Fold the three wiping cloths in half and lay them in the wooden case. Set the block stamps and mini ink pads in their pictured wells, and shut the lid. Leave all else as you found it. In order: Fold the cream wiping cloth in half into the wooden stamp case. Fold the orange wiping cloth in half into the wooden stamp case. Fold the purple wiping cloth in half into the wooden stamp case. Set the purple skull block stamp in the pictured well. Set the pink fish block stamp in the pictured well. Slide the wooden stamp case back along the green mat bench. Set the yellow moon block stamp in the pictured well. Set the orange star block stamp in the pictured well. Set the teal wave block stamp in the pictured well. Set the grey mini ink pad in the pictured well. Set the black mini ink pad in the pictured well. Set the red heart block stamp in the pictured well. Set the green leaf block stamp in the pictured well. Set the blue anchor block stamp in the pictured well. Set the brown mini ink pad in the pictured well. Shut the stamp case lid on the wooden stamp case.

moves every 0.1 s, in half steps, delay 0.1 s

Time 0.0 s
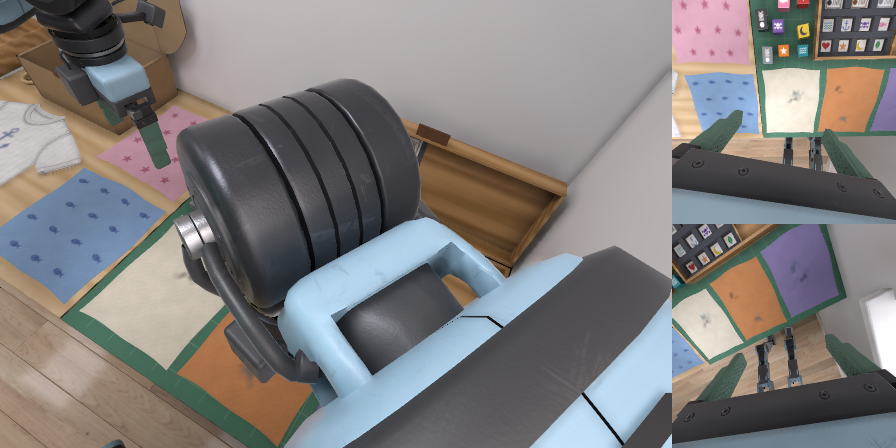C552 R498580276499600500574500433110e535540210 L436591353500600500574500433110e360548358

hold
B500502498
B501508492
B502516484
B503523477
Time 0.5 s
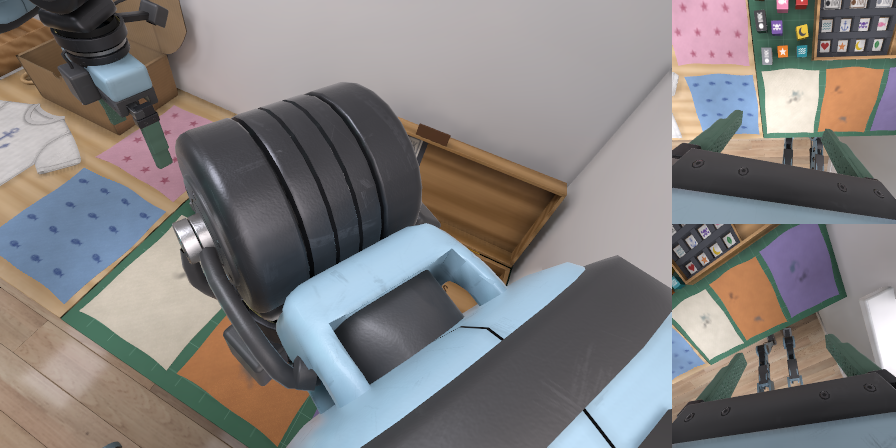C552 R497580275499600500573501431110e534540210 L437590353500600501573500432110e361548359

B504528472
B505531468
B505532466
B505532467
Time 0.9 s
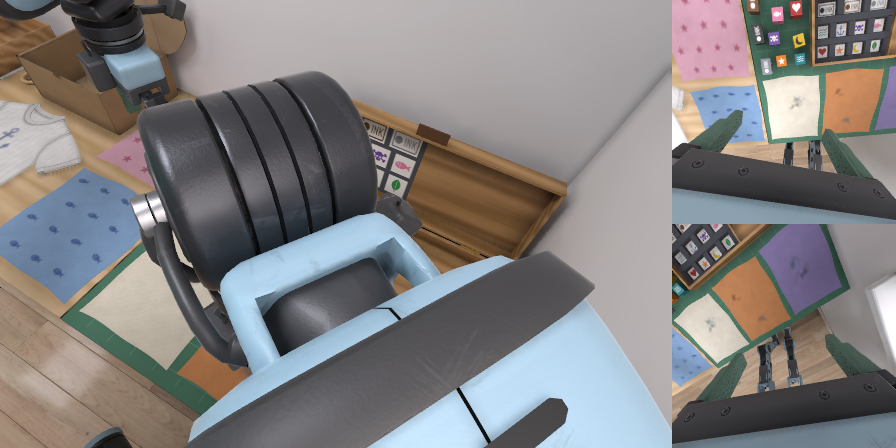C552 R493580277499600500567500425110e525540208 L440591360500600500567500426110e364548371

B504529471
B503524475
B502518481
B502510489
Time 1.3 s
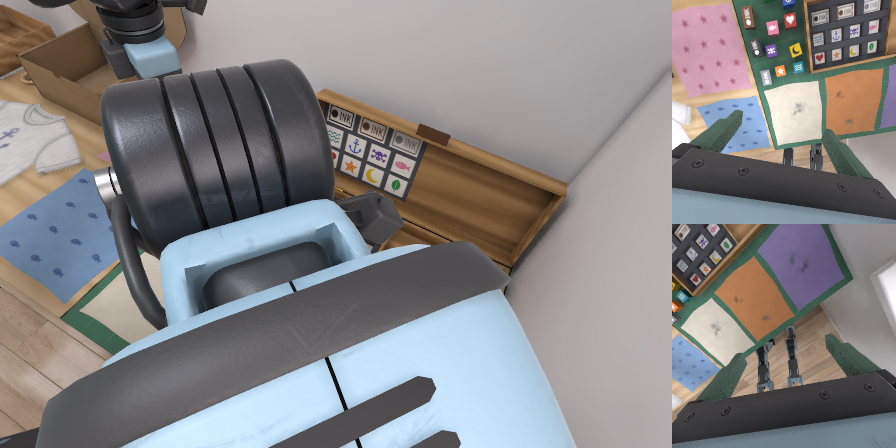C552 R490580279500600500560500420110e515540207 L444591366500600500561500420110e370548384

hold
hold
hold
hold
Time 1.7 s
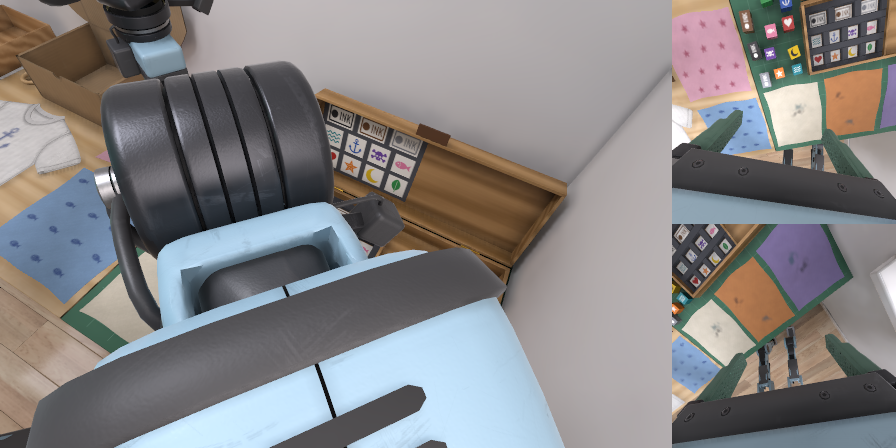C552 R490580279499600500559500419110e513540207 L445591366500600500560500420110e371548387

hold
hold
hold
hold
hold
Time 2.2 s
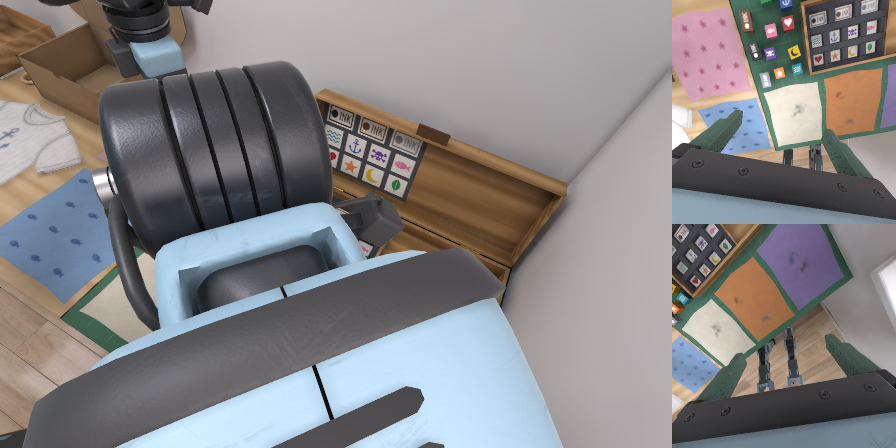C552 R490580279499600500559500419110e513540207 L445591366500600500560500420110e371548386

R492512509500506500460 L495510496500506500460
R485526516500512500460 L490522493500512497460
R480536523500514500460 L487532490500516497460
R478540527500516500460 L486534488500518497460
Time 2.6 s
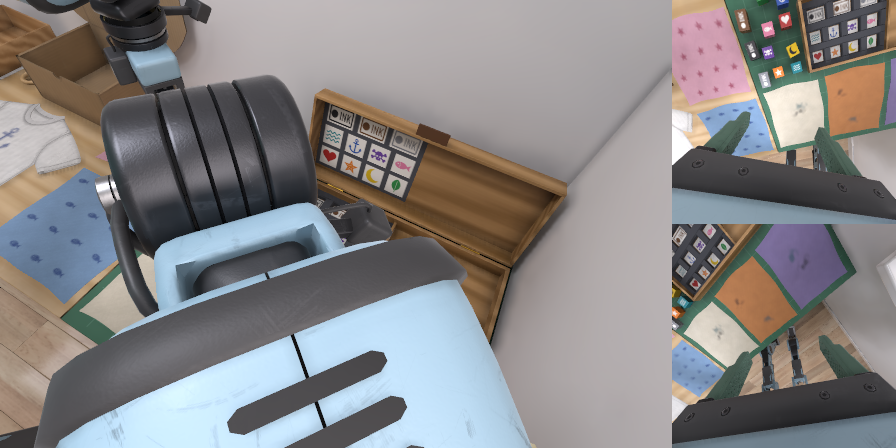C552 R488584281499600500554500416086e513540209 L443594365501600501555500416083e370549387

R476546531500520500469 L483538488500520497472
R472550533500522500500 L481542484499520496500
R469554536500524500500e495504544 L480546483499522496500
R468556537500524500500 L478548484499524496500
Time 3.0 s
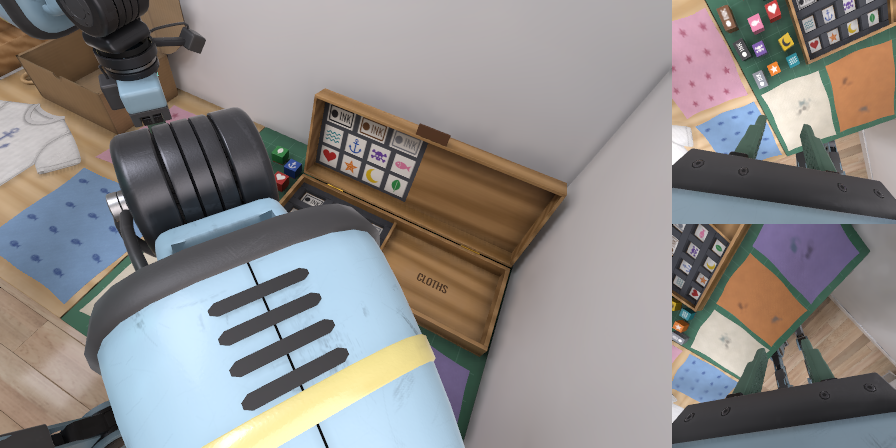C552 R482594288499600499541500409048e514542217 L440602362504600500542499409048e366554388

R466558538502526499500 L477550482499526496500
R466562541502526499500 L477552482499528496500
R464564542500528500500 L476556481500528497500e478520504
R464564542501528502500 L476556481499528496500e480516503
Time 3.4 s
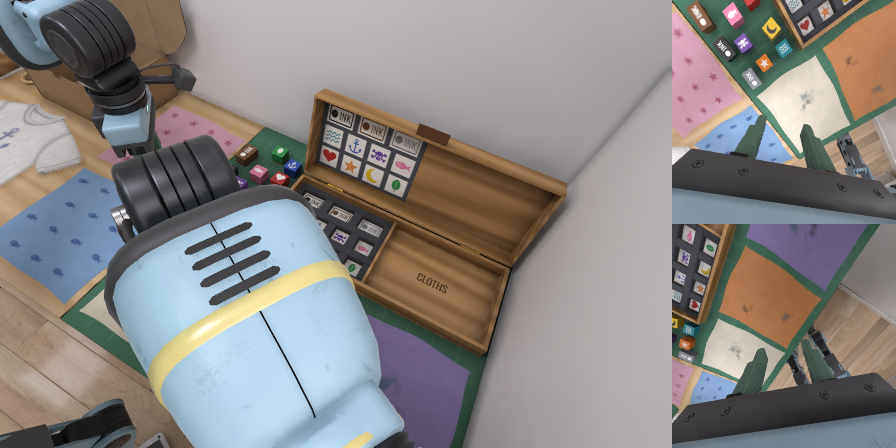C552 R475607296500600500523500403048e512545228 L435614359507600499523498403048e361559390

R462566543503528500500 L474556479501530494500
R462568543500530500500 L474556479501530494500
R462564543500530500500e477524562 L476554481499530496500
R462566543502528499500 L476556481499528496500
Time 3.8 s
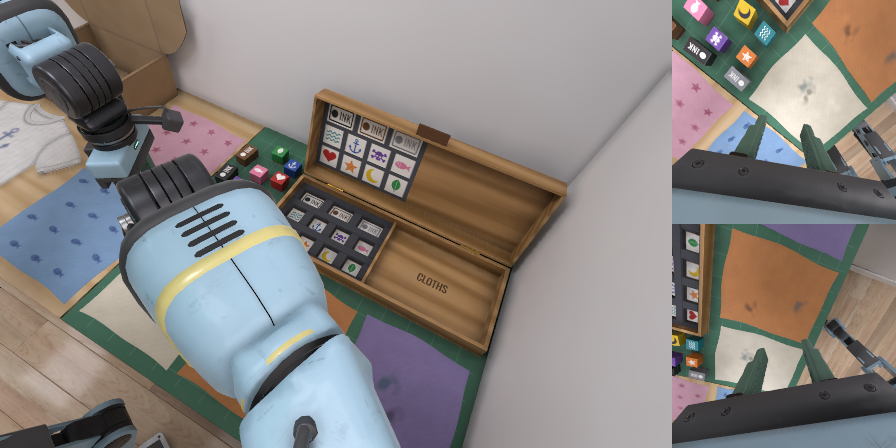C552 R467621306500600499500499400048e509551241 L430626354510599498501498400048e356564390

R464564542502528499500 L477556480501528494500
R464564542501528502500 L476554478499528496500
R467560540501526502500 L476550481499526496500
R468558537502524499500 L477548482499524496500
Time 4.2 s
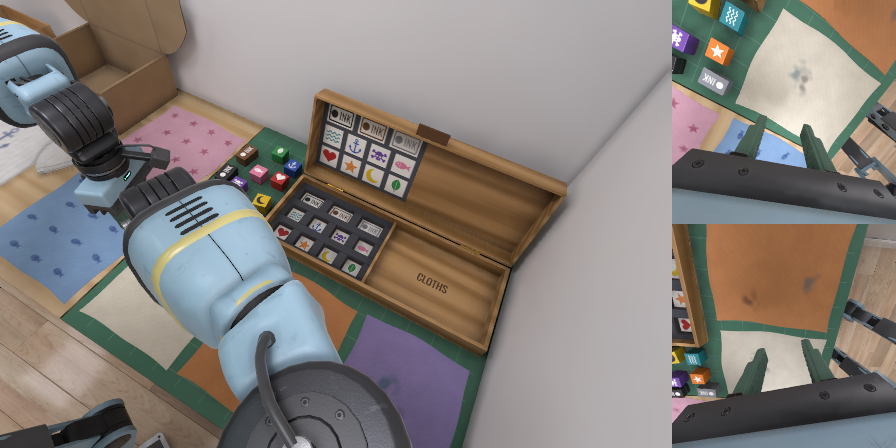C552 R459635315499600500479499402048e503557254 L425638350512599495480498402048e352570390

R469554536502524499500e466528545 L480546483499524496500
R471550534502522499500 L481544484502522496500
R474546532500520500500 L482540486502520496500
R476540528500518500500 L485536486500518497500
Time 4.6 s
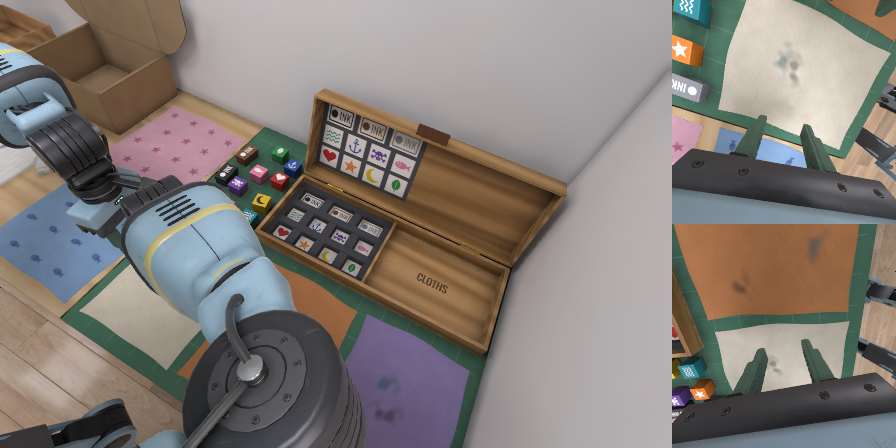C552 R452647322500600500463500407048e496564264 L420648346514599494463500407048e349574390

R480536523501516502500 L486532488499516498500
R483530520503512500500 L488524491499514498500
R491516512502508499500 L494514495
hold
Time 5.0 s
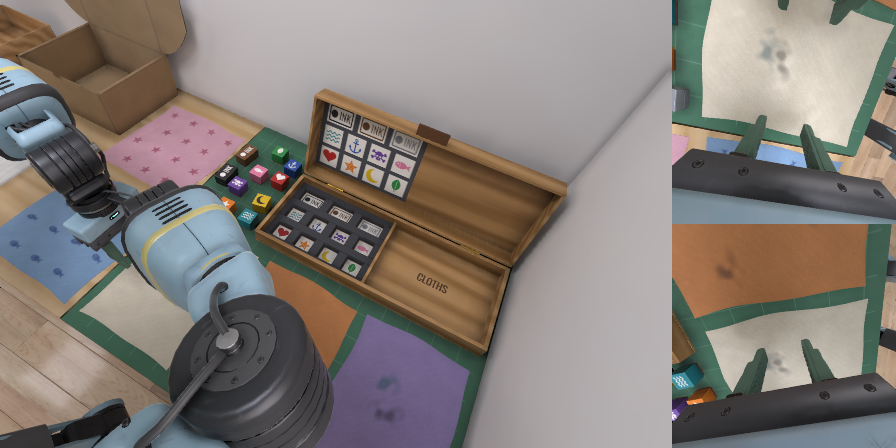C552 R448654327500600500453500412048e491570269 L417654344515599492453500412048e348577389

hold
R500500500
R500502500 L500500500
R499508498 L500506500
R500514497 L500512500
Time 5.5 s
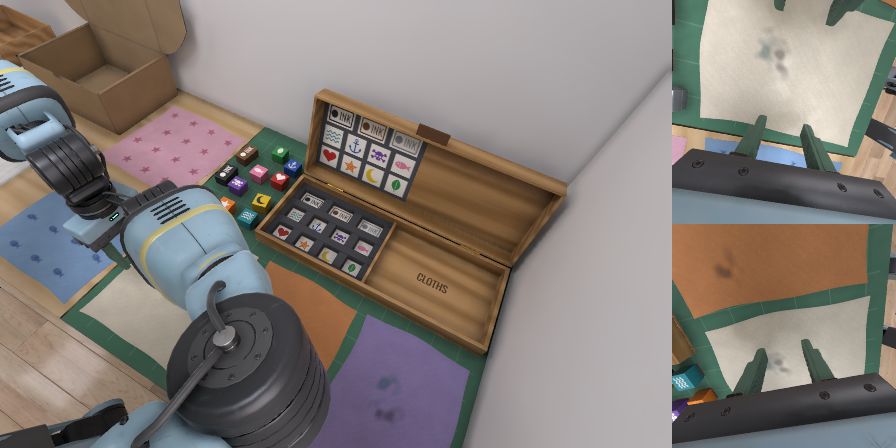C552 R448654327500600500452500412048e490571270 L417654344515599492453500412048e348578389

R500518497 L501518502
R502520499 L501522502
R500524500 L500524503e507506500
R499526498 L498524501e507506500
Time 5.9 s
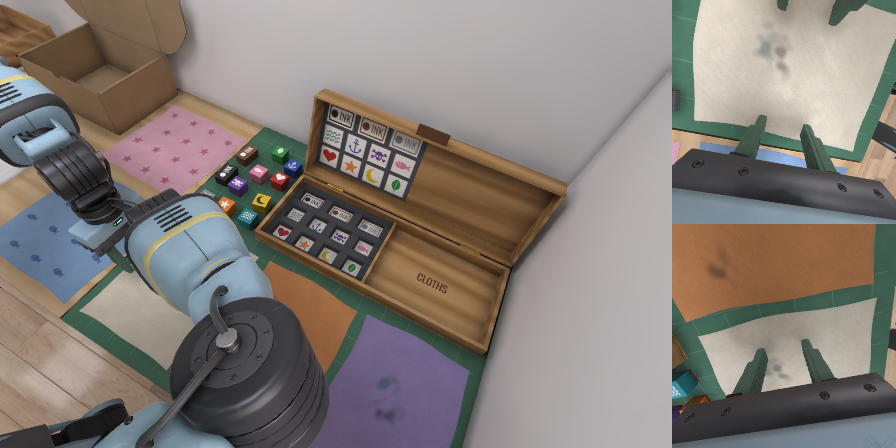C552 R448658327500600500452500412048e490573270 L418658344515599492453500412048e349579389

R500524497 L501524502e506508501
R503522498 L501524502e508506501
R502520499 L501520502
R499516498 L501514502
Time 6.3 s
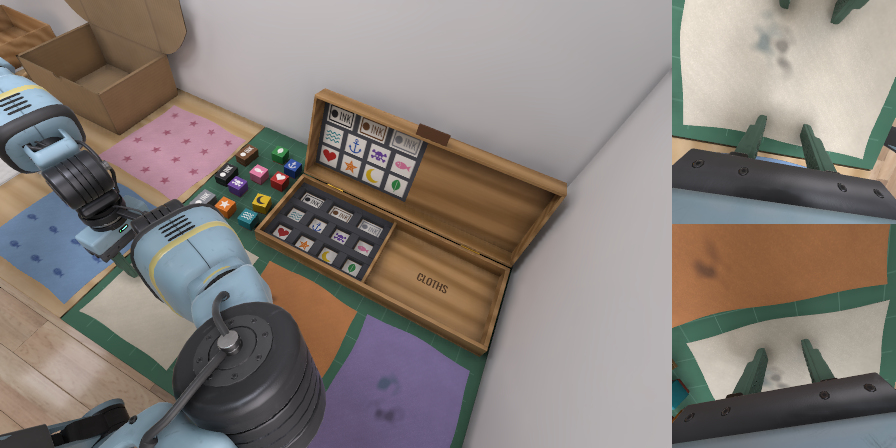C552 R449663327500600500452500412048e489576270 L418663345515599492453500412048e350581389

R499514498 L500516500
hold
hold
R500510500 L501512502
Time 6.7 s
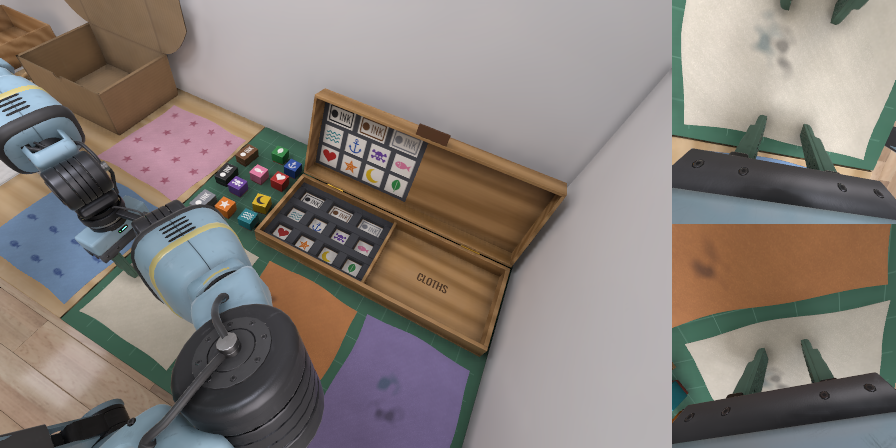C552 R449663326500600500452500412047e489577270 L418663345515599493453501412048e350580389

R500506500 L501508502
L501506502
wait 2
R500506500500500500492 L500506500499500498492
hold
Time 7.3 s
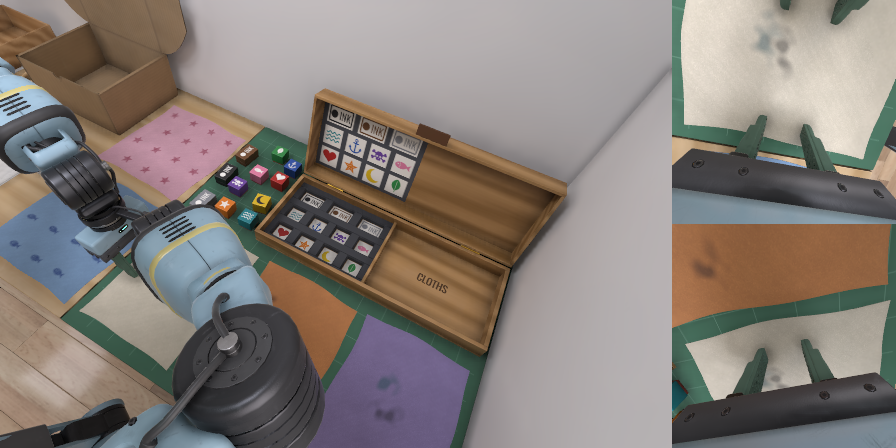C552 R449663326500600500452500412048e489577270 L418663345515599492453500412048e350580389

R500506500
R501506502502500499492
hold
R504506502502500499492
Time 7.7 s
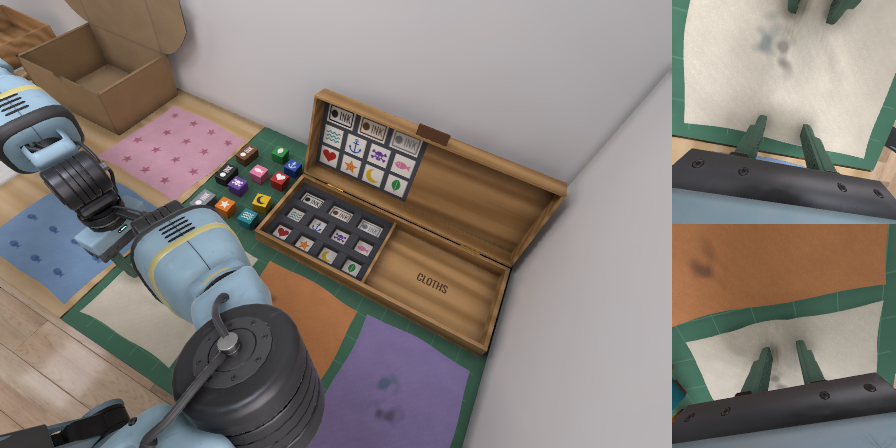C552 R448663326500600499452500412034e489577270 L418663345516598492453501412047e350581389

L500506500498500501492
R504506502500500500492
L500506500498500501492
R502506503502500499492
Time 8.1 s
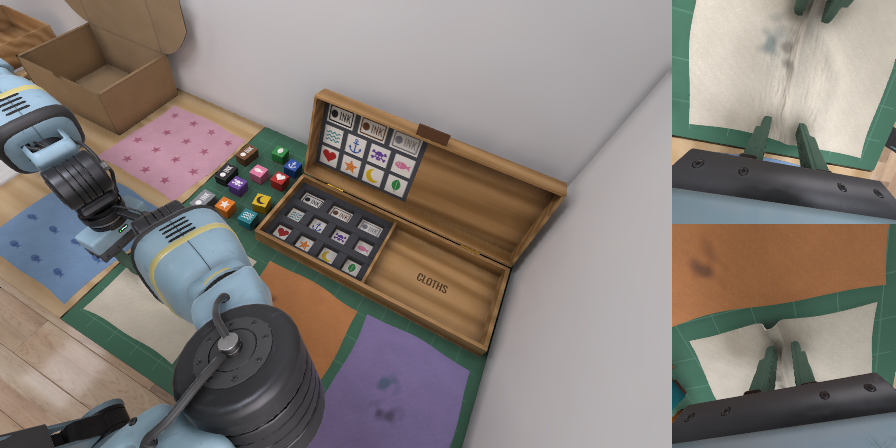C552 R448663326500600499453499412021e489577270 L418663345516598492453501412030e350580389

L499506498498500501492
R503506500500500500494
L499506498498500501492
R503506500500500500497
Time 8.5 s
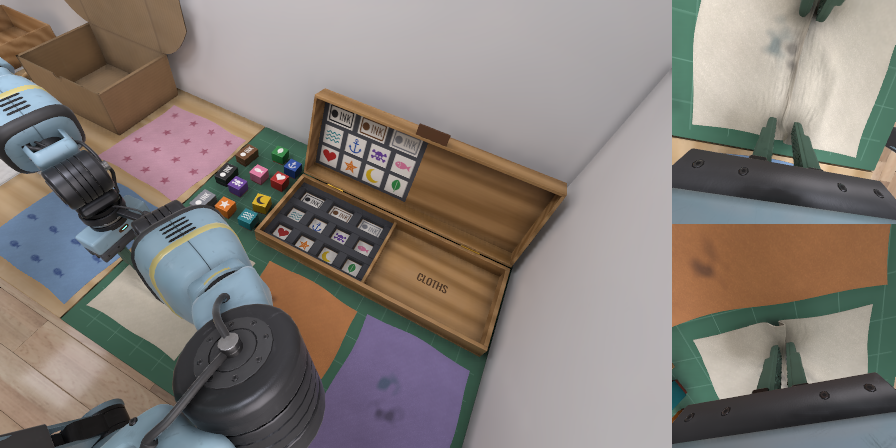C552 R448663326500600500453499412009e489577270 L418663345516598492453501412017e350580389

L499506498498500501493
R500506497500500500497
L497506500500500500496
hold
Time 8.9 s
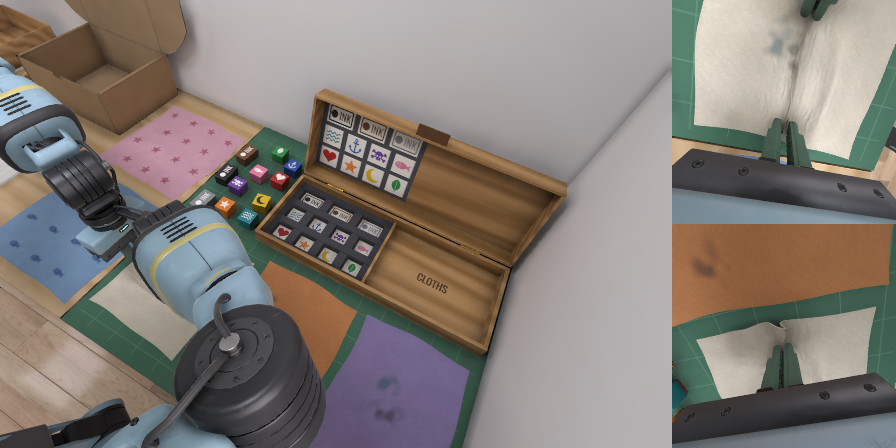C552 R449663327500600500453500412002e490577270 L418663345516598492453500412006e350580389

hold
hold
L497506500498500501497
hold
hold
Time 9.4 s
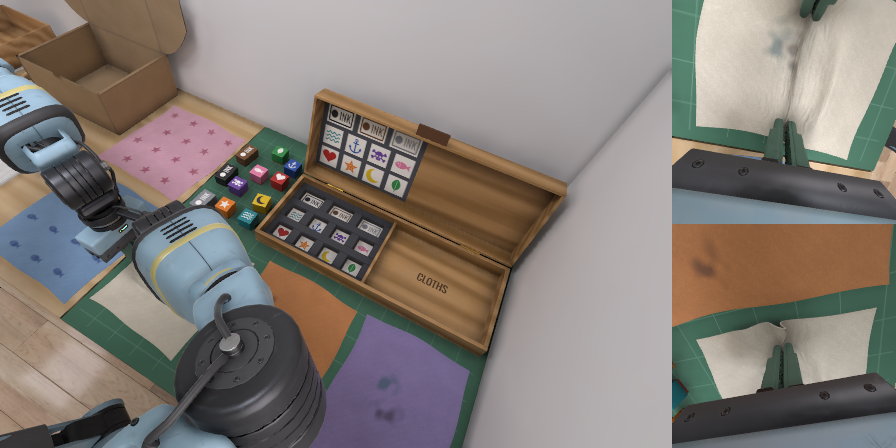C552 R449663327500600500453500412002e490577270 L418663345516598492452500412005e350580389

hold
hold
hold
L498506501501500502497
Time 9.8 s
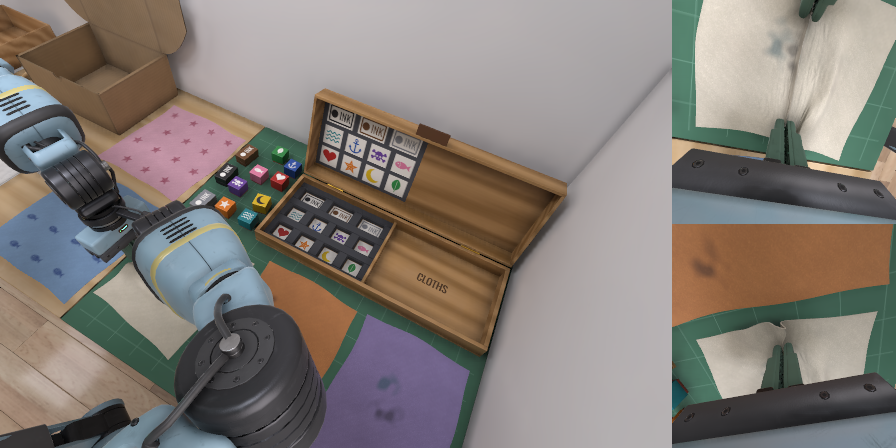C552 R449663327500600500453500412002e490577270 L418663344516598492452500412003e350580389

hold
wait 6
R500500497 L498500501
R502492499 L498492501
R500482500 L498484501
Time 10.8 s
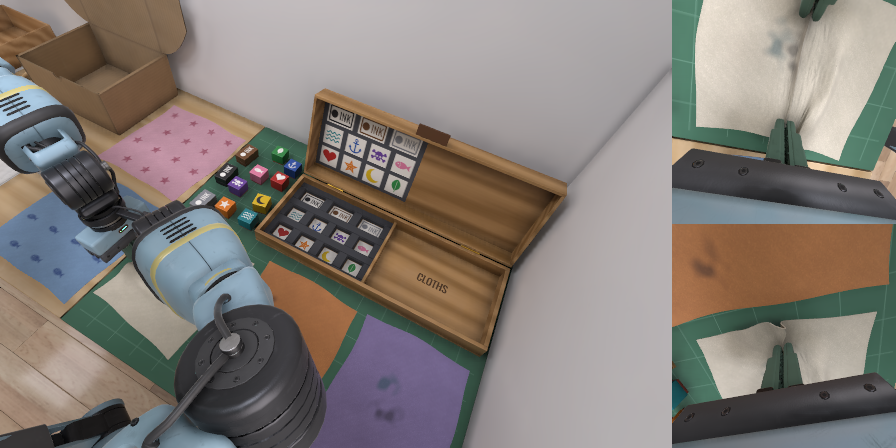C552 R449663326500600500453500412002e490577270 L418663344516598492452500412002e350580389

R500476500 L498478501
R501474502 L498474501
R502472503 L501472502
R502470503 L501470502
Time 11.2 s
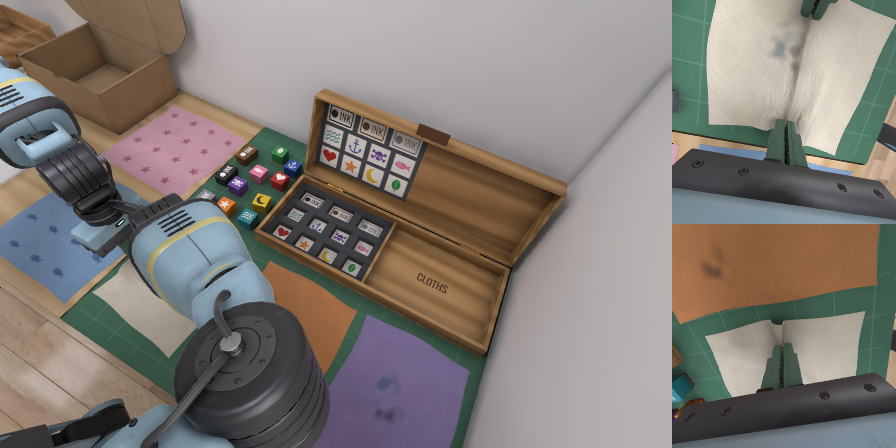C552 R449659327500600500453500412002e490574269 L418658345516598492453500412002e349579389

R501470502 L501468502
R501468502 L500468503
R504466502 L501466502
R504466502 L501466502
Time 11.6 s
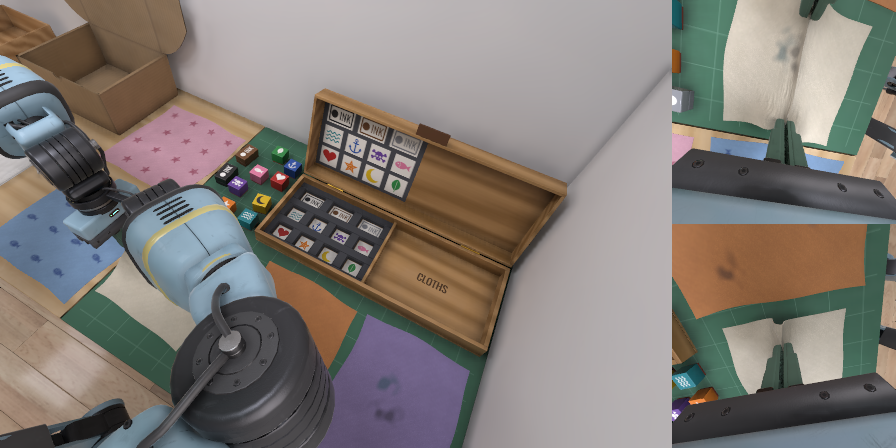C552 R449652327500600500453500412002e491570269 L418651345516598492453500412002e347576389

R505466504e500472497 L504466502
R507466502e499472498 L505468504
R507466502e502478496 L505468504
R508468501 L508468504
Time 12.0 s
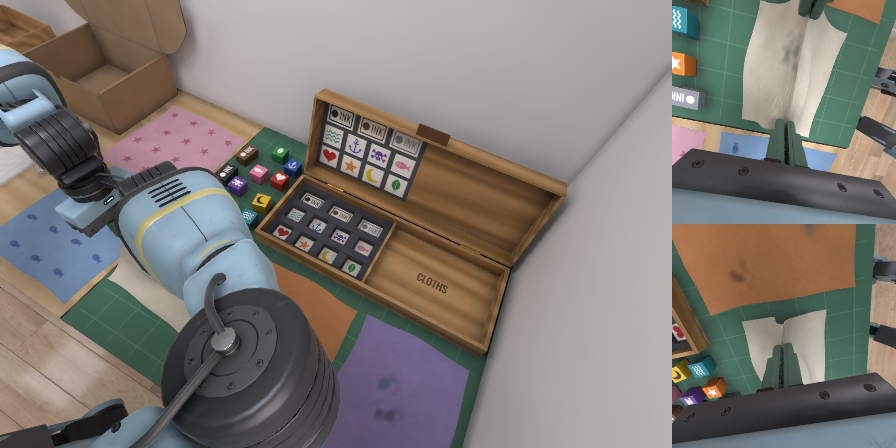C552 R450644328500600500453500412002e491565268 L419644345516598492452500412002e346574389

R508470501 L510468503
R510470503 L510470503e510480500
R510472503 L508474501
R510474503 L508476501
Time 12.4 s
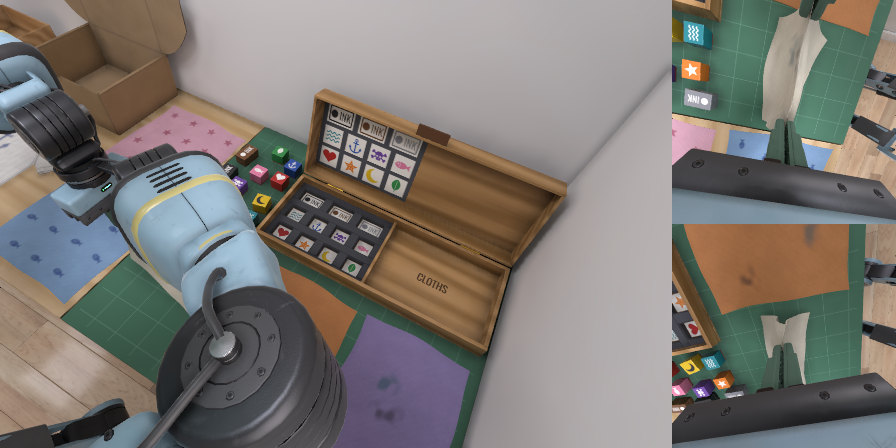C552 R451638328500600500453500412002e492561267 L421637346516598492453500412002e347571389

R508478501 L507478502
R507482500 L507480502
R506486501 L506484501
R504492502
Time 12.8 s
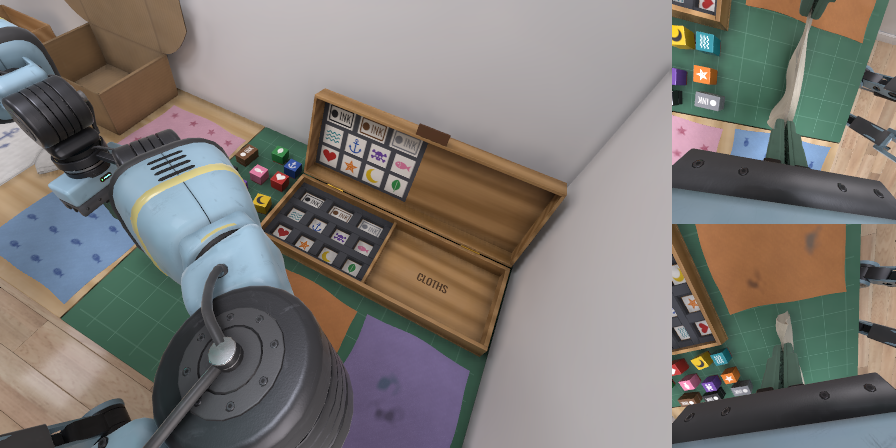C552 R453633329499600500453500412002e493559265 L422632346516598492453500412002e348568389

R503496500 L501498502
hold
hold
hold
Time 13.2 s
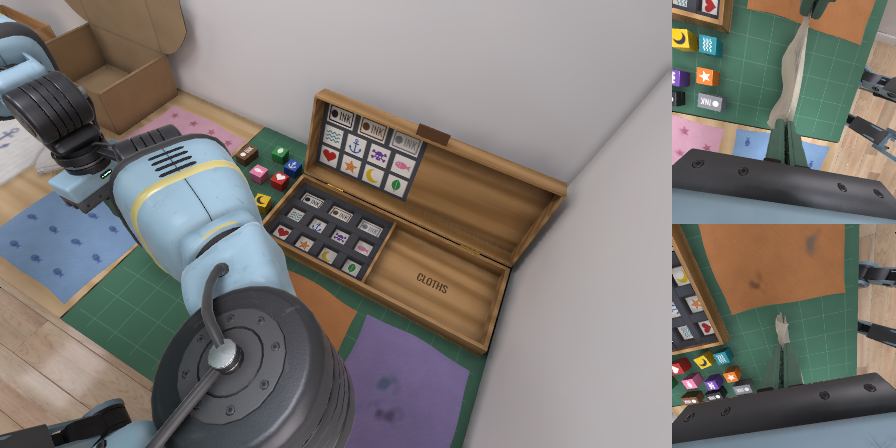C552 R454631329499600500453500412002e493558265 L423631347516598492453500412002e348568389

hold
hold
hold
hold
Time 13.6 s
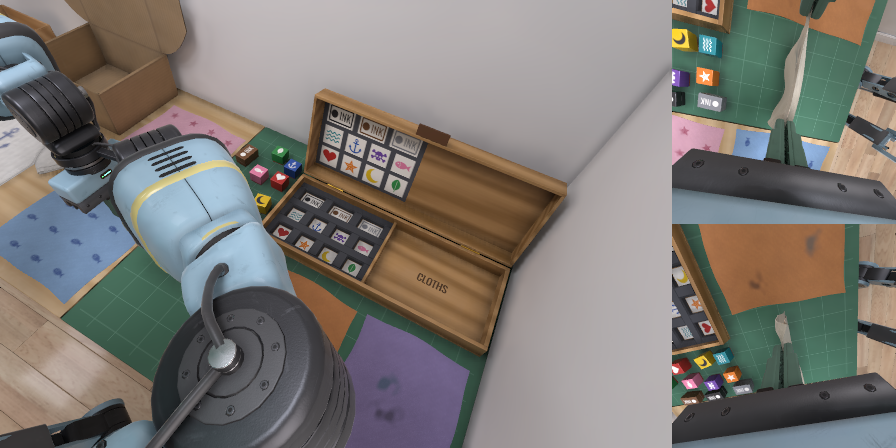C552 R454631329499600500453500412002e493558265 L423631347516598492453500412002e348568389

hold
hold
hold
hold
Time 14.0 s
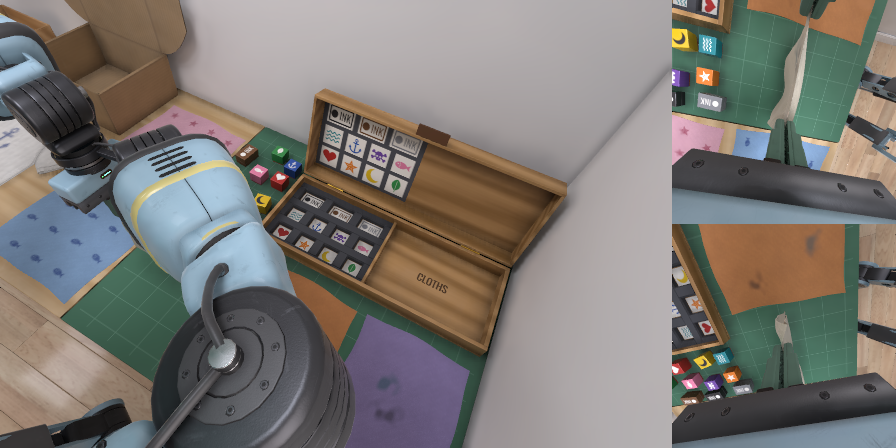C552 R454631329499600500453500412002e493558265 L423631347516598492453500412002e348568389

hold
hold
R500500500
hold
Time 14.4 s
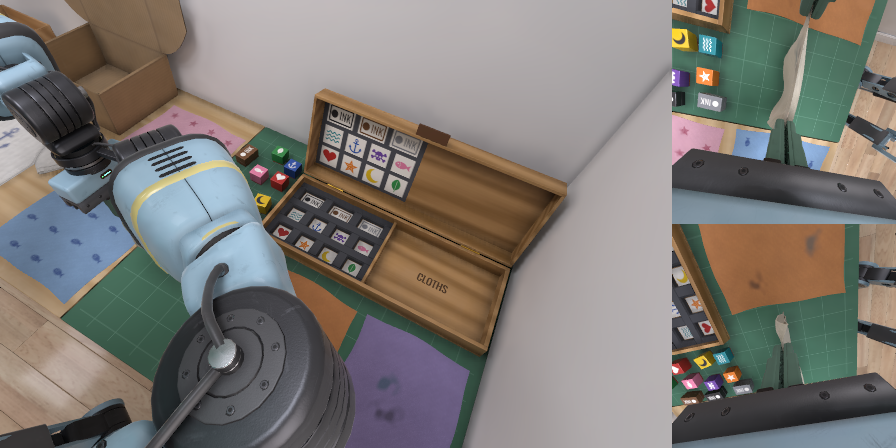C552 R454631329499600500453500412002e493558265 L423631347516598492453500412002e348568389

hold
hold
hold
hold
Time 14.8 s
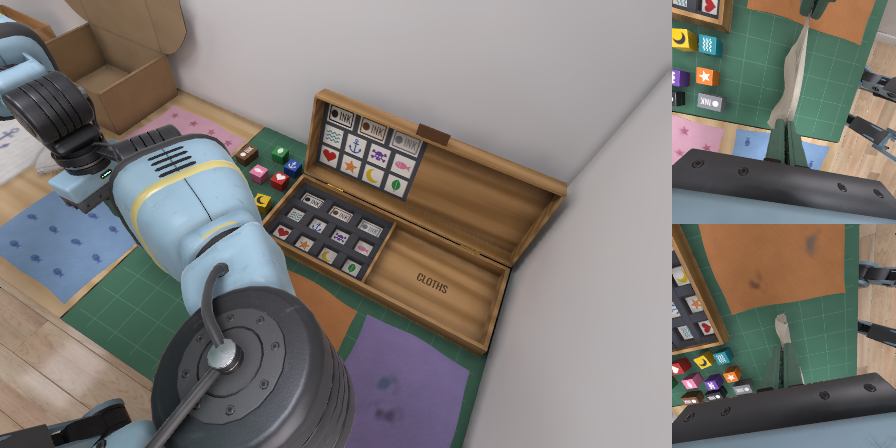C552 R454631329499600500453500412002e493558265 L423631347516598492453500412002e348568389

R512492499502500496500 L512492499502500499500
R525484496505500496500 L525484496505500496500
R535476494506502495500 L534476495506500495500
R541474492508500494500 L540474493506500495500
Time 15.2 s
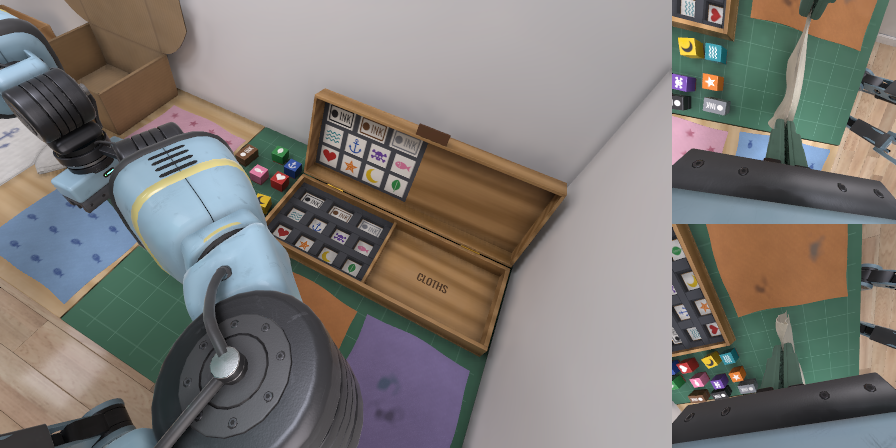C552 R457629328501600502453503412002e494557264 L426629346517598494453503412002e351567390

R548472494510500493500 L545474494509500496500
R551474494510500493500 L551478494511500494500
R557482492510500493500 L558482494511500492500
R562488493513500490500 L561488494513500490500
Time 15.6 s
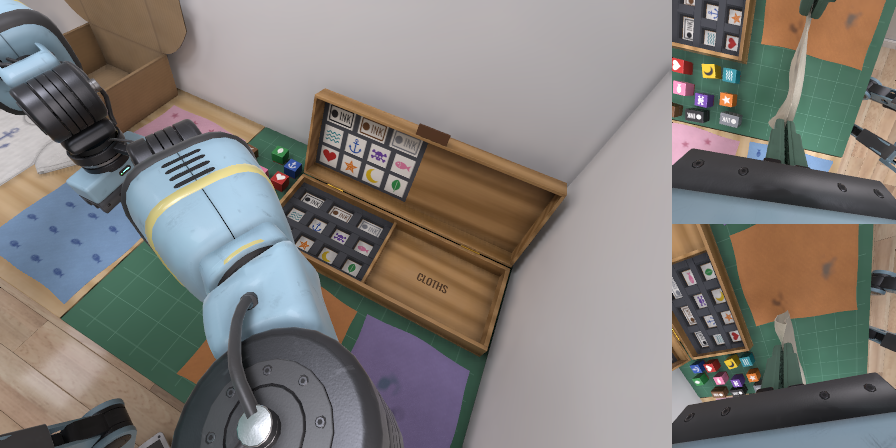C552 R467623327506599509453511412002e499553257 L436624345521598501453511412002e362564390

R565492493513500490500 L562492493514500489500e564480492
R565494493513500490500 L565496493514500489500
R568494494514502489500 L568496494514500489500
R568498494514502489500 L568498494514502489500
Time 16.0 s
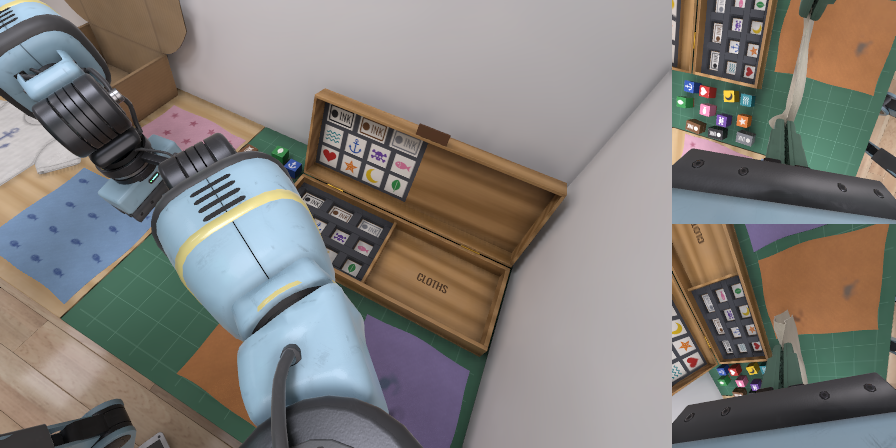C552 R481622326513597519454523414002e505550249 L450622343529595510454523414002e376560389

R569494495514500489500 L569494495516502488500
R566496495514500489500 L566496498514500489500
R565496496514502489500 L563498497514500489500
R563496497514502489500 L560498497514502489500
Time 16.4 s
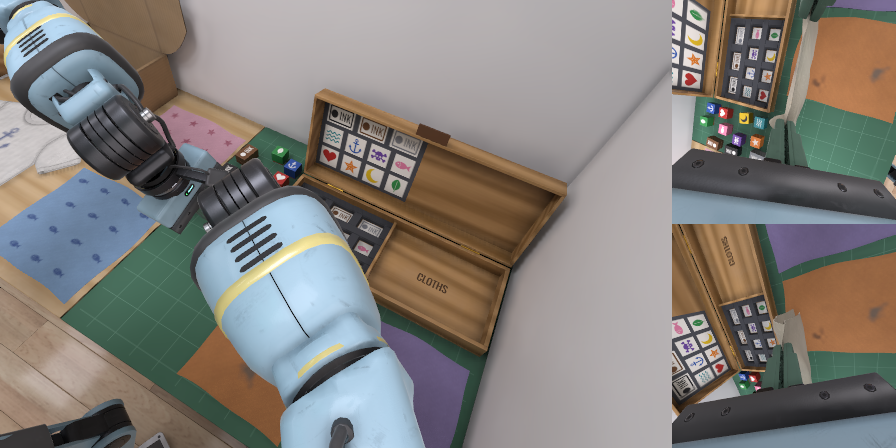C552 R496621325521593529456536418002e510551240 L465621343536591520456536418002e389560385

R559496498514500489500 L556498498513502490500e548492477
R552498499513500490500 L552498499513500490500
R543498498510500493500e507500480 L544498499511500492500
R536496498508500494500 L537496500510500493500
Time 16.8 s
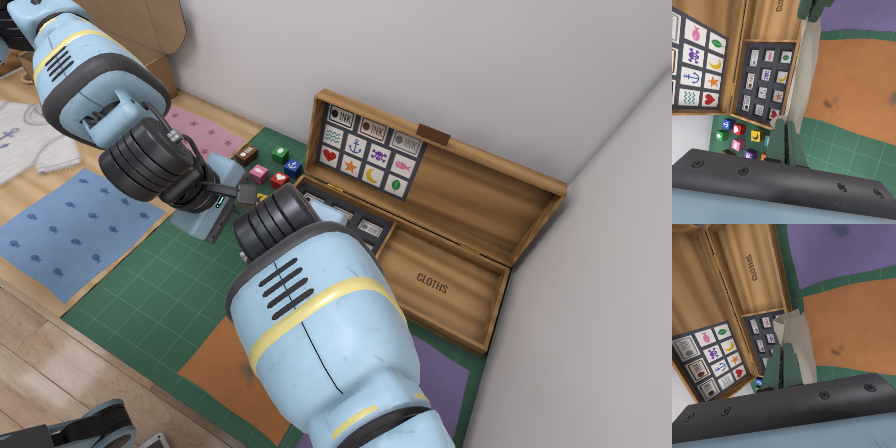C552 R508621324527588538458547422002e513552233 L477621342542586529458547422002e400559380

R522498499 L520498500
L507500500
R501500502502502499500
hold
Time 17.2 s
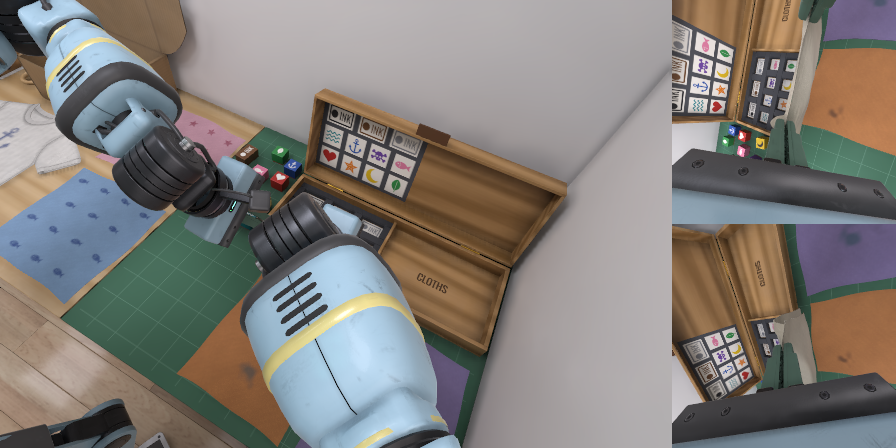C552 R512620324529587541459550424002e514552230 L481620342544584531459550424002e403559378

hold
hold
L498498501
R500498500
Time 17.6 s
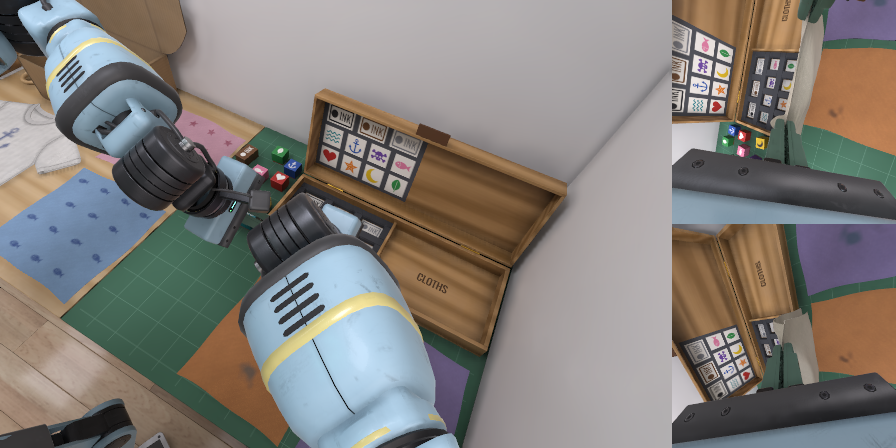C552 R512620324530586541459550424002e514552230 L481620342544584531459550423002e403559378

R500496500e502504499 L500498500e501504502
Re503510498 L500498500e502510503
Re503516498 Le501514504
Re502514496 Le501514504
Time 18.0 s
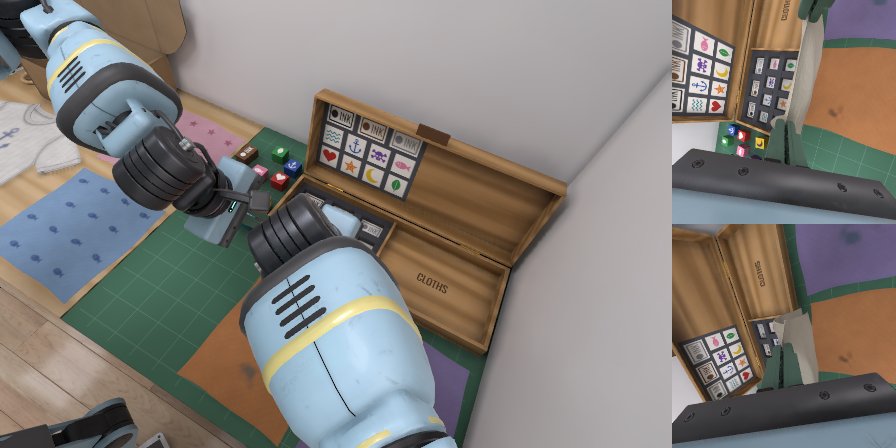C552 R512620324530586541459550424002e514553230 L481620342544584531459550423002e403560379

Re503520498 Le501520504
Re502520496 Le500520503
Re502522496 Le500522503
Re502526496 Le500524503
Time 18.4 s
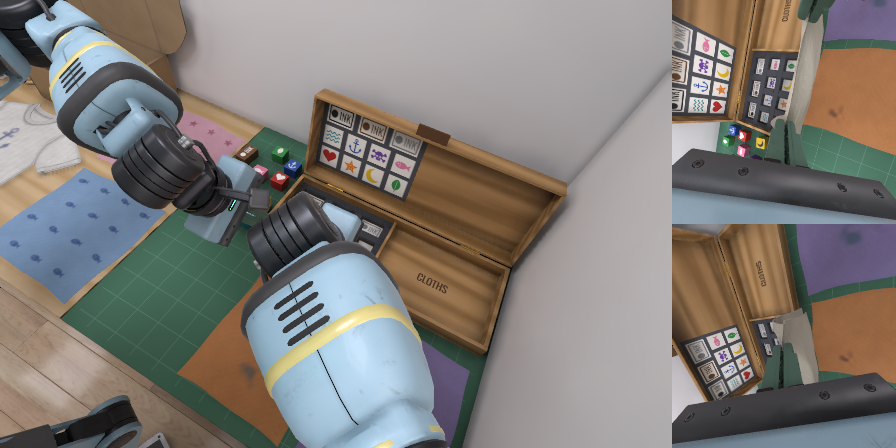C552 R512620324530586541459550424002e515557229 L481620342544584531459550423002e403564380

Re500524497 Le500522503
Re500522497 Le500520500
R500500500e500520500 L500500500e500518500
Re500518500 L501500502e500518500
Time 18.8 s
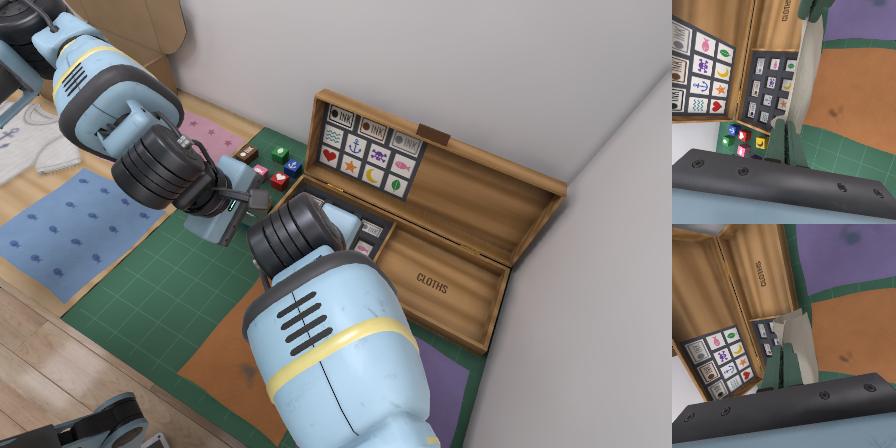C552 R512620324530586541459550424002e515563228 L481620342544584531459550423002e403569380

R501502502e500516500 L501502502e500514500
Re500512500 Le500512503
R500502500
hold
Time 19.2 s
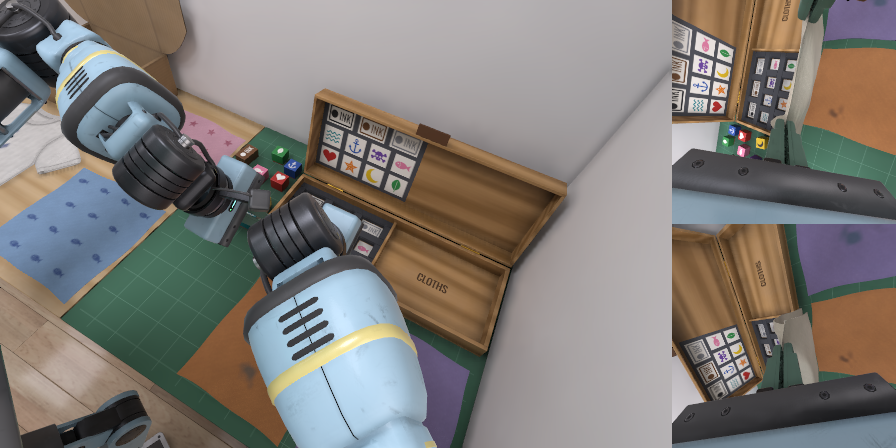C552 R512620324530586541459550424002e515566228 L481620342544584531459550423002e403572380

R500502500
hold
hold
hold
hold
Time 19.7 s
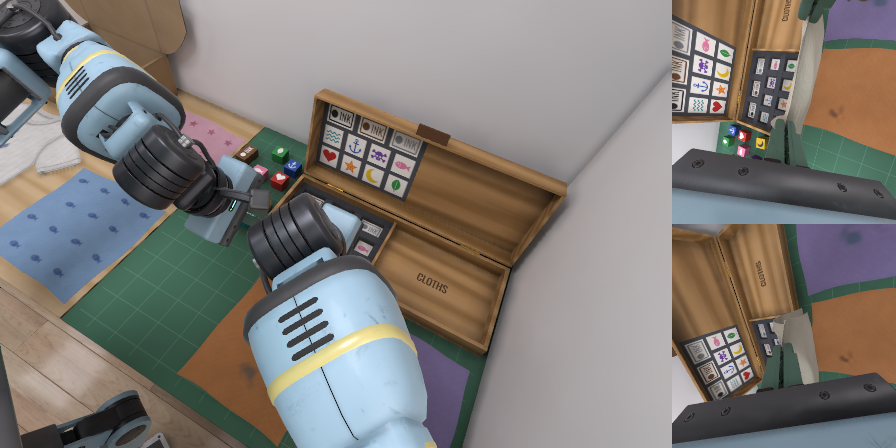C552 R512620324530586541459550424002e515566228 L481620342544584531459550423002e403572380

hold
hold
Re490480500
Re481462502
Re477454502
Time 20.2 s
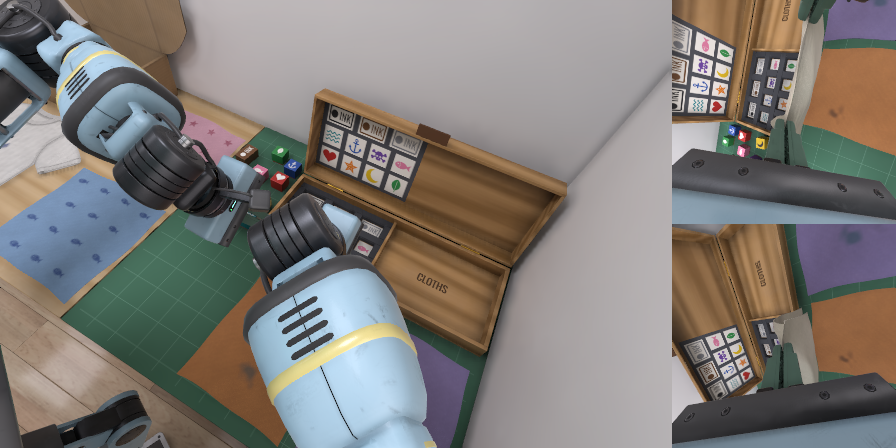C552 R512620324530586541459550424002e514564228 L481620342544584531459550423002e403573380

R502498499e474452502
Re471452504
Re476464505
hold
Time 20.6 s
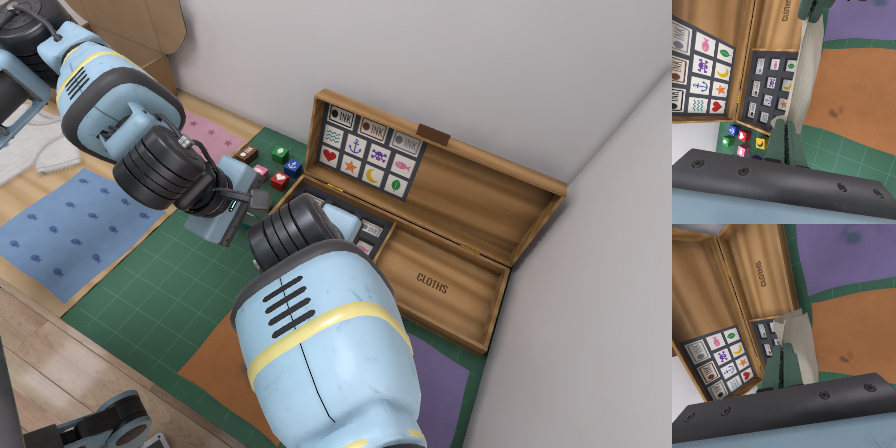C552 R512620324530586541459550424002e509554228 L481620342544584531459550423002e403573380

hold
R502500499
hold
hold
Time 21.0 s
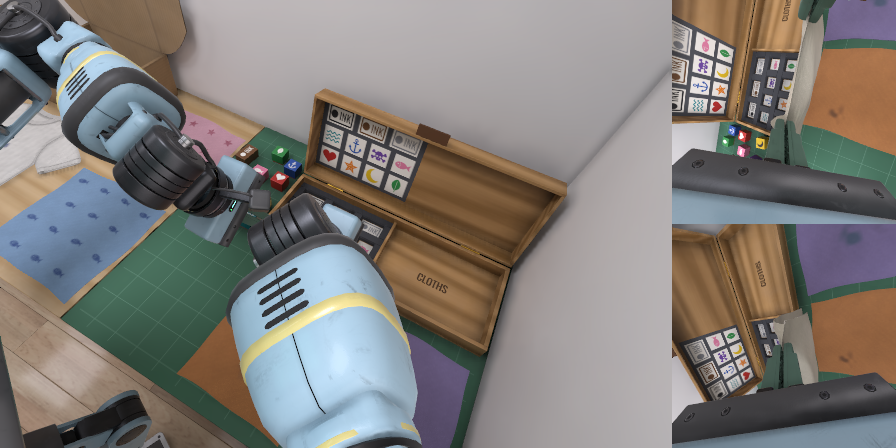C552 R512620324530586541459550424002e508552229 L481620342544584531459550423002e403573380

hold
R513500500500500497500e509514496 L513500500503500500500
R526500501503500498500e520528490 L526500501506500498500
R537500500505500496500e526538485 L536500501506502495500
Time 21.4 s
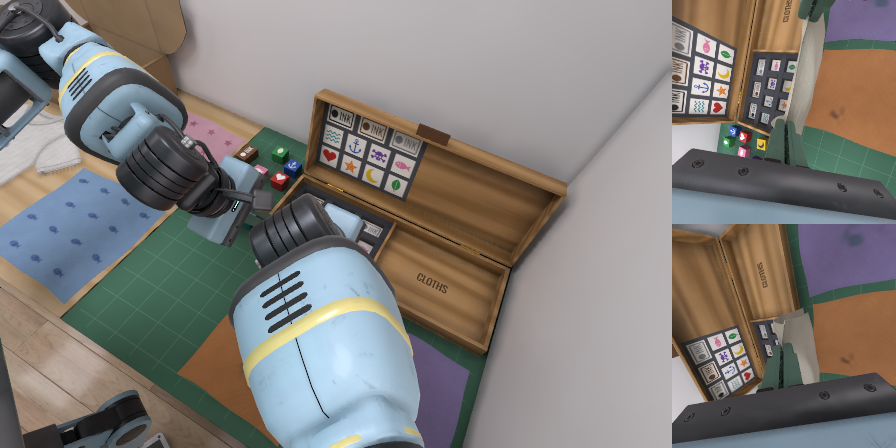C552 R513620324530586541459551424002e508553228 L483620342544584532459551424002e404573380

R542498503506500495500e525536484 L541500502506502495500
R545500504508502494500 L545500504506500495500
R551500504508502494500 L550498503508500494500
R554500505508500494500 L552500503509500496500
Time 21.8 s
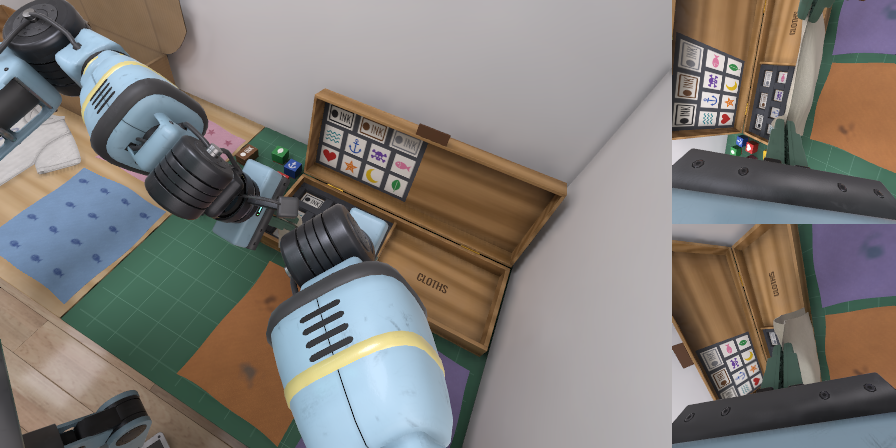C552 R522620325533583545461556427002e513560225 L492620343547580536461556427002e409573377

R556498505509500496500 L555500506509500496500
R559498505511500494500 L559500508510500493500
R560500510510500493500 L560498510510502493500
R563498510510500493500 L563498510510502493500e530498473
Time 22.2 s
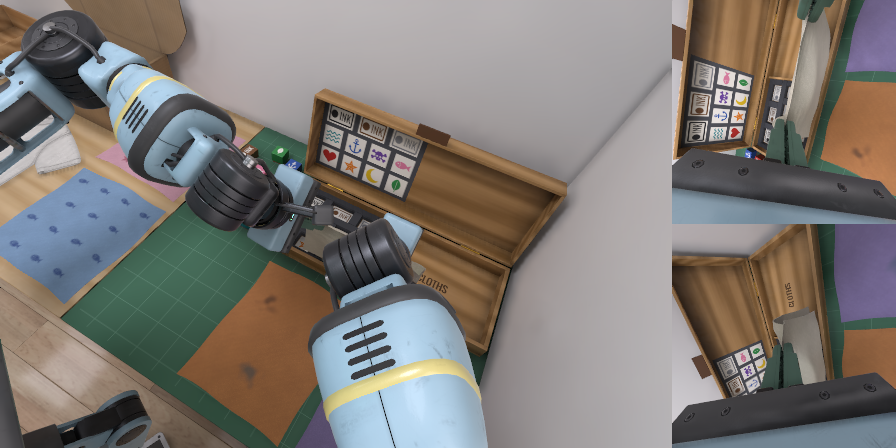C552 R535620326536578551463562431002e516564223 L504620344551576541463562431002e417574372

R562498513511500494500 L562498513511500494500e532498469
R562498513511500494500 L564498512512500493500
R562498513510500493500e505516504 L562498513511500492500
R562500516511500492500e505516506 L562498516510500493500
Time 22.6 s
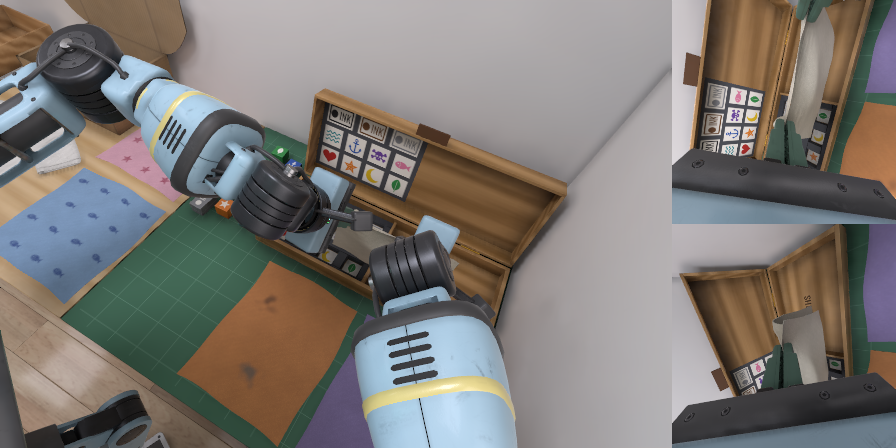C552 R548620329540573556465568436002e517569222 L518620347554570547465569436002e424575365

R559500518512500493500e504518509 L560498517510500493500
R558502517511500494500 L558502517511502494500
R556500518511502494500 L558502517511502494500
R553504517509502496500 L553504517510500493500
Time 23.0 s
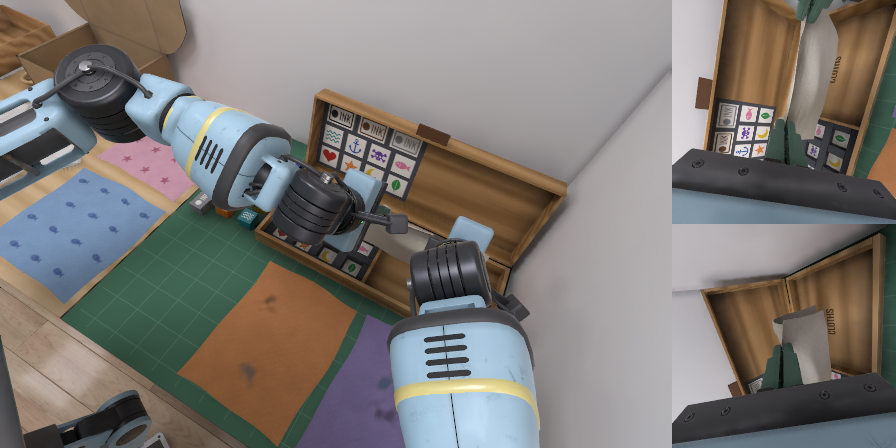C552 R561620333543566562469575442002e518573224 L530620351557564551468575442002e430577359

R552506519508500494500 L552508519508500494500
R547508520508500494500 L549510518509500496500
R544510519509500496500 L544512519509500496500
R542512519508500497500 L540512517508500494500
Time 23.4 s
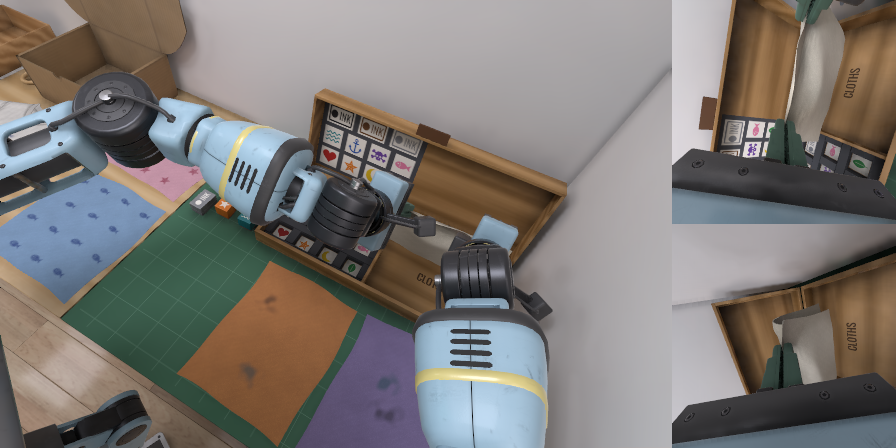C552 R572621337545561565471579446002e519579229 L541621355559559555471579447002e436582352

R536510518506500495500 L536510518506500495500
R529508516506500495500 L532508516505500496500
R525508514 L525508514505500496500
R516504508503500498500 L514506505
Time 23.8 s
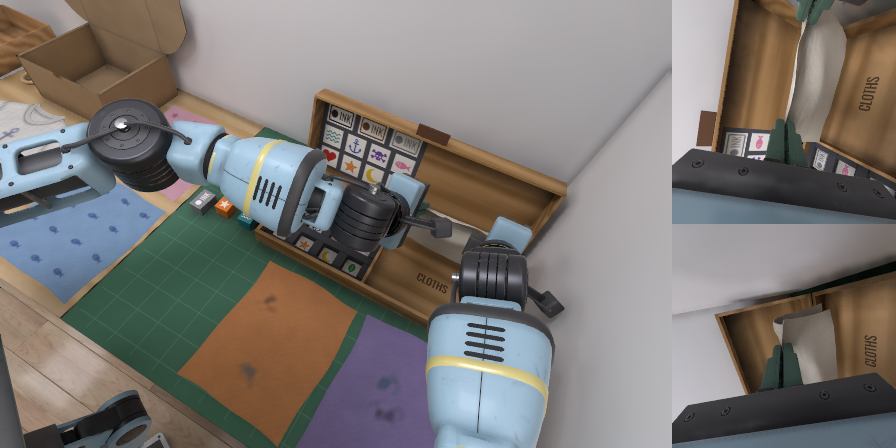C552 R579624340547556568473582450002e518585234 L549624358560555558473582450002e441587345

L504500502
L500498500
hold
hold
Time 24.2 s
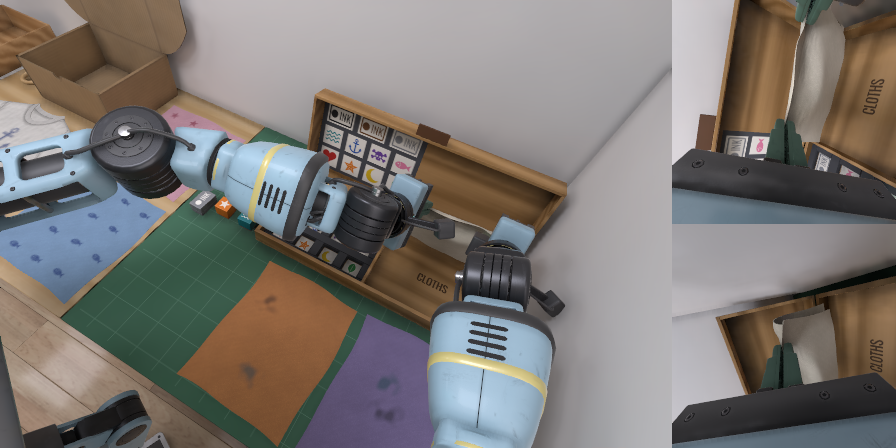C552 R581624341547555569474583451002e518586236 L550624359561554559474583451002e441588343

hold
hold
hold
hold
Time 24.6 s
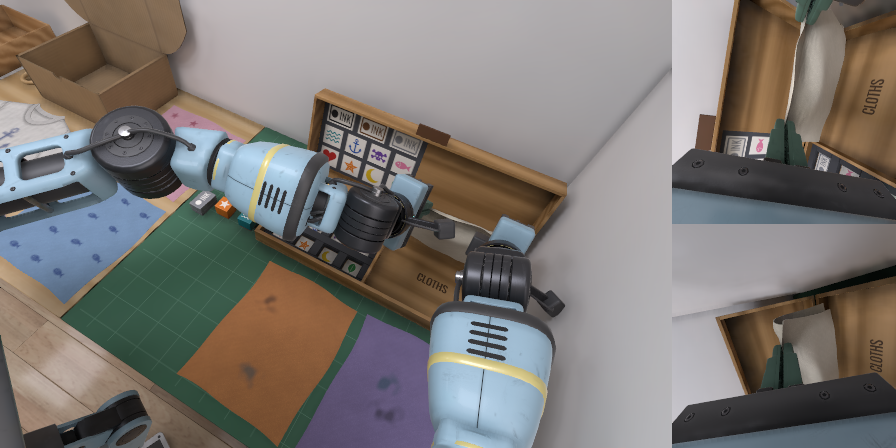C552 R581624341547555569474583451002e518586236 L550624359561554559474583451002e441588343

hold
hold
hold
hold
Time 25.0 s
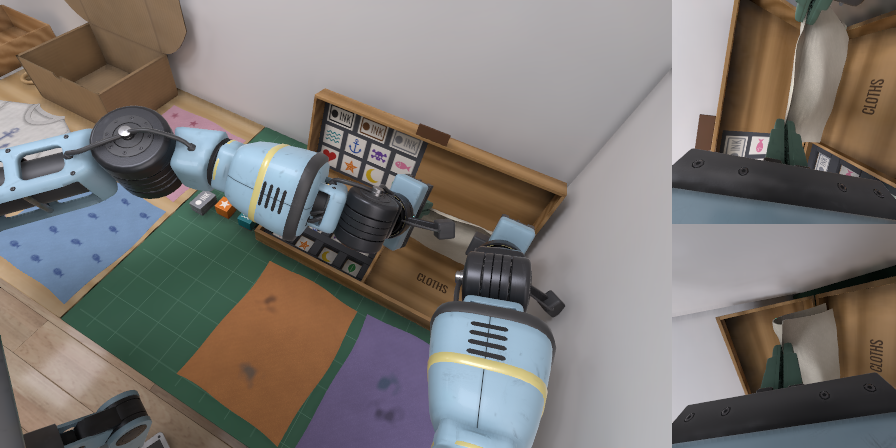C552 R581624341547555569474583451002e518586236 L550624359561554559474583451002e441588343

hold
hold
hold
hold
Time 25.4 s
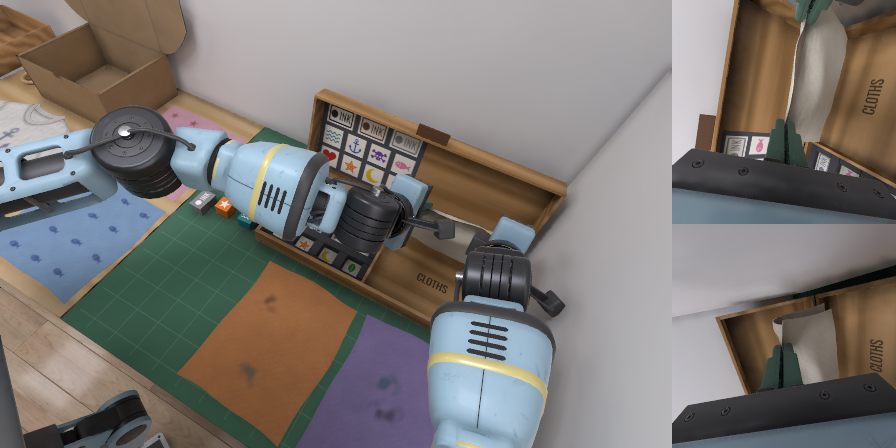C552 R581624341547555569474583451002e518586236 L550624359561554559474583451002e441588343

hold
hold
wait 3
Re498486504
Re493476508 Le502500499
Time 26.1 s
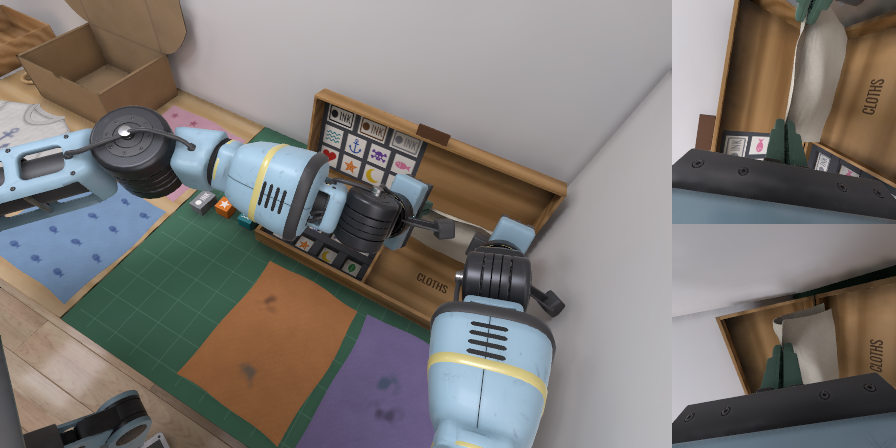C552 R581624341547555569474583451002e518586236 L550624359561554559474583451002e441588343

Re493476508
Re493476510
Re492478509 Le499494498
R500498500
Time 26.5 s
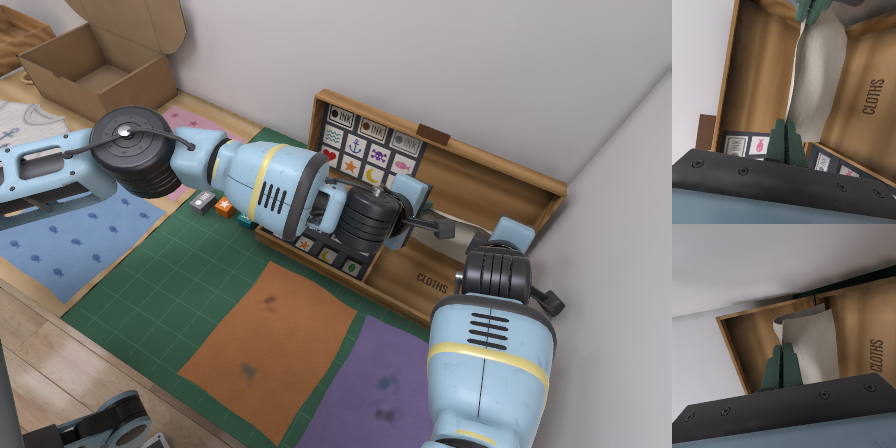C552 R581624341547555569474583451002e517581238 L550624359561554559474583451002e441588343

hold
hold
hold
hold
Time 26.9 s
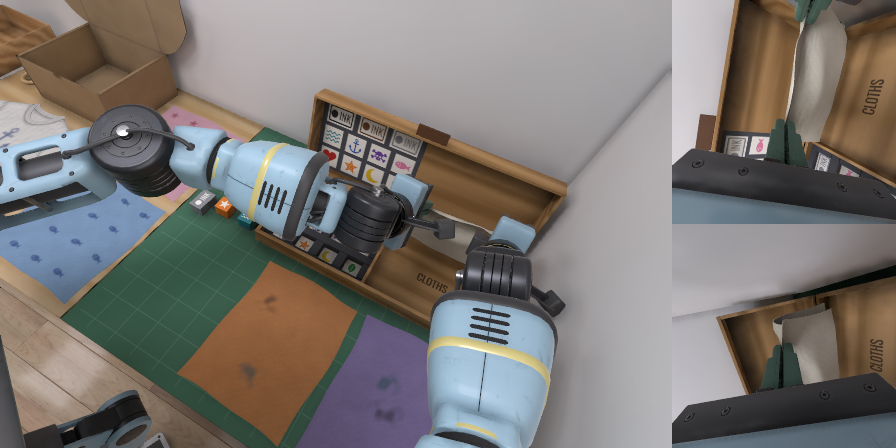C552 R581624341547555569474583451002e516580238 L550624359561554559474583451002e441587343

hold
hold
R503506500 L503506500
R504512499 L504510499
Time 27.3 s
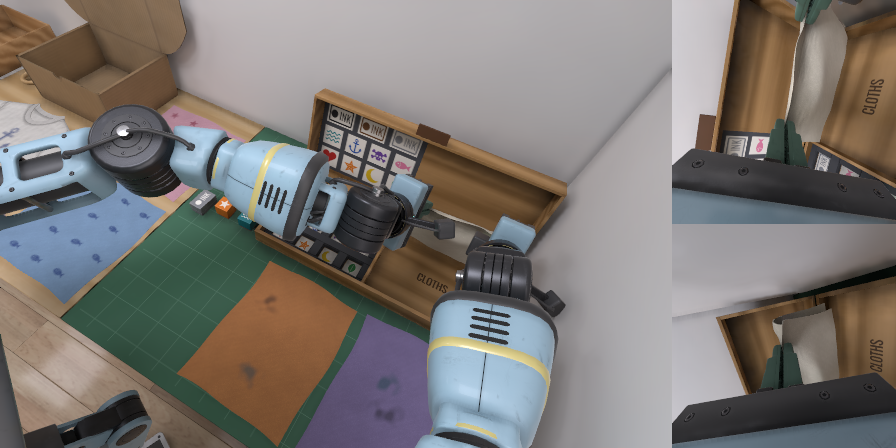C552 R581624341547555569474583451002e516580238 L550624359561554559474583451002e441587343

R507514500 L506514498
R507514500498500501500 L507516500498500501500
R504518499 L506518498
R503520498498500501500 L503520498
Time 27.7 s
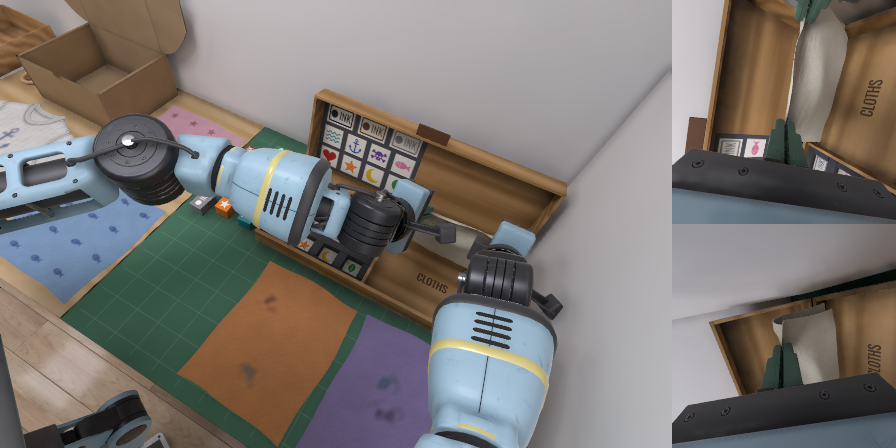C552 R582627341547556568473582450002e516582239 L551627359560555558473582450002e442590341

R503522498498500501500 L502522499498500501500
R500524497497500502500 L500524497495500504500
R496526495492500503500 L498526494492500503500
R497524492491500504500 L497526492491500504500
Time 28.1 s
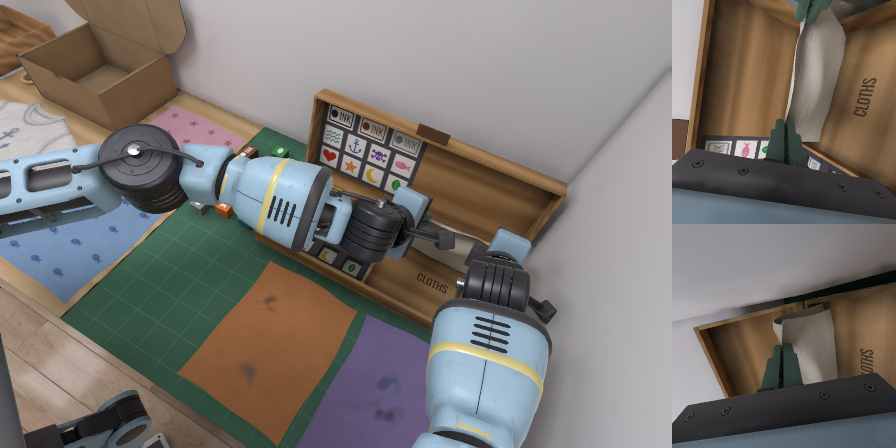C552 R582632340546558567472581448002e517585239 L551632358559557557472581448002e443592340

R494524489489500506500 L493524490491500504500
R492526486489500506500 L492524486489500506500
R490526483489500506500 L490526483488500507500
R490526480488500507500 L488524481488500507500
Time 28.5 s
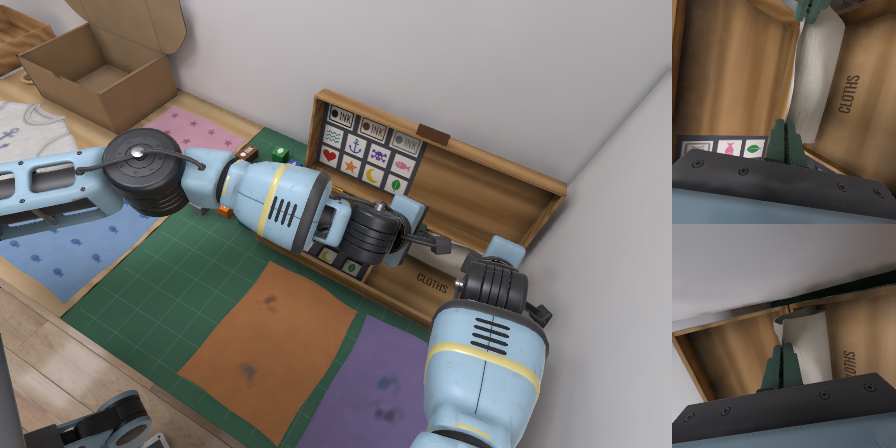C552 R581638338543565562469576442002e517586240 L550638356557563552469575442002e443595341

R490524480488500507500 L489524478488500507500
R489524478488502507500 L490524480488500507500
R490526477488502507500 L490524480488500507500
R490524480486500508500 L488524481488500507500
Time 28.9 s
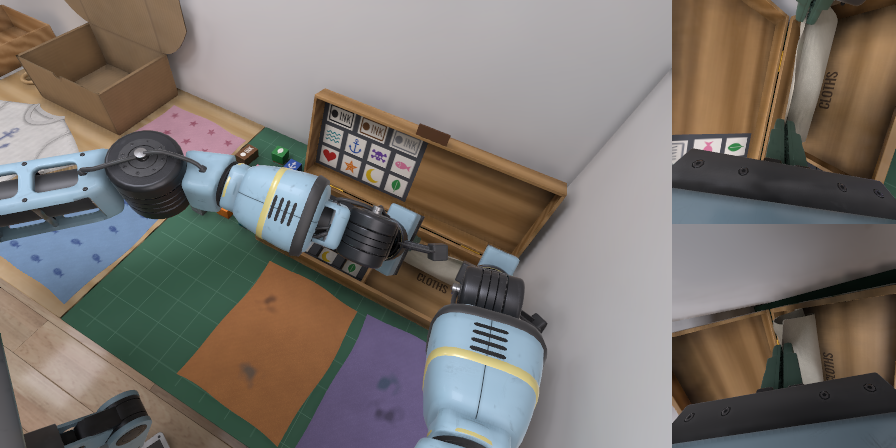C552 R578643333540573556465569436002e517586239 L548643351554571546466568435002e443596341

R491526482486500508500 L488526481488500507500
R491524482488500507500 L490524480488500507500
R490524480489500506500 L490522480488500507500
R490524480489500506500 L490522480488500507500e497502500
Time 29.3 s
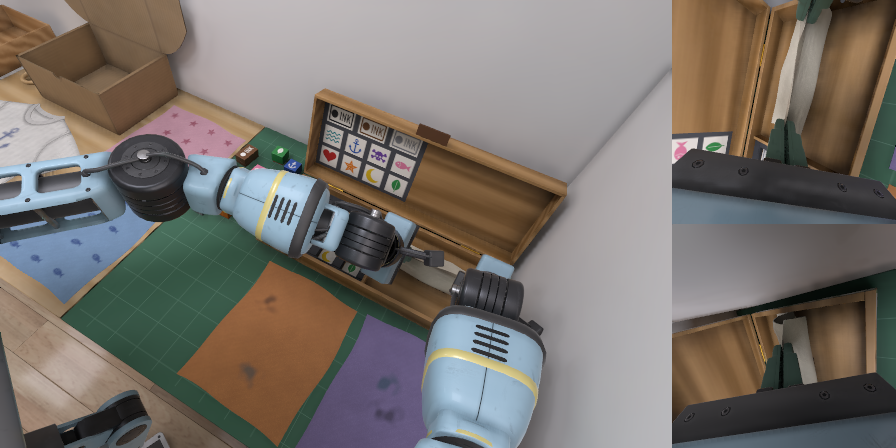C552 R576648329536580549462560430002e517587239 L546648347550577539462560430002e443598342

R491522482489500506500 L490522483490500507500
R491522484489500506500 L490522483490500507500
R491520484489500506500 L490522483489500506500
R492518483489500506500 L491518484491500504500
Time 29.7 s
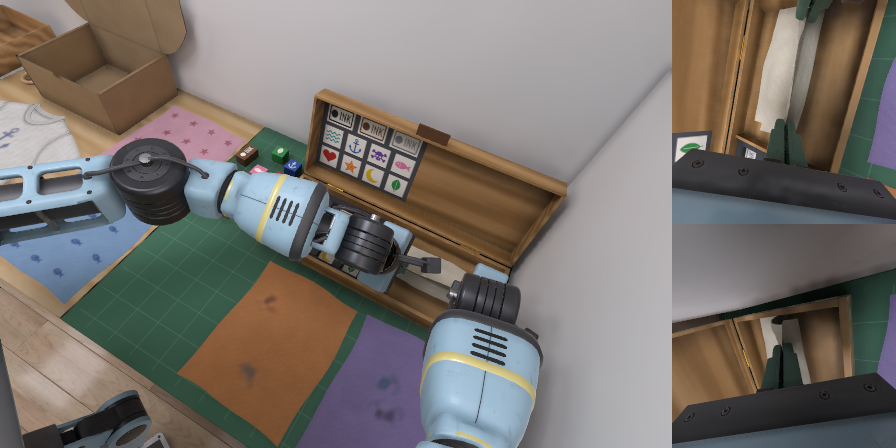C552 R574653325532585542460553425002e517588238 L543653343547582533460553425002e443600341

R492516483491500504500 L492516486491500504500
R494518485492500503500 L492518486491500504500
R495516486492500503500 L493516488494500505500
R493514488492500503500 L493514488494500505500
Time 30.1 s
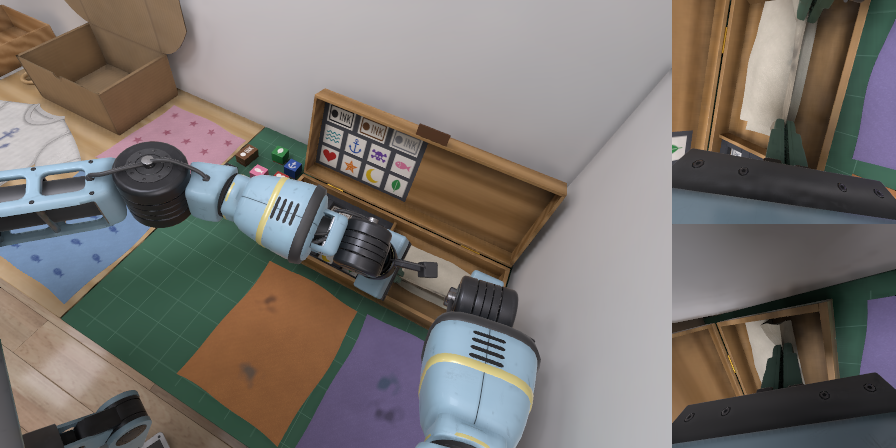C552 R573657322530588537458547422002e518588238 L542657340544586527458546422002e443602342

R494512489492502503500 L494510489495500504500
R496510491 L494510492495500504500
R496506495497500502500 L496506495
hold
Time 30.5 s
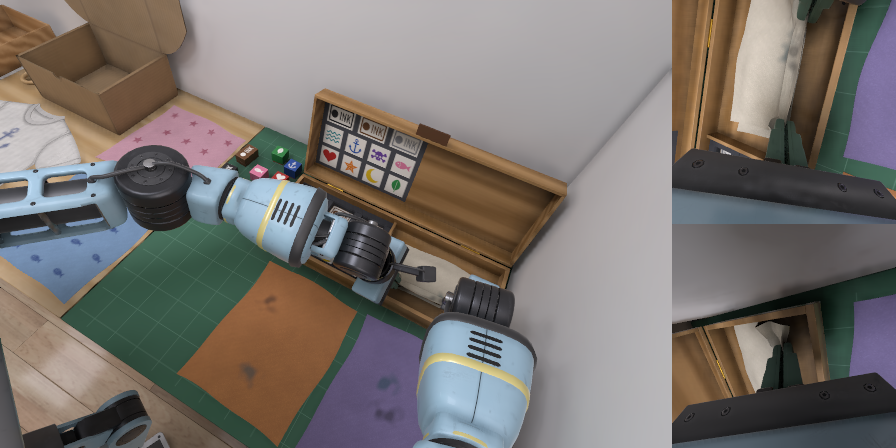C552 R571659320528590533457543420002e517589238 L540659338542588524457542420002e443603341

R500500500500500500500
hold
hold
R499500498498500501500 L498500497497500500500
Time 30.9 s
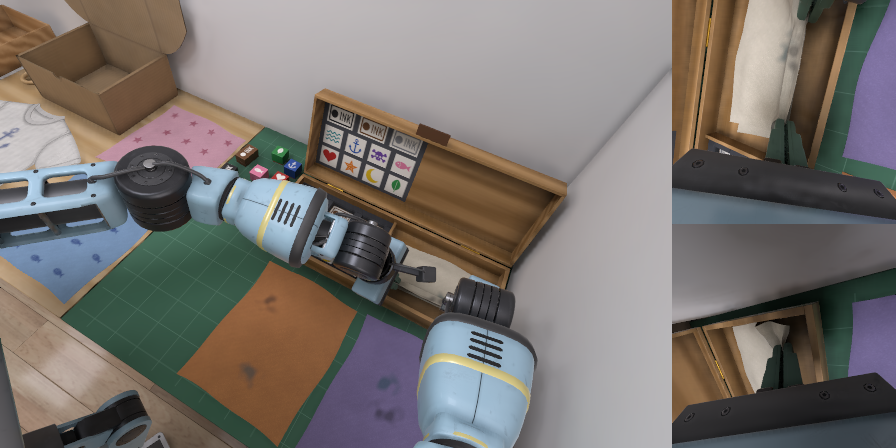C552 R571659320528590533457542420002e518589238 L540659338542588524457542420002e443603341

R496498495495500504500 L495500496494500502500
R492498493492500503500 L494498495492500503500
R491498492491500504500 L494498495492500506500
R491498492491500504500 L492496493492500506500
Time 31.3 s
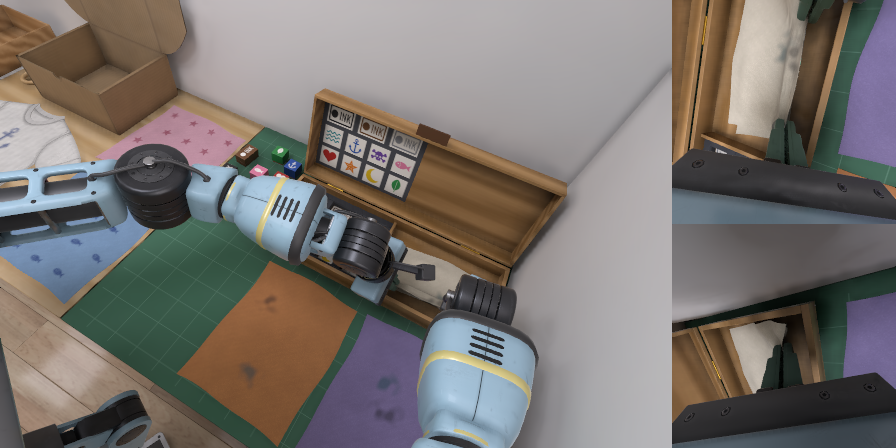C552 R570659319526592529456538419002e517588239 L540659337541589520456538419002e442603342

R493496490491500504500 L492496493491500504500
R494496492492500503500 L494498495492500503500
R494498495494500502500 L494498495495500504500
R496498498497500502500 L496500498497500502500
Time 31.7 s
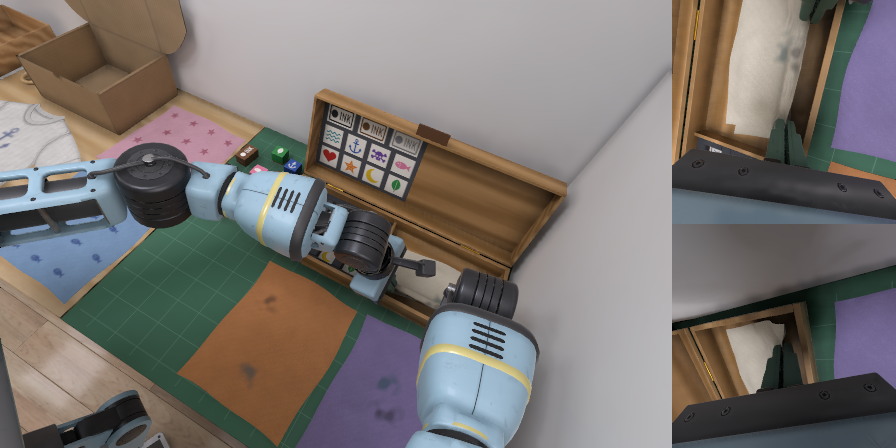C552 R569658317523594524455532416002e517588240 L538658335538591515455532417002e442603343

R499500498
hold
hold
hold
R500500500500500500512 L500500500500500500512
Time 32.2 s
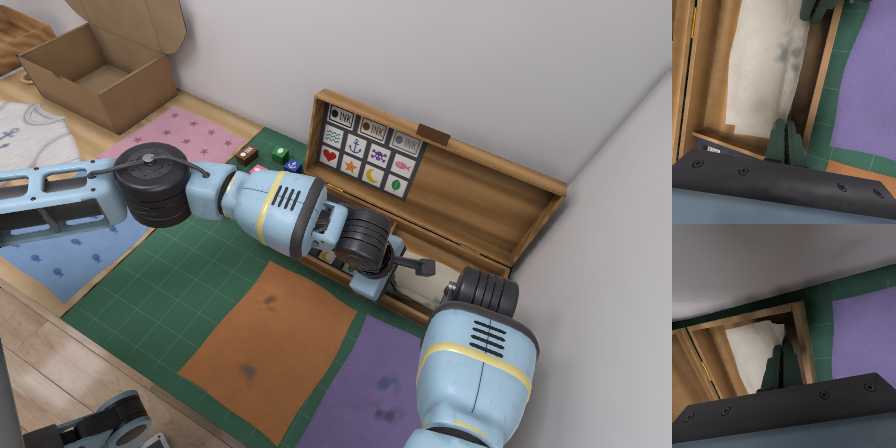C552 R568658317522595523455531416002e517588240 L538658335537592514455531416002e442603343

hold
hold
hold
hold
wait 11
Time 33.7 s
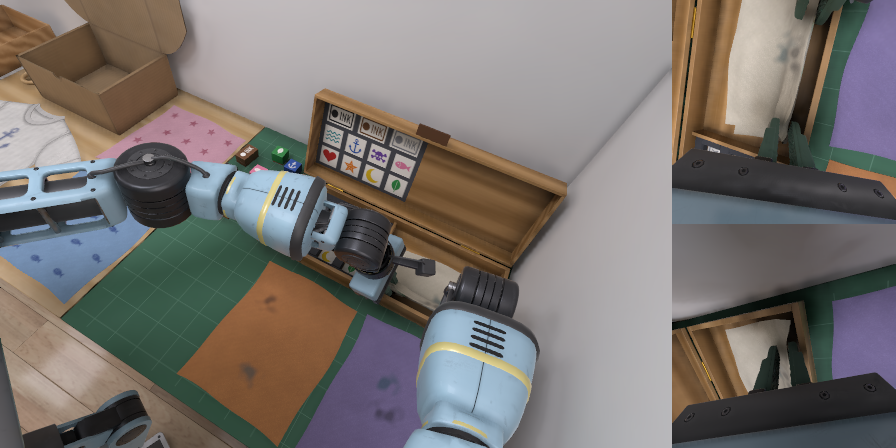C552 R568658317522595523455531416014e517588240 L538658335537592514455531416014e442603343

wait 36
R500498500 L500498500
R500492500502500499500e498484497 L497492500502500499500
R499486498503500498500e501480492 L497486500504500499500
R497480500503500498500 L497480500504500499500
R496478498503500498500 L496478498503500498500
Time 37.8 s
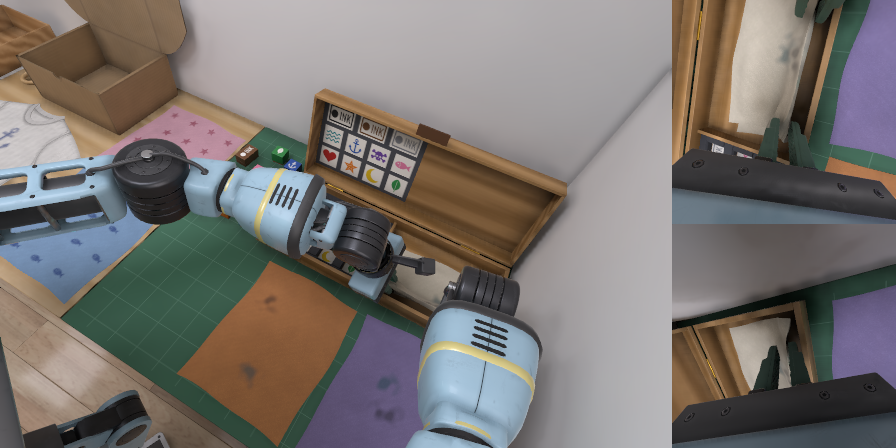C552 R568656317523594524455533417014e517585240 L537656335537591516455533417014e442602344

R496472498506500498500 L494472499503500498500e497476512
R495474496 L493472498503500498500
R492472496503500498500 L492472496505500496500
R490472497503500498500 L492474496
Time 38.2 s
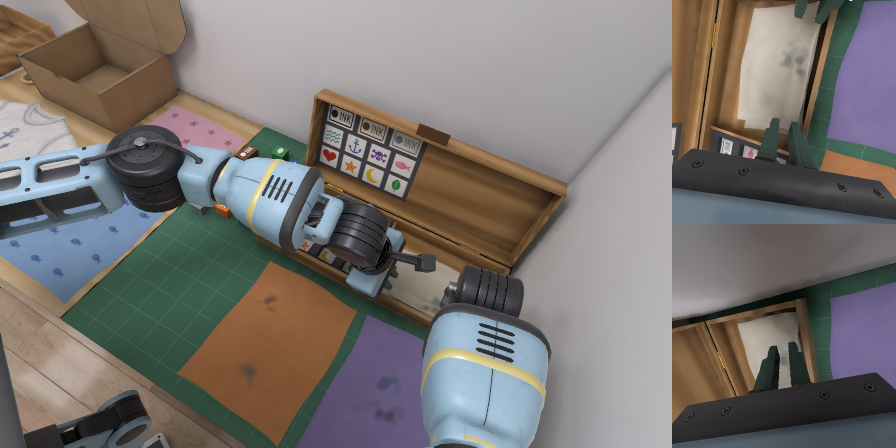C552 R567650316524593527456536418014e517581236 L536650335540590518456536418014e441598346

R492474496503500498500 L492474496504500499500
R491476494504500499500 L492476496
R491480494 L490482497502500499500
R493486498 L493484498502500499500
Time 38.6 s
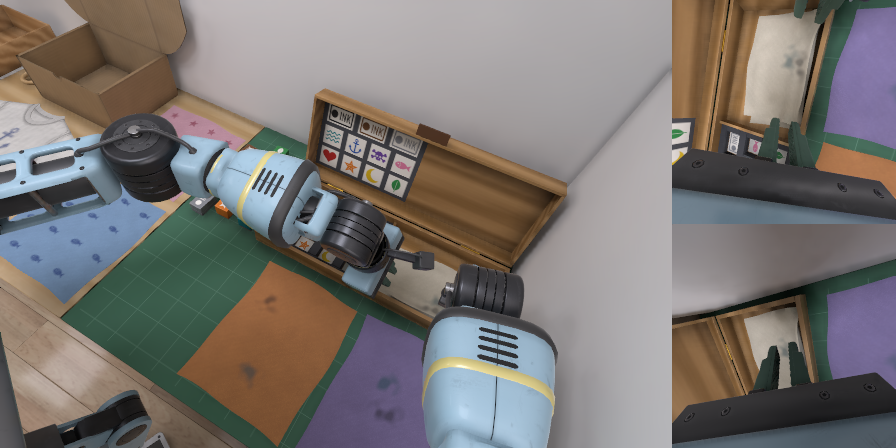C552 R565645315526592530456539419014e518577232 L534645334540589520456538419014e440595348

R496492501 L496490498
hold
hold
hold
R484498495498500501532 L482498496497500502532
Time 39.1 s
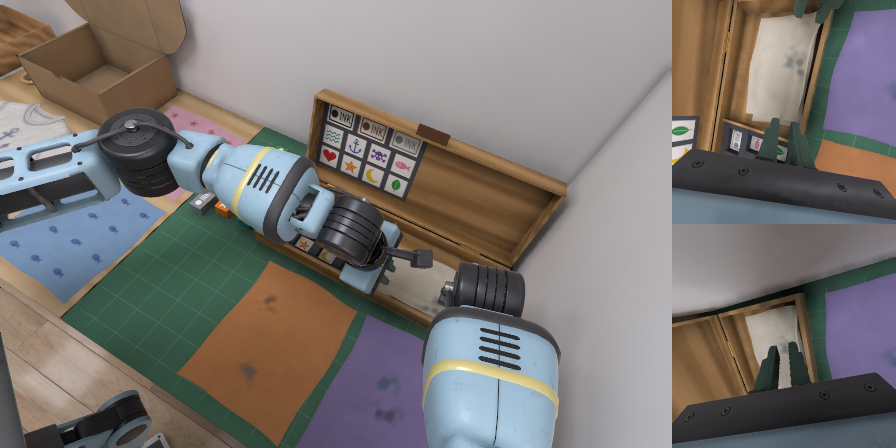C552 R564643315526592530456539419014e517575231 L534643334541589521456539419014e439594349

R463496490495500504500 L461494492496498505500
R447492490494500505500e501488482 L448492491495498506500
R439492489492500506500 L440494487493498508500
R434498485492500509500 L432496486490498510500
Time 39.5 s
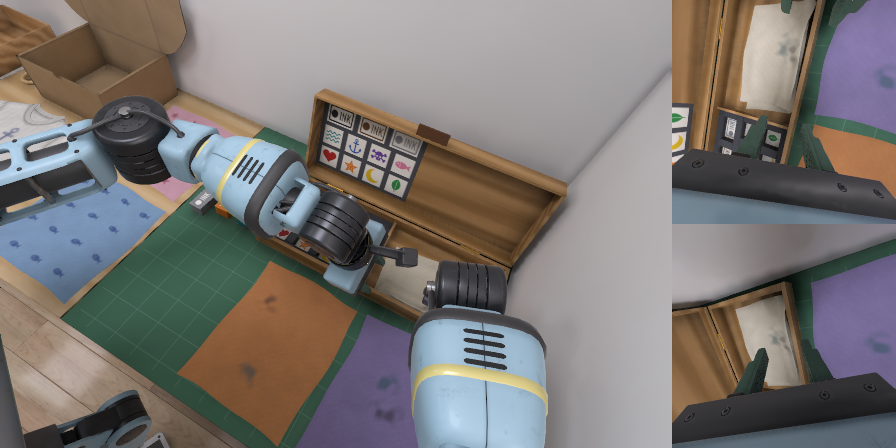C552 R556642313524593527456535417046e517573229 L525642332538591518456535417046e436592354

R428500484490498510500 L426498485490500510500e470492543
R422500483489498508500 L422500483490500510500e467492542
R418502481487500510500 L418502481490500513500e468494537
R417504483488500511500e501494494 L418504481487498512500
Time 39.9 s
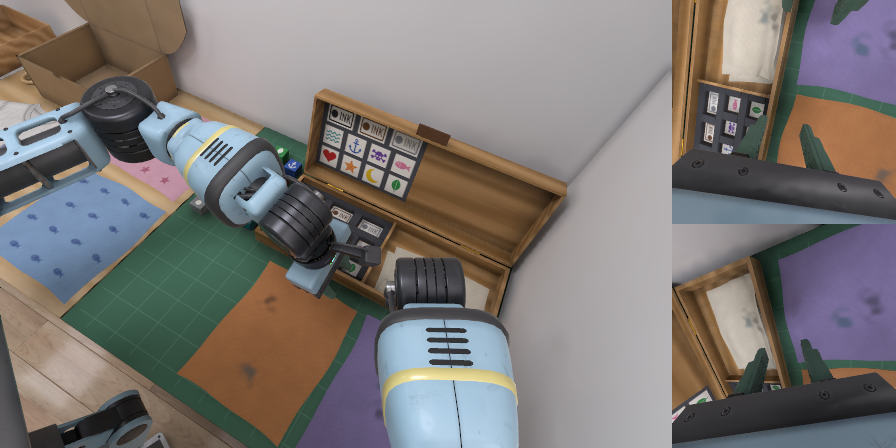C552 R540642309518596520455526415046e517569226 L509642328531594512454526415046e429591364

R417510483488500511500e504506495 L418510481488498511500
R417520480488500511500e500502503 L417518480488500511500
R420516483490500510500 L420518480488500511500
R421524482488500511500 L423524481488500511500
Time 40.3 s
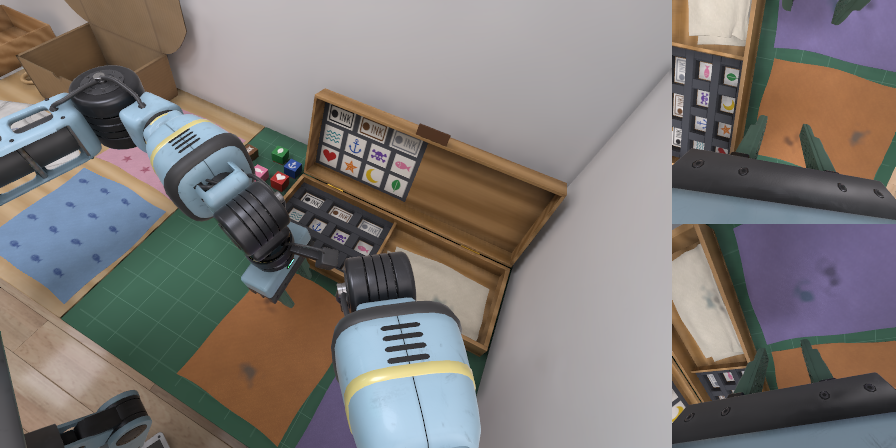C552 R522644305510599512453515413046e516568225 L492644324524597504453515413046e422592371

R427528483488500511500 L430526483488500511500
R434528485490500510500 L438526484490500510500
R440528487490498507500 L444526485492500509500e476514518
R449524488492498506500 L452524486492500506500e478512517
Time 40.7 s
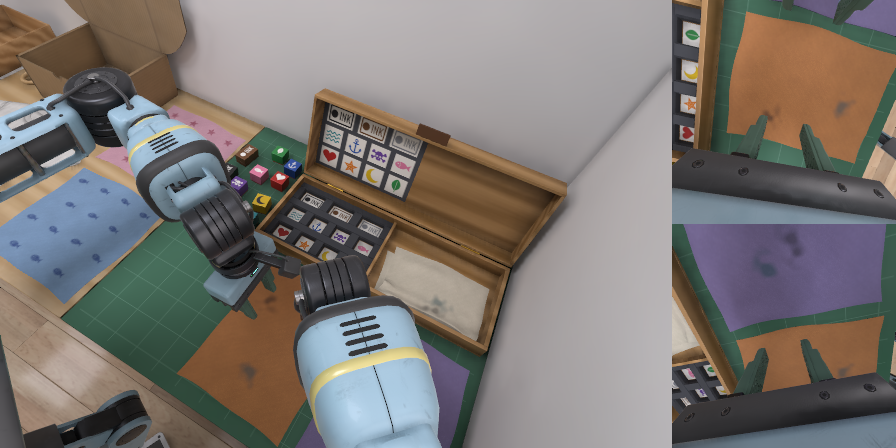C552 R507650302503600504452505412046e516568228 L477650320517599497453505412046e415597377

R460520490495500506500 L462520489494500505500e481512514
R478512494 L477512492495500504500
R493504498498500501500 L492504496
hold
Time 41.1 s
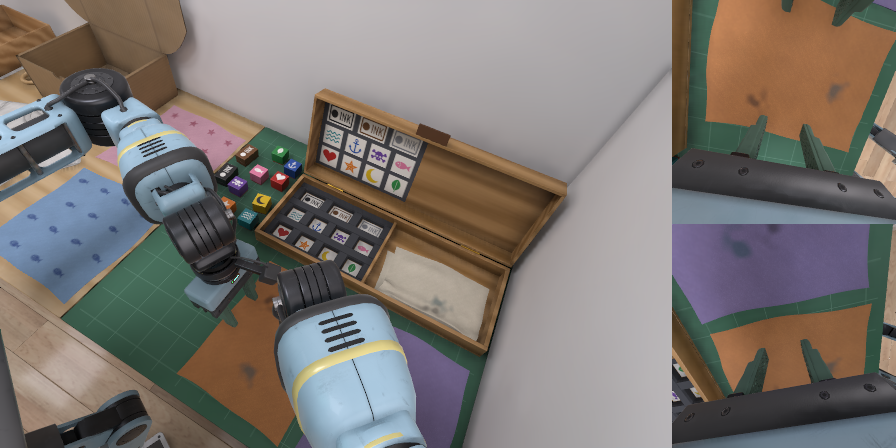C552 R500653300500600500453500412046e516569230 L470653318514599492453500412046e411599380

hold
R500506500 L501506502501500502500
R500512500 L501512502
R500518503 L500518503
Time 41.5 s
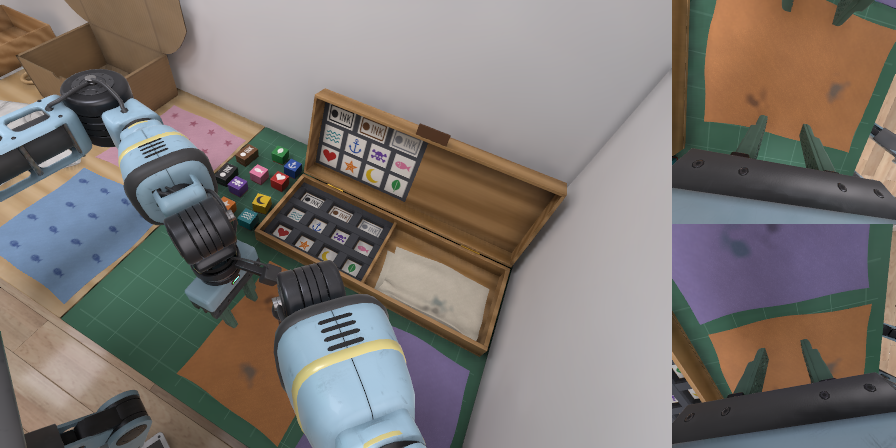C552 R500654300500600500453500412046e516570231 L470654318513599493453500412046e411599380

R500520503 L500520503
R498522501e500506507 L500522503
R500524500e500506507 L500522503501500502500
R501524502e500508507 L498522504
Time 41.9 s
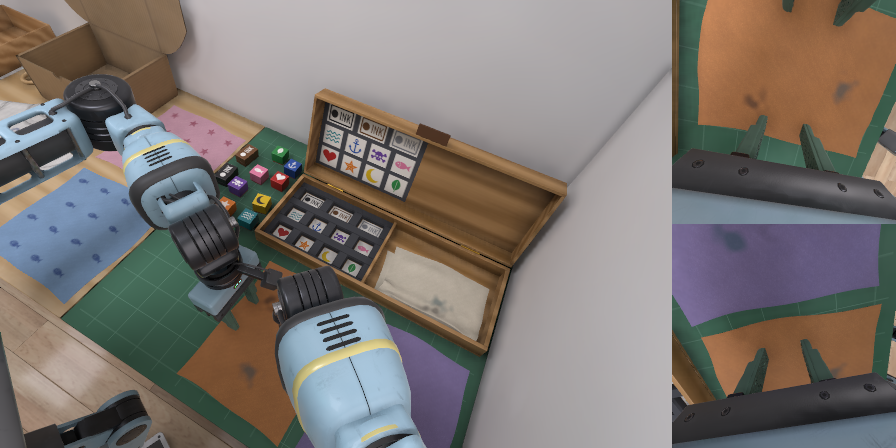C552 R500659300500600500453500412046e516572232 L470659319513599493453500412046e411602380

R500524503 L500522503
R498518501 L500520503
R500514500 L500514503
L500508503
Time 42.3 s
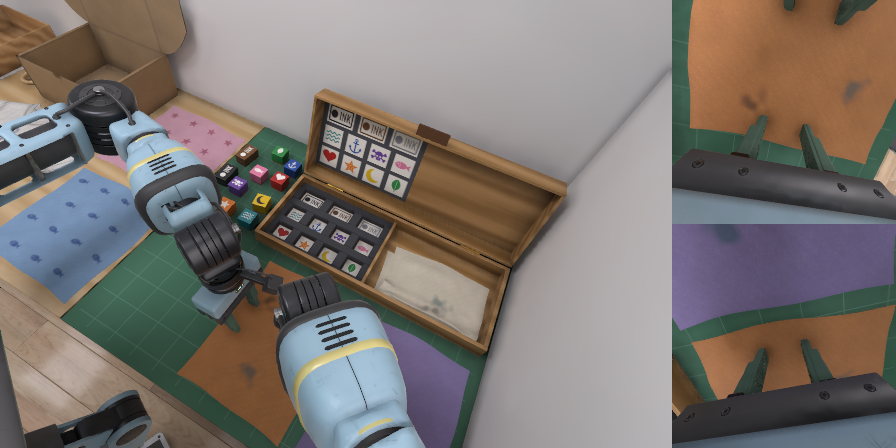C552 R499663301500600500453500412046e516574234 L470663319513599493452500412046e411604380

hold
hold
R500506500500500500492 L500508503500500503492
hold
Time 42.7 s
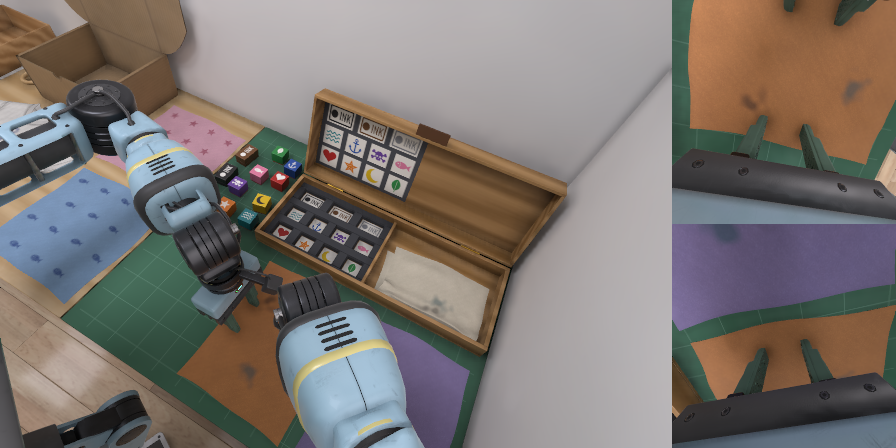C552 R499663301500600500453500412045e516574234 L470663319513599493452500412046e411604380

R501506502500500500492
L499506498498500501492
R503506500502500499492
L499508498498500501492
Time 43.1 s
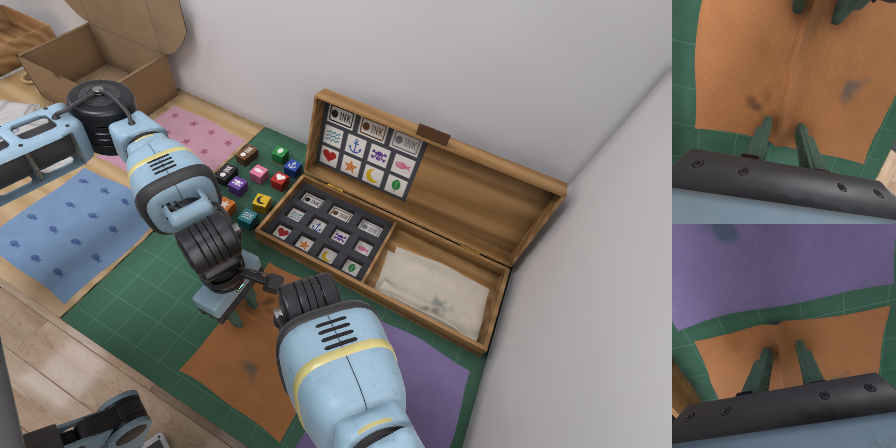C552 R499663301500600500453500412028e516574234 L470663320513599494452501412033e411604380

R503506500500500500492
L499506498498500501492
R501506502500500500492
L499508498500500500492
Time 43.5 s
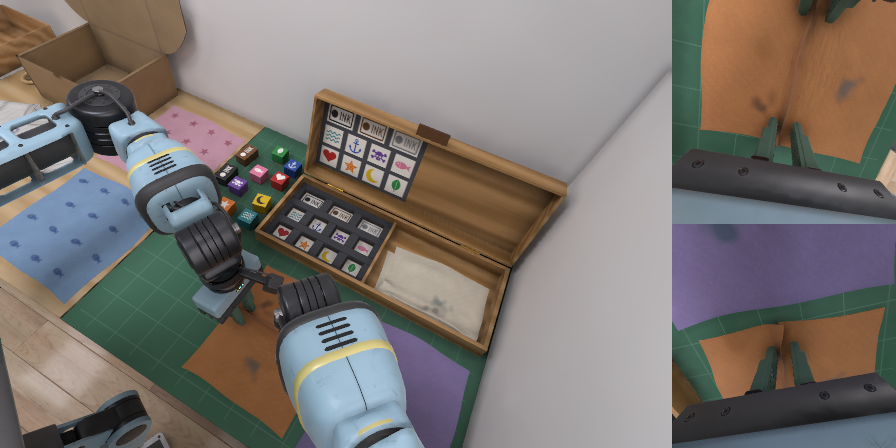C552 R499663301500600500453500412014e516574234 L470663320513599494452500412020e411604380

R502506499500500500495
L499506498498500501494
R502506499500500500497
L499508498498500501497
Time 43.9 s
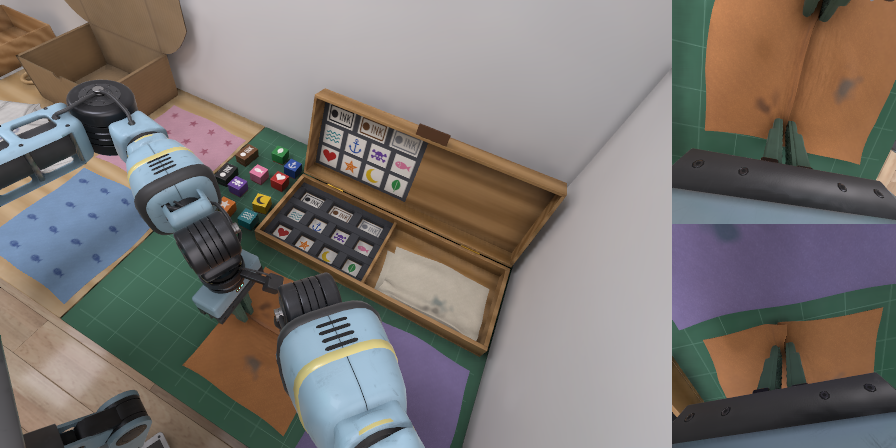C552 R500663301500600500453500412003e516574234 L470663320513599494452501412006e411604380

R500506497500500500497
hold
hold
L498508497500500503497
hold
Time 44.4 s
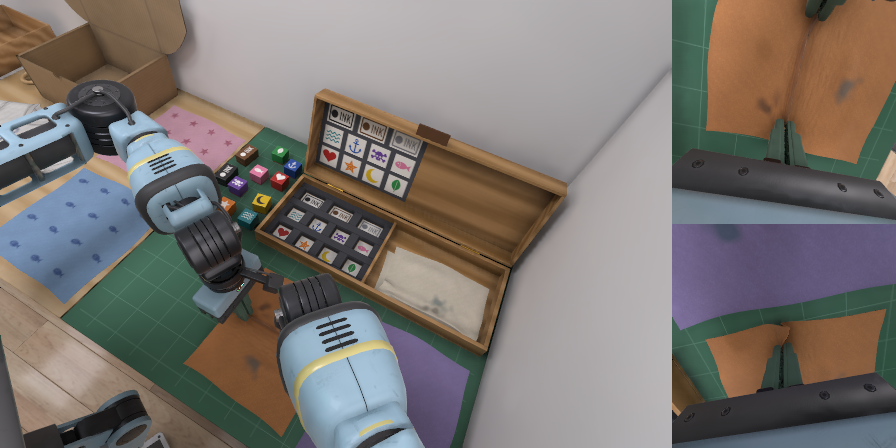C552 R500663301500600501453501412002e516574234 L470663320513599494453501412002e411604380

hold
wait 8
R500500497 L498502497
R500496497 L498498497
R499490498 L498492497
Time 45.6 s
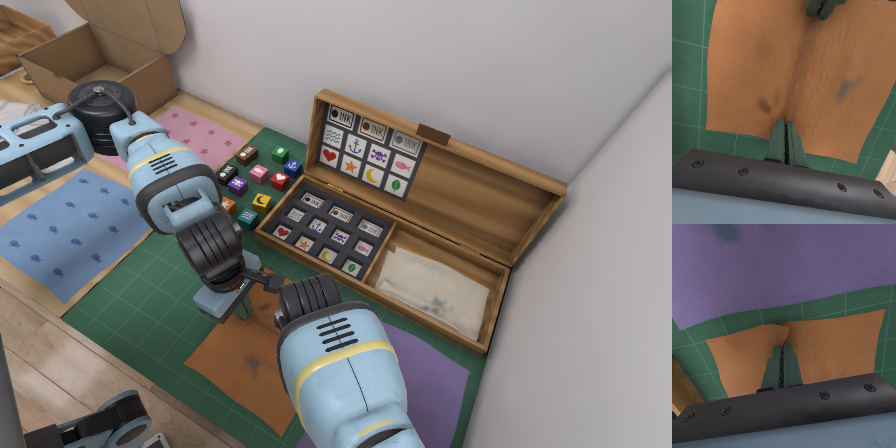C552 R500663301500600500453500412002e516574234 L470663320512599494453500412002e411604379

R500484500 L497486500
R500482500 L498484501
R500484500 L501484502
R500482500 L501482502
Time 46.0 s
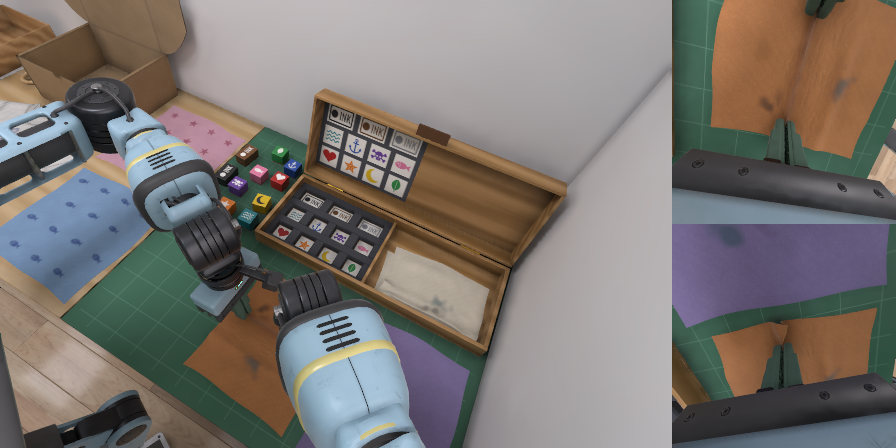C552 R499660301500600500453500412002e516573233 L470660320512599493452500412002e411603380

R501480502 L500482500
R501480502 L500480500
R502480499 L501478502
R502476499 L501476502
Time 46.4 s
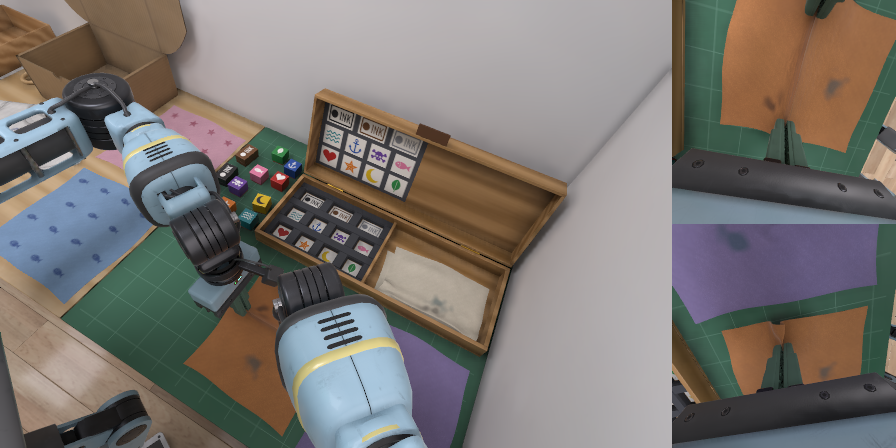C552 R500656301500600500453500412002e516571232 L470656320512599493452500412002e411601380

R501476502 L500476500e500480500
R501476502 L500476500
R501474502 L501474502
R500472500 L501472502502500499500
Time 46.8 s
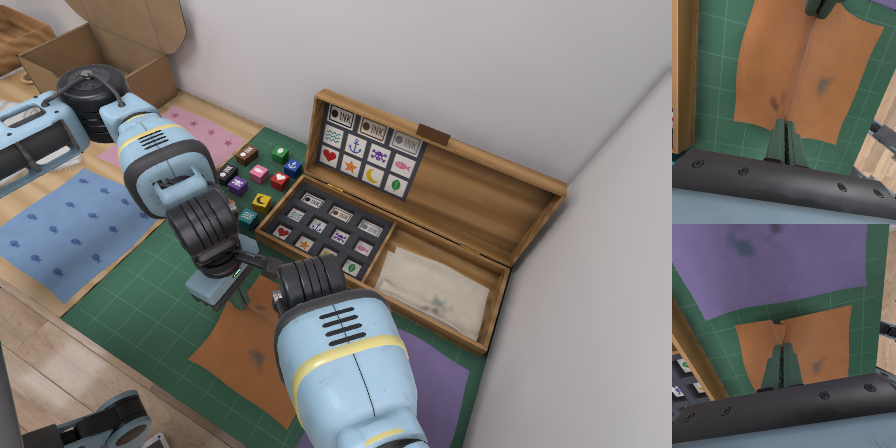C552 R500651301500600500453500412002e515568231 L470650320512599493453500412002e411597380

R501468502502502499500 L501470502
R501466502e492478493 L501468502502500499500
R501466502503500498500 L501466502503500498500
R502464503 L501464502504500499500
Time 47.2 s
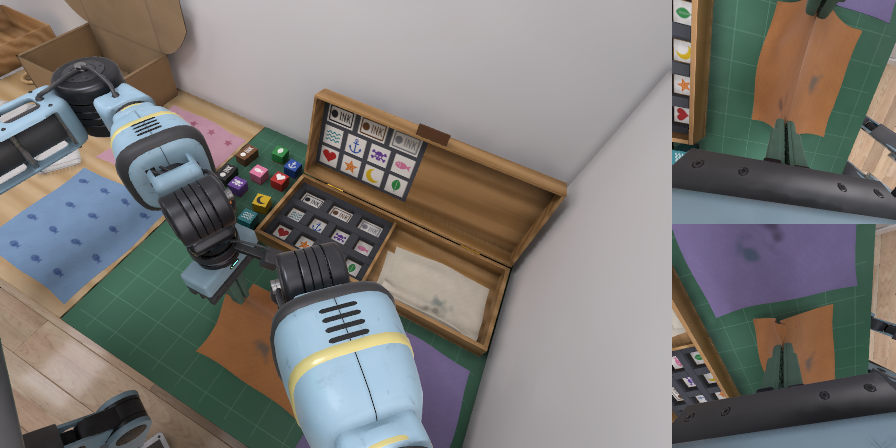C552 R500644301500600501452501412002e514565229 L471644320513599494453501412002e411594380

R502462503505500496500 L502462503506500498500
R504464502505500496500 L504464502506500498500
R504466502505500496500e501494484 L502464503505500496500
R505466504508500497500e507506482 L505466504506500495500
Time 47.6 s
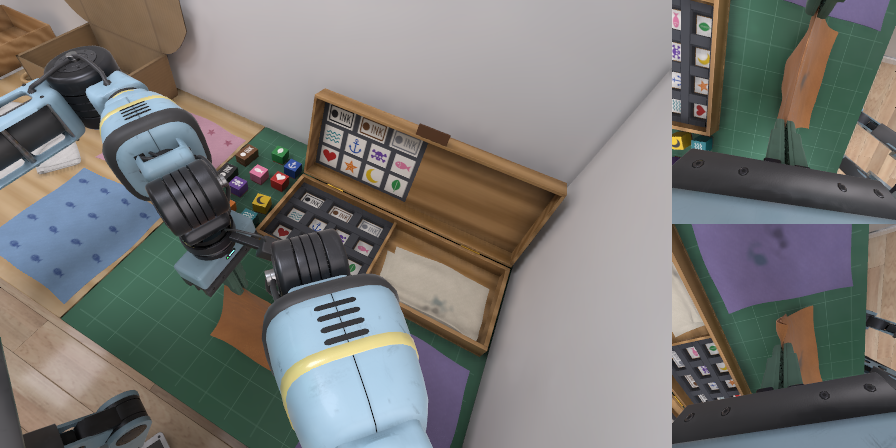C552 R501636302503600505453505412002e513561227 L471636321515599499453506412002e412589379

R506468505508500497500 L506470505508500497500
R509470506508500494500 L509470506509500496500
R516470508510500493500 L515472506511500494500e507472490
R527470512512500493500 L527470510512500493500e509470488
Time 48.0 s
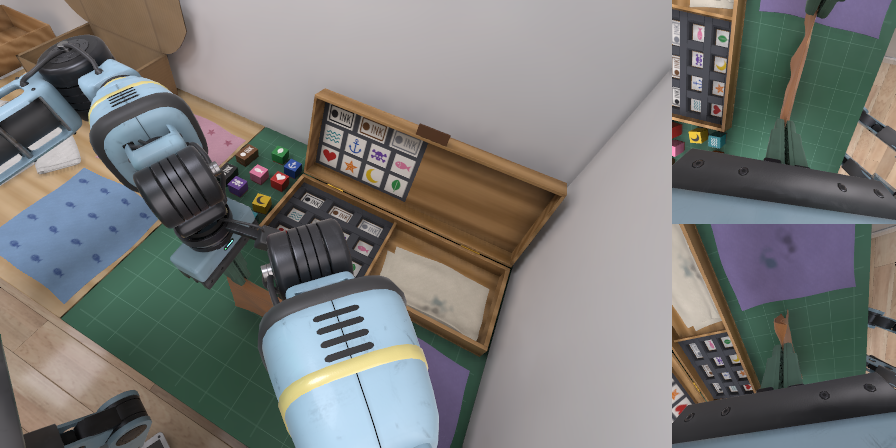C552 R502629303506599511453512413002e514561223 L473629322518598504453512413002e413585378

R539472516516500491500 L540472513516500491500e515474484
R550472517517500490500e512516479 L550474517516500488500e517476480
R557472519518500487500e514526479 L557474519518502487500
R563478520519502486500e511522482 L561476521519502486500
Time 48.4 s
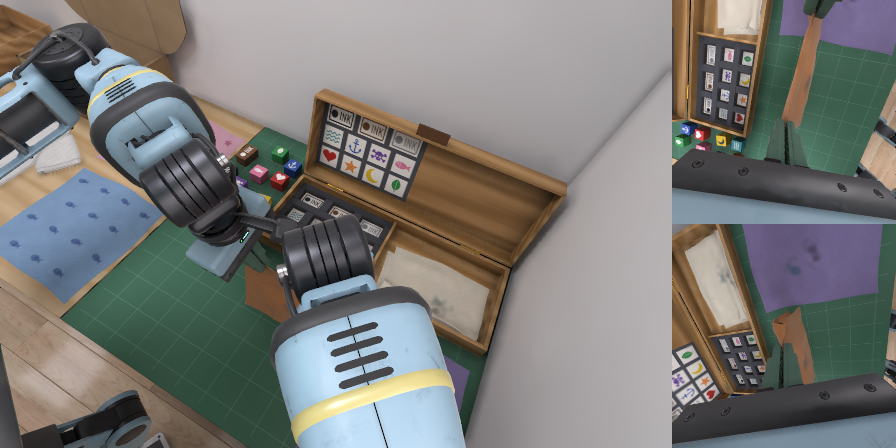C552 R511623306513597522454525415002e515561219 L482623325525596515454525415002e416579374

R562478523519500486500e505508484 L564478522519500486500
R562484523520500487500e505508486 L561486521519500486500
R562490523519500488500e506510491 L561490521518500487500
R561496524516500488500 L561494524519502488500
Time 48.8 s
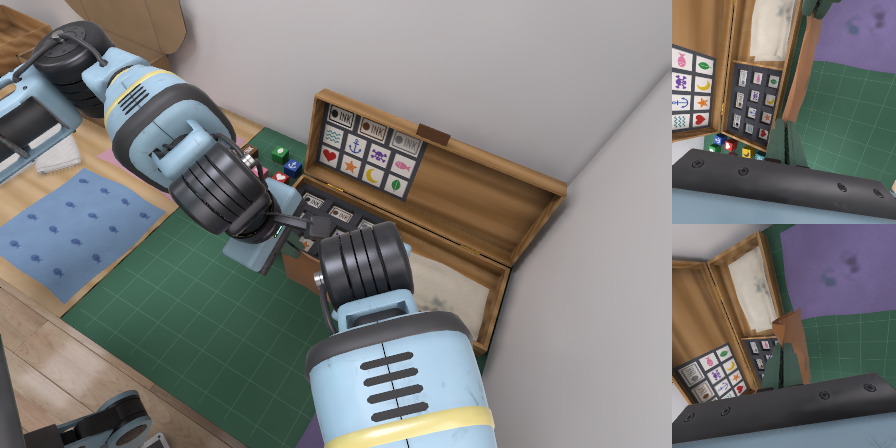C552 R525619311522591535457541420002e516564216 L495619330534590528457541420002e421575369

R561498524516502488500 L562496526519502488500
R564498525519502488500 L564500525516502488500
R566498528519502488500 L566500525516502488500
R566498528516500488500 L566500528516500488500
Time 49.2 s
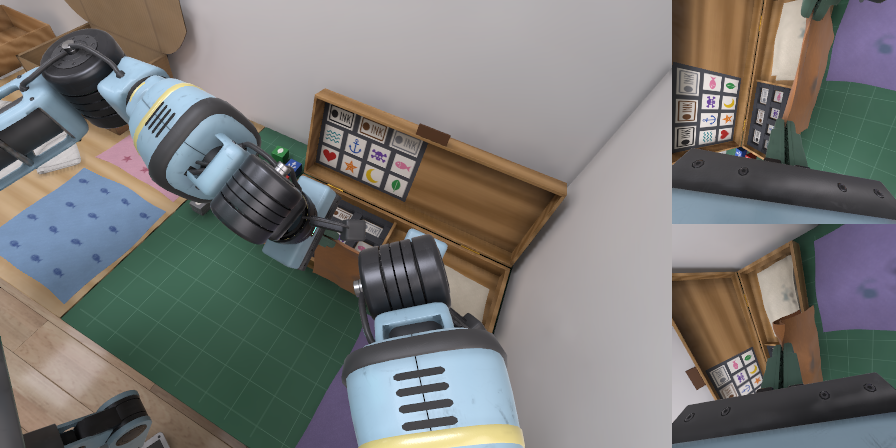C552 R538618317530584546460555426002e518568215 L508618335541583538460554426002e426575364

R564498529516500488500 L566498528516500488500e521498472
R563496530517502490500e504516512 L564498529516502488500
R559498528516502491500e504516515 L560496527514502489500
R556496528513500490500e502514516 L556498528513502490500
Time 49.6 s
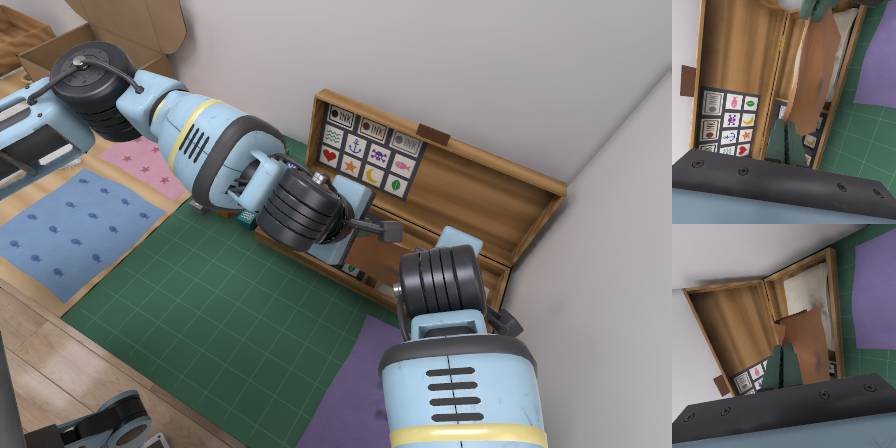C552 R552618323537575555464566434002e519572217 L523618341548574547464566434002e431576357

R552500526513500490500 L550500527514502492500
R545498524512500493500 L546500525512500493500
R540500523511500494500 L541500522510500493500
R537500522511500494500 L537500522510500493500
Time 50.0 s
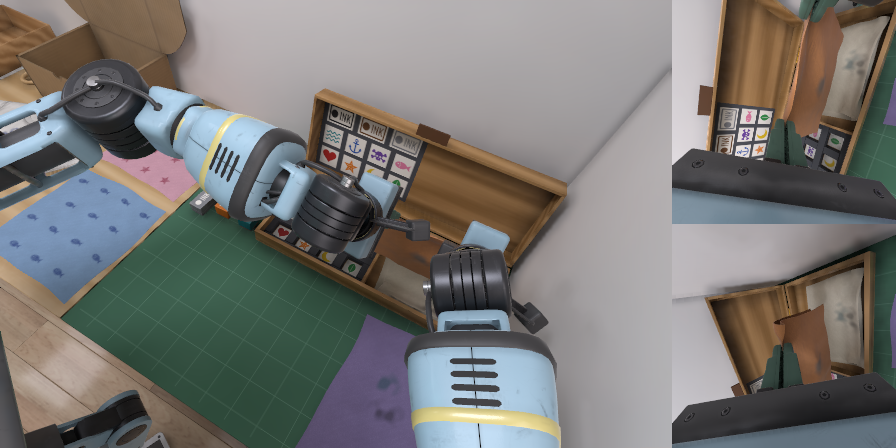C552 R563617328541568561468573440002e520576221 L533617347552567553468573440002e435578352

R534502522510500493500 L536500521511500494500
R533502520509500496500 L533502518509500496500
R532502519509500496500 L530504517508500494500
R528504517508500494500 L526506518508502494500
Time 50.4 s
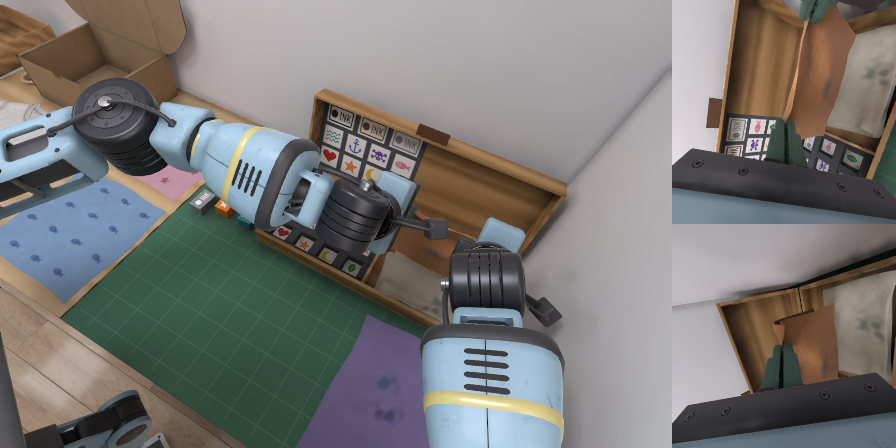C552 R571618333543562565470578445002e520580225 L541618351554561558470578445002e438581347

R525504516506500495500 L526504518508500497500
R523504518506500498500 L524504515508500497500
R522504516506500498500 L522504513505500496500
R518506514505500496500 L518506514505500496500
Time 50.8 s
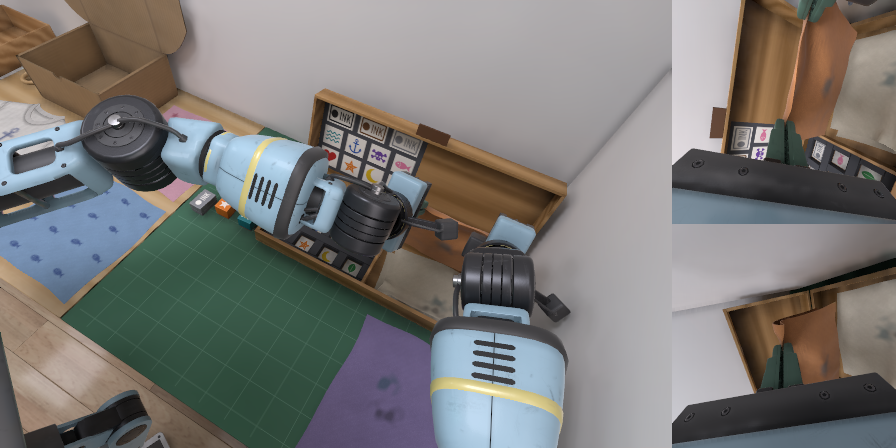C552 R576619337544558568472582449002e520583229 L546619355556556561473582450002e441584343

R517504512505502496500 L516504515505500496500
R514504512505500496500 L517504512505500496500
R514504512505500496500 L514506509503500498500
R513504510 L512506509503500498500
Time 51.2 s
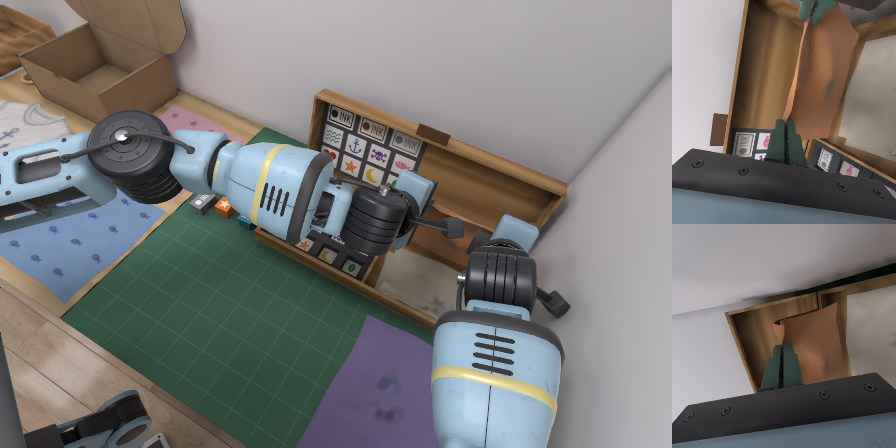C552 R579620339546554570475584452002e519586232 L550620358557553563474584452002e443587340

R510504510503500500500 L510504510
hold
R503502500502500499500
hold
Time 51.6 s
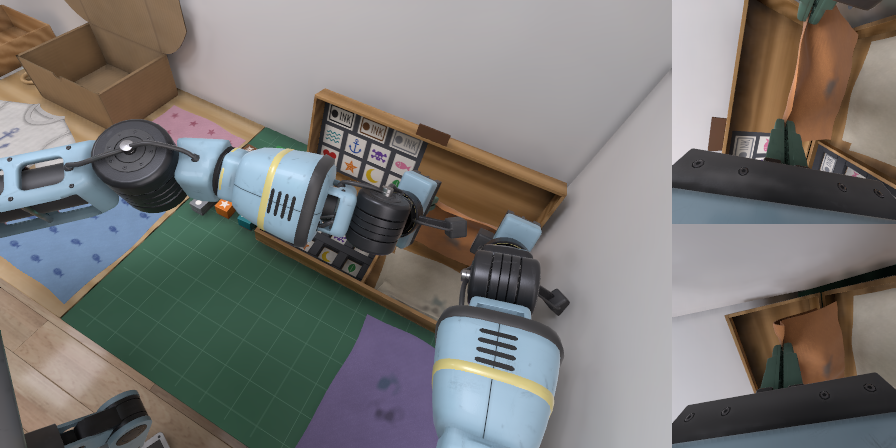C552 R581621341546553571475585453002e519588235 L551621359558552563475585453002e444589338

hold
hold
hold
hold
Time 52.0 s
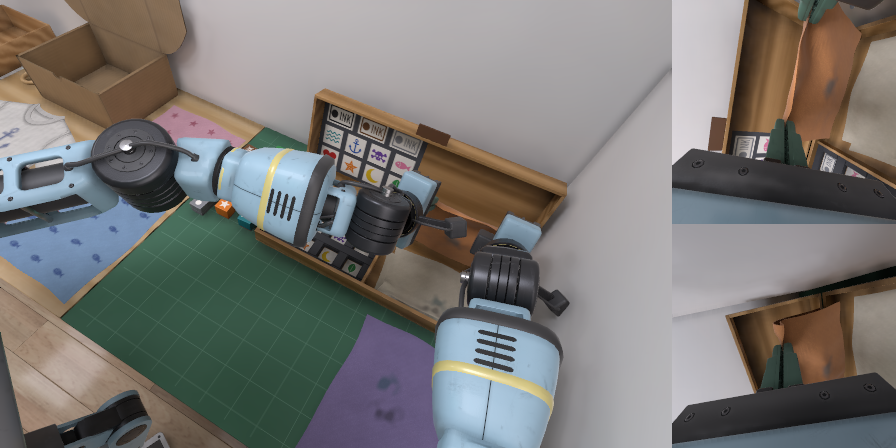C552 R581621341546553571475585454002e519588234 L551621359558552563475585453002e444589338

R500498500
hold
hold
hold
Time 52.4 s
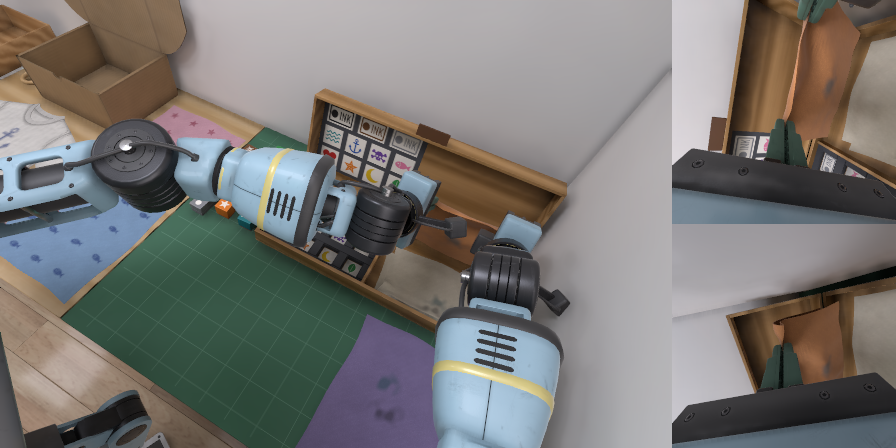C552 R581621341546553571475585454002e519588234 L551621359558552563475585453002e444589338

hold
hold
hold
hold
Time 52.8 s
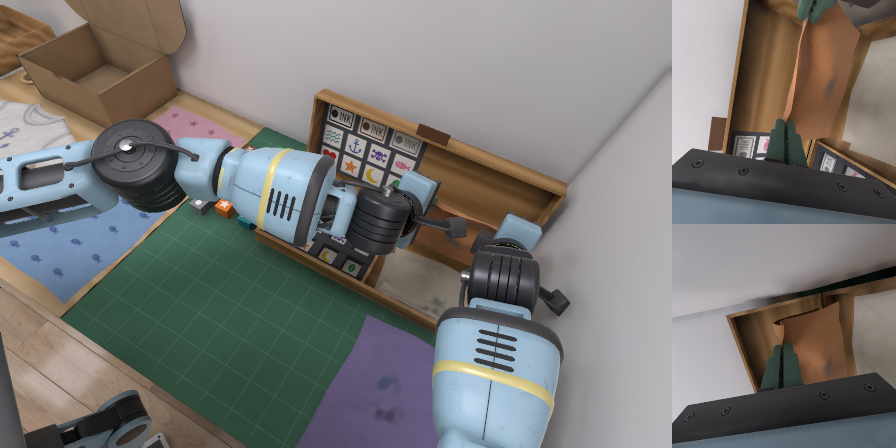C552 R581621341546553571475585454002e519588234 L551621359558552563475585453002e444589338

hold
hold
hold
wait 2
Re499488506
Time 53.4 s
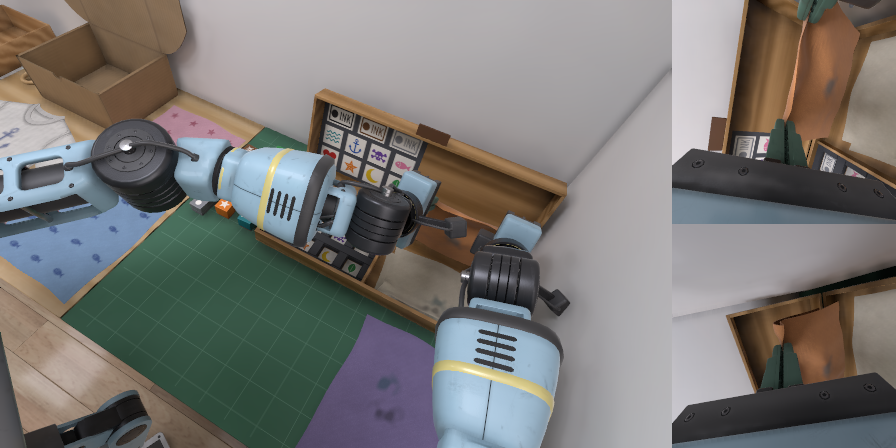C552 R581621341546553571475585454002e519588234 L551621359558552563475585453002e444589338

Re496476505
Re493470508 Le502500499
Re493474508
Re490470507
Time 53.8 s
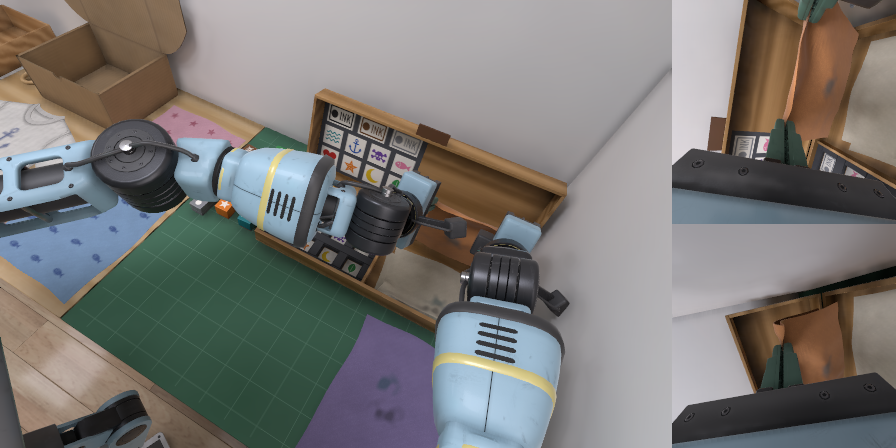C552 R581621341547552571475585454002e518584235 L551621359558552563475585453002e444589338

Re492476509
Re492478509
R502498499
hold
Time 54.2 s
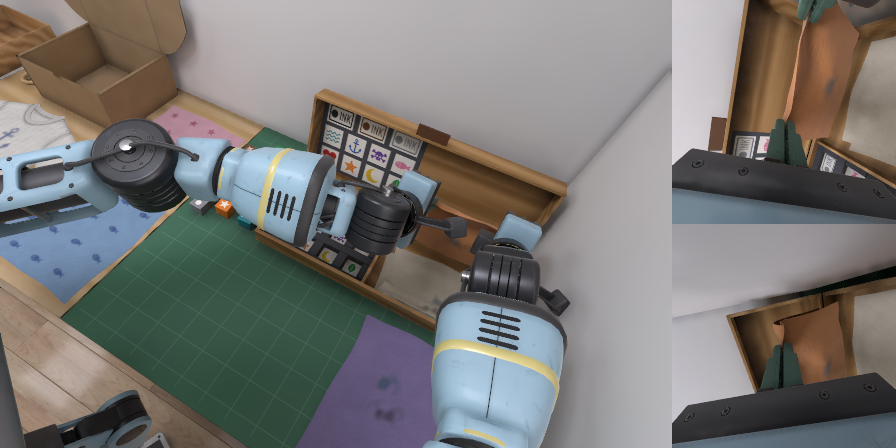C552 R581621341546553571475585454002e516579237 L551621359558552563475585453002e444589338

hold
hold
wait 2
R500504503 L502504503502500499500
R502510506502500499500 L504510505503502498500
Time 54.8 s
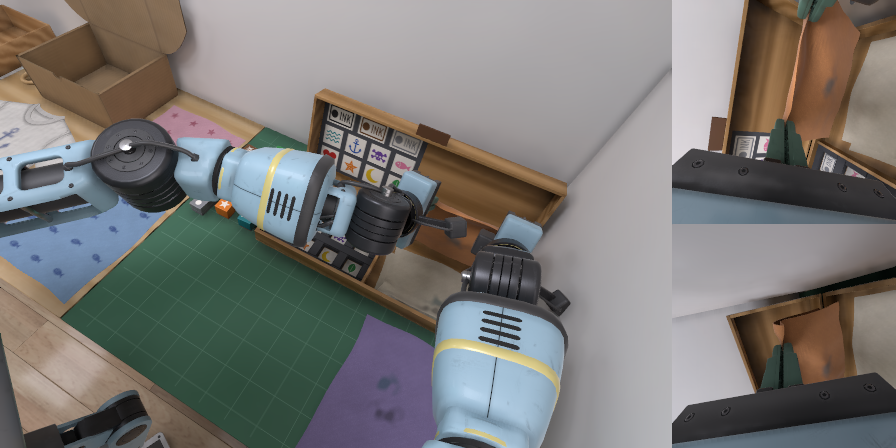C552 R581621341546553571475585454002e516578237 L551621359558552563475585453002e444589338

R503514508503500498500 L504516505503502498500
R504518505503500498500 L502518506503502498500
R504518505503500498500 L502518506
R502520503 L502518503502500499500
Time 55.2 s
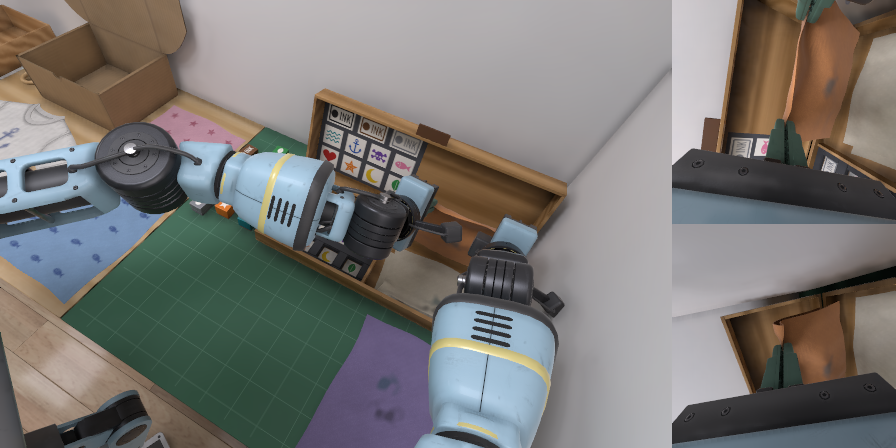C552 R582624342547551572476586455002e516580238 L552624361559550563476586455002e444591339

R501522504 L502522503502500499500
R501524502 L500524500e502508499
R500526500498500501500 L500526500498500501500e500508497
R498528497497500502500 L499526496495502504500e502510499
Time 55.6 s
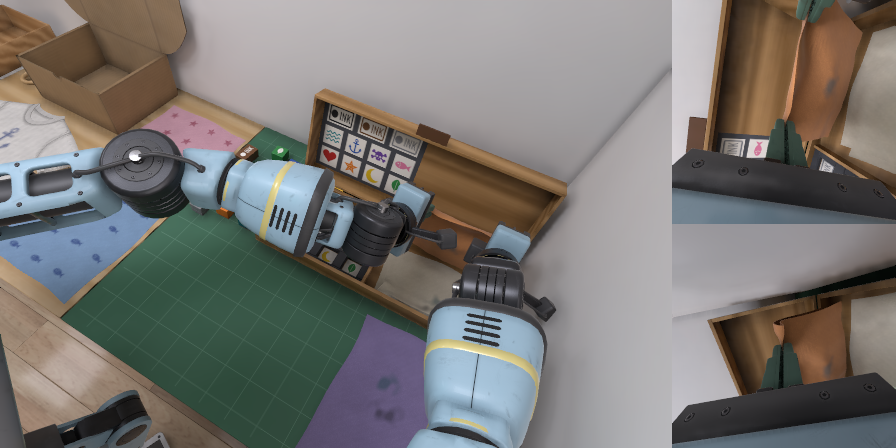C552 R582629343547550572476586456002e516583240 L552629361560549564476587456002e444593339

R495530494494500505500 L497530492492502503500e500508503
R496530491489500506500 L494530492490502503500
R494532489488500507500 L492532489486502505500
R493530488488500507500 L492530486485502506500
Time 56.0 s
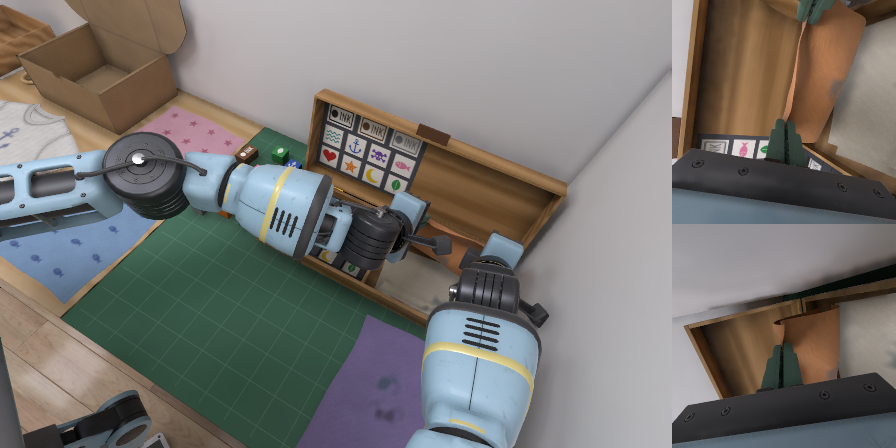C552 R581635341545556569473583450002e516585240 L551635360559554560474583451002e444595339

R492528483486500508500 L492528483486502508500
R490526480485500506500 L490526483488500507500
R489526478485502506500 L487526480485500506500
R489526478485502506500 L486526478485500506500
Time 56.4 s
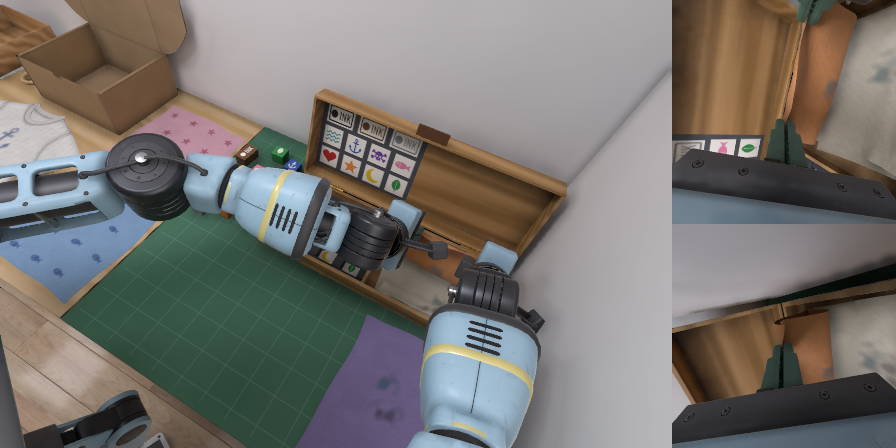C552 R579641337542565563469576442002e517587240 L549641356557563553469576442002e443597340

R488524477486502508500 L488524477486502508500
R489524476486502508500 L489524476486502508500
R489524476485500506500 L488524477485500506500
R489524478485500506500 L489522478485500506500
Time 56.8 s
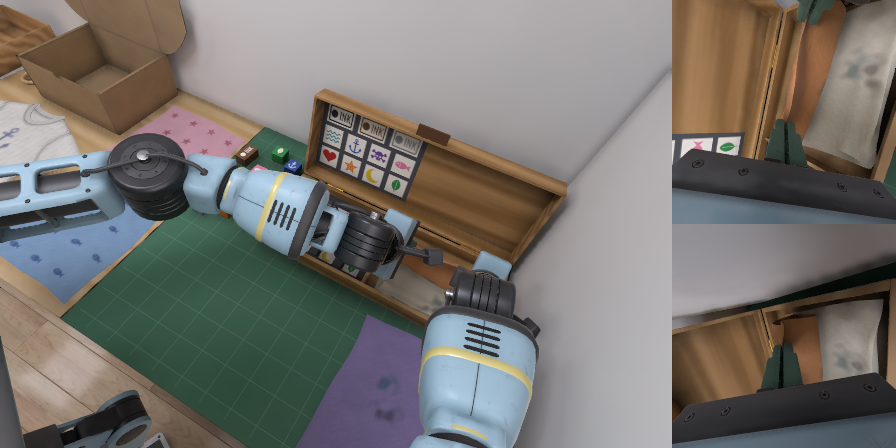C552 R577647333539574555465567435002e517586239 L547647351553572545465567435002e443598342

R489522478486500508500 L487522480486500508500
R487520480486500508500 L487520480486500508500
R489520478486500508500 L490520480486500508500
R490518480485500506500 L490518480486500508500
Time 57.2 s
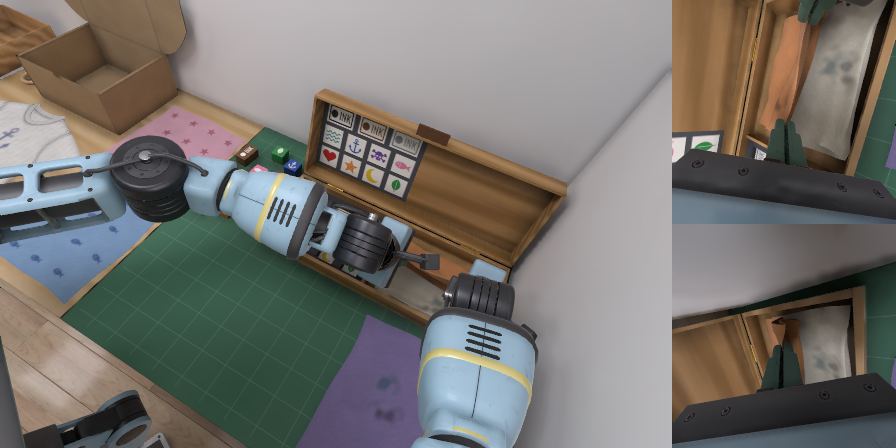C552 R574651328535581547461558428002e517586239 L544651346549579537462558428002e442600343

R491518482486500508500 L490518480488500507500
R491518484488502507500e496498511 L490516483488500507500
R491516484489500506500 L491516484488500507500
R492512486489500506500 L493512488489500506500
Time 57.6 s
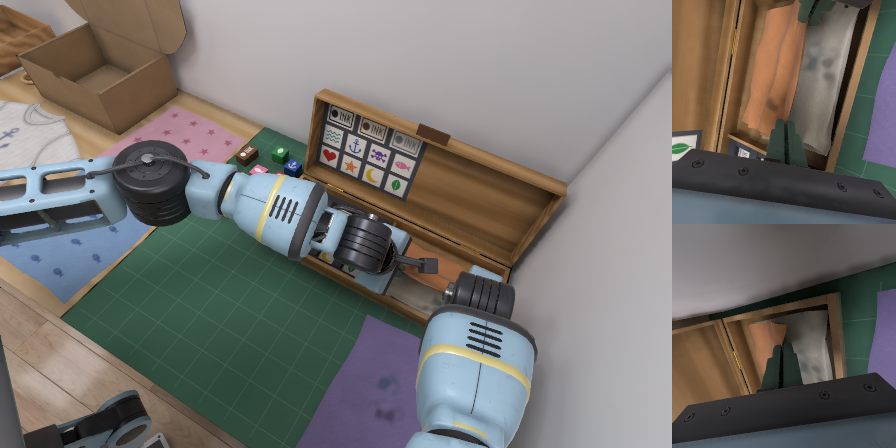C552 R572655324531587539458549423002e517586240 L542655342545584529459549423002e442602342

R495510486491500504500 L493512488491500504500
R494510489492500503500 L494510489494500505500
L495506494
R499502498498500501500 L498502497498500501500
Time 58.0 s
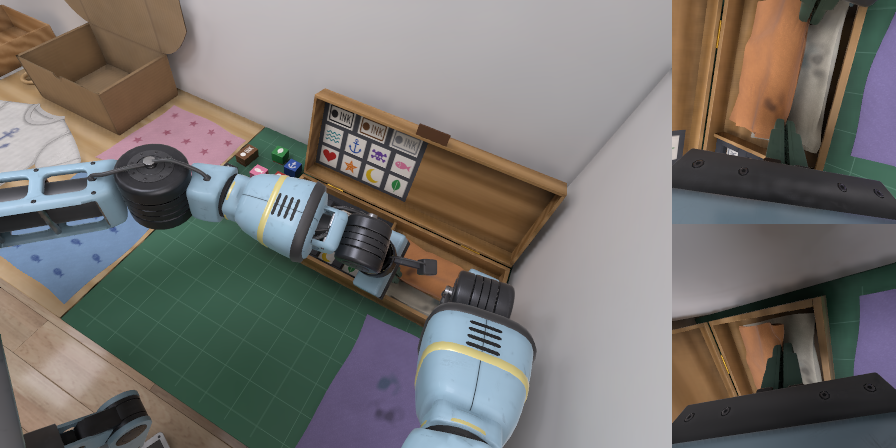C552 R571657322528590533457543420002e516586240 L541657340542587524457543420002e442603342

L500500500
hold
hold
hold
R498500497 L498498497
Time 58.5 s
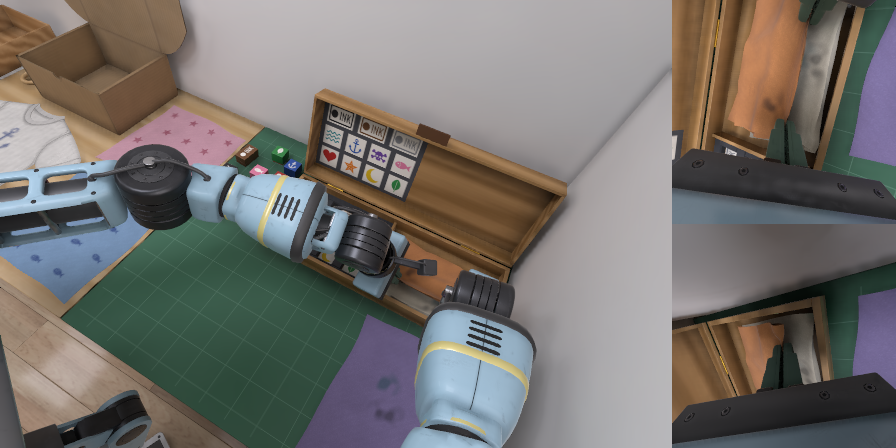C552 R571657322528590533457542420002e516587241 L541657340542588524457542420002e442603342

R497498492 L496496495
R496494491e506498485 L495494494
R496494491e508504481 L496494491
R497496492e504496485 L496496491
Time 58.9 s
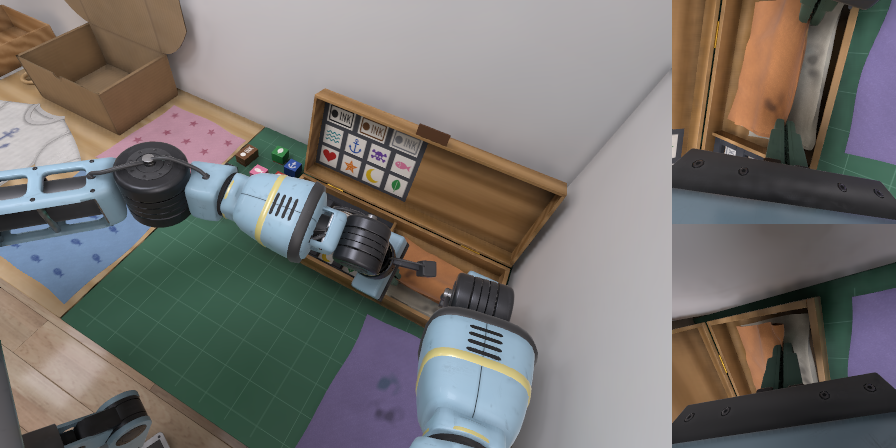C552 R570656320528590533457542420002e517586239 L540656339542587524457542420002e442602342

R496498495e502494493 L497498492e500494503
R499494498
R499498498
hold
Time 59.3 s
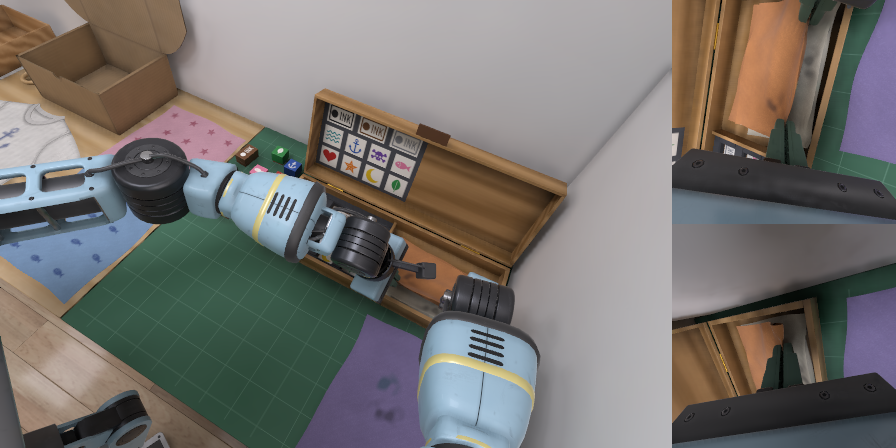C552 R570656319528590533457542420002e518585237 L540656337542588524457542420002e442601343

L500500500
R500500500500500500514 L500500500500500500514
hold
L500500500
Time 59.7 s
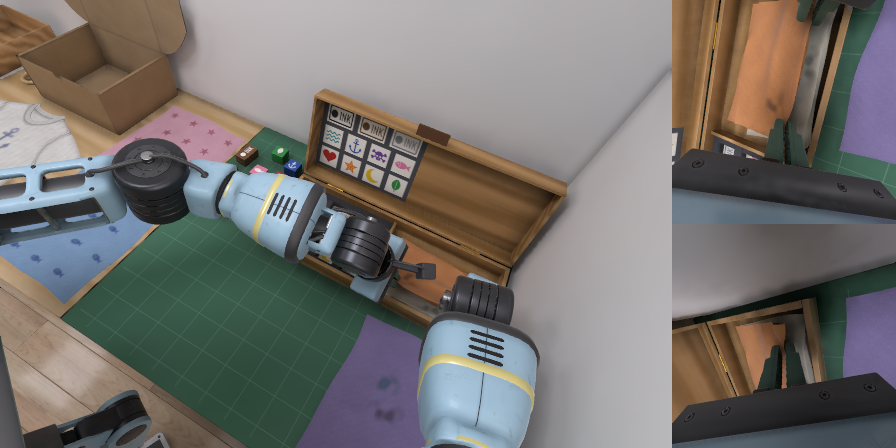C552 R569656319528590533457542420014e518585237 L540656337542588524457542420012e442601343

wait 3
R500498500 L500498500
R499492498 L499492498
R496484495 L496484495
R495478494 L494478492
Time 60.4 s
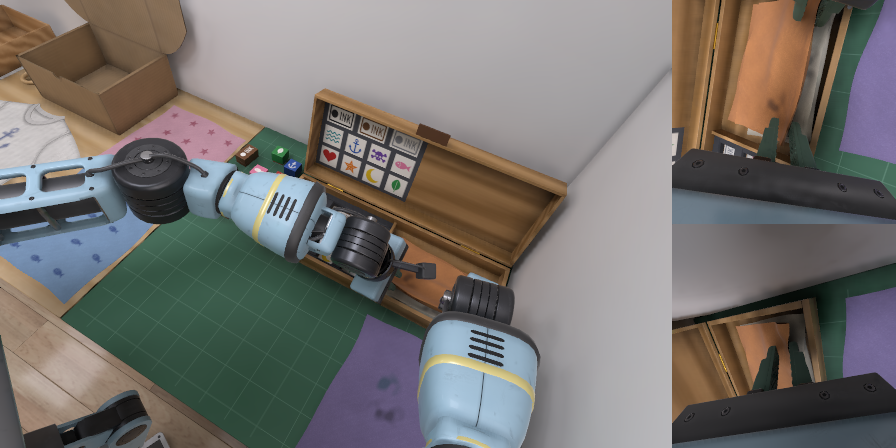C552 R569655319528590533457542420016e518585236 L539655337542588524457542420016e442601343

R493476490 L491476492
R492474489498500501500 L493474490
R492472489 L492472489498500501500
R490474487498500501500 L490472487497500502500
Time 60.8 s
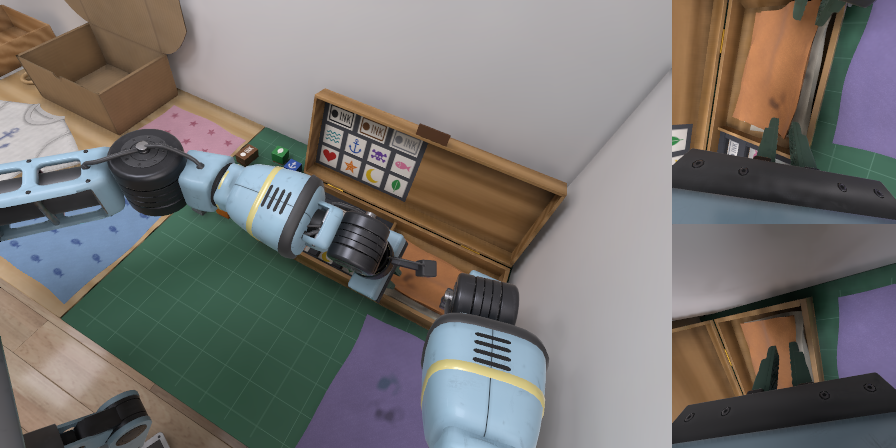C552 R568650317528590533457542420016e518581233 L538650336542587524457542420016e441598345

R492476486497500502500 L490476487496500501500
R490480487 L490480487497500502500
R493484490497500502500 L493484490497500502500
R495492494 L497492492
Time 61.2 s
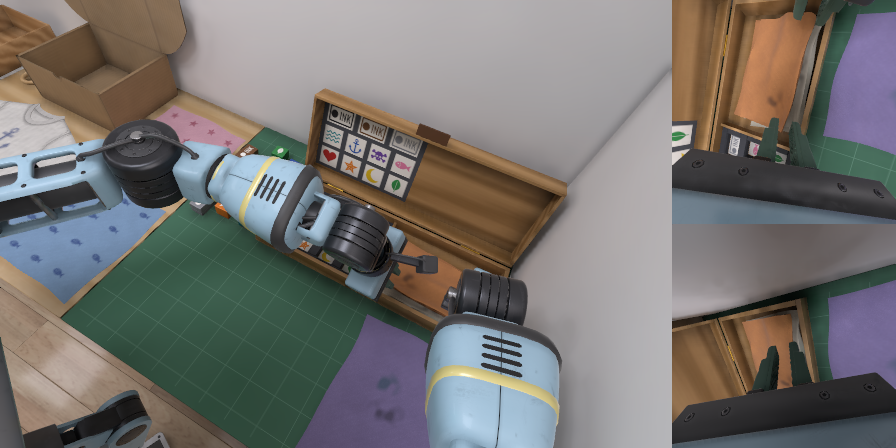C552 R566645314527591531457540419016e518577230 L536645333541589522457540419016e441596346

hold
R500500500
hold
R499500498499500498530 L498500497500500500530
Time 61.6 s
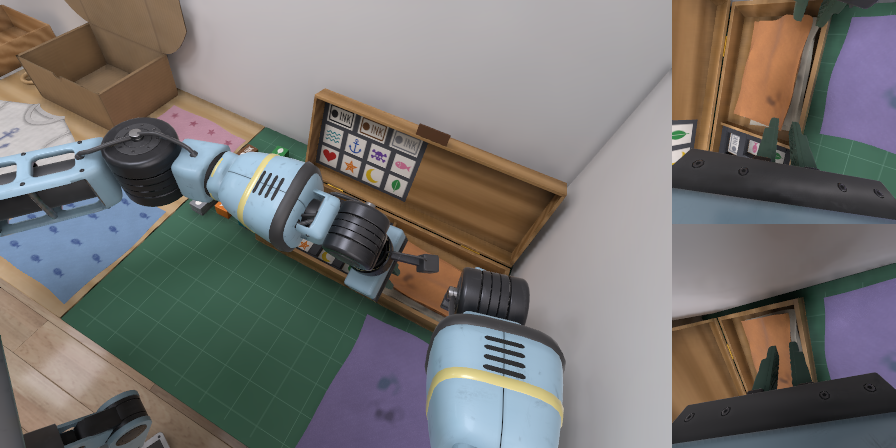C552 R565644314526592530456539419016e518576230 L535644332541589521456539419016e441595346

R488500487494502499500 L488500487496500501500
R476502475491502502500 L475500476491502502500e487492522
R468502464487502502500e504492475 L466500465487502502500
R462502456484502502500 L463500458485502504500
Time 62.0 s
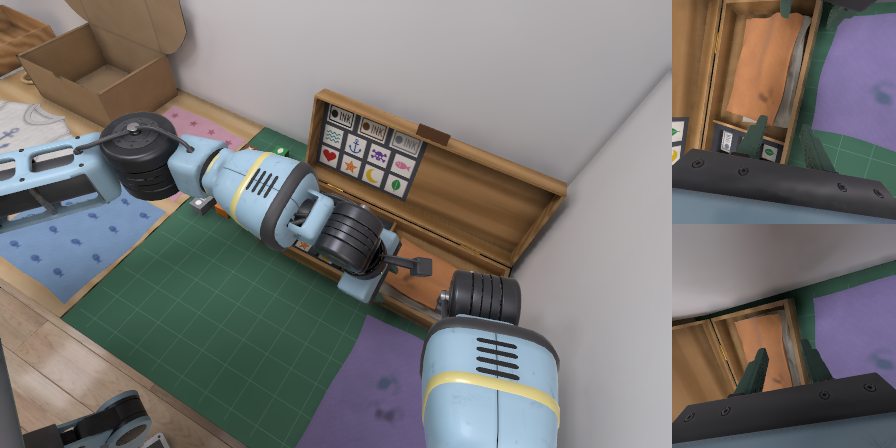C552 R562644310526593526455535418046e518574228 L532644328540590517456535418046e439595349

R460502447482502503500 L460504450482502506500
R461500444481502504500e504494469 L461500444481500504500
R461504439479502506500 L460504440482500506500
R465510436479502506500 L465508436483500508500
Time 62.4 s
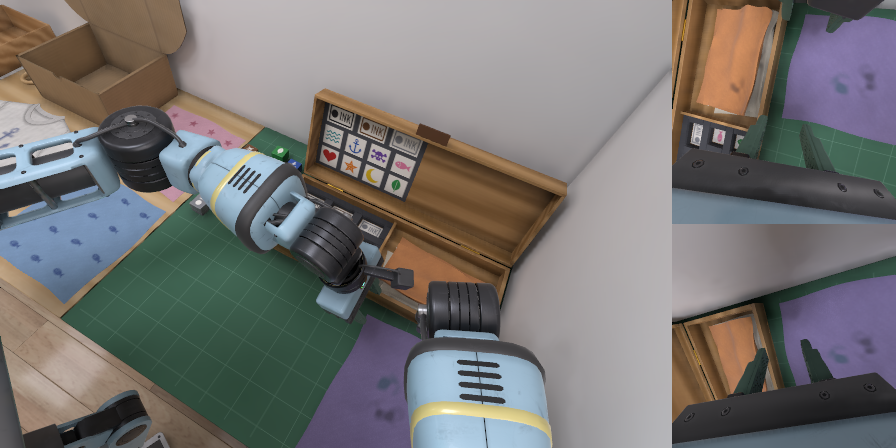C552 R553644299524596513454523414046e519572221 L524644317538593505454523414046e437596353

R467514437482500506500e505504464 L469514436482500509500
R471520439482500506500e508516464 L472518436480500507500
R477524442483500508500 L477522440485502506500
R479526448485500506500 L481526444488502507500
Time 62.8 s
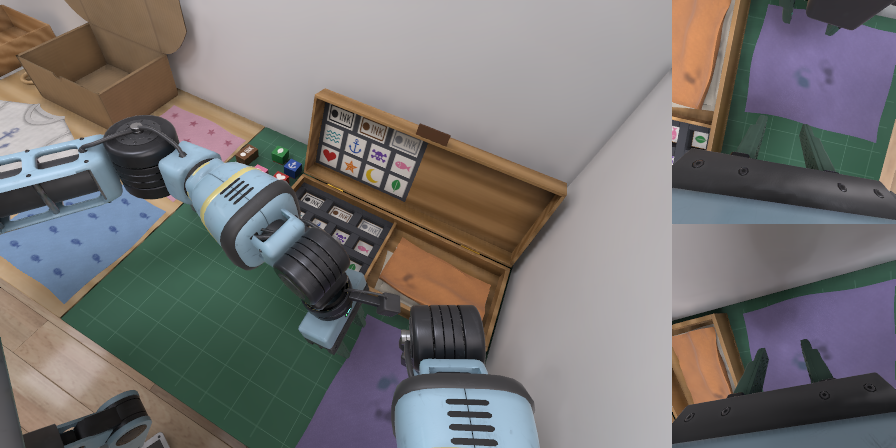C552 R547648285520598499453509412046e520573214 L517647304533594492453509412046e437599353

R484524455488500504500 L484524452488500507500e506514488
R490520463491502504500 L490518463491500504500
R493512478 L494510479494500502500
R497504492498500501500 L497506492
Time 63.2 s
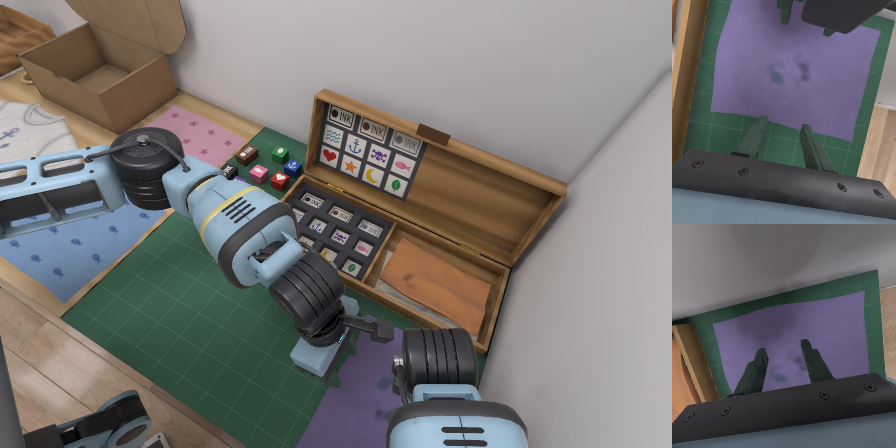C552 R544652276517598491452501412046e520574209 L514652294529595485453501412046e438603351

hold
hold
hold
Re494482509
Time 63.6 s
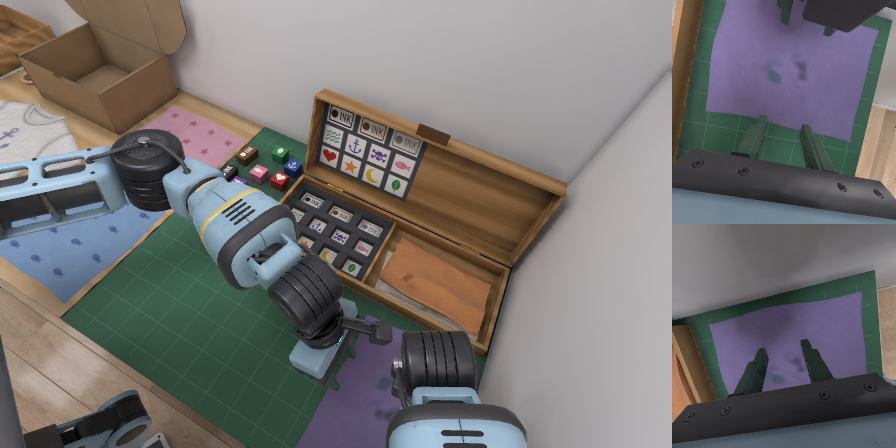C552 R544652276517598491453500412046e520574209 L514653294529594484453500412046e438603351

Re489466516
Re486458521 L500498500
Re486462521
R502500499e484462525
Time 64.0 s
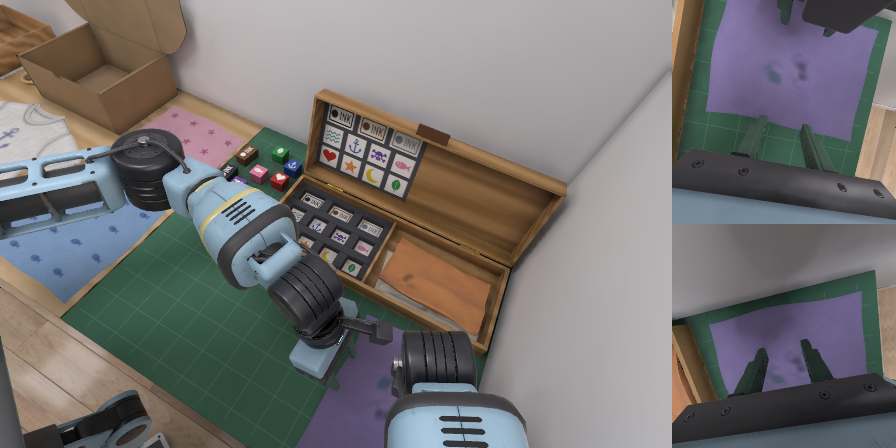C552 R543652276517598491453500412046e519569212 L514652294529594484453500412046e438603351

Re484466522
hold
hold
hold
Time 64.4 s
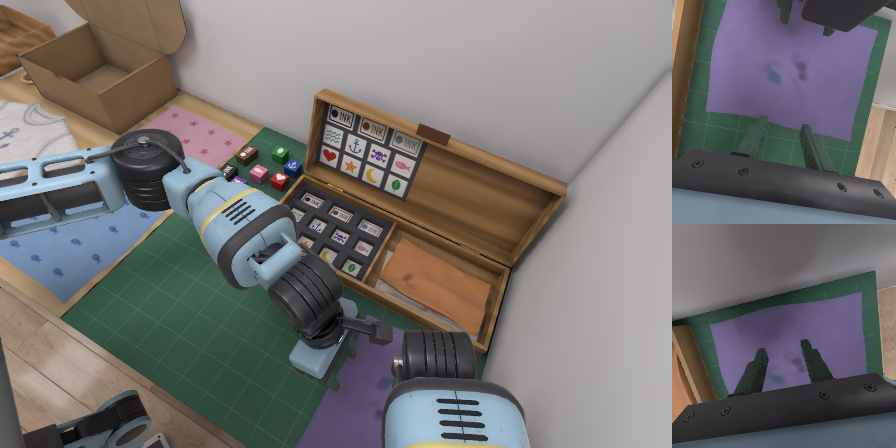C552 R544652276517598491453500412046e516562215 L514652294529594484453500412046e438603351

R503504498 L503504498
R508508497e508516494 L506510498501500502500
R509514496e511524492 L508514497
R509518496e510522493 L509516496501500502500
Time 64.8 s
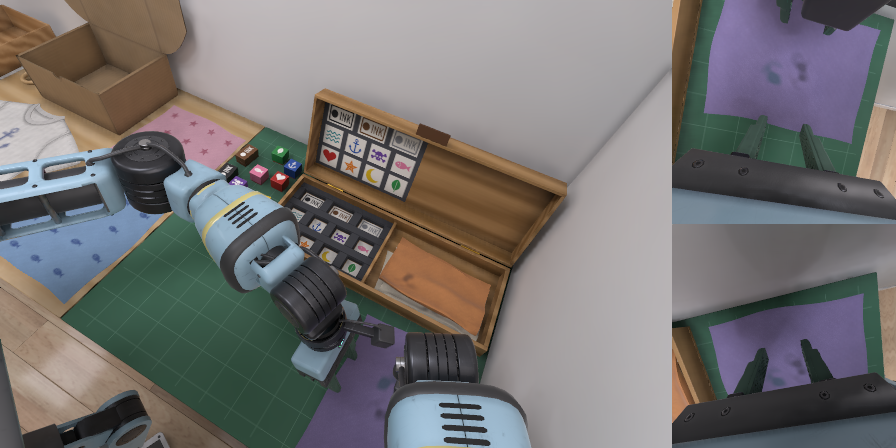C552 R545654275517598491453500412046e516564215 L515654293528595485453500412046e439604350

R509520496e511526494 L509518496
R510520497e510526497 L508520497
R508520497e509524496 L506522498
R506520498e508522497 L504522499501500502500
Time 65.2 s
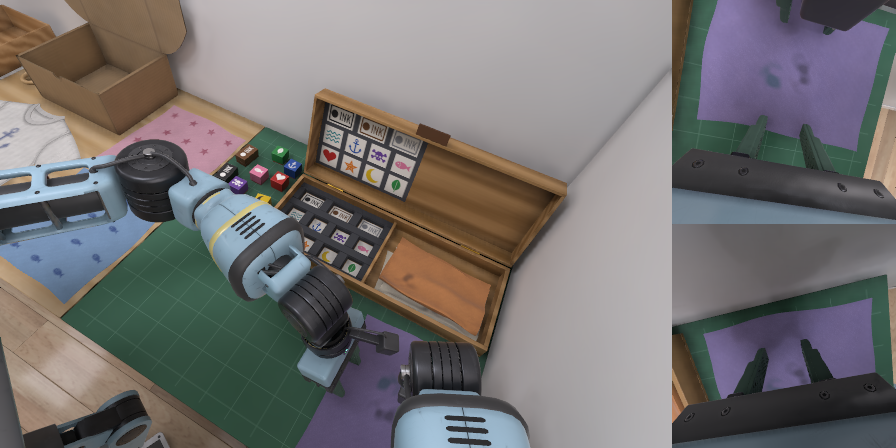C552 R547658275517598491452500412046e519569213 L517658293528595485453500412046e440605347

R503520498e508522497 L504518499
R503520498e506520495 L503518498
R502518499e508524497 L502516499
R500514500e506520498 L502514499
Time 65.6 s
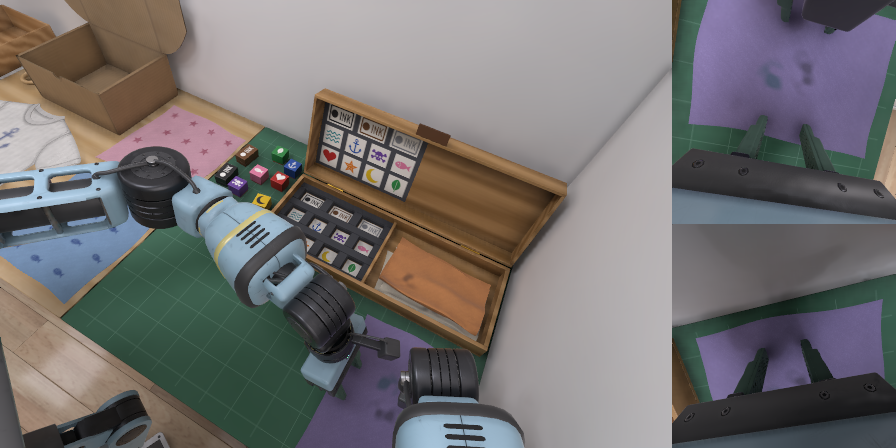C552 R547662274517598491452500412046e520573212 L517662292527595486453500412046e440607346

R500508500e503510500
Re501504502 L500506500
hold
hold
R500504500500500500492 L500506500498500501492
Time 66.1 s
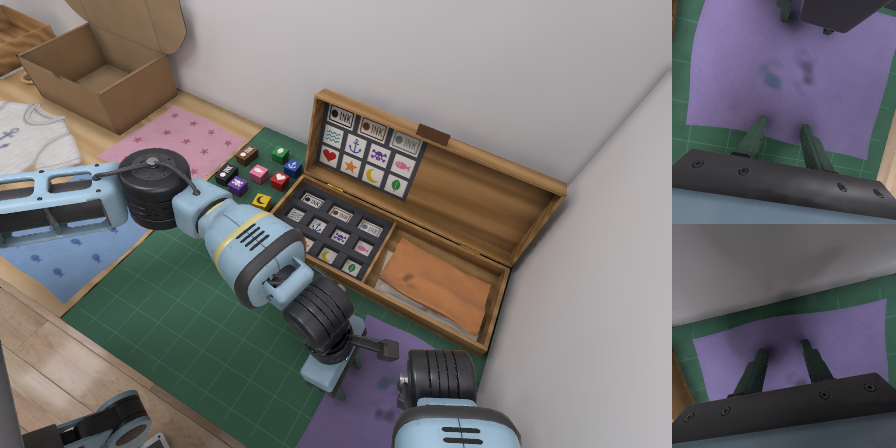C552 R547663274517598491452500412046e521576212 L517662292527595486453500412046e440608345

hold
R500504500500500500492 L500506500500500500492
R501504502500500500492
R501504502500500500492 L499506498498500501492
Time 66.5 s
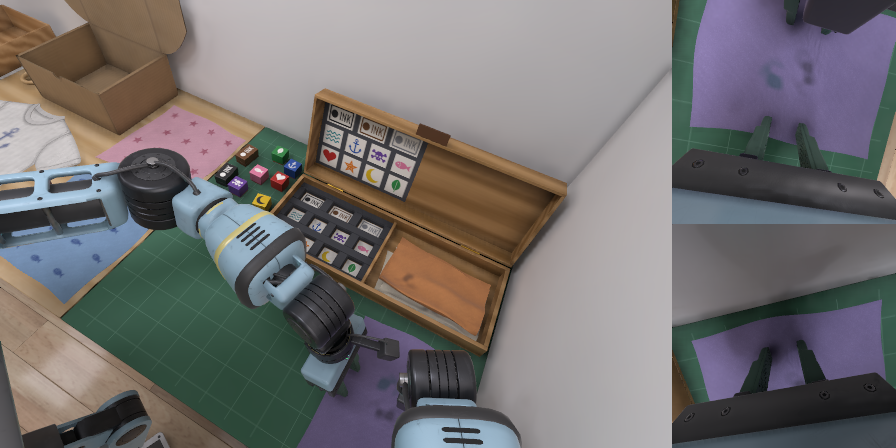C552 R547663274517598491452500412036e521576212 L518662293528595486453501412035e440608346

R501504502500500500492
R501504502500500500492 L499506498498500501492
R501504502500500500492
R500504500502500499492 L498508497501500502492
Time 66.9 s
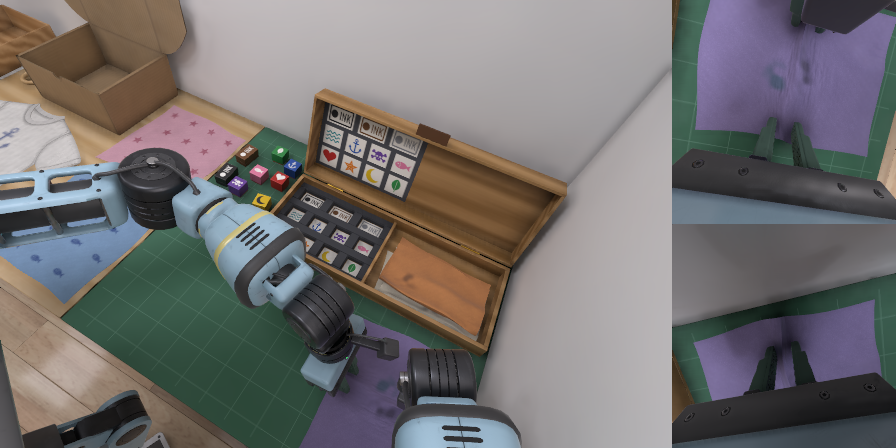C552 R547663274517598491452500412021e521576212 L518662293528595485453500412021e440608346

R500504500502500499492
R500504500500500500500 L498506497498500501494
R503504500500500500497
L500506500498500501497
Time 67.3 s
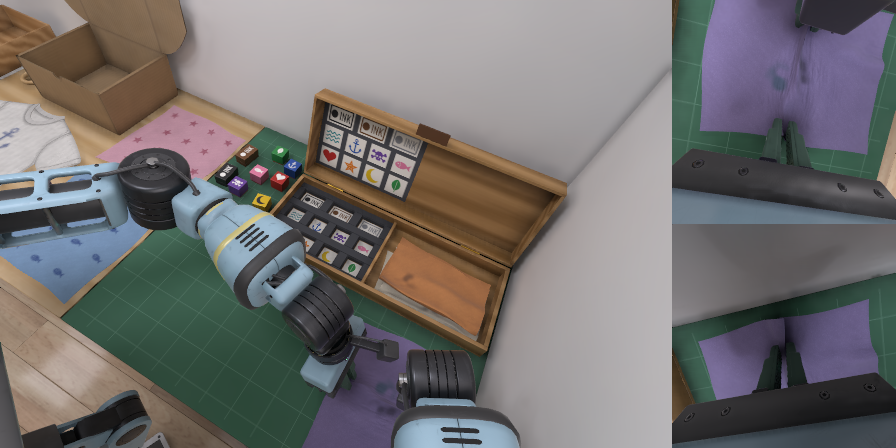C552 R547663274517598491452500412009e521576212 L518662292528595486453501412007e440608346

R502504499500500500497
L500508500501500502497
hold
hold
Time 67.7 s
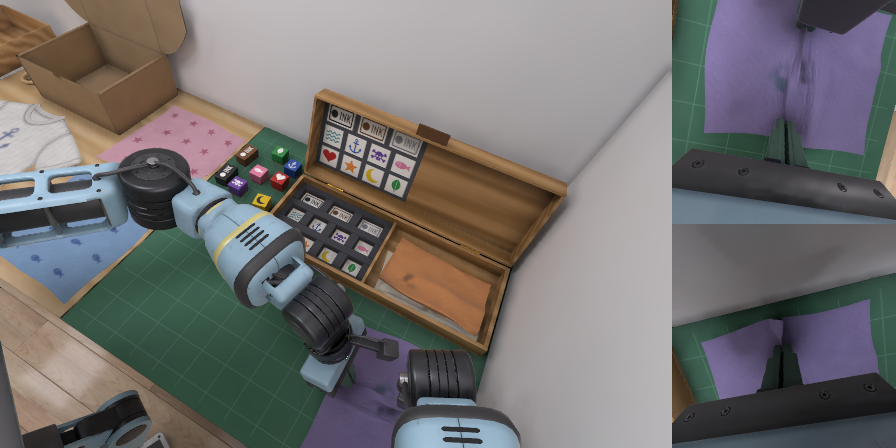C552 R548663274517598491452500412002e521576212 L518662292528595485453500412002e440608346

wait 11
R500498500 L500502500
R500494500e502508493 L500496500
R500488500e503510490 L498492501
R499486498e502506489 L498486501
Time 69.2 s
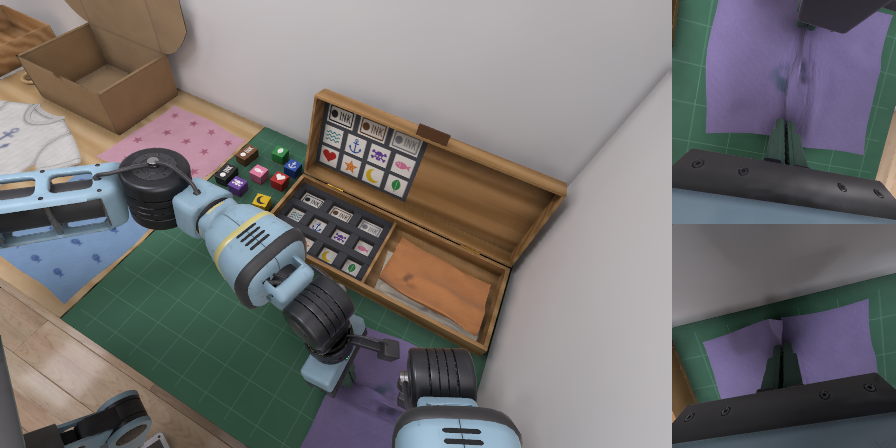C552 R548662274517598491452500412002e521576211 L518662292527595486453500412002e440608345

R500482500e502506493 L498484501
R500482500e502506493 L500482500
R500482500e501504492 L500482500
R497480500e501502494 L498480501
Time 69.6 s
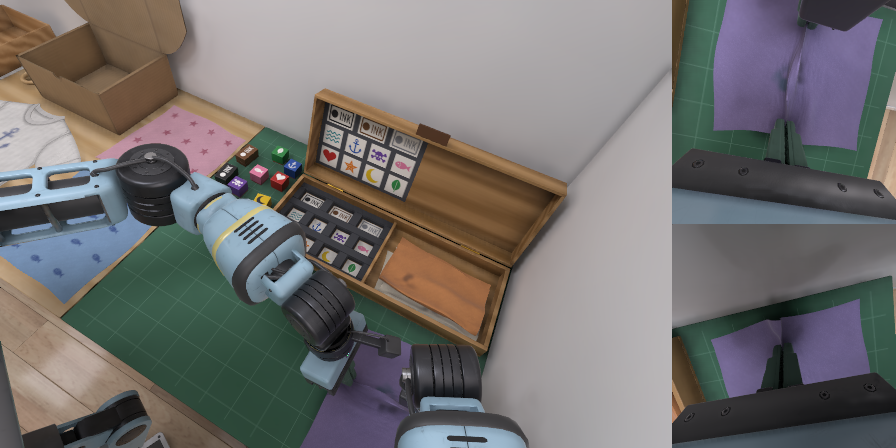C552 R547658274517598491452500412002e521578209 L517658292527595485453500412002e440606346

R498478501 L498478501
R498476501 L498478501
R498476501 L498476501
R497474502 L497474502
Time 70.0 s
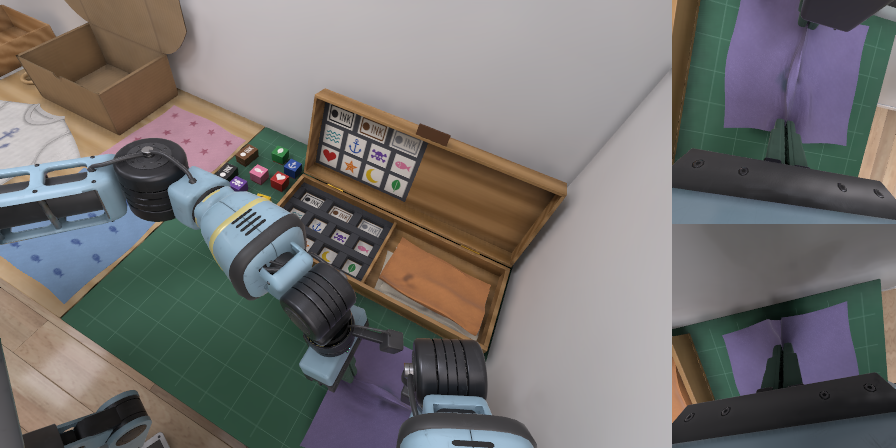C552 R547654274517598491452500412002e521577208 L517654293527595486453500412002e440604346

R497472502 L497472502
R495470504 L495472504
R494468505 L494470505
R492466506502500499500 L492468506502500499500
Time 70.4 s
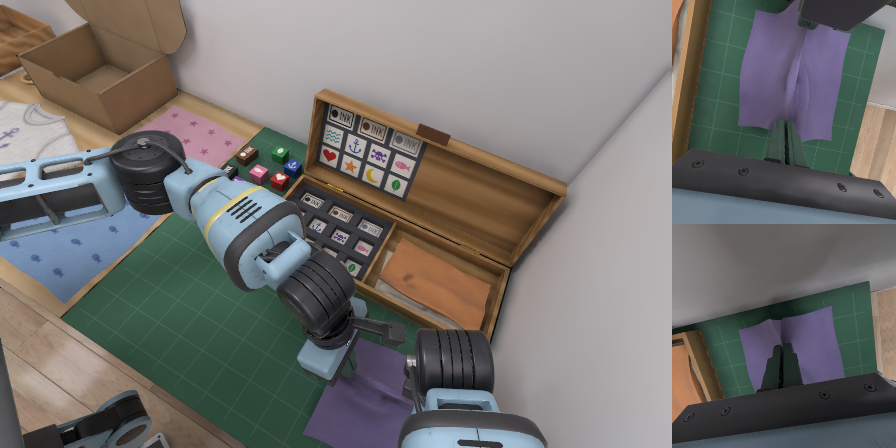C552 R546647275517598491452500412002e521575207 L516648293528595486453500412002e440601347

R490466507 L490464507504500499500
R489464508503500498500 L489462508504500499500
R488462511506500498500 L488462511504500499500e491472514
R487462512506500498500 L487462512505500496500e492470513
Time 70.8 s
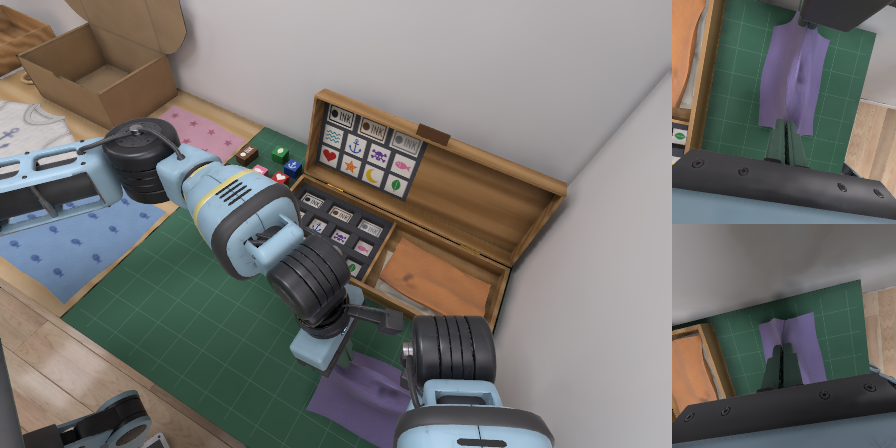C552 R544640277518598493453503412002e520571207 L514640295528595488453503412002e439597349

R487464512506500498500 L487464512505500496500e491474514
R487466512505500496500 L487466512506500498500
R490468513506500495500 L489470516508500497500
R493466520511500494500e500500493 L494468519509500496500
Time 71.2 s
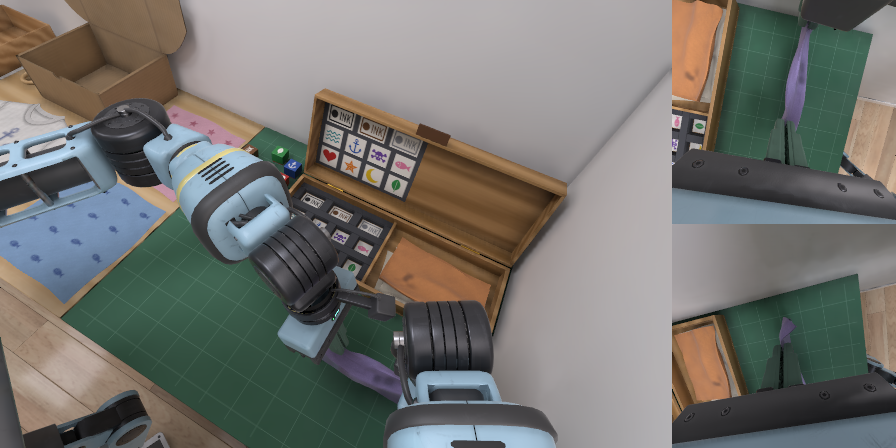C552 R541632279521598497453508412002e518568206 L511632297531595492453508412002e437591352

R498468531515500494500e502506496 L498468531515500494500
R503470540518500491500 L503468540518500491500
R508468551522500489500 L508468551522500489500
R512468559524500489500 L513470560524500489500
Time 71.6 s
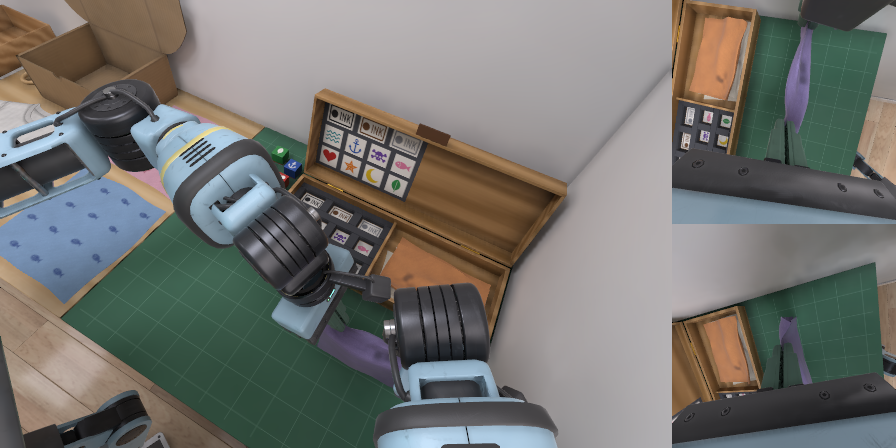C552 R541625286526596509453521414002e518568205 L511625305536593503454520414002e435586354

R517472562526498488500 L518474564526500488500
R520478563526498488500 L523478563526498488500
R523486558525498486500 L525484559525498486500
R527492555523500488500 L527492555523500488500e492486506
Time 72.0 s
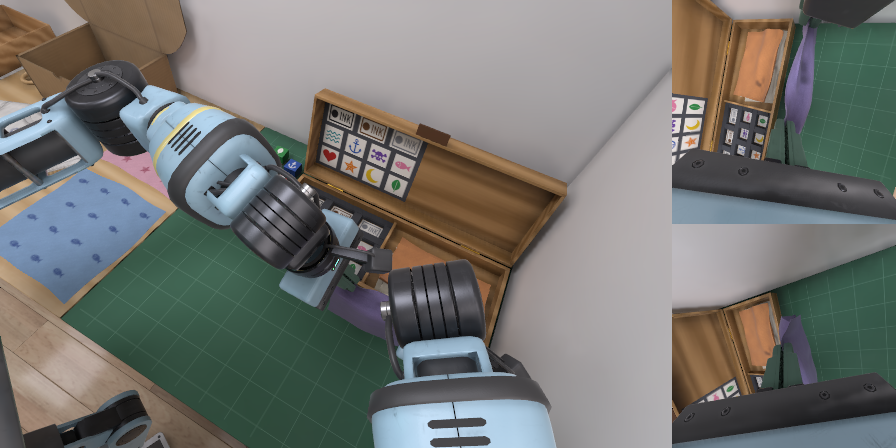C552 R545619300534590526456540419002e518568208 L515619318544588520457540419002e433581356

R530496553523500490500 L530496553522500489500e497486500
R533496553523498490500e502508516 L534496552522500489500
R537498552522498489500 L538498551522500489500
R540494553522498489500 L541496552520500490500
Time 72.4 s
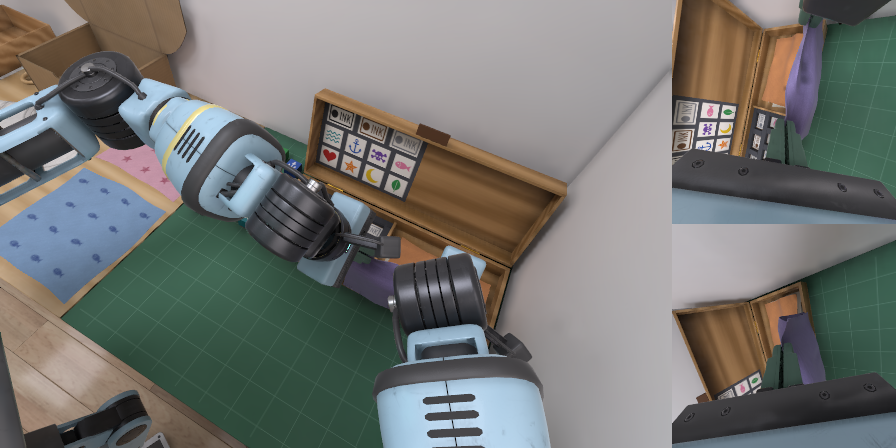C552 R552618311541582541461556427002e519570212 L522619330551579534461556427002e432578357

R541496552521498492500 L541498552520498490500
R542496549520498493500 L540498550520500490500
R539498546517498492500 L539498546518500491500
R535496544516498491500 L537496542514500492500
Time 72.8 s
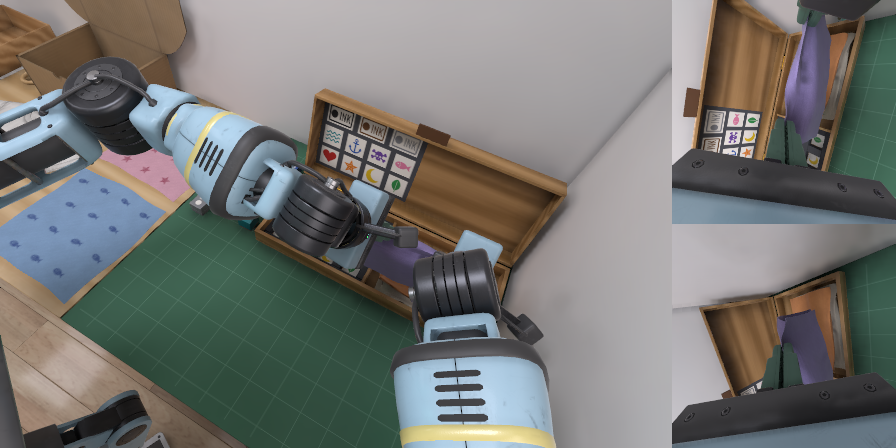C552 R560618322545572552465568436002e520574218 L530618341556570545465569436002e433579355

R532498539514498492500 L533498538512500493500
R531498534514500495500 L531498534512498493500
R528500531512500496500 L528500531512498493500e508502487
R527500530511500494500e498512524 L527502530511500494500
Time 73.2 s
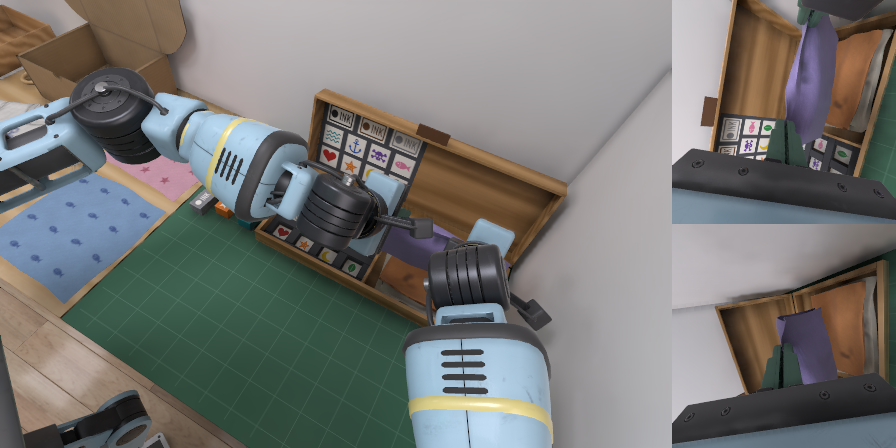C552 R568617330548565560469576443002e520578223 L537617349558563552469576443002e435581353

R525502526511498494500e498510521 L526502525509500496500
R524502525509498496500 L525504524508500497500
R524508522508500497500 L522506523508500497500
R523506520508500497500 L521506522506500495500
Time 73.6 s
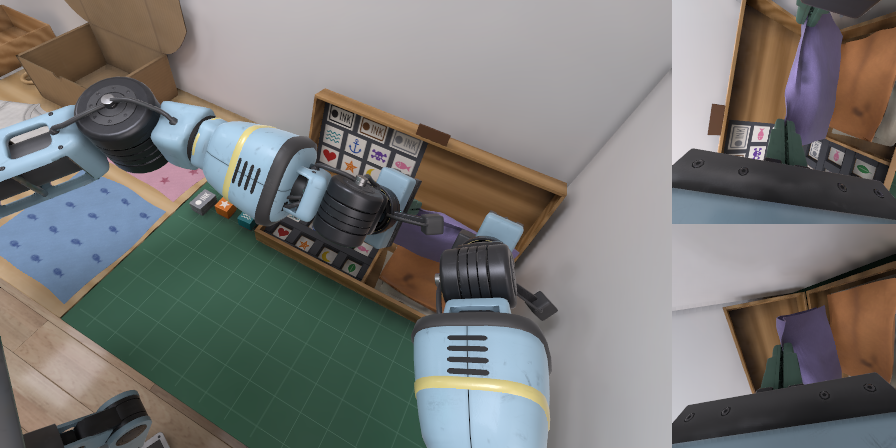C552 R573618336549559564472580448002e520581228 L543618354560557556471580448002e437583350

R520504517506500495500 L519506518506498495500
R518506517505500496500 L519506516506498498500
R516506515505500496500 L518506514506500498500
R517506512506500498500 L515506514
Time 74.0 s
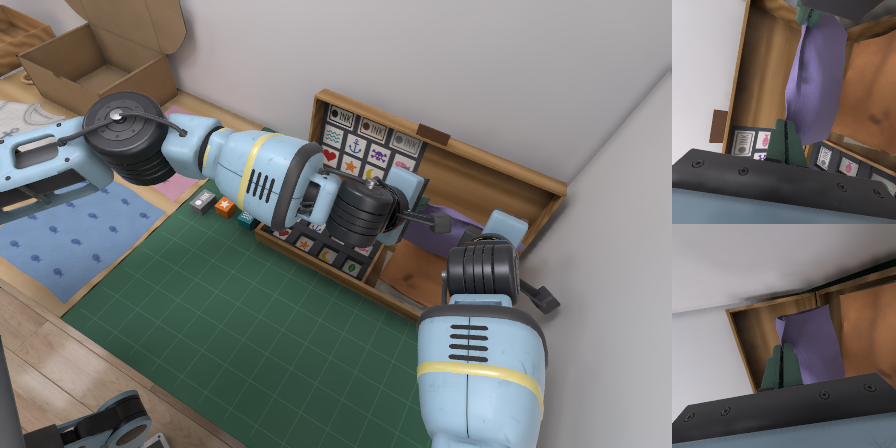C552 R577620340550555567474583451002e519584232 L547619358561554559474583451002e439585347

R514506512 L514506512503500498500
R513504510502500499500 L513504508503500498500
R508500504502500499500
R501500502 L501500502
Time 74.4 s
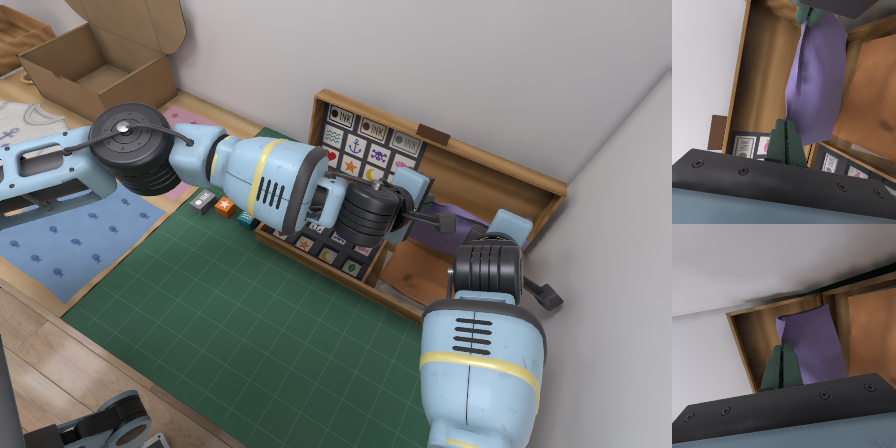C552 R580621342551553568475585453002e518587236 L550621361562551560475585453002e441588344

R500500500 L500500500
hold
hold
hold
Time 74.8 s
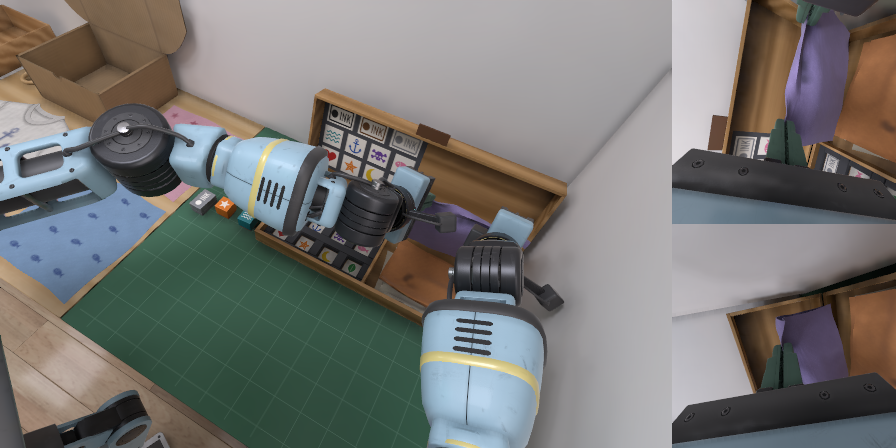C552 R580621342551553568475585454002e518587236 L550621361562551560475585453002e441588344

hold
hold
hold
hold
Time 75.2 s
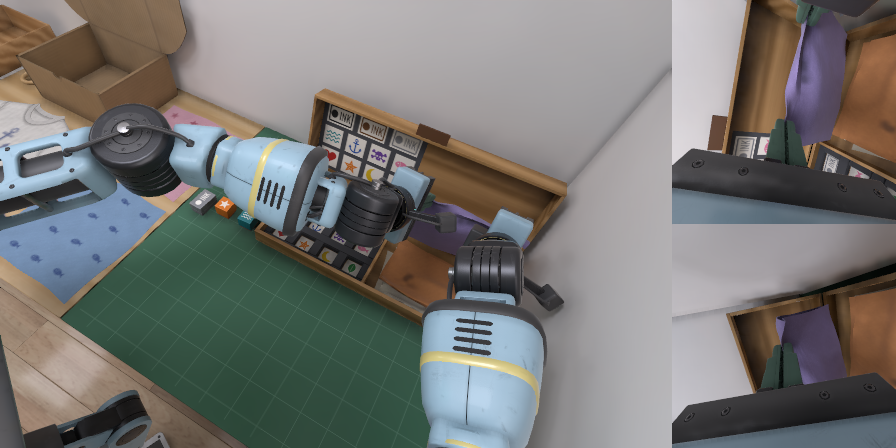C552 R580621342551553568475585453002e518587236 L550621361562551560475585453002e441588344

hold
hold
hold
hold
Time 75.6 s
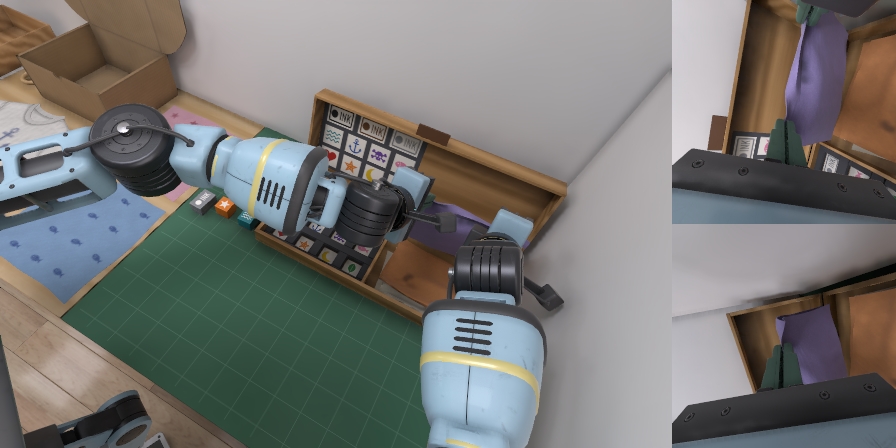C552 R580621342551553568475585453002e518587236 L550621361562551560475585453002e441588344

hold
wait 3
Re498490501
Re496478505
Re494474505 Le500500500
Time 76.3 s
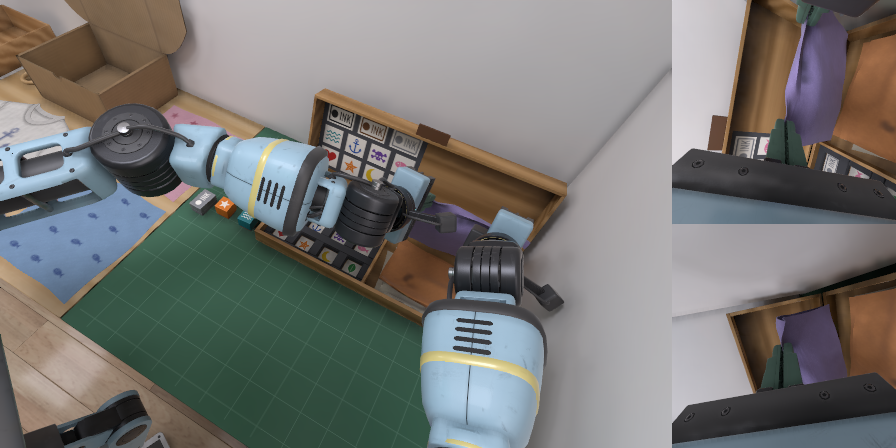C552 R580621342551553568475585454002e518586236 L550621361562551560475585453002e441588344

Re493474508
Re492476506
hold
hold
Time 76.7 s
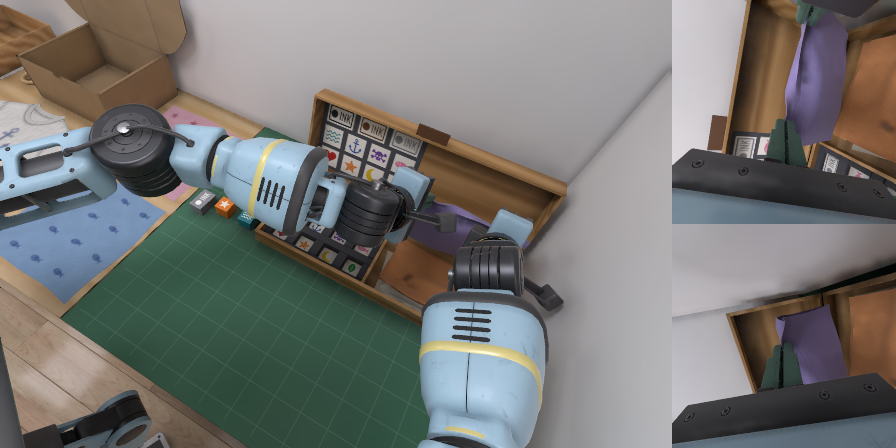C552 R580621342551552568475585454002e517581237 L550621361562551560475585453002e441588344

hold
hold
R501504502502500499500 L501506502502500499500
R502510503 L502510503503500498500
R502514506503498498500 L504514505
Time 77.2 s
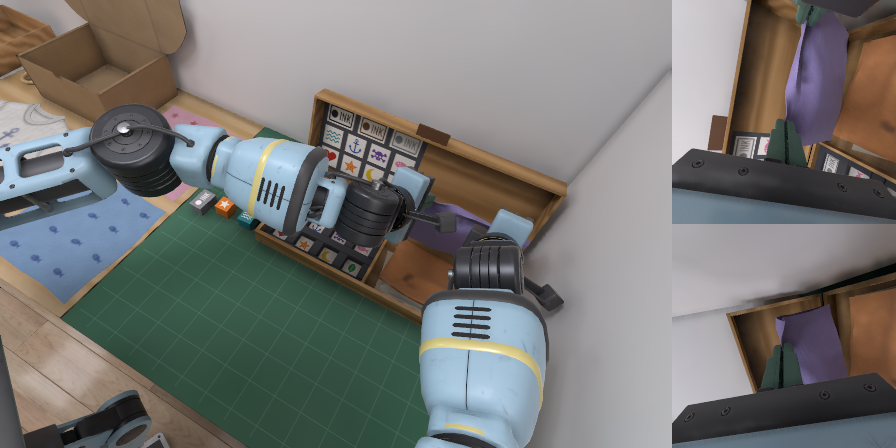C552 R580621342551552568475585454002e517581238 L550621361562551560475585454002e441588344

R502516506e496502505 L504516505503500498500
R504518505503500498500e499506508 L504518505
R502518503e498506504 L502520503
R501522502e502514503 L501522502
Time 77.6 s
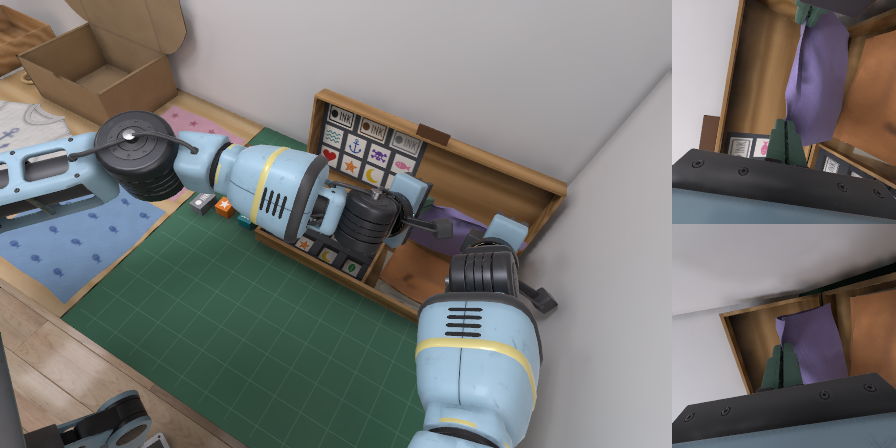C552 R581624343551550570476586455002e516582239 L551624362563549561476586455002e441591344

R501522502e501512504 L500524500
R502524499498500501500 L499524498498500501500
R498526497495500504500 L498526497497500502500
R493522488492500506500 L493522488494500505500
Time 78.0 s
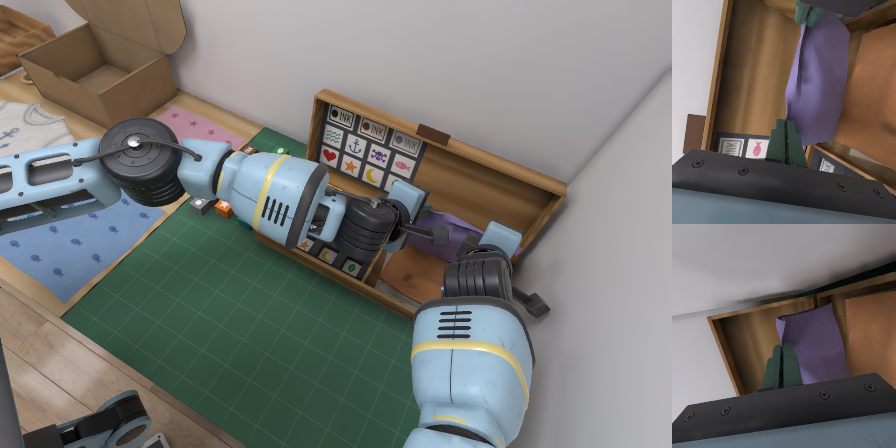C552 R581629344551550569476586455002e516584240 L551629362562549561476586455002e442593344

R490520480489500506500 L488520481488500507500
R488518474488500507500 L485518476486500508500
R486520475486500508500 L486520475486500508500
R488522477484500509500 L488522477486500508500
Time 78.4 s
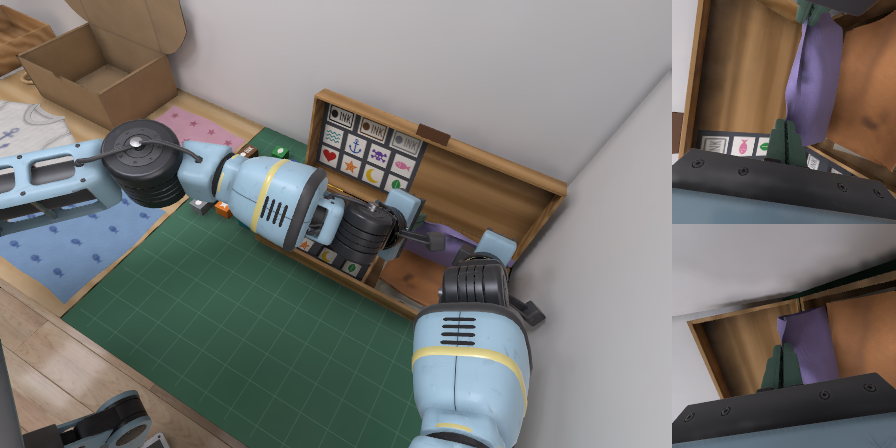C552 R579634340549557566473582449002e517584238 L549634358560556557472581449002e441594345

R487526480486500508500 L489524478486500508500e498496501
R489526478486500508500 L489524478486500508500
R490526477486500508500 L489524478486500508500
R489524478486498508500 L487526480486500508500
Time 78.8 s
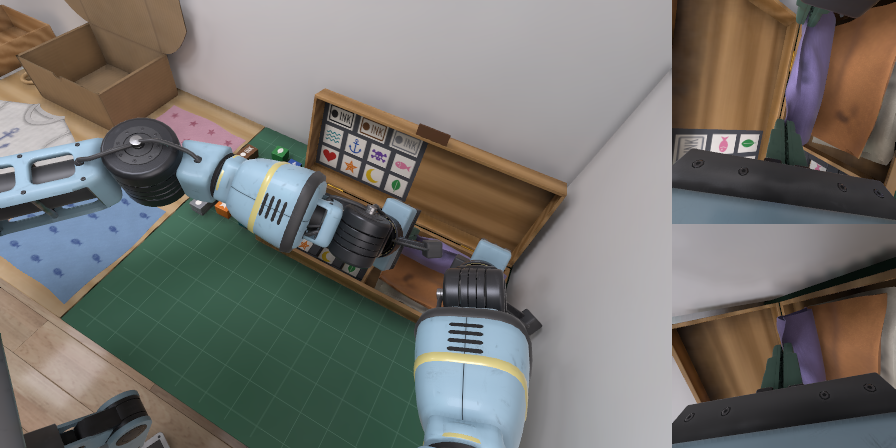C552 R576639335545567559468574441002e518584236 L547639353557565550468574441002e441594345

R488526481486498508500 L488524481486500508500
R490524480486500508500 L488522481486500508500
R489522478487500510500 L490522480486500508500
R490522480486500508500 L490522480488500507500
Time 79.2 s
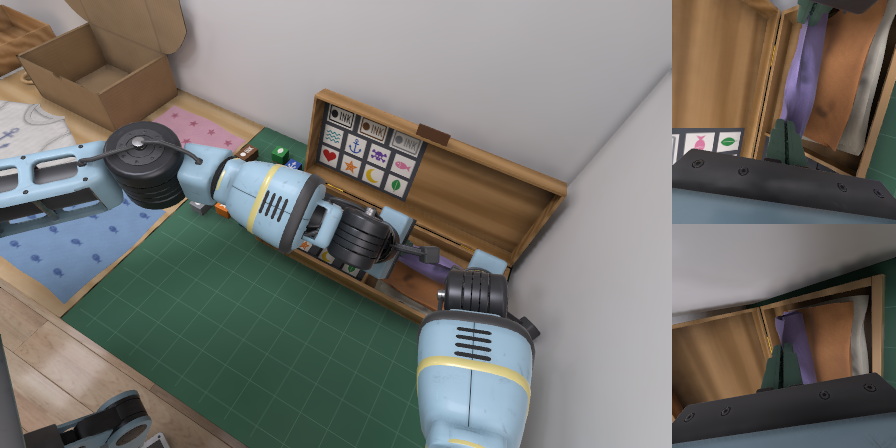C552 R574644331540575552464565433002e518585235 L544644349553573543464565433002e441596345

R490522480488500507500 L490522480488500507500
R490520483488500507500 L488520481488500507500
R491518482488500507500 L490518483488498507500
R491516484488500507500 L490518483488500507500
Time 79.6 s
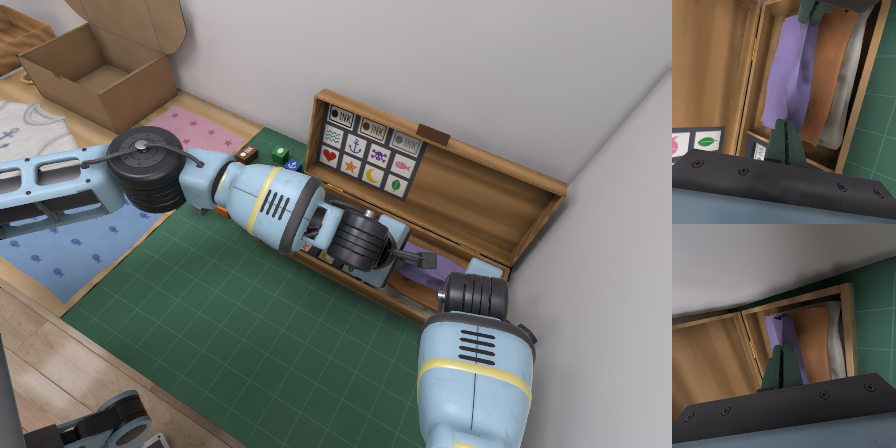C552 R572649326536582545461557428002e518585235 L542649345549579536461557428002e441598346

R491516484489500506500 L491516482488500507500
R492516486489500506500 L492514486489500506500
R494514485491502504500 L492514486491500504500
R493512488492502503500 L494512489492500503500
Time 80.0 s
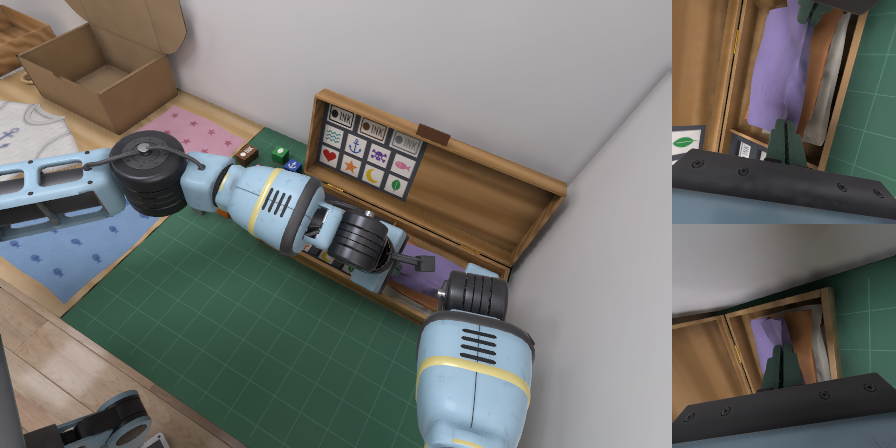C552 R570652323532587538459549423002e518586236 L540652341545585529459548423002e441600345

R494510489492500503500 L496510491494500505500
L495506494
hold
hold
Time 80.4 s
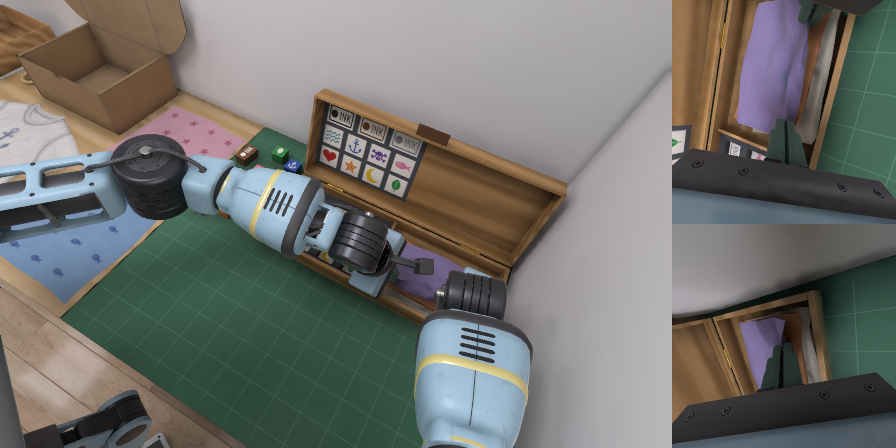C552 R569654321530589533458544421002e518586236 L539654339543587525457544421002e441601345

hold
R498500494 L500498500
R496500491 L499498498
R494498489 L496498495
R493496490
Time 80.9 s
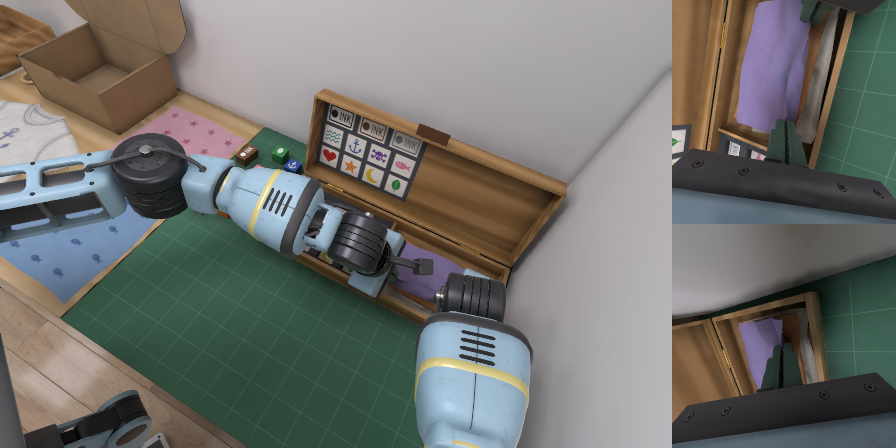C552 R568654320530589534457544421002e518586235 L539654339543587525457544421002e441601345

L499498498
hold
hold
hold
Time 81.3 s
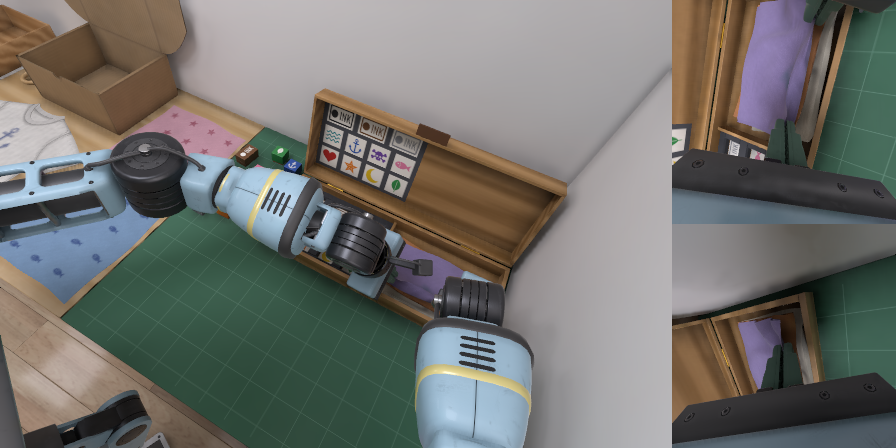C552 R567654319530589534457544421002e519585233 L538654338543587525457544421002e441601346

R500500500500500500514 L500500500500500500514
hold
hold
hold
hold
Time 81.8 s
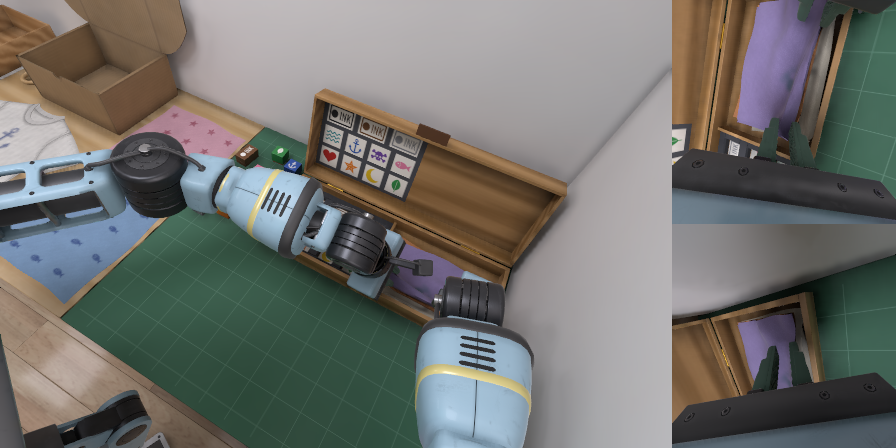C552 R567654319530589534457544421016e519585233 L538654338543587525457544421016e441601346

hold
R499496498 L499496498
R499490498 L498490497
R496482495 L495482496
R494478495 L494478495
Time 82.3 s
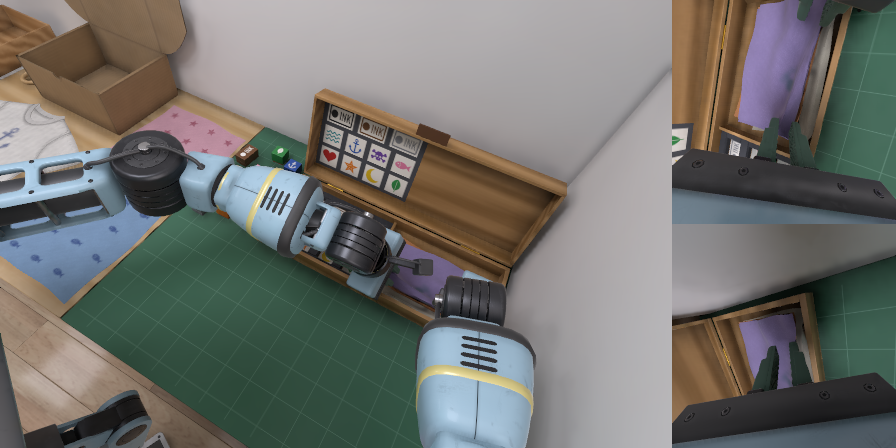C552 R567652318530589534457544421016e519584233 L538652338543587525457544421016e441600346

R492474493e498476491 L492474493
R491472492498500501500 L491472492498500501500
R490474490497500502500 L488474491
R489476488497500502500 L487476490496500501500e497480510
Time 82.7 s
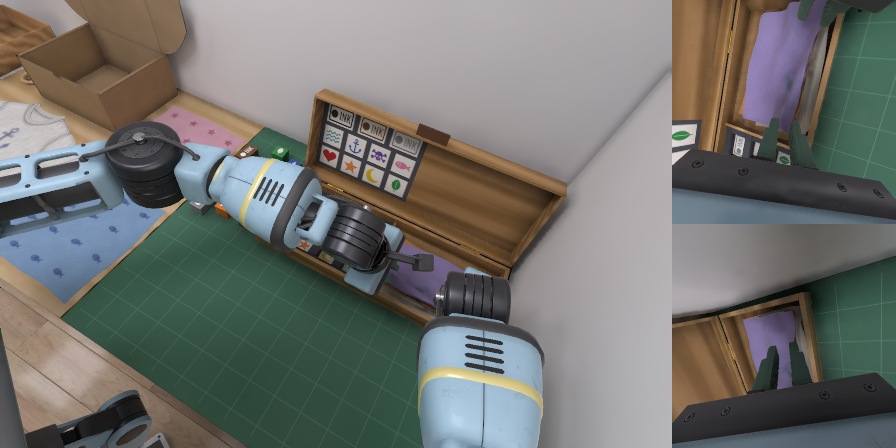C552 R565647317530590533457543421016e519580231 L536647336542587525457543421016e440598348

R489480488 L487480490496500501500
R490482490497500502500 L488482491497500502500
R492490493 L492490493
hold
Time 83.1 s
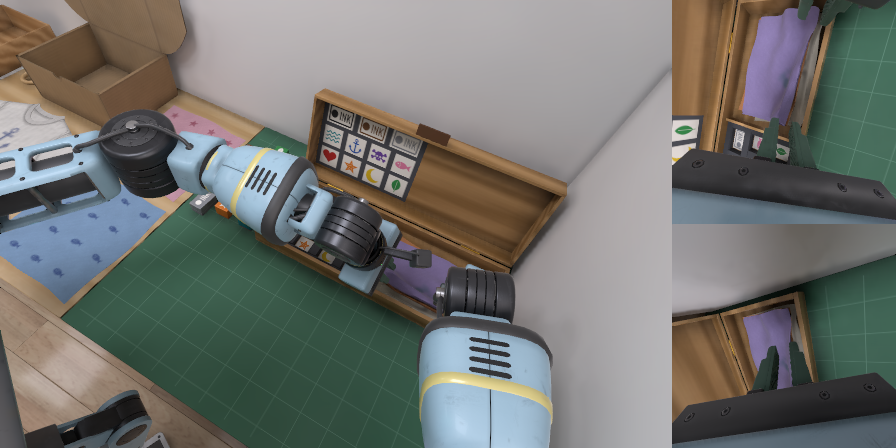C552 R563643315528591531457541420016e518577228 L533643334542588522457541420016e439594350

L500500500
hold
R500500500
R496498495 L497498502498500501528
R490496487498500501500 L492498509
R486494481496500501500 L486498515497500502500
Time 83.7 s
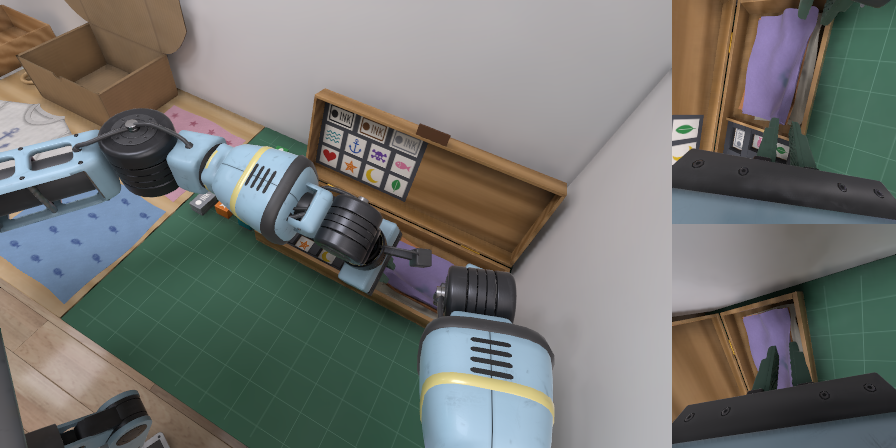C552 R563642314528591531457541420016e518576228 L533642334541588522457540419017e439594350

R482494479494500502500 L482498516495500504500
R476492478 L480498520495500504500
R472492476495500504500 L478498521495500504500
R468492474494502505500 L478498524495500504500
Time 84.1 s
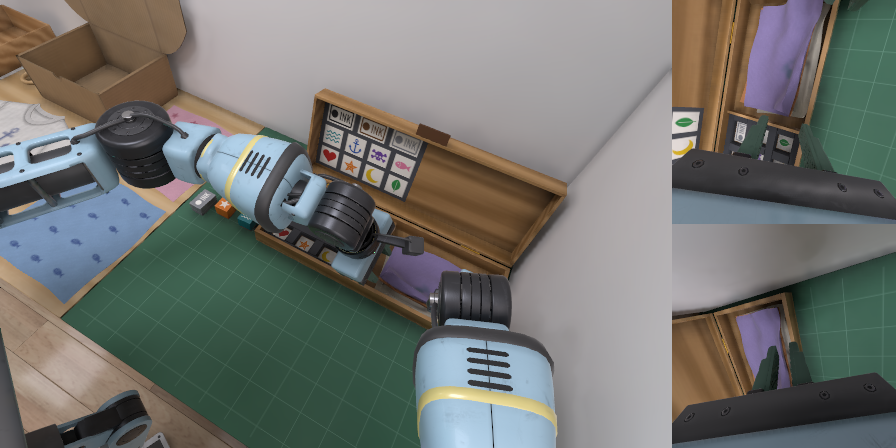C552 R559641310527592528457538418016e519573224 L530642338539590520456537418044e436594355

R464490475494500505500 L476498525494500505500
R461490474492500503500e501490474 L473498528494498505500
R456488475492500503500e502494476 L472498526494500505500
R453490478494500505500 L472498529492500506500
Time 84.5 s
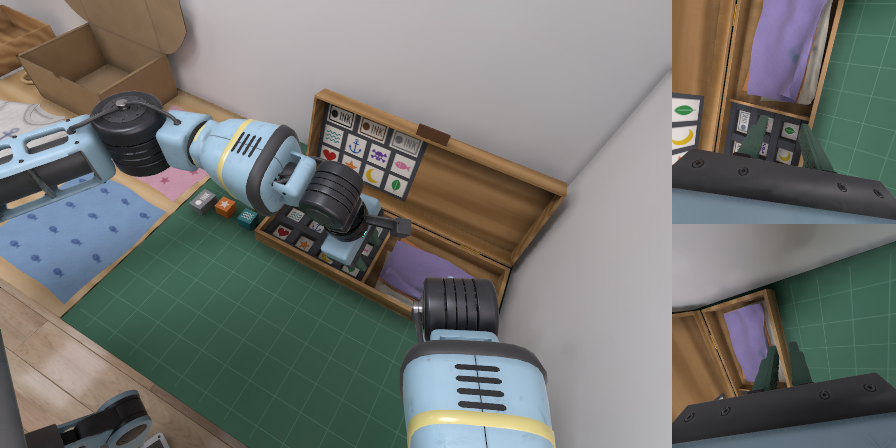C552 R551639304525594524455533417016e518570219 L524641343537592516455532417044e432594361

R450490477494500505500 L470498530492500506500
R446488481492500506500 L470496533492500506500
R442486483492500506500e500498490 L468496531492500506500
R435486487492500506500e501502494 L468496531492500506500
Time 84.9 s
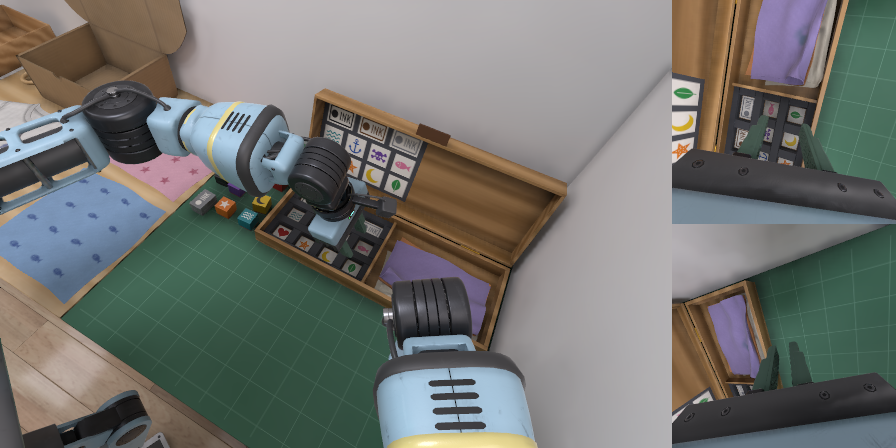C552 R540636299522596519454527415016e518567215 L518641350533594511454526415044e427594367

R430488487492500506500e496490501 L468498531492500506500
R425488494492500506500e492480509 L468496531492498506500
R420488497492500506500e491480514 L468496534494498505500
R414488499493500508500e489478518 L470496533494500505500
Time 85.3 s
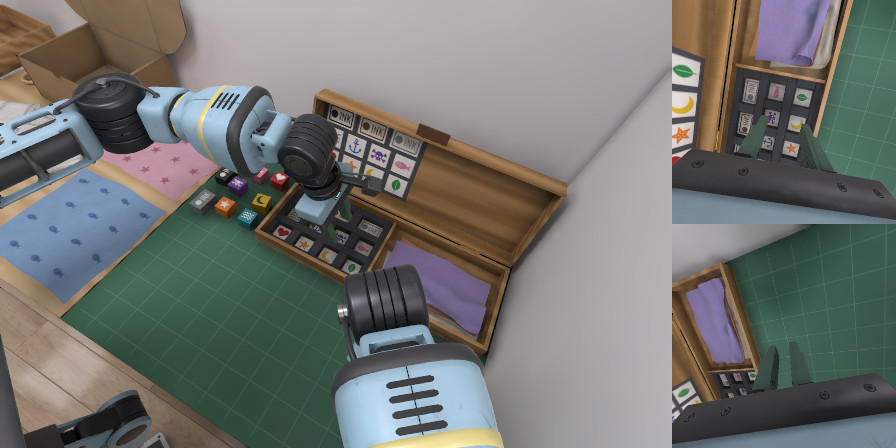C552 R526633297518597513453521414016e517565214 L511640356529596505453519414044e421595372

R411488502493500510500 L470498530492500506500
R410486507493500510500 L472496529492500506500e472494519
R409488509494500509500e495500534 L470496530494500505500
R408488511494500509500e496506535 L472494529494500505500
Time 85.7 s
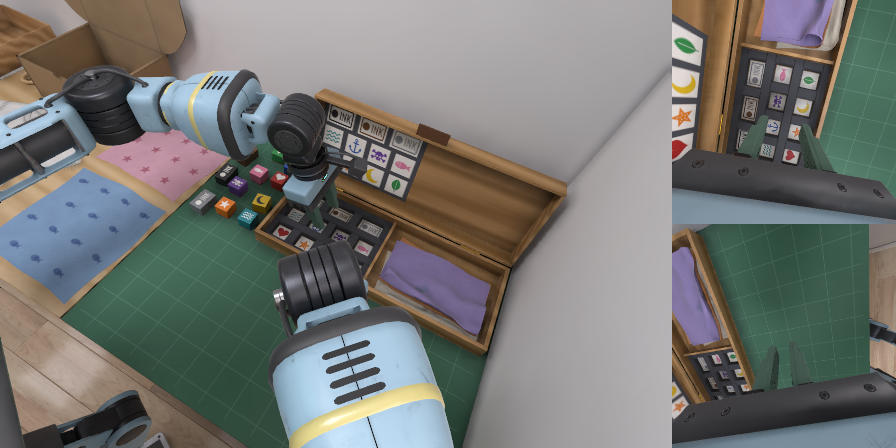C552 R507630297512599508452513413016e515561219 L504639363525597500453512413044e415595377

R411490512494500509500 L473498528494500505500
R412490513495498506500 L475498526494500505500
R414490515495498506500 L475496524494500505500
R419490516496500508500 L480496523495498504500
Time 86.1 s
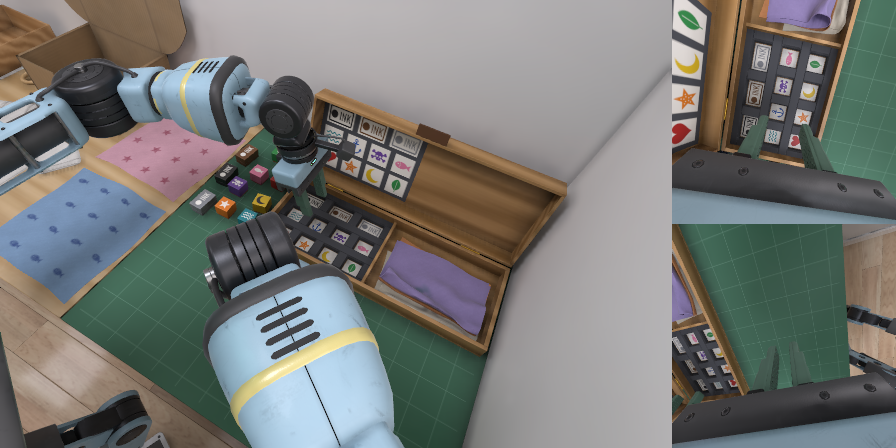C552 R488628300507600504452507412016e513560227 L498638369522597495452506412044e410595380

R426492515496500508500 L481498522495500504500
R435492514498500507500e477486540 L483500518495500504500
R441494512496500505500 L484498515497500502500
R457494510498500504500 L488498511497500502500
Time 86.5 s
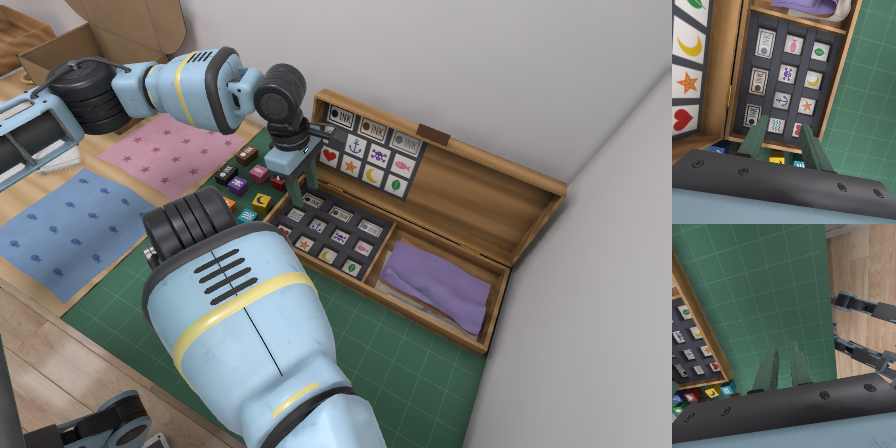C552 R472626303502600501452502412016e508558237 L494638373519598491453501412044e407595382

R479498506
hold
R502502499
hold
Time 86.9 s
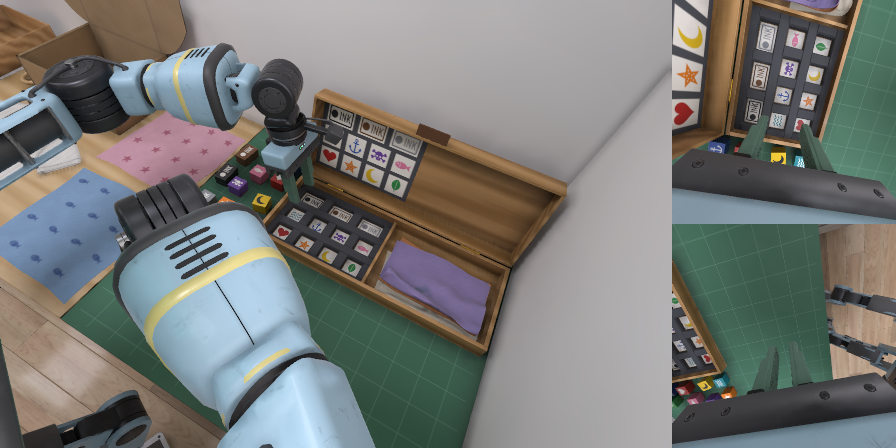C552 R466625304500600500452500412016e506557240 L493638375518598490453500412044e406595383

L498498501
L494500505500498500500 B500500497
L487500510 B500500494
L484500515500496500500 B500500491
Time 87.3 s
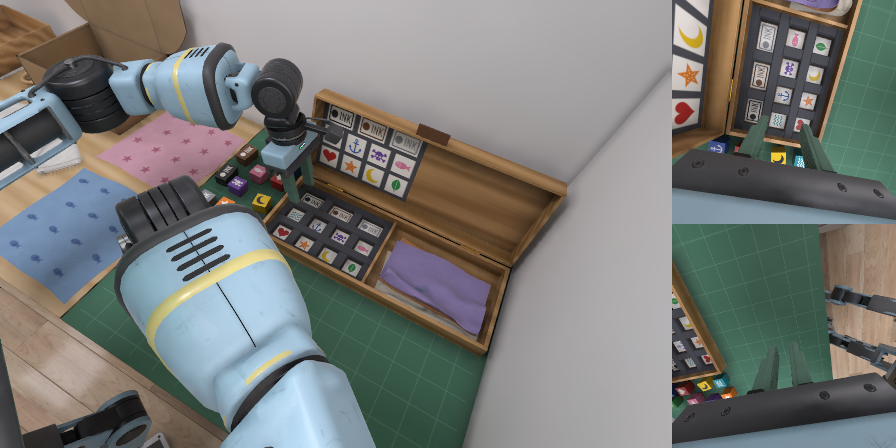C552 R466625304500600500452500412016e506557240 L492638375518598490453500412044e406595383

L479500518500494500500 B500500488
L473500520500494500500 B500500485
L468500524500494500500 B500500483
L464500529500492500500 B500500481
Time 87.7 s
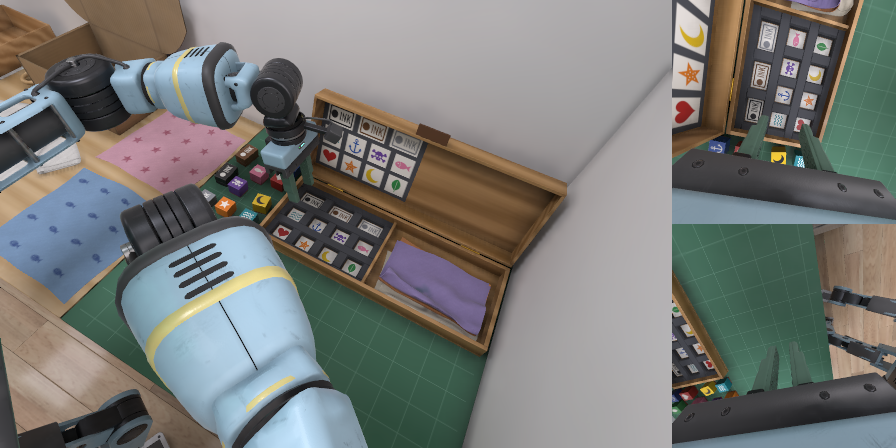C552 R468625301500600500449500414016e506557235 L492638375518598490453500412044e406596385

L463502530500492500500e462496519 B500500479
L461500532500492500500 B500500478
L460500533500490500500 B500500477
L458498534500490500500 B500500477
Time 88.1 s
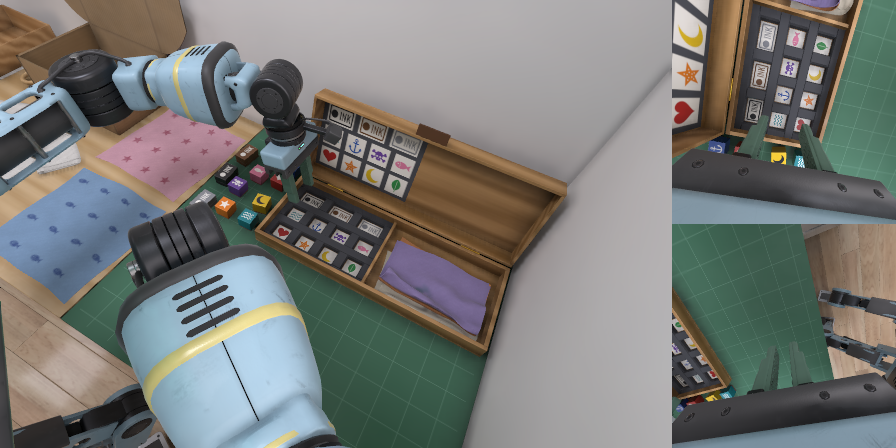C552 R471625296500600500444500417016e505557228 L492638375519598490453500412044e406596388

L460500533500492500500 B500500477
L461500532500492500500 B500500478
R500500500 L463500530501492502500 B500500479
L464500529501492502500 B500500481
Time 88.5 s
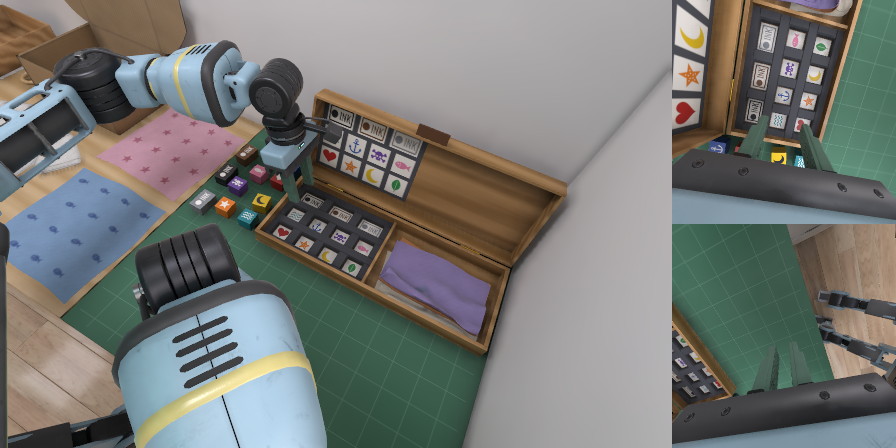C552 R474625290500600500438500421016e503557220 L492638375519598490453500412044e407596390

L468500524500492500500 B500500483
L471502522498494501500 B500500485
L477500520498496501500 B500500487
L484500515500496500500e482494506 B500500490
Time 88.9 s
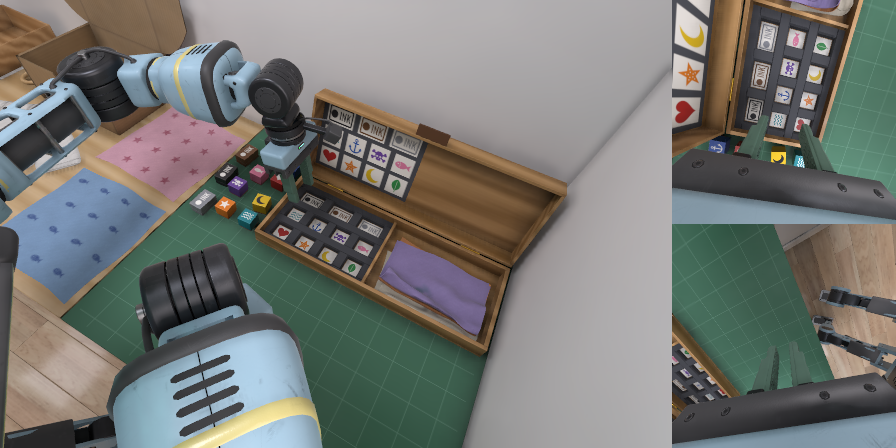C552 R476625285500600500434500425016e502557214 L492638375518598490453500412044e407597392

L489500508 B500500493
L494500505
hold
hold
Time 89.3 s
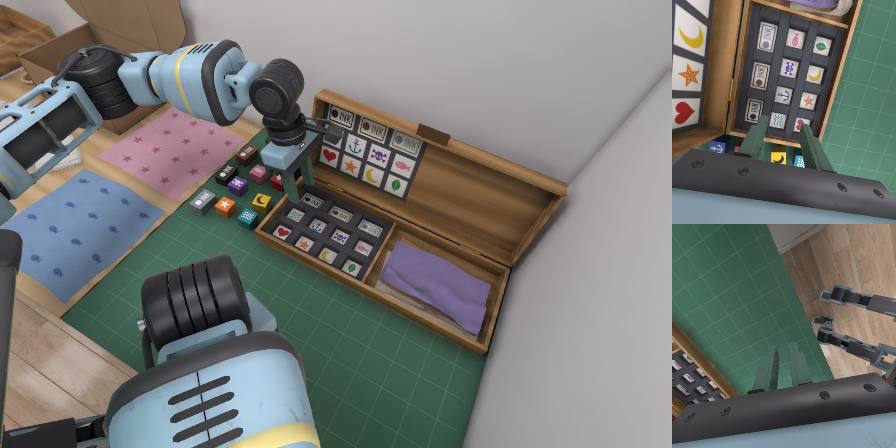C552 R477625283500600500433500426016e501557211 L492638375518598490453500412044e407596392

hold
L483504508500500500497
L466510518500500500497
L450514527
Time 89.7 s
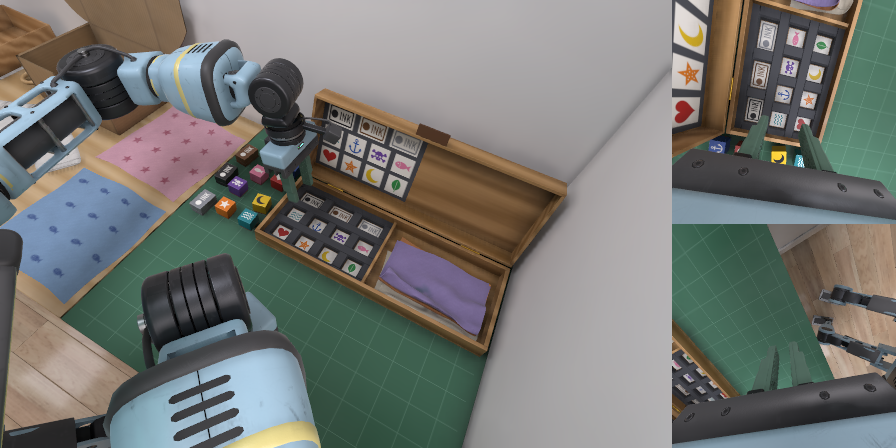C552 R477625283500600500433500426016e501557212 L491638376518598490453500412041e406596393

L443518531
L435518534
L432520536
L429520539
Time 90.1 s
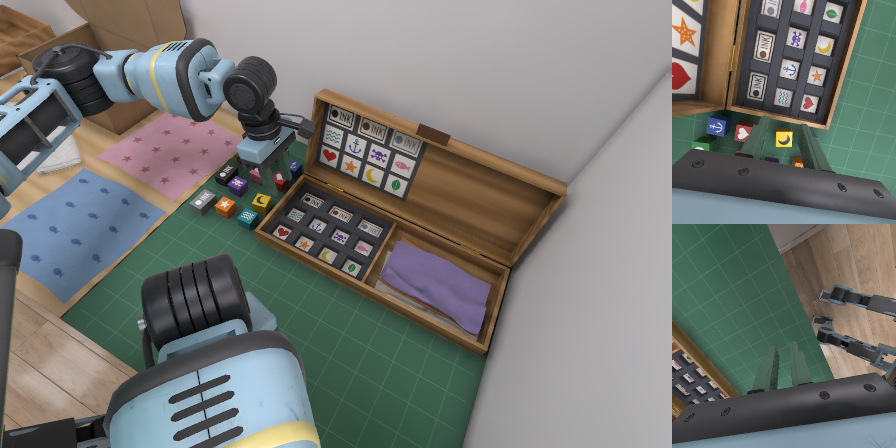C552 R477625283500600500433500426016e501557212 L479642382519598490453500412041e393598396

L430520537
L434518535
L440518533
L449516528
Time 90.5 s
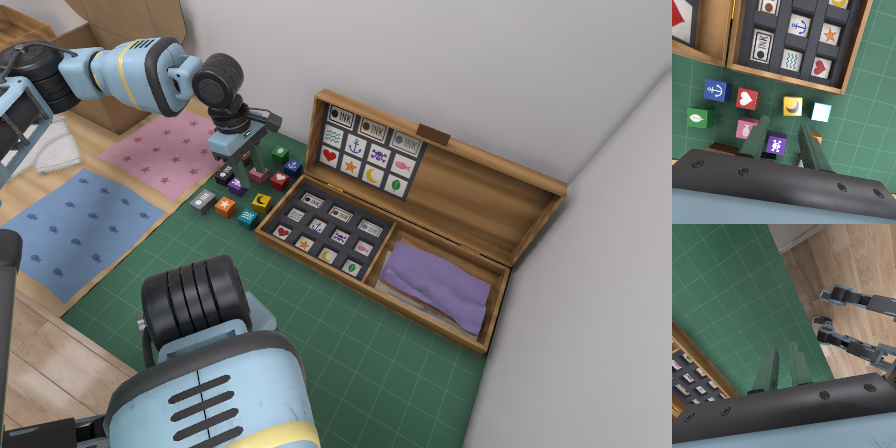C552 R477625283500600500433500426016e501557212 L464646390519598490453500412041e377599396

L461512522
L477506512
hold
hold
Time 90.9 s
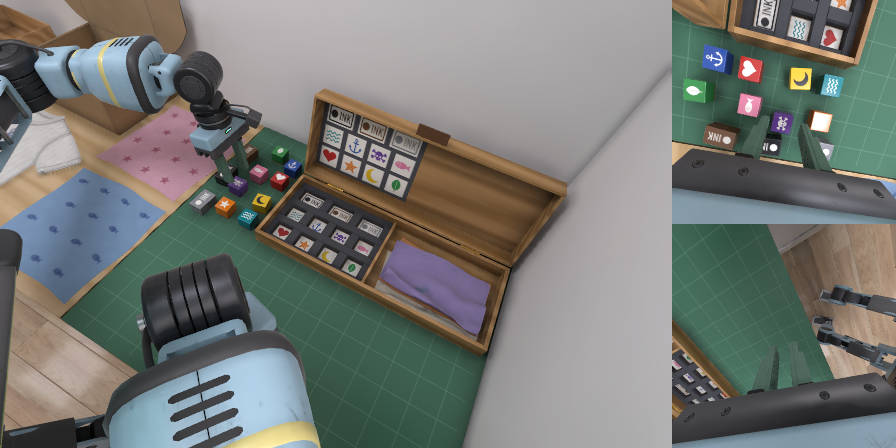C552 R477625283500600500433500426016e501557212 L456648394519598490453500412041e369599396

hold
hold
L500508500
L498518501
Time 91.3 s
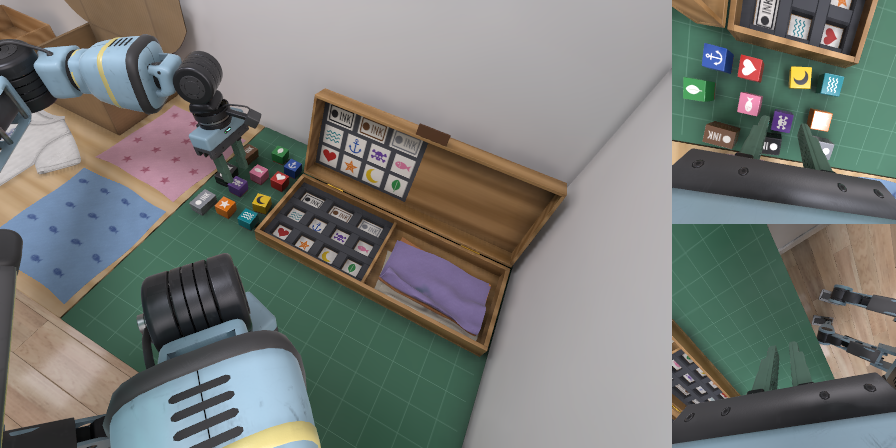C552 R477625283500600500433500426016e501557212 L456648394518598490453500412041e369599396

L498526501
L498530501
L498532501
L498530501
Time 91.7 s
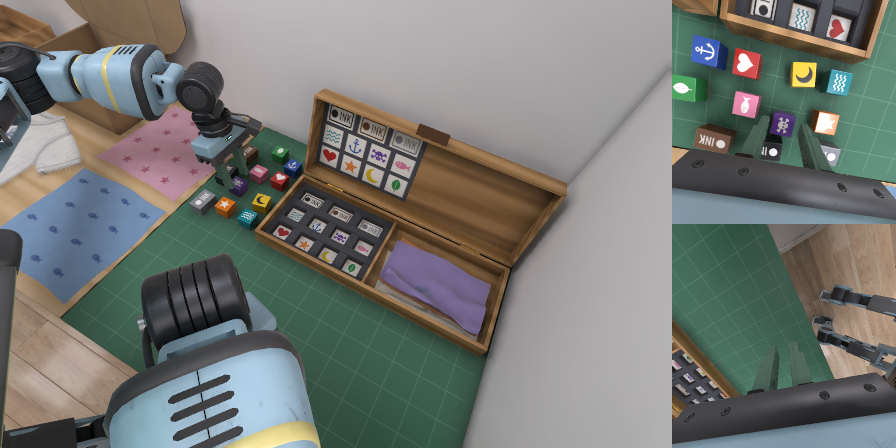C552 R477625283500600500433500426016e501557212 L455654395518598490453500412041e368600396

L497526502
L498520501
L498512501
hold
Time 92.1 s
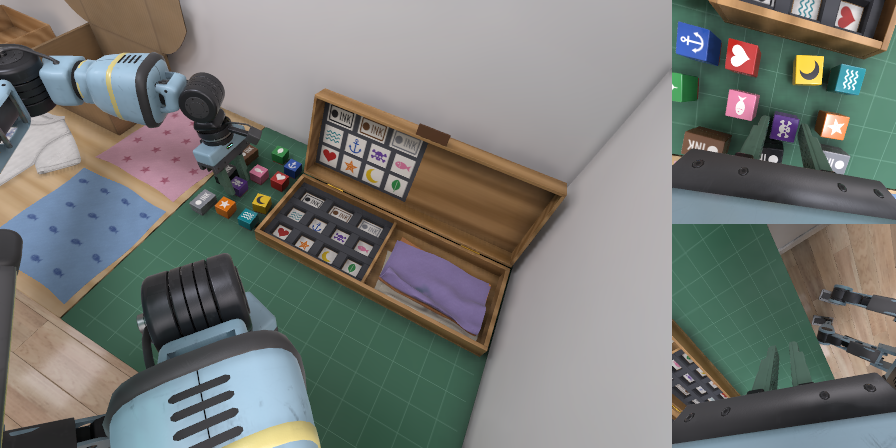C552 R477625283500600500433500426016e501557212 L455659395518598490453500412041e368601395

hold
hold
L500500500500500500495
hold
L500500500500500500495
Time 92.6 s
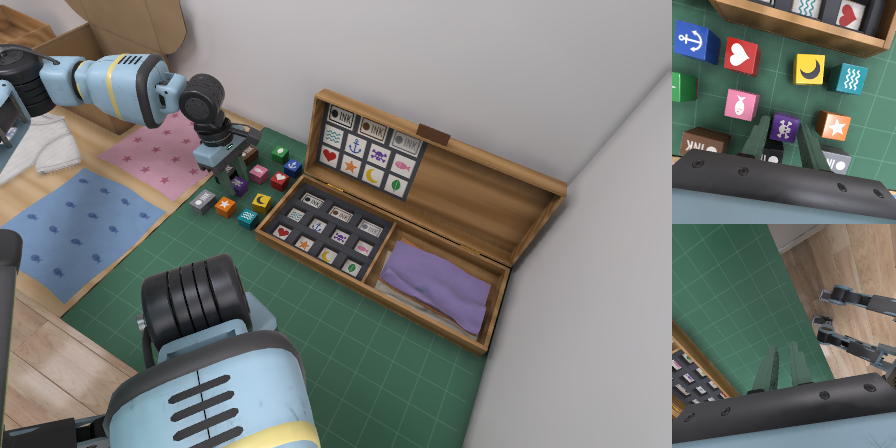C552 R477625283500600500433500426016e501557212 L455660395518598490453500412036e368601395

L500500500500500500495
L500500500500500500495
L500500500500500500495
hold
L500500500500500500495
hold
L500500500500500500504
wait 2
L500482500
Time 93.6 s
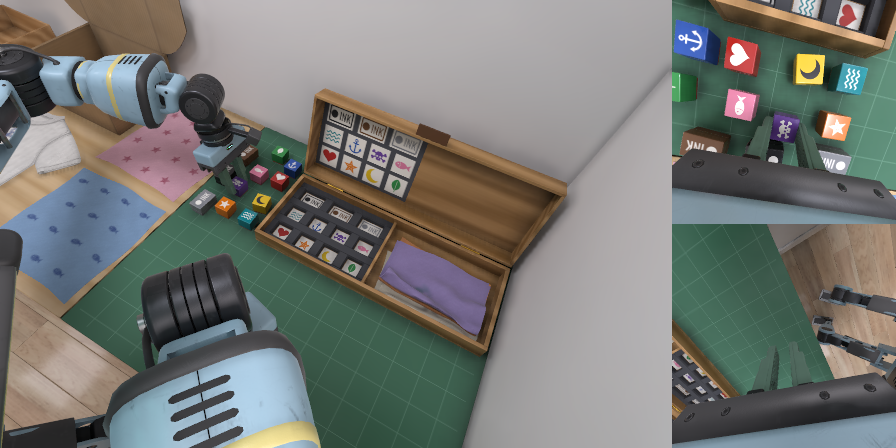C552 R477625283500600500433500426016e501557212 L455660395518598490453500412031e368601395

L502466499
L508458497
L517460492
L534462482e536490505
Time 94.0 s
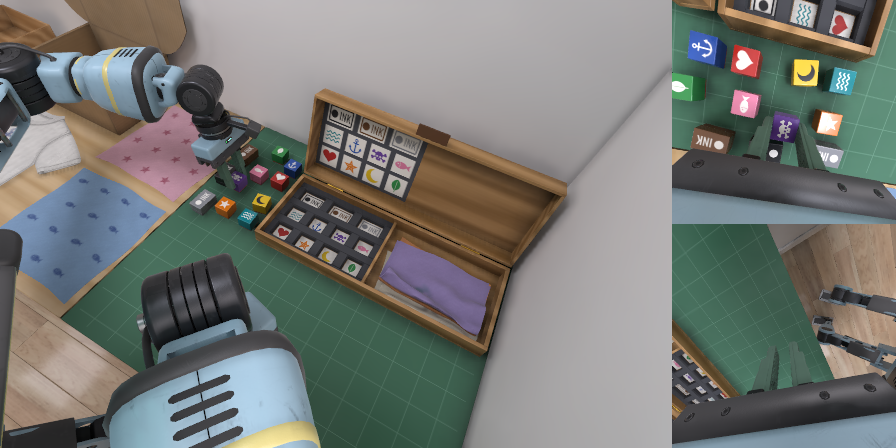C552 R477625283500600500433500426016e501557212 L455654395518598490453500412031e368600396

L551466474
L558478471
L560492470
L563498467
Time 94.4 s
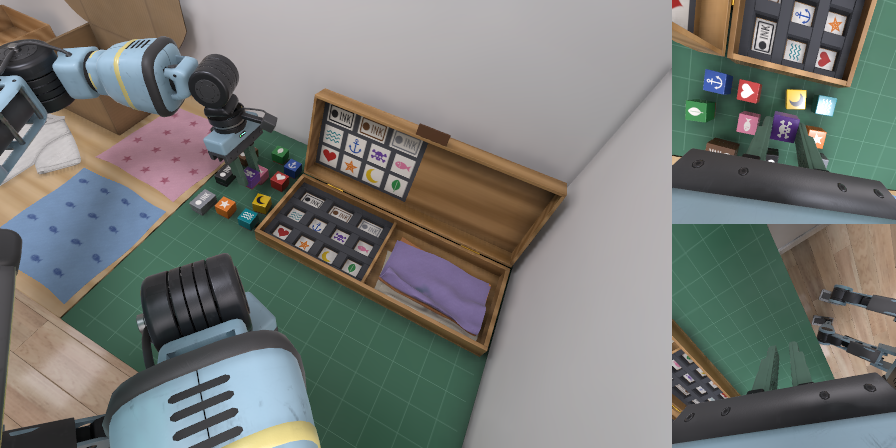C552 R477625283500600500433500426016e501557212 L465647390518598490453500412031e378599396

L568498464
L571500464
L572500463e572498489
L572500463e574498485
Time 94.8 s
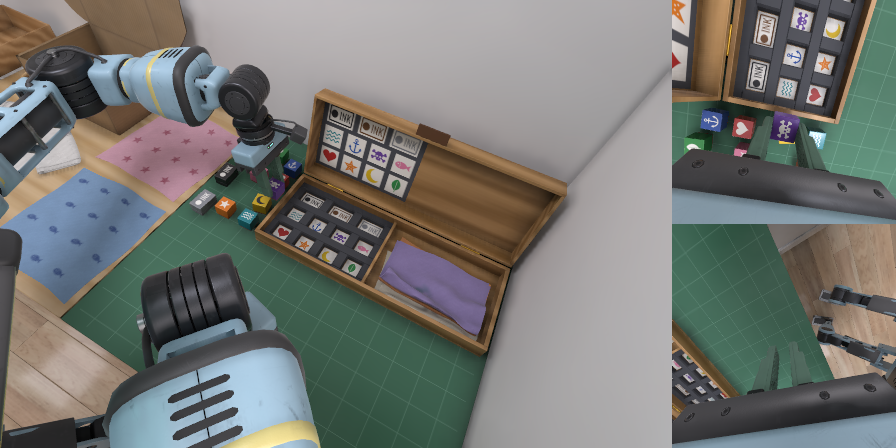C552 R477625283500600500433500426016e501557212 L479647383518598490453500412031e393600396

L572498463e576500481
L568500464e567498479
L566500465
L562500469
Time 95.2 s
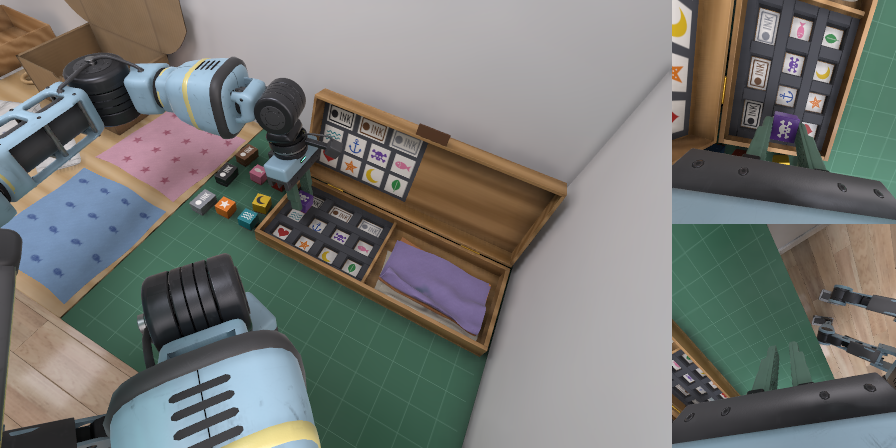C552 R477625283500600500433500426016e501557212 L495647375518598490453500412031e409599392

L558504471
L552510473
L546514475
L538514481
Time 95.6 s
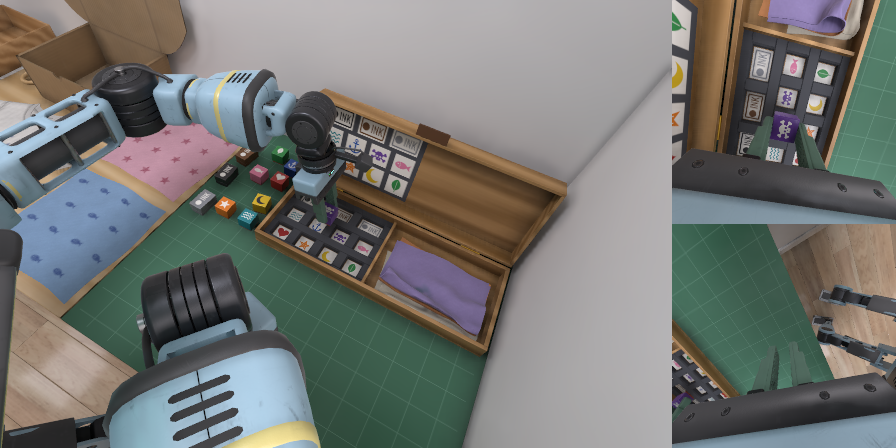C552 R477625283500600500433500426016e501557212 L507648368518598490453500412031e422600386

L531512484
L518508491
hold
hold
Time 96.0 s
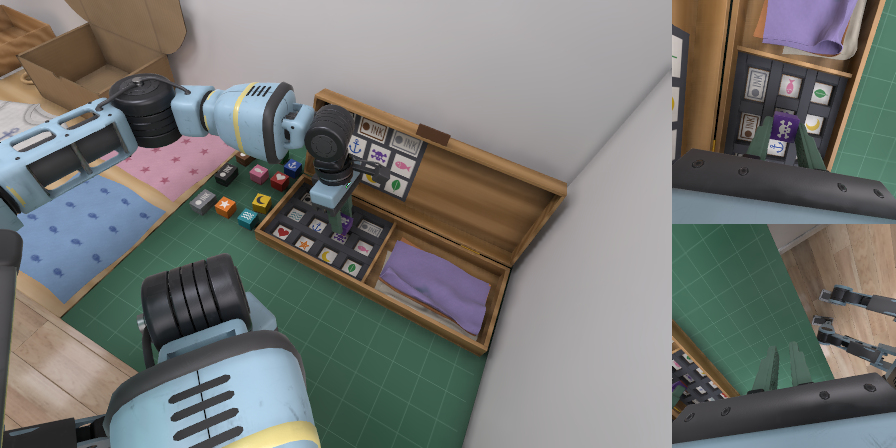C552 R477625283500600500433500426016e501557212 L514650365518598490453500412031e428601382

hold
L499504498
L499510498
L498514501
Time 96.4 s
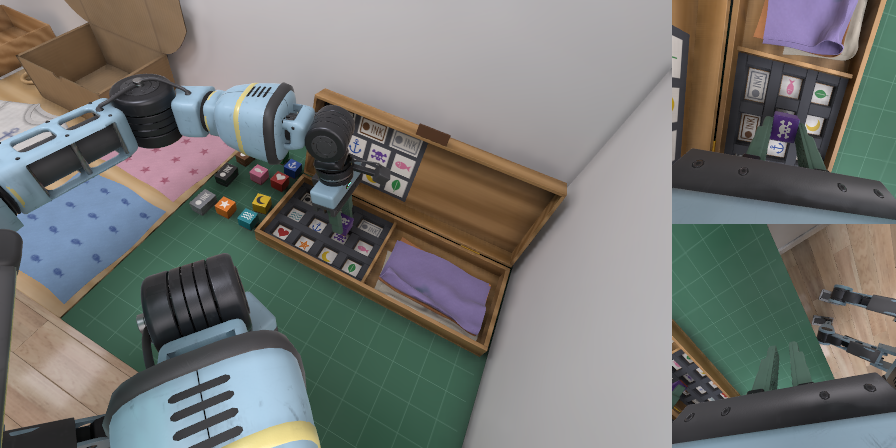C552 R477625283500600500433500426016e501557212 L514650365518598490453500412031e428601382

L498516501
L500518500
L499520498
L499520498
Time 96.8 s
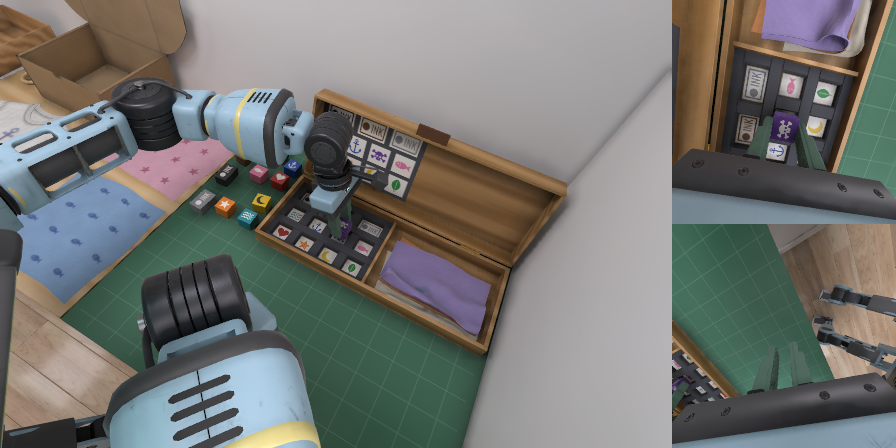C552 R477625283500600500433500426016e501557212 L514654365518598490453500412031e428603382

L500518500
L501514502
L500512500
hold
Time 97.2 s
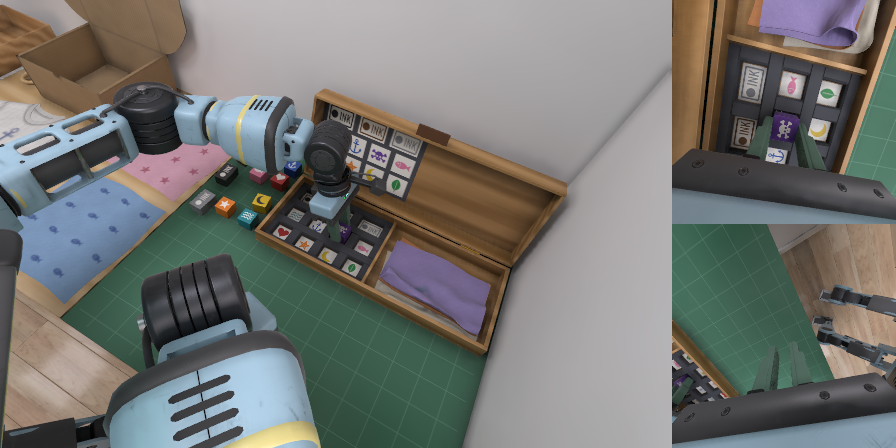C552 R477625283500600500433500426016e501557212 L514658365518598490453500412031e428605382

hold
L500504500500500500510
hold
L500504500
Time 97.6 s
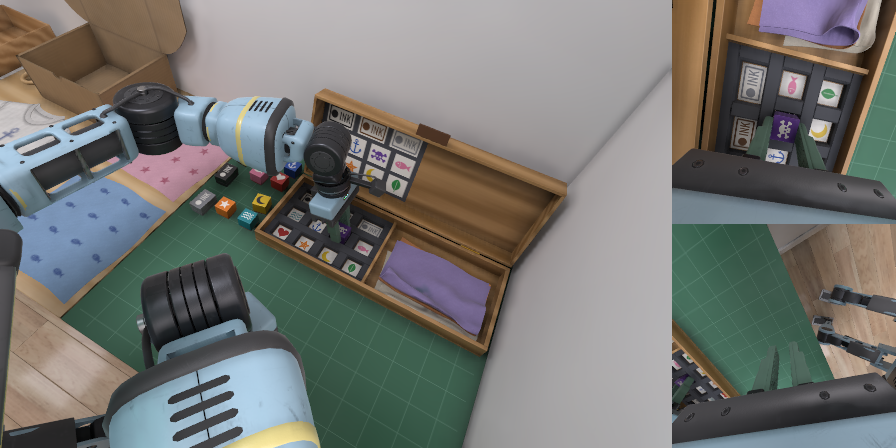C552 R477625283500600500433500426016e501557212 L514658365519598490453500412035e428605382

hold
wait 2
L500488500e503486500
L500472500
L497464502
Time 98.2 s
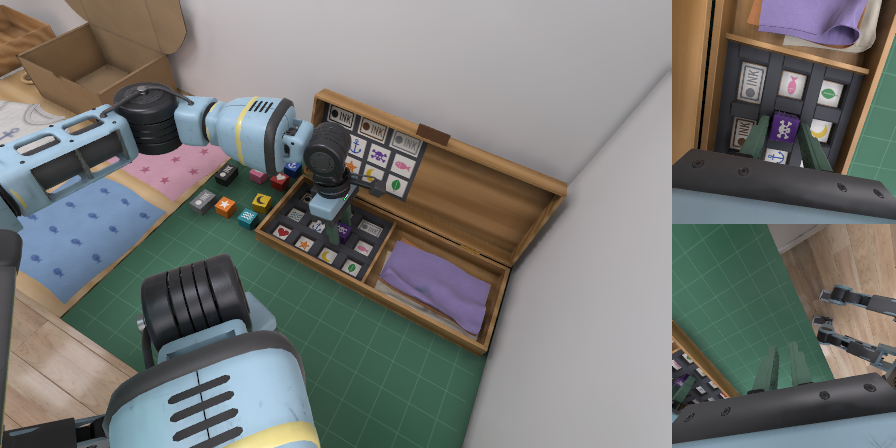C552 R477625283500600500433500426016e501557212 L514658365518598490453500412041e428604382

L490470507
L479472518
L467474530
L459484536
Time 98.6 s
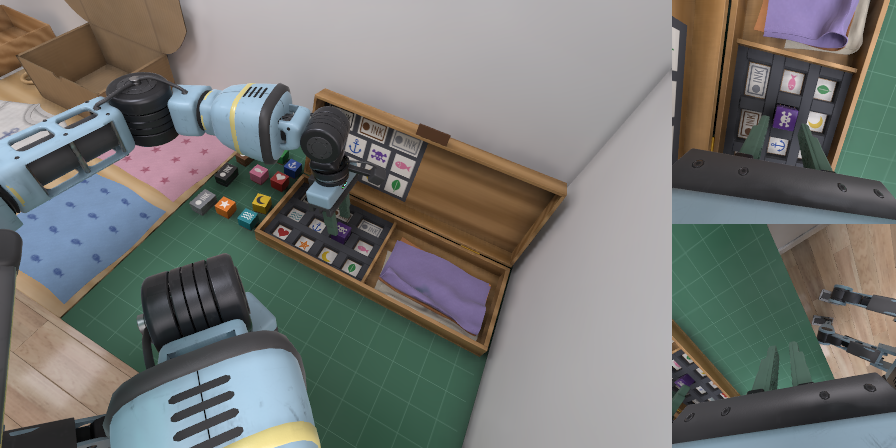C552 R477625283500600500433500426016e501557212 L512651367519598490453500412041e425601384

L456492538
L452498539
L448500544
L443500548
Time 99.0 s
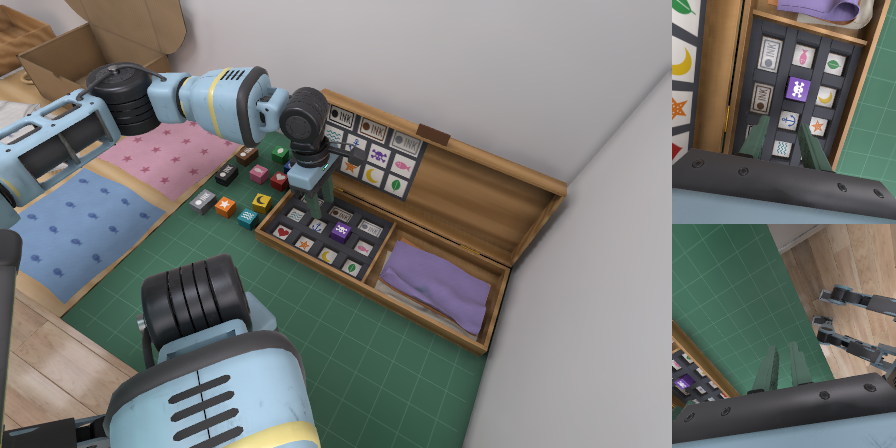C552 R477625283500600500433500426016e501557212 L502648375519598490453501412041e416601389

L440498550e437492523
L437498553
L438500554
L438502551
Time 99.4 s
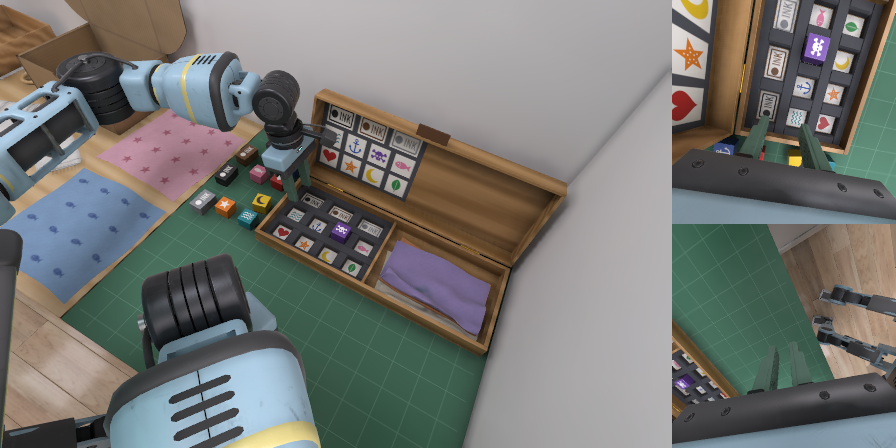C552 R477625283500600500433500426016e501557212 L489648386519598490453501412041e402600394

L441500552
L446498548
L450502543
L453508538500502500500
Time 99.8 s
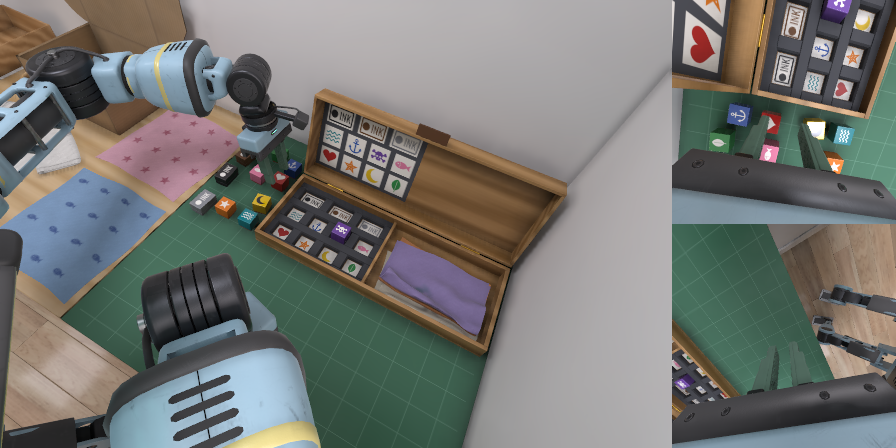C552 R477625283500600500433500426016e501557212 L477648396519598490453500412041e390600396

L458516537
L466524531
L474528522
L486528511
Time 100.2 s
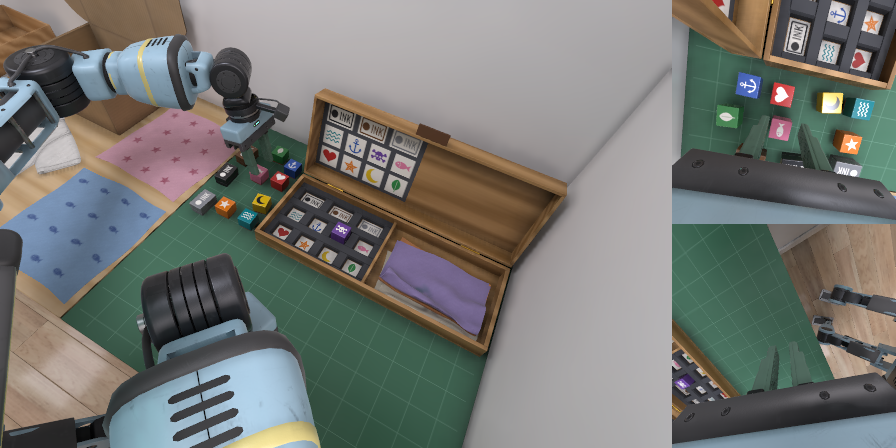C552 R477625283500600500433500426016e501557212 L467651404519598490452500412041e381601396

L494524505
L498522501
L501518502
L502516499
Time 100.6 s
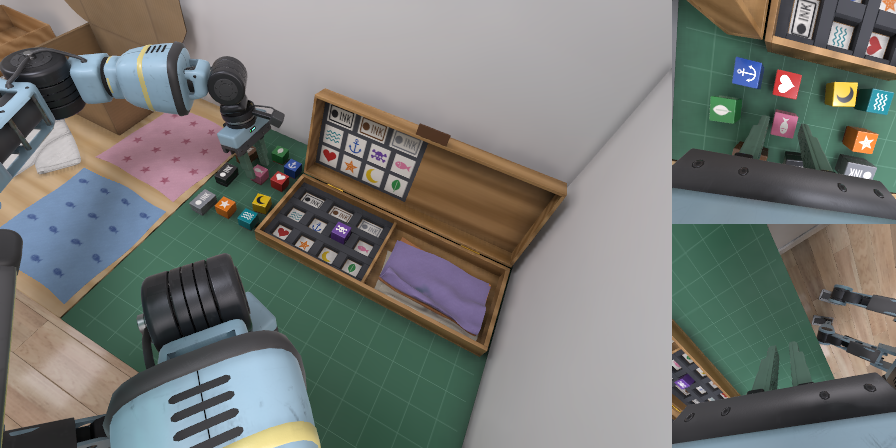C552 R477625283500600500433500426016e501557212 L465657406519598490452500412041e379602396

L502514499
hold
L500502500
hold
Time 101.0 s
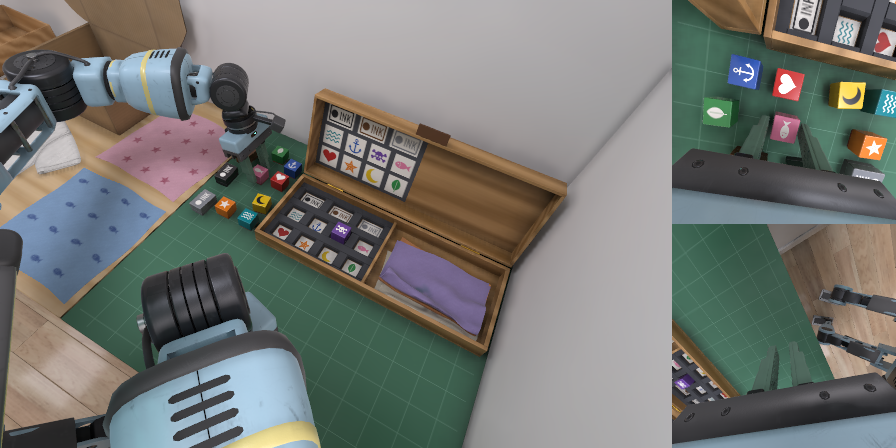C552 R477625283500600500433500426016e501557212 L466659405519598490452500412041e380603396

hold
L500500500500500500495
hold
L500500500500500500495
hold
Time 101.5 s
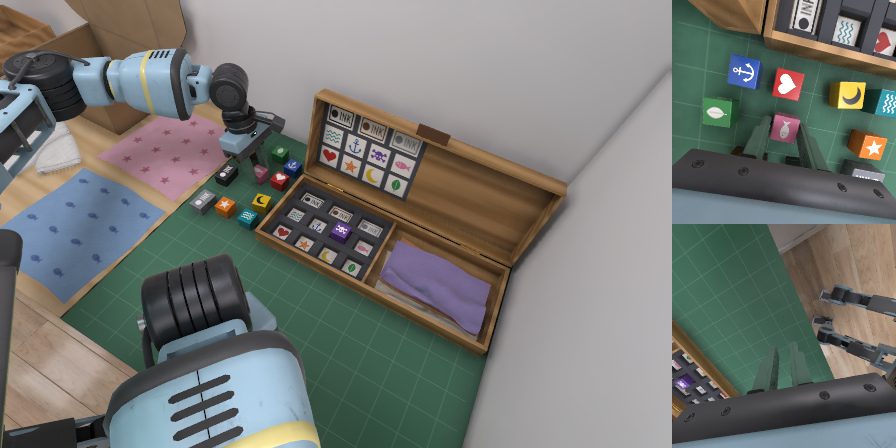C552 R477625283500600500433500426016e501557212 L466659405519598490452500412036e380603396

L500500500500500500495
hold
L500500500500500500495
L500500500500500500504
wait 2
L500484500e501486502
L500468500e501484502
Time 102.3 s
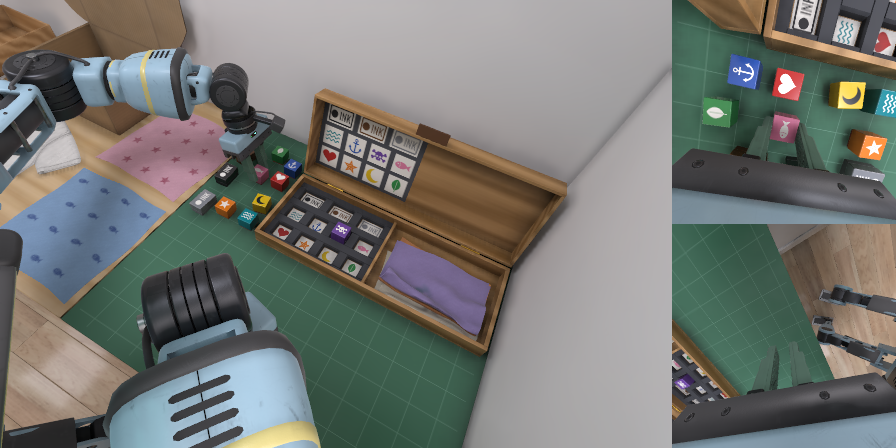C552 R477625283500600500433500426016e501557212 L465659405519598490452500412031e380603396

L503460498
L510464493
L526466481
L540468470
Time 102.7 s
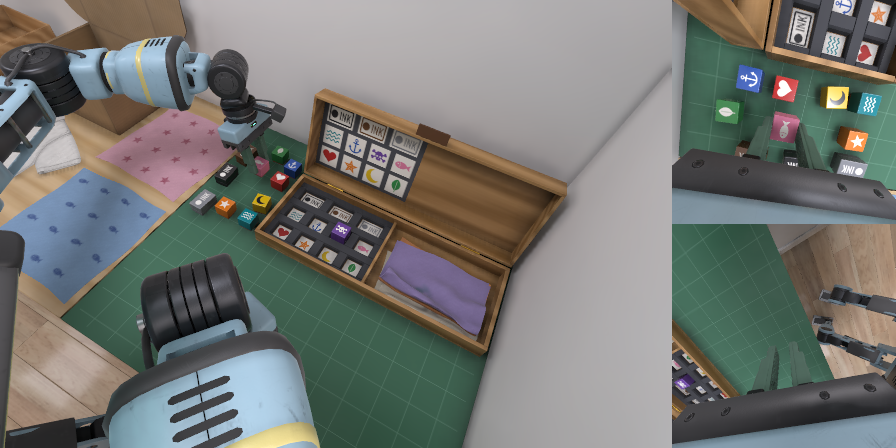C552 R477625283500600500433500426016e501558211 L467651404519598490452500412031e380600397

L550476463
L550486460
L552494459
L553498457
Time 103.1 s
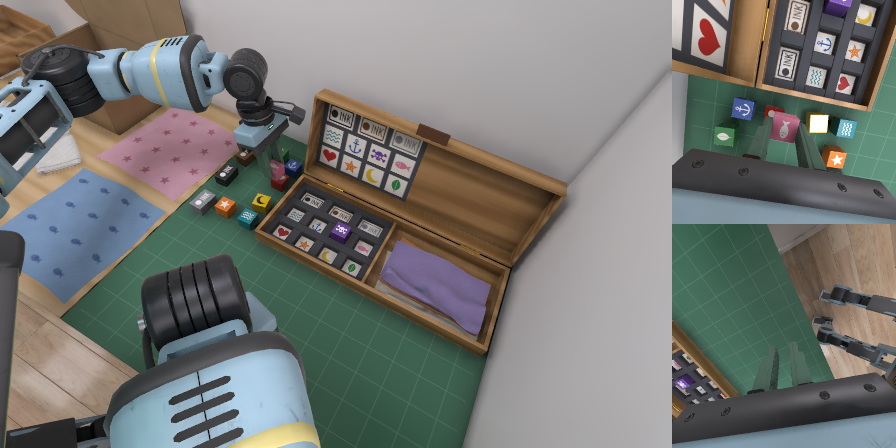C552 R477625283500600500433500426016e501558211 L477647396519598490452500412031e389599396

L556500455
L561500454
L562498453500498500500
L561498451e563494480
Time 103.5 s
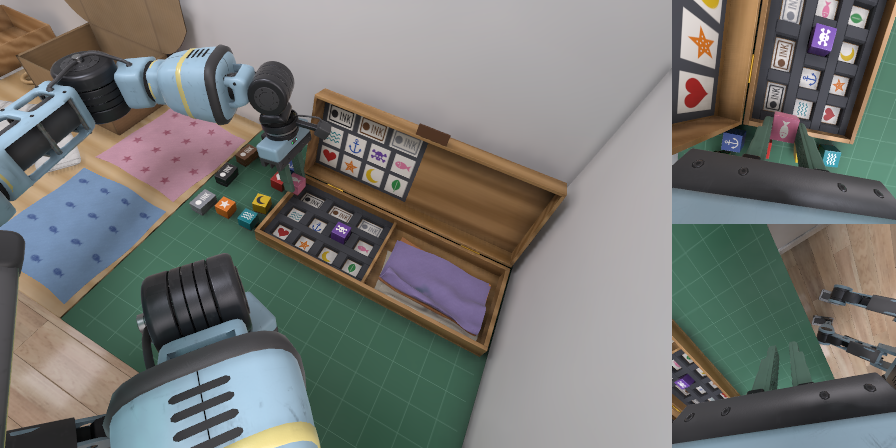C552 R477625283500600500433500426016e501558212 L490647387518598490452500412031e401600394

L561500451
L561500451
L560502453
L559498455
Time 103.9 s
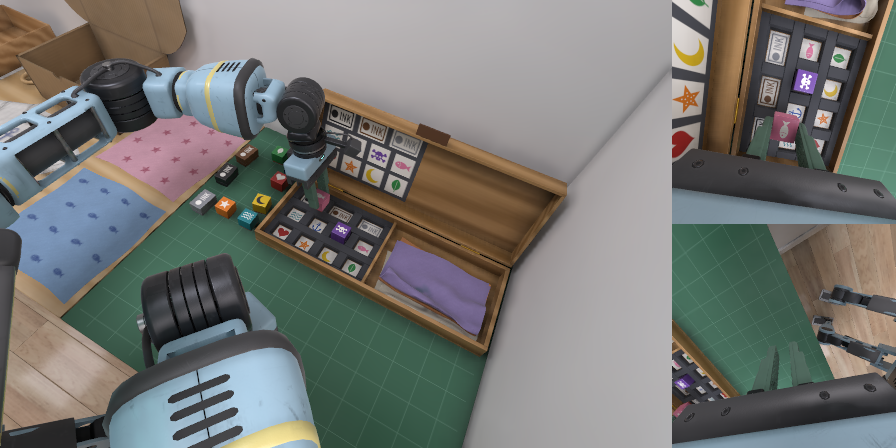C552 R477625283500600500433500426016e501557212 L503647376518598490453500412031e415600389

L555498456
L552500459
L550504463e550496467
L546508465e546492468
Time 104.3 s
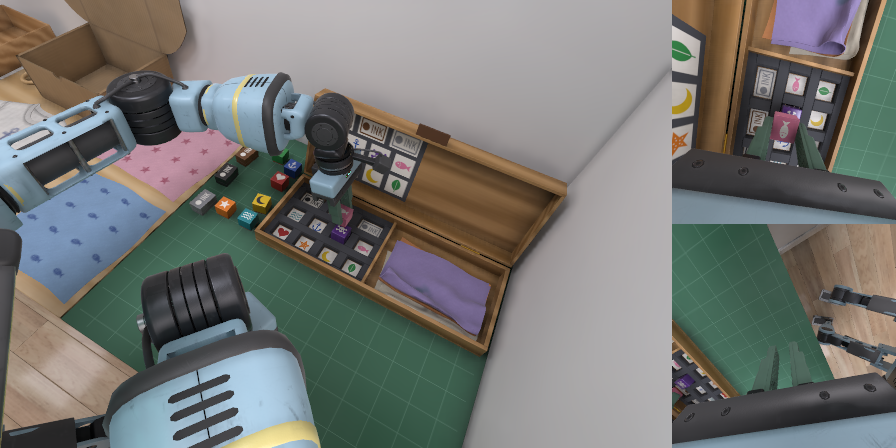C552 R477625283500600500433500426016e501557212 L515647367518598490453500412031e427600383

L540510467e540500470
L536512471
L532512476
L527510480
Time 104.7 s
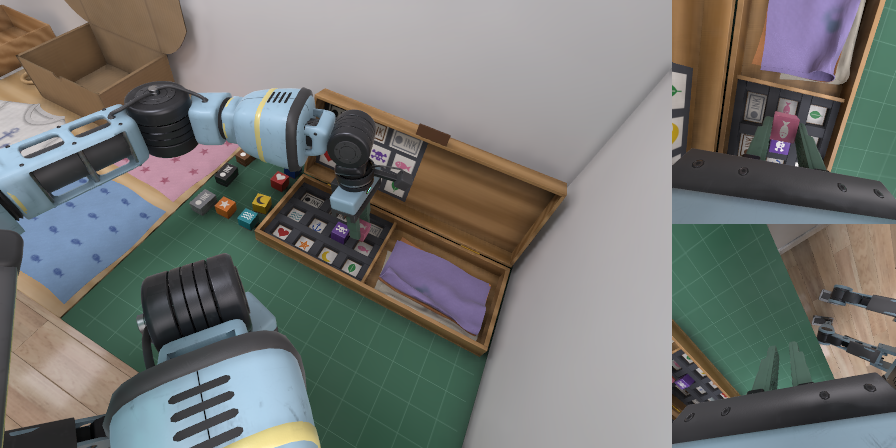C552 R477625283500600500433500426016e501557212 L524649361518598490453500412031e436600376

L516506488
hold
hold
hold
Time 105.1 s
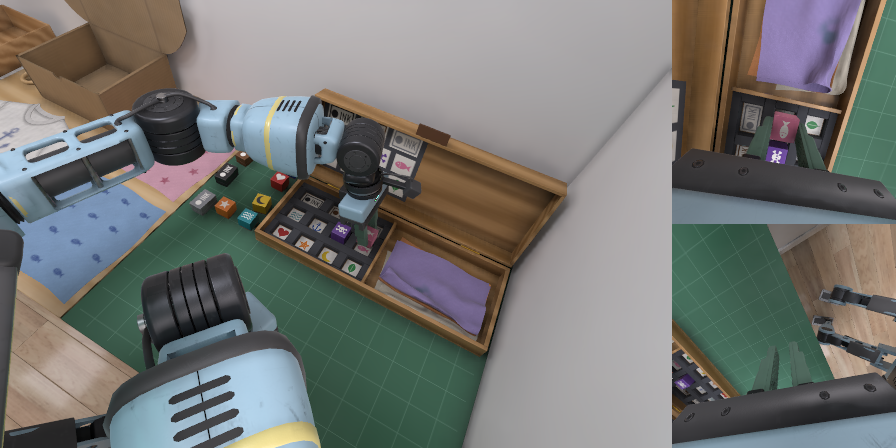C552 R477625283500600500433500426016e501557212 L527650358519598490453500412031e440601372

L499504498
L499508498
L500514500
L500516500
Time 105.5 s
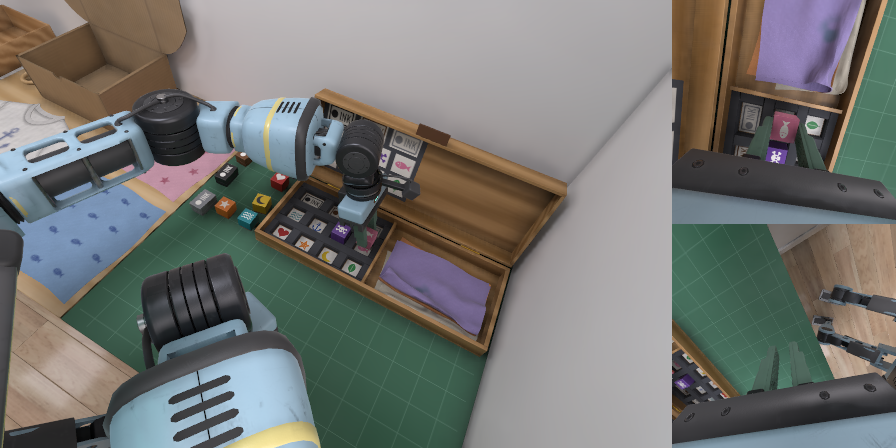C552 R477625283500600500433500426016e501557212 L526651358519598490453500412031e440601373

L499518498
L499518498
L500518500
L500516500
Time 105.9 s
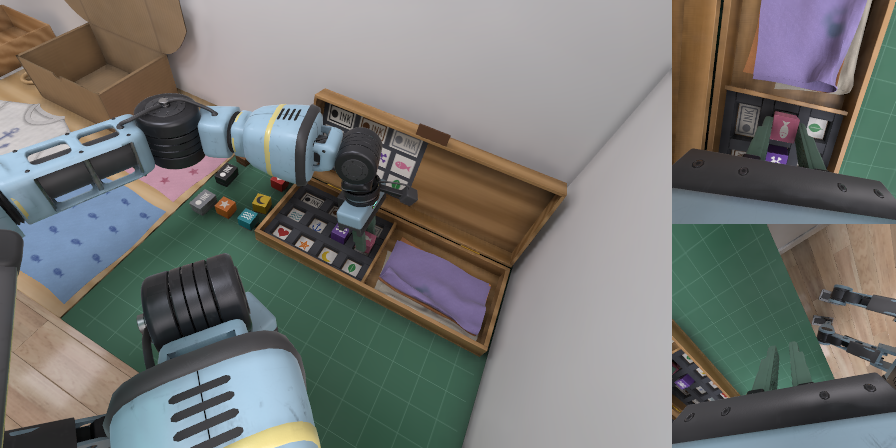C552 R477625283500600500433500426016e501557212 L526655358519598490453500412031e440603373

L500514500
L500512500
hold
hold
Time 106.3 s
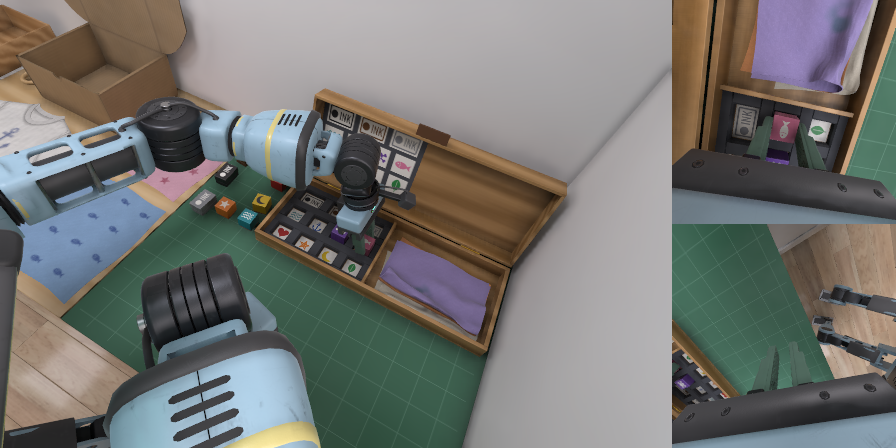C552 R477625283500600500433500426016e501557212 L526658358519598490453500412031e440605372

hold
L500502500500500500510
hold
hold
hold
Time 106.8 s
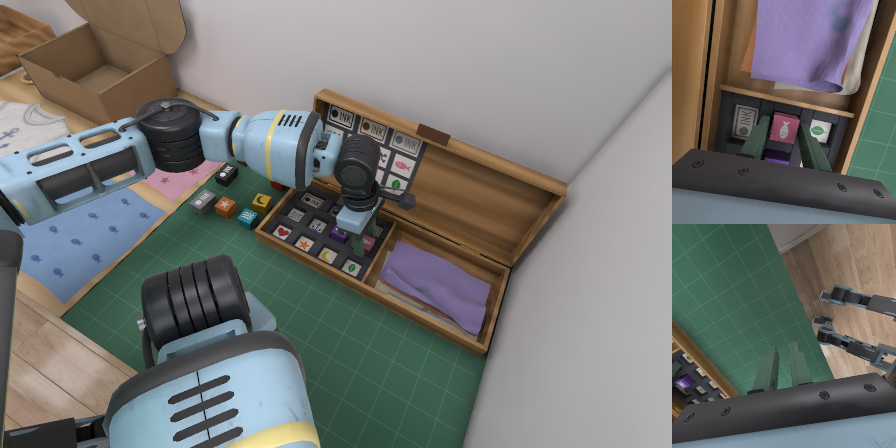C552 R477625283500600500433500426016e501557212 L526658358519598490453500412041e440605372

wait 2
L500482500
L498468501
L495464506
L489470516
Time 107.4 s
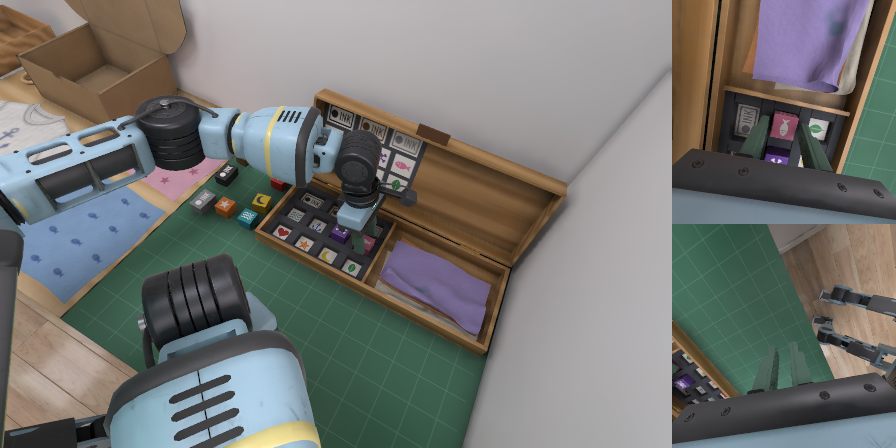C552 R477625283500600500433500426016e501557212 L526655358519598490453500412041e439603373

L477474532e477482522
L463480548e467484532
L457488555500498500500e458492537
L458494557e454496535
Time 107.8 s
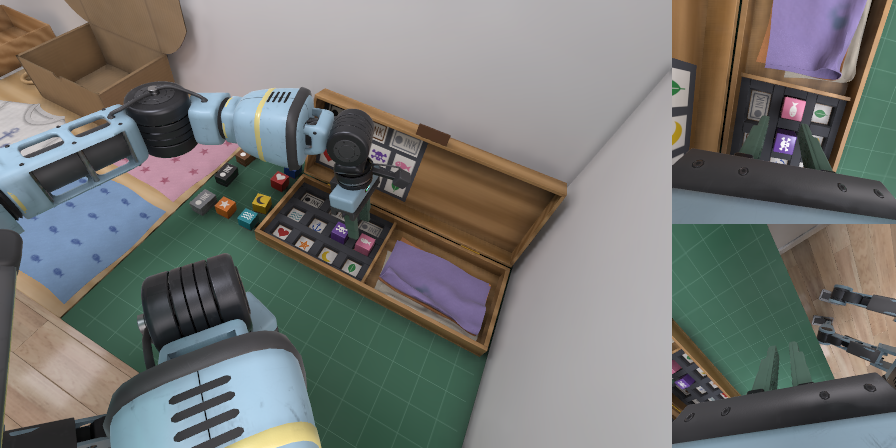C552 R477625283500600500433500426016e501557212 L521649365519598490453500412041e435600377

L458498557
L456500558
L453500560
L451498564498498501500
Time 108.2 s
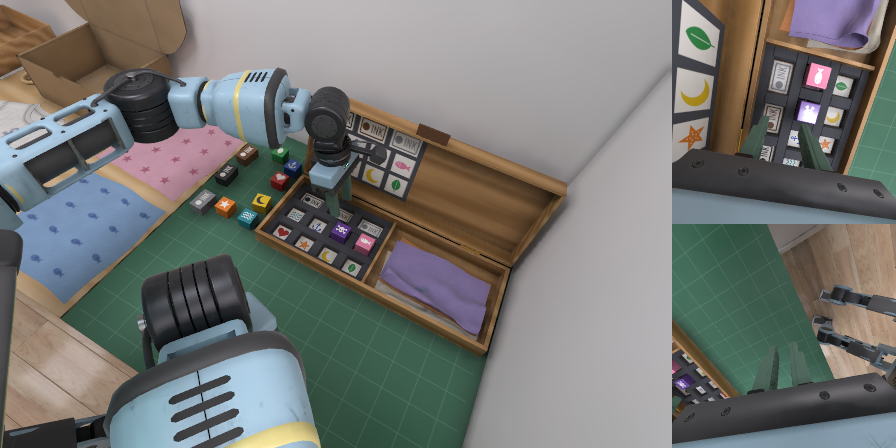C552 R477625283500600500433500426016e501557212 L512648377519598490453500412041e425600384

L449500566
L449500566
L449500566
L449500566e453494518
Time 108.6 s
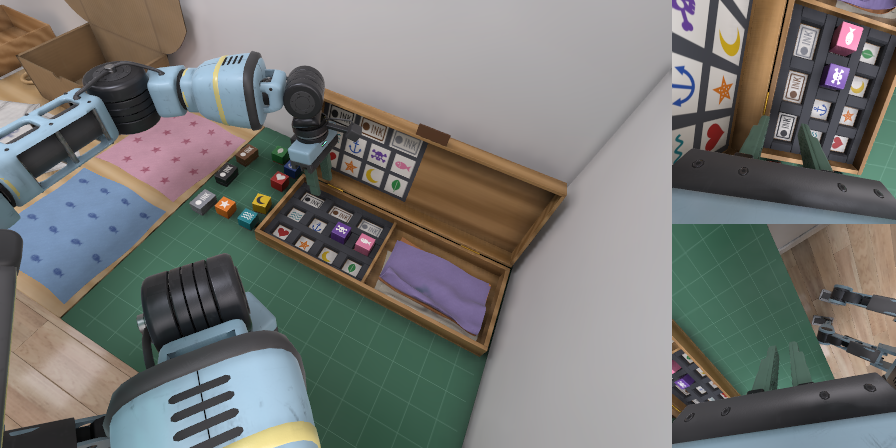C552 R477625283500600500433500426016e501557212 L501648391519598490454500411041e414601390

L449502571500496500500
L449500571
L449500566
L451500564
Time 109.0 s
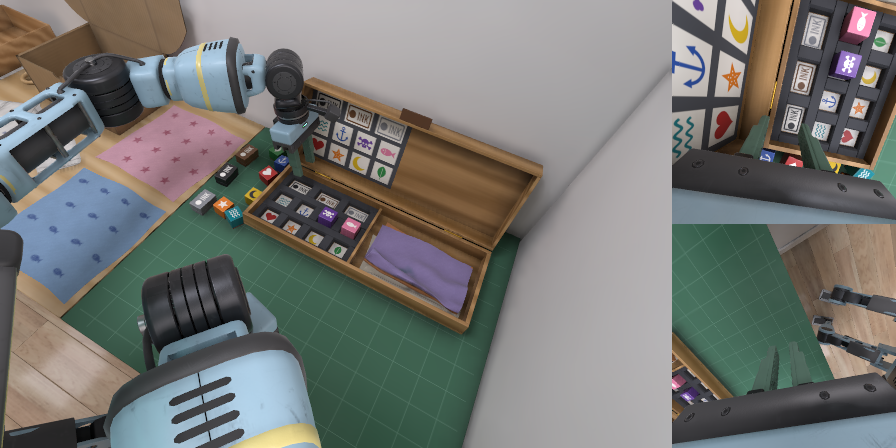C552 R477625283500600500433500426016e501557211 L491648404518598490454500411041e406600393

L453506563499496498500
L452512566
L453526568497494500500
L458538567
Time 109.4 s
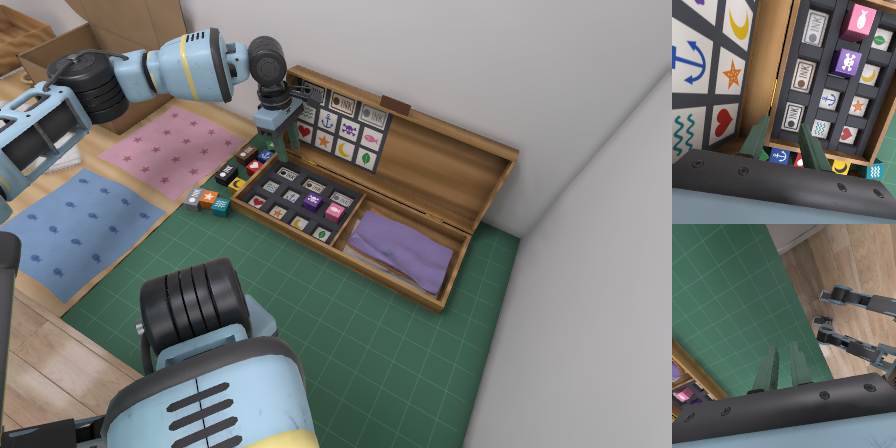C552 R477625282500600501433501426016e501557211 L482648414518598493453502412041e399601394

L465544556e486506501
L500508510498500501500 B500500500
L504502499493500500500
hold
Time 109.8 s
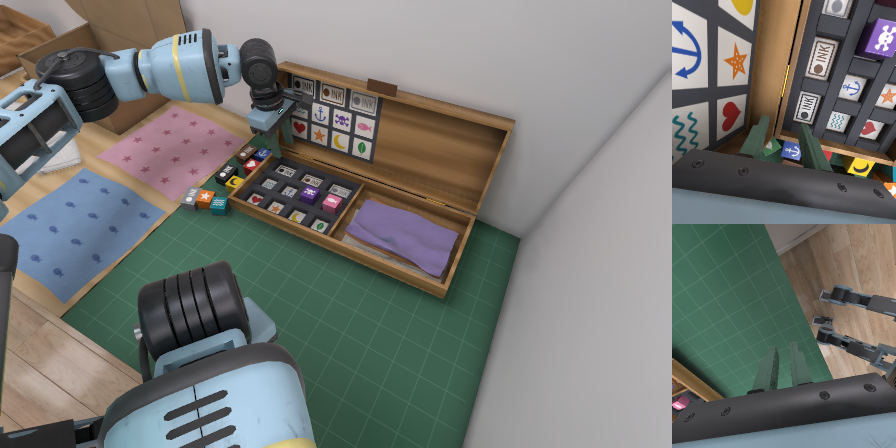C552 R477625283500600500433501426016e501557211 L479651420517599504453512413041e396600395

hold
hold
L498504504
L500504503
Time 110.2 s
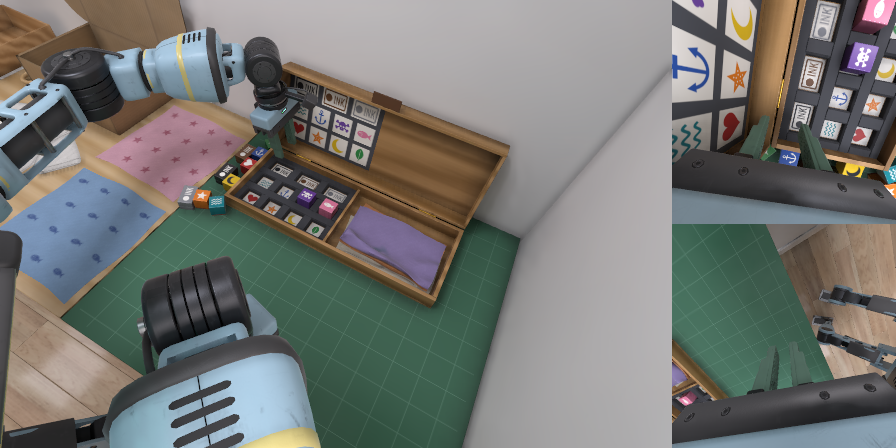C552 R477625283500600500433500426016e501557211 L480650418517599500451508413041e398600395

L500504500
hold
L500502500
L502502499
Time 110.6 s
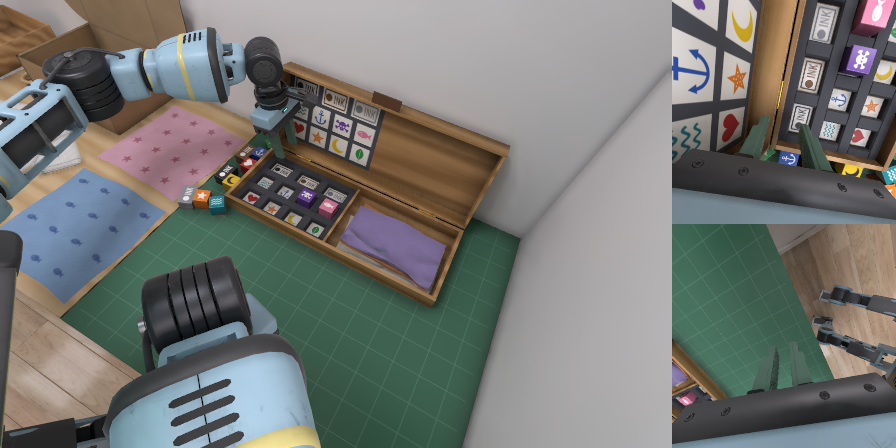C552 R477625283500600500433500426016e501557211 L481650418517599499451508413041e398600395

L502502499495498496495
hold
L500502500496498498495
L500502500496498498495
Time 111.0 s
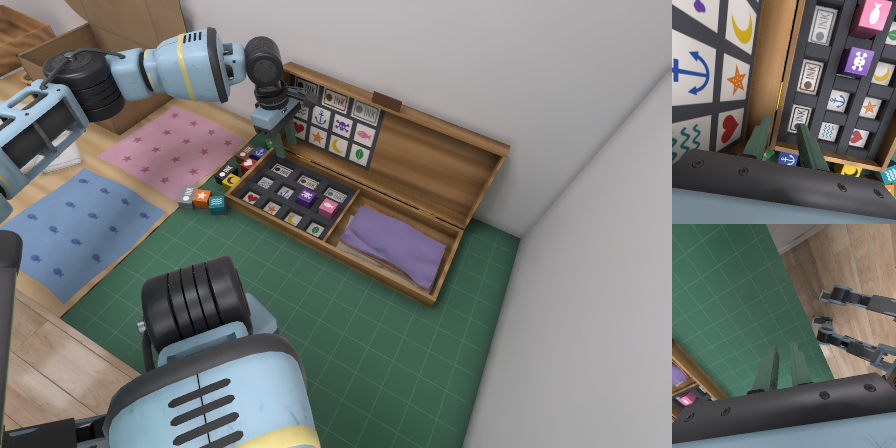C552 R477625283500600500433500426016e501557211 L481650417518598498451507413036e398600395

hold
L498502501498498497495
hold
L498502501499498498495
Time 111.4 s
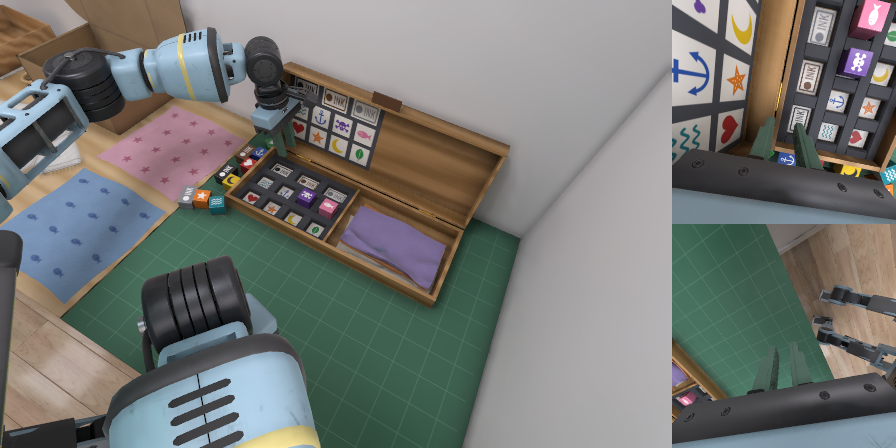C552 R477625283500600500433500426016e501557211 L481650417518598498451507413026e398600395

hold
L500502500498498497495
hold
L500502500499498498495
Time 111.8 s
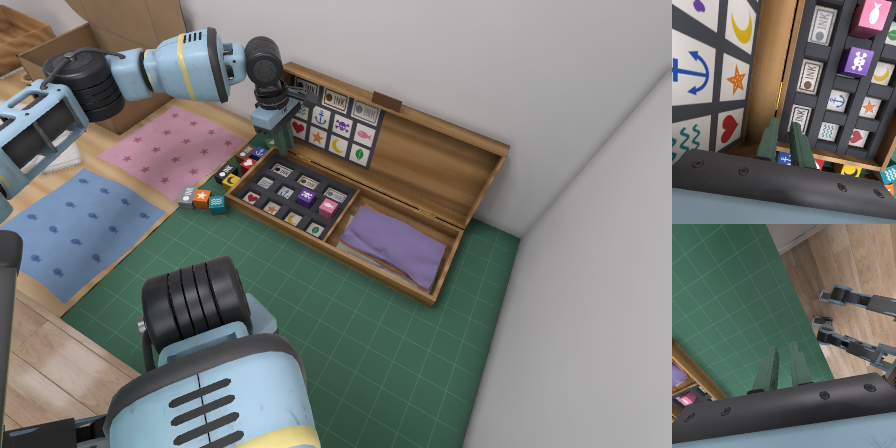C552 R477625283500600500433500426016e501557211 L481650417518598498451507413016e398600395

hold
L500502500498498497497
hold
L498502501499498498497
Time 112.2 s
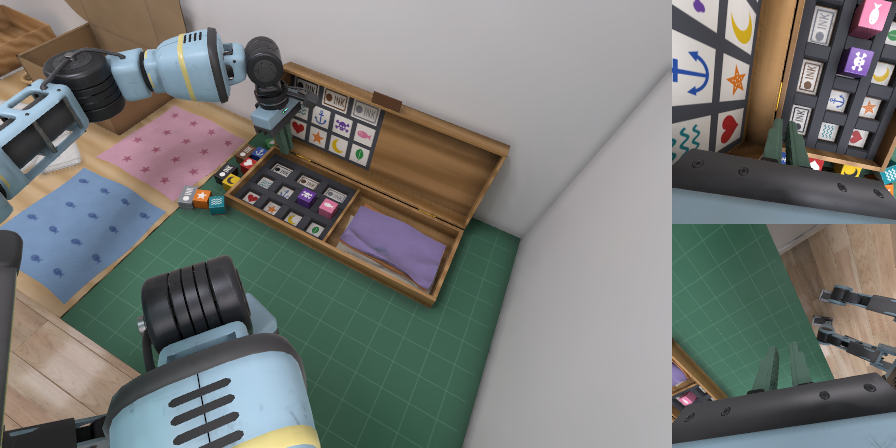C552 R477625283500600500433500426016e501557211 L481650417518598498451507413007e398600395

hold
hold
hold
hold
L500500490493496498500
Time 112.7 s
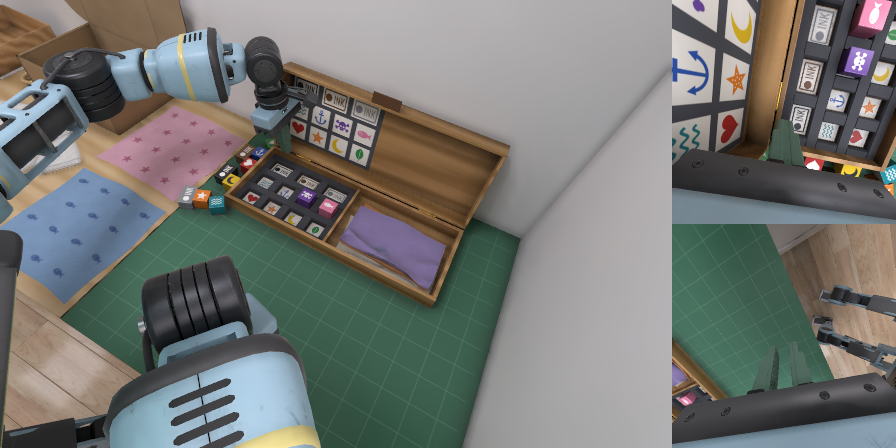C552 R477625283500600500433500426016e501557211 L481650417517598498451507413000e398600395

L499500478489496498500
L500500473487496500500
L506498471489498498500
L515498474
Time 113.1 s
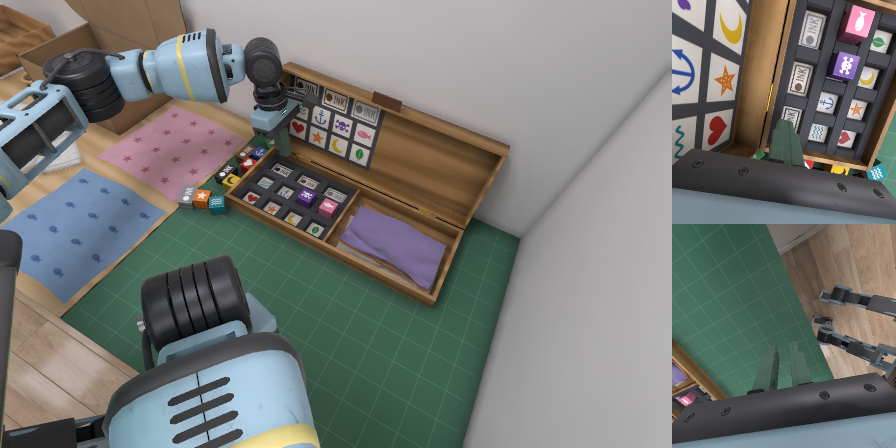C552 R477625283500600500433500426016e501557211 L481650413517598491453501412000e398600395

L520498477
L526498478
L530498477501500502500
L535498474
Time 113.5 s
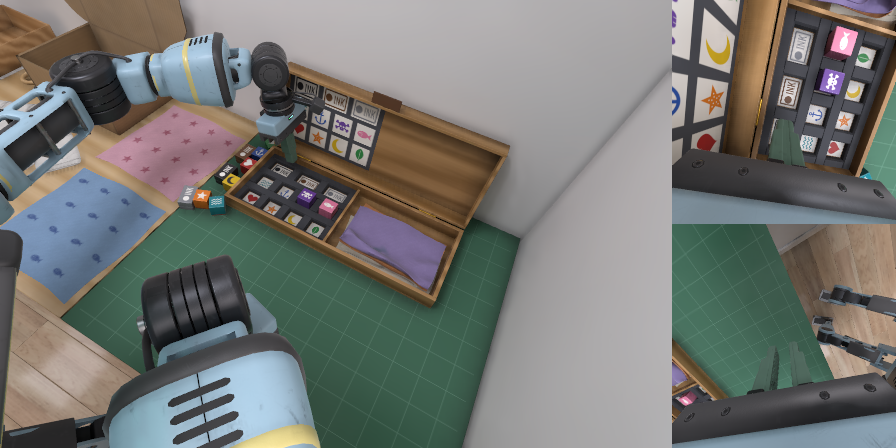C552 R477625283500600500433500426016e501557211 L485649408518598490453499412000e401601394

L538498474501500502500
L540498477
L539498478
L539500478
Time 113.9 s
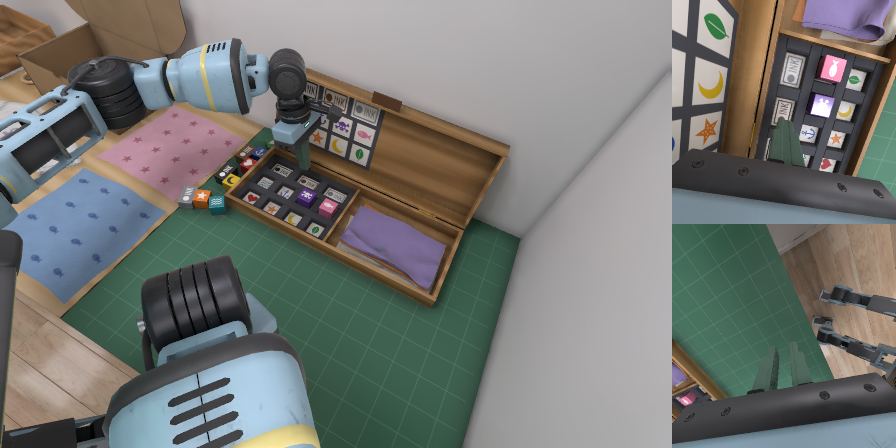C552 R477625283500600500433500426016e501557211 L494649403517598491453500412000e409601392

L537502480
L536504481
L534504482
L534504482
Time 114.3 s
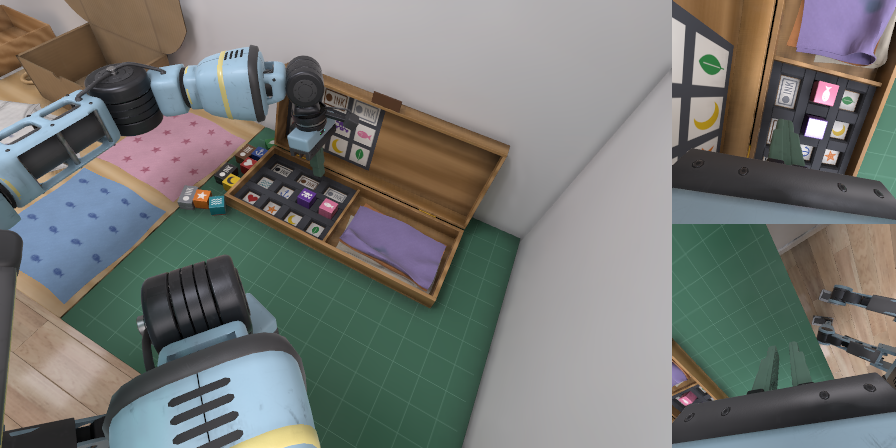C552 R477625283500600500433500426016e501557211 L502649398517598491453499412000e416601389

L532504483
L529504486
L525506486
L522506489
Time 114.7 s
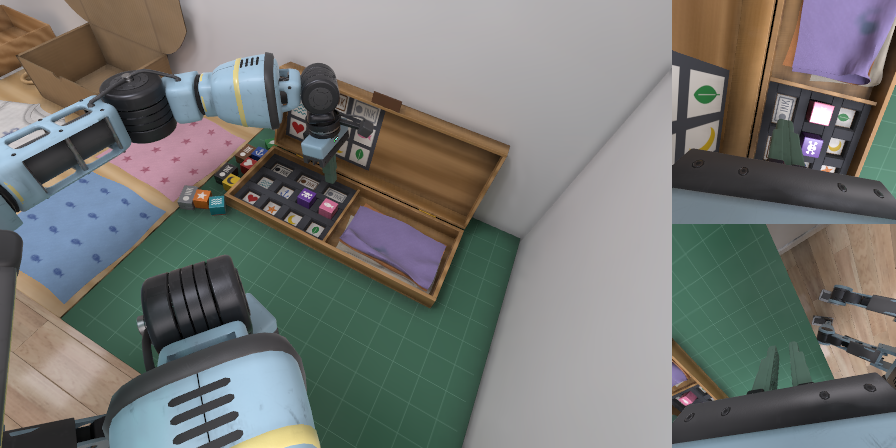C552 R477625283500600500433500426016e501557211 L508650395517598491453499412000e423601385

L518504491
L511502494
hold
hold
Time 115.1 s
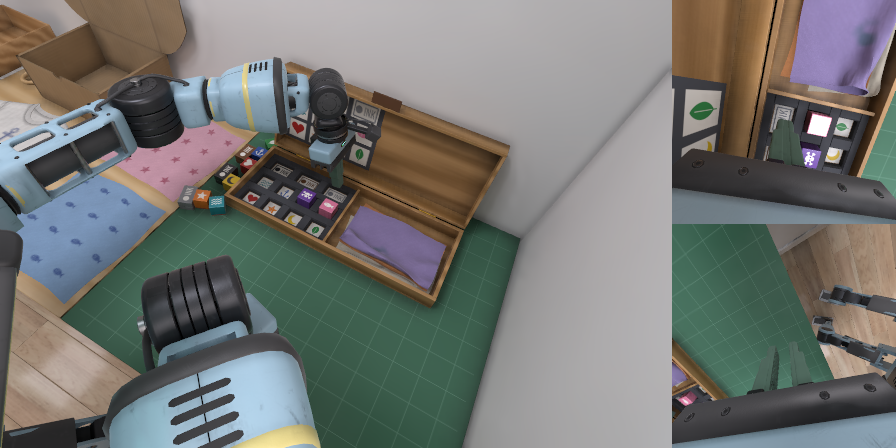C552 R477625283500600500433500426016e501557211 L511651393517598491453500412000e427602383

L502504499502500503500
L502510499504500505500
L503514498505500506500
L502516499503500508500
L504518495503502508500
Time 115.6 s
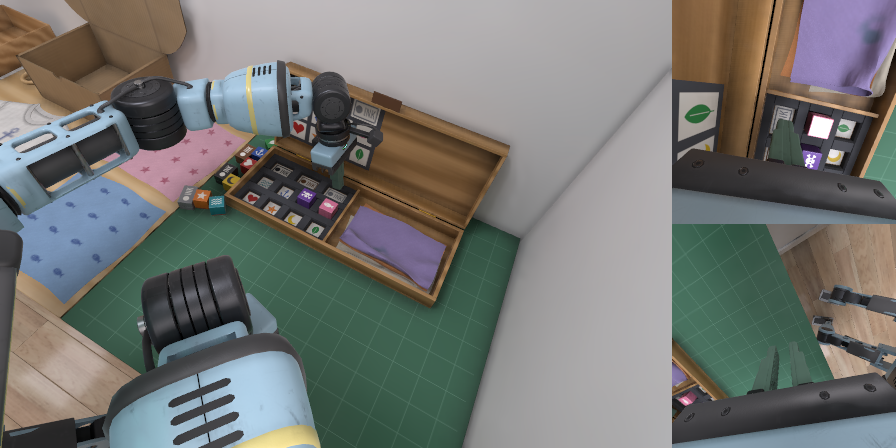C552 R477625283500600500433500426016e501557211 L512653393514599493453500412000e429602381

L502520496505500506500
L502520496504500505500
L503520498
L502520499501500502500
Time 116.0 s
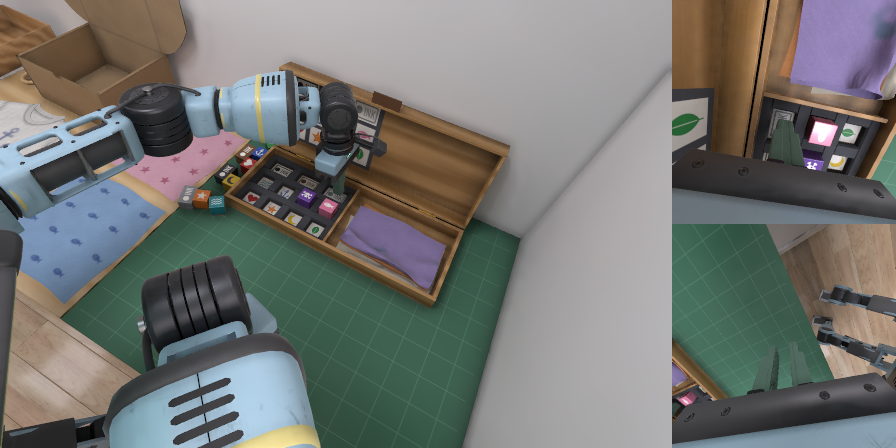C552 R477625283500600500433500426016e501557211 L512657392509599495453500412000e432603379

L500520497501500502500
L500516497
L502512499
hold
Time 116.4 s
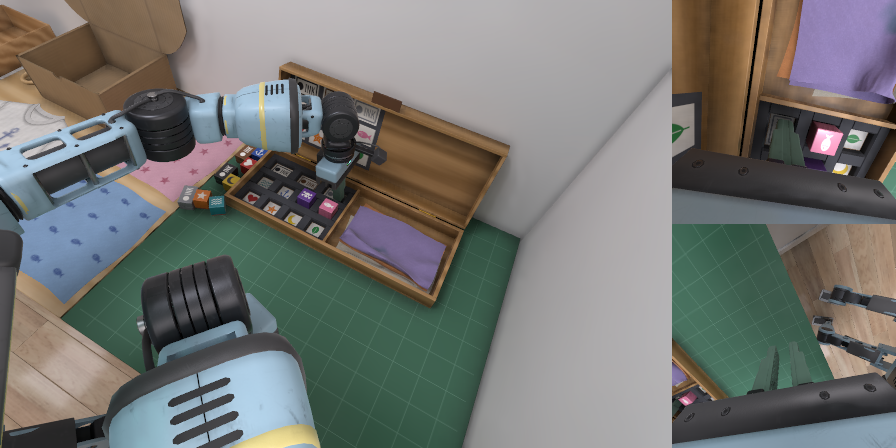C552 R477625283500600500433500426016e501557211 L513661392508600496453500412000e433605378

hold
hold
L500500497
L502500493
L503500490
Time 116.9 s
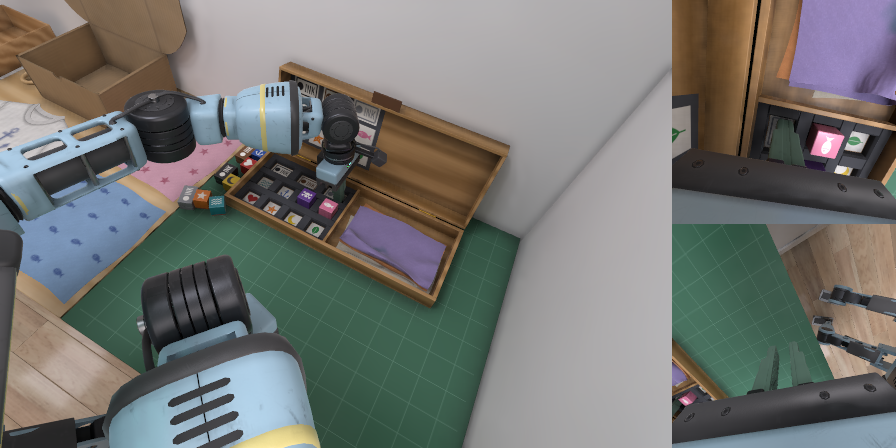C552 R477625283500600500433500426016e501557211 L513661392508600496453500412000e433605378

L504500489
L507500490
L509500486
L510500480
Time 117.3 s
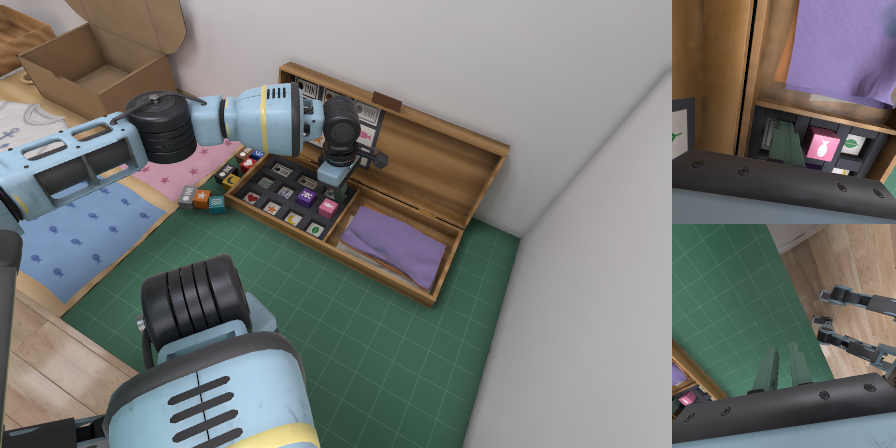C552 R477625283500600500433500426016e501557211 L513661390508600497453500412000e434605378

L514500475
L517500472e511494492
L520500470
L523500468
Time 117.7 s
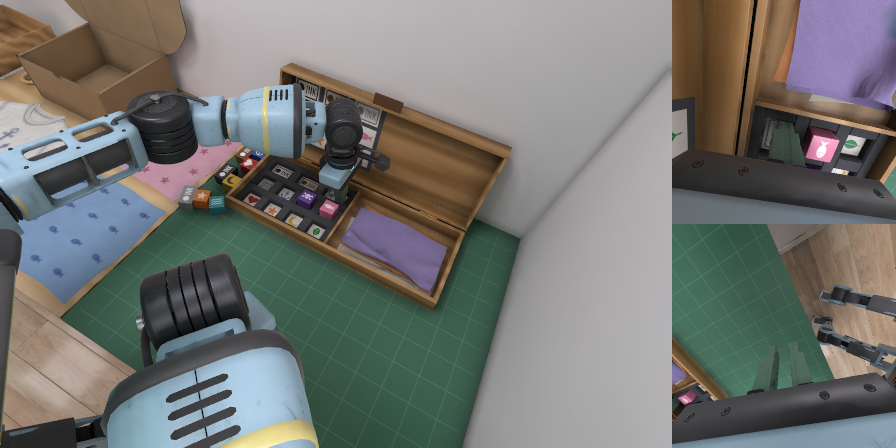C552 R477625283500600500433500426016e501557211 L514662389507600498454501411000e435605377

L525500464
L526500465494502495500
L526500468
L528500467495502494500
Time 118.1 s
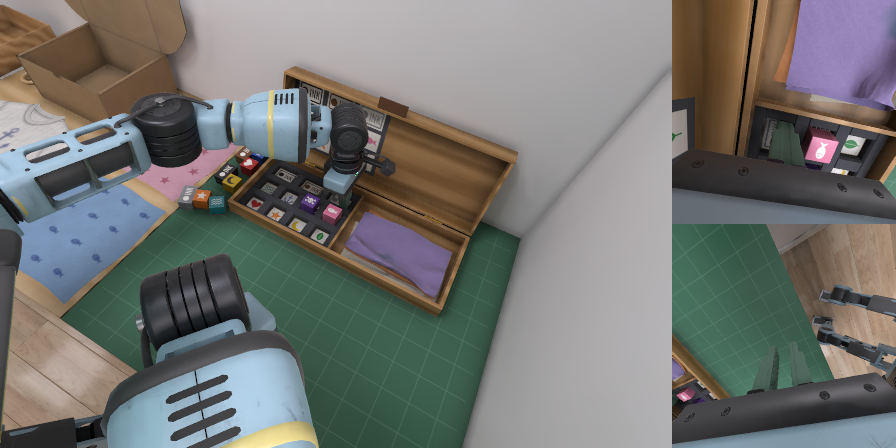C552 R477625283500600500433500426016e501557211 L516662386506600497454500411000e437605375

L529500466
L529500468495502494500
L527500470
L527500472495502494500
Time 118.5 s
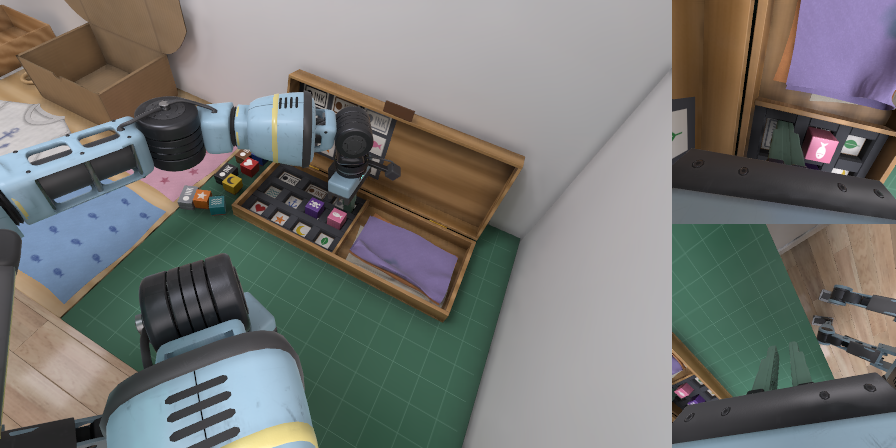C552 R477625283500600500433500426016e501557211 L519661383507600497454501411000e439605373

L527500472
L527500472495502494500
L525500476495502494500
L522500479
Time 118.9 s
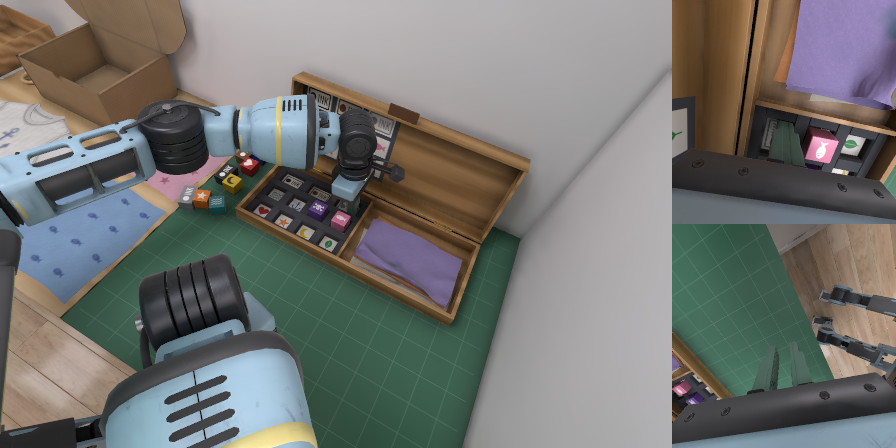C552 R477625283501600500433500426016e501557211 L521661382508600496454501411000e441605371

hold
hold
hold
hold
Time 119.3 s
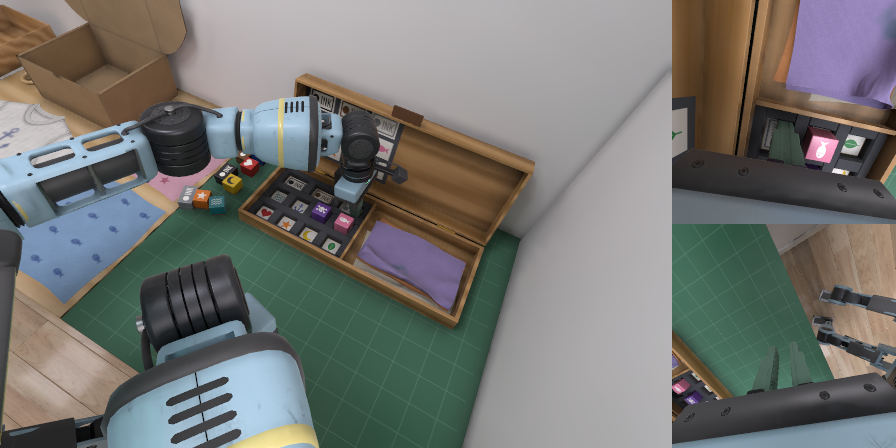C552 R477625283500600500433500426016e501557211 L522661380509599496453500412000e442605370

hold
L510500487
L512500486498502497500
L514502482
L516502481
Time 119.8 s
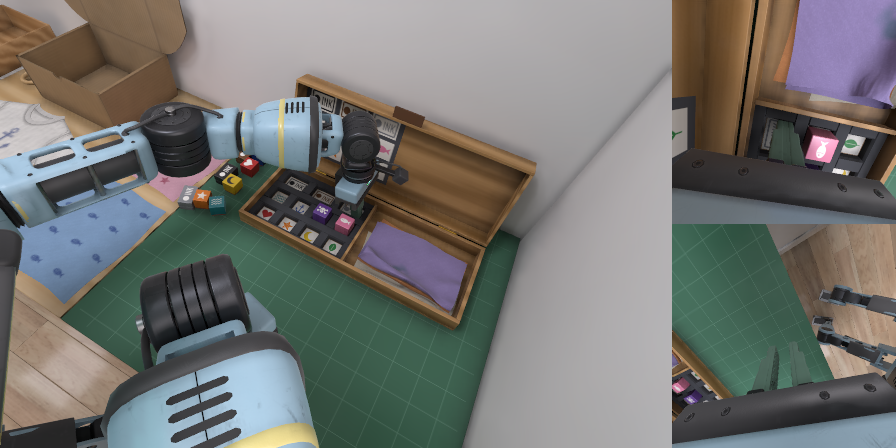C552 R477625283500600500433500426016e501557211 L523661380510599495453501412000e442605370

L518502477496502495500
L521502474
L521502472
L524502469496502495500
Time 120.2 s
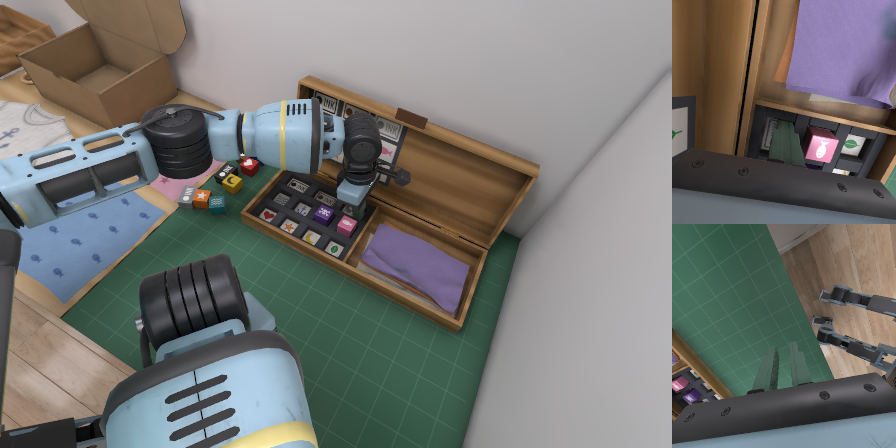C552 R477625283501600500433500426016e501557211 L524661378510599495453501412000e443605369

L525502466
L526502465495502494500
L526502465
L526502465494502495500
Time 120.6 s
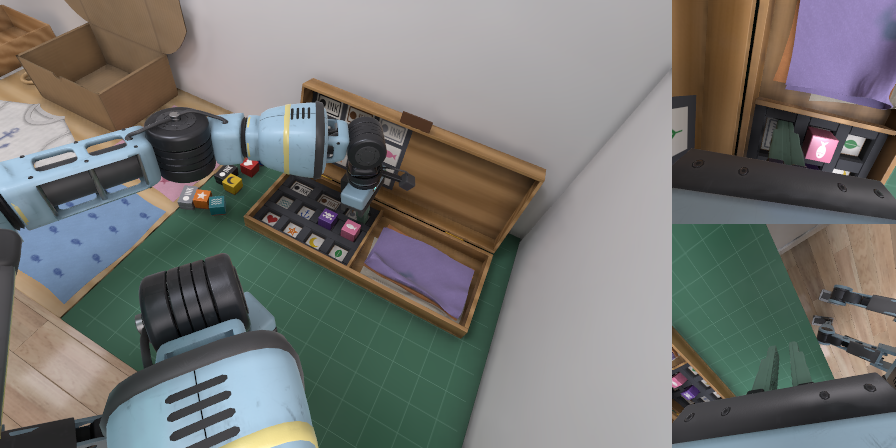C552 R477625283501600500433500426016e501557211 L526661376511599496454501411000e444605367

L528502464492502493500
L528502464
L528502464
L528502464495502494500
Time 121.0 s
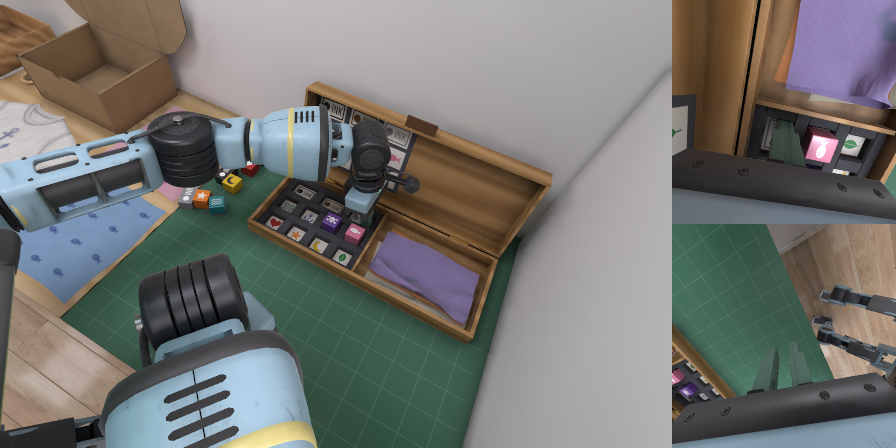C552 R477625283501600500433500426016e501557211 L529661373511599494454500411000e446605365

L526502465494502492500
L525502466
L523502468
L520502470
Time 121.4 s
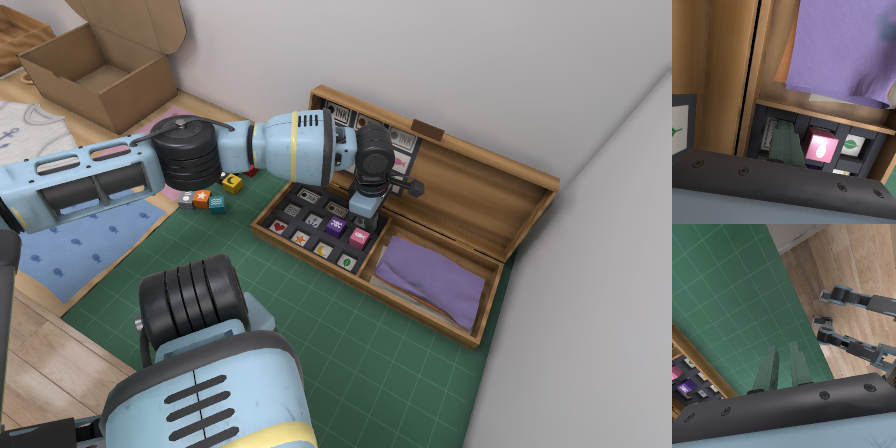C552 R477625283501600500433500426016e501557211 L531661371513599494454501411000e448606363

L518502474
L516502478495502494500
hold
hold
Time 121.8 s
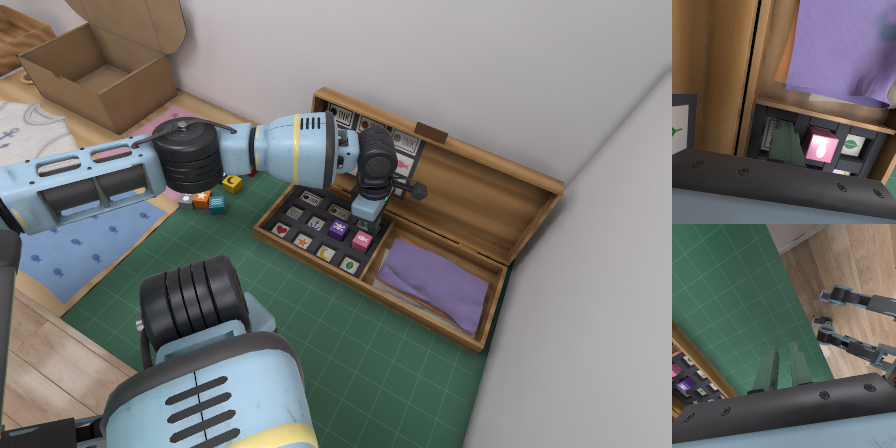C552 R477625283500600500433500426016e501557211 L532661369514599494453501412000e449606362

hold
hold
hold
L500500500496502495500
L493494508
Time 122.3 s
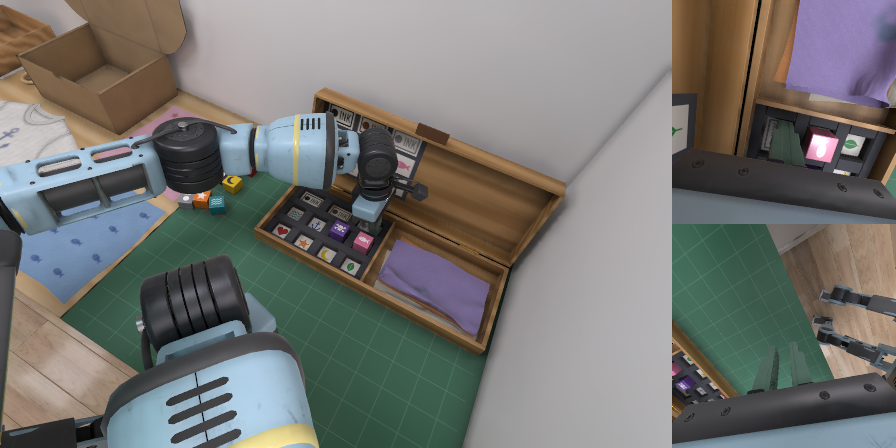C552 R477625283500600500433500426016e501557211 L532661368514599493453501412000e448606362

L493482510498500497500
L495470506
L497460502e497472510
L497458502e496472508
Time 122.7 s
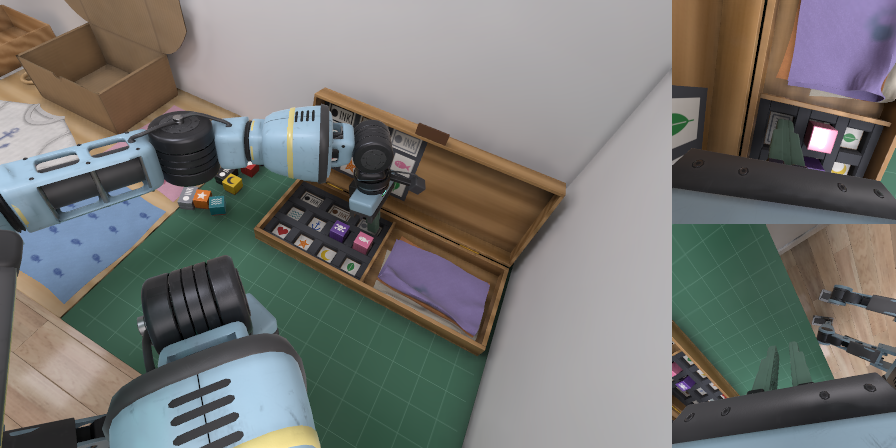C552 R477625283500600500433500426016e501557211 L531658370517598492453501412000e446605366

L486464505
L475476506497500500500
L460480510
L447484513499500498500
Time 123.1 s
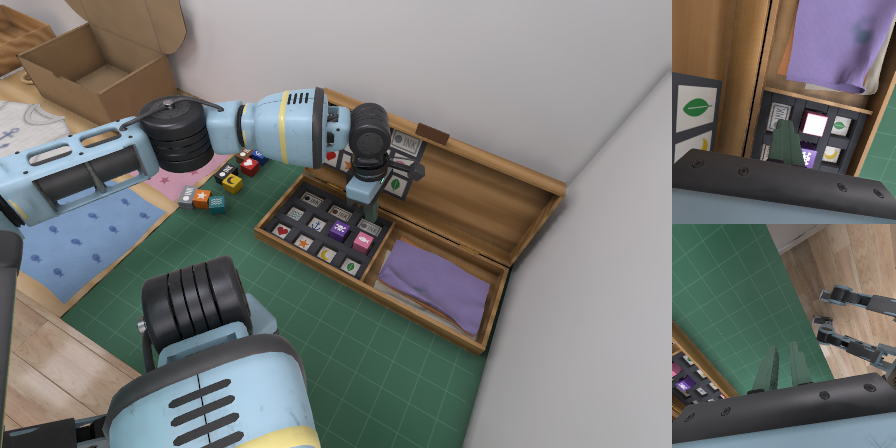C552 R477625283500600500433500426016e501557211 L529650371517598491453500412000e442601370

L435486517
L428488517
L429490519
L433492518
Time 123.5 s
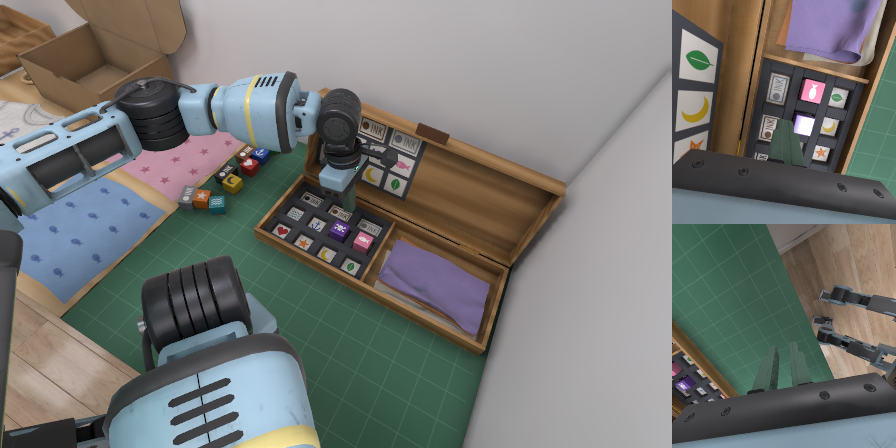C552 R477625283500600500433500426016e501557211 L515647374518598491453501412000e429601381

L436494518e438494534
L437494520
L436494521
L436496521500500503500
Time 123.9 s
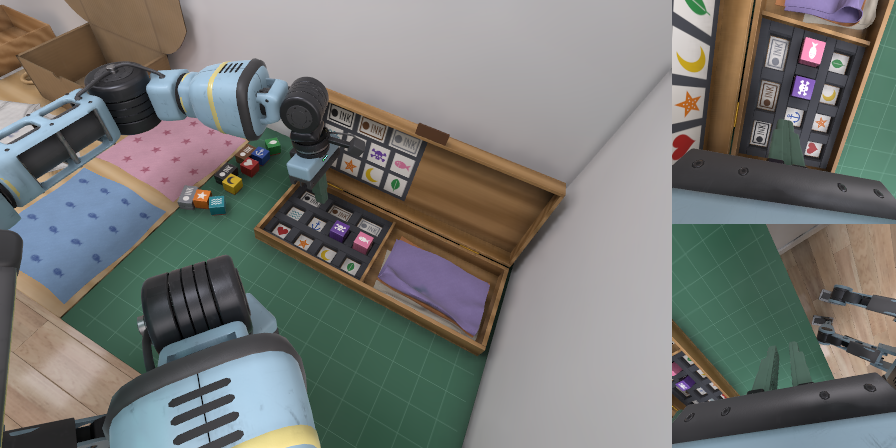C552 R477625283500600500433500426016e501557211 L501645378518598491453501412000e415600389

L436496521
L436496521501500504500
L437496523
L440498523
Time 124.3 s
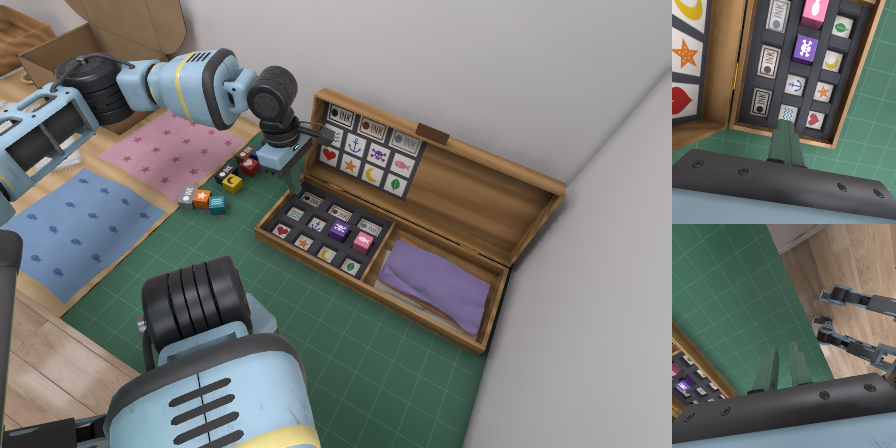C552 R477625283500600500433500426016e501557211 L487645382516598491453500412000e402600394

L441500525502500503500
L441500525
L444500525501500504500
L445500524501500504500
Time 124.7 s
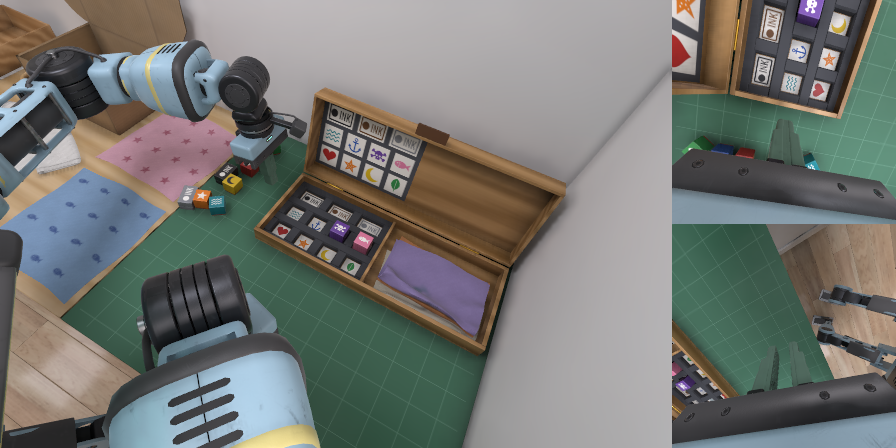C552 R477625283500600500433500426016e501557211 L474644387515599493453501412000e390600396

L448500521
L451500522502500503500
L456500521
L457500520501500504500
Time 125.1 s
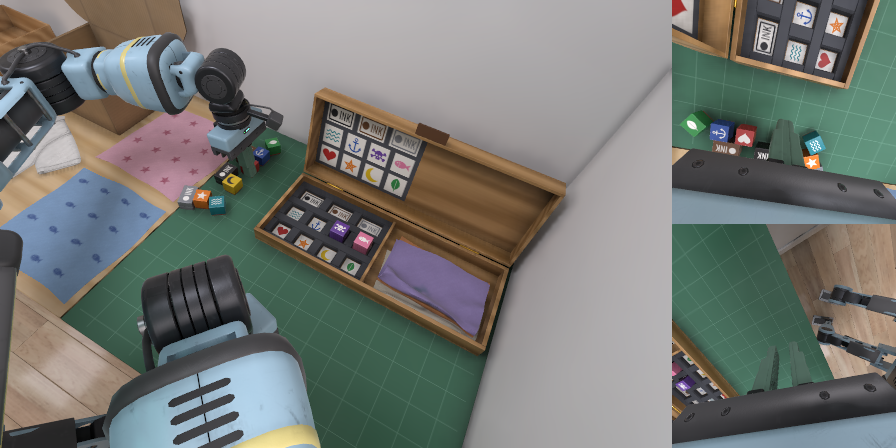C552 R477625283500600500433500426016e501557211 L463644392513599494453500412000e379599396

L462500519501500504500
L465500516
L468500514502500503500
L472500513
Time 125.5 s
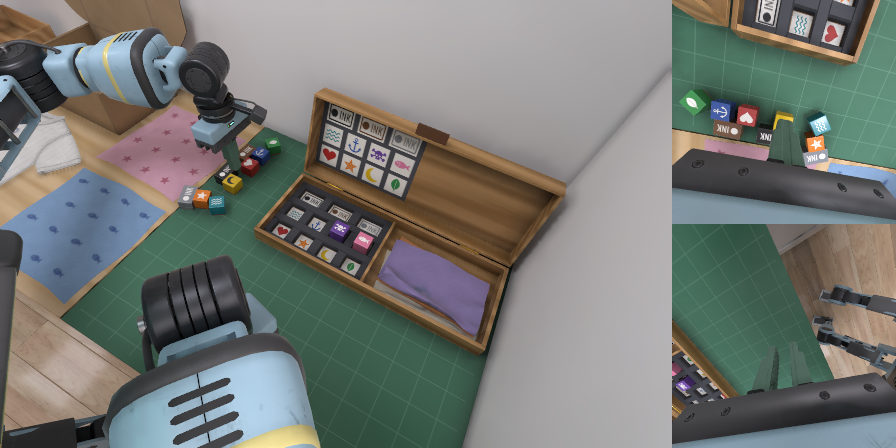C552 R477625283500600500433500426016e501557211 L454644396510599494453500412000e372599396

L486500508
L495500504
hold
hold
L502510499498500497540
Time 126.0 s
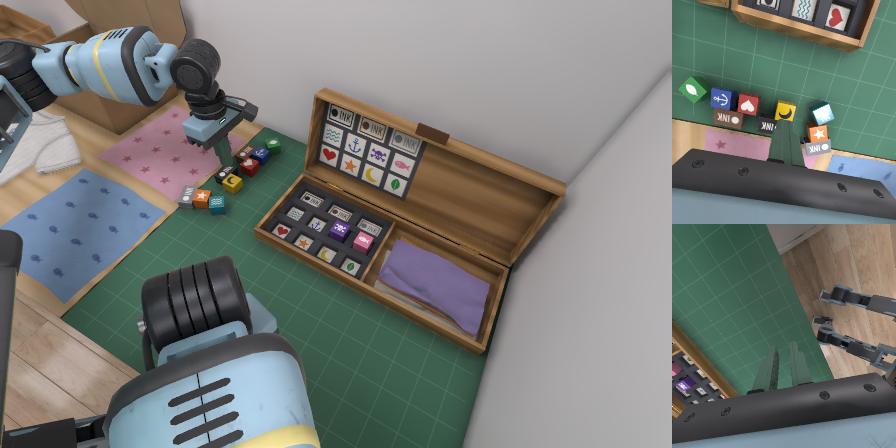C552 R477625283500600500433500426016e501557211 L451644398509599495453500412000e369598395

L502522496494500492540
L502532496494500489537
L502534496494502489500
L503532498496502491500
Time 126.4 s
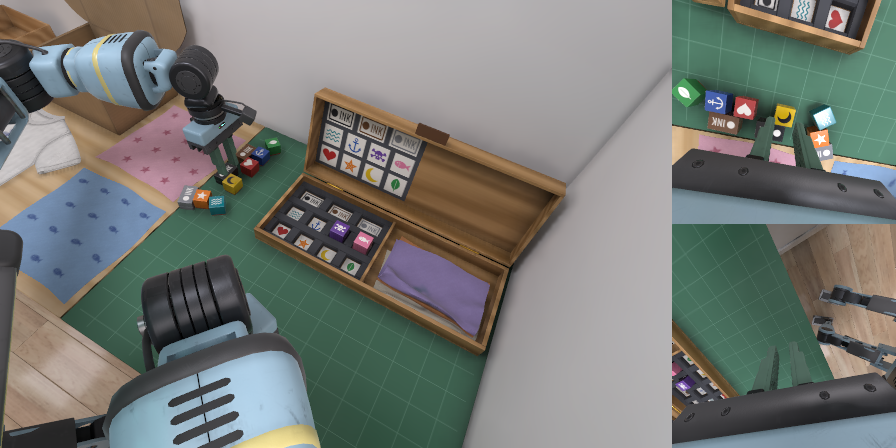C552 R477625283500600500433500426016e501557211 L451648397514599493453500412033e367599395

L503532498496500495500
L502528499
L500526500
L498520501
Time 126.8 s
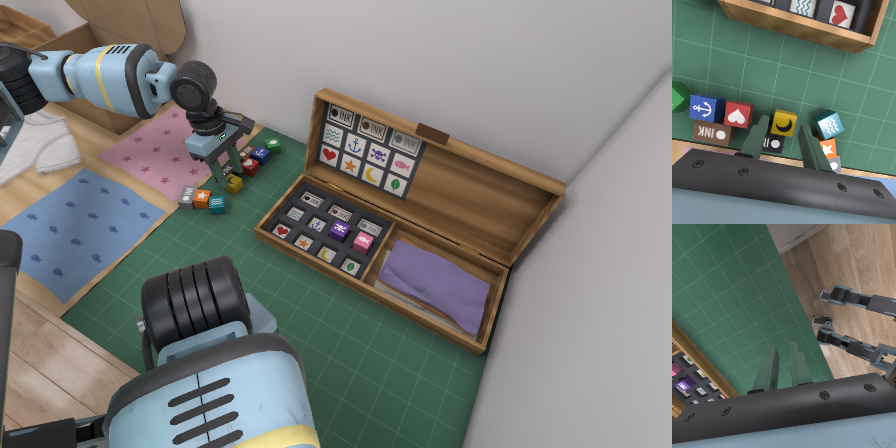C552 R477625283500600500433500426016e501557211 L452655397518598490452500412042e365600395

L500516500
L500512500
L500508500
hold
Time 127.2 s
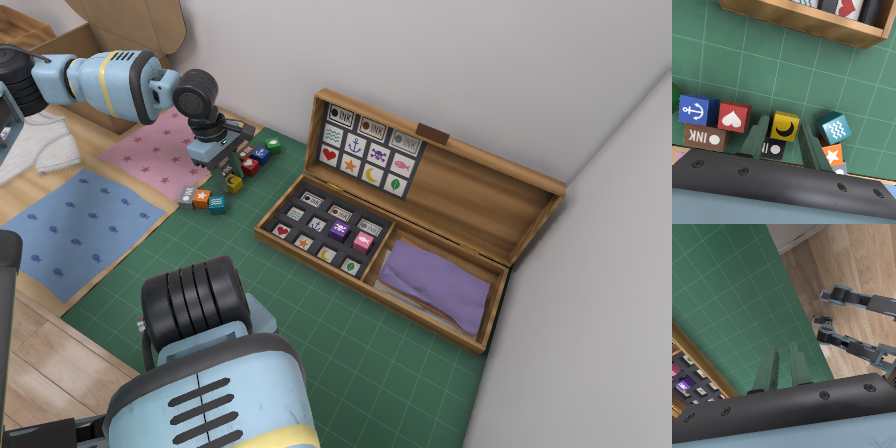C552 R477625283500600500433500426016e501557211 L451659397518598490452500412042e365600395

hold
L500500500
hold
L500500500500500500495
hold
L500500500500500500495
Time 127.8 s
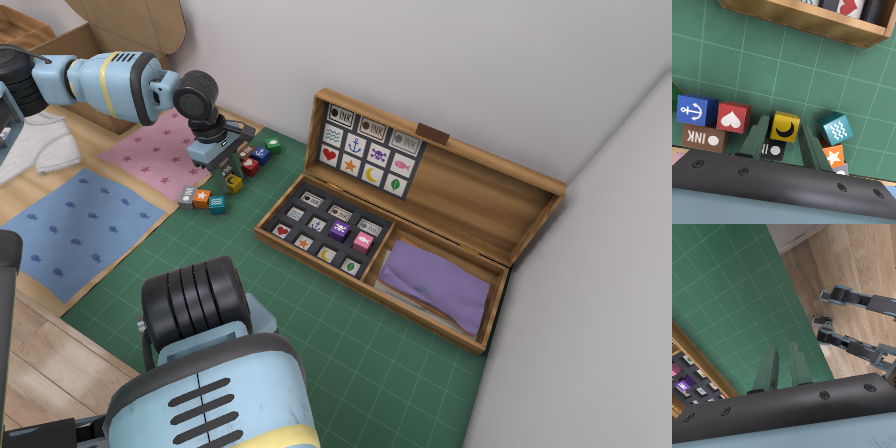C552 R477625283500600500433500426016e501557211 L451659397518598490452500412038e365600395

L500500500500500500495
L500500500500500500495
hold
hold
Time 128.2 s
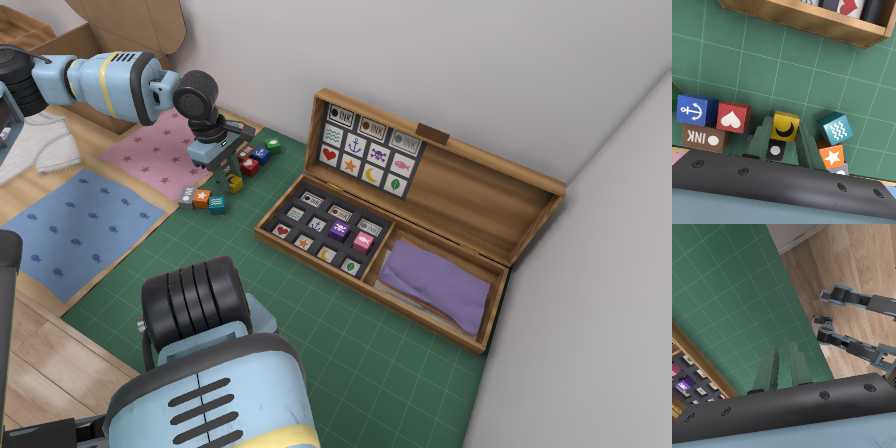C552 R477625283500600500433500426016e501557211 L451659397518598490452500412031e365600395

L500500500500500500495
hold
L500500500500500500504
hold
L500498500
L500490500
L500480500
L500474500
L502470499
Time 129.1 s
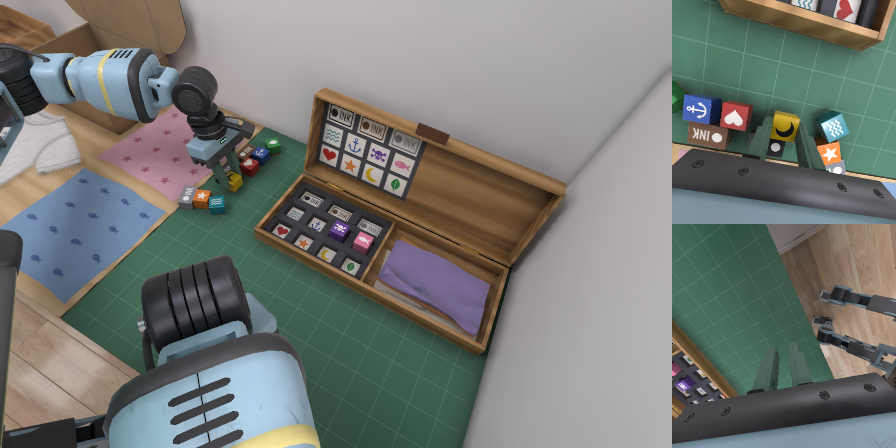C552 R477625283500600500433500426016e501557211 L451657397518598490452500412031e365600395

L512464489
L522462479
L536468468e533490508
L546478461e542494506
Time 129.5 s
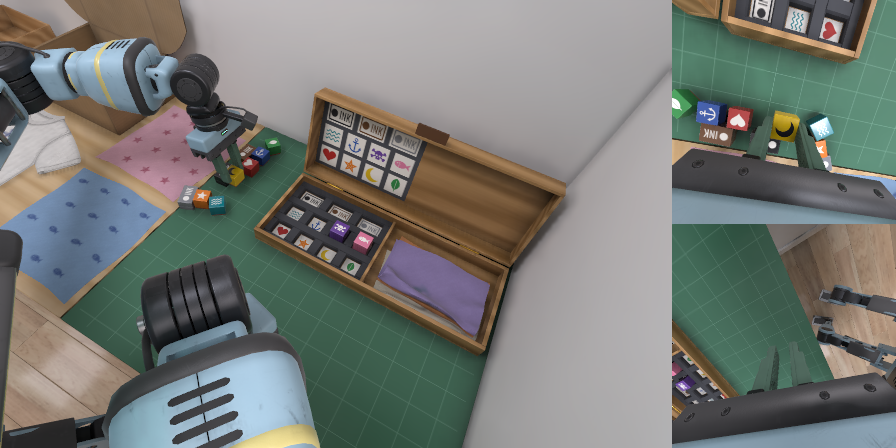C552 R477625283500600500433500426016e501557211 L455649394518598490453500412031e367599395

L552486459
L553496457
L558498454
L560500453
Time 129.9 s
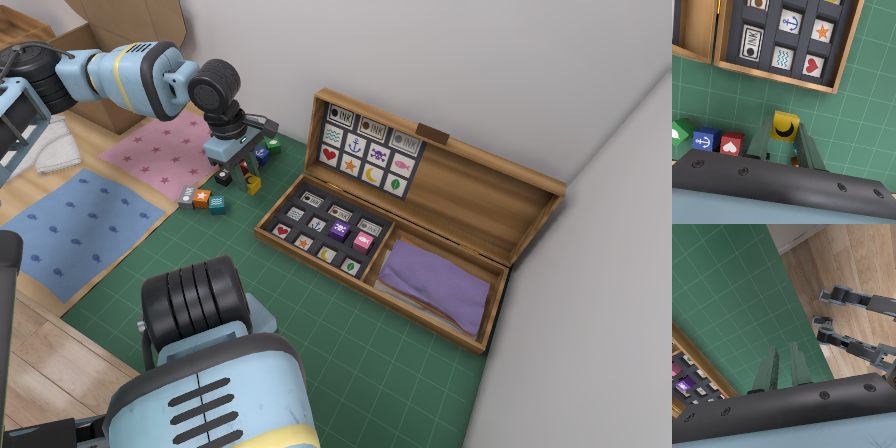C552 R477625283500600500433500426016e501557211 L466647385518598490453500412031e378599396

L561500451
L564500452
L564500452e570498490
L563500450
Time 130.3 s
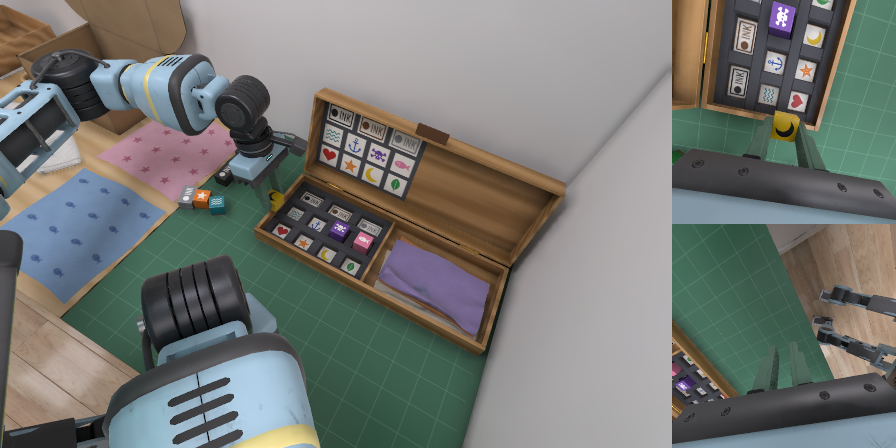C552 R477625283500600500433500426016e501557211 L479647374518598490452499412031e393601396

L560498453
L558500457
L554500459
L548500461
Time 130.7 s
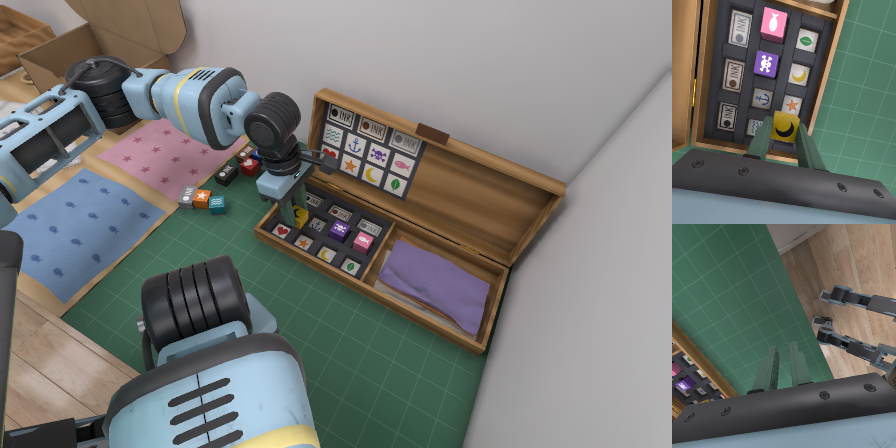C552 R477625283500600500433500426016e501557211 L492647365518598490453500412031e407601392

L544502465
L539506468
L534510472
L529514476
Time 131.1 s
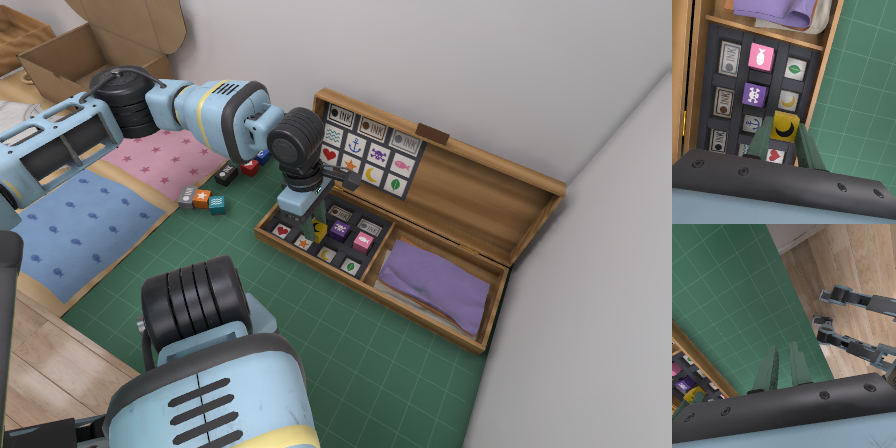C552 R477625283500600500433500426016e501557211 L501647357518598490452500412031e418601388

L526514481e526500485
L521512484e519498488
hold
L503502498
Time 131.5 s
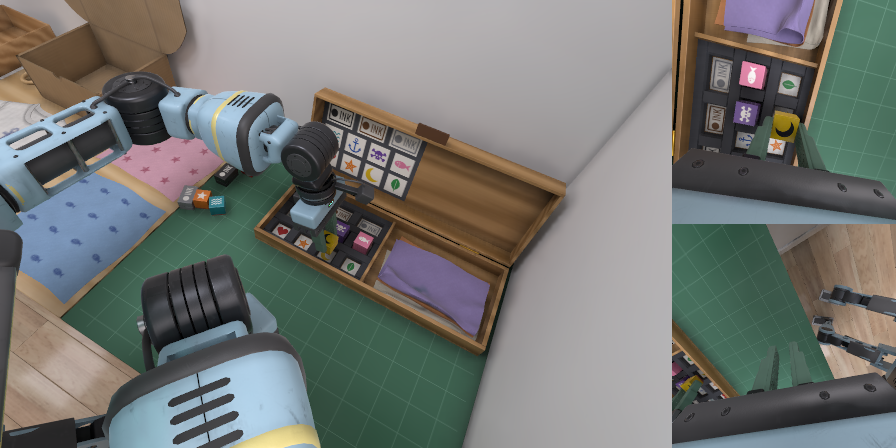C552 R477625283500600500433500426016e501557211 L507650353518598490452500412031e424602384

L500500500
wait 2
L500506500
L501512502
L501518502
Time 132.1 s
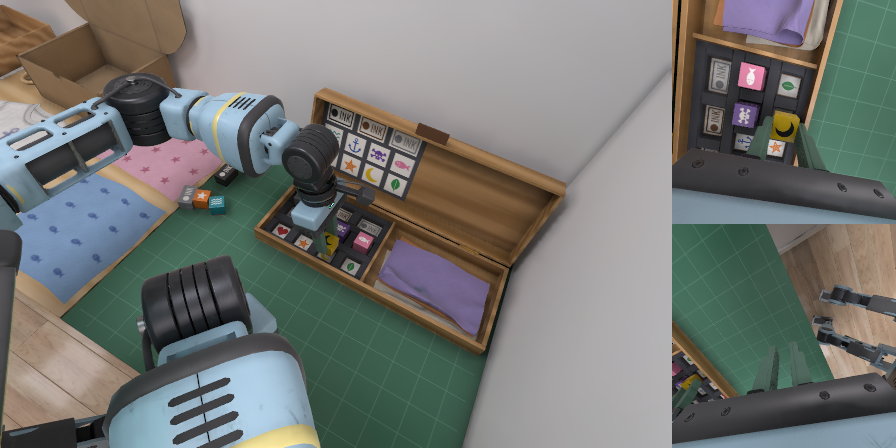C552 R477625283500600500433500426016e501557211 L507651353518598490453500412031e424602384

L503520500
L502520499
L500518500
L500516500
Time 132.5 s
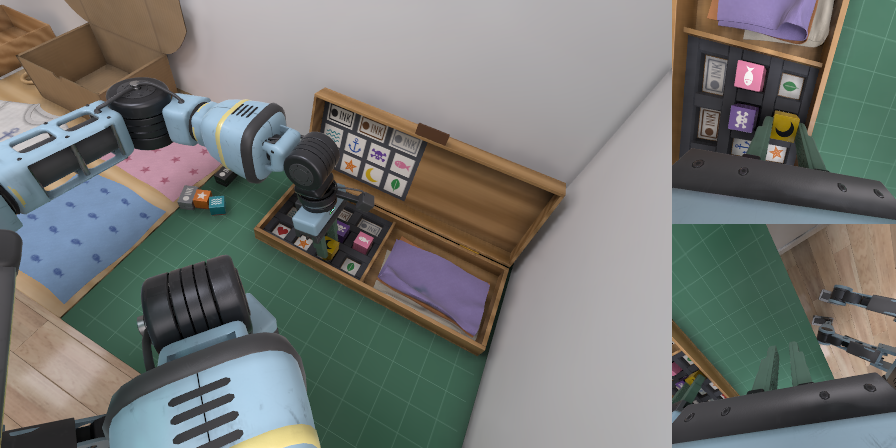C552 R477625283500600500433500426016e501557211 L507655353518598490452500412031e425604384

L500514500
L500510500
L500512500
hold
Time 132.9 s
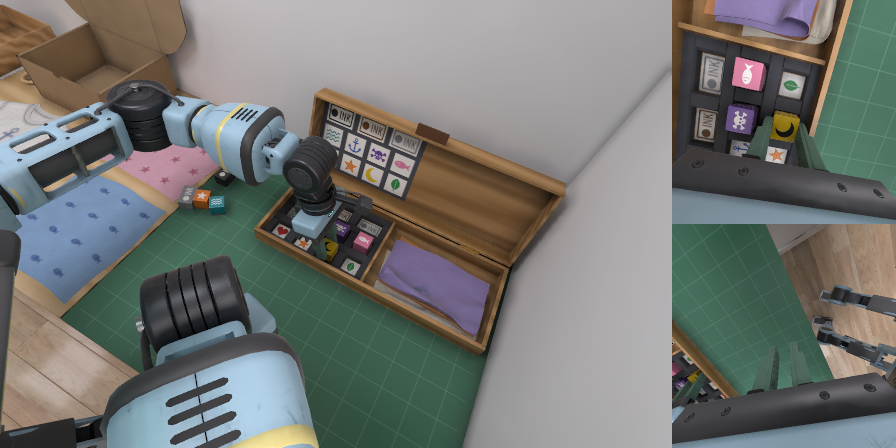C552 R477625283500600500433500426016e501557211 L507657354518598490453500412031e424605384

hold
hold
L502502499500500500510
L502502499500500500508
hold
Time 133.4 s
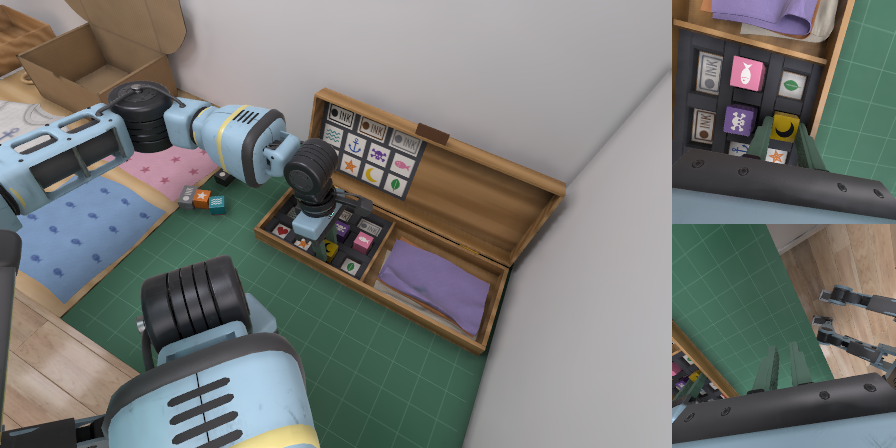C552 R477625283500600500433500426016e501557211 L507658353518598490453500412036e424606384

hold
hold
hold
L498488501
L498476501
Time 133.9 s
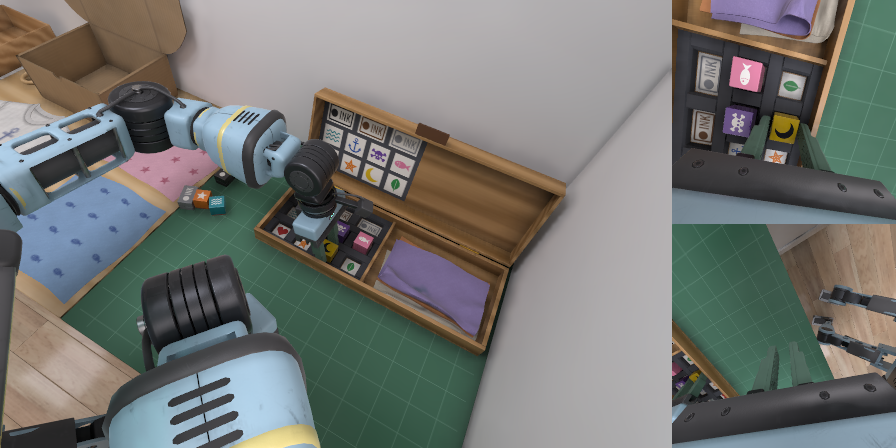C552 R477625283500600500433500426016e501557211 L507658353518598490452500412039e425606384

L500472500
L497476500
L486478505500498500500
L472478513500496500500
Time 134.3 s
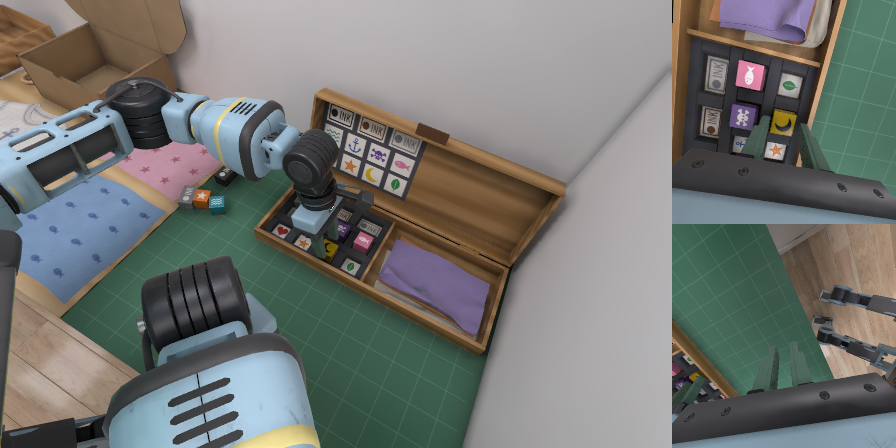C552 R477625283500600500433500426016e501557211 L506652353518598490453500412039e424604384

L458480521500494500500
L446482525500490500500e446486528
L439488529500490500500
L439490529500490500500
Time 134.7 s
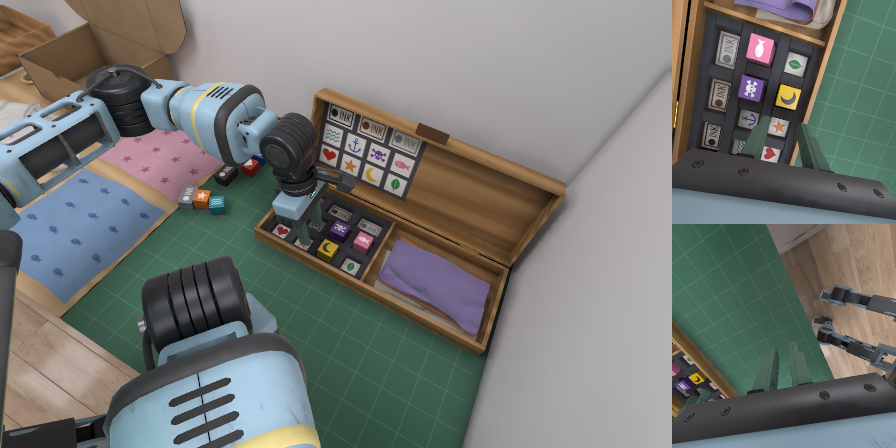C552 R477625283500600500433500426016e501557211 L497648358519598491458500409039e416602389

L440492527500490500500
L440496527498490501500
L437498530498488501500
L438496531500488500500
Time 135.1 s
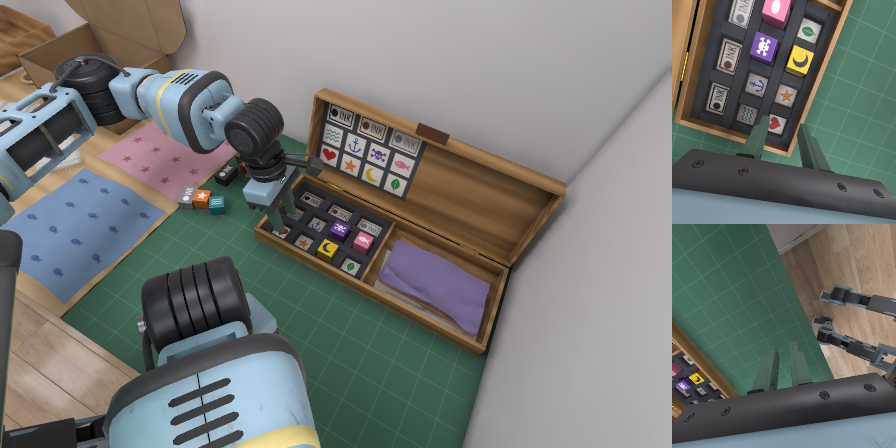C552 R477625283500600500433500426016e501557211 L484647364520598493465500406039e402601394

L437496530500488500500
L436498531501490502500
L433500531500488503500
L433500531498488501500
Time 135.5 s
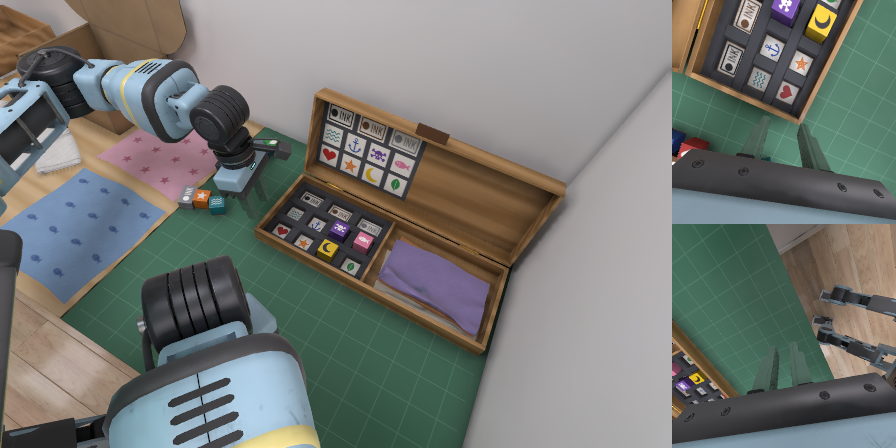C552 R477625283500600500433500426016e501557211 L470646371520598495473500404039e387600396

L430500533500488500500
L424502535500486500500
L422504533500484500500
L425504534500486500500
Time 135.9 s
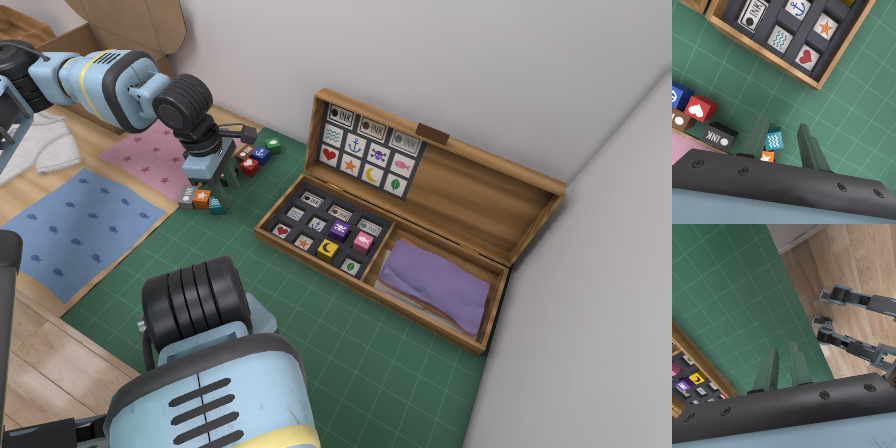C552 R477625283500600500433500426016e501557211 L454647378521598496483500401039e370599396

L434504529501488502500
L447506523500490503500
L461510514498494501500
L474516509
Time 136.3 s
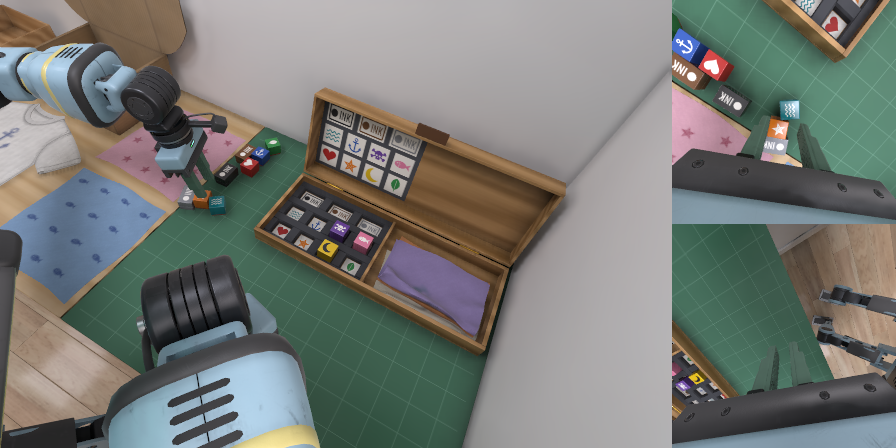C552 R477625283500600500433500426016e501557211 L441648383520598498492500400039e354596392

L485526506
L492534503
L496534501
L497528500
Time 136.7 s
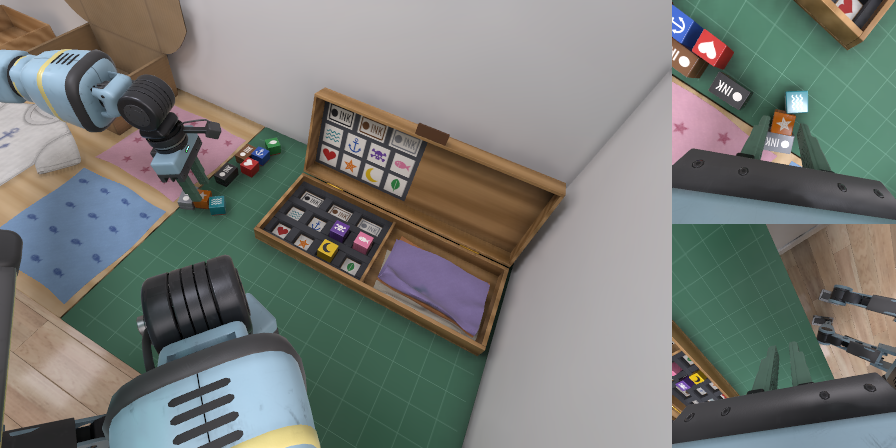C552 R477625283500600500433500426016e501557211 L438654384520598498492500400039e350596390

L500520500
L501516502
L500514500
L500512500
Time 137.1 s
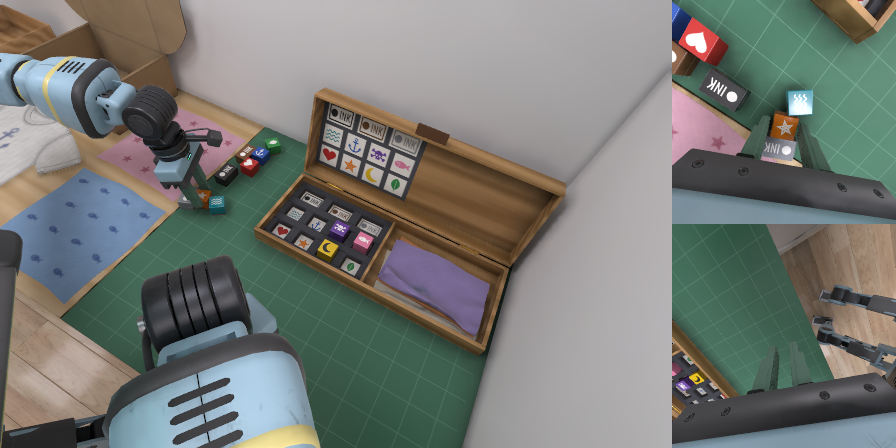C552 R477625283500600500433500426016e501557211 L437658384520598498492500400039e350596390

hold
L500502500
hold
hold
L500500500500500500495
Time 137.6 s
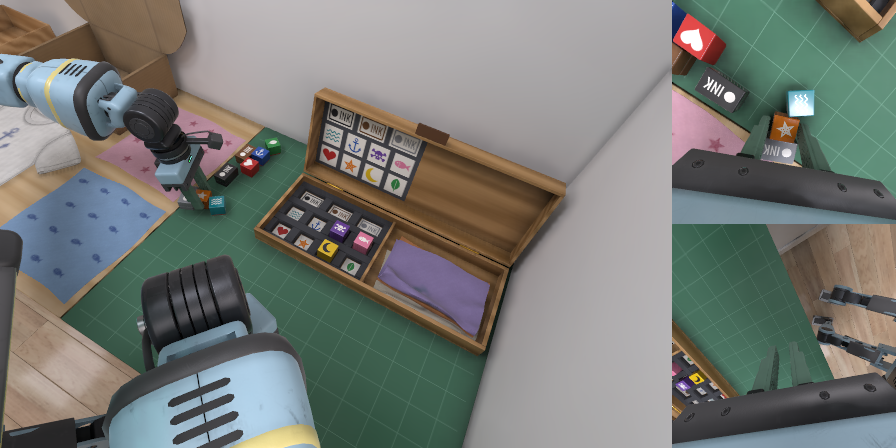C552 R477625283500600500433500426016e501557211 L438659384520598498492500400039e350596390

hold
L500500500500500500495
hold
L500500500500500500495
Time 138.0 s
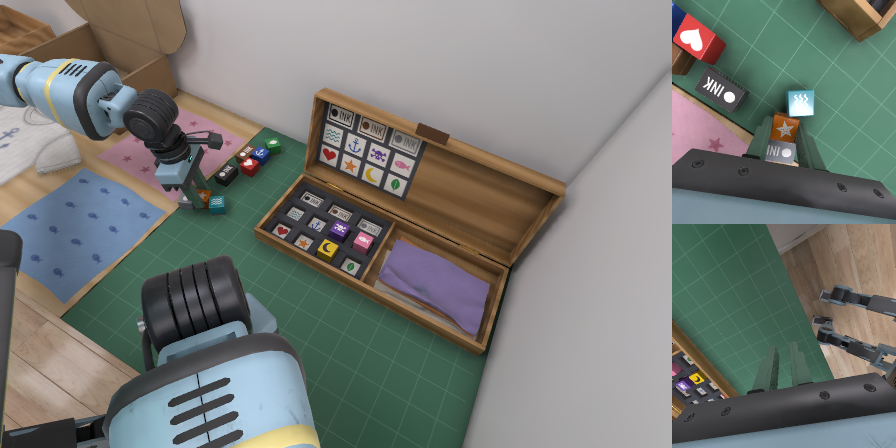C552 R477625283500600500433500426016e501557211 L438659384520598498492500400031e350596390

hold
L500500500500500500495
hold
L500500500500500500504
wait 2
L500492500
L500484500
L500478500502498499500
L502472499502500499500
L506466498500504500500
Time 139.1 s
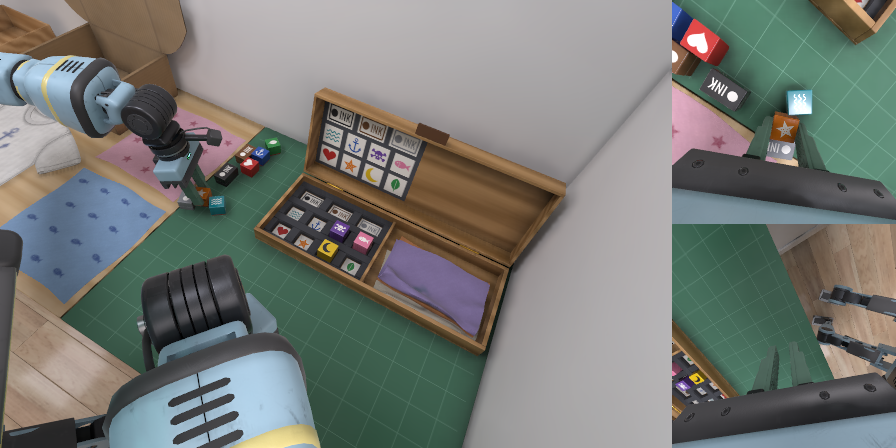C552 R477625283500600500433500426016e501557211 L437657384521598498493500400031e350596390

L515462496500506500500
L528464491500512500500
L542470486500516500500
L550482480500518500500
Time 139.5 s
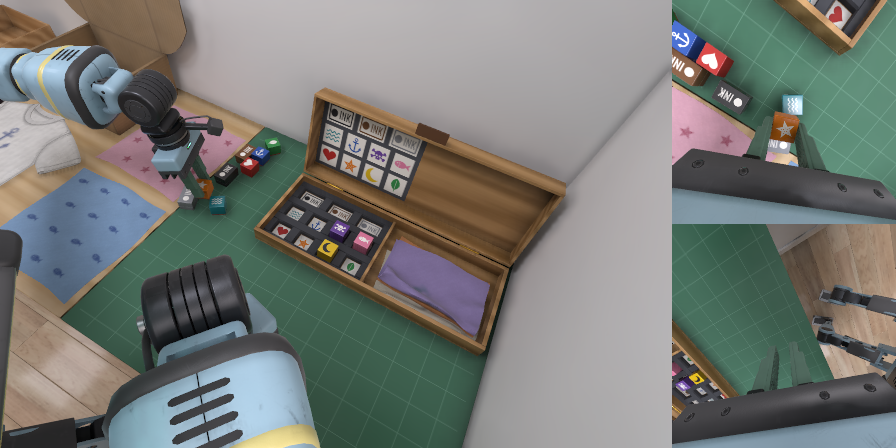C552 R477625283500600500433500426016e501557211 L441649383521598498487500401031e353596391

L555492476500518500500
L560496473500518500500e568506517
L564498472500518500500e571500514
L567498469500516500500e577502509
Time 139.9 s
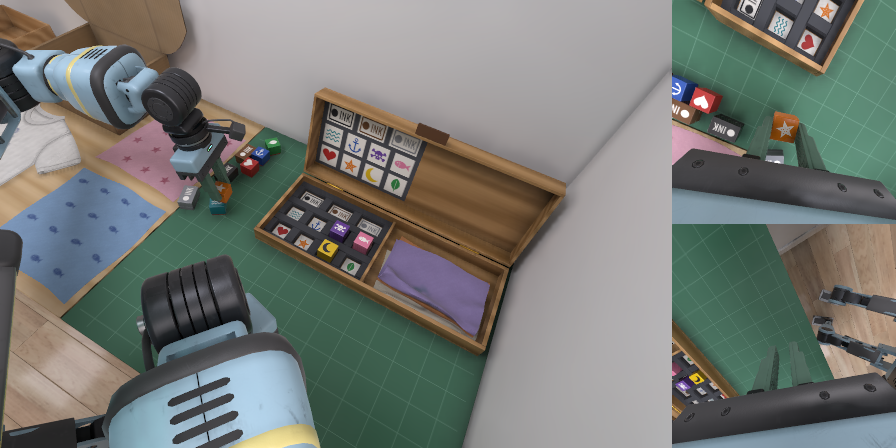C552 R477625283500600500433500426016e501557211 L452646378520598495474500403031e366598395

L569500468500516500500
L570500467500514500500
L572500466500512497500
L575502466500512497500
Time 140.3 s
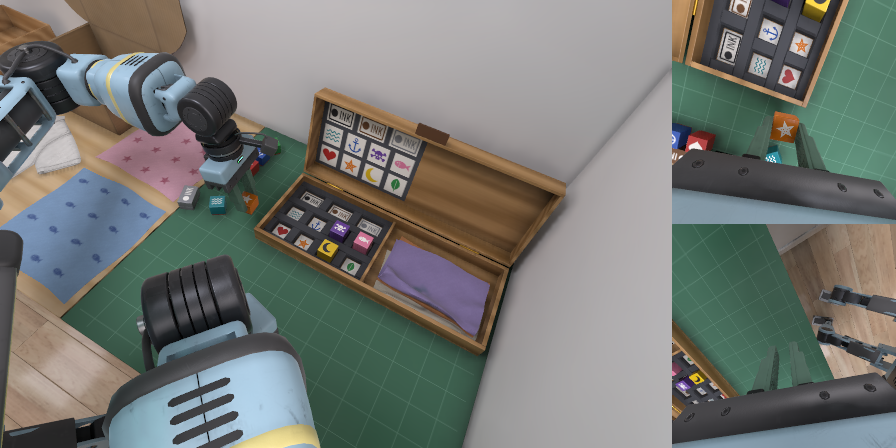C552 R477625283500600500433500426016e501557211 L467646372519598492463500407031e383599396

L575502466500512500500
L570504467500510500500
L566506471500508500500
L555508476
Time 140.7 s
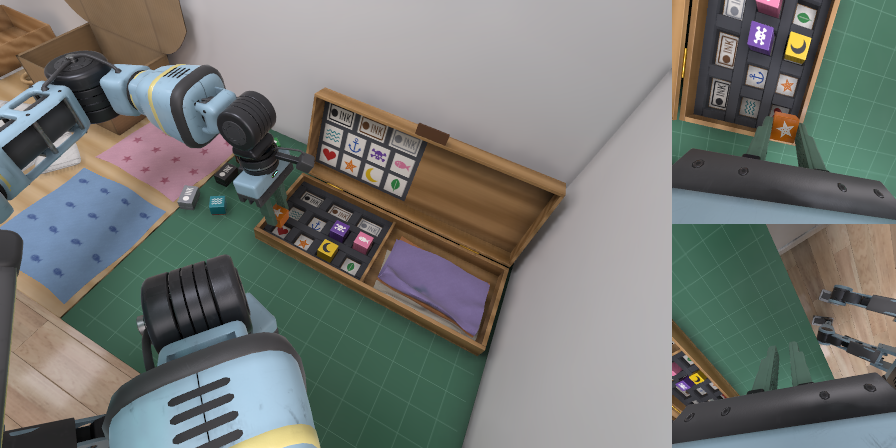C552 R477625283500600500433500426016e501557211 L483647365518598491455500411031e400601394

L546510481502504499500
L533520488
L524530492e521506492
L513530498
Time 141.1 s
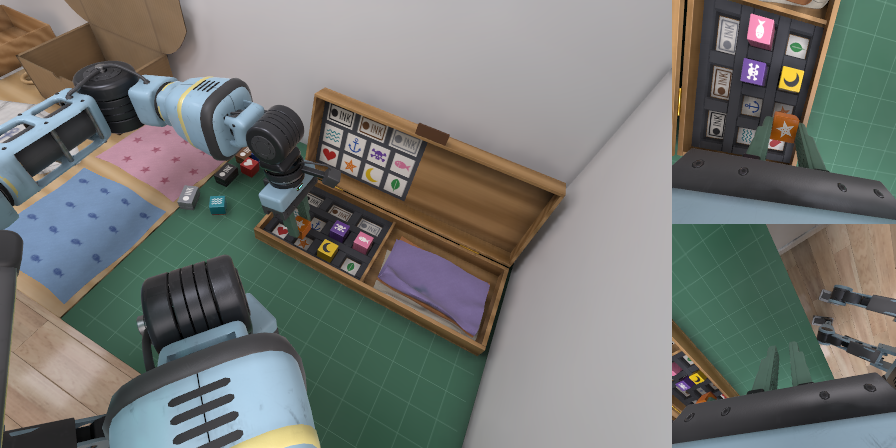C552 R477625283500600500433500426016e501557211 L493649360518598491452500412031e411602391

L504524499
L500520500
L500518500
L498514501
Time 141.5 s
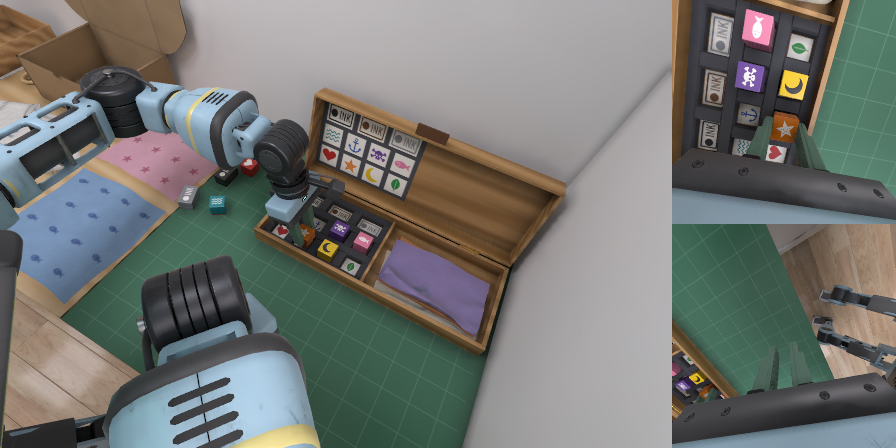C552 R477625283500600500433500426016e501557211 L495655360518598491452501412031e412604390

L498512501
L500510500
L500506500
L500502500
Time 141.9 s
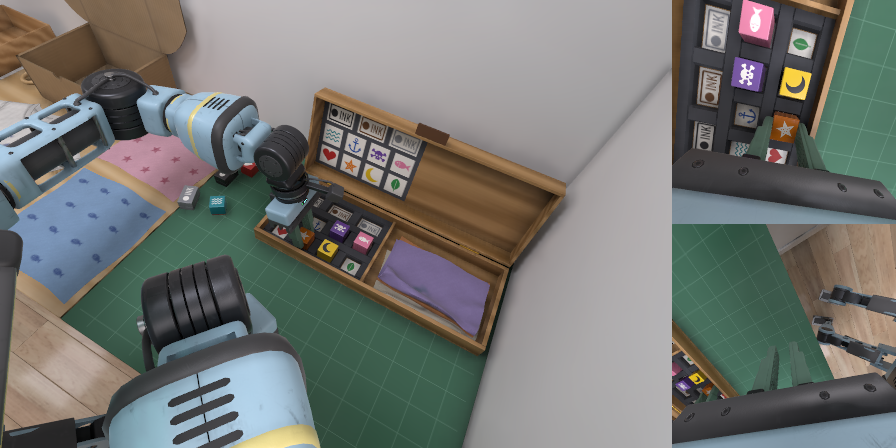C552 R477625283500600500433500426016e501557211 L495658360518598491452501412031e412605390

L500502500
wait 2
L500502500498500501510
L500502500498500501508
hold
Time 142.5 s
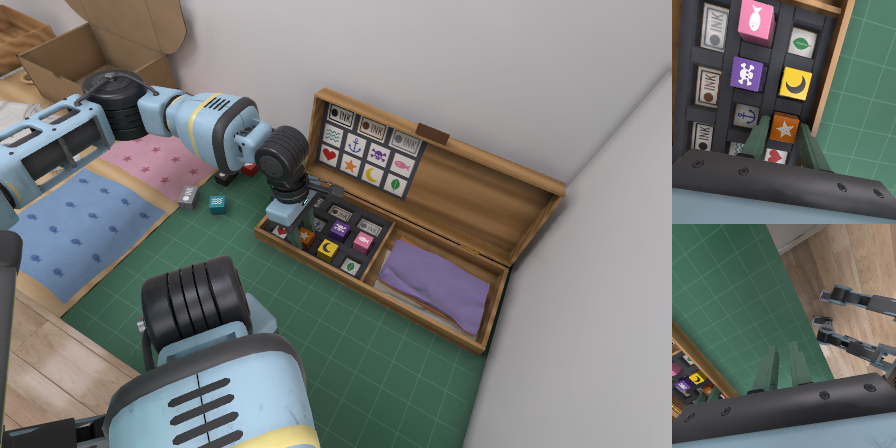C552 R477625283500600500433500426016e501557211 L495658360518598490453500412040e412605390

hold
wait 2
L500486500
L498472501
L492464503502496499500
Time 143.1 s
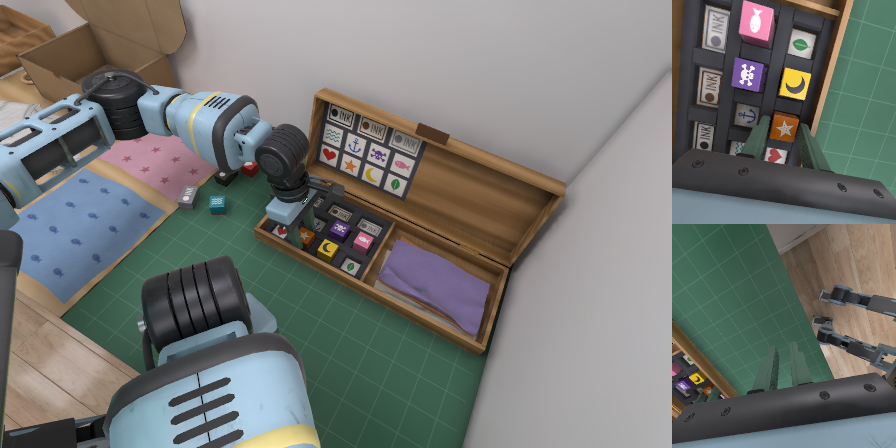C552 R477625283500600500433500426016e501557211 L495656360518598490452500412039e412605390

L480464507500490500500
L456468518500482500500
L434472529500474500500
L425480534500470500500
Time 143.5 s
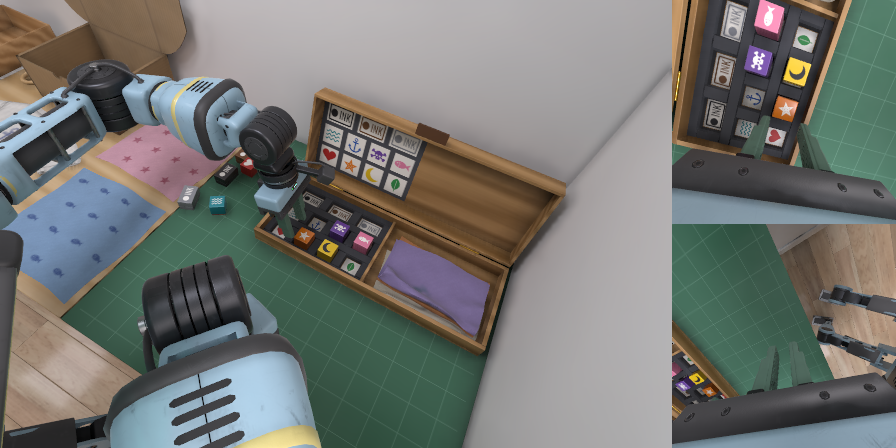C552 R477625283500600500433500426016e501557211 L488649363519598492461500408039e407602392

L425488534500468500500e420486517
L424496535498468501500e415486514
L424498535498468501500
L425500534500470500500
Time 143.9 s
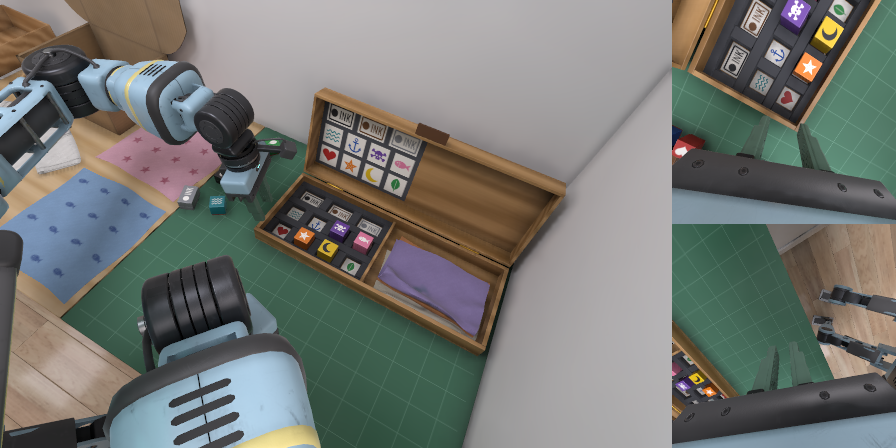C552 R477625283500600500433500426016e501557211 L472647370521598497484500401039e390600396

L430500530501472502500
L435504527500474503500
L441508525498476501500
L448510521500478500500
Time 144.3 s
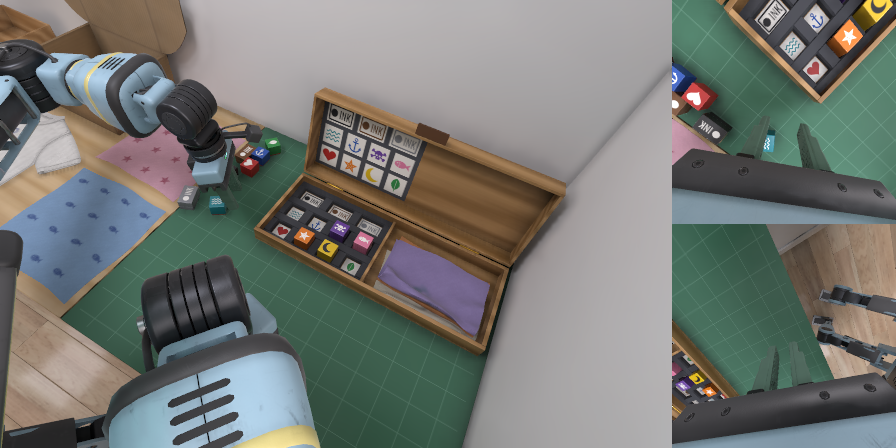C552 R477625283500600500433500426016e501557211 L457647376521598501505500400039e373599396

L453510518500482500500
L462512513500484500500
L471510512500488500500
L483506508500494500500
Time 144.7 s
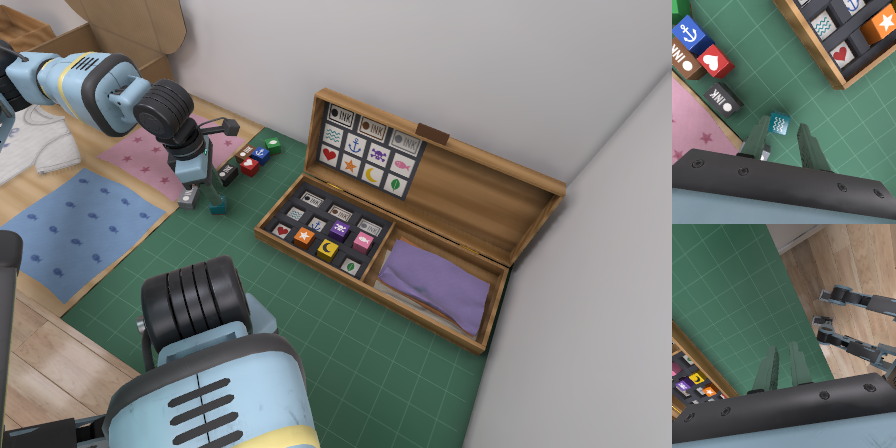C552 R477625283500600500433500426016e501557211 L447650380521598504519500402039e362598394

hold
hold
hold
L500510500501504502500
L501520502501508502500
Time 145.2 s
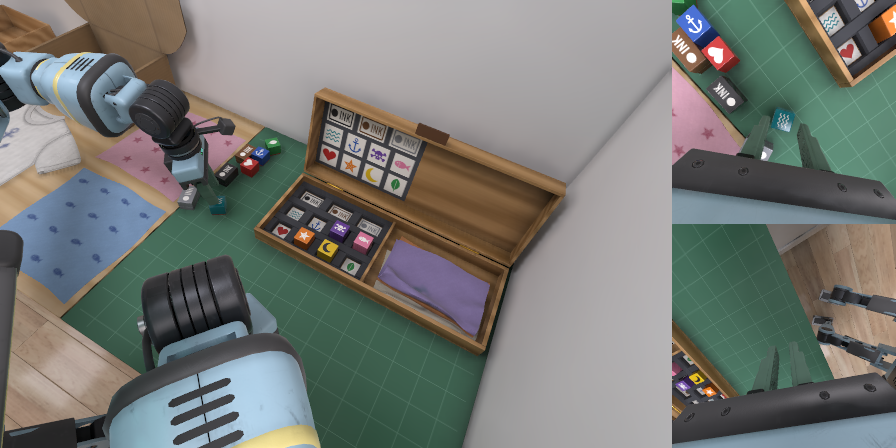C552 R477625283500600500433500426016e501557211 L446650381521598504520500402039e359598393

L503528500498510501500
L503528500
L501526502500502500500
L500522500
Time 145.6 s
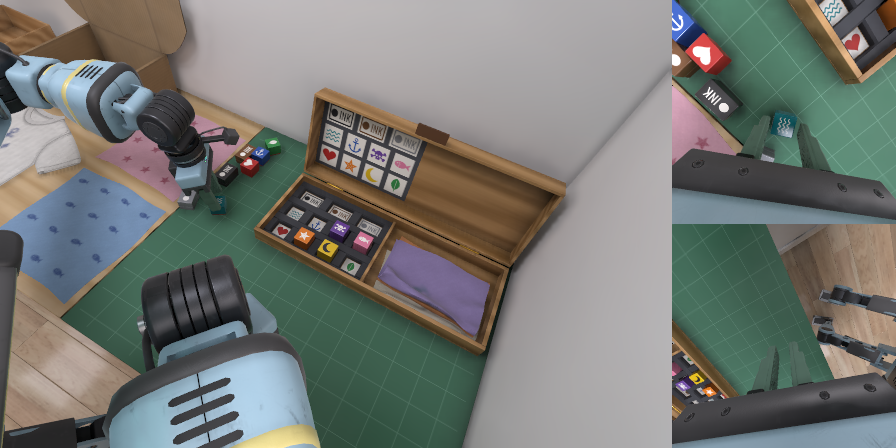C552 R477625283500600500433500426016e501557211 L447656381520598503515500401039e360598394

L497518500
L500512500
L500506500
hold
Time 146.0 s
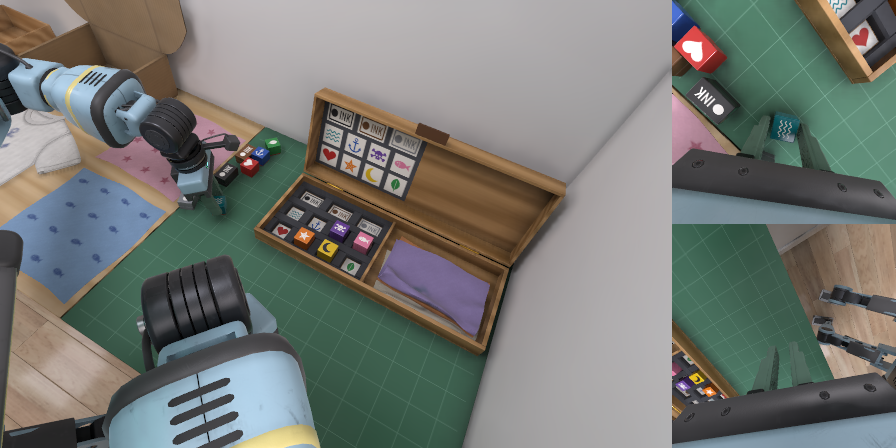C552 R477625283500600500433500426016e501557211 L447659381520598503515500401039e360599394

hold
L500500500500500500495
hold
L500500500500500500495
L500500500500500500495
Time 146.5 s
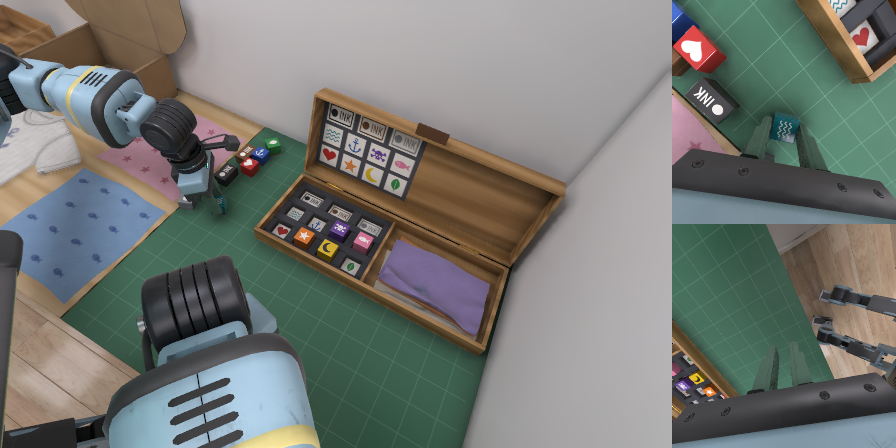C552 R477625283500600500433500426016e501557211 L447659381520598503515500401034e360599394

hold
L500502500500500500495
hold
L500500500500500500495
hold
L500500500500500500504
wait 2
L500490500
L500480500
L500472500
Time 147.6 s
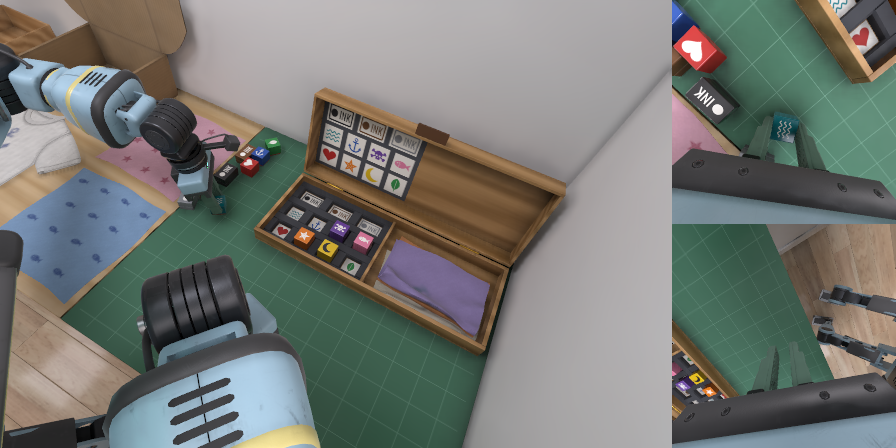C552 R477625283500600500433500426016e501557211 L447659381520598503515500401031e360599394

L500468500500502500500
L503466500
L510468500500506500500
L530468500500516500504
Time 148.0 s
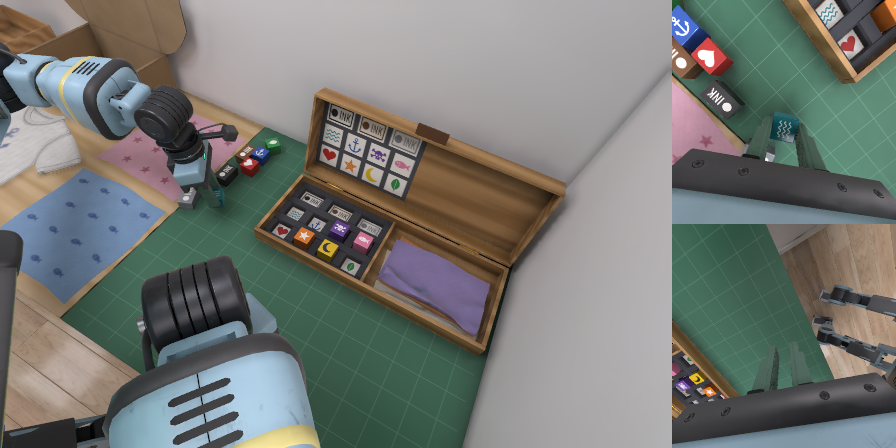C552 R477625283500600500433500426016e501557211 L447652381520598503514500401032e360598394

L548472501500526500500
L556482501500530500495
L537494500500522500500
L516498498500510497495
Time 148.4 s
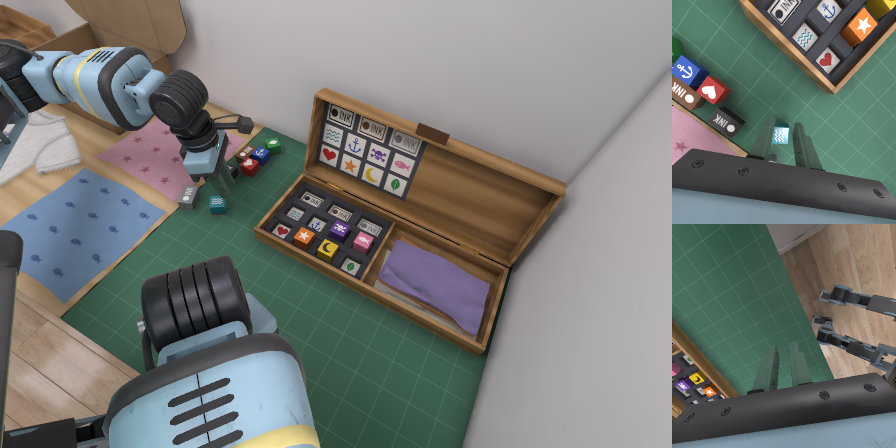C552 R477625283500600500433500426016e501557211 L455646381520598499497500400022e369599395

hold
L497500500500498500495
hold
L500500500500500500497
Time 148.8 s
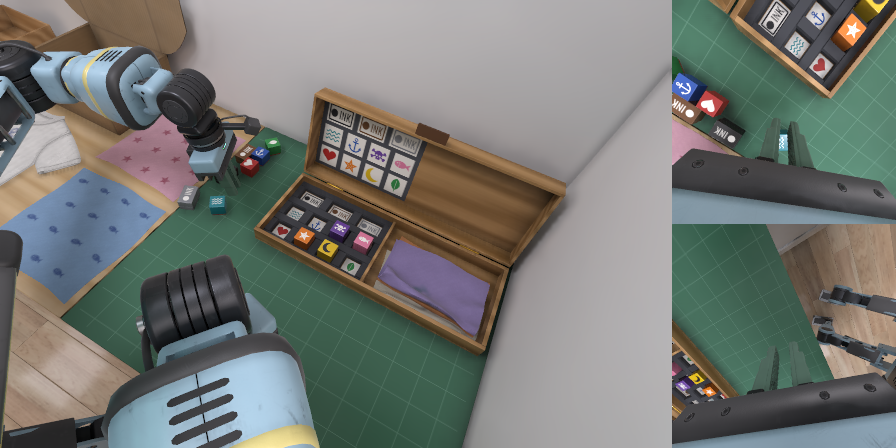C552 R477625283500600500433500426016e501557211 L457646381521598499493500400012e370599396

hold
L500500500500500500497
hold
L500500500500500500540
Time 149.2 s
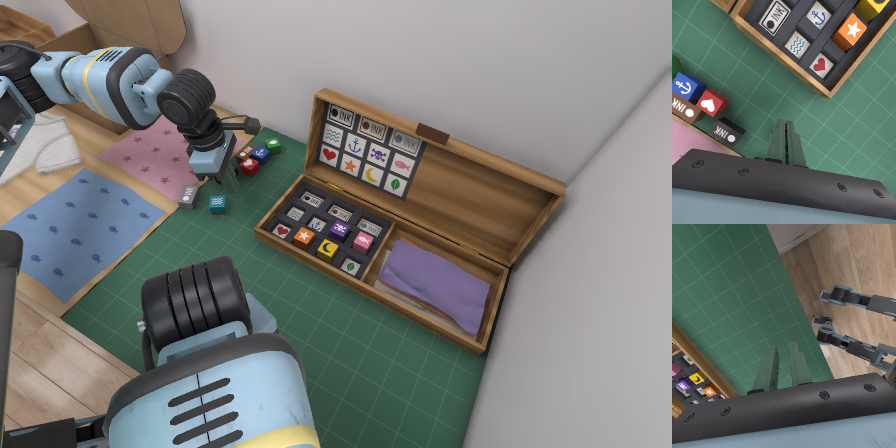C552 R477625283500600500433500426016e501557211 L457646381521598499493500400000e370599396

L493502500500496500540
L483502500500492500540
L474504499500490500527
L473506500500488500500
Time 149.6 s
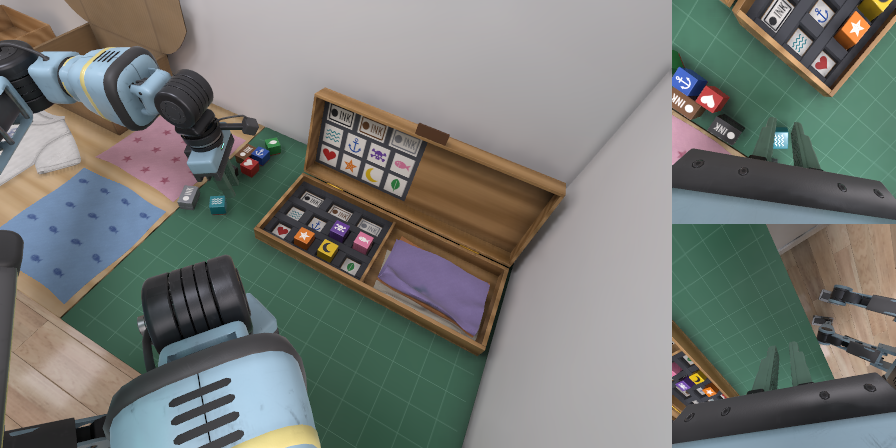C552 R477625283500600500433500426016e501557211 L455646381521598499496500400030e368599395

L471508502500488500500
L473510500500488500500
L477514500500488500500
L484516499500488500500
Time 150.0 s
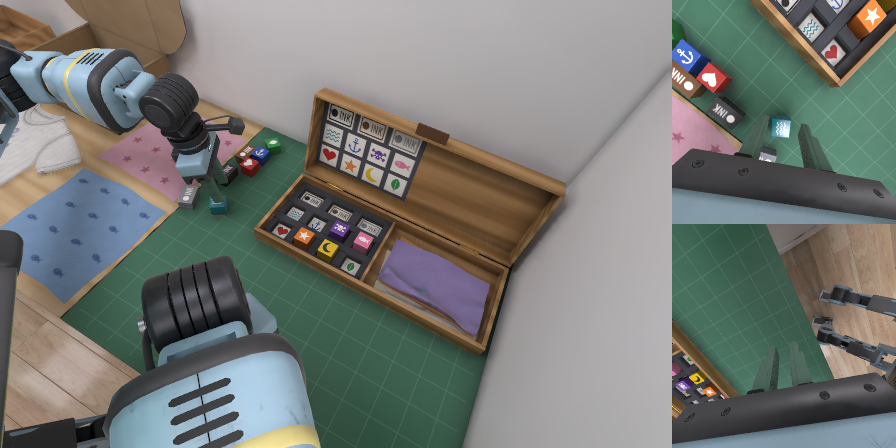C552 R477625283500600500433500426016e501557211 L449648381521598501505500400042e362598394

L490520500498490501500
L491522502498492501500
L494522502500494500500
L497522500
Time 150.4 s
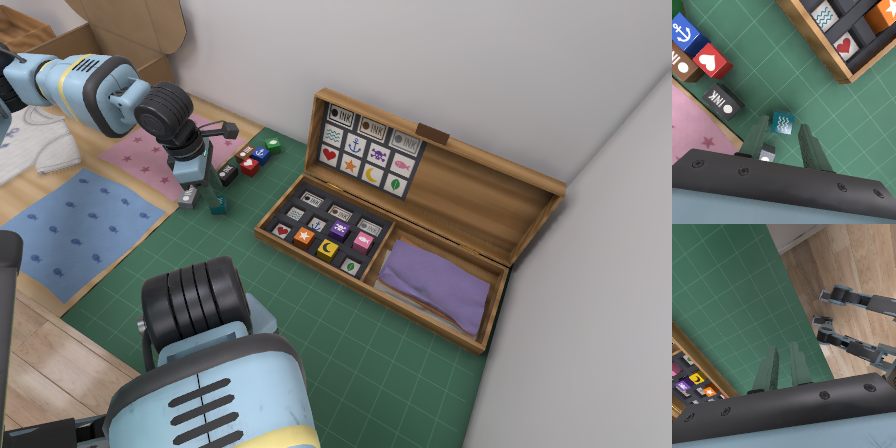C552 R477625283500600500433500426016e501557211 L447652381521598502513500401042e360598394

L499522498
L500520500
L500518500
L500514500
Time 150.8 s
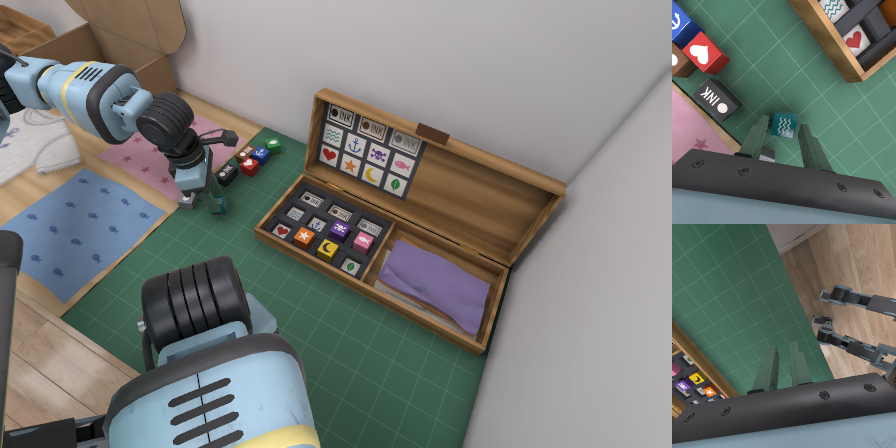C552 R477625283500600500433500426016e501557211 L446657381521598503514500401042e359599393

L500512500
L500512500
hold
hold
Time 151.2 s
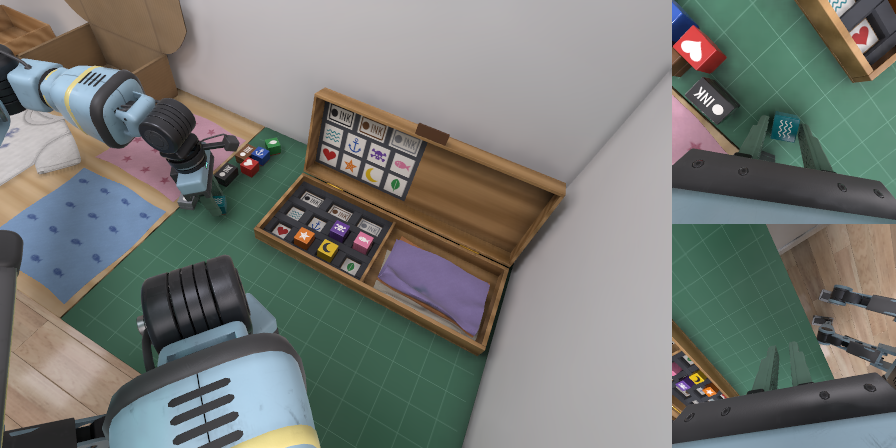C552 R477625283500600500433500426016e501557211 L446660381521598503514500401042e360599394

hold
L500500500500500500460
L500500500500500500460
L500500500500500500464
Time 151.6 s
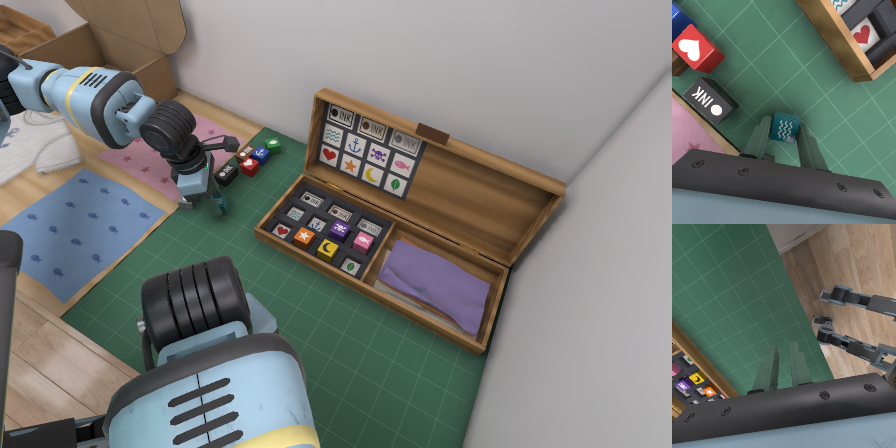C552 R477625283500600500433500426016e501557211 L446660381521598503514500401032e360599394

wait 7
L500496500
L500492500
L500490500
L500488500
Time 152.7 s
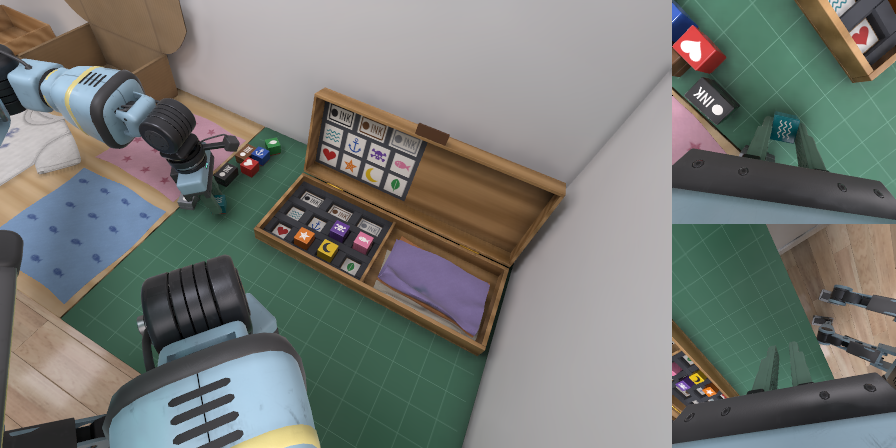C552 R477625283500600500433500426016e501557211 L446659381521598503514500401031e360599394

L500486500
L500484500
L500484500
L500484500
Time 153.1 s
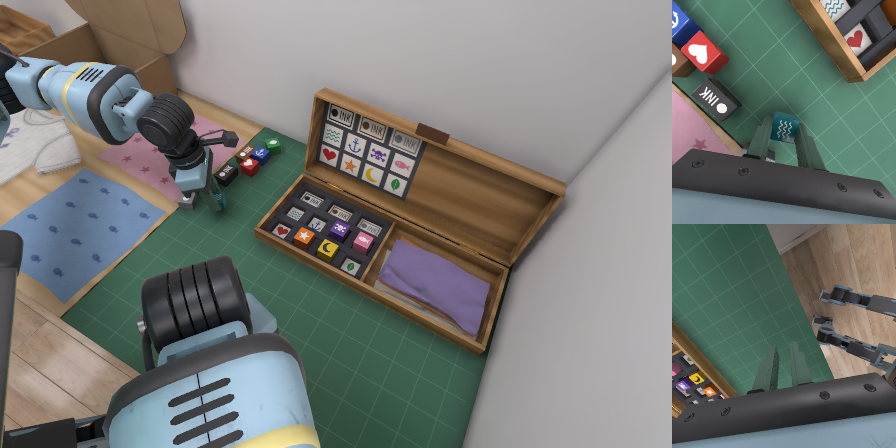C552 R477625283500600500433500426016e501557211 L446656381521598503514500401031e359599393

L500486500
L500488500
L501490502
L501490502
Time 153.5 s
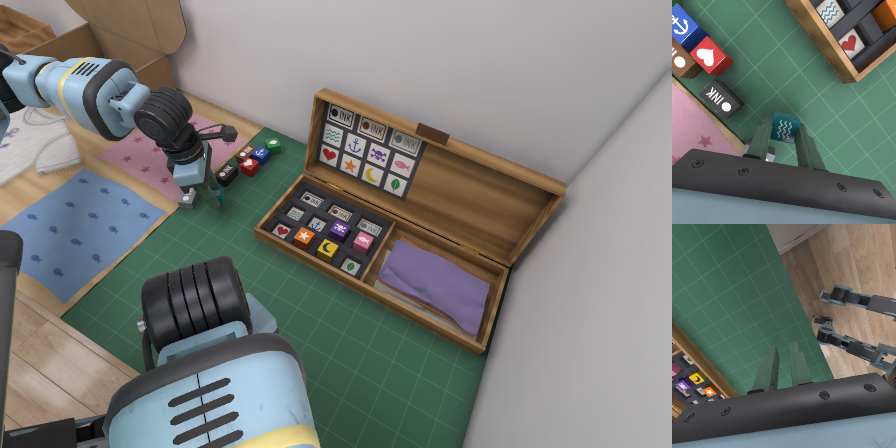C552 R477625283500600500433500426016e501557211 L446653381521598503514500401031e359598393

hold
hold
hold
L512488499500504500500
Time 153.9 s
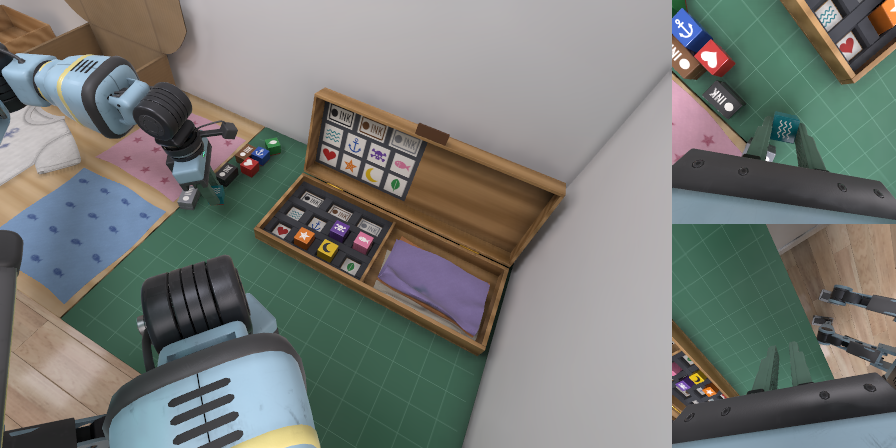C552 R477625283500600500433500426016e501557211 L446652381521598503514500401031e359598393

L523478500500512500500
L533474500500518500500
L537478500500520500500
L540486500500522500500
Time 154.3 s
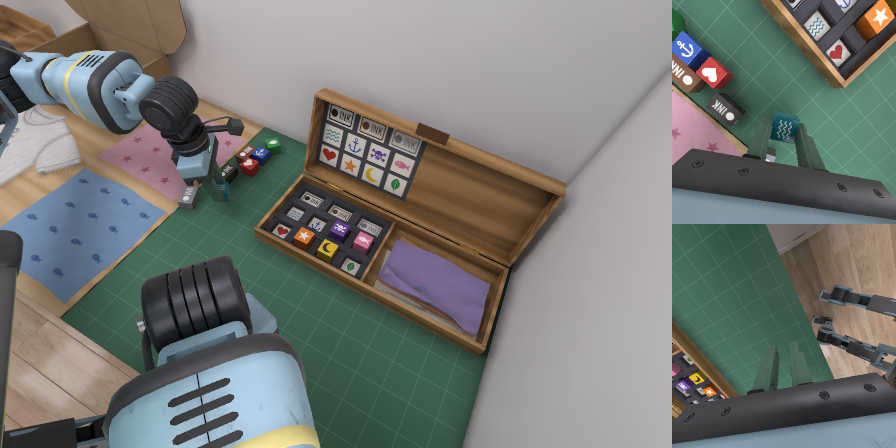C552 R477625283500600500433500426016e501557211 L451648381521598501506500400031e364599395

L542494499500524500500
L546496495502528499500
L548498494502530499500e551500504
L551498494500530500500
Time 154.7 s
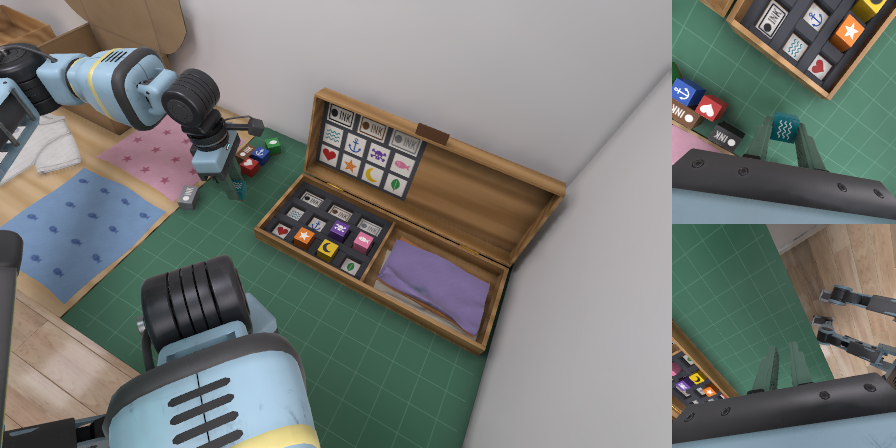C552 R477625283500600500433500426016e501557211 L460646381520598497488500401031e373600396

L556500495500528500500
L568502494499526498500
L575504493500526497500
L574506495502522499500
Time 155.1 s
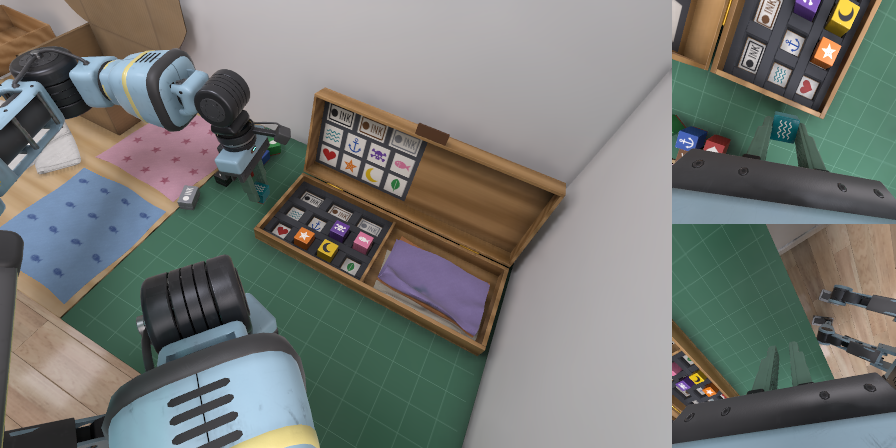C552 R477625283500600500433500426016e501557211 L472646379519598493467499406031e386601396

L566512495502518499500
L553520500500512500500
L540530503500508500500
L521532502
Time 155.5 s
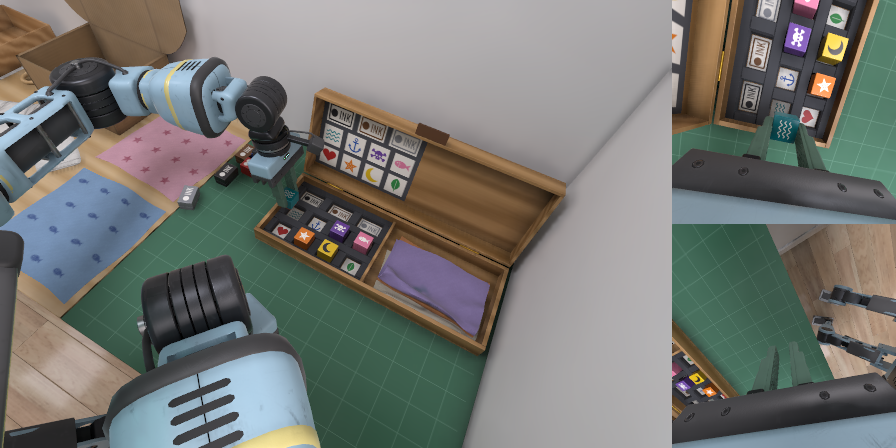C552 R477625283500600500433500426016e501557211 L486649379518598490454500411031e400603394

L506530501
L498522501
L498520501
L500516500e500498500
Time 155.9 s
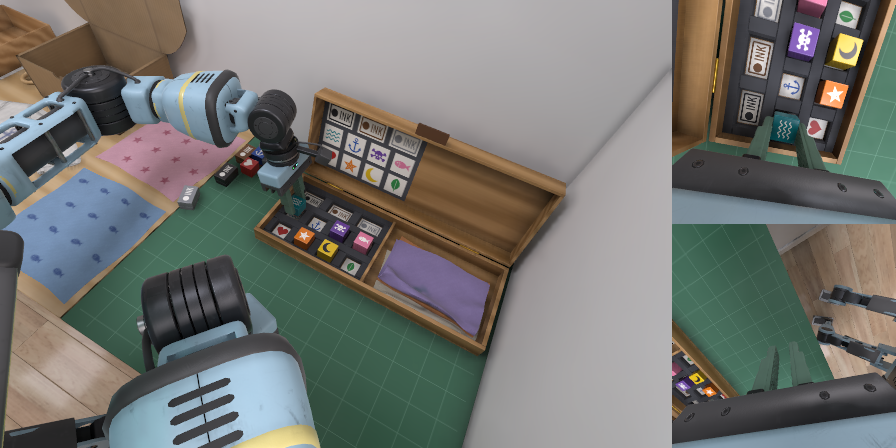C552 R477625283500600500433500426016e501557211 L489655379518598490453500412031e403606393

L500512500
L500508500
L500510500
hold
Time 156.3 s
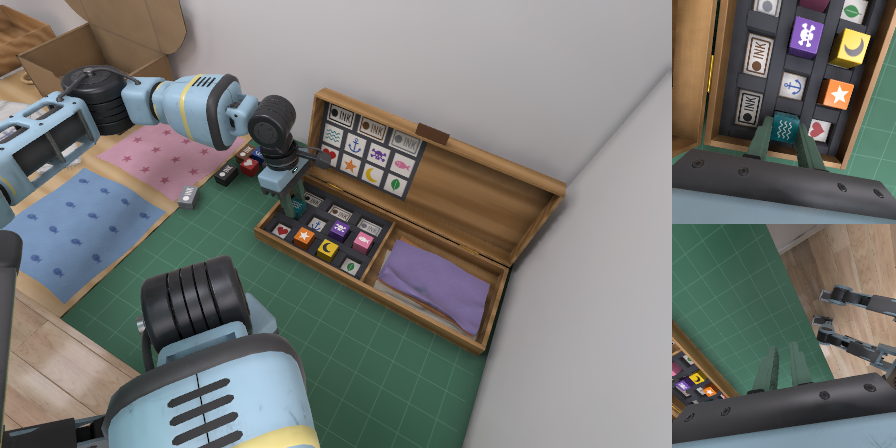C552 R477625283500600500433500426016e501557211 L489657379519598490453500412031e402606393

hold
hold
L500500500500500500510
L500500500500500500508
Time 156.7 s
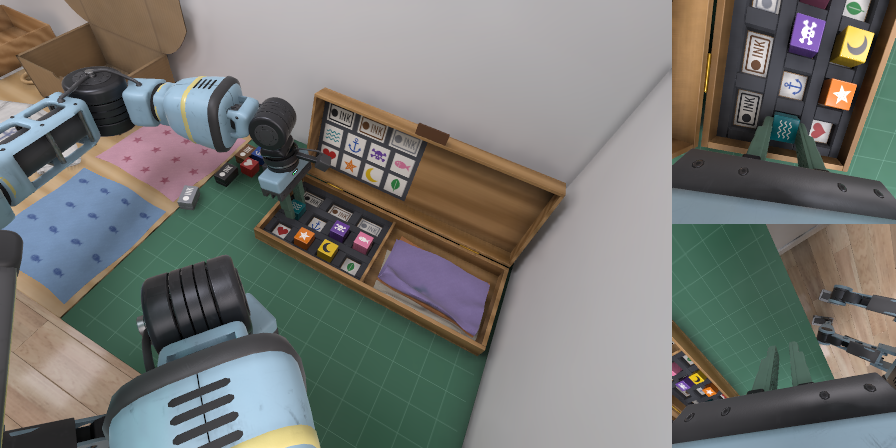C552 R477625283500600500433500426016e501557211 L489658379518598490453500412032e403606393

hold
hold
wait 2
L500490500
L500478500
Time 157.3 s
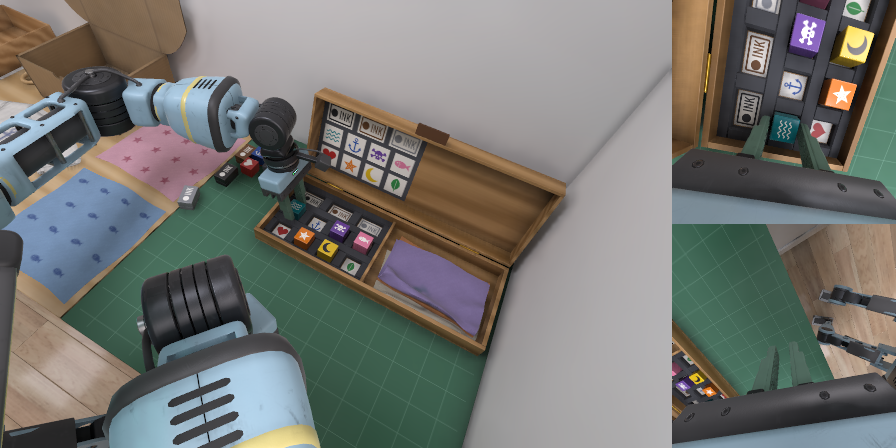C552 R477625283500600500433500426016e501557211 L489658379518598490453500412039e403606393

L500474500
L499476498
L499480498500496500500
L496484498500492500500
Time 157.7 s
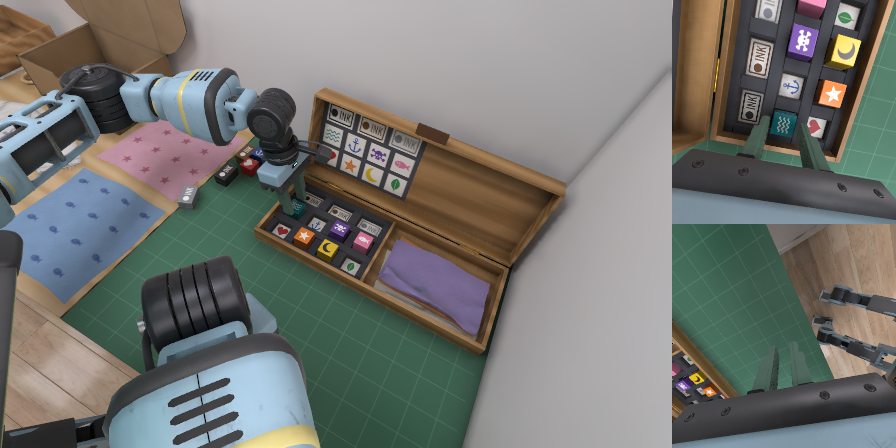C552 R477625283500600500433500426016e501557211 L489653379518598490453500412039e403605393

L493486498500486500500
L488486497500480500500
L485486496499474498500
L482488496499470498500
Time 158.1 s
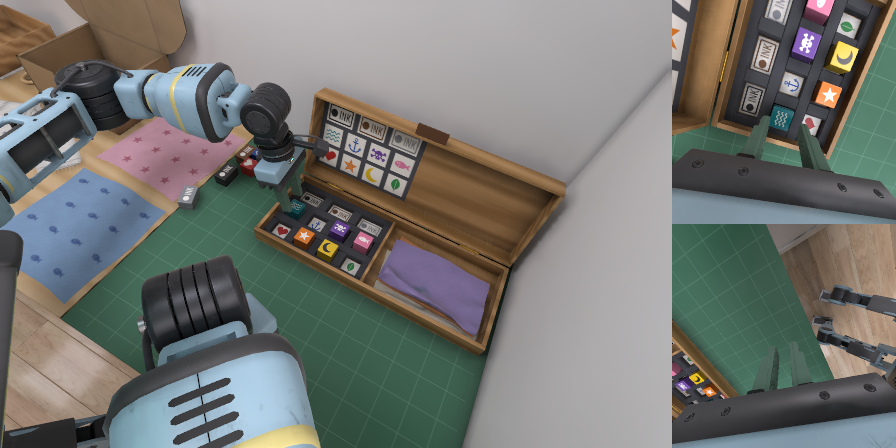C552 R477625283500600500433500426016e501557211 L487650378520598493464500407039e401604394

L481490494500466500500
L479492496500466500500
L483494498500468500500
L483498498500470500500
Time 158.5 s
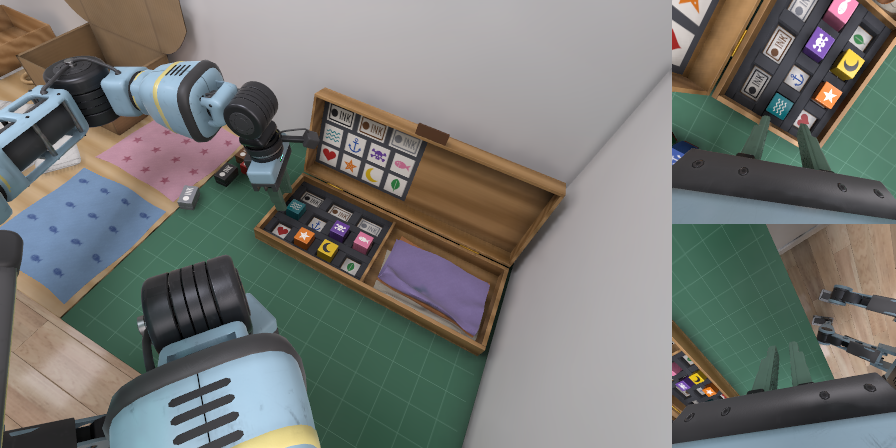C552 R477625283500600500433500426016e501557211 L483648377522598498488500401039e397603395

L482498499500470500500
L482498499500468500500e487492502
L484498499499468498500e487490502
L483498500499468498500
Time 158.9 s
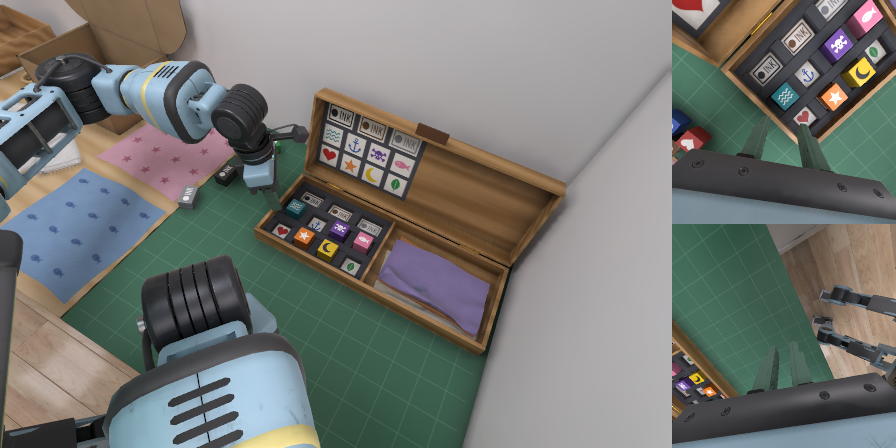C552 R477625283500600500433500426016e501557211 L479647377522597503512500401039e393602395

L482498499500468500500
L480498500500468500500
L481498502500468500500
L480498503500466500500
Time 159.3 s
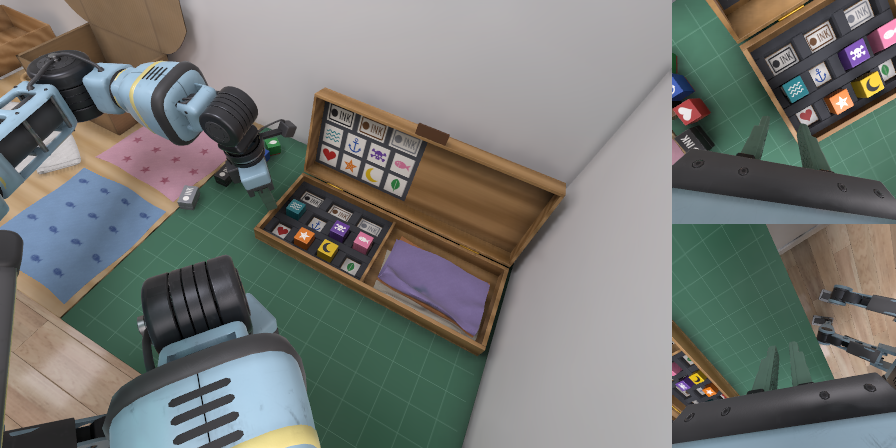C552 R477625283500600500433500426016e501557211 L475647377522597508535500406039e391601396

L478498501500466500500
L476500501500468500500
L474500502502470499500
L474500502502470499500
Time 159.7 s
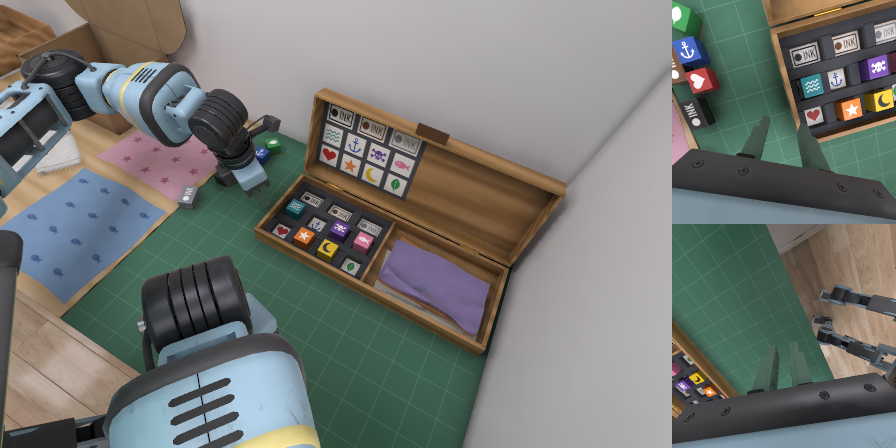C552 R477625283500600500433500426016e501557211 L470647377520597513557500418039e388601396

L472500503500470500500
L468500504500470500500
L466502505500472500500
L465504506500472500500
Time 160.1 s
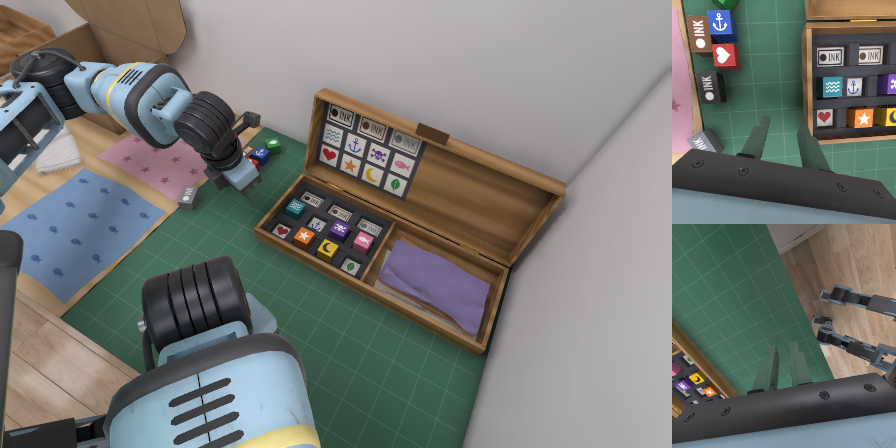C552 R477625283500600500433500426016e501557211 L464646378517597518574500433039e384601396

L463504508500472500500
L462502506500474500500
L460504507501474502500
L460506507501476502500
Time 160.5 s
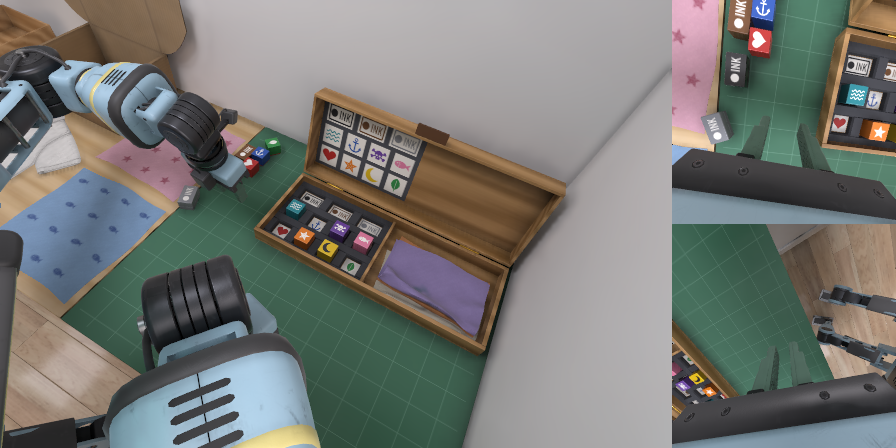C552 R477625283500600500433500426016e501557211 L456647380513597521586499449039e378601396

L460506510500476500500
L460504510500478500500
L459504508500478500500
L460506507500480500500
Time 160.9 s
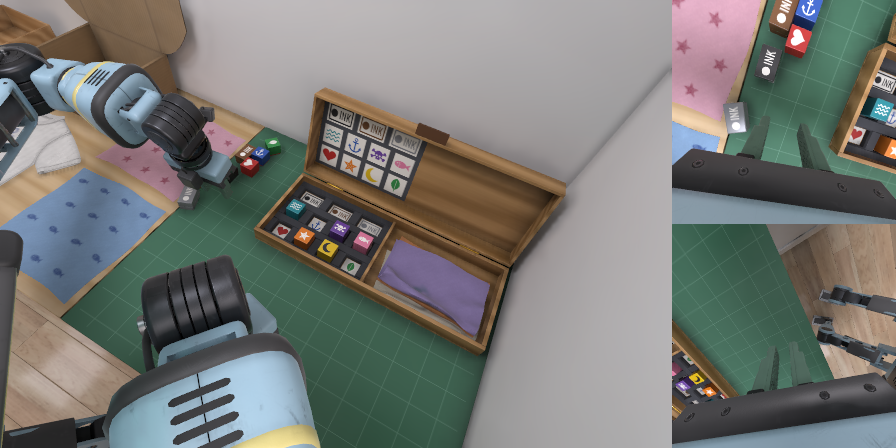C552 R477625283500600500433500426016e501557211 L447648381509597524594500465039e371600396

L462506509500480500500
L463506510500482500500
L464504509500484500500
L466504508501484502500
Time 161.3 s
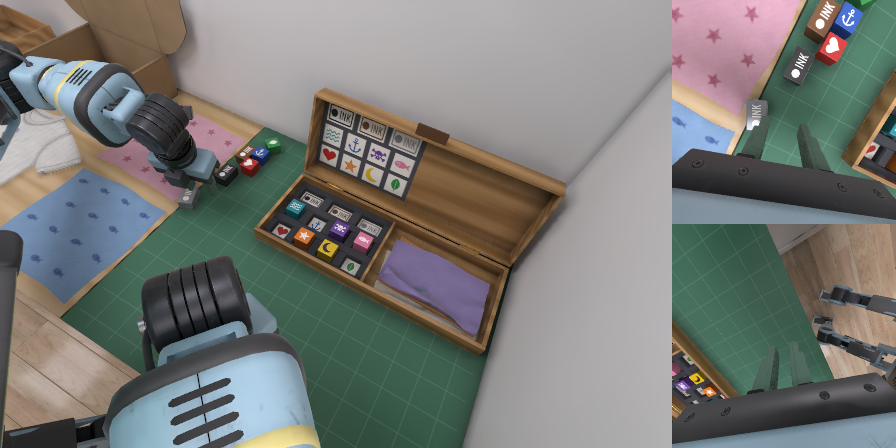C552 R477625283500600500433500426016e501557211 L439650383506597525598500478039e364599394

L469504508501486502500
L469506508500488500500
L472506506500488500500
L476504505500490500500
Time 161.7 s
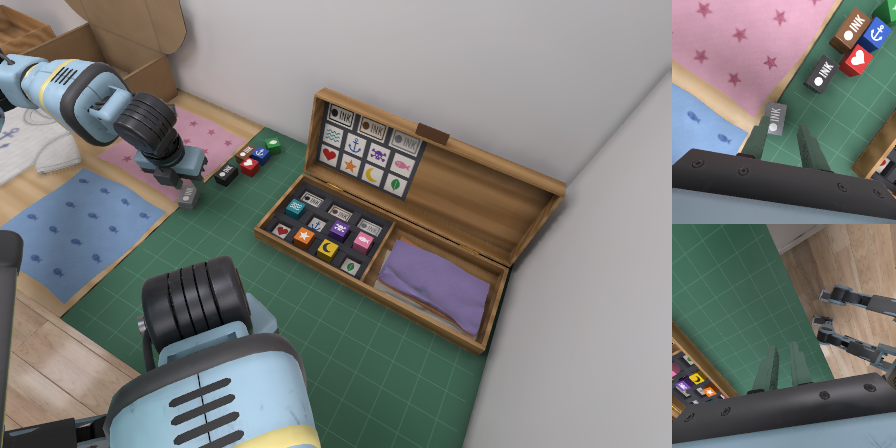C552 R477625283500600500433500426016e501557211 L432651385503597526599500489039e357597393

L485502504500494500500
hold
L500500500
hold
L500500500500500500503
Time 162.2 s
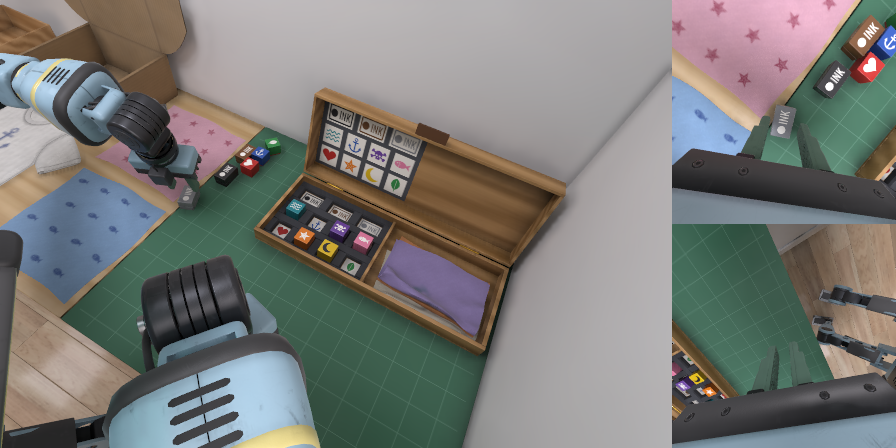C552 R477625283500600500433500426016e501557211 L429651386502597526600500492039e354597392

L500510500
L498520501
L498528501
L500530500
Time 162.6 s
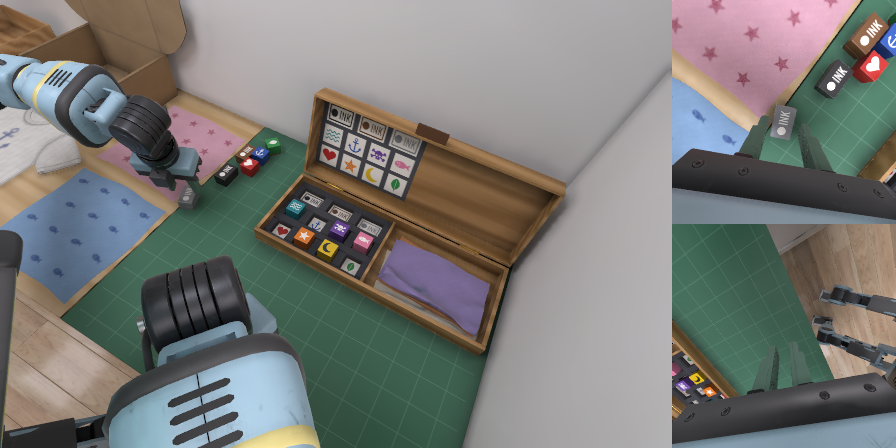C552 R477625283500600500433500426016e501557211 L429653386502597526600500493042e354597392

L500526500
L500524500
L500518500
L500512500
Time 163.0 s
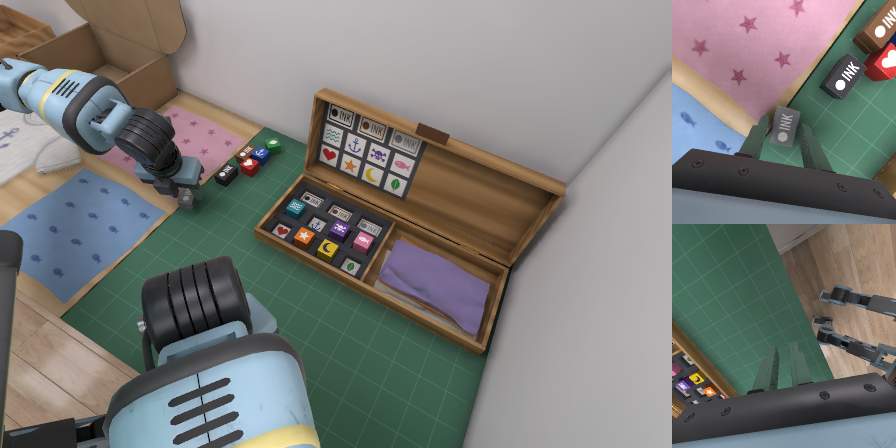C552 R477625283500600500433500426016e501557211 L429659386502597526600500492042e354597392

L500506500
hold
hold
L500500500500500500460
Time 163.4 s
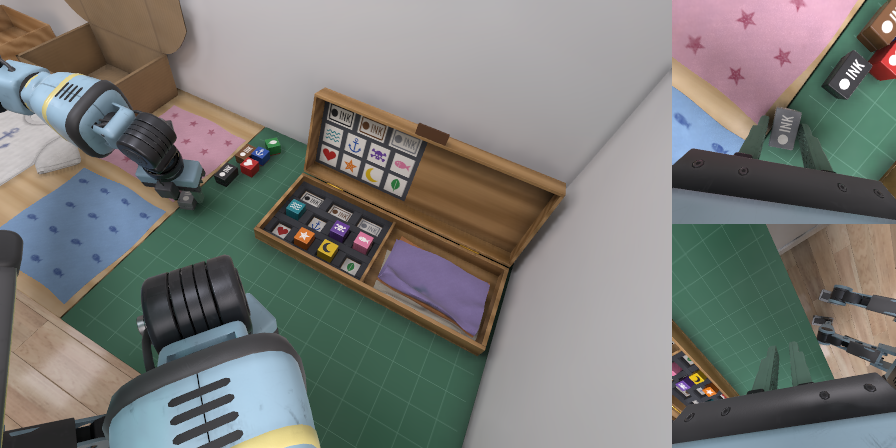C552 R477625283500600500433500426016e501557211 L429661386502597526600500492042e354598392

L500500500500500500460
L500500500500500500460
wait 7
L500498500
L500496500
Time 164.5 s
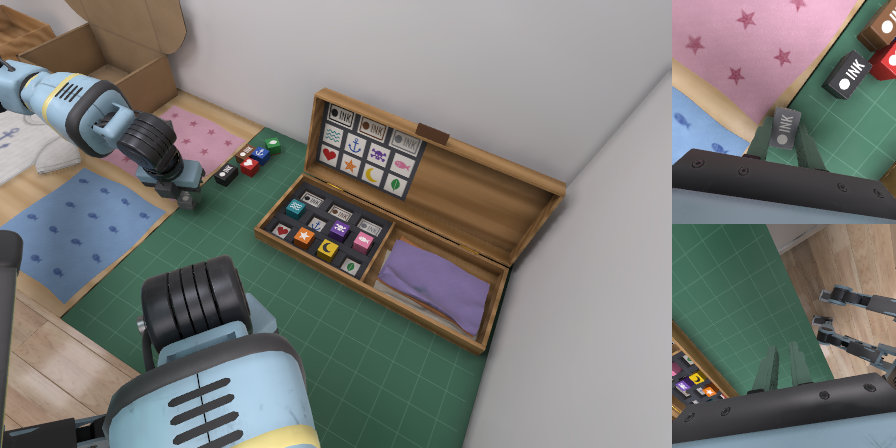C552 R477625283500600500433500426016e501557211 L429661386502597526600500492031e354598392

L500492500
L500490500
L500488500
L500486500
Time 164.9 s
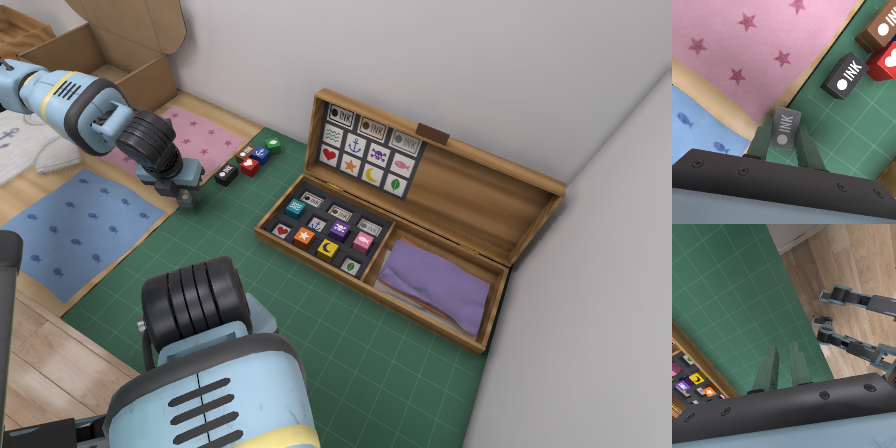C552 R477625283500600500433500426016e501557211 L429659386502597526600500492031e354597392

L500482500
L500478500
L500476500
L501474502
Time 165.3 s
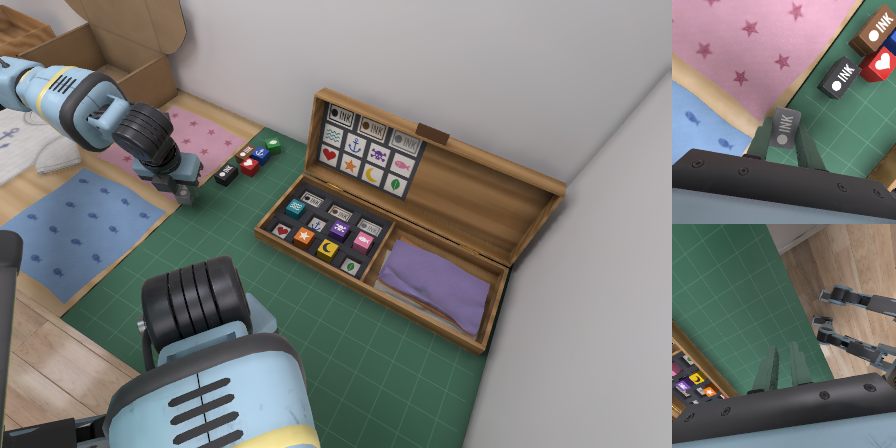C552 R477625283500600500433500426016e501557211 L429655386502597526600500493031e354597392

L504476502501506502500
L511480502501510502500
L518482501500518500500
L525482504500524500500
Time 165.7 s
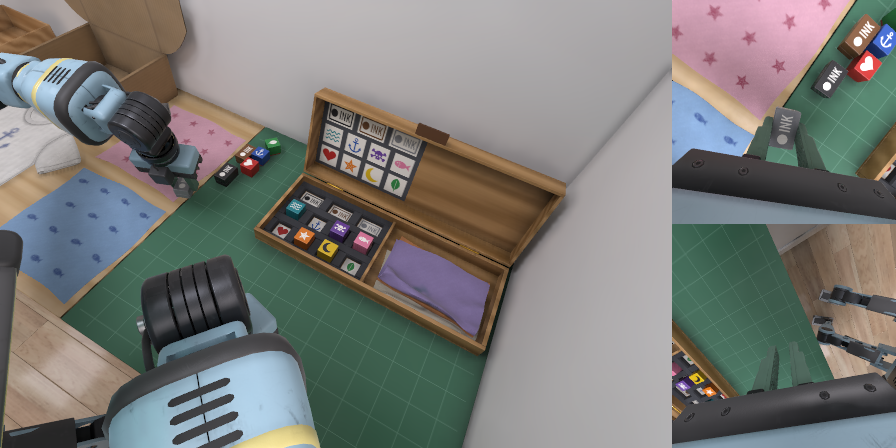C552 R477625283500600500433500426016e501557211 L430650386503596526599500489031e355597392

L529484506500530500500
L531488504500532500500
L532492503500530500500
L532494503500528500500
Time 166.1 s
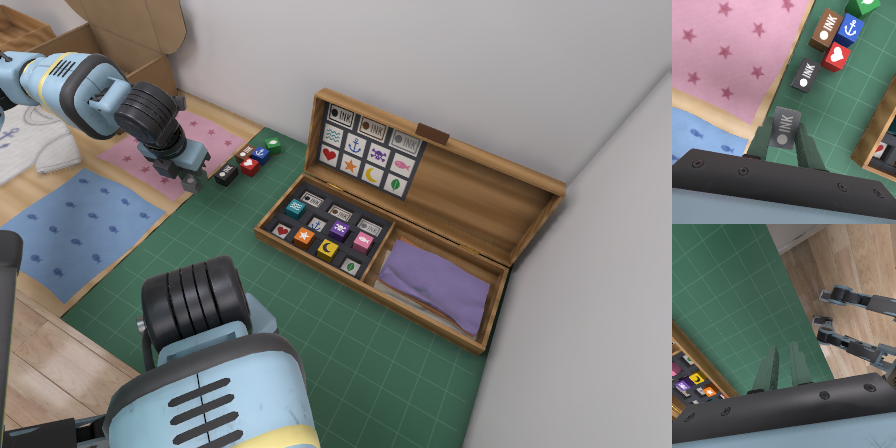C552 R477625283500600500433500426016e501557211 L436647387508597525595501468031e358597393

L531496502499530498500
L531498502499530498500
L531500502500528500500
L533500500500528500500
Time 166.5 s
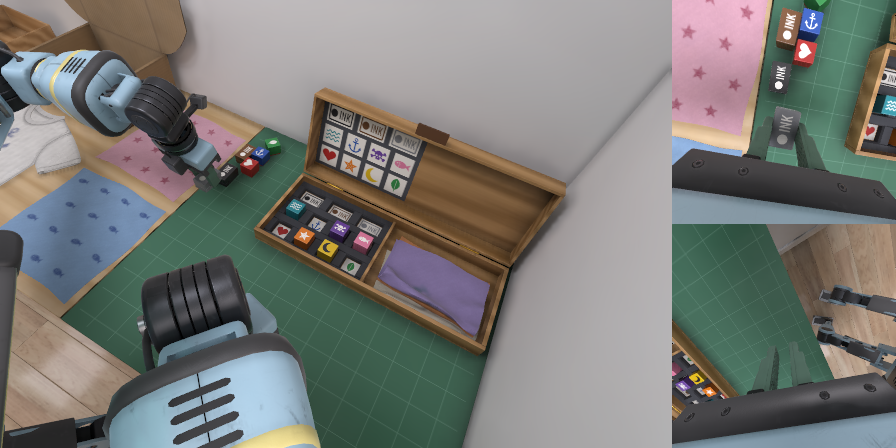C552 R477625283500600500433500426016e501557211 L443646387513597522586500448031e361598394

Re500500500 L534498502500528500500e521498504
L534498502500530500500
L536498501502530499500
L536500498502530499500
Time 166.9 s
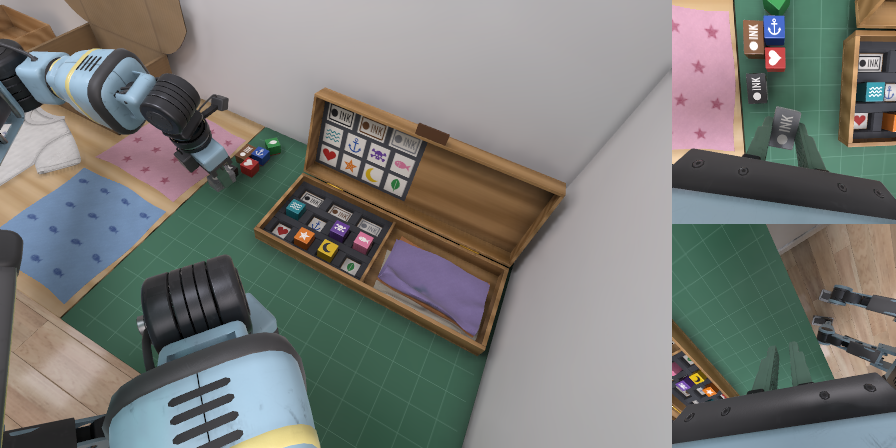C552 R477625283500600500433500426016e501557211 L450646388517597519572500431031e366598395

L537500500500530500500
L537500500499530498500
L537500500499530498500
L538500497500532500500
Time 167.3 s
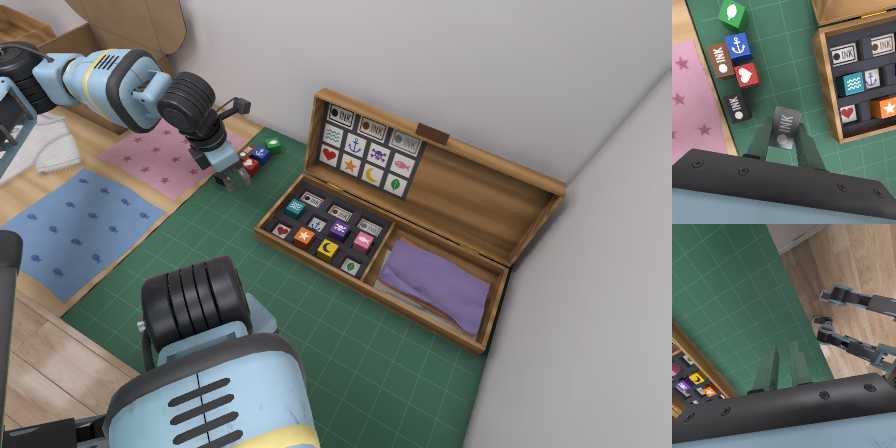C552 R477625283500600500433500426016e501557211 L458646388521597514555500417031e371600396

L538500497500532500500
L538500497500532500500
L536500495502532499500
L538500494502534499500e533498500
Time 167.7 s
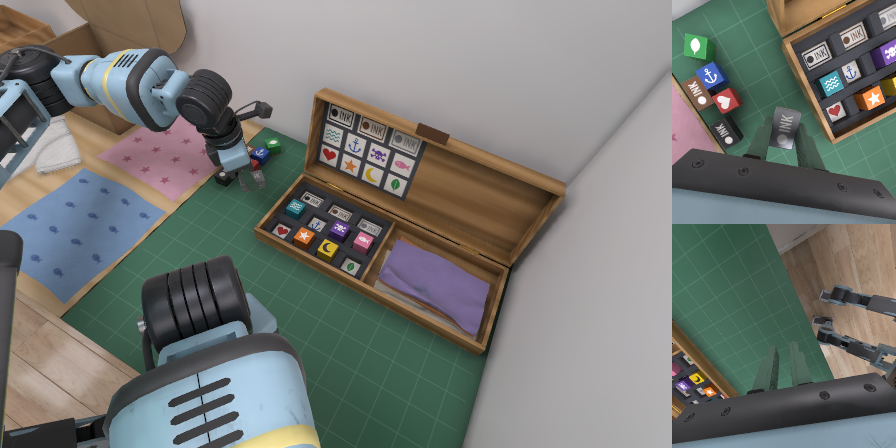C552 R477625283500600500433500426016e501557211 L466646387524597508534500406031e378601396

L538500494500534500500e533496500
L536498495499534498500
L537500492499532498500
L537500492500532500500
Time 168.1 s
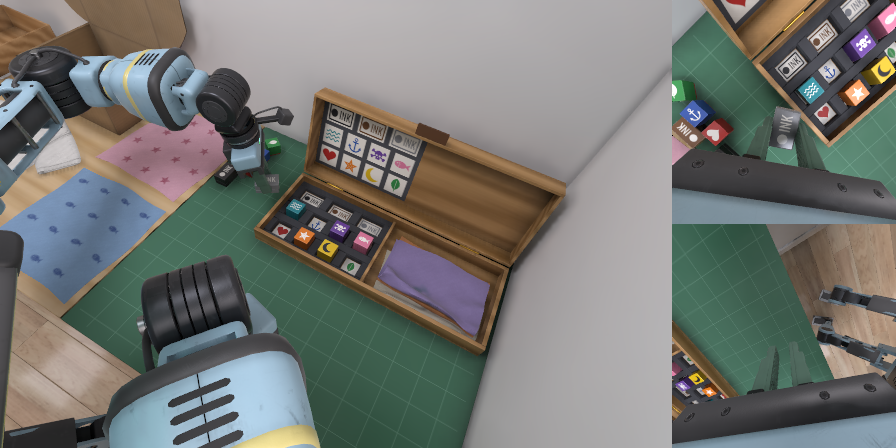C552 R477625283500600500433500426016e501557211 L474646386526597502509500400031e385601396

L540500493500530500500
L541500492500528500500
L543500490502526499500
L546500491502524499500
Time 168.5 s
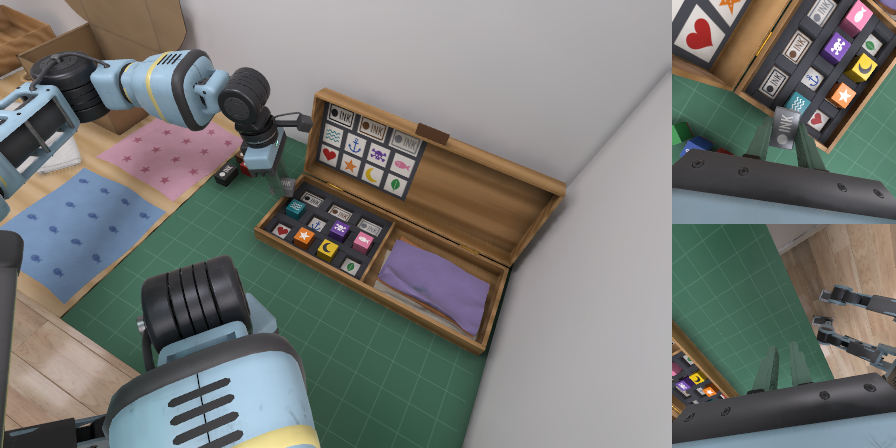C552 R477625283500600500433500426016e501557211 L483646384525597496486500401031e393602395

L547500490500520500500
L553500487500518500500
L558500487500518500500
L561502484502518499500
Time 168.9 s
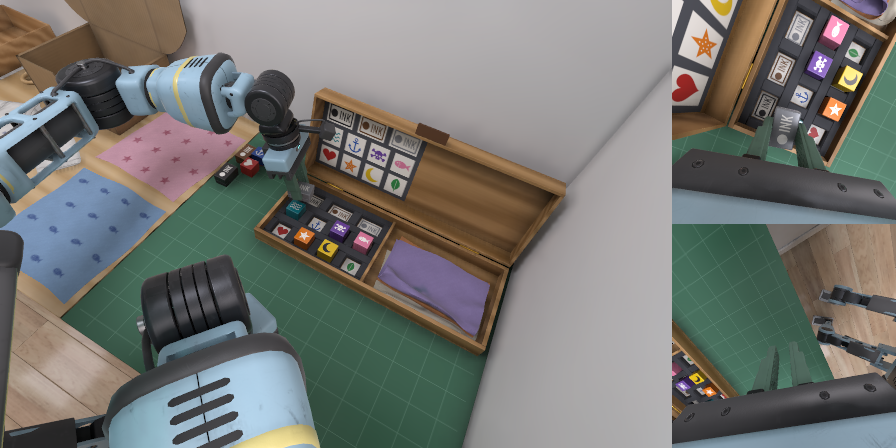C552 R477625283500600500433500426016e501557211 L493646382524597492470500405031e404603393

L562504483502516499500e562496476
L562504483500514500500
L558502484500510500500
L554504485499508498500
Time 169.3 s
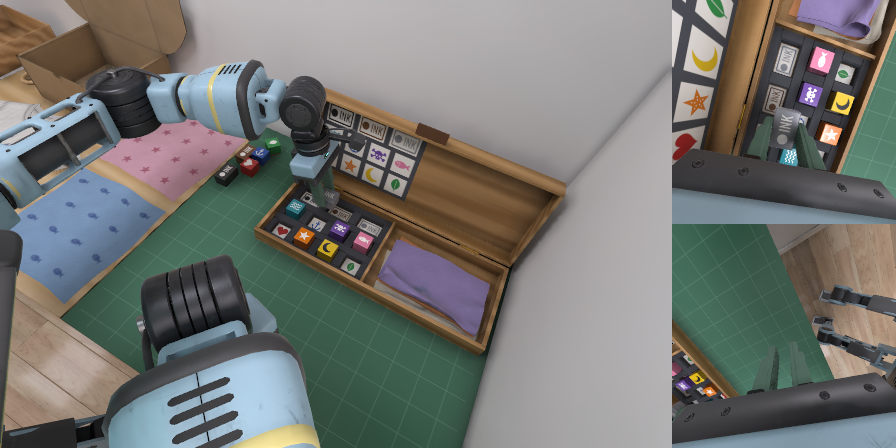C552 R477625283500600500433500426016e501557211 L507646379523597489458500409031e418603388

L549502488500506497500
L543504490502504499500
L537504490
L533506490500502500500
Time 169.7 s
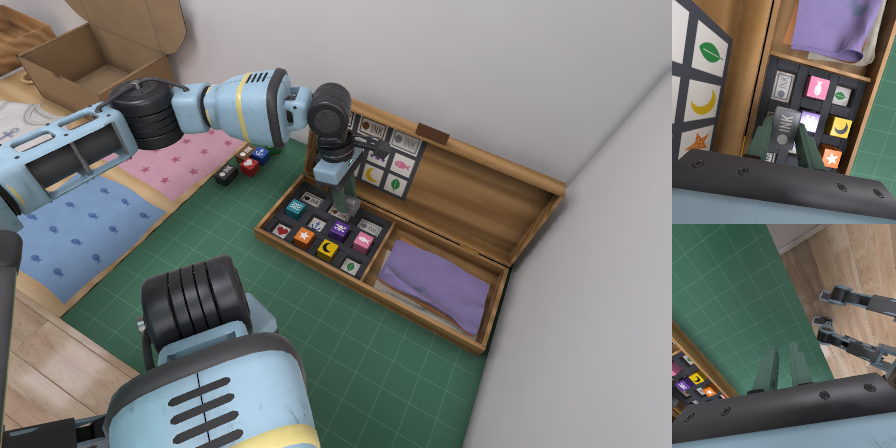C552 R477625283500600500433500426016e501557211 L517647376523597488454500411031e428603382

L531506492
L530508493
L525508494
L521508494
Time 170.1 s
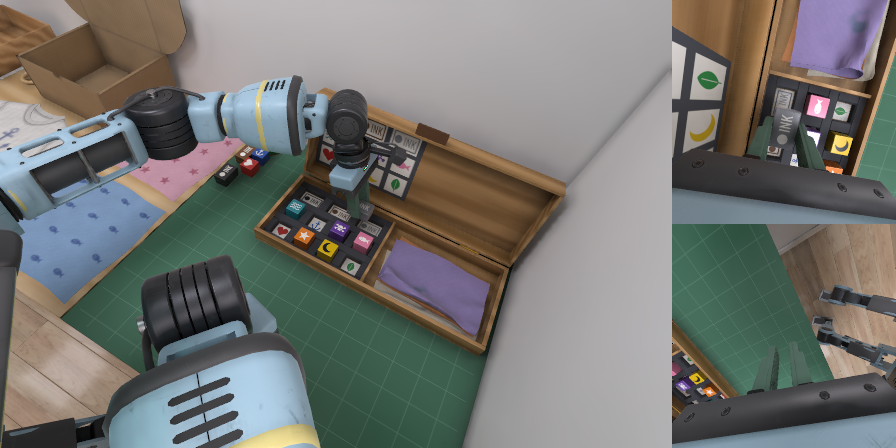C552 R477625283500600500433500426016e501557211 L524649374523597488453500412031e435603377

L519508496
L518508494
L516506495
L514506495500502500500
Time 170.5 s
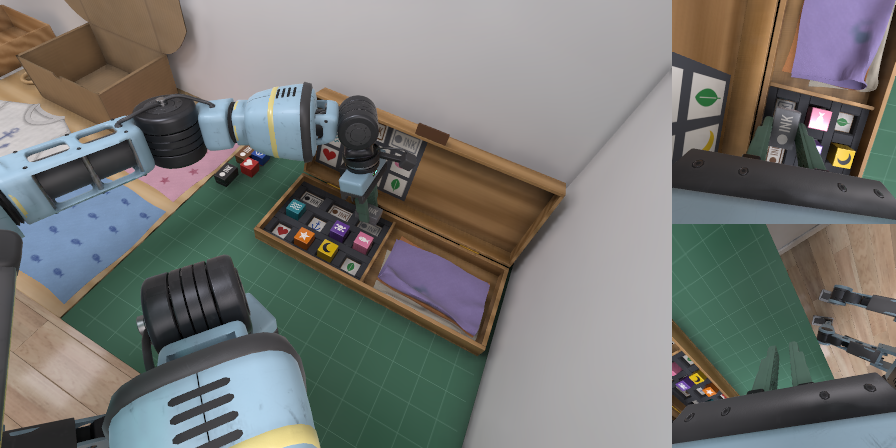C552 R477625283500600500433500426016e501557211 L528650373523597488453500412031e439603373

hold
hold
L501500502
hold
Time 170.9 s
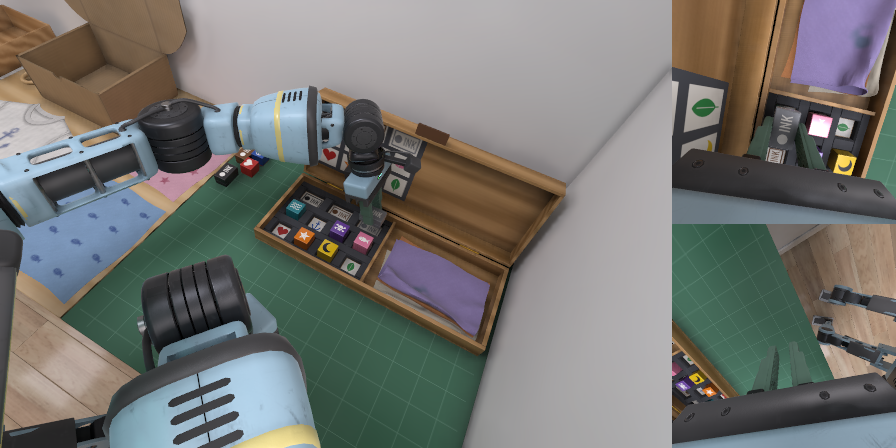C552 R477625283500600500433500426016e501557211 L530651372522597487452500412031e441603371

hold
L499506498
L499512498
L499518498
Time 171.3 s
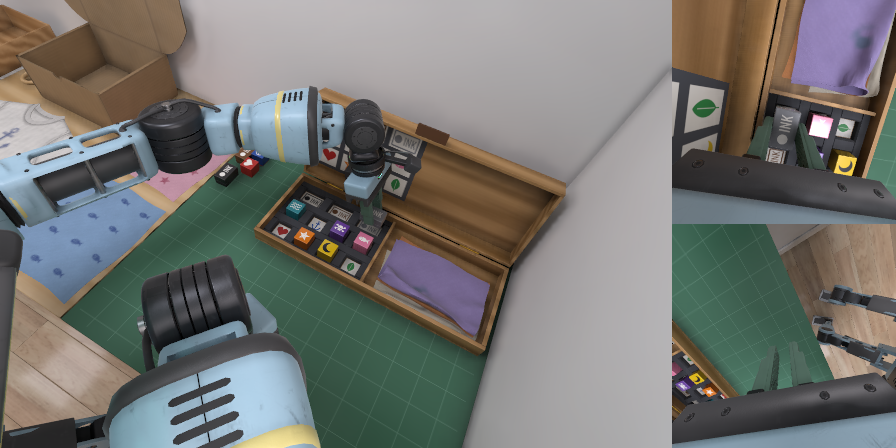C552 R477625283500600500433500426016e501557211 L530652372522597487452500412031e442604370

L500520497
L499520498
L500518500
L500514500
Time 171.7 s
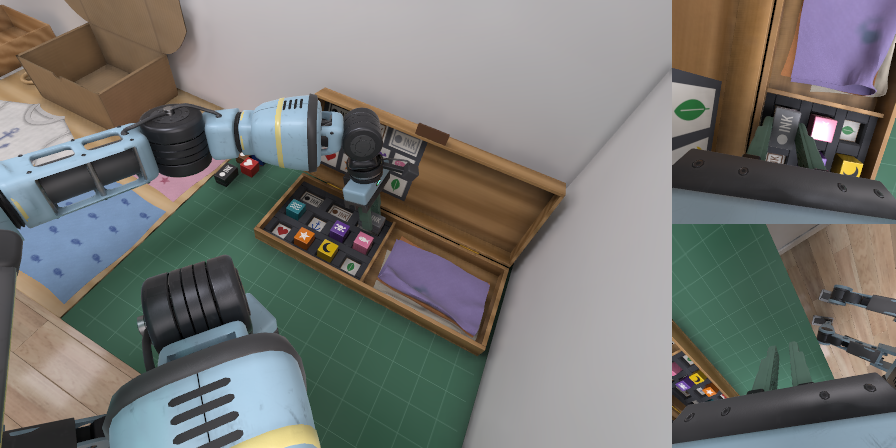C552 R477625283500600500433500426016e501557211 L530656372522597487452500412031e441606370

L500512500
L500508500
L500506500
hold
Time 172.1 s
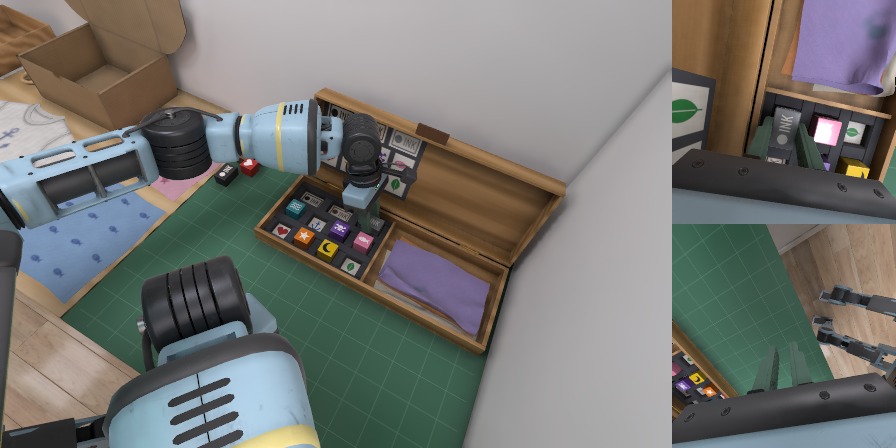C552 R477625283500600500433500426016e501557211 L530658372523597487452500412031e441607370

hold
L500506500500500500510
L500506500500500500508
hold
hold
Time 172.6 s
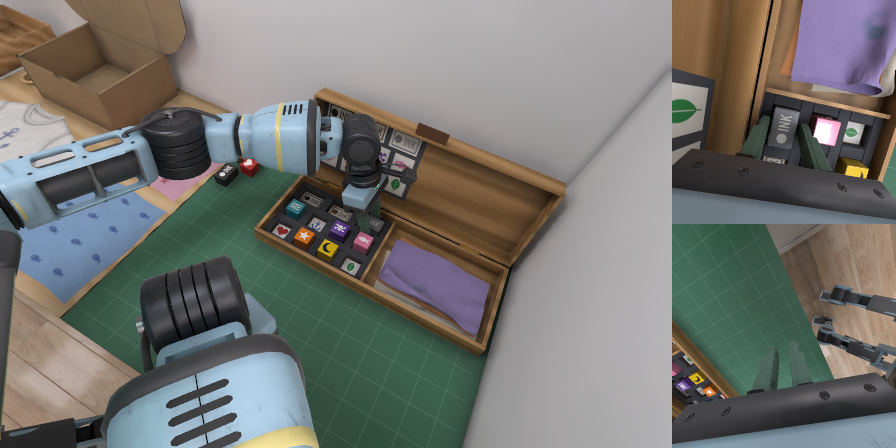C552 R477625283500600500433500426016e501557211 L530658372523597488452500412039e441607370

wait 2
L500496503
L500486503e500486503
L500476500
L497472500500498500500
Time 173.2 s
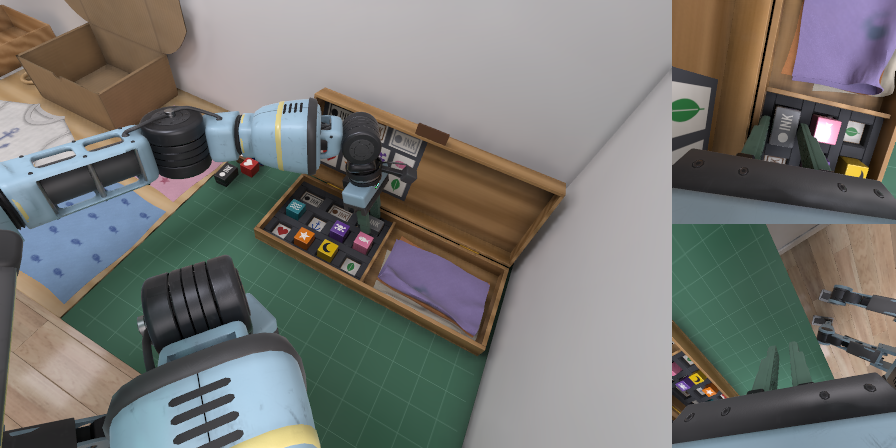C552 R477625283500600500433500426016e501557211 L530657372523597488452500412039e441606371

L487470502501496502500
L475472506502496503500
L460476510502494503500
L450480513501492504500
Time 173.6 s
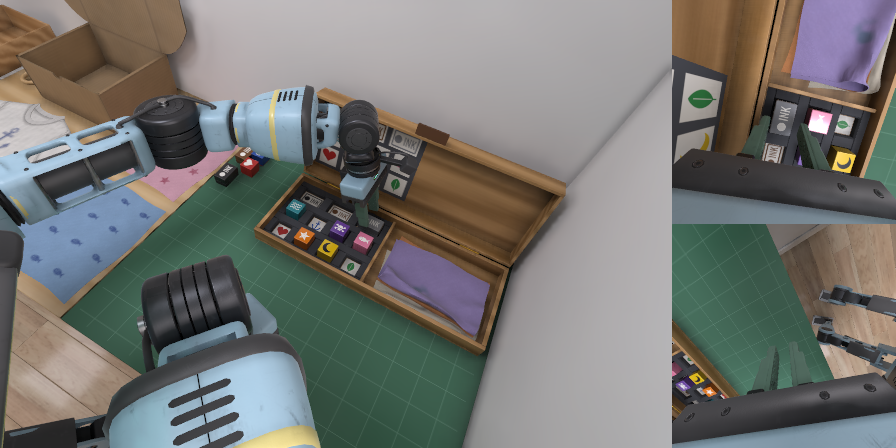C552 R477625283500600500433500426016e501557211 L527651373522597489454500411039e439603373

L445486514501490504500
L444492512501488504500
L441496512501486504500
L438498514501484504500e444492535
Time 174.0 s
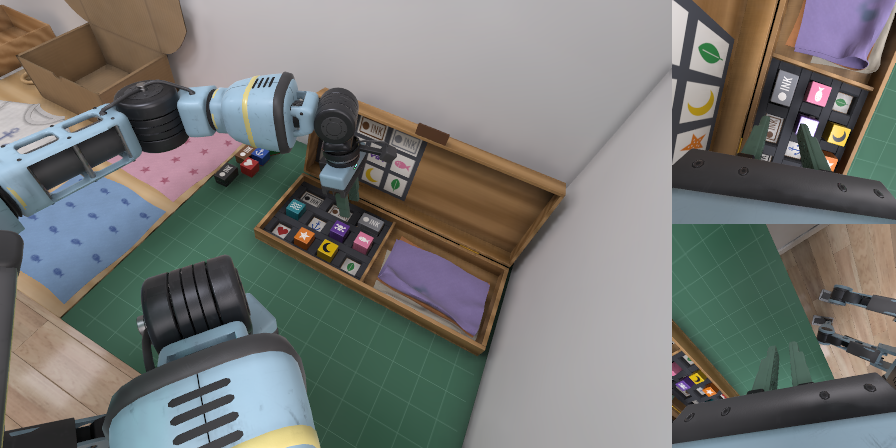C552 R477625283500600500433500426016e501557211 L516648375520598492461500408039e428603382

L435498514501482504500
L434496515501480504500
L435498517501478504500
L438500517500478503500
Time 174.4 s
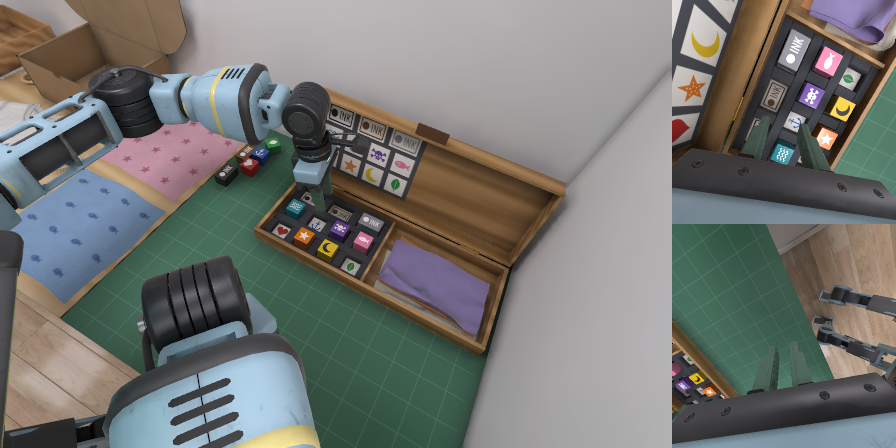C552 R477625283500600500433500426016e501557211 L502647378519598496474501403039e416602389

L443500518500476503500
L449500518501474504500
L453500518499472506500
L455500516499470506500
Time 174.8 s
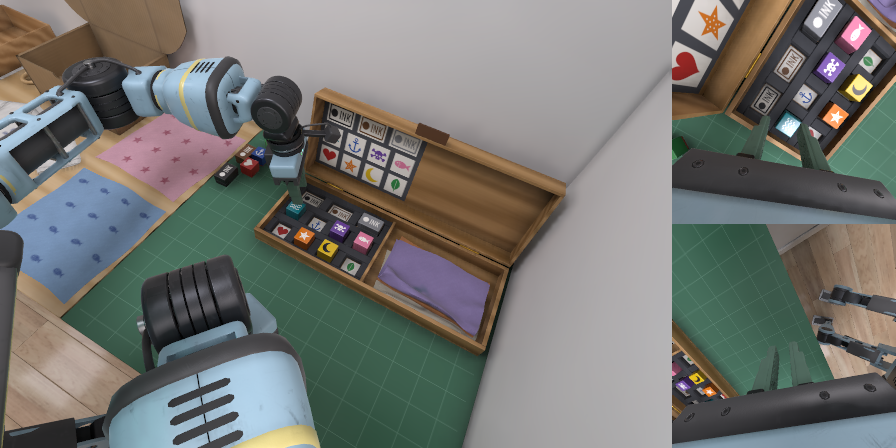C552 R477625283500600500433500426016e501557211 L490647382517599499492501400039e405602393

L458500517499468506500
L458500517500468503500
L460500517500466503500
L460500517498466504500
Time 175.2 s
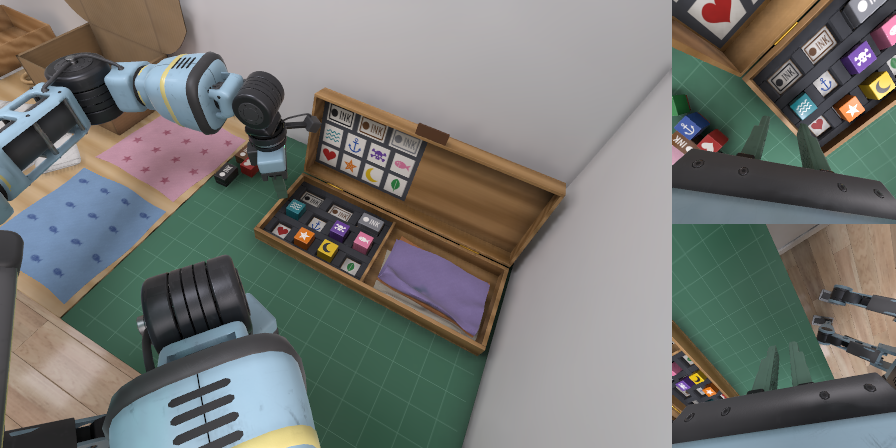C552 R477625283500600500433500426016e501557211 L480647386514599502515500401039e397601395

L462500516498468504500
L463500518498468504500
L463500518498470504500e472490503
L464502519500472503500
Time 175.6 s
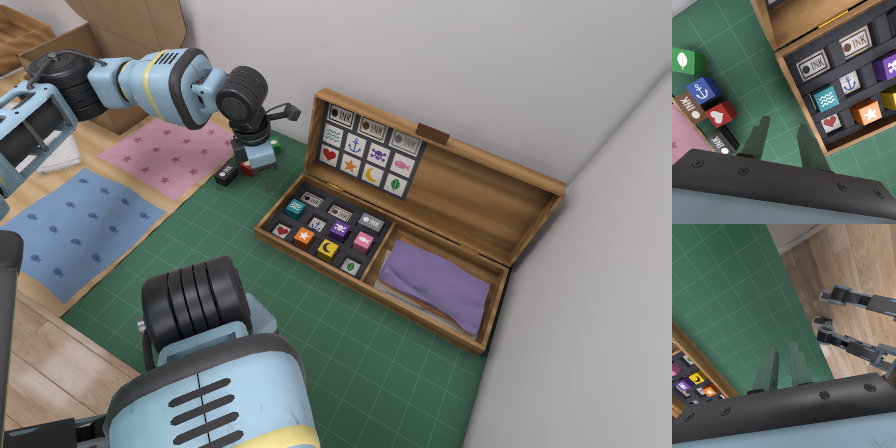C552 R477625283500600500433500426016e501557211 L472647389511599504539500408039e390601396

L466502521500472503500
L466504521498474504500
L467502520498474504500
L469504518500476503500
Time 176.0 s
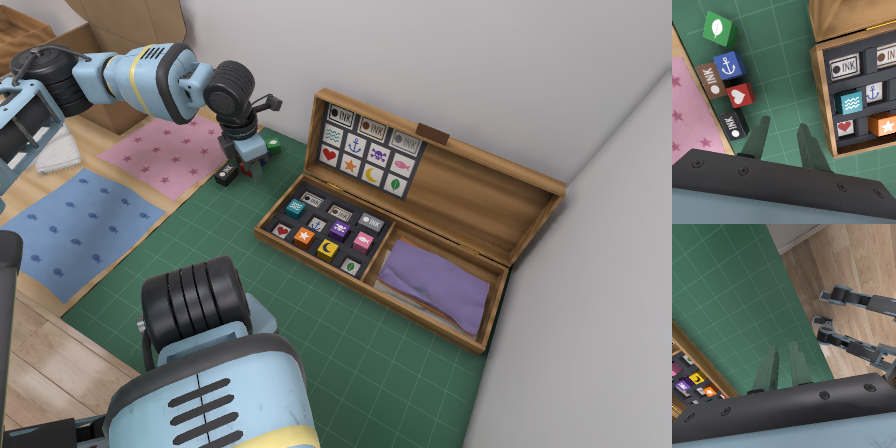C552 R477625283500600500433500426016e501557211 L464647393507600505558500418039e384600396

L469504518498476501500
L472506519498478501500
L473506520498478501500
L474506519498480501500
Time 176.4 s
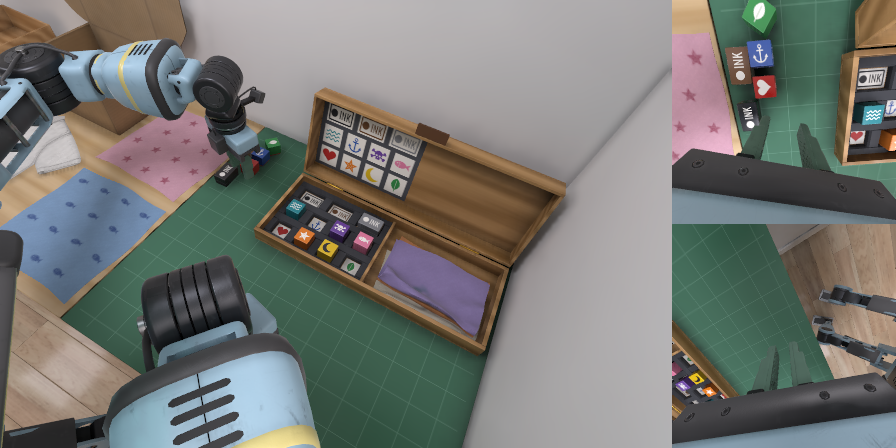C552 R477625283500600500433500426016e501557211 L458648397505600505571500430039e378600396

L476506518498480501500
L478506514498482501500
L479506516498484501500
L481506514498484501500
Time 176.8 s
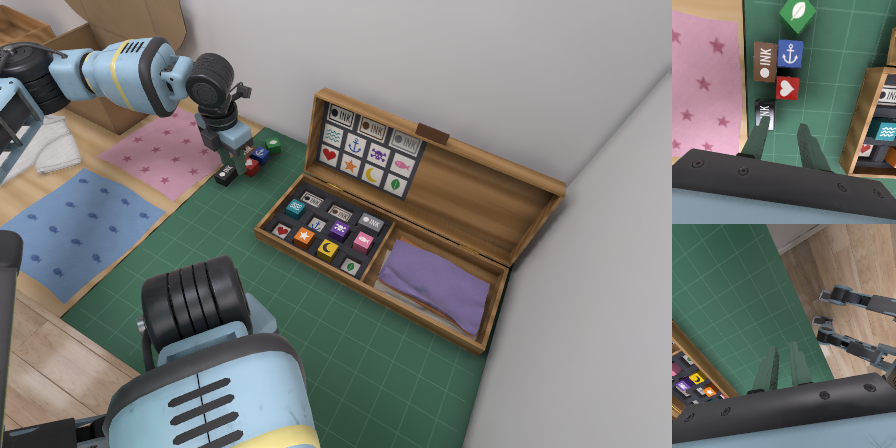C552 R477625283500600500433500426016e501557211 L452650401504600505581500441039e374600396

L484506515498486501500
L485506514498488501500
L487504512498488501500
L487504510498490501500
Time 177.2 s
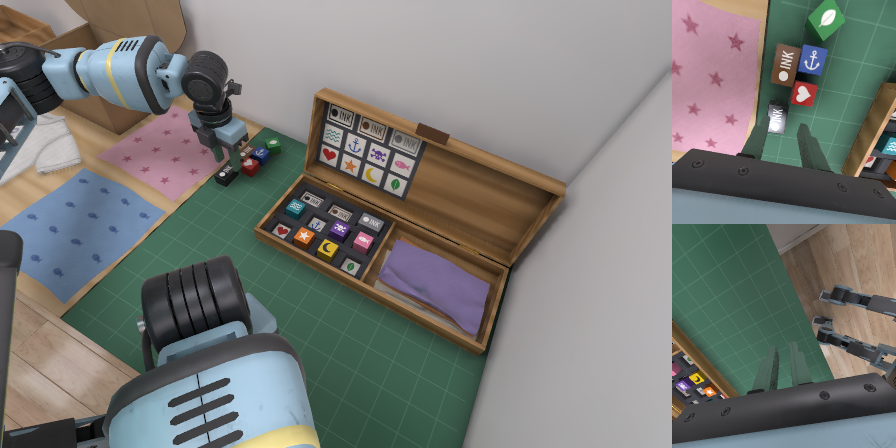C552 R477625283500600500433500426016e501557211 L449651404502600504587500450039e371600396

L492502506
L497500502500498500500
hold
hold
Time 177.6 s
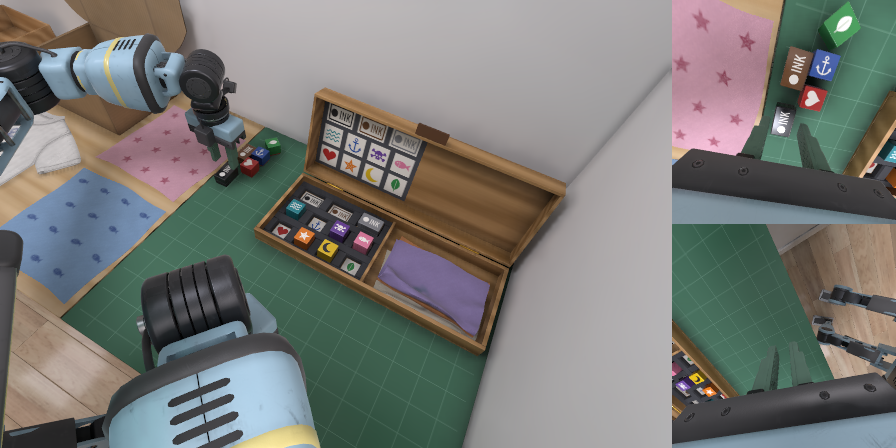C552 R477625283500600500433500426016e501557211 L447651406502600503589500454039e370599396

L500510500
L498522501500498500500
L498528501
L498528501500498500500
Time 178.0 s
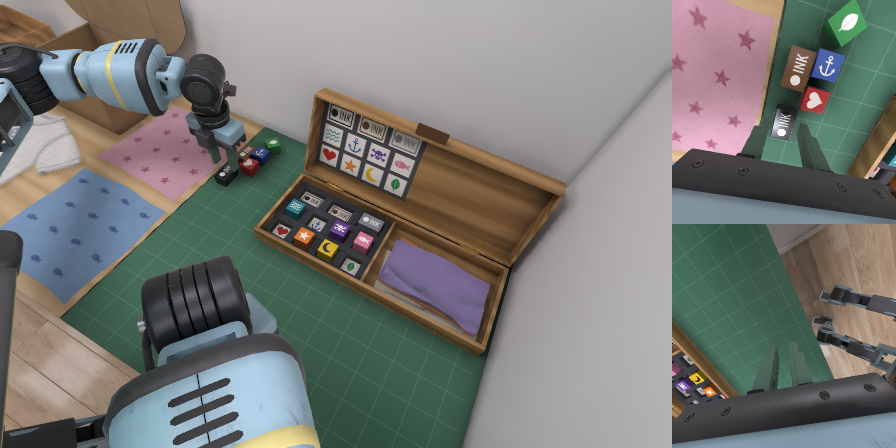C552 R477625283500600500433500426016e501557211 L447654406502600503589500455039e369600396

L500526500
L500524500
L500518500
L500512500
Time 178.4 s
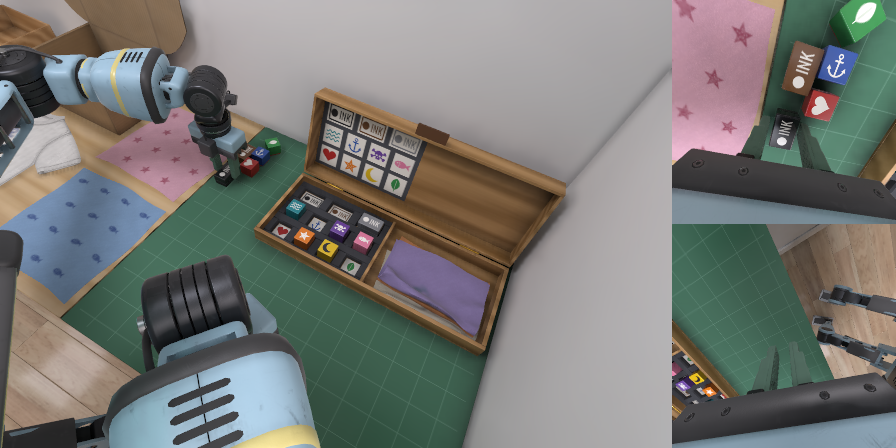C552 R477625283500600500433500426016e501557211 L447660406502600503590500456039e369601395

L500506500
hold
hold
L500500500500500500461
hold
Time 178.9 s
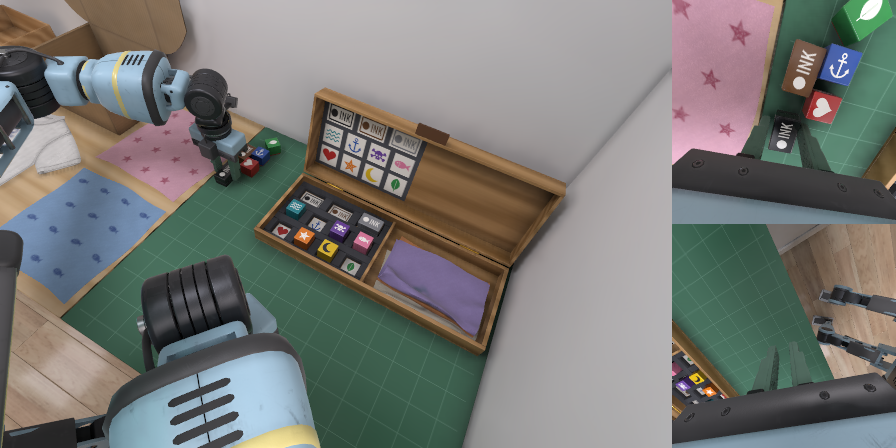C552 R477625283500600500433500426016e501557211 L447661406502600503590500456039e369601395

hold
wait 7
L500498500
L500496500
L500492500
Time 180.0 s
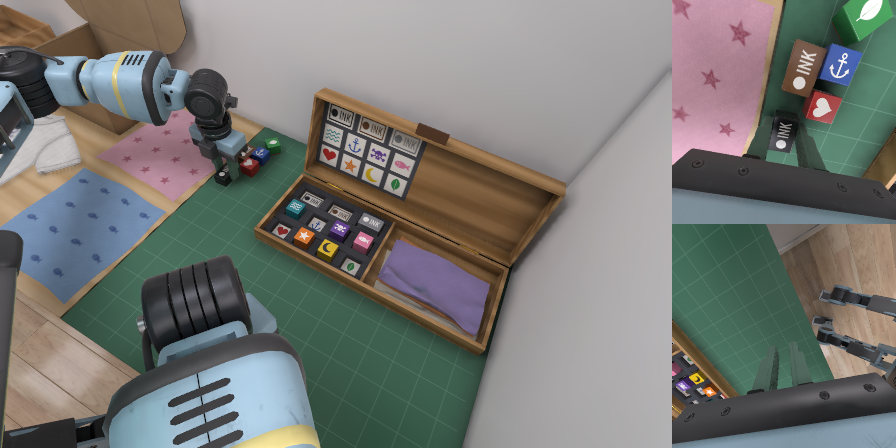C552 R477625283500600500433500426016e501557211 L447661406502600503590500456031e369601395

L500490500
L500488500
L500486500
L500480500
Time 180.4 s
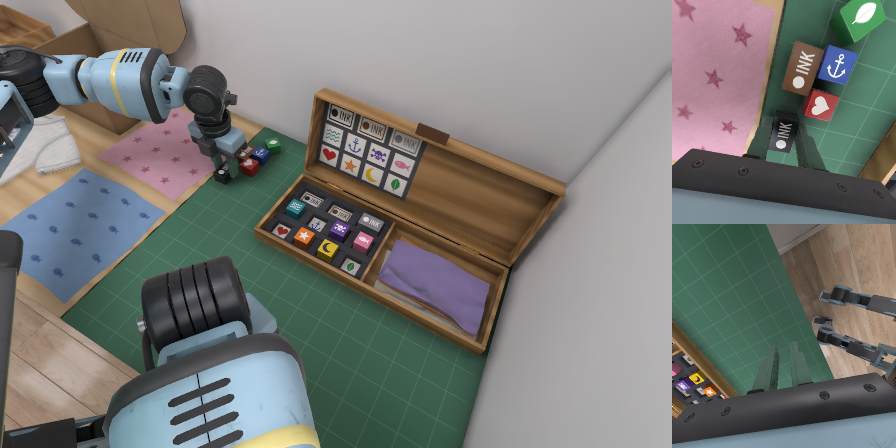C552 R477625283500600500433500426016e501557211 L447659406502600503590500456031e369601395

L500476500
L500474500
L502476499500502500500
L508476494500510503500
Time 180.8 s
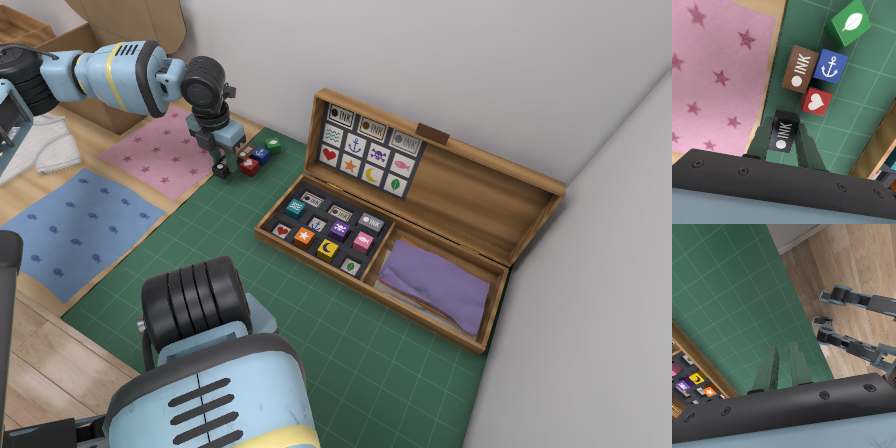C552 R477625283500600500433500426016e501557211 L447654406502600503590500456031e369600395

L516478491500518500500
L522480489500524500500
L524484485500530500500e522492503
L527488482500532500500
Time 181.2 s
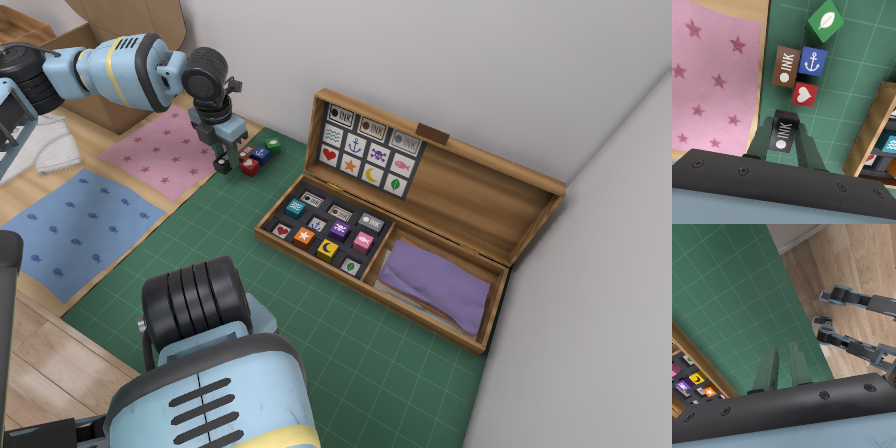C552 R477625283500600500433500426016e501557211 L449649404502600503584500445031e372600396

L526492485500530500500
L525496486500530500500
L522498486500528500500
L524498485500528500500
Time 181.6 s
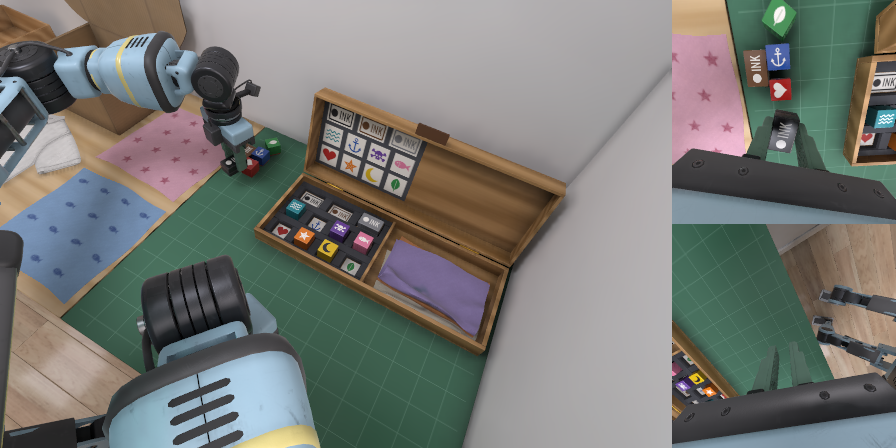C552 R477625283500600500433500426016e501557211 L455647401502600503569500428031e377599396

L524498485500528500500
L523498488500530500500
L523498488500530500500
L524500485500530500500
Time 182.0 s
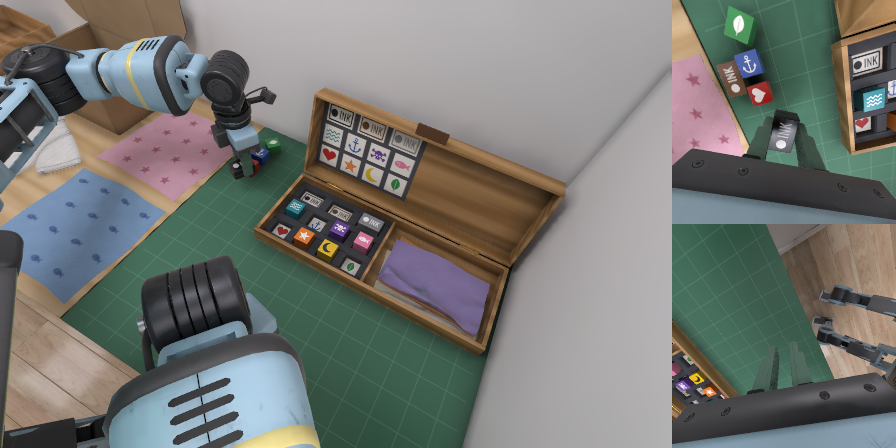C552 R477625283500600500433500426016e501557211 L460647398503600502552500414031e382600396

L524500485500530500500
L525498486500530500500
L525498486500530500500
L526500485500528500500
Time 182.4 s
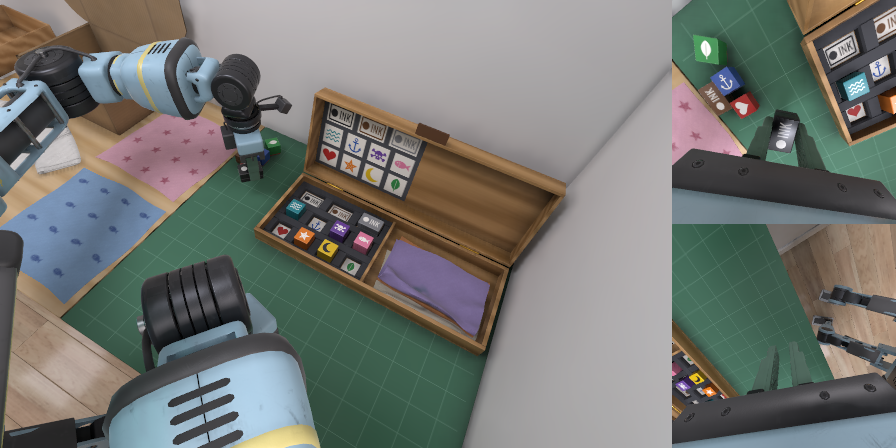C552 R477625283500600500433500426016e501557211 L465647395503600501531500405031e387600396

L526500485500528500500
L527500482499530498500
L528500484499530498500e525496496
L528500484500530500500e529494496
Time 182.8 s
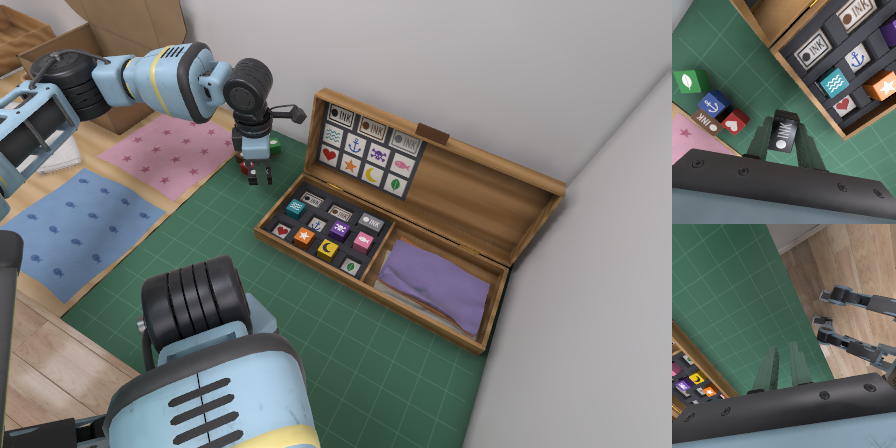C552 R477625283500600500433500426016e501557211 L471647391503600500510500400031e393601396

L531500484500530500500
L532502483500530500500
L534500485502530499500
L532500486502528499500
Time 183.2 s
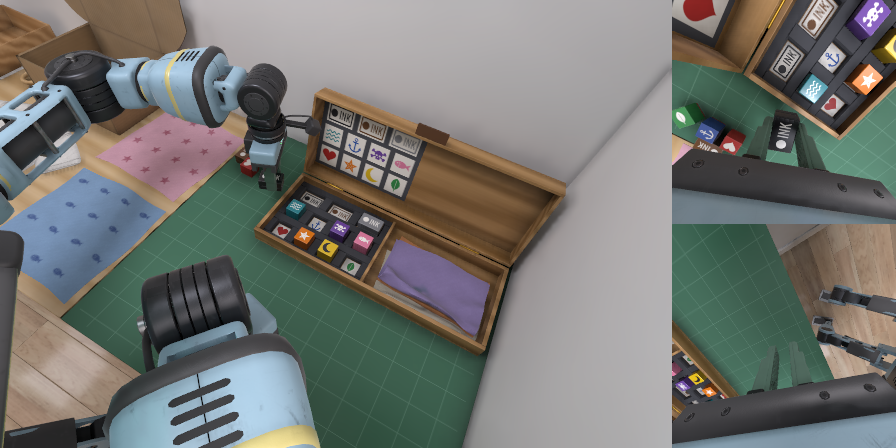C552 R477625283500600500433500426016e501557211 L478647388503600499487500401031e400600394

L534500485500526500500
L532502486500524500500
L532502489500522500500
L533502490500520500500
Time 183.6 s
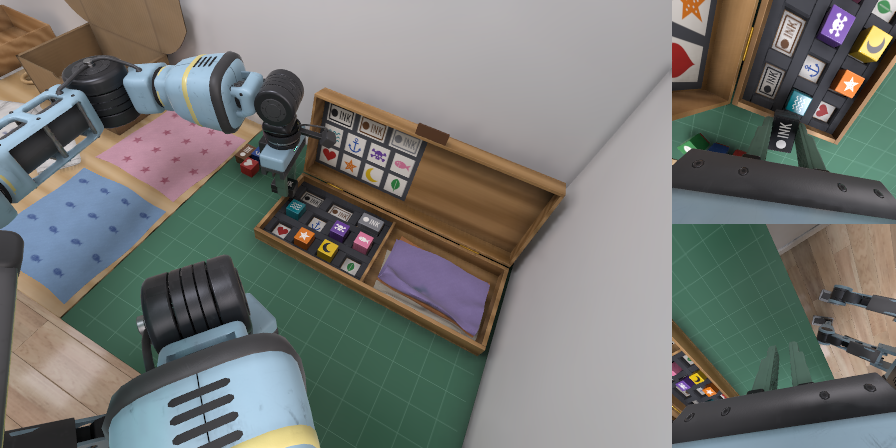C552 R477625283500600500433500426016e501557211 L485647385503600499467500406031e407601392

L534502492500516500500
L536504501502512499500
L536506508502510499500
L530510513500508500500
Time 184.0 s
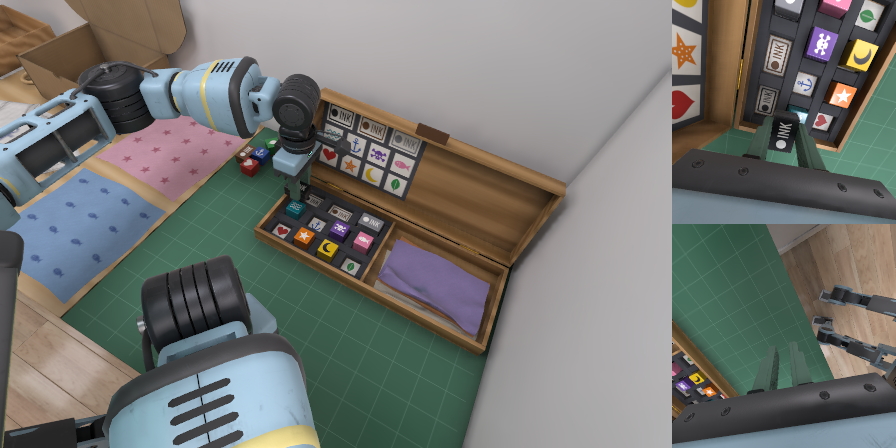C552 R477625283500600500433500426016e501557211 L492648384503600499456500410031e414601390

L522510516
L515510516
L512510516
L509512516
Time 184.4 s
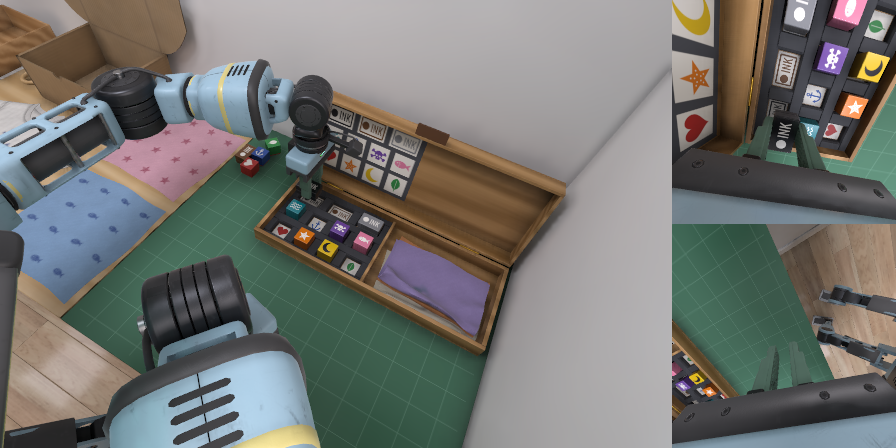C552 R477625283500600500433500426016e501557211 L497649387502600499453500412031e419602387

L508512511
hold
L501502502
Le498490501
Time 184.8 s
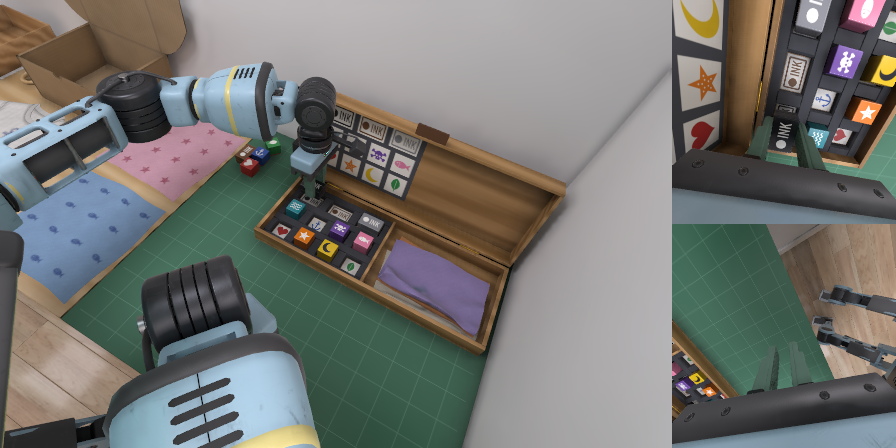C552 R477625283500600500433500426016e501557211 L499652389503600499453500412031e421603386

hold
hold
L500506500
L499514498499500498500
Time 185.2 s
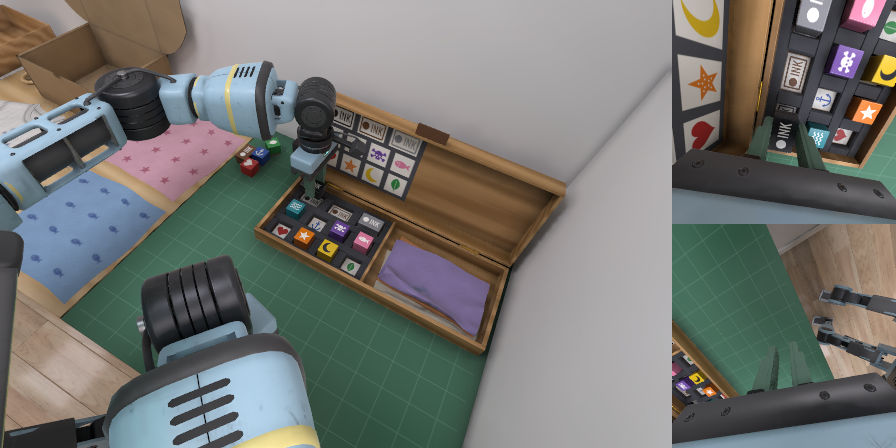C552 R477625283500600500433500426016e501557211 L499652389503600499453500412031e421601387

L499518498
L500518500
L500518500
L500518500
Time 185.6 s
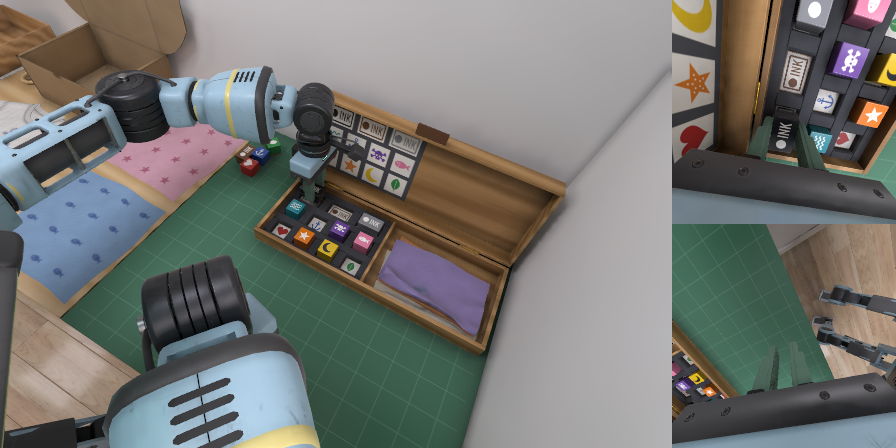C552 R477625283500600500433500426016e501557211 L499655389503600498453500412031e420603387

L500514500
L500512500
L500508500
L500506500
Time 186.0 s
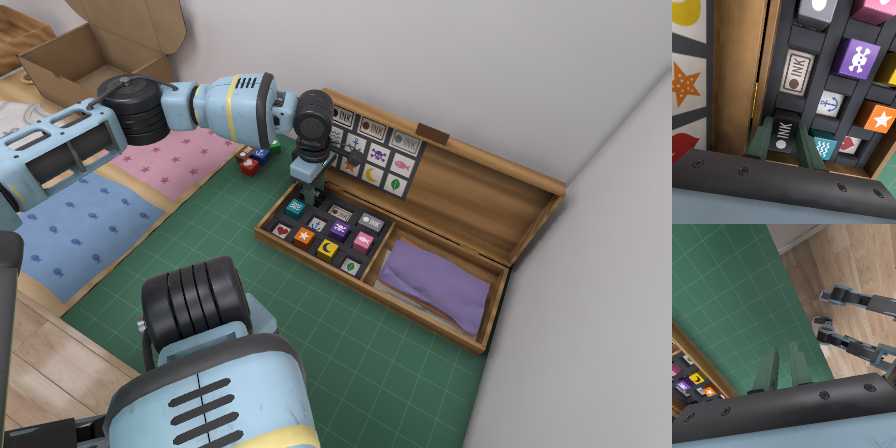C552 R477625283500600500433500426016e501557211 L499658389503600498453500412031e420605387

hold
hold
L500504500498500501510
L500504500498500501508
hold
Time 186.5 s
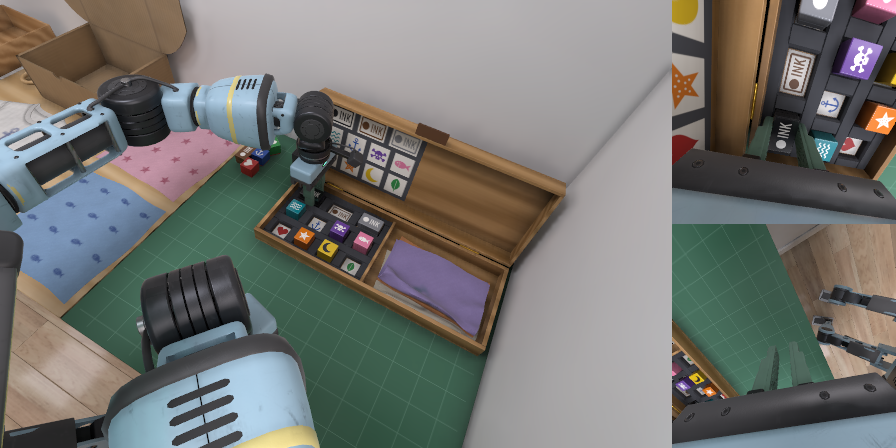C552 R477625283500600500433500426016e501557211 L499659389503600498453500412031e420605387

hold
hold
hold
hold
hold
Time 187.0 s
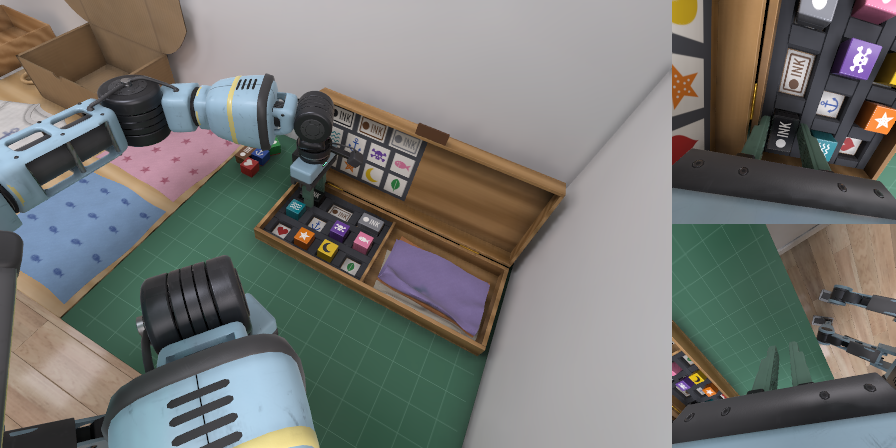C552 R477625283500600500433500426016e501557211 L499659389503600498453500412039e420605386

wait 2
L500494500
L500482500
L500472500
L497468500
L492468493
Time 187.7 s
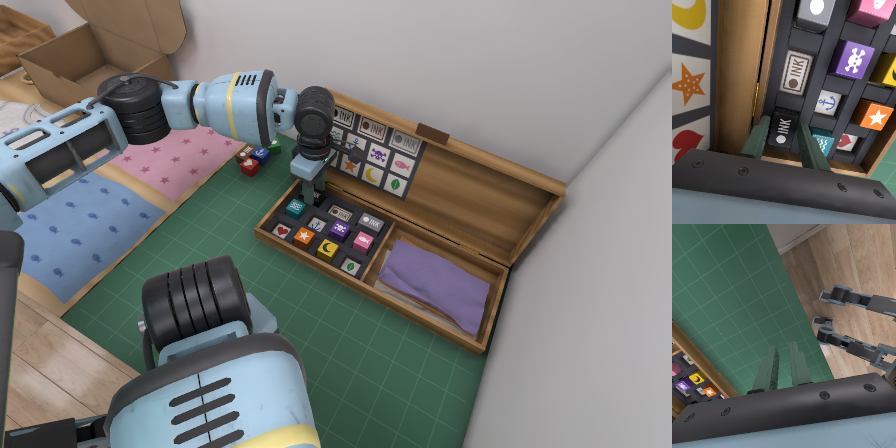C552 R477625283500600500433500426016e501557211 L499655389503600498453500412039e420604387

L485470486500498500500
L470474483499490496500
L455478484498478494500
L453488490495472494500
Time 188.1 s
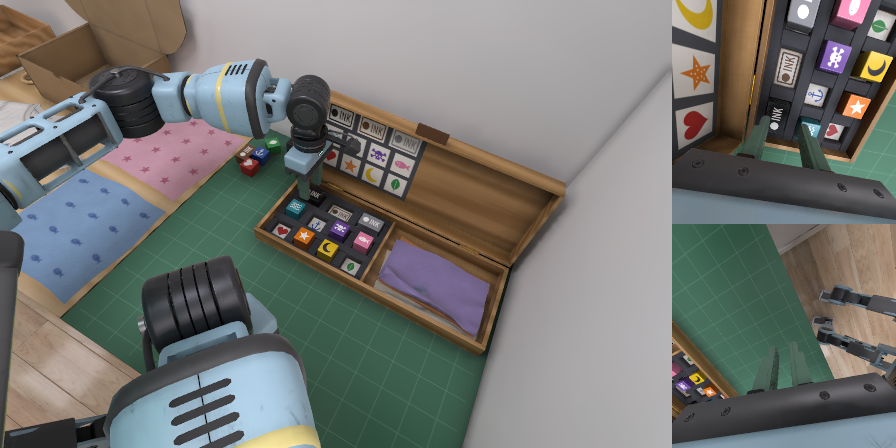C552 R477625283500600500433500426016e501557211 L495649387504600498455500410039e416602389

L458494497495470494500
L464498505496470495500
L469498508498470497500e461494512
L471498512499470498500
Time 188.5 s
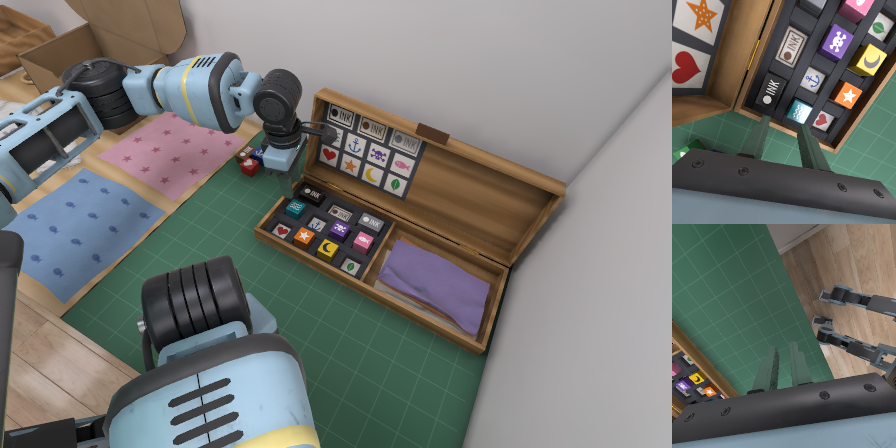C552 R477625283500600500433500426016e501557211 L486647386510599497476500403039e404602393

L471498512500468497500
L471500512500468497500
L474500512500466497500
L474498512500466497500
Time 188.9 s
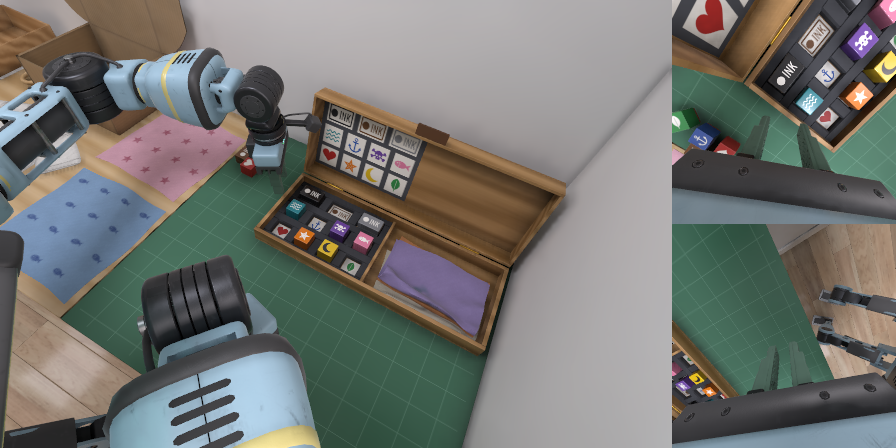C552 R477625283500600500433500426016e501557211 L480647388512599500499500400039e397601395

L472500513500466497500
L474500515500468497500
L475500514499468498500
L476500515499468498500
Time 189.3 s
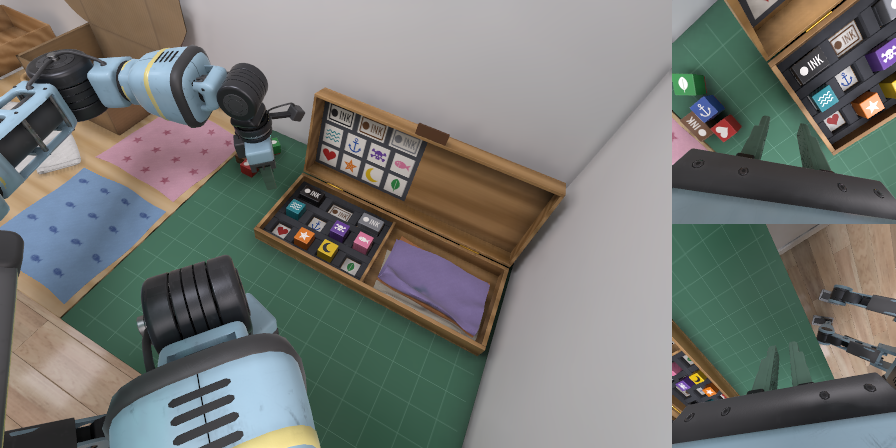C552 R477625283500600500433500426016e501557211 L474647391514599504524500403039e390601396

L475500516502470499500
L476500518502470499500
L479502518502470499500
L479504518502472499500
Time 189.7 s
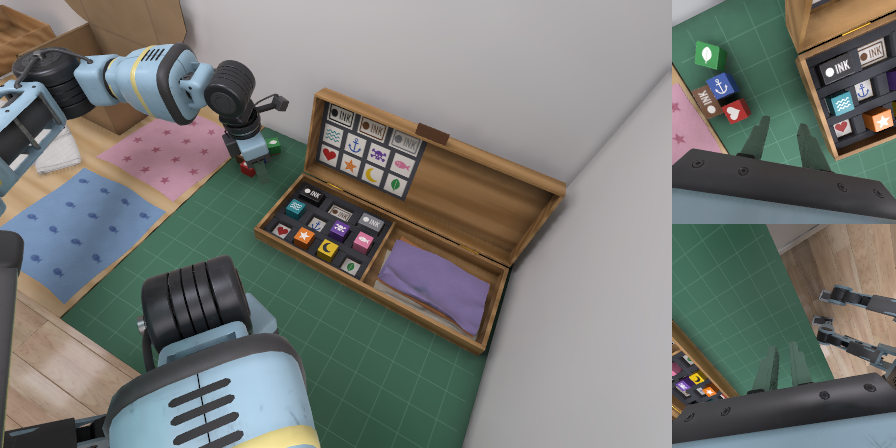C552 R477625283500600500433500426016e501557211 L469647394514599508546500411039e384601396

L480504520502474499500
L481504522500474497500
L484506522500474497500e487492500
L484506522502476499500
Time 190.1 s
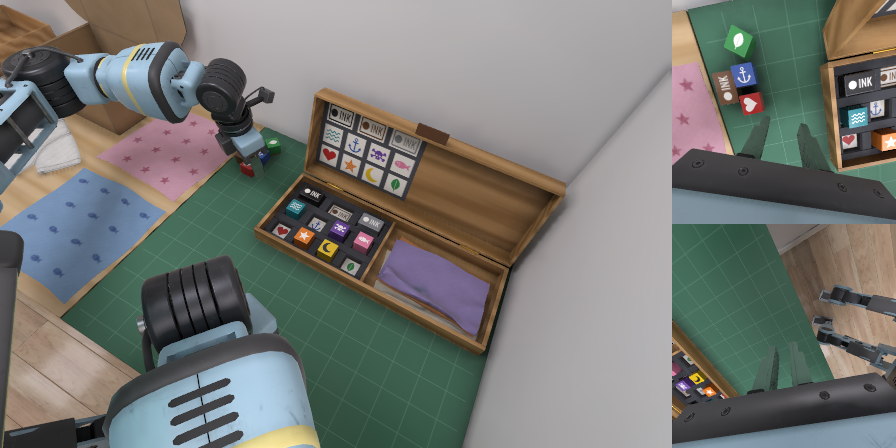C552 R477625283500600500433500426016e501557211 L464647399514598511564500423039e380601396

L486506521502478499500
L486508521500478500500
L488506521500480500500
L490504520502482499500
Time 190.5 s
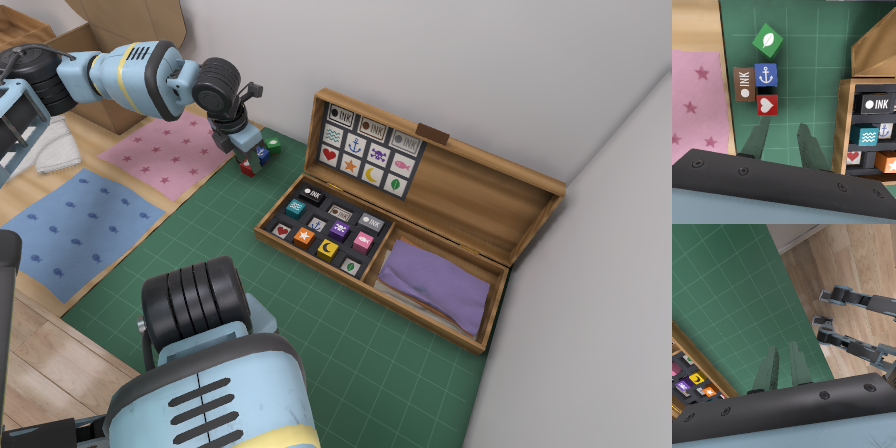C552 R477625283500600500433500426016e501557211 L461649403513598514576500435039e377600396

L492504519502482499500
L493506518502484499500
L492506516501486502500
L494504515501488502500
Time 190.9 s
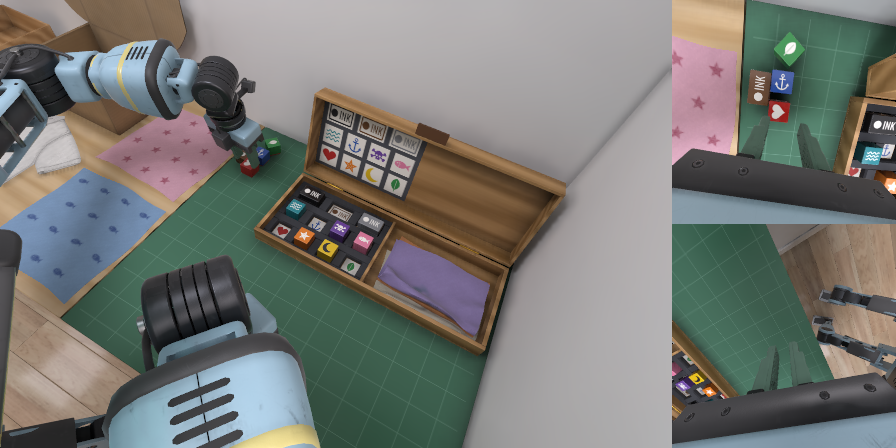C552 R477625283500600500433500426016e501557211 L459650407511598517584499446039e376600396

L494504512502490499500
L498502507502494499500
L500500503500498500500
hold
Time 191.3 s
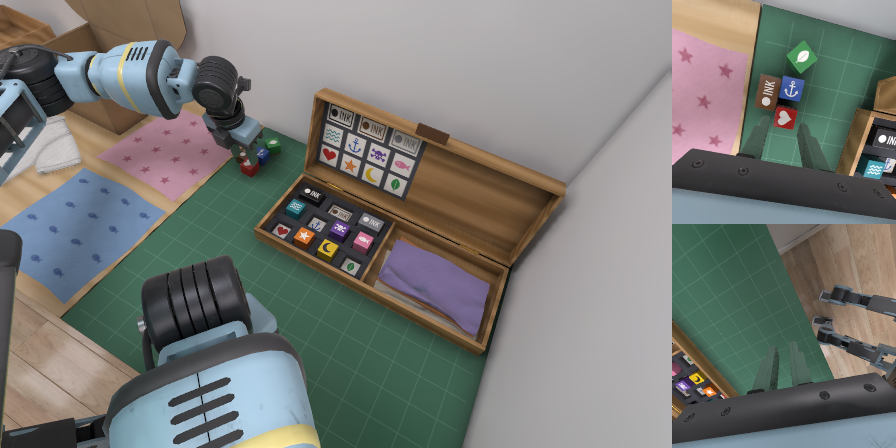C552 R477625283500600500433500426016e501557211 L458651410510598518588500452039e376600396

L500500500
L500502500
L500510500
L500520500
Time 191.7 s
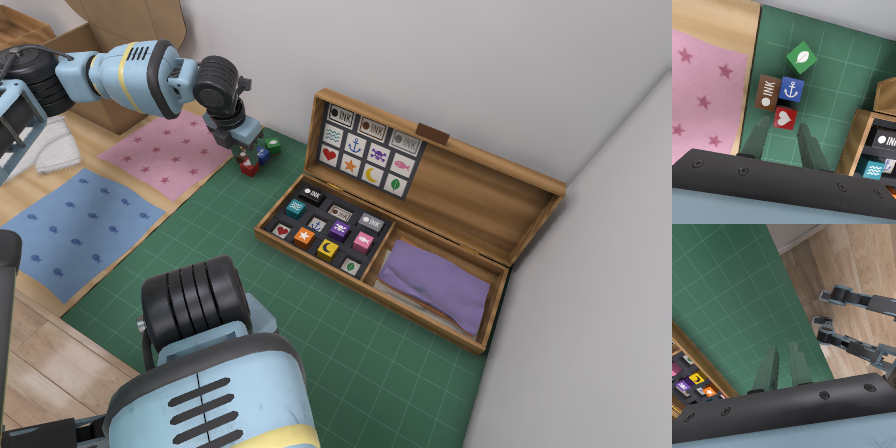C552 R477625283500600500433500426016e501557211 L458651410510598518588500452039e376600396

L500526500
L500528500
L500526500
L500522500
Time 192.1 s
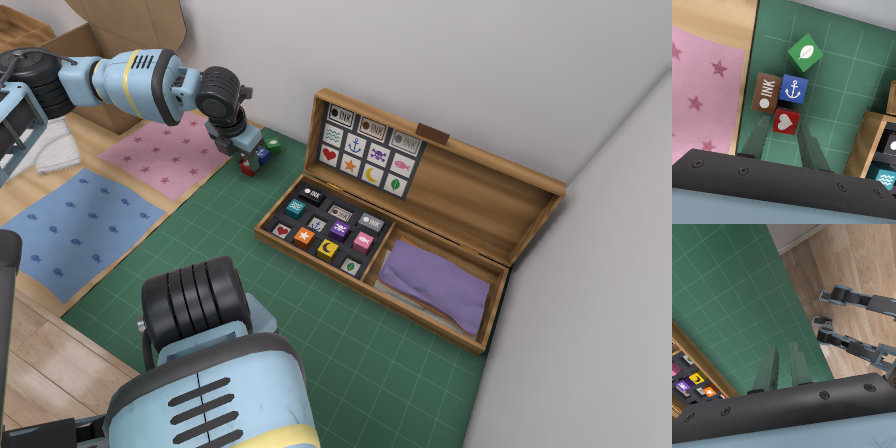C552 R477625283500600500433500426016e501557211 L458657410510598518588500452039e376602396

L500516500
L502512499
hold
hold
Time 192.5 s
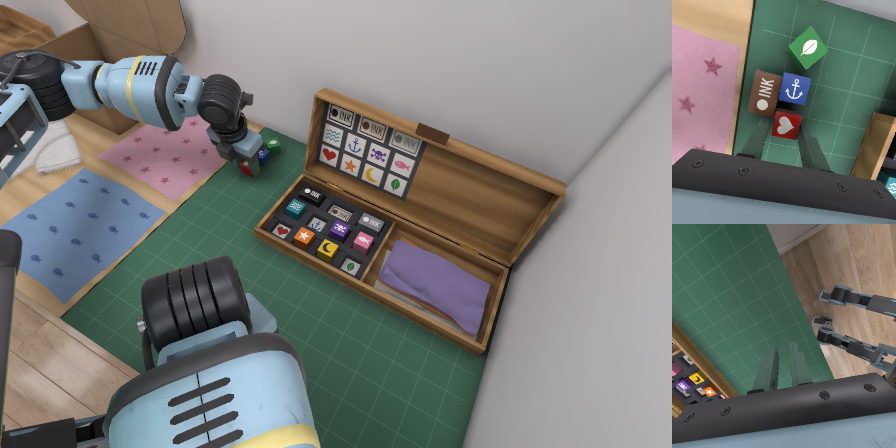C552 R477625283500600500433500426016e501557211 L458660410510598518588500452039e376603396

hold
L498500501500498500461
hold
L500500500500500500500
hold
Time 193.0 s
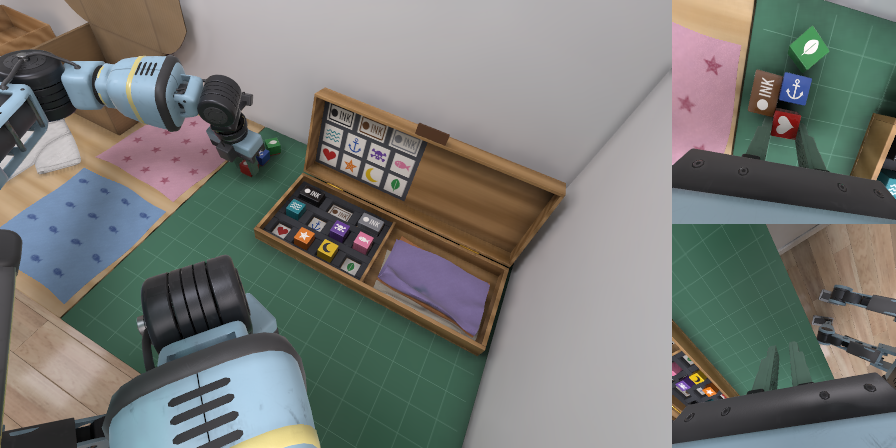C552 R477625283500600500433500426016e501557211 L458660410510598518588500453031e376603396

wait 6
L500498500
L500496500
L499492498
L499490498
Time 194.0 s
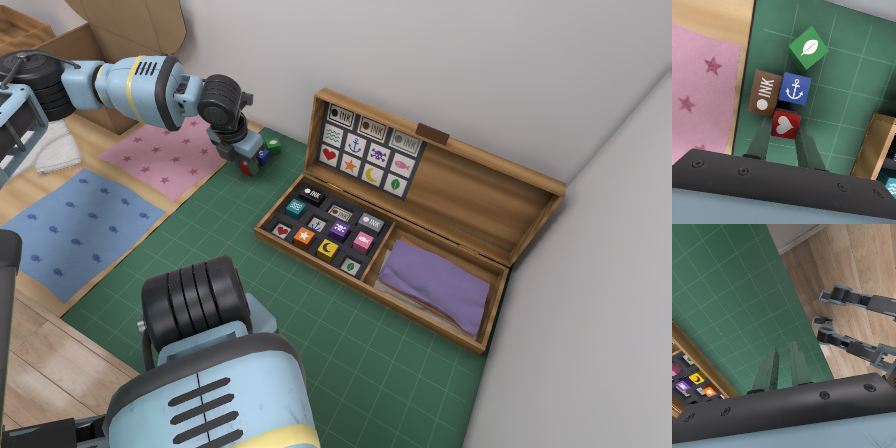C552 R477625283500600500433500426016e501557211 L458660410510598518588500453031e376603396

L500488500
L500486500
L502480499
L502474499
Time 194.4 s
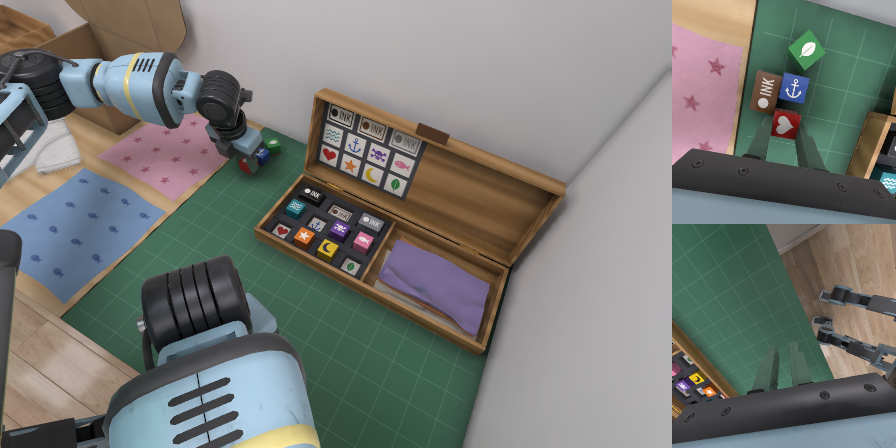C552 R477625283500600500433500426016e501557211 L458657410510598518588500452031e376602396

L500474497
L502476496
L502478493500506500500
L503480488500514500500
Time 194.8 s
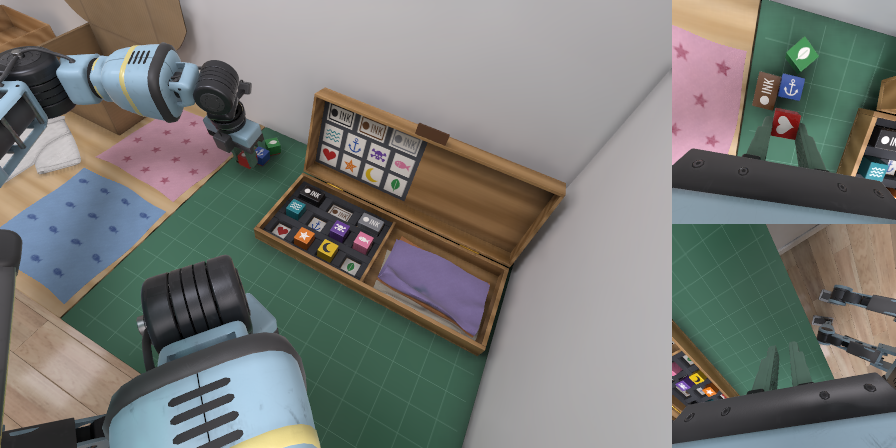C552 R477625283500600500433500426016e501557211 L458652409510598518588500453031e376601396

L505484484500524500500
L509486478500530500500
L510488477500532500500
L509492476500534500500
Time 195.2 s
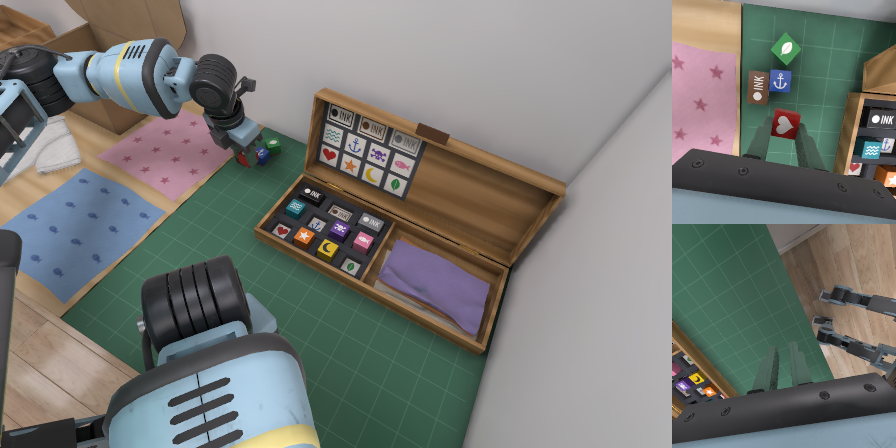C552 R477625283500600500433500426016e501557211 L459648406513598516579500439031e376601396

L511496474500532500500e498492501
L512498476500530500500
L512498476500530500500
L512500473500530500500
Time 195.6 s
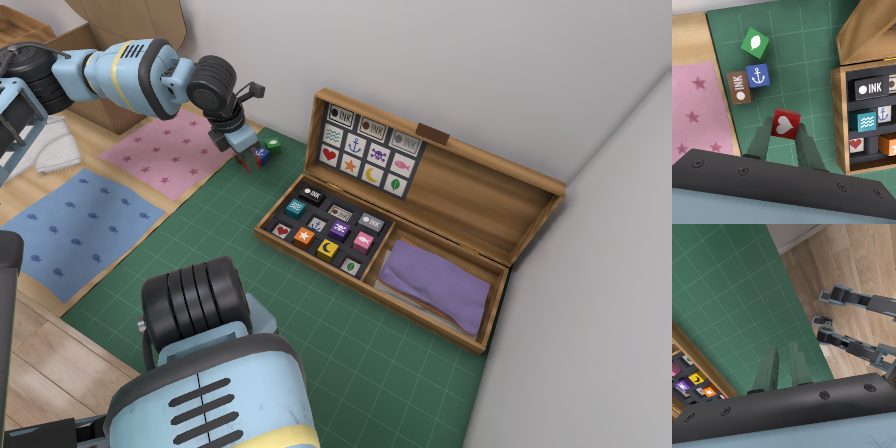C552 R477625283500600500433500426016e501557211 L462647401516598513563500422031e376599396

L514500475500530500500
L515498474500530500500
L517498472500530500500
L517500472500530500500
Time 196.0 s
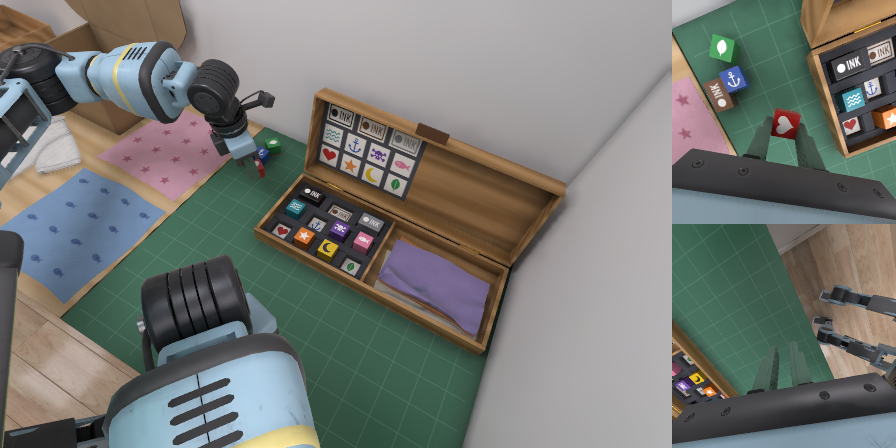C552 R477625283500600500433500426016e501557211 L465647395519598509543500410031e378600396

L516500471499530498500
L517500470499530498500
L517500472500530500500
L517500472500530500500
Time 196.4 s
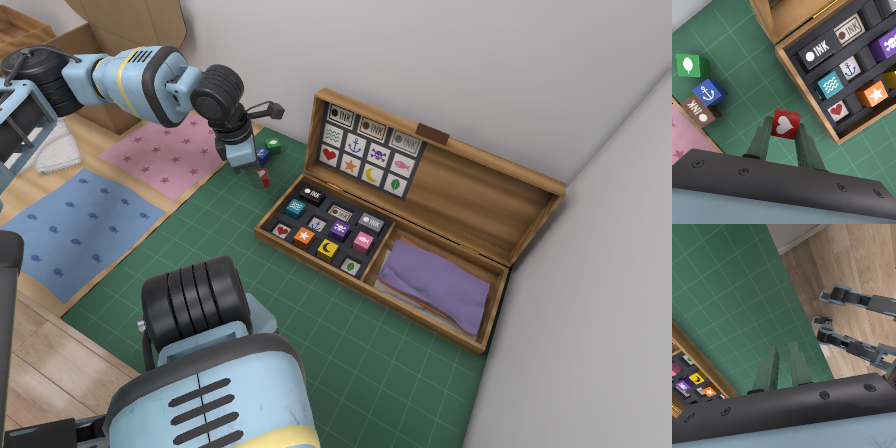C552 R477625283500600500433500426016e501557211 L468647389521598505522500402031e381600396

L516500471500532500500
L516500471500532500500
L517500472500532500500
L518500471500532500500
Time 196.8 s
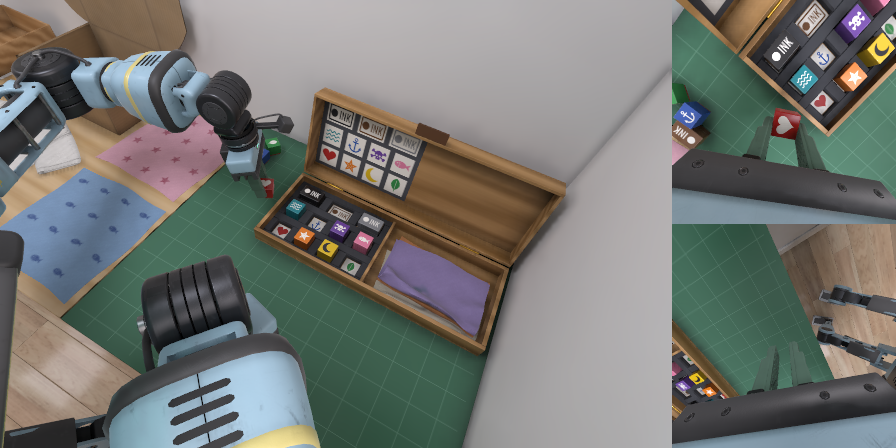C552 R477625283500600500433500426016e501557211 L472647383521598500498500400031e385601396

L517502470500532500500
L516504471500532500500e523496498
L515504474500530500500
L517504472499526498500
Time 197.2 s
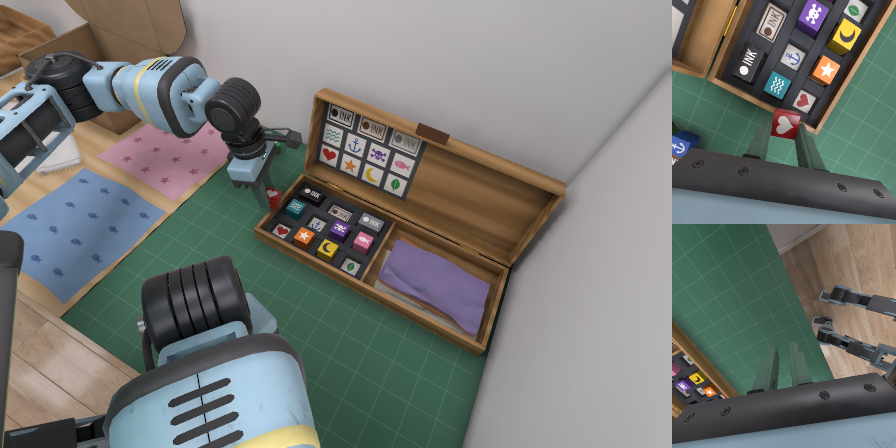C552 R477625283500600500433500426016e501557211 L476647376520598495474500403031e390602396

L515508474500522500500
L514508475500520500500
L514516475500516500500
L513524478500512500500
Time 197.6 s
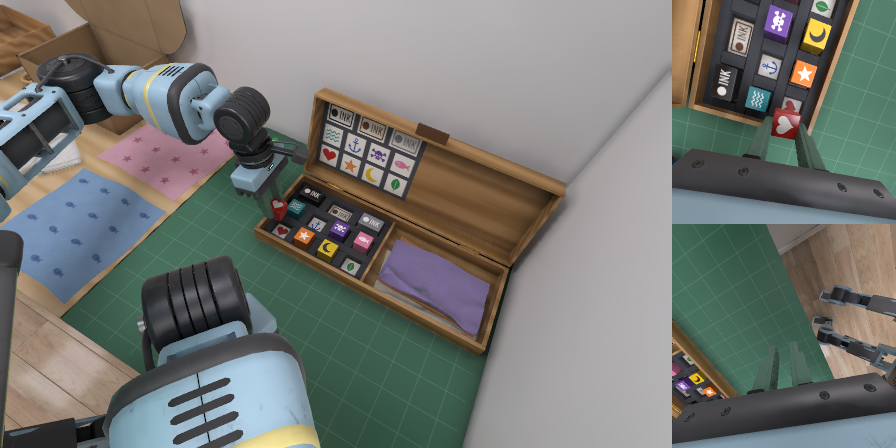C552 R477625283500600500433500426016e501557211 L479648371519598491458500409031e395602395

L509526486
L504522495
L499518498
L498516501
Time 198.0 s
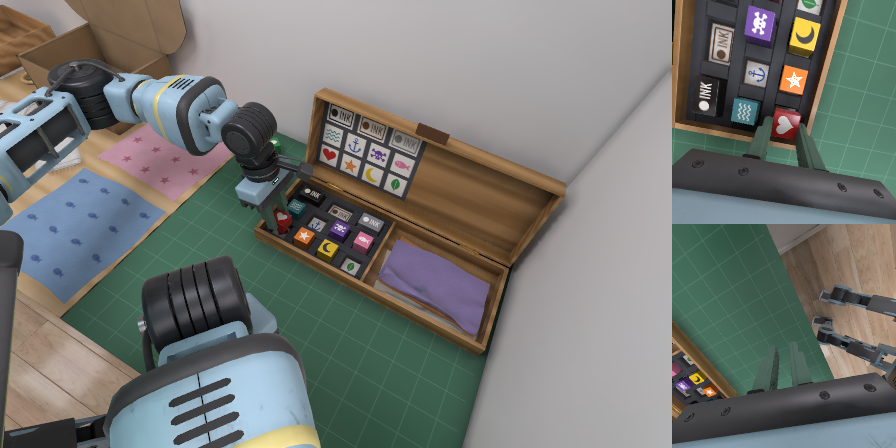C552 R477625283500600500433500426016e501557211 L481654367518598490453500412031e397604395

L500514500
L500512500
L500510500
L500510500
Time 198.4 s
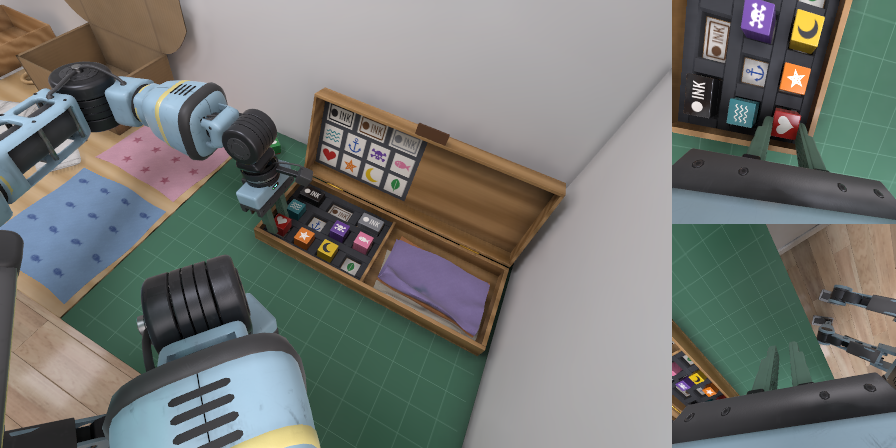C552 R477625283500600500433500426016e501557211 L481657367518598490453500412031e397605395

L500508500
L500506500
hold
hold
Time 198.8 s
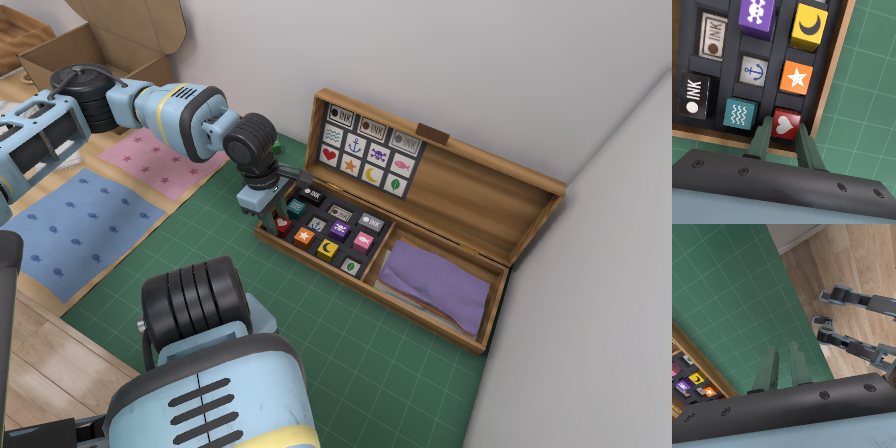C552 R477625283500600500433500426016e501557211 L481658368518598490453500412031e397606394

L500500500500500500510
L500500500500500500508
hold
hold
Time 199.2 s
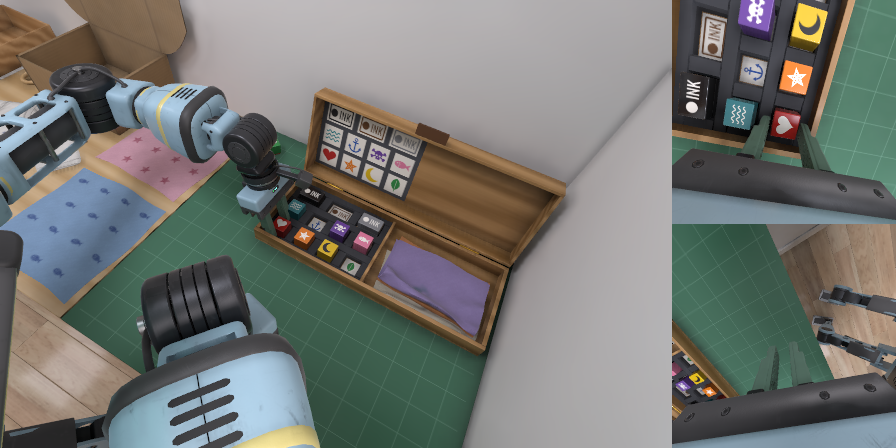C552 R477625283500600500433500426016e501557211 L481658367518598490453500412039e397606394

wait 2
L500490500
L500478500
L498472501
L495470504
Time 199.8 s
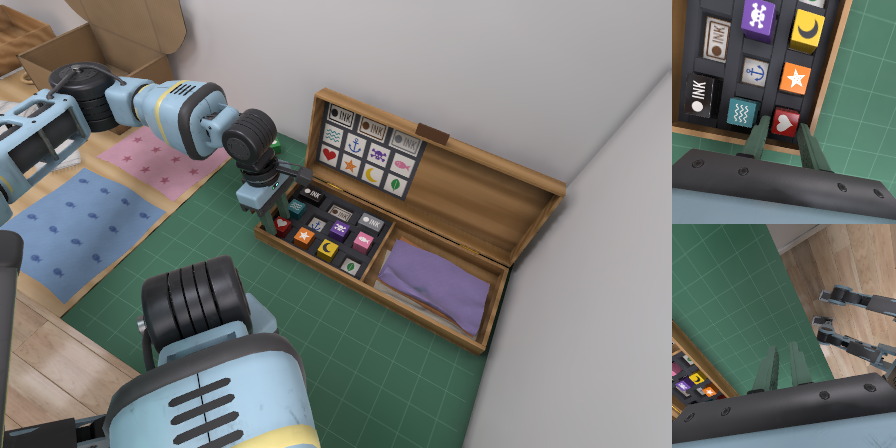C552 R477625283500600500433500426016e501557211 L481655368518598491453500412039e397606395

L488470517500494500500
L478472531500488500500
L468476544500482500500
L464480552500478500500e450480507
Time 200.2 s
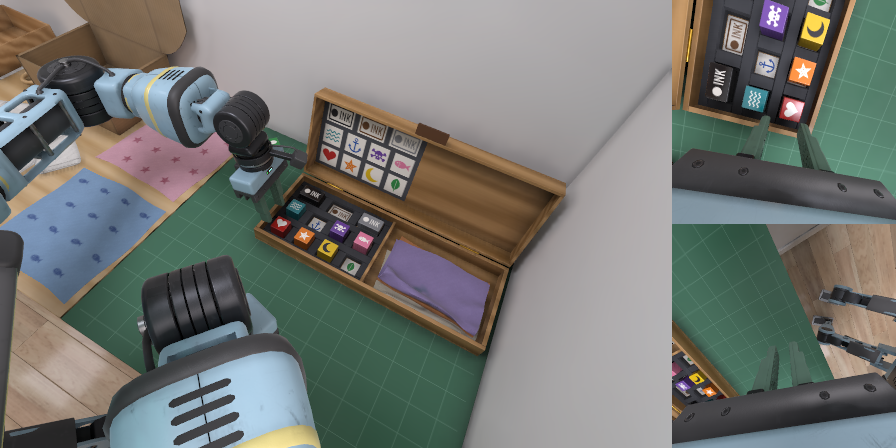C552 R477625283500600500433500426016e501557211 L477649372519598492458500409039e394603395

L465488556499474498500
L466494558498472497500
L465498564499470496500
L468498567498468494500
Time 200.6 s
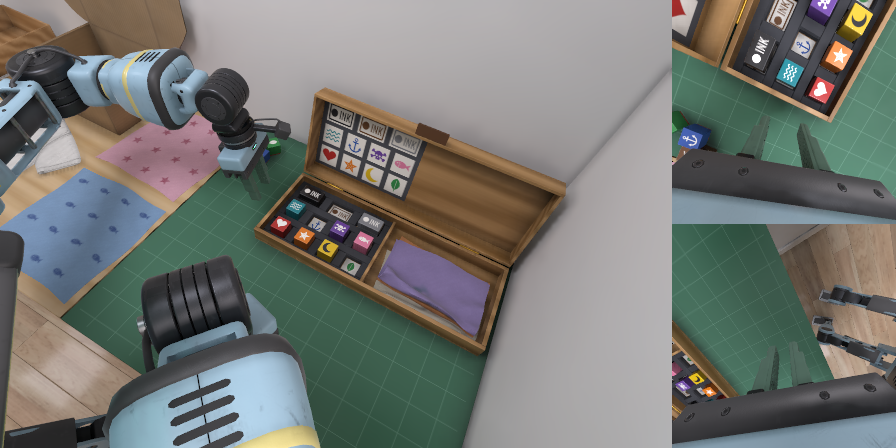C552 R477625283500600500433500426016e501557211 L470647384522597495477500403039e383601396

L473498570500468493500
L479498568501468494500
L487500565499468496500
L495500564500470497500
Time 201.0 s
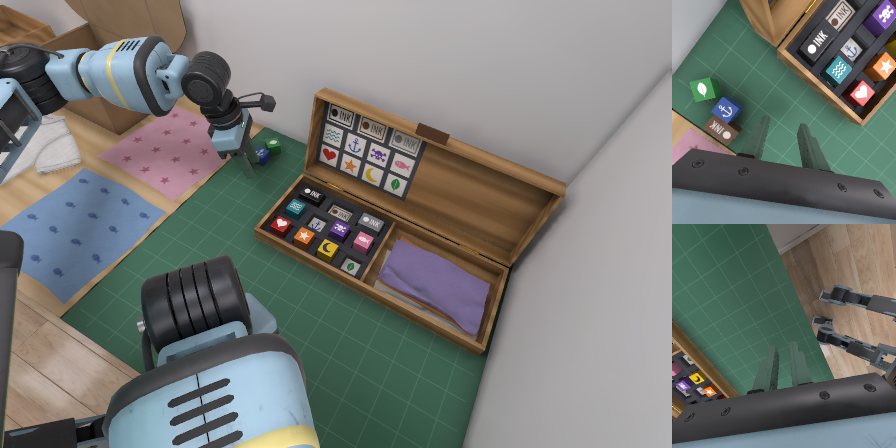C552 R477625283500600500433500426016e501557211 L464647399527596500501500400039e373600396

L500502563502470499500
L503502560502470499500
L506504558500474497500
L509504556500476497500
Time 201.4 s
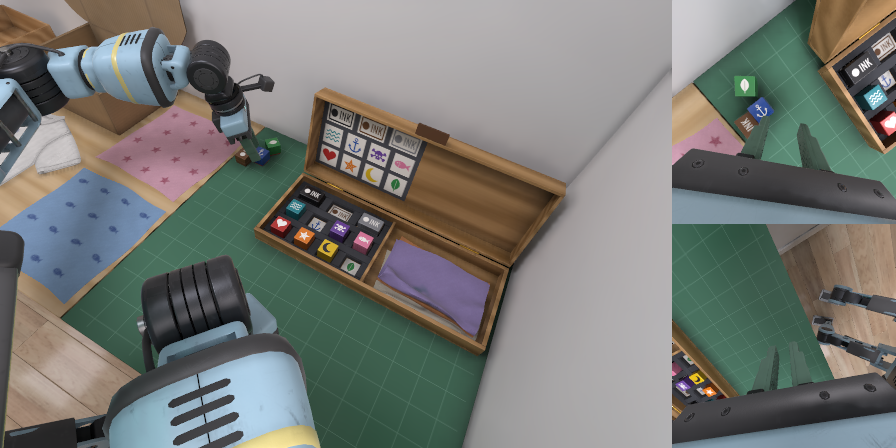C552 R477625283500600500433500426016e501557211 L464647412528596506523500403039e373600396

L512504549500482500500
L514506542501486502500
L515506536500490500500
L513508530502492499500e521496502
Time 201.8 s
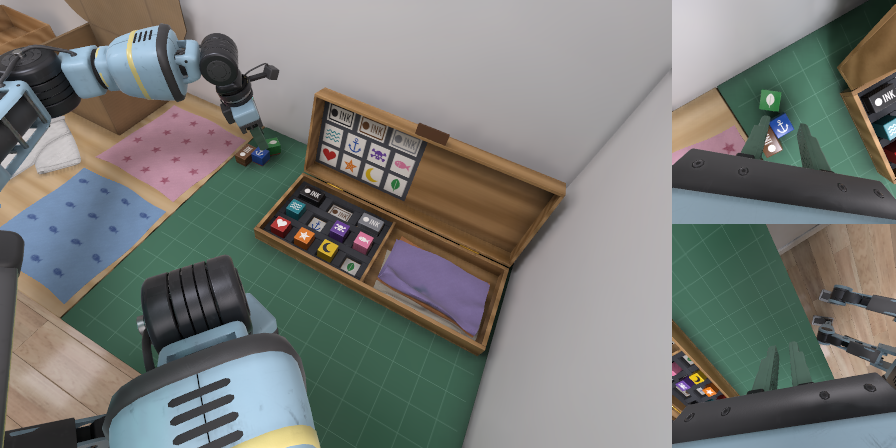C552 R477625283500600500433500426016e501557211 L466648422527596510535500406039e377601396

L510508527502492499500
L511508524
L510510520500496500500
L509508516
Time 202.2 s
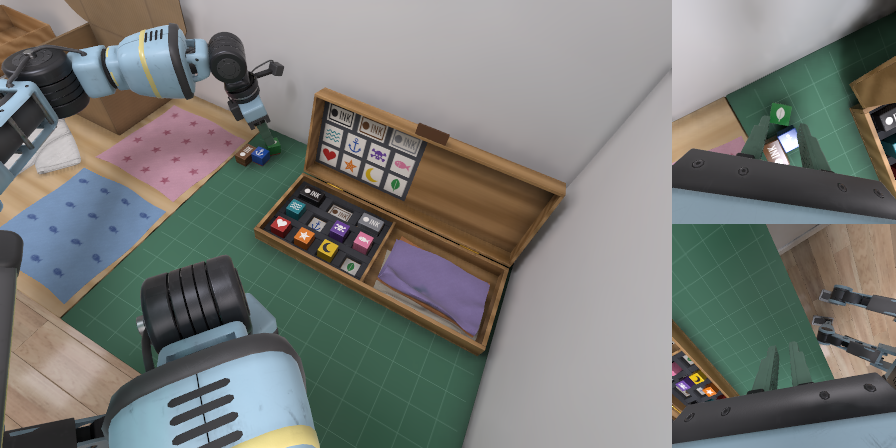C552 R477625283500600500433500426016e501557211 L469650428527596511539500408039e381601396

hold
L501502502
hold
hold
L504510505500498500500
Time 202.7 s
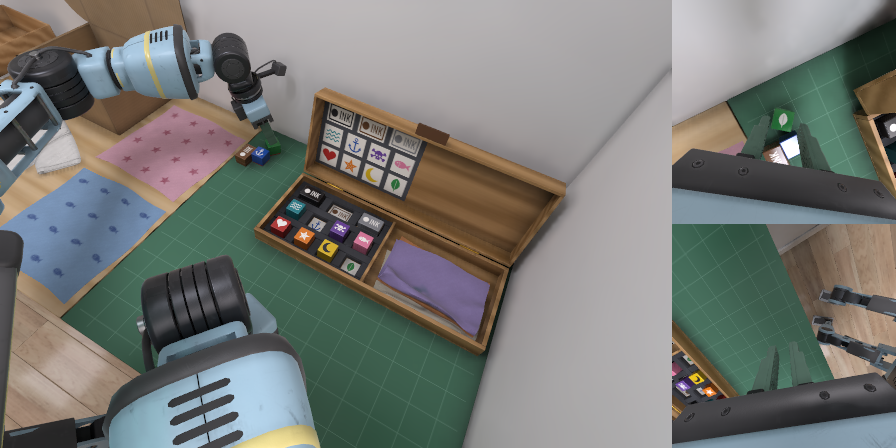C552 R477625283500600500433500426016e501557211 L470651430527596511540500408039e383601396

L508520507
L506526505501498502500
L504526505
L503526500
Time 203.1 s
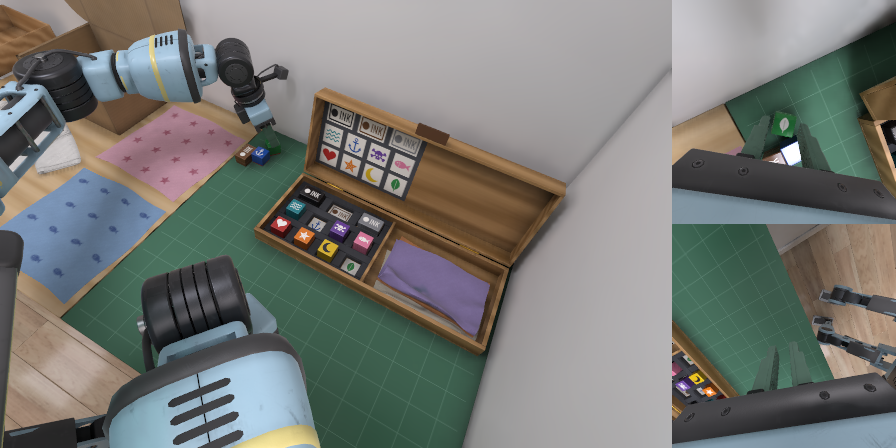C552 R477625283500600500433500426016e501557211 L471654431526596512541500409039e384603396

L500524500
L500518500
L500512500
L500506500
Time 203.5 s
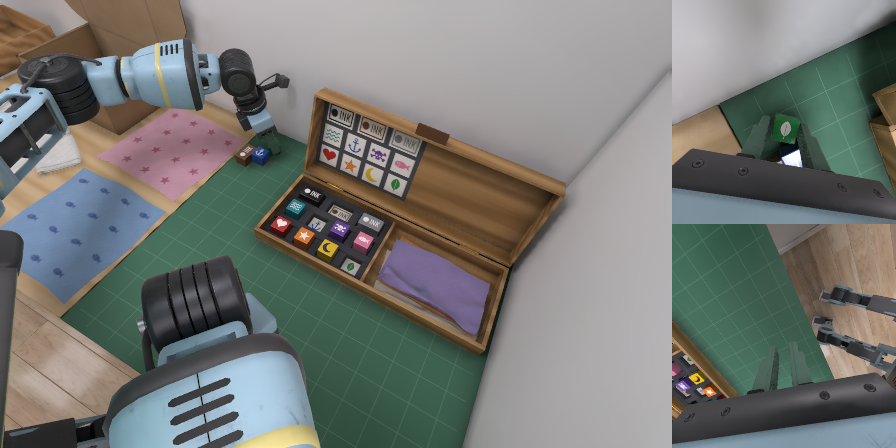C552 R477625283500600500433500426016e501557211 L471659431526596512541500409039e385604396

L500502500
hold
hold
L500500500500500500461
hold
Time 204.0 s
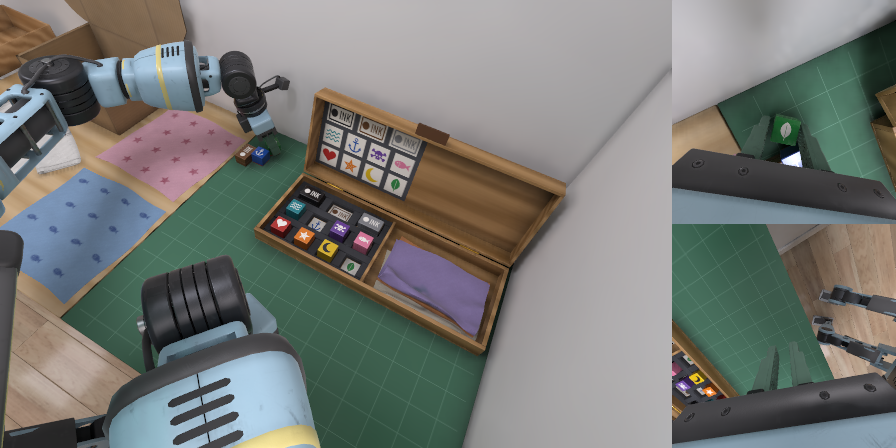C552 R477625283500600500433500426016e501557211 L471660431526596512541500409039e385604396

hold
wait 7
L500496500
L500494500
L500490500499498498500
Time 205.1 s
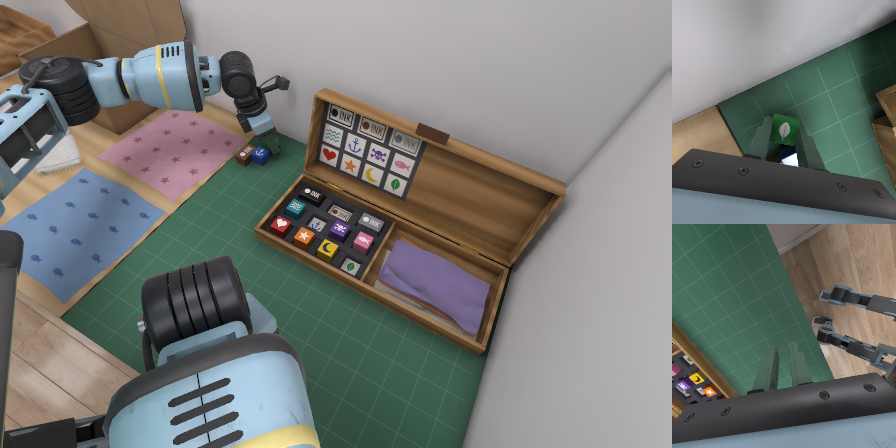C552 R477625283500600500433500426016e501557211 L471660431526596512541500409031e385604396

L500488500
L500484500500500500500
L500480500
L499474498
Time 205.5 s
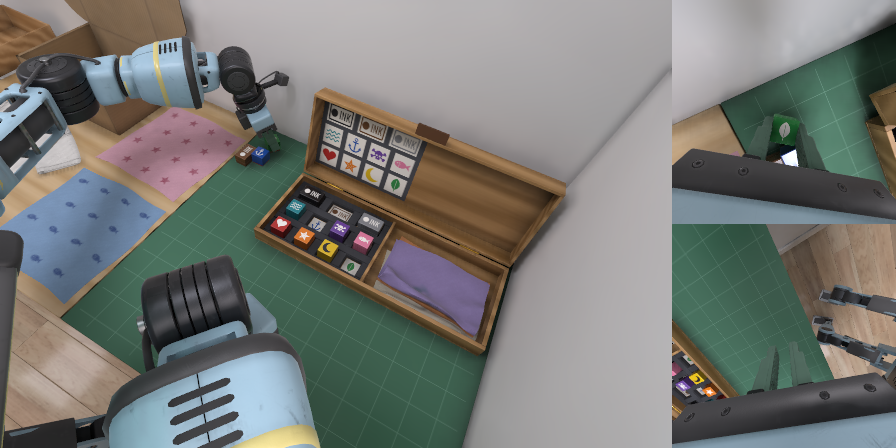C552 R477625283500600500433500426016e501557211 L471657431527596512542500409031e385604396

L499470496
L497468490
L491468482500498500500
L481470462500494500500
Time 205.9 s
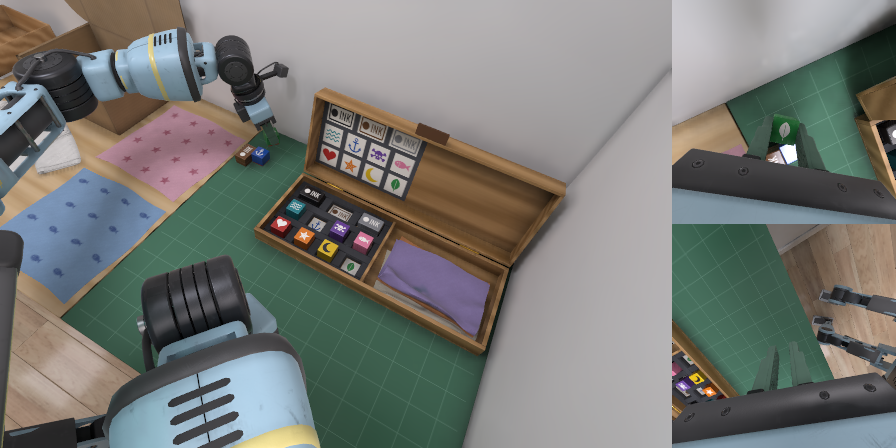C552 R477625283500600500433500426016e501557211 L471651430527596512542500409031e384602396

L475474441498490501500
L477484432498490501500
L484494432498490501500
L493498428500488500500
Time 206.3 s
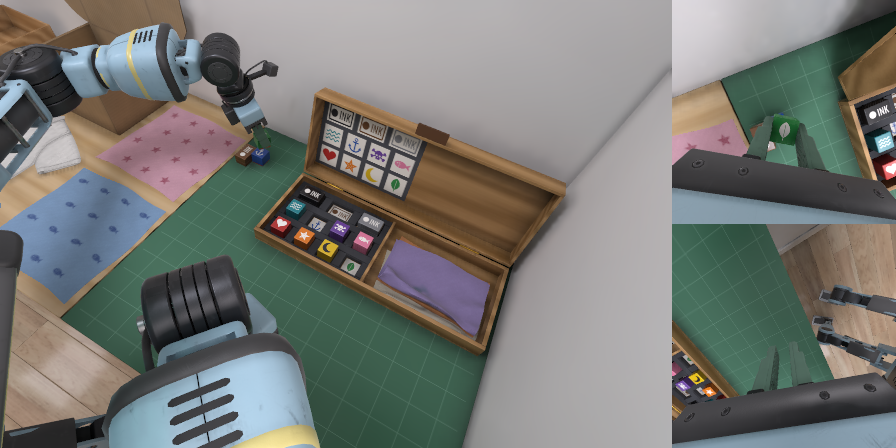C552 R477625283500600500433500426016e501557211 L466646419526596514547500412031e377600396

L499498423500486500500e500494500
L506498425498486501500e508492501
L514498429498486501500
L524502432500484500500
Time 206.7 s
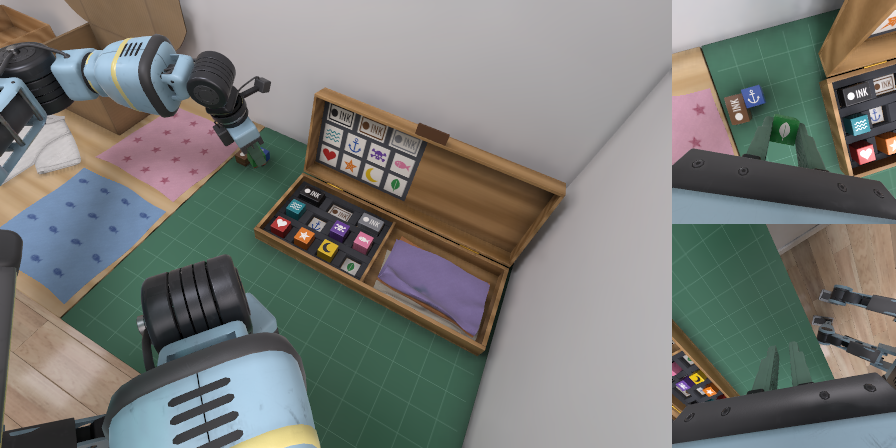C552 R477625283500600500433500426016e501557211 L466645403524596516556500417031e376599396

L532500433500484500500
L538500434498484501500
L543500435498484501500
L550500437500484500500
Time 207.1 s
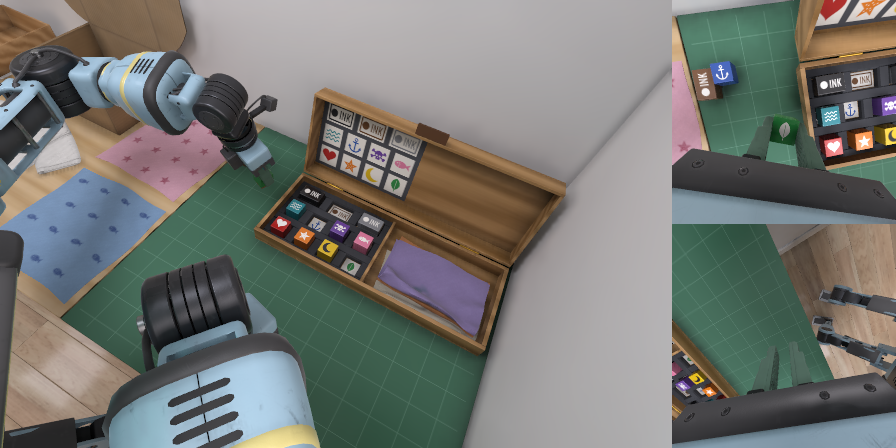C552 R477625283500600500433500426016e501557211 L473645389522596519565500424031e386601396

L554500439500484500500
L555500443499486498500
L555500446500486500500e574498479
L556502448500484500500
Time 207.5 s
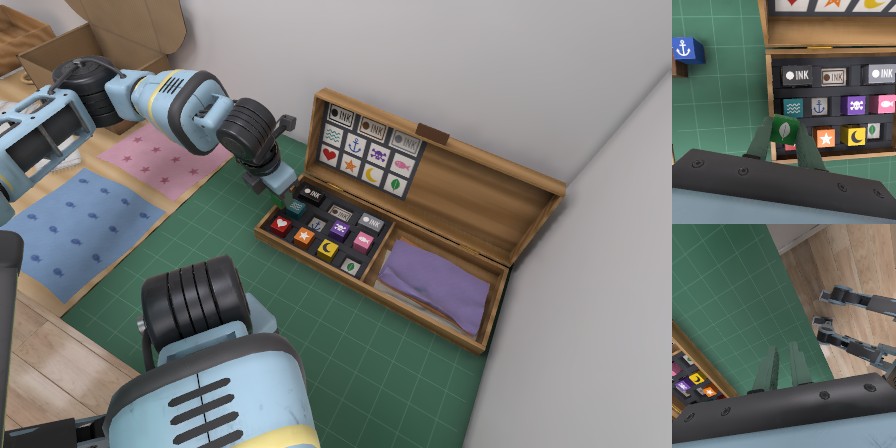C552 R477625283500600500433500426016e501557211 L484645376520596521574500432031e403602394

L559502448502484499500
L558504451500486500500
L557502452500486500500
L555500456500488500500
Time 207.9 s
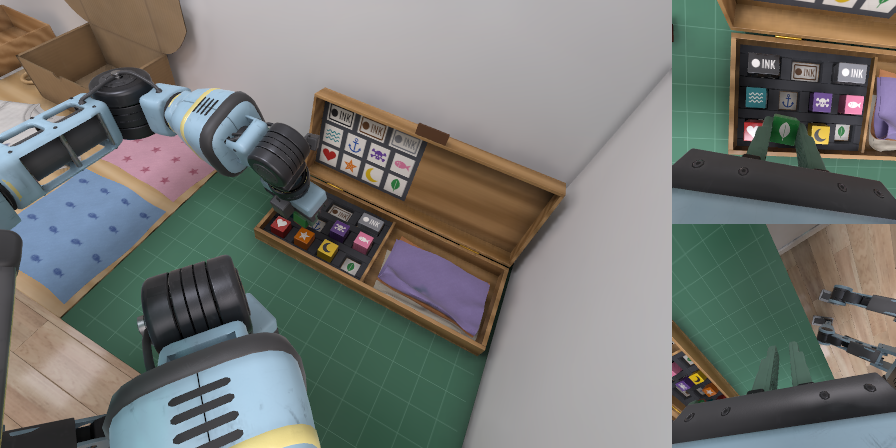C552 R477625283500600500433500426016e501557211 L496646365517596523581500441031e419603387

L552502459502490499500
L546502465500492497500e549494466
L540504470499494498500
L535504474500494500500
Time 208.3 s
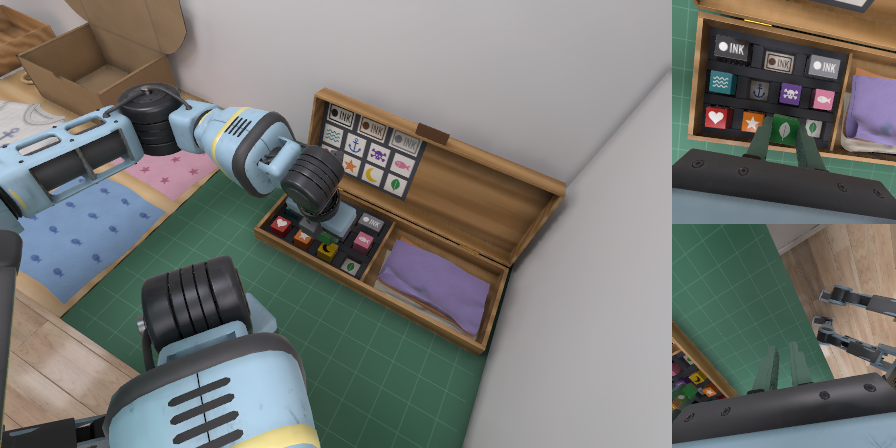C552 R477625283500600500433500426016e501557211 L508646356515596525586500448031e432603379

L532508476500496500500
L529508478500496500500
L525510484
L522510486
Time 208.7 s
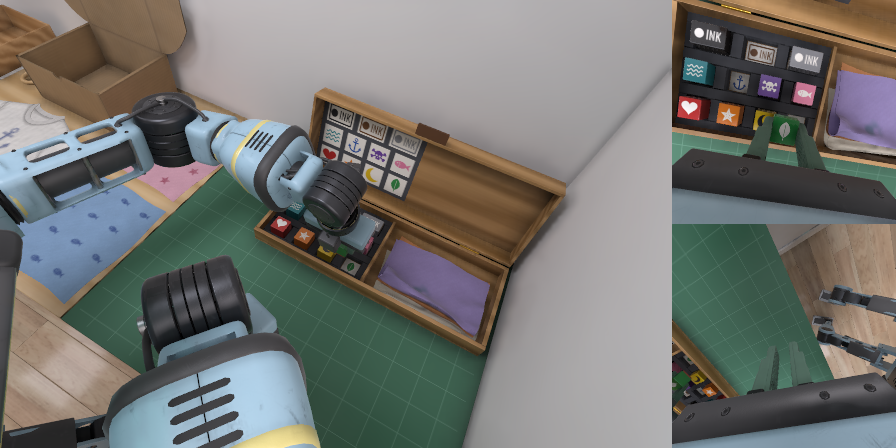C552 R477625283500600500433500426016e501557211 L515648351514596525587500452031e439603373

L518510487
L514510489500498500500
L512508493
L506504495
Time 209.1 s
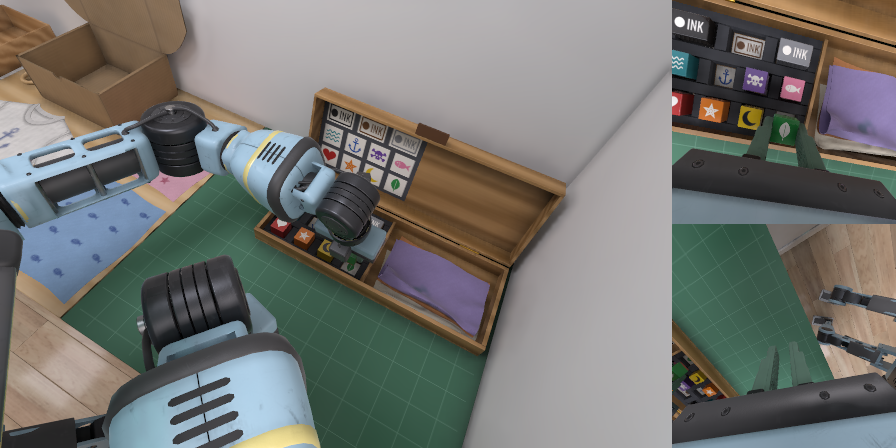C552 R477625283500600500433500426016e501557211 L519650348514596525588500452031e443604369

L502502499
hold
L500500500
L500500500
L500506500
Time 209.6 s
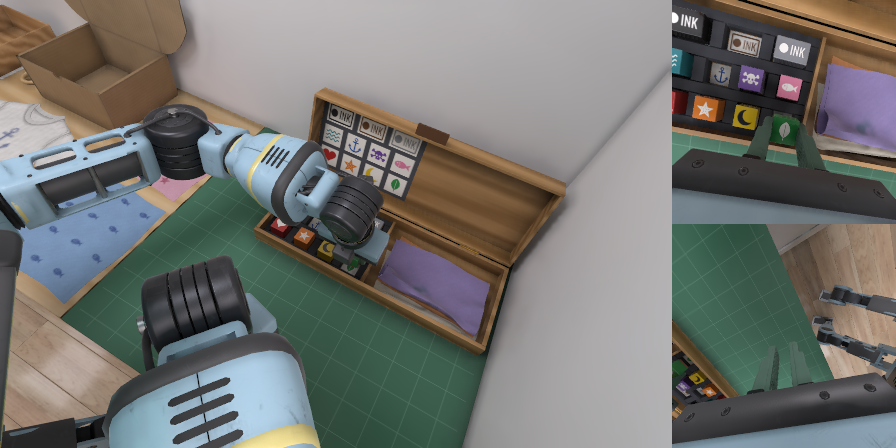C552 R477625283500600500433500426016e501557211 L520650347513596525588500453031e444604368

L500514500
L500520500
L500520500
L500518500
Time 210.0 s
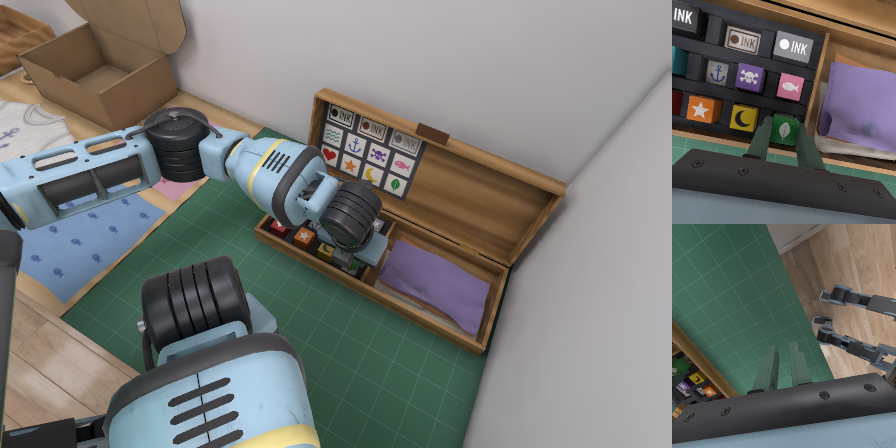C552 R477625283500600500433500426016e501557211 L520654347513596525588500453031e444606368

L500518500
L500516500
L500512500
L500508500
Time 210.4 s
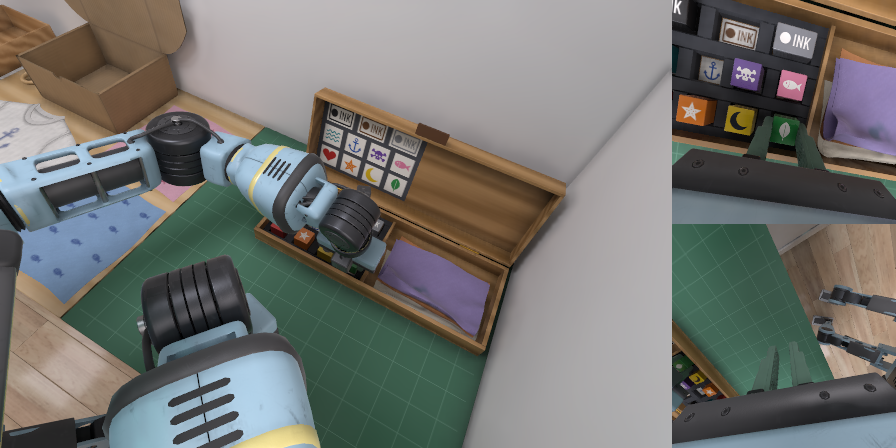C552 R477625283500600500433500426016e501557211 L520657347513596526588500453031e443608368

L500506500
hold
hold
L500502500502500499510
L500502500502500499506
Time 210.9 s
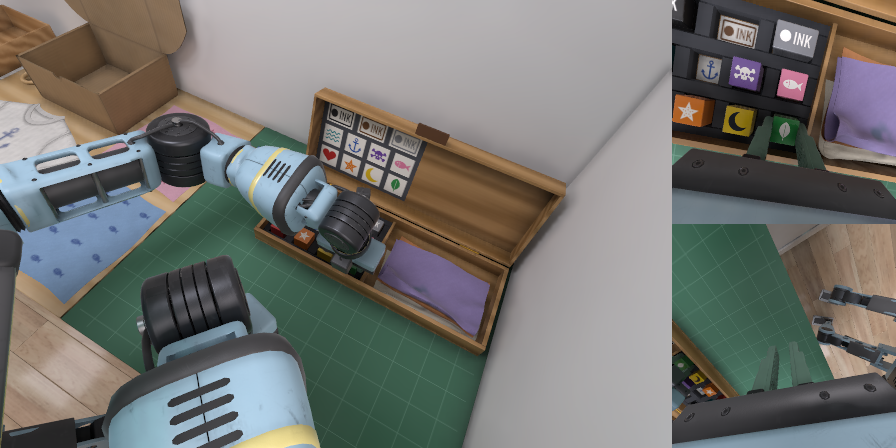C552 R477625283500600500433500426016e501557211 L520658347514596525588500453031e443608368

L500502500500500500500
hold
hold
hold
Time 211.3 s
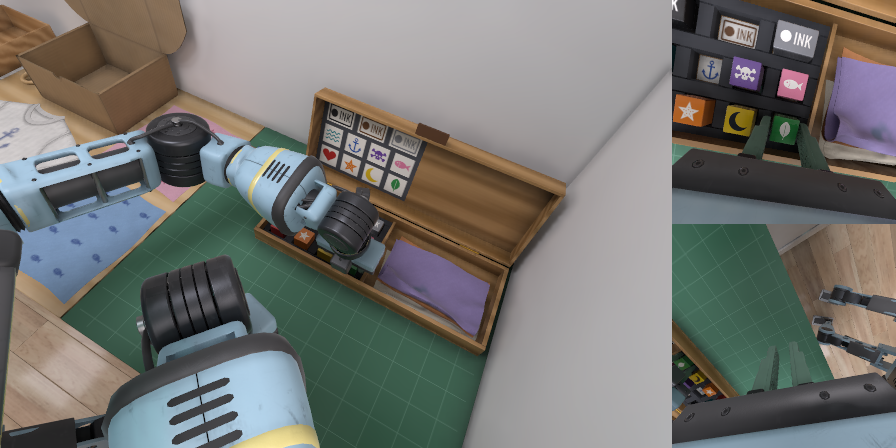C552 R477625283500600500433500426016e501557211 L520658347514596526588500453037e443608368

L500490500e500488503
L500480500
L500472500
L498472501500502500500
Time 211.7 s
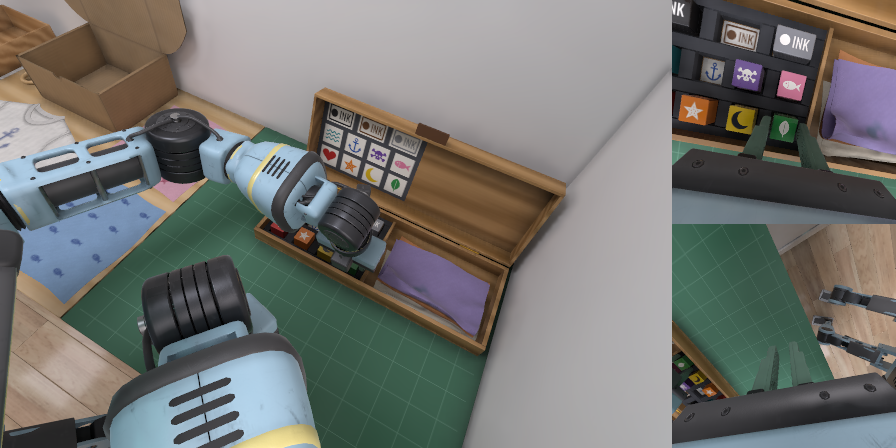C552 R477625283500600500433500426016e501557211 L520655347514596526588500453037e443606368

L487470510500506500500
L474470519498510501500
L463476528498514501500
L457482532498518501500
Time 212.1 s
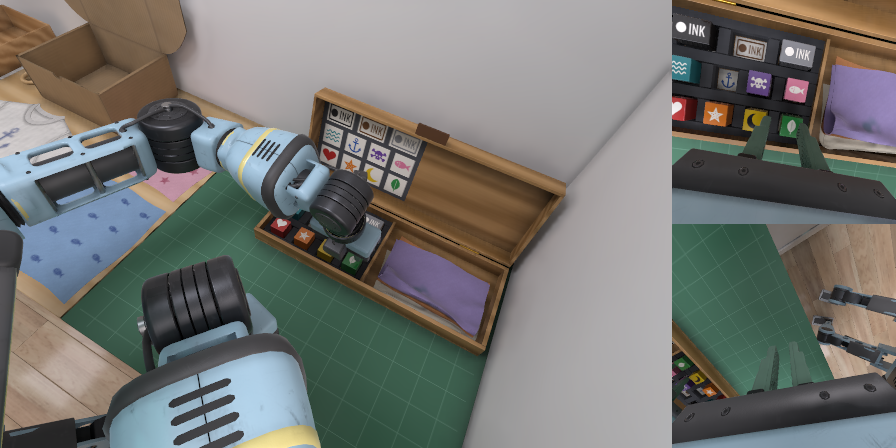C552 R477625283500600500433500426016e501557211 L516649350515596524585500448037e441604371

L452490536497520502500
L453494538497522502500
L453496540498526501500e438494544
L450496543498528501500e432494543
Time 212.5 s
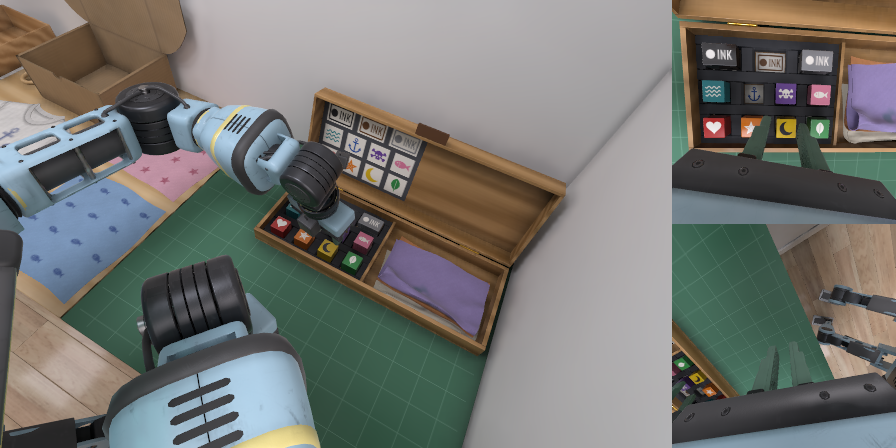C552 R477625283500600500433500426016e501557211 L506647358518596520576500435037e430604381

L446496545498530501500e430494540
L448498547500532503500
L449498548500532503500
L449500548498532501500
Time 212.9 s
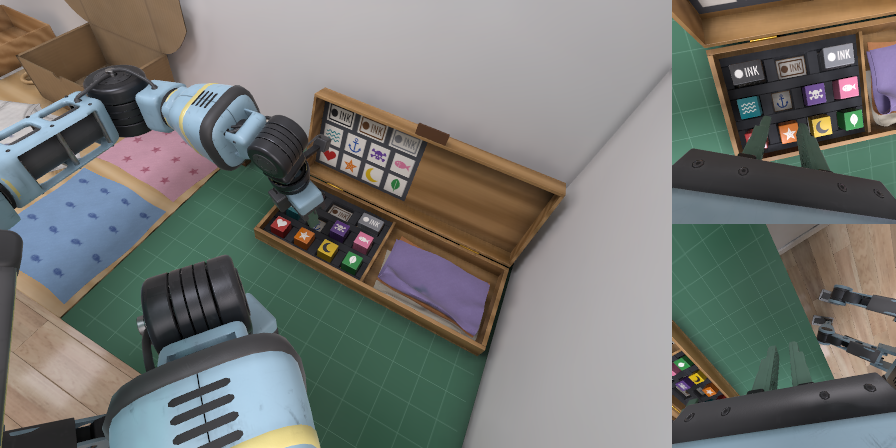C552 R477625283500600500433500426016e501557211 L495646368521597515559500419037e415602389

L449500548498532501500
L452498549500534503500
L454500549500534503500
L454500549500534503500
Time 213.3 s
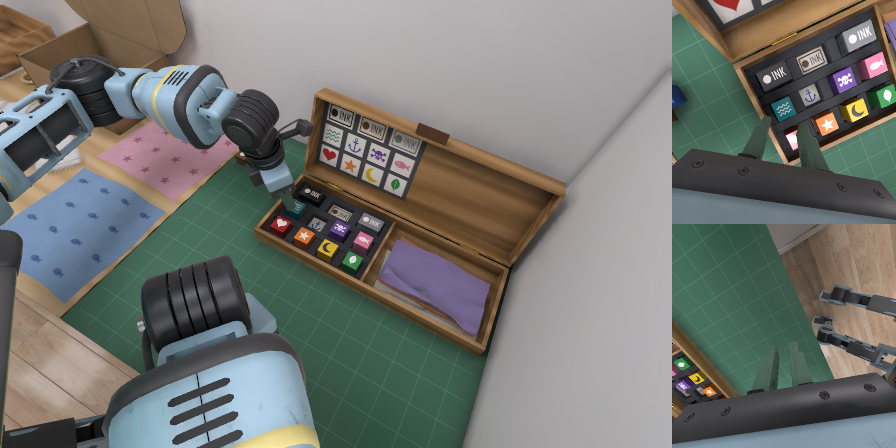C552 R477625283500600500433500426016e501557211 L484646378523597509537500407037e400602394

L456500548500534503500
L458500547500534503500
L460500547500534503500
L463500548500532503500
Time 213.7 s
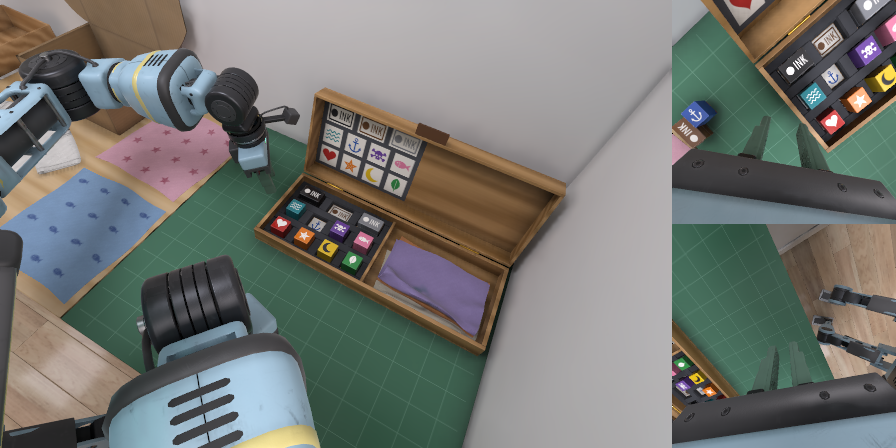C552 R477625283500600500433500426016e501557211 L474646388522597503513500401037e387602396

L466500548501532502500
L470500547501532502500
L475502546500530500500
L477502550500530500500e483490500
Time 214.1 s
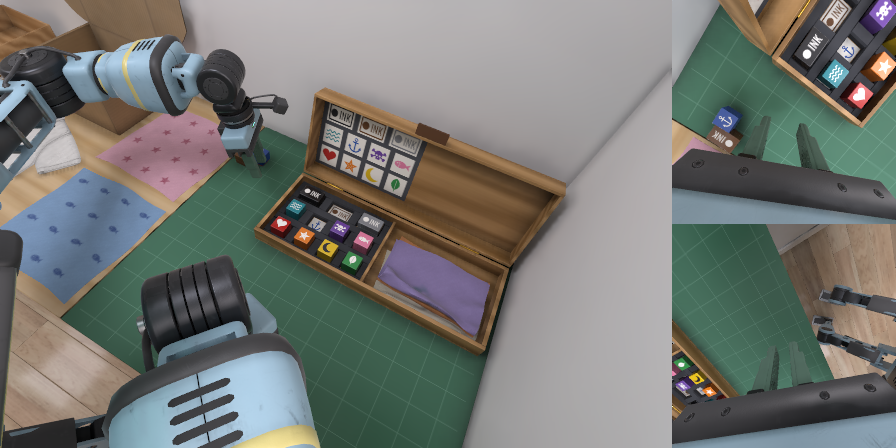C552 R477625283500600500433500426016e501557211 L467646398521598498489500401037e380601396

L481504552500530500500
L484502552500528500500
L489506548501526502500
L494508545503522500500
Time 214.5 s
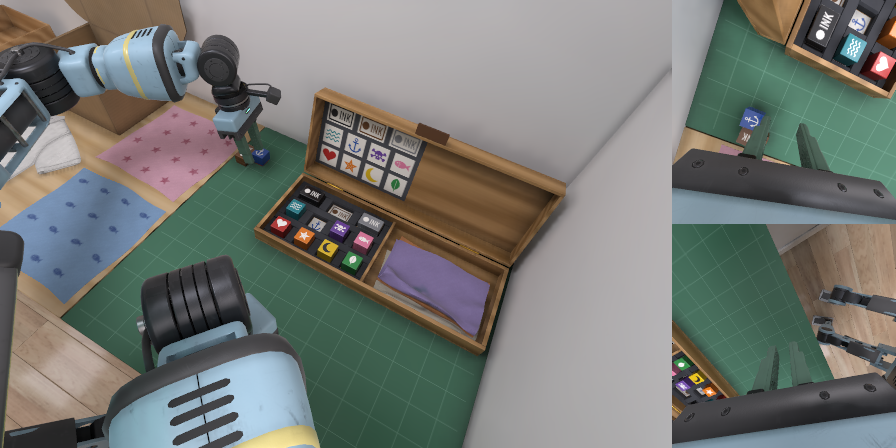C552 R477625283500600500433500426016e501557211 L463647409520598493468500405037e377600396

L500508537502518499500
L504508532500514500500
L506510528500510500500
L505514524500508500500
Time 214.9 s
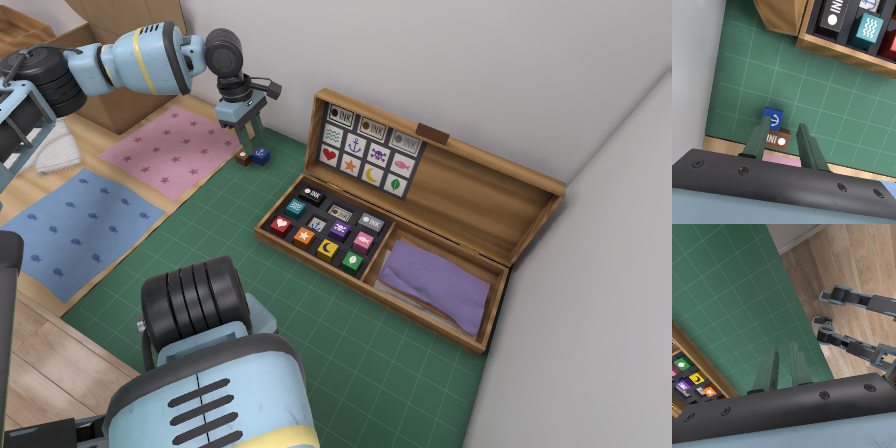C552 R477625283500600500433500426016e501557211 L463649417519598491456500410037e380601396

L504516519500506500500
L506514515
L506508508502502499500
L502502503
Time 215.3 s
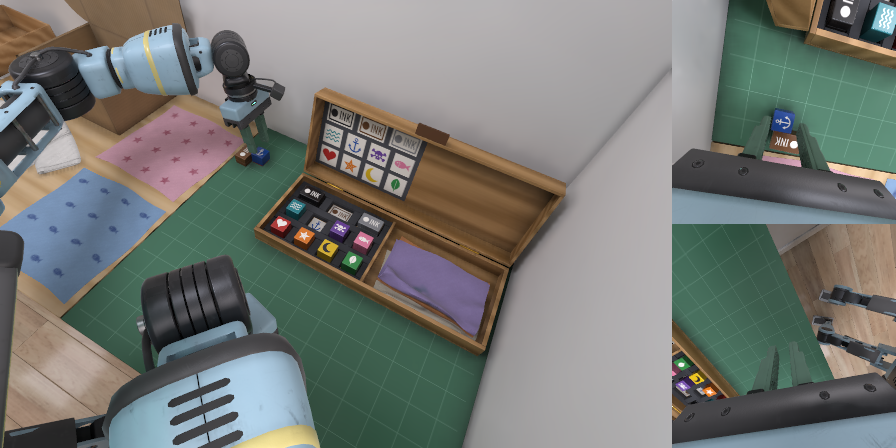C552 R477625283500600500433500426016e501557211 L464652421519598490453500412037e383602396

hold
hold
L500512500501500502504
L499526498
L499532498
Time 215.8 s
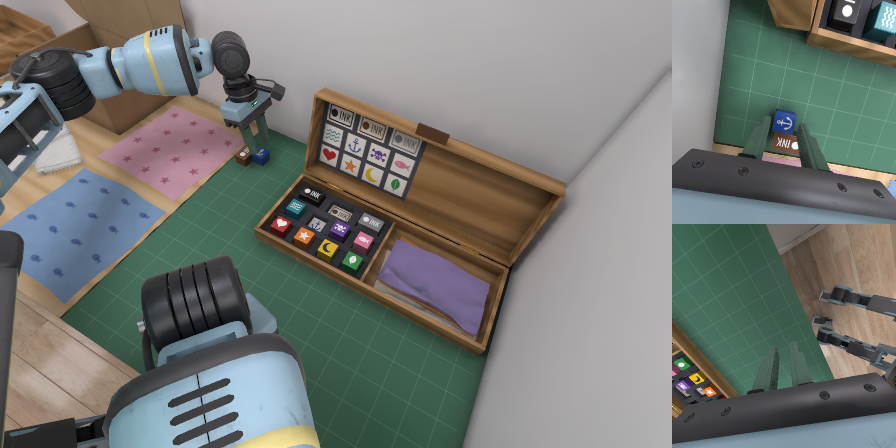C552 R477625283500600500433500426016e501557211 L464652421519598490452501412041e383602396

L499530498
L500524500
L500518500
L500510500
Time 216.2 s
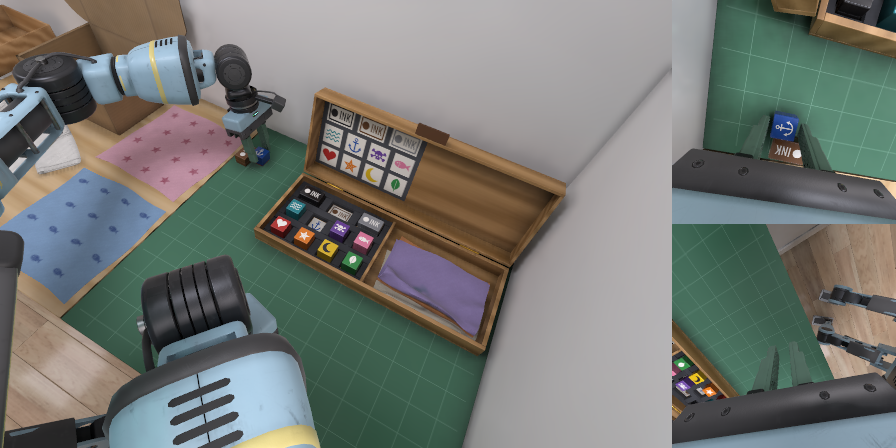C552 R477625283500600500433500426016e501557211 L464659421518598491452500412041e383604396

hold
hold
hold
L500500500498500501460
hold
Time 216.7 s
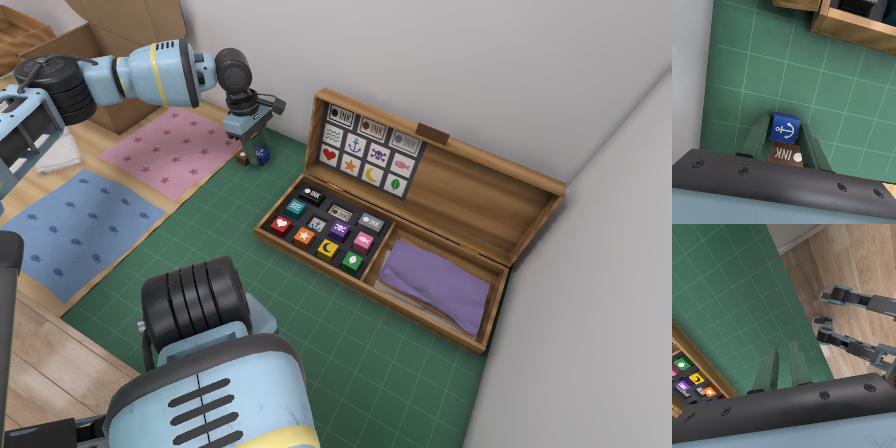C552 R477625283500600500433500426016e501557211 L464660421518598491452501412041e383604396

hold
hold
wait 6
L500496500
L500494500
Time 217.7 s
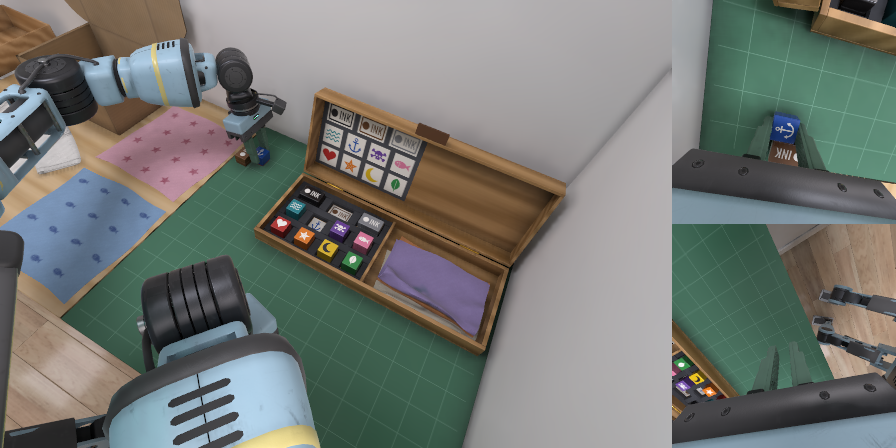C552 R477625283500600500433500426016e501557211 L464660421518598490452500412031e384604396

L502490499
L502488499
L502484499
L502480499
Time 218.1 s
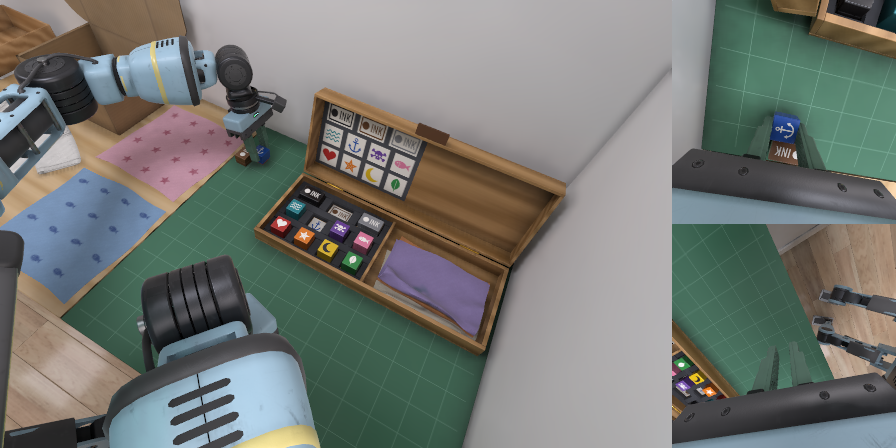C552 R477625283500600500433500426016e501557211 L464658421518598490452500412031e384604396

L502474499
L501468494
L498464481
L496464465
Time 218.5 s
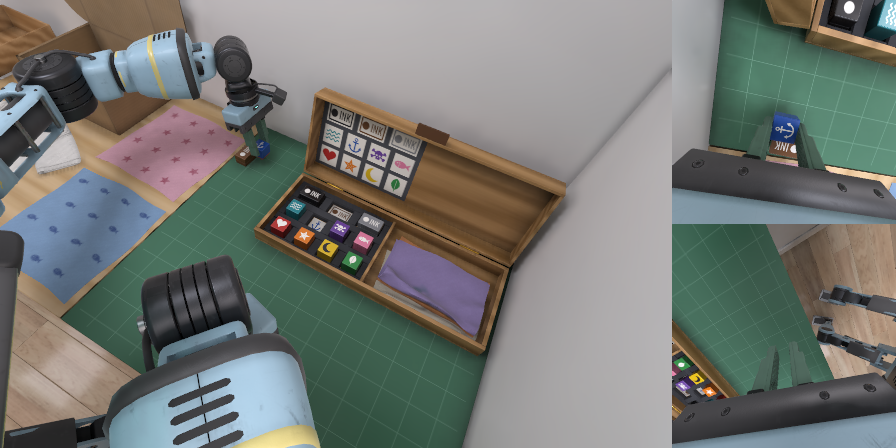C552 R477625283500600500433500426016e501557211 L465653420518598490452500412031e384603396

L499472448
L503480438e486486501
L510488430
L517494430
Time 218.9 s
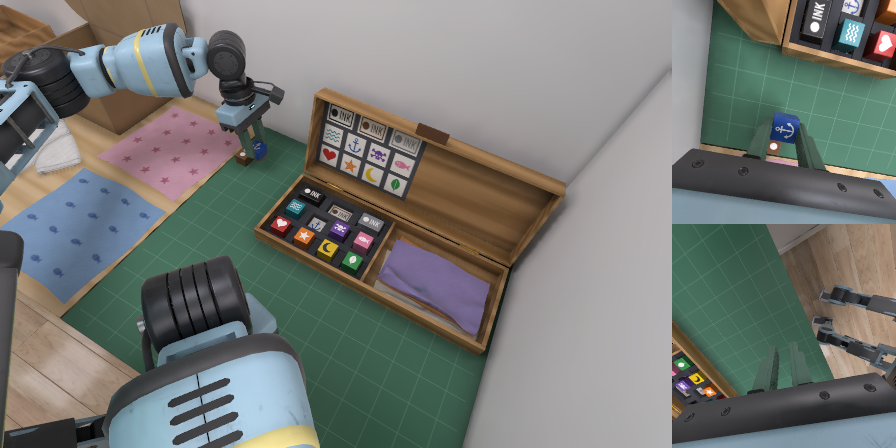C552 R477625283500600500433500426016e501557211 L465647410518598490452500412031e381600396

L528498431
L538498434
L546498438
L552500446
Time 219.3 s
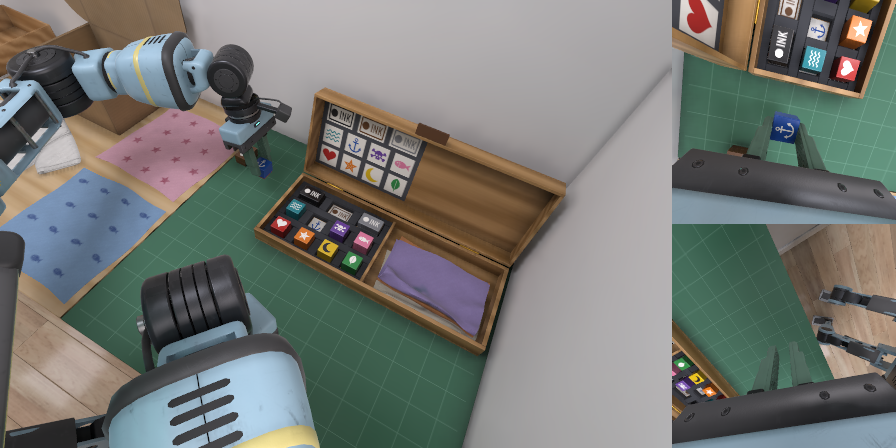C552 R477625283500600500433500426016e501558211 L471646395518598490452500412031e384601396

L558502451
L565502453
L568502454
L565504456
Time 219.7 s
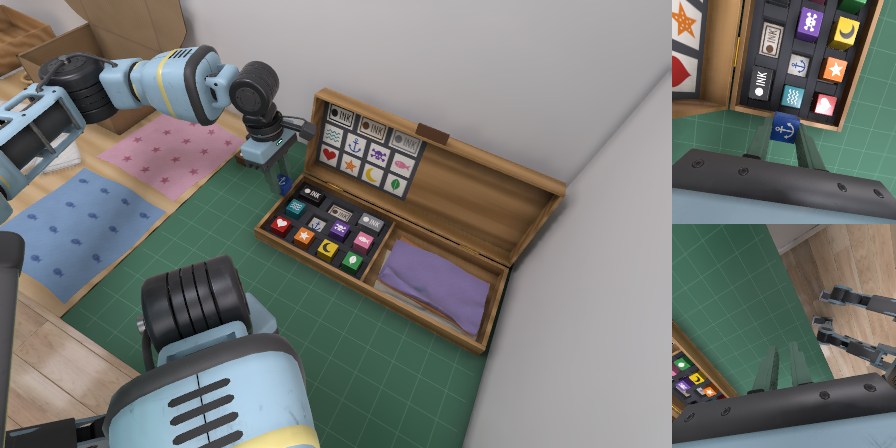C552 R477625283500600500433500426016e501558211 L483646384518598490452500412031e397602395

L558504461e557498482
L550506467
L542512473
L536524478
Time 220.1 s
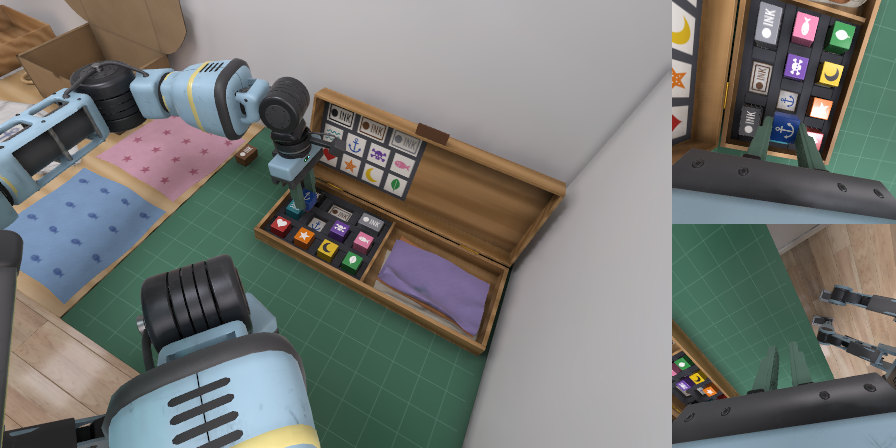C552 R477625283500600500433501426016e501557211 L496646376518598490452500412031e410602391

L525526486
L511526492
L503524498
L500522500
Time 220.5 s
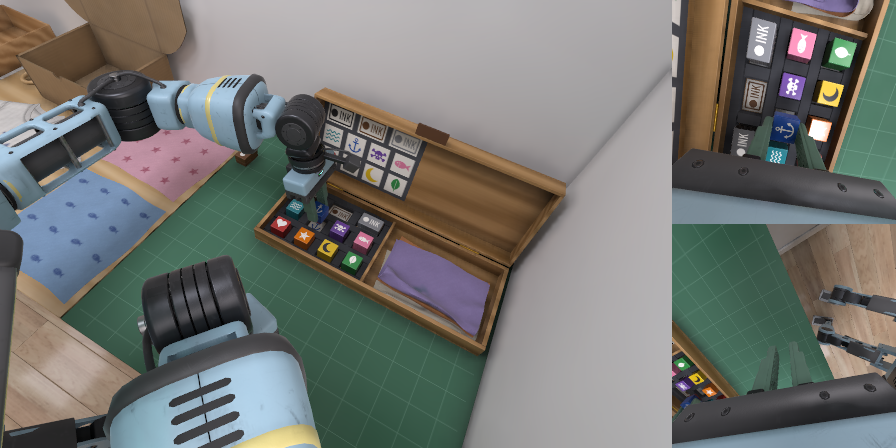C552 R477625283500600500433500426016e501557211 L501652372518598490452500412031e416605389

L500520500
L500516500
L500512500
L500510500
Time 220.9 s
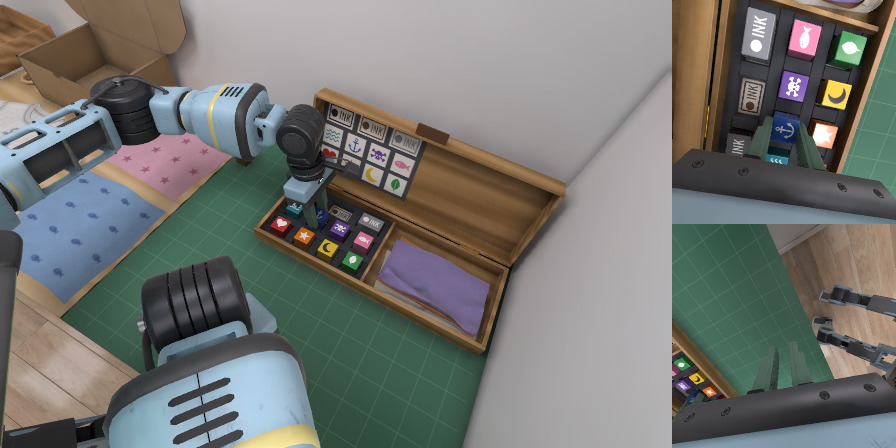C552 R477625283500600500433500426016e501557211 L502656372518598490452500412031e416607388

L500510500
L500510500
hold
hold
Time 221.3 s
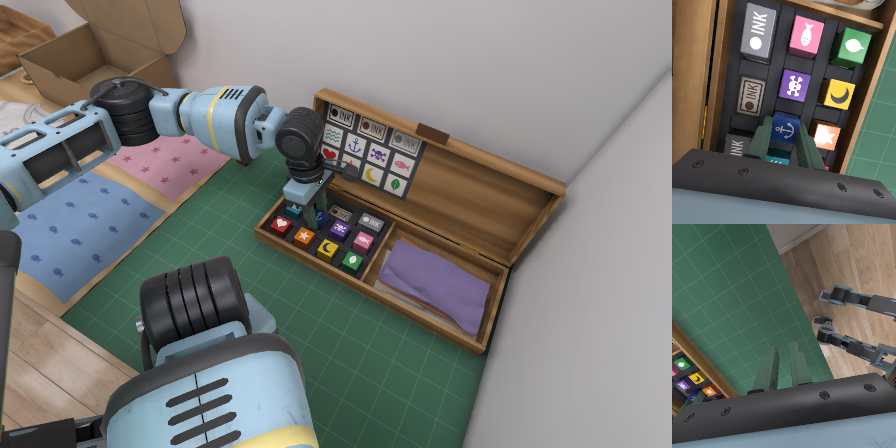C552 R477625283500600500433500426016e501557211 L501657372518598490453500412031e415607389

L500506497498500501500
L500504497
L500504497
hold
L499508498
L500510497
L500510497
L502506499
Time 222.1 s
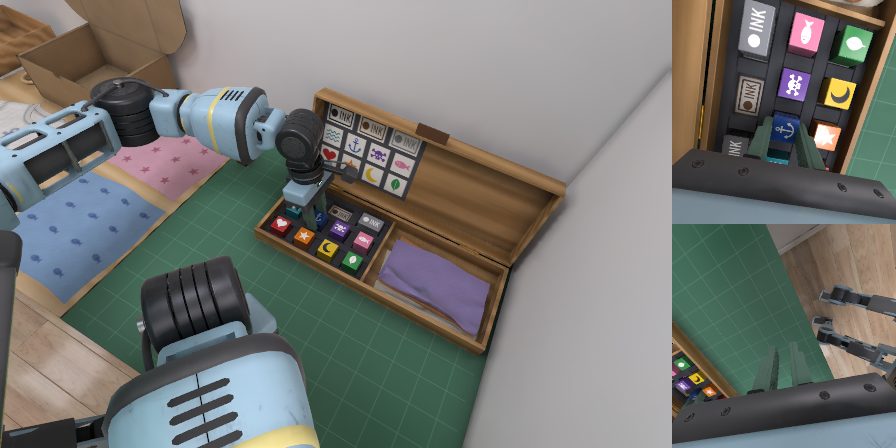C552 R477625283500600500433500426016e501557211 L501658372518598490453500412031e415608389

hold
hold
L502506499499500498510
L500506500499500498508
hold
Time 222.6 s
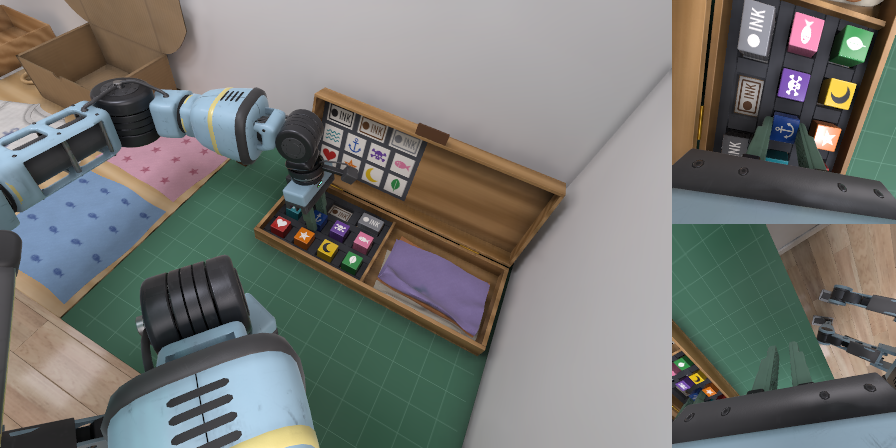C552 R477625283500600500433500426016e501557211 L501658372518598490452500412040e415608389

hold
hold
hold
L498496501
L498484501
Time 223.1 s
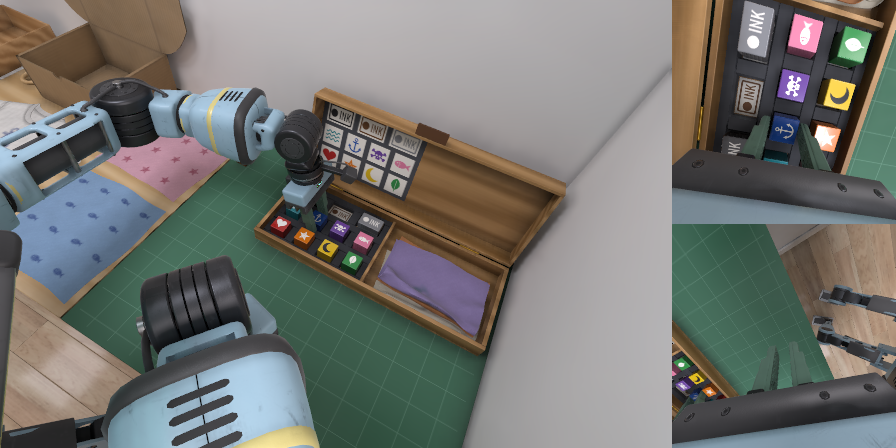C552 R477625283500600500433500426016e501557211 L501658372519598490452500412039e415608389

L501474502
L498470501500498500500e500480503
L486468508500492500500
L473468518500486500500
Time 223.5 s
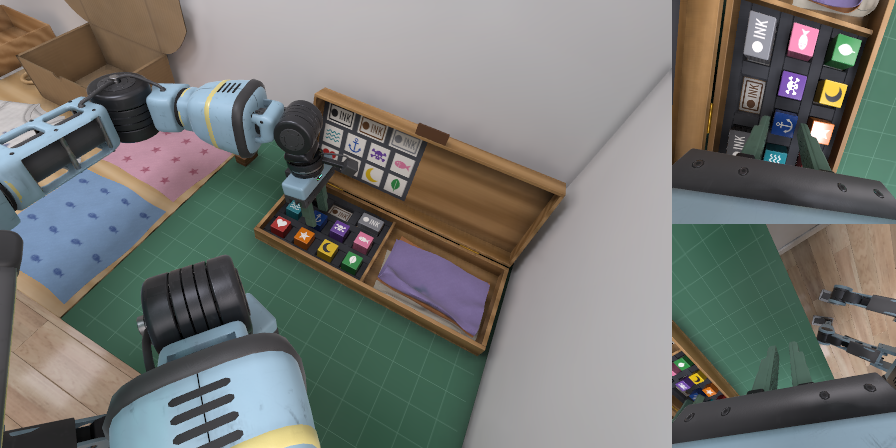C552 R477625283500600500433500426016e501557211 L501653372519598490454500411039e415605389

L464474525500480500500
L459480528500476500500
L459488528498474501500
L460494527500474503500
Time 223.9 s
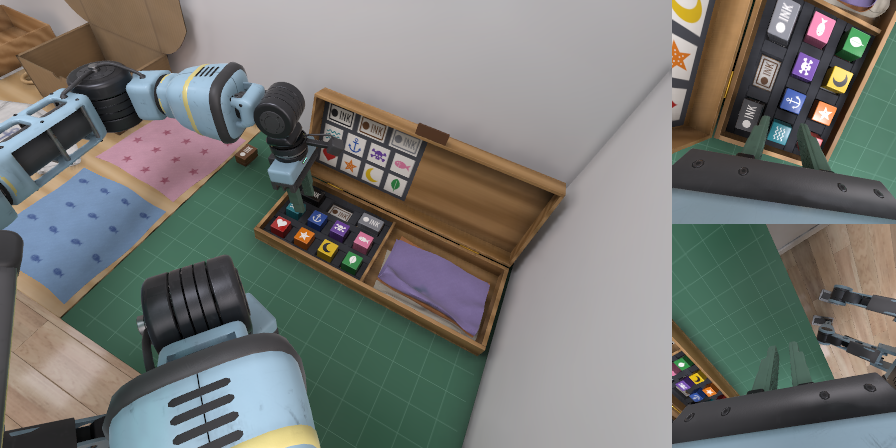C552 R477625283500600500433500426016e501557211 L493648378520598493468500405039e407603392

L460498527500472503500
L460498527501470502500
L462498529500470500500
L462498529498470501500
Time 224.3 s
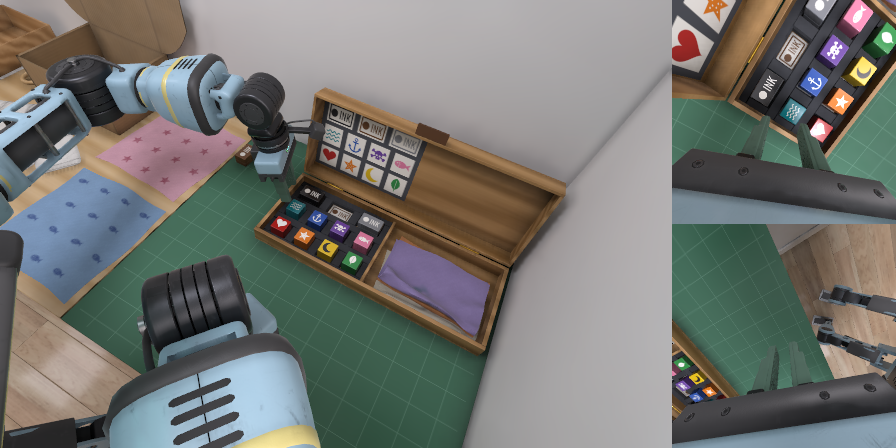C552 R477625283500600500433500426016e501557211 L484647383520598498489500401039e398602395

L463498530500468503500
L463500530501466502500
L463500530501468502500
L462500533500468503500
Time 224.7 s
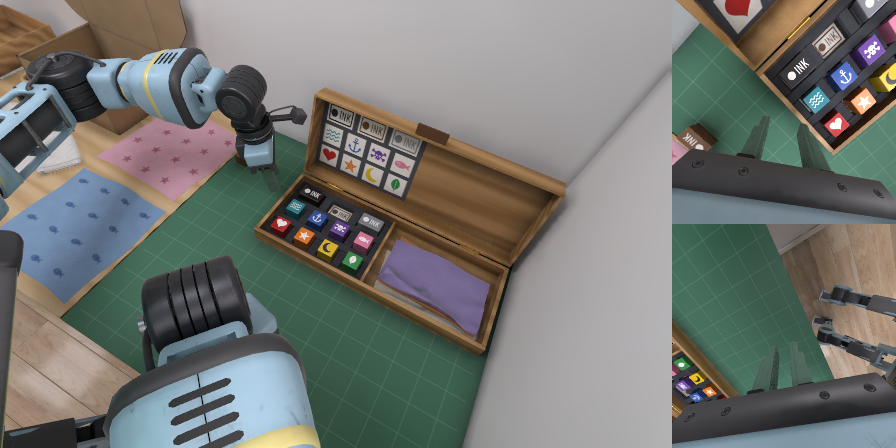C552 R477625283500600500433500426016e501557211 L476647390520598502514500401039e390602396

L464500535498466501500
L466502535498466501500
L468502537500466503500
L469502538500466503500e473492500
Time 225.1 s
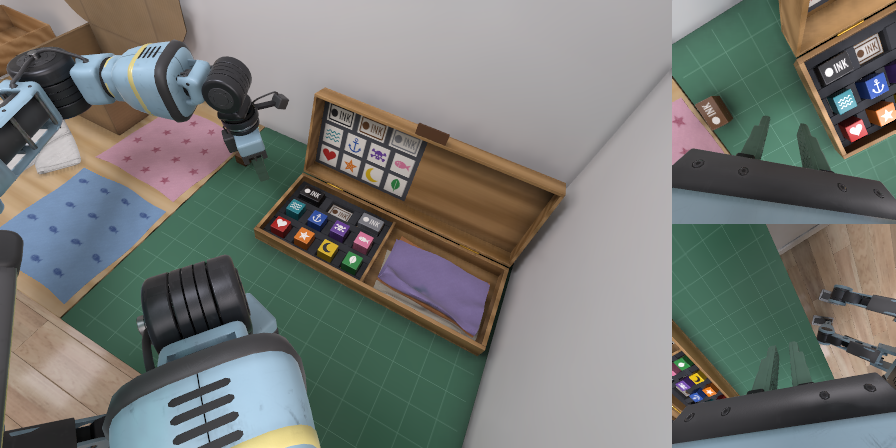C552 R477625283500600500433500426016e501557211 L468647397517598506538499407039e383601396

L472502539500466500500e473490500
L472502539500468500500
L475502536500470503500
L478502537500470503500
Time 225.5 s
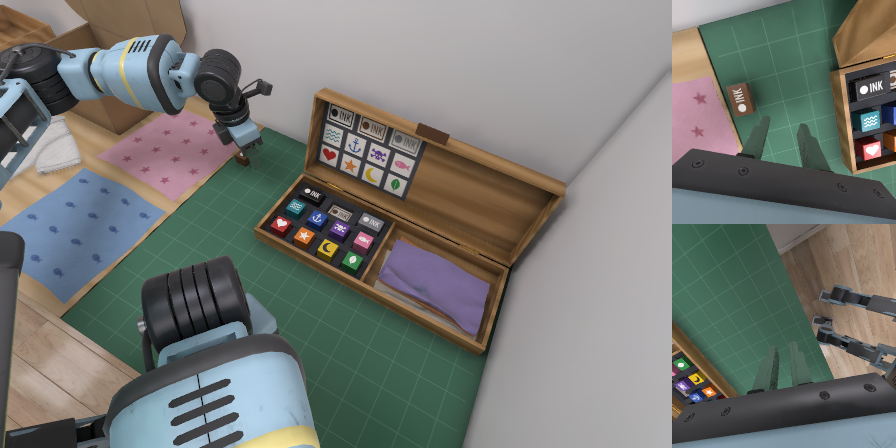C552 R477625283500600500433500426016e501558211 L462647406515598510559499419039e378600396

L481504534500472500500
L483504530500476500500
L486506528500478500500
L489508528500480500500
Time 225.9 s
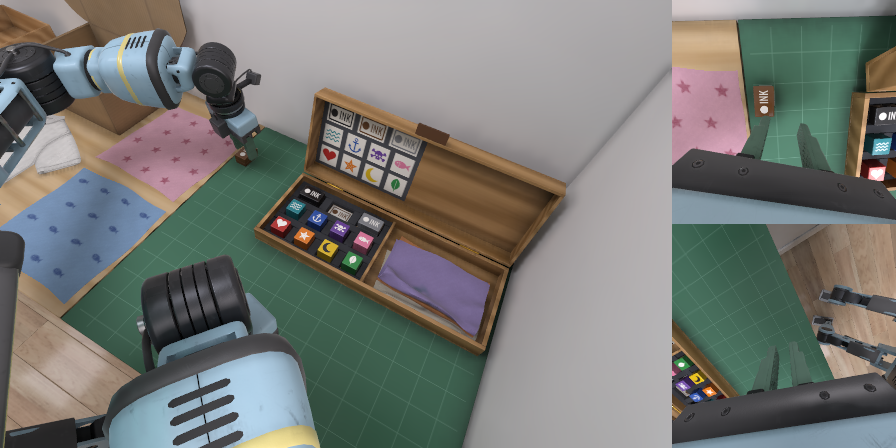C552 R477625283500600500433500426016e501557211 L458648413512599512574499433039e375600396

L492510526500482500500
L494512525500484500500
L496514521501486502500
L497514520501488502500
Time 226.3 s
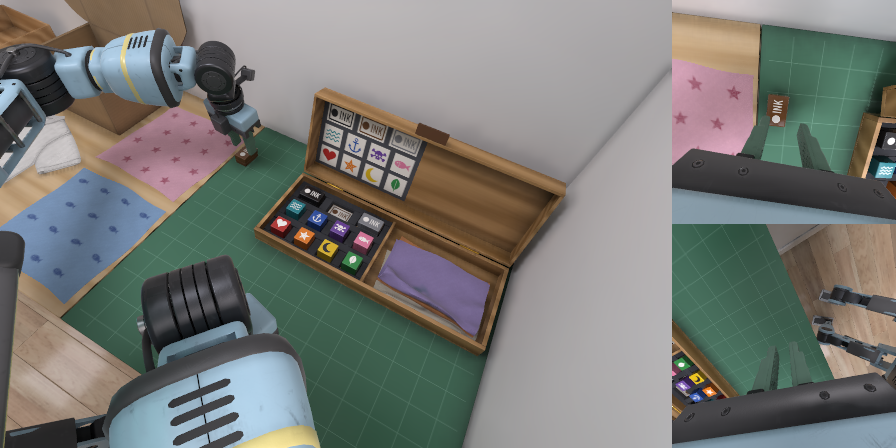C552 R477625283500600500433500426016e501557211 L456650418510599514582499443039e375600396

L498512517500490500500
L496510515500492500500
L497506510500494500500
hold
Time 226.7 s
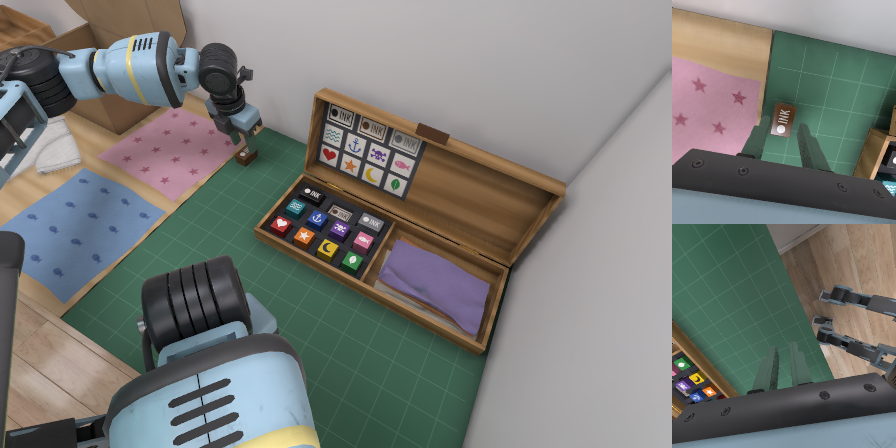C552 R477625283500600500433500426016e501557211 L455653422509599514586500449039e376601396

hold
hold
L500512500
L500524503502500499500
L500530503
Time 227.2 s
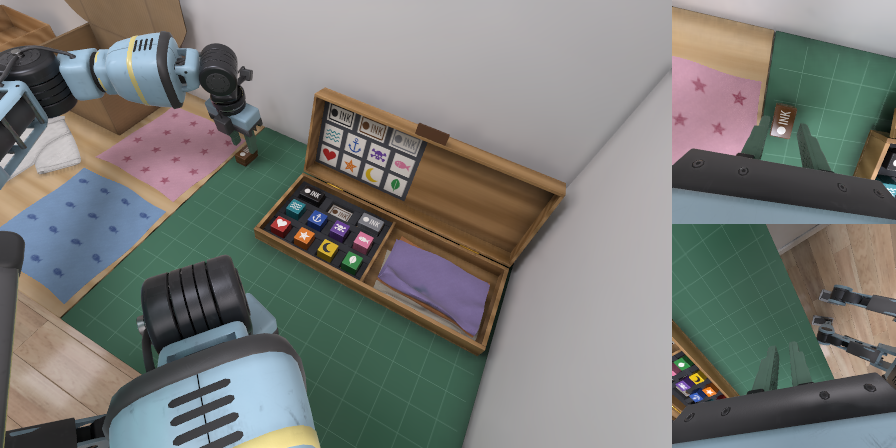C552 R477625283500600500433500426016e501557211 L455654422509599514586500450039e376601396

L498528501
L500524500
L500518500
hold
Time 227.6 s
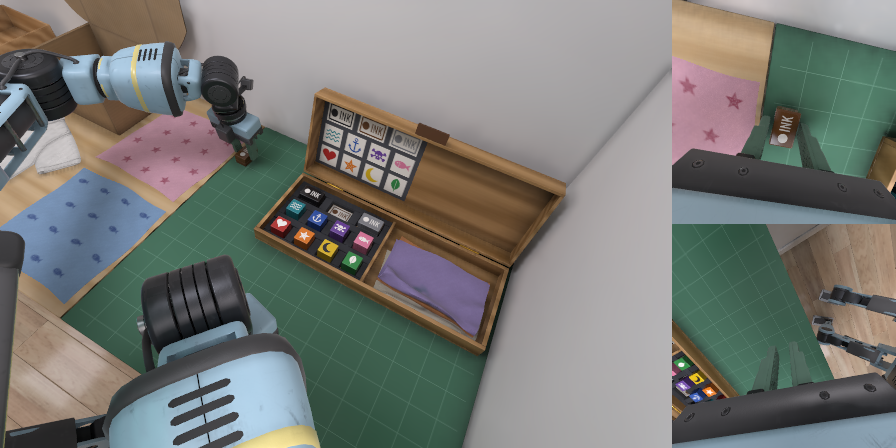C552 R477625283500600500433500426016e501557211 L455660422509598515586500450039e376603396

hold
hold
L500500500500500500461
hold
hold
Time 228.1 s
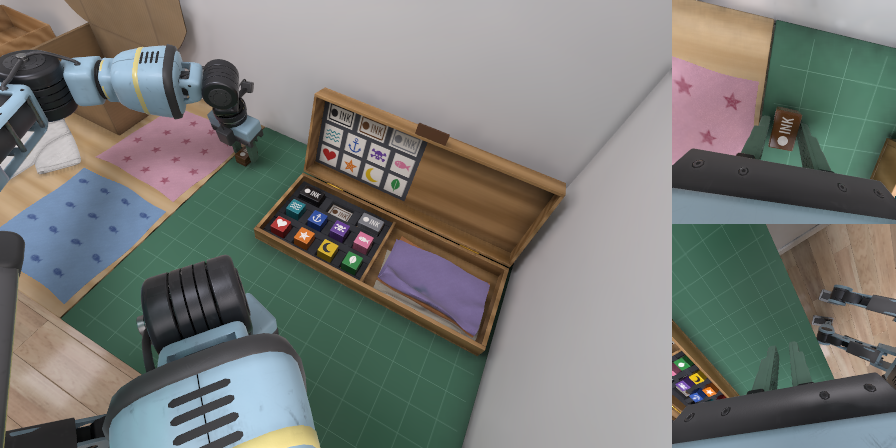C552 R477625283500600500433500426016e501557211 L455661422509598515586500450038e376603396

hold
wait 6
L500498500
L500494500
L500490500
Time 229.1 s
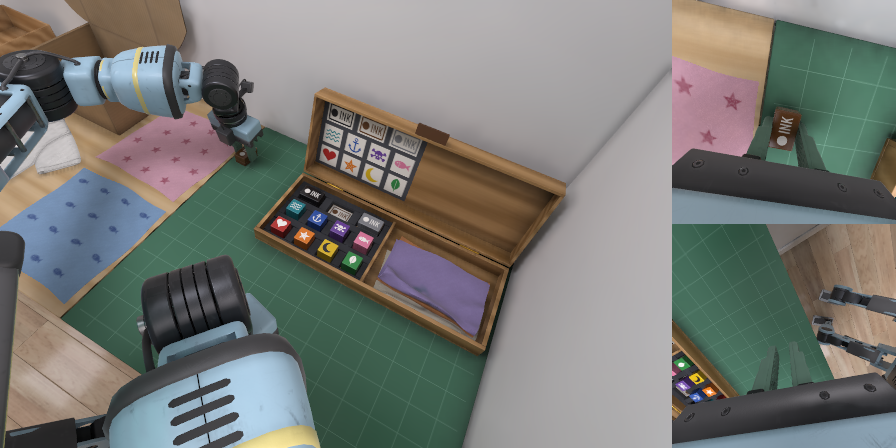C552 R477625283500600500433500426016e501557211 L455661422509598515586500450031e376603396

L500490500
L500488500
L500484500
L500478497
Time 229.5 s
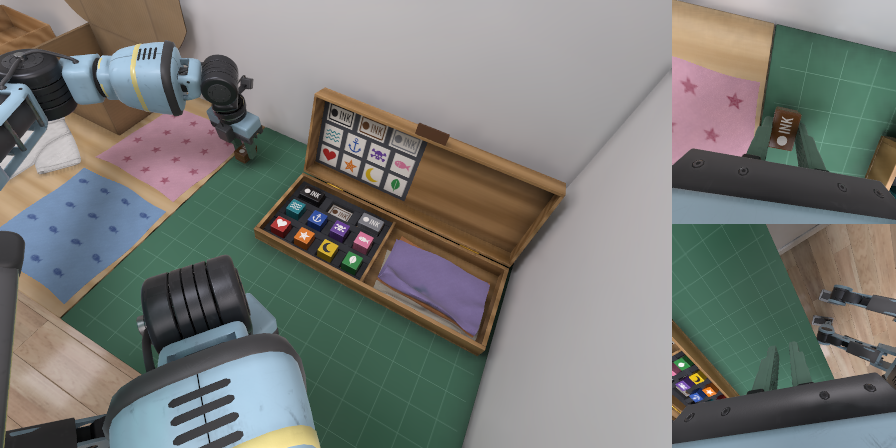C552 R477625283500600500433500426016e501557211 L455658422509598515586500450031e375602396

L499472496500502500500
L501470492500504500500
L503472488500506500500
L506474475501514502500
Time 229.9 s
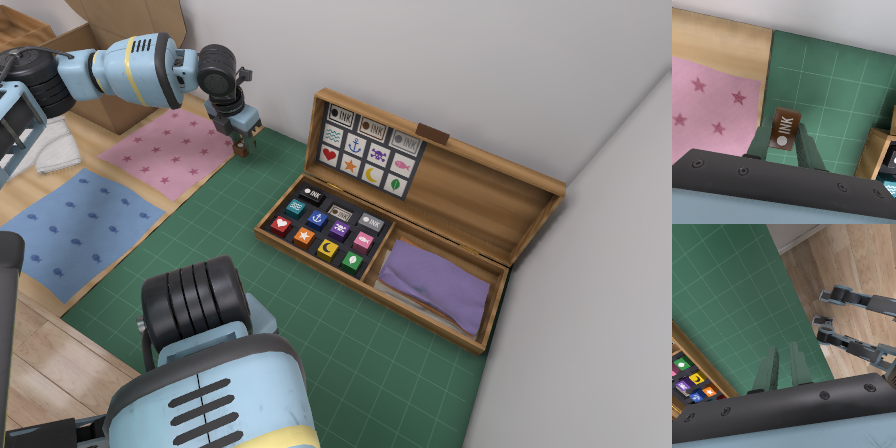C552 R477625283500600500433500426016e501557211 L455652421510598515585500448031e375601396

L510474463498524501500e500490500
L515478456500532500500e503488500
L518484457500534500500
L517494460500532500500
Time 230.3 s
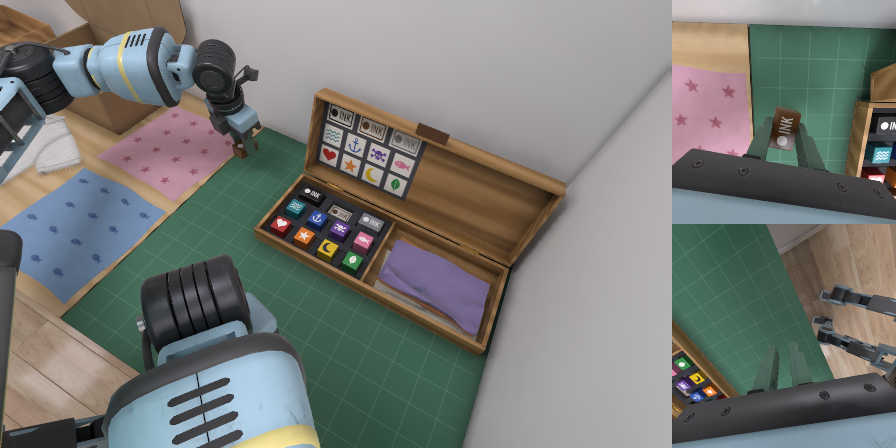C552 R477625283500600500433500426016e501557211 L458647413512598513574500433031e375599396

L518496464500530500500
L518498464498530501500
L519498466498530501500
L518498467500530500500
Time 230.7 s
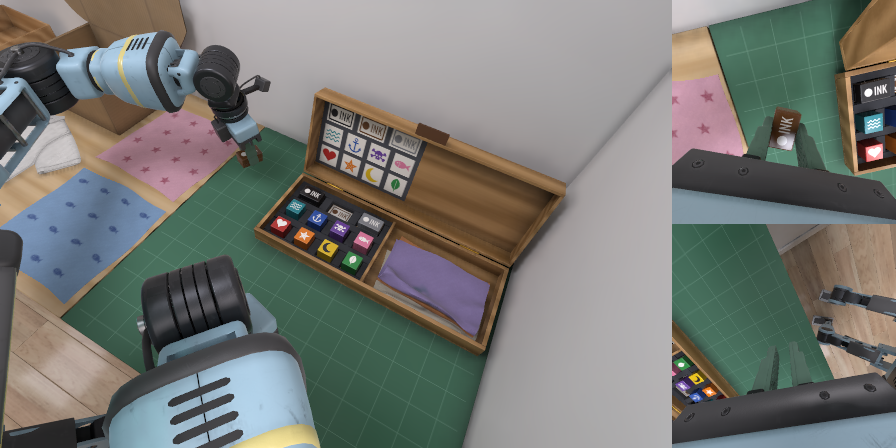C552 R477625283500600500433500426016e501557211 L462646405514599510557500418031e377600396

L519498468499532498500
L522498469499532498500
L524498469500532500500
L524498469500532500500
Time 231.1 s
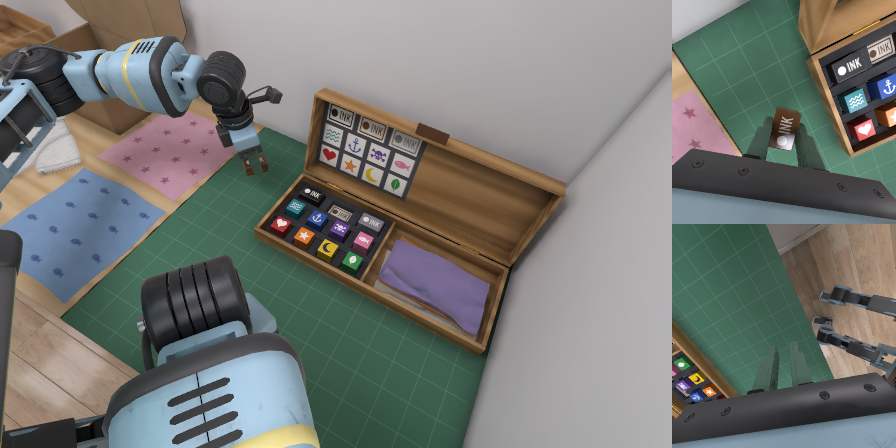C552 R477625283500600500433500426016e501557211 L466646398516598506536500407031e380600396

L527500472500532500500
L531500474500532500500
L535500476500532500500
L538500477500532500500e538498497
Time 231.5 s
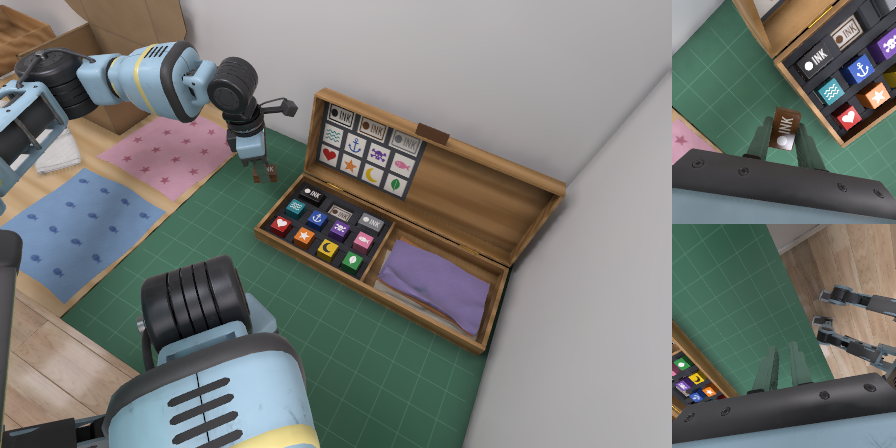C552 R477625283500600500433500426016e501557211 L473646392517599502512500401031e386601396

L539500476500534500500e539498496
L544500475500534497500e541498494
L545502474500534497500
L546500475500532500500
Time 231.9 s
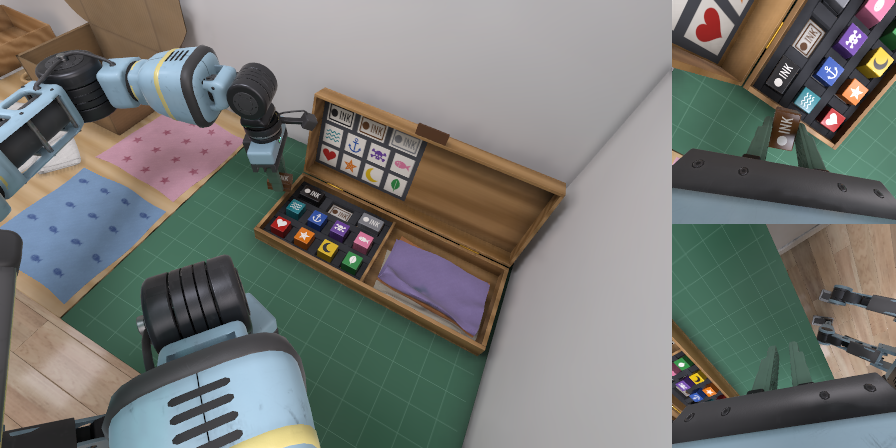C552 R477625283500600500433500426016e501557211 L481646387517598498487500401031e395601395

L545500476500530500500
L545500476500526500500
L543500478500520500500
L546500481502518499500
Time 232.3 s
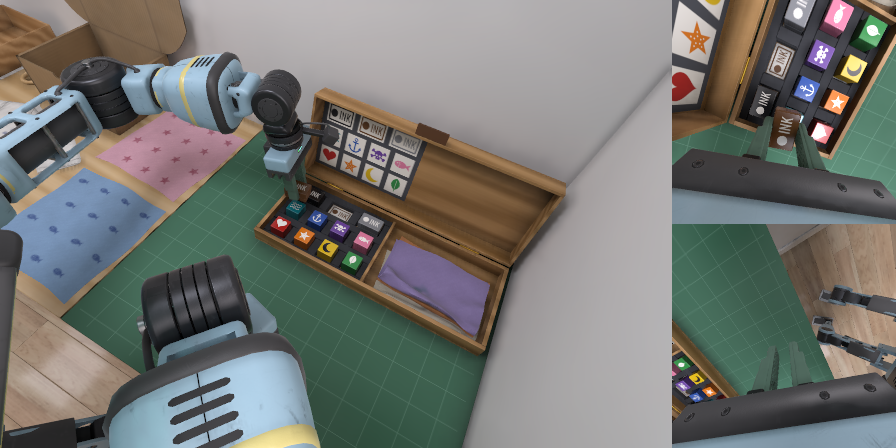C552 R477625283500600500433500426016e501557211 L491646382516599494466500406031e405602393

L546502485502516499500
L547504490500512500500
L548504494500510500500
L546504498500508500500
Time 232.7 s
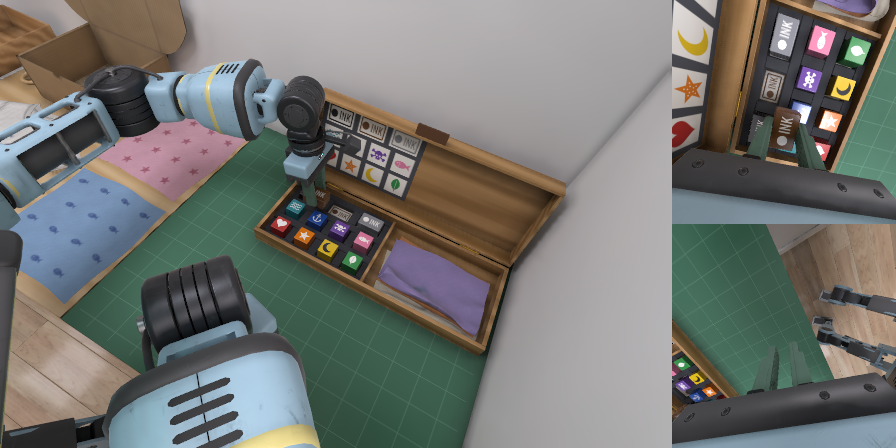C552 R477625283500600500433500426016e501557211 L501647379515599492456500410031e415602389

L542506499502506499500
L534506502502504499500
L525508504
L521510504
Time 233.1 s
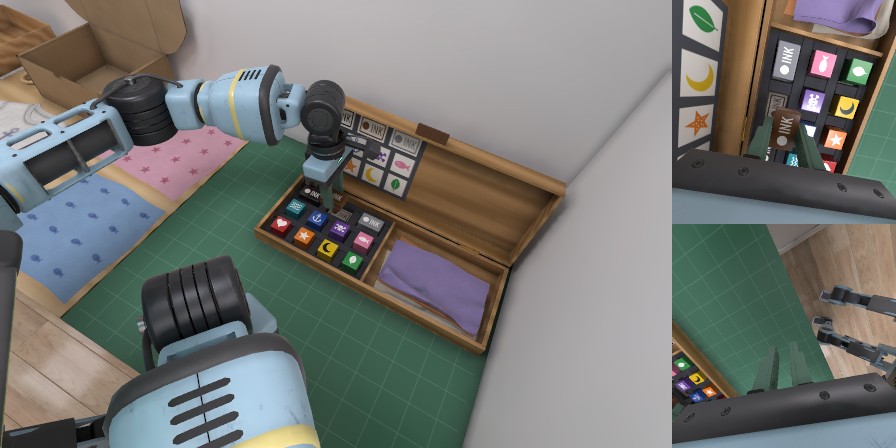C552 R477625283500600500433500426016e501557211 L510648379515599492452500412031e424602384

L519512506
L515512506
L510512507
L506508505
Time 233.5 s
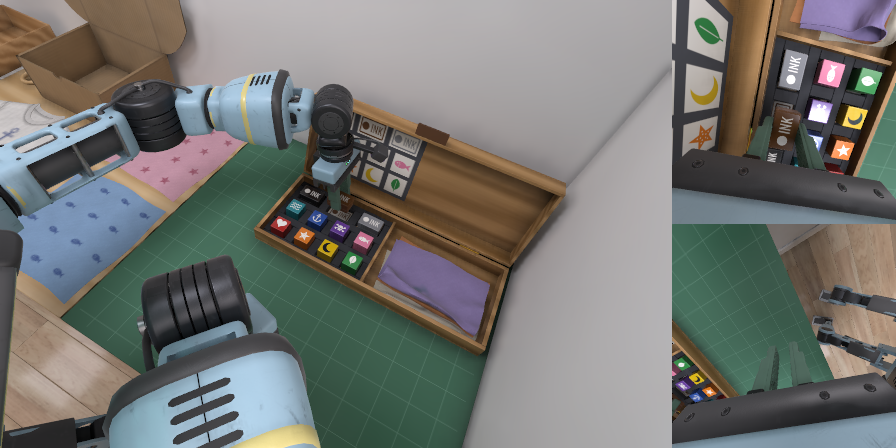C552 R477625283500600500433500426016e501557211 L513650380515599492453500412031e428603382

hold
hold
hold
L500504500
L500510500
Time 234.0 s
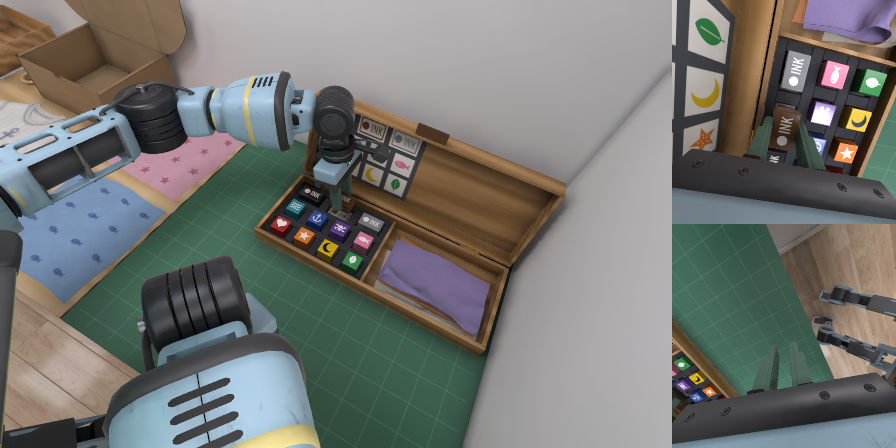C552 R477625283500600500433500426016e501557211 L514651381515599492452500412031e429604381

L500516500e498500501
L500518500
L500516500497500500500
L500516500
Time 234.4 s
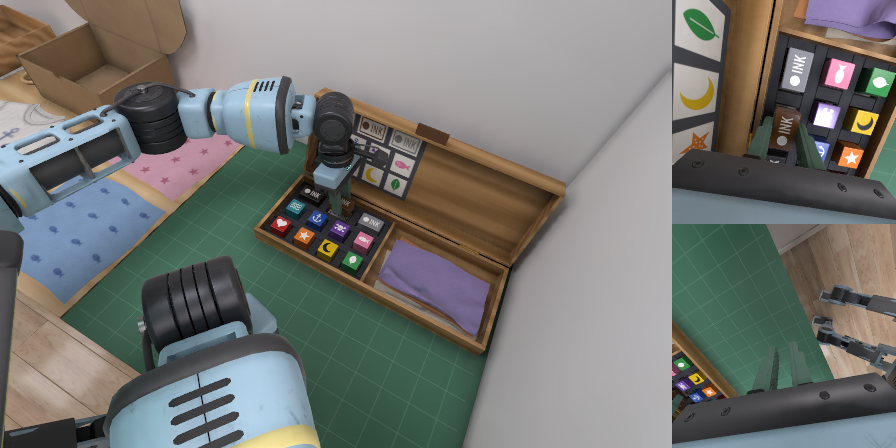C552 R477625283500600500433500426016e501557211 L514654381515599492452500412031e429604381

L500514500
L499514498
L499512498
L500510500
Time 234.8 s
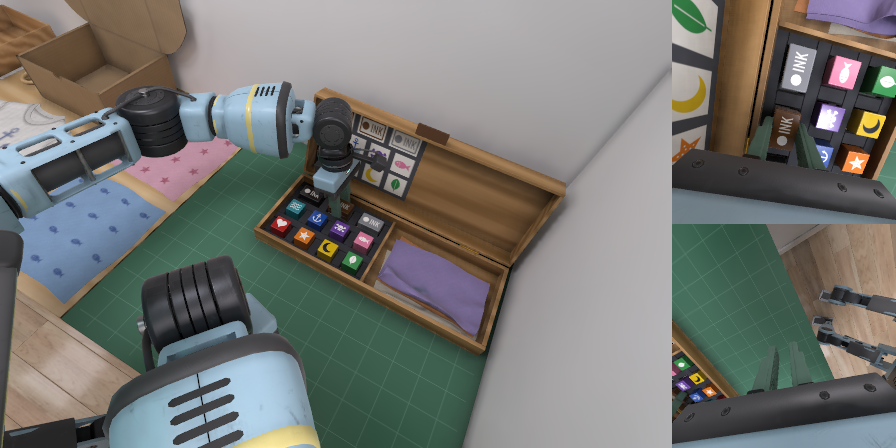C552 R477625283500600500433500426016e501557211 L514658381515598491452499412031e429606381

L501506502
L500504500
hold
hold
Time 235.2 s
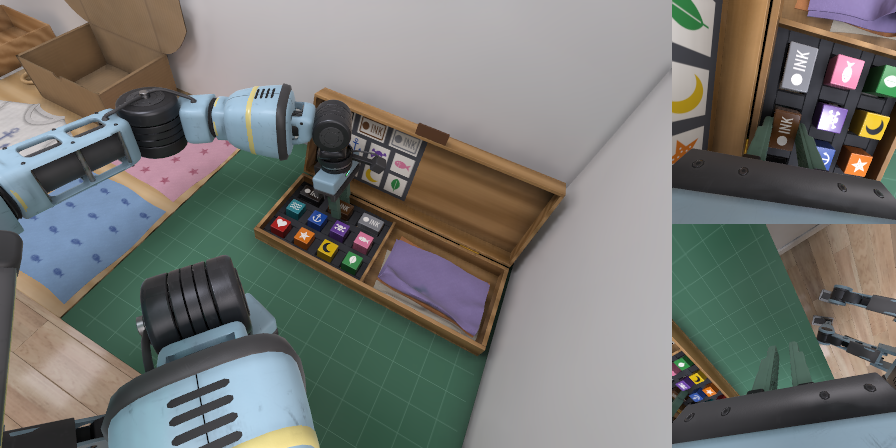C552 R477625283500600500433500426016e501557211 L514658381516598491453500412031e428606381

L500504500500500500510
L500504500500500500508
hold
hold
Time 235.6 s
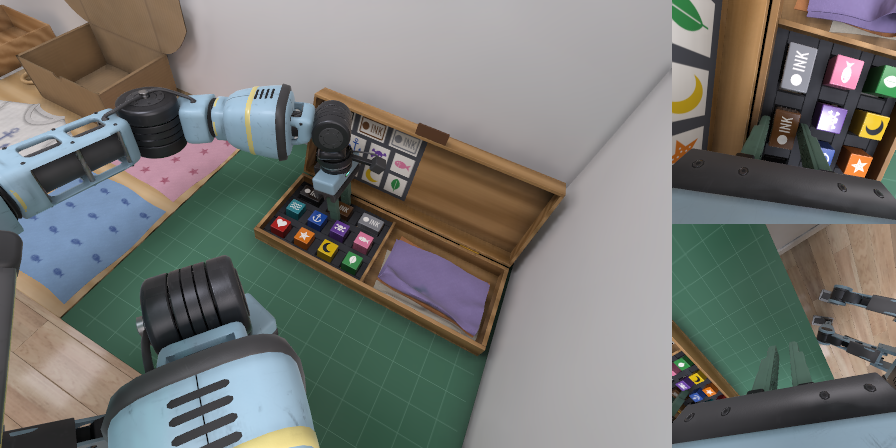C552 R477625283500600500433500426016e501557211 L514658381516598492452500412039e428606381

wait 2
L498496501
L498486501
L500474500
L502468499
L499462496500498500500
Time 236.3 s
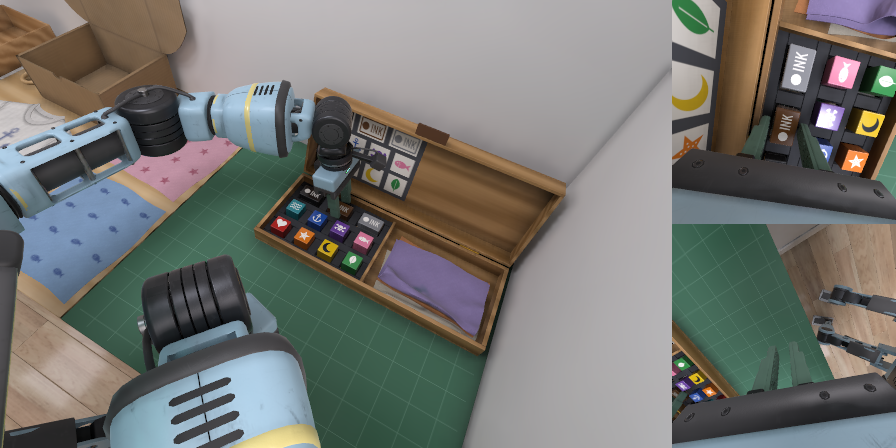C552 R477625283500600500433500426016e501557211 L514656381516598491452500412039e428605382

L497456490499496498500
L495446484496494495500
L496442481494492492500
L501438484494488489500e486476511
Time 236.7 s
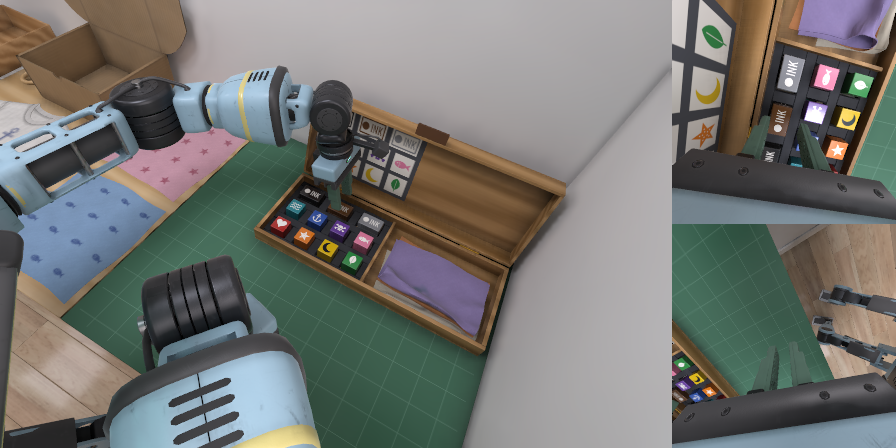C552 R477625283500600500433500426016e501557211 L513646379518598491455500411039e427602383

L506436491494486489500e489470508
L511434494492484489500
L516432498490484487500
L520428497491482484500
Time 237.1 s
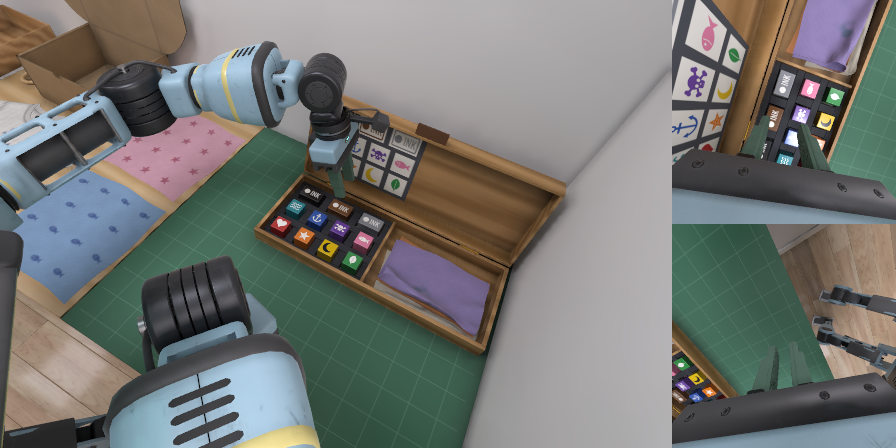C552 R477625283500600500433500426016e501557211 L514633376527596489464499407039e424597384

L522430499491480484500
L524430499490478483500
L528432501490478483500
L533434508490476483500
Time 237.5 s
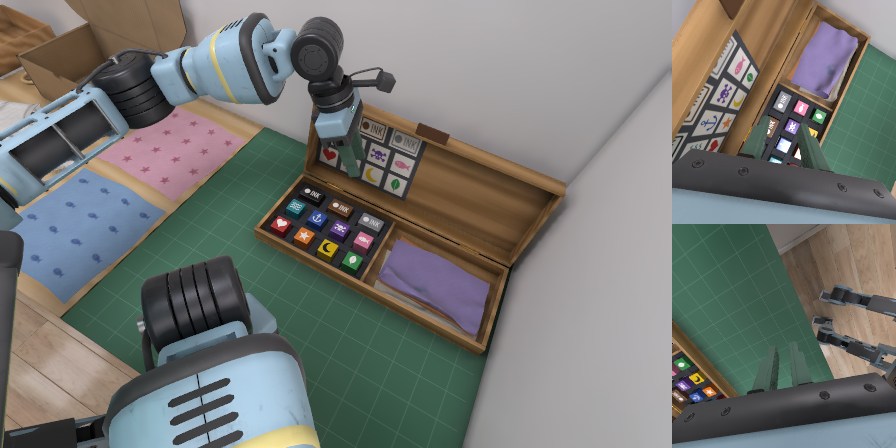C552 R477625283500600500433500426016e501557211 L519617376540591487478495403039e424593384

L540432513490476480500
L543440518490476480500e513476490
L546450521490480483500
L542468523492484486500
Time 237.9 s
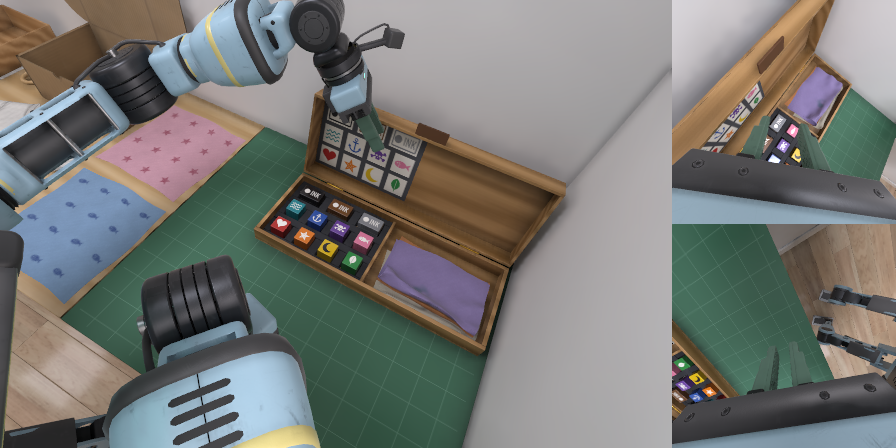C552 R477625283500600500433500426016e501557211 L527603378554583488494490401039e427588382

L538484524494486489500
L533496520497490492500
L530498520498492494500
L527498520498494494500
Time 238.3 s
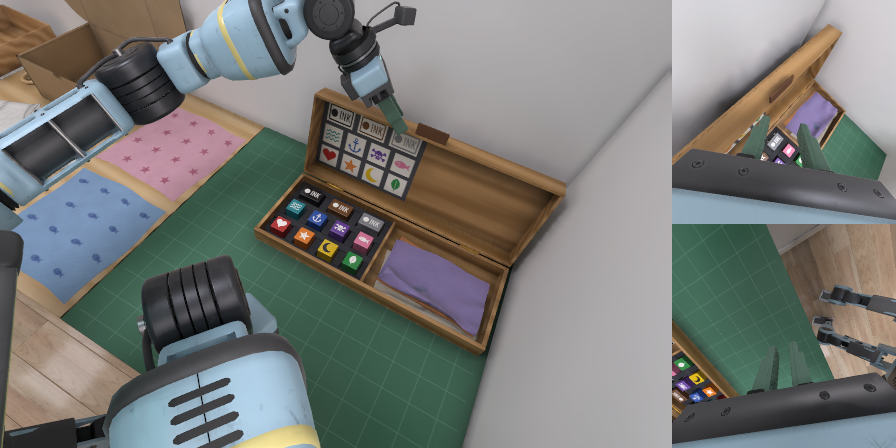C552 R477625283500600500433500426016e501557211 L535598383562578490503485401039e431586379

L525498516498494494500
L522500516
L517500512
L510500507
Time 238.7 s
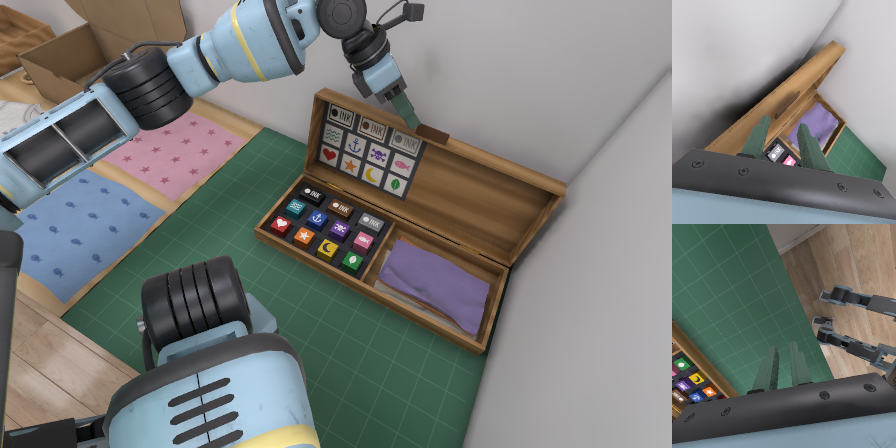C552 R477625283500600500433500426016e501557211 L540598387564576491507483402039e436586375

hold
hold
hold
L504506502500500500488
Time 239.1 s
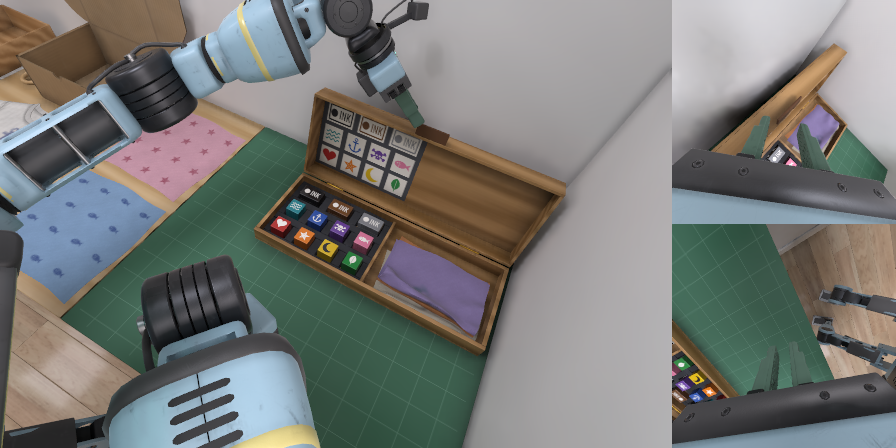C552 R477625283500600500433500426016e501557211 L542598388565576491507483402039e437585374

L511512502
L516516501
L517516500500498500500
L517518500
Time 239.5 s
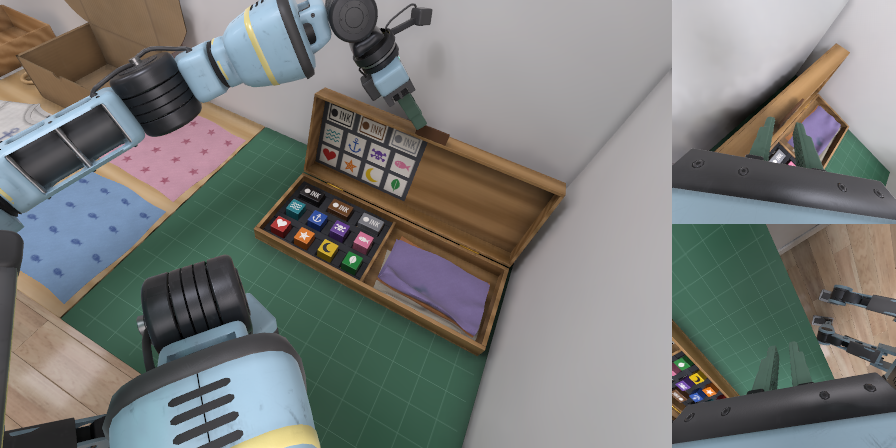C552 R477625283500600500433500426016e501557211 L544601388565576491507483402027e439586372

L516518498
L514516499
L512512499
L509510498
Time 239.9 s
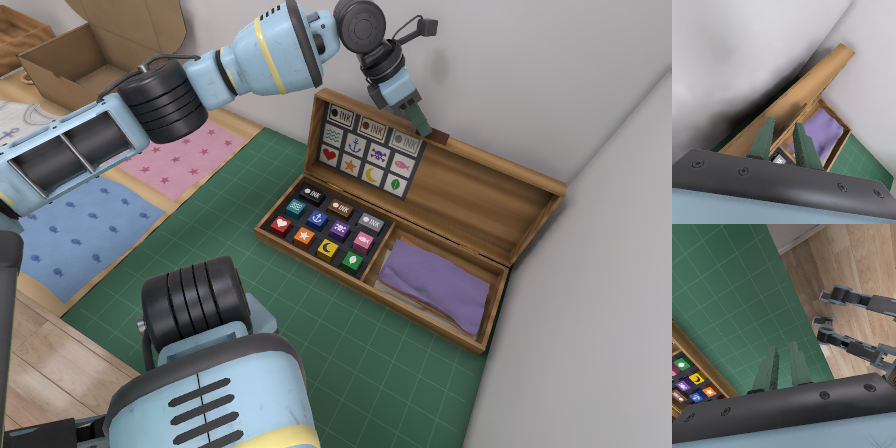C552 R477625283500600500433500426016e501557211 L547604388565576492507483402027e442586369

L506508501
L503504500
hold
hold
hold
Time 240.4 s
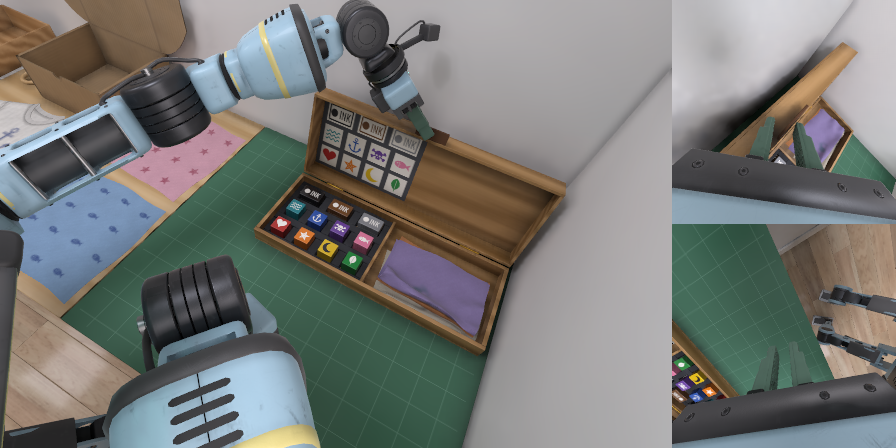C552 R477625283500600500433500426016e501557211 L548606388565576492507483402027e443587368

L500498497502500499500
L498496494503502498500
L496496491505502496500
L492498489506502495500
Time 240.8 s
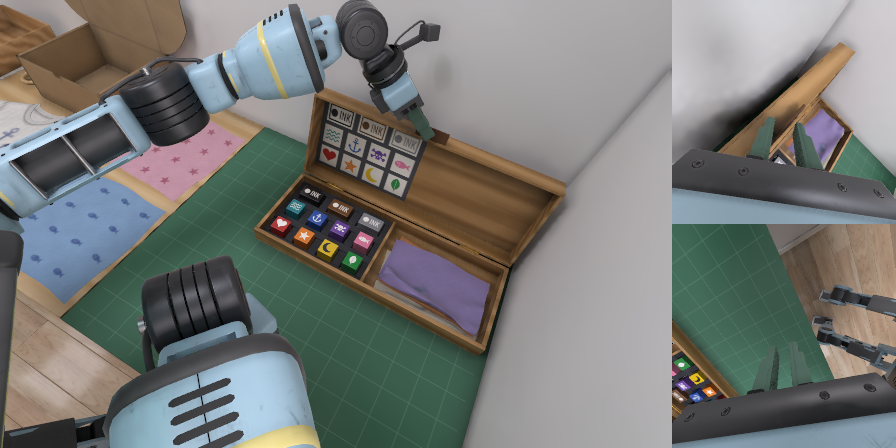C552 R477625283500600500433500426016e501557211 L548605387566575493507485401027e443587369

L490498483508502494500
L489496478511502494500e469508528
L488496474512502493500e469502528
L487496472514504492500
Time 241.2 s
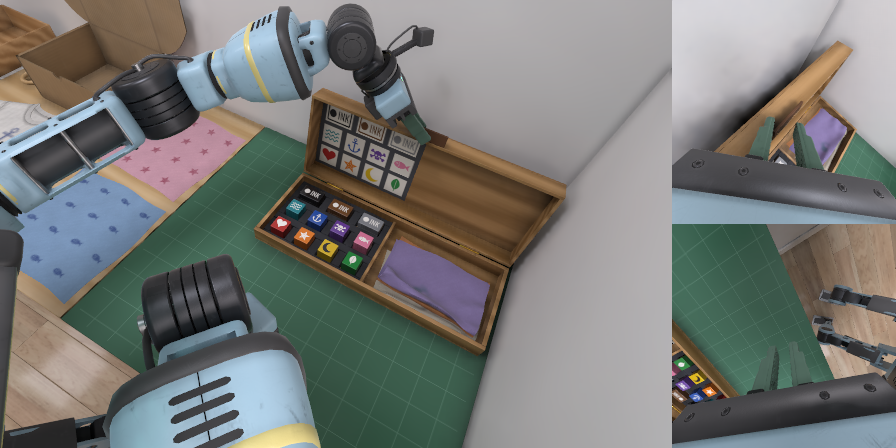C552 R477625283500600500433500426016e501557211 L546604383569573498505492400027e437590375

L486498471514504492500
L484498469516504491500
L483500468516506491500
L482502466516506491500
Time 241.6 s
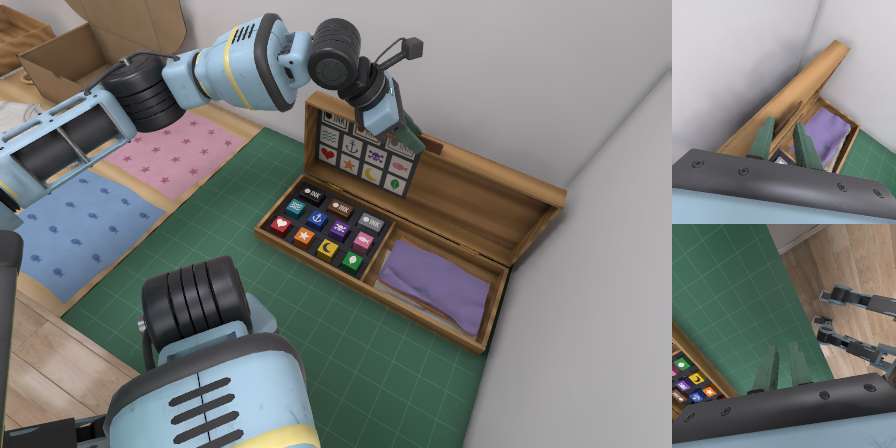C552 R477625283500600500433500426016e501557211 L543604377573568504502503400027e430591380

L480504467517506492500
L483506468518508491500
L483506468518510491500
L482506469520510493500
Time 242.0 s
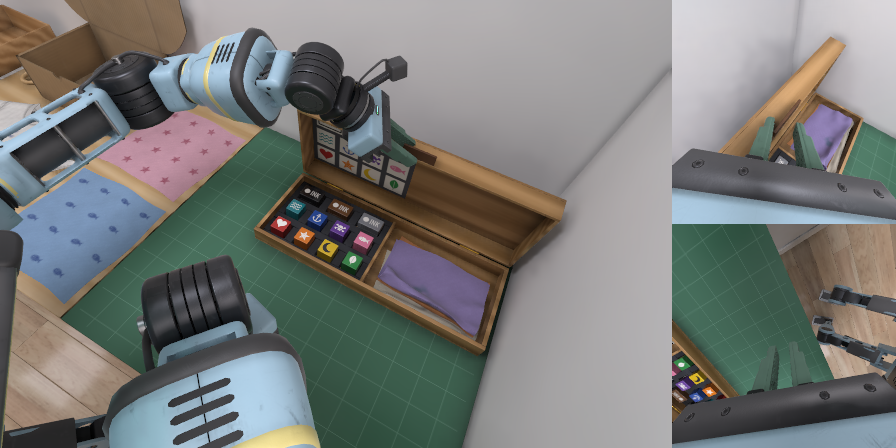C552 R477625283500600500433500426016e501557211 L539605370578562509498517401027e425593384

L482508469518510494500
L483510468518510494500
L483512468520512493500
L483512468521514494500
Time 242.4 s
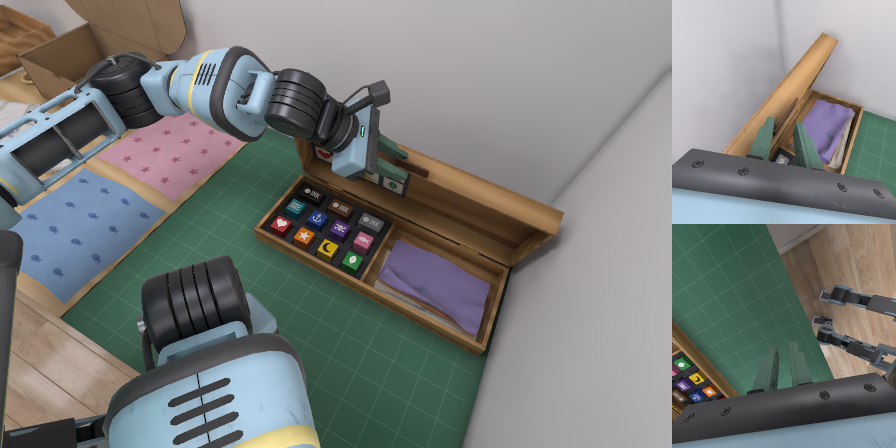C552 R477625283500600500433500426016e501557211 L535606363582556511492531405027e422594386

L483514470520516497500
L484516472520516497500
L484518472520516497500
L484518472522516499500e489500506
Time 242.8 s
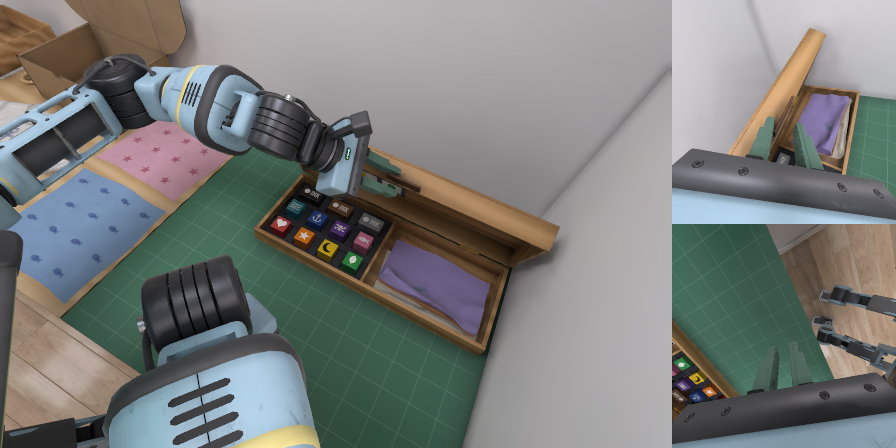C552 R477625283500600500433500426016e501557211 L532610357585552510482546413027e419596387

L484518472522516499500e491494504
L485518474522514499500e494498502
L486520475523514500500
L488520477521514502500
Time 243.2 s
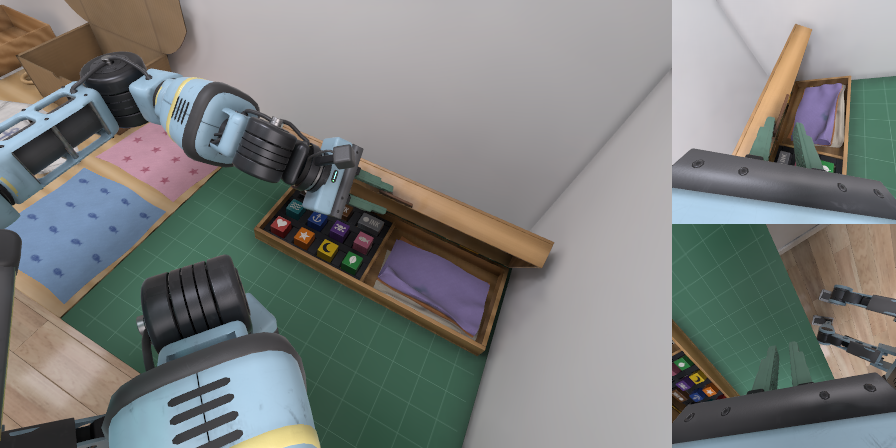C552 R477625283500600500433500426016e501557211 L528613351586550509474559424027e417596388

L490520480518512501500
L492516483516510501500
L492514486514508502500
L494510489511506502500
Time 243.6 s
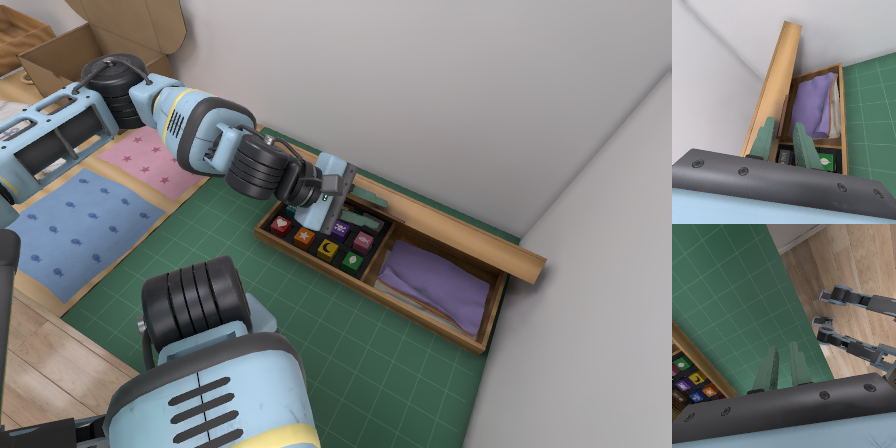C552 R477625283500600500433500426016e501557211 L526617347586550509467569435027e417597388

L498504494506504501500
L499502498
hold
hold
L499502498503502500504
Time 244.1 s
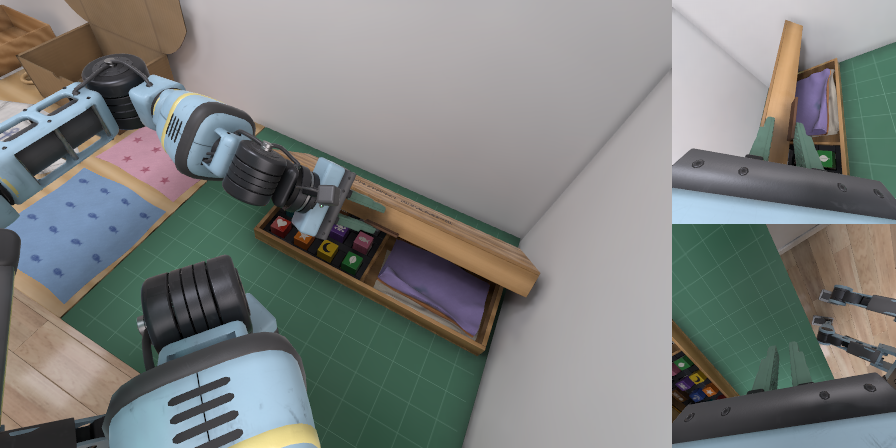C552 R477625283500600500433500426016e501557211 L526618346586550508465571439027e417597388

L498504497506504501500
L497508492508506501500
L494512489511506502500
L492518486517508502500
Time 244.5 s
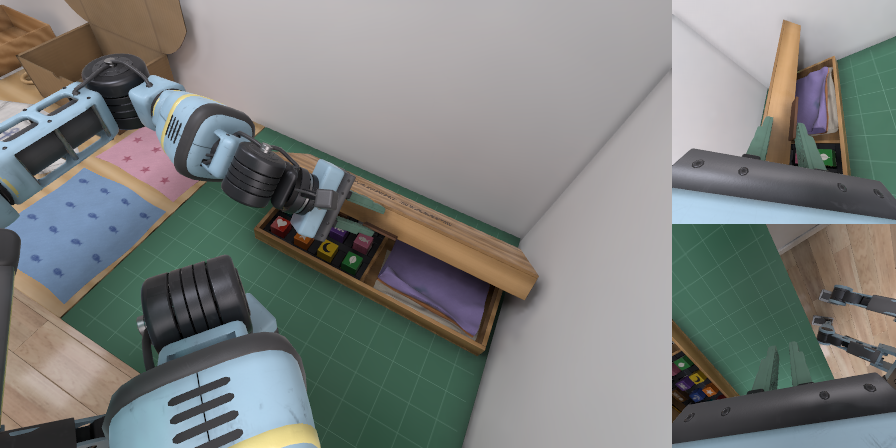C552 R477625283500600500433500426016e501557211 L525619345586550508463573442031e417597388

L491522484518510504500
L490524483521512504500
L490524483524512505500
L491526482525512506500
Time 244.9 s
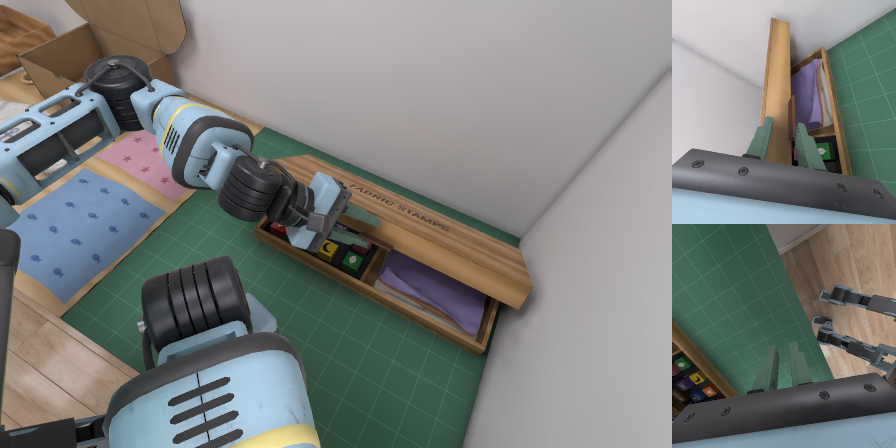C552 R477625283500600500433500426016e501557211 L523624342586551509457579455031e418597388

L492526483525512506500
L492528486523510508500
L492530486523510508500e517492490
L492530486525510506500
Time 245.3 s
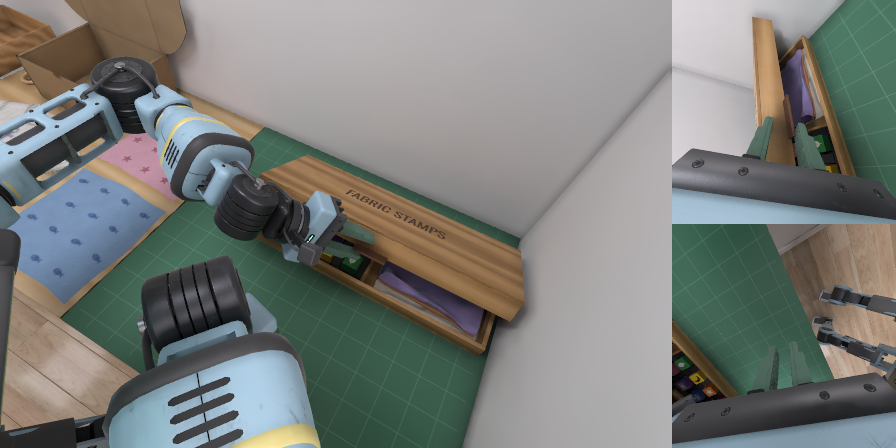C552 R477625283500600500433500426016e501557211 L522630338584554511450583474031e421597386

L492530486525508506500
L495530486526508508500
L496530488526508508500
L496530491525506506500
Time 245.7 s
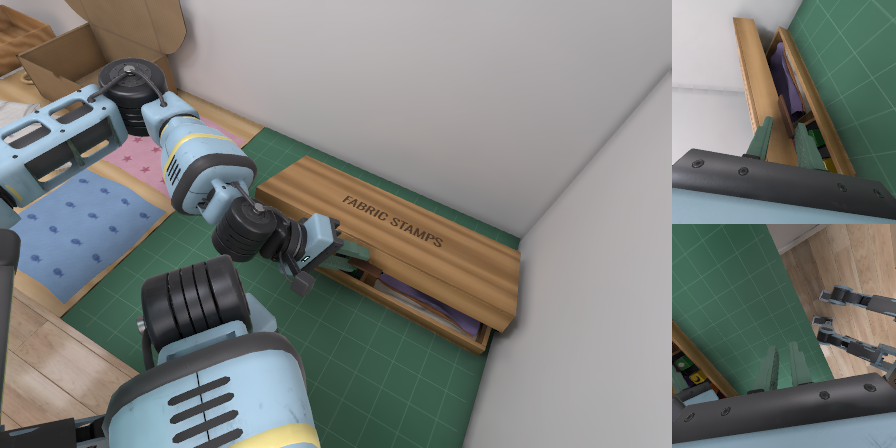C552 R477625283500600500433500426016e501557211 L520636335581556516445583493031e425597384

L496532491523506508500
L497530492523504508500
L498528494522504506500
L498528494521502504500e522500486
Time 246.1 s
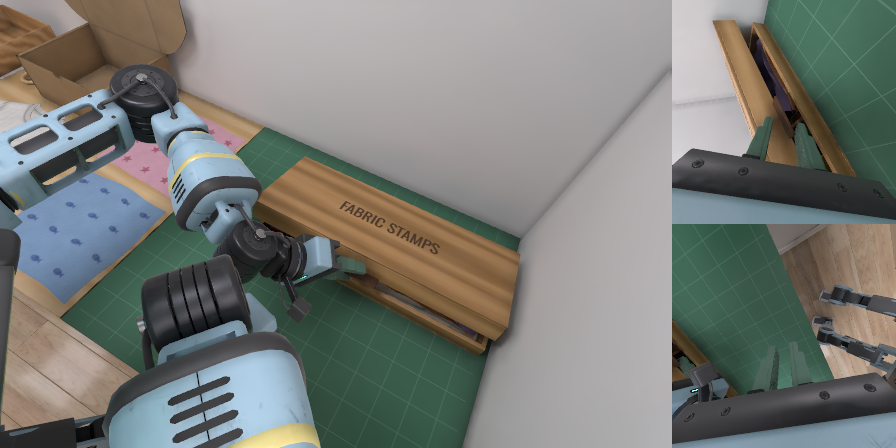C552 R477625283500600500433500426016e501557211 L519643334579557523440579511031e430597381

L498528494520502503500e524502482
L499524496517502502500
L499520496514502502500
L499520498514500502500
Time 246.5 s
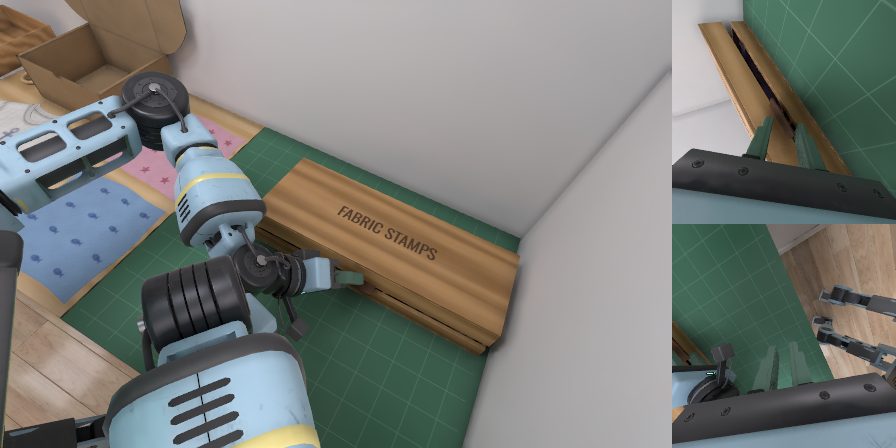C552 R477625283500600500433500426016e501557211 L519649332578555530438575523032e434598377

L500516497511500502500
L500514497510500500500
L500512497508500501500
L502512499508500501500
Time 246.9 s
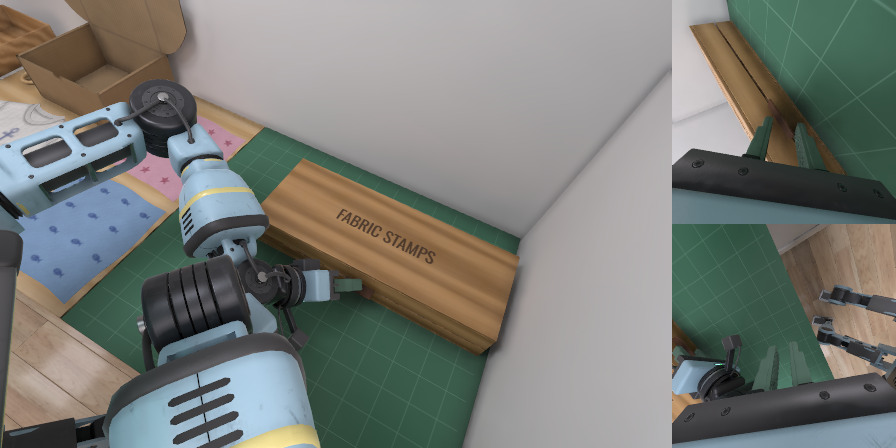C552 R477625283500600500433500426016e501557211 L519652332577553534437572530032e437600375

L500510500506500501500
L500510500504500502500
L500506500504500502500
hold
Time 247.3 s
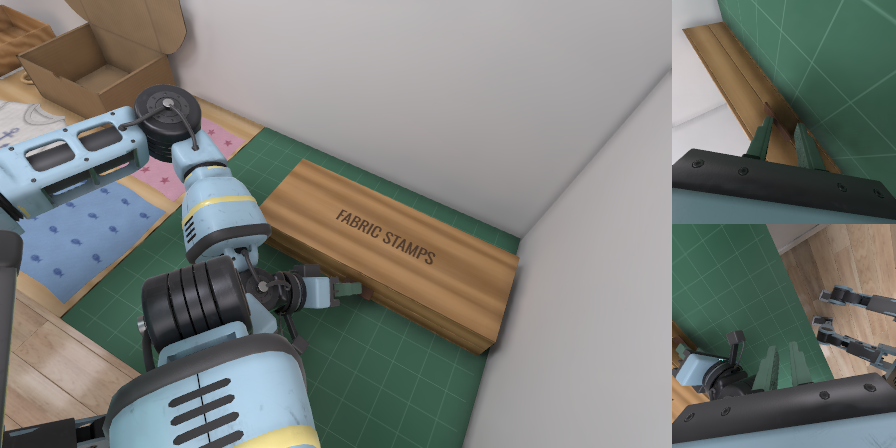C552 R477625283500600500433500426016e501557211 L519654332577552537437570533032e439601373

hold
R500500500500500500534 L493502500500500500518
L485496504500500503500
L481488504
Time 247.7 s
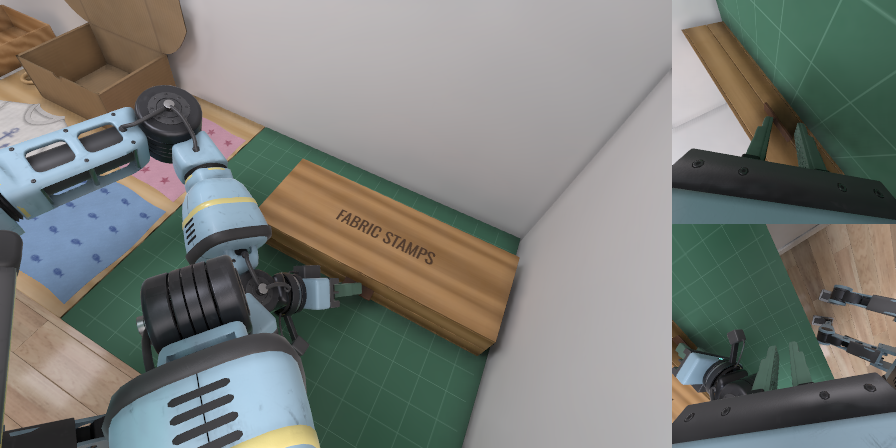C552 R477625283500600500433500426017e501557211 L519654332577551538437570534032e439601373

L481480504498502504500
L479480506496500505500
L479476506496500508500
L481472504496500511500e487470510
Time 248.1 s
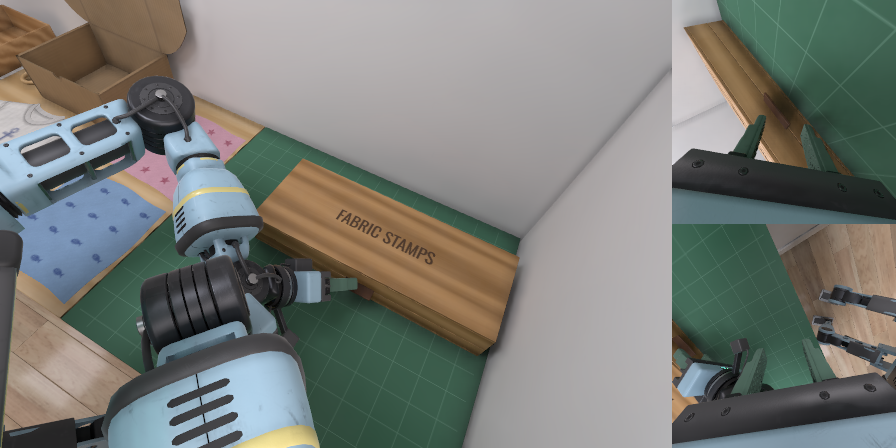C552 R477625283500600500433500426050e501557211 L514651333576554536435568533050e436598376

L482466503495500514500e487466510
L482462503492500519500e484460509
L481460504488500524500
L484454502486500525500
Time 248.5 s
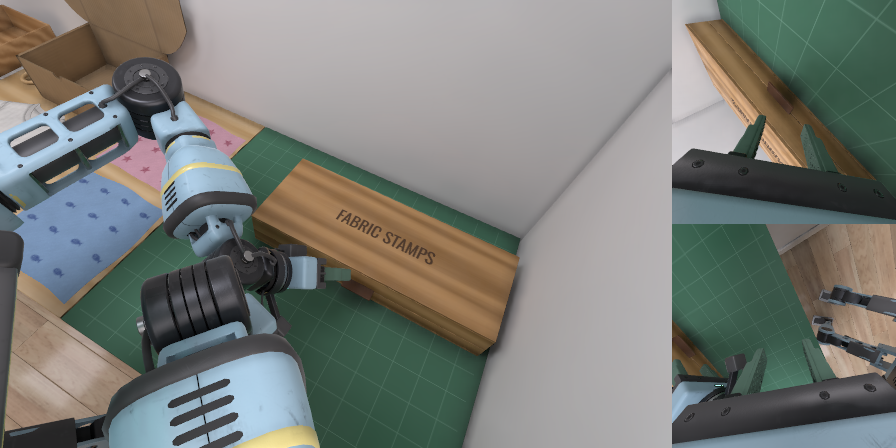C552 R477625283500600500433500426050e501557211 L510644334569563534428563530050e433591379

R500502500 L486458501486500528500
L489458498488500527500
L490460497490500523500
L490462497491500522500
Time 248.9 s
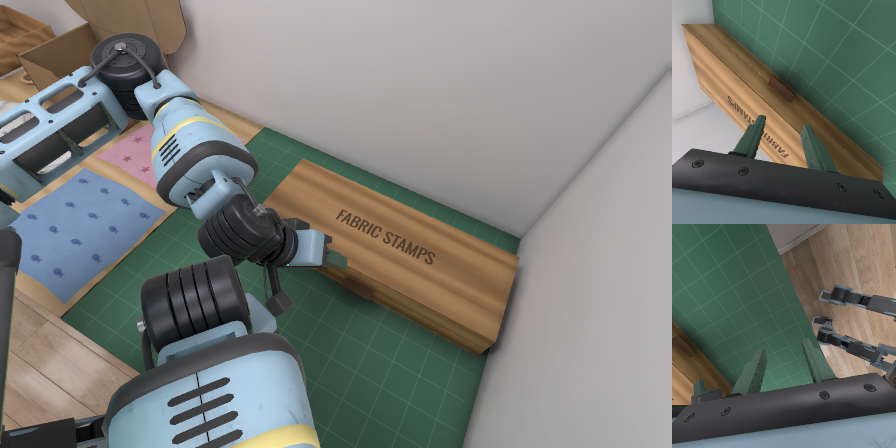C552 R477625283500600500433500426050e501557211 L507635334556579527417550525050e430583380

L490464497490500520500
L493464498492500519500
L494468499493500518500
L496472498494500515500
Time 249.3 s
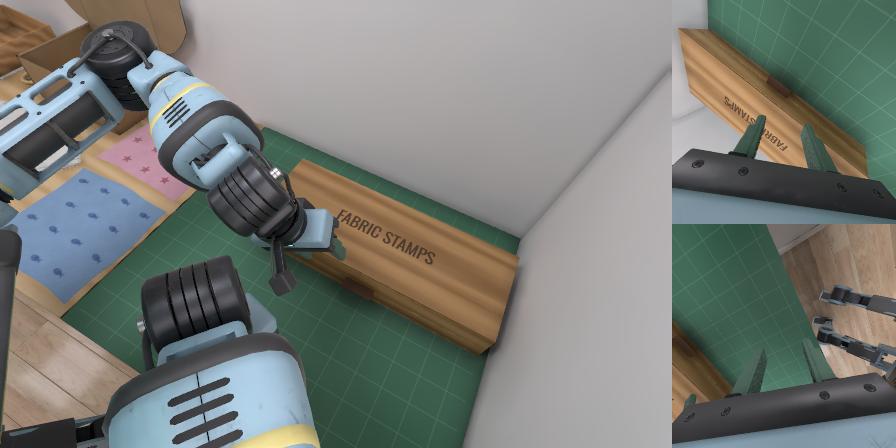C552 R477625283500600500433500426050e501557211 L505627333543588521410539522050e429579379

L496476498492498513500
L497478500494498512500
L497482500496500508500
L499490498
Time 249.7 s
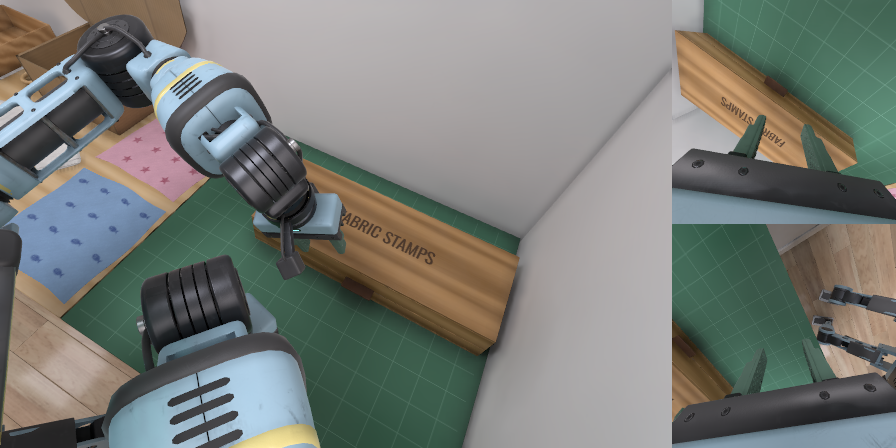C552 R477625283500600500433500426050e501557211 L504621333534593516407530519050e430576377

hold
L500500500
hold
hold
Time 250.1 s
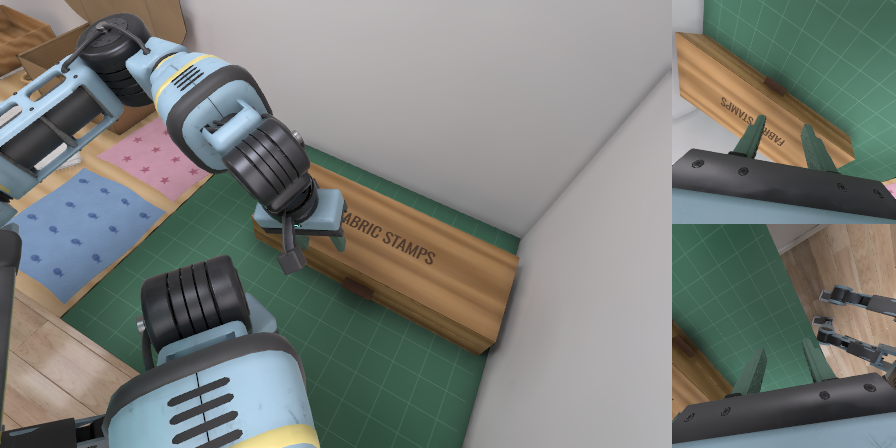C552 R477625283500600500433500426050e501557211 L504620333532593515406529519050e431576377

hold
hold
hold
hold
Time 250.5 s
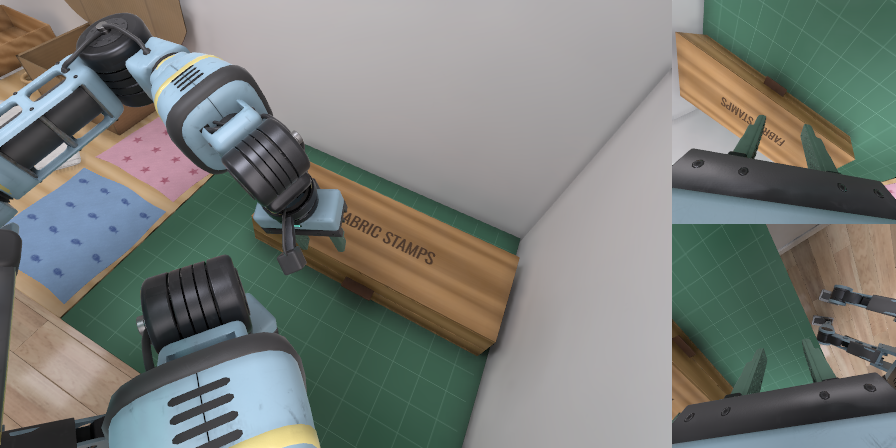C552 R477625283500600500433500426050e501557211 L504620332533593516406529519050e431576377

hold
hold
hold
hold
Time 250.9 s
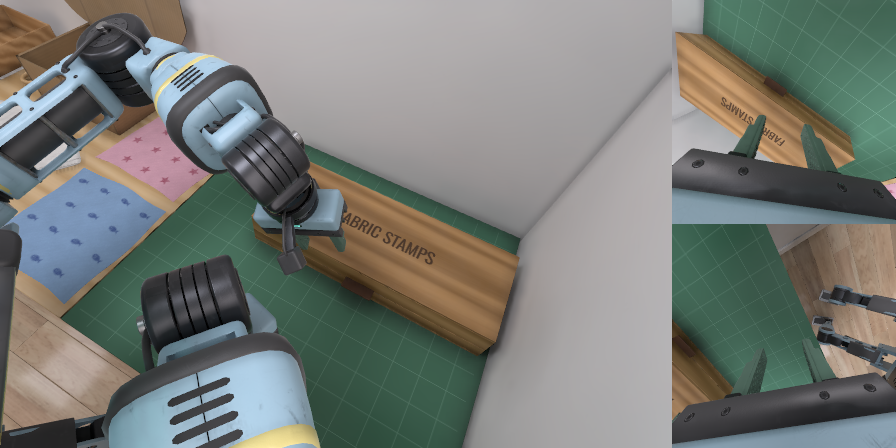C552 R477625283500600500433500426050e501557211 L504620332533593516406529519050e431576377

done
